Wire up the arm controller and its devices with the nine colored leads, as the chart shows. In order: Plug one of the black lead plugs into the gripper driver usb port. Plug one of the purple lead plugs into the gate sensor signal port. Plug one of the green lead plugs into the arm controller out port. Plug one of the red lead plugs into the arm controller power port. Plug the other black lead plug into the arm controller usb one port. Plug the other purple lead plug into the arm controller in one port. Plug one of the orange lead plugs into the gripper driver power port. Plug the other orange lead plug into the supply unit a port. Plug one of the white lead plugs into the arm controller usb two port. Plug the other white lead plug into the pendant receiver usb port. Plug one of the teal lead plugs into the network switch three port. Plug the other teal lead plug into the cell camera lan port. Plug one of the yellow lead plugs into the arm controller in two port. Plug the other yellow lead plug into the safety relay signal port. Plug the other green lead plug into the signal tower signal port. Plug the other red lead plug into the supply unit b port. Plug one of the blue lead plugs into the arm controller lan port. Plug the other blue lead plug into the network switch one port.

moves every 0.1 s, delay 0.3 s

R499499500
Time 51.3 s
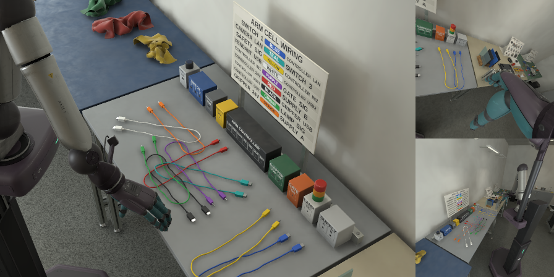C543 R456759456500600500598500483096t515488623i521606624m504606625r487607622l472604602e395634492

hold
Ri501500500r500489501l500498501
Ri502500500m501500500r500458494l502476507
Ri502500500m502500500r502437467l506446496
Rm502500500r503451448l507440468
Rl505463455
Rl501490466
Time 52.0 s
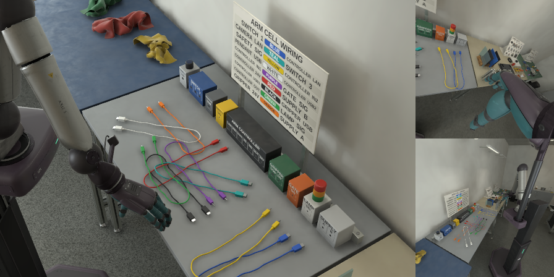C543 R456759456500600500598500483096t515488623i523605624m505606625r487575620l473588608e395634492

Rl500500486
Rr500500495l500501494
R498502500
R498506500e500506500
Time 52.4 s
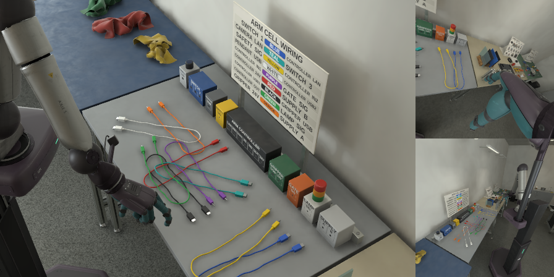C543 R456759456500600500598500483096t515488623i523606624m506606625r490540571l478538564e395634492

R498513500e500513500
R499520499e500521500
R499527499e503527499
R499532500e506530498
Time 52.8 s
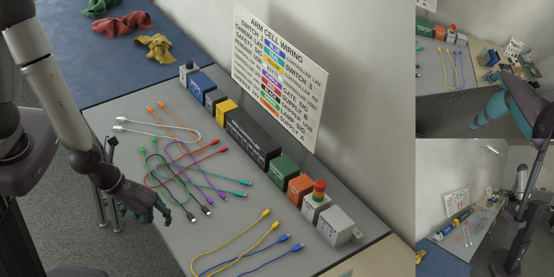C543 R456760456500600500598500483096t515488623i523606624m506606625r490540566l479539560e395635491

R499532500e505530499
R499530500e503529499
R499528500e501528500
R498526500e499527500
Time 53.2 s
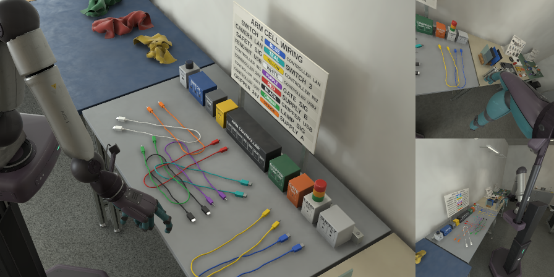C543 R456769456500600500598500483096t515488623i523606624m506606625r490540566l479539560e396644491

R498527500e500527500
R498526500e499527500
R499526500e499527500
R499526500e499527500
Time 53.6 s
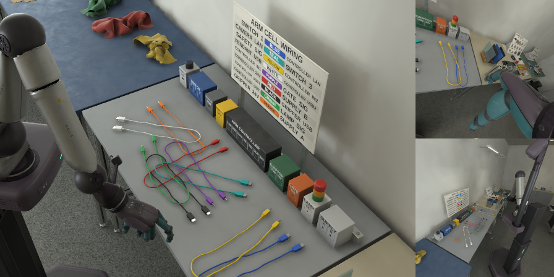C543 R456778456500600500598500483096t515488623i523606624m506606625r490540566l479539560e396653491

R499526500e499527500
R499527500e500528500
R499527500e500528500
R499527500e500528500
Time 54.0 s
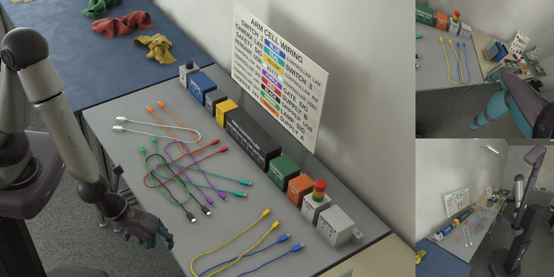C543 R456787456500600500598500483096t515488623i523606624m506606625r490540566l479539560e396662491

R499526500e499527500
R499523500e497526501
R499518499e493523502
R499511499
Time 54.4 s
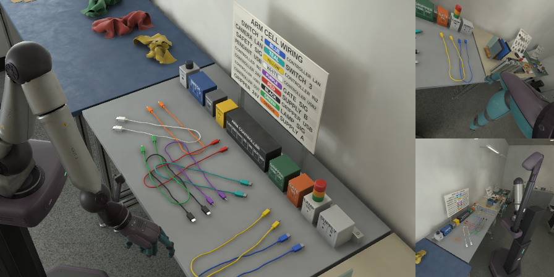C543 R456796456500600500598500483096t515488623i523606624m506606625r490540566l479539560e396670491

hold
hold
hold
hold
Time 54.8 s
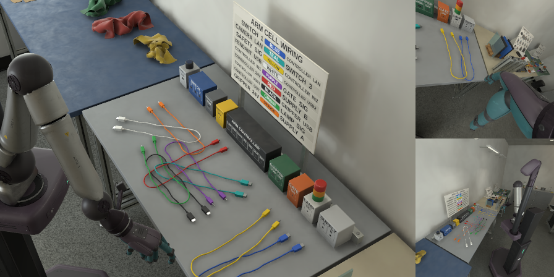C543 R456801455500600500598500483096t515488623i523606624m506606625r490540566l479539560e394676492

B502501505
B505504515
B509507528
B513511540
B517514552
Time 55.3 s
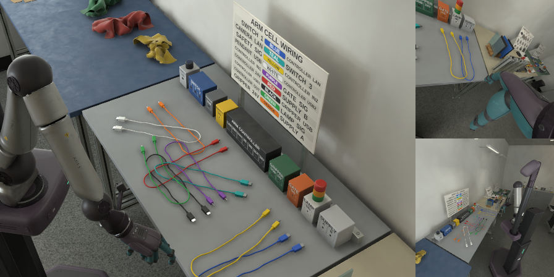C543 R456802456500600500599500483096t515488623i523606624m506606625r490540566l479539560e396676493

B520517562
B523518570
B525520576
B526522580
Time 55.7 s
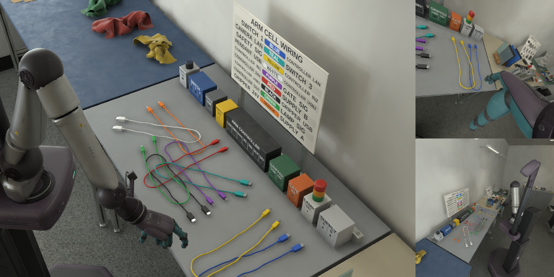C543 R468802474500600500600500496096t515488623i523606624m506606625r490540566l479539560e404676504

B526523582
B526522582
R498499500 B525521579
B524520575
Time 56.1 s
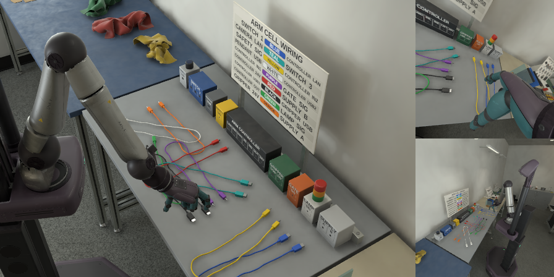C543 R483802508500600500598500517096t515488623i523606624m506606625r490540566l479539560e414676524

B522519568
B519516560
B516513549
B512510538
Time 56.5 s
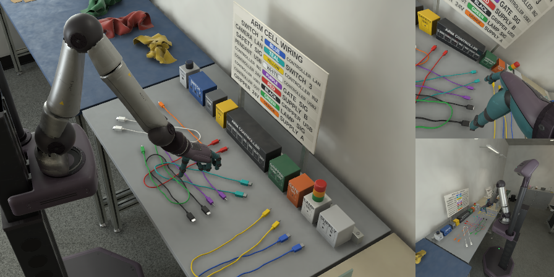C543 R489802545500600500592500539096t515488623i523606624m506606625r490540566l479539560e419676544

B508506525
B504503512
hold
hold
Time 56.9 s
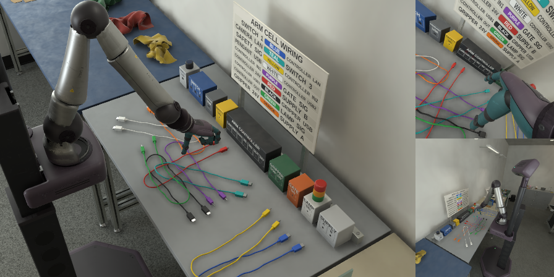C543 R489802567500600500586500550096t515488623i523606624m506606625r490540566l479539560e419676556

hold
hold
hold
R490507499501499500500t500509501i500488501m500491500
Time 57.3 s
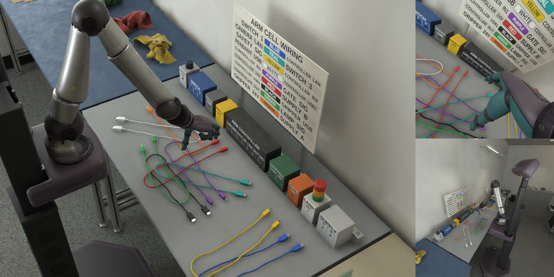C543 R489802569500600500586500551096t515488623i523606624m506606625r490540566l479539560e419676556

R478515499501498501500t500512501i500485501m500488500
R461528500502497501500t500514501i501487500m500488500
R448537501503495502500t500512500i501489500m500488500
R439545500503494502500t500512500i500488500m500488500
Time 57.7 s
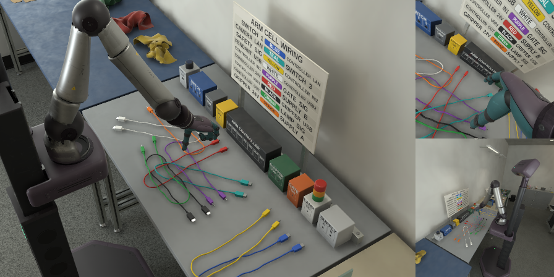C543 R487803569500600500585500552086t515496624i523594626m506598625r490540566l479539560e420677557

R435548500504494502500t500512500i500488500m500488500
R434549500503494502500t500511500i500488500m500488500
R438547499503495502500t500510500i500495500m500488500e554550538
R450541499502496502500t500509500i500495500m500495500e550552533
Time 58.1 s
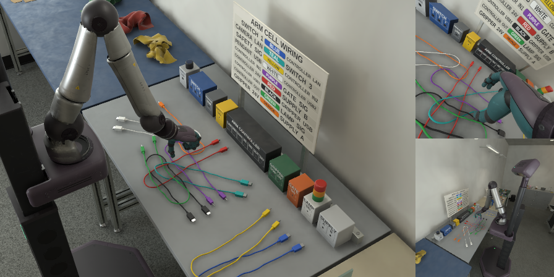C543 R469816570497600504582500557055t515511624i524579625m506583625r490540566l479539560e428681563

R465533498502497501500t500502500i500496500m500495500e542548526
R480521499t500503500m500497500e528533515
R490512499t500503499m500497499e515519507
Rt501512498i499494499m500494498r500501498l500500498e506507502
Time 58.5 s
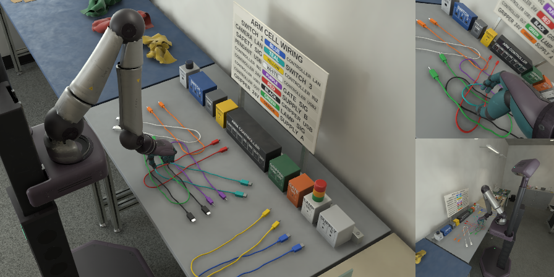C543 R452830570495600506579500561036t515521625i524571625m506573625r490540566l479539560e443696574

Rt500503500i500498500m500498500r500501500l500500499
Rt500498501i500502500m500501501l501500500
Rr500500501
Ri500502500l500500501
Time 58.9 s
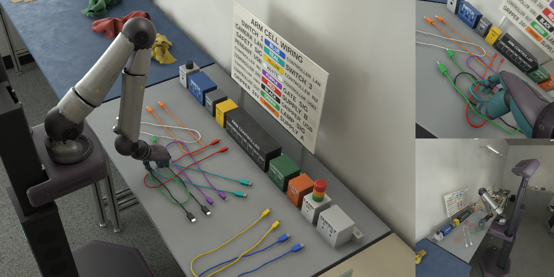C543 R450833570495600507579500562023t516529623i523566625m506567624r490540565l478539559e447701575

hold
hold
hold
R499499499
R499499498
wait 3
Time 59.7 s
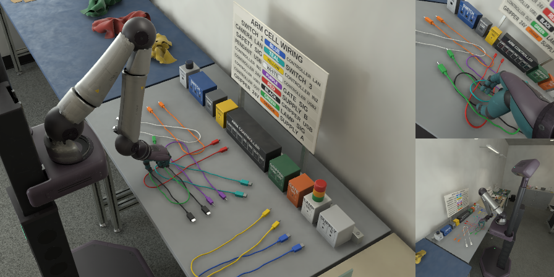C543 R450833570495600507579500562031t515524625i524570625m506570625r490541566l478539560e447701575

R501509502500503500500t500506500i500495500m500495500
R503517504500505500500
R503522504t500506500i500495500m500495500
R502521503500503500500t500501500i500499500m500499500
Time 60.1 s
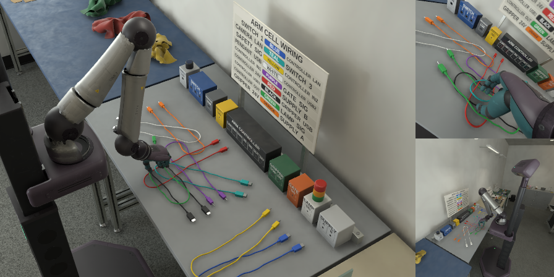C543 R450834570495600507579500561029t515525625i524569625m506569625r490541566l478539560e448702575

R501514501t500509497i499496499m500496498r500500499l501500499
R500508500t500501500i500498500m500498500r500499500l501500500
Rt500507498i500497499m500497499r500500499l500500499
Rt501512496i499494498m500494498r500500497l500500498
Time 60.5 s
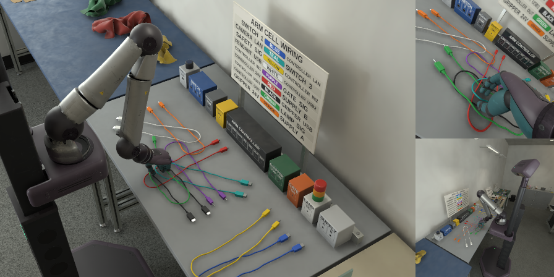C543 R451840571495600507581500558017t515532624i523564625m506564625r490541566l479539560e452710579

Rt500498500i500501500m500501500r499500500l500500501
Rt500500501i500500501m500499500r499500500l501500500
Rt499490503i501503502m500503502r500500502l500500501
Rt499495502
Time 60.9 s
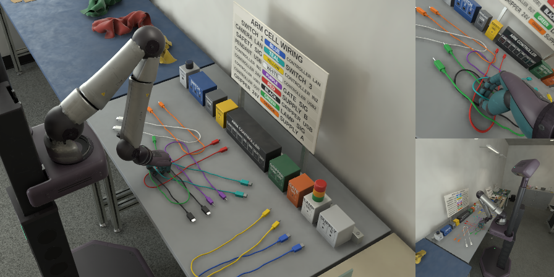C543 R451841571495600507582500558004t516540622i523559624m506559623r490540564l479539558e453711579

R499500499t500502501i500496500m500497501
R499501499t500505500i500494500
R499502499t500506500i500494500m500495500
Rt500505500i500494500m500495500
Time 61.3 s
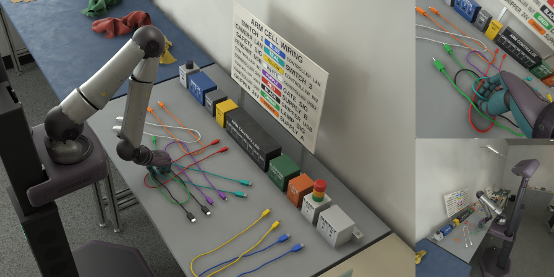C543 R451841571495600507582500558013t515533625i524561626m506561625r490540566l479539559e453711579

Rt500505500i500494500
Rt500506499i500493499m500496500
Rt500508499i500492498m500495500
Rt500505499
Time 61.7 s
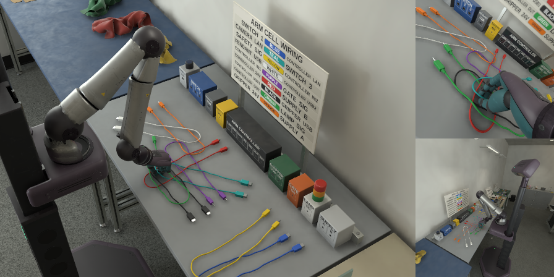C543 R451841571495600507582500558002t515538625i524554626m506555625r490540566l479539559e453711579

R498498498t500503499i499497499m500495500
R498491498m500494500
R499481498500502501500m500494499
R502470499500505501500t500510497i498496499m500497498
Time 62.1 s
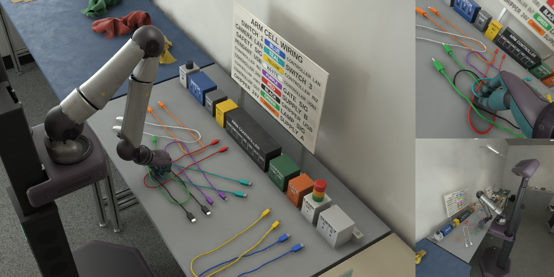C543 R451841571496600507582500558000t515538626i525551626m506553626r490540566l479539559e453711579

R505463500500510500500t501518494i497492497m499494496r500500498l500501498
R510459500500516500500t502525491i496488495m499491494r500500497l501500497
R512461500500519500500t502525490i496488495m499490494r500500497l501501497
R511467500500518500500r500500497l501501498
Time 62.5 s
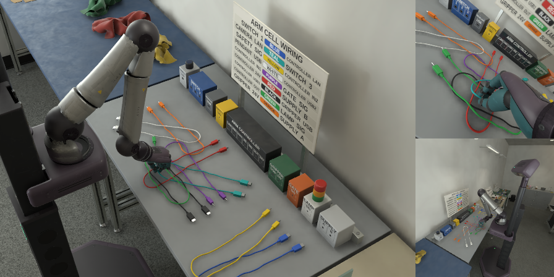C543 R452833571495600507584500554000t515539625i524551626m507551626r490540566l478539559e446700576

R507476500500513500500t502522491r500500497l501500498
R504486500r500500497l500500498
R502493499r500500497l500500498
R501498499500501500500r500501497l500500498
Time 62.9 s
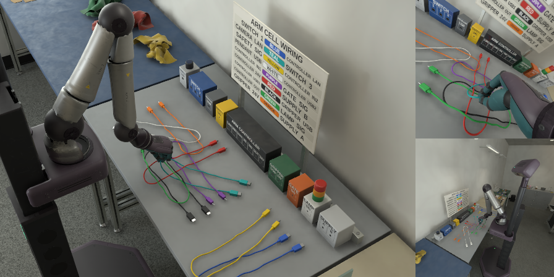C543 R455823571497600508593500537000t515542625i523549625m508551625r490540562l479540555e430686571

Rl500501498
Rr500501498l500501498
hold
Rr499501499l500501499
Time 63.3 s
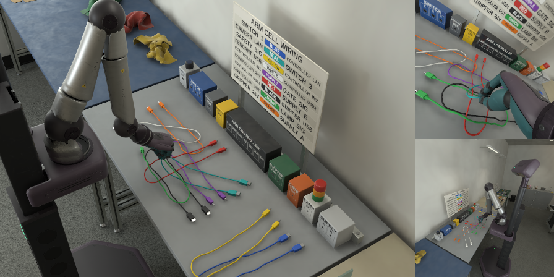C543 R456821571497600508594500535000t515542625i523549625m508551625r490541558l479540553e428684570

Rr499501499
hold
R500497499r500501499
R503488499500501500500
R507476498
R512462498500502500500
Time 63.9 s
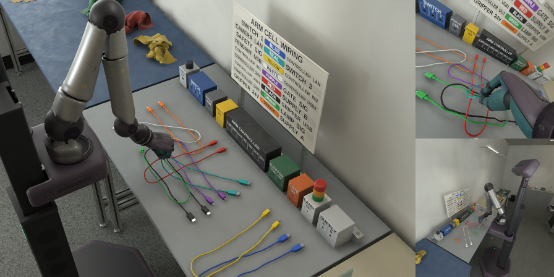C543 R456821572497600508594500535000t515542625i523549625m508551625r490542556l478542551e428684570

R516452497500502500500r500501500
R518447498501502500500
R518446497500502500500
R515455497500502500500
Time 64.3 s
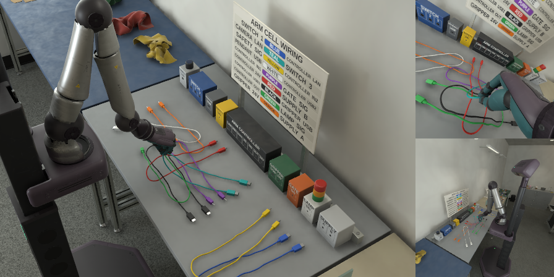C543 R459812572497600508594500533000t515542625i523549625m508551625r490543556l478542551e415675559

R512465496
R509475497
R507480498500501500500
R506481499500501500500
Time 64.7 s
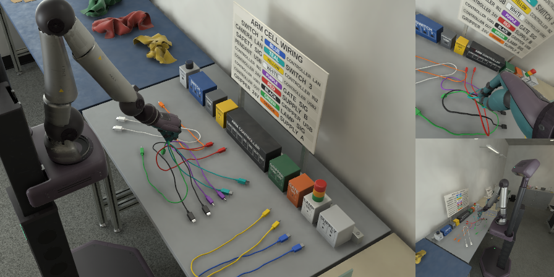C543 R464796571497600509595500531000t515542625i523549625m508551625r490543556l478542551e396670545

R506481499
R507480499500501500500
R508478498500501500500
R508476498
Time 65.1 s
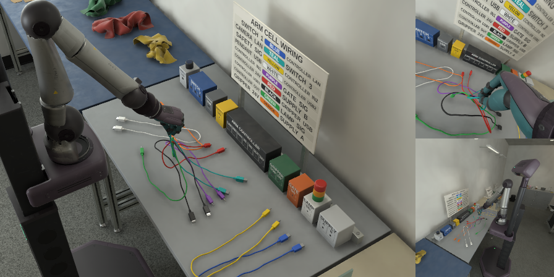C543 R466790571497600509595500531000t515542625i523549625m508551625r490543556l478542551e390670542

R508475498500502500500
R509472498e480501503
R512463497499502500500e476502507
R514454497499503500500e472503513
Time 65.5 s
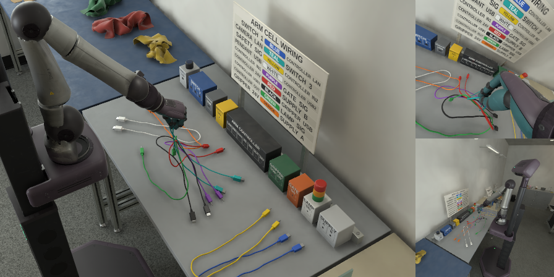C543 R469783571498600509595500530000t515542625i523549625m508551625r490543556l478542551e384670540

R515447497e471504516
R513446498500503501500e473505519
R512445499500503501500e477506521
R510446500500504500500e479506523
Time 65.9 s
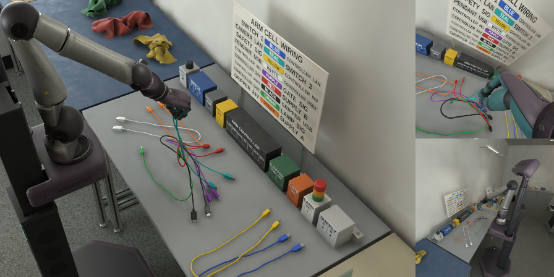C543 R473770570498600508596500527000t515542625i523549625m508551625r490543556l478542551e376670543

R507447500500504500500e481506525
R506448500500504500500e484506525
R505449500500504500500e488505517
R504450500500504500500e492503506
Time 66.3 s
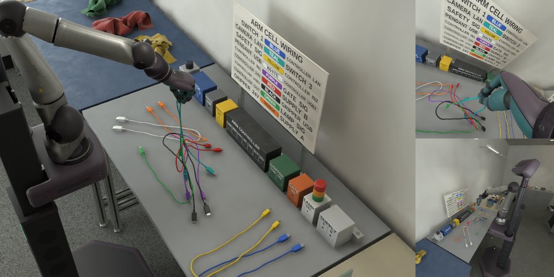C543 R477753570498600508597500523000t515542625i523549625m508551625r490543556l478542551e369672550

R503455500500503500500e495501498
R502463500500503500500e497500496
R502476499e499500497
hold
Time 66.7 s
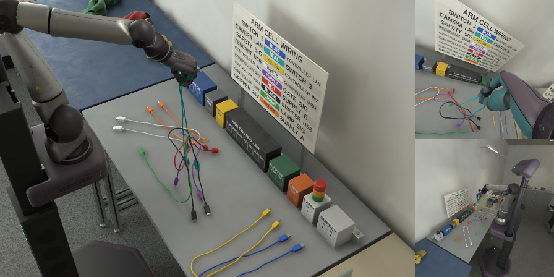C543 R478737570499600508598500519000t515542625i523549625m508551625r490543556l478542551e365674554

R501495499
hold
hold
hold
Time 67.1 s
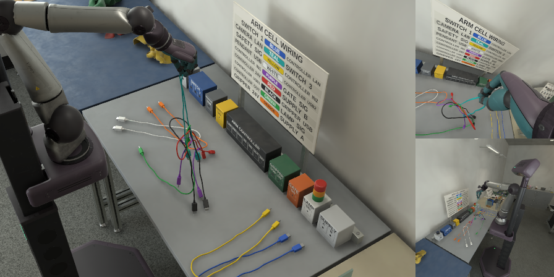C543 R479731570499600508599500517000t515542625i523549625m508551625r490543556l478542551e365674553

hold
hold
hold
hold
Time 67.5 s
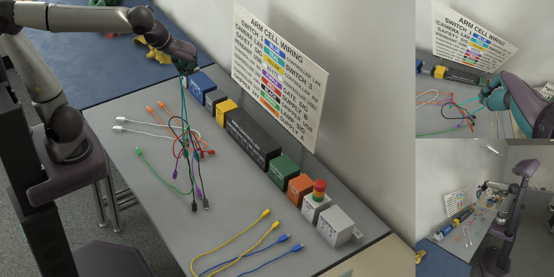C543 R479731571499600508599500517000t515542625i523549625m508551625r490543556l478542551e365674553

hold
hold
hold
hold
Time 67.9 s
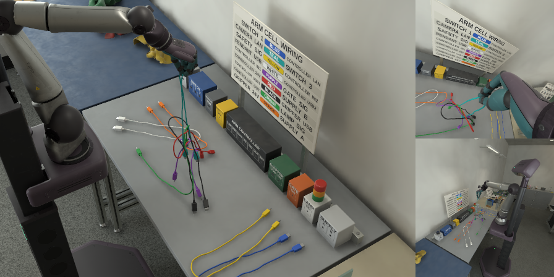C543 R479731571499600508599500517000t515542625i523549625m508551625r490543556l478542551e365674553

hold
hold
hold
R500461499
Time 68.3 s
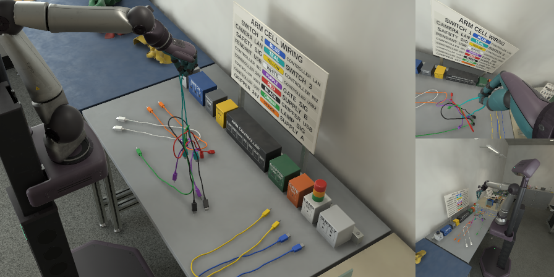C543 R479731571499600508599500517000t515542625i523549625m508551625r490543556l478542551e365674553

R500435498
R500469498
R499525498
R500512499e501500497
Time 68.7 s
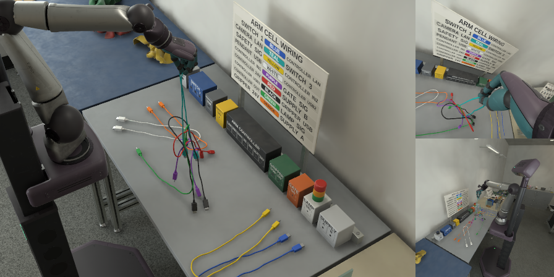C543 R479723571499600508599500517000t515542625i523549625m508551625r490543556l478542551e365674554

R500465499e504499500
R500475499e500500498
R499520498e500500498
R499509499e500500499
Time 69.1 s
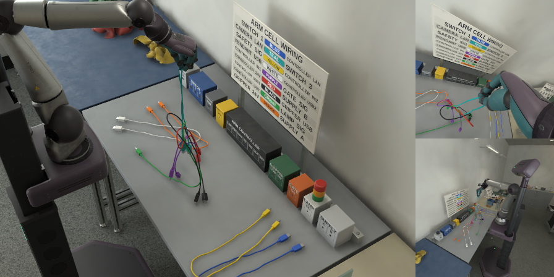C543 R479721571499600509598500517000t515542625i523549625m508551625r490543556l478542551e365674554

R500464499e504499505
R500475499e501500502
R499521499e499500497
R499509499e500500496
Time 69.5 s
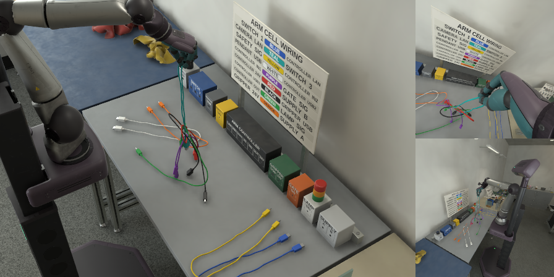C543 R479719571499600508598500517000t515542625i523549625m508551625r490543556l478542551e365674554

R500462498e505499504
R500467498e502500505
R499515499e499500499
R498544499e496501494
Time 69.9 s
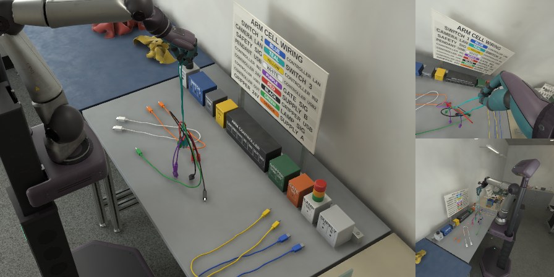C543 R479716571499600508598500517000t515542625i523549625m508551625r490543556l478542551e365674553

R499536499
hold
hold
hold
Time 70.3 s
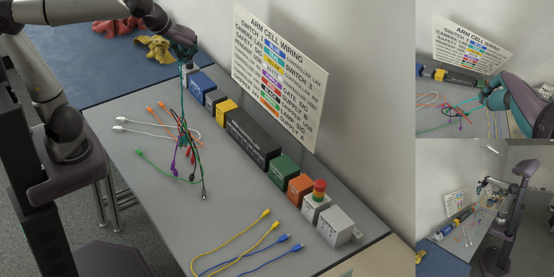C543 R479721570499600508598500517000t515542625i523549625m508551625r490543556l478542551e365674553

hold
hold
hold
hold
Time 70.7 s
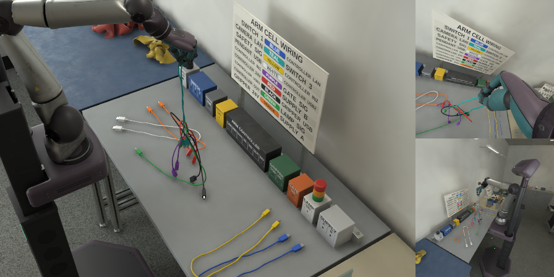C543 R479722570499600508599500517000t515542625i523549625m508551625r490543556l478542551e365674553

hold
hold
hold
hold
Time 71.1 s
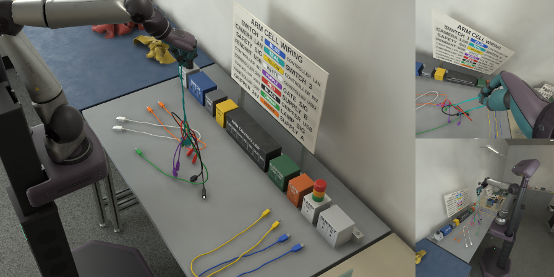C543 R479722570499600508599500517000t515542625i523549625m508551625r490543556l478542551e365674553

hold
hold
hold
hold
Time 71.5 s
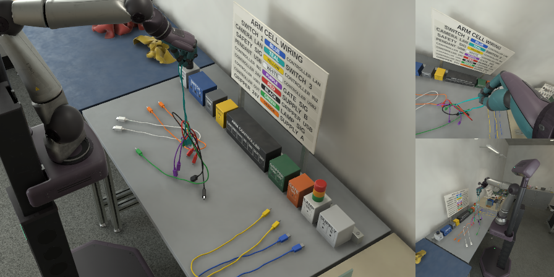C543 R479722570499600508599500517000t515542625i523549625m508551625r490543556l478542551e365674553

hold
hold
hold
hold
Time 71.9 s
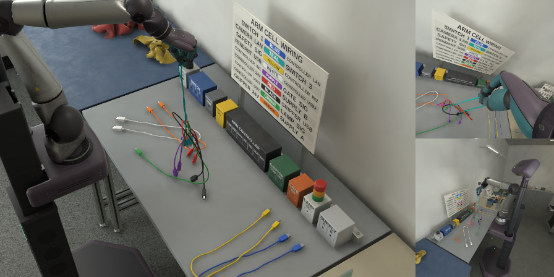C543 R479722570499600508599500517000t515542625i523549625m508551625r490543556l478542551e365674553

hold
R500497499e500496500
R500491499e500491500
R500483499e500483500
R500476499e500477500
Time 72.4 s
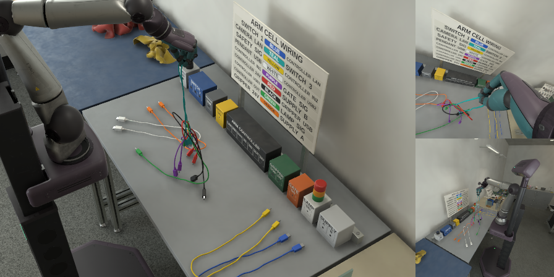C543 R479722570499600508599500517000t515542625i523549625m508551625r490543556l478542551e365674553

R500469499e501473500
R500466498e501472500
R500467498e501472500
R500469498e501472500
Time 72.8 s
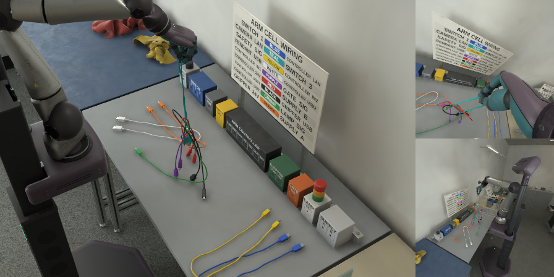C543 R479717571499600508599500517000t515542625i523549625m508551625r490543556l478542551e365667553

R500471499e500472500
R500471499e500472500
R500471499e500472500
R500471499e500472500
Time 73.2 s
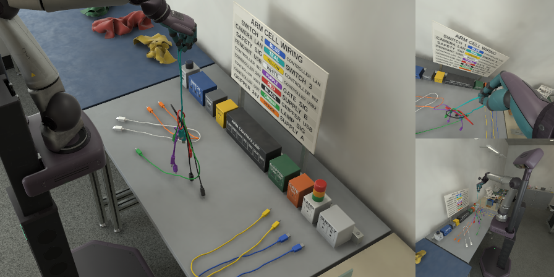C543 R479706570499600508599500517000t515542625i523549625m508551625r490543556l478542551e365658553

R500471499e500472500
R500471499e500472500
R500472499e500472500
R500473499e500472500
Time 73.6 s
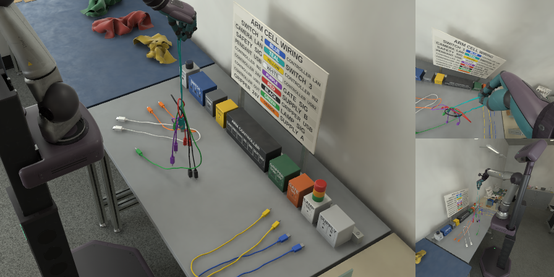C543 R479697570499600508599500517000t515542625i523549625m508551625r490543556l478542551e365649553

R500473498e500472500
R499472498e500472500
R499473498e500472500
R499478499e500472500
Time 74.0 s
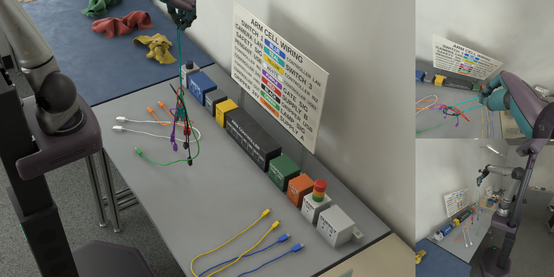C543 R479689571499600508599500517000t515542625i523549625m508551625r490543556l478542551e365641553

R500485499e500480500
hold
hold
hold
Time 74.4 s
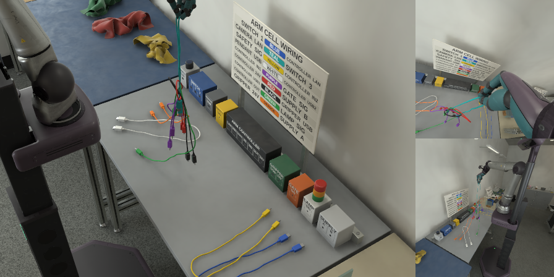C543 R478681570499600508599500517000t515542625i523549625m508551625r490543556l478542551e365632553

hold
hold
hold
hold
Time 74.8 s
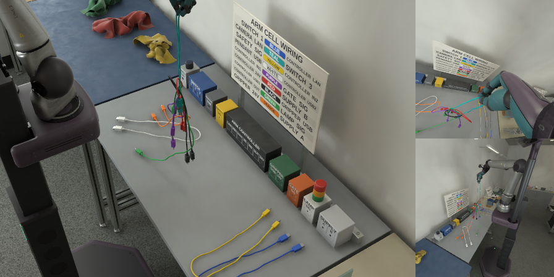C543 R479680571499600508599500517000t515542625i523549625m508551625r490543556l478542551e365631553

hold
hold
hold
hold
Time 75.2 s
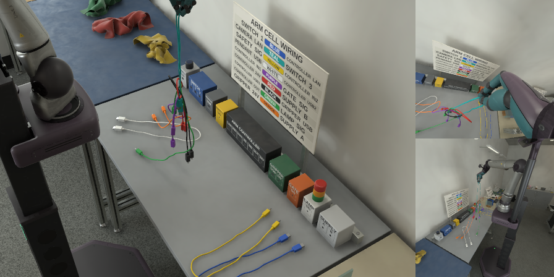C543 R479680570499600508599500517000t515542625i523549625m508551625r490543556l478542551e365631553

hold
hold
hold
hold
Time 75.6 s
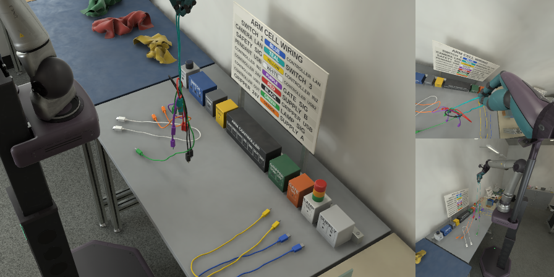C543 R479680570499600508599500517000t515542625i523549625m508551625r490543556l478542551e365631553

hold
hold
hold
hold
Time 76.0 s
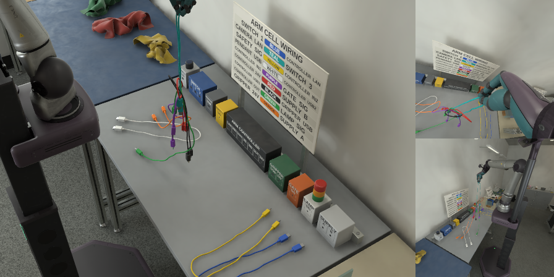C543 R479680570499600508599500517000t515542625i523549625m508551625r490543556l478542551e365631553

hold
hold
hold
hold
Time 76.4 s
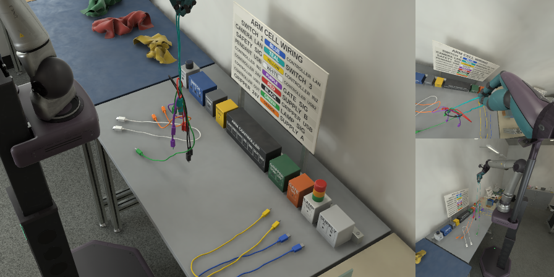C543 R479680570499600508599500517000t515542625i523549625m508551625r490543556l478542551e365631553

R499512500501499500500
R498526503501498500500
R496548506500496500500
R495564509500494500500e504499504
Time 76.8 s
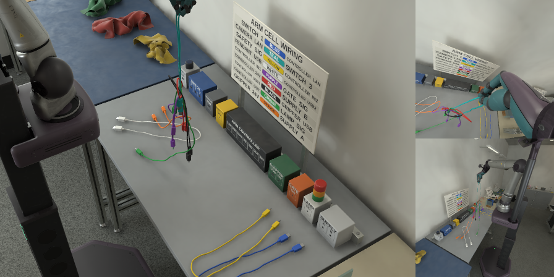C543 R479680571499600508598500517000t515542625i523549625m508551625r490543556l478542551e365631553

R493576510500493500500e510498504
R493582510500493500500e518496501
R492584511500493500500
R492585511500493500500
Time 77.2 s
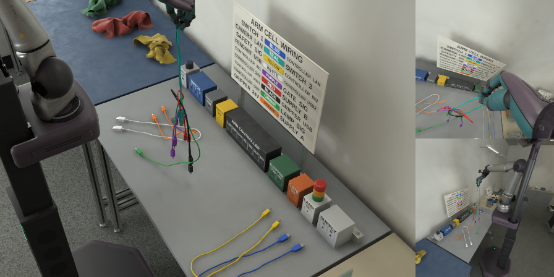C543 R477698573498600509597500523000t515542625i523549625m508551625r490543556l478542551e366631553

R492585511500493500500
R492584511501493500500
R492584512501493500500
R492584513501493500500e604510459
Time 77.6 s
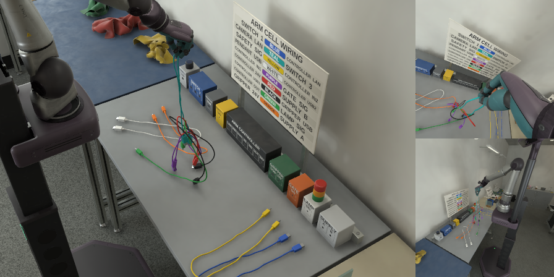C543 R475725577497600508595500531000t515542625i523549625m508551625r490543556l478542551e377628548

R491585515500493500500e617524460
R488578519500494499500e614536468
R481543529e568524491
R474503540500499499500e508501521
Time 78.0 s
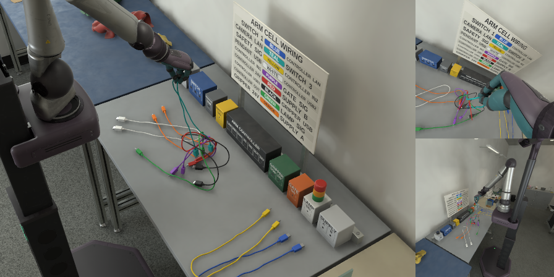C543 R473752582496599509592500538000t515542625i523549625m508551625r490543556l478542551e408629535

R473475542499501500500e463483538
R475467537499502500500e445479538
R481468530500502500500e446484529
R485469526
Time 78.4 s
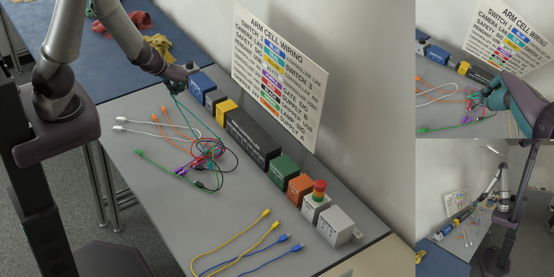C543 R467760592496600508591500540000t515542625i523549625m508551625r490543556l478542551e420633536

R486468526501502500500
R485467526e466494498
R483467527501502500500e472496493
R483467526500502501500
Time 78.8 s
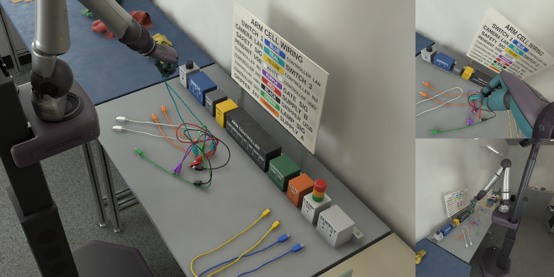C543 R461750601497600508592500539000t515542625i523549625m508551625r490543556l478542551e404628544

R484466524500505501500
R487469517500508501500
R501489494500512501500
R517512467500515501500
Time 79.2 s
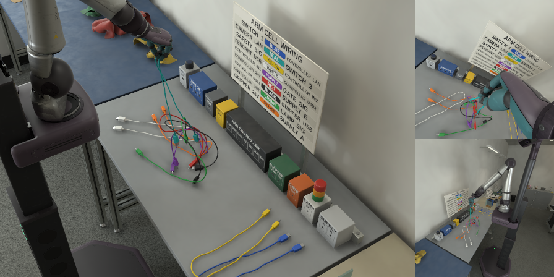C543 R456740610497600508593500536000t515542625i523549625m508551625r490543556l478542551e395627542

R531531445500518501500
R537539436501519500500
R537542434501519500500
R536543434500518500500e550508496
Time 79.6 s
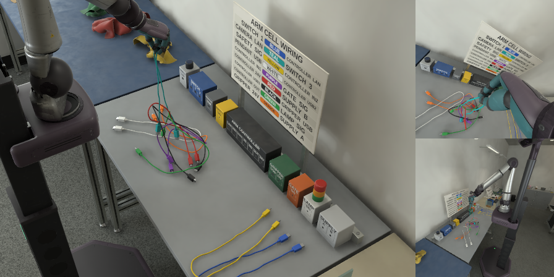C543 R459740604498600508598500522000t515542625i523549625m508551625r490543556l478542551e394627542

R536543434500518500500e556512491
R536543434500519500500e561517484
R537542434500519499500
R537538433500519499500
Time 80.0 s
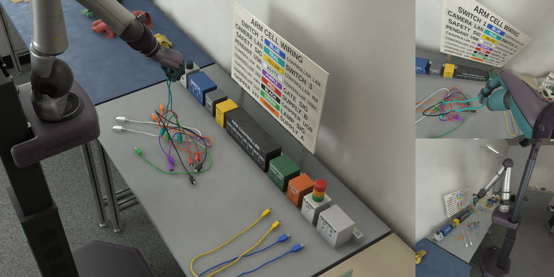C543 R471753584499600509600501501000t515542625i523549625m508551625r490543556l478542551e408629541

R538521433500520499500
R537500433499521500500
R533475438499520500500
R529457445499519500500
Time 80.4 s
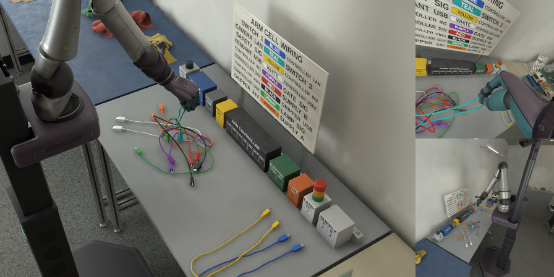C543 R484766563501600510598501480000t515542625i523549625m508551625r490543556l478542551e426635534

R527446451500518499500e459484505
R527442454500518499500e462488499
R527442453500518499500e468492493
R527441452500518500500
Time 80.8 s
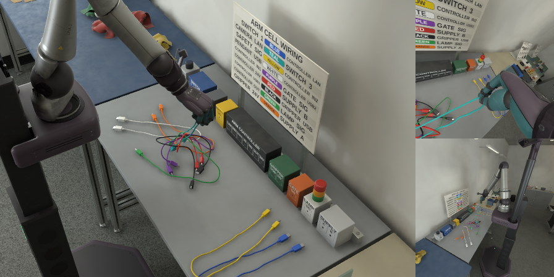C543 R494756544503600508591501459000t515542625i523549625m508551625r490543556l478542551e417632534

R523447458500515501500
R518457466500512501500
R512471478500508501500
R506484487500505500500
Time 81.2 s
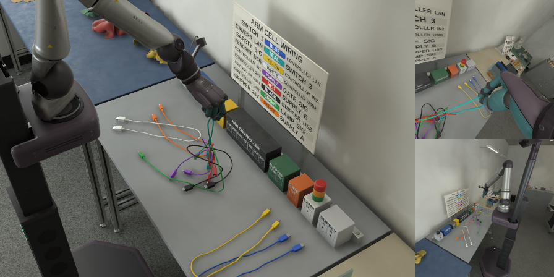C543 R503737529505600507581500442000t514542625i523549625m508551625r490543556l478542551e408630532

R503492494
hold
hold
hold
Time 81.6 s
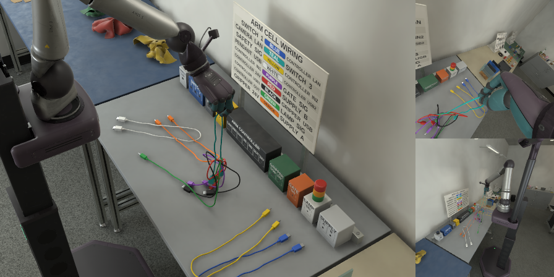C543 R506730523505600507577501436000t514542625i523549625m508551625r490543556l478542551e407629532

hold
hold
R498501500
R495510505
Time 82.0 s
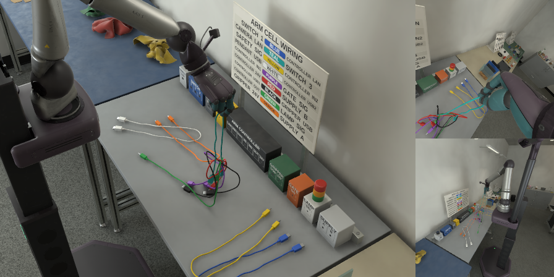C543 R507730523505600507577501436000t514542625i523549625m508551625r490543556l478542551e407629532

R492522511500499500500
R487540521500498500500
R483554528500497500500
R479564534500497499500e537510506
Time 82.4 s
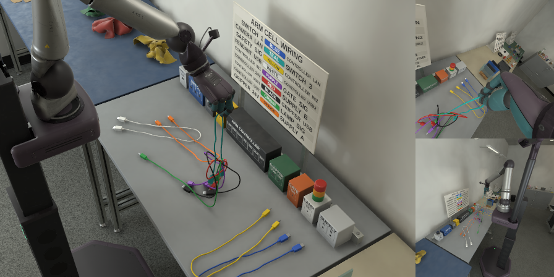C543 R506732525505600507577501436000t514542625i523549625m508551625r490543556l478542551e408630532

R477569537500496499500e545514507
R476571538500496500500e553520507
R476570540500496500500e558526508
R473562544500496500500
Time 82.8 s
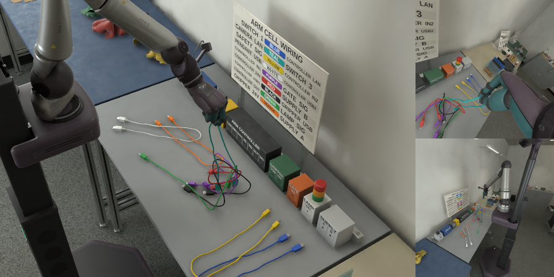C543 R500751534505600507579500439000t514542625i523549625m508551625r490543556l478542551e418632534

R470548551500494499500
R465521558500492499500
R463494563500491499500
R461475565500490499500
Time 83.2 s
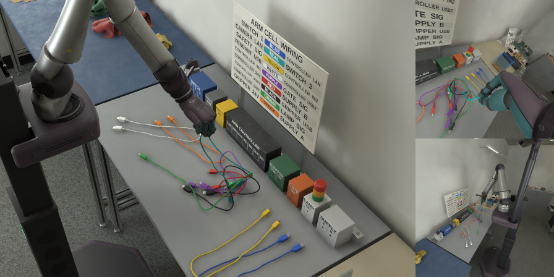C543 R492772548504600507582500443000t514542625i523549625m508551625r490543556l478542551e435640537

R460466565500489500500
R460464565501489500500
R461464565501489501500
R461464565501489501500e467486508
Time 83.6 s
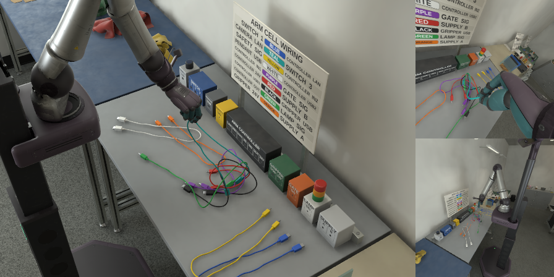C543 R480768568505600507588499452000t515542625i523549625m508551625r490543556l478542551e431638544

R461464565500489501500e472489506
R460463565500489501500e476492505
R460463565500489500500
R460463565500489500500
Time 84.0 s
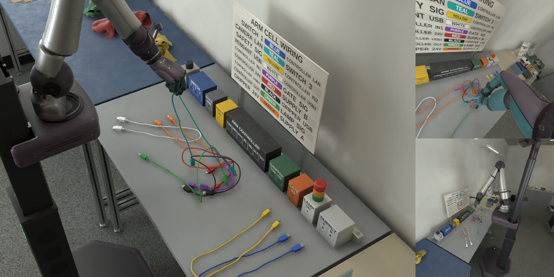C543 R468756590504600508593499463000t515542624i523549625m508551625r490543556l478542551e419632548

R461463565500489501500
R461463565500489501500
R461463565501489501500e504503514
R461464564501489501500
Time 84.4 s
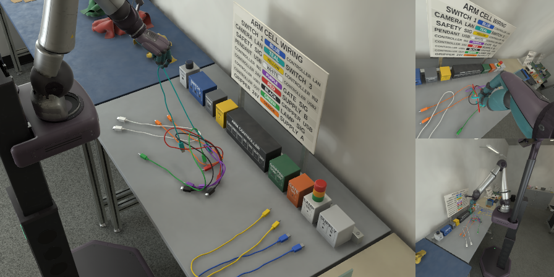C543 R456745611503600508597499474000t515542624i523549625m508551625r490543556l478542551e413631551

R463465561501490500500
R470471550500492500500
R477478537500494500500
R486487522
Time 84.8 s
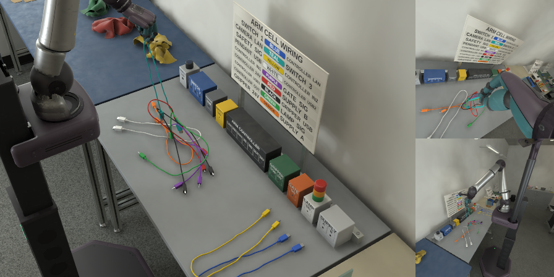C543 R443733632502600508599500486000t515542624i523549625m508551625r490543556l478542551e415632556

R492492510
R497496503501499500500
hold
hold
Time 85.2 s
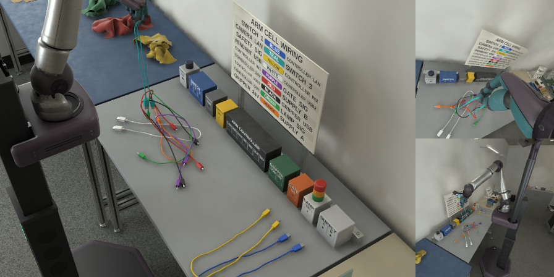C543 R437728642501600508600500491000t515542624i523549625m508551625r490543556l478542551e416633561

hold
hold
hold
R500499497
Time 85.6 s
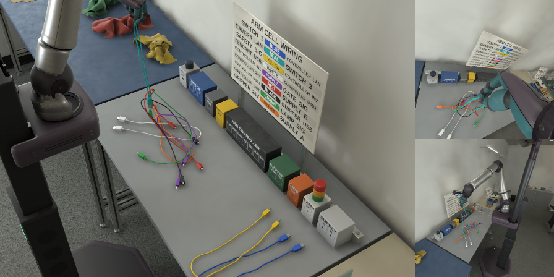C543 R437728643501600509600500491000t515542624i523549625m508551625r490543556l478542551e416633561

hold
hold
hold
R499499498
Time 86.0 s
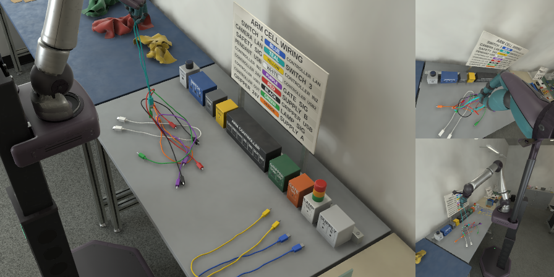C543 R437728642501600509600500491000t515542624i523549625m508551625r490543556l478542551e416633560

hold
hold
hold
hold
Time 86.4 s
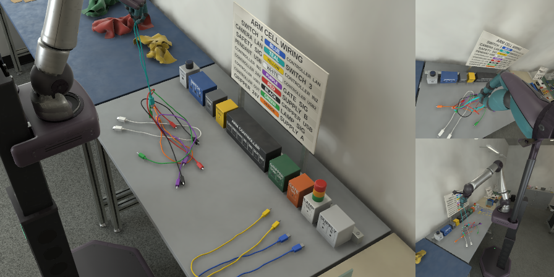C543 R437728642501600509600500491000t515542624i523549625m508551625r490543556l478542551e416633560

hold
hold
hold
hold
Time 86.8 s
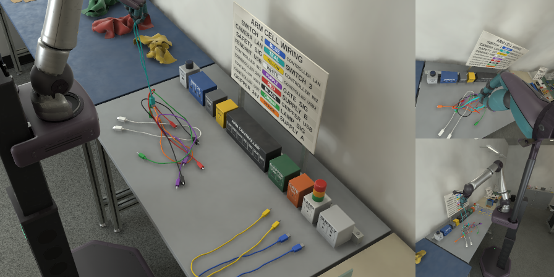C543 R437728642501600509600500491000t515542624i523549625m508551625r490543556l478542551e416633560

hold
hold
hold
hold
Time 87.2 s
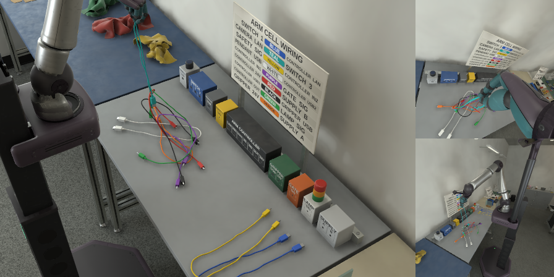C543 R437728642501600509600500491000t515542624i523549625m508551625r490543556l478542551e416633560

hold
hold
hold
hold
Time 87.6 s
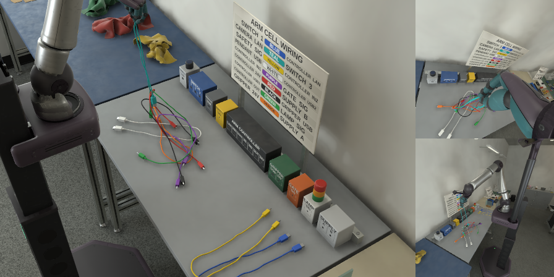C543 R437728642501600509600500491000t515542624i523549625m508551625r490543556l478542551e416633560

hold
hold
hold
hold
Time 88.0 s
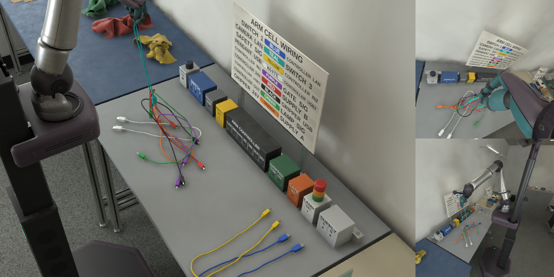C543 R437728642501600509600500491000t515542624i523549625m508551625r490543556l478542551e416633560

hold
hold
hold
hold
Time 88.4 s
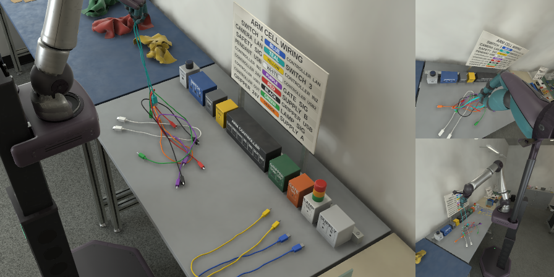C543 R437728642501600509600500491000t515542624i523549625m508551625r490543556l478542551e416633560

hold
hold
R503509492500501500500
R507521485500502500500
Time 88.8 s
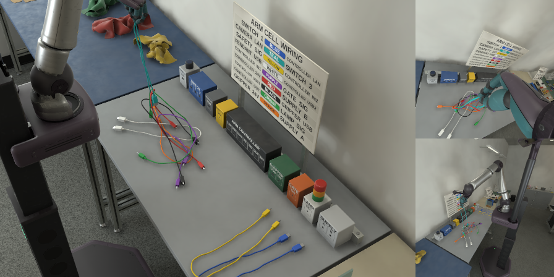C543 R437728642501600509600500491000t515542624i523549625m508551625r490543556l478542551e416633560

R514539475500503500500e512506503
R519552468500504500500e518509506
R523562462500506500500e524512510
R524566458500506501500e527515514
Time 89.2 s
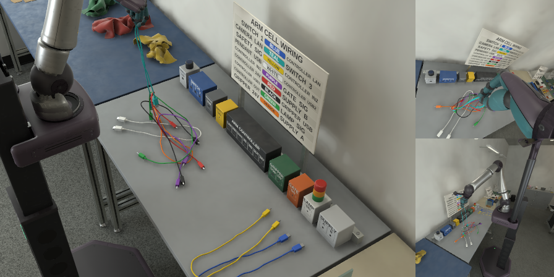C543 R439733639501600508599500490000t515542624i523549625m508551625r490543556l478542551e417634561

R524568457500506500500e530519517
R524569457500506500500
R524569457500507500500
R525565455501507500500
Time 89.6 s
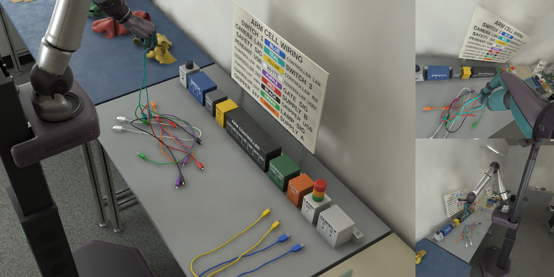C543 R447754627501600508599500484000t515542624i523549625m508551625r490543556l478542551e425638564

R529548449501508500500e530521504
R533527441500509500500e520508485
R537499436500510500500
R538480433500510500500
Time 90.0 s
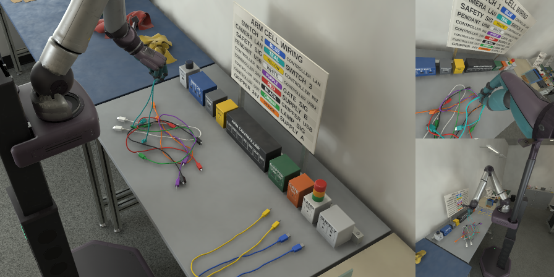C543 R455775614502600508597500476000t515543624i523549625m508551625r490543556l478542551e436647570

R539467434500510499500
R538462434500510500500
R539461435500511500500
R539460435500511500500
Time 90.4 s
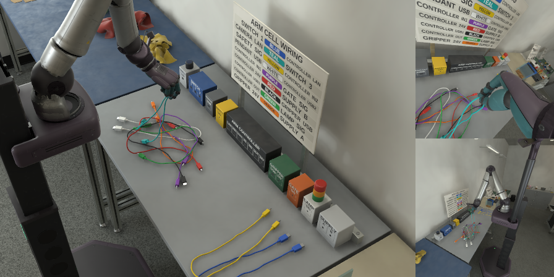C543 R468772593503600508594500466000t514543624i523549625m508551625r490543556l478542551e434642558

R539460434499511499500
R539460435499510499500
R538460435500510499500
R539460435500510500500
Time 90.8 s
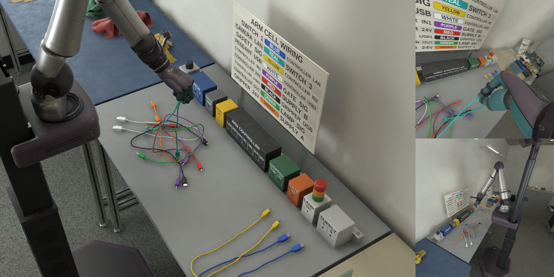C543 R480760573503600508589500455000t514543624i523549625m508551625r490543556l478542551e421633545

R539460434500510500500e481494482
R539461435500510500500
R538461434499510500500
R538461435499510499500
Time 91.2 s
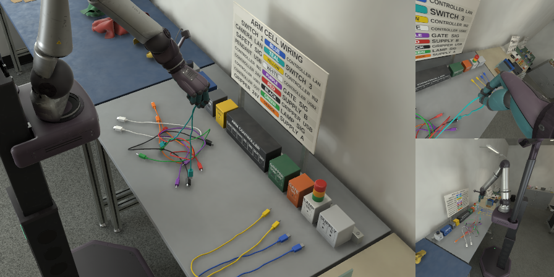C543 R493747552504600507584500445000t514543624i523549625m508551625r490543556l478542551e411630539

R538461436499510499500
R536463439500510499500
R530469448500508500500
R522476460500506500500
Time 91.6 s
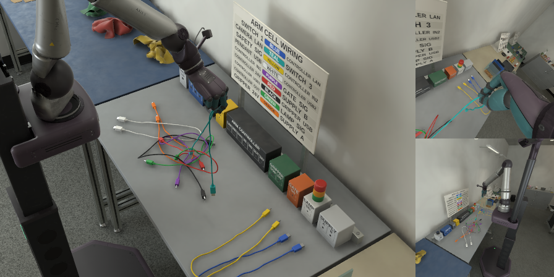C543 R506735532505600506577500436000t514543624i523549625m508551625r490543556l478542551e410630535

R513485476500504500500
R506492488
hold
hold
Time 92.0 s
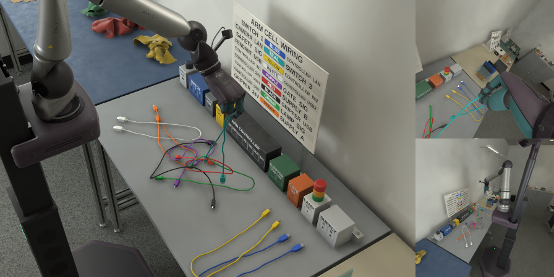C543 R514727517506600506572500430000t514543624i523549625m508551625r490543556l478542551e413631531

hold
hold
hold
hold
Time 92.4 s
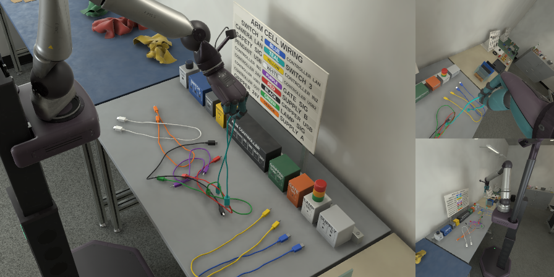C543 R515726516506600506571500430000t514543624i523549625m508551625r490543556l478542551e413631531

R498499501
hold
R498499501
hold
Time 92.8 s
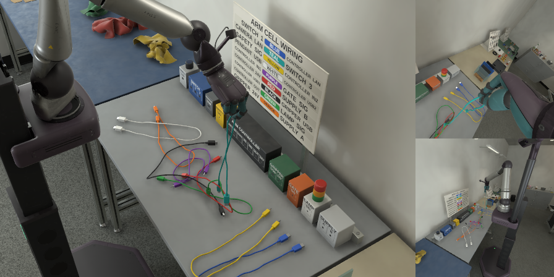C543 R515726516506600506571500430000t514543624i523549625m508551625r490543556l478542551e413631531

hold
hold
hold
hold
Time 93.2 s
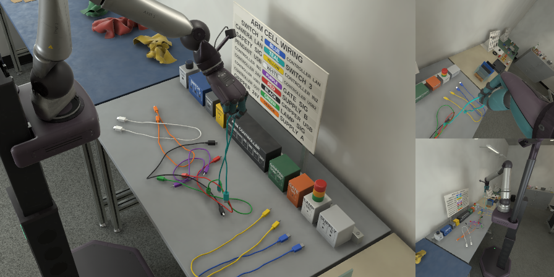C543 R515726517506600506571500430000t514543624i523549625m508551625r490543556l478542551e413631531

hold
hold
hold
hold
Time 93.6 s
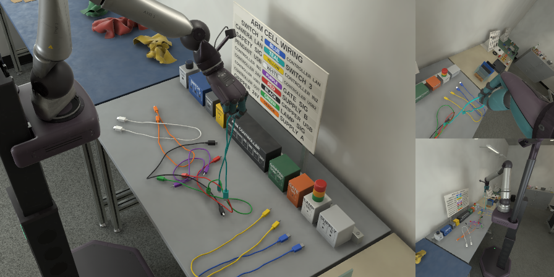C543 R515726517506600506571500430000t514543624i523549625m508551625r490543556l478542551e413631531

hold
hold
hold
hold
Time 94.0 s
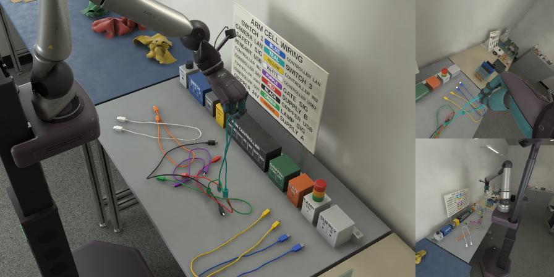C543 R515726517506600506571500430000t514543624i523549625m508551625r490543556l478542551e413631531

hold
hold
hold
hold
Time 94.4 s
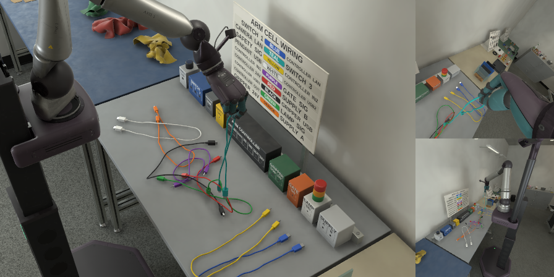C543 R515726517506600506571500430000t514543624i523549625m508551625r490543556l478542551e413631531

hold
hold
hold
hold
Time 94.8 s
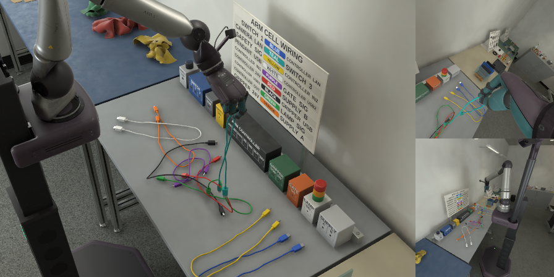C543 R515726517506600506571500430000t514543624i523549625m508551625r490543556l478542551e413631531

hold
hold
hold
R491506497501501499500
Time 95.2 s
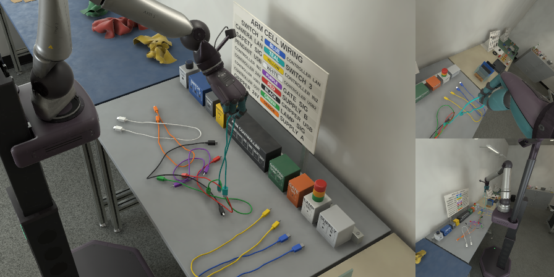C543 R515726517506600506571500430000t514543624i523549625m508551625r490543556l478542551e413631531

R482514493501502499500e493498499
R467526487502504498500e488497500
R456535482503506497500
R448542478503507496500
R443545476503508496500
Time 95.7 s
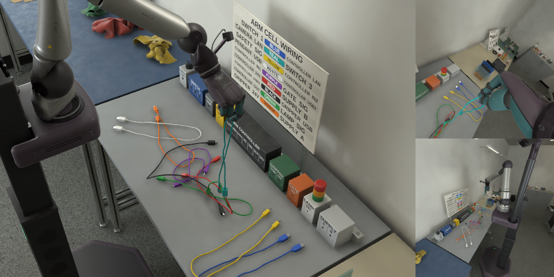C543 R511730515507600507570500428000t514543624i523549625m508551625r490543556l478542551e411630531

R439543476503508497500
R435537475503509498500
R431529474502511499500
R431519475501511499500
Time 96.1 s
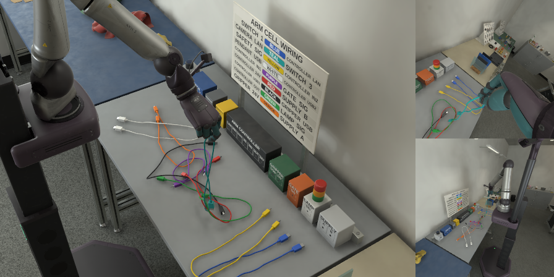C543 R494743508512599509564499423000t514543624i523549625m508551625r490543556l478542551e408629533

R443501482500509500500
R459484491500506500500
R473471498
R485464504
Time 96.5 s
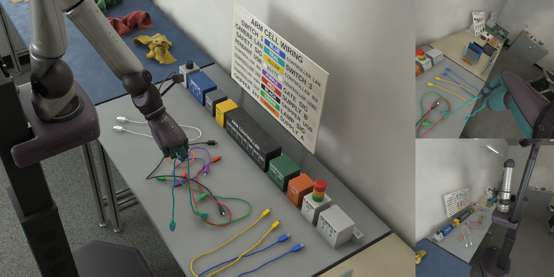C543 R473751500514599509554500416000t514543624i523549625m508551625r490543556l478542551e401628536

R493460507500499500500
R500458511500497500500
R503453513501496501500
R505446515501496501500
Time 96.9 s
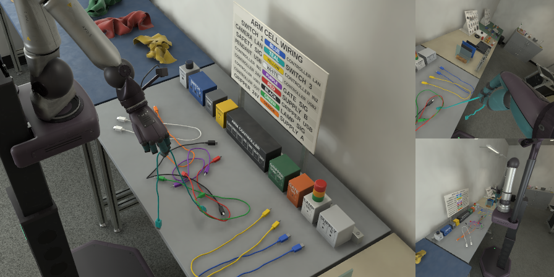C543 R466740500515599508552499415000t514543624i523549625m508551625r490543556l478542551e385627543

R504444516501496501500
R503450514501496500500
R502464510
R502479505
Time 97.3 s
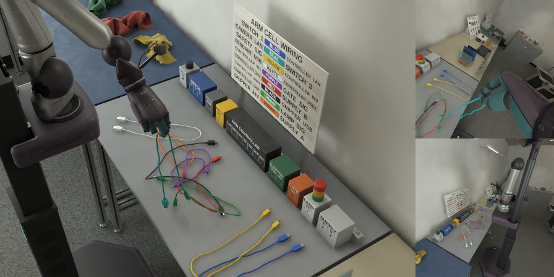C543 R467724504514599509555500417000t514543624i523550625m508551625r490543556l478542551e371629547

hold
R501497500
hold
hold
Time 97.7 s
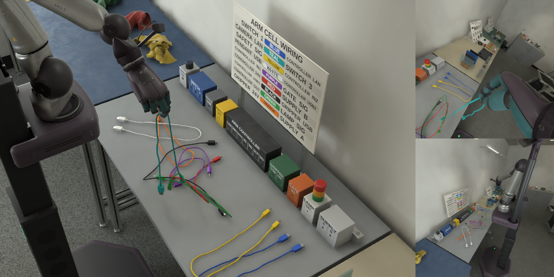C543 R468715507514598510557500418000t514543624i523550625m508551625r490543556l478542551e364631547

hold
hold
R501500499
hold
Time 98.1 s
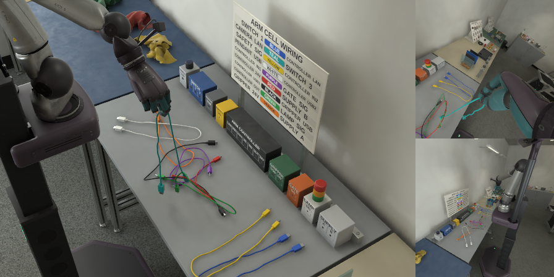C543 R468715507514598510557500418000t514543624i523550625m508551625r490543556l478542551e364631547

hold
hold
hold
hold
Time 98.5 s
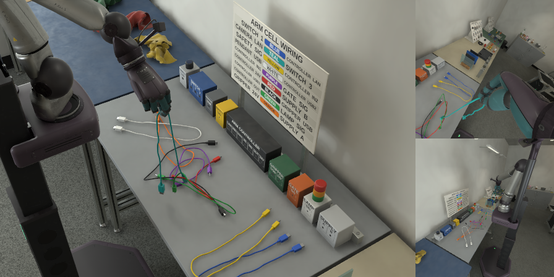C543 R468715507514599510557500418000t514543624i523550625m508551625r490543556l478542551e365630547

hold
hold
hold
R503510503
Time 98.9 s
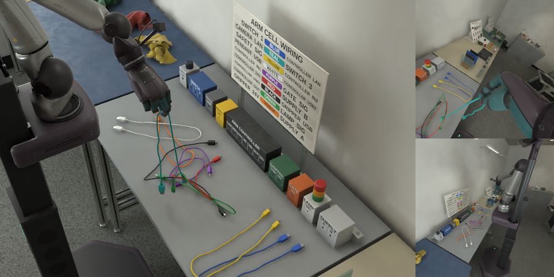C543 R468715507514598510557500418000t514543624i523550625m508551625r490543556l478542551e365630547

R505521508500499500500
R509538515
R513550520
R519557525
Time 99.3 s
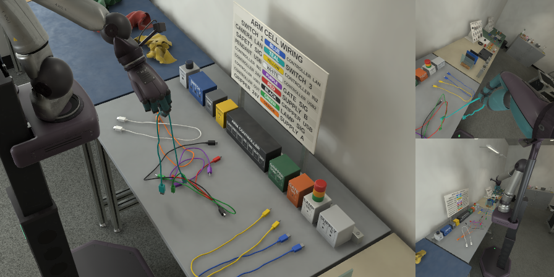C543 R469717508514598510557500418000t514543624i523550625m508551625r490543556l478542551e366630547

R524558529500498499500
R529555533500497499500
R534549537501496499500
R539543540501496499500
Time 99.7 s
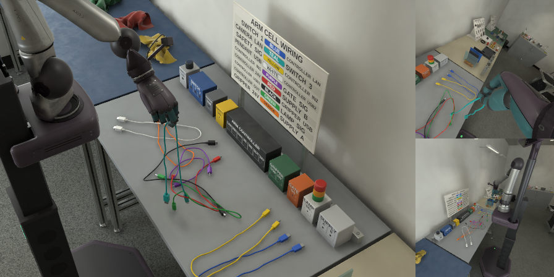C543 R474733515514599509558500419000t514543624i523550625m508551625r490543556l478542551e381627544

R543537543501495499500
R545531545500495499500
R546526547500496499500
R546523547500496500500
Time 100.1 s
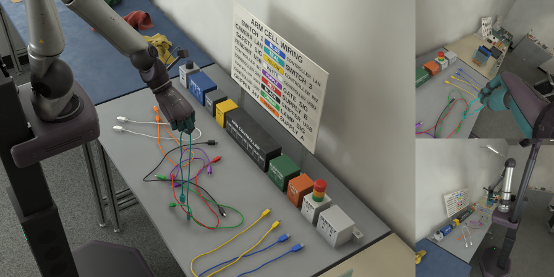C543 R485748527513599511562500421000t514543624i523550625m508551625r490543556l478542551e405628538

R544521546500496500500
R537517539
R528513530500498499500
R516507518
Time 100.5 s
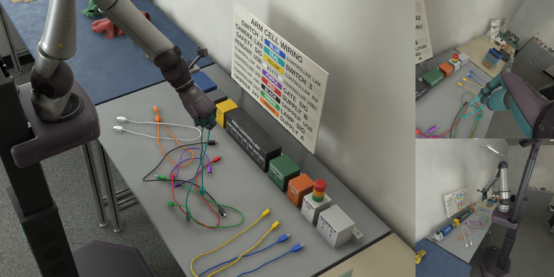C543 R500757542513599511566500425000t514543624i523550625m508551625r490543556l478542551e425635539

R507503509
hold
hold
R500499499500499500500
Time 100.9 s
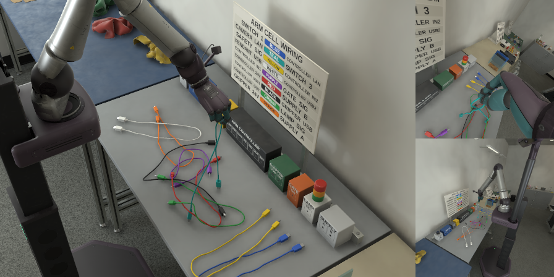C543 R508760550513599511567500426000t514543624i523550625m508551625r490543556l478542551e433639541

hold
hold
hold
hold
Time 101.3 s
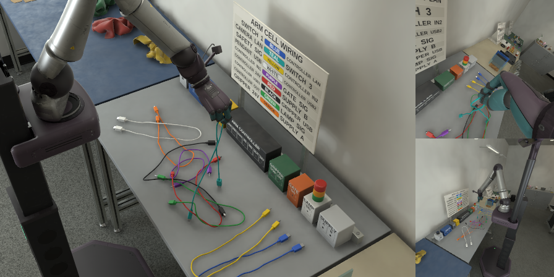C543 R508760550513599511567500426000t514543624i523550625m508551625r490543556l478542551e433639541

hold
R498499500
hold
hold
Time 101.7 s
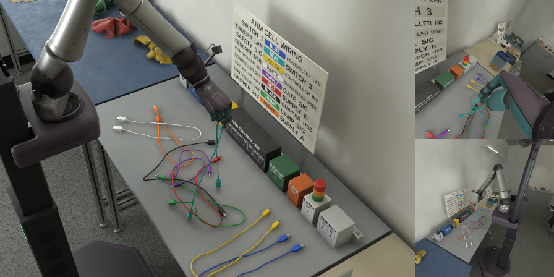C543 R508760550513599511568500426000t514543624i523550625m508551625r490543556l478542551e433639541

hold
hold
hold
hold
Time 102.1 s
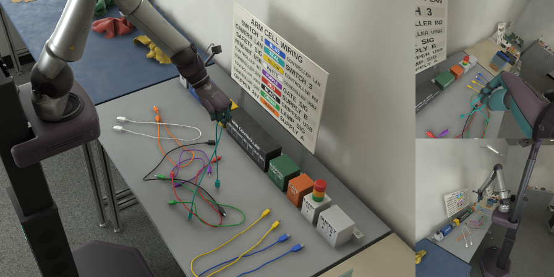C543 R508760550513599511568500426000t514543624i523550625m508551625r490543556l478542551e433639541

hold
hold
hold
hold
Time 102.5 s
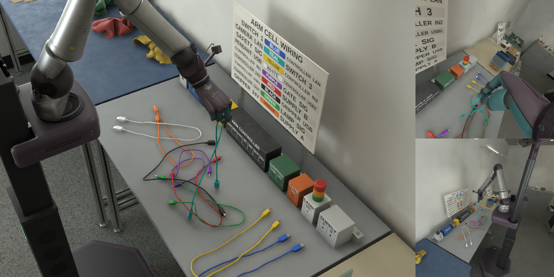C543 R508760550513599511568500426000t514543624i523550625m508551625r490543556l478542551e433639541

hold
hold
R507505504501500499500
R517512508503501498500
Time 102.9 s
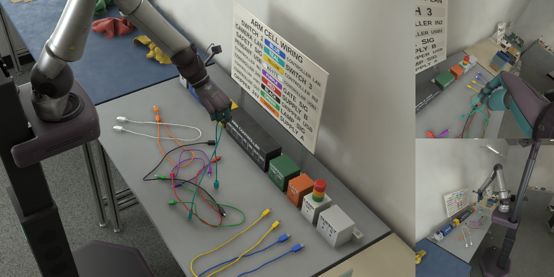C543 R508760550513599511568500426000t514543624i523550625m508551625r490543556l478542551e433639541

R529520515504501496500e531521503
R539526520505501495500
R545527524505500494500
R546526524506500494500
R541521521505500494500
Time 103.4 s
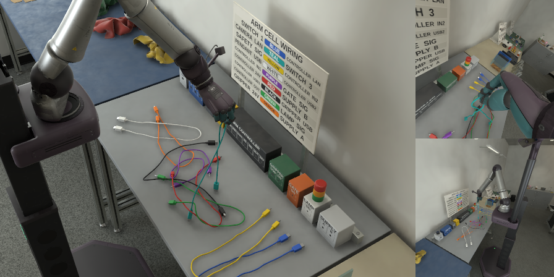C543 R514764553515598514567500426000t514543624i523550625m508551625r490543556l478542551e441644542

R532516517504500495500
R520509511
R510504506
hold
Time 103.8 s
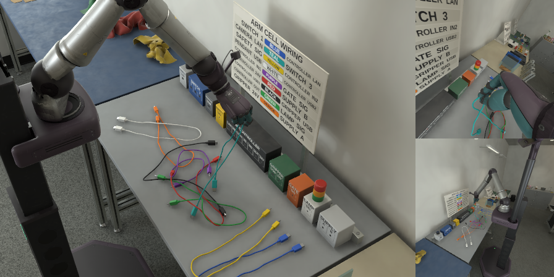C543 R529772561521596519567500426000t514543624i523550625m508551625r490543556l478542551e451653545

hold
hold
hold
hold
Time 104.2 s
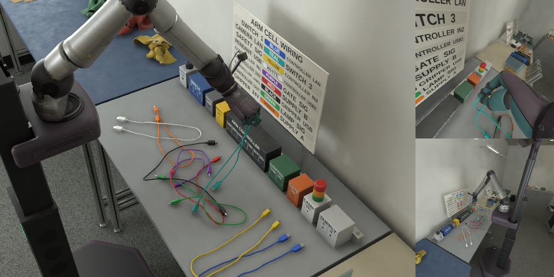C543 R533774563523595521567500426000t514543624i523550625m508551625r490543556l478542551e453655546

hold
hold
hold
R498498498
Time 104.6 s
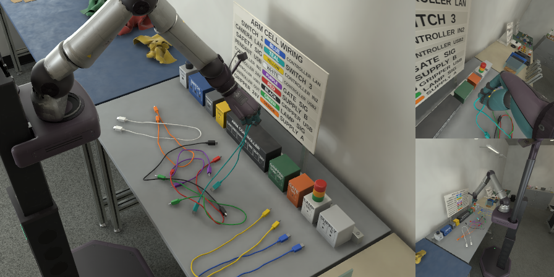C543 R533774563523595521567500426000t514543624i523550625m508551625r490543556l478542551e453655546

R493493492500501501500
R485486483499501501500
R475476470498502502500e476476484
R466467460497503503500
R460462452497504504500
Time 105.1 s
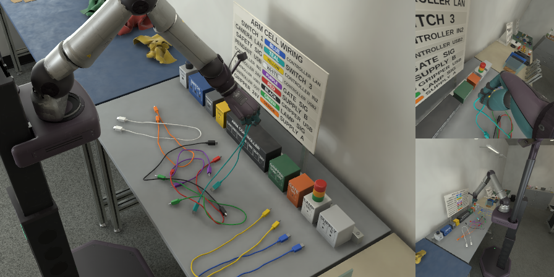C543 R531773562522595520567500425000t514543624i523550625m508551625r490543556l478542551e452654545

R457460450496504505500
R455463448496505505500
R453467448496505505500
R450476446496506506500
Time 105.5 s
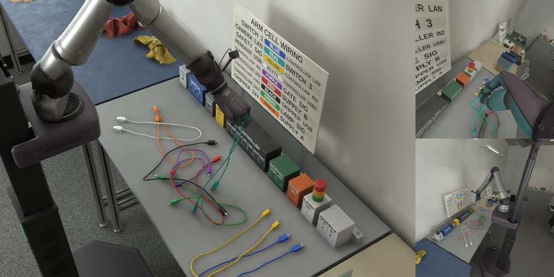C543 R520762548520597517564500423000t514543624i523550625m508551625r490543556l478542551e439643539

R448483445496507506500e456480490
R446489444496508506500e460484491
R445493444496509506500
R444497446497510506500
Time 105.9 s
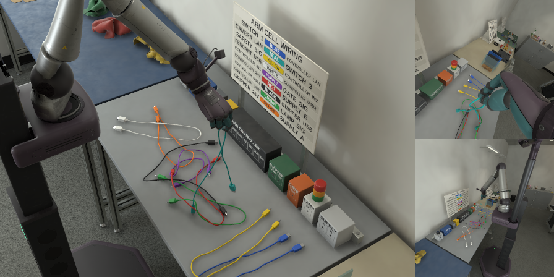C543 R505753531515598511559500419000t514543624i523550625m508551625r490543556l478542551e423634536

R443502449497511506500
R441509452497513506500
R439515455497514506500
R438520457497515506500
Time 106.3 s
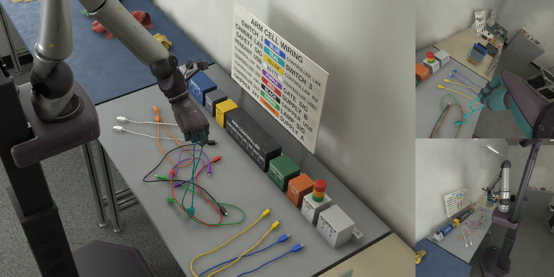C543 R487752513510599506550500413000t514543624i523550625m508551625r490543556l478542551e412630534

R439523458497515506500
R442530461498516506500e515506485
R447539463498516505500
R456550468499516503500
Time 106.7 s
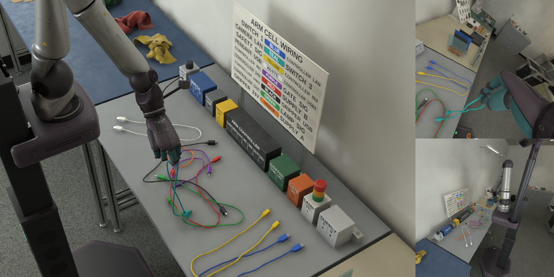C543 R467757499504600502536500407000t514543624i523549625m508551625r490543556l478542551e409630534

R465558472499514502500
R472558478500513501500
R478554482500511500500e542543436
R481548485500510500500e519545422
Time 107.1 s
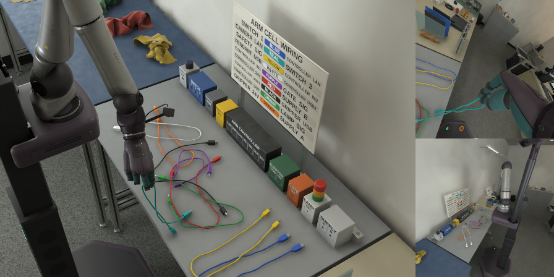C543 R452771488500600500519500402000t514543624i523550625m508551625r490543556l478542551e422635525

R483541487500508499500e501545417
R486534489500507499500e491542427
R491522493e489530449
R495512497e490519468
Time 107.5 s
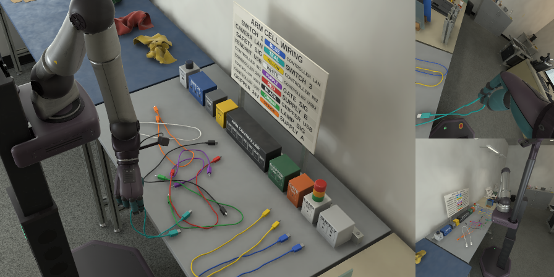C543 R445788482499600500508501400000t514543624i523550625m508551625r490543556l478542551e432649503

Re491510482
R499502500
Re494504493
hold
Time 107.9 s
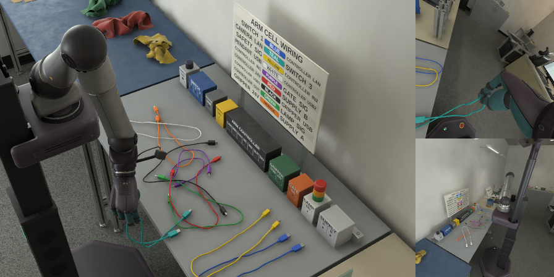C543 R443794480500600500504500400000t514543624i523550625m508551625r490543556l478542551e429657489

hold
R499499501500501500500
hold
hold
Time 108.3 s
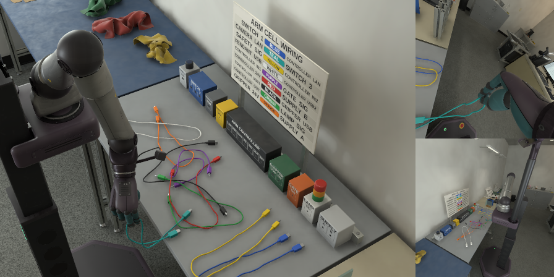C543 R443794480500600500504500400000t514543624i523550625m508551625r490543556l478542551e427658487

hold
R499487500500498500500e484490499
R499473500500495500500e471475508
R498454500500492500500e456454528
R497440500500489500500e452439557
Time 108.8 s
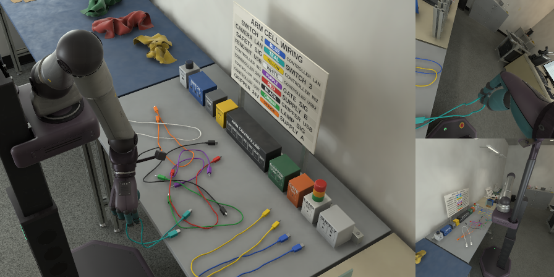C543 R443794480500600500503500400000t514543624i523550625m508551625r490543556l478542551e427657487

R497431500500487500500e446434580
R498427501500487500500
R502428506500487499500
R509429511500487498500
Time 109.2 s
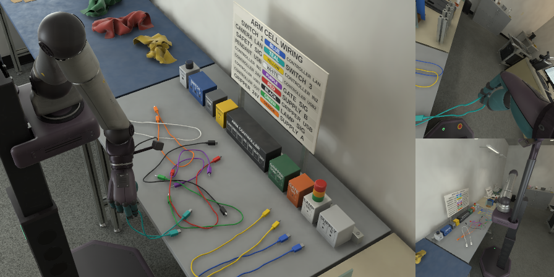C543 R443780480500600500512500401000t514543624i523550625m508551625r490543556l478542551e412641501

R518435520500487497500
R525440525501487497500
R531445531501487497500
R534447534502487497500
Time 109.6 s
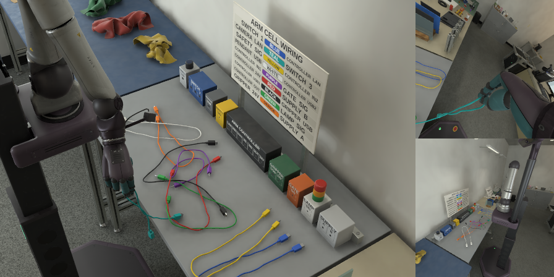C543 R443757482500600500526500403000t514543624i523549625m508551625r490543556l478542551e394627532

R537449537502487496500
R538453540503487496500
R540456542503486497500
R541459542503487497500
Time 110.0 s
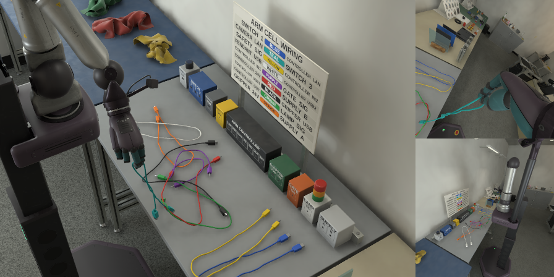C543 R453739491504600501539499408000t514543624i523549625m508551625r490543556l478542551e382628551

R537464537503488498500
R530472530502491498500
R520482520502494499500
R511490511
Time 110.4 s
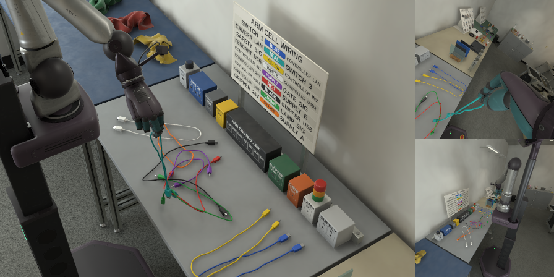C543 R466724504508600504552499414000t514543624i523549625m507551625r490543556l478542551e375629555

hold
hold
hold
hold
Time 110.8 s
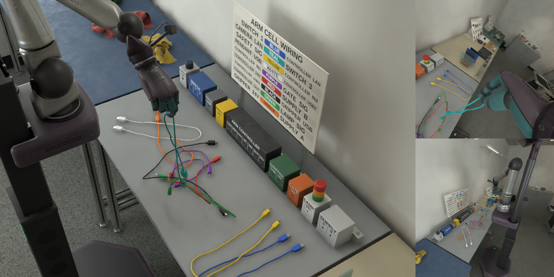C543 R472718511509599506557500418000t514543624i523550625m507551625r490543556l478542551e374629554

hold
R501500499
hold
hold
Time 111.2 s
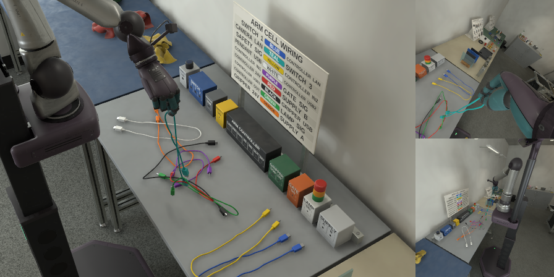C543 R473718511509599506557500418000t514543624i523550625m507551625r490543556l478542551e374629554

hold
R500500499
hold
hold
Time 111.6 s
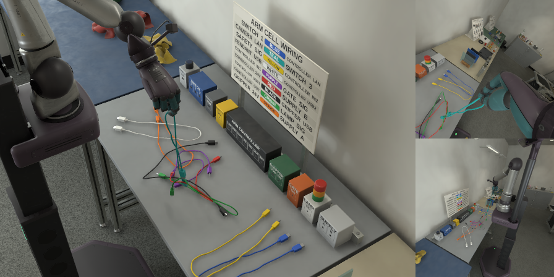C543 R473718511509599506557500418000t514543624i523550625m507551625r490543556l478542551e374629554

hold
hold
hold
R498510495
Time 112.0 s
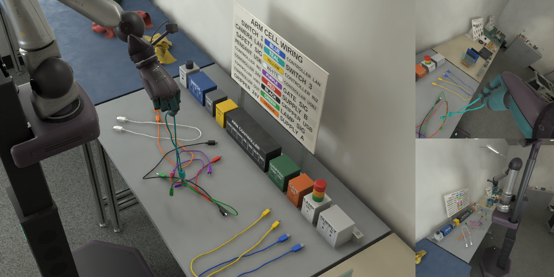C543 R473718511509599506557500418000t514543624i523550625m507551625r490543556l478542551e374629553

R497522490
R494537483499502501500
R494548477
R493554473499503501500
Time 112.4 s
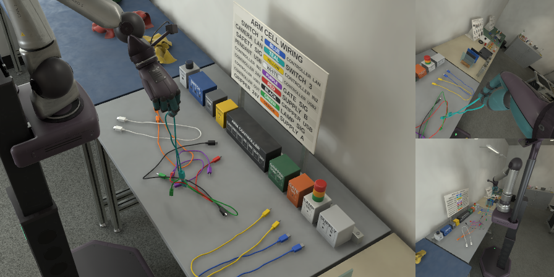C543 R472721510509599506557500418000t514543624i523550625m507551625r490543556l478542551e376629553

R494557472499503501500
R496556472499503501500
R499556471499503502500
R502555469499503502500
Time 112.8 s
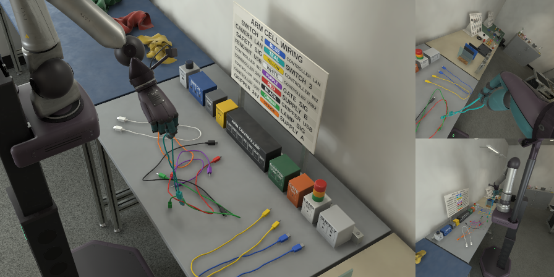C543 R470737502507600505555500416000t514543624i523549625m507551625r490543556l478542551e387627543

R505554467498503502500
R509552466498503501500e552525438
R514550465e547531437
R518549464e542536438
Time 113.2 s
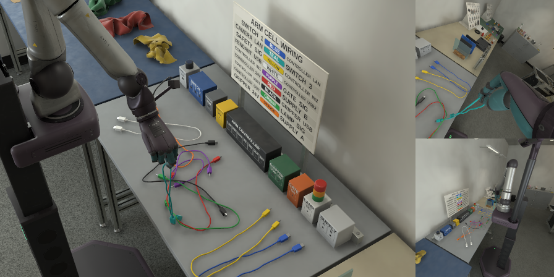C543 R470755493505600504552501415000t514543624i523550625m507551625r490543556l478542551e404630525

R522548463
R525547464
R527548467
R528548470
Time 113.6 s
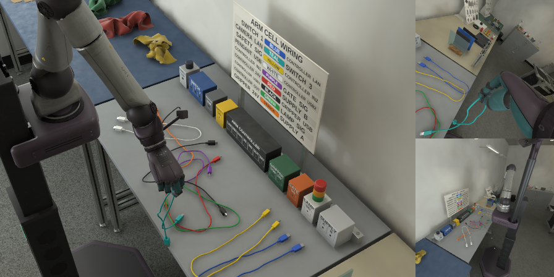C543 R476771481504600503551501414000t514543624i523550625m507551625r490543556l478542551e419640506

R529549472
R530549474500500499500
R531549475
R531549476500500498500
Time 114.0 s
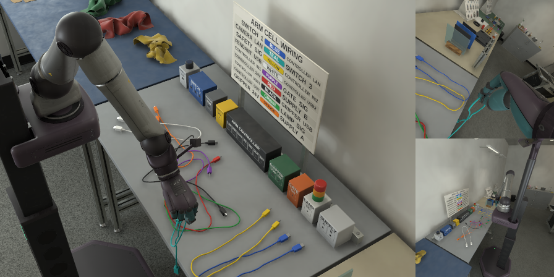C543 R485787471504600503551500414000t514543624i523550625m507551625r490543556l478542551e429655491

R531549476
R530549477
R530550478
R530550479500500499500e524555493
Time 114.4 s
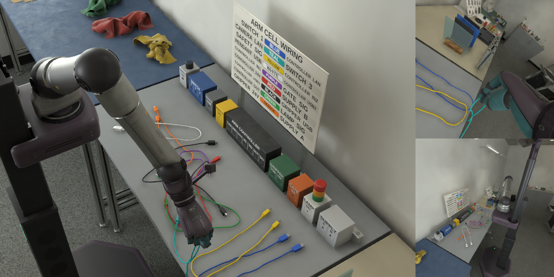C543 R495803463505600504551500414000t514543624i523550625m507551625r490543556l478542551e438672483

R530551481e523555497
R531551482500500498500e522557500
R529550483
R526543485
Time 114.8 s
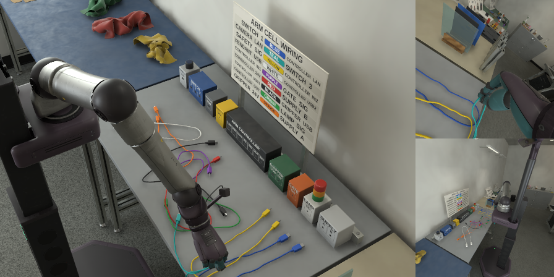C543 R505819456506600504551501414000t514544624i523550626m507551625r490543556l478542551e445689480

R520534488
R513521493
hold
R502503499500500499500
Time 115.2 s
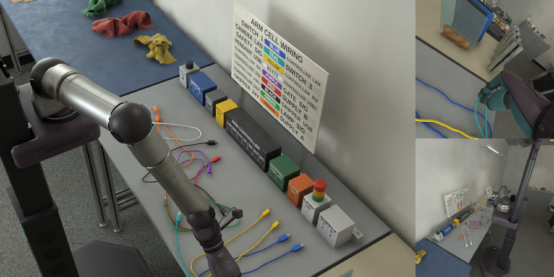C543 R513834451507600504551500414000t514544624i523550626m507551625r490543556l478542551e451706481

hold
hold
hold
hold
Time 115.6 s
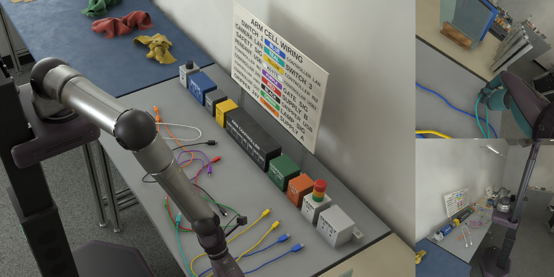C543 R515837450507600504551500414000t514544624i523550626m507551625r490543556l478542551e452709481

hold
R499499501
hold
R499498501
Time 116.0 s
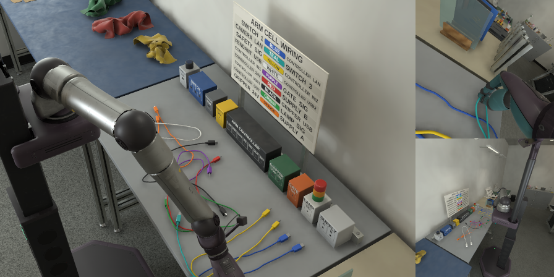C543 R515837450508600504551500414000t514544624i523550626m507551625r490543556l478542551e452709481

R499498501
hold
hold
hold
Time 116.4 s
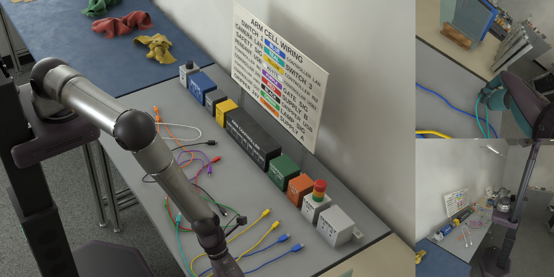C543 R515837450508600504551500414000t514544624i523550626m507551625r490543556l478542551e452709481

R492491503
R485481507
R474466511
R465456515500501501500
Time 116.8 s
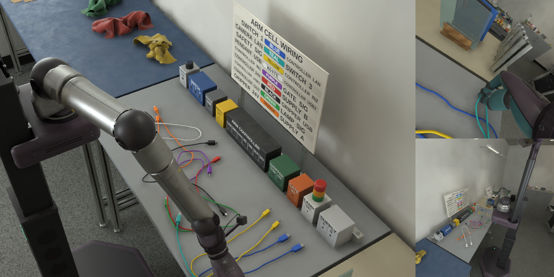C543 R515837451508600504551500414000t514544624i523550626m507551625r490543556l478542551e452709481

R459448517
R457444519
R457442520500500501500e472437504
R459440521
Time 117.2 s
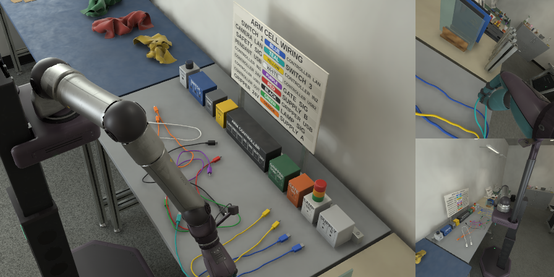C543 R506825454507600504550500413000t514544624i523550626m507551625r490543556l478542551e446695478

R463438523499500501500
R467437524
R472435526500500502500
R474434526
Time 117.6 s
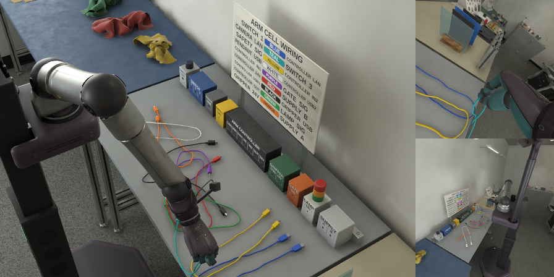C543 R493806461507600503550499413000t514544624i523550626m507551625r490543556l478542551e436675480

R475434526
R476434527500500501500
R479435529
R484437534
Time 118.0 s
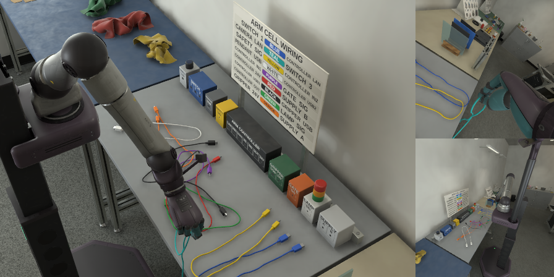C543 R485785469506600503550500413000t514544624i523550626m507551625r490543556l478542551e427654491

R498446542
R512456550501500499500
R527471555
R535483555502500499500
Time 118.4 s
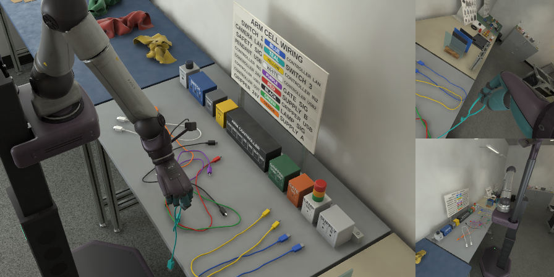C543 R479765479505600502550499413000t514544624i523550626m507551625r490543556l478542551e417638510

R533492547502500499500
R527497536
R516499522
R508500511
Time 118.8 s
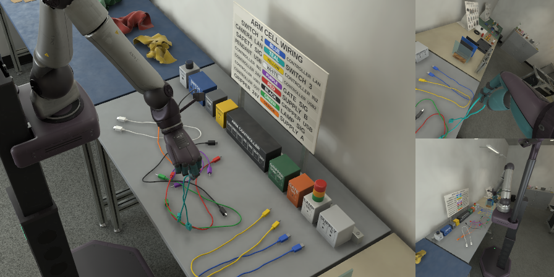C543 R489758496507600504550500413000t514544624i523550626m507551625r490543556l478542551e417635519

hold
hold
hold
hold
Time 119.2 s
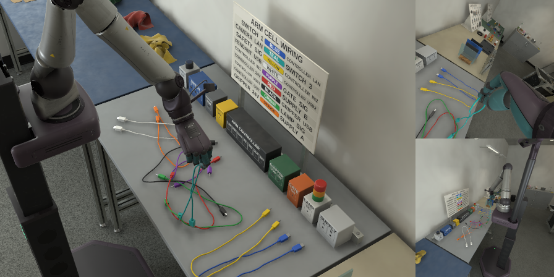C543 R493758501507600504550500413000t514544624i523550626m507551625r490543556l478542551e420636520

hold
hold
hold
hold
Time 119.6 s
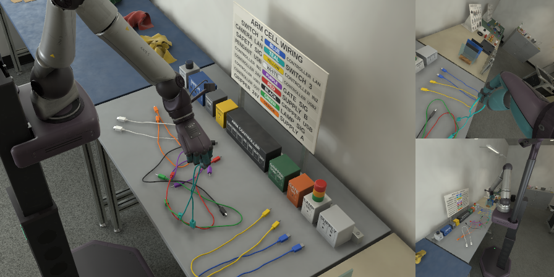C543 R493758501507600504550500413000t514544624i523550626m507551625r490543556l478542551e420636519

hold
hold
hold
hold
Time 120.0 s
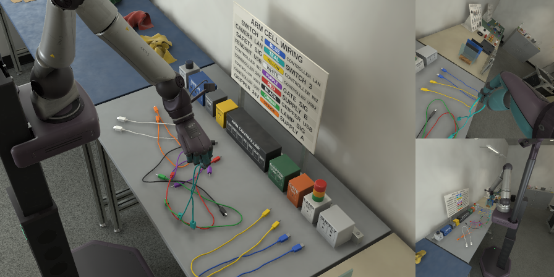C543 R493758501507600504550500413000t514544624i523550626m507551625r490543556l478542551e420636519

hold
R506503499
R512507497500499499500
R519510496
R521512495
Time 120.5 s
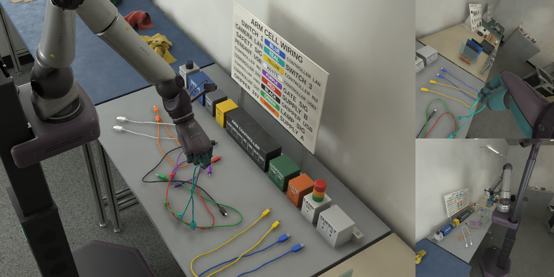C543 R493758501507600504550500413000t514544624i523550626m507551625r490543556l478542551e420636519

R521514493
R519516491
R516520486
R514523482
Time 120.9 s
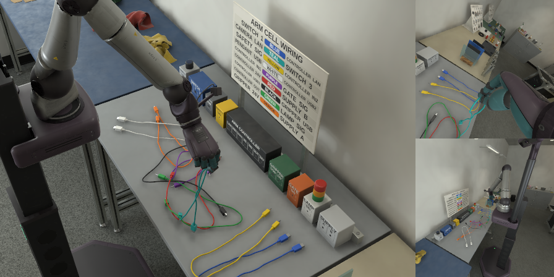C543 R500762500508600504550500414000t514544624i523550626m507551625r490543556l478542551e427640516

R512527477e522522481
R512531474
R512537470
R512543467
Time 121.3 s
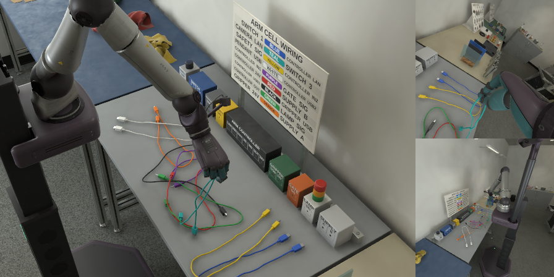C543 R505769495508600505551500414000t514544624i523550626m507551625r490543556l478542551e434645512

R513547465
R512549464
R513549463
R512550463
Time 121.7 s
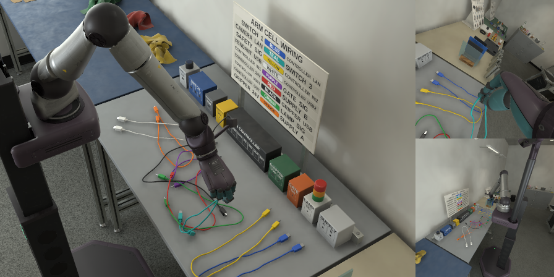C543 R509782485507600505551500414000t514544624i523550626m507551625r490543556l478542551e442656504

R512550464
R511551465
R511551466
R510552467
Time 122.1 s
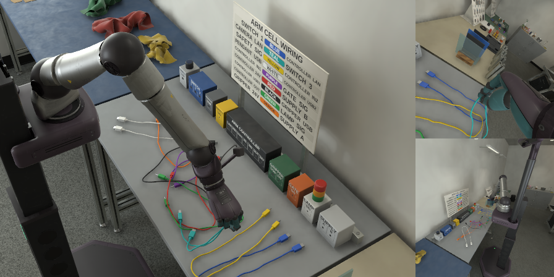C543 R514798473507600505551500414000t514544624i523550626m507551625r490543556l478542551e449670496

R509552467
R508553468
R508553468
R508552469
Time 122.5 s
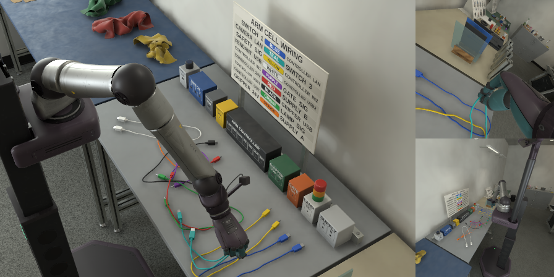C543 R518815462507600505551500414000t514544624i523550626m507551625r490543556l478542551e454687490

R507545473
R505535479
R503521487
R501511493
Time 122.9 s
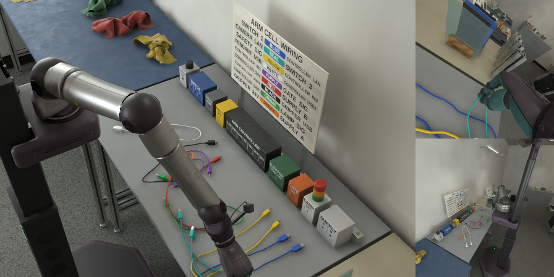C543 R520832452507600505551500414000t514544624i523550626m507551625r490543556l478542551e456705487

hold
hold
hold
hold
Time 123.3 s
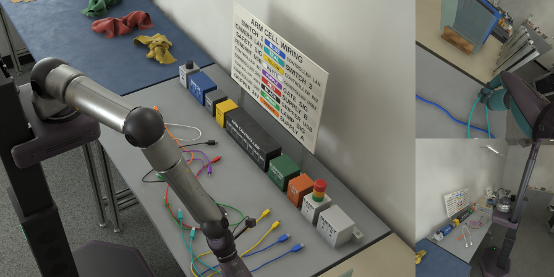C543 R521838448508600505551500414000t514544624i523550626m507551625r490543556l478542551e457712487

hold
hold
R499498501
hold
hold
R499499501
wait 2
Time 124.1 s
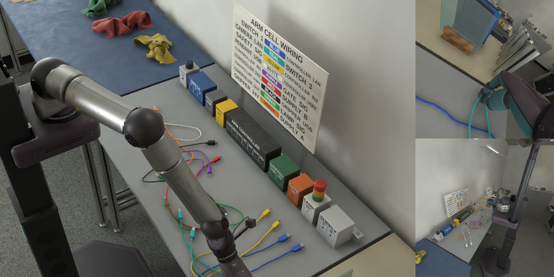C543 R521838448508600504551500414000t514544624i523550626m507551625r490543556l478542551e457712487

Rt502515494i498493497m499495497
Rt501495499i501510501m499509500r500500503l500500502
Rt501476501i502527501m501527501r500496506l501498504
Rt501469502i502531500m500528502r500498505l501497507
Rt501469500i499526498m499523500r500498506
Rt500483499i497518497m498518498l500499504
Rt500493499i498507499m499508499r500500502
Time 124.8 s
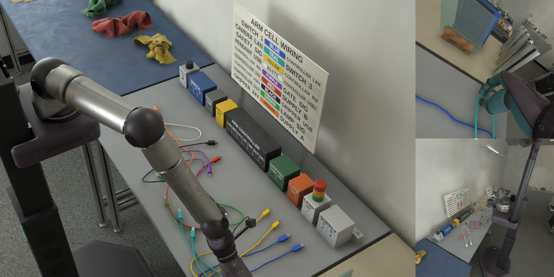C543 R521838448508600504551500414033t515525625i525573627m508573626r490540561l479540555e457712487

Ri500499500m500501500r500500502
Ri501496501
Rm500497500
hold
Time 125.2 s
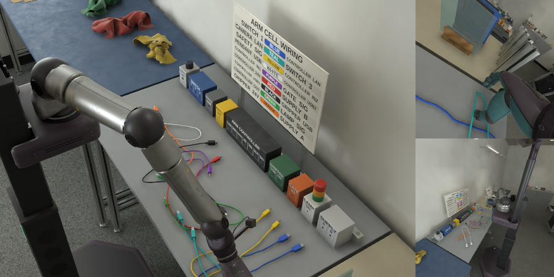C543 R521838448508600504551500414064t515509624i523588625m506587625r490540565l479539559e457712487

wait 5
R499494501
R499485501
R498471502
R496457505
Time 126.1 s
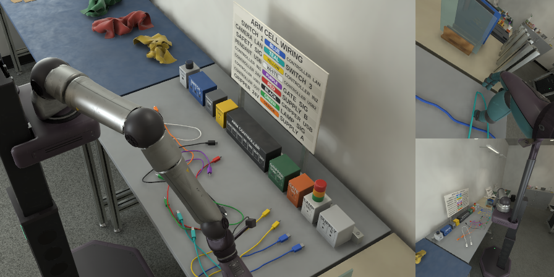C543 R521837448508600504551500414061t515509624i524585625m506585625r490540566l479539559e457712487

R494453507
R494457508
R494469507
R496482504
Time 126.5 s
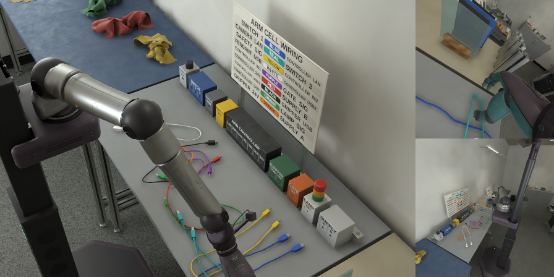C543 R521827449508600504550499414061t515509624i524585625m506584625r490540566l479539559e456701487

hold
hold
hold
R495492509500497500500t500506500i500494500m500494500
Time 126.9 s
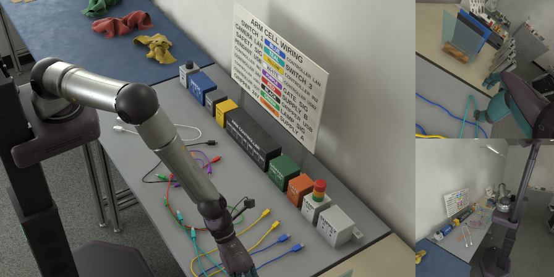C543 R520819451508600504550500414061t515509624i524585625m506584625r490540566l479539559e454693488

R491483519500495500500t500512500i500488500m500488500
R484469533500490500500t500512500i500488500m500488500
R478459545500487500500t499500500i500499500m501500500
R473453554500484500500t500505499i500498499m500498499r500500499l500500499
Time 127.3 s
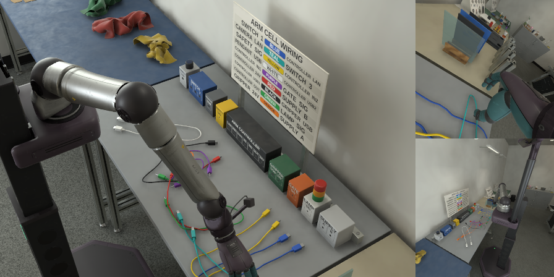C543 R519817453508600505552500415049t515514624i524579625m506578625r490540566l479539559e454691487

R471452560500483500500t500502500i500496500m500496500r500501500l501500500
R468458565501482500500i500496500m500496500
R466466568501482500500i500500501m500500501l500500501
R463476572501483500500t500508499i500497499m500497499r500500499l500501499e477472502
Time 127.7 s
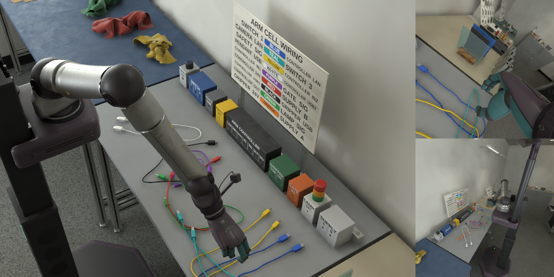C543 R512804468507600505565499424037t515521624i524573625m506573625r490540566l479539559e445676487

R462484573500483500500t500502500i500498500m500499500r500499500l500501500e482481500
R461488575500484500500t500506499i500496499m500496499r500500499l500500499e484490495
R461490575500483500500t500499500i500501500m500501500r500500501l500500501
R461490575501484500500t500498501m500501501
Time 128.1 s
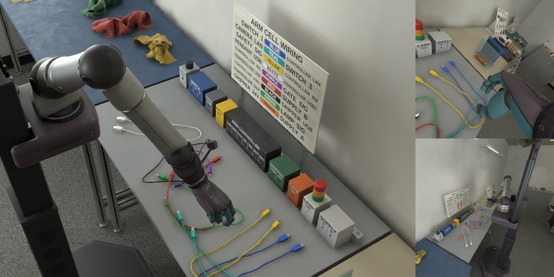C543 R501794490506600506578499437029t515526624i524569625m506570625r490540566l479539559e437665487

R461490575501483500500
R461490575501484501500
R461490574500484501500e516497517
R461490574500484501500e523499522
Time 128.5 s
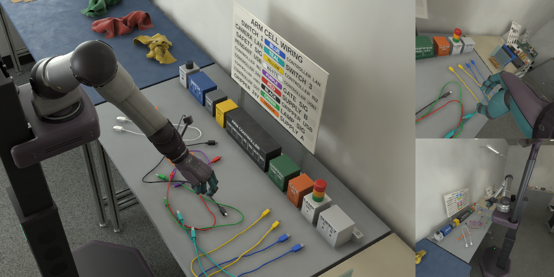C543 R489791514505600507588499453031t515524624i524570625m506570626r490540566l479539560e434664487

R461491574500484500500e528502526
R462491573500484500500e531505529
R463492569501485500500e533507533
R469493558500487500500e530507531
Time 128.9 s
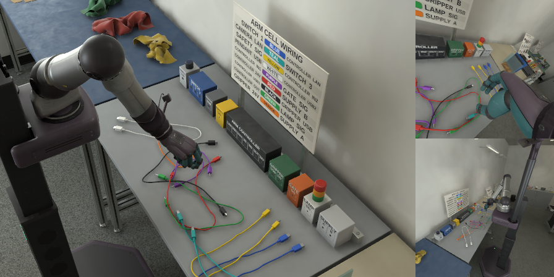C543 R477788538503600508595500469032t515523625i524570625m506570626r490540567l479539560e441663493

R476494543500490500500e523506526
R485496526500494500500
R492498513
hold
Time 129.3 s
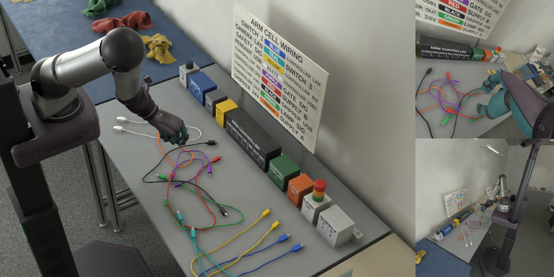C543 R466786558502600508599500483032t515523625i524570625m506570626r490540567l479539560e450666503

hold
hold
R499499500
hold
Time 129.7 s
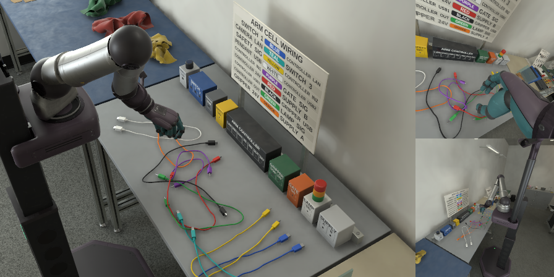C543 R464785561502600508599500486032t515523625i524570625m506570626r490540567l479539560e452666505

R499501500
R499505500e499505500
R499513500e499512500
R499520500e498519500
R499528500e500527500
R499534500e504535499
R500537500e505538499
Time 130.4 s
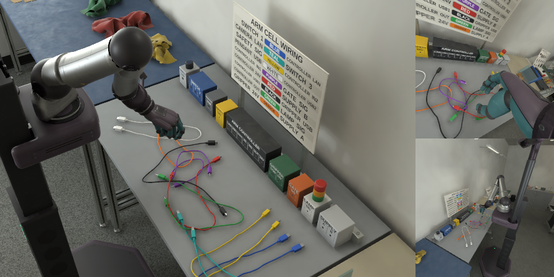C543 R464788561501600509599500486032t515523625i524570625m506570626r490540567l479539560e452670505

R500536499e504537499
R499532499500500500500e501533499
R499530500e500530499
R498530500e500530500
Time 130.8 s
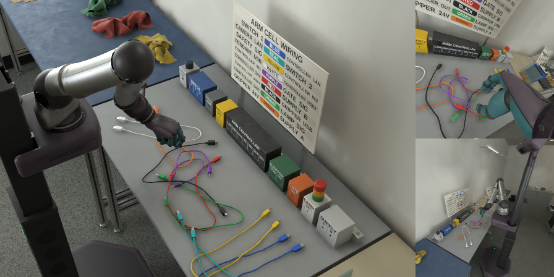C543 R465799562501600509599500486032t515523625i524570625m506570626r490540567l479539560e453681505

R499529500e499529500
R499529500e499529500
R499530500e500530500
R499530500e500530500
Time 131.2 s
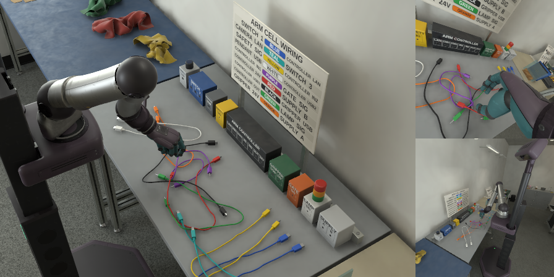C543 R464809561501600509599500486032t515523625i524570625m506570626r490540567l479539560e454691505

R499530499e500530500
R499527500e498526500
R499521500e494519500
R499514500e495512500
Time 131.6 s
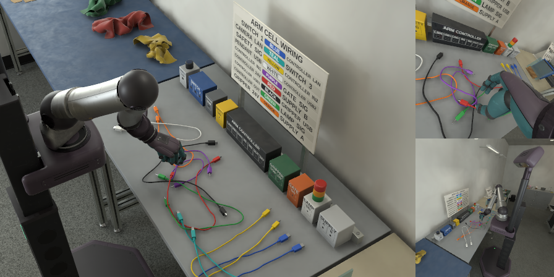C543 R464818562501600509599500486032t515523625i524570625m506570626r490540567l479539560e453701505

hold
hold
hold
hold
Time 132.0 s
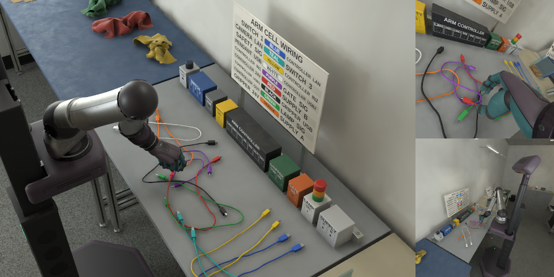C543 R464825561501600509599500486032t515523625i524570625m506570626r490540567l479539560e452706505

R497502504495504500500t500503499i500501500m500498499
R494504508490509499500t500510498i500498500m500495499r500500498l500500499
R489506515483515500500t500503500i500497501m500497500r500500499l500499500
R485508518478518500500
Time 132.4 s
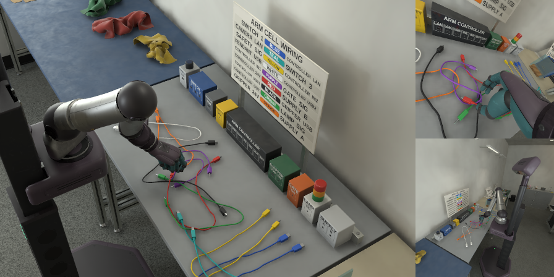C543 R464825561501600508599500485031t515524625i524570625m506570625r490540567l479539560e453706506

R486510515482514501500t500502500i500499500m500498500
R490512509488508500500t500499500i500499500m500499500r500500501
R495515503m500501500
R499517499498501500500i500499500m500501500
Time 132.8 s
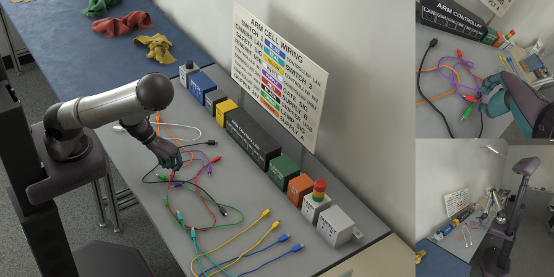C543 R461828566501599489595495470024t515528624i524568626m506566625r490540565l478539560e465713527

R503517499
R506515499
R508513498
R508511498
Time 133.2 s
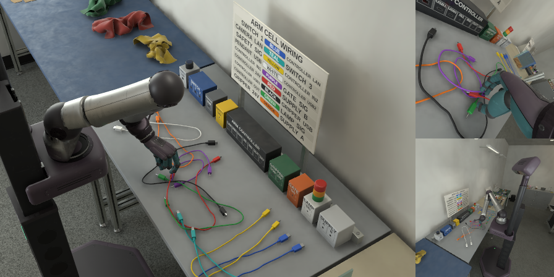C543 R460833566501599484594494467024t515527624i524567626m506567625r490540566l478538560e468719533

R507510498
R504509499
R503507500
R501505500
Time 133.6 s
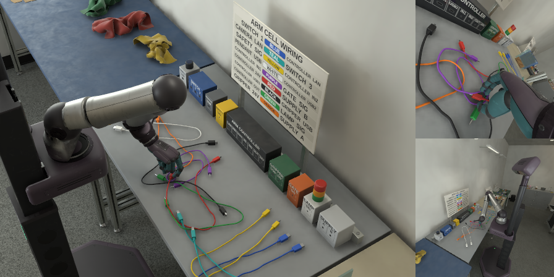C543 R463837566500599484594494467024t515527624i524567626m506567625r490540566l478538560e470722533

hold
hold
hold
hold
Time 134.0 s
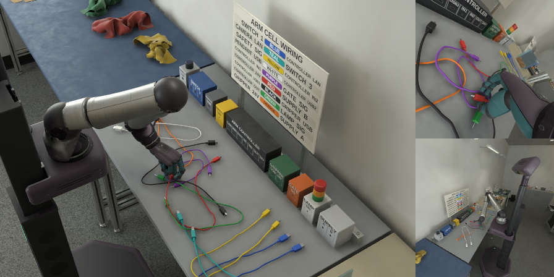C543 R464839566500599484594494467024t515527624i524567626m506566625r490540566l478538560e470724533

Rm500501500
R499501499
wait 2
Rm500500501
Rt500499500
hold
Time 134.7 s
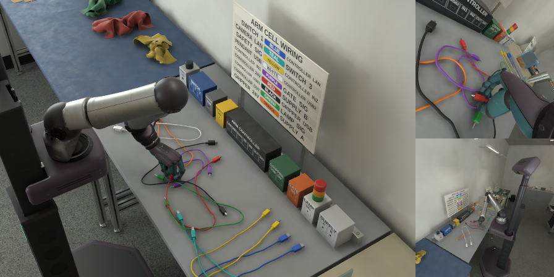C543 R464839566500599484594494467025t515527624i524567626m506567626r490540566l478538560e470724533

hold
R499500499
R499501498t500504501i500495500m500494500
R499503498
R499503497t500505500i500494500m500494499
Rt500507499i500494500m500493499
Ri500494500
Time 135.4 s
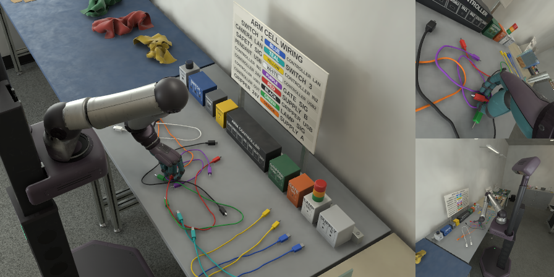C543 R464839566500599484594494467019t515529625i524563626m506563626r490540566l478538560e471724533

Rt500505500i500494500m500495500
Rt500501500i500498500m500499500
Rt501510497i499494498m499495498r500500499l501501499
Rt501519494i498490497m499490496r500500497l501500497
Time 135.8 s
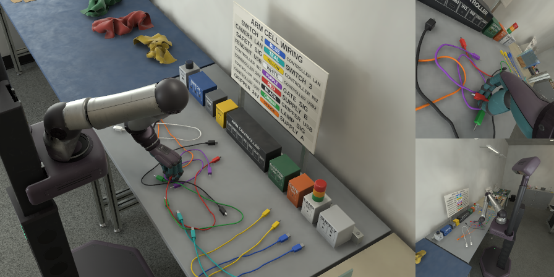C543 R464840565500599484594494467010t515533625i524557626m507558626r490540566l478538560e471725533

Rt502523492i497488496m499488495l501500497
R499495500r500500497l501500497
R499487500t502519494i498490496m500491496r500500497l501500497e496490492
R499476499505500499500t502515495i498492497m500493497r500500497e489477479
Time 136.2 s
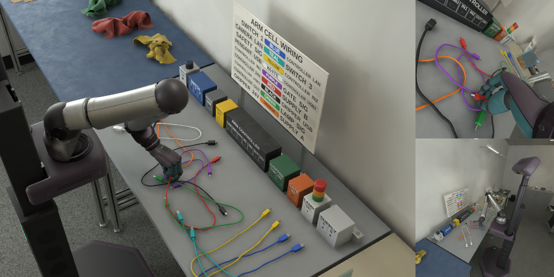C543 R464840565500599484594494467006t515535625i524555626m506556626r490540564l479539557e471725533

R500465497513500499500i498492497m500493497r500500497l500500498
R499462496519500498500t502515495i498492497m499492496r500500497l500500498
R499466496520499498500l500501498
R498476497515499498500t502516494i498491496r499501498
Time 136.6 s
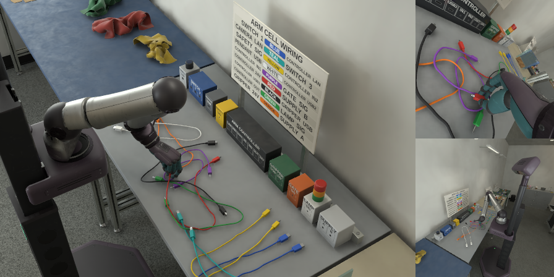C543 R464834565501599488594495467003t515536624i523555626m506555626r491540560l479539554e468719528

R499486498509499499500l500501499
Rt502515495i498492497r500501498l500501499
R499498500502500500500
Rr500501499l500501499
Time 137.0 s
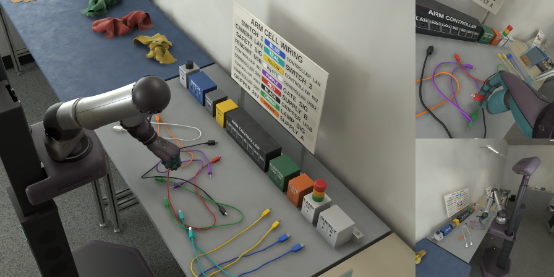C543 R464825565503600507594499467003t515536624i523555626m506555625r490541558l479540552e458709515

hold
hold
R500499499m500493497r499502499l500501500
hold
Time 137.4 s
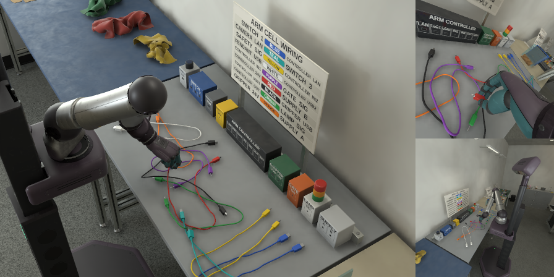C543 R463825565503600508594500467004t515536624i523555626m506555625r490542556l478541551e458708513

hold
hold
hold
Rt501516495i499491497m499492496
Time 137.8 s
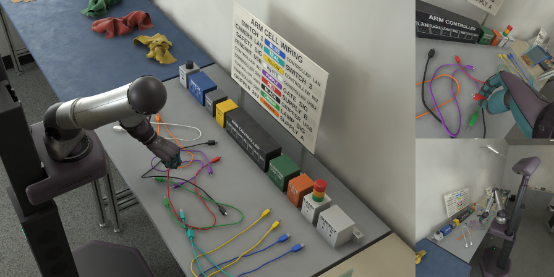C543 R464825565503600508594500467004t515536624i523555626m506555626r490543556l478542551e457708513

hold
Rt501517494m500491496
hold
Rt502516494m500492496
hold
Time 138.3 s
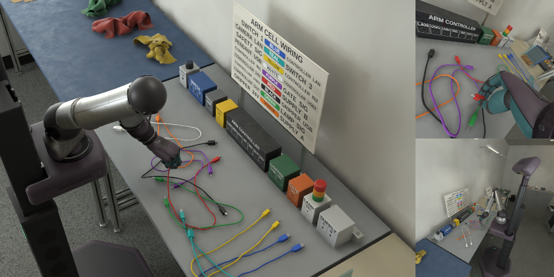C543 R464825565503600508594500467004t515536625i525554626m506555625r489543556l478542551e457708513

hold
hold
hold
hold
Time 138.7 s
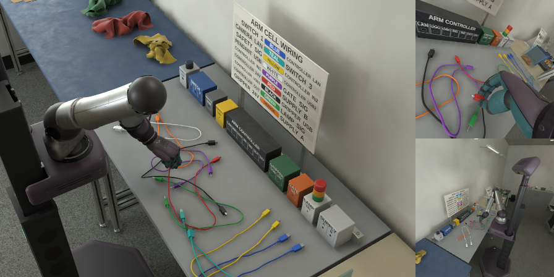C543 R464825565503600508594500467004t515536625i525554626m507555626r489543556l478542551e457708513

hold
hold
hold
Rt503517495
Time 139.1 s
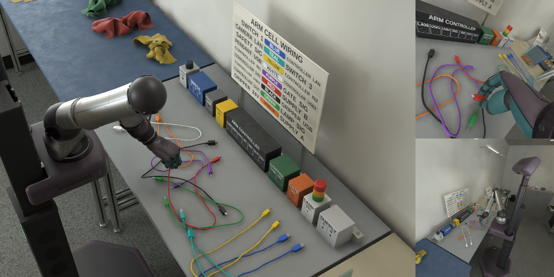C543 R464825565503600508594500467004t515535625i525554626m507555626r489543556l478542551e457708513

hold
hold
hold
hold
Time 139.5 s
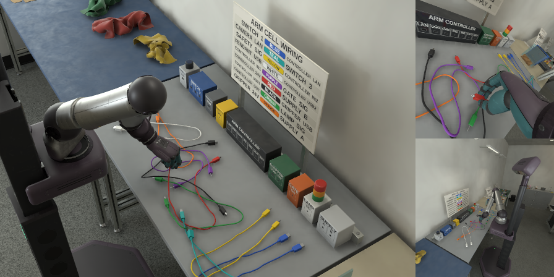C543 R464825565503600508594500467005t515534625i525554626m507555626r489543556l478542551e457708513

hold
Rt504519494
hold
hold
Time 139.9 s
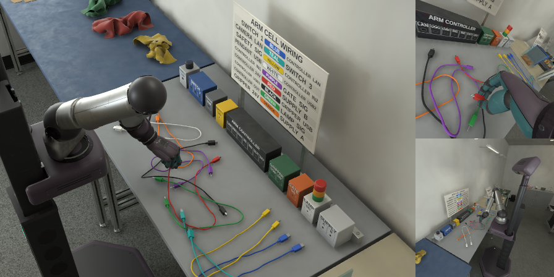C543 R464825565503600508594500467006t515534625i525555626m507555626r489543556l478542551e457708513

hold
R511499499500502500500m499493497
R524498498500504500500
R543496497500507500500
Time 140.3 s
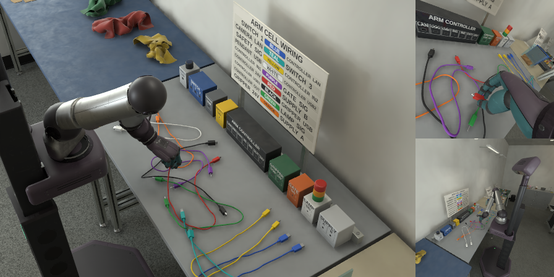C543 R464825565503600508594500467006t516533625i525555626m507555625r489543556l478542551e457708513

R556495496500509500500
R565495493500512500500
R569496489500514500500
R569497482500516499500t502521492i496489495e502506494
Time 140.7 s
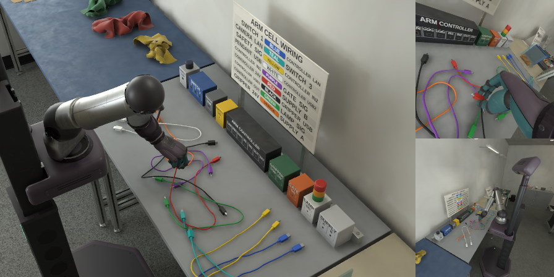C543 R475824564503600508592500461006t516534625i525555626m507555626r489543556l478542551e455706512

R567499476500517499500t503523491i496488495m499491496
R564500470500518499500t503525491i496487495
R562502466500519500500t503524491
R560503463500519500500e508517493
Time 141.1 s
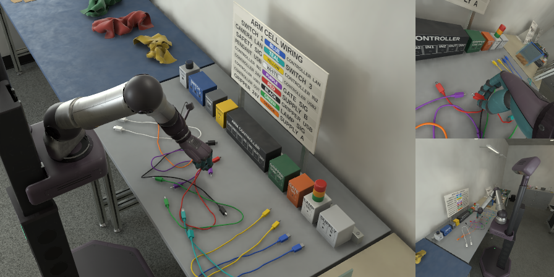C543 R497823560504600507585500447006t516534625i524556626m506555626r489543556l478542551e456707511

R558504460500518500500t502523491i497485494m499490495e509520492
R555506456500516499500e508522490
R552507453500513499500e507522490
R549509450500511499500t501523491i497487495m500489495e507523489
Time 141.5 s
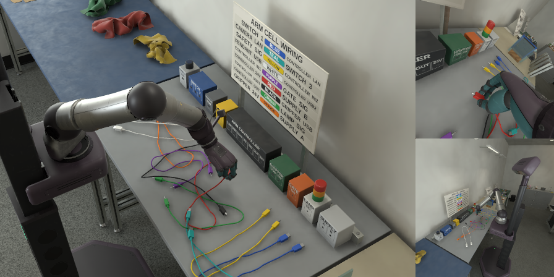C543 R517824549505600506572501431006t517535625i524557627m506555626r489543556l478542551e458712509

R546509449500509499500e506523489
R538508455500507499500t501521492m500490495e506521491
R529507466500506499500t501523491e505517494
R517503479e503511496
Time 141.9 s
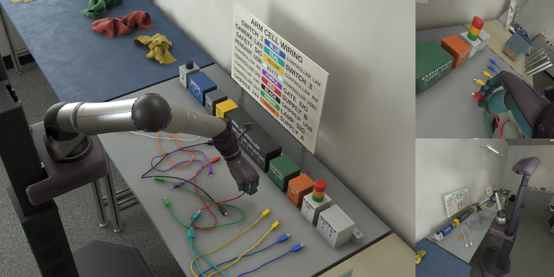C543 R533827533506600506562501421006t516535625i524557626m506555626r489543556l478542551e460719505

R508502489
hold
R500499499
hold
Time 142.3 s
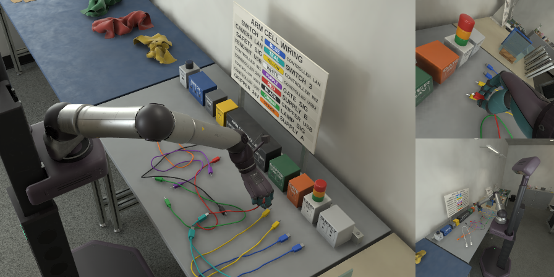C543 R541829524507600505558500418006t516535625i523556626m507555626r489543556l478542551e461723503

R499499500
R499499500
hold
hold
hold
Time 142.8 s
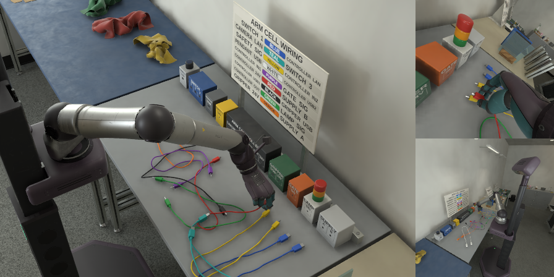C543 R542829524507600505558500418006t516535625i523556626m507555626r489543556l478542551e461724503

hold
R499498501
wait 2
R496501501500494500500
R494504501500488500500
R490508501500478500500
R488510502500470500500
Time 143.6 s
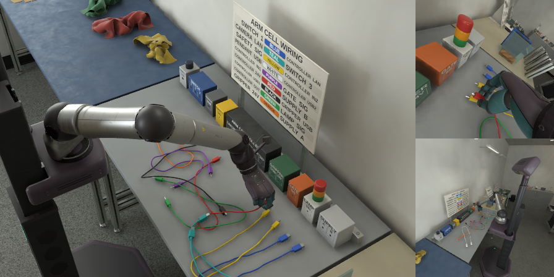C543 R542829524507600505558500418006t516535625i523556626m507555626r489543556l478542551e461723503

R486513503500465500500e485497478
R485515503500464500500e486501477
R485517504500470500500e489505480
R487518506500477500500e494510485
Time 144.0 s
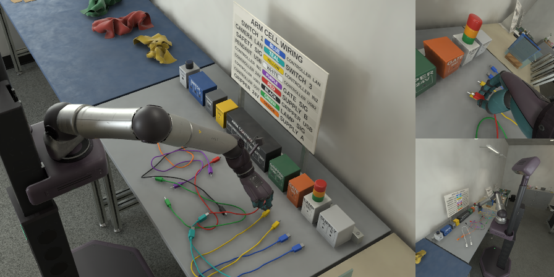C543 R539832524505600507575500434006t516535625i523556626m507555626r489543556l478542551e458722499

R489518507500485500500e498512490
R491517506500491500500
R494512504500495500500
hold
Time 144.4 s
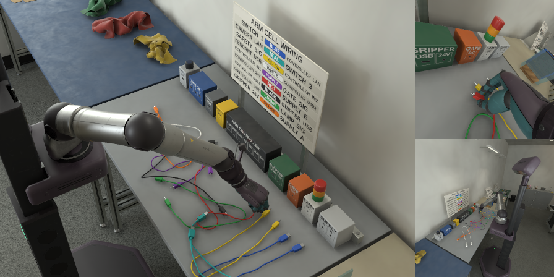C543 R535837526503600508592500462006t516535625i523556626m507555626r489543556l478542551e455724493

R498502501
hold
hold
R498501500i498487495
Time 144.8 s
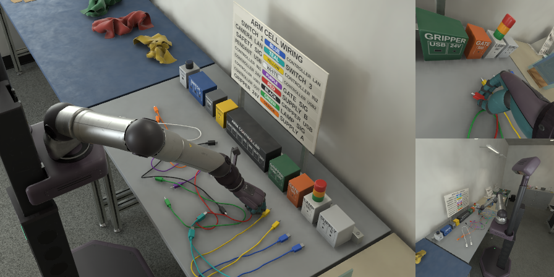C543 R533841527502600508595500468006t516535625i523556626m507555625r489543556l478542551e456726493

R498500500t500515494i499493496m499496497r500499502l500499501
Rt499501498i500508500m500507499r500499504l501498505
R498497500t499491499i501511500m500513500r501497507
R499487500t499488500i501512500m500514501r500498507l500499503
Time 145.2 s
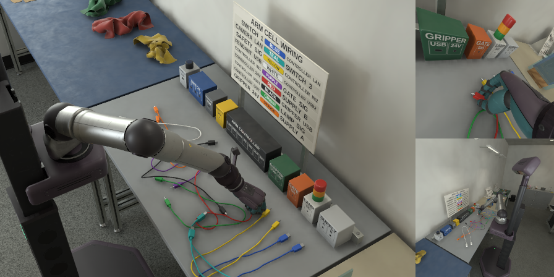C543 R533841527502600508595500468006t516534625i524556626m507555625r489543556l478542551e455726492

R498476500500502499500t499489501i499508499m500511501r500499505l500500502
R495470501500512499500t500495500i499504499m500504500r500500502
R490470502500523500500t500499500i499501500r500500502l500500502
R486477504500534500500m500499500
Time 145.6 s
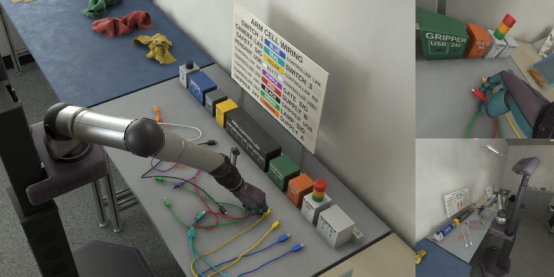C543 R533840527502600508595500468027t515526624i525568626m506569625r490540564l478540556e455724493

R483485504500541500500
R482491504500544500500l501500501
R481495504500546500500e516503523
R481497504499546500500e517508522
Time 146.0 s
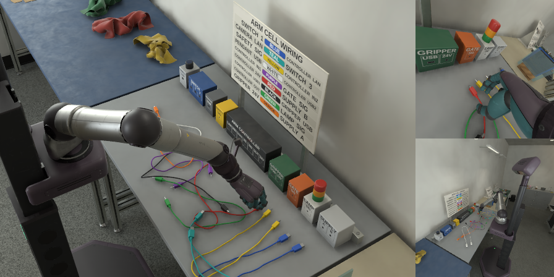C543 R531831528505600507584500445032t515523624i524570626m506571625r490540566l478540558e455718497

R481498504499546500500l500499501e518512521
R482498504499546501500e517514520
R482498504500546501500e516514519
R482498504500546501500e514516516
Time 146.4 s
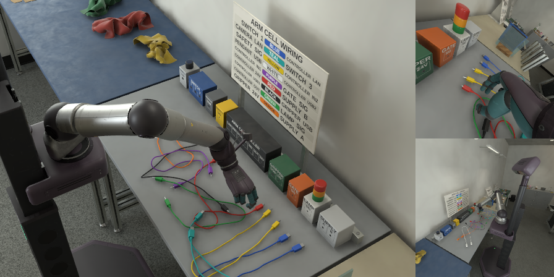C543 R525829528508600504547500412032t515523624i524570626m506570625r490540566l479540559e460719504

R482499504500546500500e513516515
R482499504499546500500e512517513
R483499504500545500500e510517509
R484499504500541501500e508515506
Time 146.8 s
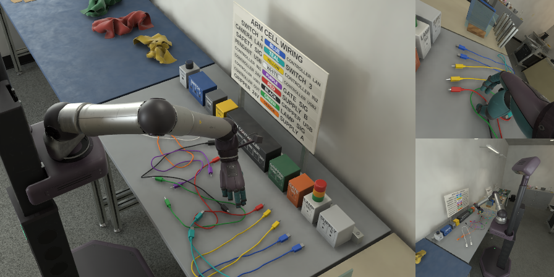C543 R520829529509600500499500400032t515523624i524570626m506570625r490540566l478539559e464724509

R486499503500535501500e506510506
R487500503500530501500e505491524
R487500502500530501500e504472550
R487499503500533500500e503464569
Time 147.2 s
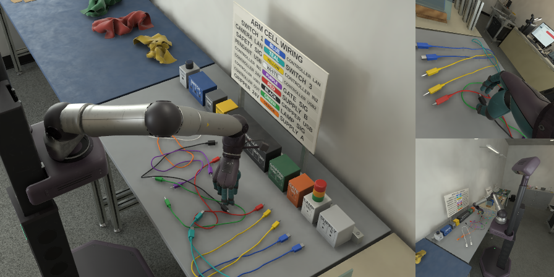C543 R515829530508600496452500412032t515523624i524570626m506570625r490540566l478539559e467728512

R487497503500537499500e501468575
R487497503500540499500e500480573
R488498502500539499500e500492563
R491501502500531499500e501501549
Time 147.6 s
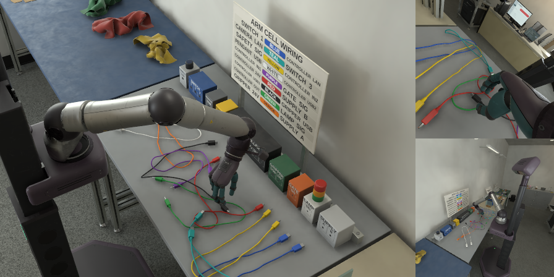C543 R510829531505600493425499434032t515523624i524570626m506570625r490540566l478539559e468719529

R494504502500522499500e502506533
Re502507520
R497503500500506500500e501505513
hold
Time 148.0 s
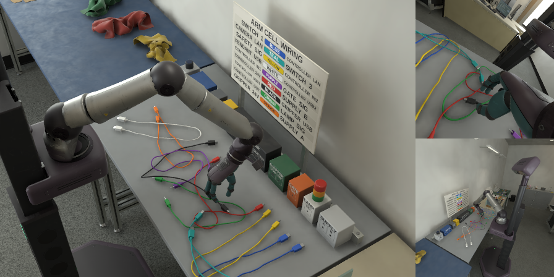C543 R507829532503600491405500468032t515523624i524570626m506570625r490540566l478539559e468717547

Re500502509
hold
hold
hold
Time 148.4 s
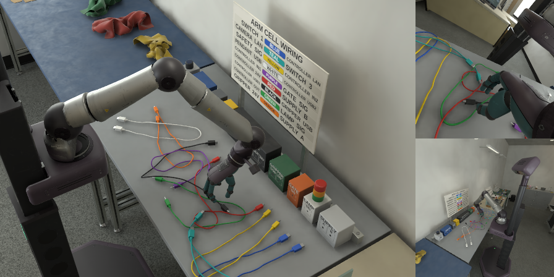C543 R506830532502600491403500476032t515523624i524570626m506570625r490540566l478539559e468718550

hold
R502506499501495500500t500505500i500494500m500495500e502507508
R504512498501491500500e503512513
R505520497501489500500i500494500m500495500e505517514
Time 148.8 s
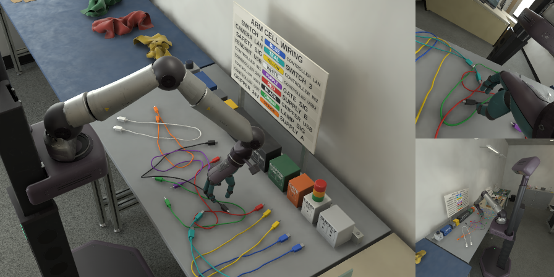C543 R506830532502600491403500476032t515523624i524570626m506570625r490540566l478539559e468718551

R505524497500490500500t500501500i500499500m500499500e506519509
R503523498t500504499i500496499m500498499r500500499
R501520499t500502500i500499500m500498500r500500499
R500513499t500506499i500496499m500497499l501500499
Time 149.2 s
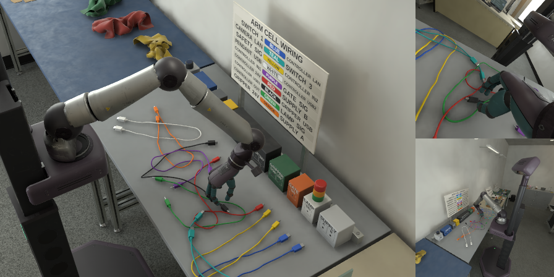C543 R508836531503600492406500466021t515528624i524564626m506565625r490540566l478539559e469723555

Rt501512497i499494498m500494498r500500497l501500497
Rt500499500i500501500m500500501r500500501l500500501
R499500500t499496501l500500501
Rt499494502i500504501m500503501r500500502
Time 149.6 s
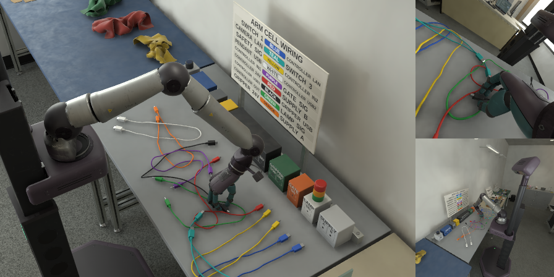C543 R508841531503600492407500463011t515535623i523560625m506561624r490540565l479539558e471727555

Rt500498501
Ri500501500
hold
R499499499t500506500i500495500m500496500
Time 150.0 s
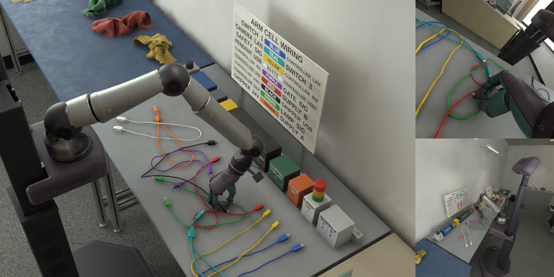C543 R508841531503600492407500464018t515530625i523563625m506563625r490540566l479539559e471727555

Ri500496500
R500499499t500505500i500495500m500495500
R500499499t500501500i500495500m500498500
Ri500497500m500501500
Rt501510497i499496498m500496498r500500499
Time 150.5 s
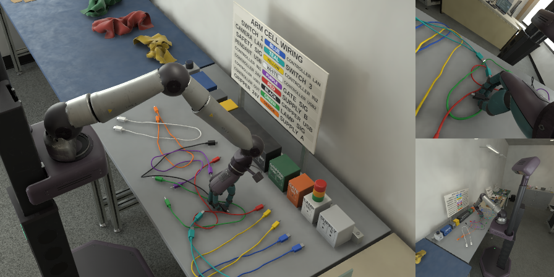C543 R508841531503600492407500464011t515534625i523560625m506560625r490540566l479539559e471727555

Rt502518494i499493497m499492497r500500497l500500498
Rt503523492i498491496m499489496l501500497
R499494500501499499500r500500497
R499484502501497498500t502521492r500500497l501501497
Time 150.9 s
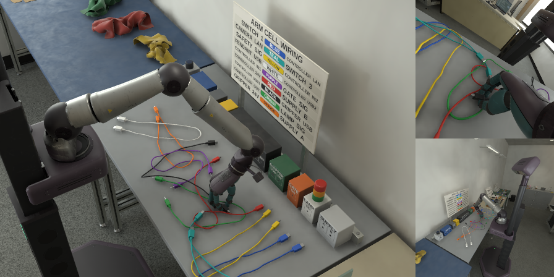C543 R508841531503600492407500464008t515535625i524558625m507559625r490540566l479539559e471727555

R501479505503490494500r500500497
R503482509506480490500r500500497l500500498
R506488512509471486500r500500497l500500498
R508494515512466484500
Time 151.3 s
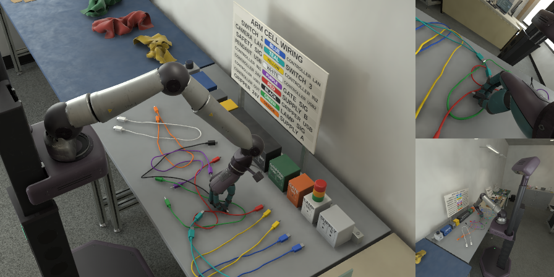C543 R509839531504600493408501462007t515537624i523558625m506558625r490540562l479540555e469723556

R509497515514463483500r500501498l500501498
R510498515516463484500e484469482
R511499514517462485500e488474471
R512499514519462487500r500501499l500501499
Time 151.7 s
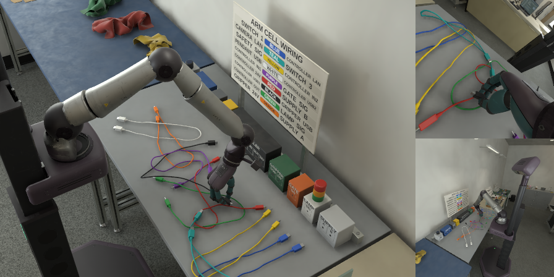C543 R511835536519598506424519437006t515537624i523559625m506558625r490540559l479540553e463711557

R513499514520462490500
R514499514521462492500
R514500514522463495500r499501499
R515500514523463496500
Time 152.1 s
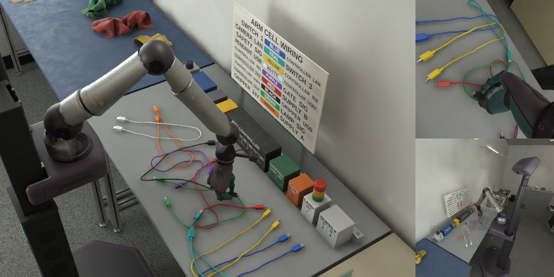C543 R515835541526590535460542419006t515537624i523559625m506558625r490541557l478541551e460704546

R515502513522465498500
R514506511519469500500
R511511509515476501500
R506516506
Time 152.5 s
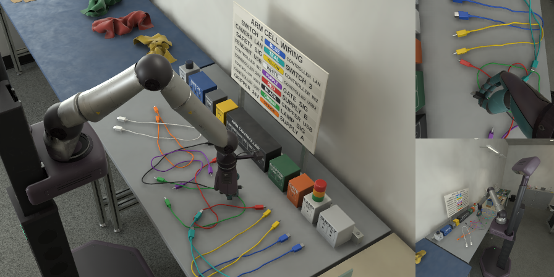C543 R519835547510577563497563422006t515537624i523559625m506558625r490542556l478542551e461707524

R502515503
R499511501
hold
hold
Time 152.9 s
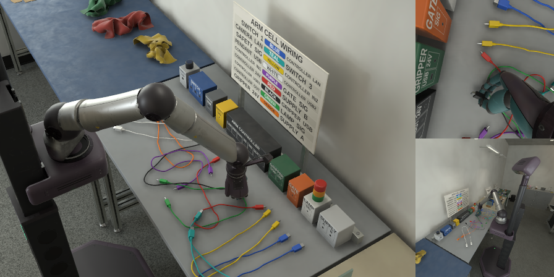C543 R522838551492567574514574435006t515537624i523559625m506558625r490542556l478542551e463717514

R498503502500500500500
R498503502
hold
hold
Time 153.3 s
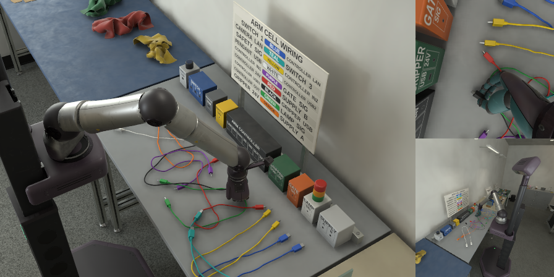C543 R523839550491567574515574435006t517536625i523558625m506554624r490542556l478542551e463718513

hold
R498503502501500500500
Rm500495497r500501500
R498502502t499514495i499495498m500500499r500500501l500500501e500504495
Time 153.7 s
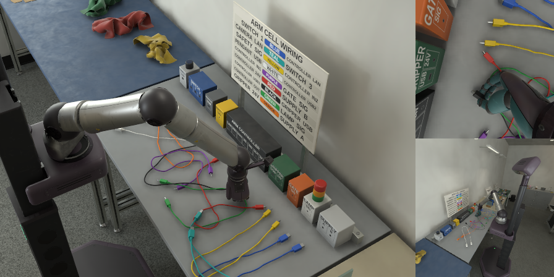C543 R523839550491567574515574435006t517535625i523558625m506554624r490542556l478542551e463718514

R498501502t498500499i500504500m500509501r500499503l501498505
R498499502t498490499i501511500m500514501r500498508
R498497501t498488499i501511500m501516502r500499505l501498506
R497491500498500500500t498489500m501518503
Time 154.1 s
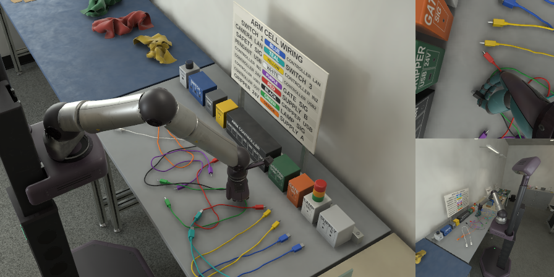C543 R523839550491567574516574435007t517535625i523559625m506555623r490542557l478541552e463718513

R496484499493500499500t499495500i500505500m501518504r500500502
R493481499482500496500t500499500i500502500m501518503l500500502
R490482499472500493500t500501500i500500501m500513502r500500502l500500501
R487484500464500491500i500499500m500504501r500500502
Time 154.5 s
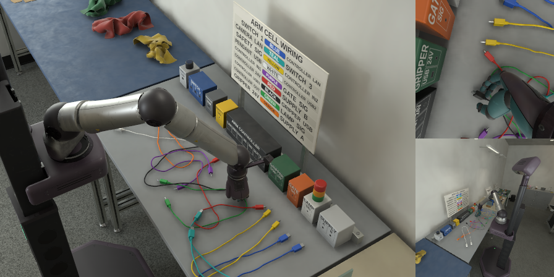C543 R522837551491567574516574434028t515523624i524570625m506564623r490540563l479539558e462716514

R486487500460501490500m500494500e488472610
R487488500459501490500m500492500
R488489500461500490500m500493499
R491490500467500491500
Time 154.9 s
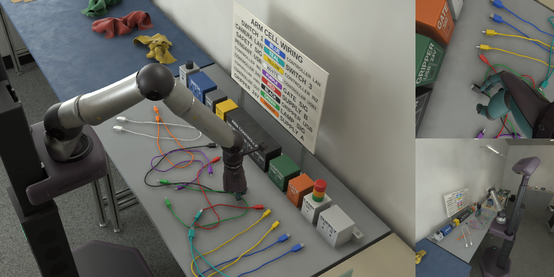C543 R519834550496586551520551416036t515524624i524570625m507578626r490540566l479539560e460704540

R493492500474500492500
hold
R498497499491500497500
hold
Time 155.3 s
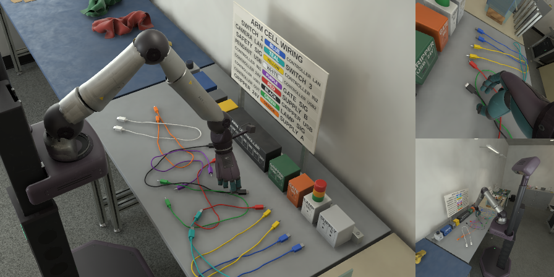C543 R516831548505599513523512403031t515524624i524570625m507570625r490540566l479539560e455704569

hold
hold
R499500500
hold
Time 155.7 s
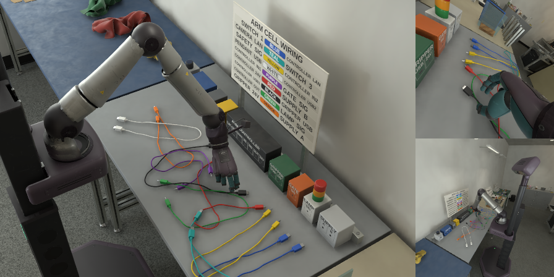C543 R516830548508600503523501403031t515524624i524570625m507570625r490540566l479539560e453705575

hold
hold
R499500499
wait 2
R505502499500506500500t500501500m500499500
R512504498500512500500t501507499i500497500m500496499r500500498l500500499
R523507497500522500500t500502500i500499500m500499500r500500499l501500500
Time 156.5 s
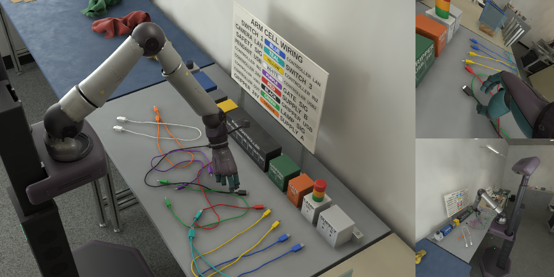C543 R516831548508600502523500403031t515524624i524570625m507570625r490540566l479539560e453706575

R530510496500529500500t501508498i499496499m500496499r500500498l500500499
R534513495500533500500t500501500i500499500m500499500r500500501l500500501
R532516496500531500500t500508498i500496499m500496499r500500499l500501499
R523519497500523500500t499498501i500501501m500500501r500500501l500500501
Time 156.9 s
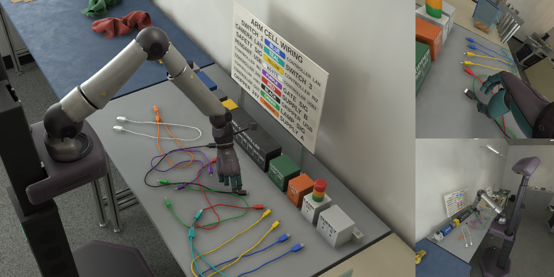C543 R522832547509600500505500400024t515528623i523568625m507567625r490540565l479539559e458712573

R512520498500514500500t500505499i500498499m500497499r500500499l501500499
R500517500t500494502i500501501m500502501r500500501l500500501e509519496
R493512500r500500501
R487507500l500500501
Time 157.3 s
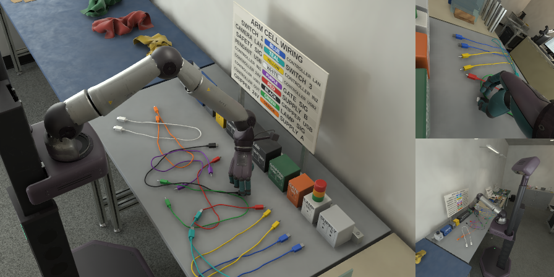C543 R530838546508600498476500403019t515532623i523566625m507565625r490540565l479539559e466726571

R483503500
R482502500
R483502500m499502501
R488502500
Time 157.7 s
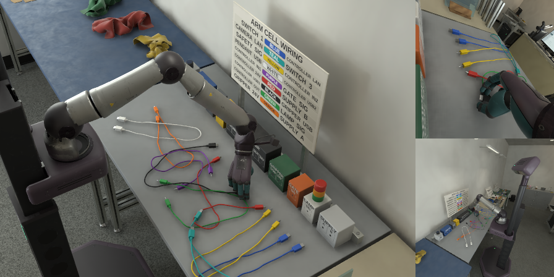C543 R528841546508600497474500403024t515527625i524567626m507565625r490540566l478539560e467726571

R492502500m499503501
Rt499500500
Rm500504502
hold
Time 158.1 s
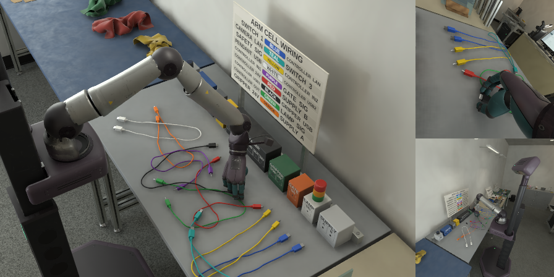C543 R524841546509600497474500403024t516527625i524567626m506566625r490540566l478539560e465724572

hold
Rt499499500
R497499500m500504502
R496491500t500499500
R496484500t501500500m500505502
R497479500m500503501
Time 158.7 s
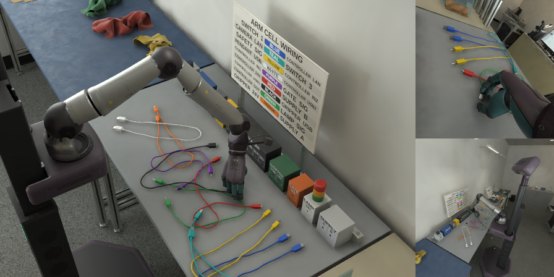C543 R524841546508600497474500403025t515526625i524567626m506566625r490540566l478539560e465724572

R498481500m500498499
R498487500
hold
R499497499
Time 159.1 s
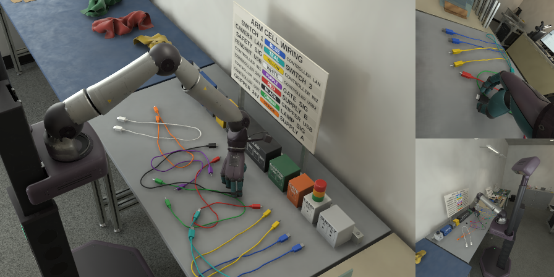C543 R523836546508600498474500403027t515526625i524567626m506570627r490540566l478539560e463720572

hold
hold
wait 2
R500499499
hold
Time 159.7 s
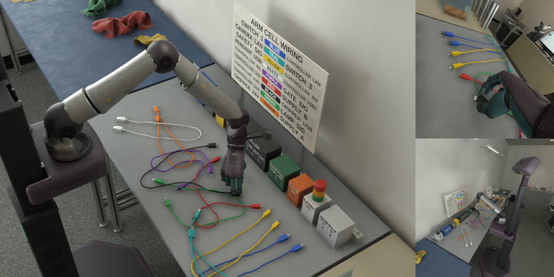C543 R523834546508600498474500403026t515526625i524567626m506568626r490540566l478539560e463718572

hold
Rt500501500i498499500m498496501
Rm498492497
Rm499492497
Ri499500500m500492497
Rm500492496
Rm500492496
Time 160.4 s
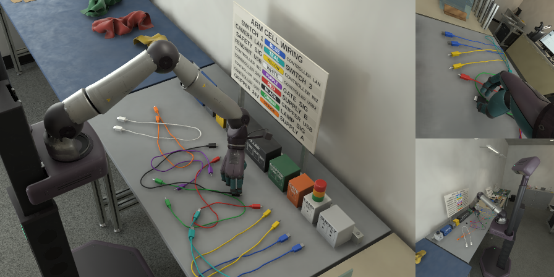C543 R523834546508600498474500403021t515527625i522566626m505561624r490540566l478539560e463718571

Rm500493496
Rm500493496
Rm500493495
Rm500493495
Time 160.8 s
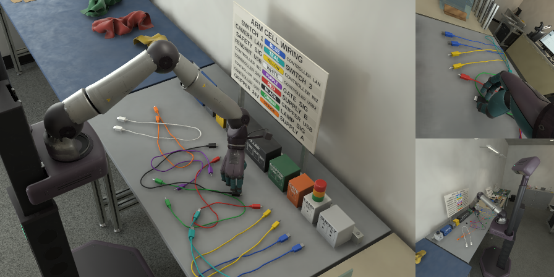C543 R523834546508600498474500403016t515527625i521566625m505551619r490540566l478539560e463718571

Rm501493495
Rm500494495
Rm500494494
Rm500494494
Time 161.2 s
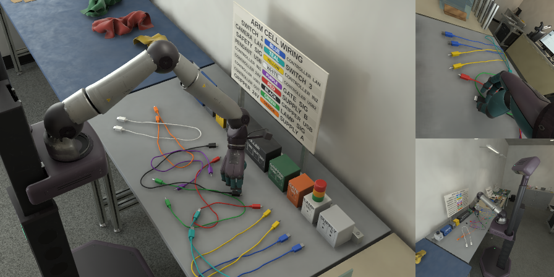C543 R523834546508600498474500403011t515527625i521566625m505542613r490540566l478539560e463718571

R498504498500501500500m500494494
R497511497500502500500m500495494
R496518496m500495494
R497520497501502499500m500496494
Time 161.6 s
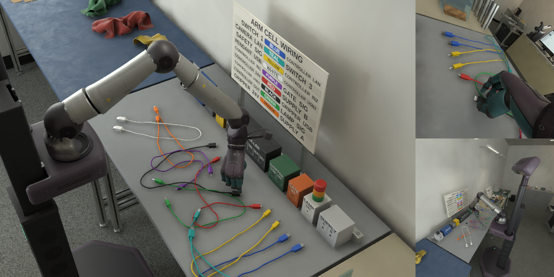C543 R523834546508600498474500403008t515527625i521566625m505534605r490540566l478539560e463718572

R498516498
R499510499m500498496
R500504500500500500500m500499496
hold
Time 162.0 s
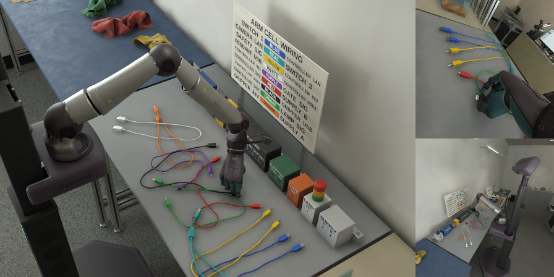C543 R522840545509600498472500404006t516527625i521566625m505530600r490540566l478539560e465722572

Rm500499496
Rm501499496
hold
Rm500499497
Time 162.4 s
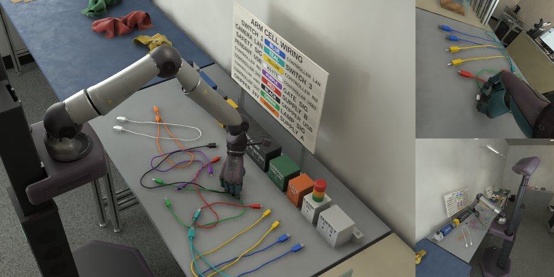C543 R522841545509600497472500404006t516527625i521566625m505529596r490540566l478539560e465723572

Rt500508500i501496501m500499497
Rt499509500i501496500m500499496
R499503500t500510499i501496500
Rt500512498i500494499m500499496
Rt500511498m500499496
Rt499513497i500494499m500499496
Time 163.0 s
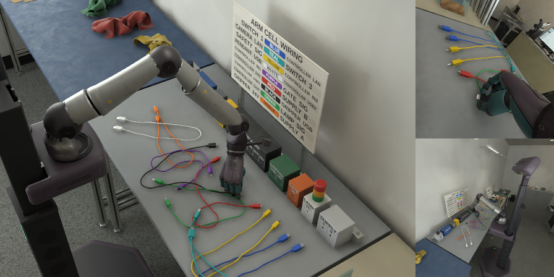C543 R522841545508600497472500404000t517532625i521564626m505530593r490540566l478539560e465723572

Rt499515496i501493499m500499496
Rt498516495m500499496
Rt498516494m500499495
Rt498516494
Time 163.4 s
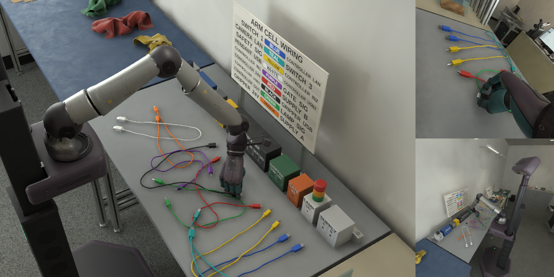C543 R522841545509600497472500404000t517537625i522564627m505531591r490540566l478539560e465723572

Rt498516494m501498495
hold
hold
hold
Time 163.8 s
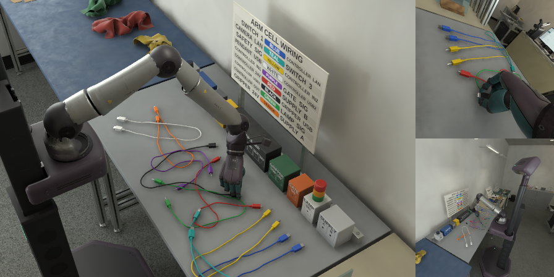C543 R522841546509600497472500404000t515539624i523565627m505532590r490540566l478539560e465723572

R499501504501498500500
R498499509501495500500
R497498513501487500500
R497498515501478500500e490487509
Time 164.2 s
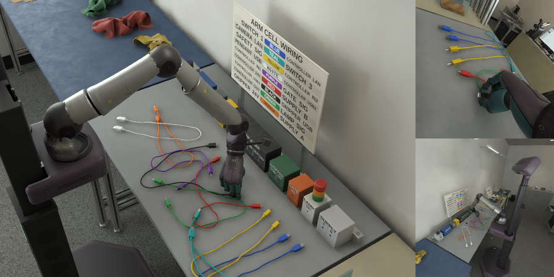C543 R522841546509600497472500404000t516539624i523565627m505532590r490540566l478539560e465723572

R497498516500468500500e487484512
R496498517500463500500e485483514
R496498517500461500500e483483516
R496499517500462500500e484486516
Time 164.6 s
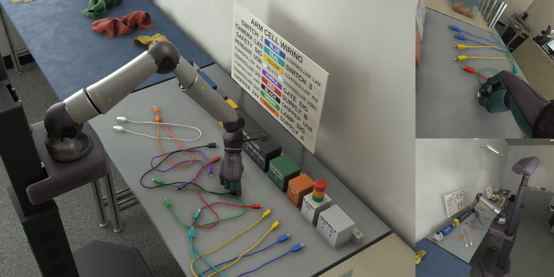C543 R521840550509600499491500400000t516540624i524566627m505532590r490540566l478539560e462720575

R497501513500469500500
R497503510500477500500
R498503505500487499500
hold
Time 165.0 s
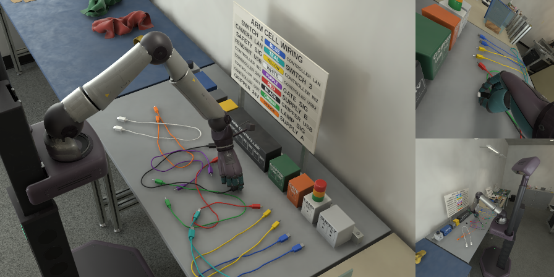C543 R520840556508600503532500405000t516540624i524566627m505532589r490540566l478539560e457715580

hold
R500501500
hold
hold
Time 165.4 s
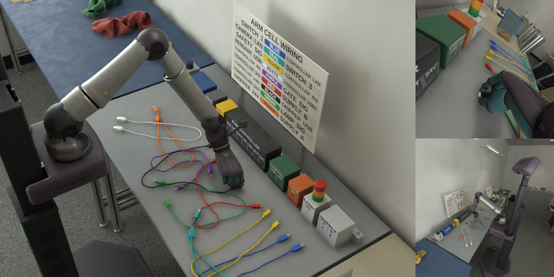C543 R520841557508600503543500410000t516540624i524566627m505532589r490540566l478539560e455714582

Rt500492500i498504499m500498494
Ri498504500
Rt501492500i498504500
Rt499489500i498504499m501500496
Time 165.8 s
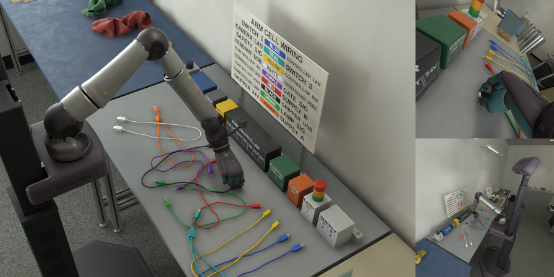C543 R520841557508600503543499410000t516539624i523567627m505532589r490540566l478539560e455715582

Rt498492500i498504499
Rt498495500i498504499m500501497
Rt499498500i500498499m500501497
Rt499498500
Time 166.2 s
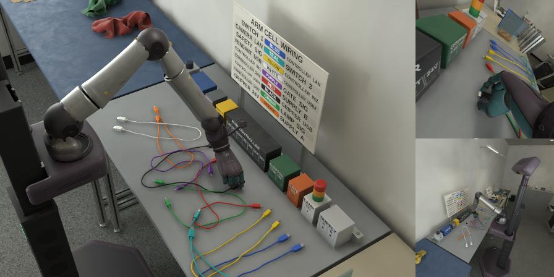C543 R520841557508600503543500410009t516527624i520571626m506531582r490540566l478539560e455715582

Rt499498501i501496500m500501498
Ri501498500m500501498
Rm500501497
hold
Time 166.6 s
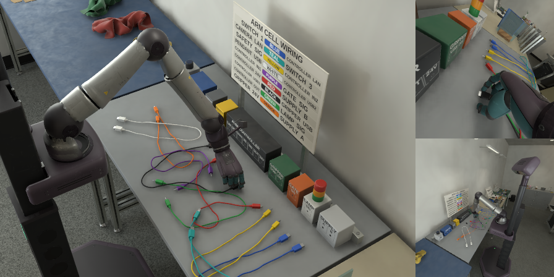C543 R520841557508600504543500410012t514524624i520570625m506532579r490540566l478539560e455715582

Rm500501498
Rm500501498
R499495499m500501498
R499488499m500501498
R495480496m500501498
R487474490m500501498
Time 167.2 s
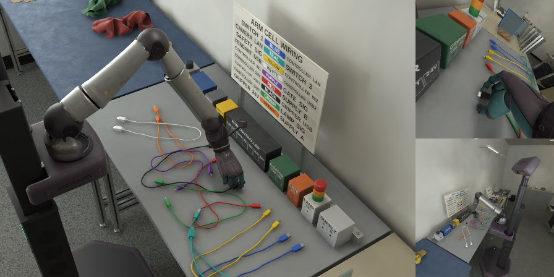C543 R520841557508600504543500410013t514524625i521569625m506534575r490540566l478539560e455715582

R481474486m500501499
R480478485t500499500
R484486488
R490492492
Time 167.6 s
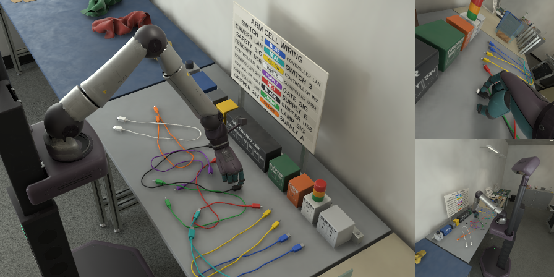C543 R518835556508600504543500410013t514524625i521569625m506535572r490540566l478539560e452708581

hold
hold
hold
hold
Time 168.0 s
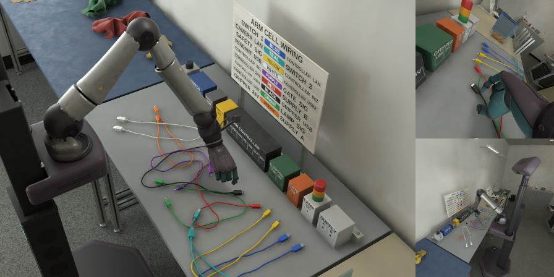C543 R513831552508600504543500410014t514523625i521569625m506536572r490540566l478539560e449704581

Rt500499499i500503500m500501505
hold
Rt500499500i500502500m500501505
Rm500502505
Rm500502505
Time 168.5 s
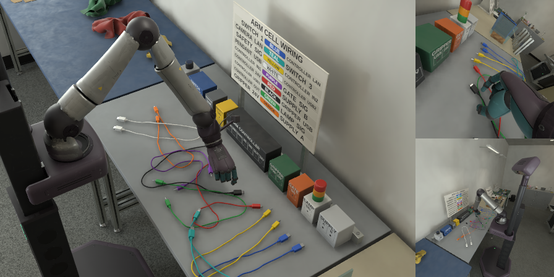C543 R513830552508600504543500410016t514522624i521571625m506536576r490540566l478539560e449704581

Rm500502505
Rm500502505
Rm500502505
Rm500503505
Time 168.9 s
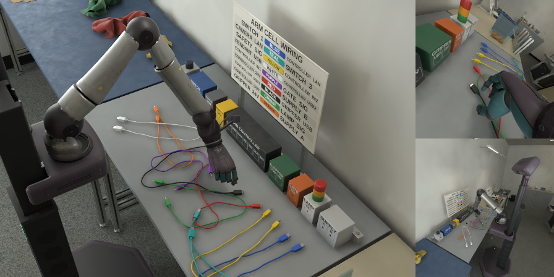C543 R513830552508600504543500410018t514521624i521571625m506538582r490540566l478539560e449704581

Rm500503505
Rm500503505
Rm500503505
Rm499504505
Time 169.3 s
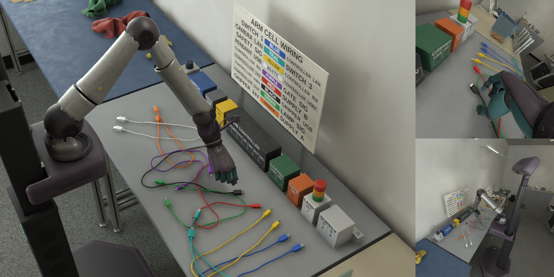C543 R513830552508600504543500410020t514521624i521571625m506542589r490540566l478539560e449704581

Rm499504505
R502501499500503500500t501504500i503497500m501521530
R507502497500508500500i502499500m501526530
R515505495500518500500t502510498i501496499m501519520r500500498l501500498
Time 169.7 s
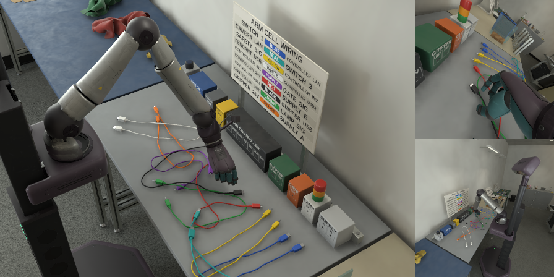C543 R513830552508600504543500410022t514521624i521571625m505546595r490540566l478539560e449704581

R523508492500528501500t501504499i500498499m500506504r500500499l501500500e527522481
R528510491501536501500t501508498i500495499m500496499r500500498l500500498e532531479
R530512490501539501500t500496501i501501501m500500501r500500501l500500501e534538478
R527515491501535500500m500501501
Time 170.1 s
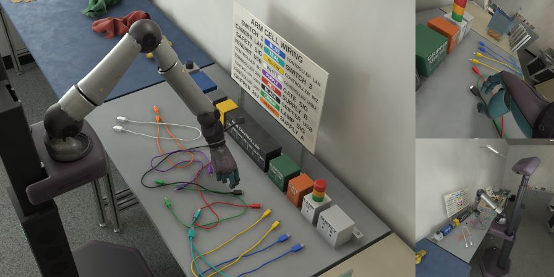C543 R517832551509600502528499404024t515529623i523568625m506569625r490540565l479539559e453707578

R519519494501526500500
R511520497500513500500
R504518502500501500500
R499512507500488500500
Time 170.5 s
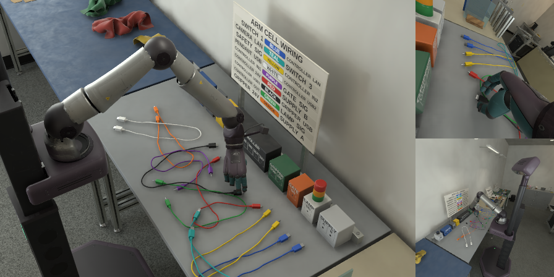C543 R526836548508600499489500401027t515526624i524568626m506568625r490540566l479539560e463719572

R495506514500476500500
R491502518500468500500
R488501520501463500500
R486501516501466500500
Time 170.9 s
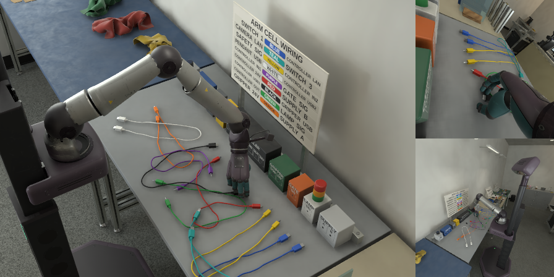C543 R527841550508600500495500400028t515526624i524568626m506568625r490540566l479539560e464723574

R484501510501473500500e486485513
R484501502500483500500e489489509
R484501496
R485501492
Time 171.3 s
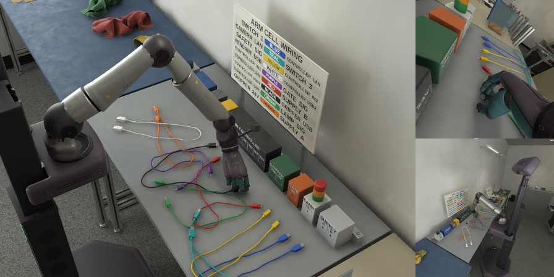C543 R524841555508600503532500405028t515526624i524568626m506569625r490540566l479539560e458717579

R485501489
R487501490501500500500
hold
hold
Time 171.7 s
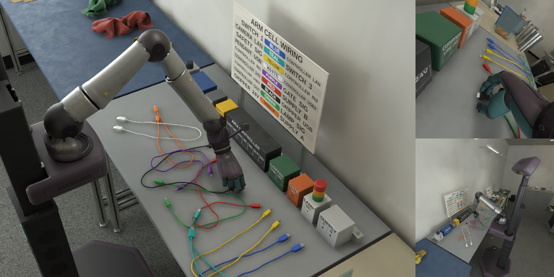C543 R519841554507600503539500408027t515526624i524568626m506567625r490540566l479539560e456715581

Rm500502502
Rm500503502
hold
Rm500504502
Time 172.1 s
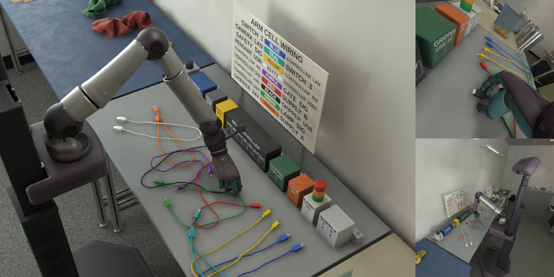C543 R517841553507600504540501408027t515526624i524568626m506567625r490540566l479539560e455714582

hold
Rt500504500i500494500m500497501
R499501498500503500500m500496500
R500502498500506500500t500504500i500494500m500495500
R500502499500508500500t500504500i500494500m500495500
R501502499500507500500i500494499m500496500
R500501500500505500500t500504500i499493499m500496500
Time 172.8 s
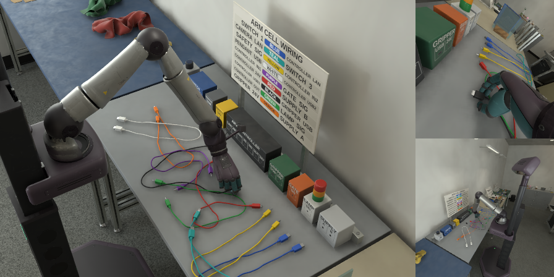C543 R517841552507600503538500407019t515529624i524563626m506563625r490540566l479539560e455714581

Rt500499500i499499500m500496501
Rm500496501
R499500500t501506499i499497499m500500499
R499492500501499499500t501515496i499493497m500498498r500500498l500500498
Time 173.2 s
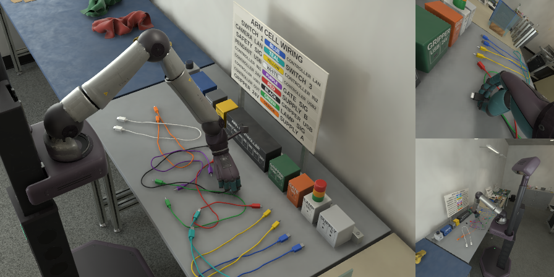C543 R517841552508600503532500405013t515531625i524559626m506558625r490540566l479539560e456715581

R500482499501498499500t502521493i499490496m499495497r500500497l501500497
R506466497501496499500t502520493i498489496m499493497r500500497
R514458494500497500500r500500497l501501497
R530467491500501500500r500500497e505486474
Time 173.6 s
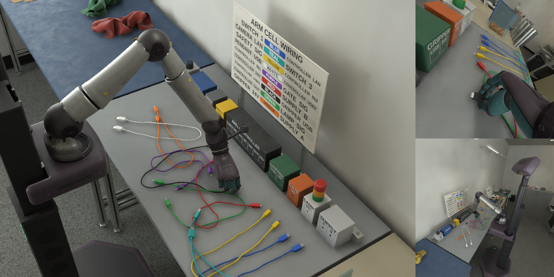C543 R517840552508600503533500406010t515533624i524559625m506558624r490540564l479539558e455713581

R544483490500506500500r500500497l500500498
R549500495500507500500i498488496r500500497l500500498
R545509503
R534512509500503500500t502519493m500492497r500501497l500501498
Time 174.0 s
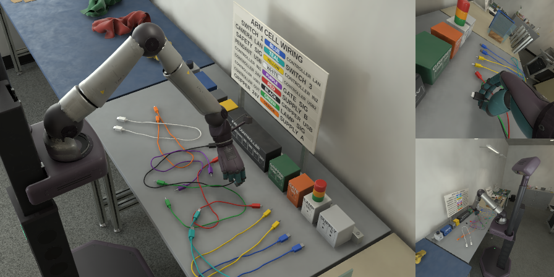C543 R525829550508600503533500406010t515533624i524559626m506558624r490540560l479540555e455707574

R525511511
R515507507
R508504504r500501499l500501499
hold
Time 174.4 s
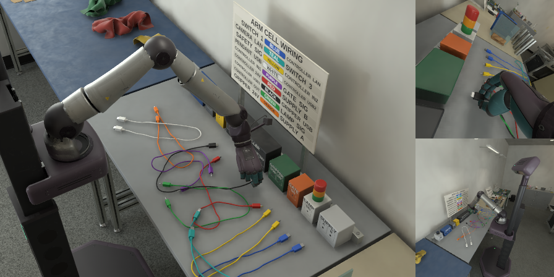C543 R538832552508600503528500404010t515533624i524559626m506557625r490541557l479541552e462717571

hold
R500499500t502520493r499501499
hold
hold
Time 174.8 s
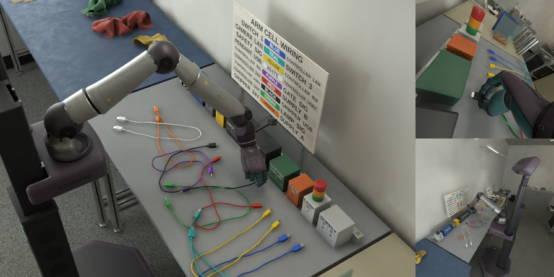C543 R540833553508600503528500404010t515533624i524559626m506557625r490542556l478541551e463719572

hold
R504498503497499499500
R509498507494497499500
R512498510493497499500
R513498510494498499500
R511499507
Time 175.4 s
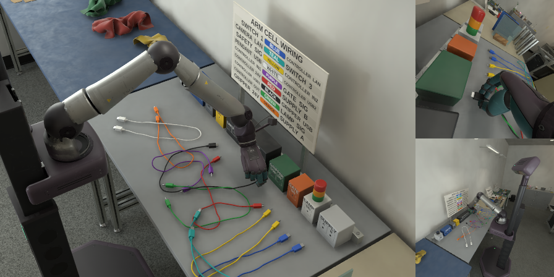C543 R541833553509600501529499404010t515534624i524559626m506557625r490542556l478542551e463720573

R508498505
R506499503500502500500
R504499503500504500500
R504499504500505500500
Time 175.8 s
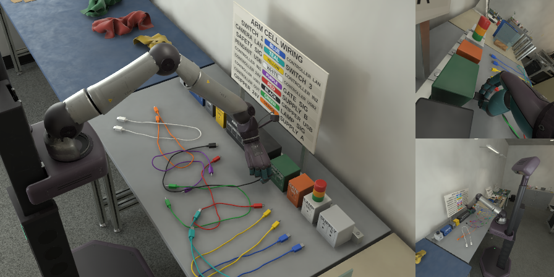C543 R545833556509599496531493405010t515534624i524559626m506557625r490542556l478542551e464724575

R504499504500505500500
hold
hold
hold
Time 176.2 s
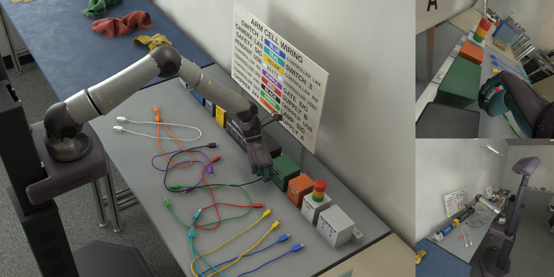C543 R546833557509599495527493404009t514534624i524559626m506558625r490542556l478542551e465726575

hold
R503498503501501499500t505527489i497484494m499487494r500501500
R504498504501503499500t505529488i497483493m499486493
R505498505500504499500t506529487i497482493
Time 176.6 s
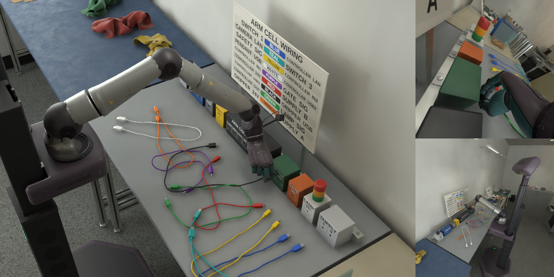C543 R546833557508599494525492403009t513534624i524559626m506558625r490542556l478542551e465727575

R506498506500504499500t506529487
R506498506500503499500
R506498506501503499500
R507498506
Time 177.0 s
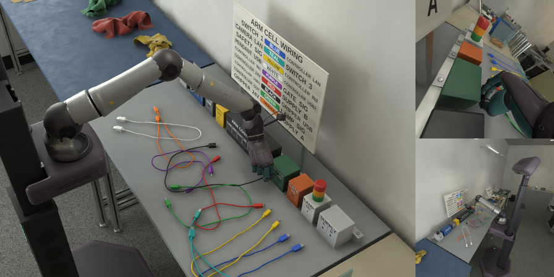C543 R547833558508599494521492403009t512535623i523558626m505558625r490543556l478542551e465729575

R508498507501502499500
R508498507
R507498506
hold
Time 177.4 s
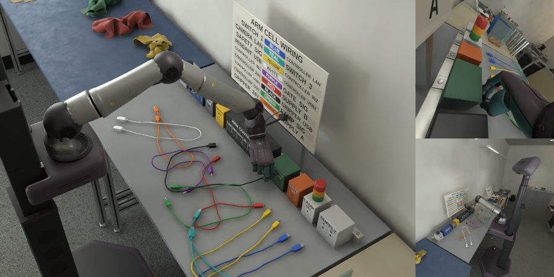C543 R548833558508599493518492402008t511535623i523559626m505559625r490543556l478542551e466731575

hold
hold
hold
hold
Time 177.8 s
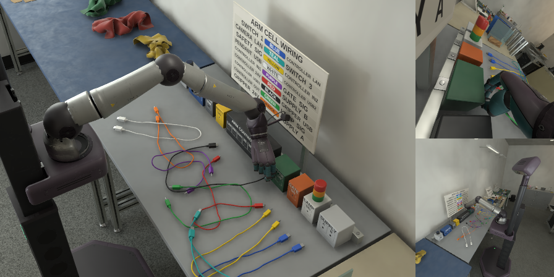C543 R548833558507599493516492402008t510536623i523559626m505560626r490543556l478542551e467733575

R502498504502494498500t508527489
R500498502502490498500t507519493i498489495m500490494r500499502l501499501
R499498501501490499500t506502499i500502499m501501498r500498506l501498503
Rt505489501i500510499m501509499l501498505
R499496500t504487501i500510499m501510500r500499507l500499504
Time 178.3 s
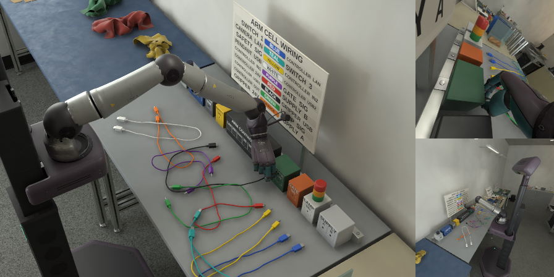C543 R548833558508599493518492402008t510536623i523559626m505560626r490543556l478542551e466731575

R497495498501499499500t503487502i500509500m501509501
R489493494502500500500i500503500m500504501r500499503l500500502e495483494
R480491488504500500500m500500501
R469487480505500501500t499500500m500498500r500500501l500500502
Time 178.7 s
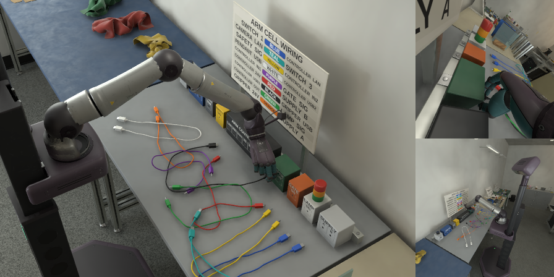C543 R548833559509599494525492404027t514527624i523569625m506569625r490540564l479539556e465728576

R460486475506500501500t499502499
R460488476505500501500
R467493480l501500501
R479497487
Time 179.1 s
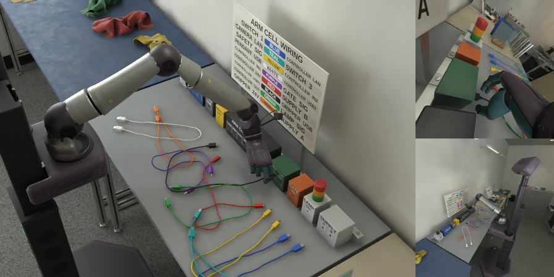C543 R542830555509600499526496403034t515522625i523570625m506570626r490540566l478539559e462718573

R489499493
R495500497500500500500
hold
hold
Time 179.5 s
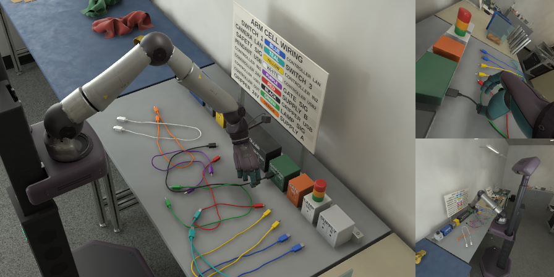C543 R532827549508600502526500403032t515523624i523570625m506570625r490540566l479539560e458711572

R499499500
hold
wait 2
R497499501500493500500
R495499503500486500500
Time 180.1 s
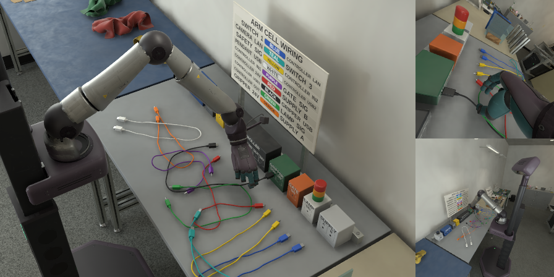C543 R532828549508600502526500403032t515523624i523570625m506570625r490540566l479539560e458711572

R492499505500474500500e490486501
R490499507500465499500e487484504
R489500508500458499500e485484509
R487500510501455500500e483490520
R486501511501455500500e480504541
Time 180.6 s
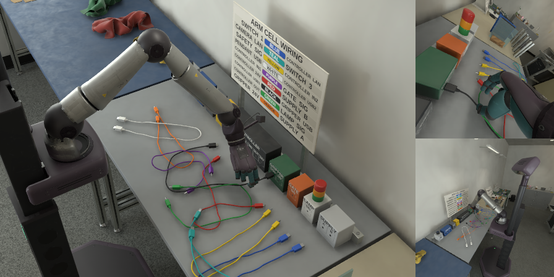C543 R530827550508600503542500409032t515523624i523570625m506570625r490540566l479539560e456707572

R485501511501456501500e476523562
R484500512500456501500e477537568
R486498512500455500500e484540556
R489495512500454498500e494534533
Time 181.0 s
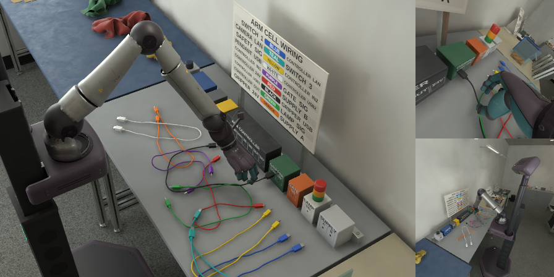C543 R527828553506600507580499440032t515523624i523570625m506570625r490540566l479539560e450706582

R490496511501453498500e504525513
R489498511501453499500e512517498
R488499511501454500500e517512489
R487500511501454500500e519509485
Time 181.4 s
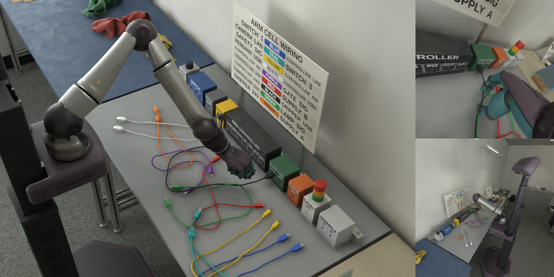C543 R522828557501600508599500485032t515523624i523570625m506570625r490540566l479539560e446717597

R487500511501454500500e520509482
R487500510501453500500e520510482
R488500510501453500500e519511483
R488500511501454500500
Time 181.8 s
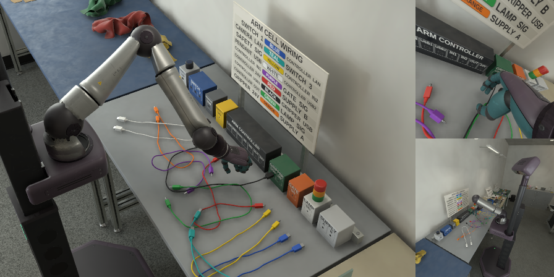C543 R518827561497600507593500536032t515523624i523570625m506570625r490540566l479539560e451721594

R488500511501454501500
R487500511501454501500
R487500511501454501500
R487500511501454500500
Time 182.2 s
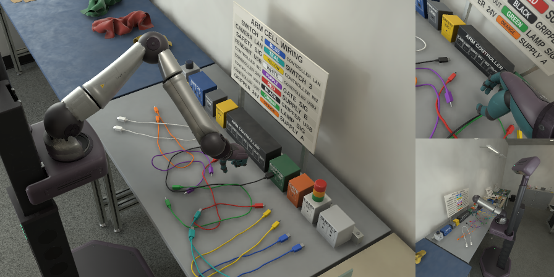C543 R514827565494600505564500577032t515523624i523570625m506570625r490540566l479539560e456724589

R487500512500454500500
R487500511500454500500e505518502
R487500512500454500500
R487500511500454501500
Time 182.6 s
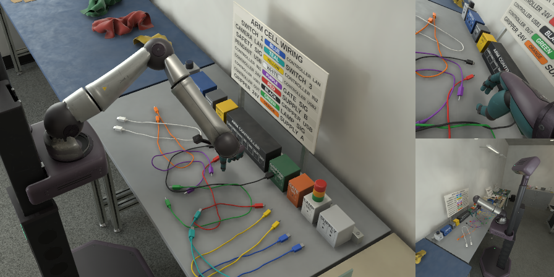C543 R510828568492600502517500598032t515523624i523570625m506570625r490540566l479539560e459728587

R487499511500454501500
R487500511500454501500
R486500512500454500500
R486501512500454500500
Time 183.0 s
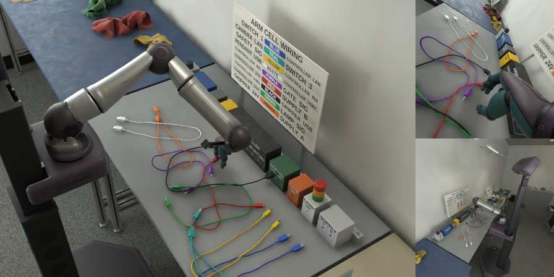C543 R506828572492600497467500594032t515523624i523570625m506570625r490540566l479539560e459733589

R486500511500454500500
R487500511500454500500
R487501510500456500500
R489504509500464500500
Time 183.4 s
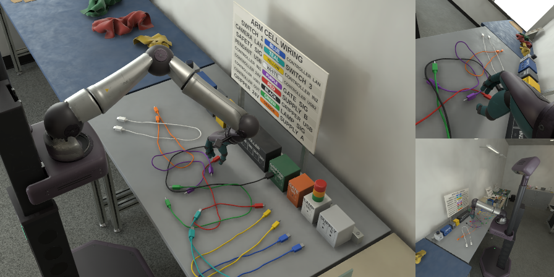C543 R502828576495600494425500566032t515523624i523570625m506570625r490540566l479539560e456737594

R492506506500474500500
R496506503499484500500
R498504501
hold
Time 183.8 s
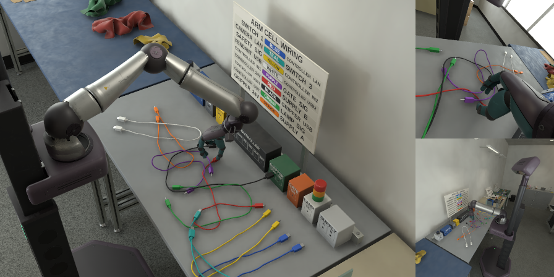C543 R499829579498600492403500525032t515523624i523570625m506570625r490540566l479539560e451739601

hold
hold
R499506493t500503500i500496500m500495500
R499514487501500501500
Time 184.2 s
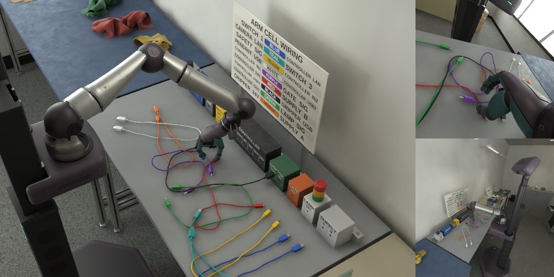C543 R498830580499600491401500515032t515523624i523570625m506570625r490540566l479539560e451740602

R499522483t500503500i500496500
R500526485t500503501
R500525490t500505499i500498500m500497499r500500499l500500499
R500521495t500502500m499500500r500500499l500499500
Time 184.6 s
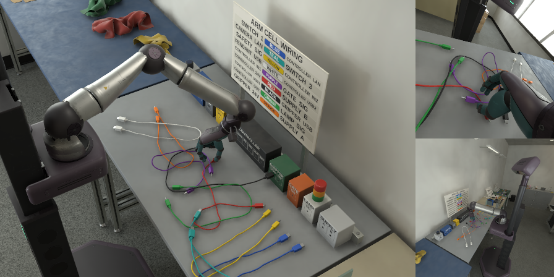C543 R498834577498600492401500515025t515526624i523566625m506565625r490540566l479539560e452742601

R500513498m500501500r500500499l500500501
R500507499r500500501l500500501
hold
Ri501501501
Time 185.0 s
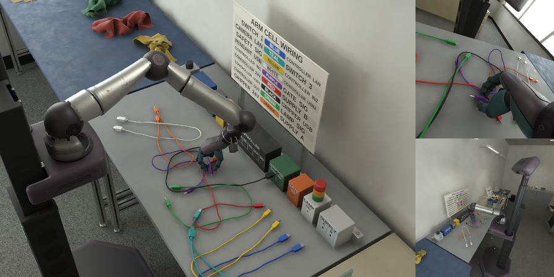C543 R498841575498600492401499515020t515529624i523564625m506564625r490540566l479539560e454747599

hold
Rm500502501
hold
hold
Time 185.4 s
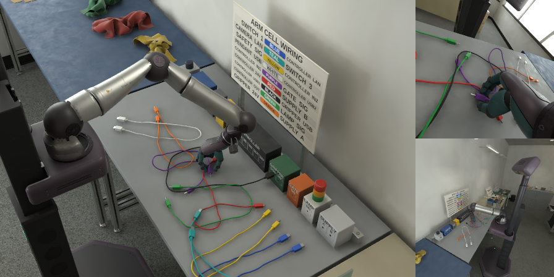C543 R498841575498600492401499515020t515529624i524564625m507564624r490540567l479539560e454747599

Rt500504500i500495500m500497501
R499503498
Rt500504500i500494500m500496500
Rt500504500i500494500m500495500
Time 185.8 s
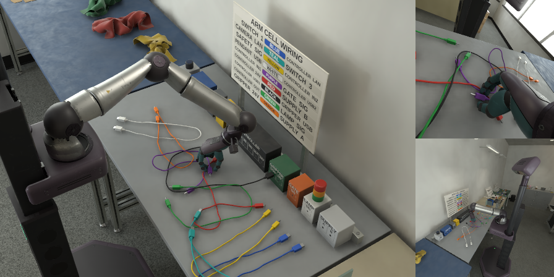C543 R498841575497600492401499515019t515530624i524564626m507564625r490540567l479539560e454747599

Rt500504500i500493499
R501503497t500499500i500492499m499500500
Rt500505499i499495499m499497499r500500499l500500499
R501501498t501514496i498493497m499493498r500500497l500500497
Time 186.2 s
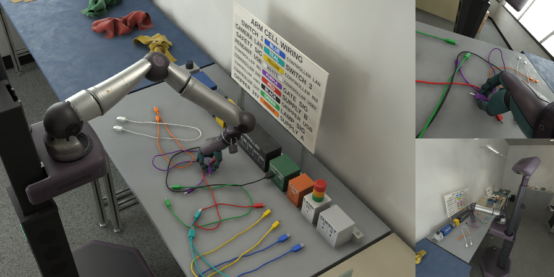C543 R498841575497600492401499515012t515533625i524559626m507561626r490540567l479539560e454747599

R500490498t502521493i497490496m500489497l501500497
R500478499t503520492i498489495m500490496r500500497
R500468499t503520493m499490496r500500497l501501497
R499465500t502516494i498490496m499492496r500500497
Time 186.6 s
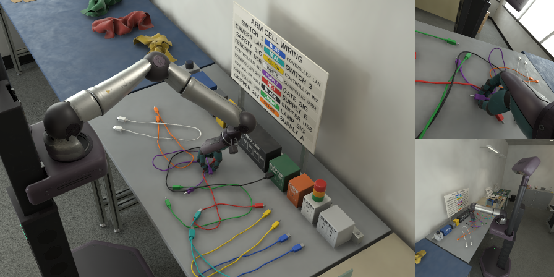C543 R498840574498600492401499515008t514535624i524557626m506559625r490540564l479539558e454746599

R499474500r500500497l500500498
R499485499t502514495i498492497m500494497r500500497l500500498
R500493499l500500498
Rr500501497l500501498
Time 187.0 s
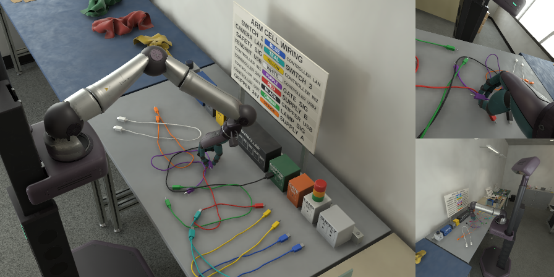C543 R498831574498600492401500515007t515535624i524556626m506559625r490540561l479540555e452740600

Rt502514496l500501498
hold
Rr500501499l500501499
hold
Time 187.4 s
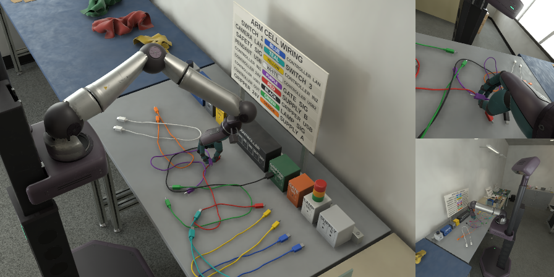C543 R498829574498600492401499515007t515535624i525557626m506559625r490541557l478541552e452739600

hold
Rt502520493i497489496m499491496r499502499
Rt502521492i497488496m499490496e504489492
Re508479484
Rt503521491i497487495e512471476
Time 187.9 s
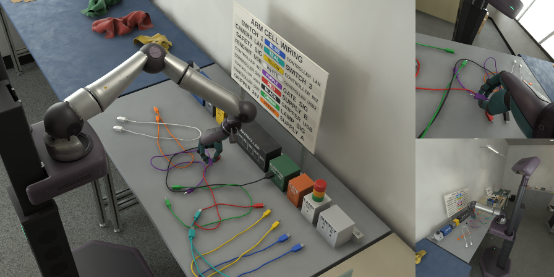C543 R498829574498600492401499515007t515535624i525557626m506559625r490542556l478541551e452739600

Re512470473
Re513473471
Re512475470
R500498499500502500500e511479471
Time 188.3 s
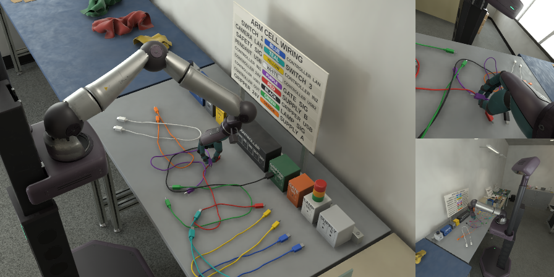C543 R498829574498600492401499515007t515536624i525557626m505559625r490543556l478542551e455732594

R499494498500507500500e508483476
R499489495500516500500e505485481
R498482492500527500500e502481482
R498477488500536500500e500477480
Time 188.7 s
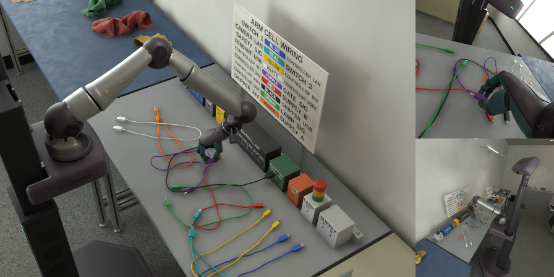C543 R498829574498600492401499516007t515536624i524557626m505559625r490543556l478542551e458724585

R499474486500541500500e499474478
R499476485500544500500e497474478
R501479485500545500500e497476478
R503484484500546500500e496475475
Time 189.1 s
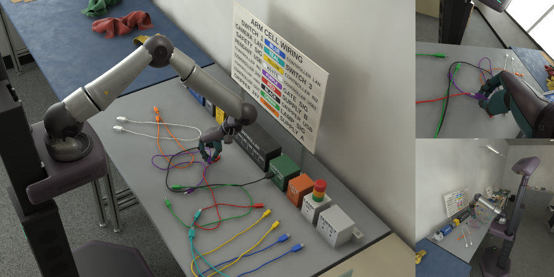C543 R498824572496600492410500544007t515536624i524557626m505559625r490543556l478542551e459717579

R505487484500546500500e496477475
R506490483500546500500
R506493483500545500500
R507495483500545500500t503522492i497486495m500489495
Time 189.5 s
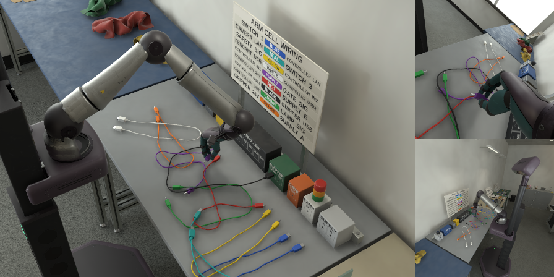C543 R498817567493600495442500581007t515536624i524557626m505559625r490543556l478542551e458709572

R508497483500545500500t503521492
R509498482500545499500
R509500481500546499500
R509500482500546499500t503522492
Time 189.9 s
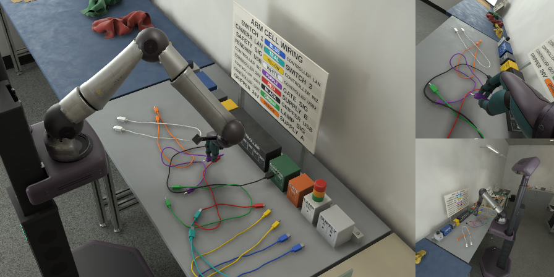C543 R500815563491600499489500599006t515536624i525557626m506559625r490543556l478542551e456704567

R508501482500546500500t503525490i496485494m499487494
R509500482500545500500t503528488i495483493m499486493
R508500482500545500500t504530486i495482492m499485492
R509500483500545499500
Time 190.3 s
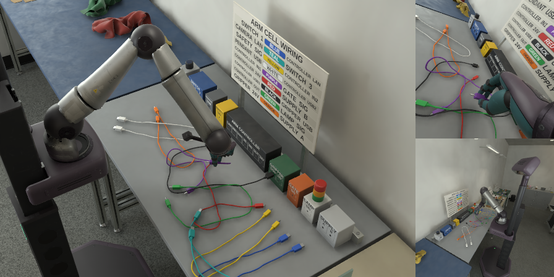C543 R504815557492600503539500592006t515536624i525556626m506558625r490543556l478542551e453700565

R509501483499545499500
R510502482499545499500m501486493
R511502482499545500500
R512503481500545500500
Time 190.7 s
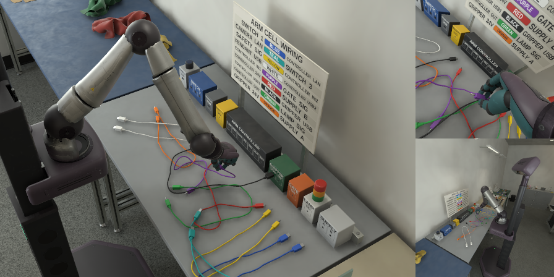C543 R507816552494600507578500562006t515536624i525556626m504557625r490543556l478542551e449696566

R514503482500546500500
R516504481500546499500
R519505481499546499500e499508519
R523507479499545500500e505512515
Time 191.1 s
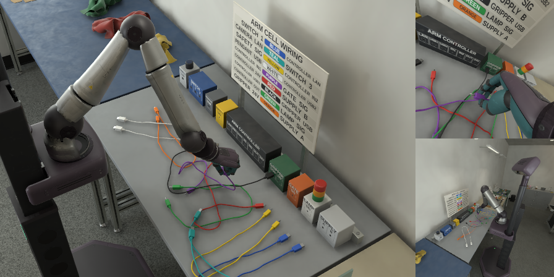C543 R511817546498600509599500517006t515536624i525556626m506558625r490543556l478542551e447695569

R529509477499545500500e512515505
R536512475499545500500
R542515473499545499500
R546516472499545499500
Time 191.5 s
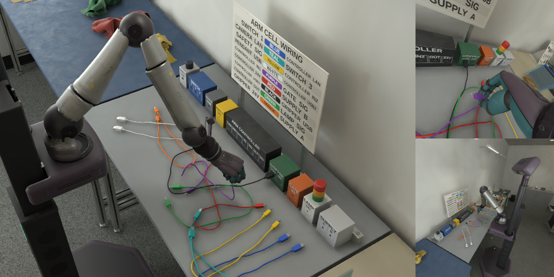C543 R517819540502600509594501466006t515536624i525556626m506558625r490543556l478542551e447697573

R548518472500545500500
R549519475500543500500
R549520483500537500500
R546520493500528500500
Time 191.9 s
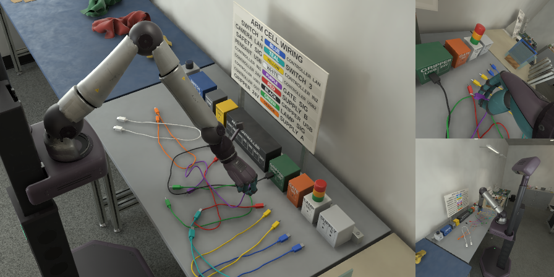C543 R531823531507600505567500425006t515536624i525556626m506558625r490543556l478542551e457706567

R538518504500517500500
R529514509
R517508508
R509504505
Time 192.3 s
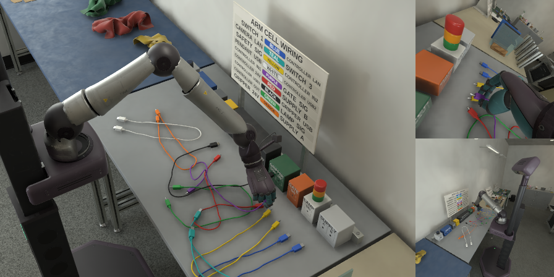C543 R547830526508600503532500405006t515536624i525556626m506558625r490543556l478542551e467721563

hold
hold
hold
hold
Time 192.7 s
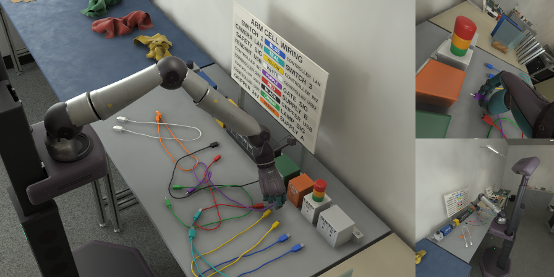C543 R553833528508600502528500404006t515536624i525556626m506558625r490543556l478542551e469727562

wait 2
R505497503499498501500
R510496507499496502500
R514495510499495502500
R514497510
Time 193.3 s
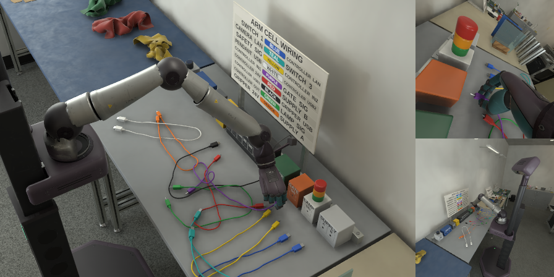C543 R553833528508600502528500404006t515536624i525556626m506558625r490543556l478542551e469727562

R511498508
R508499505
R506499504500501500500
R504499503500502500500
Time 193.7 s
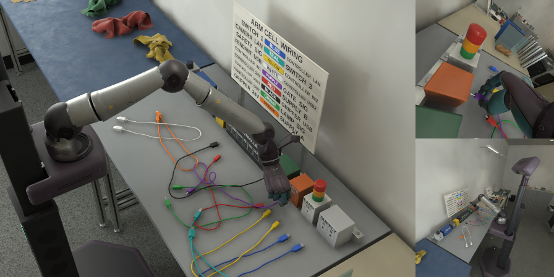C543 R558832531506600502532500405006t515536624i525556626m506558625r490543556l478542551e470730562

R505499504500503500500
R505498504500503499500
R505498504
hold
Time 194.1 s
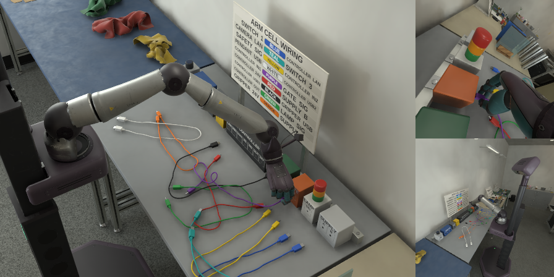C543 R559832532505600501531500405006t514537624i525556626m506558625r490543556l478542551e471732562

hold
hold
R498498502t506526489i496484493
R493498499t506524490i496485494m499485493
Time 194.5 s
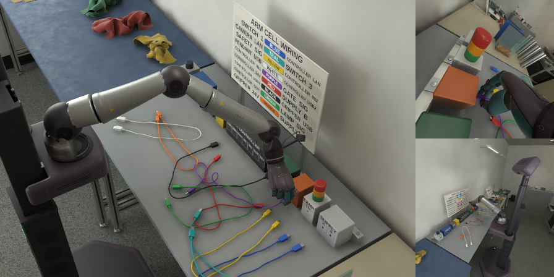C543 R560832532505600501529499404005t512537623i525556626m506560626r490543556l478542551e471734561

R488498496t505523491m499486493
R485498493t504522491i496486494m500487494e496485499
R482500489501500498500t504522492
R483502488501501497500t503521492i496486495m500489495
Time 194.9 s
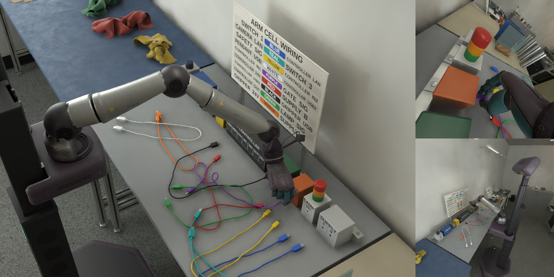C543 R559832532506600501529499404006t514537624i525556626m506559626r490543556l478542551e471732562

R487502491i496487495
R492501495501501499500
R497500498t503521492
hold
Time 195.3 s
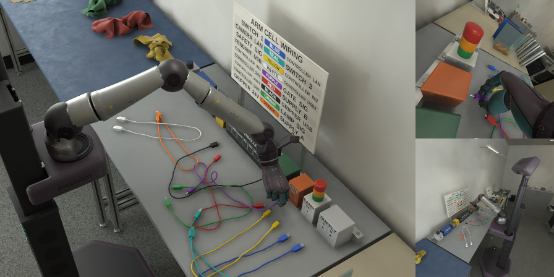C543 R554833529508600502529499404006t514536624i525556626m507559626r490543556l478542551e469727562

hold
hold
hold
R504499503499501501500
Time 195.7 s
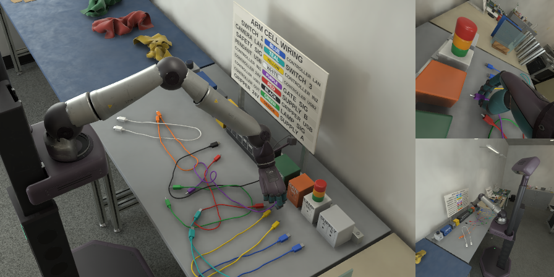C543 R553833528508600502528500404006t514536624i525556626m507559626r490543556l478542551e469727562

R510499506498501502500
R514499509
R514499509
R511499507500500501500
R508499505
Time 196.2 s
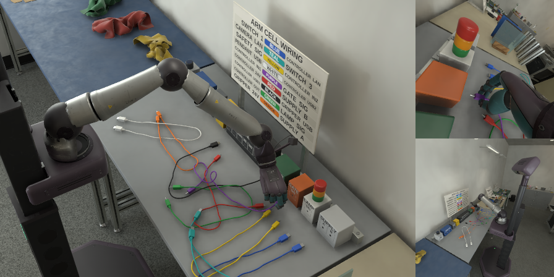C543 R555833529507600501527499404006t514536624i525556626m507559626r490543556l478542551e470730562

R506499503500502500500
R505499503500503500500
R504499503
R504498504500502500500
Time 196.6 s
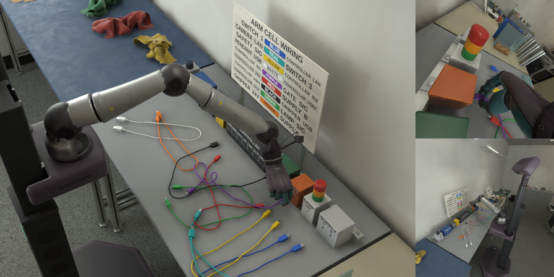C543 R559833531506600501527499404006t514536624i525556626m507558626r490543556l478542551e471733561

hold
hold
hold
Rt505520493i497488495
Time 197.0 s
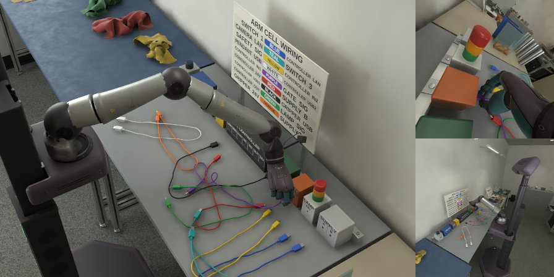C543 R560833532505600500524499403006t513536624i525556626m507559626r490543556l478542551e472736561

hold
hold
R498498501
R493498498
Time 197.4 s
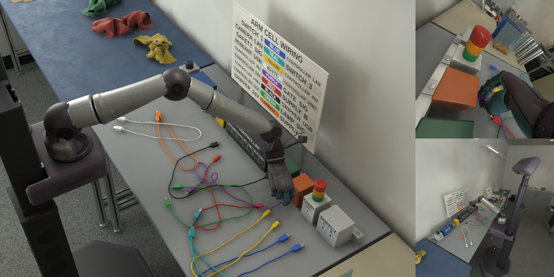C543 R560833532505600500523499403006t513536624i525556626m507559626r490543556l478542551e472736561

R489498495
R485498492
R482500489501498498500
R483500489502496497500
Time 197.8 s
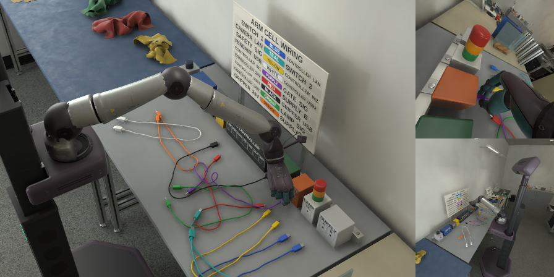C543 R559833532506600500524499403006t514536624i525556626m507559626r490543556l478542551e471734562

R486500492502496497500
hold
hold
hold
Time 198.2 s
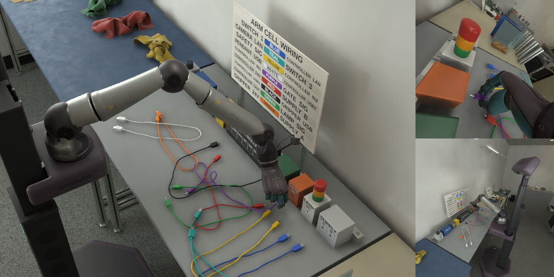C543 R554833528508600502527500404006t514536624i525556626m507559626r490543556l478542551e470728562

hold
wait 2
R505500503499500501500
R511500506498500502500
R515501508
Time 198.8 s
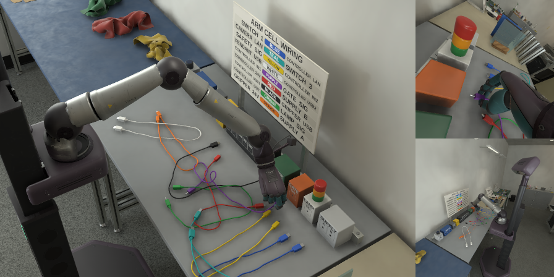C543 R553833528509600503528500404006t514536624i525556626m507559626r490543556l478542551e469727562

R514500508499501502500
R511500507
R508499505
R506499504500501500500
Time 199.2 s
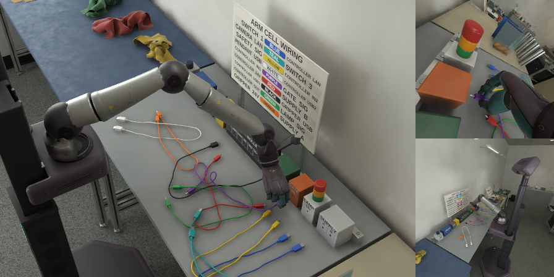C543 R557833530506600501528499404006t514536624i525556626m507559626r490543556l478542551e471731562

R505498504500502500500
R504499503500503500500
R503499503
hold
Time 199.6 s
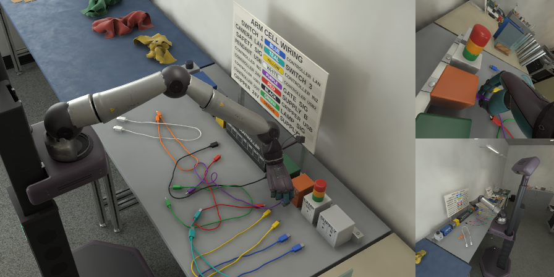C543 R559833532506600501526499403006t514536624i525556626m507559626r490543556l478542551e472734561

hold
R501498501500500499500t505521492
hold
hold
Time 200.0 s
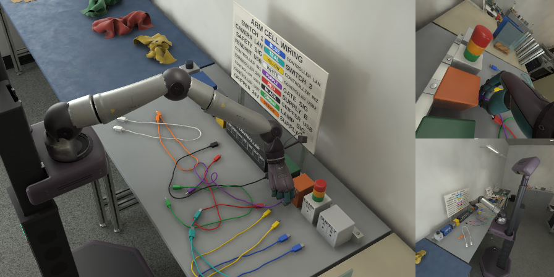C543 R560833532506600500524499403006t514536624i525556626m507559626r490543556l478542551e472736561

hold
R502498502500501499500t506529487i495483493m498485492
R503498503t506531486m498484492
R504498504500503500500t505531486i495482492
R504498504500503500500
R505498504500504499500
R505498505501504499500
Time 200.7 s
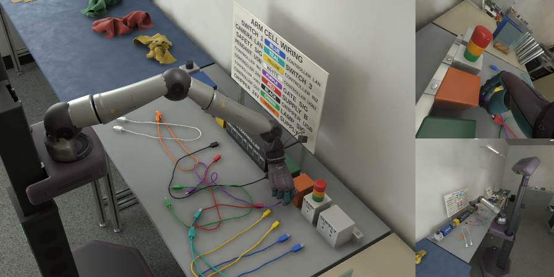C543 R560833532506600500523499403006t513537624i524556626m504558626r490543556l478542551e472737561

R506498506501504499500
R506498506501504499500
R506498506500504499500
R507498506
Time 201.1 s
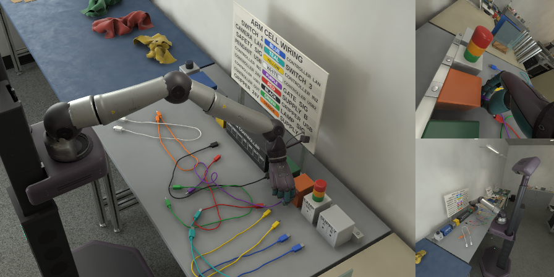C543 R561833533505600500518499402005t511537624i523556626m504559626r490543556l478542551e473740561

R508498507500502499500
R508498507
hold
R507498507
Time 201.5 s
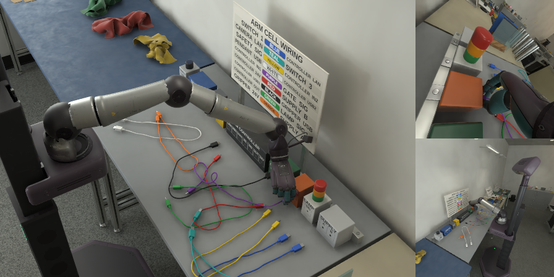C543 R562833533505600499514498401005t509538623i523556626m504560626r490543556l478542551e474743560

hold
hold
hold
R505497506502499495500
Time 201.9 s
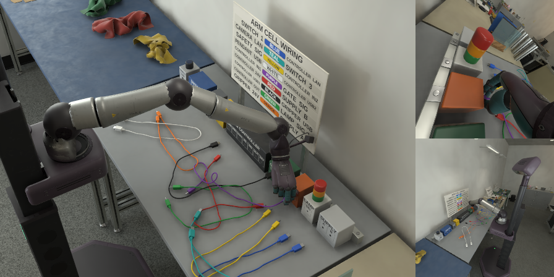C543 R562833533504600499512498401005t508539623i523556626m503561627r490543556l478542551e474745560

R504497505502498494500
R504498506501498498500
R505499506500498504500
R505499507500499503500
R504498507501499499500
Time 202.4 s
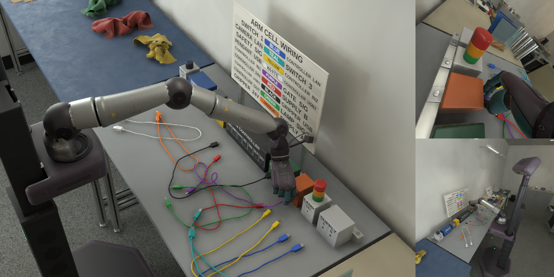C543 R562833533507600499513498401005t508539623i523556626m503561627r490543556l478542551e473742561

R504498506
R505498505
R506498506
R507498507501500498500
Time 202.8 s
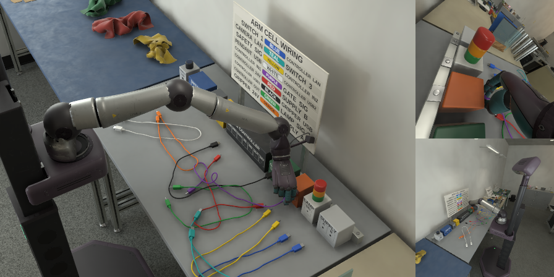C543 R562833533504600499513498401005t509539623i523556626m503562627r490543556l478542551e474744560

hold
hold
hold
hold
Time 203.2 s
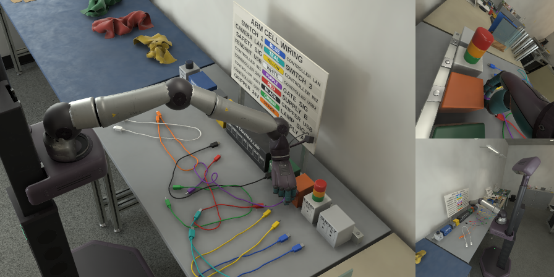C543 R562833533504600499513498401005t508539623i523556626m503562627r490543556l478542551e474745560

R504498505501494498500t510524489i497484493m502482491r500500501
R502499503501490498500t508509496i499496497m502491495r500499502l501498502
R501499502501490498500t507491501i500509500m501503498r500498505l500499504
R501498502t506485502i499508499m501508499r500498508l500498505
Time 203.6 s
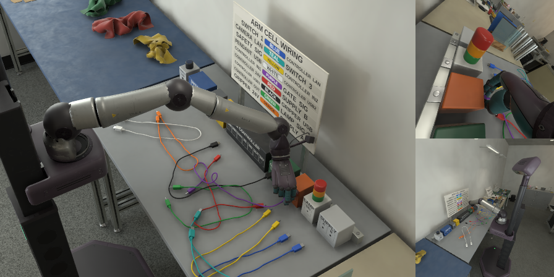C543 R562833533504600499513498401005t508539623i523556626m504562627r490543556l478542551e474745560

R500497501t506483502i500513499m501508499
R495496497t502489501i500508500m502505500r500499505l501500502
R488492493500499499500t501495500m501501500r500500502l501500502
R480489489501499499500t499500500e493470501
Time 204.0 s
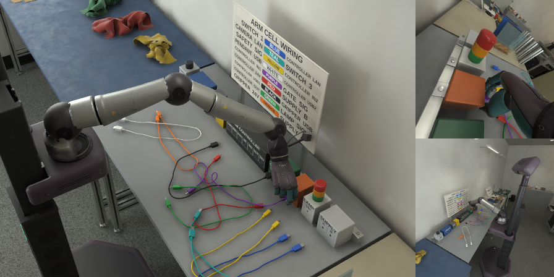C543 R563833534506600500521499402026t515526624i523566625m505569625r490541564l478539556e473740561

R468486482501500498500t499502500l500500502e488457502
R459485477501500498500e484451501
R459487477501500498500
R466492481
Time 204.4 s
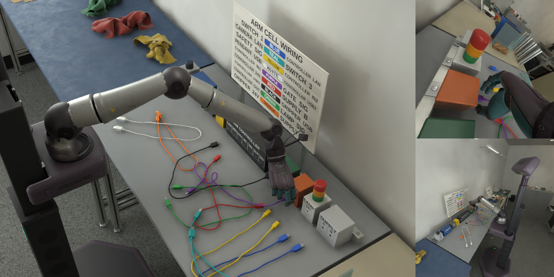C543 R558831531507600501522499402033t515522625i523570626m506570625r490540566l478539558e471731562

R478496488l501500501
hold
hold
hold
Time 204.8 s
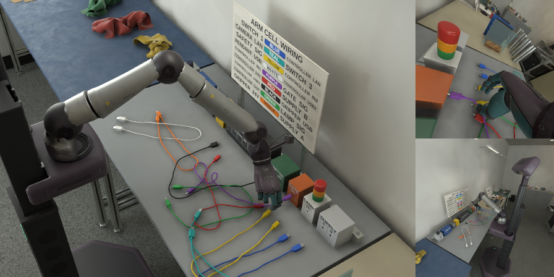C543 R547828525509600502522500402032t515523625i523570626m506570625r490540566l478539559e466720562

hold
R504496502500498500500
R508493505500496500500
R511495506500495500500
R509500505500496500500
R506503503500497500500
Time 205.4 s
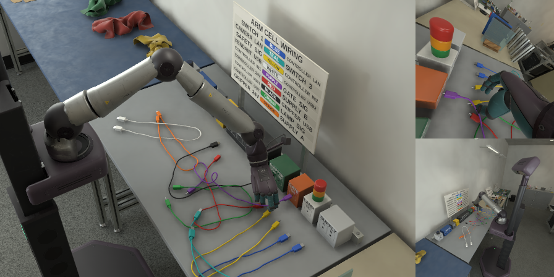C543 R547827524509600502523500403032t515523625i523570626m506570625r490540566l479539560e466719562

hold
hold
hold
hold
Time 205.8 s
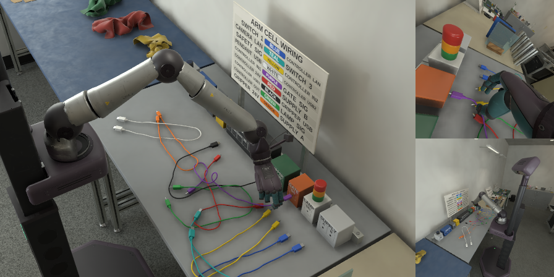C543 R550827526508600502527500404032t515523625i523570626m506570625r490540566l479539560e467720562

R506500504t500506500i500495500m500495500
R513502508
R520503512500499500500i500495500m500495500
R522505513t501507498i500496499m500497499l500500499
R521507513t500501500i500499500m500499500l500499500
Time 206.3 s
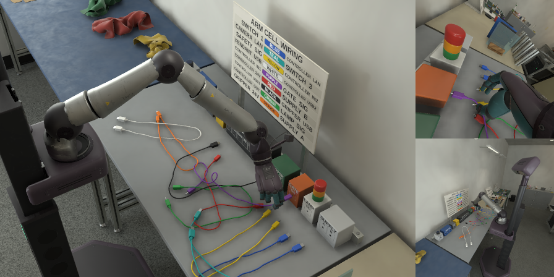C543 R551827527508600502527500404026t515526625i523568626m506567625r490540566l479539560e467721562

R518510511t500499500
R513512508
R508512505
R504509502l500501500
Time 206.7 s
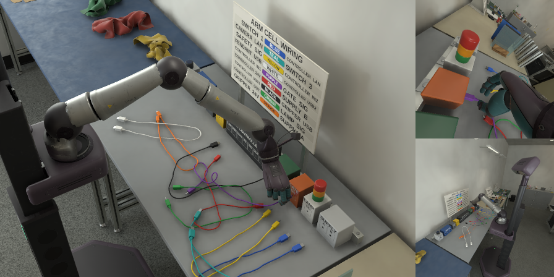C543 R558829531508600502528500404018t515531624i523564625m506564625r490540566l479539560e470729561

hold
hold
hold
hold
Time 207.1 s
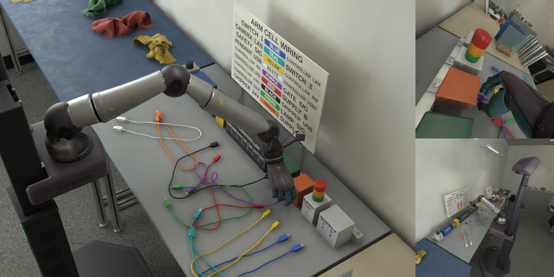C543 R561833532508600502528500404020t515529624i523565626m506564625r490540566l478539560e471733561

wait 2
Rt500504500i500494500m500495500
R500499500
Rt500504500i500494500m500495500
Rt500504500i500494500m500495500
R499499500t500499500i500494500m499500500
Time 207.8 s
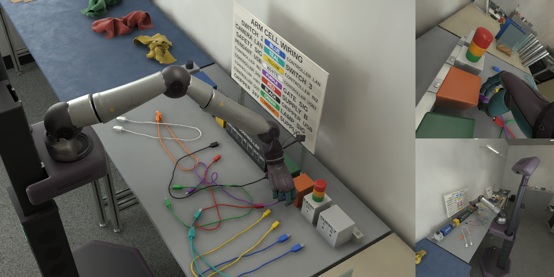C543 R561833532508600502528500404013t515532624i523560626m506560625r490540566l478539560e472734561

Rm500501500
Rt501513496i499494497m500494497r500500499l501500499
Rt502523492i498491495m500489495r500500497l501500497
R499499502500502499500t502516495i499494497m500493497
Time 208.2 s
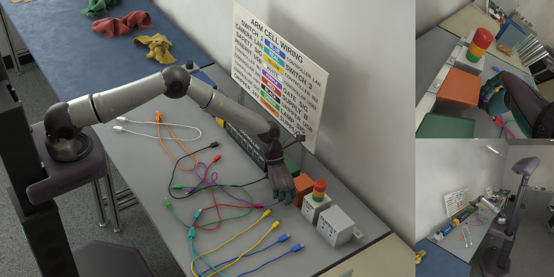C543 R561833532508600502528500404011t515531625i524556627m506559626r490540566l478539560e472734561

R500499502501504499500t502517494i498492497m499492497r500500497l501500497
R501499503501506499500t503520493i498490496m499491496r500500497
R503498504501506500500t503523491i497488495m499489495l501500498
R504498505500506500500t504525490i497486494m499487494r500500497l500500498
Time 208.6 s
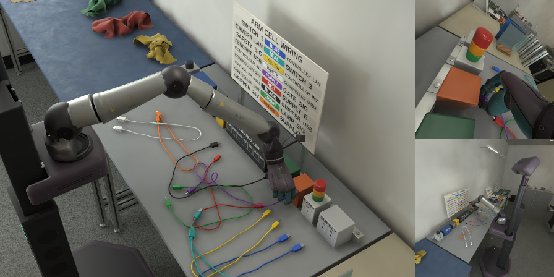C543 R561833533509600502527500404008t515534624i524556625m506558625r490540563l479539557e472734561

R506498506500506500500t505528488i497485494m499486493l500500498
R507498507500505499500t506529487i497485493m500485492r500501497l500500498
R507498507500504499500l500501498
R508497508501503499500m499484492r500501498
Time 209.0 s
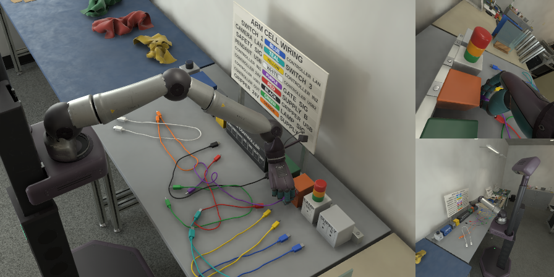C543 R561833533508600502520500402006t513535624i524555625m505558625r490540559l479540554e472737561

R509497509501502499500
Rt509527488m497482491r500501499l500501499
hold
hold
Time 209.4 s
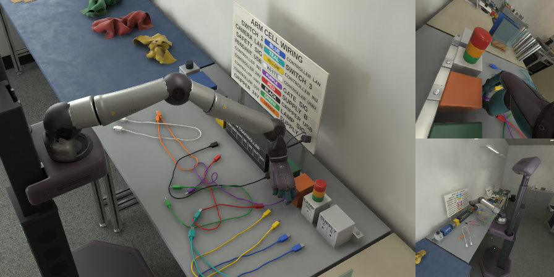C543 R563833534508600501515500401006t512537623i525556625m506560625r490541557l478540552e473741561

Rt508528488i496485494m503483492r499501499
hold
hold
hold
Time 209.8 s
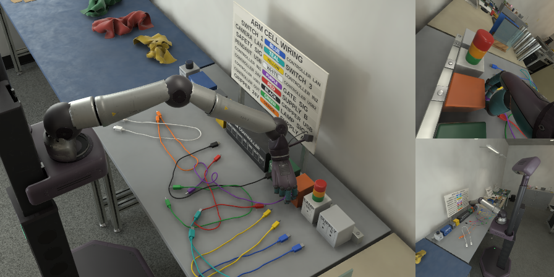C543 R563833534508600501515500401006t510537623i524555625m503560626r490542556l478541551e473742560

hold
R501499503501495499500t508523490i497486494m500484492r500500501
R499499501501491499500t506509497i499497498m500493496r500500503l500499501
R498499500501490499500t505492501i501509500m501504499r500498508l501498506
Rt504486501i501513500m501508499r500499506l501498507
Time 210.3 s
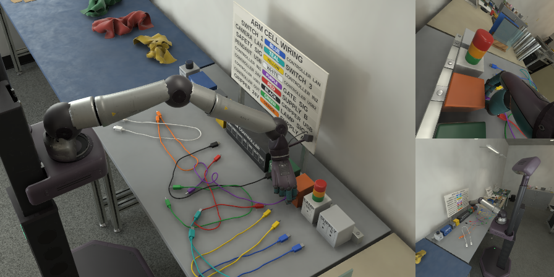C543 R563833534508600501514500401006t510538623i524556626m506561626r490543556l478541551e473742560

R498497500500497499500t504485502i501513500m501509500
R495495497t501491501i499507500m500506500r500500502l500500503
R487492493i498501500m500502500r500500502
R480490488t499500500i499499500m500499500
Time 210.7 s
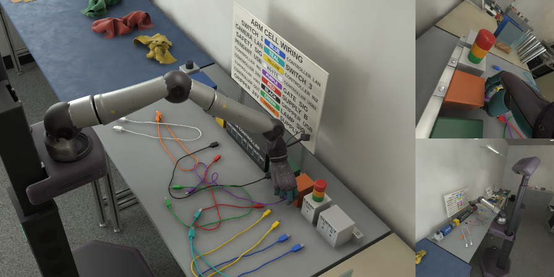C543 R563833535508600502523500403023t515529624i525567626m506567625r490541563l479539557e472737561

R468487482r500499501
R460485477t500501500
R460488477r500499501e486461499
R466492481e489471499
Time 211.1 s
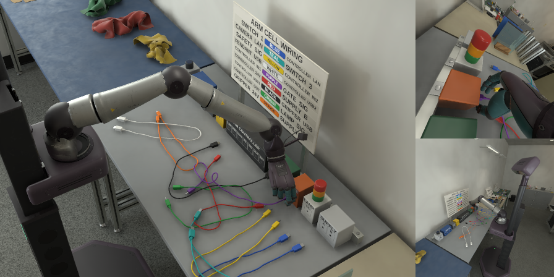C543 R559831532509600502523500403032t515523625i524570626m506570625r490541565l478539559e470730562

R478497488
R488499493
hold
hold
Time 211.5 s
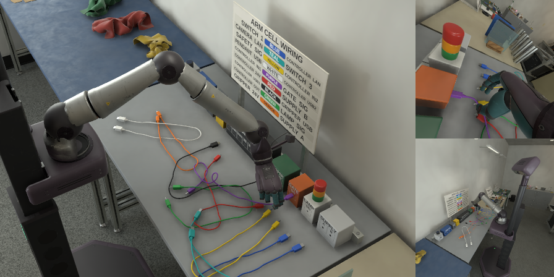C543 R548828525509600502523500403031t515524625i524570626m506570625r490540566l478539559e466719562

hold
hold
R488499502500506500500
R474499505500513500500
R453499510500523500500
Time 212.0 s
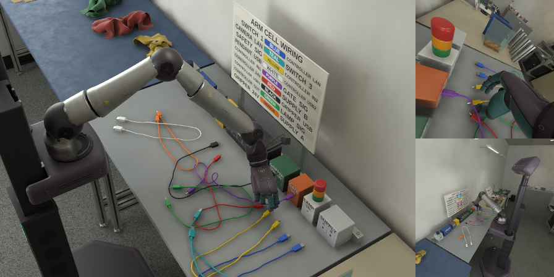C543 R546828524509600502523500403031t515524625i524570626m506570625r490540566l478539559e466719562

R436499514500531500500
R425499516500537500500
R419499517500541500500
R417500517500542501500e482483517
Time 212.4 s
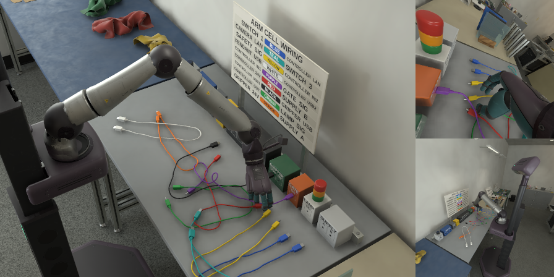C543 R537828526509600501508500400031t515524625i524570626m507570625r490540566l478539559e463716568

R416500517500543501500e483483512
R416500517500542501500
R416500517500543501500
R416499517500542501500
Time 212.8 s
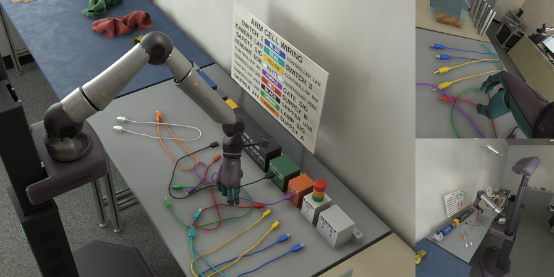C543 R512828531509600497465501406031t515524625i524570626m507570625r490540566l478539559e457710575

R417499517501543501500
R418500517501542501500e486485503
R422501516501540501500e486490509
R437505513501532501500e489499516
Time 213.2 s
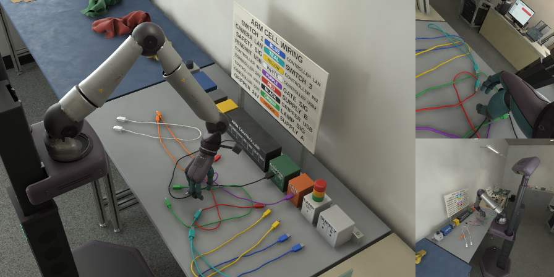C543 R486828537507600493427501432031t515524625i524570626m507570625r490540566l478539559e451704577

R455508509501523501500e493506518
R475508505501513501500e497509516
R488505501500507501500e499508512
R495502500e499505507
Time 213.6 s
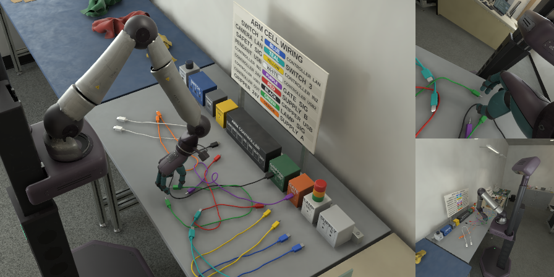C543 R462828542504600492406501467031t515524625i524570626m507570625r490540566l478539559e447702581

Re500503504
hold
hold
hold
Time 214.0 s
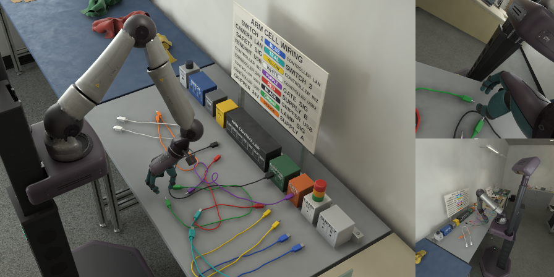C543 R458830543502600491403500476031t515524625i524570626m507570625r490540566l478539559e447704584

R503506493501503500500t500506500i500494500m500495500
R506513488501507500500
R508522484501509500500t500505500i500495500m500495500
R508526486500509500500t500504499i499497499m500498499
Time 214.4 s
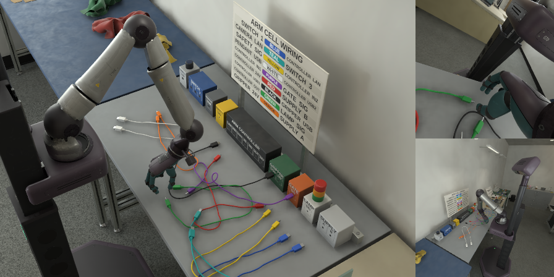C543 R458831542502600491403500476029t515525625i524569626m507569625r490540566l478539559e447704584

R505525490t501511497i499494498m500495498r500501498l501500498
R502521495t500503499i500498499m500498499r500501500l501500500
R500514498t500506498i500497499m500496499r500500498l500500499
Rt499494502i501503501m500502501r500500501l500500501
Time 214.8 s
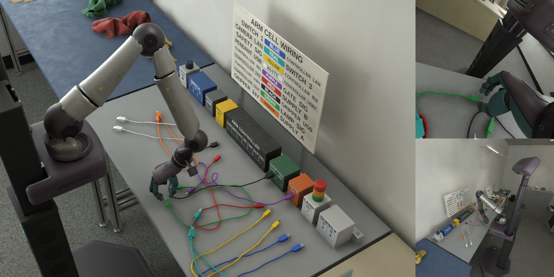C543 R460838538501600492401500485014t516533624i523562625m506563624r490540566l479539559e454712581

R499503499t500498501i500502501m500501501
Rt500502499i499500500m499500500r500500499l500500499
Rt500502500i500498500m500500501r500500497l501500497
Rt500498500i500500501m500501501
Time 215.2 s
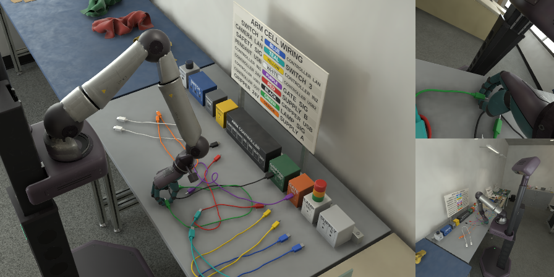C543 R461841538501600491401500486013t515534624i524562625m506561624r490540566l479539559e456715580

Rt500499501i500500501r500501498l500501498
Rt500499500
R500501499t500505499i500498499m500498500l500500501
Rt501511497i499494498m500495499r500500499l500500499
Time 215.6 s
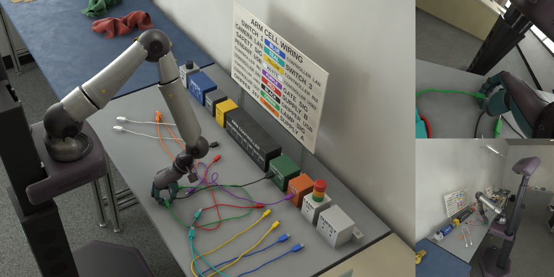C543 R461841538501600492401500486012t515534623i523561625m506561624r490540563l479540556e456714580

Rt502517494i499492497m500492497r500500497l500501498
R501500499i499492497l501501498
Ri499491497r500501497l501501498
Rr500501497l500501498
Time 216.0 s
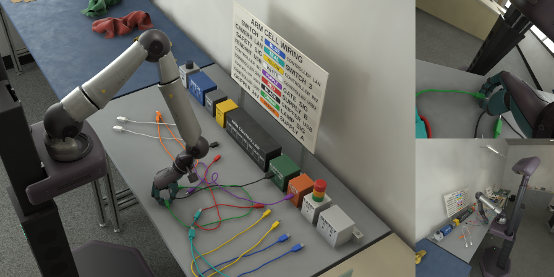C543 R460842537501600492401499486007t515537623i523560625m506559624r490541561l478540555e456715580

Rt501511497i499493498m499495499
Rt501508497i499494498m499496499r500501498l500500498
R501494497500499499500t501510497
R503485494500496499500t501512496i499493498m500495498l500500499
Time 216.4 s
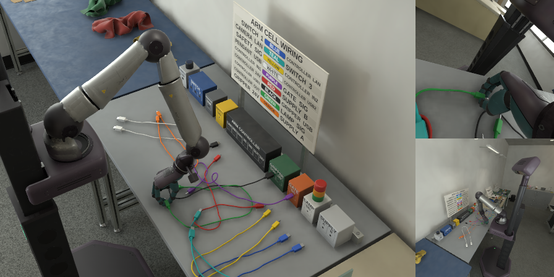C543 R461841537501600492401500486006t515538623i524560625m506559624r490542557l478542552e456715580

R506471489500492500500t501509497i499494498m500496498
R510458484500486500500t501510497
R514451479500478500500
R518450475500470500500i499493498m500495499
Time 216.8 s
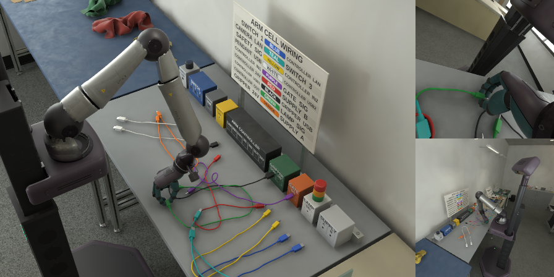C543 R462838536502600492402500482007t515537623i524560625m506559624r490543556l478542551e455712580

R520454473500463500500t501513495i499492497m500494498
R520461474500460500500t501515494i498491497
R519469475499458500500t501516494m500493497e474474498
R516476477499457500500i498491497e476478498
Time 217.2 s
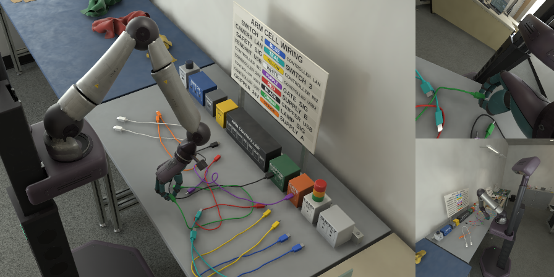C543 R467822529504600493411501455007t515537623i524559625m506558624r490543556l478542551e446701580

R514482479499457500500e478480498
R512486481499457499500
R510489481499457499500
R509491482500457499500
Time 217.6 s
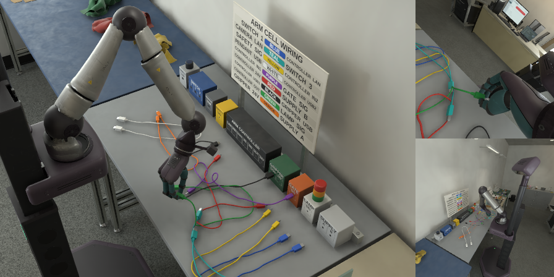C543 R473814522507600496440501420006t515538623i523559625m507558624r490543556l478542551e439693579

R509492482500457500500
R509492483500457500500
R508493485500461499500
R506495488500467499500
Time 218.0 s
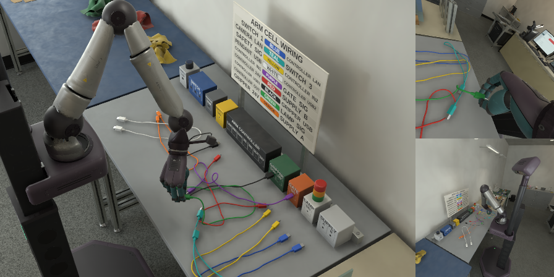C543 R476810516508600499484501401006t515538623i523559625m507558624r490543556l478542551e433688578

R504496491500477499500
R502498494499486499500t501513495i499492497m499494497
Rt501510497i499493498m499495498
hold
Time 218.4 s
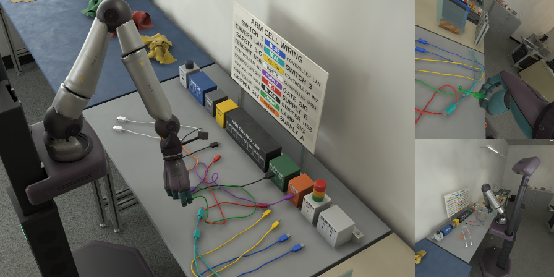C543 R479808512508600503522501403006t515538623i523559625m507558624r490543556l478542551e431686576

R500499499
Ri499494498m500496498
hold
hold
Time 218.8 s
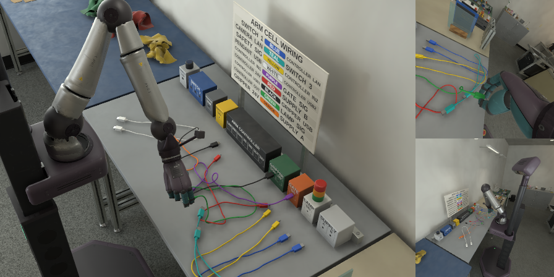C543 R479808511509600502528500404007t516537624i524559625m506557624r490543556l478542551e431687577

R502500496501493500500
R506501493501484500500
R511502488500473500500
R515502485500465500500e522511492
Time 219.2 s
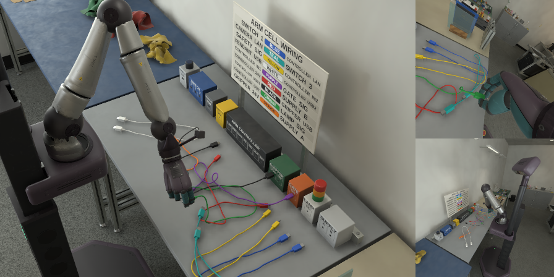C543 R480808511509600503529500404007t516537624i524559625m506558624r490543556l478542551e431687577

R517502483500459500500
R518502482500457500500t501513495i499493497m500495498
R518502482501455500500t501515494i499492497
R518502482501455499500t501517493i498491497m499493497e535517464
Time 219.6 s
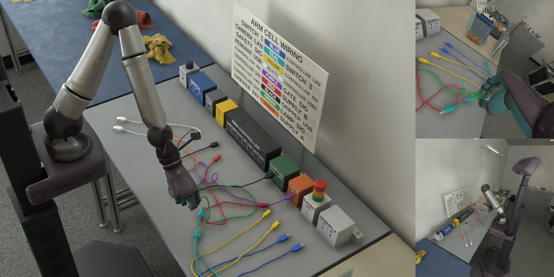C543 R484809507507600505559500419007t516537624i524559625m506558624r490543556l478542551e437689574

R519502482501455499500m499493497e535518460
R519503483500455499500t501516494
R520505485500456499500i499490496
R521506488501456499500
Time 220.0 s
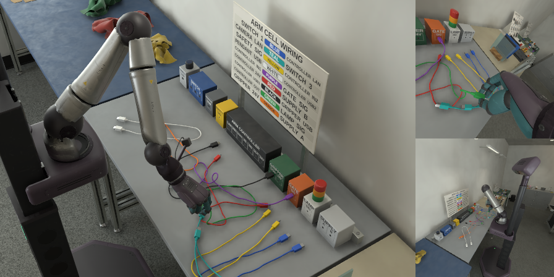C543 R490810502503600508590501457006t515538623i523560625m506558624r490543556l478542551e448694564

R522507490501456500500
R523508493501455500500
R524510497500455500500
R525512500501456499500
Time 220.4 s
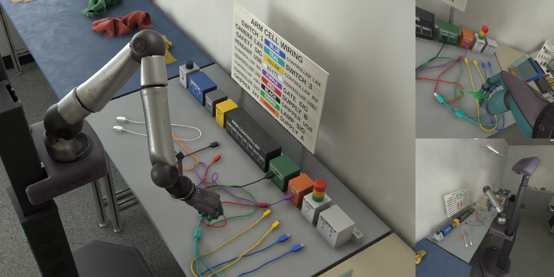C543 R497812498499600509600500505006t515538623i524559625m506558624r490543556l478542551e457701551

R527513504501456499500
R528515506501456499500
R528516508500456499500
R527518510500456499500
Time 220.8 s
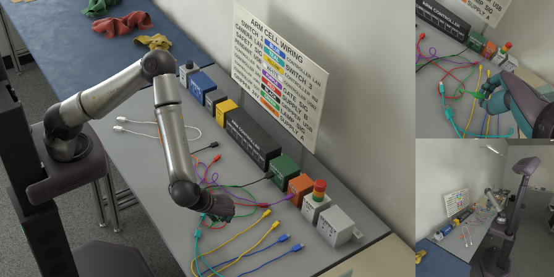C543 R505815497495600508585500552006t515538623i524559625m506558624r490543556l478542551e464710541

R526521514500456500500
R524525519501456500500
R521531526501458500500
R517536531501460499500
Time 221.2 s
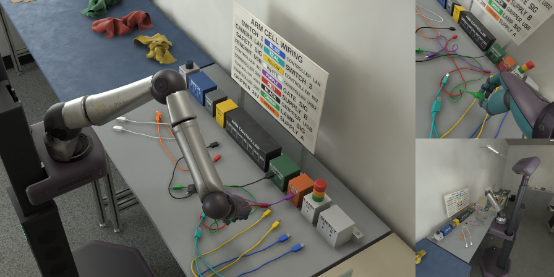C543 R514821500492600504550500586006t515538623i524559625m506558624r490543556l478542551e470722535

R512538532500467499500
R508536528500475499500
R504531519500485500500
R502525511t501513496i498492498m500495498
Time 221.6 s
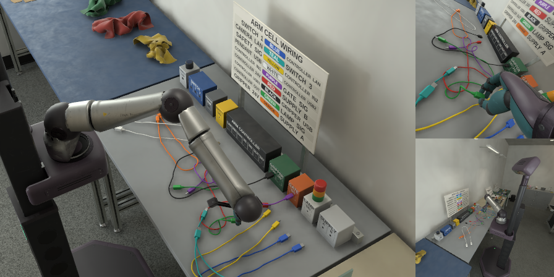C543 R521832508491600501508499600006t515538623i524559625m506557624r490543556l478542551e474737534

R500516505t501510497i498493498m500497499
hold
hold
Rt501513495i499492497m500496498
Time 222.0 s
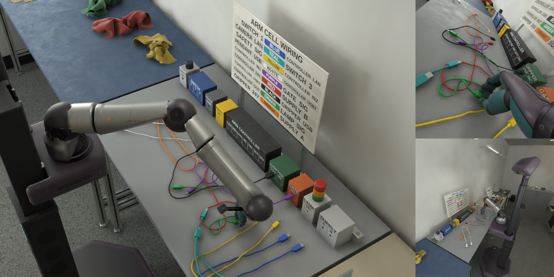C543 R522841513490600500494499600005t515538623i524560625m506557624r490543556l478542551e476745535

Rt501515494i499491497m500495498
Rt502517493
Ri498491497
hold
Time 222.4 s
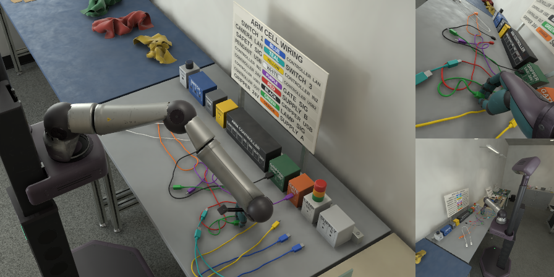C543 R522841513491600500494499600005t515537623i524559625m506556624r490543556l478542551e476745535

hold
Rt501508498i499495499m500497499
R498501500t500500501i501500500m500499500
Rt500498500i500502500m500502500
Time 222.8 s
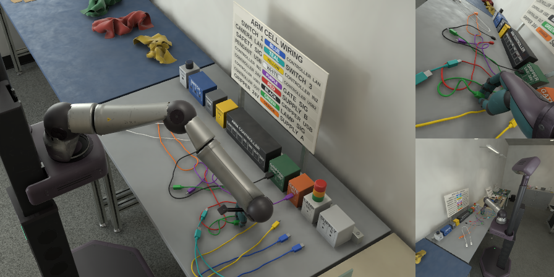C543 R522841513491600500494499600005t515538623i524559625m506556624r490543556l478542551e476745535

R498498500t500497499i500505500m500505500
R498488500t500490500i500511500m500513501r500499502l500499501
R498476500500502499500t500488500i500509500m500513501r500499504l501497503
R493468500500511500500t500492501i500505500m500508501l500499504
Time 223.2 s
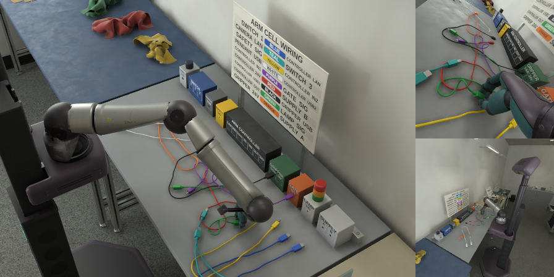C543 R522841514491600500494499600010t515535624i524561625m506558624r490543556l478542551e476745535

R487468501500523500500r500499506l501499503
R480476502500534500500l501500505
R476485503500541500500r500499505
R474492503500544500500r500500502l500500503
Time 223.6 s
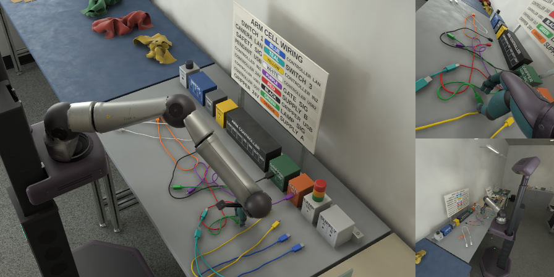C543 R521834513491600501504499600031t515524624i524570625m506570625r490541561l478540555e475737537

R474496502500545501500r500500501
R474497502500545500500l500500501
R473498502499545500500e486470521
R473497503499546500500e485471523
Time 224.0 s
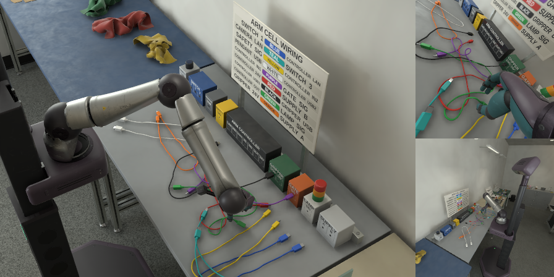C543 R514830514492600505548499588031t515524624i524570625m506570625r490540565l479539559e471724543

R473498503499546501500e484473524
R473497503500546501500e484475523
R473498502500545500500
R473498502500545500500
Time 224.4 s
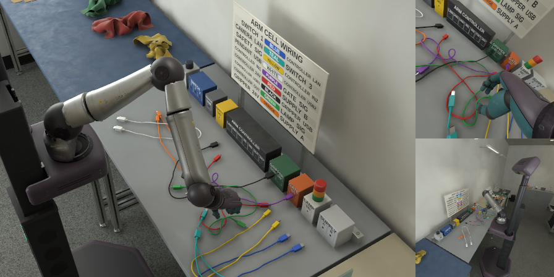C543 R506829515495600508585500553031t515524624i524570625m506570625r490540566l479539560e466714550

R473499502499545500500
R473499503499545501500e481485534
R473499503500545501500e481489539
R473499503500545501500
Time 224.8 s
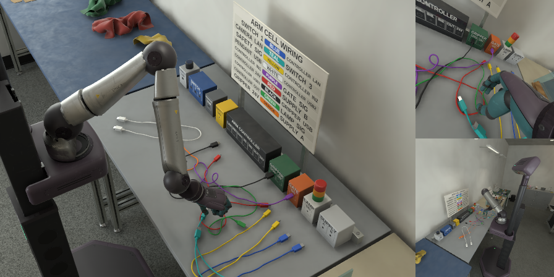C543 R498829516500600510600500505031t515524624i524570625m506570625r490540566l479539560e461707557

R475500502500543500500
R480503502499535500500
R486506501499525500500
R492506501499514500500
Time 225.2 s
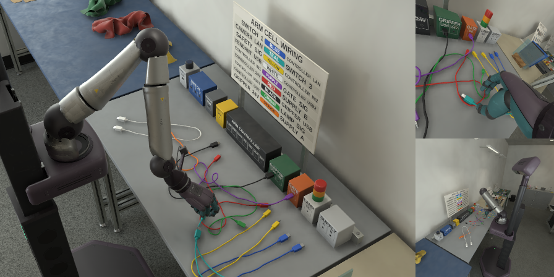C543 R490829517503600509590501457031t515524624i524570625m506570625r490540566l479539560e455704569

hold
R499501500500502500500
hold
hold
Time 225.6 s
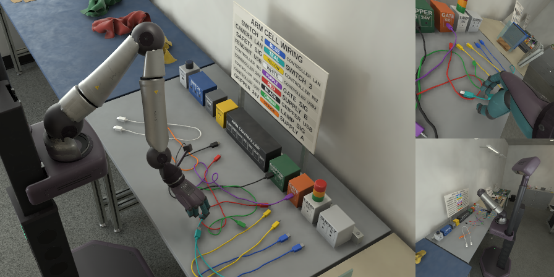C543 R486830518505600507578500438031t515524624i524570625m506570625r490540566l479539560e453706576

hold
R505505503t500505500i500495500m500496500
R511512507500499500500
R514520509t500505500i500495500m500495500
R513524509500498500500t500501500i500499500m501500500
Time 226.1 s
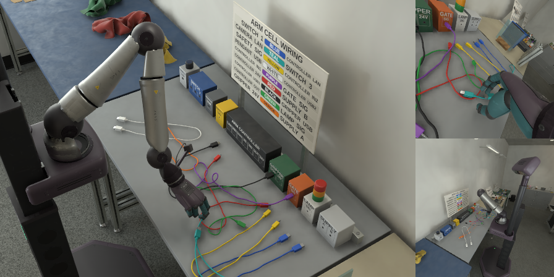C543 R487831518505600507578500437029t515525624i524569625m506569625r490540566l479539560e453706576

R508523505t501506498i499497499m500498499l500500499
R504519502t500501500i500499500m500498500l501500500
R501513500t500505498i500497499m499497499l500500499
Rt501511497i499495499m500495499r500500497l500500498
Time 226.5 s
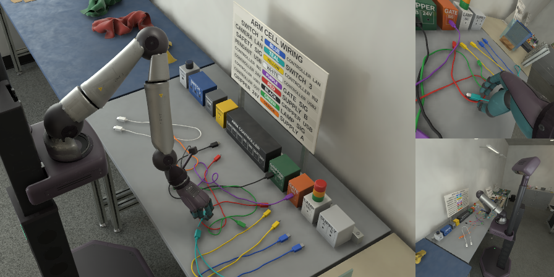C543 R491837520505600507579501439019t515530624i524564625m507566625r490540566l479539559e456713579

Rt500498501i500501501m500501501r500500501l500500501
Rt500501500i500499500m500499500r499500500l500500501
Rt500506499i500497499m500496499r500500497l500501498
Rt500496501i500501500m500500501r500500501l500500501
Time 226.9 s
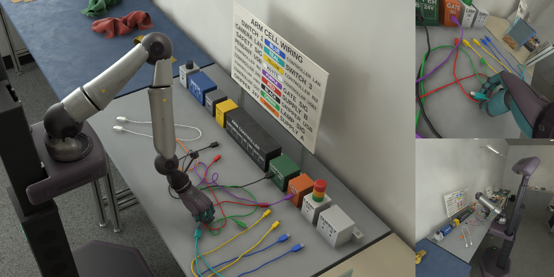C543 R491841521505600507579501439011t516536623i523561625m506562624r490540564l479539558e458717579

Rm500502501l500500501
Rt499493501i500503501r500500502
Rr500500501
R499500500
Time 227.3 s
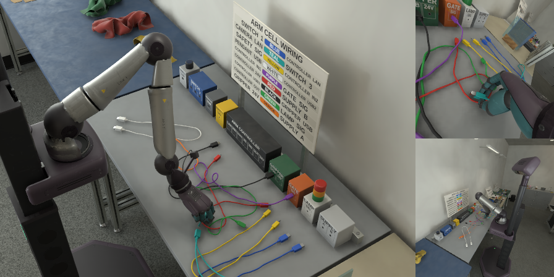C543 R491841521505600507579501439014t515533624i523562625m506562625r490540565l478539559e458717580

hold
Ri500499500
Rt500499501
Rt500503501i500495500m500495500
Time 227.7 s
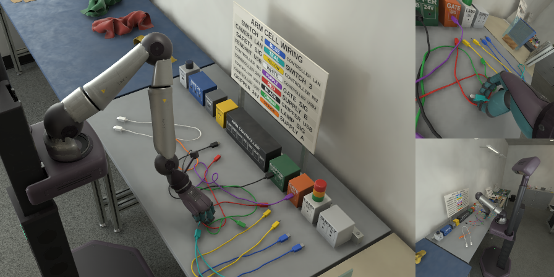C543 R491841521505600507579501439019t515530624i523564626m506564625r490540566l478539560e458717580

Rt500504500i500495500
R500500500t500506500i500494500m500495500
Rt500507500i500494500m500494500
R500500500t500502500i500494500m500499500
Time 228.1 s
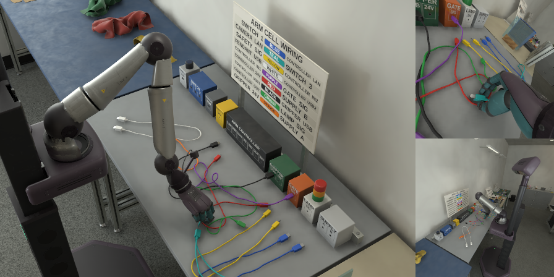C543 R491841521505600507579501439013t515531625i523560626m506560626r490540566l478539560e458717580

Rt500505499i500498499m500498499
Rt501514496i499494498m500493497r500500499l501500499
Rt502521493i498491496m499490496r500500497l501500497
R500499500t503526491i497488496m499488495
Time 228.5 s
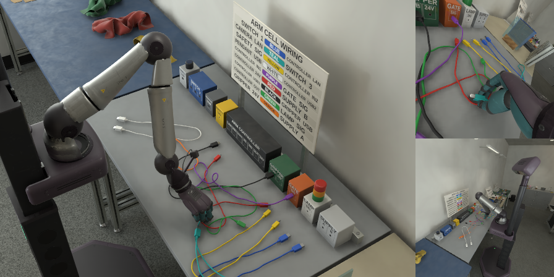C543 R491840521505600507579501439010t514532626i524555626m506558626r490540566l478539560e458716580

R498491499501499501500r500500497l501500497e496489496
R496482498502497503500r500500497
R490481498506493509500i498488495r500500497l500500498
R486486500510489515500r500500497l500500498
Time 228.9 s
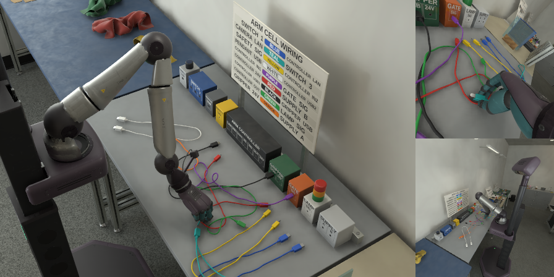C543 R491840521505600508579501439007t515535625i524555626m506557626r490540563l479540556e458716579

R483492500513487519500
R487495500511488517500r500501497l500501498
R491495498507490512500
R493497499505493509500
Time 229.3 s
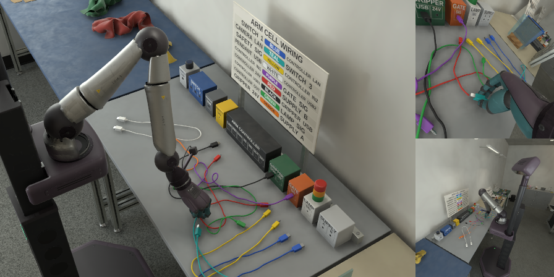C543 R487836522490598516583517447007t515535625i525555626m506557626r490540560l479540554e456702562

R493500501504494508500m499488494r499501498l500501498e490489447
R494500501503495507500
R493503500503495507500
R493503500503496506500t502521492i497490496m500490495r500502499e478503412
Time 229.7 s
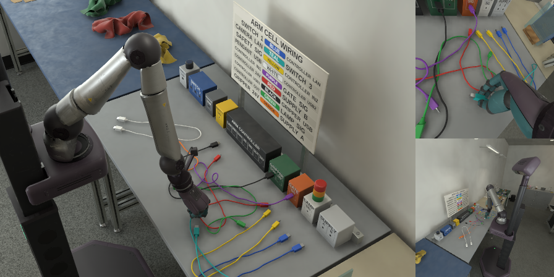C543 R483835522476595522585531457007t515535625i525555626m506557626r490541557l479541552e452694539

R496499499503496506500t502518494i497491497m500491496e470509402
R497495498503496505500t502520493i497490496m500490495e470512418
R497494500503495505500t502523492i498489496m499489495e474514436
R493497501504493509500t502524491i498487495m499488494e478520443
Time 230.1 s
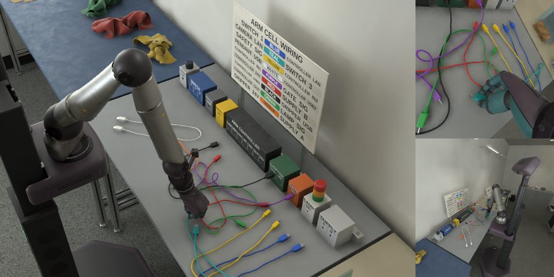C543 R481836522468592523584539462007t515534625i524556626m506557626r490543556l478541551e446694515

R487500503506488518500
R481502504509483526500i497488495
R478506505510481530500
R480510506509483527500
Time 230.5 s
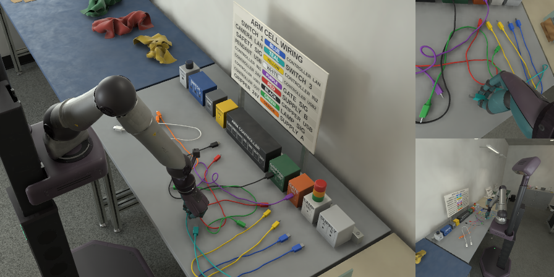C543 R479835522457588523582548470006t515535625i525555626m506557626r490543556l478541551e439700495

R486515505505488518500
R492516503
R496513501
hold
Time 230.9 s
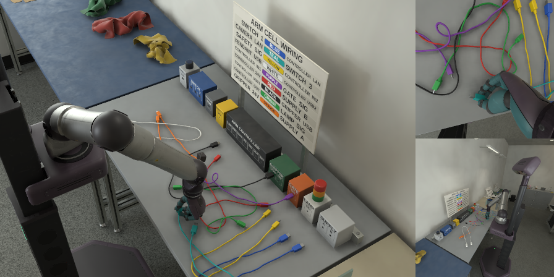C543 R472837523430569520568572489006t515534625i525555626m506557626r490543556l478541551e440714483

hold
hold
hold
R497502500t501525491i497490496m499492496
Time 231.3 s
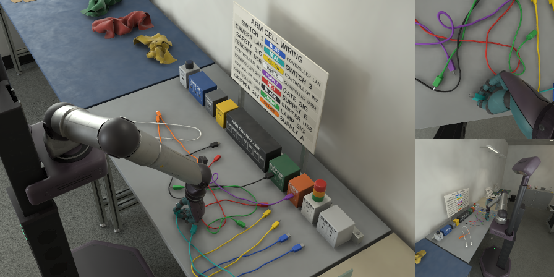C543 R472839523428567518567574491006t516533626i525554626m506554625r490543556l478541551e442717483

R497501500t501515495i498498498m500499498r500498502l500500502
R497499500t500500498i500509500m500510500r500498506l500499503
R498497500t499491499i500512500m500515500r500497507l500499505
R498489500500500498500t498490499i500512500m500516501r500499507l500499504e491491498
R499479500499500493500t499491500i499509500m500518503e483480500
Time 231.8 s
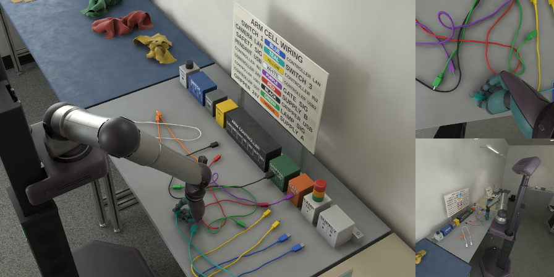C543 R472839523428567518567574491007t516533625i524556625m506555625r490542557l478541552e442716483

R498473501498499483500t500497500i499504500m500516503r500500502l500500502
R497472505497495473500m500506501r500500502
R496477513498486469500m500498500r500500501l501500502
R496483522500475471500m500495500l501499502
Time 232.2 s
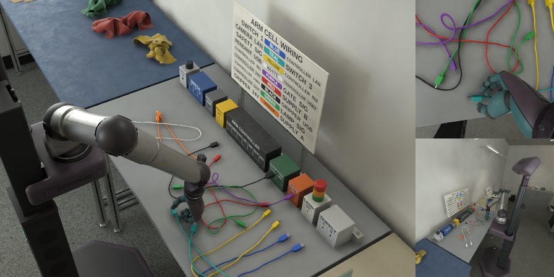C543 R472836523431570518569571491032t515523624i524569625m506572625r490540565l478540556e437711483

R498490530502466476500e494477519
R499494533504461481500e499492507
R499497533505459485500e499505492
R500498532506459486500e496517479
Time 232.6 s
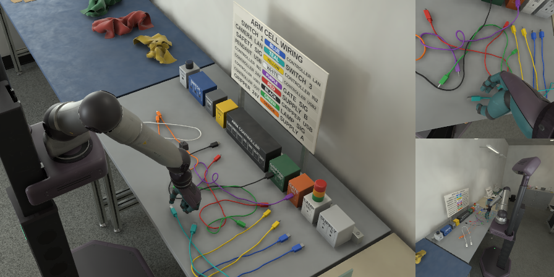C543 R472829527454589507589546503032t515523624i524570625m506571626r490540566l479540559e431697491

R500499532507459487500e491533462
R500499532508459488500
R501498531510458489500
R502498530511458490500
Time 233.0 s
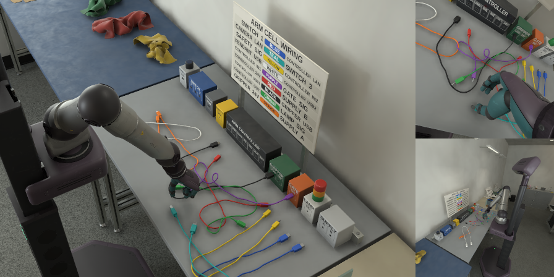C543 R473829537470595494584529545032t515523624i524570625m506570626r490540566l479539559e431700487

R502499529513459491500
R502500528513461493500
R501503523511468495500e496574475
R501506517508477497500e501555487
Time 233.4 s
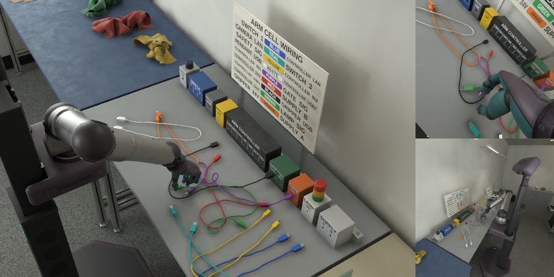C543 R474829547485599494557514581032t515523624i524570625m506570626r490540566l479539559e426722469

R500506510504487498500
R500505505502493499500
hold
hold
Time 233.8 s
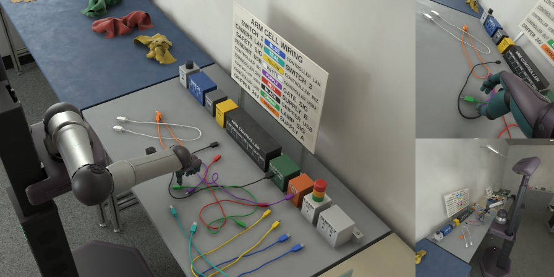C543 R474830554491600501528501596032t515523624i524570625m506570626r490540566l479539559e425742463

hold
hold
hold
hold
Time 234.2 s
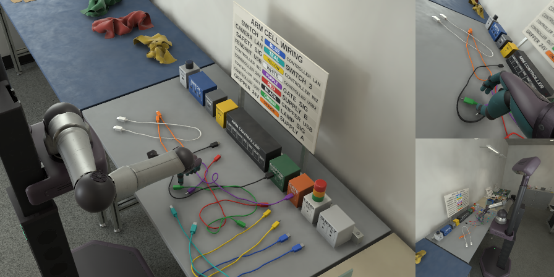C543 R475831555491600502524500597032t515523624i524570625m506570626r490540566l479539559e426744463

hold
R499500501
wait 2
R494506499499504497500t500505500i500495500m500494500
R489513497498507494500
R486521497498508492500i500495500m500494500
R488525497498507493500t500501500i500499500m500499500
R492524499t500506498i500497499m500497498r500500499e507496504
R495520500t500502500i500499500m500499500r500501500e507502502
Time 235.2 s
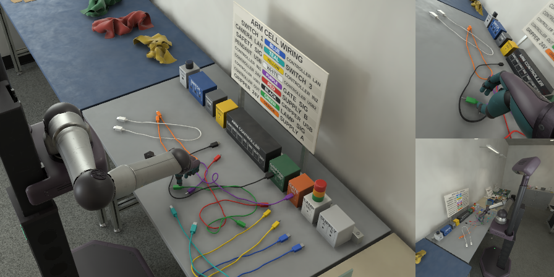C543 R472834554496600501529501596022t515528624i524565625m506564626r490540566l479539559e425740463

R498513500t500505499i500497499m500496499r500500499e504505500
Rt501510497i499494498m500494498r500500497l500500498
Rt500498500i500501500m500501500r500500501l500500501
Rt499496501i500503501l500500501
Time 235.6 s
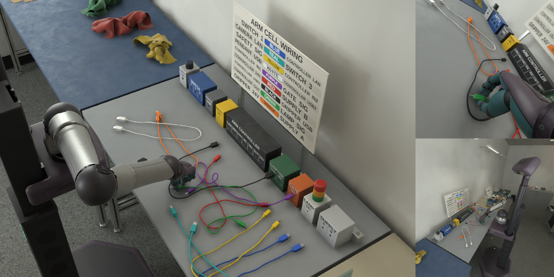C543 R471841554500600500532500595016t515531624i524563625m506562625r490540566l479539559e427739464

Rt499494502m500504501r500500502
Rt500499501m500500501
Rt500505499i500499500m500497499r500500498l500500498
Rt501508498i500496499m500495498r500500497l501500497
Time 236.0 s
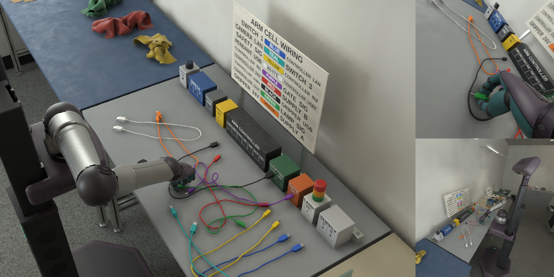C543 R471841554500600500533500595016t515532624i523562625m506563625r490540566l479539560e428740464

R499501500t501515495i499492498m500492497r500500497
Rt502522491i498489496m500488495r500500497l501501497
R498500500r500500497
Rt502523490i499489496m499487494r500500497l500500498
Rt501515494i499493498m499491496r500500497l500500498
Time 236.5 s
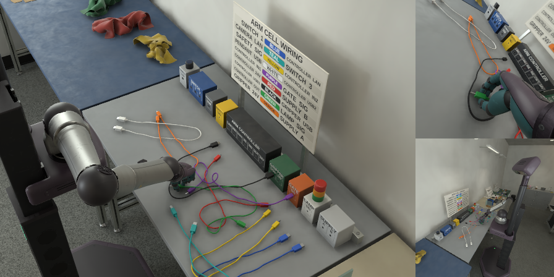C543 R471841554500600500532500595008t516537623i523560624m506560624r490540563l479539557e428740464

Rt501514495m499492497l500500498
Rr500501497l500501498
Rl500501498
R501495500501501500500
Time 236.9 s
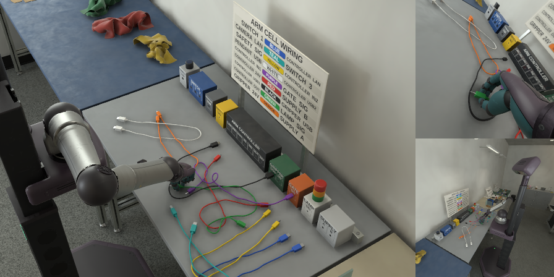C543 R470842553500600500532500595007t516537623i523560624m506559624r490540559l479540554e427739464

R504485500501503502500r499501499l500501499
R508476500502510503500t501516494i500491497m500490496
R512471501501520504500
R513474503501525504500r500502499e517434532
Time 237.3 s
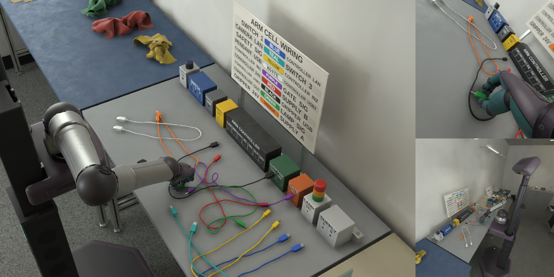C543 R471841553500600500533500594007t516537623i523560624m506559624r490541557l478541552e427739464

R511481504501524503500e521435538
R507488505502520502500e510467520
R505491504502517501500e496501497
R505493503501516500500
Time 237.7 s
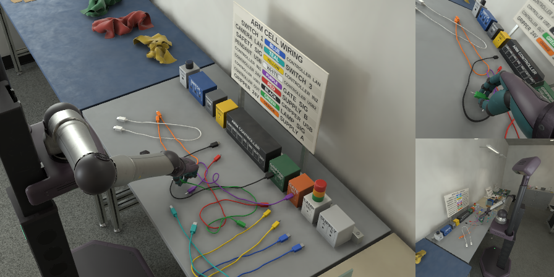C543 R474833554496600502551501586007t516537623i524559624m507559625r490543556l478542551e430722471

R507492503501518500500
R510490505500525500500
R513488506501532500500
R515486507501536500500t501517494m499489495
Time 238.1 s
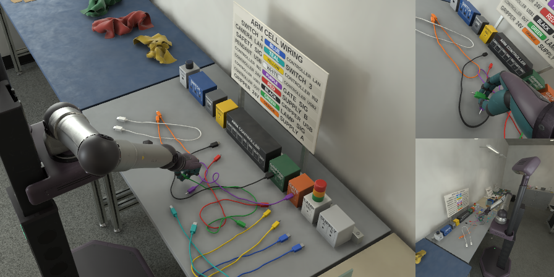C543 R476830555495600504566500575007t516537623i524559624m507559625r490543556l478542551e428726468

R515486506501536500500t501520492i498491497m499488494
R512488505501530500500t502523490i498490496m498486493
R508492504501522500500t502525489i497489496
R504496503t502524489
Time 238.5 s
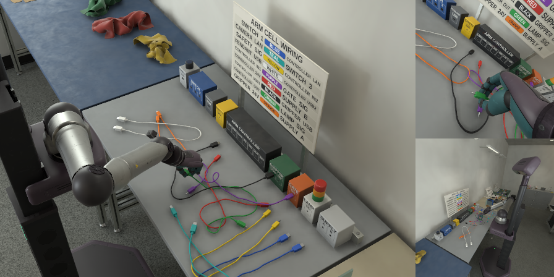C543 R480827557496600507587500549007t516537623i524559624m507559625r490543556l478542551e425745463

R502498502500506499500t501518493i498491497m501491496
R500499501
hold
hold
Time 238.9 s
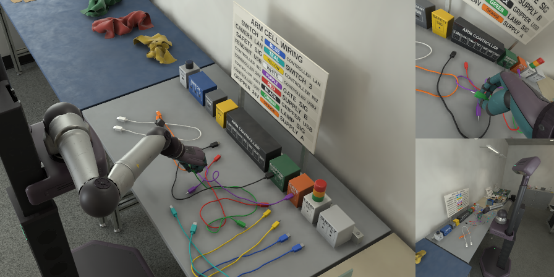C543 R483824558497600509596500527006t516537623i523559625m504557624r490543556l478542551e428750463

R503499499499506500500
R508499498500512500500
R515498497500522500500
R521497497500530500500
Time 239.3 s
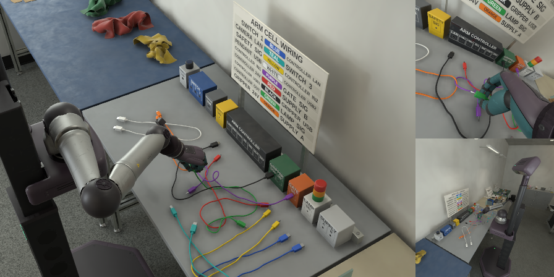C543 R483824558498600509597499526007t516537623i523559625m506558625r490543556l478542551e428751464

R525497496499537500500
R527497496499541500500t501521492i499489497m499489495
R528497497499542500500t502524490i498488496m499488494e543518533
R528498499499542500500t502526488i498486495m499486493e543518536
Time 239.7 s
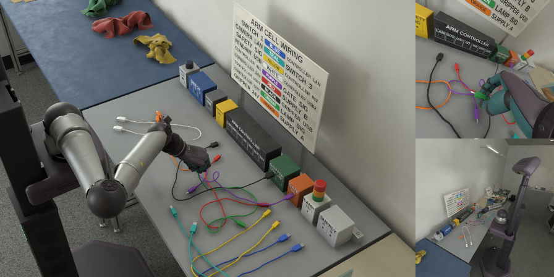C543 R488824557500600509600500502007t516537623i523559625m506558625r490543556l478542551e436755468

R529500503499542500500e544519542
R529502507499542500500i498486494e546509549
R530506515499542500500e549493557
R532509522499542500500e550479566
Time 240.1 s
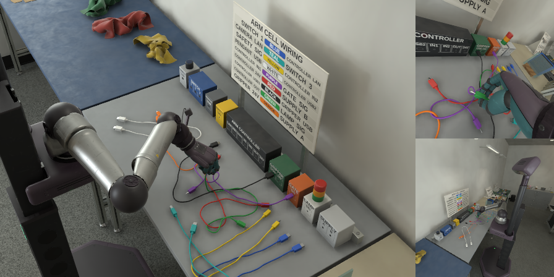C543 R497823556503600508591500458006t517537623i523559625m506558625r490543556l478542551e449761478

R535512530499542500500e549471576
R537514535499540499500
R537515535499532499500
R535516531500523499500
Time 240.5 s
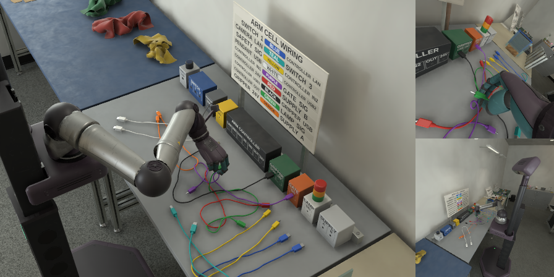C543 R508825561506600505562501421006t517537623i524559625m507558625r490543556l478542551e464757498

R531515524500513499500e516494550
R526512518
R517507511
R509503506
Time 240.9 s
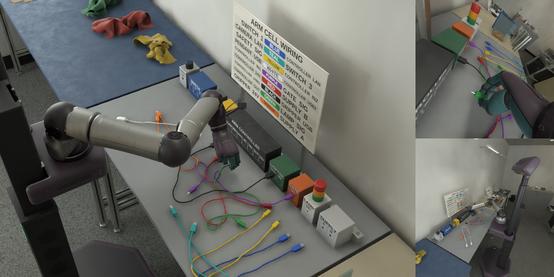C543 R520831571507600502531500405006t517537623i524559625m507558625r490543556l478542551e473757518

Rt501519492i498490496m499490495l500500499
Rt501518493i498491497m499491496
hold
hold
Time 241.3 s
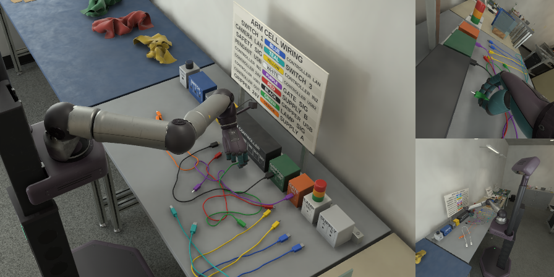C543 R525833575508600502528500404006t517537623i524559625m507558625r490543556l478542551e475755525

hold
R504500502500496501500
R509500506499491502500
R514500508499490503500
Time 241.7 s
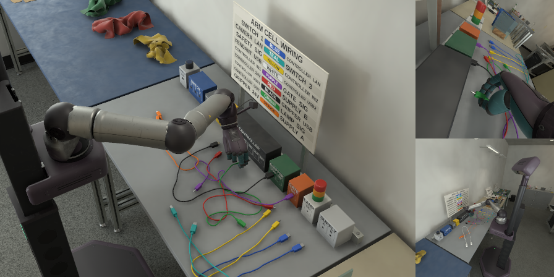C543 R526833575508600502528500404006t517537623i523559625m506558625r490543556l478542550e475755525

R515499510499491502500
R512499508
R509499506
R506499504500501500500
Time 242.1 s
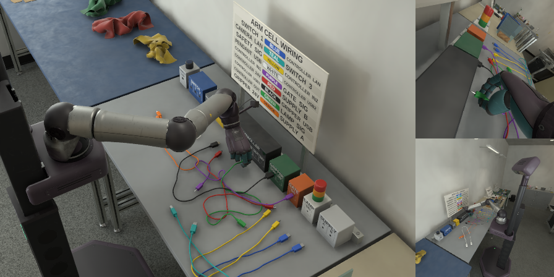C543 R529834577505600502537499407006t516537623i523559625m506558625r490543556l478542550e475754527

R504499503500502500500
R504499503500503499500
R504499503500503499500t502520492i498488496m500489495
R504499503t503523490i498487495m500488494
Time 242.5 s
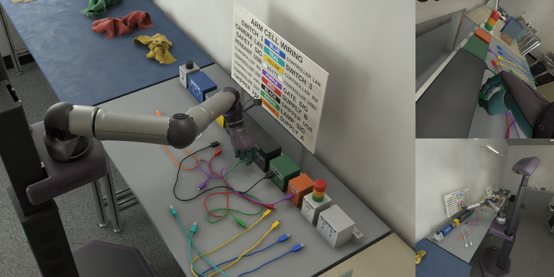C543 R532834579505600501538499407006t516537623i523559625m506558625r490543556l478542550e476754530

Rt504526488i498486494m500486493e500504503
Rm499486493
hold
hold
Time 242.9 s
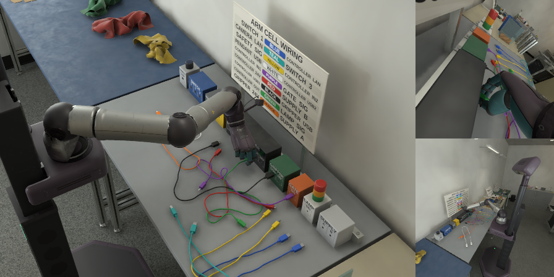C543 R532834579505600501535499406006t515537623i522559625m506558625r490543556l478542550e476755531

hold
R498499500t505523490i499487495m500487494
R493499498t505521491i499488495m501488494
R489498494501500499500t504519492i499489496
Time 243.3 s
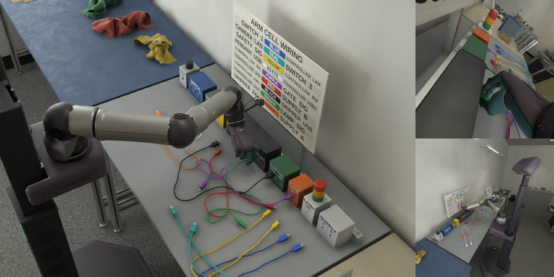C543 R532834579505600501535499406006t514538623i522559625m505558625r490543556l478542550e476756531

R485498491501502499500t503518493m500490495
R483497489502505498500t501512496i499493498m499493497e498499484
R485497489502507498500t500511496m499494497e498501487
R490498492502507498500e498503490
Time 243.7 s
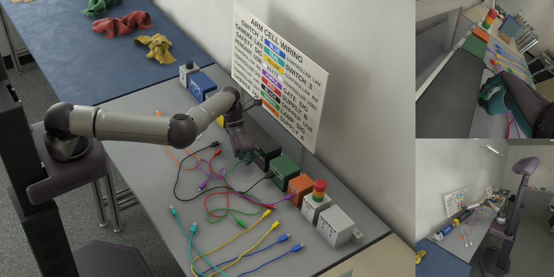C543 R530834578506600501535499406006t517537623i523559625m507558625r490543556l478542550e475755528

R494499495e499503495
hold
hold
hold
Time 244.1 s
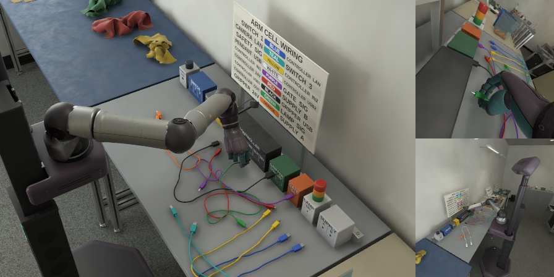C543 R526833575508600503528501404007t517536623i523559625m506558625r490543556l478542550e475755524

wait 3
R499499499
Ri499494497m500495498
hold
R499499499
Rt500511497
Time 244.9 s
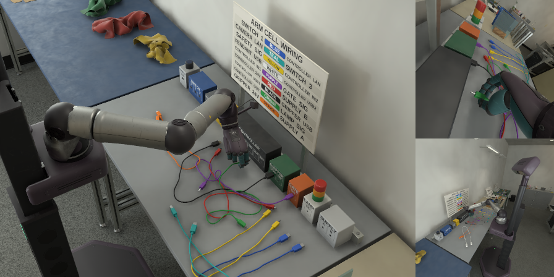C543 R526833575508600503528501404007t517536623i523559625m506558625r490543556l478542550e475755524

hold
Ri499494498
hold
R499499500500502500500
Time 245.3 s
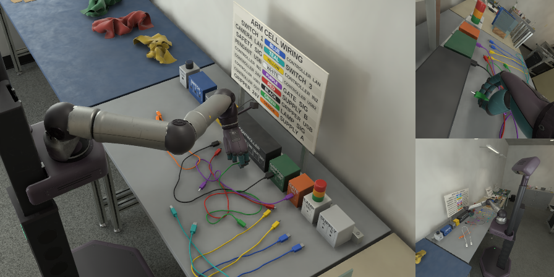C543 R526833575508600503528501404007t517536624i524559624m506558625r490543556l478542550e475755524

R498499499500506500500
R498499499500513500500
R497499499500521500500e503500516
R496500499500526500500
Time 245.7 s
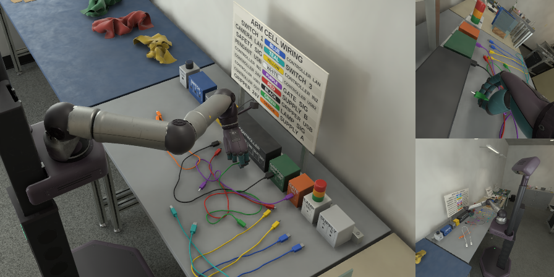C543 R526833575508600503526501403007t517536624i524559624m506558625r490543556l478542550e475755524

R496499499499529500500
R497499499499527500500
R497499499500522500500
R498500499500515500500
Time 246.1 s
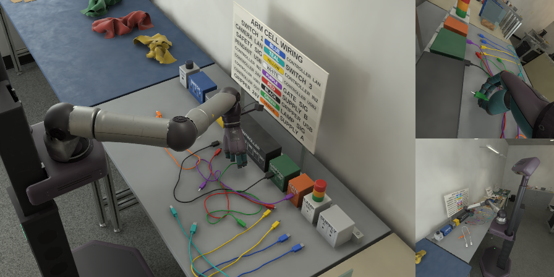C543 R525833574508600501501501400007t516536624i524559624m506558625r490543556l478542550e475756529

R498499499
R499499499500504500500
R499499500
hold
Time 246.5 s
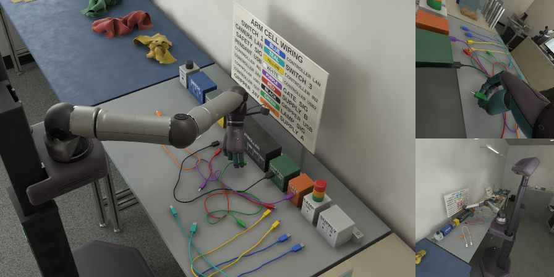C543 R525833574508600499480500402007t516536624i524559624m506558625r490543556l478542550e476757533

hold
R500499501500494500500e501492502
R501499501500488500500t501512496e500485501
R503499503500478501500
R504500503500471501500
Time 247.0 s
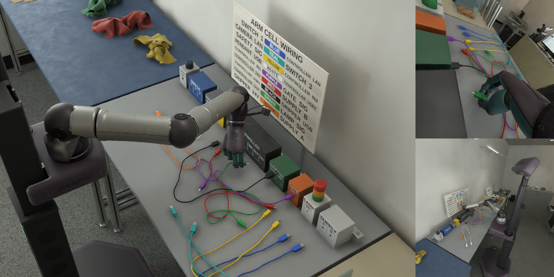C543 R525833574508600498479500402007t516536624i524559624m506558625r490543556l478542550e476757533

R505501504500466502500
R505501504500465501500e498487487
R504500504500470501500e498490488
R503499503499477501500e498494490
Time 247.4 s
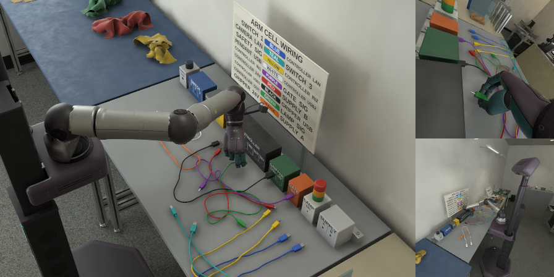C543 R526833575507600500503500400007t516536624i524559624m506558625r490543556l478542550e476751531

R502499501499486500500
R501499501500492500500
hold
hold
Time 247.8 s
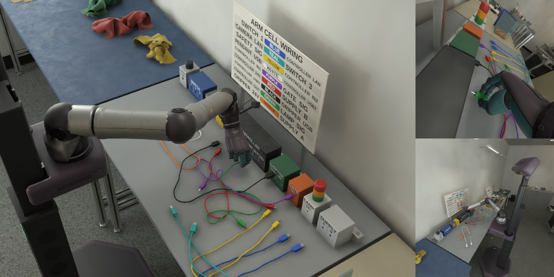C543 R527833576505600502534500406007t517536624i524559624m506558625r490543556l478542550e475748528

hold
R502500501500499500500
R506500502500498500500
R508501504
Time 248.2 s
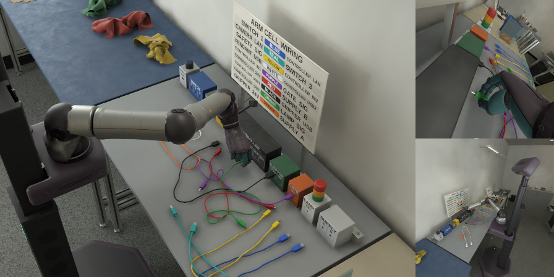C543 R528833577505600502539500408007t517536624i524559624m506558625r490543556l478542550e475748527

R509500505
R507500505
R506499504
R505499503500501500500
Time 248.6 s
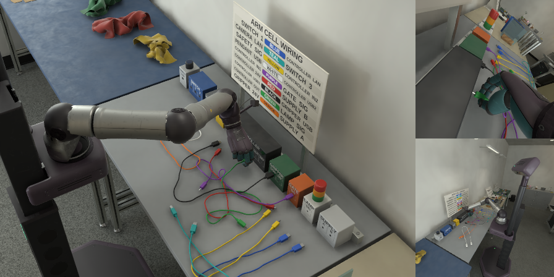C543 R530834578505600502540500409007t517536624i524559624m506558625r490543556l478542550e475748529

R504499503500502500500
R504499503500503500500
R503499503
R503499502500502500500t502513495
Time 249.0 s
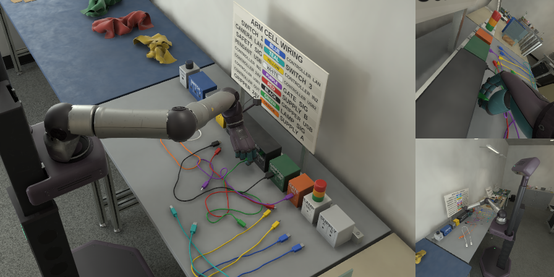C543 R532834579505600502540500408007t516536624i524559624m506558625r490543556l478542550e476749531

Rt502515494i498493498m500493497
Rt503517493i498492498m500492496
Rt503517493m499491495
Ri499491497
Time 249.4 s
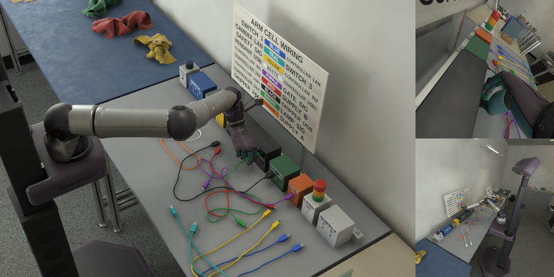C543 R532834580505600502537500407007t516537623i523559625m506559625r490543556l478542550e476749533

hold
R501498501t504524489i498487495m500486494l500500501
R503498502500501499500t505526488i498486495m500486493
R504498503500502499500t505526488m499485493
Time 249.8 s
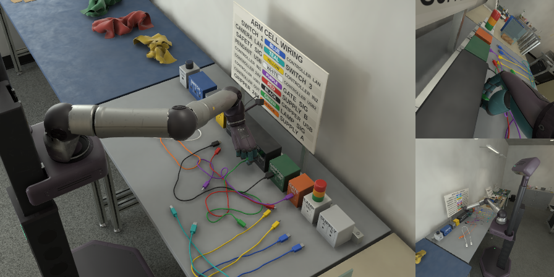C543 R533834580505600502537500407007t515537623i523559625m506559625r490543556l478542550e476749533

R504499503500503499500m498486493
R504498503500504500500
R505498504500504500500
R505498504500505500500
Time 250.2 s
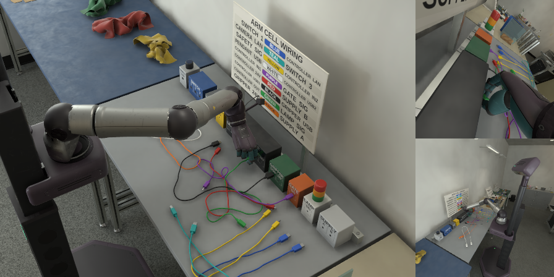C543 R533834580505600502536500407006t515538623i523559625m506559625r490543556l478542551e476750534

R506498505500504499500
R506498505501504499500
R507498505501503499500t507526487i498486494m500484492l501500500
R506499505
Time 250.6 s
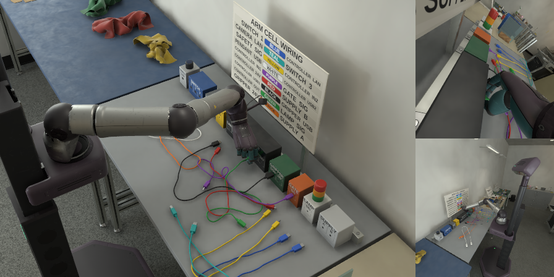C543 R534834581504600501531500405006t514538623i523559625m505559625r490543556l478542551e476751537

R506498505500502499500e500505507
R506498505t505525489i498487495m499484492
R506498505
hold
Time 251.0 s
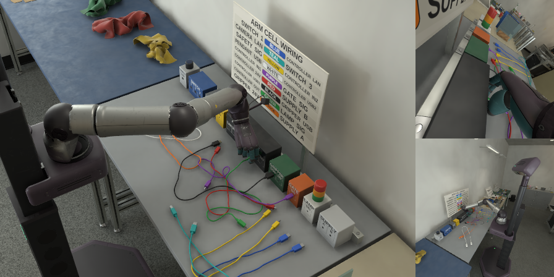C543 R535834581504600501528500404006t514539622i523559625m506560626r490543556l478542551e476751539

hold
hold
R502499502501495499500t503513495i499493497m501491496
R500499499501491499500t500499500i500499500m500499500
R499499499501490499500t500498500i500502500m500502500
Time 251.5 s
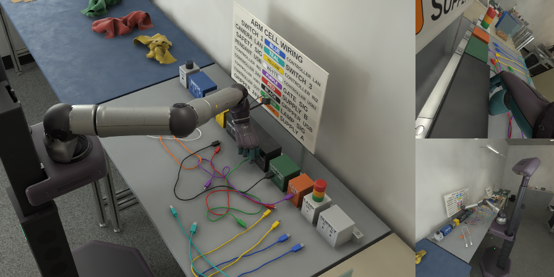C543 R535834581504600500527499404006t512539622i523559625m504561626r490543556l478542551e476752539

Rt500496500i500503500m500504500
R498498499t501489500i500510499m500509499r500499502l500499501
R494495497t503487501i500510500m501509499r500498505l500500503
R488492492500500499500t503490501i501506500m501505499r500499504l500499503
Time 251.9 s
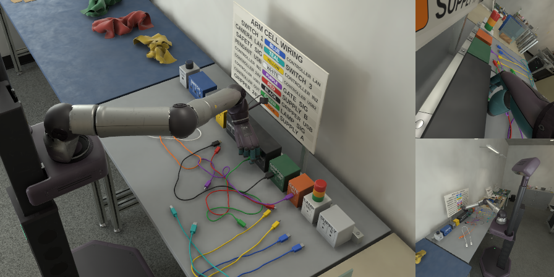C543 R535834582505600501535500406012t511536623i523562625m504564626r490543556l478542551e476751536

R480489488501500498500t502496501m501500499r500497504l501498506e497489478
R469486481501500498500t501499501m501498500r500498504e495486468
R460484477501500498500i500499500l500500503e492484460
R460486477501500498500r500500502l500500502
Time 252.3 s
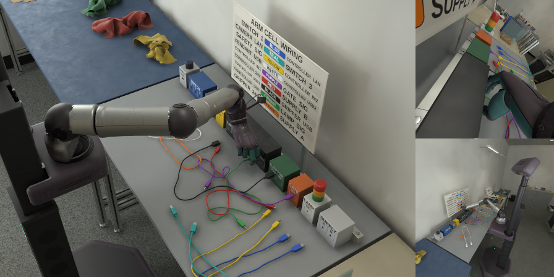C543 R533832580506600502536500407032t514524624i524571625m505571625r490541561l478540555e476748533

R466491481r500500502
R478496488
hold
R495500497r500501501
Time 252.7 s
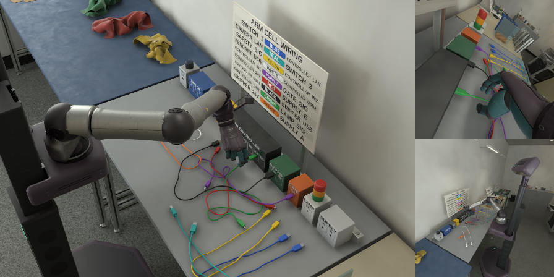C543 R521828573509600503536500407031t515524624i524570625m506570625r490540564l478539559e473743521

hold
hold
hold
hold
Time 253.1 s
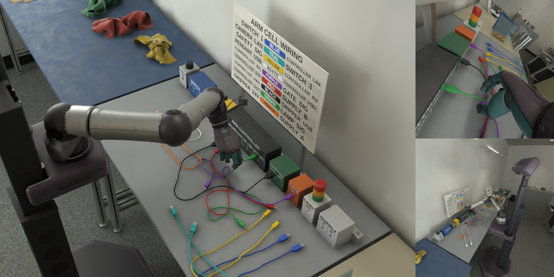C543 R518828572508600503536500407031t515524624i524570625m506570625r490540566l478539559e472742519

R494499507500495500500
R488499516500488500500
R479499530500478500500e501496507
R473500540500471500500e502496511
R468501547500465500500e502495512
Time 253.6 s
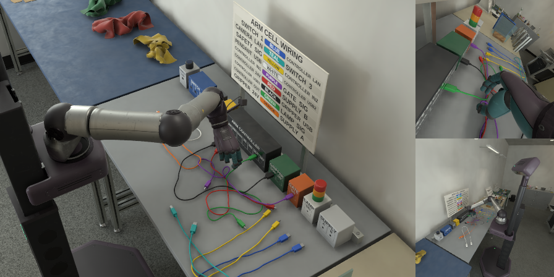C543 R517828573508600503540500408031t515524624i524570625m506570625r490540566l478539559e472742520

R467502548500465500500e502494513
R473505539500471500500e502497511
R480507528500479500500e502501510
R489507515
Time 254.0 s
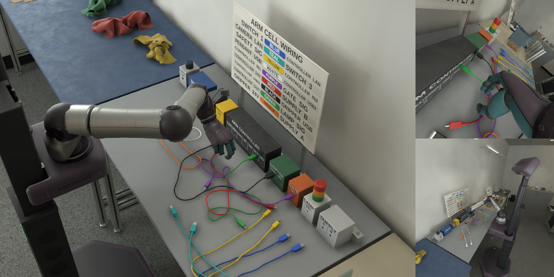C543 R508828587506600506568500427031t515524624i524570625m506570625r490540566l478539559e473740523

R494504507500494500500
hold
hold
hold
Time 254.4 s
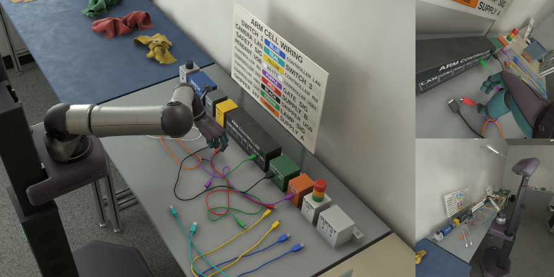C543 R503830594505600506580499441031t515524624i524570625m506570625r490540566l478539559e474740526

hold
R500507505501505500500t500505500i500496500m500495500
R501514509501509500500
R501523512501511500500t500505500i500496500m500495500
R502526510500510500500i500499500m500499500e506525522
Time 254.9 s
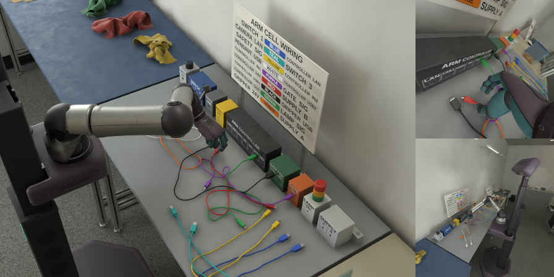C543 R503830594505600507581500441029t515525624i524569625m506569625r490540566l478539559e474740526

R501525506t501511497i499495499m500495498r500500498l501500499
R500520503t500504499i500498500m500498499r500499500l501500500
R499513501t501511497i499495499m500494498r500500498l500500498
Rt500498501i500501501m500501501r500500501l500500501
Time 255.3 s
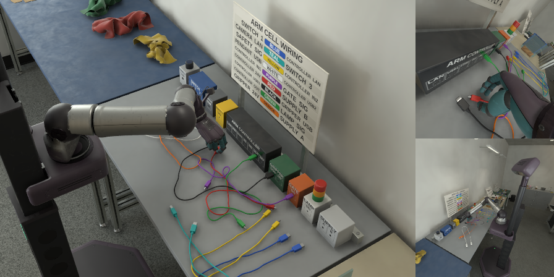C543 R504838598506600506574500432017t515532624i523564625m506564625r490541566l479539559e476747533

Rt500502500i500499500m500499500r500501498l500500499
Rt500502499i500499499m500498499r500500497l501500497
Rt500503499i500497499m500498500l501500497
Rt500501500i500499500r500500497l500500498
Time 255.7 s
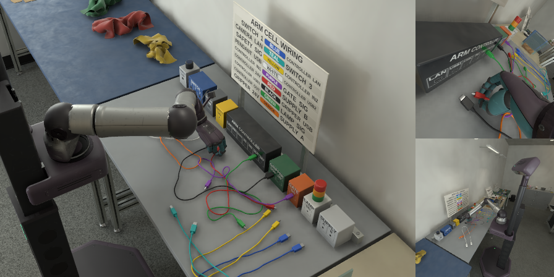C543 R504841598506600506573500432011t515536623i523562625m506561624r490540565l479539559e476749534

Rt500499501i500500501m500500501l500501498
Rt500499501r500501498
Rt500504499i500499499m500499500r500501500l500501500
R500501500t501510496i500495498m500495498r500501500
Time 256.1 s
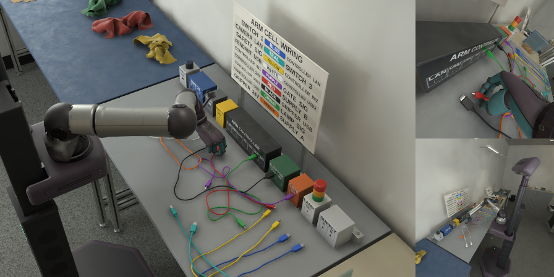C543 R504841598506600506573500432010t515536623i523561625m506560624r490540561l479540555e476749534

Rt501514495i499494498m500494498r499501498l500500499
Rt501513495i499493498m500493498l500501498
Rt501514495i499493498m499493498r500501497
R499500500i499493498l500501498
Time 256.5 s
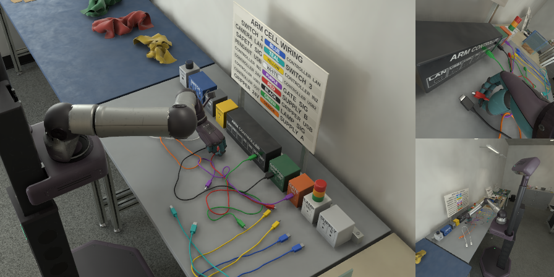C543 R504842598506600506573500432008t516537623i523560624m506560623r490542560l478541555e476749534

Ri499493498m499493498r500501498
R499500500i499492498
R499494499501502500500t502515495l500500499
R499484496501504500500
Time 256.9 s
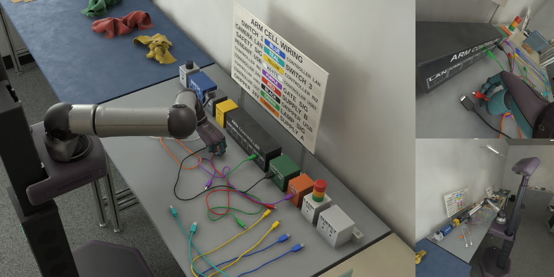C543 R504841598506600506573500432007t515538623i523560625m506559624r490543557l478542552e476749534

R501469489501508500500t502516494m500492497e497484488
R505455478500513500500e495476481
R511453464500518500500e493476472
R520463448500523500500e492481467
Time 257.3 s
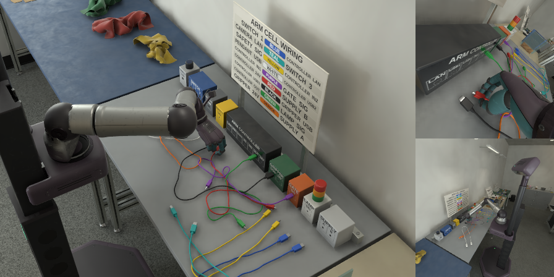C543 R504838598506600507571500429007t515538623i523560625m506559624r490543556l478542551e476747533

R527478437500525500500e491489463
R533491432500525500500e491497464
R538501433499523501500e492503469
R544510437499520500500e495509478
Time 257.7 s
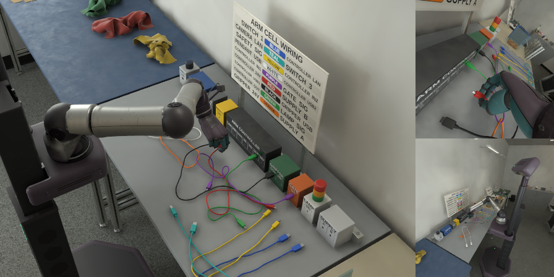C543 R509825584508600506553501415006t516538623i524560625m506558624r490543556l478542551e473741523

R544516455500515500500e500515492
R540519482500510500500e506518511
R532518506e509520523
R523515520e510517530
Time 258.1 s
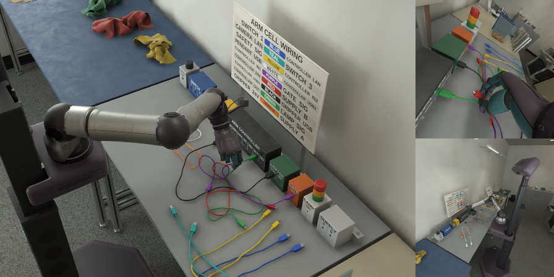C543 R523827564508600503532501405006t516538623i524560625m506558624r490543556l478542551e471742515

R515510520e507514524
R507505513
R503502507
R500500502500500499500
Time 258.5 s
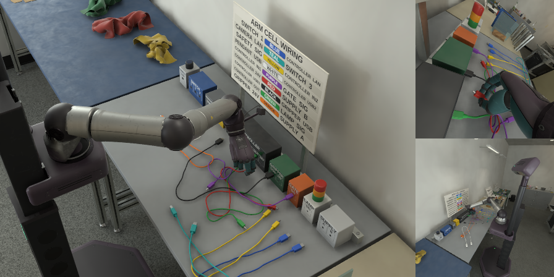C543 R532833567507600503528501404006t516538623i524560625m506558624r490543556l478542551e474748522

hold
hold
R499499500
hold
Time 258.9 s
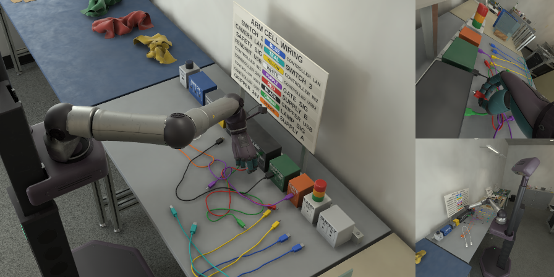C543 R533833569508600503528501404006t516538623i524560625m506558624r490543556l478542551e474749524

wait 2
R500499501500494501500
R501499502499487502500
R501498503499482502500
R501498503499482502500
R500498502499487502500
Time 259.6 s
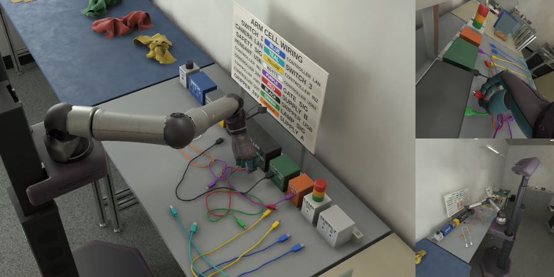C543 R533833569507600503532501405006t516538623i524560625m506558624r490543556l478542551e474748524

R500499501
hold
R499499500500499500500
R499499500
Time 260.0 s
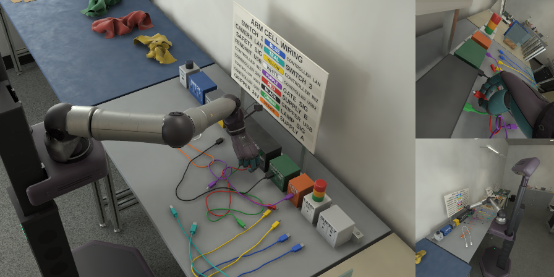C543 R533833570504600503547500412006t516538623i524560625m506558624r490543556l478542551e474746522

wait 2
R504499502500498500500
R509499504500497499500e501505503
R510499505
R508500505
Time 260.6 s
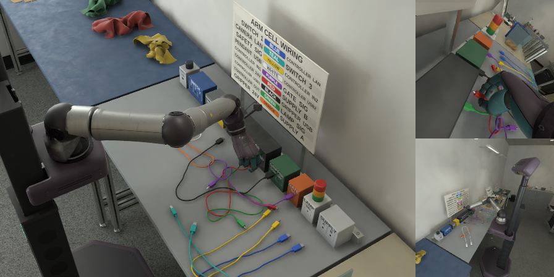C543 R533833570504600503548500412006t516538623i524560625m506558624r490543556l478542551e474746522

R506499504500501500500
R504499504500504500500
R504499504500505500500
R504498504500505499500
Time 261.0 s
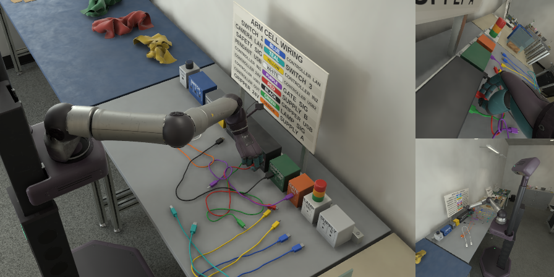C543 R537833571505600503550500413006t516538623i524560625m506558624r490543556l478542551e474748524

hold
hold
hold
R502499502501501500500t502520492i498489496m500490496
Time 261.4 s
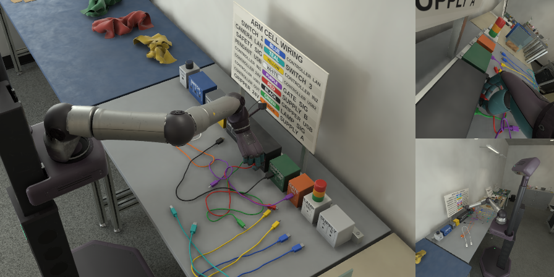C543 R538833572505600502546500411006t516538623i523560625m506558624r490543556l478542551e475748527

R503499503501503500500t503525488i498486494m500487494
R504498504t504526488
R505498505501504499500i498486495
R506497505
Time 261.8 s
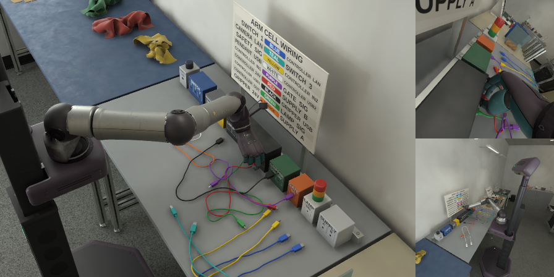C543 R538833572504600502544500410006t515538623i523560625m506558624r490543556l478542551e475749527

R506497506501503499500
R506498506500503499500
R505498505
R506498506501502499500
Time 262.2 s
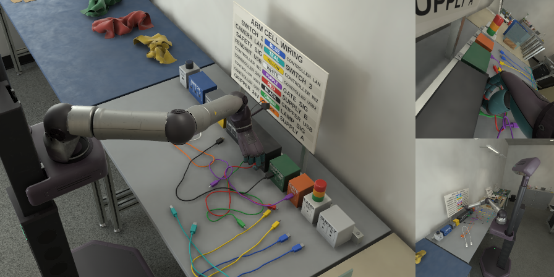C543 R539833573504600503541501409006t515538623i523560625m506558625r490543556l478542551e475749529

R507498506
hold
R506498506501500498500
hold
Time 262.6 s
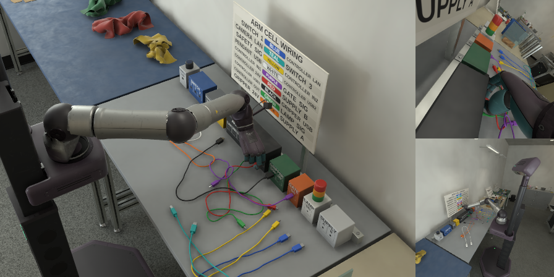C543 R539833573504600502538500407006t514539623i523560625m506559625r490543556l478542551e476750531

hold
hold
R503498503501494499500t504520492i499489496m500489495
R501499501501490499500t501507498i500496499m500496499e499497490
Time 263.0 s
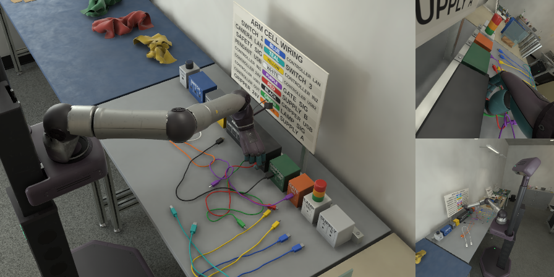C543 R539833573504600502537500407006t513539623i523560625m506559625r490543556l478542551e476750531

R501499501501490499500t500499500i500501500m500501500
R501499501t500497500i499503500m500503500
R499498500t500495500i499505500m500505500
R496496498t501487500i500510499m500510499r500499502l501498502
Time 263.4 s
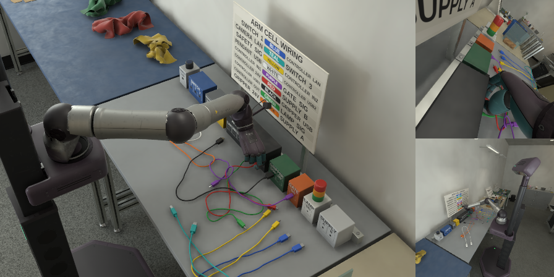C543 R539833573504600502543500410008t513538623i524561626m506560625r490543556l478542551e475749529

R487492493500499499500t501489501i501507500m501510500r500498507l500499503
R479490488500499498500m501505500r500498506l501498506
R467488482501500498500t501494501m500499500r500499503l500500504e491485467
R460486477501500497500t500494501i500499500m500498500r500500502l500500502e488483461
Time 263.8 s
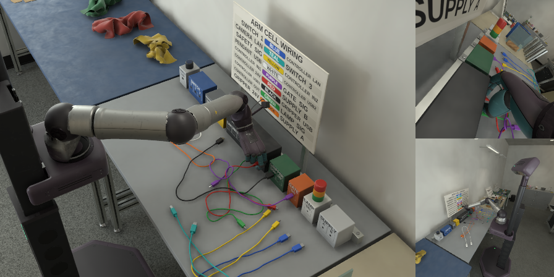C543 R539832573505600503545500411027t514529623i523570625m506571625r490541559l478540553e475748527

R460488477t500498501r500500502l500500502
R467492481
R479497488t500501500r500500502
R489499494r500500502l501500501
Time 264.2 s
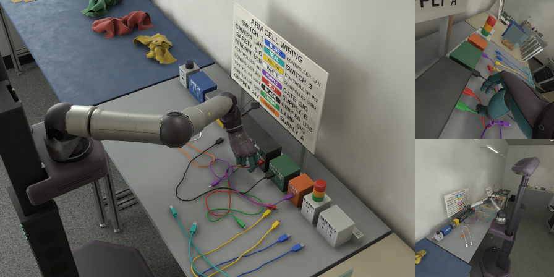C543 R528828567508600504546500411033t515522624i524570625m506570625r490541564l478540557e472742516

hold
hold
R498499499l500499501
hold
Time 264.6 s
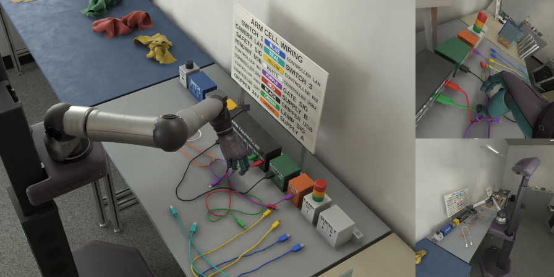C543 R523828564508600504546500411032t515523625i524570625m506570625r490540566l479540559e470740512

hold
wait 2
R494500511
R489500524e506505515
R480500544e510507528
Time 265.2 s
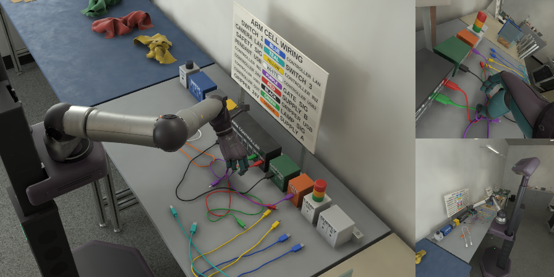C543 R523828563508600504546500411032t515523625i524570625m506570625r490540566l479539560e470740512

R474500559500499500500e513510542
R468499569e513509551
R466500574500499500500e512512559
R465500575e509512561
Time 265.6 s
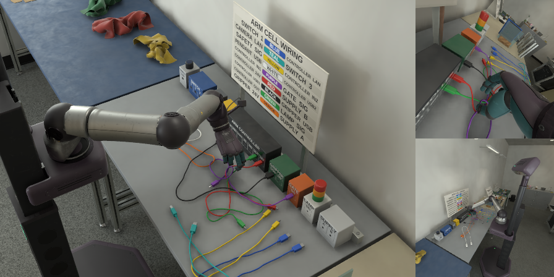C543 R518828574508600504546500411032t515523625i524570625m506570625r490540566l479539560e472742519

R467502571e506514561
R473505557e502511551
R481508540e500511537
R489507522e500509522
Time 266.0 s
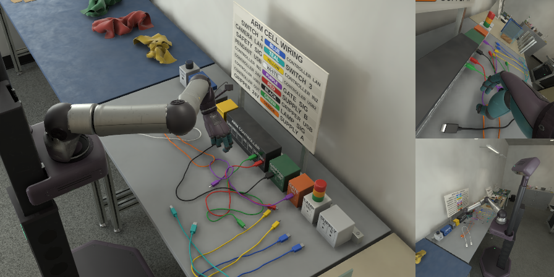C543 R508828598508600504546500411032t515523625i524570625m506570625r490540566l479539560e476745538

R495503510501499500500
hold
hold
R499500500
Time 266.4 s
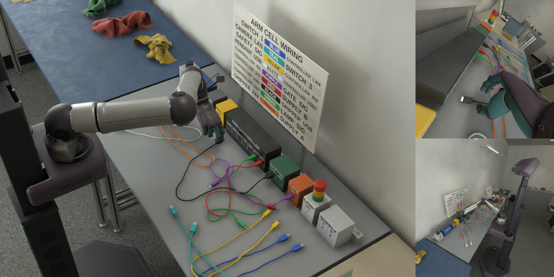C543 R503830609508600504547500411032t515523625i524570625m506570625r490540566l479539560e476748548

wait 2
R504506502500499500500t500505500i500495500m500495500
R508514505499497500500
R509522506i500499500m500499500
R508526505499497500500t501512497i499494498m500495498r500500498l500501498
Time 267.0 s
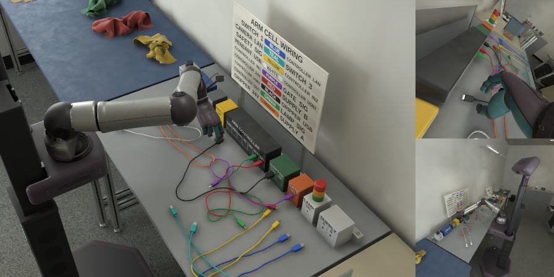C543 R503830609508600505547500412031t515523625i524569625m506570625r490540566l479539560e476749548

R505524503t500501500i500499500m500499500r500499500l501500500e500517506
R502520501
R500513500r500500501l500500501
Ri500501500
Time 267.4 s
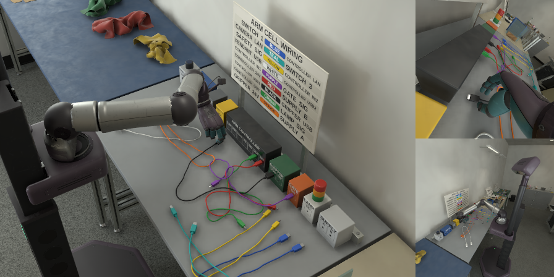C543 R505837611507600504550500413016t516533623i523563625m506564624r490540565l478539559e476753551

Rt500499500
hold
Rt500499500m500501501
hold
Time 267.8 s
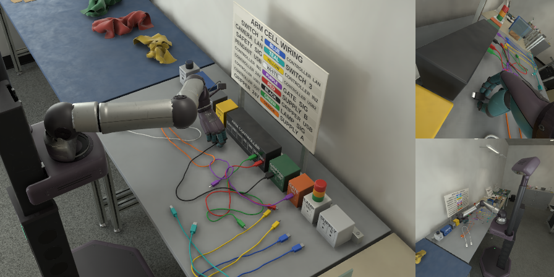C543 R506841611507600504550499414020t515529624i523565625m506565625r490540566l478539560e476755552

hold
Rt500505500i500496500m500496501
R500501500
Rt500505500i500495500m500496500
Rt500505500i500495500m500495500
Rt500501500i500499500m500501500
R499501500t501508498i499497499m500498499r500500499l501500499
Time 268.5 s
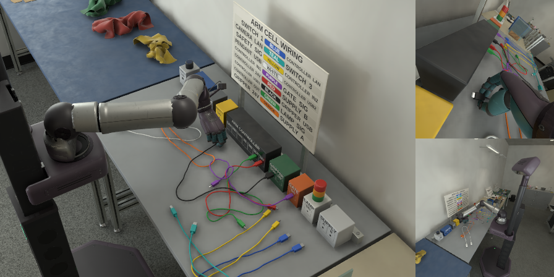C543 R506841611508600503550499414014t515532625i524561625m506561625r490540566l478539560e476755552

Rt502515494i499494497m500494497r500500497l501500497
R498499499t502520492i498490496m500491496
R496491497t502518493r500500497l501500497
R493483494501503500500i498489497m499491497r500500497l501500497
R497477488501511499500t502518494i499490497r500500497
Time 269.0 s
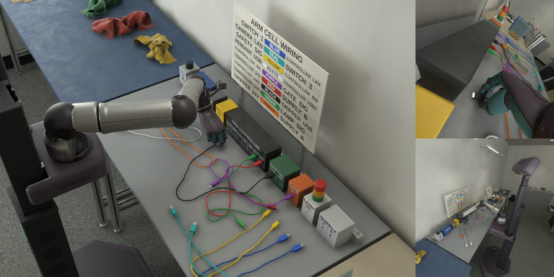C543 R506841611507600504550499414011t515535624i524561625m506560624r490540564l479539558e476755552

R503477484500520500500t501512496i499493498m499494498r500500497l500500498e500494494
R511483488500521500500t501513496r500500497l500500498e500501502
R516489495500517500500t501514495i499492497l500500498
R513494500r500501498l500501498
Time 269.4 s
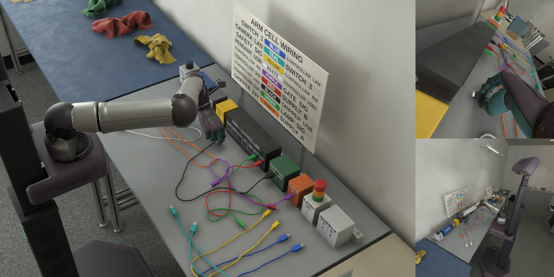C543 R505837609508600504545500411010t515535624i524561626m506560625r490540561l479539555e476752550

hold
R503499500500502500500l500501499
Rr499501499l500501499
hold
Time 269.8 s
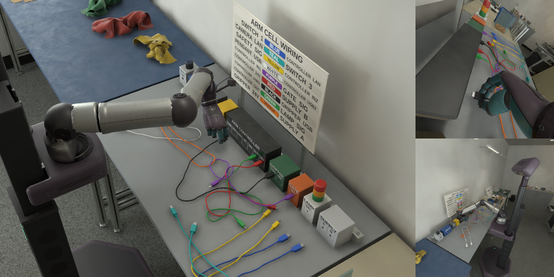C543 R509833607508600502529500404010t515535624i524560625m506560625r491540558l479540552e476753551

hold
R499499500r500502499l500501500
hold
hold
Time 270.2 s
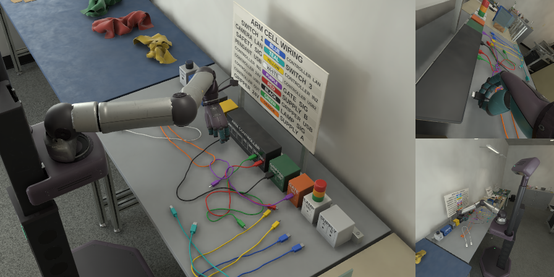C543 R510833608508600502527500404010t515535624i524560625m506560625r490543556l478542551e476753552

R502499502497498500500
R504499506494497499500e497497521
R507499508493497499500e496495527
R509498509494498499500e495494525
R509498507e496496519
R508499505
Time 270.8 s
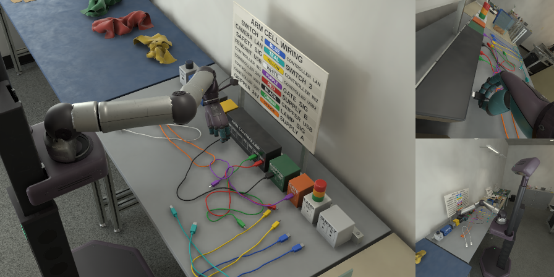C543 R511833609509600498530495405010t515535624i524560625m506560625r490543556l478542551e475752556

R506499504500502500500
R505499503501504500500
R504499503501505500500
R504499503500505500500
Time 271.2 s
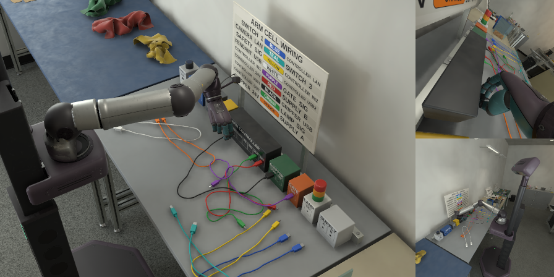C543 R514833611509599495530492405010t515535624i524560625m506560625r490543556l478542551e474751561

Rt503517494i498491497m500491496
Rt504518494i498490497m500490496
hold
R502499502501500499500
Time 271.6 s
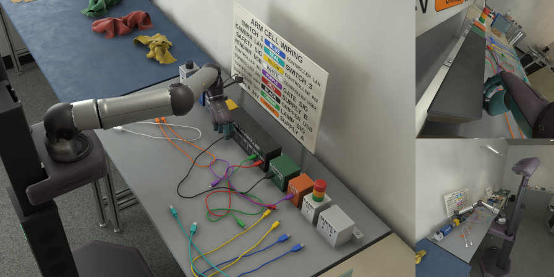C543 R515833612508599494525492403010t512536623i524561625m506561625r490543556l478542551e473752563

hold
hold
R503498502501501499500t506525489i498485494m500485493
R504498503501502499500t506527488i498484494m500484493
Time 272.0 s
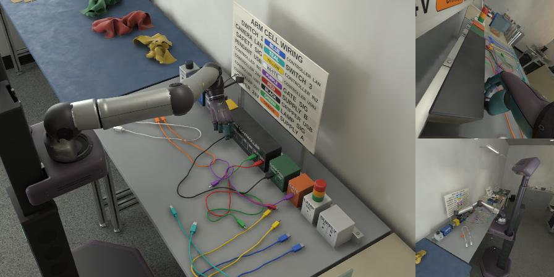C543 R515833612508599494524492403010t512537623i524561626m506562626r490543556l478542551e473752564

R505498505501504499500
R505498506501504499500i497484494m499483492
R506498507501504499500
R506498507
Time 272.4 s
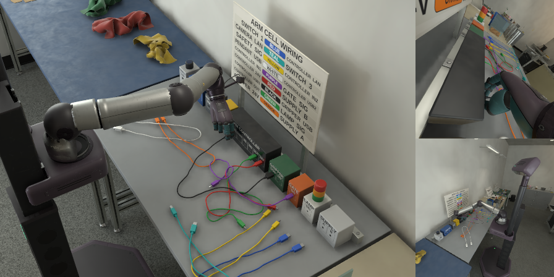C543 R515833611508599494522492403009t511538623i525561626m507563626r490543556l478542551e473753564

R507498507501502499500
R507498508
R507498508501501499500
R507498509
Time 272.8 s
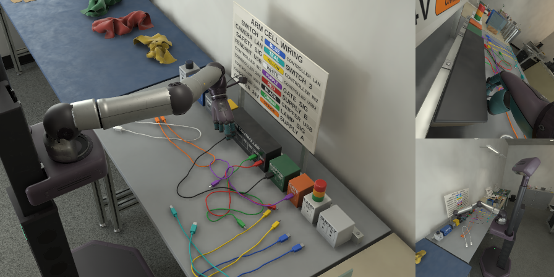C543 R516833612508599493518492402008t508541622i525561626m506566627r490543556l478542551e473754566

hold
hold
hold
hold
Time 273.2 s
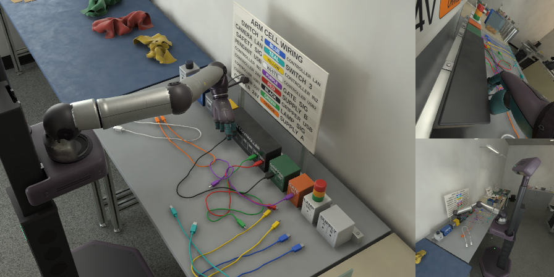C543 R517833612507599492516491402007t505543621i525561626m506569627r490543556l478542551e472754568

R502498505502494499500m500479492
R499499503502490499500t511511496i497489496m500481493r500499502l500499501
R499499502502490499500t508494501i499500498m500492496r500499504l501499502
R499499503t506482503i500507500m500500498r500497507l501498507
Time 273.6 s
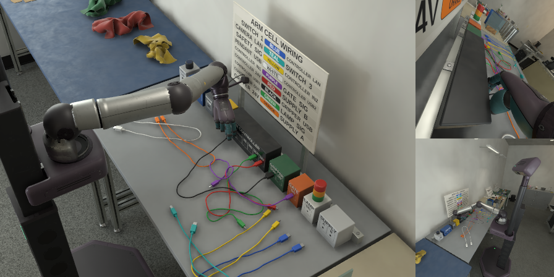C543 R517833612508599492517491402006t505544621i525561626m506569627r490543556l478542551e472754568

R498497503t507481503i500508500m501501498r500498507
R496495500t505484502i499507500r500499505
R489492495502500500500t504492501i499503500m501496498l500499502
R481490489504500500500t503496501i499500500m500495498r500500502e503479480
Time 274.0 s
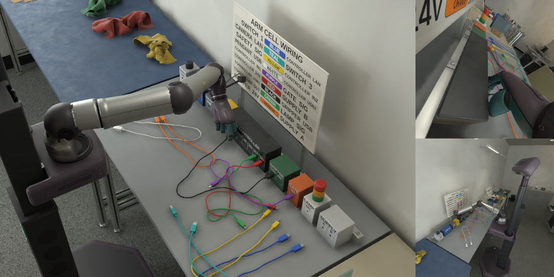C543 R517833613509599494525492404027t512529623i525568626m506574626r490540563l479540557e473752565

R469487481506500500500t501500500i500499500m500496499r500500501l500500501e505474467
R460486474507500500500t499502500m500499500e505472459
R460488474m500501501e503478462
R467493479t499502500e502488472
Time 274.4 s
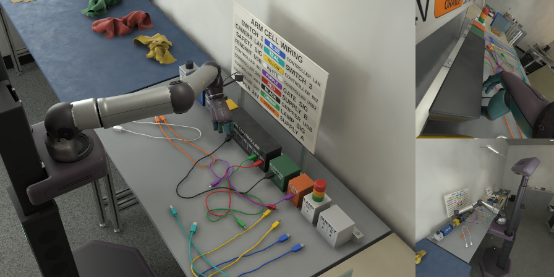C543 R512830611509600498525495403034t516521625i523570625m506569624r490540566l479539559e474747560

R479497487e501495485
Re500497493
R495499497
hold
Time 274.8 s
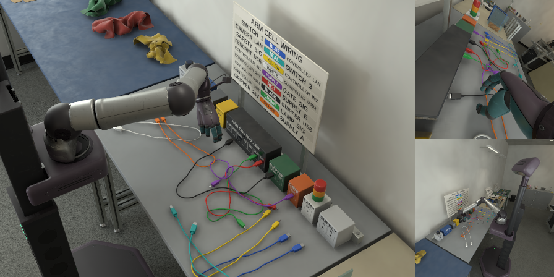C543 R501828604509600502525500403032t515523624i524570625m506570625r490540566l479539559e475741549

hold
hold
hold
R506504502500494500500t500503500i500498500m500498500
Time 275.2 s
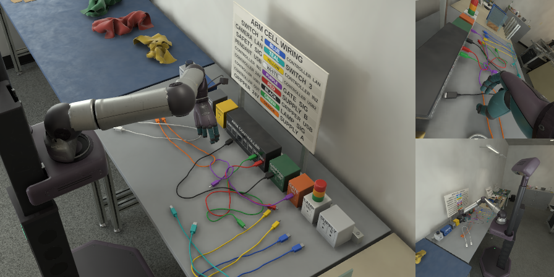C543 R500827603509600502525500403031t515524624i524570625m506570625r490540566l479539559e475741549

R514508506500487500500t501513497i499494499m500494498r500501498l500500499
R526515511501478500500t500505499i500498499m500498499r500501500l501500500e501507503
R534520515501471500500t501514496i499493498m500493498r500500498l500500499e501509503
R534525514501472500500t500500501i500499500m500500501r500500501l500500501e502514503
R528527512500476500500t501509498i500495500m500495499r500500498l500500499e501513504
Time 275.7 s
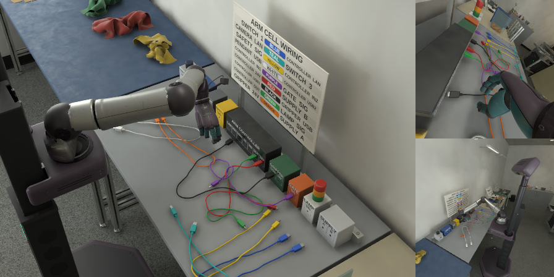C543 R504830605508600503536500407019t516532623i523566625m506566624r490541565l479539559e475741550

R517525508500485500500t500496502i501502501m500501501r500500501l500500501e501514503
R508521504t499492502m500502501
R502513501
R500507499m500501501r500500501
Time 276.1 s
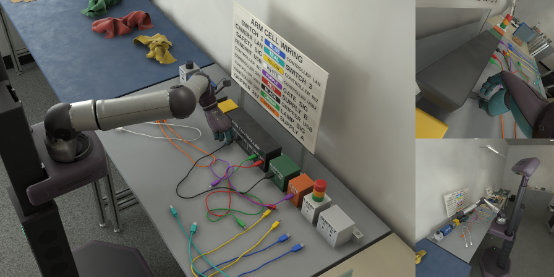C543 R513838609506600505560500420010t516538622i523563624m506563624r490541564l479539559e475745551

hold
hold
Rm500501501
hold
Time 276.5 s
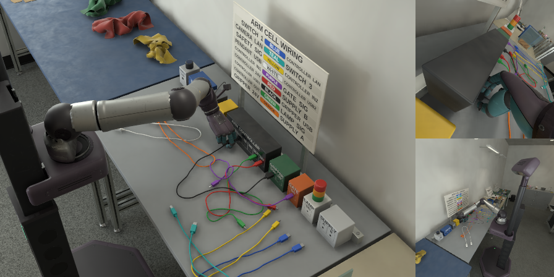C543 R514841609506600505561500421021t515528624i524565625m506564625r490540566l478539560e475747551

Rm500502501
hold
R499501500t500506500i500497501m500496501
hold
R499501501i500495500
Rt500505500i500493500m500495501
Rt501500500i500498500
Rm500498500
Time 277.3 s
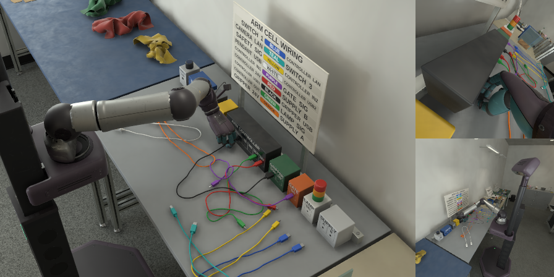C543 R514841609507600505561500421013t515533625i524562626m506560625r490540566l478539560e475747552

Rt501510497i499495498m500498498r500500499l501500499
Rt502518494i498491497m500495497r500500497l501500497
R496499498t502523492i498488496m499493497
R490496494m499492497r500500497l501500497
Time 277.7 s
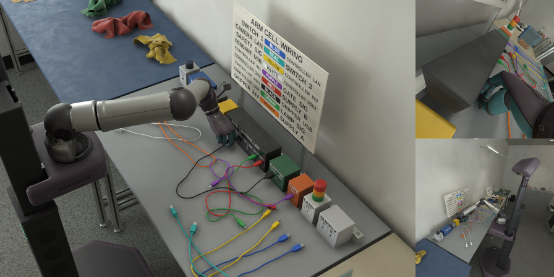C543 R514841610506600505561500421012t515533625i524561626m506558625r490540566l479539560e475747552

R485491491500504500500r500500497l500500498
R482485490500511500500r500500497l500500498
R484482491500520500500m500491496r500500497l500500498e500498500
R488481494500527500500
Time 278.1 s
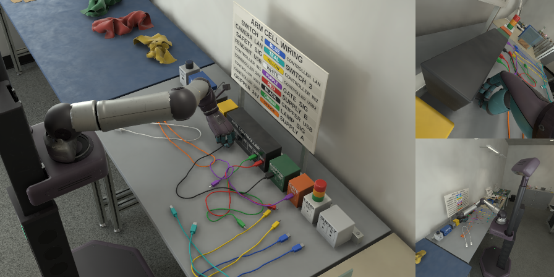C543 R512841609506600505561500421009t514535624i524560626m506558625r490540562l479539556e475746551

R494484498500527500500r500501497l500501498
R501488502500522500500
R505492504500514500500
Rr499501498l500501498
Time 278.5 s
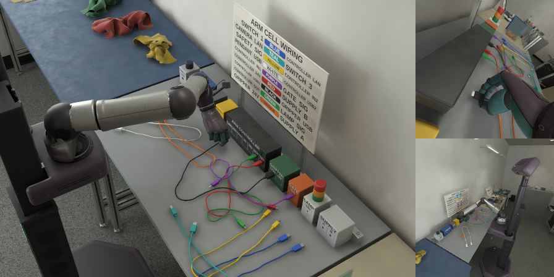C543 R508835606508600504540500408009t514535624i524560626m507558625r491540559l479540554e475745551

R503498501
hold
Rr500502499
hold
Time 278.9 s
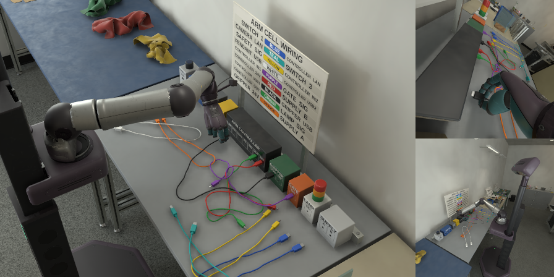C543 R509833608508600503528500404009t514535624i524560626m507558625r490542556l478541551e475746554

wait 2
R501499502498496498500
R504498504497493496500
R507498507497491495500
R510498508497493496500
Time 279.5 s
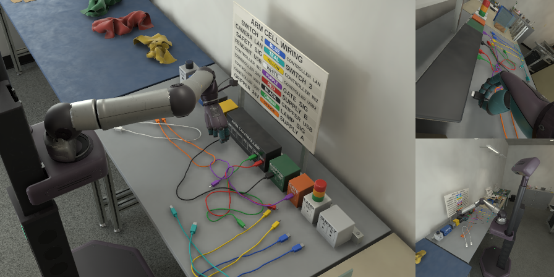C543 R510833608508600503529500404009t514535624i524560626m507558625r490543555l478541551e475746554

R509499507e499505509
R508499505
R505500504500501499500
R505499503501504499500
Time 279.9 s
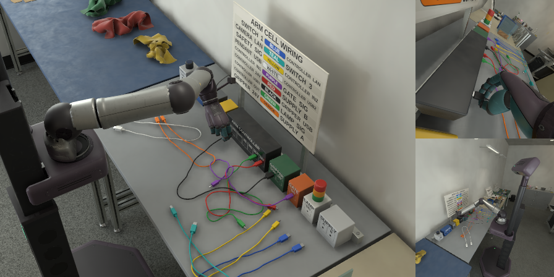C543 R513833610513599500537495407009t514535624i524560626m507558625r490543555l478541551e474745558

R504499503501505500500
R504498503501505500500
hold
R503498502500502499500
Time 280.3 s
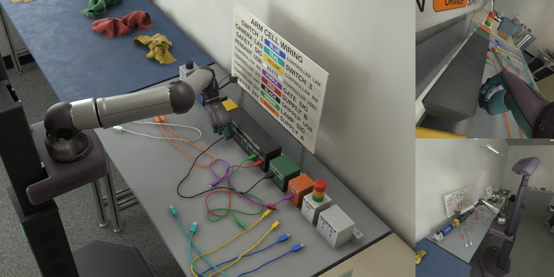C543 R514833611513599499534495406009t514535624i524560626m506558625r490543555l478541551e474747559

hold
hold
hold
R503499502501501499500t505524491i497486495m499489495
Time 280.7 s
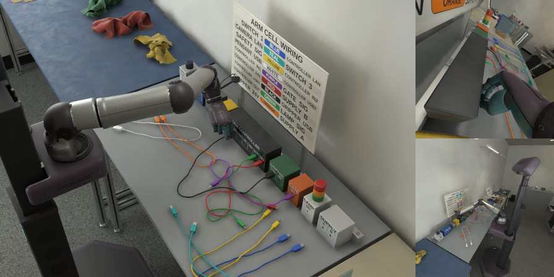C543 R515833611513599499531495405009t513535624i524560626m506558625r490543555l478541551e474747561

R504499503501503499500t505530487i497483493m499486493
R505498504501504500500t506530486i497482493
R505498504501504500500t506530486
R506498505501503499500
R507498505501503499500
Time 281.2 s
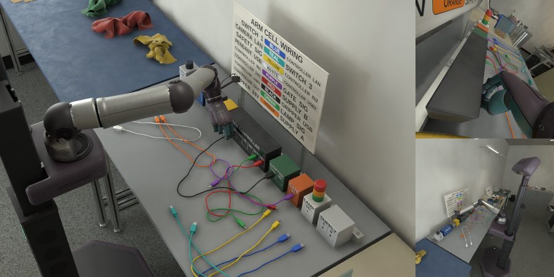C543 R515833612513599498529495405008t512536624i524560626m506559625r490543555l478541551e474748562

R507498505
R506498505500502499500
R506498505
R507498506501501499500
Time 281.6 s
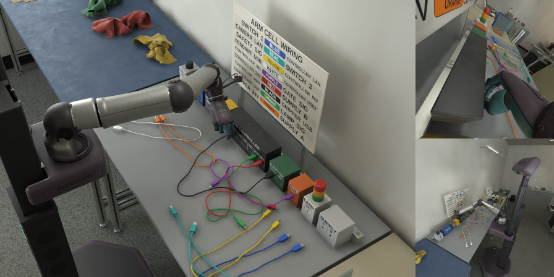C543 R516833612512599498525495403008t512537624i524561626m506560625r490543555l478541551e473749564

hold
hold
hold
hold
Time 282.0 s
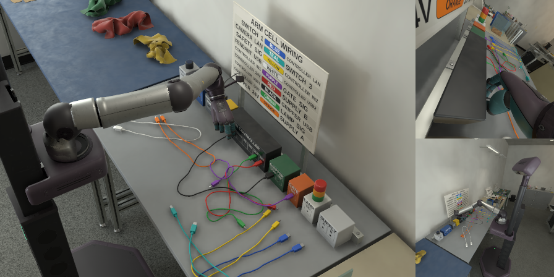C543 R517833612512599497523494403008t510538623i524561626m506561625r490543555l478541551e473750565

R503498502501494498500t508525489i497484494m500485493r500500501l500500501
R501499500501490498500t506510496i498494497m500494497r500498504l500500503
R501499500501490498500t505492500i500505499m501505499r500498507l501498507
R501498500t504486501i500508499m501509500r500498508l500498504
R500497499t504485502i500508500m501509501l500499502
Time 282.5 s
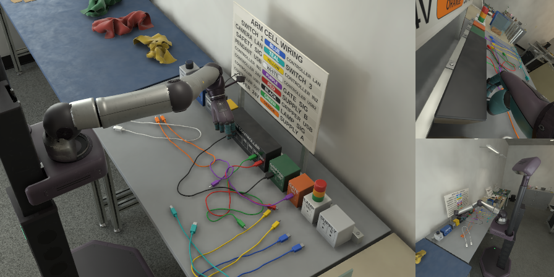C543 R516833612512599497525494403008t510538623i524561626m506561625r490543556l478541551e473749564

R497495497501499500500t501491501m501507501r500499503l500500502
R488493492502500501500t500497500i500502500m500502500r500500502e503496487
R480490487502500502500m500499500e503491478
R469487480503500503500t500501500i500499500l501500501e504487470
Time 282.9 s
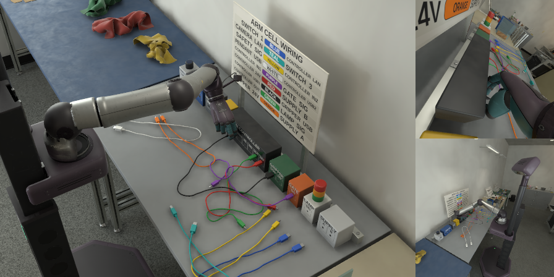C543 R517833613513599499532494405031t515524624i524570625m506570625r490540565l478539556e474747562

R461485476503500504500l501500501e503483465
R462488476
R468493480502500503500
R479497487
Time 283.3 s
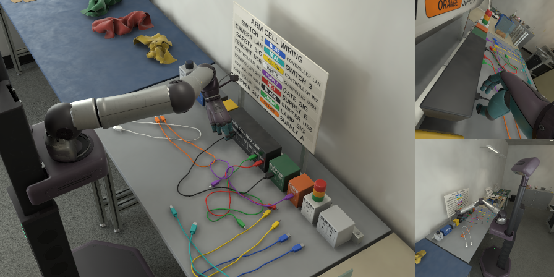C543 R510830609511599501532497405032t515523624i524570625m507570625r490540566l479539559e475743554

hold
hold
hold
hold
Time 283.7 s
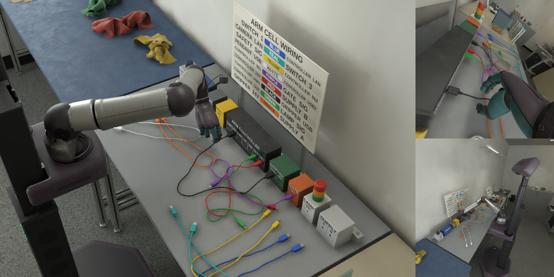C543 R501827603509600503532500405031t515524624i524570625m507570625r490541566l479539559e475740547

R499499496499493500500
R500499493500486500500e500495488
R501499487500474500500e498487477
R502499483500465500500e497484467
R502500480500458500500e494480459
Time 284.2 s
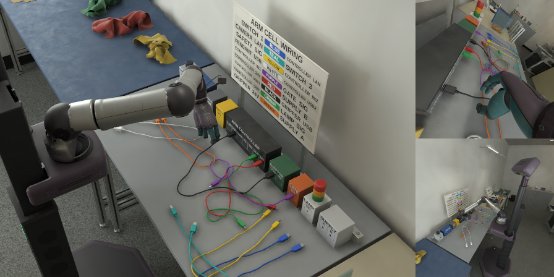C543 R500828603508600503535500406031t515524624i524570625m507570625r490541566l479539559e475739546

R502500479500455500500e492480454
R502500479500454500500e489480451
R502499479500454500500e485478449
R502499479500454500500e482480447
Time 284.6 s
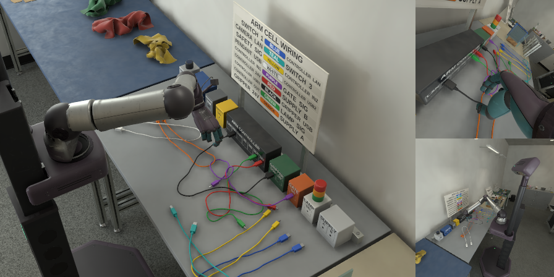C543 R501828598506600506567500426031t515524624i524570625m507570625r490541566l479539559e473733534

R503499479500454500500e479481447
R502499479501454500500e476483447
R503499479501454500500e474484451
R502499479501454500500
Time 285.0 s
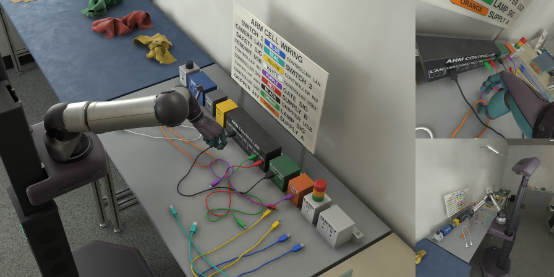C543 R502828591502600508595500468031t515524624i524570625m507570625r490541566l479539559e468727518

R503499480501454500500
R503500480500454500500
R503500480501454500500
R503500480501454500500
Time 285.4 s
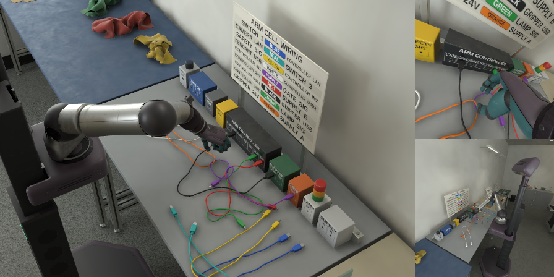C543 R503828585498600508598501519031t515524624i524570625m507570625r490541566l479539559e460721504

R505497480502454499500e495450563
R506495481502454499500e501464564
R506494481501454500500e506484548
R503497480500454501500
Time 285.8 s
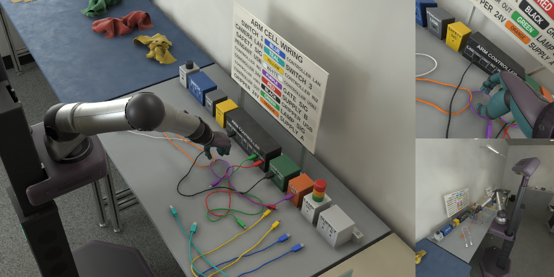C543 R503829578493600505576502565031t515524624i524570625m507570625r490541566l479539559e456707512

R502499479499454501500e513510524
R501501478499454501500e516514528
R501501479500454501500e518517535
R501501480500454501500e518519541
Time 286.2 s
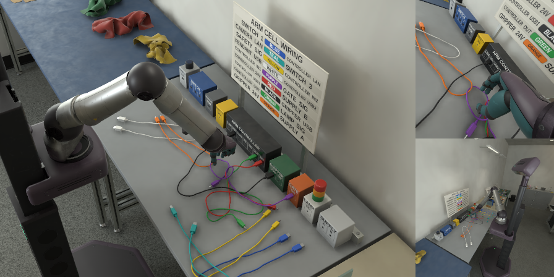C543 R505828572493600503535500594031t515524624i524570625m507570625r490541566l479539559e458704524

R501501482500456501500e517521543
R501504486500464501500e515521538
R501506491500474501500e512519531
R500506495500485500500e508514522
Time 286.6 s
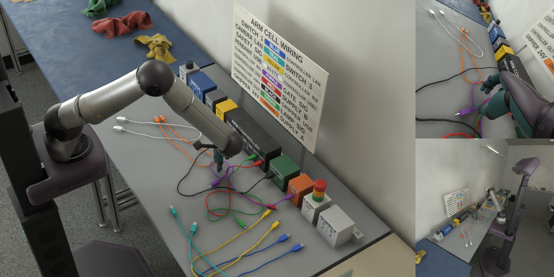C543 R506828565492600498484501599031t515524624i524570625m507570625r490541566l479539559e463710535

Re504508516
R499501499
hold
hold
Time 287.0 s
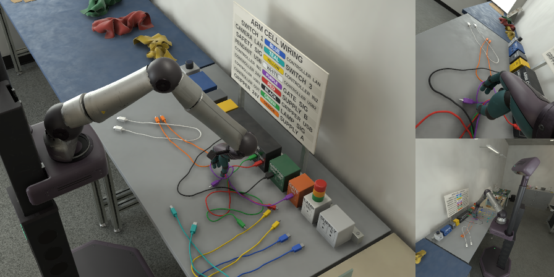C543 R506830562492600496457500590031t515524624i524570625m507570625r490541566l479539559e466714544

hold
R494505495t500504500i500495500m500495500
R489511491500499500500
R484519487t500504500i500494500m500494500
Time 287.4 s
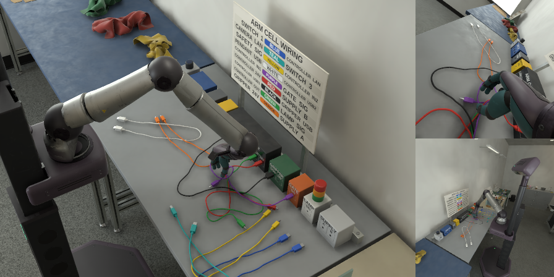C543 R506830562492600496456500590031t515524624i524570625m507570625r490541566l479539559e466714545

R484524488500499501500t499500500i500499500m500499500
R489524491t500507499i499496499m500496499r500500499
R494521496t500502500i500499500m500499500r500499500
R501515500t501506499i500496499m500496499r500500499
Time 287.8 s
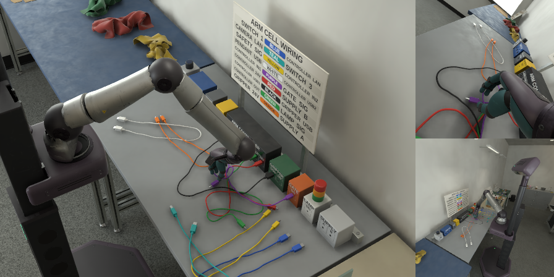C543 R503835559492600496455500589021t515528624i524564626m507564626r490541566l479539559e467716544

R505509503t500499500i501501500m500501500r499500500
R506505504i500501500r499500500
Rt499498501r500500501
Rm500502501
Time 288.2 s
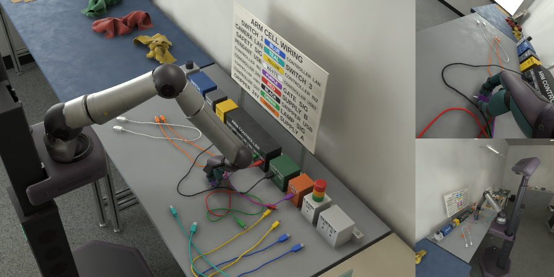C543 R502841558491600496455500589014t516532624i524561625m507562625r490540566l479539559e469720543

hold
Rm500503502
hold
hold
R499501500t500505500i500496500m500497501
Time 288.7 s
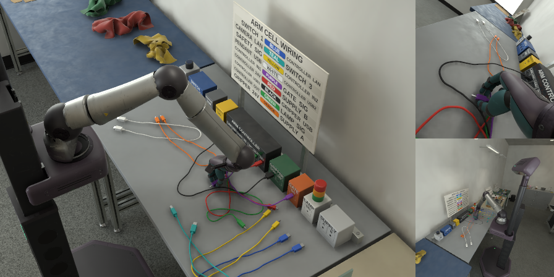C543 R503841559492600496455500589016t515531625i523563625m507562624r490540567l479539559e470721544

R499501499
Rt500506500i500496500m500496501
R499501498t500500499i500496500m500501500
Ri500496500
Rt500506498i500499499m499498499r500500499
Rt501514496i499497498m499494498r500500498l500500499
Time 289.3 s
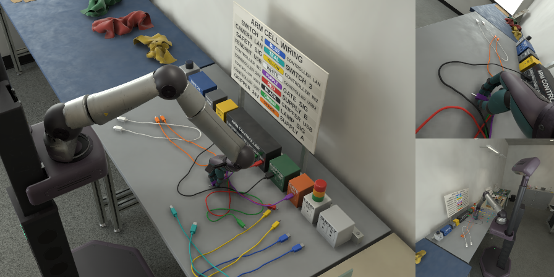C543 R503841559492600496455500589011t515533625i524558625m507560625r490540567l479539559e469721544

R497500498t502521494i498493497m499490497r500500497l500500497
R490497495500502500500t502522493i498491497m500490497r500500497
R481494490500506500500r500500497l501500497e493484490
R474489490500515500500r500500497e487474485
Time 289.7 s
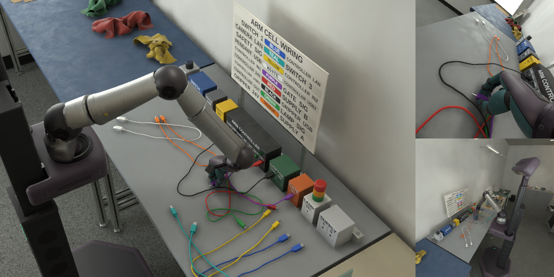C543 R503841559492600496455500589008t515536624i523558625m506560625r490540565l479539558e469721544

R472485493500525500500t502520492r500500497l501501498e483467482
R475484500500535500500m499490495r500500497l500500498
R479485506500542501500
R484486510500545501500r500501497l500500498
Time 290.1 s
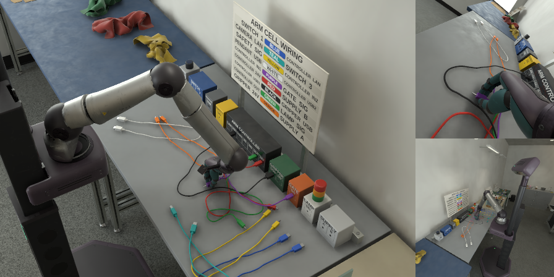C543 R497839556491600497467500594008t515537624i523559625m507560626r490540561l479540555e466714540

R486486512500546501500
R489486514500546501500e477472486
R490487514500546500500r500501499l500501499
R493489515500545500500
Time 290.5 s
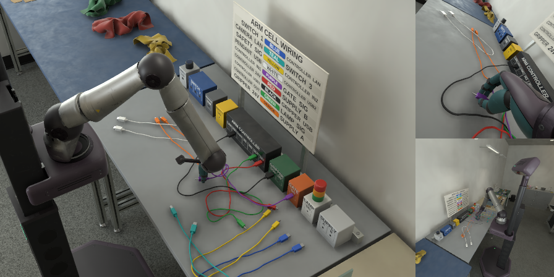C543 R491834559490600502514500599008t515537624i523559625m507560625r490541558l479540552e460704536

R495491514500543501500
R497493515500541502500r499501499l500501499e489486515
R499495516500540502500e491487544
R501495517500541501500e491489568
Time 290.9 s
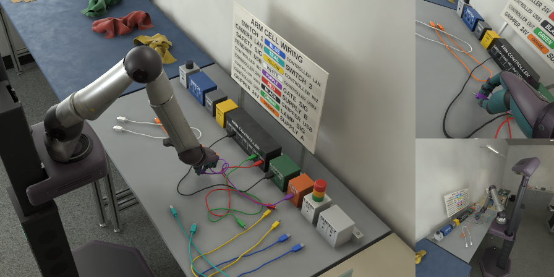C543 R489831564492599506560500580008t515537624i523559625m507561625r490541557l478541552e453696531

R505495518500543499500e487492578
R508495519500545499500
R511496520500547498500
R512497520500547499500
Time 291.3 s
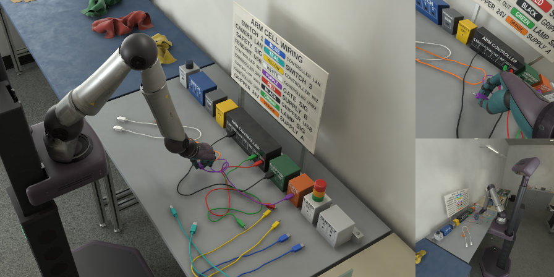C543 R489829570493599511589502546008t515537624i523559625m507561625r490542556l478542551e450693547

R513497521500547499500
R513498520499546499500
R514499520499544499500
R515500519499543499500
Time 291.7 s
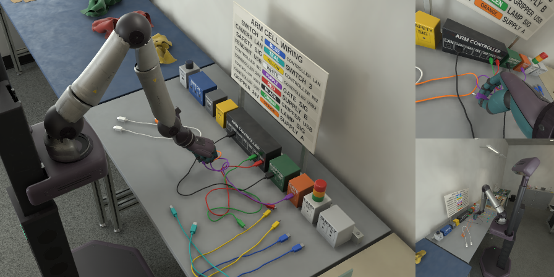C543 R493829575499599513600502496008t515537624i523559625m507561625r490542556l478542551e442693572

R519500520499542499500e418579613
R523499522499542498500e420602602
R527498522498543498500e435612579
R530499521497544499500
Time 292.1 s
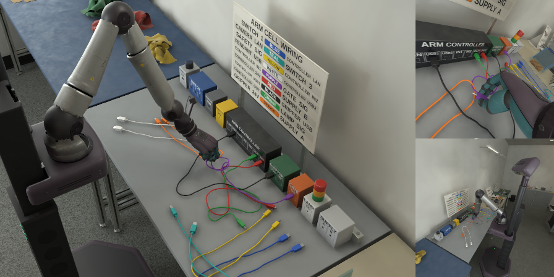C543 R497830580503599511586503449008t515537624i523559625m507561625r490542556l478542551e424705604

R533503518497544501500
R534507516497541502500
R533509514498530502500
R529509513499517501500
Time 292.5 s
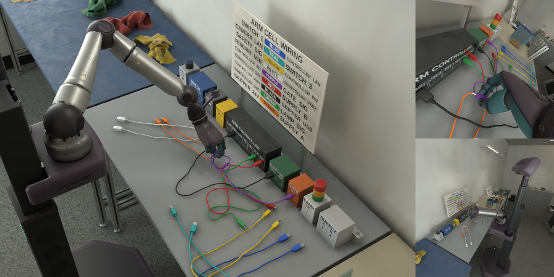C543 R507830587508599506553501415008t515537624i523559625m507561625r490542556l478542551e409738625

R520505509500507500500
R512503505
hold
hold
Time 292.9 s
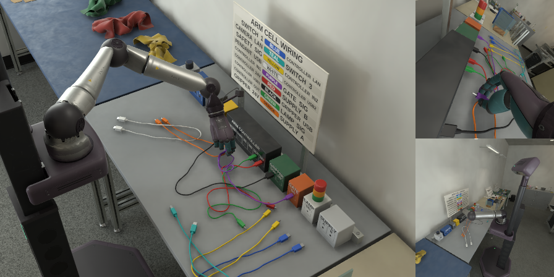C543 R516833591508600502529500404008t515537624i523559625m507561625r490542556l478542551e419751624

hold
hold
hold
hold
hold
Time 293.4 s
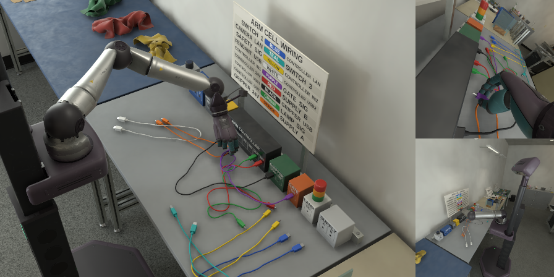C543 R518833592508600502528500404008t515537624i523559625m507560625r490542556l478542551e420751623

R500499498
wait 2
R503499500500496501500
R506498502499492502500
R508498503499489502500
R508498504499489502500
hold
R503499502
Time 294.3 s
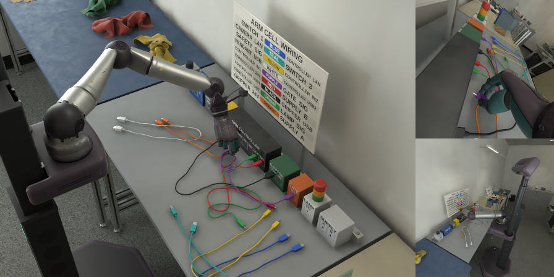C543 R519833592507600502533500406008t516537624i523559625m507560625r490542556l478542551e421750623

R501499500500498500500
hold
hold
R500499499
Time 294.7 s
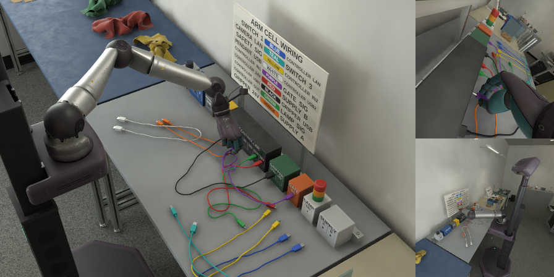C543 R521833593505600502540500408008t516537624i523559625m507560625r490542556l478542551e421750623

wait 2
R504499501500501500500
R508499503500502500500i498489496m499491497r500501500
R510499504
R509500504
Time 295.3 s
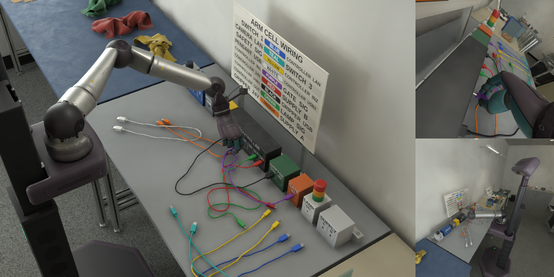C543 R521833593505600502541500409008t516537624i523559625m507560625r490542556l478542551e421750623

R506500503500502500500
R505499503500503500500
R504499502500503500500
R504499502
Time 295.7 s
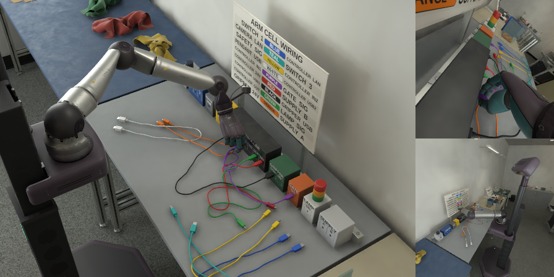C543 R524833595505600502539499408008t515537624i523559625m506560626r490543556l478542551e424751622

R503499501
R503499500501501500500
R502499500m500490495
hold
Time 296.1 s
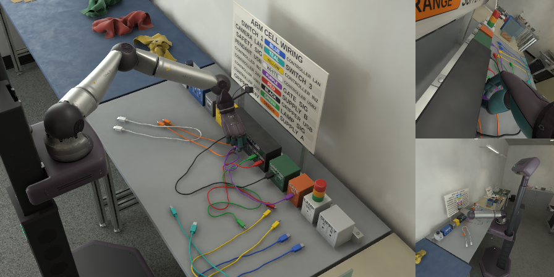C543 R525833596505600501537499407008t514537624i523559625m506561626r490543556l478542551e426752621

hold
R502499501t504523491i499488496m499488495
R503499502500501500500t505529487i498485494m499485493
R504499503500502500500t505530486
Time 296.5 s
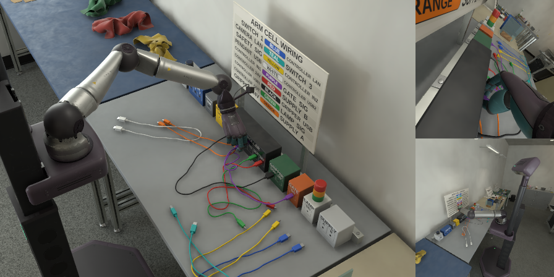C543 R525833596505600502536500407008t514537624i523558625m506561626r490543556l478542551e426752621

R505498504500504499500t506530486m499484493
R505498503500504499500
R505498503500504499500
R506499503501504500500
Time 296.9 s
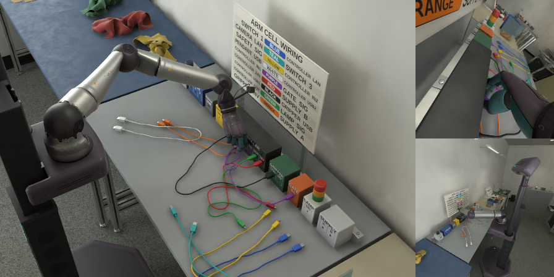C543 R526833596505600501535500406007t514537624i524558625m506561626r490543556l478542551e427753620

R506499504501504500500
R507498505501503499500
R507498505501503499500
R507498505t511529486i497485493m501483491
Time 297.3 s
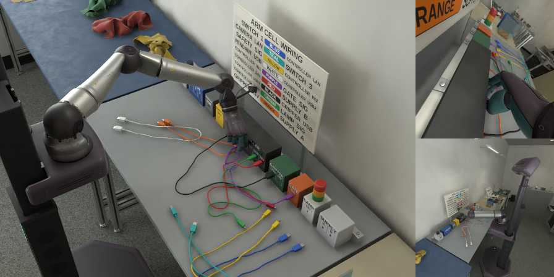C543 R526833597505600501530499405007t512537624i523558625m505561626r490543556l478542551e429754619

R506498505
R506498505500501500500t510528487i498486494
hold
hold
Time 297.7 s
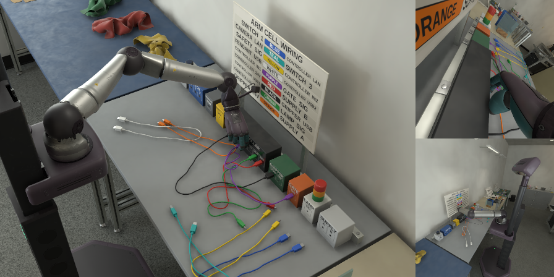C543 R527833597505600501526499404006t509539623i523558625m507562626r490543556l478542551e431754618

hold
hold
R503499502501495500500t505514495i498493497m498491496e496501502
R501499500501491500500t501500500i499500500m500499500
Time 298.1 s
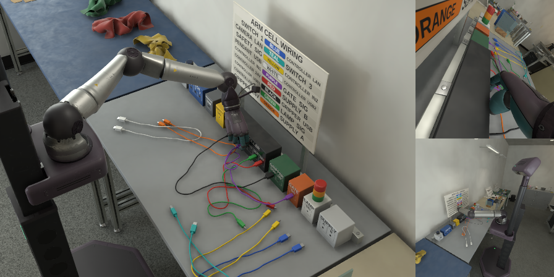C543 R527833597505600500525499403005t508539623i524558625m508562626r490543556l478542551e431755618

R500499499500491500500t500498500i500502500m500502500
R499499499500494501500t501496500i501504500m501504500
R497498499t503488500i501510500m500510499r500499502l500499501
R495496497t507485501i500513500m499508499r500500504l501497503
R489493493500500500500t508485501i500512500m499503499r500499504l500499504
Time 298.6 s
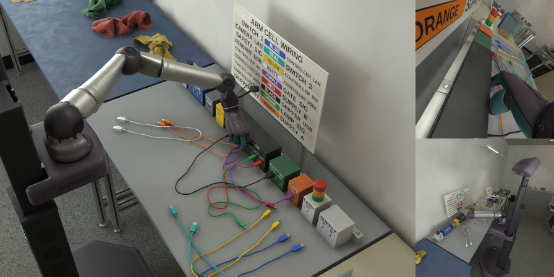C543 R528833597506600502533500406010t506537623i524560625m508564626r490543556l478542551e428754620

R481491488500500499500t508490501i499503500m499499500r500497504l500499503
R469488480501500498500t504497500i500498500r500498504l500501504
R460486476501500497500t500503500r500498503l501499504
R460489476501500498500i500498500r500500502l501499504
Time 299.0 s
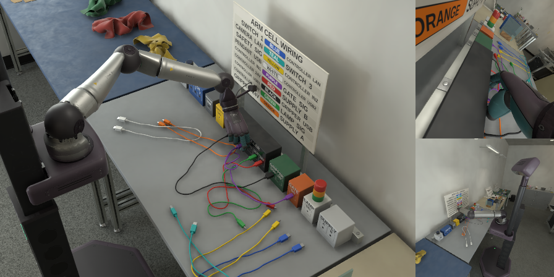C543 R526832597505600502534500406036t514521624i524573625m507571625r490542560l478540554e426752621

R467493480t498503500r500500502
R479497487
R489499492r500501502
hold
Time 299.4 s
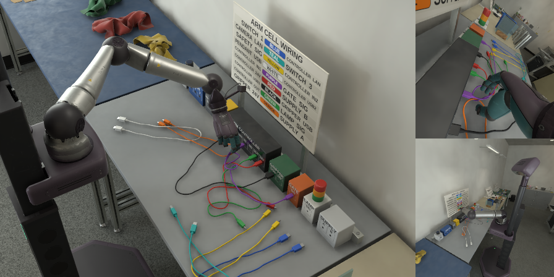C543 R514828590508600503534500406033t516522624i524570625m507570625r490540564l479539559e415745624

hold
hold
hold
R504495501500503500500e502505500
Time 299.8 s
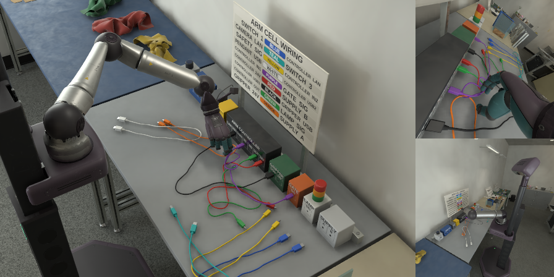C543 R511828588508600503534500406032t515523624i524570625m507570625r490540566l479539560e413744625

R508493502500505500500
R510495503500506500500
R509500502501505500500
R505503501
hold
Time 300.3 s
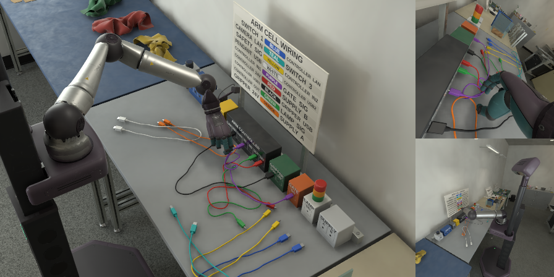C543 R512826589508600502530500405032t515523624i524570625m507570625r490541566l479539560e414745625

hold
R500500499
hold
hold
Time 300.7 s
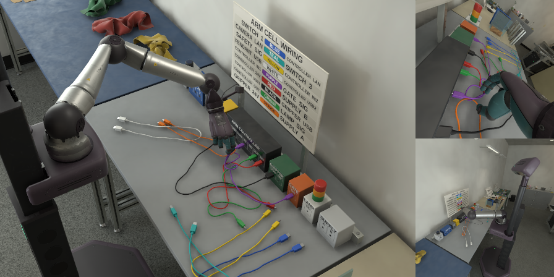C543 R514827589508600503528500404032t515523624i524570625m507570625r490541566l479539560e416746624

R506501502t500504500i500496500m500495500
R513502506
R520503510499500499500i500496500m500495499
R523505512t500503500i500497500m500498499
R522507512t500501500i500499500
R518510509t501510498i499495499m499494499r500500498l500501499
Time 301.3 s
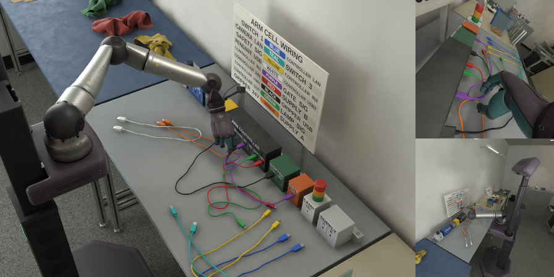C543 R517828591508600503528500404024t515527624i524566625m507565625r490541566l479539560e419748623

R513512506t500502500i500499500m499499500r500500499l500501500
R508513503t501510498i499494499m500496499r500500498l500500498
R504510502t500497501i500502501m500503501r500500501l500500501
R502505500t500496501
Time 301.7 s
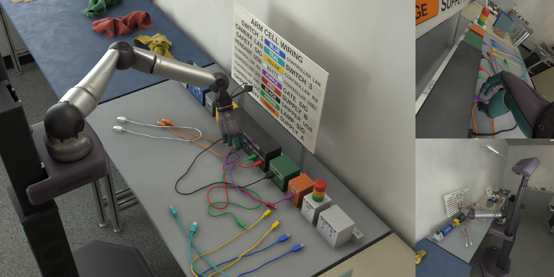C543 R524831594509600502528499404014t515533623i523562625m506561624r490541565l478539559e424752622

Rt500494502
Rt500497501
Rt500499500
Rt500501500
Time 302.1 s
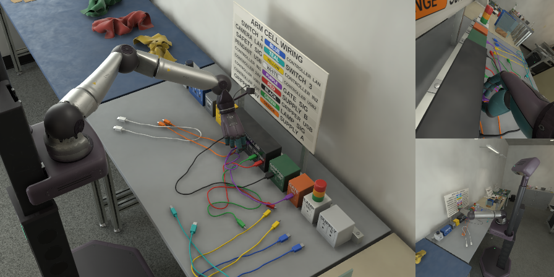C543 R525833595509600502528499404020t515529625i523564626m506564625r490541566l478539560e426754621

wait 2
R500499499t500506500i500494500m500495500
hold
Rt500506500i500494500m500495500
Rt500500499i500494499m500495500
R500500499i500494500m501500500
Rt501509498i500497499m500498499
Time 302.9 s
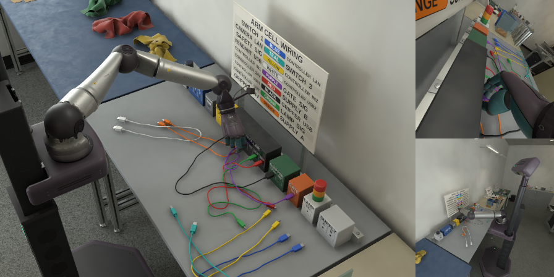C543 R525833595509600502528499404011t515533625i523558626m506560625r490541566l478539560e426754621

Rt502522493i498493496m500494496r500500498l501500498
R500499500t504531488i497488494m499488494r500500497
R500499500501503500500t504532486i497485493m499486493r500500497l501500497
R501498501501506501500t505530486r500500497
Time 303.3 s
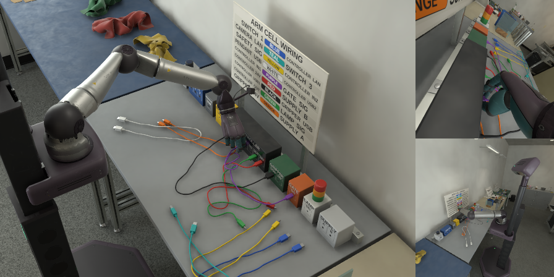C543 R525833595509600502528499404008t515535624i524557626m506558625r490541566l478539559e426754621

R502498502501508501500t504530486r500500497l501500498
R503498503500507500500r500500497l500500498
R504498503500506500500t505530486i496484494m499485493r500500497l500500498
R505498504500505499500
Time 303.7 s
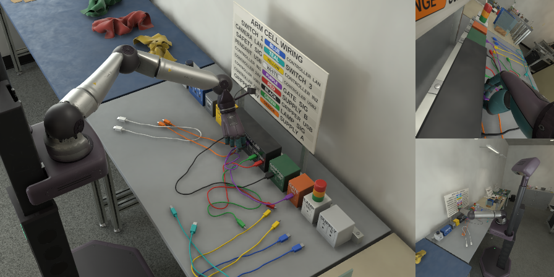C543 R525833596508600502523500403006t514537624i524557625m507559625r490540562l479540556e427754620

R507498505501504499500t506530486r500501497l500501498
R508498506501503499500
R508498506501502499500
R508498507501502499500i498483493r500501498l500501498
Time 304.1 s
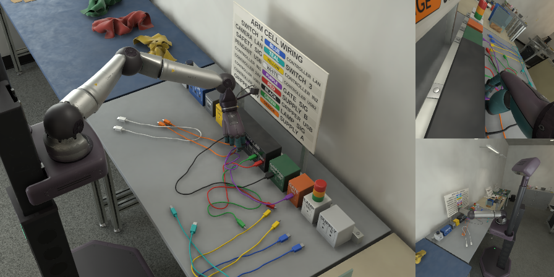C543 R525833596508600501516499401006t512537624i523557626m507560626r490541559l479540554e429755619

R506498505
R506498505501500499500
Ri496484493r499501499
hold
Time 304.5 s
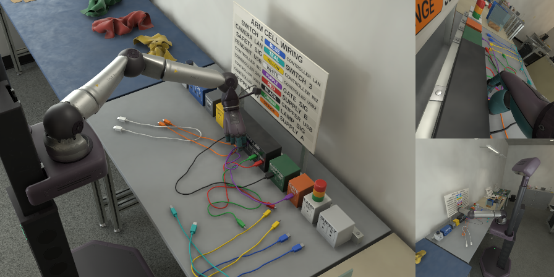C543 R526833597508600501513500401006t511538623i525557626m507561626r490542556l478541551e431756618

hold
R503499502501494499500t504515495i497492497m499491496
R501499500501490499500t501500500i500500501m500499500r501500500e490497506
R500499499501490499500t500498500i500502500m500502500
Rt500496500i501503499m501504500
R498498498t501490500i499507498m500508499r500499502l500499501
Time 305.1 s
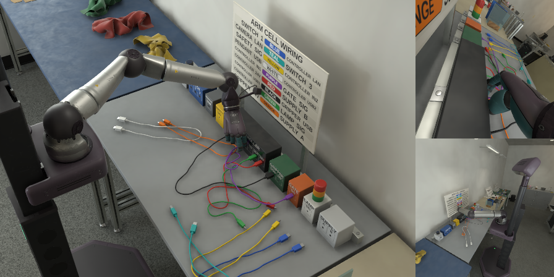C543 R526833597508600501515500401006t511538624i525557626m507561626r490542556l478541551e430755619

R495496496t503486500i500514499m500511499r499498506l501497503
R488493493t504486500i499510500m499505499r499499505l501498505
R481490488t503494500i499505500m499500499r500499503
R469487481t501500501i499500500m499497500r500500502l500500502
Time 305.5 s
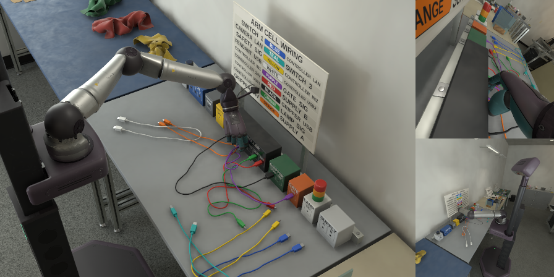C543 R526833597508600502522500402020t512531624i525563625m507569626r491542557l478541552e428755620

R461485476m500498500r500500502l500500502e465482513
R460488476i500499500r500500502
R467492480t500501500r500500502l500500502
R479497486r500500502
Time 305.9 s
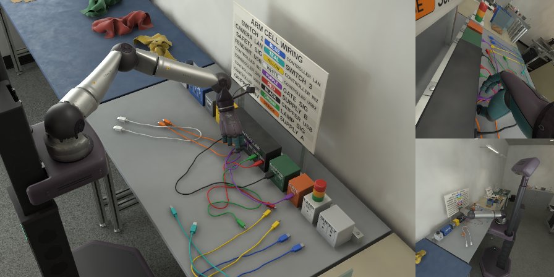C543 R520830593509600502522500402034t515522624i524571625m506571625r490540562l479539556e421749623

Rr500500502l501500502
Rr500500502
hold
hold
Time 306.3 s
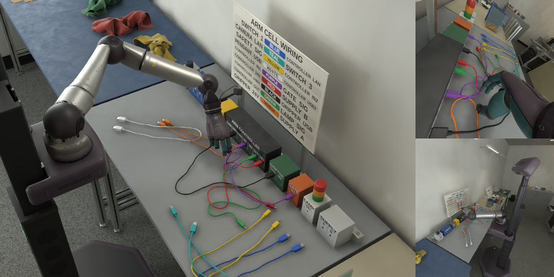C543 R510828587509600502522500403032t515523625i524570625m506570625r490540564l478539558e414746625

R490499504500494500500
R481499510500486500500
R465499519500475500500
R454499526500467500500
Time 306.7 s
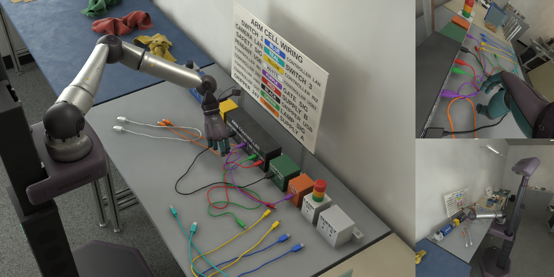C543 R509828587508600502523500403032t515523625i524570625m506570625r490540566l479539560e413746625

R445500532500461500500
R441500534500458500500
R439500535500456500500
R438499535500456500500
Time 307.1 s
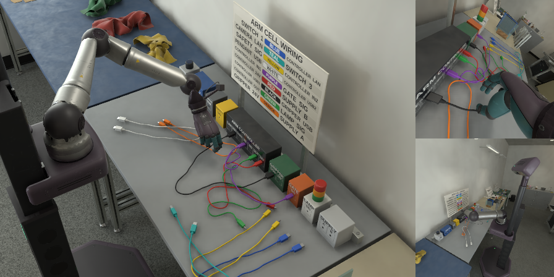C543 R497828595507600505552501415032t515523625i524570625m506570625r490540566l479539560e397738627

R438499535500455500500
R438499535500456500500
R439500535500456500500
R439500536500456500500
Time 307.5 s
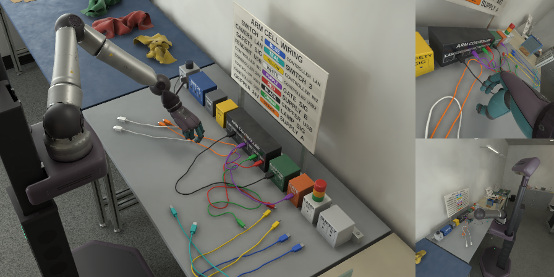C543 R477828607504600508586501449032t515523625i524570625m506570625r490540566l479539560e382721622

R439499536501455500500
R439498537501455500500
R439498537501456500500
R439499537501456500500
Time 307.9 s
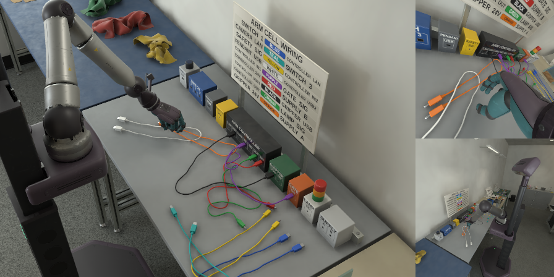C543 R457828618500600508600500496032t515523625i524570625m506570625r490540566l479539560e381703612

R439499537501456501500
R439499536501456501500
R440500536501456501500
R443502533501459501500
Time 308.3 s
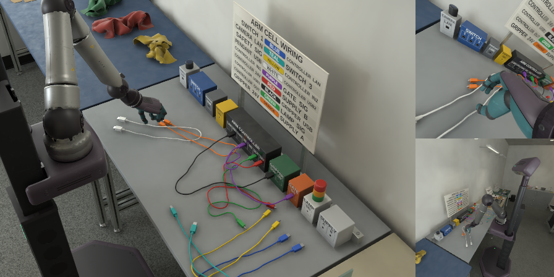C543 R438828630497600507590500544032t515523625i524570625m506570625r490540566l479539560e385695605

R455505527501467501500
R468508518500477501500
R483507510500487501500
R492505504
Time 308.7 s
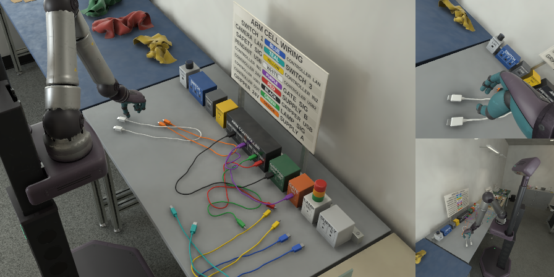C543 R419828641493600505561500579032t515523625i524570625m506570625r490540566l479539560e388692603

hold
R499500499500499500500
R500500499
hold
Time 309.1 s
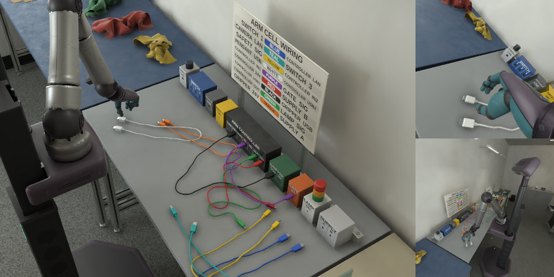C543 R415830644492600504551500586032t515523625i524570625m506570625r490540566l479539560e390694604

hold
hold
R496507500501501500500t500505500i500495500m500495500
R493515501501503500500
R492523502t500504499i500499500m500499500
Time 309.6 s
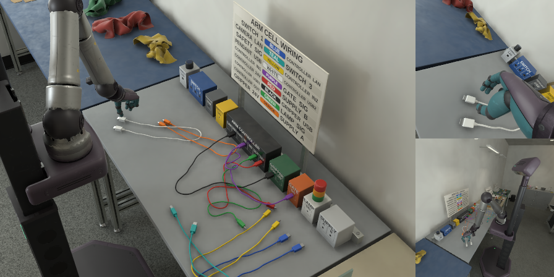C543 R415830644492600504551500586032t515523625i524570625m506570625r490540566l479539560e390694604

R493526502500503500500t501512497i499495499m500495498r500500498l500500498
R496524500t500501500i500499500m500499500r500499500l499500500
R498520499t500498501r500500501l500500501
R499512499r500500501l500500501
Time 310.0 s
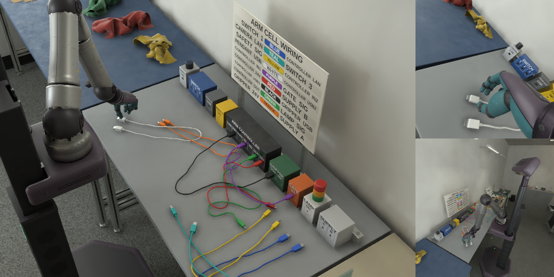C543 R413836645492600505553500585020t515531623i524565625m506566625r490540566l479539559e388699609

R500506499
Rt500499500i500501500
hold
hold
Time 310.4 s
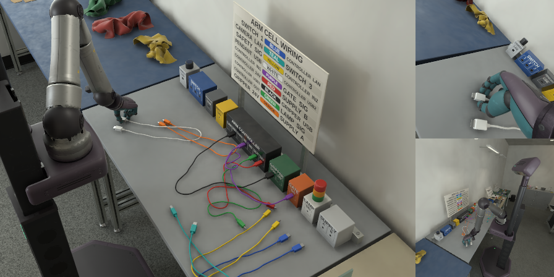C543 R412841645492600505554500584020t515529624i524565625m506564625r490540566l479539560e387704613

Rt500505500i500496500m500497501
R499501498
Rt500505500i500495500m500496501
R498501498500500500500t500499500i500495500m500501500
Rt500499500i500495500
Rt500506498i499499499m500498499
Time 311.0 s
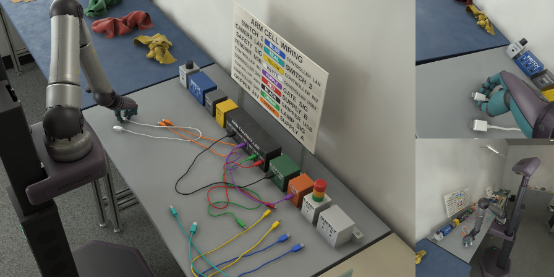C543 R412841646493600505554500584015t515532625i524562625m506563625r490540566l478539560e387704613

Rt501514496i499497498m500494498r500500497l501501498
R500498498t502521493i498493497m499491497
R501488500i498491497m499491497r500500497l501500497
R502473503500502500500r500500497l500500498
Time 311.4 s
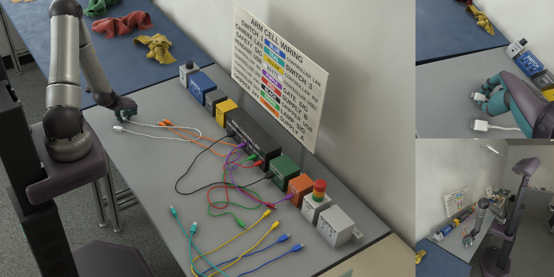C543 R412841646493600505554500584014t515532624i524560625m506562624r490540566l479539560e387704613

R505452510500504500500t502511497i499492498m500494498r500500497l500500498
R508437517500507500500r500500497l500500498
R515433530500512500500r500500497l501501498
R524438542500517500500t502512496l500501498
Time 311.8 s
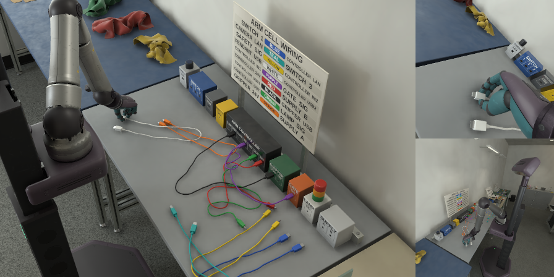C543 R413837646493600505555500584011t514535624i523561625m505561625r490540562l479540556e386698608

R533451554500522501500t502513496i498493497r500501497l500501498
R540464561500525501500t503515495i498492497m500493498l500500498
R548484561500527500500t503517494i498491497m500492497l500501498
R555502557500528499500t503515495m500493497r499501499e473559546
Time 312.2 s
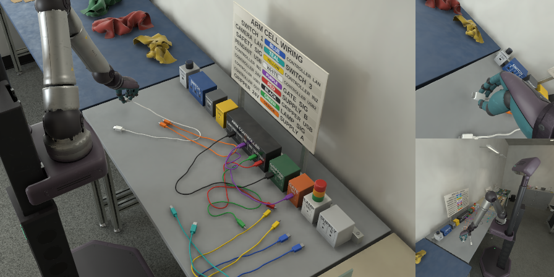C543 R418817656494600506566500575011t515534624i524560626m506561625r490540559l479541553e378689598

R560521548501527499500t503517494e489571552
R561534541501526499500t503518493i498490496m500492496r500502499e504577552
R553545534501522499500t502518494e508579546
R541550531500518499500e510578538
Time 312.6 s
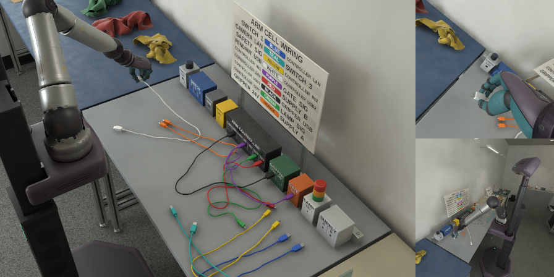C543 R433812676495600507585501553011t515535624i524560625m506560625r490541557l478542551e369704610

R522553525t502517494m500493497e508570528
R507551519501506500500e504559519
R499542510e501542511
R498532505501501500500
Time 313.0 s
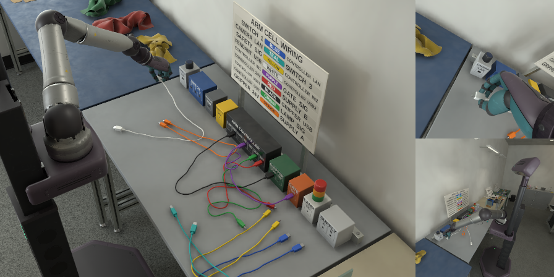C543 R450826688497600508595500531010t515535624i524560625m506560625r490543556l478542551e372728623

R499519501t502515495i499491497m500494498
Rt502512496i499493497m500496498
hold
hold
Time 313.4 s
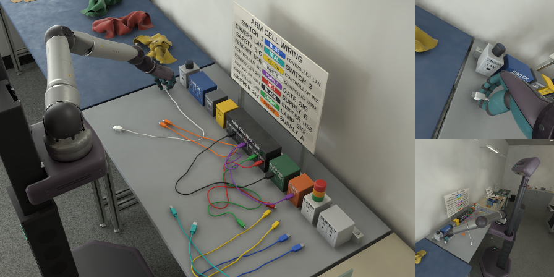C543 R451840692497600509596500528010t515535624i524560625m506560625r490543556l478542551e373740626

R499500498i498492498
hold
hold
Rt501506498i499496498m500497499
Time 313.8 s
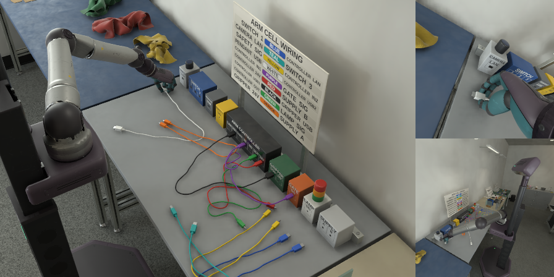C543 R451841692497600509596500528011t515535624i524561625m506561624r490543556l478542551e373740626

R500499499t501500500i500500499m500499500
R500498499t500498500i500502500m500502500
R500496499t500496500i500504500m500505500
R500487499t500491500i500509501m500510501r500499502l500499501
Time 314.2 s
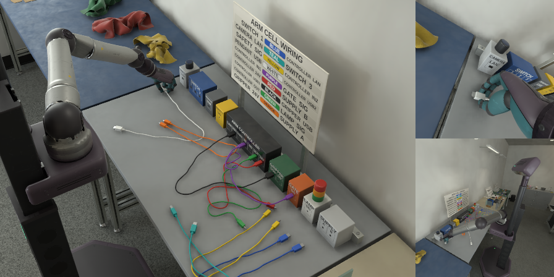C543 R451841692497600509596500528012t515534624i524561625m506561624r490543556l478542551e373740626

R500477497i500507500r500497503l500498504
R501468487500498500500i500504500m500504500r500498506l500499503
R502466473500496500500r500499504l501499505
R504474453500493500500m501500500
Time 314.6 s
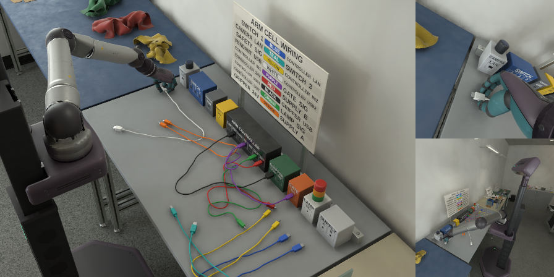C543 R451840692497600509596500528026t515527624i524568625m506568625r490542557l478541552e373738626

R506484437500491500500r500500502l501499504
R507493426500489500500l500500502
R507496422500488500500r500500502l500500502
R506497421500488500500r500500502
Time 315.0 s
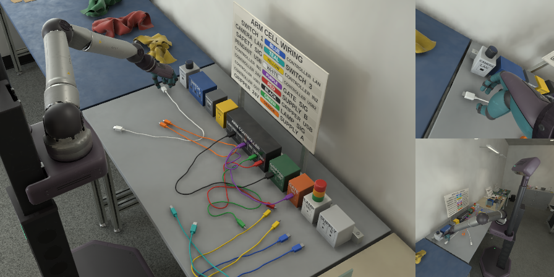C543 R452830683497600509595500532031t515524624i524570625m506570625r490540562l479539557e375722621

R506496421500488500500
R506497423500488500500r500500502
R505498428500488500500
R503502443500491500500
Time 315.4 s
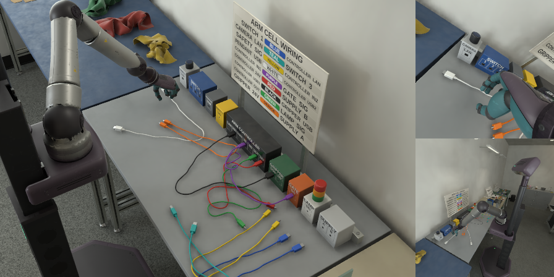C543 R454829659496600508590500544031t515524624i524570625m507570625r490540565l479539560e393703612

R501505460500493501500
R500506478
hold
R501501495
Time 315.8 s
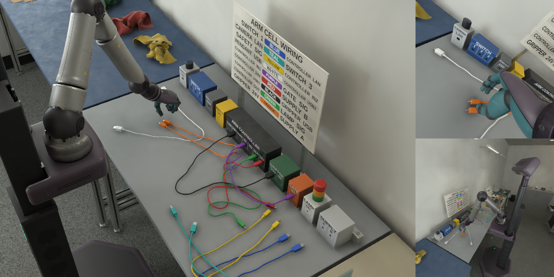C543 R456829637496600508584499554031t515524624i524570625m507570625r491540566l479539560e411695602

hold
hold
hold
hold
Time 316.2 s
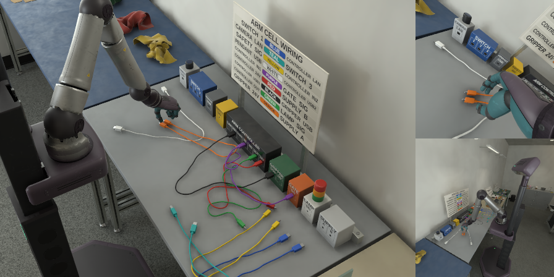C543 R456830633495600507583500556031t515524624i524570625m507570625r491540566l479539560e414695601

R504509494500496499500t500504500i500496500m500496500
R507519490500493499500t500505500i500498500m500498500r500500499e523516504
R508527489500493499500t500503500i500497500m500496500r499500500e527523508
R506527492501495500500t500506499i499497500m500497500r500500499l500500499e522524510
R504522498t500499500i500501500m499500500r500500501l501500500e515521510
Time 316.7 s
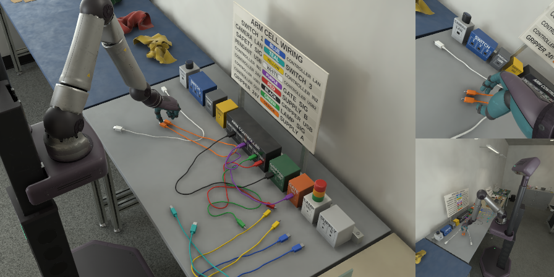C543 R457832633495600507582500558027t515526624i524568625m507568625r491540566l479539560e417697601

R503515503t500506498i500497499m500497499r500500499l500500499
R501508507t500498500i501500500m500500501r500500501l500500501
R496503508m500500501
R491501507i500501501m500501500
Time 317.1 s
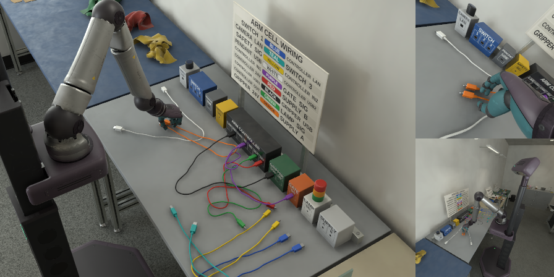C543 R459840631495600507578500562022t515529624i524566625m506566625r490540566l479539559e423704604

R487501506t500498501
R486501505m500502501
R486501504m500502501l500500499
R489501502
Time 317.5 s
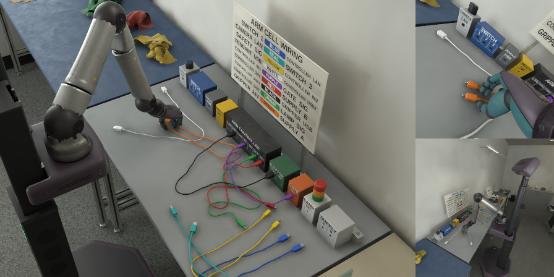C543 R458841633495600508578499562022t515529624i524566625m506565625r490540566l479539560e421705606

hold
R496502500i500501500
hold
hold
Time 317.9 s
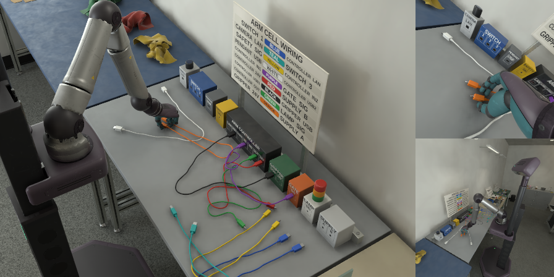C543 R454841635495600508578499562023t515528624i524566626m506566625r490540566l479539559e417705607

hold
R499501499t500505500i500494500m500496501
R500501498
Rt500505500i500494500m500496501
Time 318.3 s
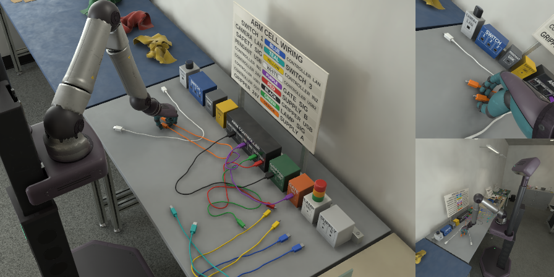C543 R454841635495600508578499562023t515528624i524566626m506566625r490540566l479539559e417705607

Rt500505500i500494500m500495500
Ri500494500m500495500
Rt500501500i500493500m500499500
Rt500506498i499496498m500498499r500500499
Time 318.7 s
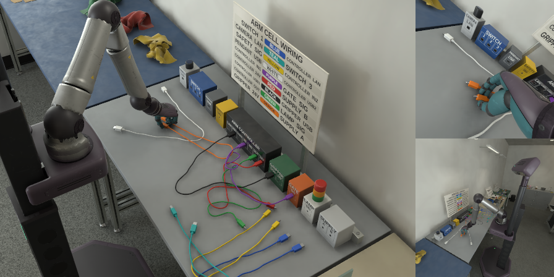C543 R454841636495600508578499562013t515532625i524560626m506562625r490540566l479539559e417705607

R498500497t502519493i498491496m500493496r500500497l500500498
R497490495t503530487i497487493m499487494l501500497
R495477492500502500500t504531486i497485493m499486494r500500497
R495460482500506500500r500500497l501501498
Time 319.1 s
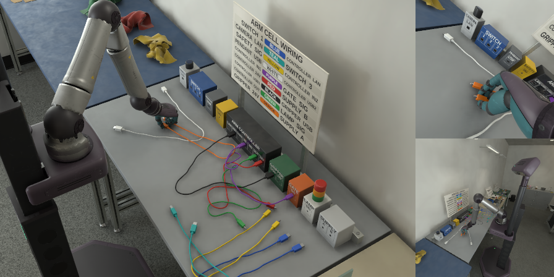C543 R454841635495600508578499562010t515533625i524556626m506560625r490540566l478539559e418705607

R496449469500512500500r500500497l501500498
R501451450500521500500m499486493r500500497l500500498
R506459436500528500500r500500497l500500498
R510468427500533500500
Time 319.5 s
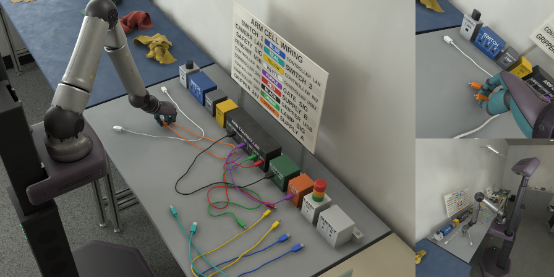C543 R453834632495600508580499560007t515535624i525556625m506559625r490540562l479540556e413696601

R512472423500535501500r500501497l500501498
R514474421500537500500
R517475421500538500500
R522479422499540500500t505529487r499501499l500501499
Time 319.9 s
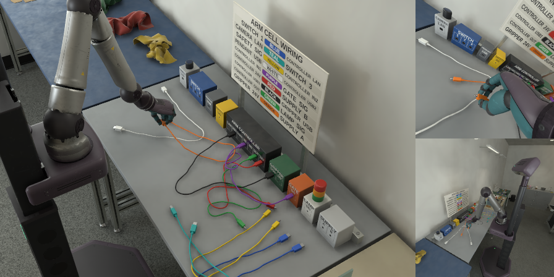C543 R455821613498600509594499534007t515536624i525556625m507559625r491540559l479540553e404685592

R527482424500542500500
R533487428500543500500
R538492432500544500500r500502499
R543496437499544500500
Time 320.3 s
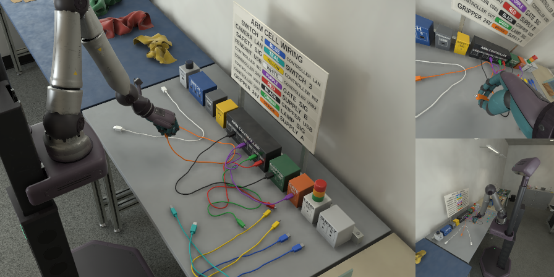C543 R461813589501600509600500492007t515535624i525556625m507559625r490541557l478541552e398681587

R547498440499545500500e512556564
R549499443499545500500e522569566
R550500443499545500500e535578559
R551502444499543500500e547582547
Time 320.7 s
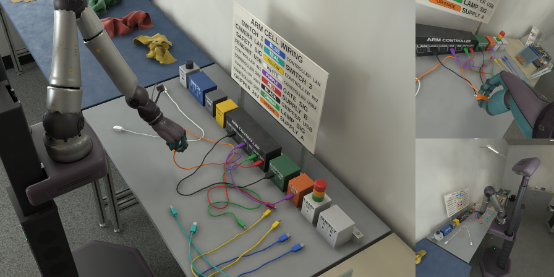C543 R473811567504600508585501447007t515535624i525556625m507559625r490543556l478542551e399690599

R553504445499542500500
R554507449500538499500
R554510453500534499500
R553513458500529500500
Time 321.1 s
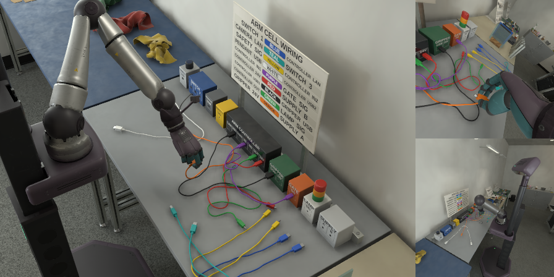C543 R489811550507600505550501413007t515535624i525556625m507559625r490543556l478542551e413714615

R553514463499525500500
R552516468500521500500
R551517472500518500500
R550518474500516500500e550538465
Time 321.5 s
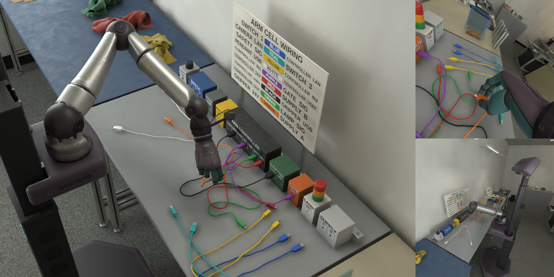C543 R506814535509600502514501401007t515535624i525556625m507559625r490543556l478542551e434733613

R550518477500514500500e545536463
R548519485500508499500t505529487i495484493e537532466
R545520498500499499500e527526473
R533519520500484499500e507514494
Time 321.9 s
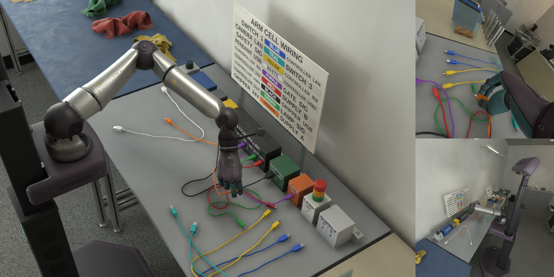C543 R523820526509600500493500400007t515535624i525556625m507559625r490543556l478542551e450746603

R521517539500471499500e489502513
R515516550500467499500
R515515551500471499500
R518515541500481500500
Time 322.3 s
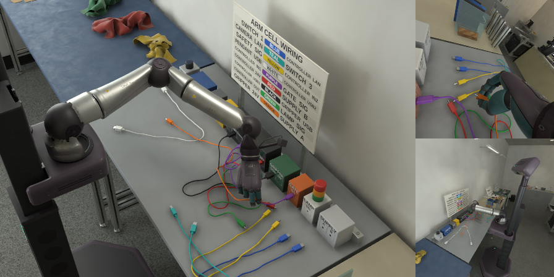C543 R537826526509600500496500400007t516535624i523557625m506558624r490543556l478542551e455751598

R519514530
R514510517
hold
hold
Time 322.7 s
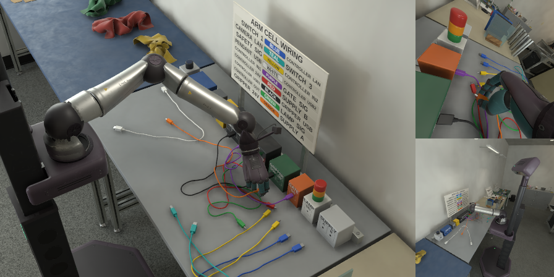C543 R542831542509600502526500403007t516535624i523557625m506558624r490543556l478542551e452752602

R500499500
hold
hold
Rt503529487m499488494
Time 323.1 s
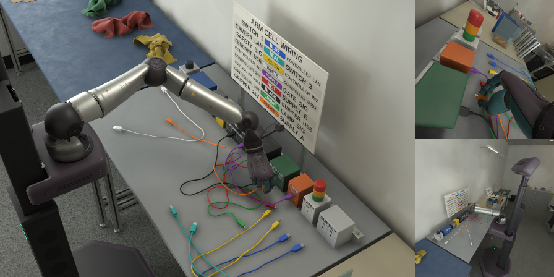C543 R545833545509600502528500404007t516535624i523557625m506558624r490543556l478542551e452753602

hold
hold
R503499502500495501500
R507499505500490502500
R511498507499486502500
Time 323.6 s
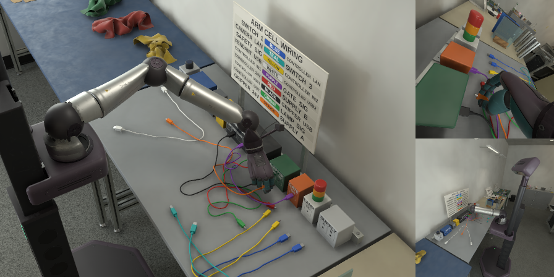C543 R545833545509600502528500404007t516535624i523557625m506558624r490543556l478542551e452753602

R511498507499486502500
R508498505499490501500
hold
hold
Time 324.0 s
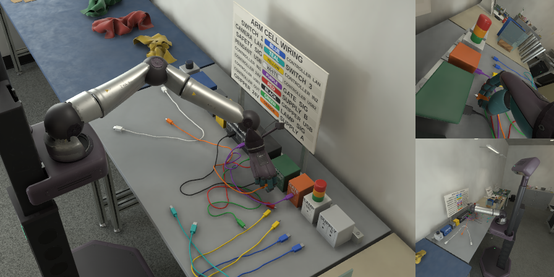C543 R548833547506600503539500408007t516535624i523557625m506558624r490543556l478542551e453752601

R500500499500499500500
hold
Rt502529487i497484493
hold
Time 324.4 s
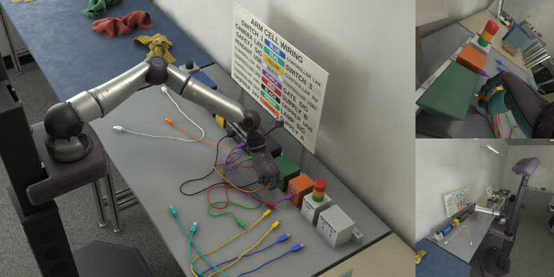C543 R549833548505600502544500410007t516535624i523557625m506558624r490543556l478542551e453751600

hold
R504499502
R508499504
R510500504
R508500504
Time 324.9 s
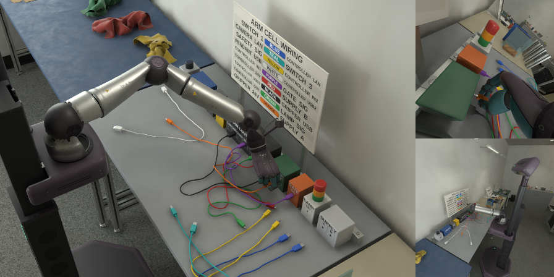C543 R549833548505600502544500410007t515535624i522557625m506558624r490543556l478542551e454751600

R506499504500502500500
R504498504500504500500
R504499503500505500500
R504499503500505500500
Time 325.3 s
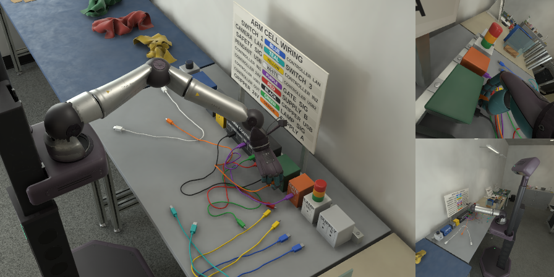C543 R552833550505600502543500410007t515535624i522557625m506558624r490543556l478542551e455753599

hold
hold
hold
hold
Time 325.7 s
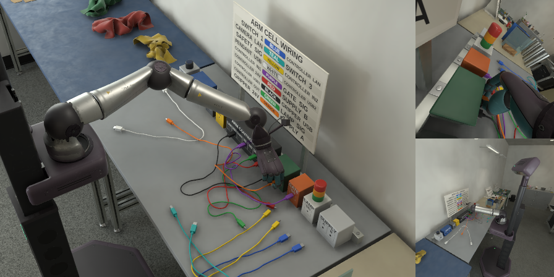C543 R553833550505600502538500408007t513536624i522557625m506559625r490543556l478542551e456755598

R502499502501501499500
R503499503501502499500
R504499504501503499500
R505499505500503500500
R506499505500503500500
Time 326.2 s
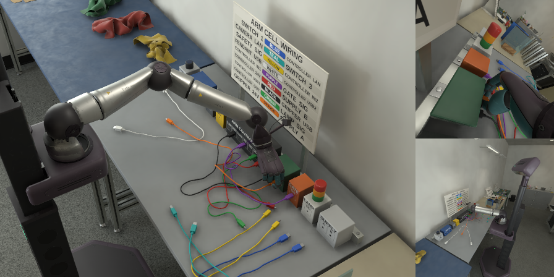C543 R553833550505600502537500407007t513536624i522557625m506559625r490543556l478542551e456755597

R506498506500503500500m499486493
R506499506
R506499507501502499500
R507499507t509528488
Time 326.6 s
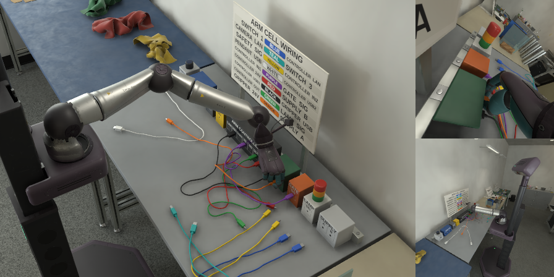C543 R554833551504600501533500406007t511536623i522557625m505560625r490543556l478542551e457756596

R507499507501501499500
hold
Rt512528488m501484492
Rt510528487m501486493
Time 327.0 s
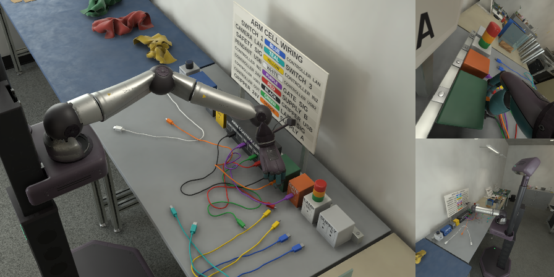C543 R555833551504600501530500405007t509537623i522556625m504560625r490543556l478542551e458757595

hold
hold
R503499503501495498500t505514495i500492497m501492497
R500499501501492498500t500499500i500499500m500499500e494497508
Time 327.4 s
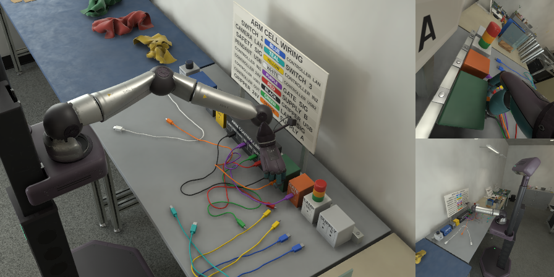C543 R555833551504600501530500405006t508537623i522557625m504560625r490543556l478542551e458757594

R499499501501492499500t501497500i500502500m499502500
R499500501500495499500t501496500i500504500m499504500
R496500498500500499500t503492501i500509500m500508500r500499502l500499502
R493500495501504498500t504493501i501510500m501506500r500497503l500499504
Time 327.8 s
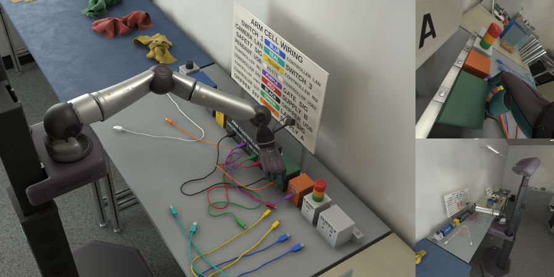C543 R555833551505600502535500406010t507535623i522558626m504562625r490543556l478542551e457756596

R489500492501507498500t505495501i502509500m502501500r500499505l500499503
R487500492501508498500t505496501i501503500r500499503l501498503
R490500494501506498500t504496501i501499500m501499500r500500502l501498503
R494500497r500500502l501499503
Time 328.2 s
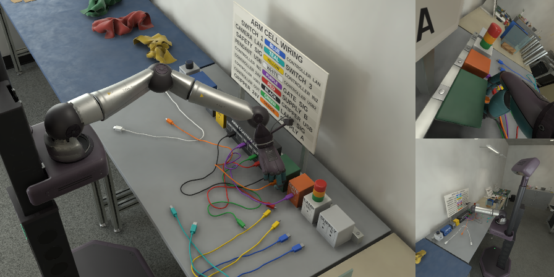C543 R554833550507600502533500406024t512529624i523568625m505568625r490541559l478540555e456756598

Ri500498500r500500502
Rt499497501r500500502l500500502
Rr500500502
Rr500500502
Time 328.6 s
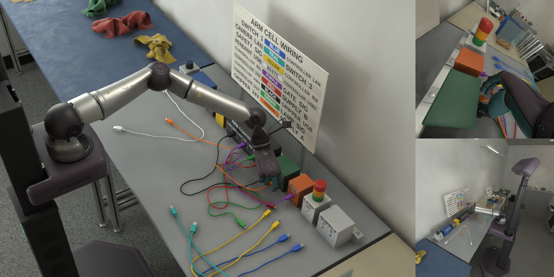C543 R551833549509600503528500404024t517528624i524567625m506567625r490541563l479539558e455756599

Rt498496500r500500502
Rt497496500
Rt498504500i500495500m500495500
R499500500
Rt499504500i500494500m500495500
Rt499505500i500494500m500495500
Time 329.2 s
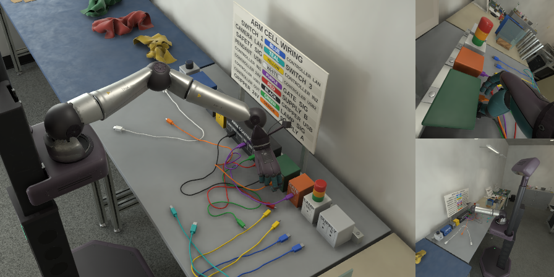C543 R551833549508600503528501404024t517527624i524566625m506567625r490541565l479539559e455756599

R500499499i500494500m500495500
Rt500505500i500494500m500495500
Rt500501500i500498500m500499500
Rt501513496i499494497m500495497r500500499l500501499
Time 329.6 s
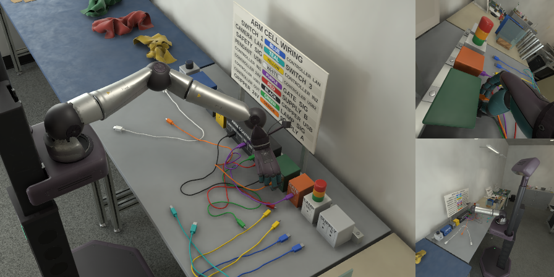C543 R551833549508600503528500404011t515533625i524559626m506560626r490541566l479539559e455756599

R500499500500502500500t503524490i498489495m499490494r500500497l501501498
R499499501499505500500t504531485i497485493m499486492l501501497
R500499502499507500500t504531486i496484494m499485493r500500497
R502499503499507500500r500500497l500500498
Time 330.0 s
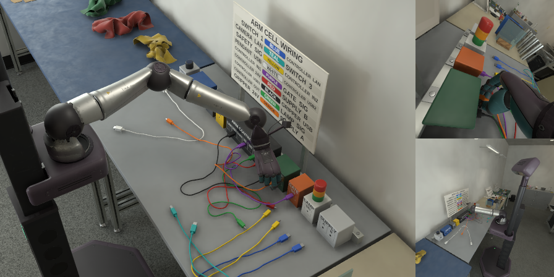C543 R551833549508600503528500404008t514535625i524557626m506558625r490541565l478539559e455756599

R503499503500506500500l500500498
R504499504500505500500i497483493r500500497l500501498
R505499505500505500500
R506499506500504500500m499484492r500501497l500501498
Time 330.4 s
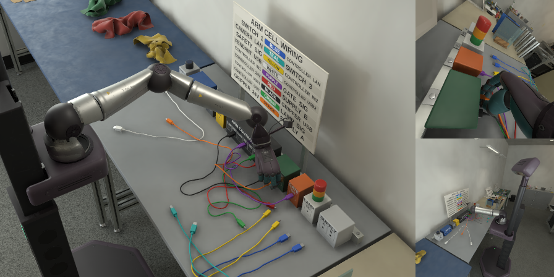C543 R551833550508600501521499402006t513536624i523556626m506558625r490541561l479540555e456758598

R507499506
R508499507501502499500
R508499507r499501498l500501498
hold
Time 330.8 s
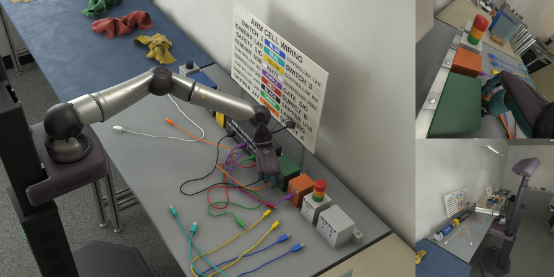C543 R552833550508600500515499401006t511536624i522556626m505558626r490541558l479541553e458759596

hold
hold
R501499502501494499500r500501500
R499499500501490499500t508519493i499491496m501488494r500500502l500499501
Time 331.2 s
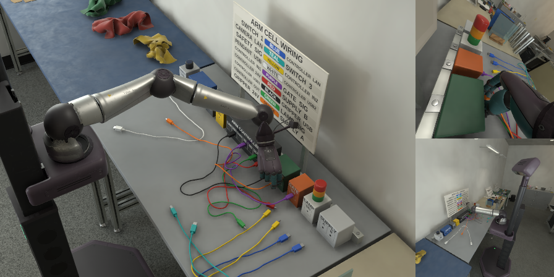C543 R553833550508600500513499401005t509537623i522556626m504559626r490542556l478542551e458760594

R498499500t506501499i501504499m501501498r500499504l501499503
Rt505488501i501509499m501510499r500498508l501498507
R498498500500497500500t504486501i500512500m501510500r500499505l500499504
R496496497t502487501i500511500m501509500
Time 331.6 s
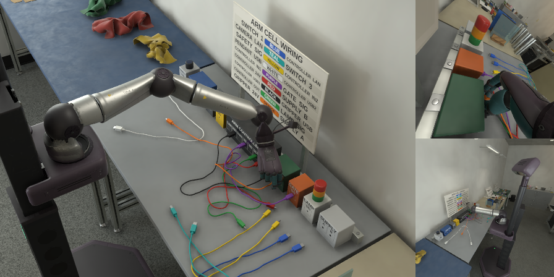C543 R553833550508600501519500402006t511537624i523557626m505560626r490542557l478541551e457758596

R488493493i500506500m501503500r500500502l500500502
R480490490t499492501i500501500
R468487484m500499500r500500502e483484519
R459486478t498494500r500500502l501500501e480480521
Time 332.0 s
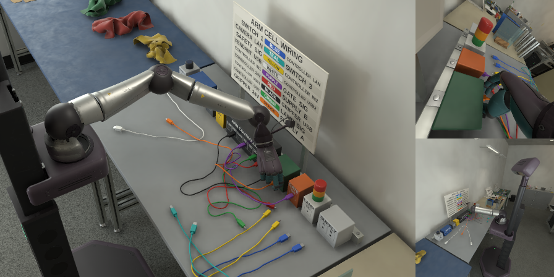C543 R553833550508600501522500403028t517527624i523570625m506571625r490541563l478540556e456757597

R460488477t498497500e482482518
R466492480t499502500
R479497487t500503500l500499501
R489499493
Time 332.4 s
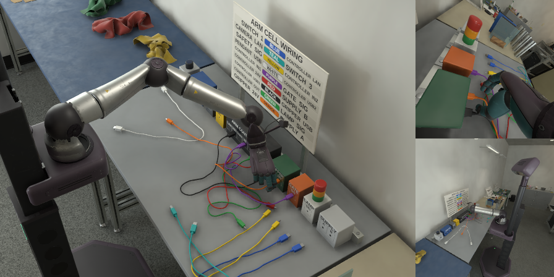C543 R543829545508600502523500403035t515520624i523570625m507570625r490541566l479540559e450751604

R495500497t500502500
Rt500501500
hold
hold
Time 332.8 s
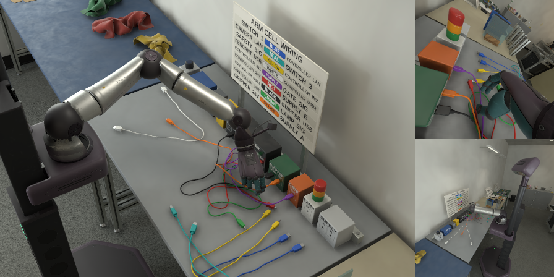C543 R536828541508600502523500403032t515523624i523570625m507570625r490541566l479539560e448748605

R499497499
R500495499
hold
hold
hold
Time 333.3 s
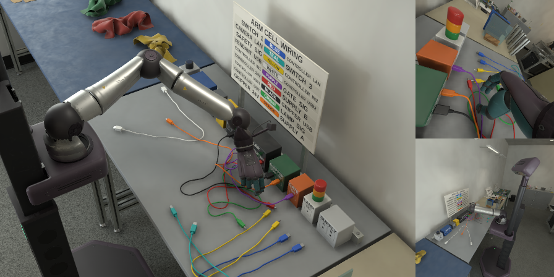C543 R536827541508600501523500403031t515523624i523570625m507570625r490541566l478539560e448748606

hold
B499497500
B497488500
B495475500
B492461499
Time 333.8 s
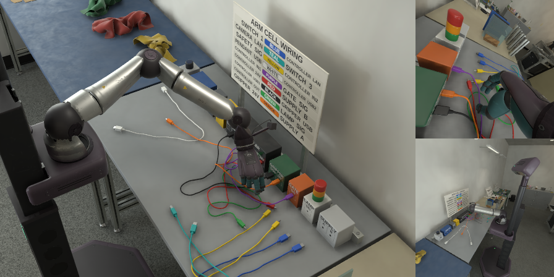C543 R536827541508600501523500403031t515523624i523570625m507570625r490541566l478539560e448748605

B490450498
B488441498
B487436499
B486435499
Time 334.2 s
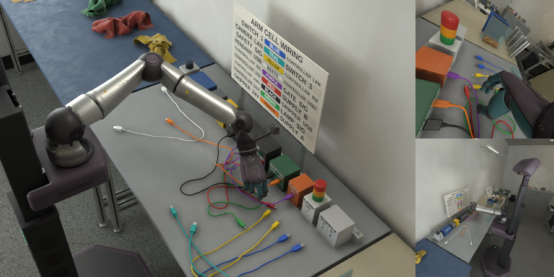C543 R540827530508600501522499403031t515523624i523570625m507570625r490541566l478539560e453748591

B486437499
B487441499
B489448499
B492458499
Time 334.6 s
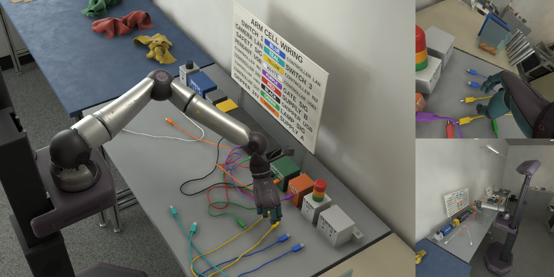C543 R549827504508600501522500402031t515523624i523570625m507570625r490541566l478539560e462748566

B494471499
B497485500
hold
hold
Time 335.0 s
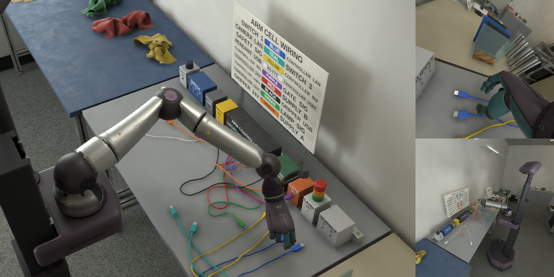C543 R555827484508600502522500402031t515523624i523570625m507570625r490541566l478539560e468748548

hold
hold
hold
hold
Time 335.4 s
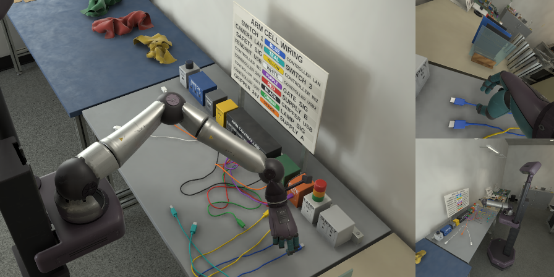C543 R556827482508600501522500402031t515523624i523570625m507570625r490541566l478539560e468748547

hold
R493500509500497500500
R486500521500492500500
R475500540500486500500
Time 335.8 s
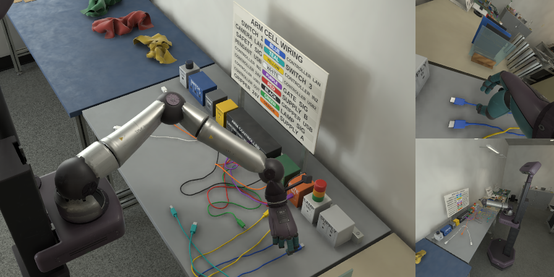C543 R556827482508600501522500402031t515523624i523570625m507570625r490541566l478539560e468748547

R467499554500482500500
R460499564500478500500e445480534
R457500569500477500500e441478531
R456500570500476500500e439478527
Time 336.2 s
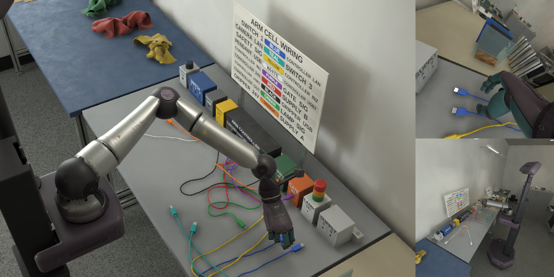C543 R550827492508600502533500406031t515523624i523570625m507570625r490541566l478539560e460744554

R456501571500476500500e440476521
R457500571500475500500e440478517
R456501571501475500500e444480512
R457500570501475500500
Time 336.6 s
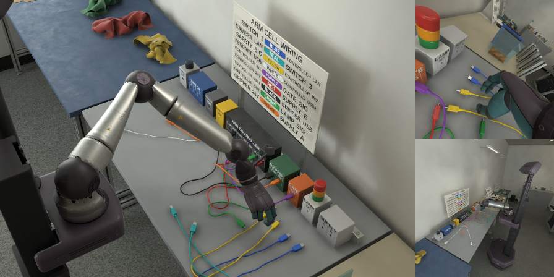C543 R536827515507600504557499418031t515523624i523570625m507570625r490541566l478539560e441736563

R456500570501476500500
R457500571500476500500
R456500571500476500500
R457500571500475500500
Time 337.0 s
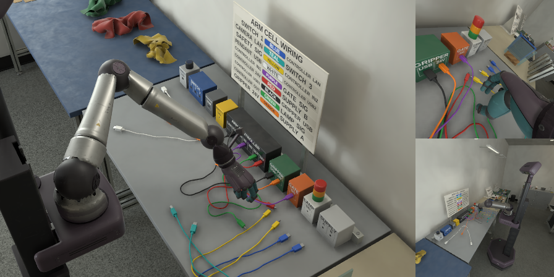C543 R523827538506600506577499436031t515523624i523570625m507570625r490541566l478539560e423730567

R456500570500475501500
R457500571501475501500
R457500571501476501500
R457500571501476500500
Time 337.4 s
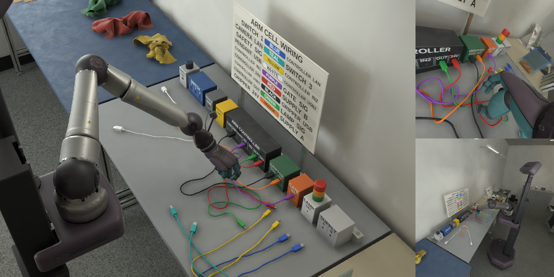C543 R509827561504600507591499459031t515523624i523570625m507570625r490541566l478539560e407726566

R456500571500476500500e469501496
R456500571500475500500e473501496
R457500571501475500500e478503497
R457500571501475500500e483501497
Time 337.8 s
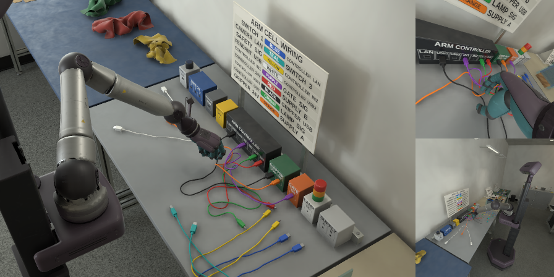C543 R495827584502600508599500485031t515523624i523570625m507570625r490541566l478539560e397724565

R457500571501476500500e487503498
R456500571501476500500e491505500
R457499570501476500500e495506501
R457500569501476500500e499508503
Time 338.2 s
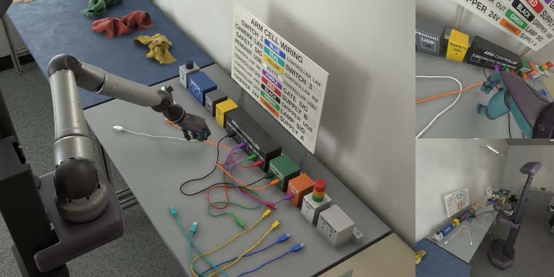C543 R481828607499600508599500512031t515523624i523570625m507570625r490541566l478539560e390725564

R460501566500477500500e502510504
R467505553500481500500e504512505
R477507537500487500500e505512505
R487506520501492501500e504509504
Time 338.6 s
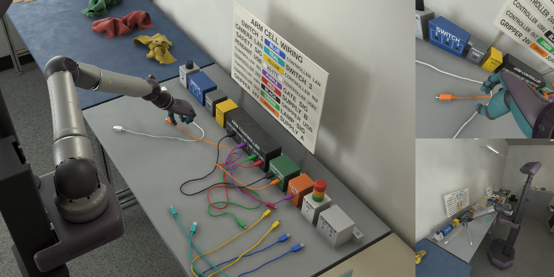C543 R467828630497600508593500538031t515523624i523570625m507570625r490541566l478539560e389727565

Re502506502
R498501502
hold
hold
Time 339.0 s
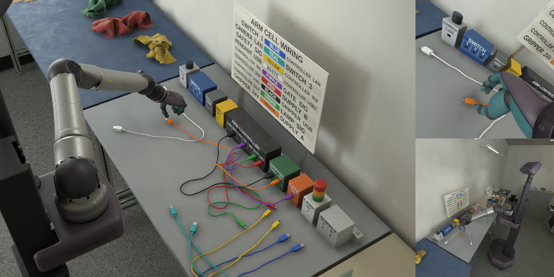C543 R461830640496600507587500549031t515523624i523570625m507570625r490541566l478539560e390730566

hold
R497507499t500505500i500495500m500495500
R496515498500499500500
R495522498t500505500i500495500m500495500
R496524498t500503499i500499499m500498499
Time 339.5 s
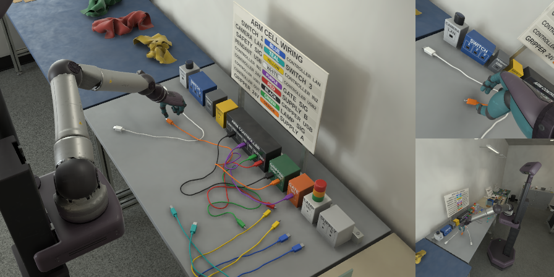C543 R461831640495600508587500549029t515525624i523569625m507569625r490541566l478539560e390731566

R497523498500499499500t501512497i500494499m499494498r500500498l500501498
R498518499t500503499i500498500m500498500r500499500l501500500
R499512499t501510497i499495499m500495499r500500498l501500498
Rt501512496i499493498m500493498r500500497l501500497
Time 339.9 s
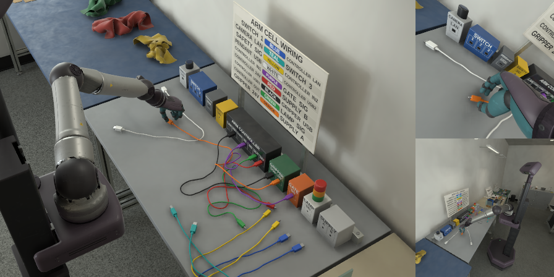C543 R460838640495600507587500550016t515532623i523563625m506563624r490541566l478539559e390735567

Rt499495502i501502501m500502501r500500501l500500501
R500501498t499492503r500500502l500500502
Rt499492502i501504501m500504501
Rt500497500i500502500m500504501
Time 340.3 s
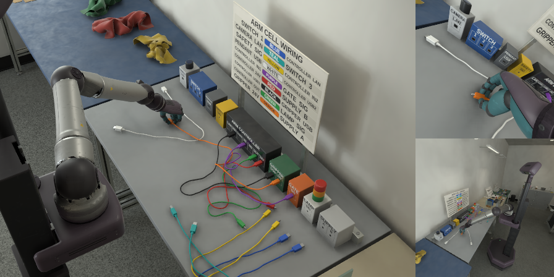C543 R460841640496600507586499551009t516536623i523560625m506560624r490540564l479539557e390738568

Rt500497501m500504502
Ri500499500
Rt500504500i500495500m500497501
R499501499t500506500m500496501
Rt500507500i500494500m500495500
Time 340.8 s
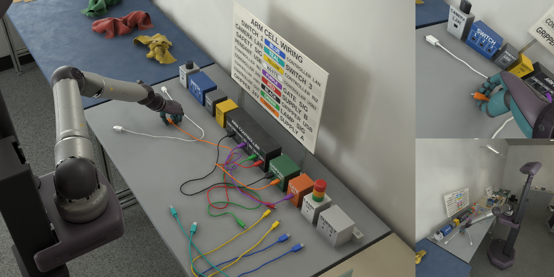C543 R460841640496600507586499551018t515530625i524564625m506563625r490540566l479539559e390738568

R498501499t500505500i500495500m500495500
Rt500502499i500498500m500499500
Rt501513495i498494497m500495497r500500499l500500499
Rt503525490i497489495m499490495r500500497l500500497
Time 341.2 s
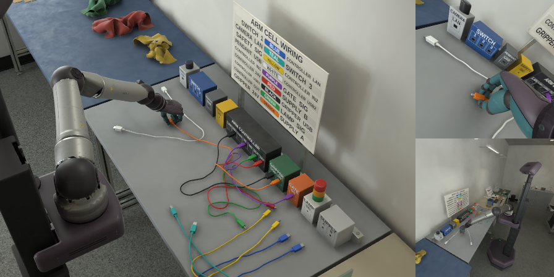C543 R460841640497600507586499551009t515535625i524558626m506559625r490540566l479539559e390738568

Rt504532485i497485493m499486493l501500497
R497494495r500500497
R494485490500499501500r500500497l501501498
R489471480l501501498
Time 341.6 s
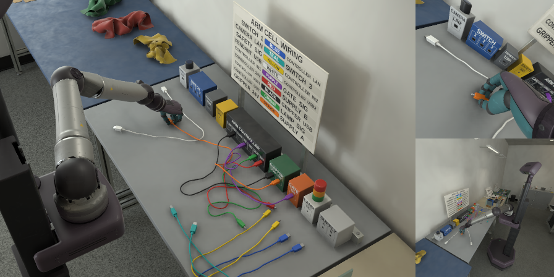C543 R460841640496600507586499551006t514537624i524558625m506558624r490540563l479539557e390738568

R485457468r500500497l500500498
R485452453500503500500l500500498
R488456439500508500500r500501497l500500498
R493464428500513500500
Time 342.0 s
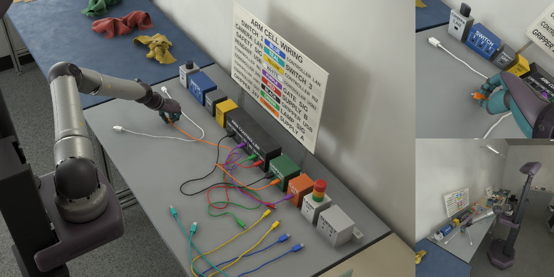C543 R457835636496600507586500551006t515537624i524558625m506558625r490540560l479540554e388729565

R496472421500517500500r500501498l500501498
R499477418500519500500
R501480417500521500500
R506481417500524500500r499501499l500501499
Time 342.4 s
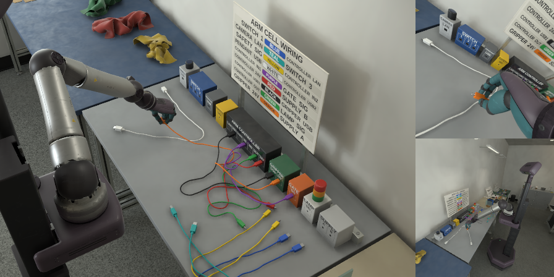C543 R454822615497600508591499542006t515537624i524558625m506558625r490541557l479540552e380713555

R512482418499529500500
R519484420499534500500
R526486424499539500500
R531489430500543500500
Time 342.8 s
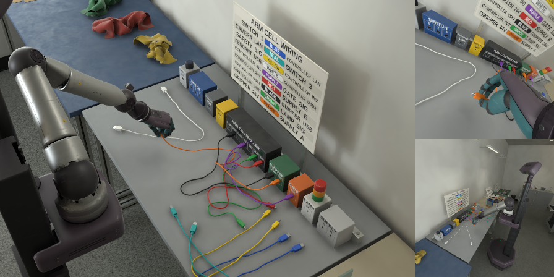C543 R455816589499600509598500518006t515537624i524558625m506558625r490542556l478542551e370707546

R535491436500545500500
R538493440500546500500
R540494443500545500500
R541495446499545500500e529537536
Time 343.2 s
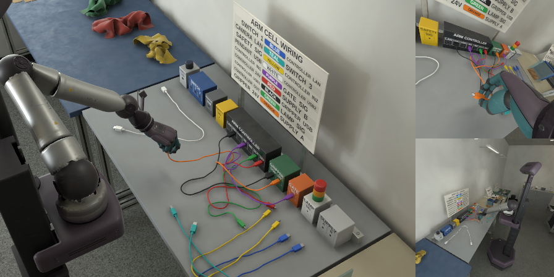C543 R464812566502600509597500474006t514537624i524558625m506558625r490542556l478542551e363714546

R543497448499545500500
R545499449499545500500
R547502450500545500500
R549504452500545500500
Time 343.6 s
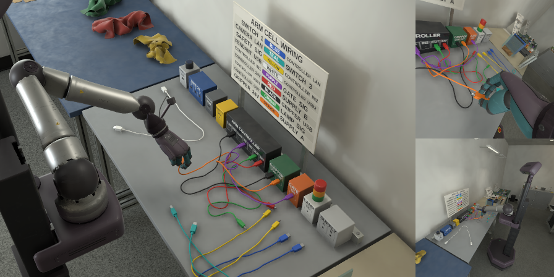C543 R477811549506600507572500431006t514537624i524558625m506558625r490542556l478542551e370725557

R551505453500545500500e583530526
R553506454499544500500
R554507455499544500500
R555508457500541500500
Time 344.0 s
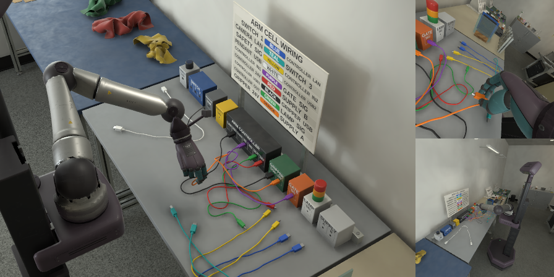C543 R493812534508600503530500405006t515538624i525558625m506558625r490542556l478542551e393734568

R554509460500537500500
R552509465501531500500
R548509470500525500500e575518480
R545508474500520500500e567517477
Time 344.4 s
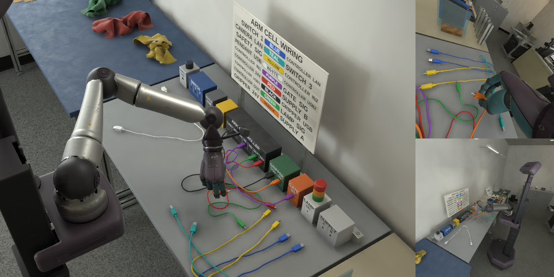C543 R510814520509600498484500401005t515537624i525558625m506558625r490542556l478542551e424742569

R543508477500517500500e560518475
R540508479501515499500
R536507482501513499500
R527505486501509499500
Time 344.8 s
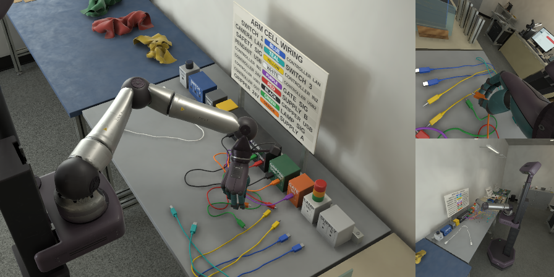C543 R525817512508600496459499409005t515537624i525558625m506557624r490542556l478542551e447748562

R517503492500505500500
hold
R502500498
hold
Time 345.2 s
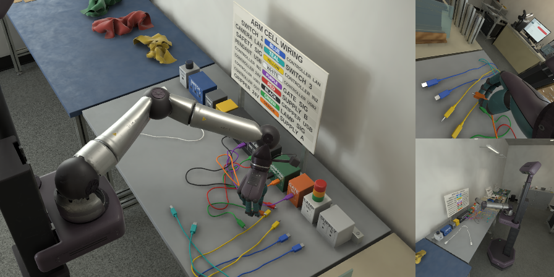C543 R535819507508600495448500415005t515537624i525558625m506558624r490542556l478542551e459750555

hold
R507501493501501500500
R514503488
R521505481501502500500
R525505478500502500500
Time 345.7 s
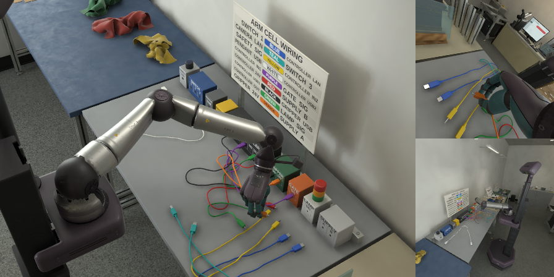C543 R536819507507600495447500415005t515537624i525558625m506558624r490542556l478542551e460751554

R527505477500503499500
R527505477500503499500
R527506477500503499500
R527506477501503500500e528511469
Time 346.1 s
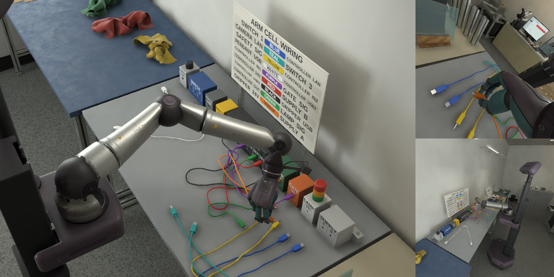C543 R544821501507600495445500416005t515537624i525558625m506557624r490542556l478542551e468752548

R525506478
R522505480501502500500
R515502486
hold
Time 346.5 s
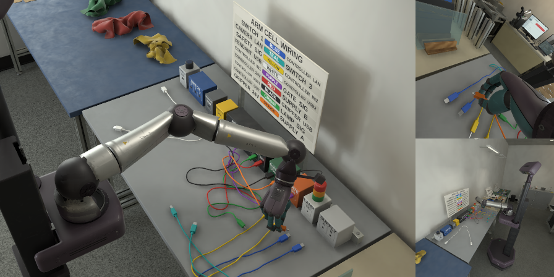C543 R552823494507600495442500418005t515537624i525558625m506557624r490542556l478542551e477755538

R503500496500500499500
hold
hold
hold
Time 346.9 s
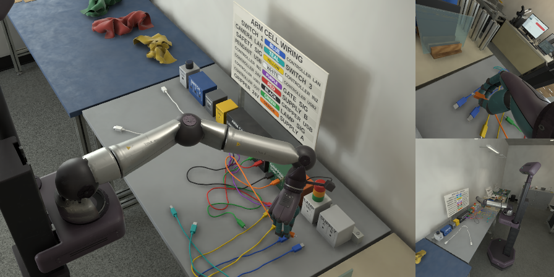C543 R556824491507600496441501419005t515537624i525558625m506557624r490542556l478542551e481757533

hold
R501501492500501500500
R502503483500502500500
R503505475499503500500
R504507471499504500500
R504507470499504500500
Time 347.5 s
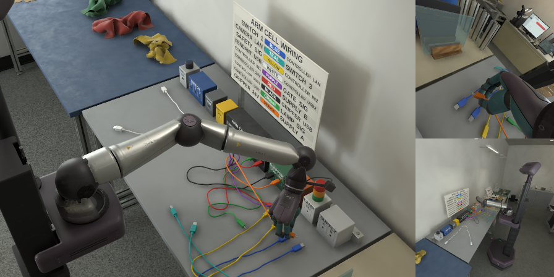C543 R557825489507600496441501420005t515537624i525558625m506557624r490542556l478542551e482757532

R504507469500504500500
R504507469500504500500
R504507469500503500500
R504507471500503500500
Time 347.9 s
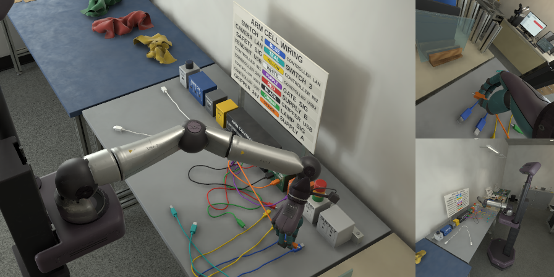C543 R558827480507600494437500422005t515537624i524558625m506557624r490542556l478542551e485759526

R504506474500503500500
R502504480
hold
R500500494
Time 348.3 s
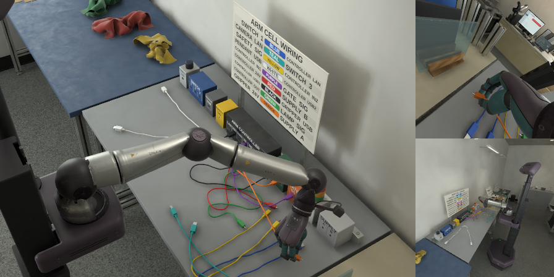C543 R559829471506600494434500425005t515537624i524558625m506557624r490542556l478542551e489760519

hold
hold
hold
hold
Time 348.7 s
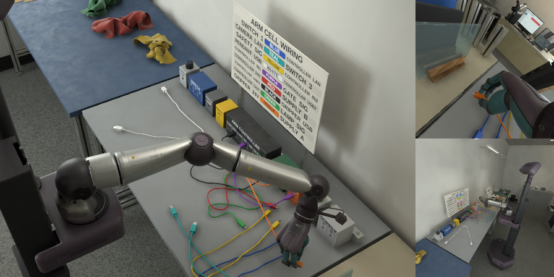C543 R560830468506600494433500425005t515537624i524558625m506557624r490542556l478542551e490761517

R501499504500494500500
R503499509500487500500e492504517
R507499518500476500500e485502530
R509500524500468499500
R512499528500461499500
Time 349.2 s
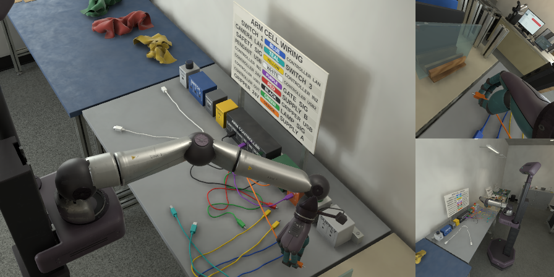C543 R561830469506600495437500422005t515537624i524558625m506557624r490542556l478542551e489761518

R513499530499458499500
R513499531499457500500
R513500532499457500500
R516502534500459500500e482495525
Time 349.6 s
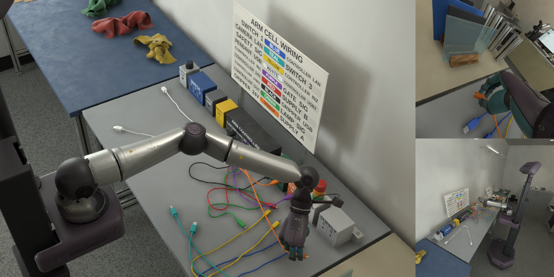C543 R564830478509600498471500404005t515537624i525558625m506557624r490542556l478542551e482760531

R519504534500464499500
R521506531500475499500
R519508525
R514507516
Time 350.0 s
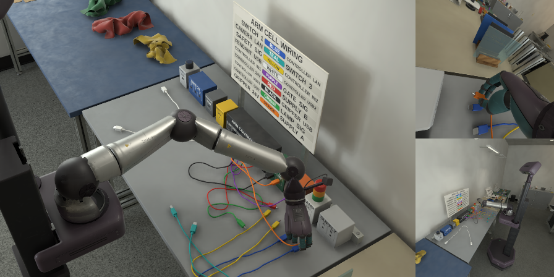C543 R570831488508600502516500401005t515537624i525558625m506557624r490542556l478542551e476757540

R508504508
hold
hold
hold
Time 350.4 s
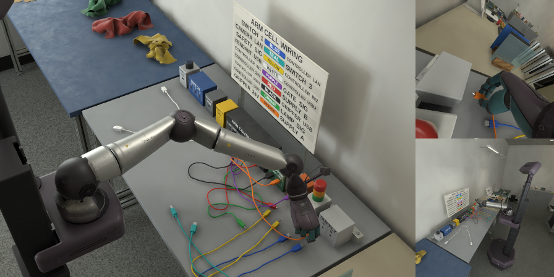C543 R575833495509600502528500404005t515537624i525558625m506557624r490542556l478542551e476759539

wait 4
R499499500
hold
hold
R501499502499495501500
R504499504499490503500
R508498506499488503500
R511498507499490503500
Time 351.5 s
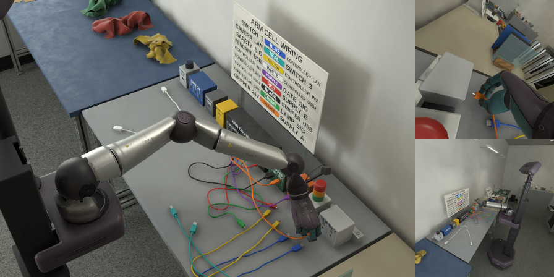C543 R575833496509600502528500404005t515537624i525558625m506557624r490542556l478542551e476759539

R510498506
R509499505
R506499503500501500500
R504499503500504499500
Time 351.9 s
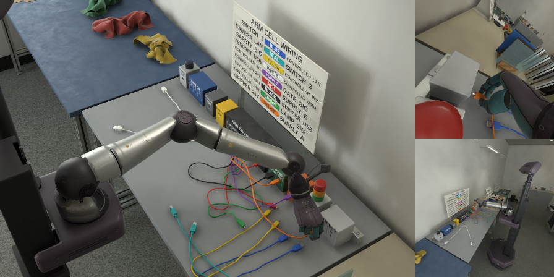C543 R578833498505600502538500408005t515537624i525558625m506557624r490542556l478542551e478759538

R504499503500505499500
R503499503500505500500
R503498503
hold
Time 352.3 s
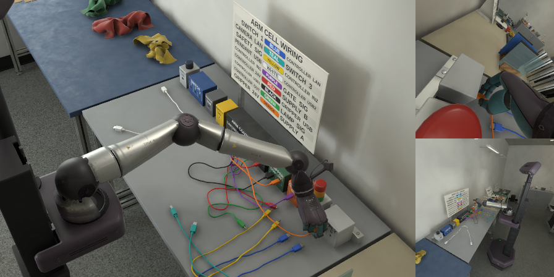C543 R580833499505600501537499407005t515537624i525558625m506557624r490542556l478542551e479760536

hold
hold
R503498503501501499500
R504498504501502499500
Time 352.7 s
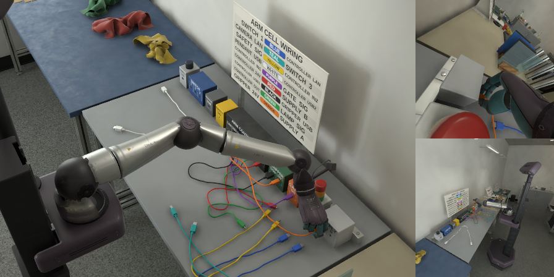C543 R580833499504600501534499406005t515537624i525558625m506558624r490542556l478542551e480761534

R505498505501503499500
R505498505500503499500
R505498505500503499500
R506498506500503499500
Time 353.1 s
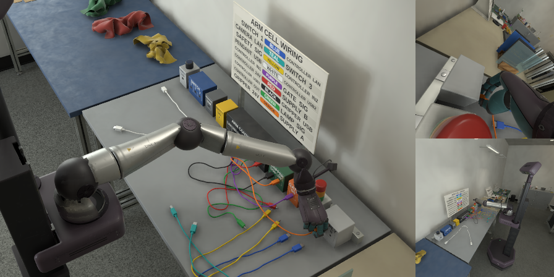C543 R580833499504600501532500405005t514538624i524558625m506558624r490542556l478542551e481761533

R506498507
R507497507501502499500
R506498507
R506498506
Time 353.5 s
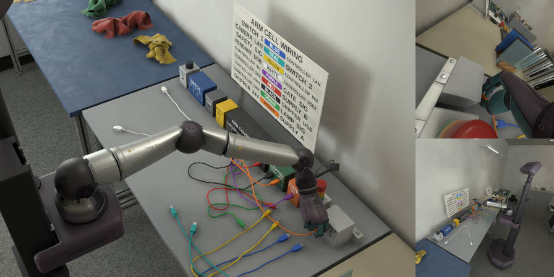C543 R581833500504600500528499404005t513538623i524558625m505559625r490542556l478542551e482762531

hold
hold
R504498506501499498500
hold
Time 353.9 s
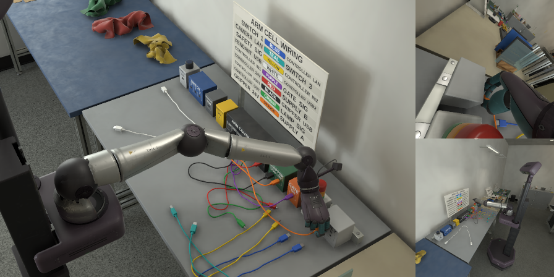C543 R582833500504600500526499403005t512539623i524558625m505560625r490542556l478542551e484763528

hold
hold
R502498504501494499500t506525489i497486495m500486494r500501500l500500501
R500499502501490499500t505509496i498496498m501496497r500499504
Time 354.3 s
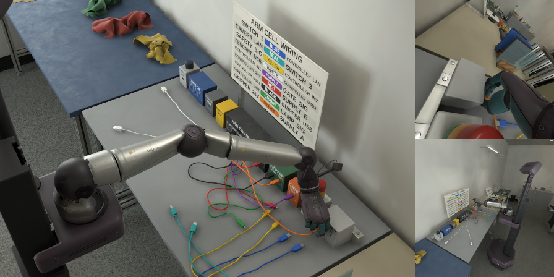C543 R582833500504600500525499403005t512539623i524558625m505560625r490542556l478542551e484763528

R499499501501490499500t503491501i499507500m501506500r500498508l501498505
Rt503485501i500511500m501510500l501498507
R499497500t502484501i500511500m501510501l501498506
R495495497t500491501i500506500m500507501r500500502l500499504
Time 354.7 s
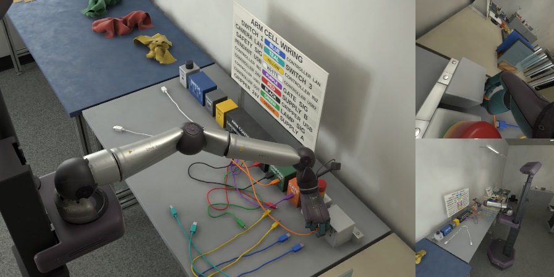C543 R582833500504600501532499405009t513537623i524561625m506561624r490541560l478541553e482762531

R488492493501500499500m500502500r500500502l500500502
R480490489501500498500i500499500m500499500e484489522
R468488481501500498500t500501500e478482530
R459487477501500498500e475478531
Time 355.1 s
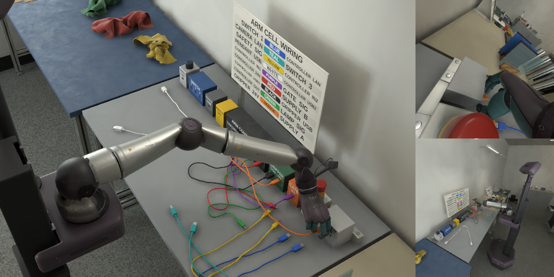C543 R581832500505600501535499406034t515523625i524571625m506572626r490540565l478539559e480760534

R459488477501500498500e476477527
R466493480e482484519
R478497487
hold
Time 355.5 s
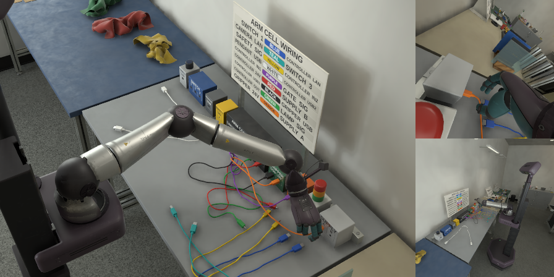C543 R571828494508600503535500406032t515523625i524570625m507570625r490540566l478539560e473753543

hold
R498500498
hold
hold
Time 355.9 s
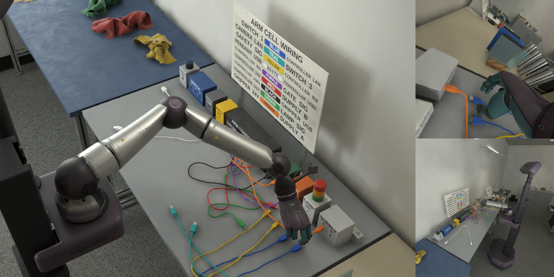C543 R565828491508600503535500406031t515523625i524570625m507570625r490540566l478539560e470751546

hold
R493499509500496500500
R486499520500492500500
R474498537500485500500
R465498550500479500500
R458498560500475500500e450471532
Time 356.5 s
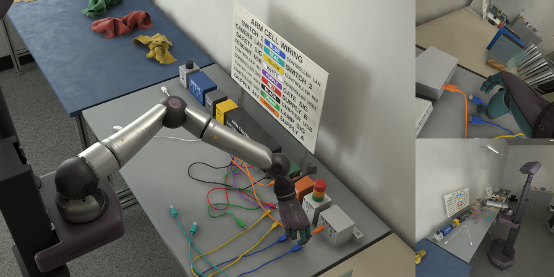C543 R564828493508600503538500407031t515523625i524570625m507570625r490540566l478539560e468750548

R455498565500473500500e447466528
R454499566500472500500e448467523
R454499567501472500500
R454499566501472500500
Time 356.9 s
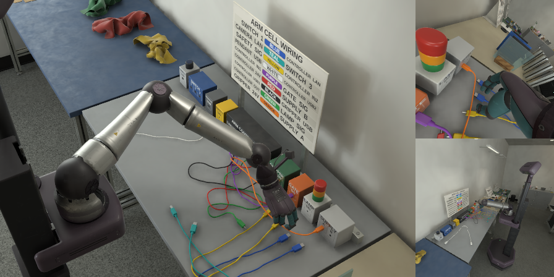C543 R552827510507600505559500419031t515524625i524570625m507570625r490540566l478539560e454741558

R454498566500472500500
R453498566500472500500
R454498567500472500500
R455498565500472501500
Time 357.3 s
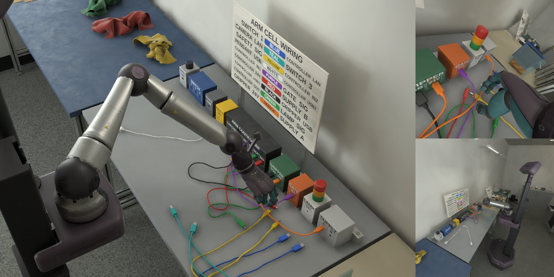C543 R537827532505600507581500442031t515524625i524570625m507570625r490540566l478539560e438729562

R457498562500474501500
R464499551501478500500
R472499540501483500500
R483499523501490500500
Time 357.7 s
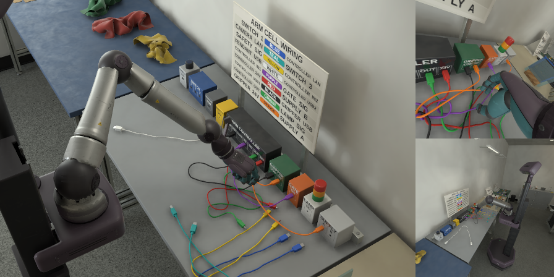C543 R523826554503600508595500469031t515523625i524570625m507570625r490540566l478539560e427718561

hold
hold
hold
R500499499
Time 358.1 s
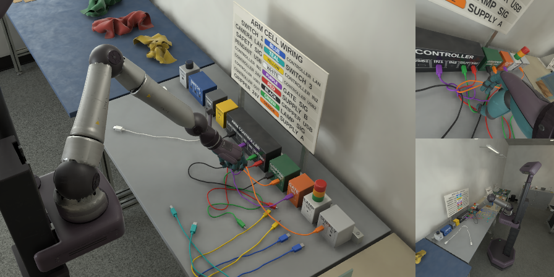C543 R516826564502600509599500483031t515523625i524570625m507570625r490540566l478539560e424714559

hold
hold
hold
hold
R501499498
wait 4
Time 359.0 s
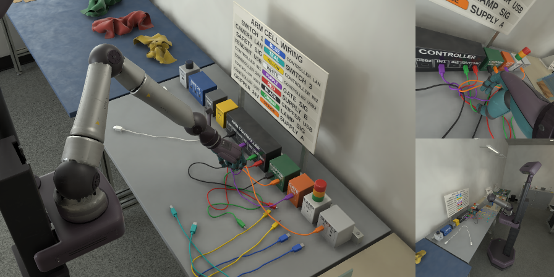C543 R516826564501600509599500484031t515523625i524570625m507570625r490540566l478539560e424713559

B500502500
B501508500
B501518500
B502528499
B502537499
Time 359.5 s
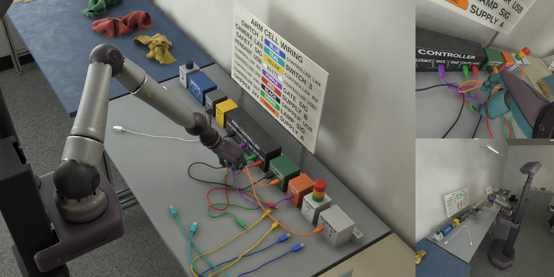C543 R516826564501600509599500484031t515523625i524570625m507570625r490540566l478539560e424713560

B503545499
B504552499
B504558499
B504563499
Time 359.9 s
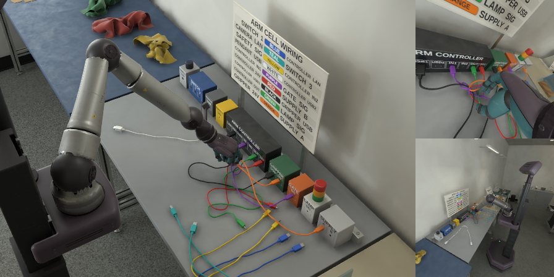C543 R511826575501600509599500483031t515523625i524570625m507570625r490540566l478539560e418713573

B504567499
B505569498
B505570498
B505570499
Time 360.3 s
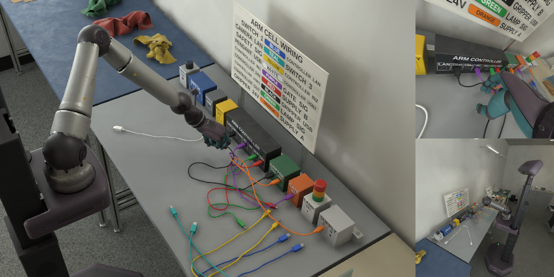C543 R500826596501600509599500483031t515523625i524570625m507570625r490540566l478539560e407713595

B504568499
B504565499
B504561499
B504556499
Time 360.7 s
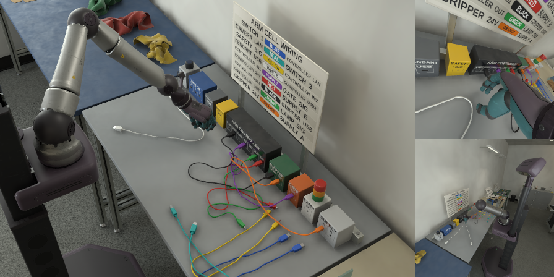C543 R488826622501600509598500483031t515523625i524570625m507570625r490540566l478539560e395713621

B504549499
B503542499
B502533499
B501524499
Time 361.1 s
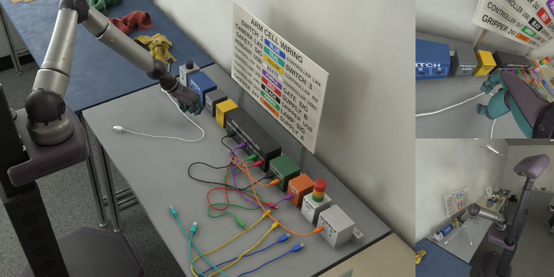C543 R477826643501600509598500482031t515523625i524570625m507570625r490540566l478539560e385713641

B501514500
hold
hold
hold
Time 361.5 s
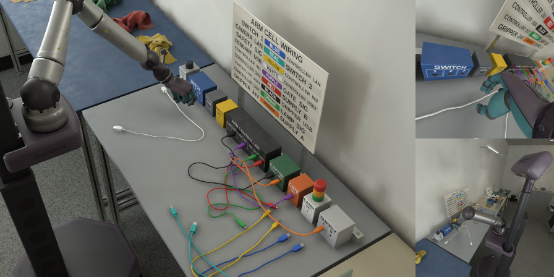C543 R472826654501600509598500482031t515523625i524570625m507570625r490540566l478539560e380713651

hold
hold
hold
hold
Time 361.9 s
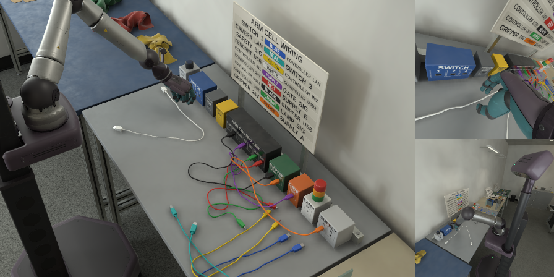C543 R472826655501600509598500482031t515523625i524570625m507570625r490540566l478539560e380713651

R495500506500497500500
R489500516500493500500
R481501531500487500500
R474501543500483500500
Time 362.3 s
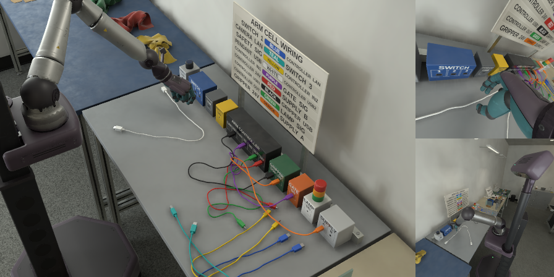C543 R472826655501600509598500483031t515524625i524570625m507570625r490540566l478539560e380713651

R469502552500479500500
R465502557500477500500
R466503557501477500500
R467503554501478500500
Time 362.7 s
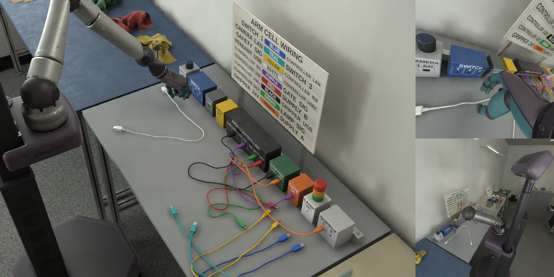C543 R464827667500600508600500499031t515523625i524570625m507570625r490540566l478539560e377711651

R475506541501483500500
R482508528500488500500
R491507514
R496504506
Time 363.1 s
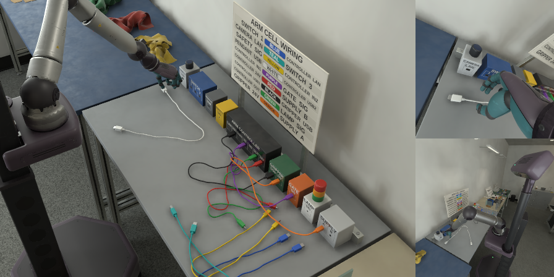C543 R454828685498600508597500523031t515523625i524570625m507570625r490540566l478539560e376710650

R498501501501499500500
hold
hold
hold
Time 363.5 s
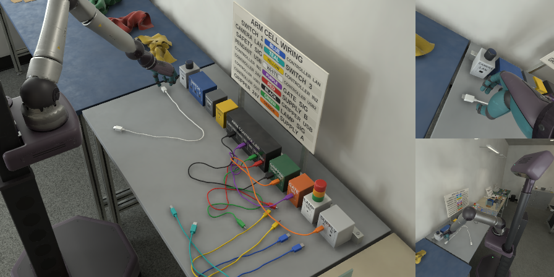C543 R452830689498600508596500528031t515523625i524570625m507570625r490540566l478539560e376711651

hold
R498506503500501500500t500504499i500498499m500498499
R497514508500503500500t501514497i499494499m500494498r500500498l501500498
R496522510t500505499i500498500m500498500r501500500l501500500
R497525508500503500500t501512497i499494499m499494499r500500498l500500499
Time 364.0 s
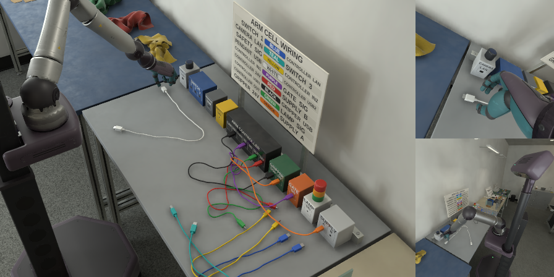C543 R452830689497600508596500529031t515524625i524570625m507570625r490540566l478539560e377711650

R499523504t500498500i501500500m500500501r500500501l500500501
R499519501t501509498i500495499m500495499r500500499l500500499
R499513500t500498501i500501500m500499500r500500501l500500501
Rt500502500i500499500m500498499r500500498l500500499
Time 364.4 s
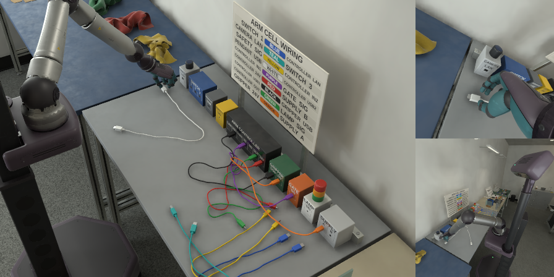C543 R451837692498600508597500526014t516535622i523564624m506564624r490540565l479539559e374719655

Rt499491502i500503501m500502501r500500501l500500501
Rt499491503m500503502
Rt499492502r500500502
Rt500497500m500504502
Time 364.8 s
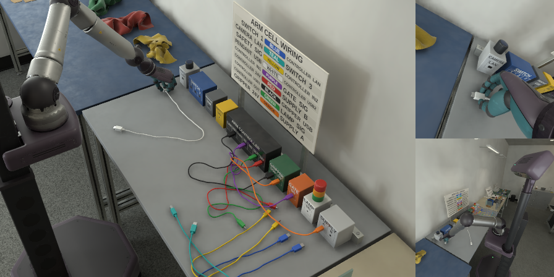C543 R451841692498600508597500525014t516535623i523564624m506563624r490540564l478539559e374722656

Rt500499500
Rt501501500i500499500m501504502
Rt500506500i500496500m500497501
Rm500496501
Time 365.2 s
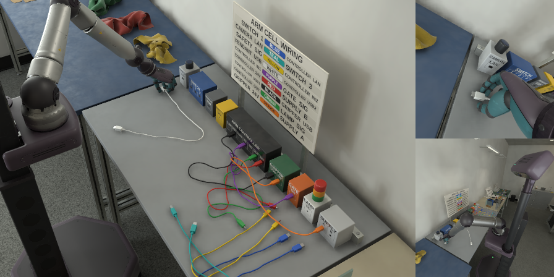C543 R451841692498600509597500525023t515527624i523566625m506564625r490540566l478539560e374722656

Rt500506500i500496500m500496500
Rt500505500i500496500m500495500
Rt501500500i500496500m500495500
R498500499t500504499i500499500m500499500
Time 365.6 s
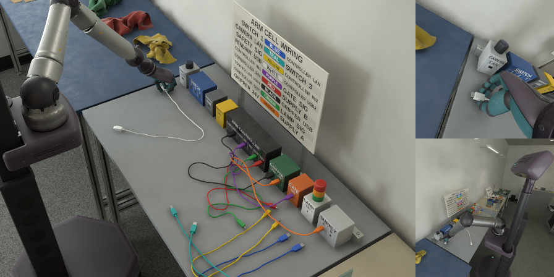C543 R451841692498600509597500525014t515532625i523562625m506561625r490540566l478539560e374722656

Rt501512496i499496498m500497498r500500498l501500498
Rt502520493i499493497m500494496r500500497
R499494497500502500500t502521492i499491497m499492496r500500497l501500497
R500481494500504500500t502519493m499491496r500500497
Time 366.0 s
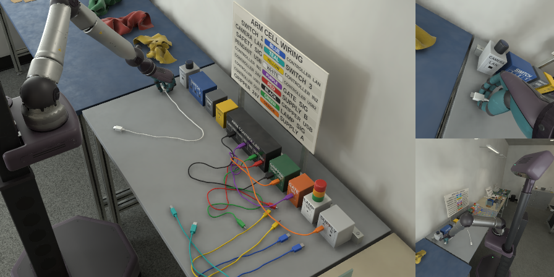C543 R451841692498600508597500525012t515533625i524560625m506559625r490540566l479539559e374722656

R503464487500510500500t502519493i498491497r500500497l501500497
R507447477500517500500r500500497
R514445462500525500500r500500497l500500498
R523453447500532500500r500501497l500500498
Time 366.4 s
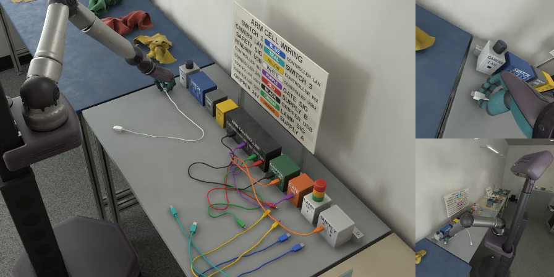C543 R451837691498600508598500521010t515535624i524561625m506559625r490540562l479539556e370720656

R532466434500538500500
R538475427500541500500r500501498l500501498e491529511
R541481425500541499500
R541485424500541499500
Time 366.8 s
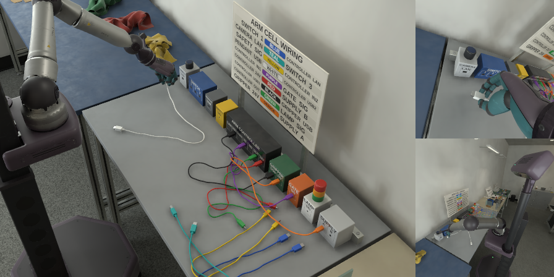C543 R457822677500600509600500490010t515535624i523561625m506559625r490541558l479539553e358720656

R542489423499539499500r499501499l500501499
R543493423499537500500
R544498424499535500500e549528505
R544502425500533500500r500502499l500501500e556528501
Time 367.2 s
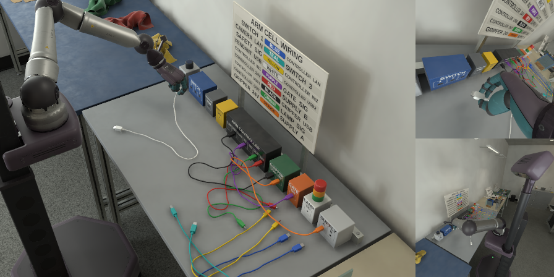C543 R470817654505600508585500448010t515535624i523561625m506559625r490541557l479541552e362729660

R545505425500532500500
R545507426500530500500
R547509427500529500500
R549512430500526500500
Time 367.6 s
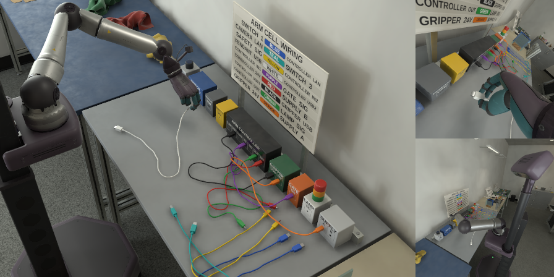C543 R485817630507600505560500420010t515535624i523561625m506559625r490543556l478542551e379737660

R553519438500521499500e570531472
R556527450500513499500e568535467
R550532467
R537533483500502500500
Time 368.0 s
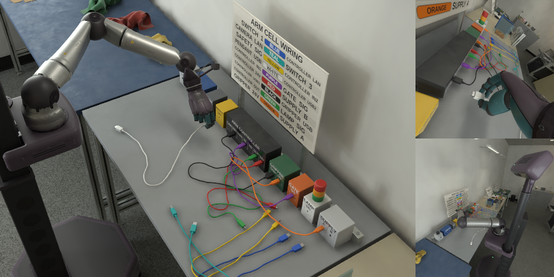C543 R500821608508600503533500406010t515535624i523561625m506559625r490543556l478542551e402745654

R521527495
R510517500
hold
R501502500
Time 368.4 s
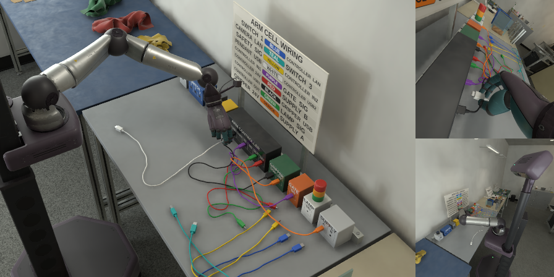C543 R514831599508600502528500404010t515535624i523561625m506559625r490543556l478542551e417755645

hold
hold
hold
hold
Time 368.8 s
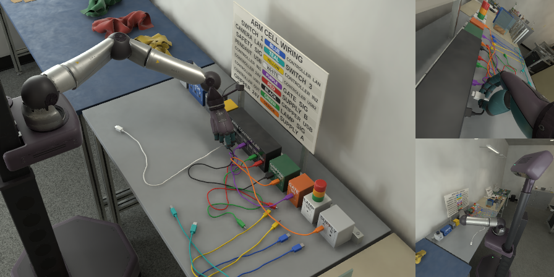C543 R515833600508600502528500404010t515535624i523561625m506559625r490543556l478542551e417756645

R501499502496498502500
R503499505492496504500
R507499508490495505500
R509500509491496504500
R509500507494497503500
R507500505
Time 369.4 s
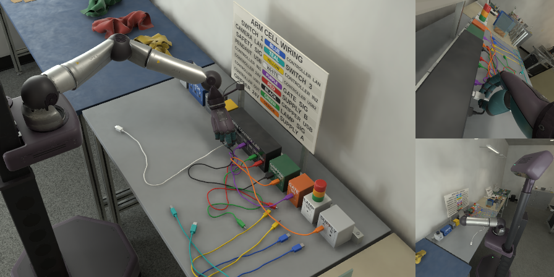C543 R516833601505600496531495405010t515535624i523561625m506559625r490543556l478542551e418759645

R506499504499501500500
R504499503500504500500
R504499503500505500500
R504499503500505500500
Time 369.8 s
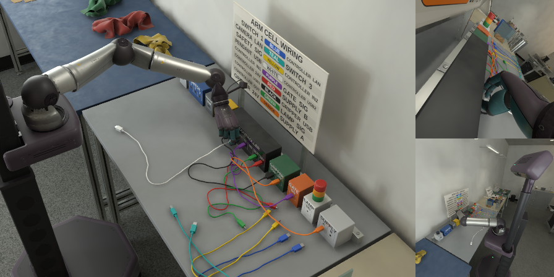C543 R519833603503600491534490406010t515535624i523561625m506559625r490543556l478542551e420761643

hold
R503499503501502499500
hold
hold
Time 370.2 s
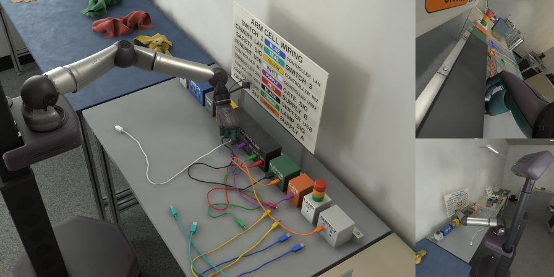C543 R519833603502599490528490405010t513536624i523561625m506560625r490543556l478542551e422762641

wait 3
R497499500
R492499497
R487499493503499499500
R483500488505499498500e485493513
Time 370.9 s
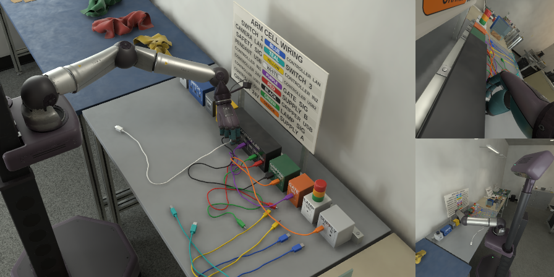C543 R519833603502600490527490404010t513536623i523561625m505560625r490543556l478542551e422762641

R483500486508500496500e487490512
R486500487510500495500e490485509
R492500491508500495500
R496500493505500497500
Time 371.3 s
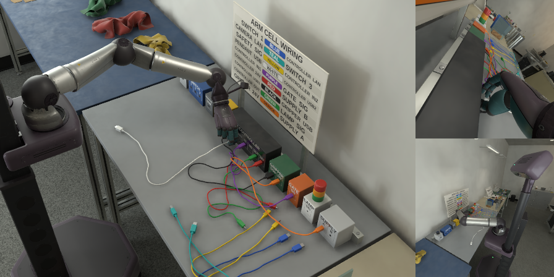C543 R516833602504600494528493404010t515535624i523561625m506559625r490543556l478542551e418760644

R498500497
R499500498501500500500
hold
hold
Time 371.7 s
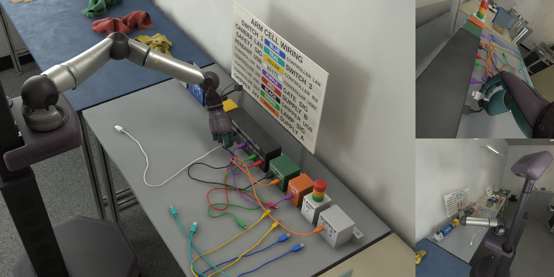C543 R513833600509600502528500404009t515535624i523561625m506559625r490543556l478542551e416756646

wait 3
R499499498500504500500
R499499498500510500500
R499499498500519500500
R499500499500526500500
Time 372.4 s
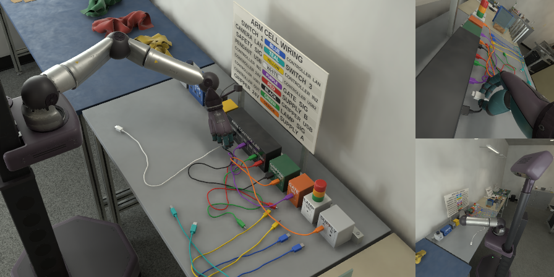C543 R513833599508600503528500404009t515535624i523561625m506559625r490543556l478542551e416756646

R499500499500530500500
R499500499500530500500
R499499499500526500500
R498499499500520500500
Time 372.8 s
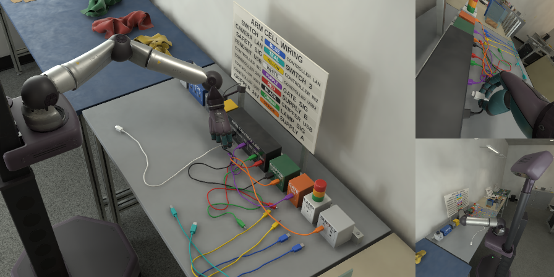C543 R513833599509600501507500400010t515535624i523561625m506559625r490543556l478542551e420759642

R498499499501512500500
R499499499501506500500
hold
hold
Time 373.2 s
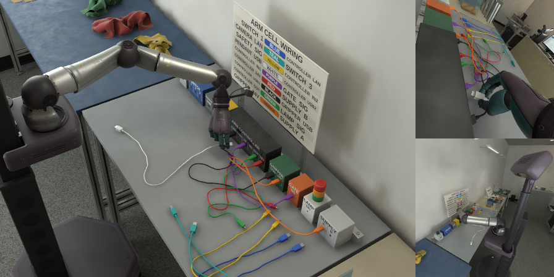C543 R513833599509600498480500402010t515535624i523561625m506559625r490543556l478542551e426761637

hold
R500500500499495501500
R501499501499488501500e491504508
R502500502497478501500
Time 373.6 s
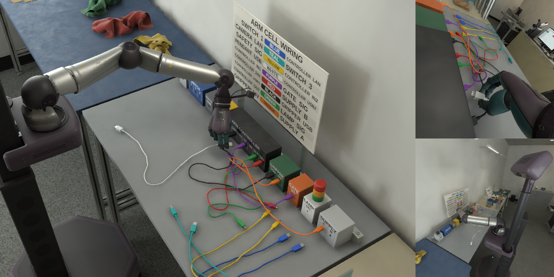C543 R513833599509600498476500403010t515535624i523561625m506559625r490543556l478542551e427760636

R503499503497470501500
R504499503495465501500
R504499503495464500500
R503499503496469500500
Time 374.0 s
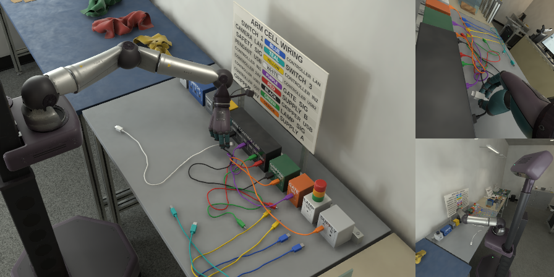C543 R514833600508600498491499400010t515535624i523561625m506559625r490543556l478542551e423761640

R502499502497476500500
R501499501498486500500
hold
R500500500499497499500
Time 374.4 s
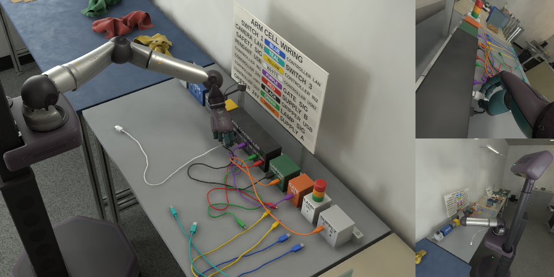C543 R515833601508600496528494404010t515535624i523561625m506559625r490543556l478542551e416759646

hold
hold
hold
hold
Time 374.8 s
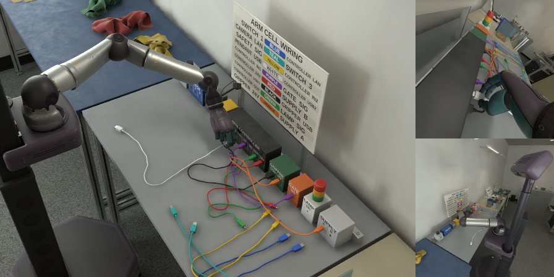C543 R515833601509600495537493407010t515535624i523561625m506559625r490543556l478542551e415759647

hold
R505499501501500501500
R510498503
R512498504
R510498504
R507499504500502500500
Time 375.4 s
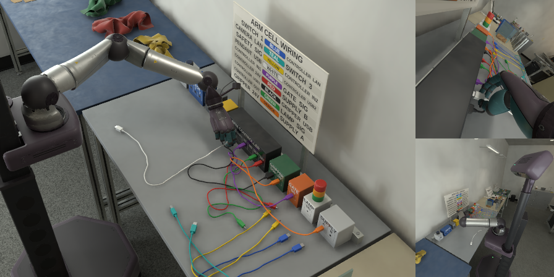C543 R516833602509600495537493407010t515535624i523561625m506559625r490543556l478542551e416759646

R505499503500504500500
R504499503500505500500
R504499503500505500500
hold
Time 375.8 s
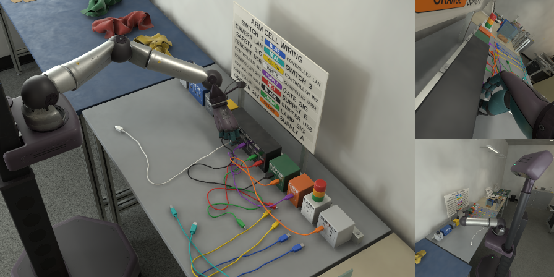C543 R519833603508600496536493407010t515535624i523561625m506559625r490543556l478542551e418759644

R503499502
hold
hold
R503499503501501499500t504522491i499489496m500489495
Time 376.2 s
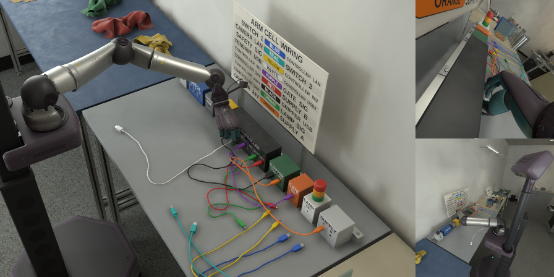C543 R520833603507600495531493405010t514536624i523561625m506559625r490543556l478542551e420761643

R505499504501502499500t505528488i498486495m500487494
R506499505501503499500t505528487i498485494m500486493
R506498505500504499500t505528487
R506498506m499485493
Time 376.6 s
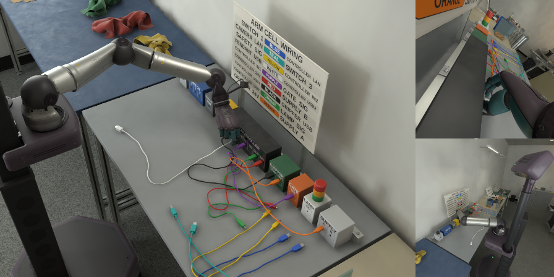C543 R520833604507600495530493405009t513536624i524561625m506560625r490543556l478542551e420761642

R507498506501502499500
R507498507501502499500
R508498507
R508498508
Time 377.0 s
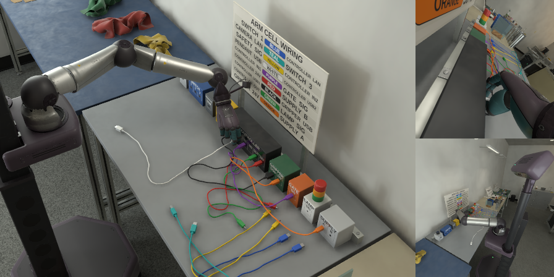C543 R521833604507600494525492404008t511537623i524560625m505561625r490543556l478542551e422762641

R507498506501500499500
hold
hold
R506498506
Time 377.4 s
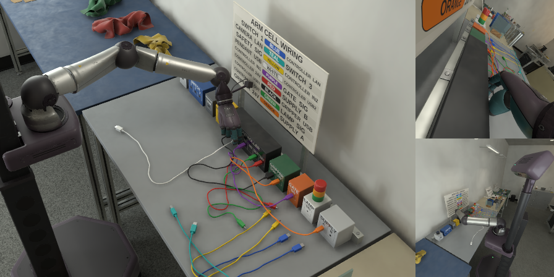C543 R522833605507600494523492403008t510537623i524560625m505561626r490543556l478542551e423762639

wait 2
R504498503501494499500t508524490i497487495m500486493r500500501
R501499501501490499500t506510496i498496498m501495496r500499502l500500502e491498509
R501499501501490499500t505493501i500506500m501505499r500499505l501497505
R500498501t505487501i500509500m501509500r500498505l501497507
R500497500t504485502i500508501m501509501
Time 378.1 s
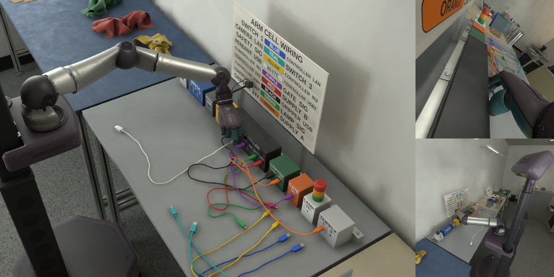C543 R522833605507600494525493403009t510537623i523561625m504561625r490543556l478542551e423762640

R496496498t501487501i500505500m502506500r500500502l500500504
R489493494502499500500t501488501i500501500m501501500r500500502l500500502
R480491490504499500500t500488501r500500502
R468488482506499500500t498489501r500500502
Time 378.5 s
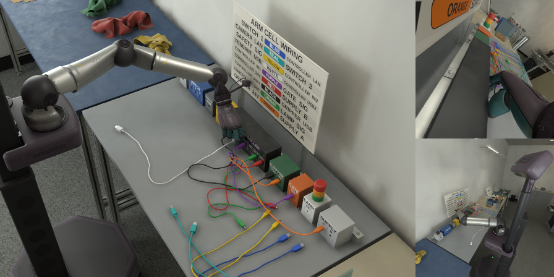C543 R522833604508600495531493405025t515530623i523569625m506570625r490541562l479539558e421761642

R459487477507500500500m500499500r500500502e476469518
R459489477t497494501e477473516
R466493480503500500500t499503500r500499501e481481512
R478497487t500506500r500499501
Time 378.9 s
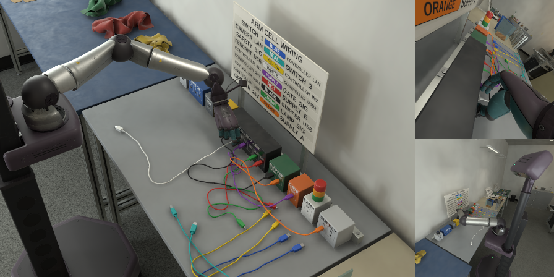C543 R516830601508600500532497405035t516520624i523570625m506571625r490541564l478539560e416754646

Rt500506500
R495499497
hold
hold
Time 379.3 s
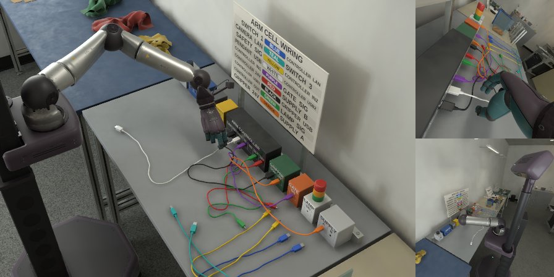C543 R506828596508600503532501405034t515521624i523570625m506570625r490540566l478539560e411749649

hold
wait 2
R490500502500494500500
R478500507500488500500
R459499514500477500500
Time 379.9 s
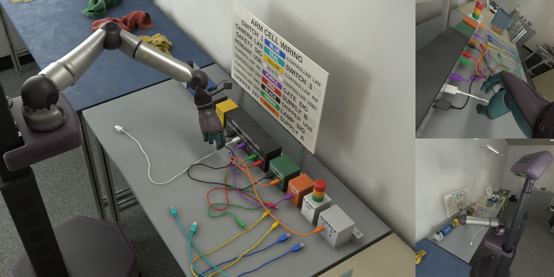C543 R505828595508600503532500405032t515523625i523570625m506570625r490540566l478539560e410749650

R444499519500469500500
R433500522500463500500
R428501523500461500500
R428502522500462500500
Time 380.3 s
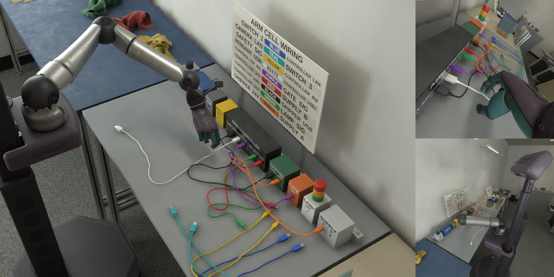C543 R495828599507600505550501414032t515523625i523570625m506570625r490540566l478539560e402739653

R430500521499462500500
R431498522499462500500
R430496526500459499500
R428496530501458499500e514461444
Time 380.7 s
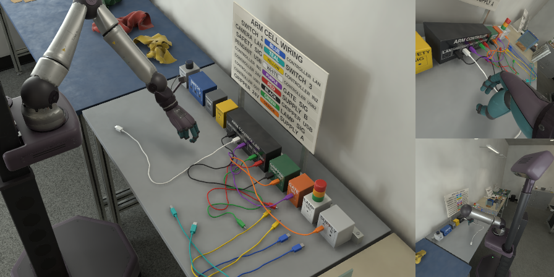C543 R472829606504600507581501441032t515523625i523570625m506570625r490540566l478539560e398708641

R427497531502457499500e507477463
R425499530502457500500e502488481
R424501529501457501500e501495492
R425501527501458501500e499500501
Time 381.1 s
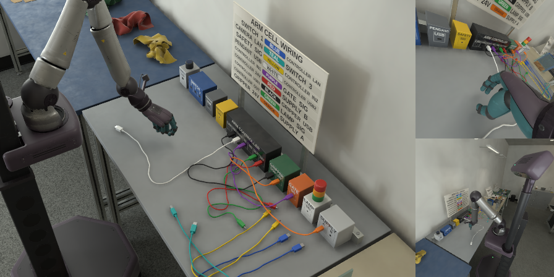C543 R450828615502600507599499483032t515523625i523570625m506570625r490540566l478539560e403691621

R427502526501459501500
R437505521501465501500
R453508515501474501500
R471509509501484501500
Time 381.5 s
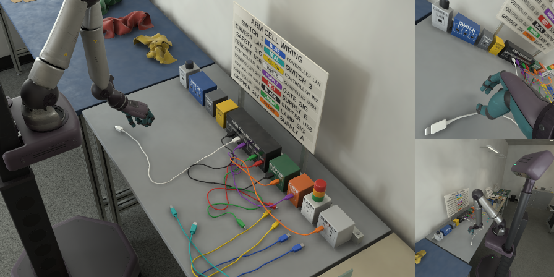C543 R426828624498600508596499529032t515523625i523570625m506570625r490540566l478539560e402690620

R486507504
hold
hold
R499501498
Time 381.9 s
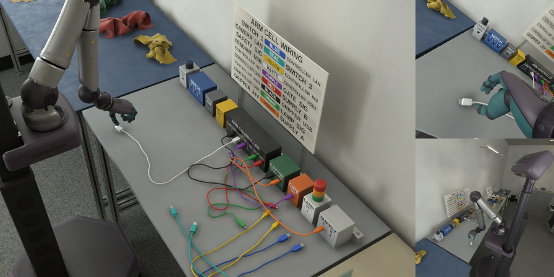C543 R414830628496600507586500551032t515523625i523570625m506570625r490540566l478539560e403694625

hold
hold
hold
hold
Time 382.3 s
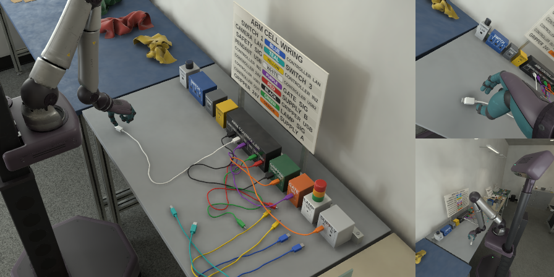C543 R413831628496600508586500551032t515523625i523570625m506570625r490540566l478539560e403695625

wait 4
R496506501500495500500t500505500i500495500m500496500
R493513503500491500500
R491521504500489500500t500504499i500499500m500499500
R492525504500490500500t501512497i500495499m500495499r500500498l501500498
R495525503500493500500t500504499i500498500m500498500r500500499l501500500
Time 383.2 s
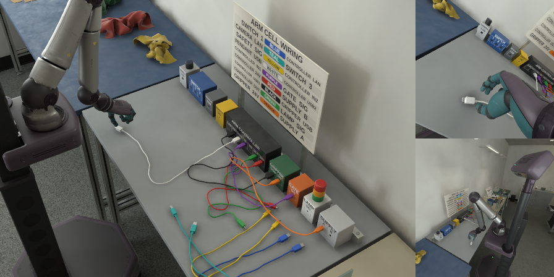C543 R412832629495600507584500555025t515527625i523566625m506567625r490540566l478539560e405697626

R497521501t501509498i500494499m500495499r500500498l500501498
R499513500t499494502i500502501m500501501r500500501l500500501
hold
Rt500493502m500502501
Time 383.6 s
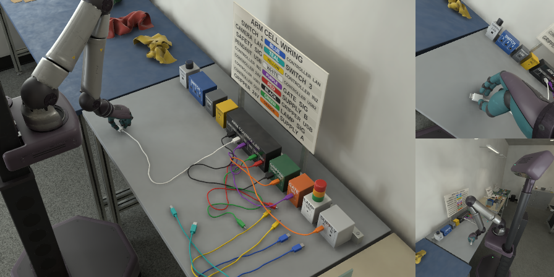C543 R410840630495600507578500562014t516534623i523563625m506564625r490540565l479539559e410707632

Rt500497500i500501500
Rm500503501
hold
Rm500504502
hold
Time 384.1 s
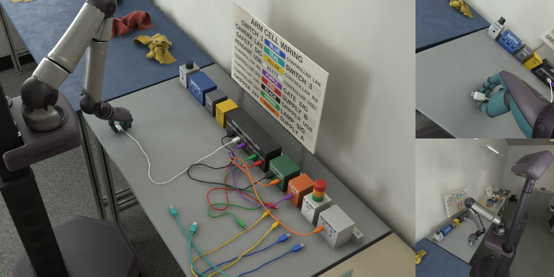C543 R410841630495600507578500562021t515528624i523565626m506564624r490540566l479539560e411709633

Rt500505500i500494500m500497501
R499501499
Rt500505500i500494500m500496501
Rt500504500i500494499m500496500
Rt500499500i500499499m500496500
Rt501505499i499496499m500499500
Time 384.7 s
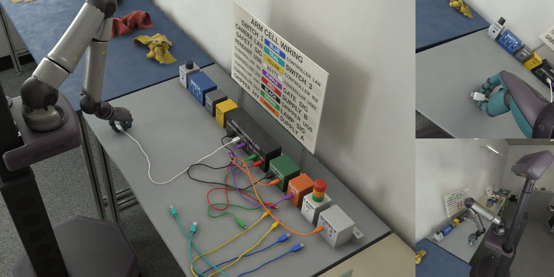C543 R411841630495600507578500562014t515532624i524560626m506561625r490540566l479539560e411709633

Rt502513496i499493498m500497498r500500498l500500498
Rt502521493i498490497m500494497r500500497l501500497
R499494499i498489496m499493497r500500497
R499482499t502520493i498488496m499492497r500500497l501501497
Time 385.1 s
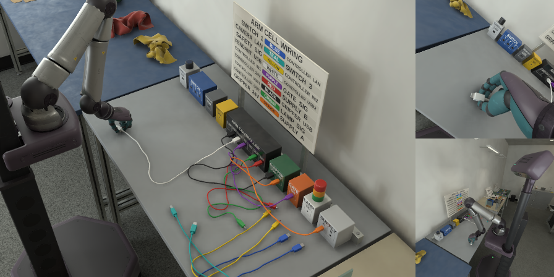C543 R410841630495600507578500562012t515532624i524559626m506559625r490540565l479539559e411709633

R502464499500502500500r500500497
R507446499500505500500r500500497l500500498
R517442501500513500500r500500497l500500498
R530452503500525500500
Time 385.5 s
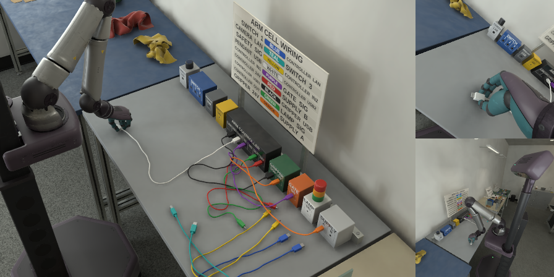C543 R410837631495600507578500562010t514534624i524559626m506559624r490540561l479540555e408703630

R542470506500536500500m500492497r500501497l500501498
R549487509500543500500
R551498510500545500500
R550504510500544500500i497488496r499501499l500501499
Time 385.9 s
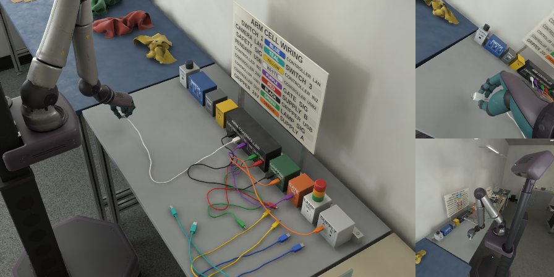C543 R418821631497600507590500543010t514534624i524558626m506559625r491540558l479540553e393683616

R546507509500540500500e463525551
R536506507500532499500e459529552
R526506504499524499500t503521493r500502499e451536554
R520503504500518499500e445541552
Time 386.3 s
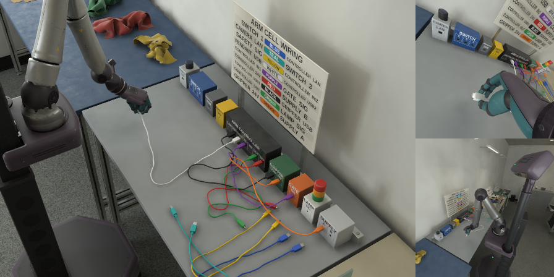C543 R435822634499600508600501497010t514534624i524558626m506558625r490541557l478541552e384685625

R520501506501514498500e472527532
R519500506501513498500e507508506
R519501504501514499500i498487495m499491496e534493488
R525504502500522500500
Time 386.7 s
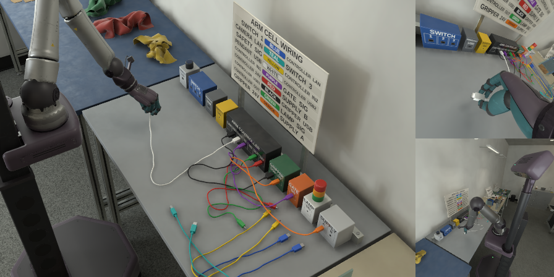C543 R442823636502600508596501473010t514534624i524559626m506558625r490543556l478541551e369696641

R536505505500531500500
R545507507500540500500
R550508508500544501500
R552509509500546501500
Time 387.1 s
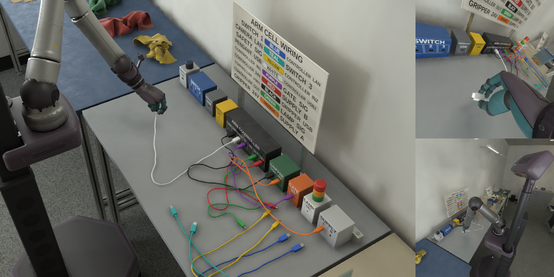C543 R451824638505600508588499453010t514534624i525558626m506558625r490543556l478541551e383695636

R553510511500545501500e561540496
R552512513500540501500e561546493
R551514515501532501500e560549489
R545514515501521500500e550545488
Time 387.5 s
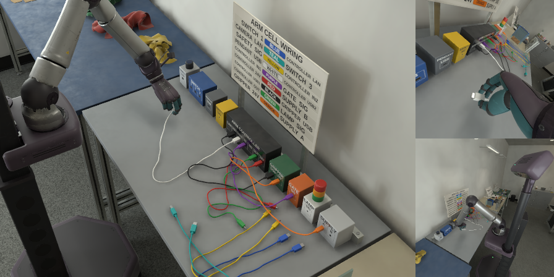C543 R468827641508600504556499417010t514534624i525558626m506558625r490543556l478541551e403703634

R537513514501512500500e537540492
R525509510e522528497
R514506506e511517500
Re504508501
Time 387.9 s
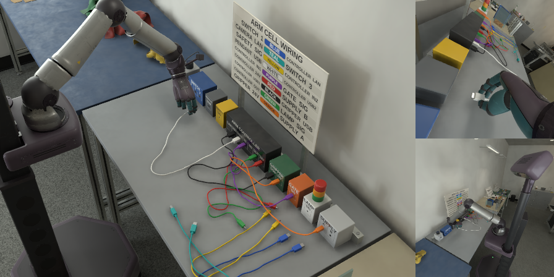C543 R483832646508600502529500404010t514534624i525558626m506558625r490543556l478541551e420717631

R502500500
hold
hold
hold
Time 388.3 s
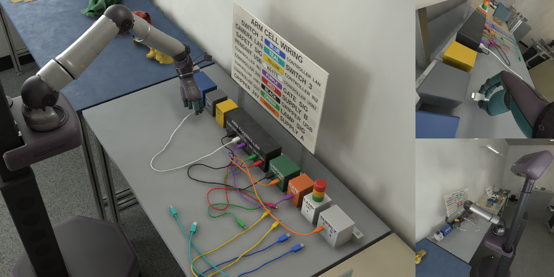C543 R486833648508600502528500404010t514534624i525558626m506558625r490543556l478541551e423721631

R503499502497499499500
R506498504494499498500
R510498507493499499500
R511498507494499499500
R510499505
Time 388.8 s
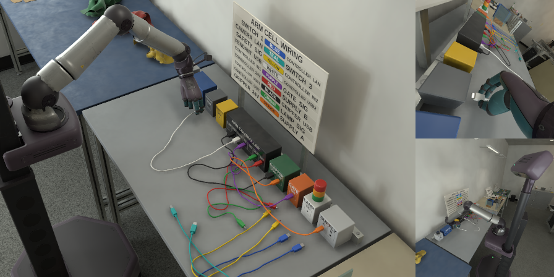C543 R487833649509600500528497404010t514534624i525558626m506558625r490543556l478541551e423723632

R508499504499500499500
R506499503500502500500
R505499503500504500500
R504499503500505500500
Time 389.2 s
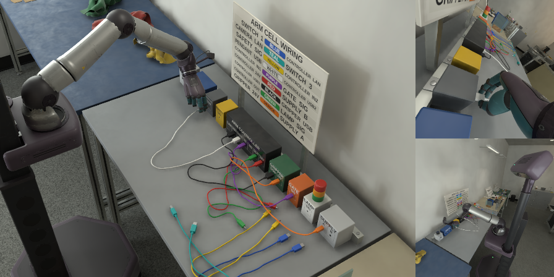C543 R491833651510599495529492405010t514534624i525558626m506558625r490543556l478541551e423728634

R504499503501505500500
hold
R503498502501502499500
hold
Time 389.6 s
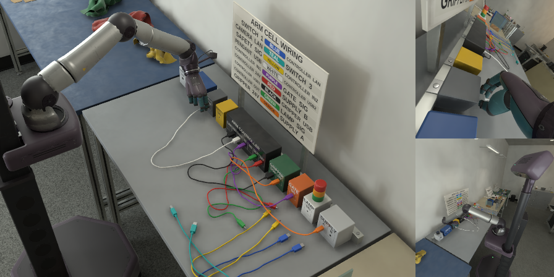C543 R492833652509599494524492403009t513534624i525558626m505559625r490543556l478541551e424731634

hold
hold
R503499502501501500500t506529488i496484494m500486494
R505499503501502500500t506530487i496483493m500485493
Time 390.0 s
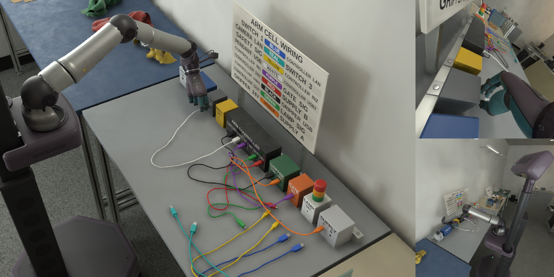C543 R492833652509599494522492403009t512534624i525558626m505559625r490543556l478541551e425732634

R506498504501504499500t506531487i496482493e507510496
R506498504501504499500t506530486e509511495
R507497504501504499500
R507498505501503499500
R508498505501502499500
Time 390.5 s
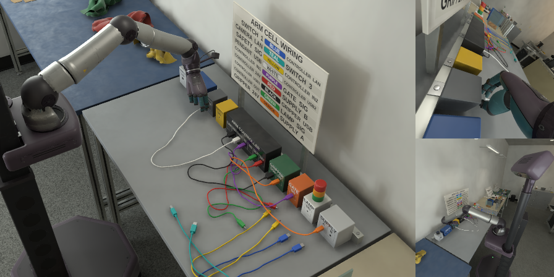C543 R492833652508599493520492402009t512536624i524559626m506560626r490543556l478541551e426734633

R508497506
R507498504501501499500
R507497505
hold
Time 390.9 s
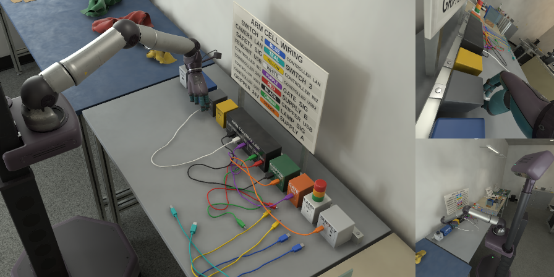C543 R493833653508599493516492402008t511537623i524559627m506561626r490543556l478541551e428737633

hold
hold
hold
R504498501502494498500t508525490i497482493m500483493r500500501
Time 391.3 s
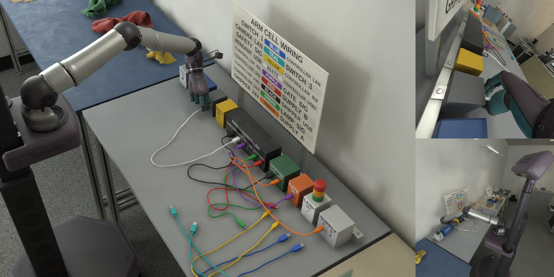C543 R493833653507599492514491401008t510538623i524560627m505562626r490543556l478541551e428739633

R502498499502490498500t506510496i498493496m500493496r500499502l500500502
R502498499t505493501i500506499m501504499r500499505l501498507
R501498499501494499500t504487501i499509499m501508499r500498505l500499505
R501496498t504486501i500510499m501509500l500499503
R497495496i500506500m501506500r500500502l500500502
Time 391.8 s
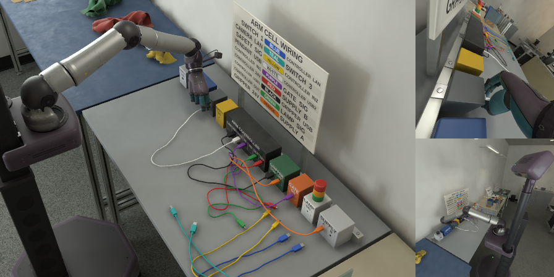C543 R493833653508599494520492402010t511536623i524561626m505562626r490542557l478541553e427735632

R489493492502499500500t501496500i500502500m501502500r500500502
R480491487503500500500m500499500r500500502
R469488480506500500500t500501500r500500502l500500501
R460486474506500500500r500500502
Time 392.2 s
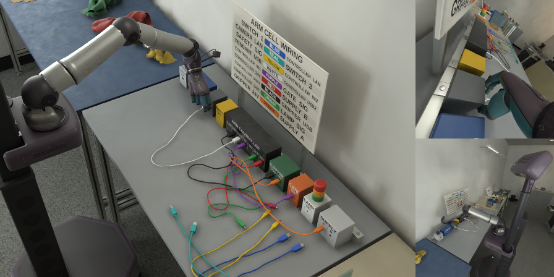C543 R494832653509599494523492403033t515523624i524571625m506571625r490541562l478540558e427732632

R461488475505500501500e485454486
R467493479503500501500r500499501l501499501
R479497487r500499501
hold
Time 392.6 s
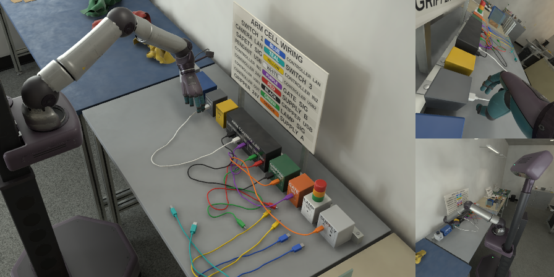C543 R484829647510600500523498403032t515523624i524570625m506570625r490541565l478540559e423716627

R495499496
hold
hold
hold
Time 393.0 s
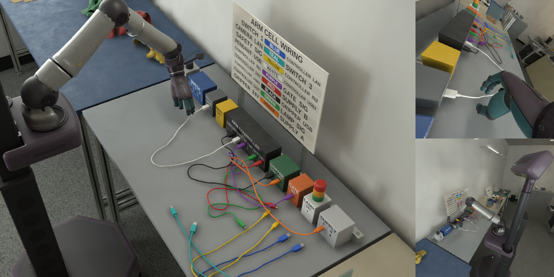C543 R477828643509600502523500403032t515523624i524570625m506570625r490540566l479539560e421712626

hold
R499499488500496500500
R499499475500491500500
R498499455500484500500
R497499439500479500500
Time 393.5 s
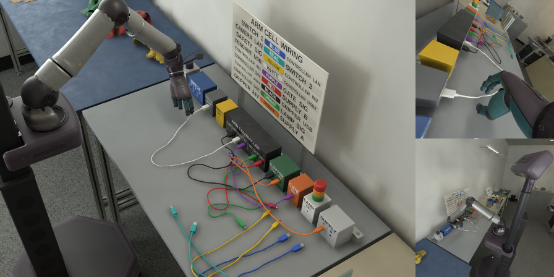C543 R477828643509600502523500403032t515523624i524570625m506570625r490540566l479539560e421712626

R496500428500475500500e490468475
R495500422500472500500e488470477
R494499420500471500500e487474482
R494499421500472500500
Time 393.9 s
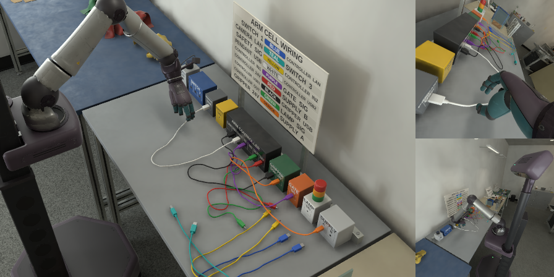C543 R477828630508600503540499408032t515523624i524570625m506570625r490540566l479539560e419703619

R493499432501476500500
R493500443500480501500
R493501453500483501500e506495483
R494501455500484501500e517492456
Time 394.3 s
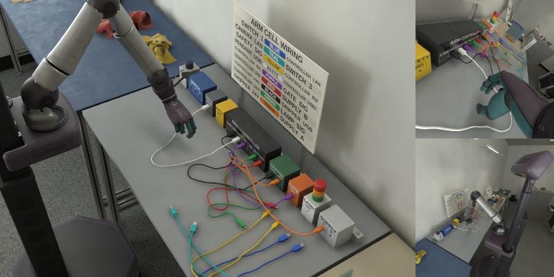C543 R476828605508600505566499425032t515523624i524570625m506570625r490540566l479539560e415696614

R496500451500483500500e524489430
R497499447500481500500e523489413
R497499442500478500500e517492404
R497499438501476500500
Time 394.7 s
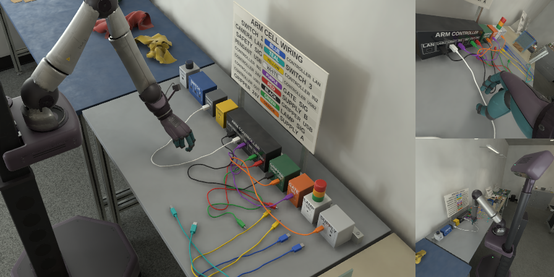C543 R474828589505600507579500439032t515523624i524570625m506570625r490540566l479539560e419694604

R496499435501475499500
R495499433501475499500
R496499433501475499500
R496499436501476500500
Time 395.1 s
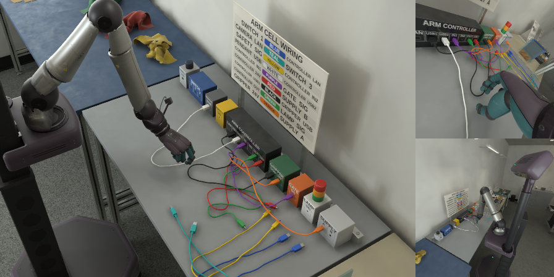C543 R473828570503600508591500459032t515523624i524570625m506570625r490540566l479539560e423692573

R496500440500478500500
R496500443500479499500
R496500446500480499500
R496501447500481499500
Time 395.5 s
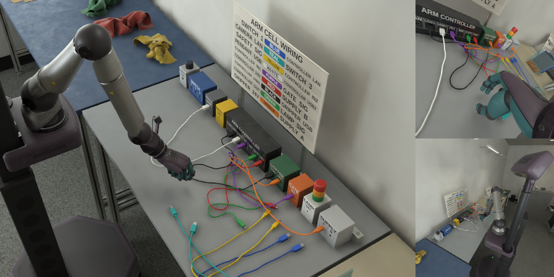C543 R472828550501600509599501485032t515523624i524570625m506570625r490540566l479539560e414694540

R497500447499482499500e410569403
R498501452499485499500e418574422
R499503461500488498500e437567446
R499504475e461548469
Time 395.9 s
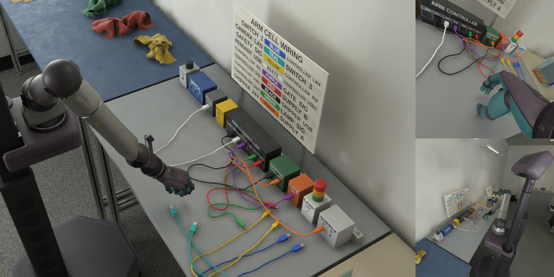C543 R470829534498600510600501507032t515523624i524570625m506570625r490540566l479539560e392707509

R499504488500496499500
R499502496500498500500
hold
hold
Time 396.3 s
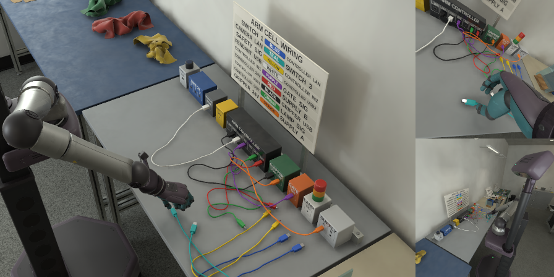C543 R470830521498600509598500520032t515523624i524570625m506570625r490540566l479539560e376725495

hold
R500500501
hold
hold
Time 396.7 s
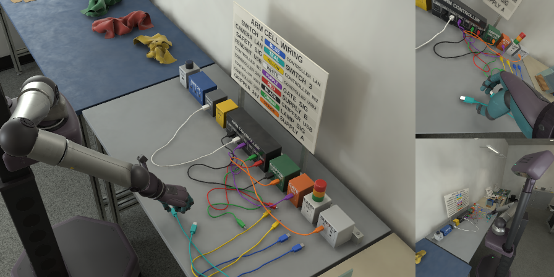C543 R470830521498600509598500521032t515523624i524570625m506570625r490540566l479539560e375726495

R500500503
hold
hold
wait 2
R496506505t500504500i500495500m500495500
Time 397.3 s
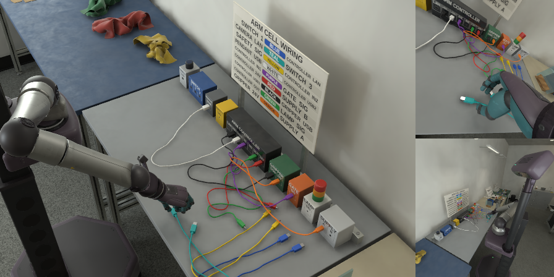C543 R470831521498600509598500521032t515523624i524570625m506570625r490540566l479539560e376726495

R493512509499499500500
R492520511499498500500t500504500i500495500m500495500
R493523510t500503500i500497500m500497500
R496523506t499500500i500499500m500499500
R497519504t500507498i499496499m500496498r500500499l500501499
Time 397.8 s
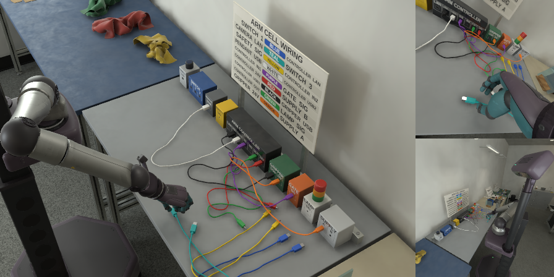C543 R469833523498600509598500521024t516527624i524566625m506566625r490540566l479539560e378725495

R499512502t500502500i500499500m500499500r499500500
Rt500506499i499497499m500497499r500500499l500500499
R500502500t501511497i499494498m500494498r500500497l500500497
Rt500501500i500499500m500499500r500500501l500499500
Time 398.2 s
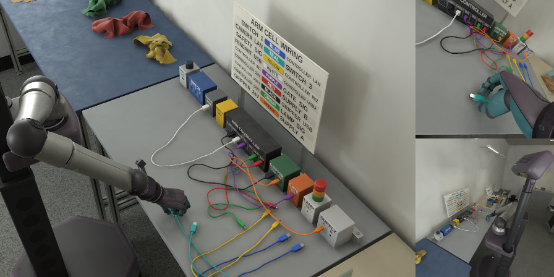C543 R468840525498600508597500523016t515531623i523562625m506562624r490540566l479539559e381728495

Rt500503499i500499500m500498499r500501499l500500499
Rt500505499i500497500m500497499r500500497l501501498
Rt500503499i500498499m500498499r500500497l501501497
Rt499502500i500499500m500499500r500500497
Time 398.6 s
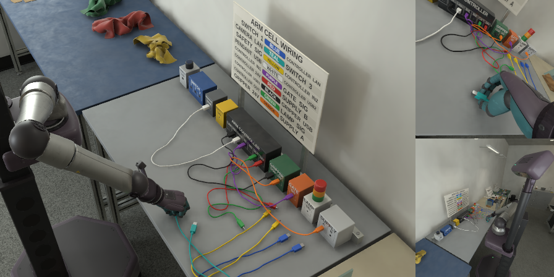C543 R468841524498600508597500523011t516534623i523560625m506561624r490540565l479539558e381728495

Rt499500500r500501497l500500498
R499499501t500504499i500498500m500497500r500501498
Rt501511496i499495498m499494498l500501499
R499499502t501516495i499493498m499492497r500501498l500501498
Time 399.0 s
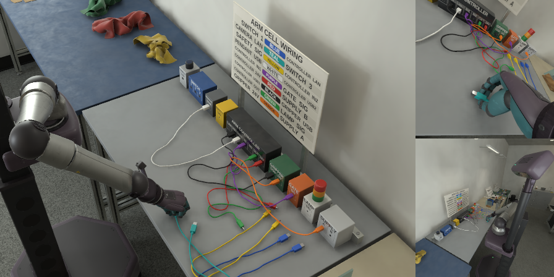C543 R468841524498600508597500523011t516534623i523560625m506560624r490540561l479540555e381728495

Rt501515495
Rt501515495i499492498m500492497r500501498l500501498
Rt501515495i499491497m500491496r499501498
hold
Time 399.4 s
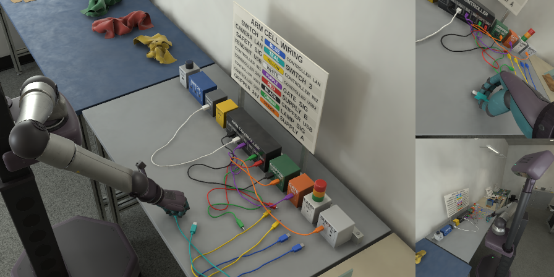C543 R468841525498600508597500523008t516536623i523559625m506559625r490541559l478541553e381728495

Rl500500499
R498494503
R496484506
R490480520500501500500
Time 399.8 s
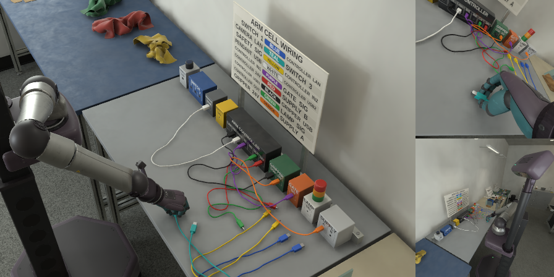C543 R468841525498600508597500523008t516536623i524558625m506559625r490542557l478542551e381728495

R479486543500503500500
R470494563501505500500
R464498574500506501500
R463498574499508505500
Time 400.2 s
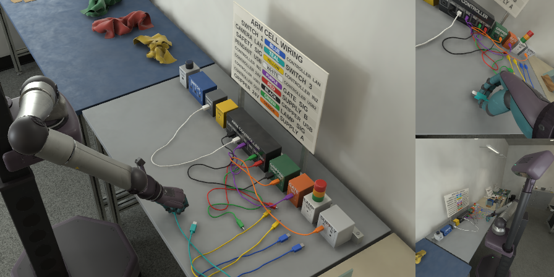C543 R466837528498600508597500522008t516536623i524558625m506559625r489542556l478542551e384719499

R465497573497509513500
R468498571496509523500e552466600
R472498569496509532500
R474498569497510538500
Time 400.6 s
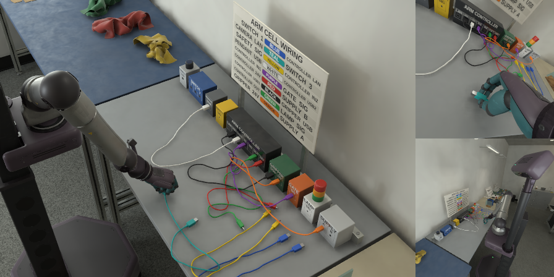C543 R455836551496600509599503516008t516536623i524558625m506559625r489542556l478542551e410700527

R475497570498510542500
R476498570499510543500
R478503564500509540500
R482508552500508533500
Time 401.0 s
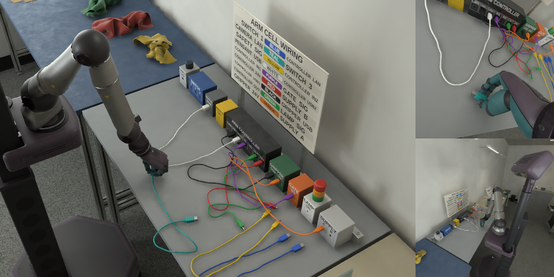C543 R445836572464593507593535504008t516536623i524558625m506559625r489542556l478542551e421692559

R488515533500505521500
R493516516
R497513505501501504500
Rt501517494r500501499
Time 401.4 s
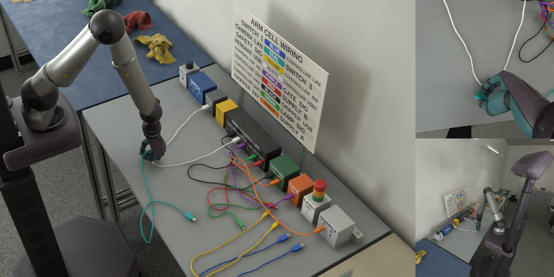C543 R437836592431571512571570496008t516536623i524558625m506559625r489542556l478542551e428697577

R497505500
hold
hold
hold
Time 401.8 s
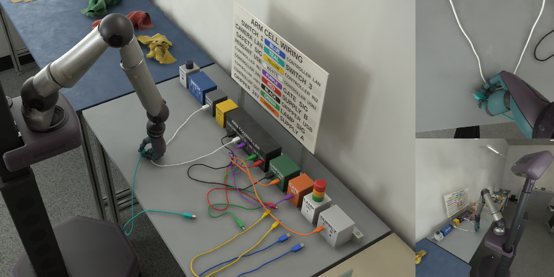C543 R437839594427567514567574495007t517534624i524557625m506555623r490543556l478542551e431700578

hold
hold
hold
hold
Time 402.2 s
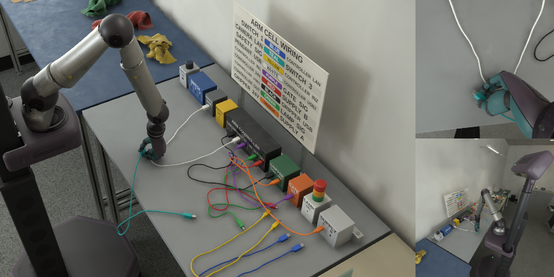C543 R437839594428568514568573495007t518533624i523557624m506554623r490543556l478542551e431700578

hold
hold
hold
hold
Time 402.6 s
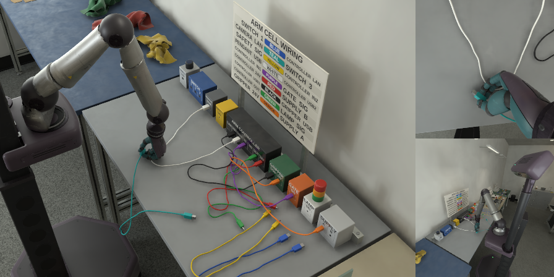C543 R437839594428568514568573495007t518533624i523557624m506554623r490543556l478542551e431700578

R496492501
R496480503
R497469513501502501500
R500462523500505501500
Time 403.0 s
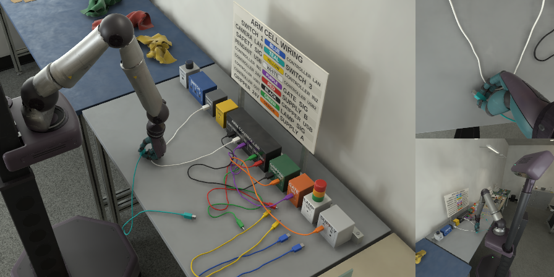C543 R437839594428568514568573495007t517533624i523557624m506554623r490543556l478542551e431699578

R502461535500507500500
R502465543500509501500
R502474548500510500500
R502485550500510500500
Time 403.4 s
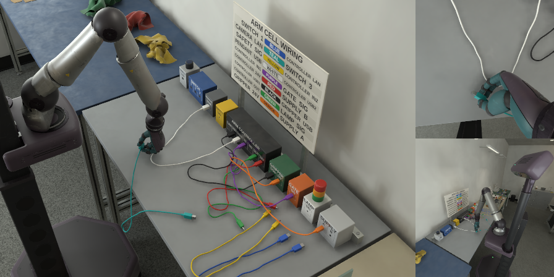C543 R436830599428567516567574493008t516535624i524557625m506557624r490543556l478542551e423692581

R503497549501509500500
R503507547501509500500
R502514545501508500500
R502519542500508500500
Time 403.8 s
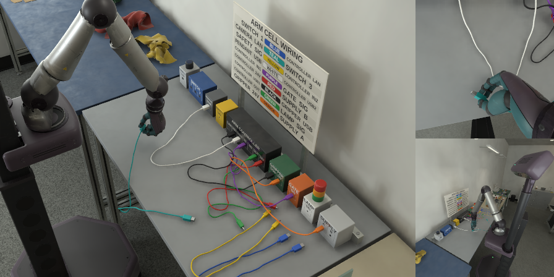C543 R437822614430567523566574486008t516535624i524557625m506558624r490543556l478542551e418688589

R501523534500506500500
R501525525500505500500
R500526514
R500525507
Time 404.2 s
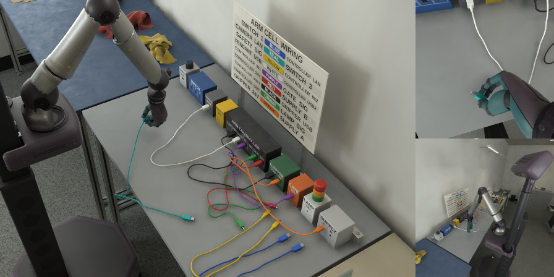C543 R438827629432567530564574480008t516535624i524557625m506558624r490543556l478542551e421693598

R500524501
R500522499
R500515499
R499509499
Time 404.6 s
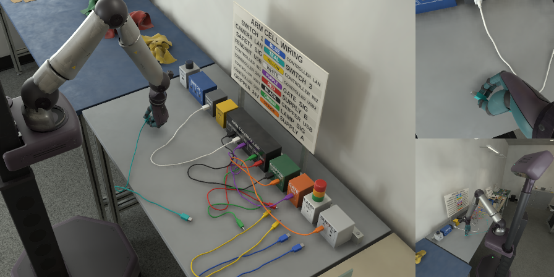C543 R439835634433567532563574478008t516535624i524557625m506558624r490543556l478542551e426700601

hold
Rt500520493i498492498m500496499
hold
hold
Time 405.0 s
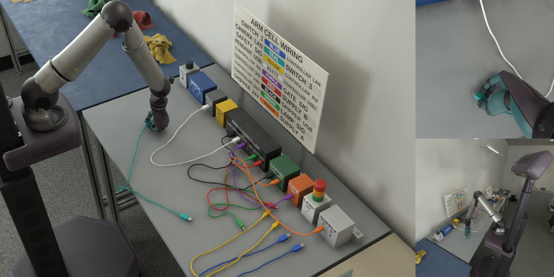C543 R439839634433567532564574478007t517534624i524557624m506555623r490543556l478542551e428702602

hold
R497501500t499516495i500494498m500498499
R497500500t499505499i500498500m500500499
R497499500t500499500i500501500m500501500
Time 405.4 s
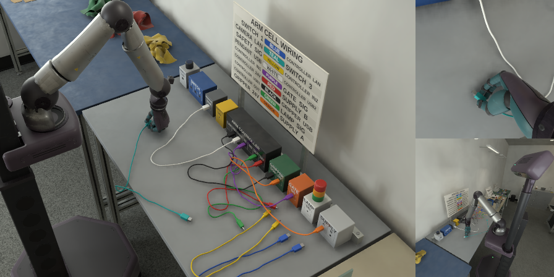C543 R439840634433568532564574478007t517533624i523557625m506554623r490543556l478542551e428702602

R497496500t500497500i500504500m500504500
R497487500500500498500t500496500i500506500m500506501
R497477499498500493500t499491499i500512500m500516501r500498504l501499504
R498471496493501482500t498494499i500509500m500514501l500499503
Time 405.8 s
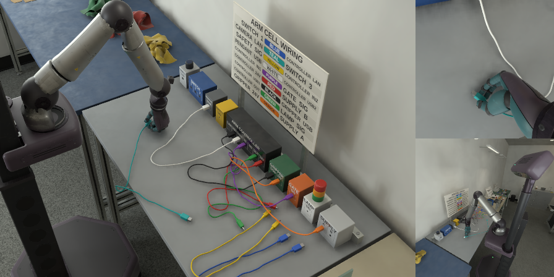C543 R439839634433567532564574478011t518530625i523557625m506554623r490543556l478542551e428702602

R498471490489505472500m500508501r500498507l501498506
R503477471488515472500t499500500i501502500r500500504l500500503
R510484450489527476500r500500504l500500503
R517491430491536483500l500500502
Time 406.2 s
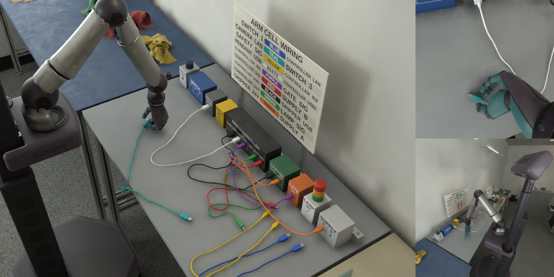C543 R439833634441575529571566475031t516523624i523569625m506570624r490541559l478541554e416693608

R521495420492541487500r500500502
R521497416492544490500
R521498415491545492500r500499501l501500501
R521498415490545494500t499500500r500499501
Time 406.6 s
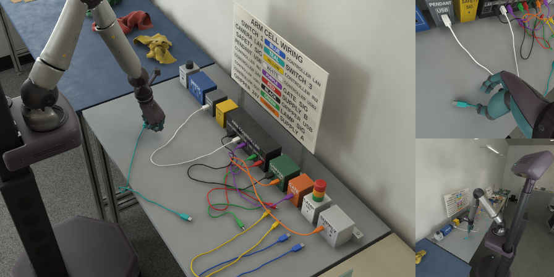C543 R443829619470590531573542447032t516523624i524570625m506570625r490541564l478540558e404689616

R521499416490545495500e518524516
R522499417489544496500l500499501e524530515
R523499417489544497500e529536514
R523498417488544499500e534543513
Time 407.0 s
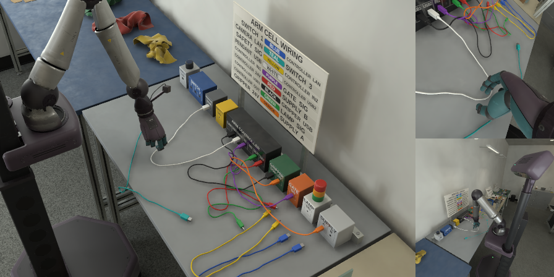C543 R451829592494595531542531415031t515523624i524570625m506570625r490540566l479540559e407694621

R523498418489545500500
R524498418489545502500
R524499419489544503500
R524499420490543504500
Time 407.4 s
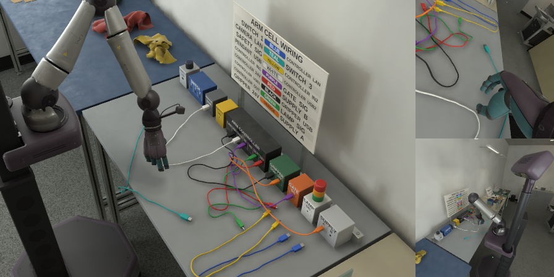C543 R459828566509598519497519402032t515523624i524570625m506570625r490540566l478539560e417705624

R523501424491541505500
R518504438493533504500
R512508455495524504500
R506507475497513502500
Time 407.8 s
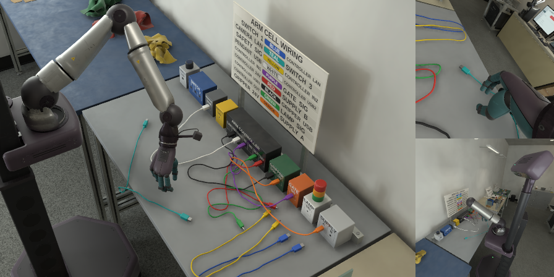C543 R467828539511599502450507414032t515523624i524570625m506570625r490540566l478539560e433723618

R502504488
R500501495499502500500
R500500498
hold
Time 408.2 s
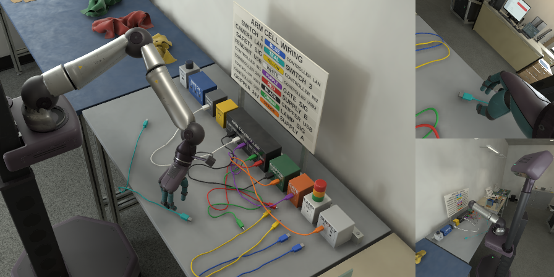C543 R471830525506600494429500430032t515523624i524570625m506570625r490540566l478539560e441733610

hold
hold
hold
hold
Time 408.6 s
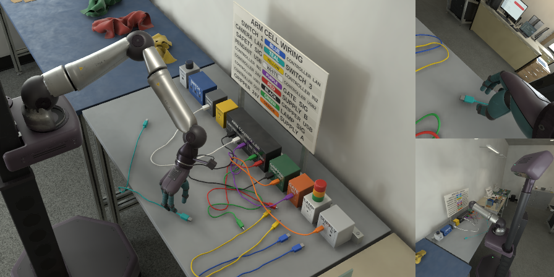C543 R471830524506600493428500430032t515523624i524570625m506570625r490540566l478539560e441733610

hold
R498499499
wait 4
R503507497t500505500i500496500m500496500
R507514494501499500500
R509523493t500501500i499500500m500501500
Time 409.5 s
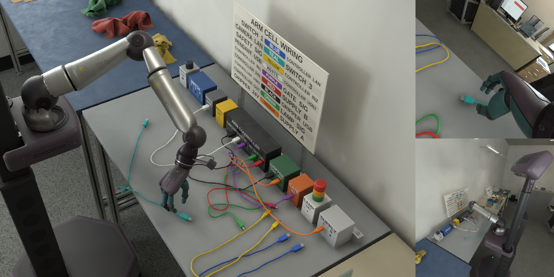C543 R471830524506600493428500430032t515523624i524570625m506570625r490540566l478539560e441733610

R508526494t501505499i499498500m500498500r500500499l501500499
R505525497500499500500t500499500i500501500m500501500r500501500l501500500
R502520498t501507498i500496499m500496499r500500499l500501499
R501513500t501513497i500493498m500493498r500500497l500500498
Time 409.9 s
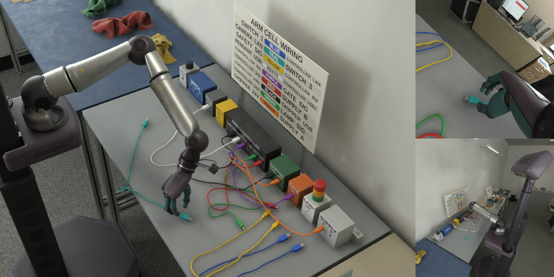C543 R474836522506600494429500430025t515527624i523567625m506568625r490540566l479539560e443738607

Rt502518495i499491498m500491497r500500497l501500497
R499502500t501513496r500500497l501501497
Rt500504499i499497500m500498500r500500497
Rt499499500i500499500m500500501l500500498
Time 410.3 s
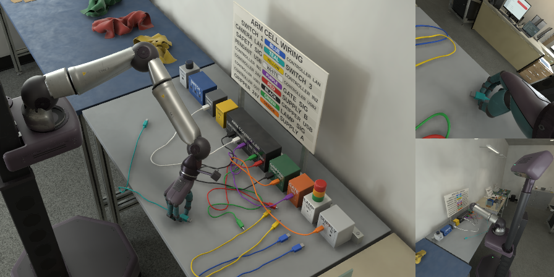C543 R475841522506600494429500429012t516536622i523562624m506562624r490540563l479539557e444742606

Rt499498501i501500500m500501501r500500497l500500498
Rt500497501r500501498
Rt500499501
Rt500498501i500501501m500502501r500501501l500500501
Rt500504499i499498500m500499500r500500502l500500502
Rt501511497i499494499m500496499l500500501
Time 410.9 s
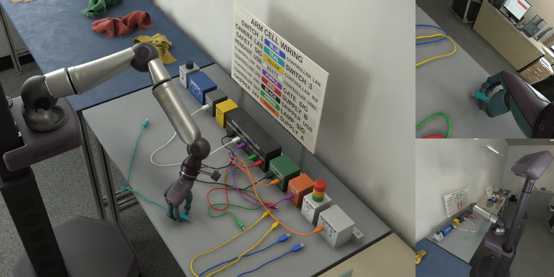C543 R474841522506600494429500429015t515532624i524563625m506562624r490541559l479540554e444742606

R500500499t502518494i498490497m500492497r500501499l500501499
Rr500501497l501501498
Ri499491497m500493498l501501498
Rt501509497i499493498m500496499r500501497l500501498
Rl500500498
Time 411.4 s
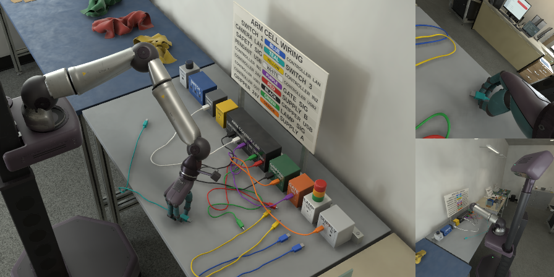C543 R475841522506600494429500429010t516536623i523562625m506560624r490541560l478541554e445742606

Rt501511496m500495498l500500498
R499494500t501511497m500496499
R499483501r499501499
R501471510500497500500
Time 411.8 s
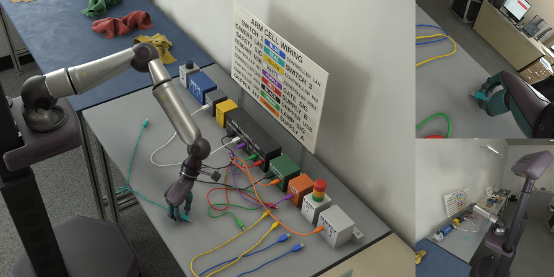C543 R475841522506600494429500429011t516535623i523561625m506560624r490542557l478541552e445742605

R506464528500492500500
R511466548500486500500
R515472563500482500500
R518479572500480500500
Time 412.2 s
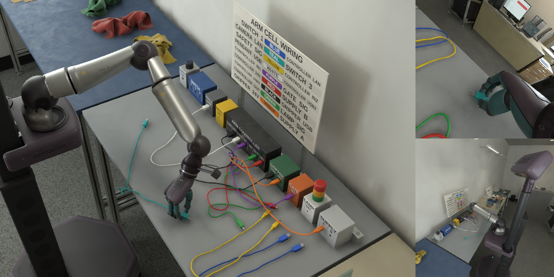C543 R475836523506600494430500428011t516535624i523561625m506560624r490543556l478541551e442736608

R519482576500479500500
R518484578500478500500
R515485578500478500500
R511488579500478500500
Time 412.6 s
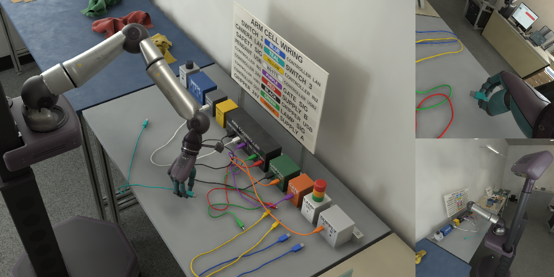C543 R480827542507600495445500416011t516535624i523561625m506560624r490543556l478541551e432729623

R505491580501480500500
R498495580501481500500
R491498580501482500500
R485502579500483500500
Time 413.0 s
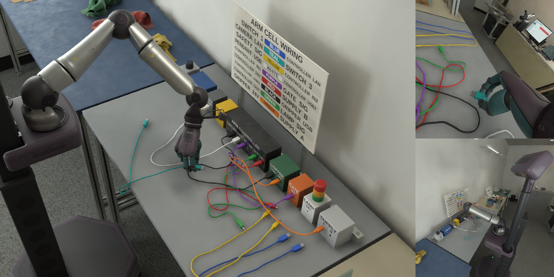C543 R485823568508600497467500406011t516535624i523561625m506560624r490543556l478541551e420725636

R481504578500484500500
R478506578500485500500
R477506578500485500500
R477507578501485500500
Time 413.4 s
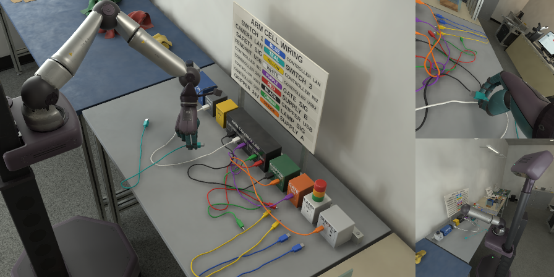C543 R483822594509600499487500401011t516535624i523561625m506560624r490543556l478541551e406723646

R477506577501486500500i499494498m499495497
R477507576501486500500
R477506577500485500500
R479507576500485500500
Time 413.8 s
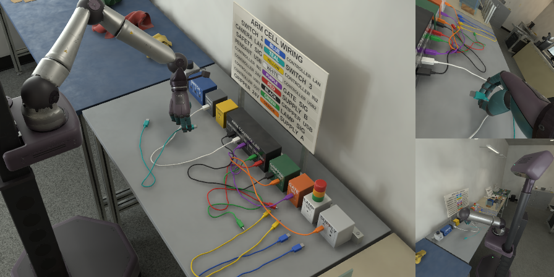C543 R476824619509600500503500400011t516535624i523561625m506560624r490543556l478541551e392724653

R484508574500486500500
R495510565501489500500
R511513551
R522513536501496500500
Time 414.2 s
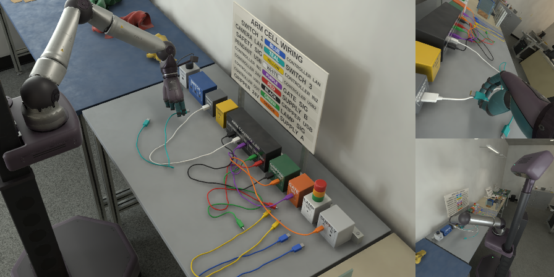C543 R469827644509600501519500402011t515535624i523561625m506560624r490543556l478541551e383727657

R527512523t501513496i499493498m500495499
R522509515t501515494i499492497m500494498
R514505508t501513495i499493498
Rt501510496i499494498m500495498
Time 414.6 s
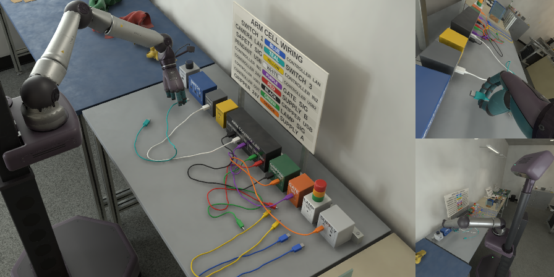C543 R472831661509600502527500404011t515535624i523561625m506560624r490543556l478541551e387735658

Rt501510497
hold
hold
hold
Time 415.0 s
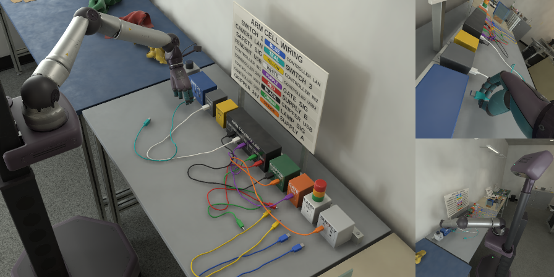C543 R476833664508600503528500404011t515535623i523562625m506560624r490543556l478541551e390738658

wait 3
R501499498
hold
hold
R500499498
hold
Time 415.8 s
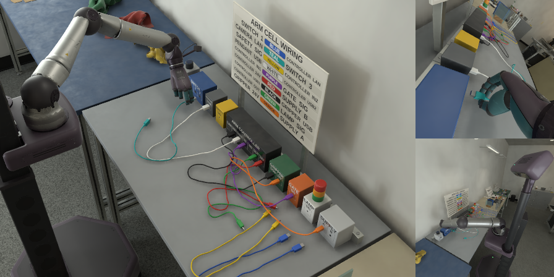C543 R477833664508600503528500404011t515535623i523562625m506560624r490543556l478541551e391738658

hold
R501499502496498500500
R503500505493496500500
R507500507492495499500
R509500507494496499500
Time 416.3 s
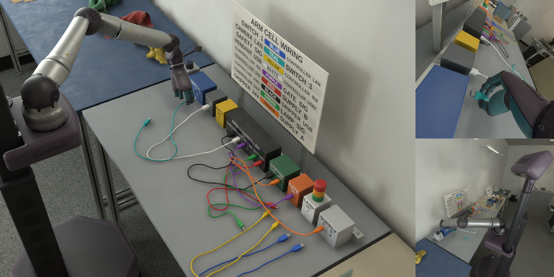C543 R477833664508600502528500404011t515535623i523562625m506560624r490543556l478541551e391739658

R509500506
R508499504
R506499503500501500500
R505498503500502500500
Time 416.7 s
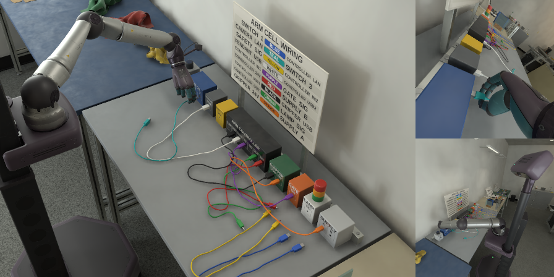C543 R479833666509599495532492406011t515535623i523562625m506560624r490543556l478541551e392744658

R504499502500503500500
R504499502
Rt501512496i499493498m500494498
Rt502514495i499492498m500493497
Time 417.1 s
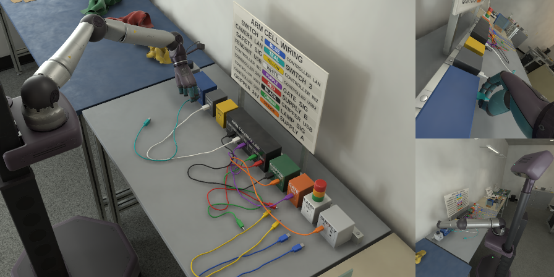C543 R481833667509599494531492405011t515535623i523561625m506560624r490543556l478541551e395746657

Rt502516495i499491498m500492497
Rt503517494i499491497
Ri499490497m500491496
hold
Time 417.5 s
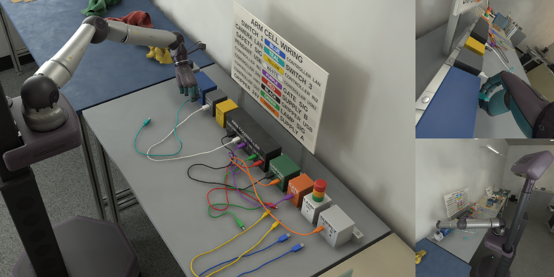C543 R482833668509599494530492405010t514535623i523561625m506560624r490543556l478541551e396747657

R502499501501501500500t504525490i498486495m500487494
R503499502t505527488i498485494m499486493
R504499503501502500500t504527488i497484494m499486494
R504498502500503500500
R504498503500505499500
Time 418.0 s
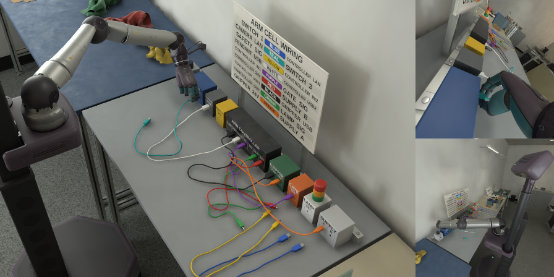C543 R482833668509599494529492405009t514536623i524561625m506560624r490543556l478541551e397747657

R505498503500505499500
R506498504501505499500
R506498504501504499500
R507498505501503499500
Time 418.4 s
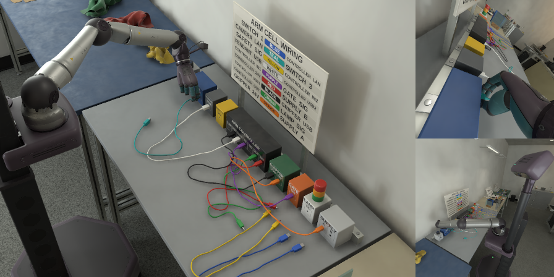C543 R483833669508599493525492403009t513537623i523561625m505561625r490543556l478541551e399749656

R507498505501502499500
R508498505
R507497504501501499500
R507497505
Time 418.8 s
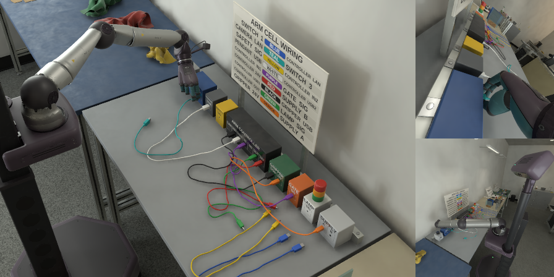C543 R484833669508599493520492402009t512537623i523561625m505561625r490543556l478541551e403752654

hold
hold
hold
hold
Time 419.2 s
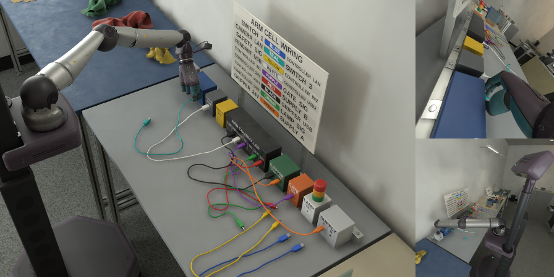C543 R484833669507599492518491402009t511538623i523561626m505562625r490543556l478541551e405753653

R503498502502494499500t507523490i499485494m500485493r500500501l500500501
R501498499502490499500t506509497i500494498m501494497r500499502l500500503
R500498499501490499500t505492501i501505499m501504499r500499505l501498507
R500498499t504486502i500508500m501507500r500498505l501498504
R500497498t503485502i500508500m501508501l500499502
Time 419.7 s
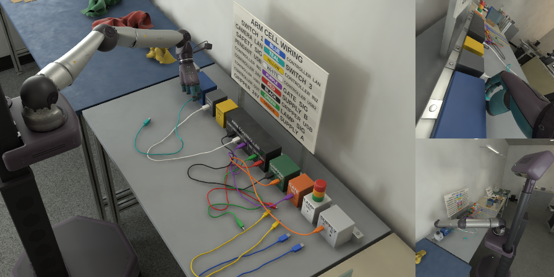C543 R484833669508599493522492403009t511538623i524562626m504562625r490543557l478541552e403751654

R497495496t501491501m502506501r500500502l500500502
R489492492502499500500i500501500m501502500r500500502
R480489488504499500500t500499500m500499500r500500502e473477509
R468487480506500500500t500501500r500500502l501500502e462463509
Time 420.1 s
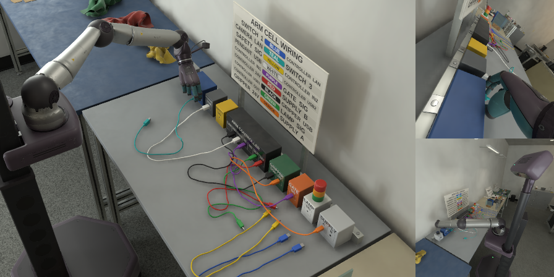C543 R484833669509599494527492404032t515523625i524570625m506571626r490541562l478539557e400749656

R460485475507500500500r500500502
R460488475
R467493479r500499501
R479497486
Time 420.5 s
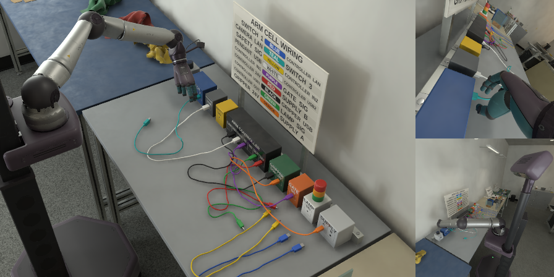C543 R476829665509600500528497404032t516523625i524570625m506570626r490541565l479539559e389738658

R489499492
hold
R498499498
hold
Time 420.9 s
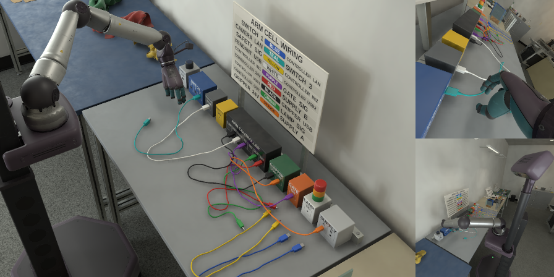C543 R468827660509600502528500404031t516524625i524570625m506570626r490540566l479539560e381731658

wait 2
R491499493500498500500
R481499485501495500500
R464498474501490500500
R452498465501486500500
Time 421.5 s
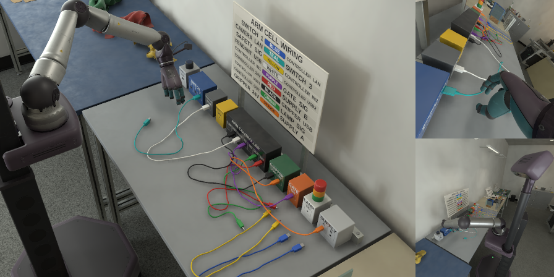C543 R467827660508600502528499404031t516524625i524570625m506570626r490540566l479539560e381731658

R442498459500484500500
R437498456500483500500
R435498455500482500500
R435498454500482500500
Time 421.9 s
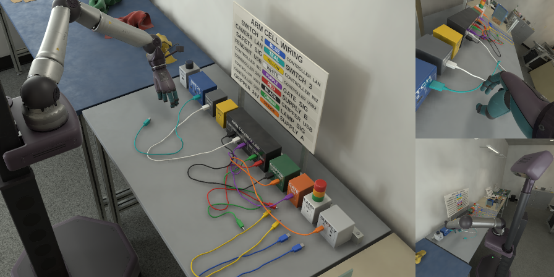C543 R456827652508600504538500408031t516524625i524570625m506570626r490540566l479539560e368721657

R437498454500482500500
R440498456499483500500
R450498463499486500500
R462498472499489500500
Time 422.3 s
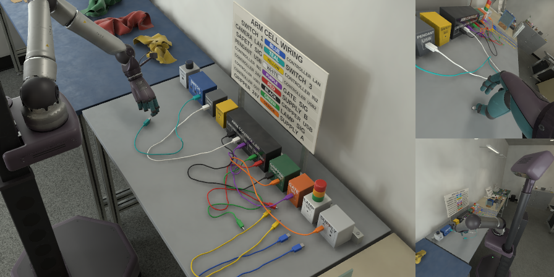C543 R436827638507600506556501417031t516524625i524570625m506570626r490540566l479539560e351711651

R478499483
R489500491500497501500
hold
R499500498
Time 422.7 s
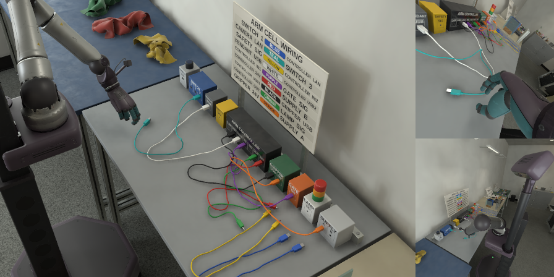C543 R420826627507600506568500427031t516524625i524570625m506570626r490540566l479539560e339707645

hold
hold
hold
hold
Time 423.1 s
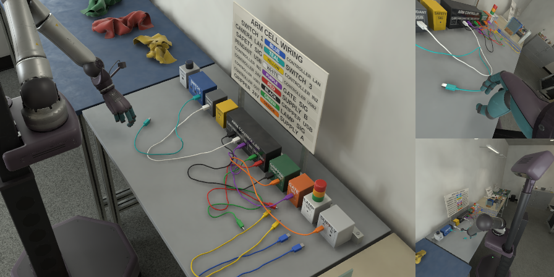C543 R419826626506600506569500428031t516524625i524570625m506570626r490540566l479539560e339706645

R500500500
hold
hold
R500500499
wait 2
B505500500
B517500501
B532501503
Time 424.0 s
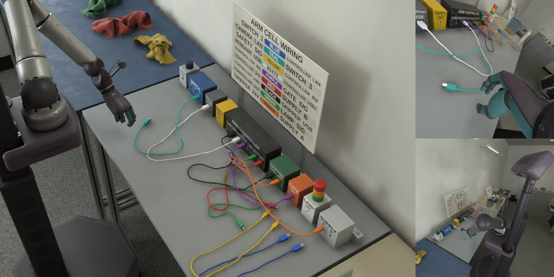C543 R419827626506600506569500428031t516524625i524570625m506570626r490540566l479539560e339707645

B540501503
B537501503
B523500502
hold
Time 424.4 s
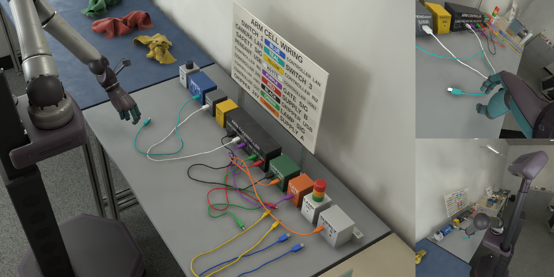C543 R427826632506600506569500428031t516524625i524570625m506570626r490540566l479539560e348707650

hold
hold
hold
hold
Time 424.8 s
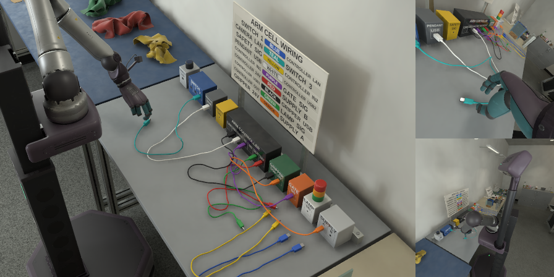C543 R432826635506600506570500428031t516524625i524570625m506570626r490540566l479539560e352706653

hold
hold
R500501499
R500506499
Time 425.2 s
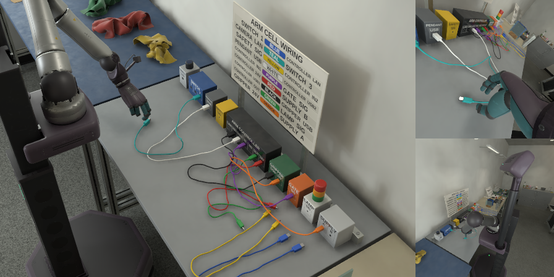C543 R432827635506600506570500428031t516524625i524570625m506570626r490540566l479539560e352707653

R500512498
R500512498
hold
R500503499
hold
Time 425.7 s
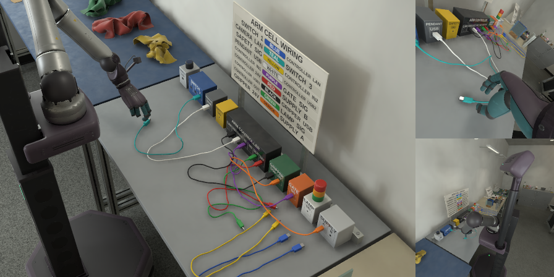C543 R432829635506600506570500428031t516524625i524570625m506570626r490540566l479539560e353709655

hold
R500500499
hold
hold
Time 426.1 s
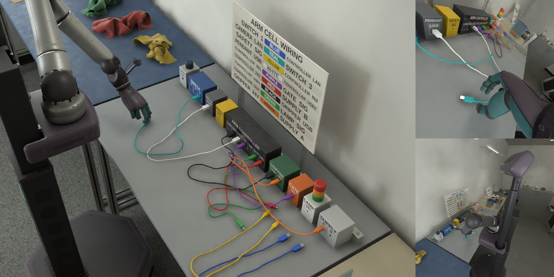C543 R432830635506600506570500428031t516524625i524570625m506570626r490540566l479539560e354710656

R502503503500494499500
R503506507500488499500
R505512513500479499500
R506517515500475500500
R506521512500479500500
R504522507
R502516503
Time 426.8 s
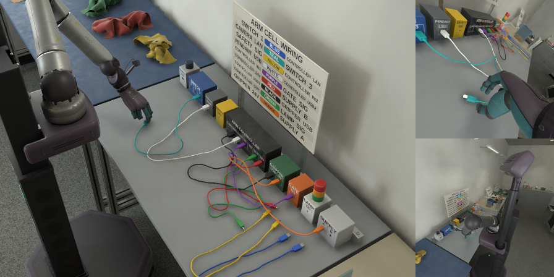C543 R433833638506600507579500439031t516524625i524570625m506570626r490540566l479539560e353713657

R500509501
R498503501
R495500501
R494498502
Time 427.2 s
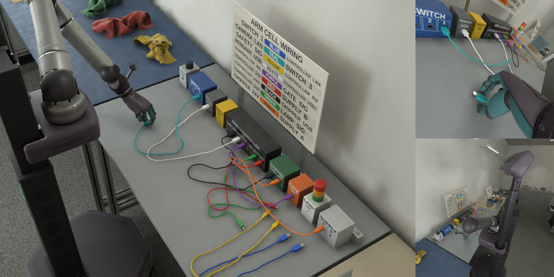C543 R434839641505600507587500451031t516524625i524570625m506570626r490540566l479539560e354718661

R493495502
R493494502
R493494503
R493495503
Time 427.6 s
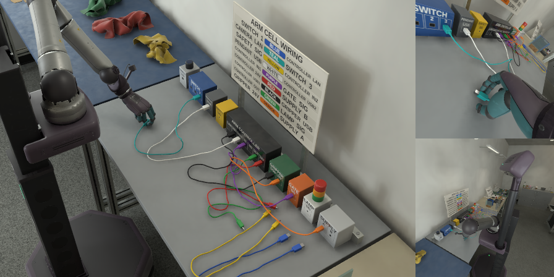C543 R433839641505600507587500451031t516524625i524570625m506570626r490540566l479539560e353718660

R492495504
R492497503
R492498504
R492500503
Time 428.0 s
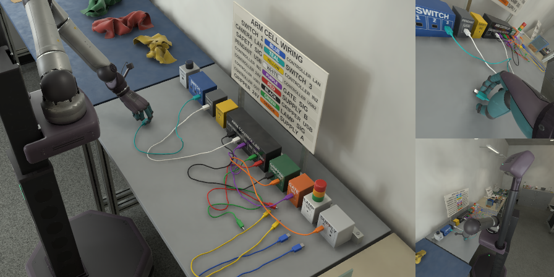C543 R431838643505600507587500451031t516524625i524570625m506570626r490540566l479539560e350717658

R493499502
R496497498500503500500
R499493493500507500500
R502487486500513500500
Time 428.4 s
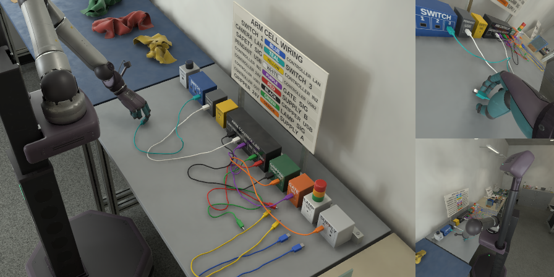C543 R428837644505600507587500451031t516524625i524570625m506570626r490540566l479539560e347716657

R504483481500517500500
R504483481500517500500
R503487484500514500500
R502492490500509500500
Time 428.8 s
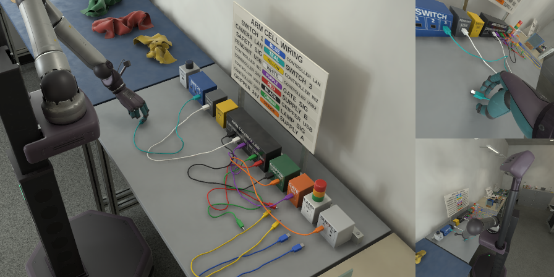C543 R428835642505600507583499444031t516524625i524570625m506570626r490540566l479539560e347714656

R501496494
R501498497
hold
hold
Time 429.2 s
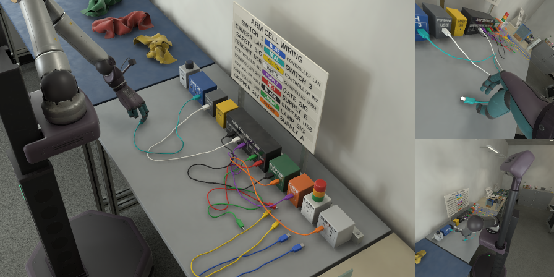C543 R429831637506600506573500432031t516524625i524570625m506570626r490540566l479539560e348711655

hold
R501505505501498500500t499506500i500495500m500494500
R501510510501496501500
R502517513500495501500t500505500i500495500m500495500
R502521511500496500500t500504499i500498500m500498499
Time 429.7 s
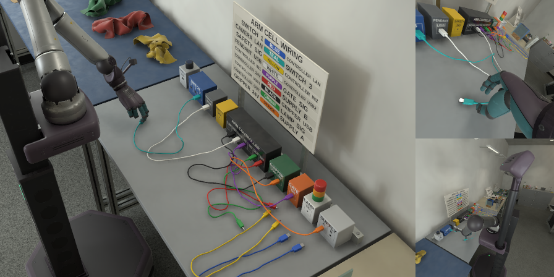C543 R429831637506600506573500432029t515525625i524569625m506569626r490540566l479539560e349711655

R501521506500497500500t501510497i499495499m500495498r500500498l500500498
R500518502t500501500i500499500m500499500r500500501l500499500
R500512500t500498501r500500501
Rm500502501l500500501
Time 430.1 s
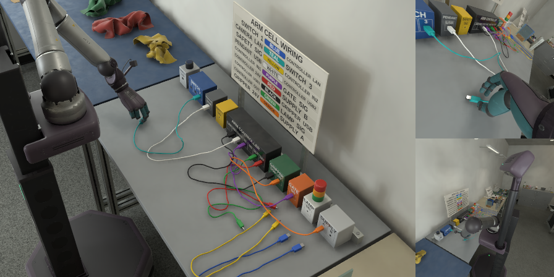C543 R430837641506600506576500435015t515533624i523563625m506562625r490540565l479539559e350716658

hold
Rt500499500
hold
hold
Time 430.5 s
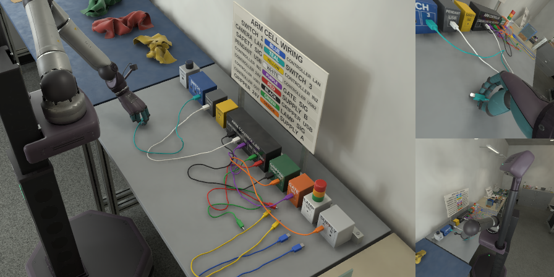C543 R430840641505600507577500436017t515531624i524563625m506563625r490540566l478539560e350719660

Rt500505500i500495500m500495500
R501499500
Rt500505500i500495500m500495500
Rt500500499i500495500m500499500
Ri500496500
Rt501509498i499497499m500495498r500500499l501500499
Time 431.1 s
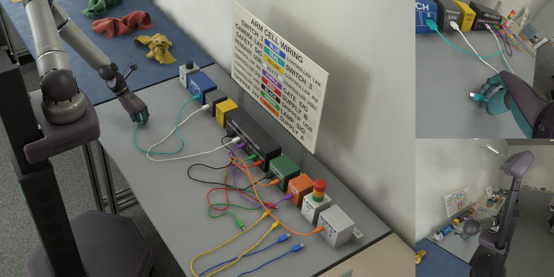C543 R430840642505600507577500436010t515534625i524559626m506559626r490540566l478539560e351719660

Rt502518495i499495497m500492496r500500497l501500497
R499498499t501514496i499497498m500494497
R499493499502498502500t501513496i499494498m500494497r500500497l501500497
R499487500504496506500t501514495i498493497m499493497r500500497l501500497
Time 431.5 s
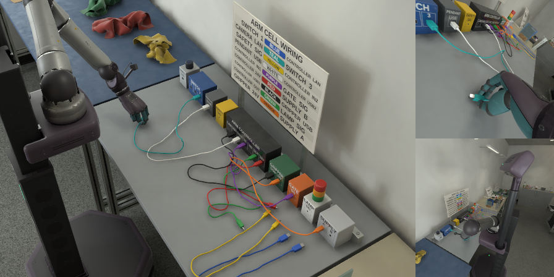C543 R430840642505600507577500436008t515535624i524557626m506558625r490540565l479539559e351719660

R499488503509491512500t501513496i498492497
R499492506513487518500r500500497l500500498
R499497509515485521500l500500498
R500499510514485522500t501515495m500493497r500501497l500501498
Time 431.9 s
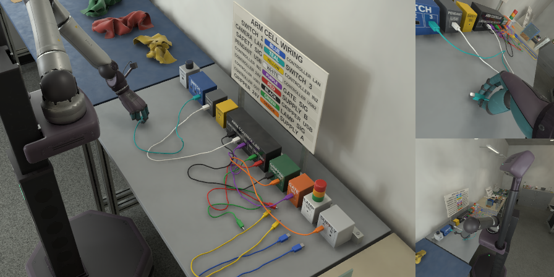C543 R429837642500599510579506439007t515536624i524558625m506558625r490540561l479539555e356712658

R500499511513485521500t501517494i498491497m500492496l500501498
R500499511511485521500t501519493i498490496m500491496r500501498
R500500511510485521500r500501498l500501499
R500500511509486521500
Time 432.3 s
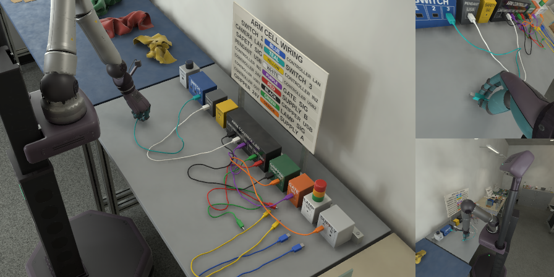C543 R428837646474594523583534455007t515536624i523558625m506558625r490541558l479540552e389696648

R500501512509485522500r500501499l500501499
R499502512509484525500e583515435
R499505512508485525500e575524441
R499508510506488520500r499501499e557527457
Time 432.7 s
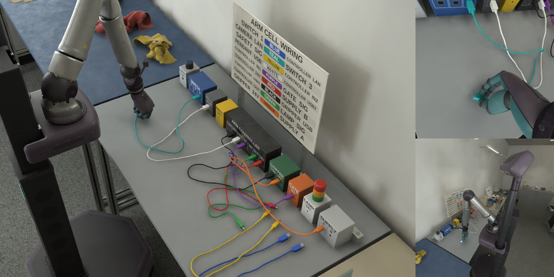C543 R427837650450583525578556472006t515536624i523558625m506558625r490542556l478541551e417692630

R499510507504492513500e538524475
Re521516489
R499505501t501514495i499492497m500493497r500501500
hold
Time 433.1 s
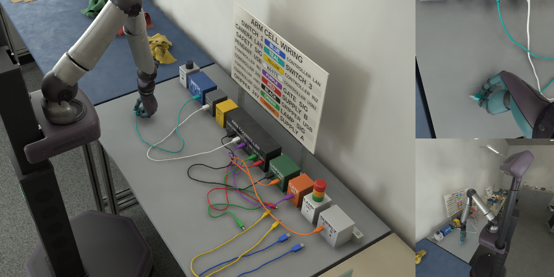C543 R426838653429567522566574488006t515536624i523558625m506558625r490542556l478541551e437699615

Rt501517494
Rt501519493i498491497m499494497
Rt500521492
hold
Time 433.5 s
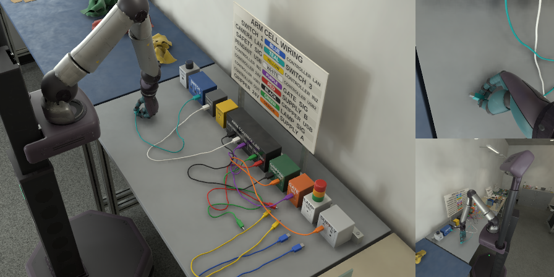C543 R426839653428566521565575489006t516535624i524557625m506556625r490543556l478542551e439701614

Rt500517494i499492497m500496498
R499501498t500507498i500496499m500498499
R502501499t500499500i500501500m500501500
R506500499t500497500i500503500m500503500
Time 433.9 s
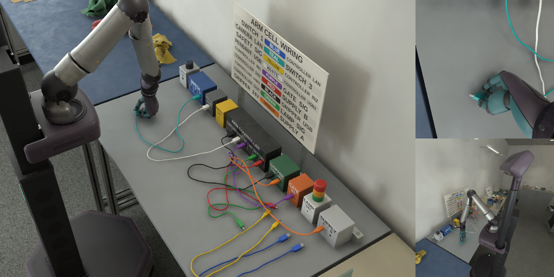C543 R427839654428566521565575489006t516536624i523558625m505555624r490543556l478542551e439701614

R510500499t500496500i500505500m500506501
R512499499t499489499i500511500m500516501r500498504l500499503
R513497500t499491500m501519502r500499503
R511494500499500496500m501521502r500498507l501498506
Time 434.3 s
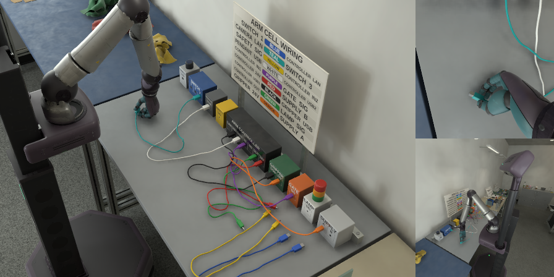C543 R428839654428566521565575489011t516532625i524561625m505555623r490543556l478542551e440701613

R507490500498500490500t500499500i500504500m501521503l500499504
R501487499497500484500m501519503r500500504l500500503
R495484498496500479500m501515503r500500502l500500502
R493483497496500476500i500499500r500500502
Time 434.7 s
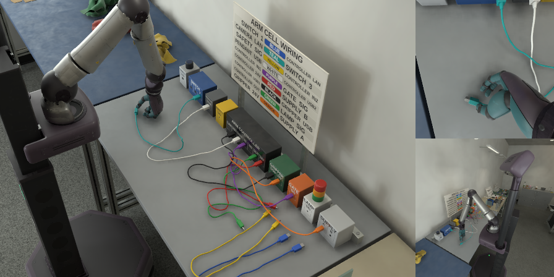C543 R432837654430568521568573488030t515523624i524570625m506567623r490541563l478539556e438699614

R491485497496500475500i500499500m500493500
R491488497497500476500m500489499l501500501
R490491496497500478500
R490493496497501478500m500495500
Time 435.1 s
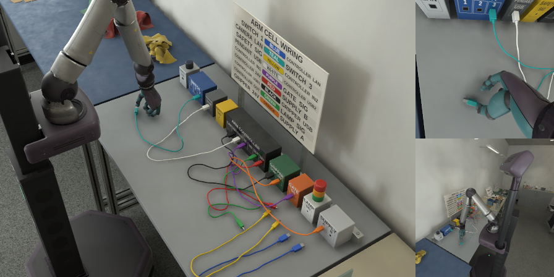C543 R431833653448584517583554486036t515524624i524570625m507580626r490541565l478539558e418690627

R489494495496501478500r500499501l500500501
R489495495496500477500
R489496495496500477500
R490496494497500478500
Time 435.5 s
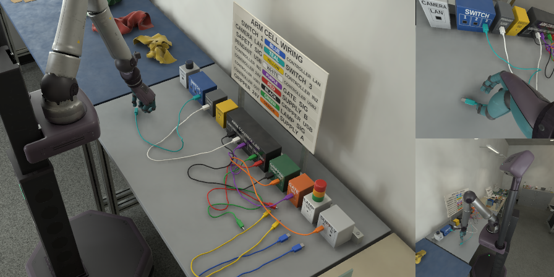C543 R429832652470594514593532484031t515524624i524570625m507570625r490540566l479539559e389691643

R491496495498500480500
R493497496498500485500
R496498498499500490500
hold
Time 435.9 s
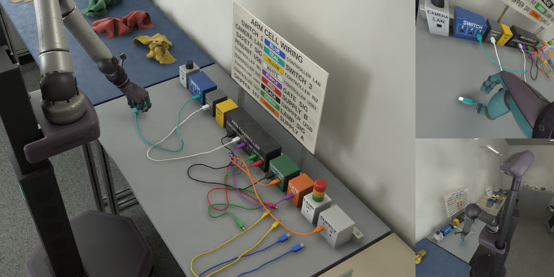C543 R426831650493599510598509483031t515524624i524570625m507570625r490540566l479539560e356703652

hold
hold
hold
R497504506500501500500t500504500i500496500m500495500
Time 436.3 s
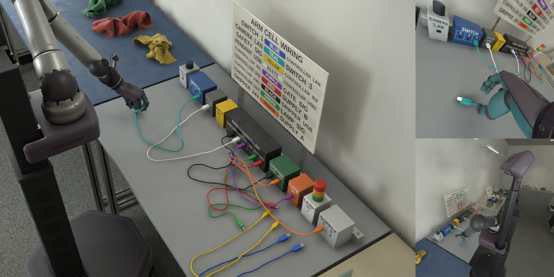C543 R426830650501600509598500483031t515524624i524570625m507570625r490540566l479539560e344709651

R494509513499502500500
R492517516499503500500t500504500i500496500m500495500
R492522515499503500500t500504500i500496500
R495523509t500504499i500498500m499497499r500500499l500500499
R498520504t499502500m500499500l501500500
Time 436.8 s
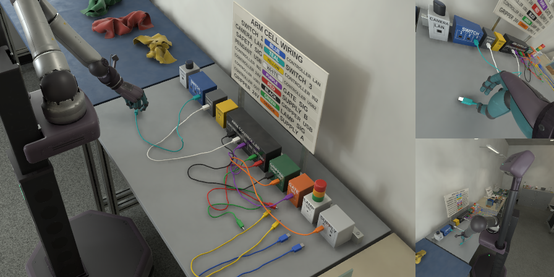C543 R425832652502600509598500481024t515527624i524566625m507565625r490540566l479539560e342712652

R500513501t500505499i500498500m500496499l500500499
Rt500498500i500501500m500501500l501500500
Rt500499500i500500501m500501500
Rt500498501i500501500r500500501l500500501
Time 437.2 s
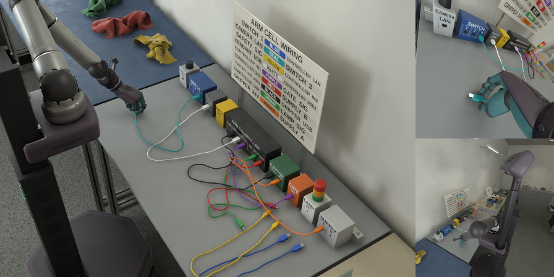C543 R423839655502600508598500479017t515531624i524564625m506563625r490540566l479539559e340719655

Ri500499500
hold
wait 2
R500500500t500505500i500495500m500496500
hold
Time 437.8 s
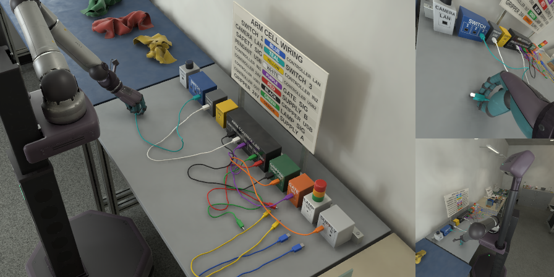C543 R423840656502600508598500479017t515530624i524563625m506563625r490540566l479539560e341719656

Rt500505500i500494500m500495500
R500499500t500501500i500494500m499500500
Rt500504499i500498499m500499499
Rt501512496i499496498m500495498r500501498l500500498
Rt502516494i498494497m500494497r500500497l501500497
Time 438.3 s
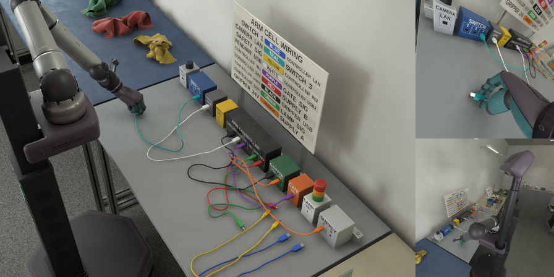C543 R423840656502600508598500479010t515533625i524557626m506560625r490540566l479539560e341719656

R500498498t501512496i499494498m500495498r500500497
R501491496500502497500t501513496i498492497m499494498r500500497l501501497
R503484492499505493500r500500497
R508485486496512485500r500500497l500500498e451533484
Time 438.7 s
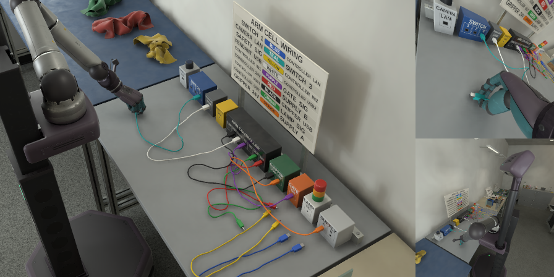C543 R423840656502600508598500479007t515536624i524558626m506559625r490540564l479539557e341719656

R512491480492518477500r500500497l500500498e435566481
R516497478489523470500t502514495m500494497l500500498e435593480
R518500477486525467500t502516495i499491497m500493497r500501497l500501498
R520501476483526466500t502518493i499490496m500492496l500501498
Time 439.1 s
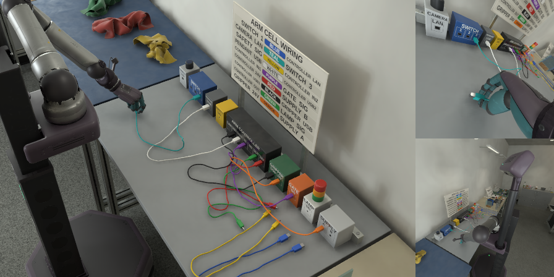C543 R426836652515599503594487470007t515536624i523558625m506558625r490540560l479540555e329727652

R521502476480526468500l500501498
R521503477479525471500i498489496r500501499
R520505479480523475500l500501499
R515510484484517482500
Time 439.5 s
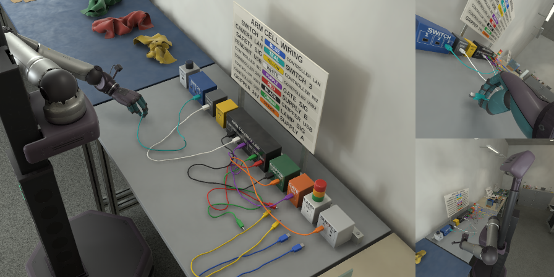C543 R433836644546586478571449452006t515537624i524558625m506558625r490541557l478541552e316759647

R510513489490511489500r499501499e523532510
R504512494495505495500t502516494i497491497m500493497e516510510
Rt501513496i498493498m500495498r499501499e511499509
Ri498492497
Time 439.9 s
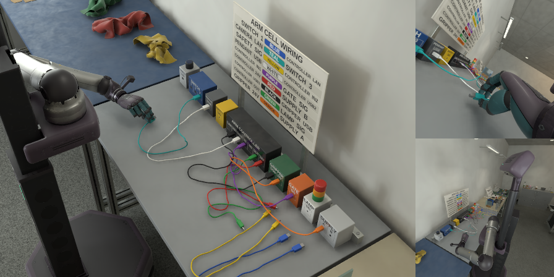C543 R439837638557567452546426451006t515537624i525557626m506558624r490542557l478542551e323778649

hold
hold
hold
R498499500t501507498i499496499m500497499
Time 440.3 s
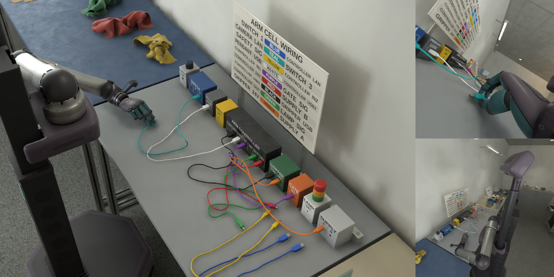C543 R439839637557565450544424452007t515536624i524558626m506558625r489543556l478542551e325778652

R496498502t500500499i500500501m500499500
R493497504t500498500i500502500m500502500
R491495505t500496500i500504499m500504500
R489494507t500490500i500510499m500511500r500499502l500499501
R488493507t500489500i500511500m500511500r501497503l501498505
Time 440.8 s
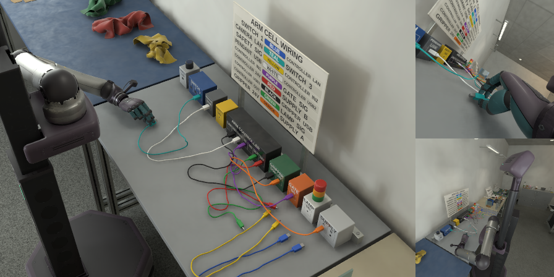C543 R438839637557565450544424452009t515535624i524559627m506558625r489543556l478542551e325777651

R491491505504500504500t500493500i500507500m500507500r500498506l500499503
R495487501509500508500m500502500r500499504l501498505
R500483497516500515500r500500503l501499504
R504481493522500521500r500500502
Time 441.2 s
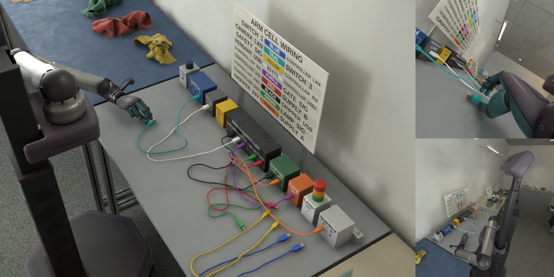C543 R435837640557565450544425452029t515525624i524569626m506569625r490540559l478540554e323774651

R506482489527500525500r500500502l500500502
R508486485530500527500r500500502
R509490482530501527500r500500502l500500501
R510493481528501525500r500500502
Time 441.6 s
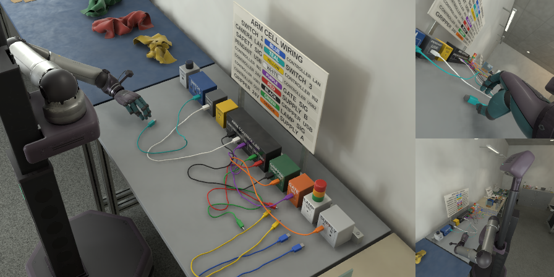C543 R434833640545582463556442440031t515524624i524570625m506570625r490540563l479539558e324754654

R509495484524500520500
R507497488518500515500
R504498492511500509500
R502499496506500505500
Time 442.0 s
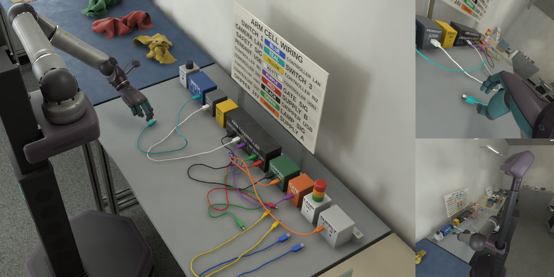C543 R436831636517598492566483427031t515524624i524570625m506570625r490540566l478539559e344723659

R500499498
hold
hold
hold
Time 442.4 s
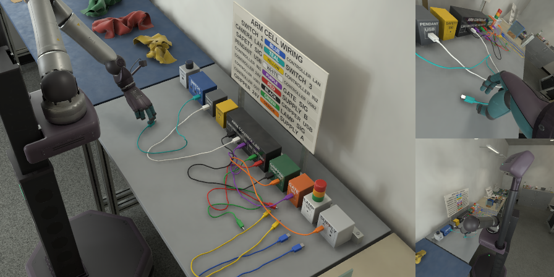C543 R437830634507600505567499426031t515524624i524570625m506570625r490540566l478539559e355713658

R503505503500503500500t500504500i500495500m500496500
R505511507500506500500
R506518509500506500500t500504500i500495500m500496500
R505521507500505500500t500504500i500497500m500496500
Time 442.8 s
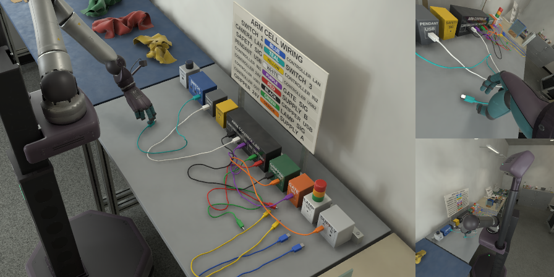C543 R437830634506600506567500426029t515525624i524569625m506569625r490540566l478539559e355713658

R503521504t500503499i499498499m500498499
R501517500t500502500i500499500m500498500
R500512499t500505498i499496499m500498499r500501499
Rt501512497i499493499m500495499r500500497l501500497
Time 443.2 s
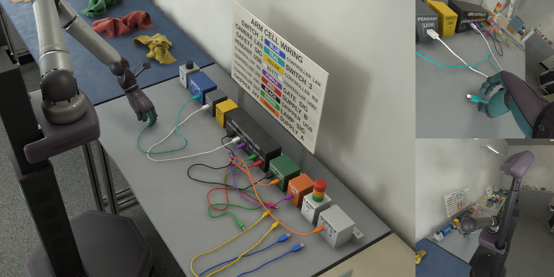C543 R439837637507600505562500422019t515530624i524563625m506564625r490540566l478539559e358719662

Rt500501500i500499500m500499500r500500501l501500500
Rt500504499i500499499m500498499r500500499l500500499
Rt500494502i501504501m500503502r500500502l500500502
Rt500494502
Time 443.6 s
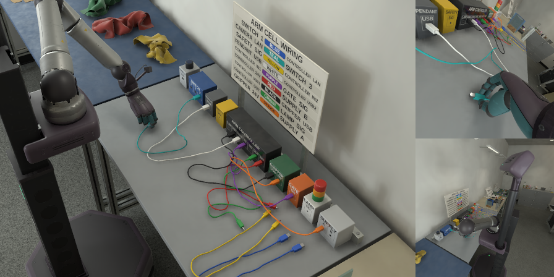C543 R439840637507600505562500422010t515535623i523560625m506561624r490540564l479539558e359722664

Rt500493502i500503501
Rt500498501
Rt500506500i500494500m500494500
R501499500i500495500
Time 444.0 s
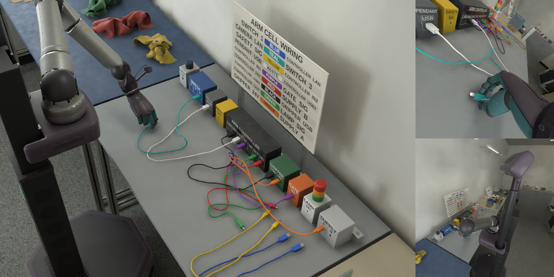C543 R439840637507600505562500422019t515529625i524563626m506564626r490540566l479539560e359722664

Rt500507499i500494499m500493499
Ri500494500
Rt500501499i500498500m500498499
Rt501509498i499497499m500496498r500500499l500500499
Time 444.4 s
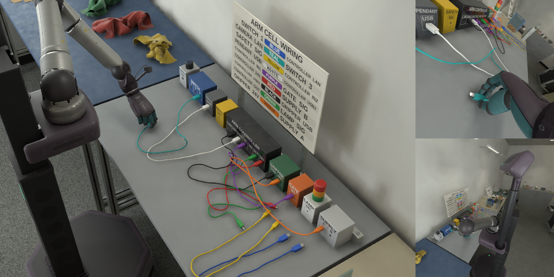C543 R439840637507600505562500422010t515534625i524559626m506559626r490540566l479539560e359722664

Rt501517494i498494497m500493496r500500497l500500497
Rt502522492i498491496m499490495l501500497
R499497499498500498500r500500497
R499493499495500496500i498489496r500500497l501501498
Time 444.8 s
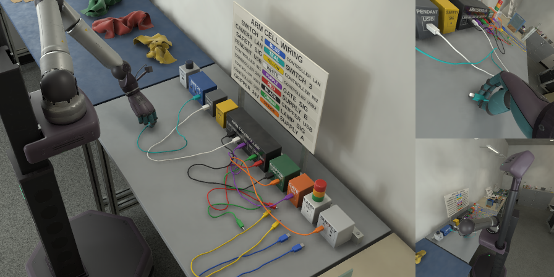C543 R439840637507600505562500422007t515535624i524558626m507557625r490540565l479539558e359722664

R498491499488500491500t501513495i498492497m500493497l501500498
R498492500481499485500i498493497r500500497l500500498
R498495501474499479500r500500497l500500498
R498498503470498475500t501515495i499492497l500500498
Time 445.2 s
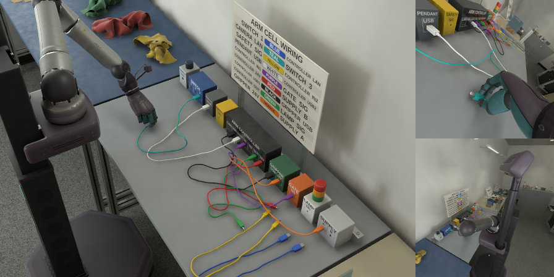C543 R439838637510599500562494422006t515536624i524558626m506556625r490540561l479540555e353725663

R499501503469498474500t502517494i499491497m499492496r500501498l500501498
R499505502470498474500t502519493i498490497m499491496r500501498l500501498
R500508501475498478500t502520493
R500511500482499484500r500501499l500501499
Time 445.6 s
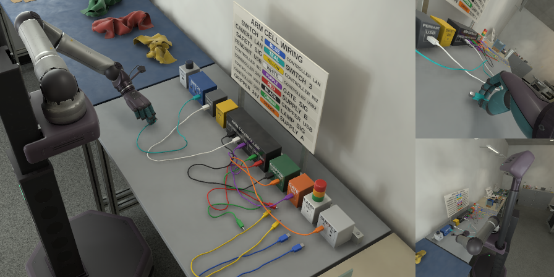C543 R439837637534590472557457430006t515536624i524558625m506556625r490540558l479540553e332752660

R500510500489499491500t501516495i499491497m500492497l500501499
Rt501513496i499492497m500493497r499501499
Rr499501499
R500501499t501514495i498492497r499502499
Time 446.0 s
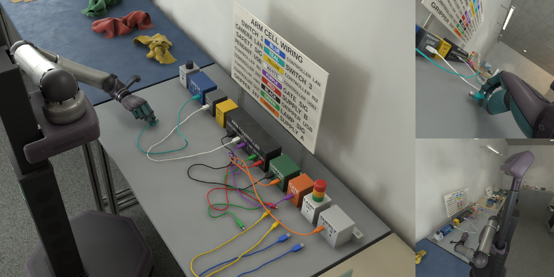C543 R440839636551572453547431445006t515537624i524559626m506556625r490541557l478541551e327773654

R500501499500500500500
hold
hold
hold
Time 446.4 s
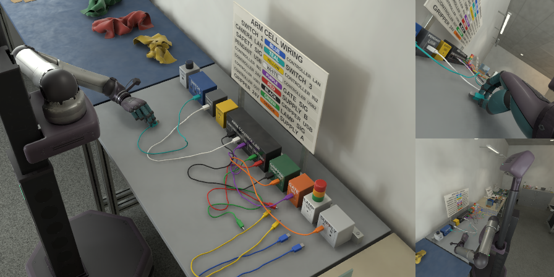C543 R440840636552570452546429446006t515536624i524558626m506556625r490543556l478542551e327775654

R499498499505500504500t500507498i499496499m500496499
R498497500510500509500t500499500i500499500m500499500
R497496500514500512500t500498500i500502500m500502500
R497496501515500512500t500497500i500503500m500503500
R496497501514500512500
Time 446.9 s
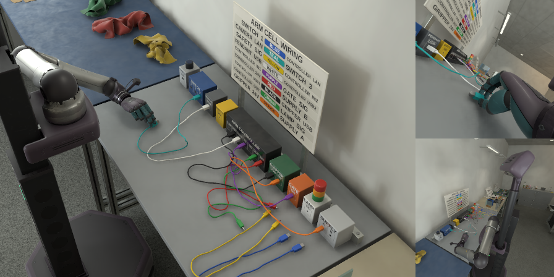C543 R440840637551572453547431445007t515536624i524559626m506557626r490543556l478542551e327772655

R497498501513500511500i500501500m500502500
R497499501510500509500r500499502l500499501
R498500500508500506500i500499499m500501499r500498506l501498505
Rr500499504l500498504
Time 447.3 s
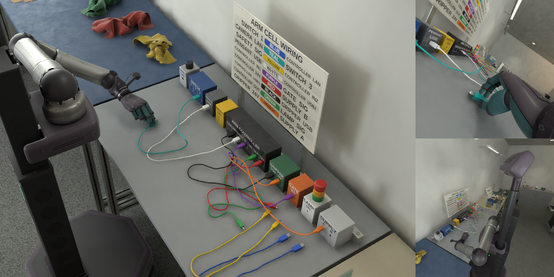C543 R438839638540585466555448435013t515533624i524562626m506559626r490543556l478542551e329759658

Rm500501500r501497504l501498504
Rr501498504l501499504
R500499499
Rr500500502l500500503
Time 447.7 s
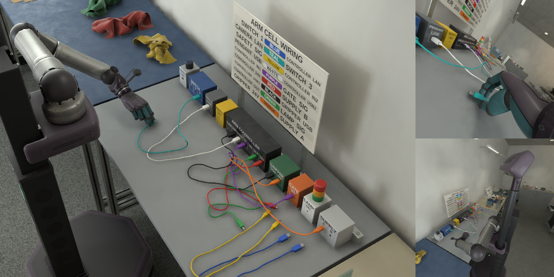C543 R437840638534590473558457431013t515533624i524561625m506560625r490541561l478540555e331753659

Rr499501501
R499499499r499501501
R498499500r500501501
R496499502
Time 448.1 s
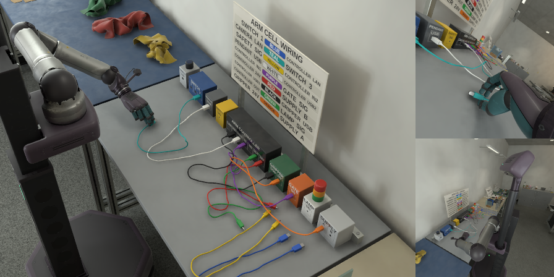C543 R437840638534590473559457431013t515533624i524561625m506561625r490539565l479539559e331753659

R495499503501500501500r500500501
R494499503502500502500
R494500503503500503500
R495501502
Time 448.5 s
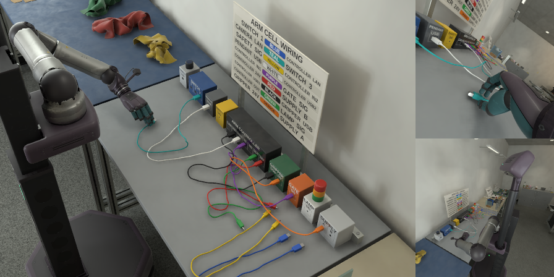C543 R436839639534590473559457431013t515533624i524561625m506561625r490540566l478539560e330753658

hold
hold
hold
hold
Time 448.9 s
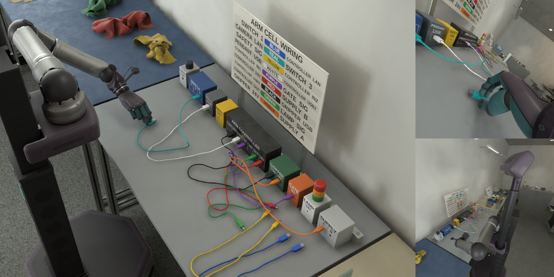C543 R434840640532592476560461430013t515533624i524561625m506561625r490540566l478539560e330750658

R500497499502500502500
R500495498505500504500
R501493497508500506500
R501494497510500508500
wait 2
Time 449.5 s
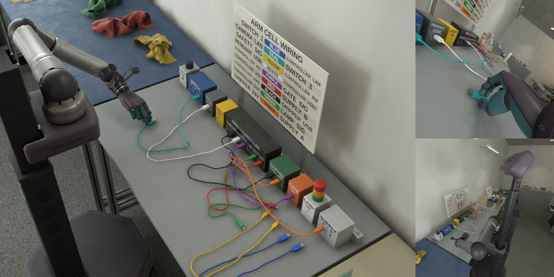C543 R434839640530593478560464429013t515533624i524561625m506561625r490540566l478539560e332746659

hold
R500499499
hold
hold
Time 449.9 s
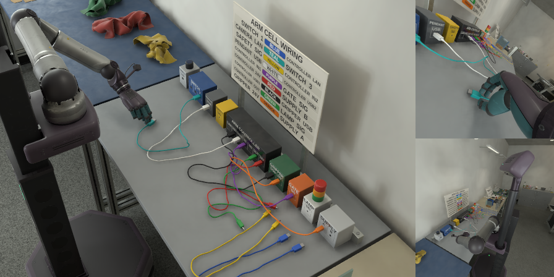C543 R434838640524596485562473427013t515533624i524561625m506561625r490540566l478539560e335740660

R501494497502501502500t500491500i500509500m500509500
R502489495505502504500
R504487490511504508500
R505488486515505511500
R505492485515505512500
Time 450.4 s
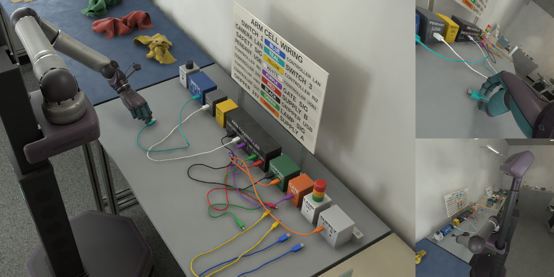C543 R434837640522597487562476426026t515527624i524568625m506568625r490540566l478539560e336737660

R504494487513504510500
R502496491508503507500
hold
hold
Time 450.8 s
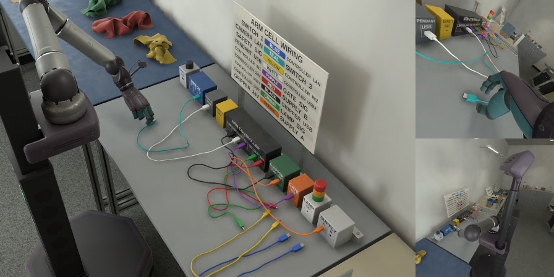C543 R436834636510599501560495420031t515524624i524570625m506570625r490540566l478539560e350721661

R500500499501500500500
R500500499
hold
hold
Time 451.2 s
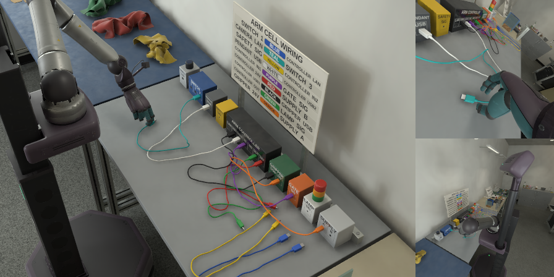C543 R436833635507600504559500419031t515524624i524570625m506570625r490540566l478539560e354717660

R504503504t500504500i500496500m500495500
R507508508
R508514509t500501500i500499500m500499500
R506519507t500506499i500499500m500498499r500500499l500500499
R503519503500501500500t499500500i500501500m500499500r500501500l501500500
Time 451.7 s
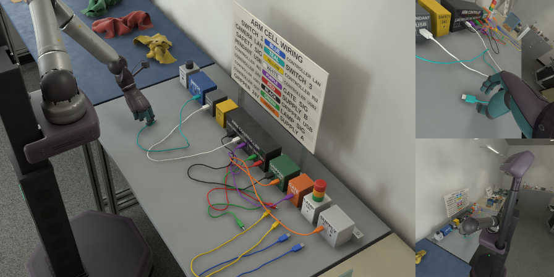C543 R437834636507600505559500419025t515527624i524567625m506566625r490540566l478539560e355718661

R501517502t500506499i500497500m500496499r500500499l501501499
R500511500t501511497i499494499m500494498r500500497l501501498
Rt500499500i500501500m500501500r500500501l500500501
Ri500501500l500500501
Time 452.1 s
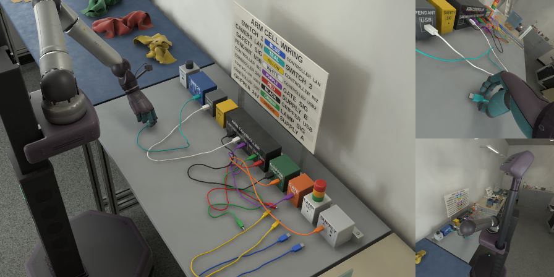C543 R438840638507600505559500419021t515530624i524566625m506564625r490540566l479539559e357724664

Rt499493502m500504502r500500502
Rt500497501
Rm501504502
hold
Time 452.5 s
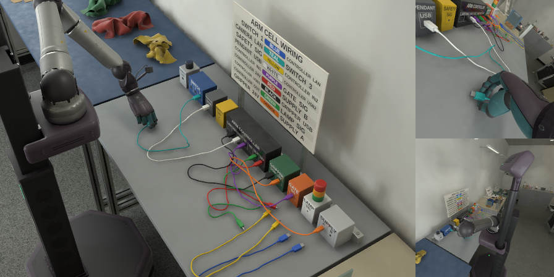C543 R438841639507600505558500419020t515529624i523565625m506563624r490540566l479539560e357725664

Rm501505502
R501501499t500505500i500497500m500497501
hold
R501501500t500505500i500497501m500496501
Rt500505500i500496500m500495500
Rt499500500i500495500
Rt500501500i500498500m500499500
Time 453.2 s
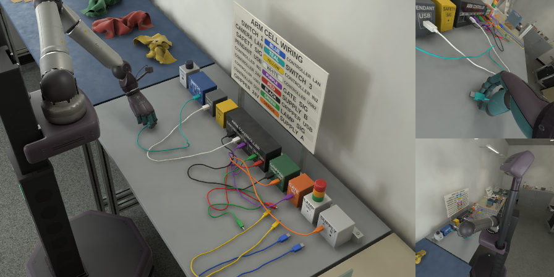C543 R438841638507600504558499419014t515533625i523562625m506561625r490540566l479539560e357725664

R500501500t501509497i499497499m500497499r500500499l500500499
Rt502518494i499494497m499495497r500500497l500500497
R500495500t502522491i499491496m499492496
R500484499t502520492r500500497l501500497
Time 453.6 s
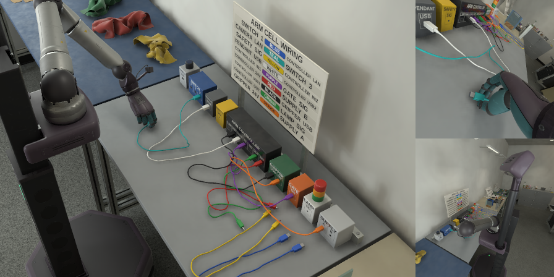C543 R438841639507600504558499419012t515533625i524560626m507559625r490540566l479539559e357725664

R500468501t502519493i498490497r500500497
R501451504501501500500r500500497l501501498
R503449519501504500500r500500497l500501498
R507459538500508500500e493483489
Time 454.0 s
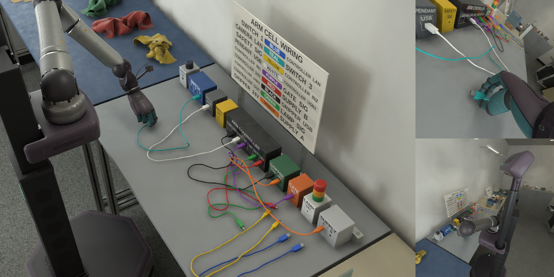C543 R438837639507600505559500419010t516535624i524561625m506559625r490540562l479539556e356722663

R511477558500511500500r500501497l500500498
R515494570500513500500
R516504574500514500500l500501498
R516509574500515500500r500501498
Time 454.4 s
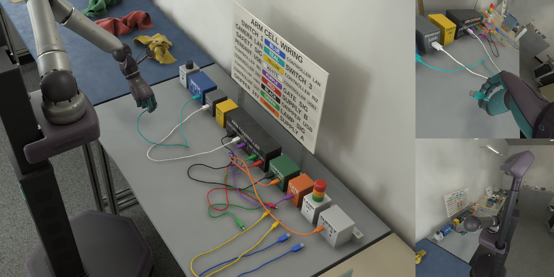C543 R440824649507600505553500415010t516535624i523561625m506559625r490540559l479540553e353714658

R516511573500514500500
R517512570500514500500
R520513562501511501500r499502499
R524514550501508501500
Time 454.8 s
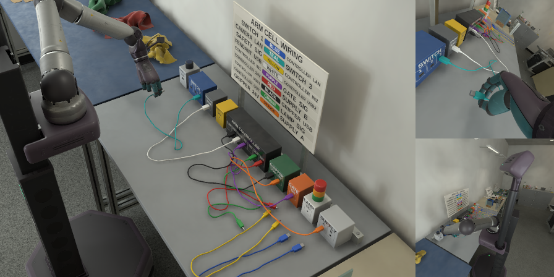C543 R445826673508600503539499408010t516535624i523561625m506559625r490542556l478541551e361725665

R526514537501505500500
R525513525
R520510515501501500500
R513506508
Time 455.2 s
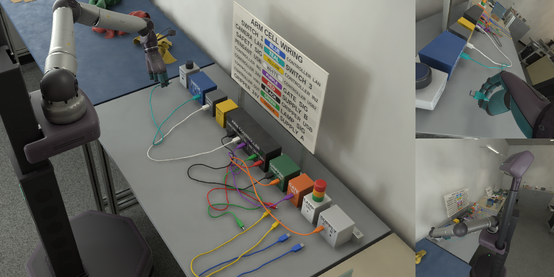C543 R453830691508600502528499404010t516535624i523561625m506559625r490543556l478541551e374737670

hold
hold
hold
hold
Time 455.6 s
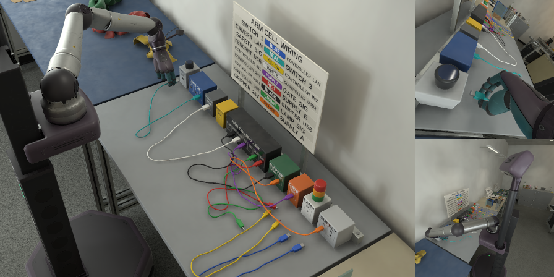C543 R458833695508600502527500404010t516535624i523561625m506559625r490543556l478541551e381742671

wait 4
R499499498
hold
hold
hold
R501498502497497500500
R504498505494494499500
R507498508494493499500
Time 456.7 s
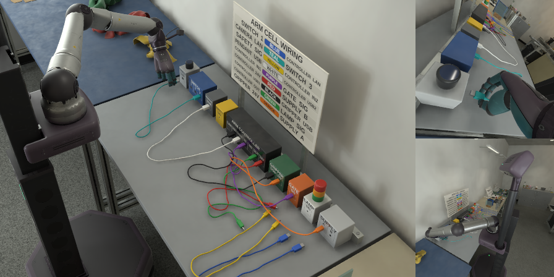C543 R458833695508600502528500404010t516535624i523561625m506559625r490543556l478541551e381742671

R510499508495494499500
R510499506
R508499504
R506499503499500500500
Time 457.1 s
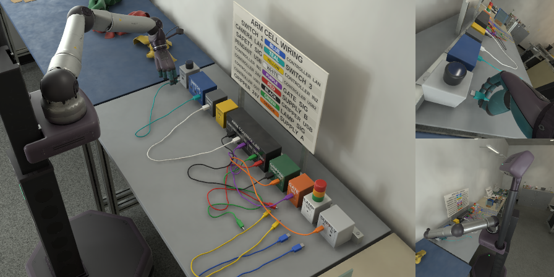C543 R460833697509600497534494406010t516535624i523561625m506559625r490543556l478541551e382745671

R505498503500502500500
R505498502500503500500
R504499501
R503499501
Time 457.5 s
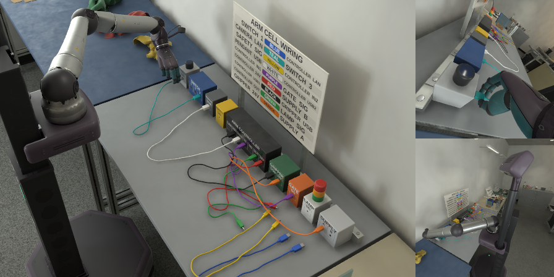C543 R462833699509599495534493406010t516535624i523561625m506559625r490543556l478541551e385747671

hold
hold
hold
R502499500500501500500t503522492i498488496m500490496
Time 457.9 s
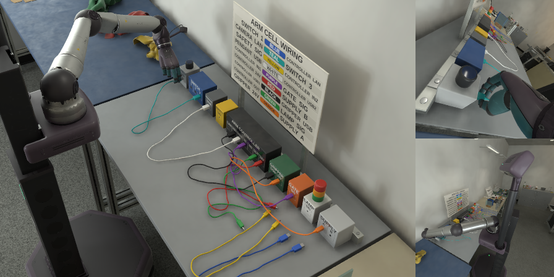C543 R463833699509600495532493406010t515536624i523561626m506559625r490543556l478541551e387748671

R504499501500502500500t503528488i498485494m500487494
R505499502501503500500t504529487i498484494
R505499503501504499500m499486493
R504498503501505499500
R505498504501505499500
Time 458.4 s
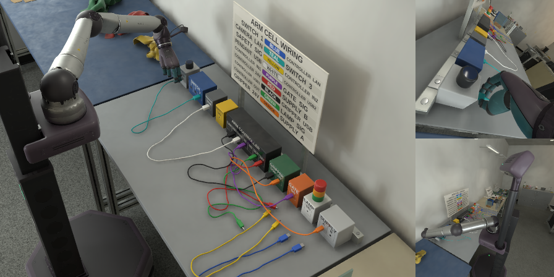C543 R463833700508600495531492405009t515536624i524561625m507559625r490543556l478541551e389749671

R506498504500505500500
R507498504
R508498504501503499500
R508498504501502499500
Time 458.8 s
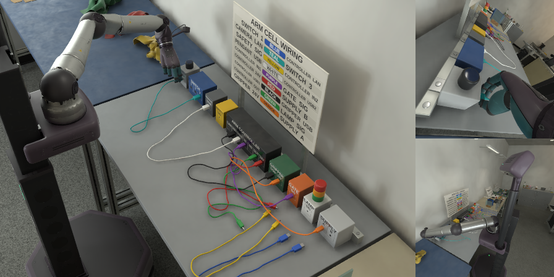C543 R464833700508600494525492403009t514536624i524561625m506560625r490543556l478541551e393751671

R509498505
R508498505
R507497504501500499500
hold
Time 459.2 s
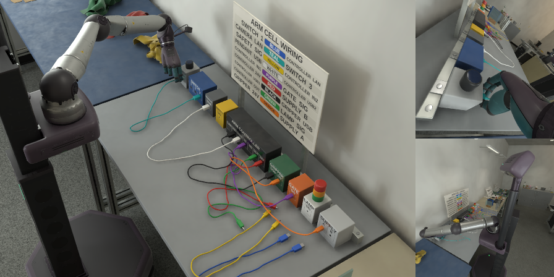C543 R465833701507600493522492403009t513537623i524561626m506561625r490543556l478541551e396753670

hold
hold
R503498501502494499500t507526488
R501498499502490499500t506517493i498489496m500489495r500499502l500500501
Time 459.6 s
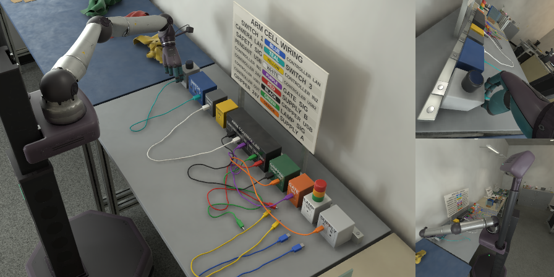C543 R465833701507600493521492403009t511538623i524562626m506562625r490543556l478541551e397754670

R500498499501490499500t504500499i499500499m501500498r500499503l501497503
R500498499t503487501i500507500m501507500r500498508l501498505
R500496499t503486501i500508500m501509500r500499505l500499504
R497494497501499499500t501487501i501507500m501508501l500500503
R489492492502499500500t500495501i500503500r500500502
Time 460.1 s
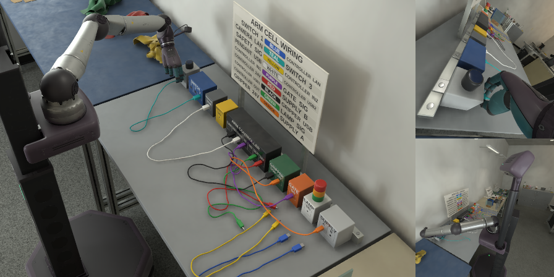C543 R465833701508600495528493404012t513536623i523563626m506563625r490542558l479540553e393751671

R480490487504500500500t500499500m499500500l501500502
R468487480506500500500i500499500m499499500r500500502e454467500
R460486475506500500500m500499500r500500502l500500502
R460488475505500500500
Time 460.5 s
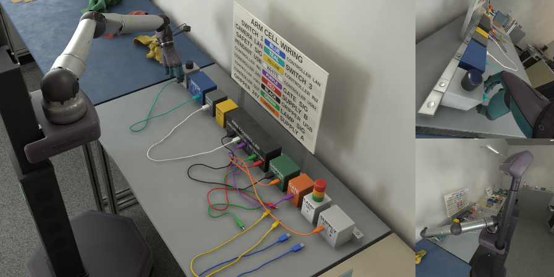C543 R464831700508600496530493405033t515523624i524571626m507571625r490541563l478539557e388747671

R468492479r500499501l500500501
R480497486
R489499492
hold
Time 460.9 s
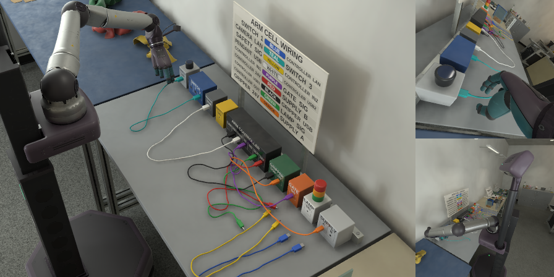C543 R452828694509600502530500405032t515524624i524570625m507570625r490541566l478539559e373736670

hold
hold
hold
R505499488
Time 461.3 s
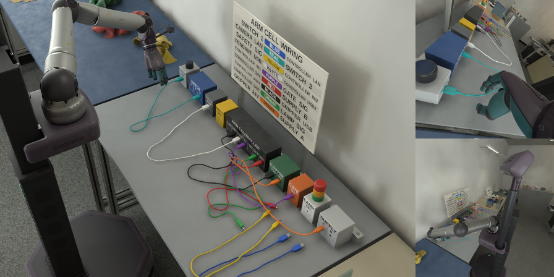C543 R449827691508600503530500405031t515524624i524570625m507570625r490540566l478539560e370734669

R512499476500499500500
R522499458
R529499444500498500500
R535499433500498500500
R537499428500497500500
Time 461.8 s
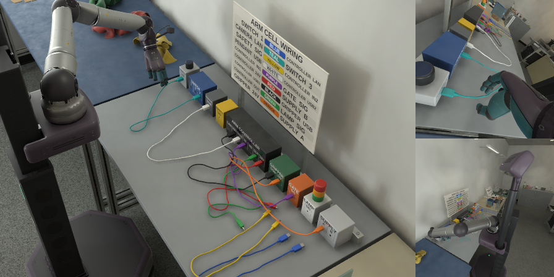C543 R451827687508600502530500405031t515524624i524570625m507570625r490540566l478539560e370733669

R538499426500497500500
R538499426500497500500e525491497
R538499426e531492496
R538499425500498499500
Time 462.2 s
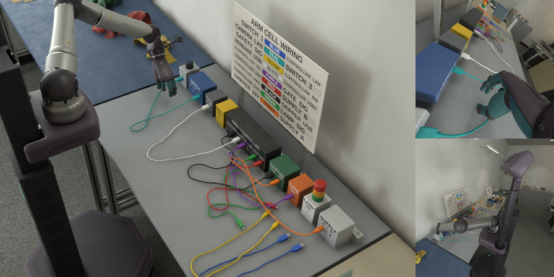C543 R462827667508600503533500406031t515524624i524570625m507570625r490540566l478539560e376727668

R538499425500498499500
R538499425500497499500
R538499426
R538500426500497500500
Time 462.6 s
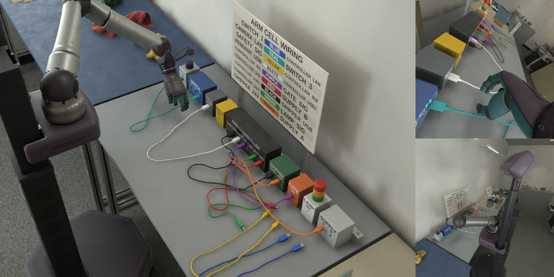C543 R474827644508600503535500406031t515524624i524570625m507570625r490540566l478539560e387724666

R538500426
R538500425500497499500
R539499425
R538499425500497499500
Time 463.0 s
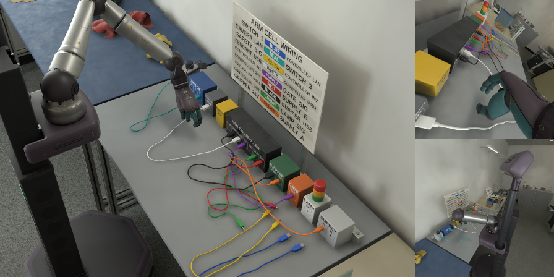C543 R487827620508600504538501408031t515524624i524570625m507570625r490540566l478539560e405721660

R538499426
R538500426500497500500
R539499426
R539499426500498500500
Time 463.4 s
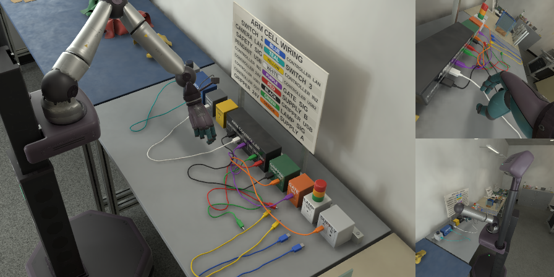C543 R499828597508600504541501409031t515524624i524570625m507570625r490540566l478539560e424719649

R538499426500498499500
R538499426500497499500
R538500426
R538499425500497499500
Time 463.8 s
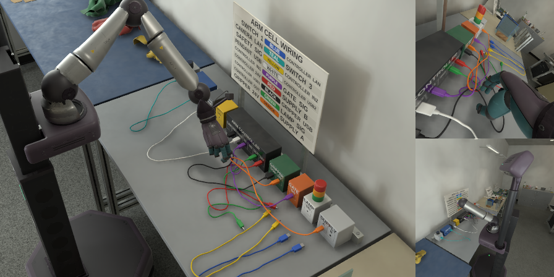C543 R512828574507600504543501410031t515524624i524570625m507570625r490540566l478539560e441718631

R538499425
R537499426500497499500
R537500428
R535501432500498499500
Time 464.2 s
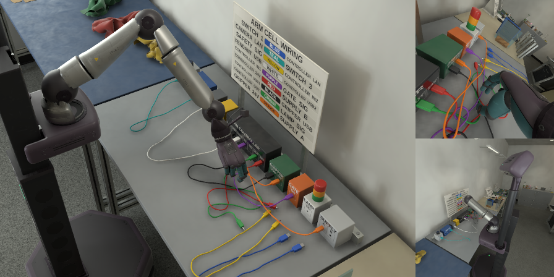C543 R524828550507600505546501411031t515524624i524570625m507570625r490540566l478539560e453720610

R527504445
R519507461499498500500
R510506479
R504504491
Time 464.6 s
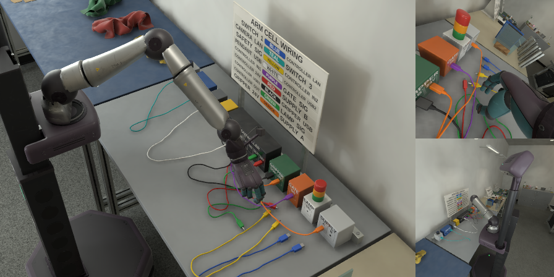C543 R536828527507600505548501412031t515524624i524570625m507570625r490540566l478539560e460726589

R501501497500500499500
hold
hold
hold
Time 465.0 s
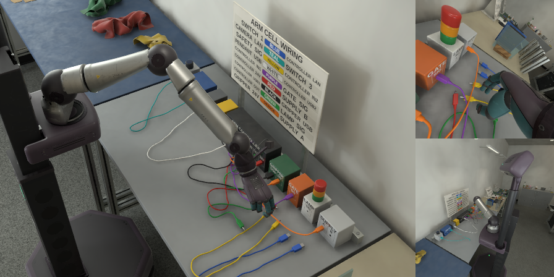C543 R540830520507600504549500413031t515524624i524570625m507570625r490540566l478539560e461730584

hold
hold
hold
R498498502
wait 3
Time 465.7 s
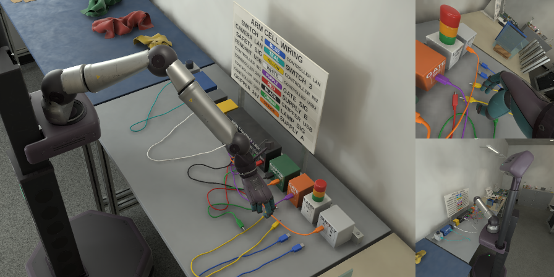C543 R540830520508600505549500413031t515524624i524570625m507570625r490540566l478539560e461730584

hold
R495509496500499500500t500504500i500495500m500495500
R492519492500497500500
R491527491t500504500i500495500m500495500
R494527494t499500500i500499500m500499500
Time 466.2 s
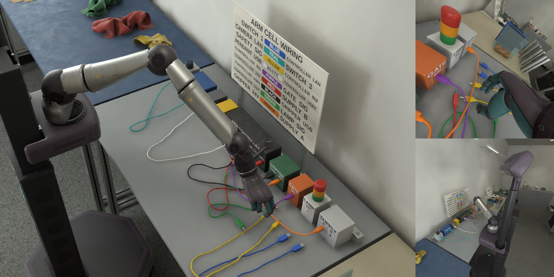C543 R540831520508600504549500413030t515524624i524569626m507569625r490540566l478539560e461730584

R499521500t500507499i499496499m500496499r500500499l501500499
R503515504t500502500i500499500m500499500r500500501l501500500
R506507508t501505499i500497499m500497499r500500499l500500499
R508503510t500498500i500502500m500501500r500500501l500500501
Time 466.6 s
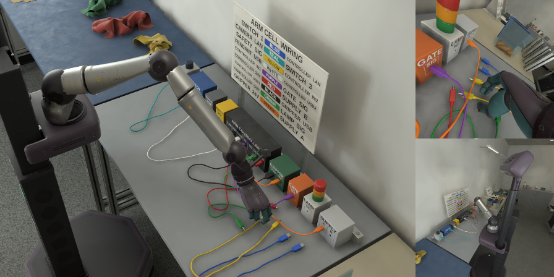C543 R538839518507600505551500414021t515528624i524564625m507564625r490540566l479539560e462735581

R509500511
R508500510t500498501
R506500507m500501501
Rm500501501r500500499
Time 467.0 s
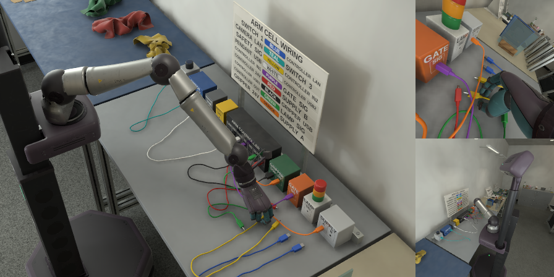C543 R541841520507600505551500414018t515530624i523564625m507563625r490540566l479539560e463738583

R501500502
Rm500502501
hold
Rm500503501
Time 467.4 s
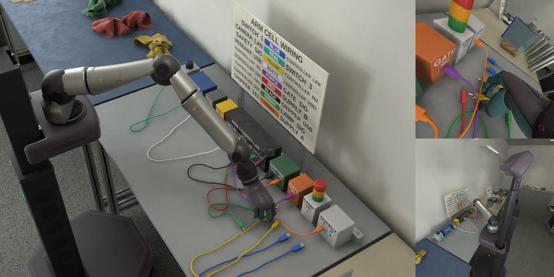C543 R543841522507600505551500414019t515530624i523565625m506563625r490540566l479539560e463739584

hold
Rm500503502
Rt500505500i500496500m500497501
R499500501
Rt500505500i500496500m500495500
Rt500505500i500496500m500495500
R499500501i500496500m500495500
Rt500499500i500495500m500501500
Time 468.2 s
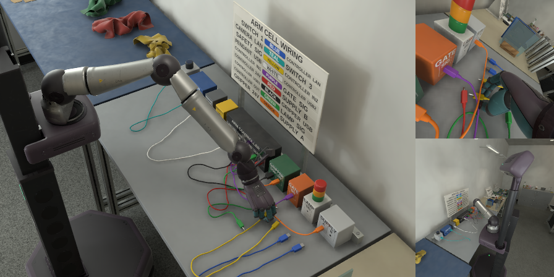C543 R543841522507600504551500414012t515534624i523561625m506561625r490540566l479539560e463739584

R499500501500500500500t500509498i500496499m500496499l500500499
Rt501517494i499493497m500493497r500500497l501500497
R496499497t502523491i498491496m499490496
R490498492r500500497l501500497
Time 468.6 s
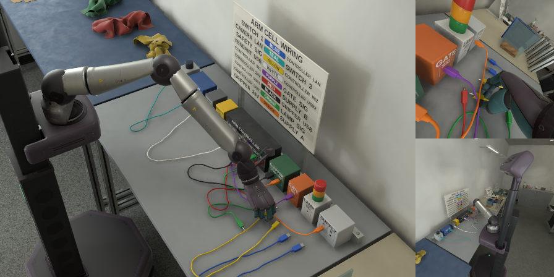C543 R543841522507600504551500414009t515534625i524558626m506558625r490540566l479539560e463739584

R482495484t502521492r500500497l501500497
R475489479
R470475483500502500500r500500497l500500498
R468456494500504500500r500501497l500500498
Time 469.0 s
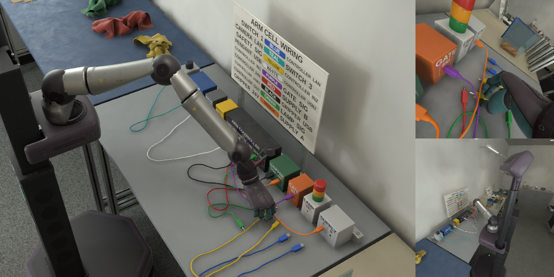C543 R542841521507600504551500414006t515537624i524559625m505558625r490540562l479539557e463737583

R466443513500507500500
R466440531500508500500r500501498l500501498
R466450548500509500500
R470466563500509500500
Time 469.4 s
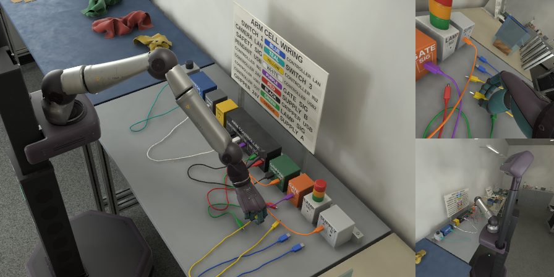C543 R533833516508600504549500413006t515537624i523559625m505558625r490540559l479539554e459724584

R473480574500509501500r499501499l500501499
R476489579500509501500
R481495582500509501500
R487500582500508500500r500501499l500501499
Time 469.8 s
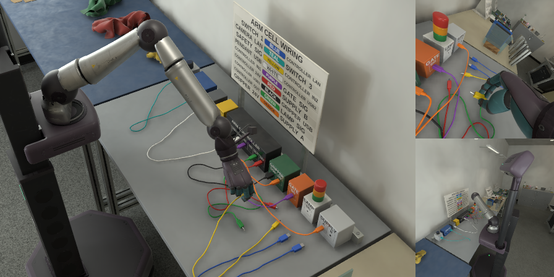C543 R523818531509600503541500409006t515537624i523559625m505558625r490541557l479540552e451713604

R496508583500506500500
R505514581500505500500
R511523573
R513531559500503500500
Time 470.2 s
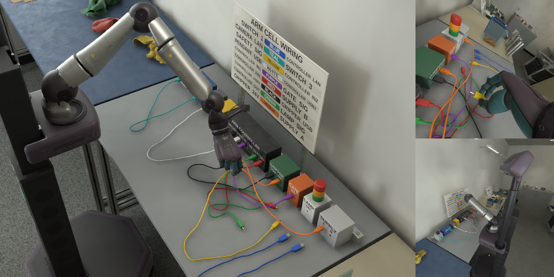C543 R517816557509600503532500405006t515537624i523559625m505558625r490542556l478542551e442715627

R511536541
R509535523
R506528510
R503517503
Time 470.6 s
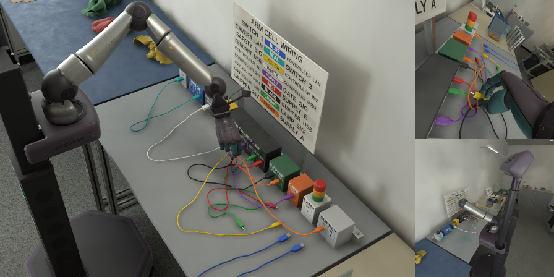C543 R520824580509600502528499404006t515537624i523559625m505558625r490542556l478542551e439727640

R501508501
R500503500
hold
hold
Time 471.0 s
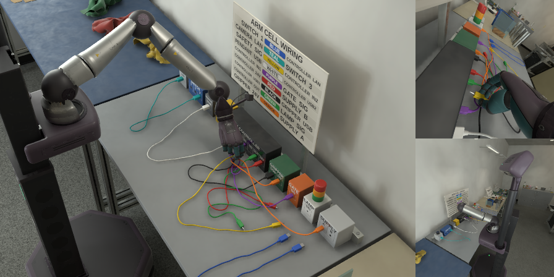C543 R522832584508600502528500404006t515537624i523559625m505557625r490542556l478542551e441733640

hold
hold
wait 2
R500500498
hold
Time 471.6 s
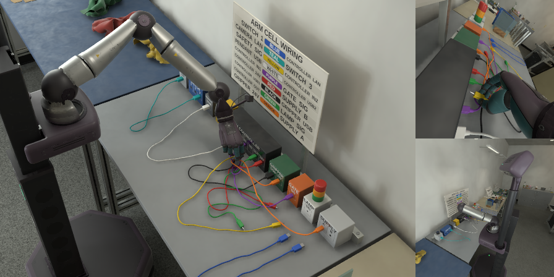C543 R522833584509600502528500404006t515537624i523559625m505557625r490542556l478542551e441733640

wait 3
R501499500500494501500
R504499502499489502500
R508499504499487503500
R510499506499489502500
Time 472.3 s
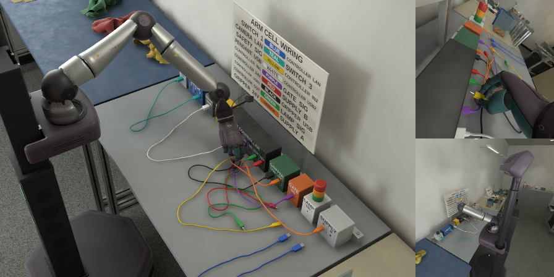C543 R523833584509600502528500404006t515537624i523559625m505557625r490542556l478542551e441733640

R510500506
R508500504
R506500503500500500500
R505499503500502500500
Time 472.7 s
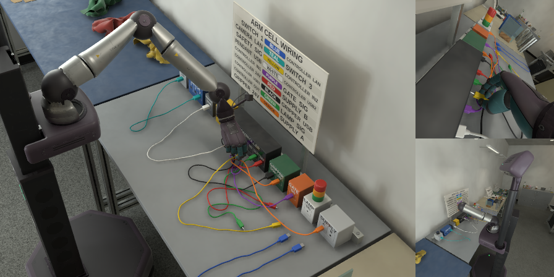C543 R525833585506600502540500408006t515537624i523559625m505557625r490542556l478542551e442732638

R504499503500503500500
R504499503500503500500
hold
hold
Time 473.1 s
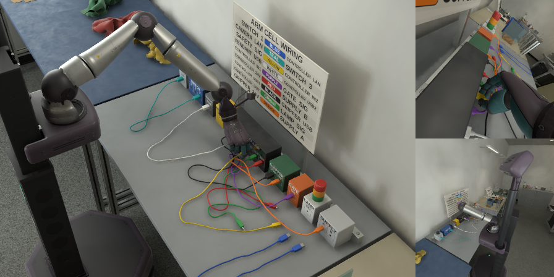C543 R527833586505600502540500408006t515537624i523559625m505558625r490542556l478542551e442733638

hold
hold
R502499501t504528487i498486494m500486493r500501500
R503499502500501500500t505530486i498485494m500485492
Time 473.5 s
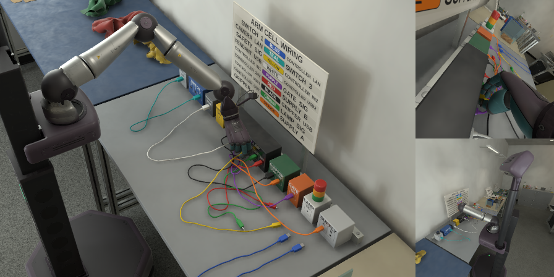C543 R528833587505600501538499408006t514537624i523559625m505558625r490542556l478542551e443734638

R504499503500503500500
R505499504500504500500t505530486i497485494
R505499505501504499500
R505499504501504499500
R505498505501504499500
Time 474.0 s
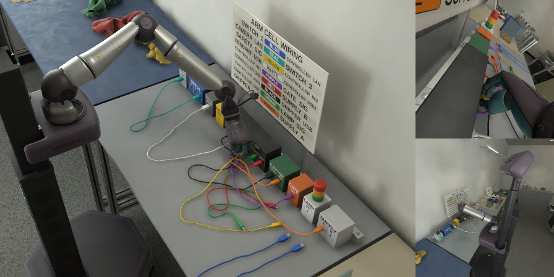C543 R528833587505600501536499407005t514537624i524558625m506558625r490543556l478542551e443735638

R506498505500504499500
R507498506500503499500
R507498506500503499500
R508499507
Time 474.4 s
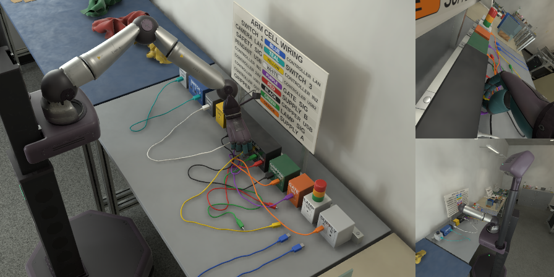C543 R529833588505600501531499405005t513537624i524558625m506558625r490543556l478542551e443737638

R508499507501501499500
hold
hold
hold
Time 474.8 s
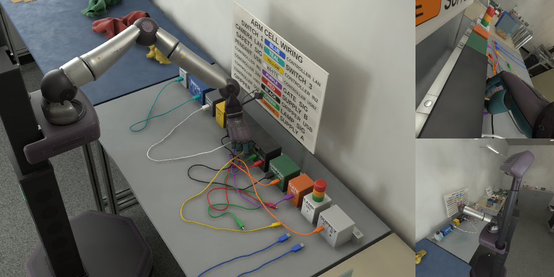C543 R530833588504600500528499404005t512538624i524558625m506559626r490543556l478542551e444738638

R502499502501494499500
R500499500501490499500t506520492i498492497m500490495r500499502l500499501
R499499500t504501498i500503499m500502498r500497504l501498505
Rt503487500i500511500m500510500r500498508l501497506
R499498499500497499500t502485500i500511500m500511500r500499505l501499506
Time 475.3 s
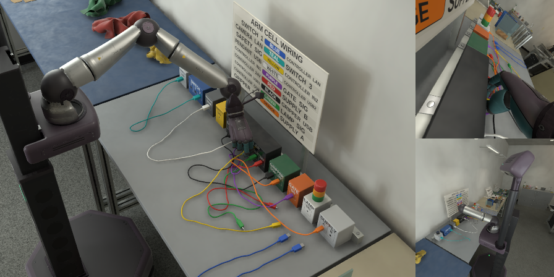C543 R530833588504600501529499404005t512538624i524558625m506559625r490543556l478542551e444737638

R496496497t501486501i500509501m500510501
R488493493t500492501i500503500r500500502l500500502
R479491489501500499500i500503500m500501500l500500502
R467488482502500498500t499494501i500502500m500498500r500500502
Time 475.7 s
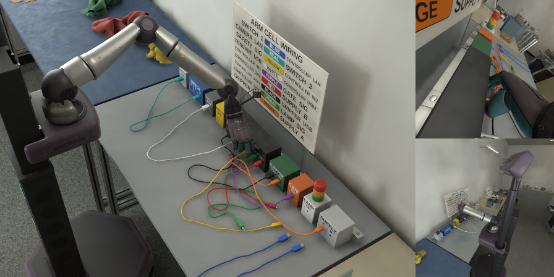C543 R530833589505600501536499407025t515528623i524567625m506569625r490541563l479539558e443735638

R460486477502500497500m500498500r500500502
R460489476t499499500i500499500
R467493480t500502500
R479497487t500503500
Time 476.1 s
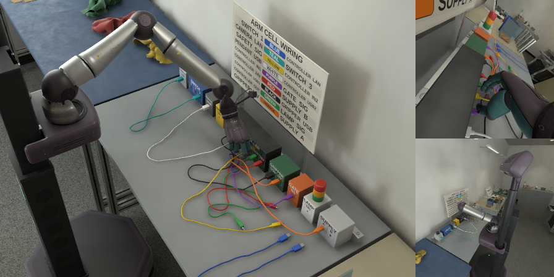C543 R524830585507600502536500407034t515521624i524571625m506571625r490541565l478539560e440728639

R489499493
hold
hold
hold
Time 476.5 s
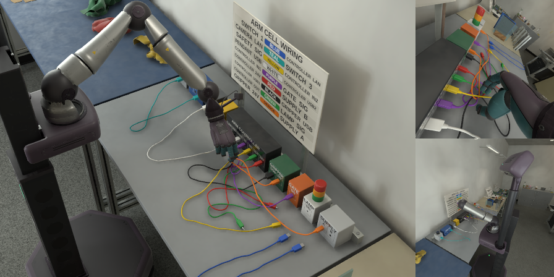C543 R514828579508600503536500407032t515523624i524570625m506570625r490541566l478539560e437722639

R504499488500502500500
R510499475500504500500
R519500456500506500500
R526500442500508500500
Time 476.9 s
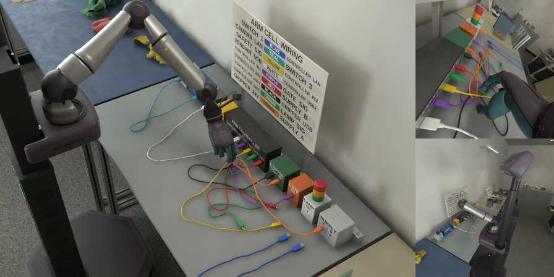C543 R514827579508600503536500407031t515524624i524570625m506570625r490540566l478539560e437722639

R530500431500510500500
R533500425500511500500
R534500423500511500500
R534500423500511500500
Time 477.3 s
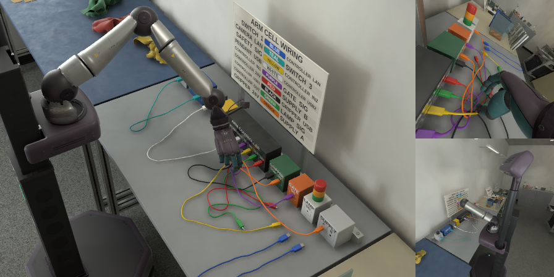C543 R521828563508600502528500404031t515524624i524570625m506570625r490540566l478539560e447726629

R534499423500511499500
R533499424500511499500
R533500425500511499500
R531502429500510499500
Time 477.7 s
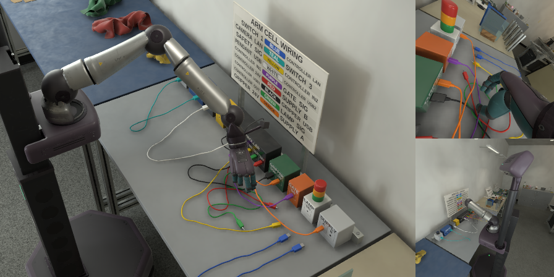C543 R532828538508600501516500401031t515524624i524570625m506570625r490540566l478539560e458734610

R524505443500508499500
R516507460500506499500
R509506479
R504504490
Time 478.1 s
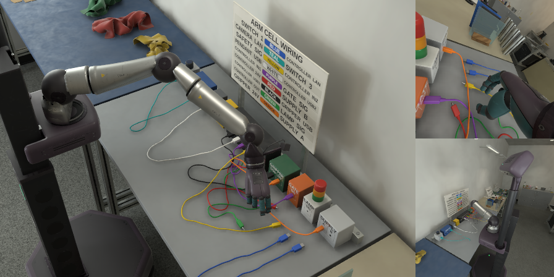C543 R543829515508600501505500400031t515524624i524570625m506570625r490541566l478539560e464746587

hold
hold
hold
hold
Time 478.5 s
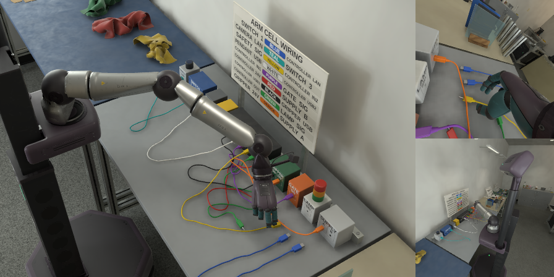C543 R545831510508600500502500400031t515524624i524570625m506570625r490541566l478539560e464752580

hold
hold
R498498501
R498498502
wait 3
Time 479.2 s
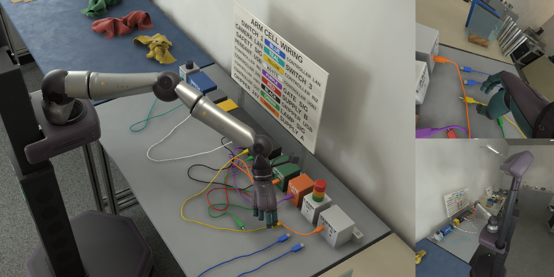C543 R545830510509600500502500400031t515524624i524570625m506570625r490541566l478539560e464751580

hold
R498509501500502500500t500505500i500496500m500495500
R498520501499503500500
R498528501t500505500i500496500m500495500
R500527501t500504499i500499500m500498499
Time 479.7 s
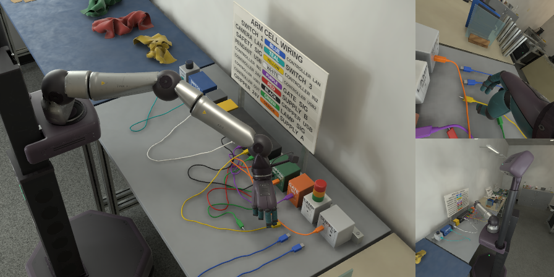C543 R545831510509600500502500400029t515525624i524569625m506569625r490541566l478539560e464752580

R502520501t501511497i499495499m500495498r500500497l500500498
R506513502t500503499i500499500m500498499r500500499l500500499
R510506503t500507498i499496499m500496499r500500498l501500498
R511503503t499494502i500501501m500503502r500500502l501500501
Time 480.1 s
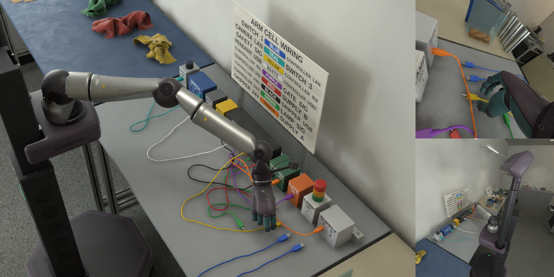C543 R545840510508600499499499400016t516532623i524564625m506563624r490541566l478539559e464759578

R508500503
Rm500503501
hold
R499500501m500502501
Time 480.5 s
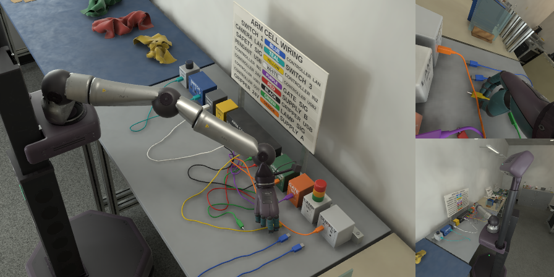C543 R549841511509600499499499400016t515532624i523563625m506562625r490540566l479539559e463765573

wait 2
R499500500t500506500i500495500m500496501
hold
R500500501t500506500i500494500m500495500
Rt500505500i500494500m500494500
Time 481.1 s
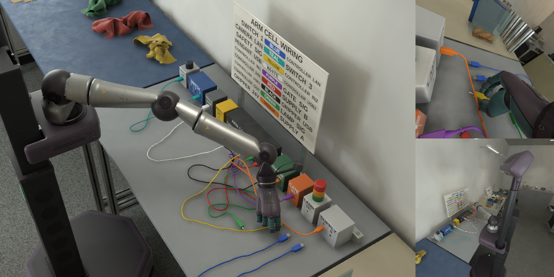C543 R549841511509600499499499400017t515531625i523563626m506563625r490540566l479539560e463765572

Rt500500499i500499500m500497500
Rt501509497i499495498m500496498r500500499l500500499
Rt502518494i498491496m500492496r500500497l500500497
R497500500t502524492i498488496m499490496
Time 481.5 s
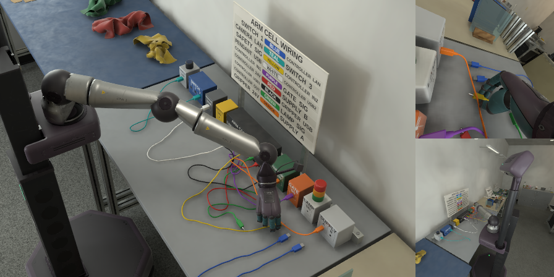C543 R549841511509600499499499400009t515534625i524558626m506558626r490540566l479539560e463766571

R491498498m499490496r500500497l501500497
R482494495r500500497
R472485492500499500500r500500497l501500498
R465472492500497500500r500500497l500500498
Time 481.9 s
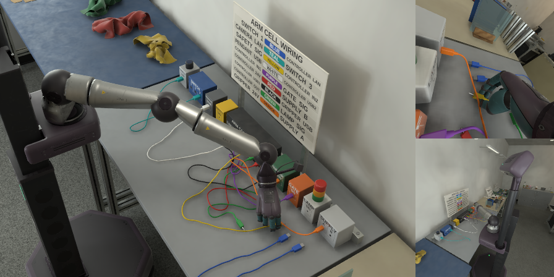C543 R549841511509600499499499400006t515536625i524557626m506557625r490540563l479539557e463765572

R460455495500494500500
R457443501500490500500r500501497l500500498
R454440513500489500500
R452446528500489501500
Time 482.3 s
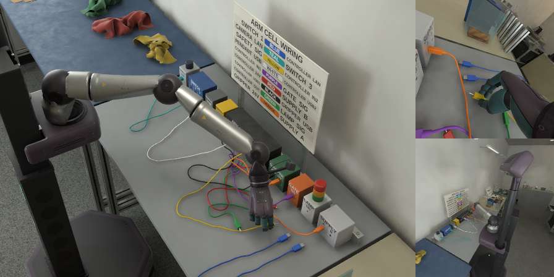C543 R540834509509600500502500400006t515536625i524558626m506557625r490540560l479539554e464750583

R454461546500491501500r499501498l500501499
R457476561500493501500
R460488570500494501500
R462493573500495501500r500501499l500501499
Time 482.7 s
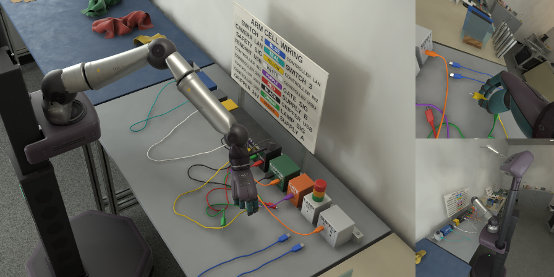C543 R526817515509600501514499401006t515536625i524558626m506557625r490541557l479540552e458724596

R463494574500496501500
R463494574500496500500
R463494574500496500500
R463494574500496500500
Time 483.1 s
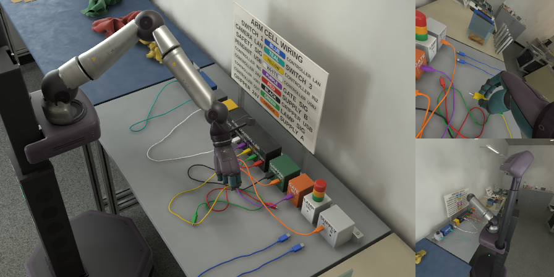C543 R514813538509600501520499402006t515536625i524558626m506557625r490542556l478541551e448713615

R465496574501496501500
R466499575501497501500
R470504575501497501500
R473509576
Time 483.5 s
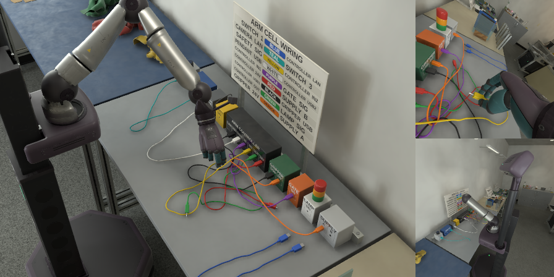C543 R502812562509600501525499403006t515536625i524558626m506557625r490542556l478541551e433709633

R477514576
R480519576500499500500
R482522577
R484524576
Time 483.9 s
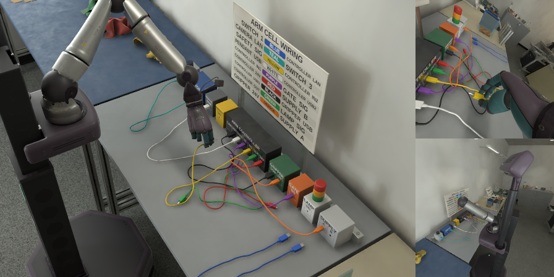C543 R494814587508600502527500404006t515536625i524558626m506557625r490542556l478541551e418710648

R487524575
R492525570
R503526558
R514527543
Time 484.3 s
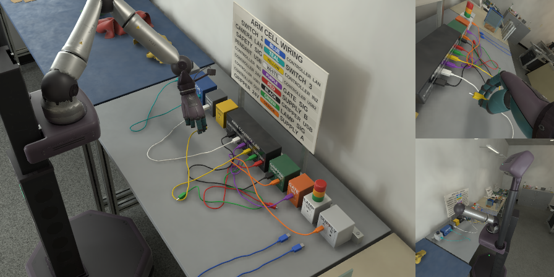C543 R488821611509600502528499404006t515536625i524558626m506557625r490542556l478541551e405719659

R521524528
R522520518
R516513510
R509507505
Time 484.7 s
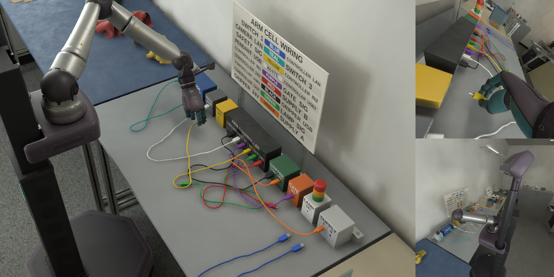C543 R491830628508600502528499404006t515536625i524558626m506557625r490542556l478541551e404728663

hold
hold
hold
hold
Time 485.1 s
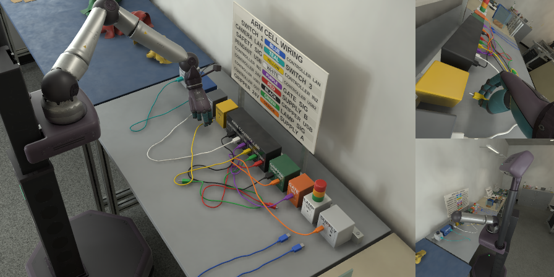C543 R495833631508600502528500404006t515536625i524558626m506557625r490542556l478541551e407732664

hold
hold
hold
R501500497
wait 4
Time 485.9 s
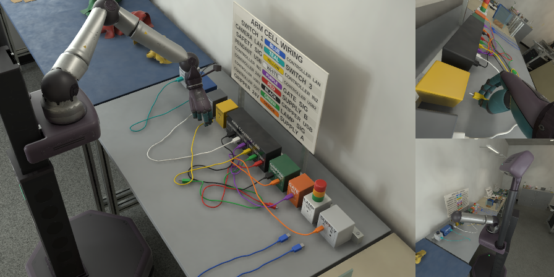C543 R495833631508600502528500404006t515536625i524558626m506557625r490542556l478541551e408732663

R494491494
R487481488
R480464479
R476451472
R478439467
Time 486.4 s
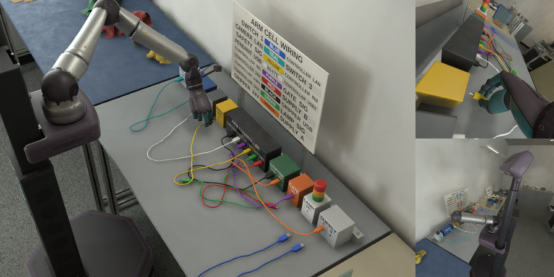C543 R495832630508600502528500404006t515536625i524558626m506557625r490542556l478541551e407730663

R483433465
R488429465
R491428465
R491427465
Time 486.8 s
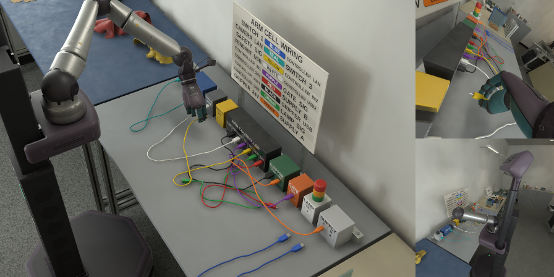C543 R488817622509600502528500404006t515536625i524558626m506557625r490542556l478541551e399715659

R490430470
R483444488
R475462513
R469489538
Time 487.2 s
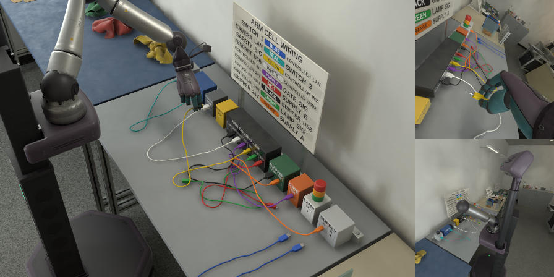C543 R485794611509600503528500404006t515536625i524558626m506557625r490542556l478541551e392700651

R468511554
R471530560
R477541558
R490553542
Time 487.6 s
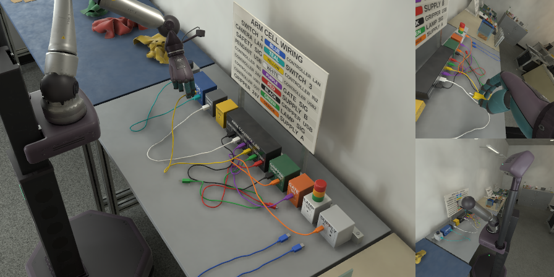C543 R478782615509600503528500404006t515536625i524558626m506557625r490542556l478541551e381697649

R506562522
R521567501
R531568487
R535564482
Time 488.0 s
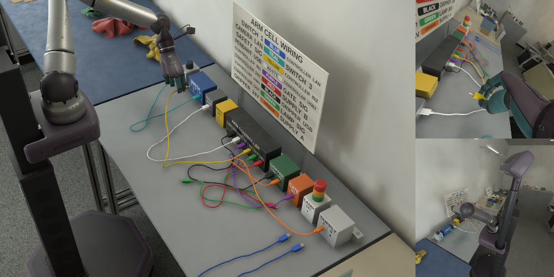C543 R471796633509600502528499404006t515536625i524558626m506557625r490542556l478541551e378707658

R537558483
R537549490
R535539497
R531530502
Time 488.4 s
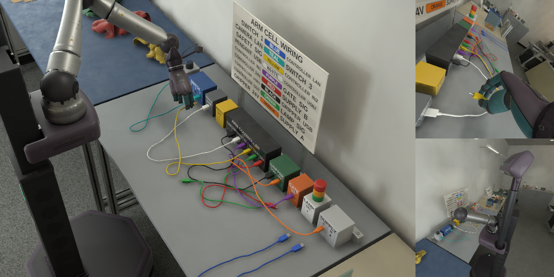C543 R481817630508600502528499404006t515536625i524558626m506557625r490542556l478541551e394720663

R526522504
R517514503
R510507502
hold
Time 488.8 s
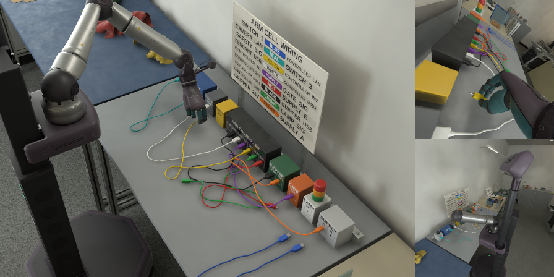C543 R492830629508600502528500404006t515536625i524558626m506557625r490542556l478541551e405730664

hold
hold
hold
R502499500500496501500
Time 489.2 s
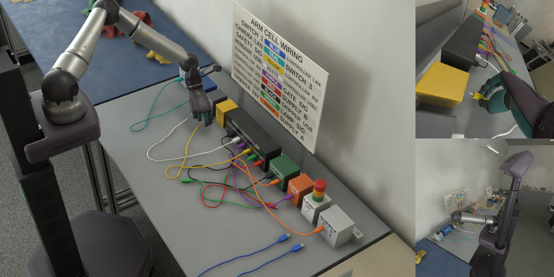C543 R495833630508600502528500404006t515536625i524558626m506557625r490542556l478541551e408732663

R504498502499493502500
R508498504499492503500
R510498505499494502500
R510499505
R508499504
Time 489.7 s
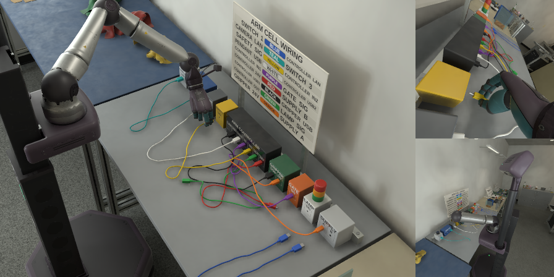C543 R496833631507600502532500405006t515536625i524558626m506557625r490542556l478541551e408732663

R506499503500500500500
R505499502500502500500
R505499502500503500500
R504499502
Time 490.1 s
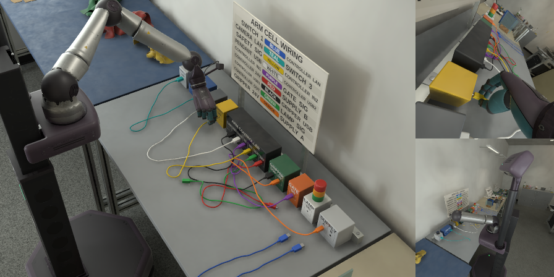C543 R499833633505600501536499407006t515536625i524558626m506557625r490542556l478541551e410733663

hold
hold
R502499501
hold
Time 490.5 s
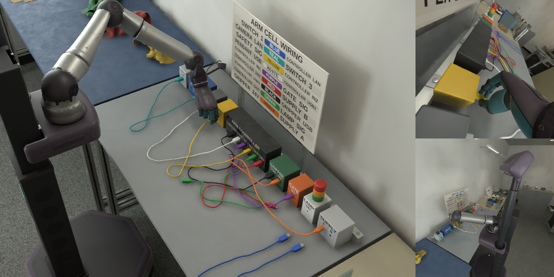C543 R500833633505600501533499406006t514537625i524558626m506558626r490542556l478541551e411734662

hold
R503499501501501499500t504525489i498486494m500488494r500501500
R504499502t505531486i497483493m499485492
R505499503501503499500t505532485
R504499503500503500500
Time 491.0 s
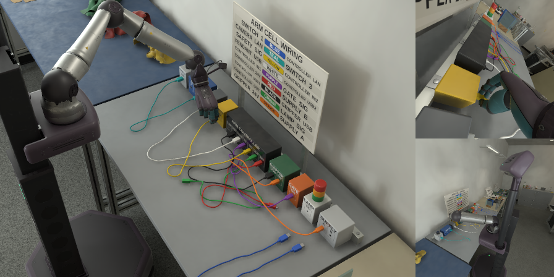C543 R501833634505600501533499406006t514537624i524557626m506558626r490543556l478541551e411734662

R504498504500504500500
R505498504500504500500
R506498504501504500500
R506499504501504499500
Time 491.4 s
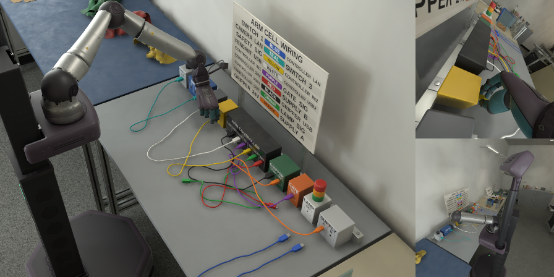C543 R502833634505600501529499404005t512537624i525557626m504558625r490543556l478541551e412735662

R506499505501503499500
R507499506501503499500
R507498506
R508498506501501499500
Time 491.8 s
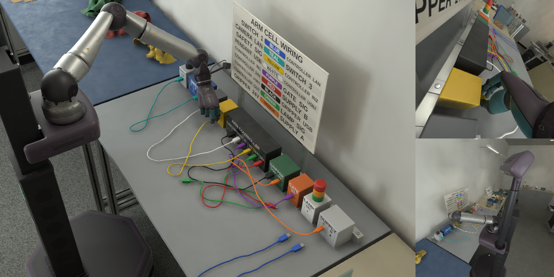C543 R502833635505600500525499403005t510538624i525557626m504558626r490543556l478541551e414737662

hold
R505499504
hold
hold
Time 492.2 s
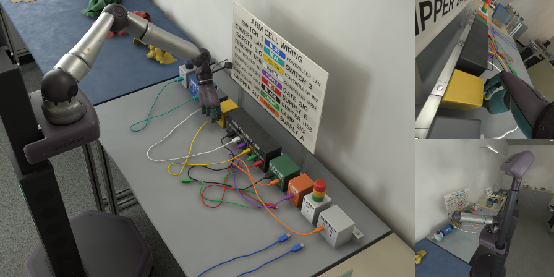C543 R504832635505600500522499403004t509538624i525557626m503559626r490543556l478541551e415738661

R501499501501495499500t509526489i496486494m502485493
R499499499501491499500t507510496i498497498m502494496r500498504l500500503
R499499499501491499500t506492500i500509500m501506499r500496506l501498507
R499499499t505485501i501514500m501511500r500498505l500499505
R498497498t505484501i500512499m501511500
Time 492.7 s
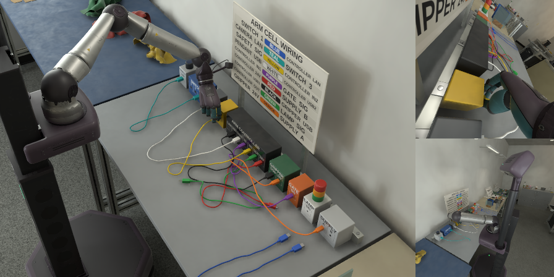C543 R503833635505600500526499403005t510538624i524558626m505559626r490542557l478541552e415737662

R495496496t501490500i500505499m501507500r500500502l500500502
R488494492501499499500t500497500m500501500r500500502
R480491487r500500502e483488504
R469488481501500498500t500501500r500500502l500500501
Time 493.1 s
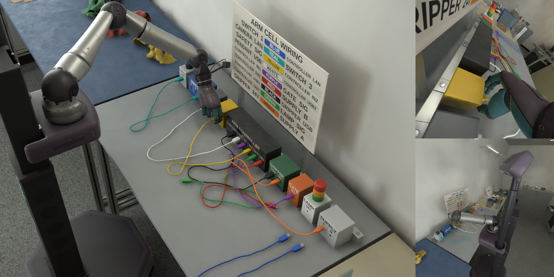C543 R503832635505600501531499405033t516523624i524571625m506571625r490540562l478540557e413735662

R460486476501500498500t500501500r500500502
R460489476501500498500
R467493480l501499501
R479497487
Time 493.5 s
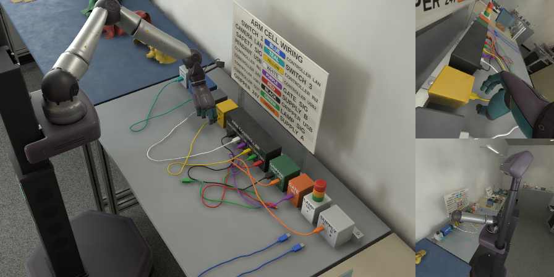C543 R495829631507600502531500405032t515523624i524570625m506570625r490540565l478540559e406730663

hold
hold
R498500498
R499500498
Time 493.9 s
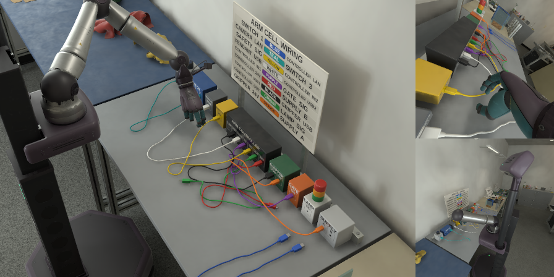C543 R487827626508600503531500405032t515524624i524570625m506570625r490540566l479539560e400725663

hold
hold
R500497498
R500496499
R500495499
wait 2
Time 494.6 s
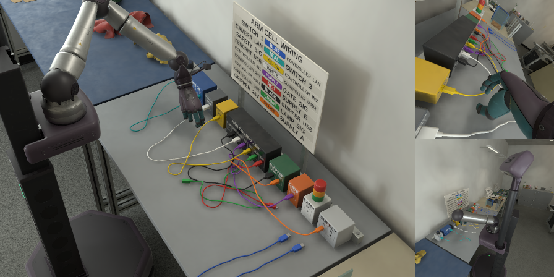C543 R486827626508600503531500405032t515524624i524570625m506570625r490540566l479539560e400725663

hold
hold
B500494500
B500485500
R500500497 B500472500
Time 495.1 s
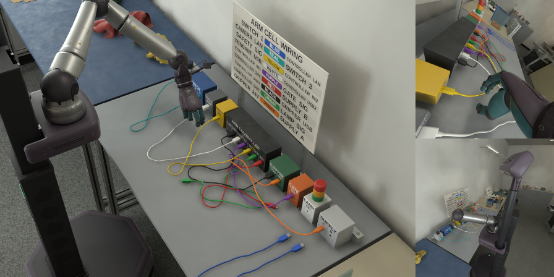C543 R486826626508600503531500405032t515524624i524570625m506570625r490540566l479539560e400724663

B500461500
B500451500
B500444501
B500438501
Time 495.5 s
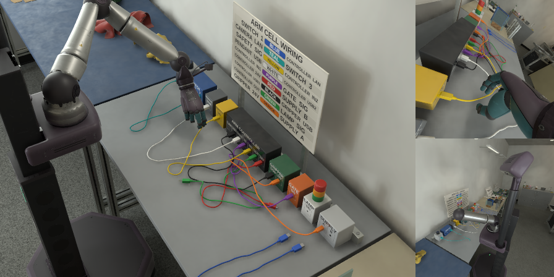C543 R490826619508600502531500405032t515524624i524570625m506570625r490540566l479539560e405724655

B500433501
B500430500
B500429500
B500430500
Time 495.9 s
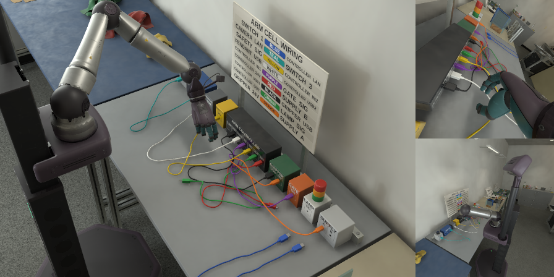C543 R502826599508600503531500405032t515524624i524570625m506570625r490540566l479539560e417724634

B500433501
B500439501
B500446501
B500455500
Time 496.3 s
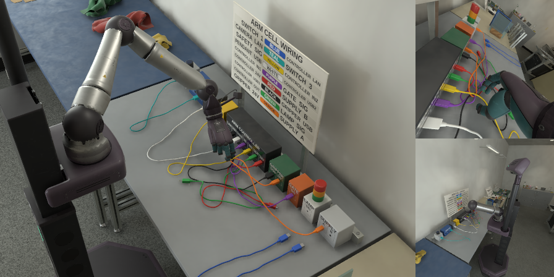C543 R516826574508600503531500405032t515524624i524570625m506570625r490540566l479539560e431724609

B500465500
B500476500
B500487500
hold
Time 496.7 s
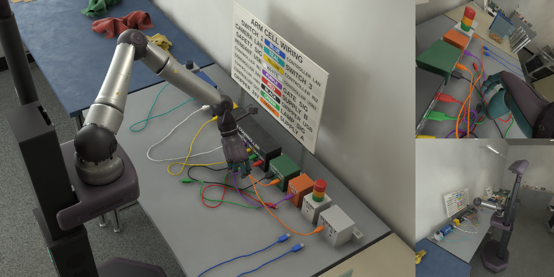C543 R527826556508600503532500405032t515524624i524570625m506570625r490540566l479539560e441724592

hold
hold
hold
hold
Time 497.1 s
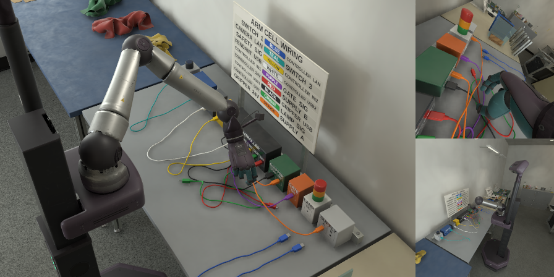C543 R529826552508600503532500405032t515524624i524570625m506570625r490540566l479539560e442724589

R496500499500494500500
R491500501500487500500
R484500502500476500500
R479499503500468500500
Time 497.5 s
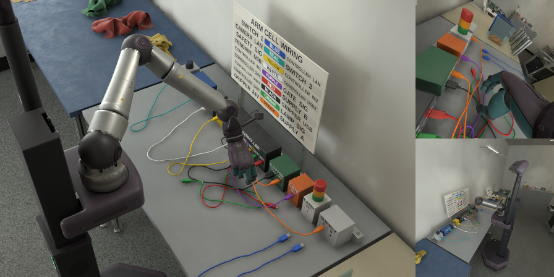C543 R529826552508600503532500405032t515524624i524570625m506570625r490540566l479539560e442724590

R475500503500461500500
R473500504501458500500
R472500505501457500500
R472500505501457500500
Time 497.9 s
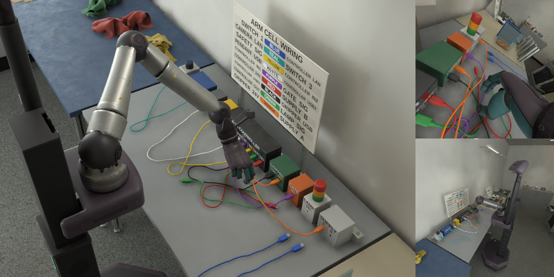C543 R525827553507600504555500416032t515524624i524570625m506570625r490540566l479539560e437717587

R472500505500456499500
R472500505500456499500
R472500505501456500500e522477474
R472500505501457500500e525481475
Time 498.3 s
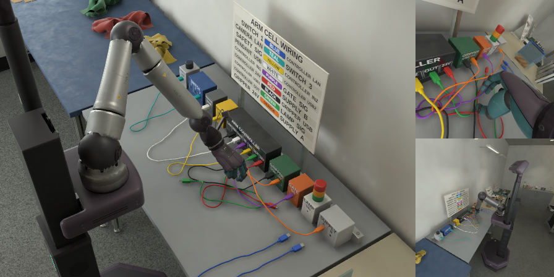C543 R516827555504600507587500451032t515524624i524570625m506570625r490540566l479539560e438705580

R472500506501457500500e526487478
R471500506501456500500e526491481
R472500506501456501500e526495484
R472500505501456501500e525499486
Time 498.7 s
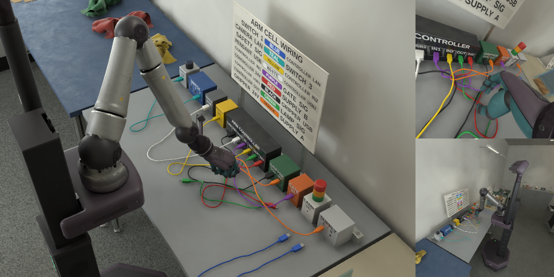C543 R507827557500600508600500497032t515524624i524570625m506570625r490540566l479539560e445698572

R472501505501457501500
R472501504501457501500
R472501505501457501500
R473501504501456501500e517505494
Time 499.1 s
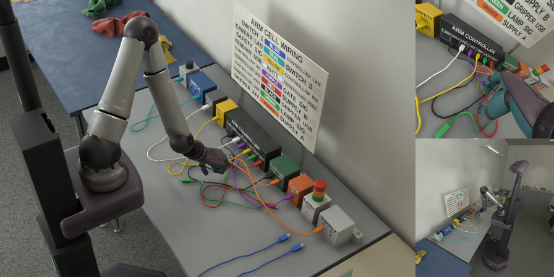C543 R498827559496600507589500545032t515524624i524570625m506570625r490540566l479539560e452697568

R474502504501457500500e514507498
R476503504500459500500e510509502
R480506503500468500500
R486508501500477500500
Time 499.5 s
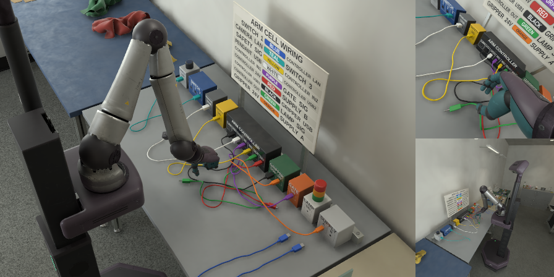C543 R488828561493600505559500581032t515524624i524570625m506570625r490540566l479539560e458698566

R492507500500487501500
hold
hold
R500500499500499500500
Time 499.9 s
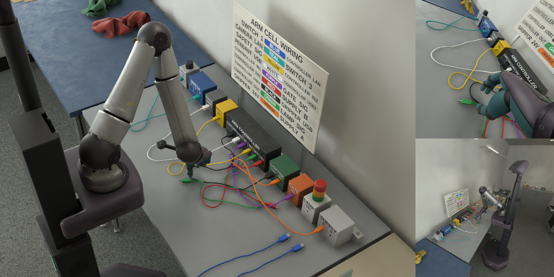C543 R482830562492600502527500596032t515524624i524570625m506570625r490540566l479539560e460701567

hold
hold
hold
hold
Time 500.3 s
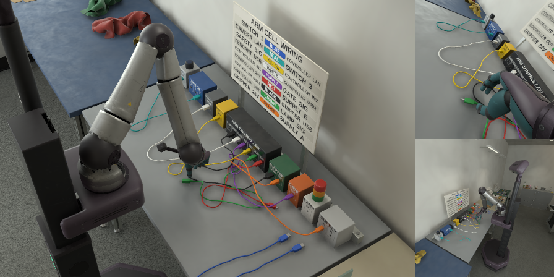C543 R482830562491600502523500597032t515524624i524570625m506570625r490540566l479539560e460702567

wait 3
R492505498500501500500t500504500i500497500m500495500
R484511497500502500500
R478519496500503500500t500504500i500497500m500495500
R478524496501503499500t500503500i500497500
R484525497i499500500m500498499
R492523498501502500500t501511497i499495499m500494498r500500498l500501498
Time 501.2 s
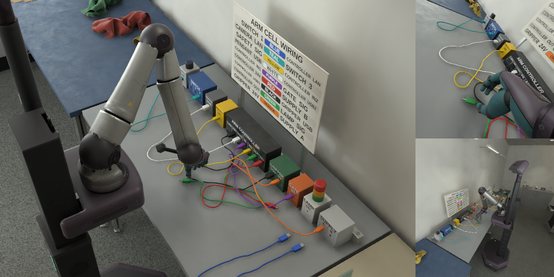C543 R479832562491600502524500597025t515527624i524568625m506566625r490540566l479539560e461704569

R501515498500501500500t500503499i500499500m500498499r499500500l500500499
R507509499t500509498i500496500m500496499r500500498l500500498e505511503
R511504499t499496501i500502501m500501501r500500501l500500501e503506501
R511502499t500501500i499500500m500499500r500501500l501500500
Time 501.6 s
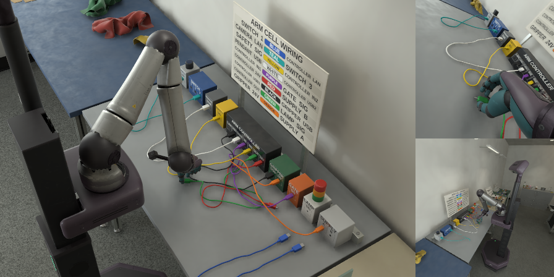C543 R474840562492600503527500596014t516534623i523564624m506561624r490540565l479539559e465713572

R509501498t500502499i500500499m500499500r500500497l501500498
Rt500503499r500500497
Rt500501500m500500501r500500497
Ri500500501r500501498l500500498
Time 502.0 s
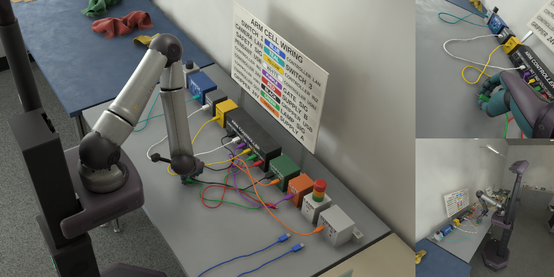C543 R477841562492600503527500596013t516533623i523564625m506560624r490540565l479539559e466714573

Rr500501498
Rr500501498l500501498
Rt499500500l500501499
Rm500501501r500500501
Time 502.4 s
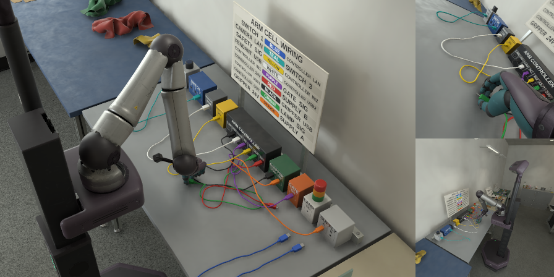C543 R478842562492600503527500596012t516534623i523564625m506559624r490540561l479539555e467714572

R500499498t499499500i500501500m500502501l500500501
R500497498t500495501i500503500m500506501r500500502l500499502
R500495496t500492501i500506500m500509501r500499505l501498503
R499496493t500492501m500509501l501499503
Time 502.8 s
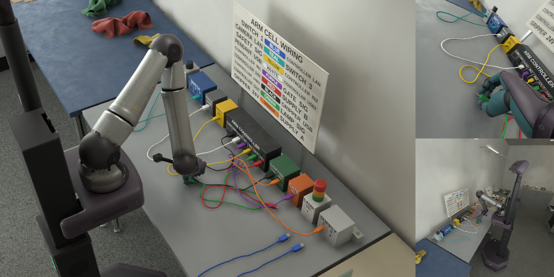C543 R478841562492600503527500596013t515533623i523563625m506559624r490541561l479540554e467714572

R498497489r500500502
R498499486r500500501l500500502
R498499484m500501500
R497499484l500500501
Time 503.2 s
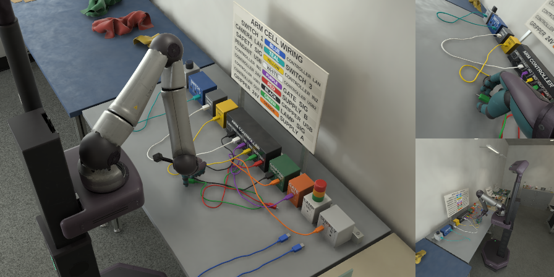C543 R478840560492600502527500596029t515525624i523569625m506569625r490540565l479539558e467713572

R499495487500501500500
R501489493500503500500
R507483497500508500500
R512481497500516500500e489479492
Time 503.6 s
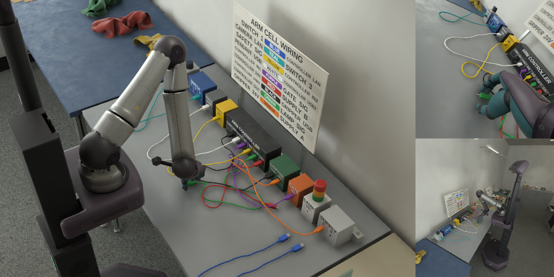C543 R478840555492600502527500596031t515524625i523569625m506570625r490540566l479539559e470714570

R515484495500521500500e491482493
R515488495501521500500e493486495
R511492496500515500500
R506495497500509500500
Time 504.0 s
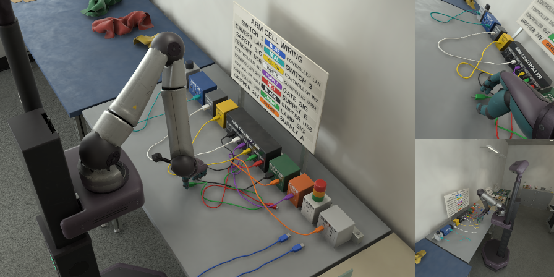C543 R481835554492600504540500592031t515524625i523569625m506570625r490540566l479539559e467708568

hold
R501499499
hold
hold
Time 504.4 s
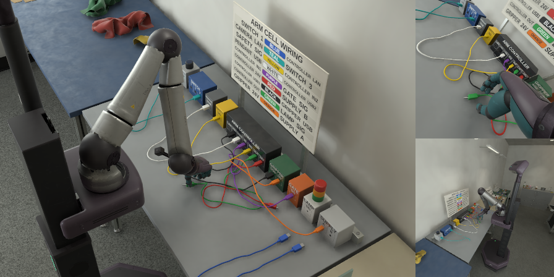C543 R484833554493600505552500585031t515524625i523569625m506570625r490540566l479539559e465705567

hold
R499501501500495500500t500506500i500496500m500495500
R498502502500489500500
R497505505500480500500t500505500i500496500m500495500
R496508506500474500500t500501500i500501500m500499500
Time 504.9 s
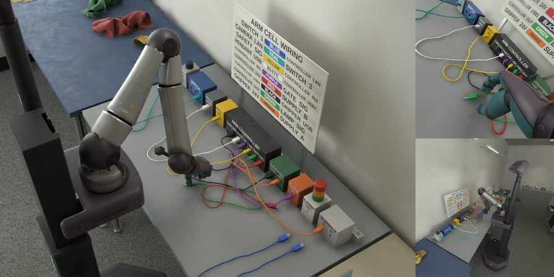C543 R484833554493600505552500585028t515525625i523568625m506569625r490540566l479539559e465706567

R496512507500474500500t500507498i500497500m500497499r500500499l500501499
R496516506501478500500t500501500i500498500m500499500r499500500l500501500
R497518503501486501500t500506498m500497499e510522510
R498518501t500497500i500501500m500501500r500500501l500500501e510521508
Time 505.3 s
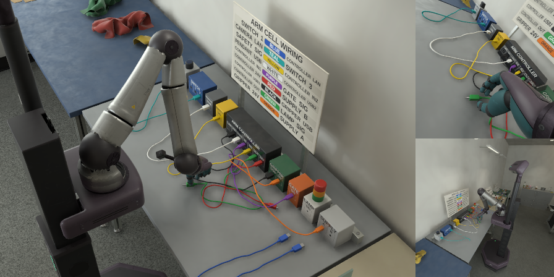C543 R483835556492600502530500595019t515531624i523566625m506564625r490540566l479539559e467708567

R499513500t500497501i500500501m500500501
Ri500499500m500501501
hold
hold
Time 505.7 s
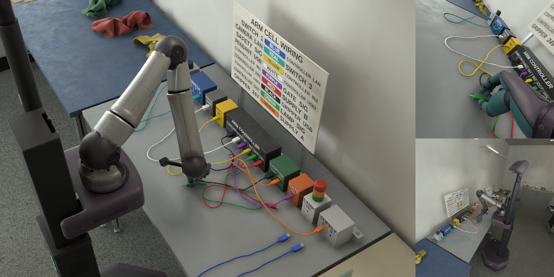C543 R482841557491600502518500598017t515532624i523564625m506563625r490540566l478539560e470715570

Rt500506500i500496500m500496501
R499501498
Rt500506499i500496500m500496500
Rt500502499i500495500
Rt500504499i500499500m500499500
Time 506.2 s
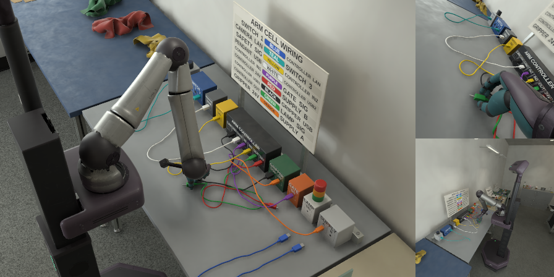C543 R482841557491600502518499598013t515533625i523561625m506561625r490540566l478539560e471715570

Rt501512496i499496498m500496498r500501498l501500498
Rt502519493i499493497m500493497r500500497
R500498498t502521492i498491496m499491496r500500497l501500497
R501488497t502519493r500500497
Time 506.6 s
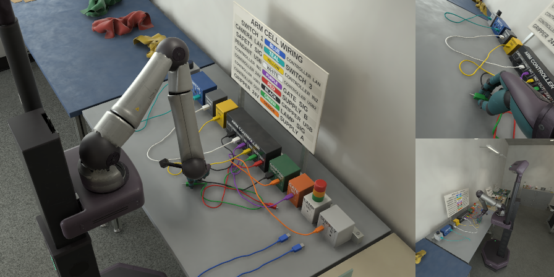C543 R482841557491600502518499598010t515534625i524559626m506559625r490540566l478539560e471715570

R502476495500503500500r500500497l500500498
R505466488500514500500m500492497r500500497l500500498
R507463480500527500500r500500497l500500498
R510468474500538500500e486466482
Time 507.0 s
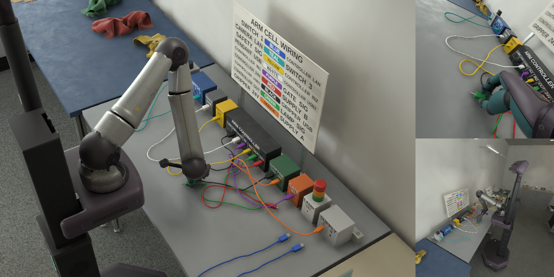C543 R482840557491600502518500598007t515537624i523559625m505558624r490540562l479539556e470712569

R511474471500543500500r500501497l500501498e486472485
R512479470500545500500e486477489
R513481470499545500500
R515483470499545500500r499501499l500501498
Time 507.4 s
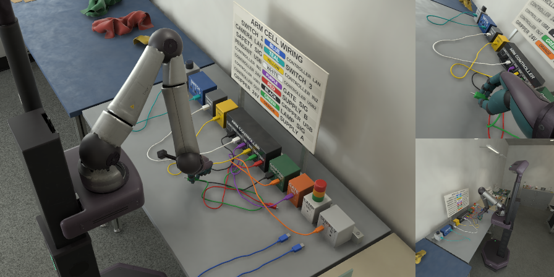C543 R485829551492600505545500589007t515537624i523559625m506558624r490540559l479540554e465701563

R517484470500545500500
R521487469500545500500
R525489469500546500500t501518493r500501499e482487498
R531493469499546500500e484492502
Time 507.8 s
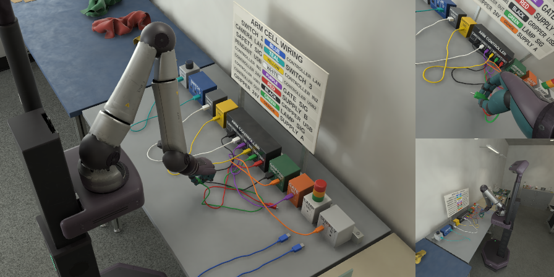C543 R489823542495600507582500557007t515537624i523559625m506558624r490541557l478541552e460694559

R535495469499546500500e488498506
R538498469499546500500e493502507
R540499468500546500500e497506510
R542500469499545500500e502511512
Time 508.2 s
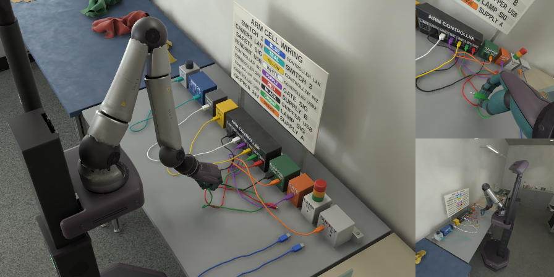C543 R498820533499600509600501510007t515537624i523559625m506558624r490542556l478541551e455691558

R544500469499545500500
R550502470499545500500
R557505471499545500500
R567509475499543500500
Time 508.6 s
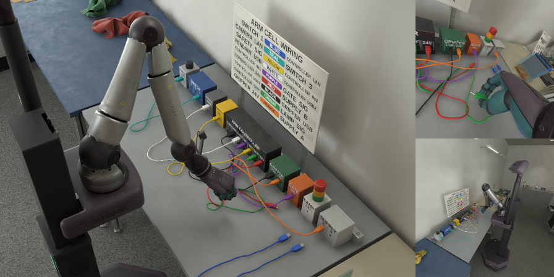C543 R511820523503600509592501460007t515537624i523559625m506558624r490542556l478541551e456693560

R574512479499540500500
R578515483499536500500
R577517486500532499500
R569520493500523499500
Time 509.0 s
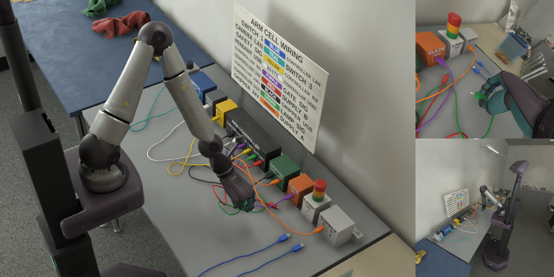C543 R529821514506600506562501421007t515537624i523559625m506558624r490542556l478541551e465704565

R558522500500515499500
R545521505500508500500
R533518507
R521512505
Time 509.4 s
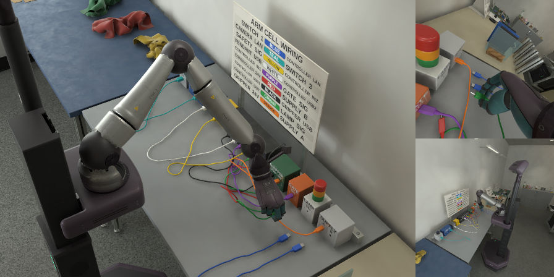C543 R554827510508600503532500405007t515537624i523559625m506558624r490542556l478541551e479721566

R511506503
R504502501t501515495i499492497m500494497r500501499
Rt500512496i499493498m500495498
hold
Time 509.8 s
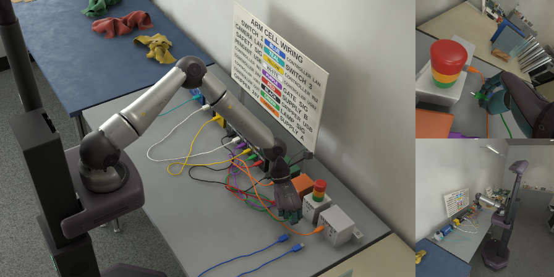C543 R564833512508600503528500404007t515537624i523559625m506558624r490542556l478541551e484730565

hold
hold
hold
hold
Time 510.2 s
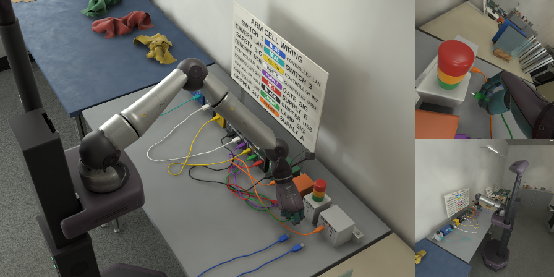C543 R565833512508600503528500404007t515536624i523559625m506559625r490543556l478541551e484730565

hold
hold
hold
hold
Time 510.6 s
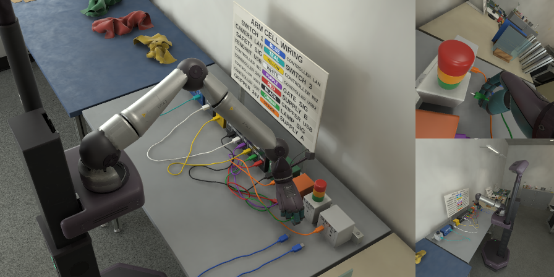C543 R565833512508600503528500404007t515536624i523559625m506559625r490543556l478541551e484730565

hold
R501499500501495498500
R503499501502490496500
R506499503502489496500
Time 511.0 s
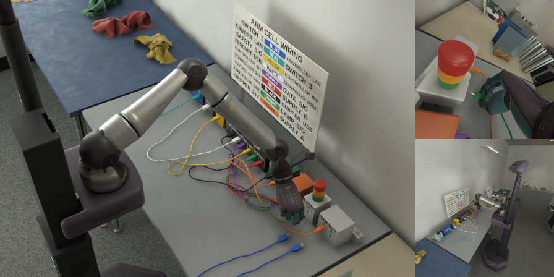C543 R565833512508600503528500404007t515536624i523559625m506559625r490543556l478541551e484730565

R508499505502490496500
R509499505
R508499504
R506500503500500500500
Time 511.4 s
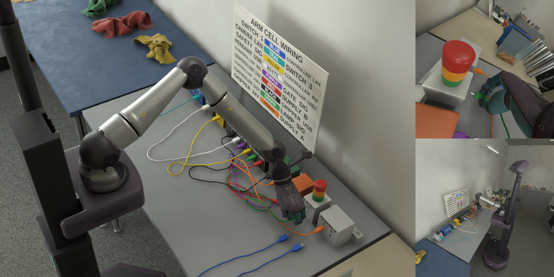C543 R567833513511599505537501407007t515536624i523559625m506559625r490543556l478541551e484728564

R505500504500502500500
R504499503500503500500
R503499503500503500500
R503498502t501514495i499492497m500494497
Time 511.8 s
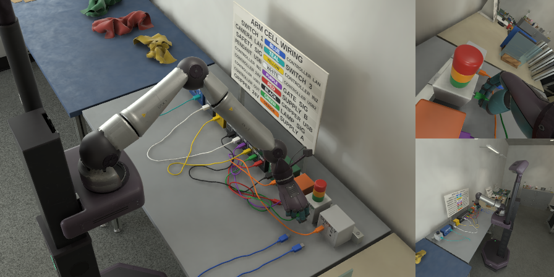C543 R569833515512599506539501408007t515536624i523559625m506559624r490543556l478541551e485728563

R502499502t501516494i499491496m500493497
Rt501518494m500492497
hold
hold
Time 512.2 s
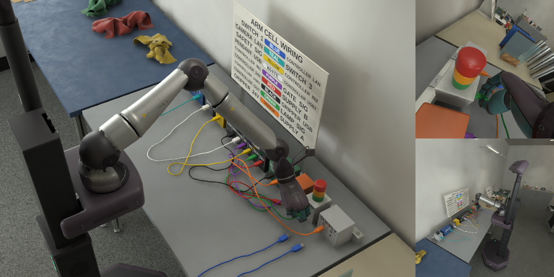C543 R570833515512599505536501407007t515536624i523558625m506558624r490543556l478541551e485729564

Rt502518493i498491497
Rt503526489i498486495m499488495
R503499502500501499500t503528487m499487493
R504499503500502499500i497485494
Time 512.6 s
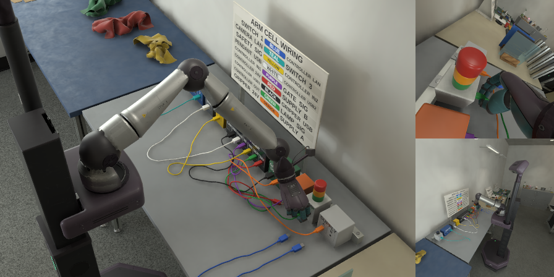C543 R570833515512599505536501407007t515537624i523559625m507559625r490543556l478541551e485730564

R505498505501503499500t504528487m499487494
R505498505501503499500t504530486
R505498505501504499500
R505498505500504499500
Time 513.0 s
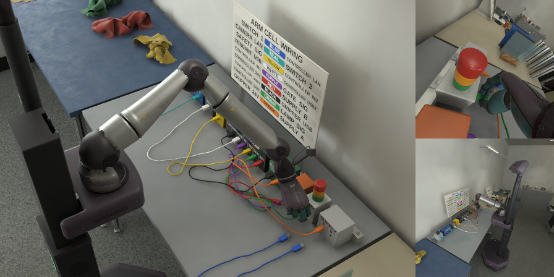C543 R571833516512599505534501406006t514537624i523558625m506558624r490543556l478541551e485731564

R506498506500504500500
R507498506500503499500
R507498506501503499500
R508498506
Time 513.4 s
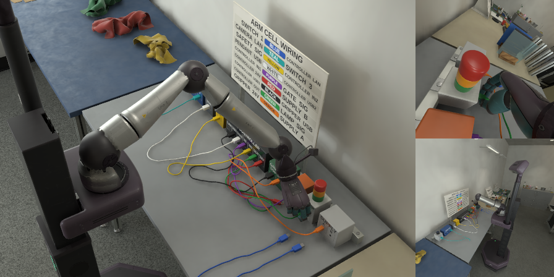C543 R571833516512599504530501404006t513538624i522558625m506559625r490543556l478541551e485732565

R509498507501501499500t507529486m500485493
hold
hold
hold
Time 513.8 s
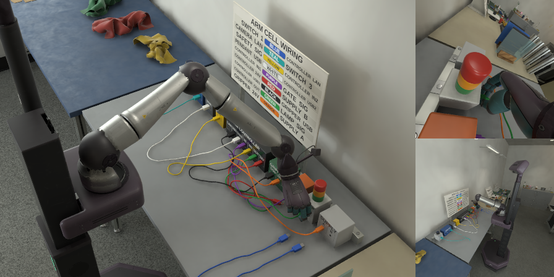C543 R572833517512599504526501404006t513538624i522558625m506560625r490543556l478541551e486734564

R506498506
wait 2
R503498503501494498500t505522491i499489496m499488495
R501499501501490498500t502508498i500496499m500496499
Rt500499500i500501500m500501500
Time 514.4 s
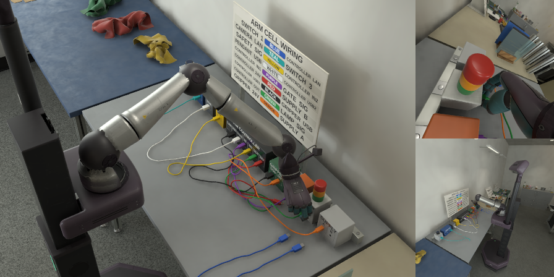C543 R572833517512599504526501403006t512538624i522558625m507560625r490543556l478541551e486734564

R500499500t500497500i499503500m500503500
R500498500500497499500t500495500i499504500m500505500
R495496498t501486500i500511500m500510500r500498504l500500503
R488493493500499501500t502489500m500511499r500499503l500499503
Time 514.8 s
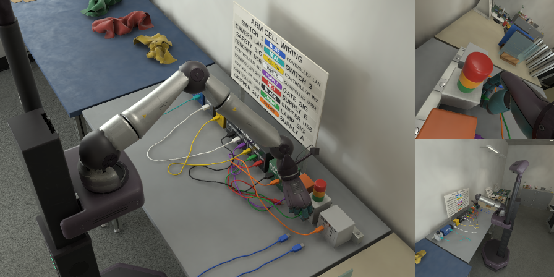C543 R573833517513599505533501406011t512536624i523561625m506563626r490543556l478541551e486732564

R480490488499500502500i501505500m500504500r500498506l501498506
R469487481498500503500i501500500m500499500l500499504
R461485477498500504500m500497500l500500503
R461488477r500500502l500500502
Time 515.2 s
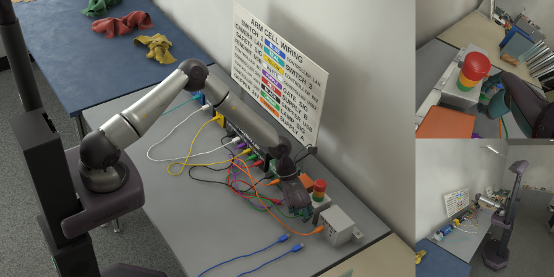C543 R570831516512599505535501406033t514524624i523571625m506573625r490541560l478540554e484729564

R468492481m500499500r500500502
R479497487r500500502
R489499493r500500502l501500501
Rr500500502
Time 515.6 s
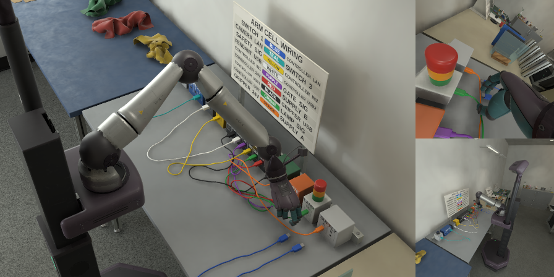C543 R558828509509600504535500406031t514524624i524570625m506570625r490540564l478540558e481721564

hold
hold
R495498505500507500500e497501504
R492497513501514501500e494504509
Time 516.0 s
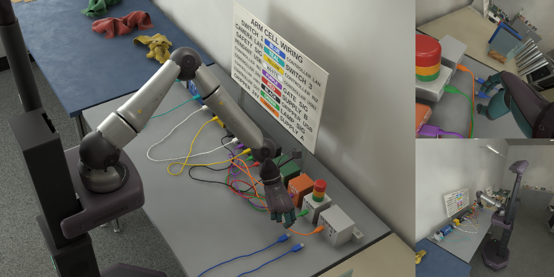C543 R556828507509600503535500406031t514524624i524570625m506570625r490540566l479540559e480720564

R487495525503526501500
R483494534505534501500
R483496542506541500500
R484500547507544500500
R489506550506545499500
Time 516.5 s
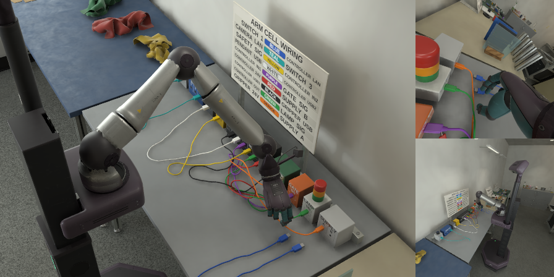C543 R553827512509600504518502402031t514524624i524570625m506570625r490540566l479540559e477721568

R493510551506543499500
R496511544505536499500
R498509533504528499500
R499506520503517499500
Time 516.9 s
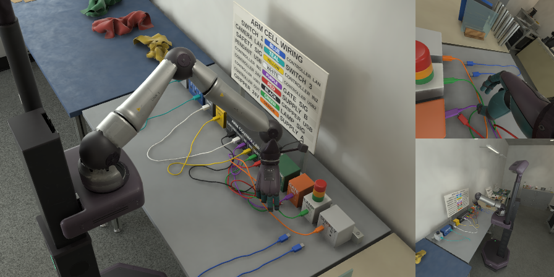C543 R549827527512599506471509405031t514524624i524570625m506570625r490540566l479540559e476727572

R499503510502509500500
hold
hold
hold
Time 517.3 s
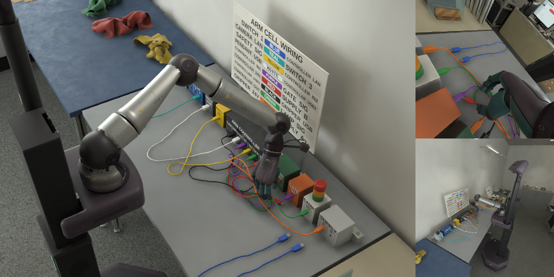C543 R549830537515599505444513418031t514524624i524570625m506570625r490540566l479540559e478731572

hold
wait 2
R504508498t501504500i500495500m500495500
R509516497499499501500
R510524496
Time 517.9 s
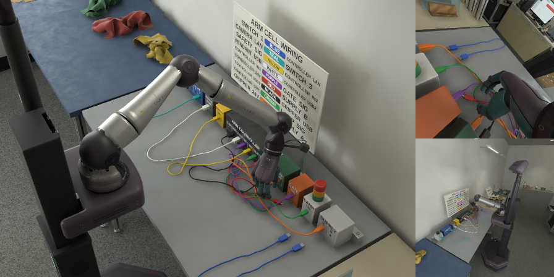C543 R548830538515599506443513419031t514524624i524570625m506570625r490540566l479540559e479732571

R509525496498499501500t500501500
R505523498499499501500t501509498i499495498m500496498r500500498l500500499
R502519499t500501500i500498500m500499500r499500500l500499500
R501513499t500508498i500495499m500496499r500500498l500500499
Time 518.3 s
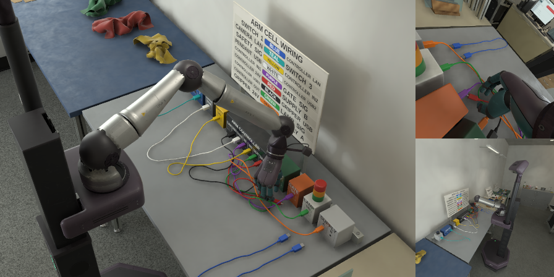C543 R551836537514599504444511418023t515527624i524565625m506565625r490540566l479540559e482737570

Rt500499500i500501500m500500501r500500501l500500501
Rt499497501i500503500m500503501
Ri501505501m500504502
Rt500497501i501504501m500505502
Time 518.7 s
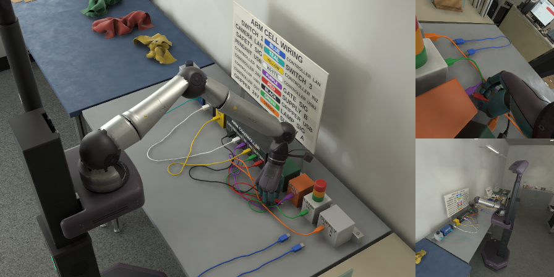C543 R552841537513599504444510418012t516534623i523561624m506561624r490540565l479539559e484741569

Ri501503501m500505503
Rl501500501
Rm500505503
Rt500504500i500495500m500499502
R500502499m500498501l500500499
Rt500504500i500494500m500497501
Rt500503500i500494500m500497501
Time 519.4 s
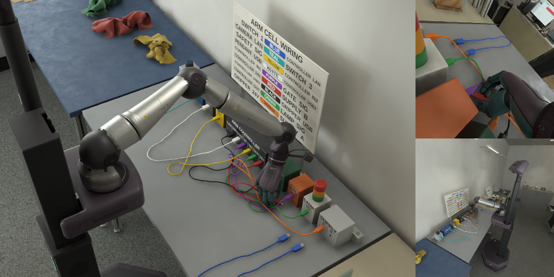C543 R552841537513599504444510418020t515529624i524565626m506563624r490540566l479539560e484741569

R501502500t500503500i500494500m500497501
Rt500501500i500497500m500503501
Rt500507498i499495498m500498499r500500499
Rt501515495i498491496m500494498r500500497l500500498
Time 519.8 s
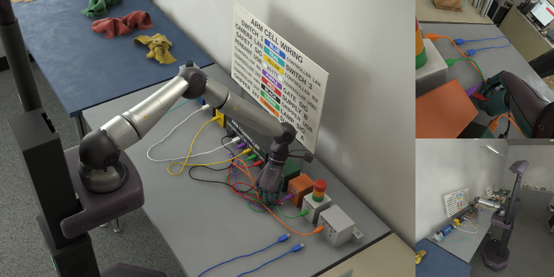C543 R552841537512599504444510418010t515533624i524558626m506559624r490540566l479539559e484741569

R497500501t502521492i497489495m500491497
R492497502t503519493r500500497l501500497
R488490502r500500497
R486481501i498489496r500500497l501501498
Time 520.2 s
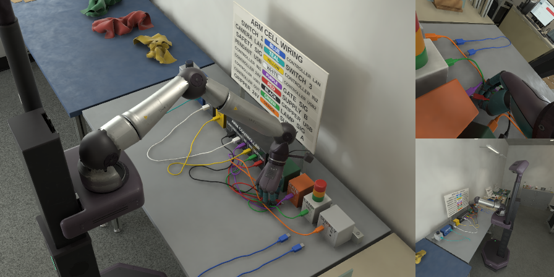C543 R552841537513599504444510418007t514535624i524556625m506558624r490540564l479539558e484741569

R490471493499499500500r500500497l500500498
R497464482498496501500
R504464474497495502500r500501497l500500498
R507469472497494502500
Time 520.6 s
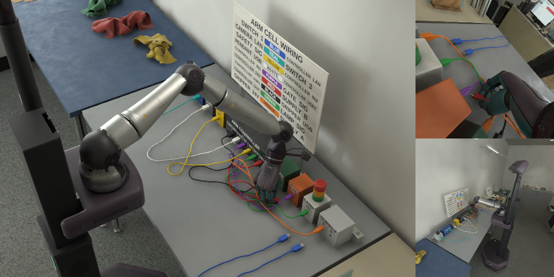C543 R549837537513599504444511418006t514536623i523557626m506556623r490540561l479540555e480736571

R507478478497495502500
R504487487r500501498l500501498
hold
R500497497
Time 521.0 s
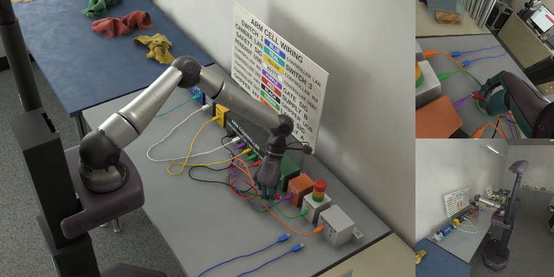C543 R550827530511599502448507415005t514536623i524557626m506556623r490541558l479540553e480730570

Rr499502499l500501499
hold
hold
R504499488499498500500
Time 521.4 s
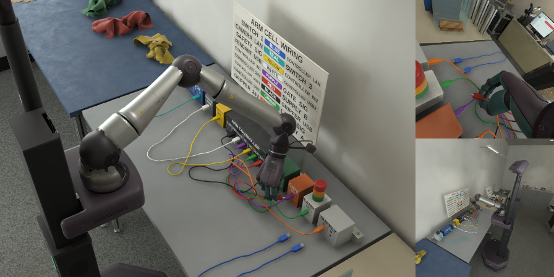C543 R551825528510599501450506413005t514536623i524557626m506556623r490542556l478541551e480730569

R510499476498495501500
R519498456497490501500
R525499443497487502500
R529499437497484502500
R529500438498484502500
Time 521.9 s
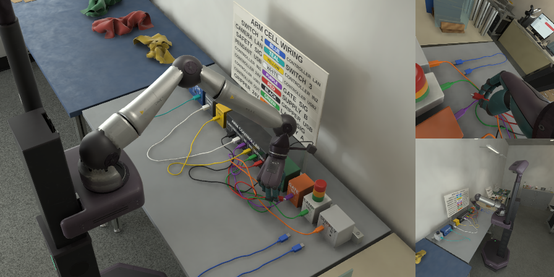C543 R552824524510600500453504412005t514536623i524557626m506556623r490543555l478542551e482731567

R527501444498484501500
R524502449499484501500
R523503454499484500500
R522503456500485501500
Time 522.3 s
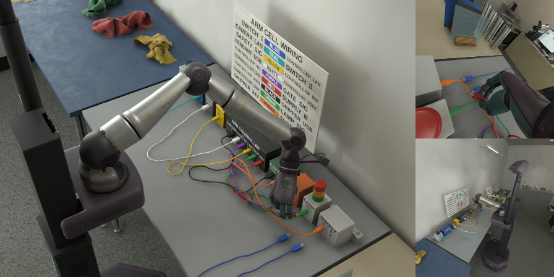C543 R561824505507600498468501405005t515536623i524558626m506556623r490543555l478542551e490733558

R522503456500485501500
R523503458500485501500
R523505463500482500500
R523507473500479499500
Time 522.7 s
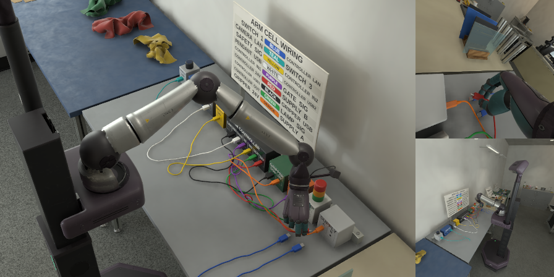C543 R569825490506600499485500401005t515536623i524558626m506556623r490543555l478542551e496734549

R518510494500476498500
R513511514500475497500
R507513526500480497500
R503513526500486497500
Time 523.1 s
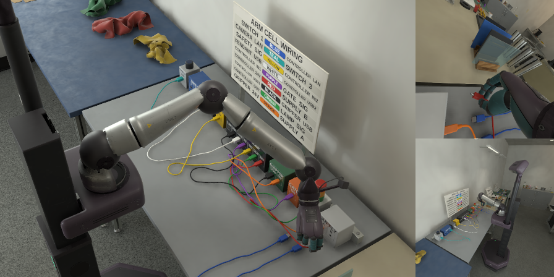C543 R577827479505600500505500400005t515536623i524558626m506556623r490543555l478542551e499734541

R501511517
R500507509
hold
hold
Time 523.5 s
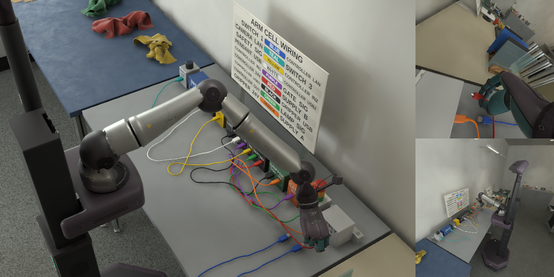C543 R579832486508600502526500403005t515536623i524558626m506556623r490543555l478542551e498734545

hold
R499499500
hold
R499499500500499500500
hold
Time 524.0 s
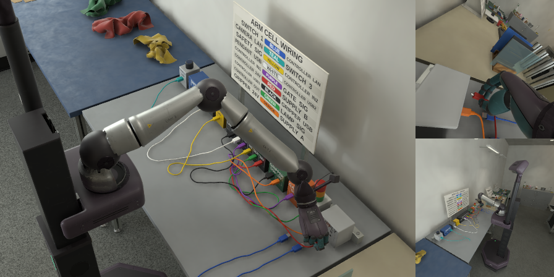C543 R580833487509600502527500404005t515536623i524558626m506556623r490543555l478542551e498734545

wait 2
R502498502499497502500
R505497504498494504500
R508496507498492504500
R510497507498493504500
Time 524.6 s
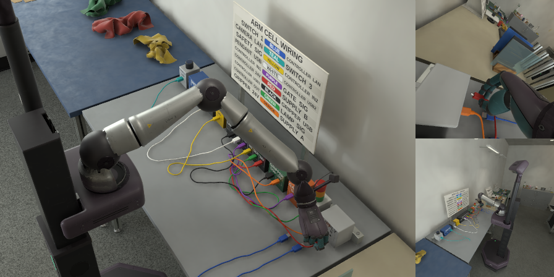C543 R580833488508600502528500404005t515536623i524558626m506556623r490543555l478542551e498734545

R509498507
R508499505
R506499504500502500500
R504498504500504500500
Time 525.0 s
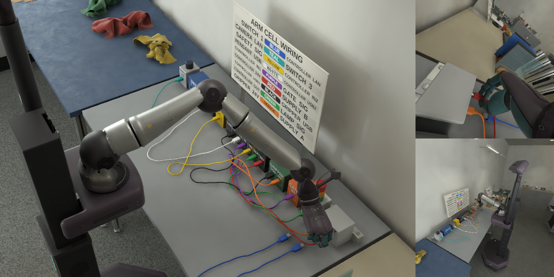C543 R583832490504600500535499407005t515536623i524558626m506556623r490543555l478542551e498735544

R504498504500505499500
R504498504500505499500
hold
hold
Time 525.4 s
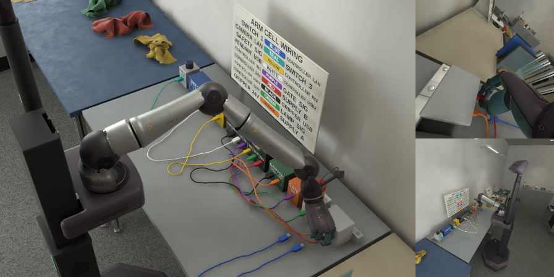C543 R584832491503600500533499405005t515536623i524558626m506556623r490543555l478542551e499737544

hold
hold
R503498503501500500500t504525489i497484493m499490495
R503498504501501500500t505527488i497483493
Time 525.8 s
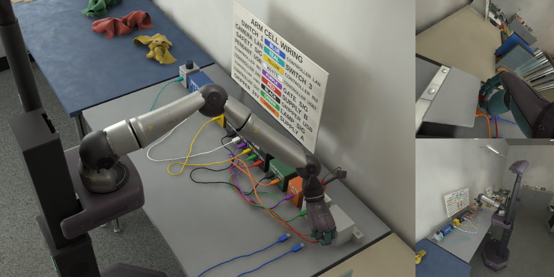C543 R585832491503600500529499404005t514536623i524558626m506556623r490543555l478542551e499738544

R504498504501502499500t505527488m499489495
R504498505500502499500t505527488
R504498504500502499500
hold
hold
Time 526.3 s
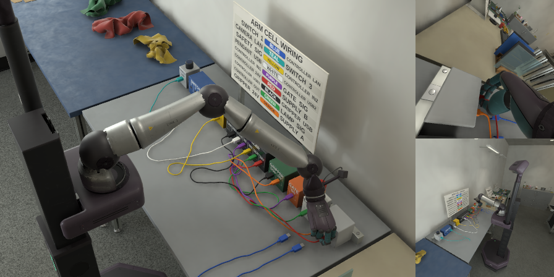C543 R585832491503600500527499404004t513537623i524558626m505556624r490543555l478542551e499739544

hold
R504499504501500499500
R505499505501502499500
R506498506
R507498507500502499500
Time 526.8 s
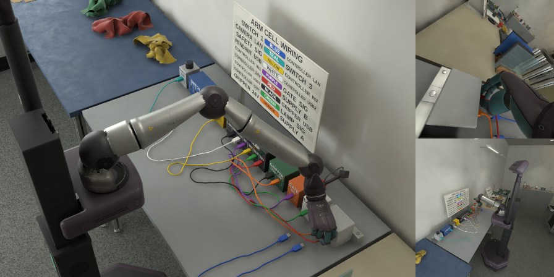C543 R585832491502600499526499403004t512538623i524558626m505556624r490543555l478542551e500740544

R508498507500502498500
R508498507
R509498508501501498500t507527488i496482493m501487494
hold
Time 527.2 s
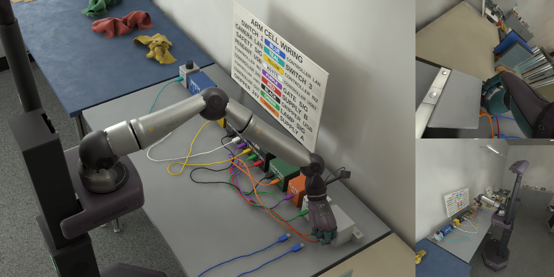C543 R586832492502600499523499403004t511538623i524558626m505557624r490543555l478542551e500741543

hold
R506498507i496480492m499485493
hold
hold
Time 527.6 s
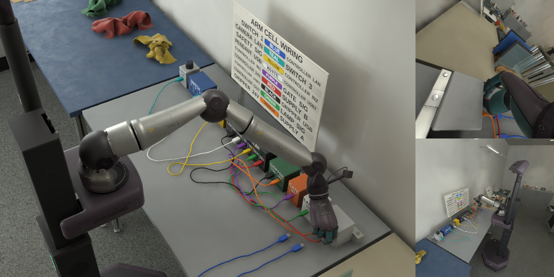C543 R587832492502600499521498402004t511539623i524558626m506558625r490543555l478542551e501742543

hold
R502499504501494499500
R500499502501490499500t507517493i500486494m501491495r500499502l500499501
R499500501501490499500t506499500i502502499m501503499r500498506l501499503
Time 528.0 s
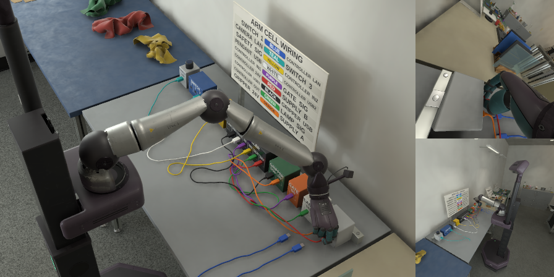C543 R587832492502600499521498402004t510539623i521559627m505558625r490543555l478542551e501743543

Rt504486502i502510499m501511501r500499506l501498507
R499498501t504484502i500510499m501513501r500498508l501499505
R497495499t502486501i500510499m501512501r500499505
R488493494501499498500i500504499m501506500l500500502
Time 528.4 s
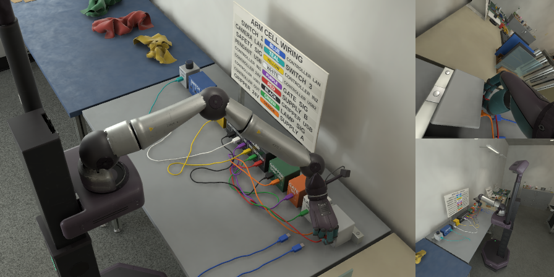C543 R586832492502600500529499404011t514536623i523563626m505561624r490541561l479540554e500740544

R479491489502500497500t499494500i500501500m500501500r500500501
R467489482502500496500t498495500m500498500l500500502
R459489477502500496500t498496500
R459491477t500500501i500499500
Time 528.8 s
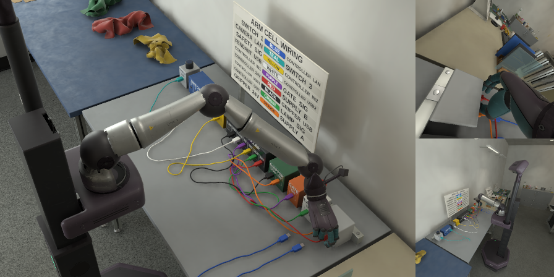C543 R585831491504600501530499405032t516524624i523571625m507572625r490540566l478539558e499736545

R466494481501500498500t500502500
R478497488
hold
hold
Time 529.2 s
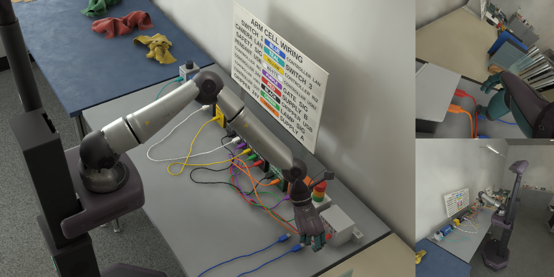C543 R573828484508600503531500405033t515522624i523570625m506570625r490540566l478540559e495726546

hold
hold
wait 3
R498499500
hold
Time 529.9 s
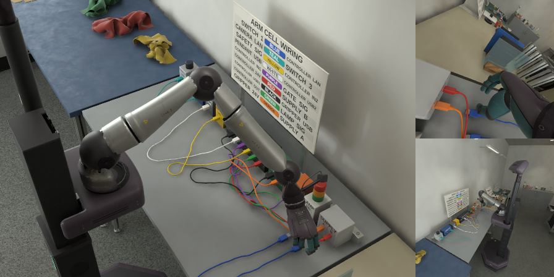C543 R570828483508600503530500405031t515524624i523570625m506570625r490540566l478540559e494724546

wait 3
R489500507
R477500514500501500500
R460501526
R449501533500502500500
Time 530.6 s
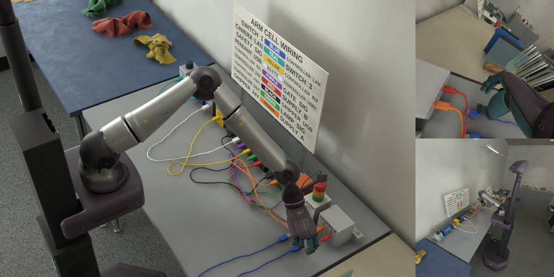C543 R569828483508600503530500405031t515524624i523570625m506570625r490540566l478540559e494724546

R452505531
R463508523
R478508513500501500500
hold
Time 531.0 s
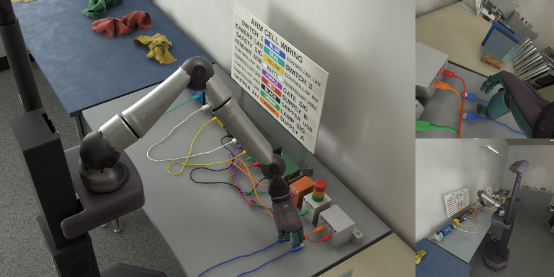C543 R556828492509600503529500404031t515524624i523570625m506570625r490540566l478540559e486720557

R496502502
hold
R499500500
hold
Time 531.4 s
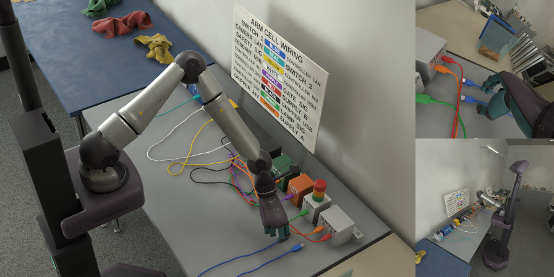C543 R550830496509600502528500404031t515524624i523570625m506570625r490540566l478540559e483720561

hold
R504507502500499500500t500503500i500495500m500496500
R508514504
R510522504501498500500t500503500m500496500
R508526504t500501500i500499500m500499500
R505524502t501510498i500495499m500495499r500500498l501500499
R502520501500499500500t500502500i500499500m500499500r500501500l501499500
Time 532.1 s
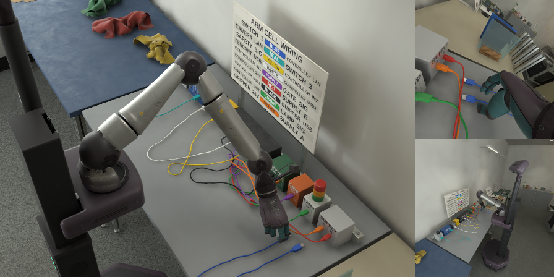C543 R552833497508600502529500404025t515526624i523566625m506567625r490540566l478540559e485724561

R500513500t501509498i499495499m500495499r500500498l500500499
Rt499497502i500503501m500502501r500500501l500500501
R500502499500500500500t499496501l500500501
Rt499495501m500504501
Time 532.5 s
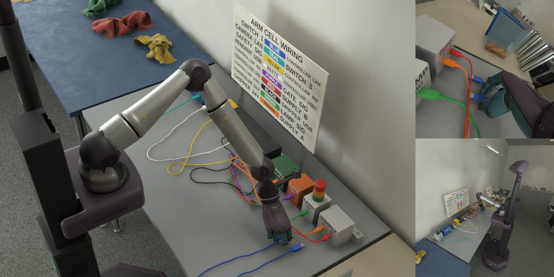C543 R554841498508600503530501405017t516531623i523563625m506563625r490540565l479539559e487729561

Rt500498500
Rm500505502
hold
hold
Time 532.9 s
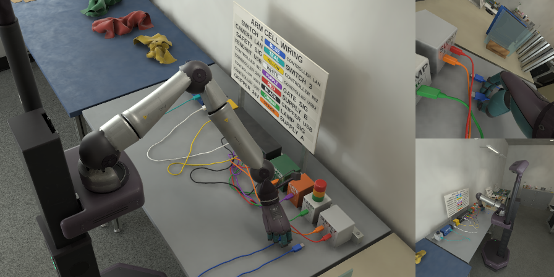C543 R554841498508600503530500405021t515528624i523565626m506563624r490540566l479539560e487729561

Rt500505500i500494500m500498501
R500501500m500497501
Rt500505500i500493500m500497501
Rt500499500m500496500
Rt500499500i500499499m500496500
Rm500498500
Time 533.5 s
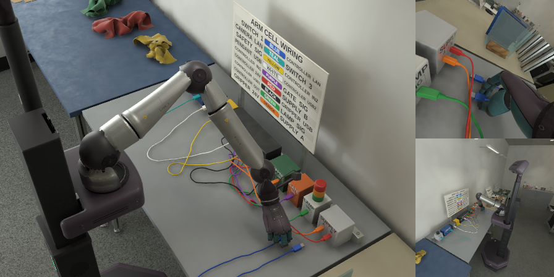C543 R554841497508600503530500405014t515532625i524560626m506561625r490540566l479539560e487730561

R499501500t501510498i499494499r500500499l500500499
R498499500t502518494i499490497m500496498r500500497l500500497
R496490499t502522492i498488496m500493497l501500497
R492478500r500500497
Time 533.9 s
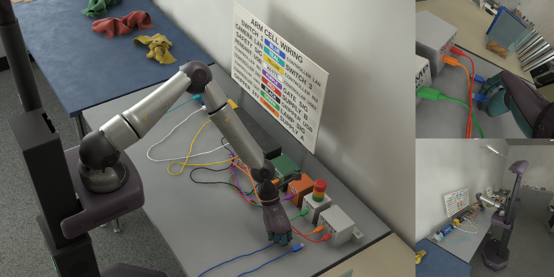C543 R554841497508600503530500405013t515531625i524559626m506559625r490540566l479539559e487730561

R483466510500498500500t502520493m499492496r500500497l501501498
R473460525500496500500l501501498
R463463543500494500500i498487495r500500497l500500498
R458470555500494500500l500500498
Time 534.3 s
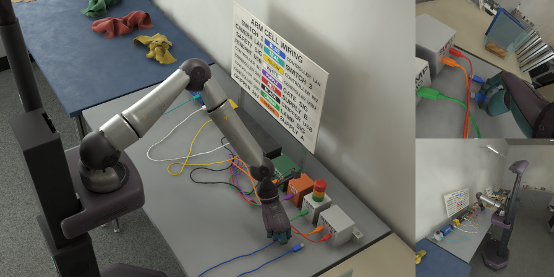C543 R552836498508600503530500405010t514533624i524558626m506559625r490540562l479539556e485725561

R456480564500495500500i497488496r500501497l500500498
R457487567
R458493569r500501498l500501498
R460497570
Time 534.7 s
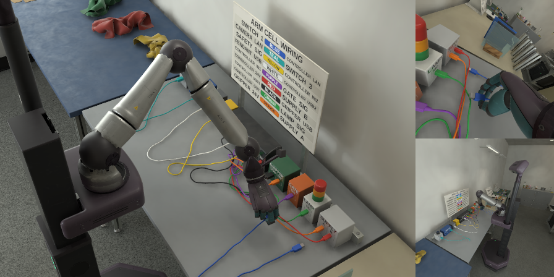C543 R540826514508600503536500407010t514533624i525558626m506558624r490540559l479540553e468714571

R461499571
R461500571i498487495r499501499l500501499
R460501571
R460501571
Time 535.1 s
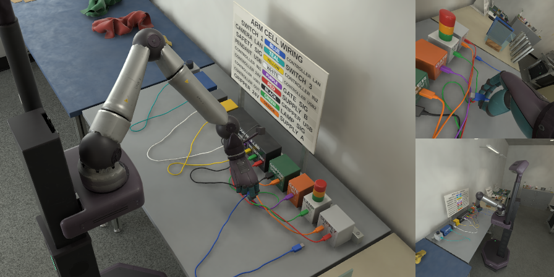C543 R527824536508600503537500407010t514533624i524558626m505558624r490541557l478541552e448714583

R461500571r500501499
R461500571
R461500571
R461501571
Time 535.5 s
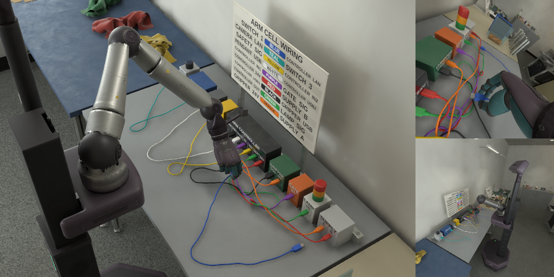C543 R515824560508600503537500407010t514533624i524558626m506558624r490542556l478542551e429717589

R464502572501501501500
R468504574501503501500
R475506576501505501500
R483510575500507500500
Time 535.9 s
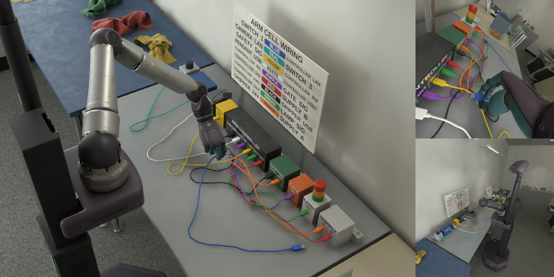C543 R502825583508600503537500407010t514533624i524558626m506558624r490543556l478542551e416720591

R498513564500507500500
R514516548500506500500
R524516530
R527514517
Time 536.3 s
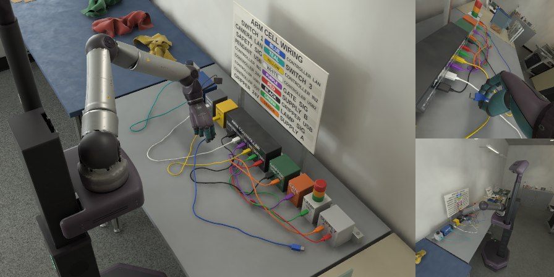C543 R496827607509600502531500405010t514533624i524558626m506558624r490543556l478542551e415729594

R520509507
hold
hold
R501499499501500500500
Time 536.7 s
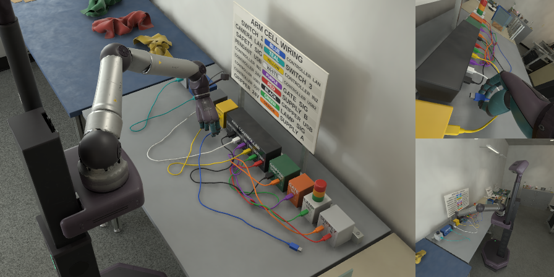C543 R504832615508600502528500404010t514533624i524558626m506558624r490543556l478542551e425738596

hold
R501499499
hold
hold
hold
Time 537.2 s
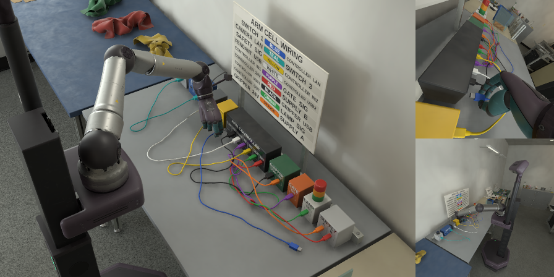C543 R505833615508600503528500404010t514533624i524558626m506558624r490543556l478542551e426738596

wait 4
R500499498
hold
hold
R502499501497501499500
R505499503494503499500
R508499505493503499500
R511499506494503499500
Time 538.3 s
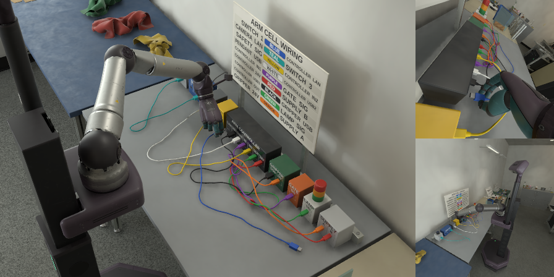C543 R505833615508600502528500404010t514533624i524558626m506558624r490543556l478542551e427738596

R510499505
R508499504
R506499502500501500500
R504499502500502500500
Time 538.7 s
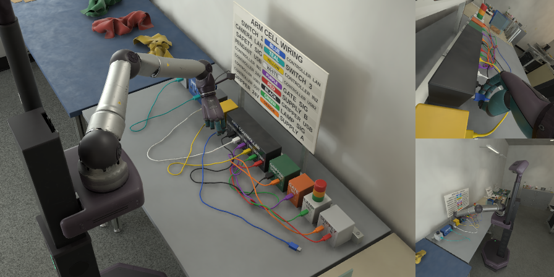C543 R508833617509599495525493403010t514533624i524558626m506558624r490543556l478542551e431744597

R504499502500503500500
R504499502500503500500
hold
hold
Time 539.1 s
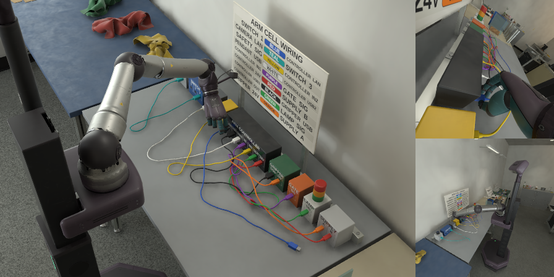C543 R510833618509599494523492403010t514533624i524558626m506558624r490543556l478542551e434746597

hold
hold
R503499501t505528489i496484494m500488495
R504499502501501500500t505530488i496483493m500487494
R505499503501503500500t505530487i497482492
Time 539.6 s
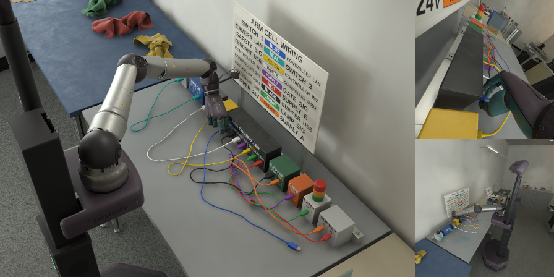C543 R510833619509599494521492403010t513533624i524558626m505559624r490543556l478542551e436747596

R504498502500505500500i497481492m499486493r500501500
R505498503500505499500
R505498504501505499500
R506498504501504499500
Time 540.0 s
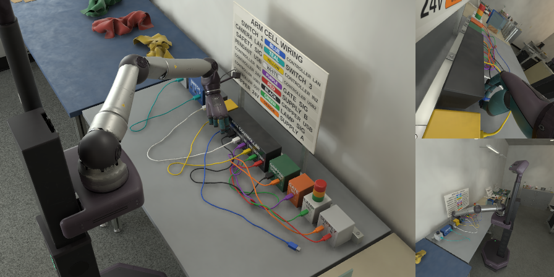C543 R511833619508599494518492402009t512535624i526557626m506559625r490543556l478542551e438748596

R506498504501504499500
R507498505
R508498505501502499500
R508498506
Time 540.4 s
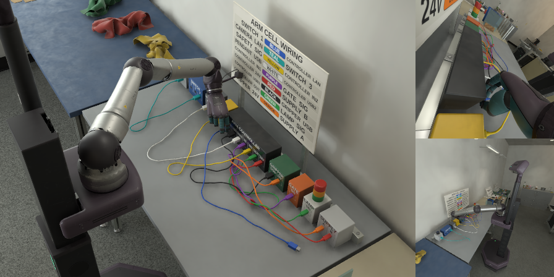C543 R512832620508599493513492401008t510535623i524558626m504560625r490543556l478542551e441750596

R508498505
hold
hold
hold
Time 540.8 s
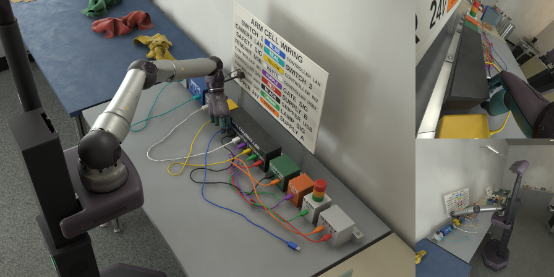C543 R513833620508599492510491401008t509536623i524558626m504561625r490543556l478542551e444752595

hold
R503498501501495499500t509524490i496484493m501484493r500500501l500500501
R500498499501491499500t507510496i498495497m501493496r500499502l500500503
R500498498501491499500t506493501i500509500m501504499r500499505l501498506
R500498498t506488502i500511500m501508500r500498505l501498507
R499496498t505486501i500511499m501509500l500499503
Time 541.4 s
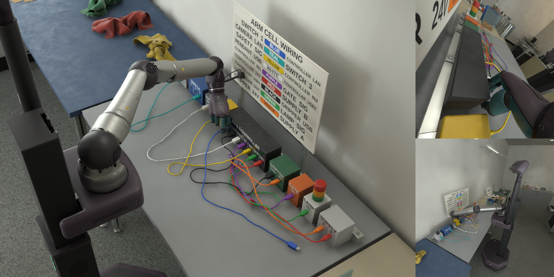C543 R513833620508599492512491401009t509537623i524558626m504562626r490543556l478542551e443751595

R496495497501499500500t504488501i500506499m503506500r500500502l500500502
R489492494502499500500t503490500m502502500r500500502l500500501
R481490488503500500500t503492500i501506501m501499500l501499502
R469488480505500500500t501497500r500500502
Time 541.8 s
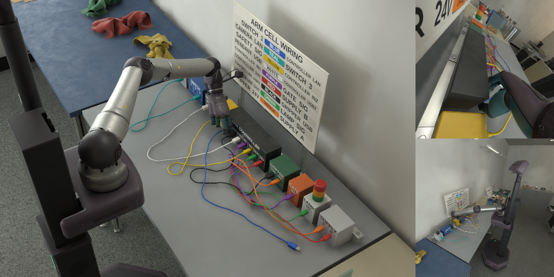C543 R513832620509599494519492402026t514527624i523566624m505570625r490541562l478540557e439748596

R460486474506500501500t499503500i500501500r500500502e452460498
R460489475505500501500t498505500i500498500
R467492479r500499501
R479497486501500500500r500499501
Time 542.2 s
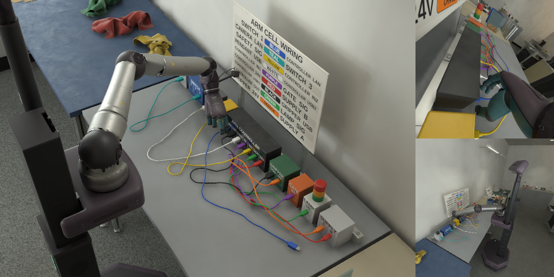C543 R507830617509600498519496402037t517519624i524572625m507570625r490541564l479539559e429738596

hold
hold
hold
hold
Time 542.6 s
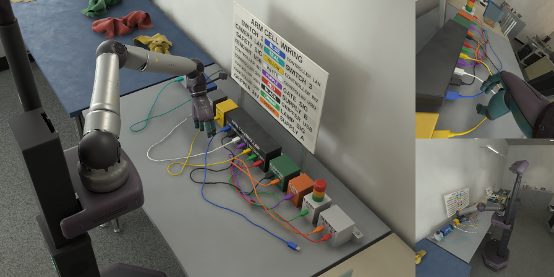C543 R497827611509600501519500402031t515524624i524570625m507570625r490540566l479539560e419732595

R502498487500502500500
R505497473500505500500
R509495452501509500500
R513494436501512500500
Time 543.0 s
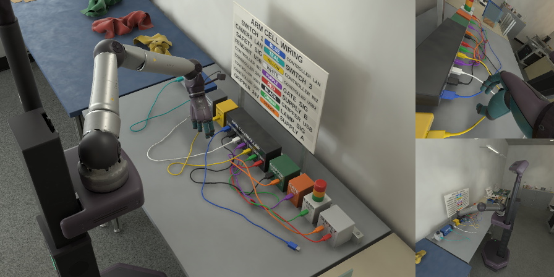C543 R496828610509600501519499402031t515524624i524570625m507570625r490540566l479539560e419732595

R516493424501514500500
R519494419500515500500
R523495418500517500500
R527496419499518500500
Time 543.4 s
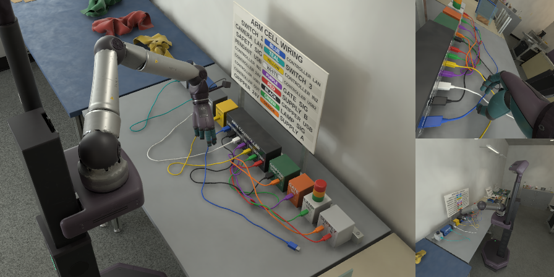C543 R500826593509600501508500400031t515524624i524570625m507570625r490540566l479539560e421726593

R532497421500520500500
R535498423500520500500e552505492
R539499424500522500500e558509490
R542500425500522500500
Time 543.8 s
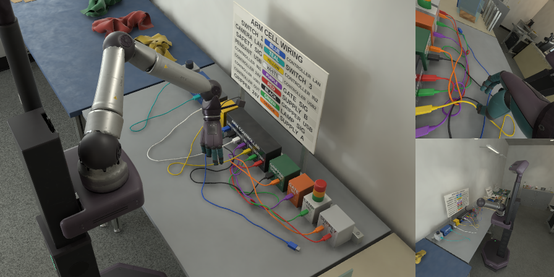C543 R508825567509600499489500401031t515524624i524570625m507570625r490540566l479539560e432723591

R545501427500523500500
R546502428500523500500
R547502428500523500500
R547502428500523500500
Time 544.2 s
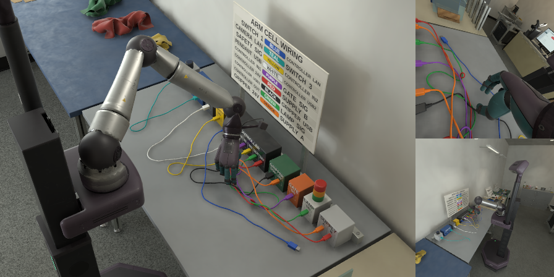C543 R522825544508600497465500406031t515524624i524570625m507570625r490540566l479539560e452726587

R547502428500523500500
R547503429500523500500
R547505431500523500500
R547508436500521500500
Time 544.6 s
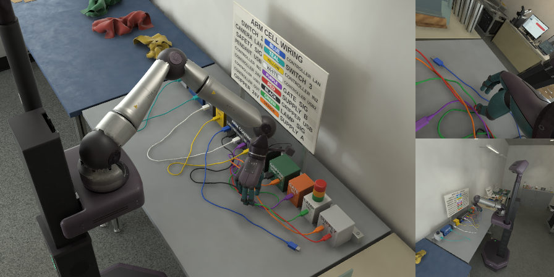C543 R537826521507600495442500418031t515524624i524570625m507570625r490540566l479539560e475732575

R540511449500517500500
R531512463500512499500
R519510480500507499500
R509506490
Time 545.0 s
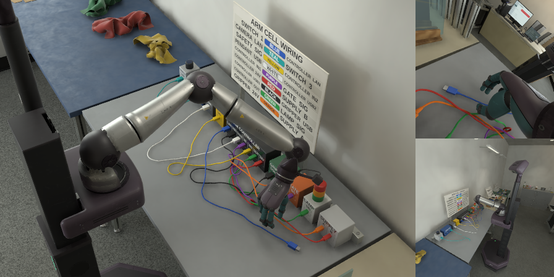C543 R552828500505600494424499435031t515524624i524570625m507570625r490540566l479539560e494741556

R503502497
hold
hold
hold
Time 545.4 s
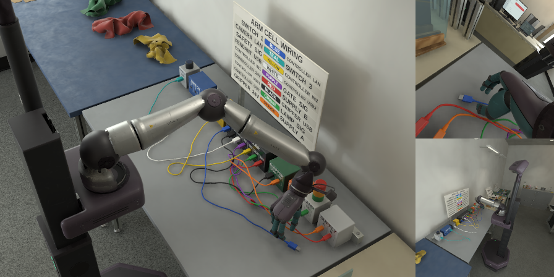C543 R557831495505600493420500439031t515524624i524570625m507570625r490540566l479539560e499746548

hold
hold
R499499501
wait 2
R504506496t500504500i500496500m500496500
R508513492500499500500
R510521489i500496500m500496500
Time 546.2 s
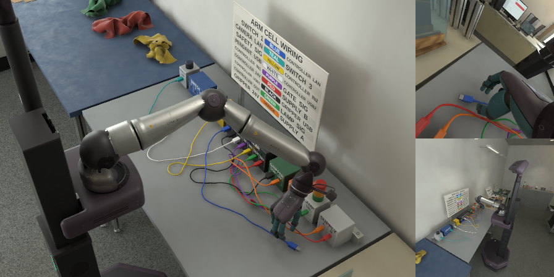C543 R557831496505600493420500439031t515524624i524570625m507570625r490540566l479539560e499746548

R509524491500498500500t500503500i499499500m500499500
R506524494t501511497i499495499m499495498r500500498l500501498
R503520497t500502500i500499500m500498500r499500500l500501500
R500513499t501508498i500495499m500495499r500500498l500500499
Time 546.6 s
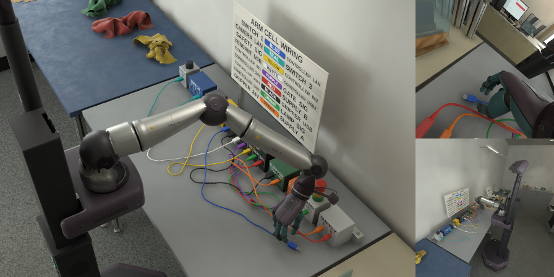C543 R559835493505600493421500439023t515527624i524566625m507566625r490540566l479539560e501751544

Rt499494502i500502501m500502502r500500501l500499501
R499502500t499494502m500503501
Rt499493502i500503501m500504501
Rt500498500m500505501
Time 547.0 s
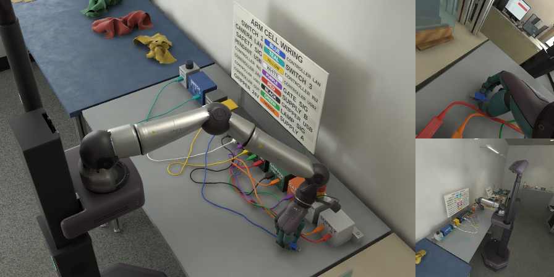C543 R561841492505600493422500438013t516534623i524562625m506562624r490540565l478539559e502755542

Rm500504501
Rt500499500
hold
Rt500505500i500494500m500497501
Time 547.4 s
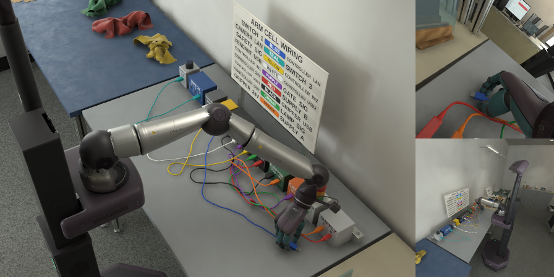C543 R561841492505600493422500438022t515528624i524565626m506565625r490540566l478539559e502755542

hold
R500501499t500506500i500493500m500496501
Rt500505500i500493499m500495500
Rt500499500i500498499m500495500
Rt501502499i500497499m501500500
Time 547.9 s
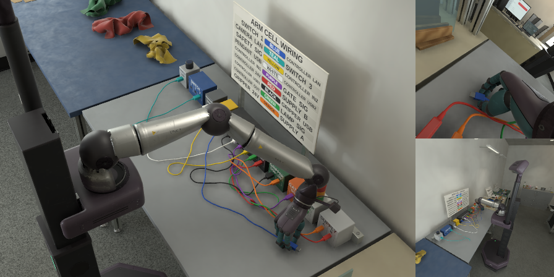C543 R561841492505600493422500438014t515532625i524561626m506562625r490540566l478539559e502755542

R499501500t501510497i499493498m500497499r500500499l501501499
Rt502519494i498490497m500494497r500500497l501501498
R498494499t503523492i497487495m499491496l501500497e498500505
R496483498r500500497l501500497e497491507
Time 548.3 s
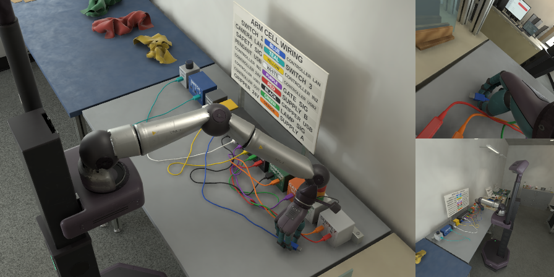C543 R561841492505600493422500438012t515532625i524559626m507560625r490540566l479539559e502755542

R489468502500496499500i497488496r500500497e489476523
R479454509500489499500r500500497l500500498e478459540
R466450521500479500500r500500497l500500498e462447558
R455452534500470500500
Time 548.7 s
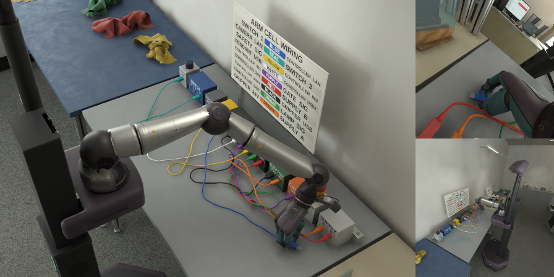C543 R560837492505600493422500437010t514534624i524558626m506559624r490540562l479539556e501752544

R448460545499464500500r500501497l500501498
R446468553499463501500
R447476559499466501500
R450483563499470501500r500501499l500501499
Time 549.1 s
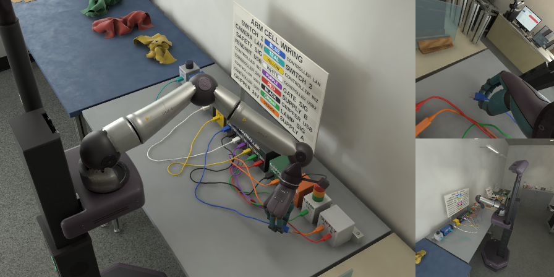C543 R549823501508600496442501419010t514534624i523559626m506559624r490540559l479540553e486734564

R454489566500474500500
R457494568500478500500
R459497569500481500500r499501499l500501499
R460500570500482501500
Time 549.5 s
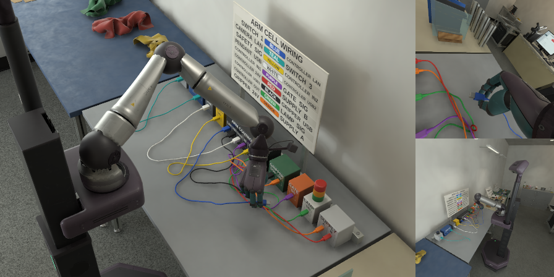C543 R532816521509600498474500403010t514534624i523559626m506559624r490541557l478541552e462721580

R461501571500483501500
R461501571500483501500
R461501571500484500500
R461501571500484500500
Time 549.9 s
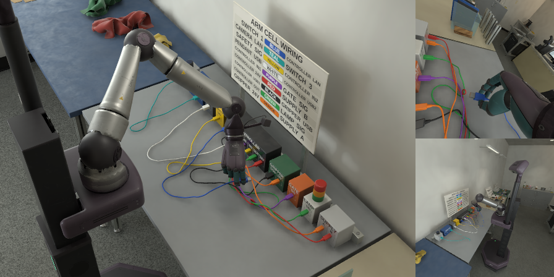C543 R520815544509600500495500400010t514534624i523559626m506559624r490542556l478542551e441717587

R461501571500484500500
R461501571500483500500
R462501570501483501500
R463501569501484500500
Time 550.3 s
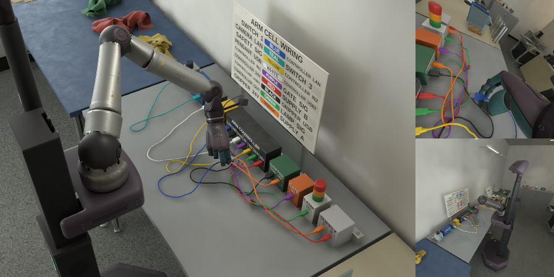C543 R507816567509600501513499401010t514534624i523559626m506559624r490542556l478542551e423716589

R467500561501486500500
R473500549500488500500
R481500533500492501500e483507500
R490500517e491505501
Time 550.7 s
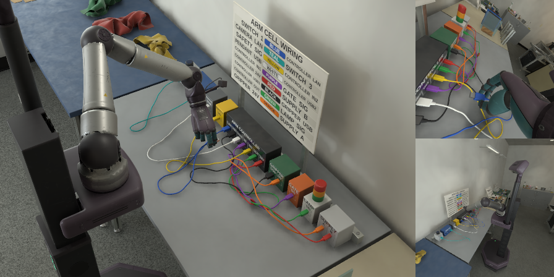C543 R496816589509600502531500405010t514534624i523559626m506559624r490542556l478542551e410717589

hold
hold
hold
hold
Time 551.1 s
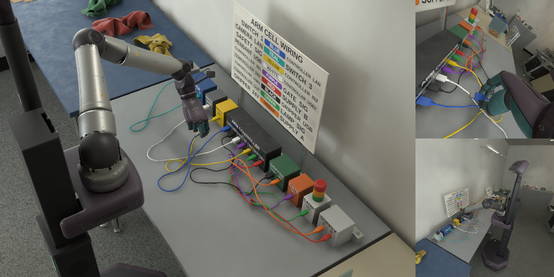C543 R491816598508600503537500407010t514534624i523559626m506559624r490542556l478542551e406718589

hold
hold
R500499498
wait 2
B500503500
B500510500
B500520500
B500531500
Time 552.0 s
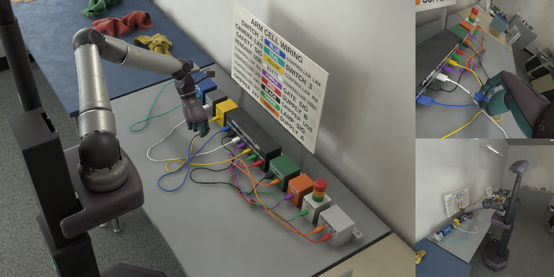C543 R491816598508600503537500407010t514534624i523559626m506559624r490542556l478542551e406718589

B500541499
B500549499
B500555499
B500560499
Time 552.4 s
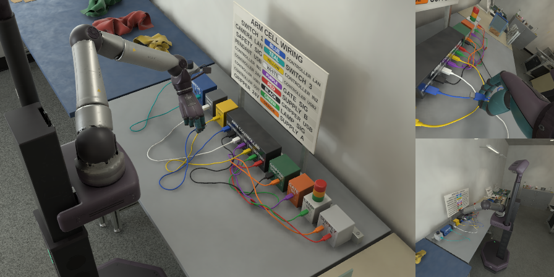C543 R485816608507600503537500407010t514534624i523559626m506559624r490542556l478542551e400718599

B500564499
B500565499
B500564500
B500561500
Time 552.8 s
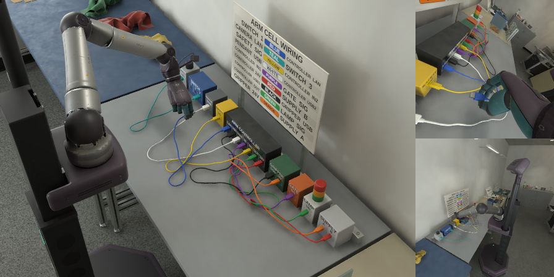C543 R473817628508600503537500407010t514534624i523559626m506559624r490542556l478542551e389718620

B500557499
B500551499
B500543499
B500533500
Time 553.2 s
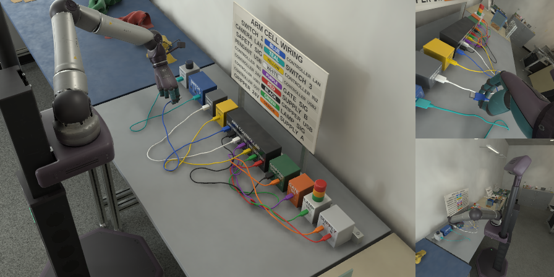C543 R461817650508600503537500407010t514534624i523559626m506559624r490542556l478542551e376718641

B500522500
B500512500
hold
hold
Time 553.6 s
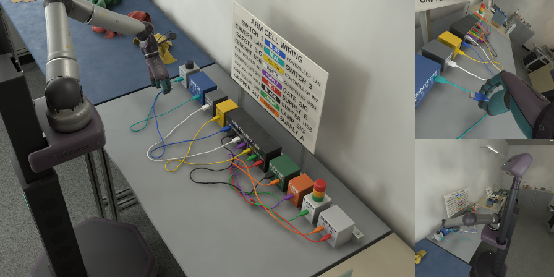C543 R454817663508600503537500407010t514534624i523559626m506559624r490542556l478542551e369718654

hold
hold
R499500501
R502506507500501500500
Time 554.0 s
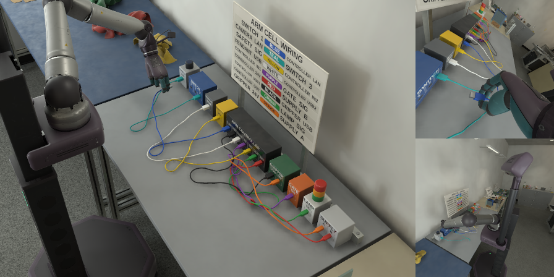C543 R453816663508600503536500407010t514534624i523559626m506559624r490542556l478542551e368718655

R505513515500503500500
R509525529500505500500
R514533537500507500500
R521535537501506500500
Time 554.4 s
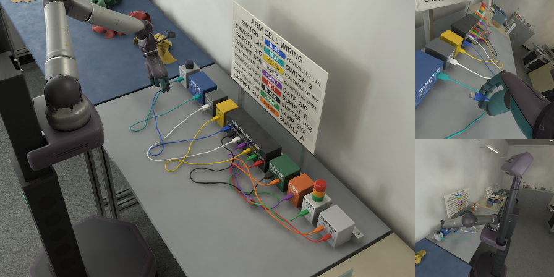C543 R454818665508600503536500407010t514534624i523559626m506559624r490542556l478542551e370720656

R527531529501505500500
R529523518
R526517511
R518510505
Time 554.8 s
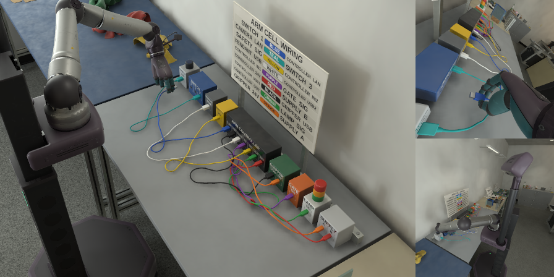C543 R460828677508600502529499404010t514534624i523559626m506559624r490542556l478542551e379733661

R510505502
R504501500
hold
hold
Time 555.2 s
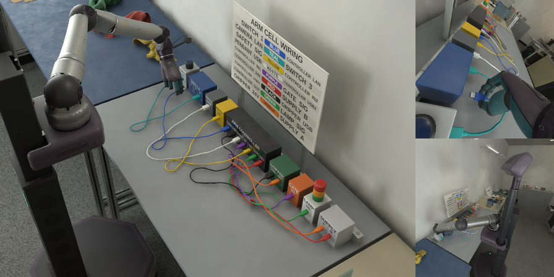C543 R466833680508600502528500404010t514534624i523559626m506559624r490542556l478542551e387739662

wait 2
R504498501497501499500
R507497503494501498500
R511497505493501498500
R511498505
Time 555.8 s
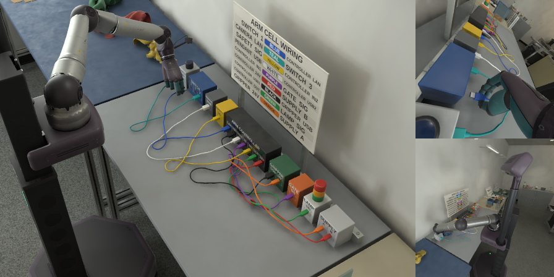C543 R467833680508600502528500404010t514534624i523559626m506559624r490542556l478542551e387739662

R510498505497501499500
R508499503
R506499503500502500500
R505499503500502500500
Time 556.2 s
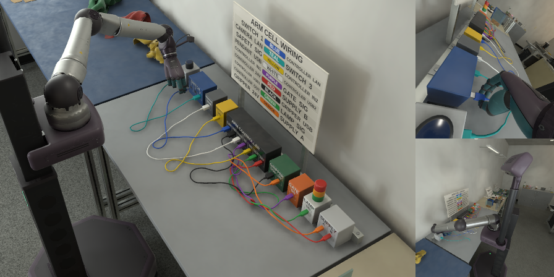C543 R470832681510599496527493404010t514534624i523559626m506559624r490542556l478542551e391744663

R504499502500503500500
R505499502
hold
hold
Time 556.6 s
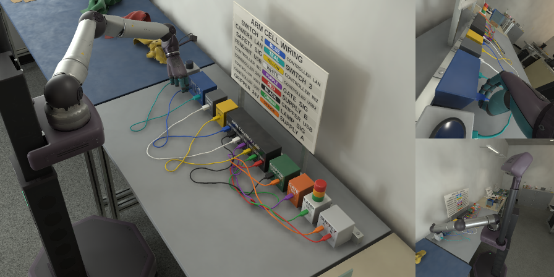C543 R472832682510599495525492403010t514534624i523559626m506559624r490542556l478542551e394746663

R502499501501500500500
hold
hold
R503499501501501499500t505529488i497483493m500488494r500501500
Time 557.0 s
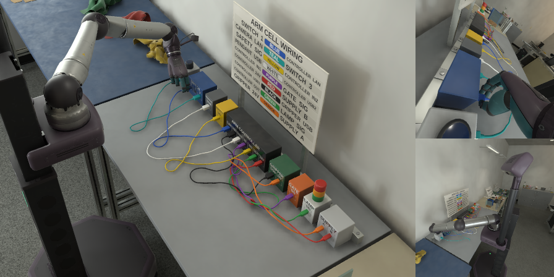C543 R473833683509599494524492403010t513534624i523559626m506559625r490542556l478542551e396746663

R504499502501502499500t505530487i497482493m500487494
R505498502500503500500t505531486i497482492
R505498503500504500500m499486493
R505497504500504500500
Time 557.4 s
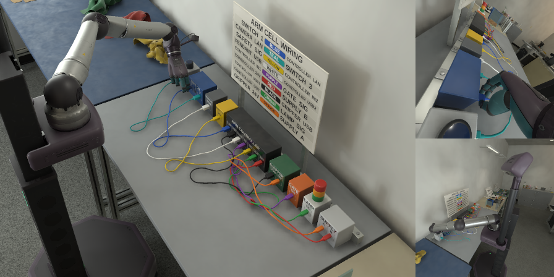C543 R473832683510599495523492403009t513535624i523559626m506559625r490542556l478542551e396747662

R506498504501505499500
R506497504501504499500
R507497505501504499500
R507497505
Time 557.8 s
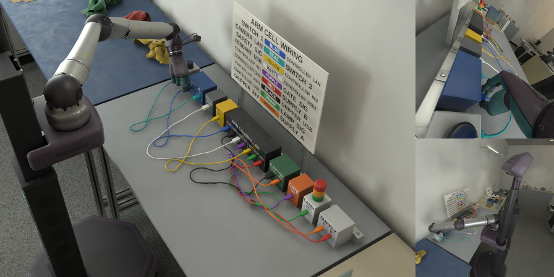C543 R474833684508599493518492402009t511536624i523559626m506560625r490543556l478542551e400749662

R508497506501502499500
R508497505
R507497505
hold
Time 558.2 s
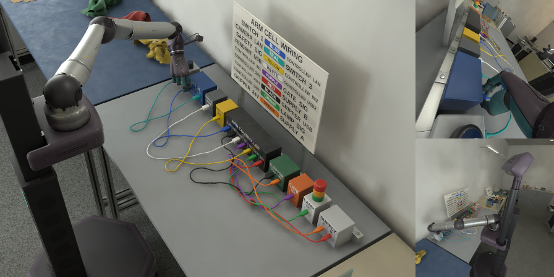C543 R475833684508599493514492401009t510537623i523559626m506562625r490543556l478542551e403750661

hold
R507497504502499498500
hold
hold
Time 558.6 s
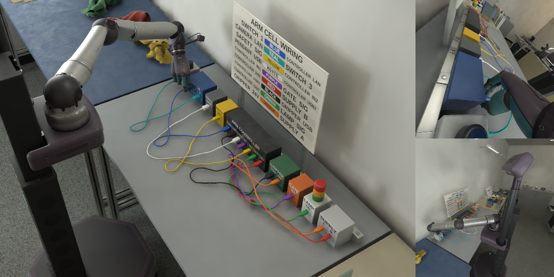C543 R475833685507599492512491401009t510538623i523560626m505562626r490543556l478542551e405751661

hold
R504497501501494498500t508524489i498482493m500485493l500499501
R502497499501490499500t506510496i500493497m500494497r500499502l501498503
R501497499501490499500t505493500i501506499m501504499r500498507l501498506
Rt505487501i500511500m501508500r500498505l501498507
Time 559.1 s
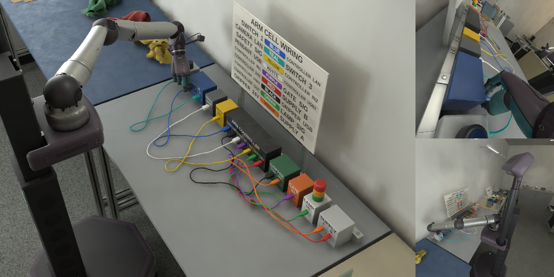C543 R475833685508599493513492401009t510538623i523560626m505562625r490543556l478542551e404751661

R500496498t504486501i500510499m501508500
R497495496501499499500m501505500r500500502
R489493493502499499500t502493501i500501500m500501500r500500502l500500501
R480491488503500500500r500500502
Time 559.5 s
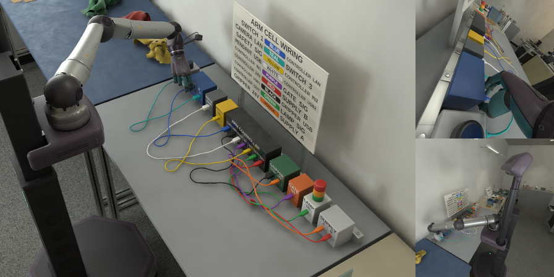C543 R476832685509599494521492402027t514528624i524569626m506569625r490541562l479539558e400748662

R468488480505500500500t500499500i500499500r500500502
R460486474506500501500t499502500m500499500r500500502e453462498
R460488475505500500500
R467493479503500500500
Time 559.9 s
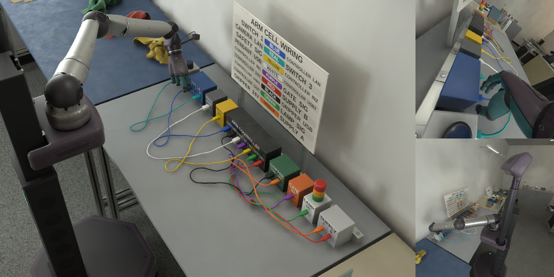C543 R471830682509600497521495402034t516521624i524571625m506571625r490540564l478539559e393742662

R479497486t500501500
hold
R496499496
hold
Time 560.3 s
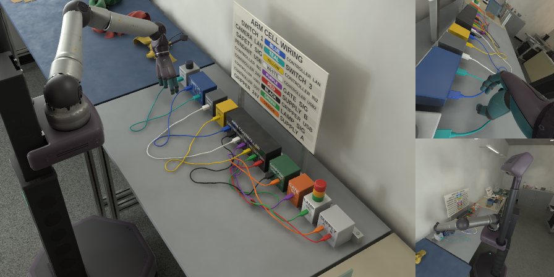C543 R460827676509600502522500402032t515523624i524570625m506570625r490540566l478539559e380733661

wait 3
R493496494t500488500i500512500m500513500
R485491488t500485500i500515500m500516500
R473484479t500487500
R463478471m500505500
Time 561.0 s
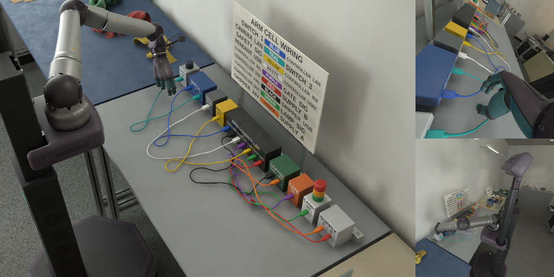C543 R459827675509600502521500402032t515523624i524571625m506570625r490540566l478539559e379732661

R456474465
R452471462500500501500
R451471462
R454473464
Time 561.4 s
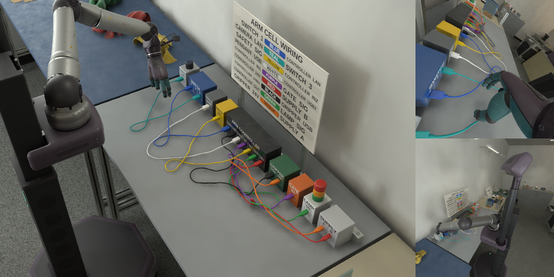C543 R450823669509600502522500402061t515509624i524585625m506585625r490540566l478539559e369723657

R462479470
R472484477
R483491486
hold
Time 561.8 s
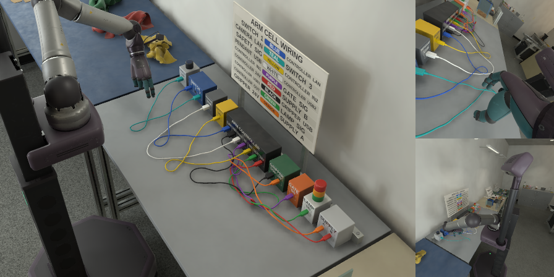C543 R435814657509600502522500402062t515508624i524585625m506586625r490540566l478539559e356711648

R497498497
hold
hold
hold
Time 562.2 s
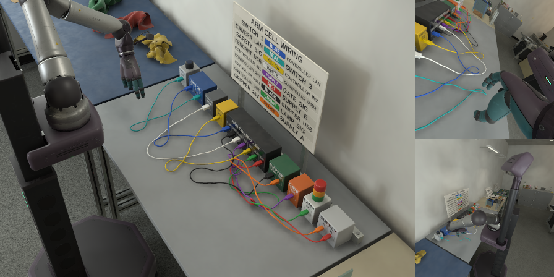C543 R430811653509600502522500402062t515508624i524585625m506586625r490540566l478539559e353708645

hold
hold
hold
hold
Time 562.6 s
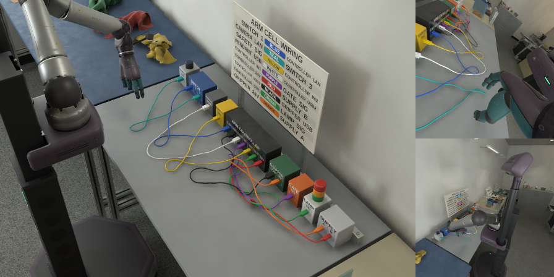C543 R429811653508600502522500402062t515508624i524585625m506586625r490540566l478539559e353708645

hold
hold
hold
hold
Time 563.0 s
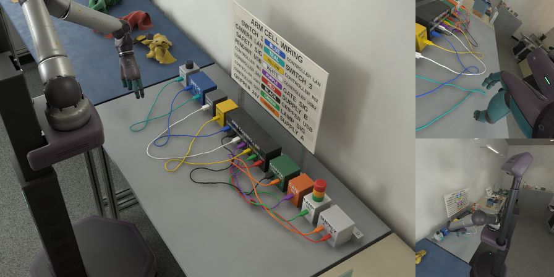C543 R429811653508600502522500402062t515508624i524585625m506586625r490540566l478539559e353708645

done
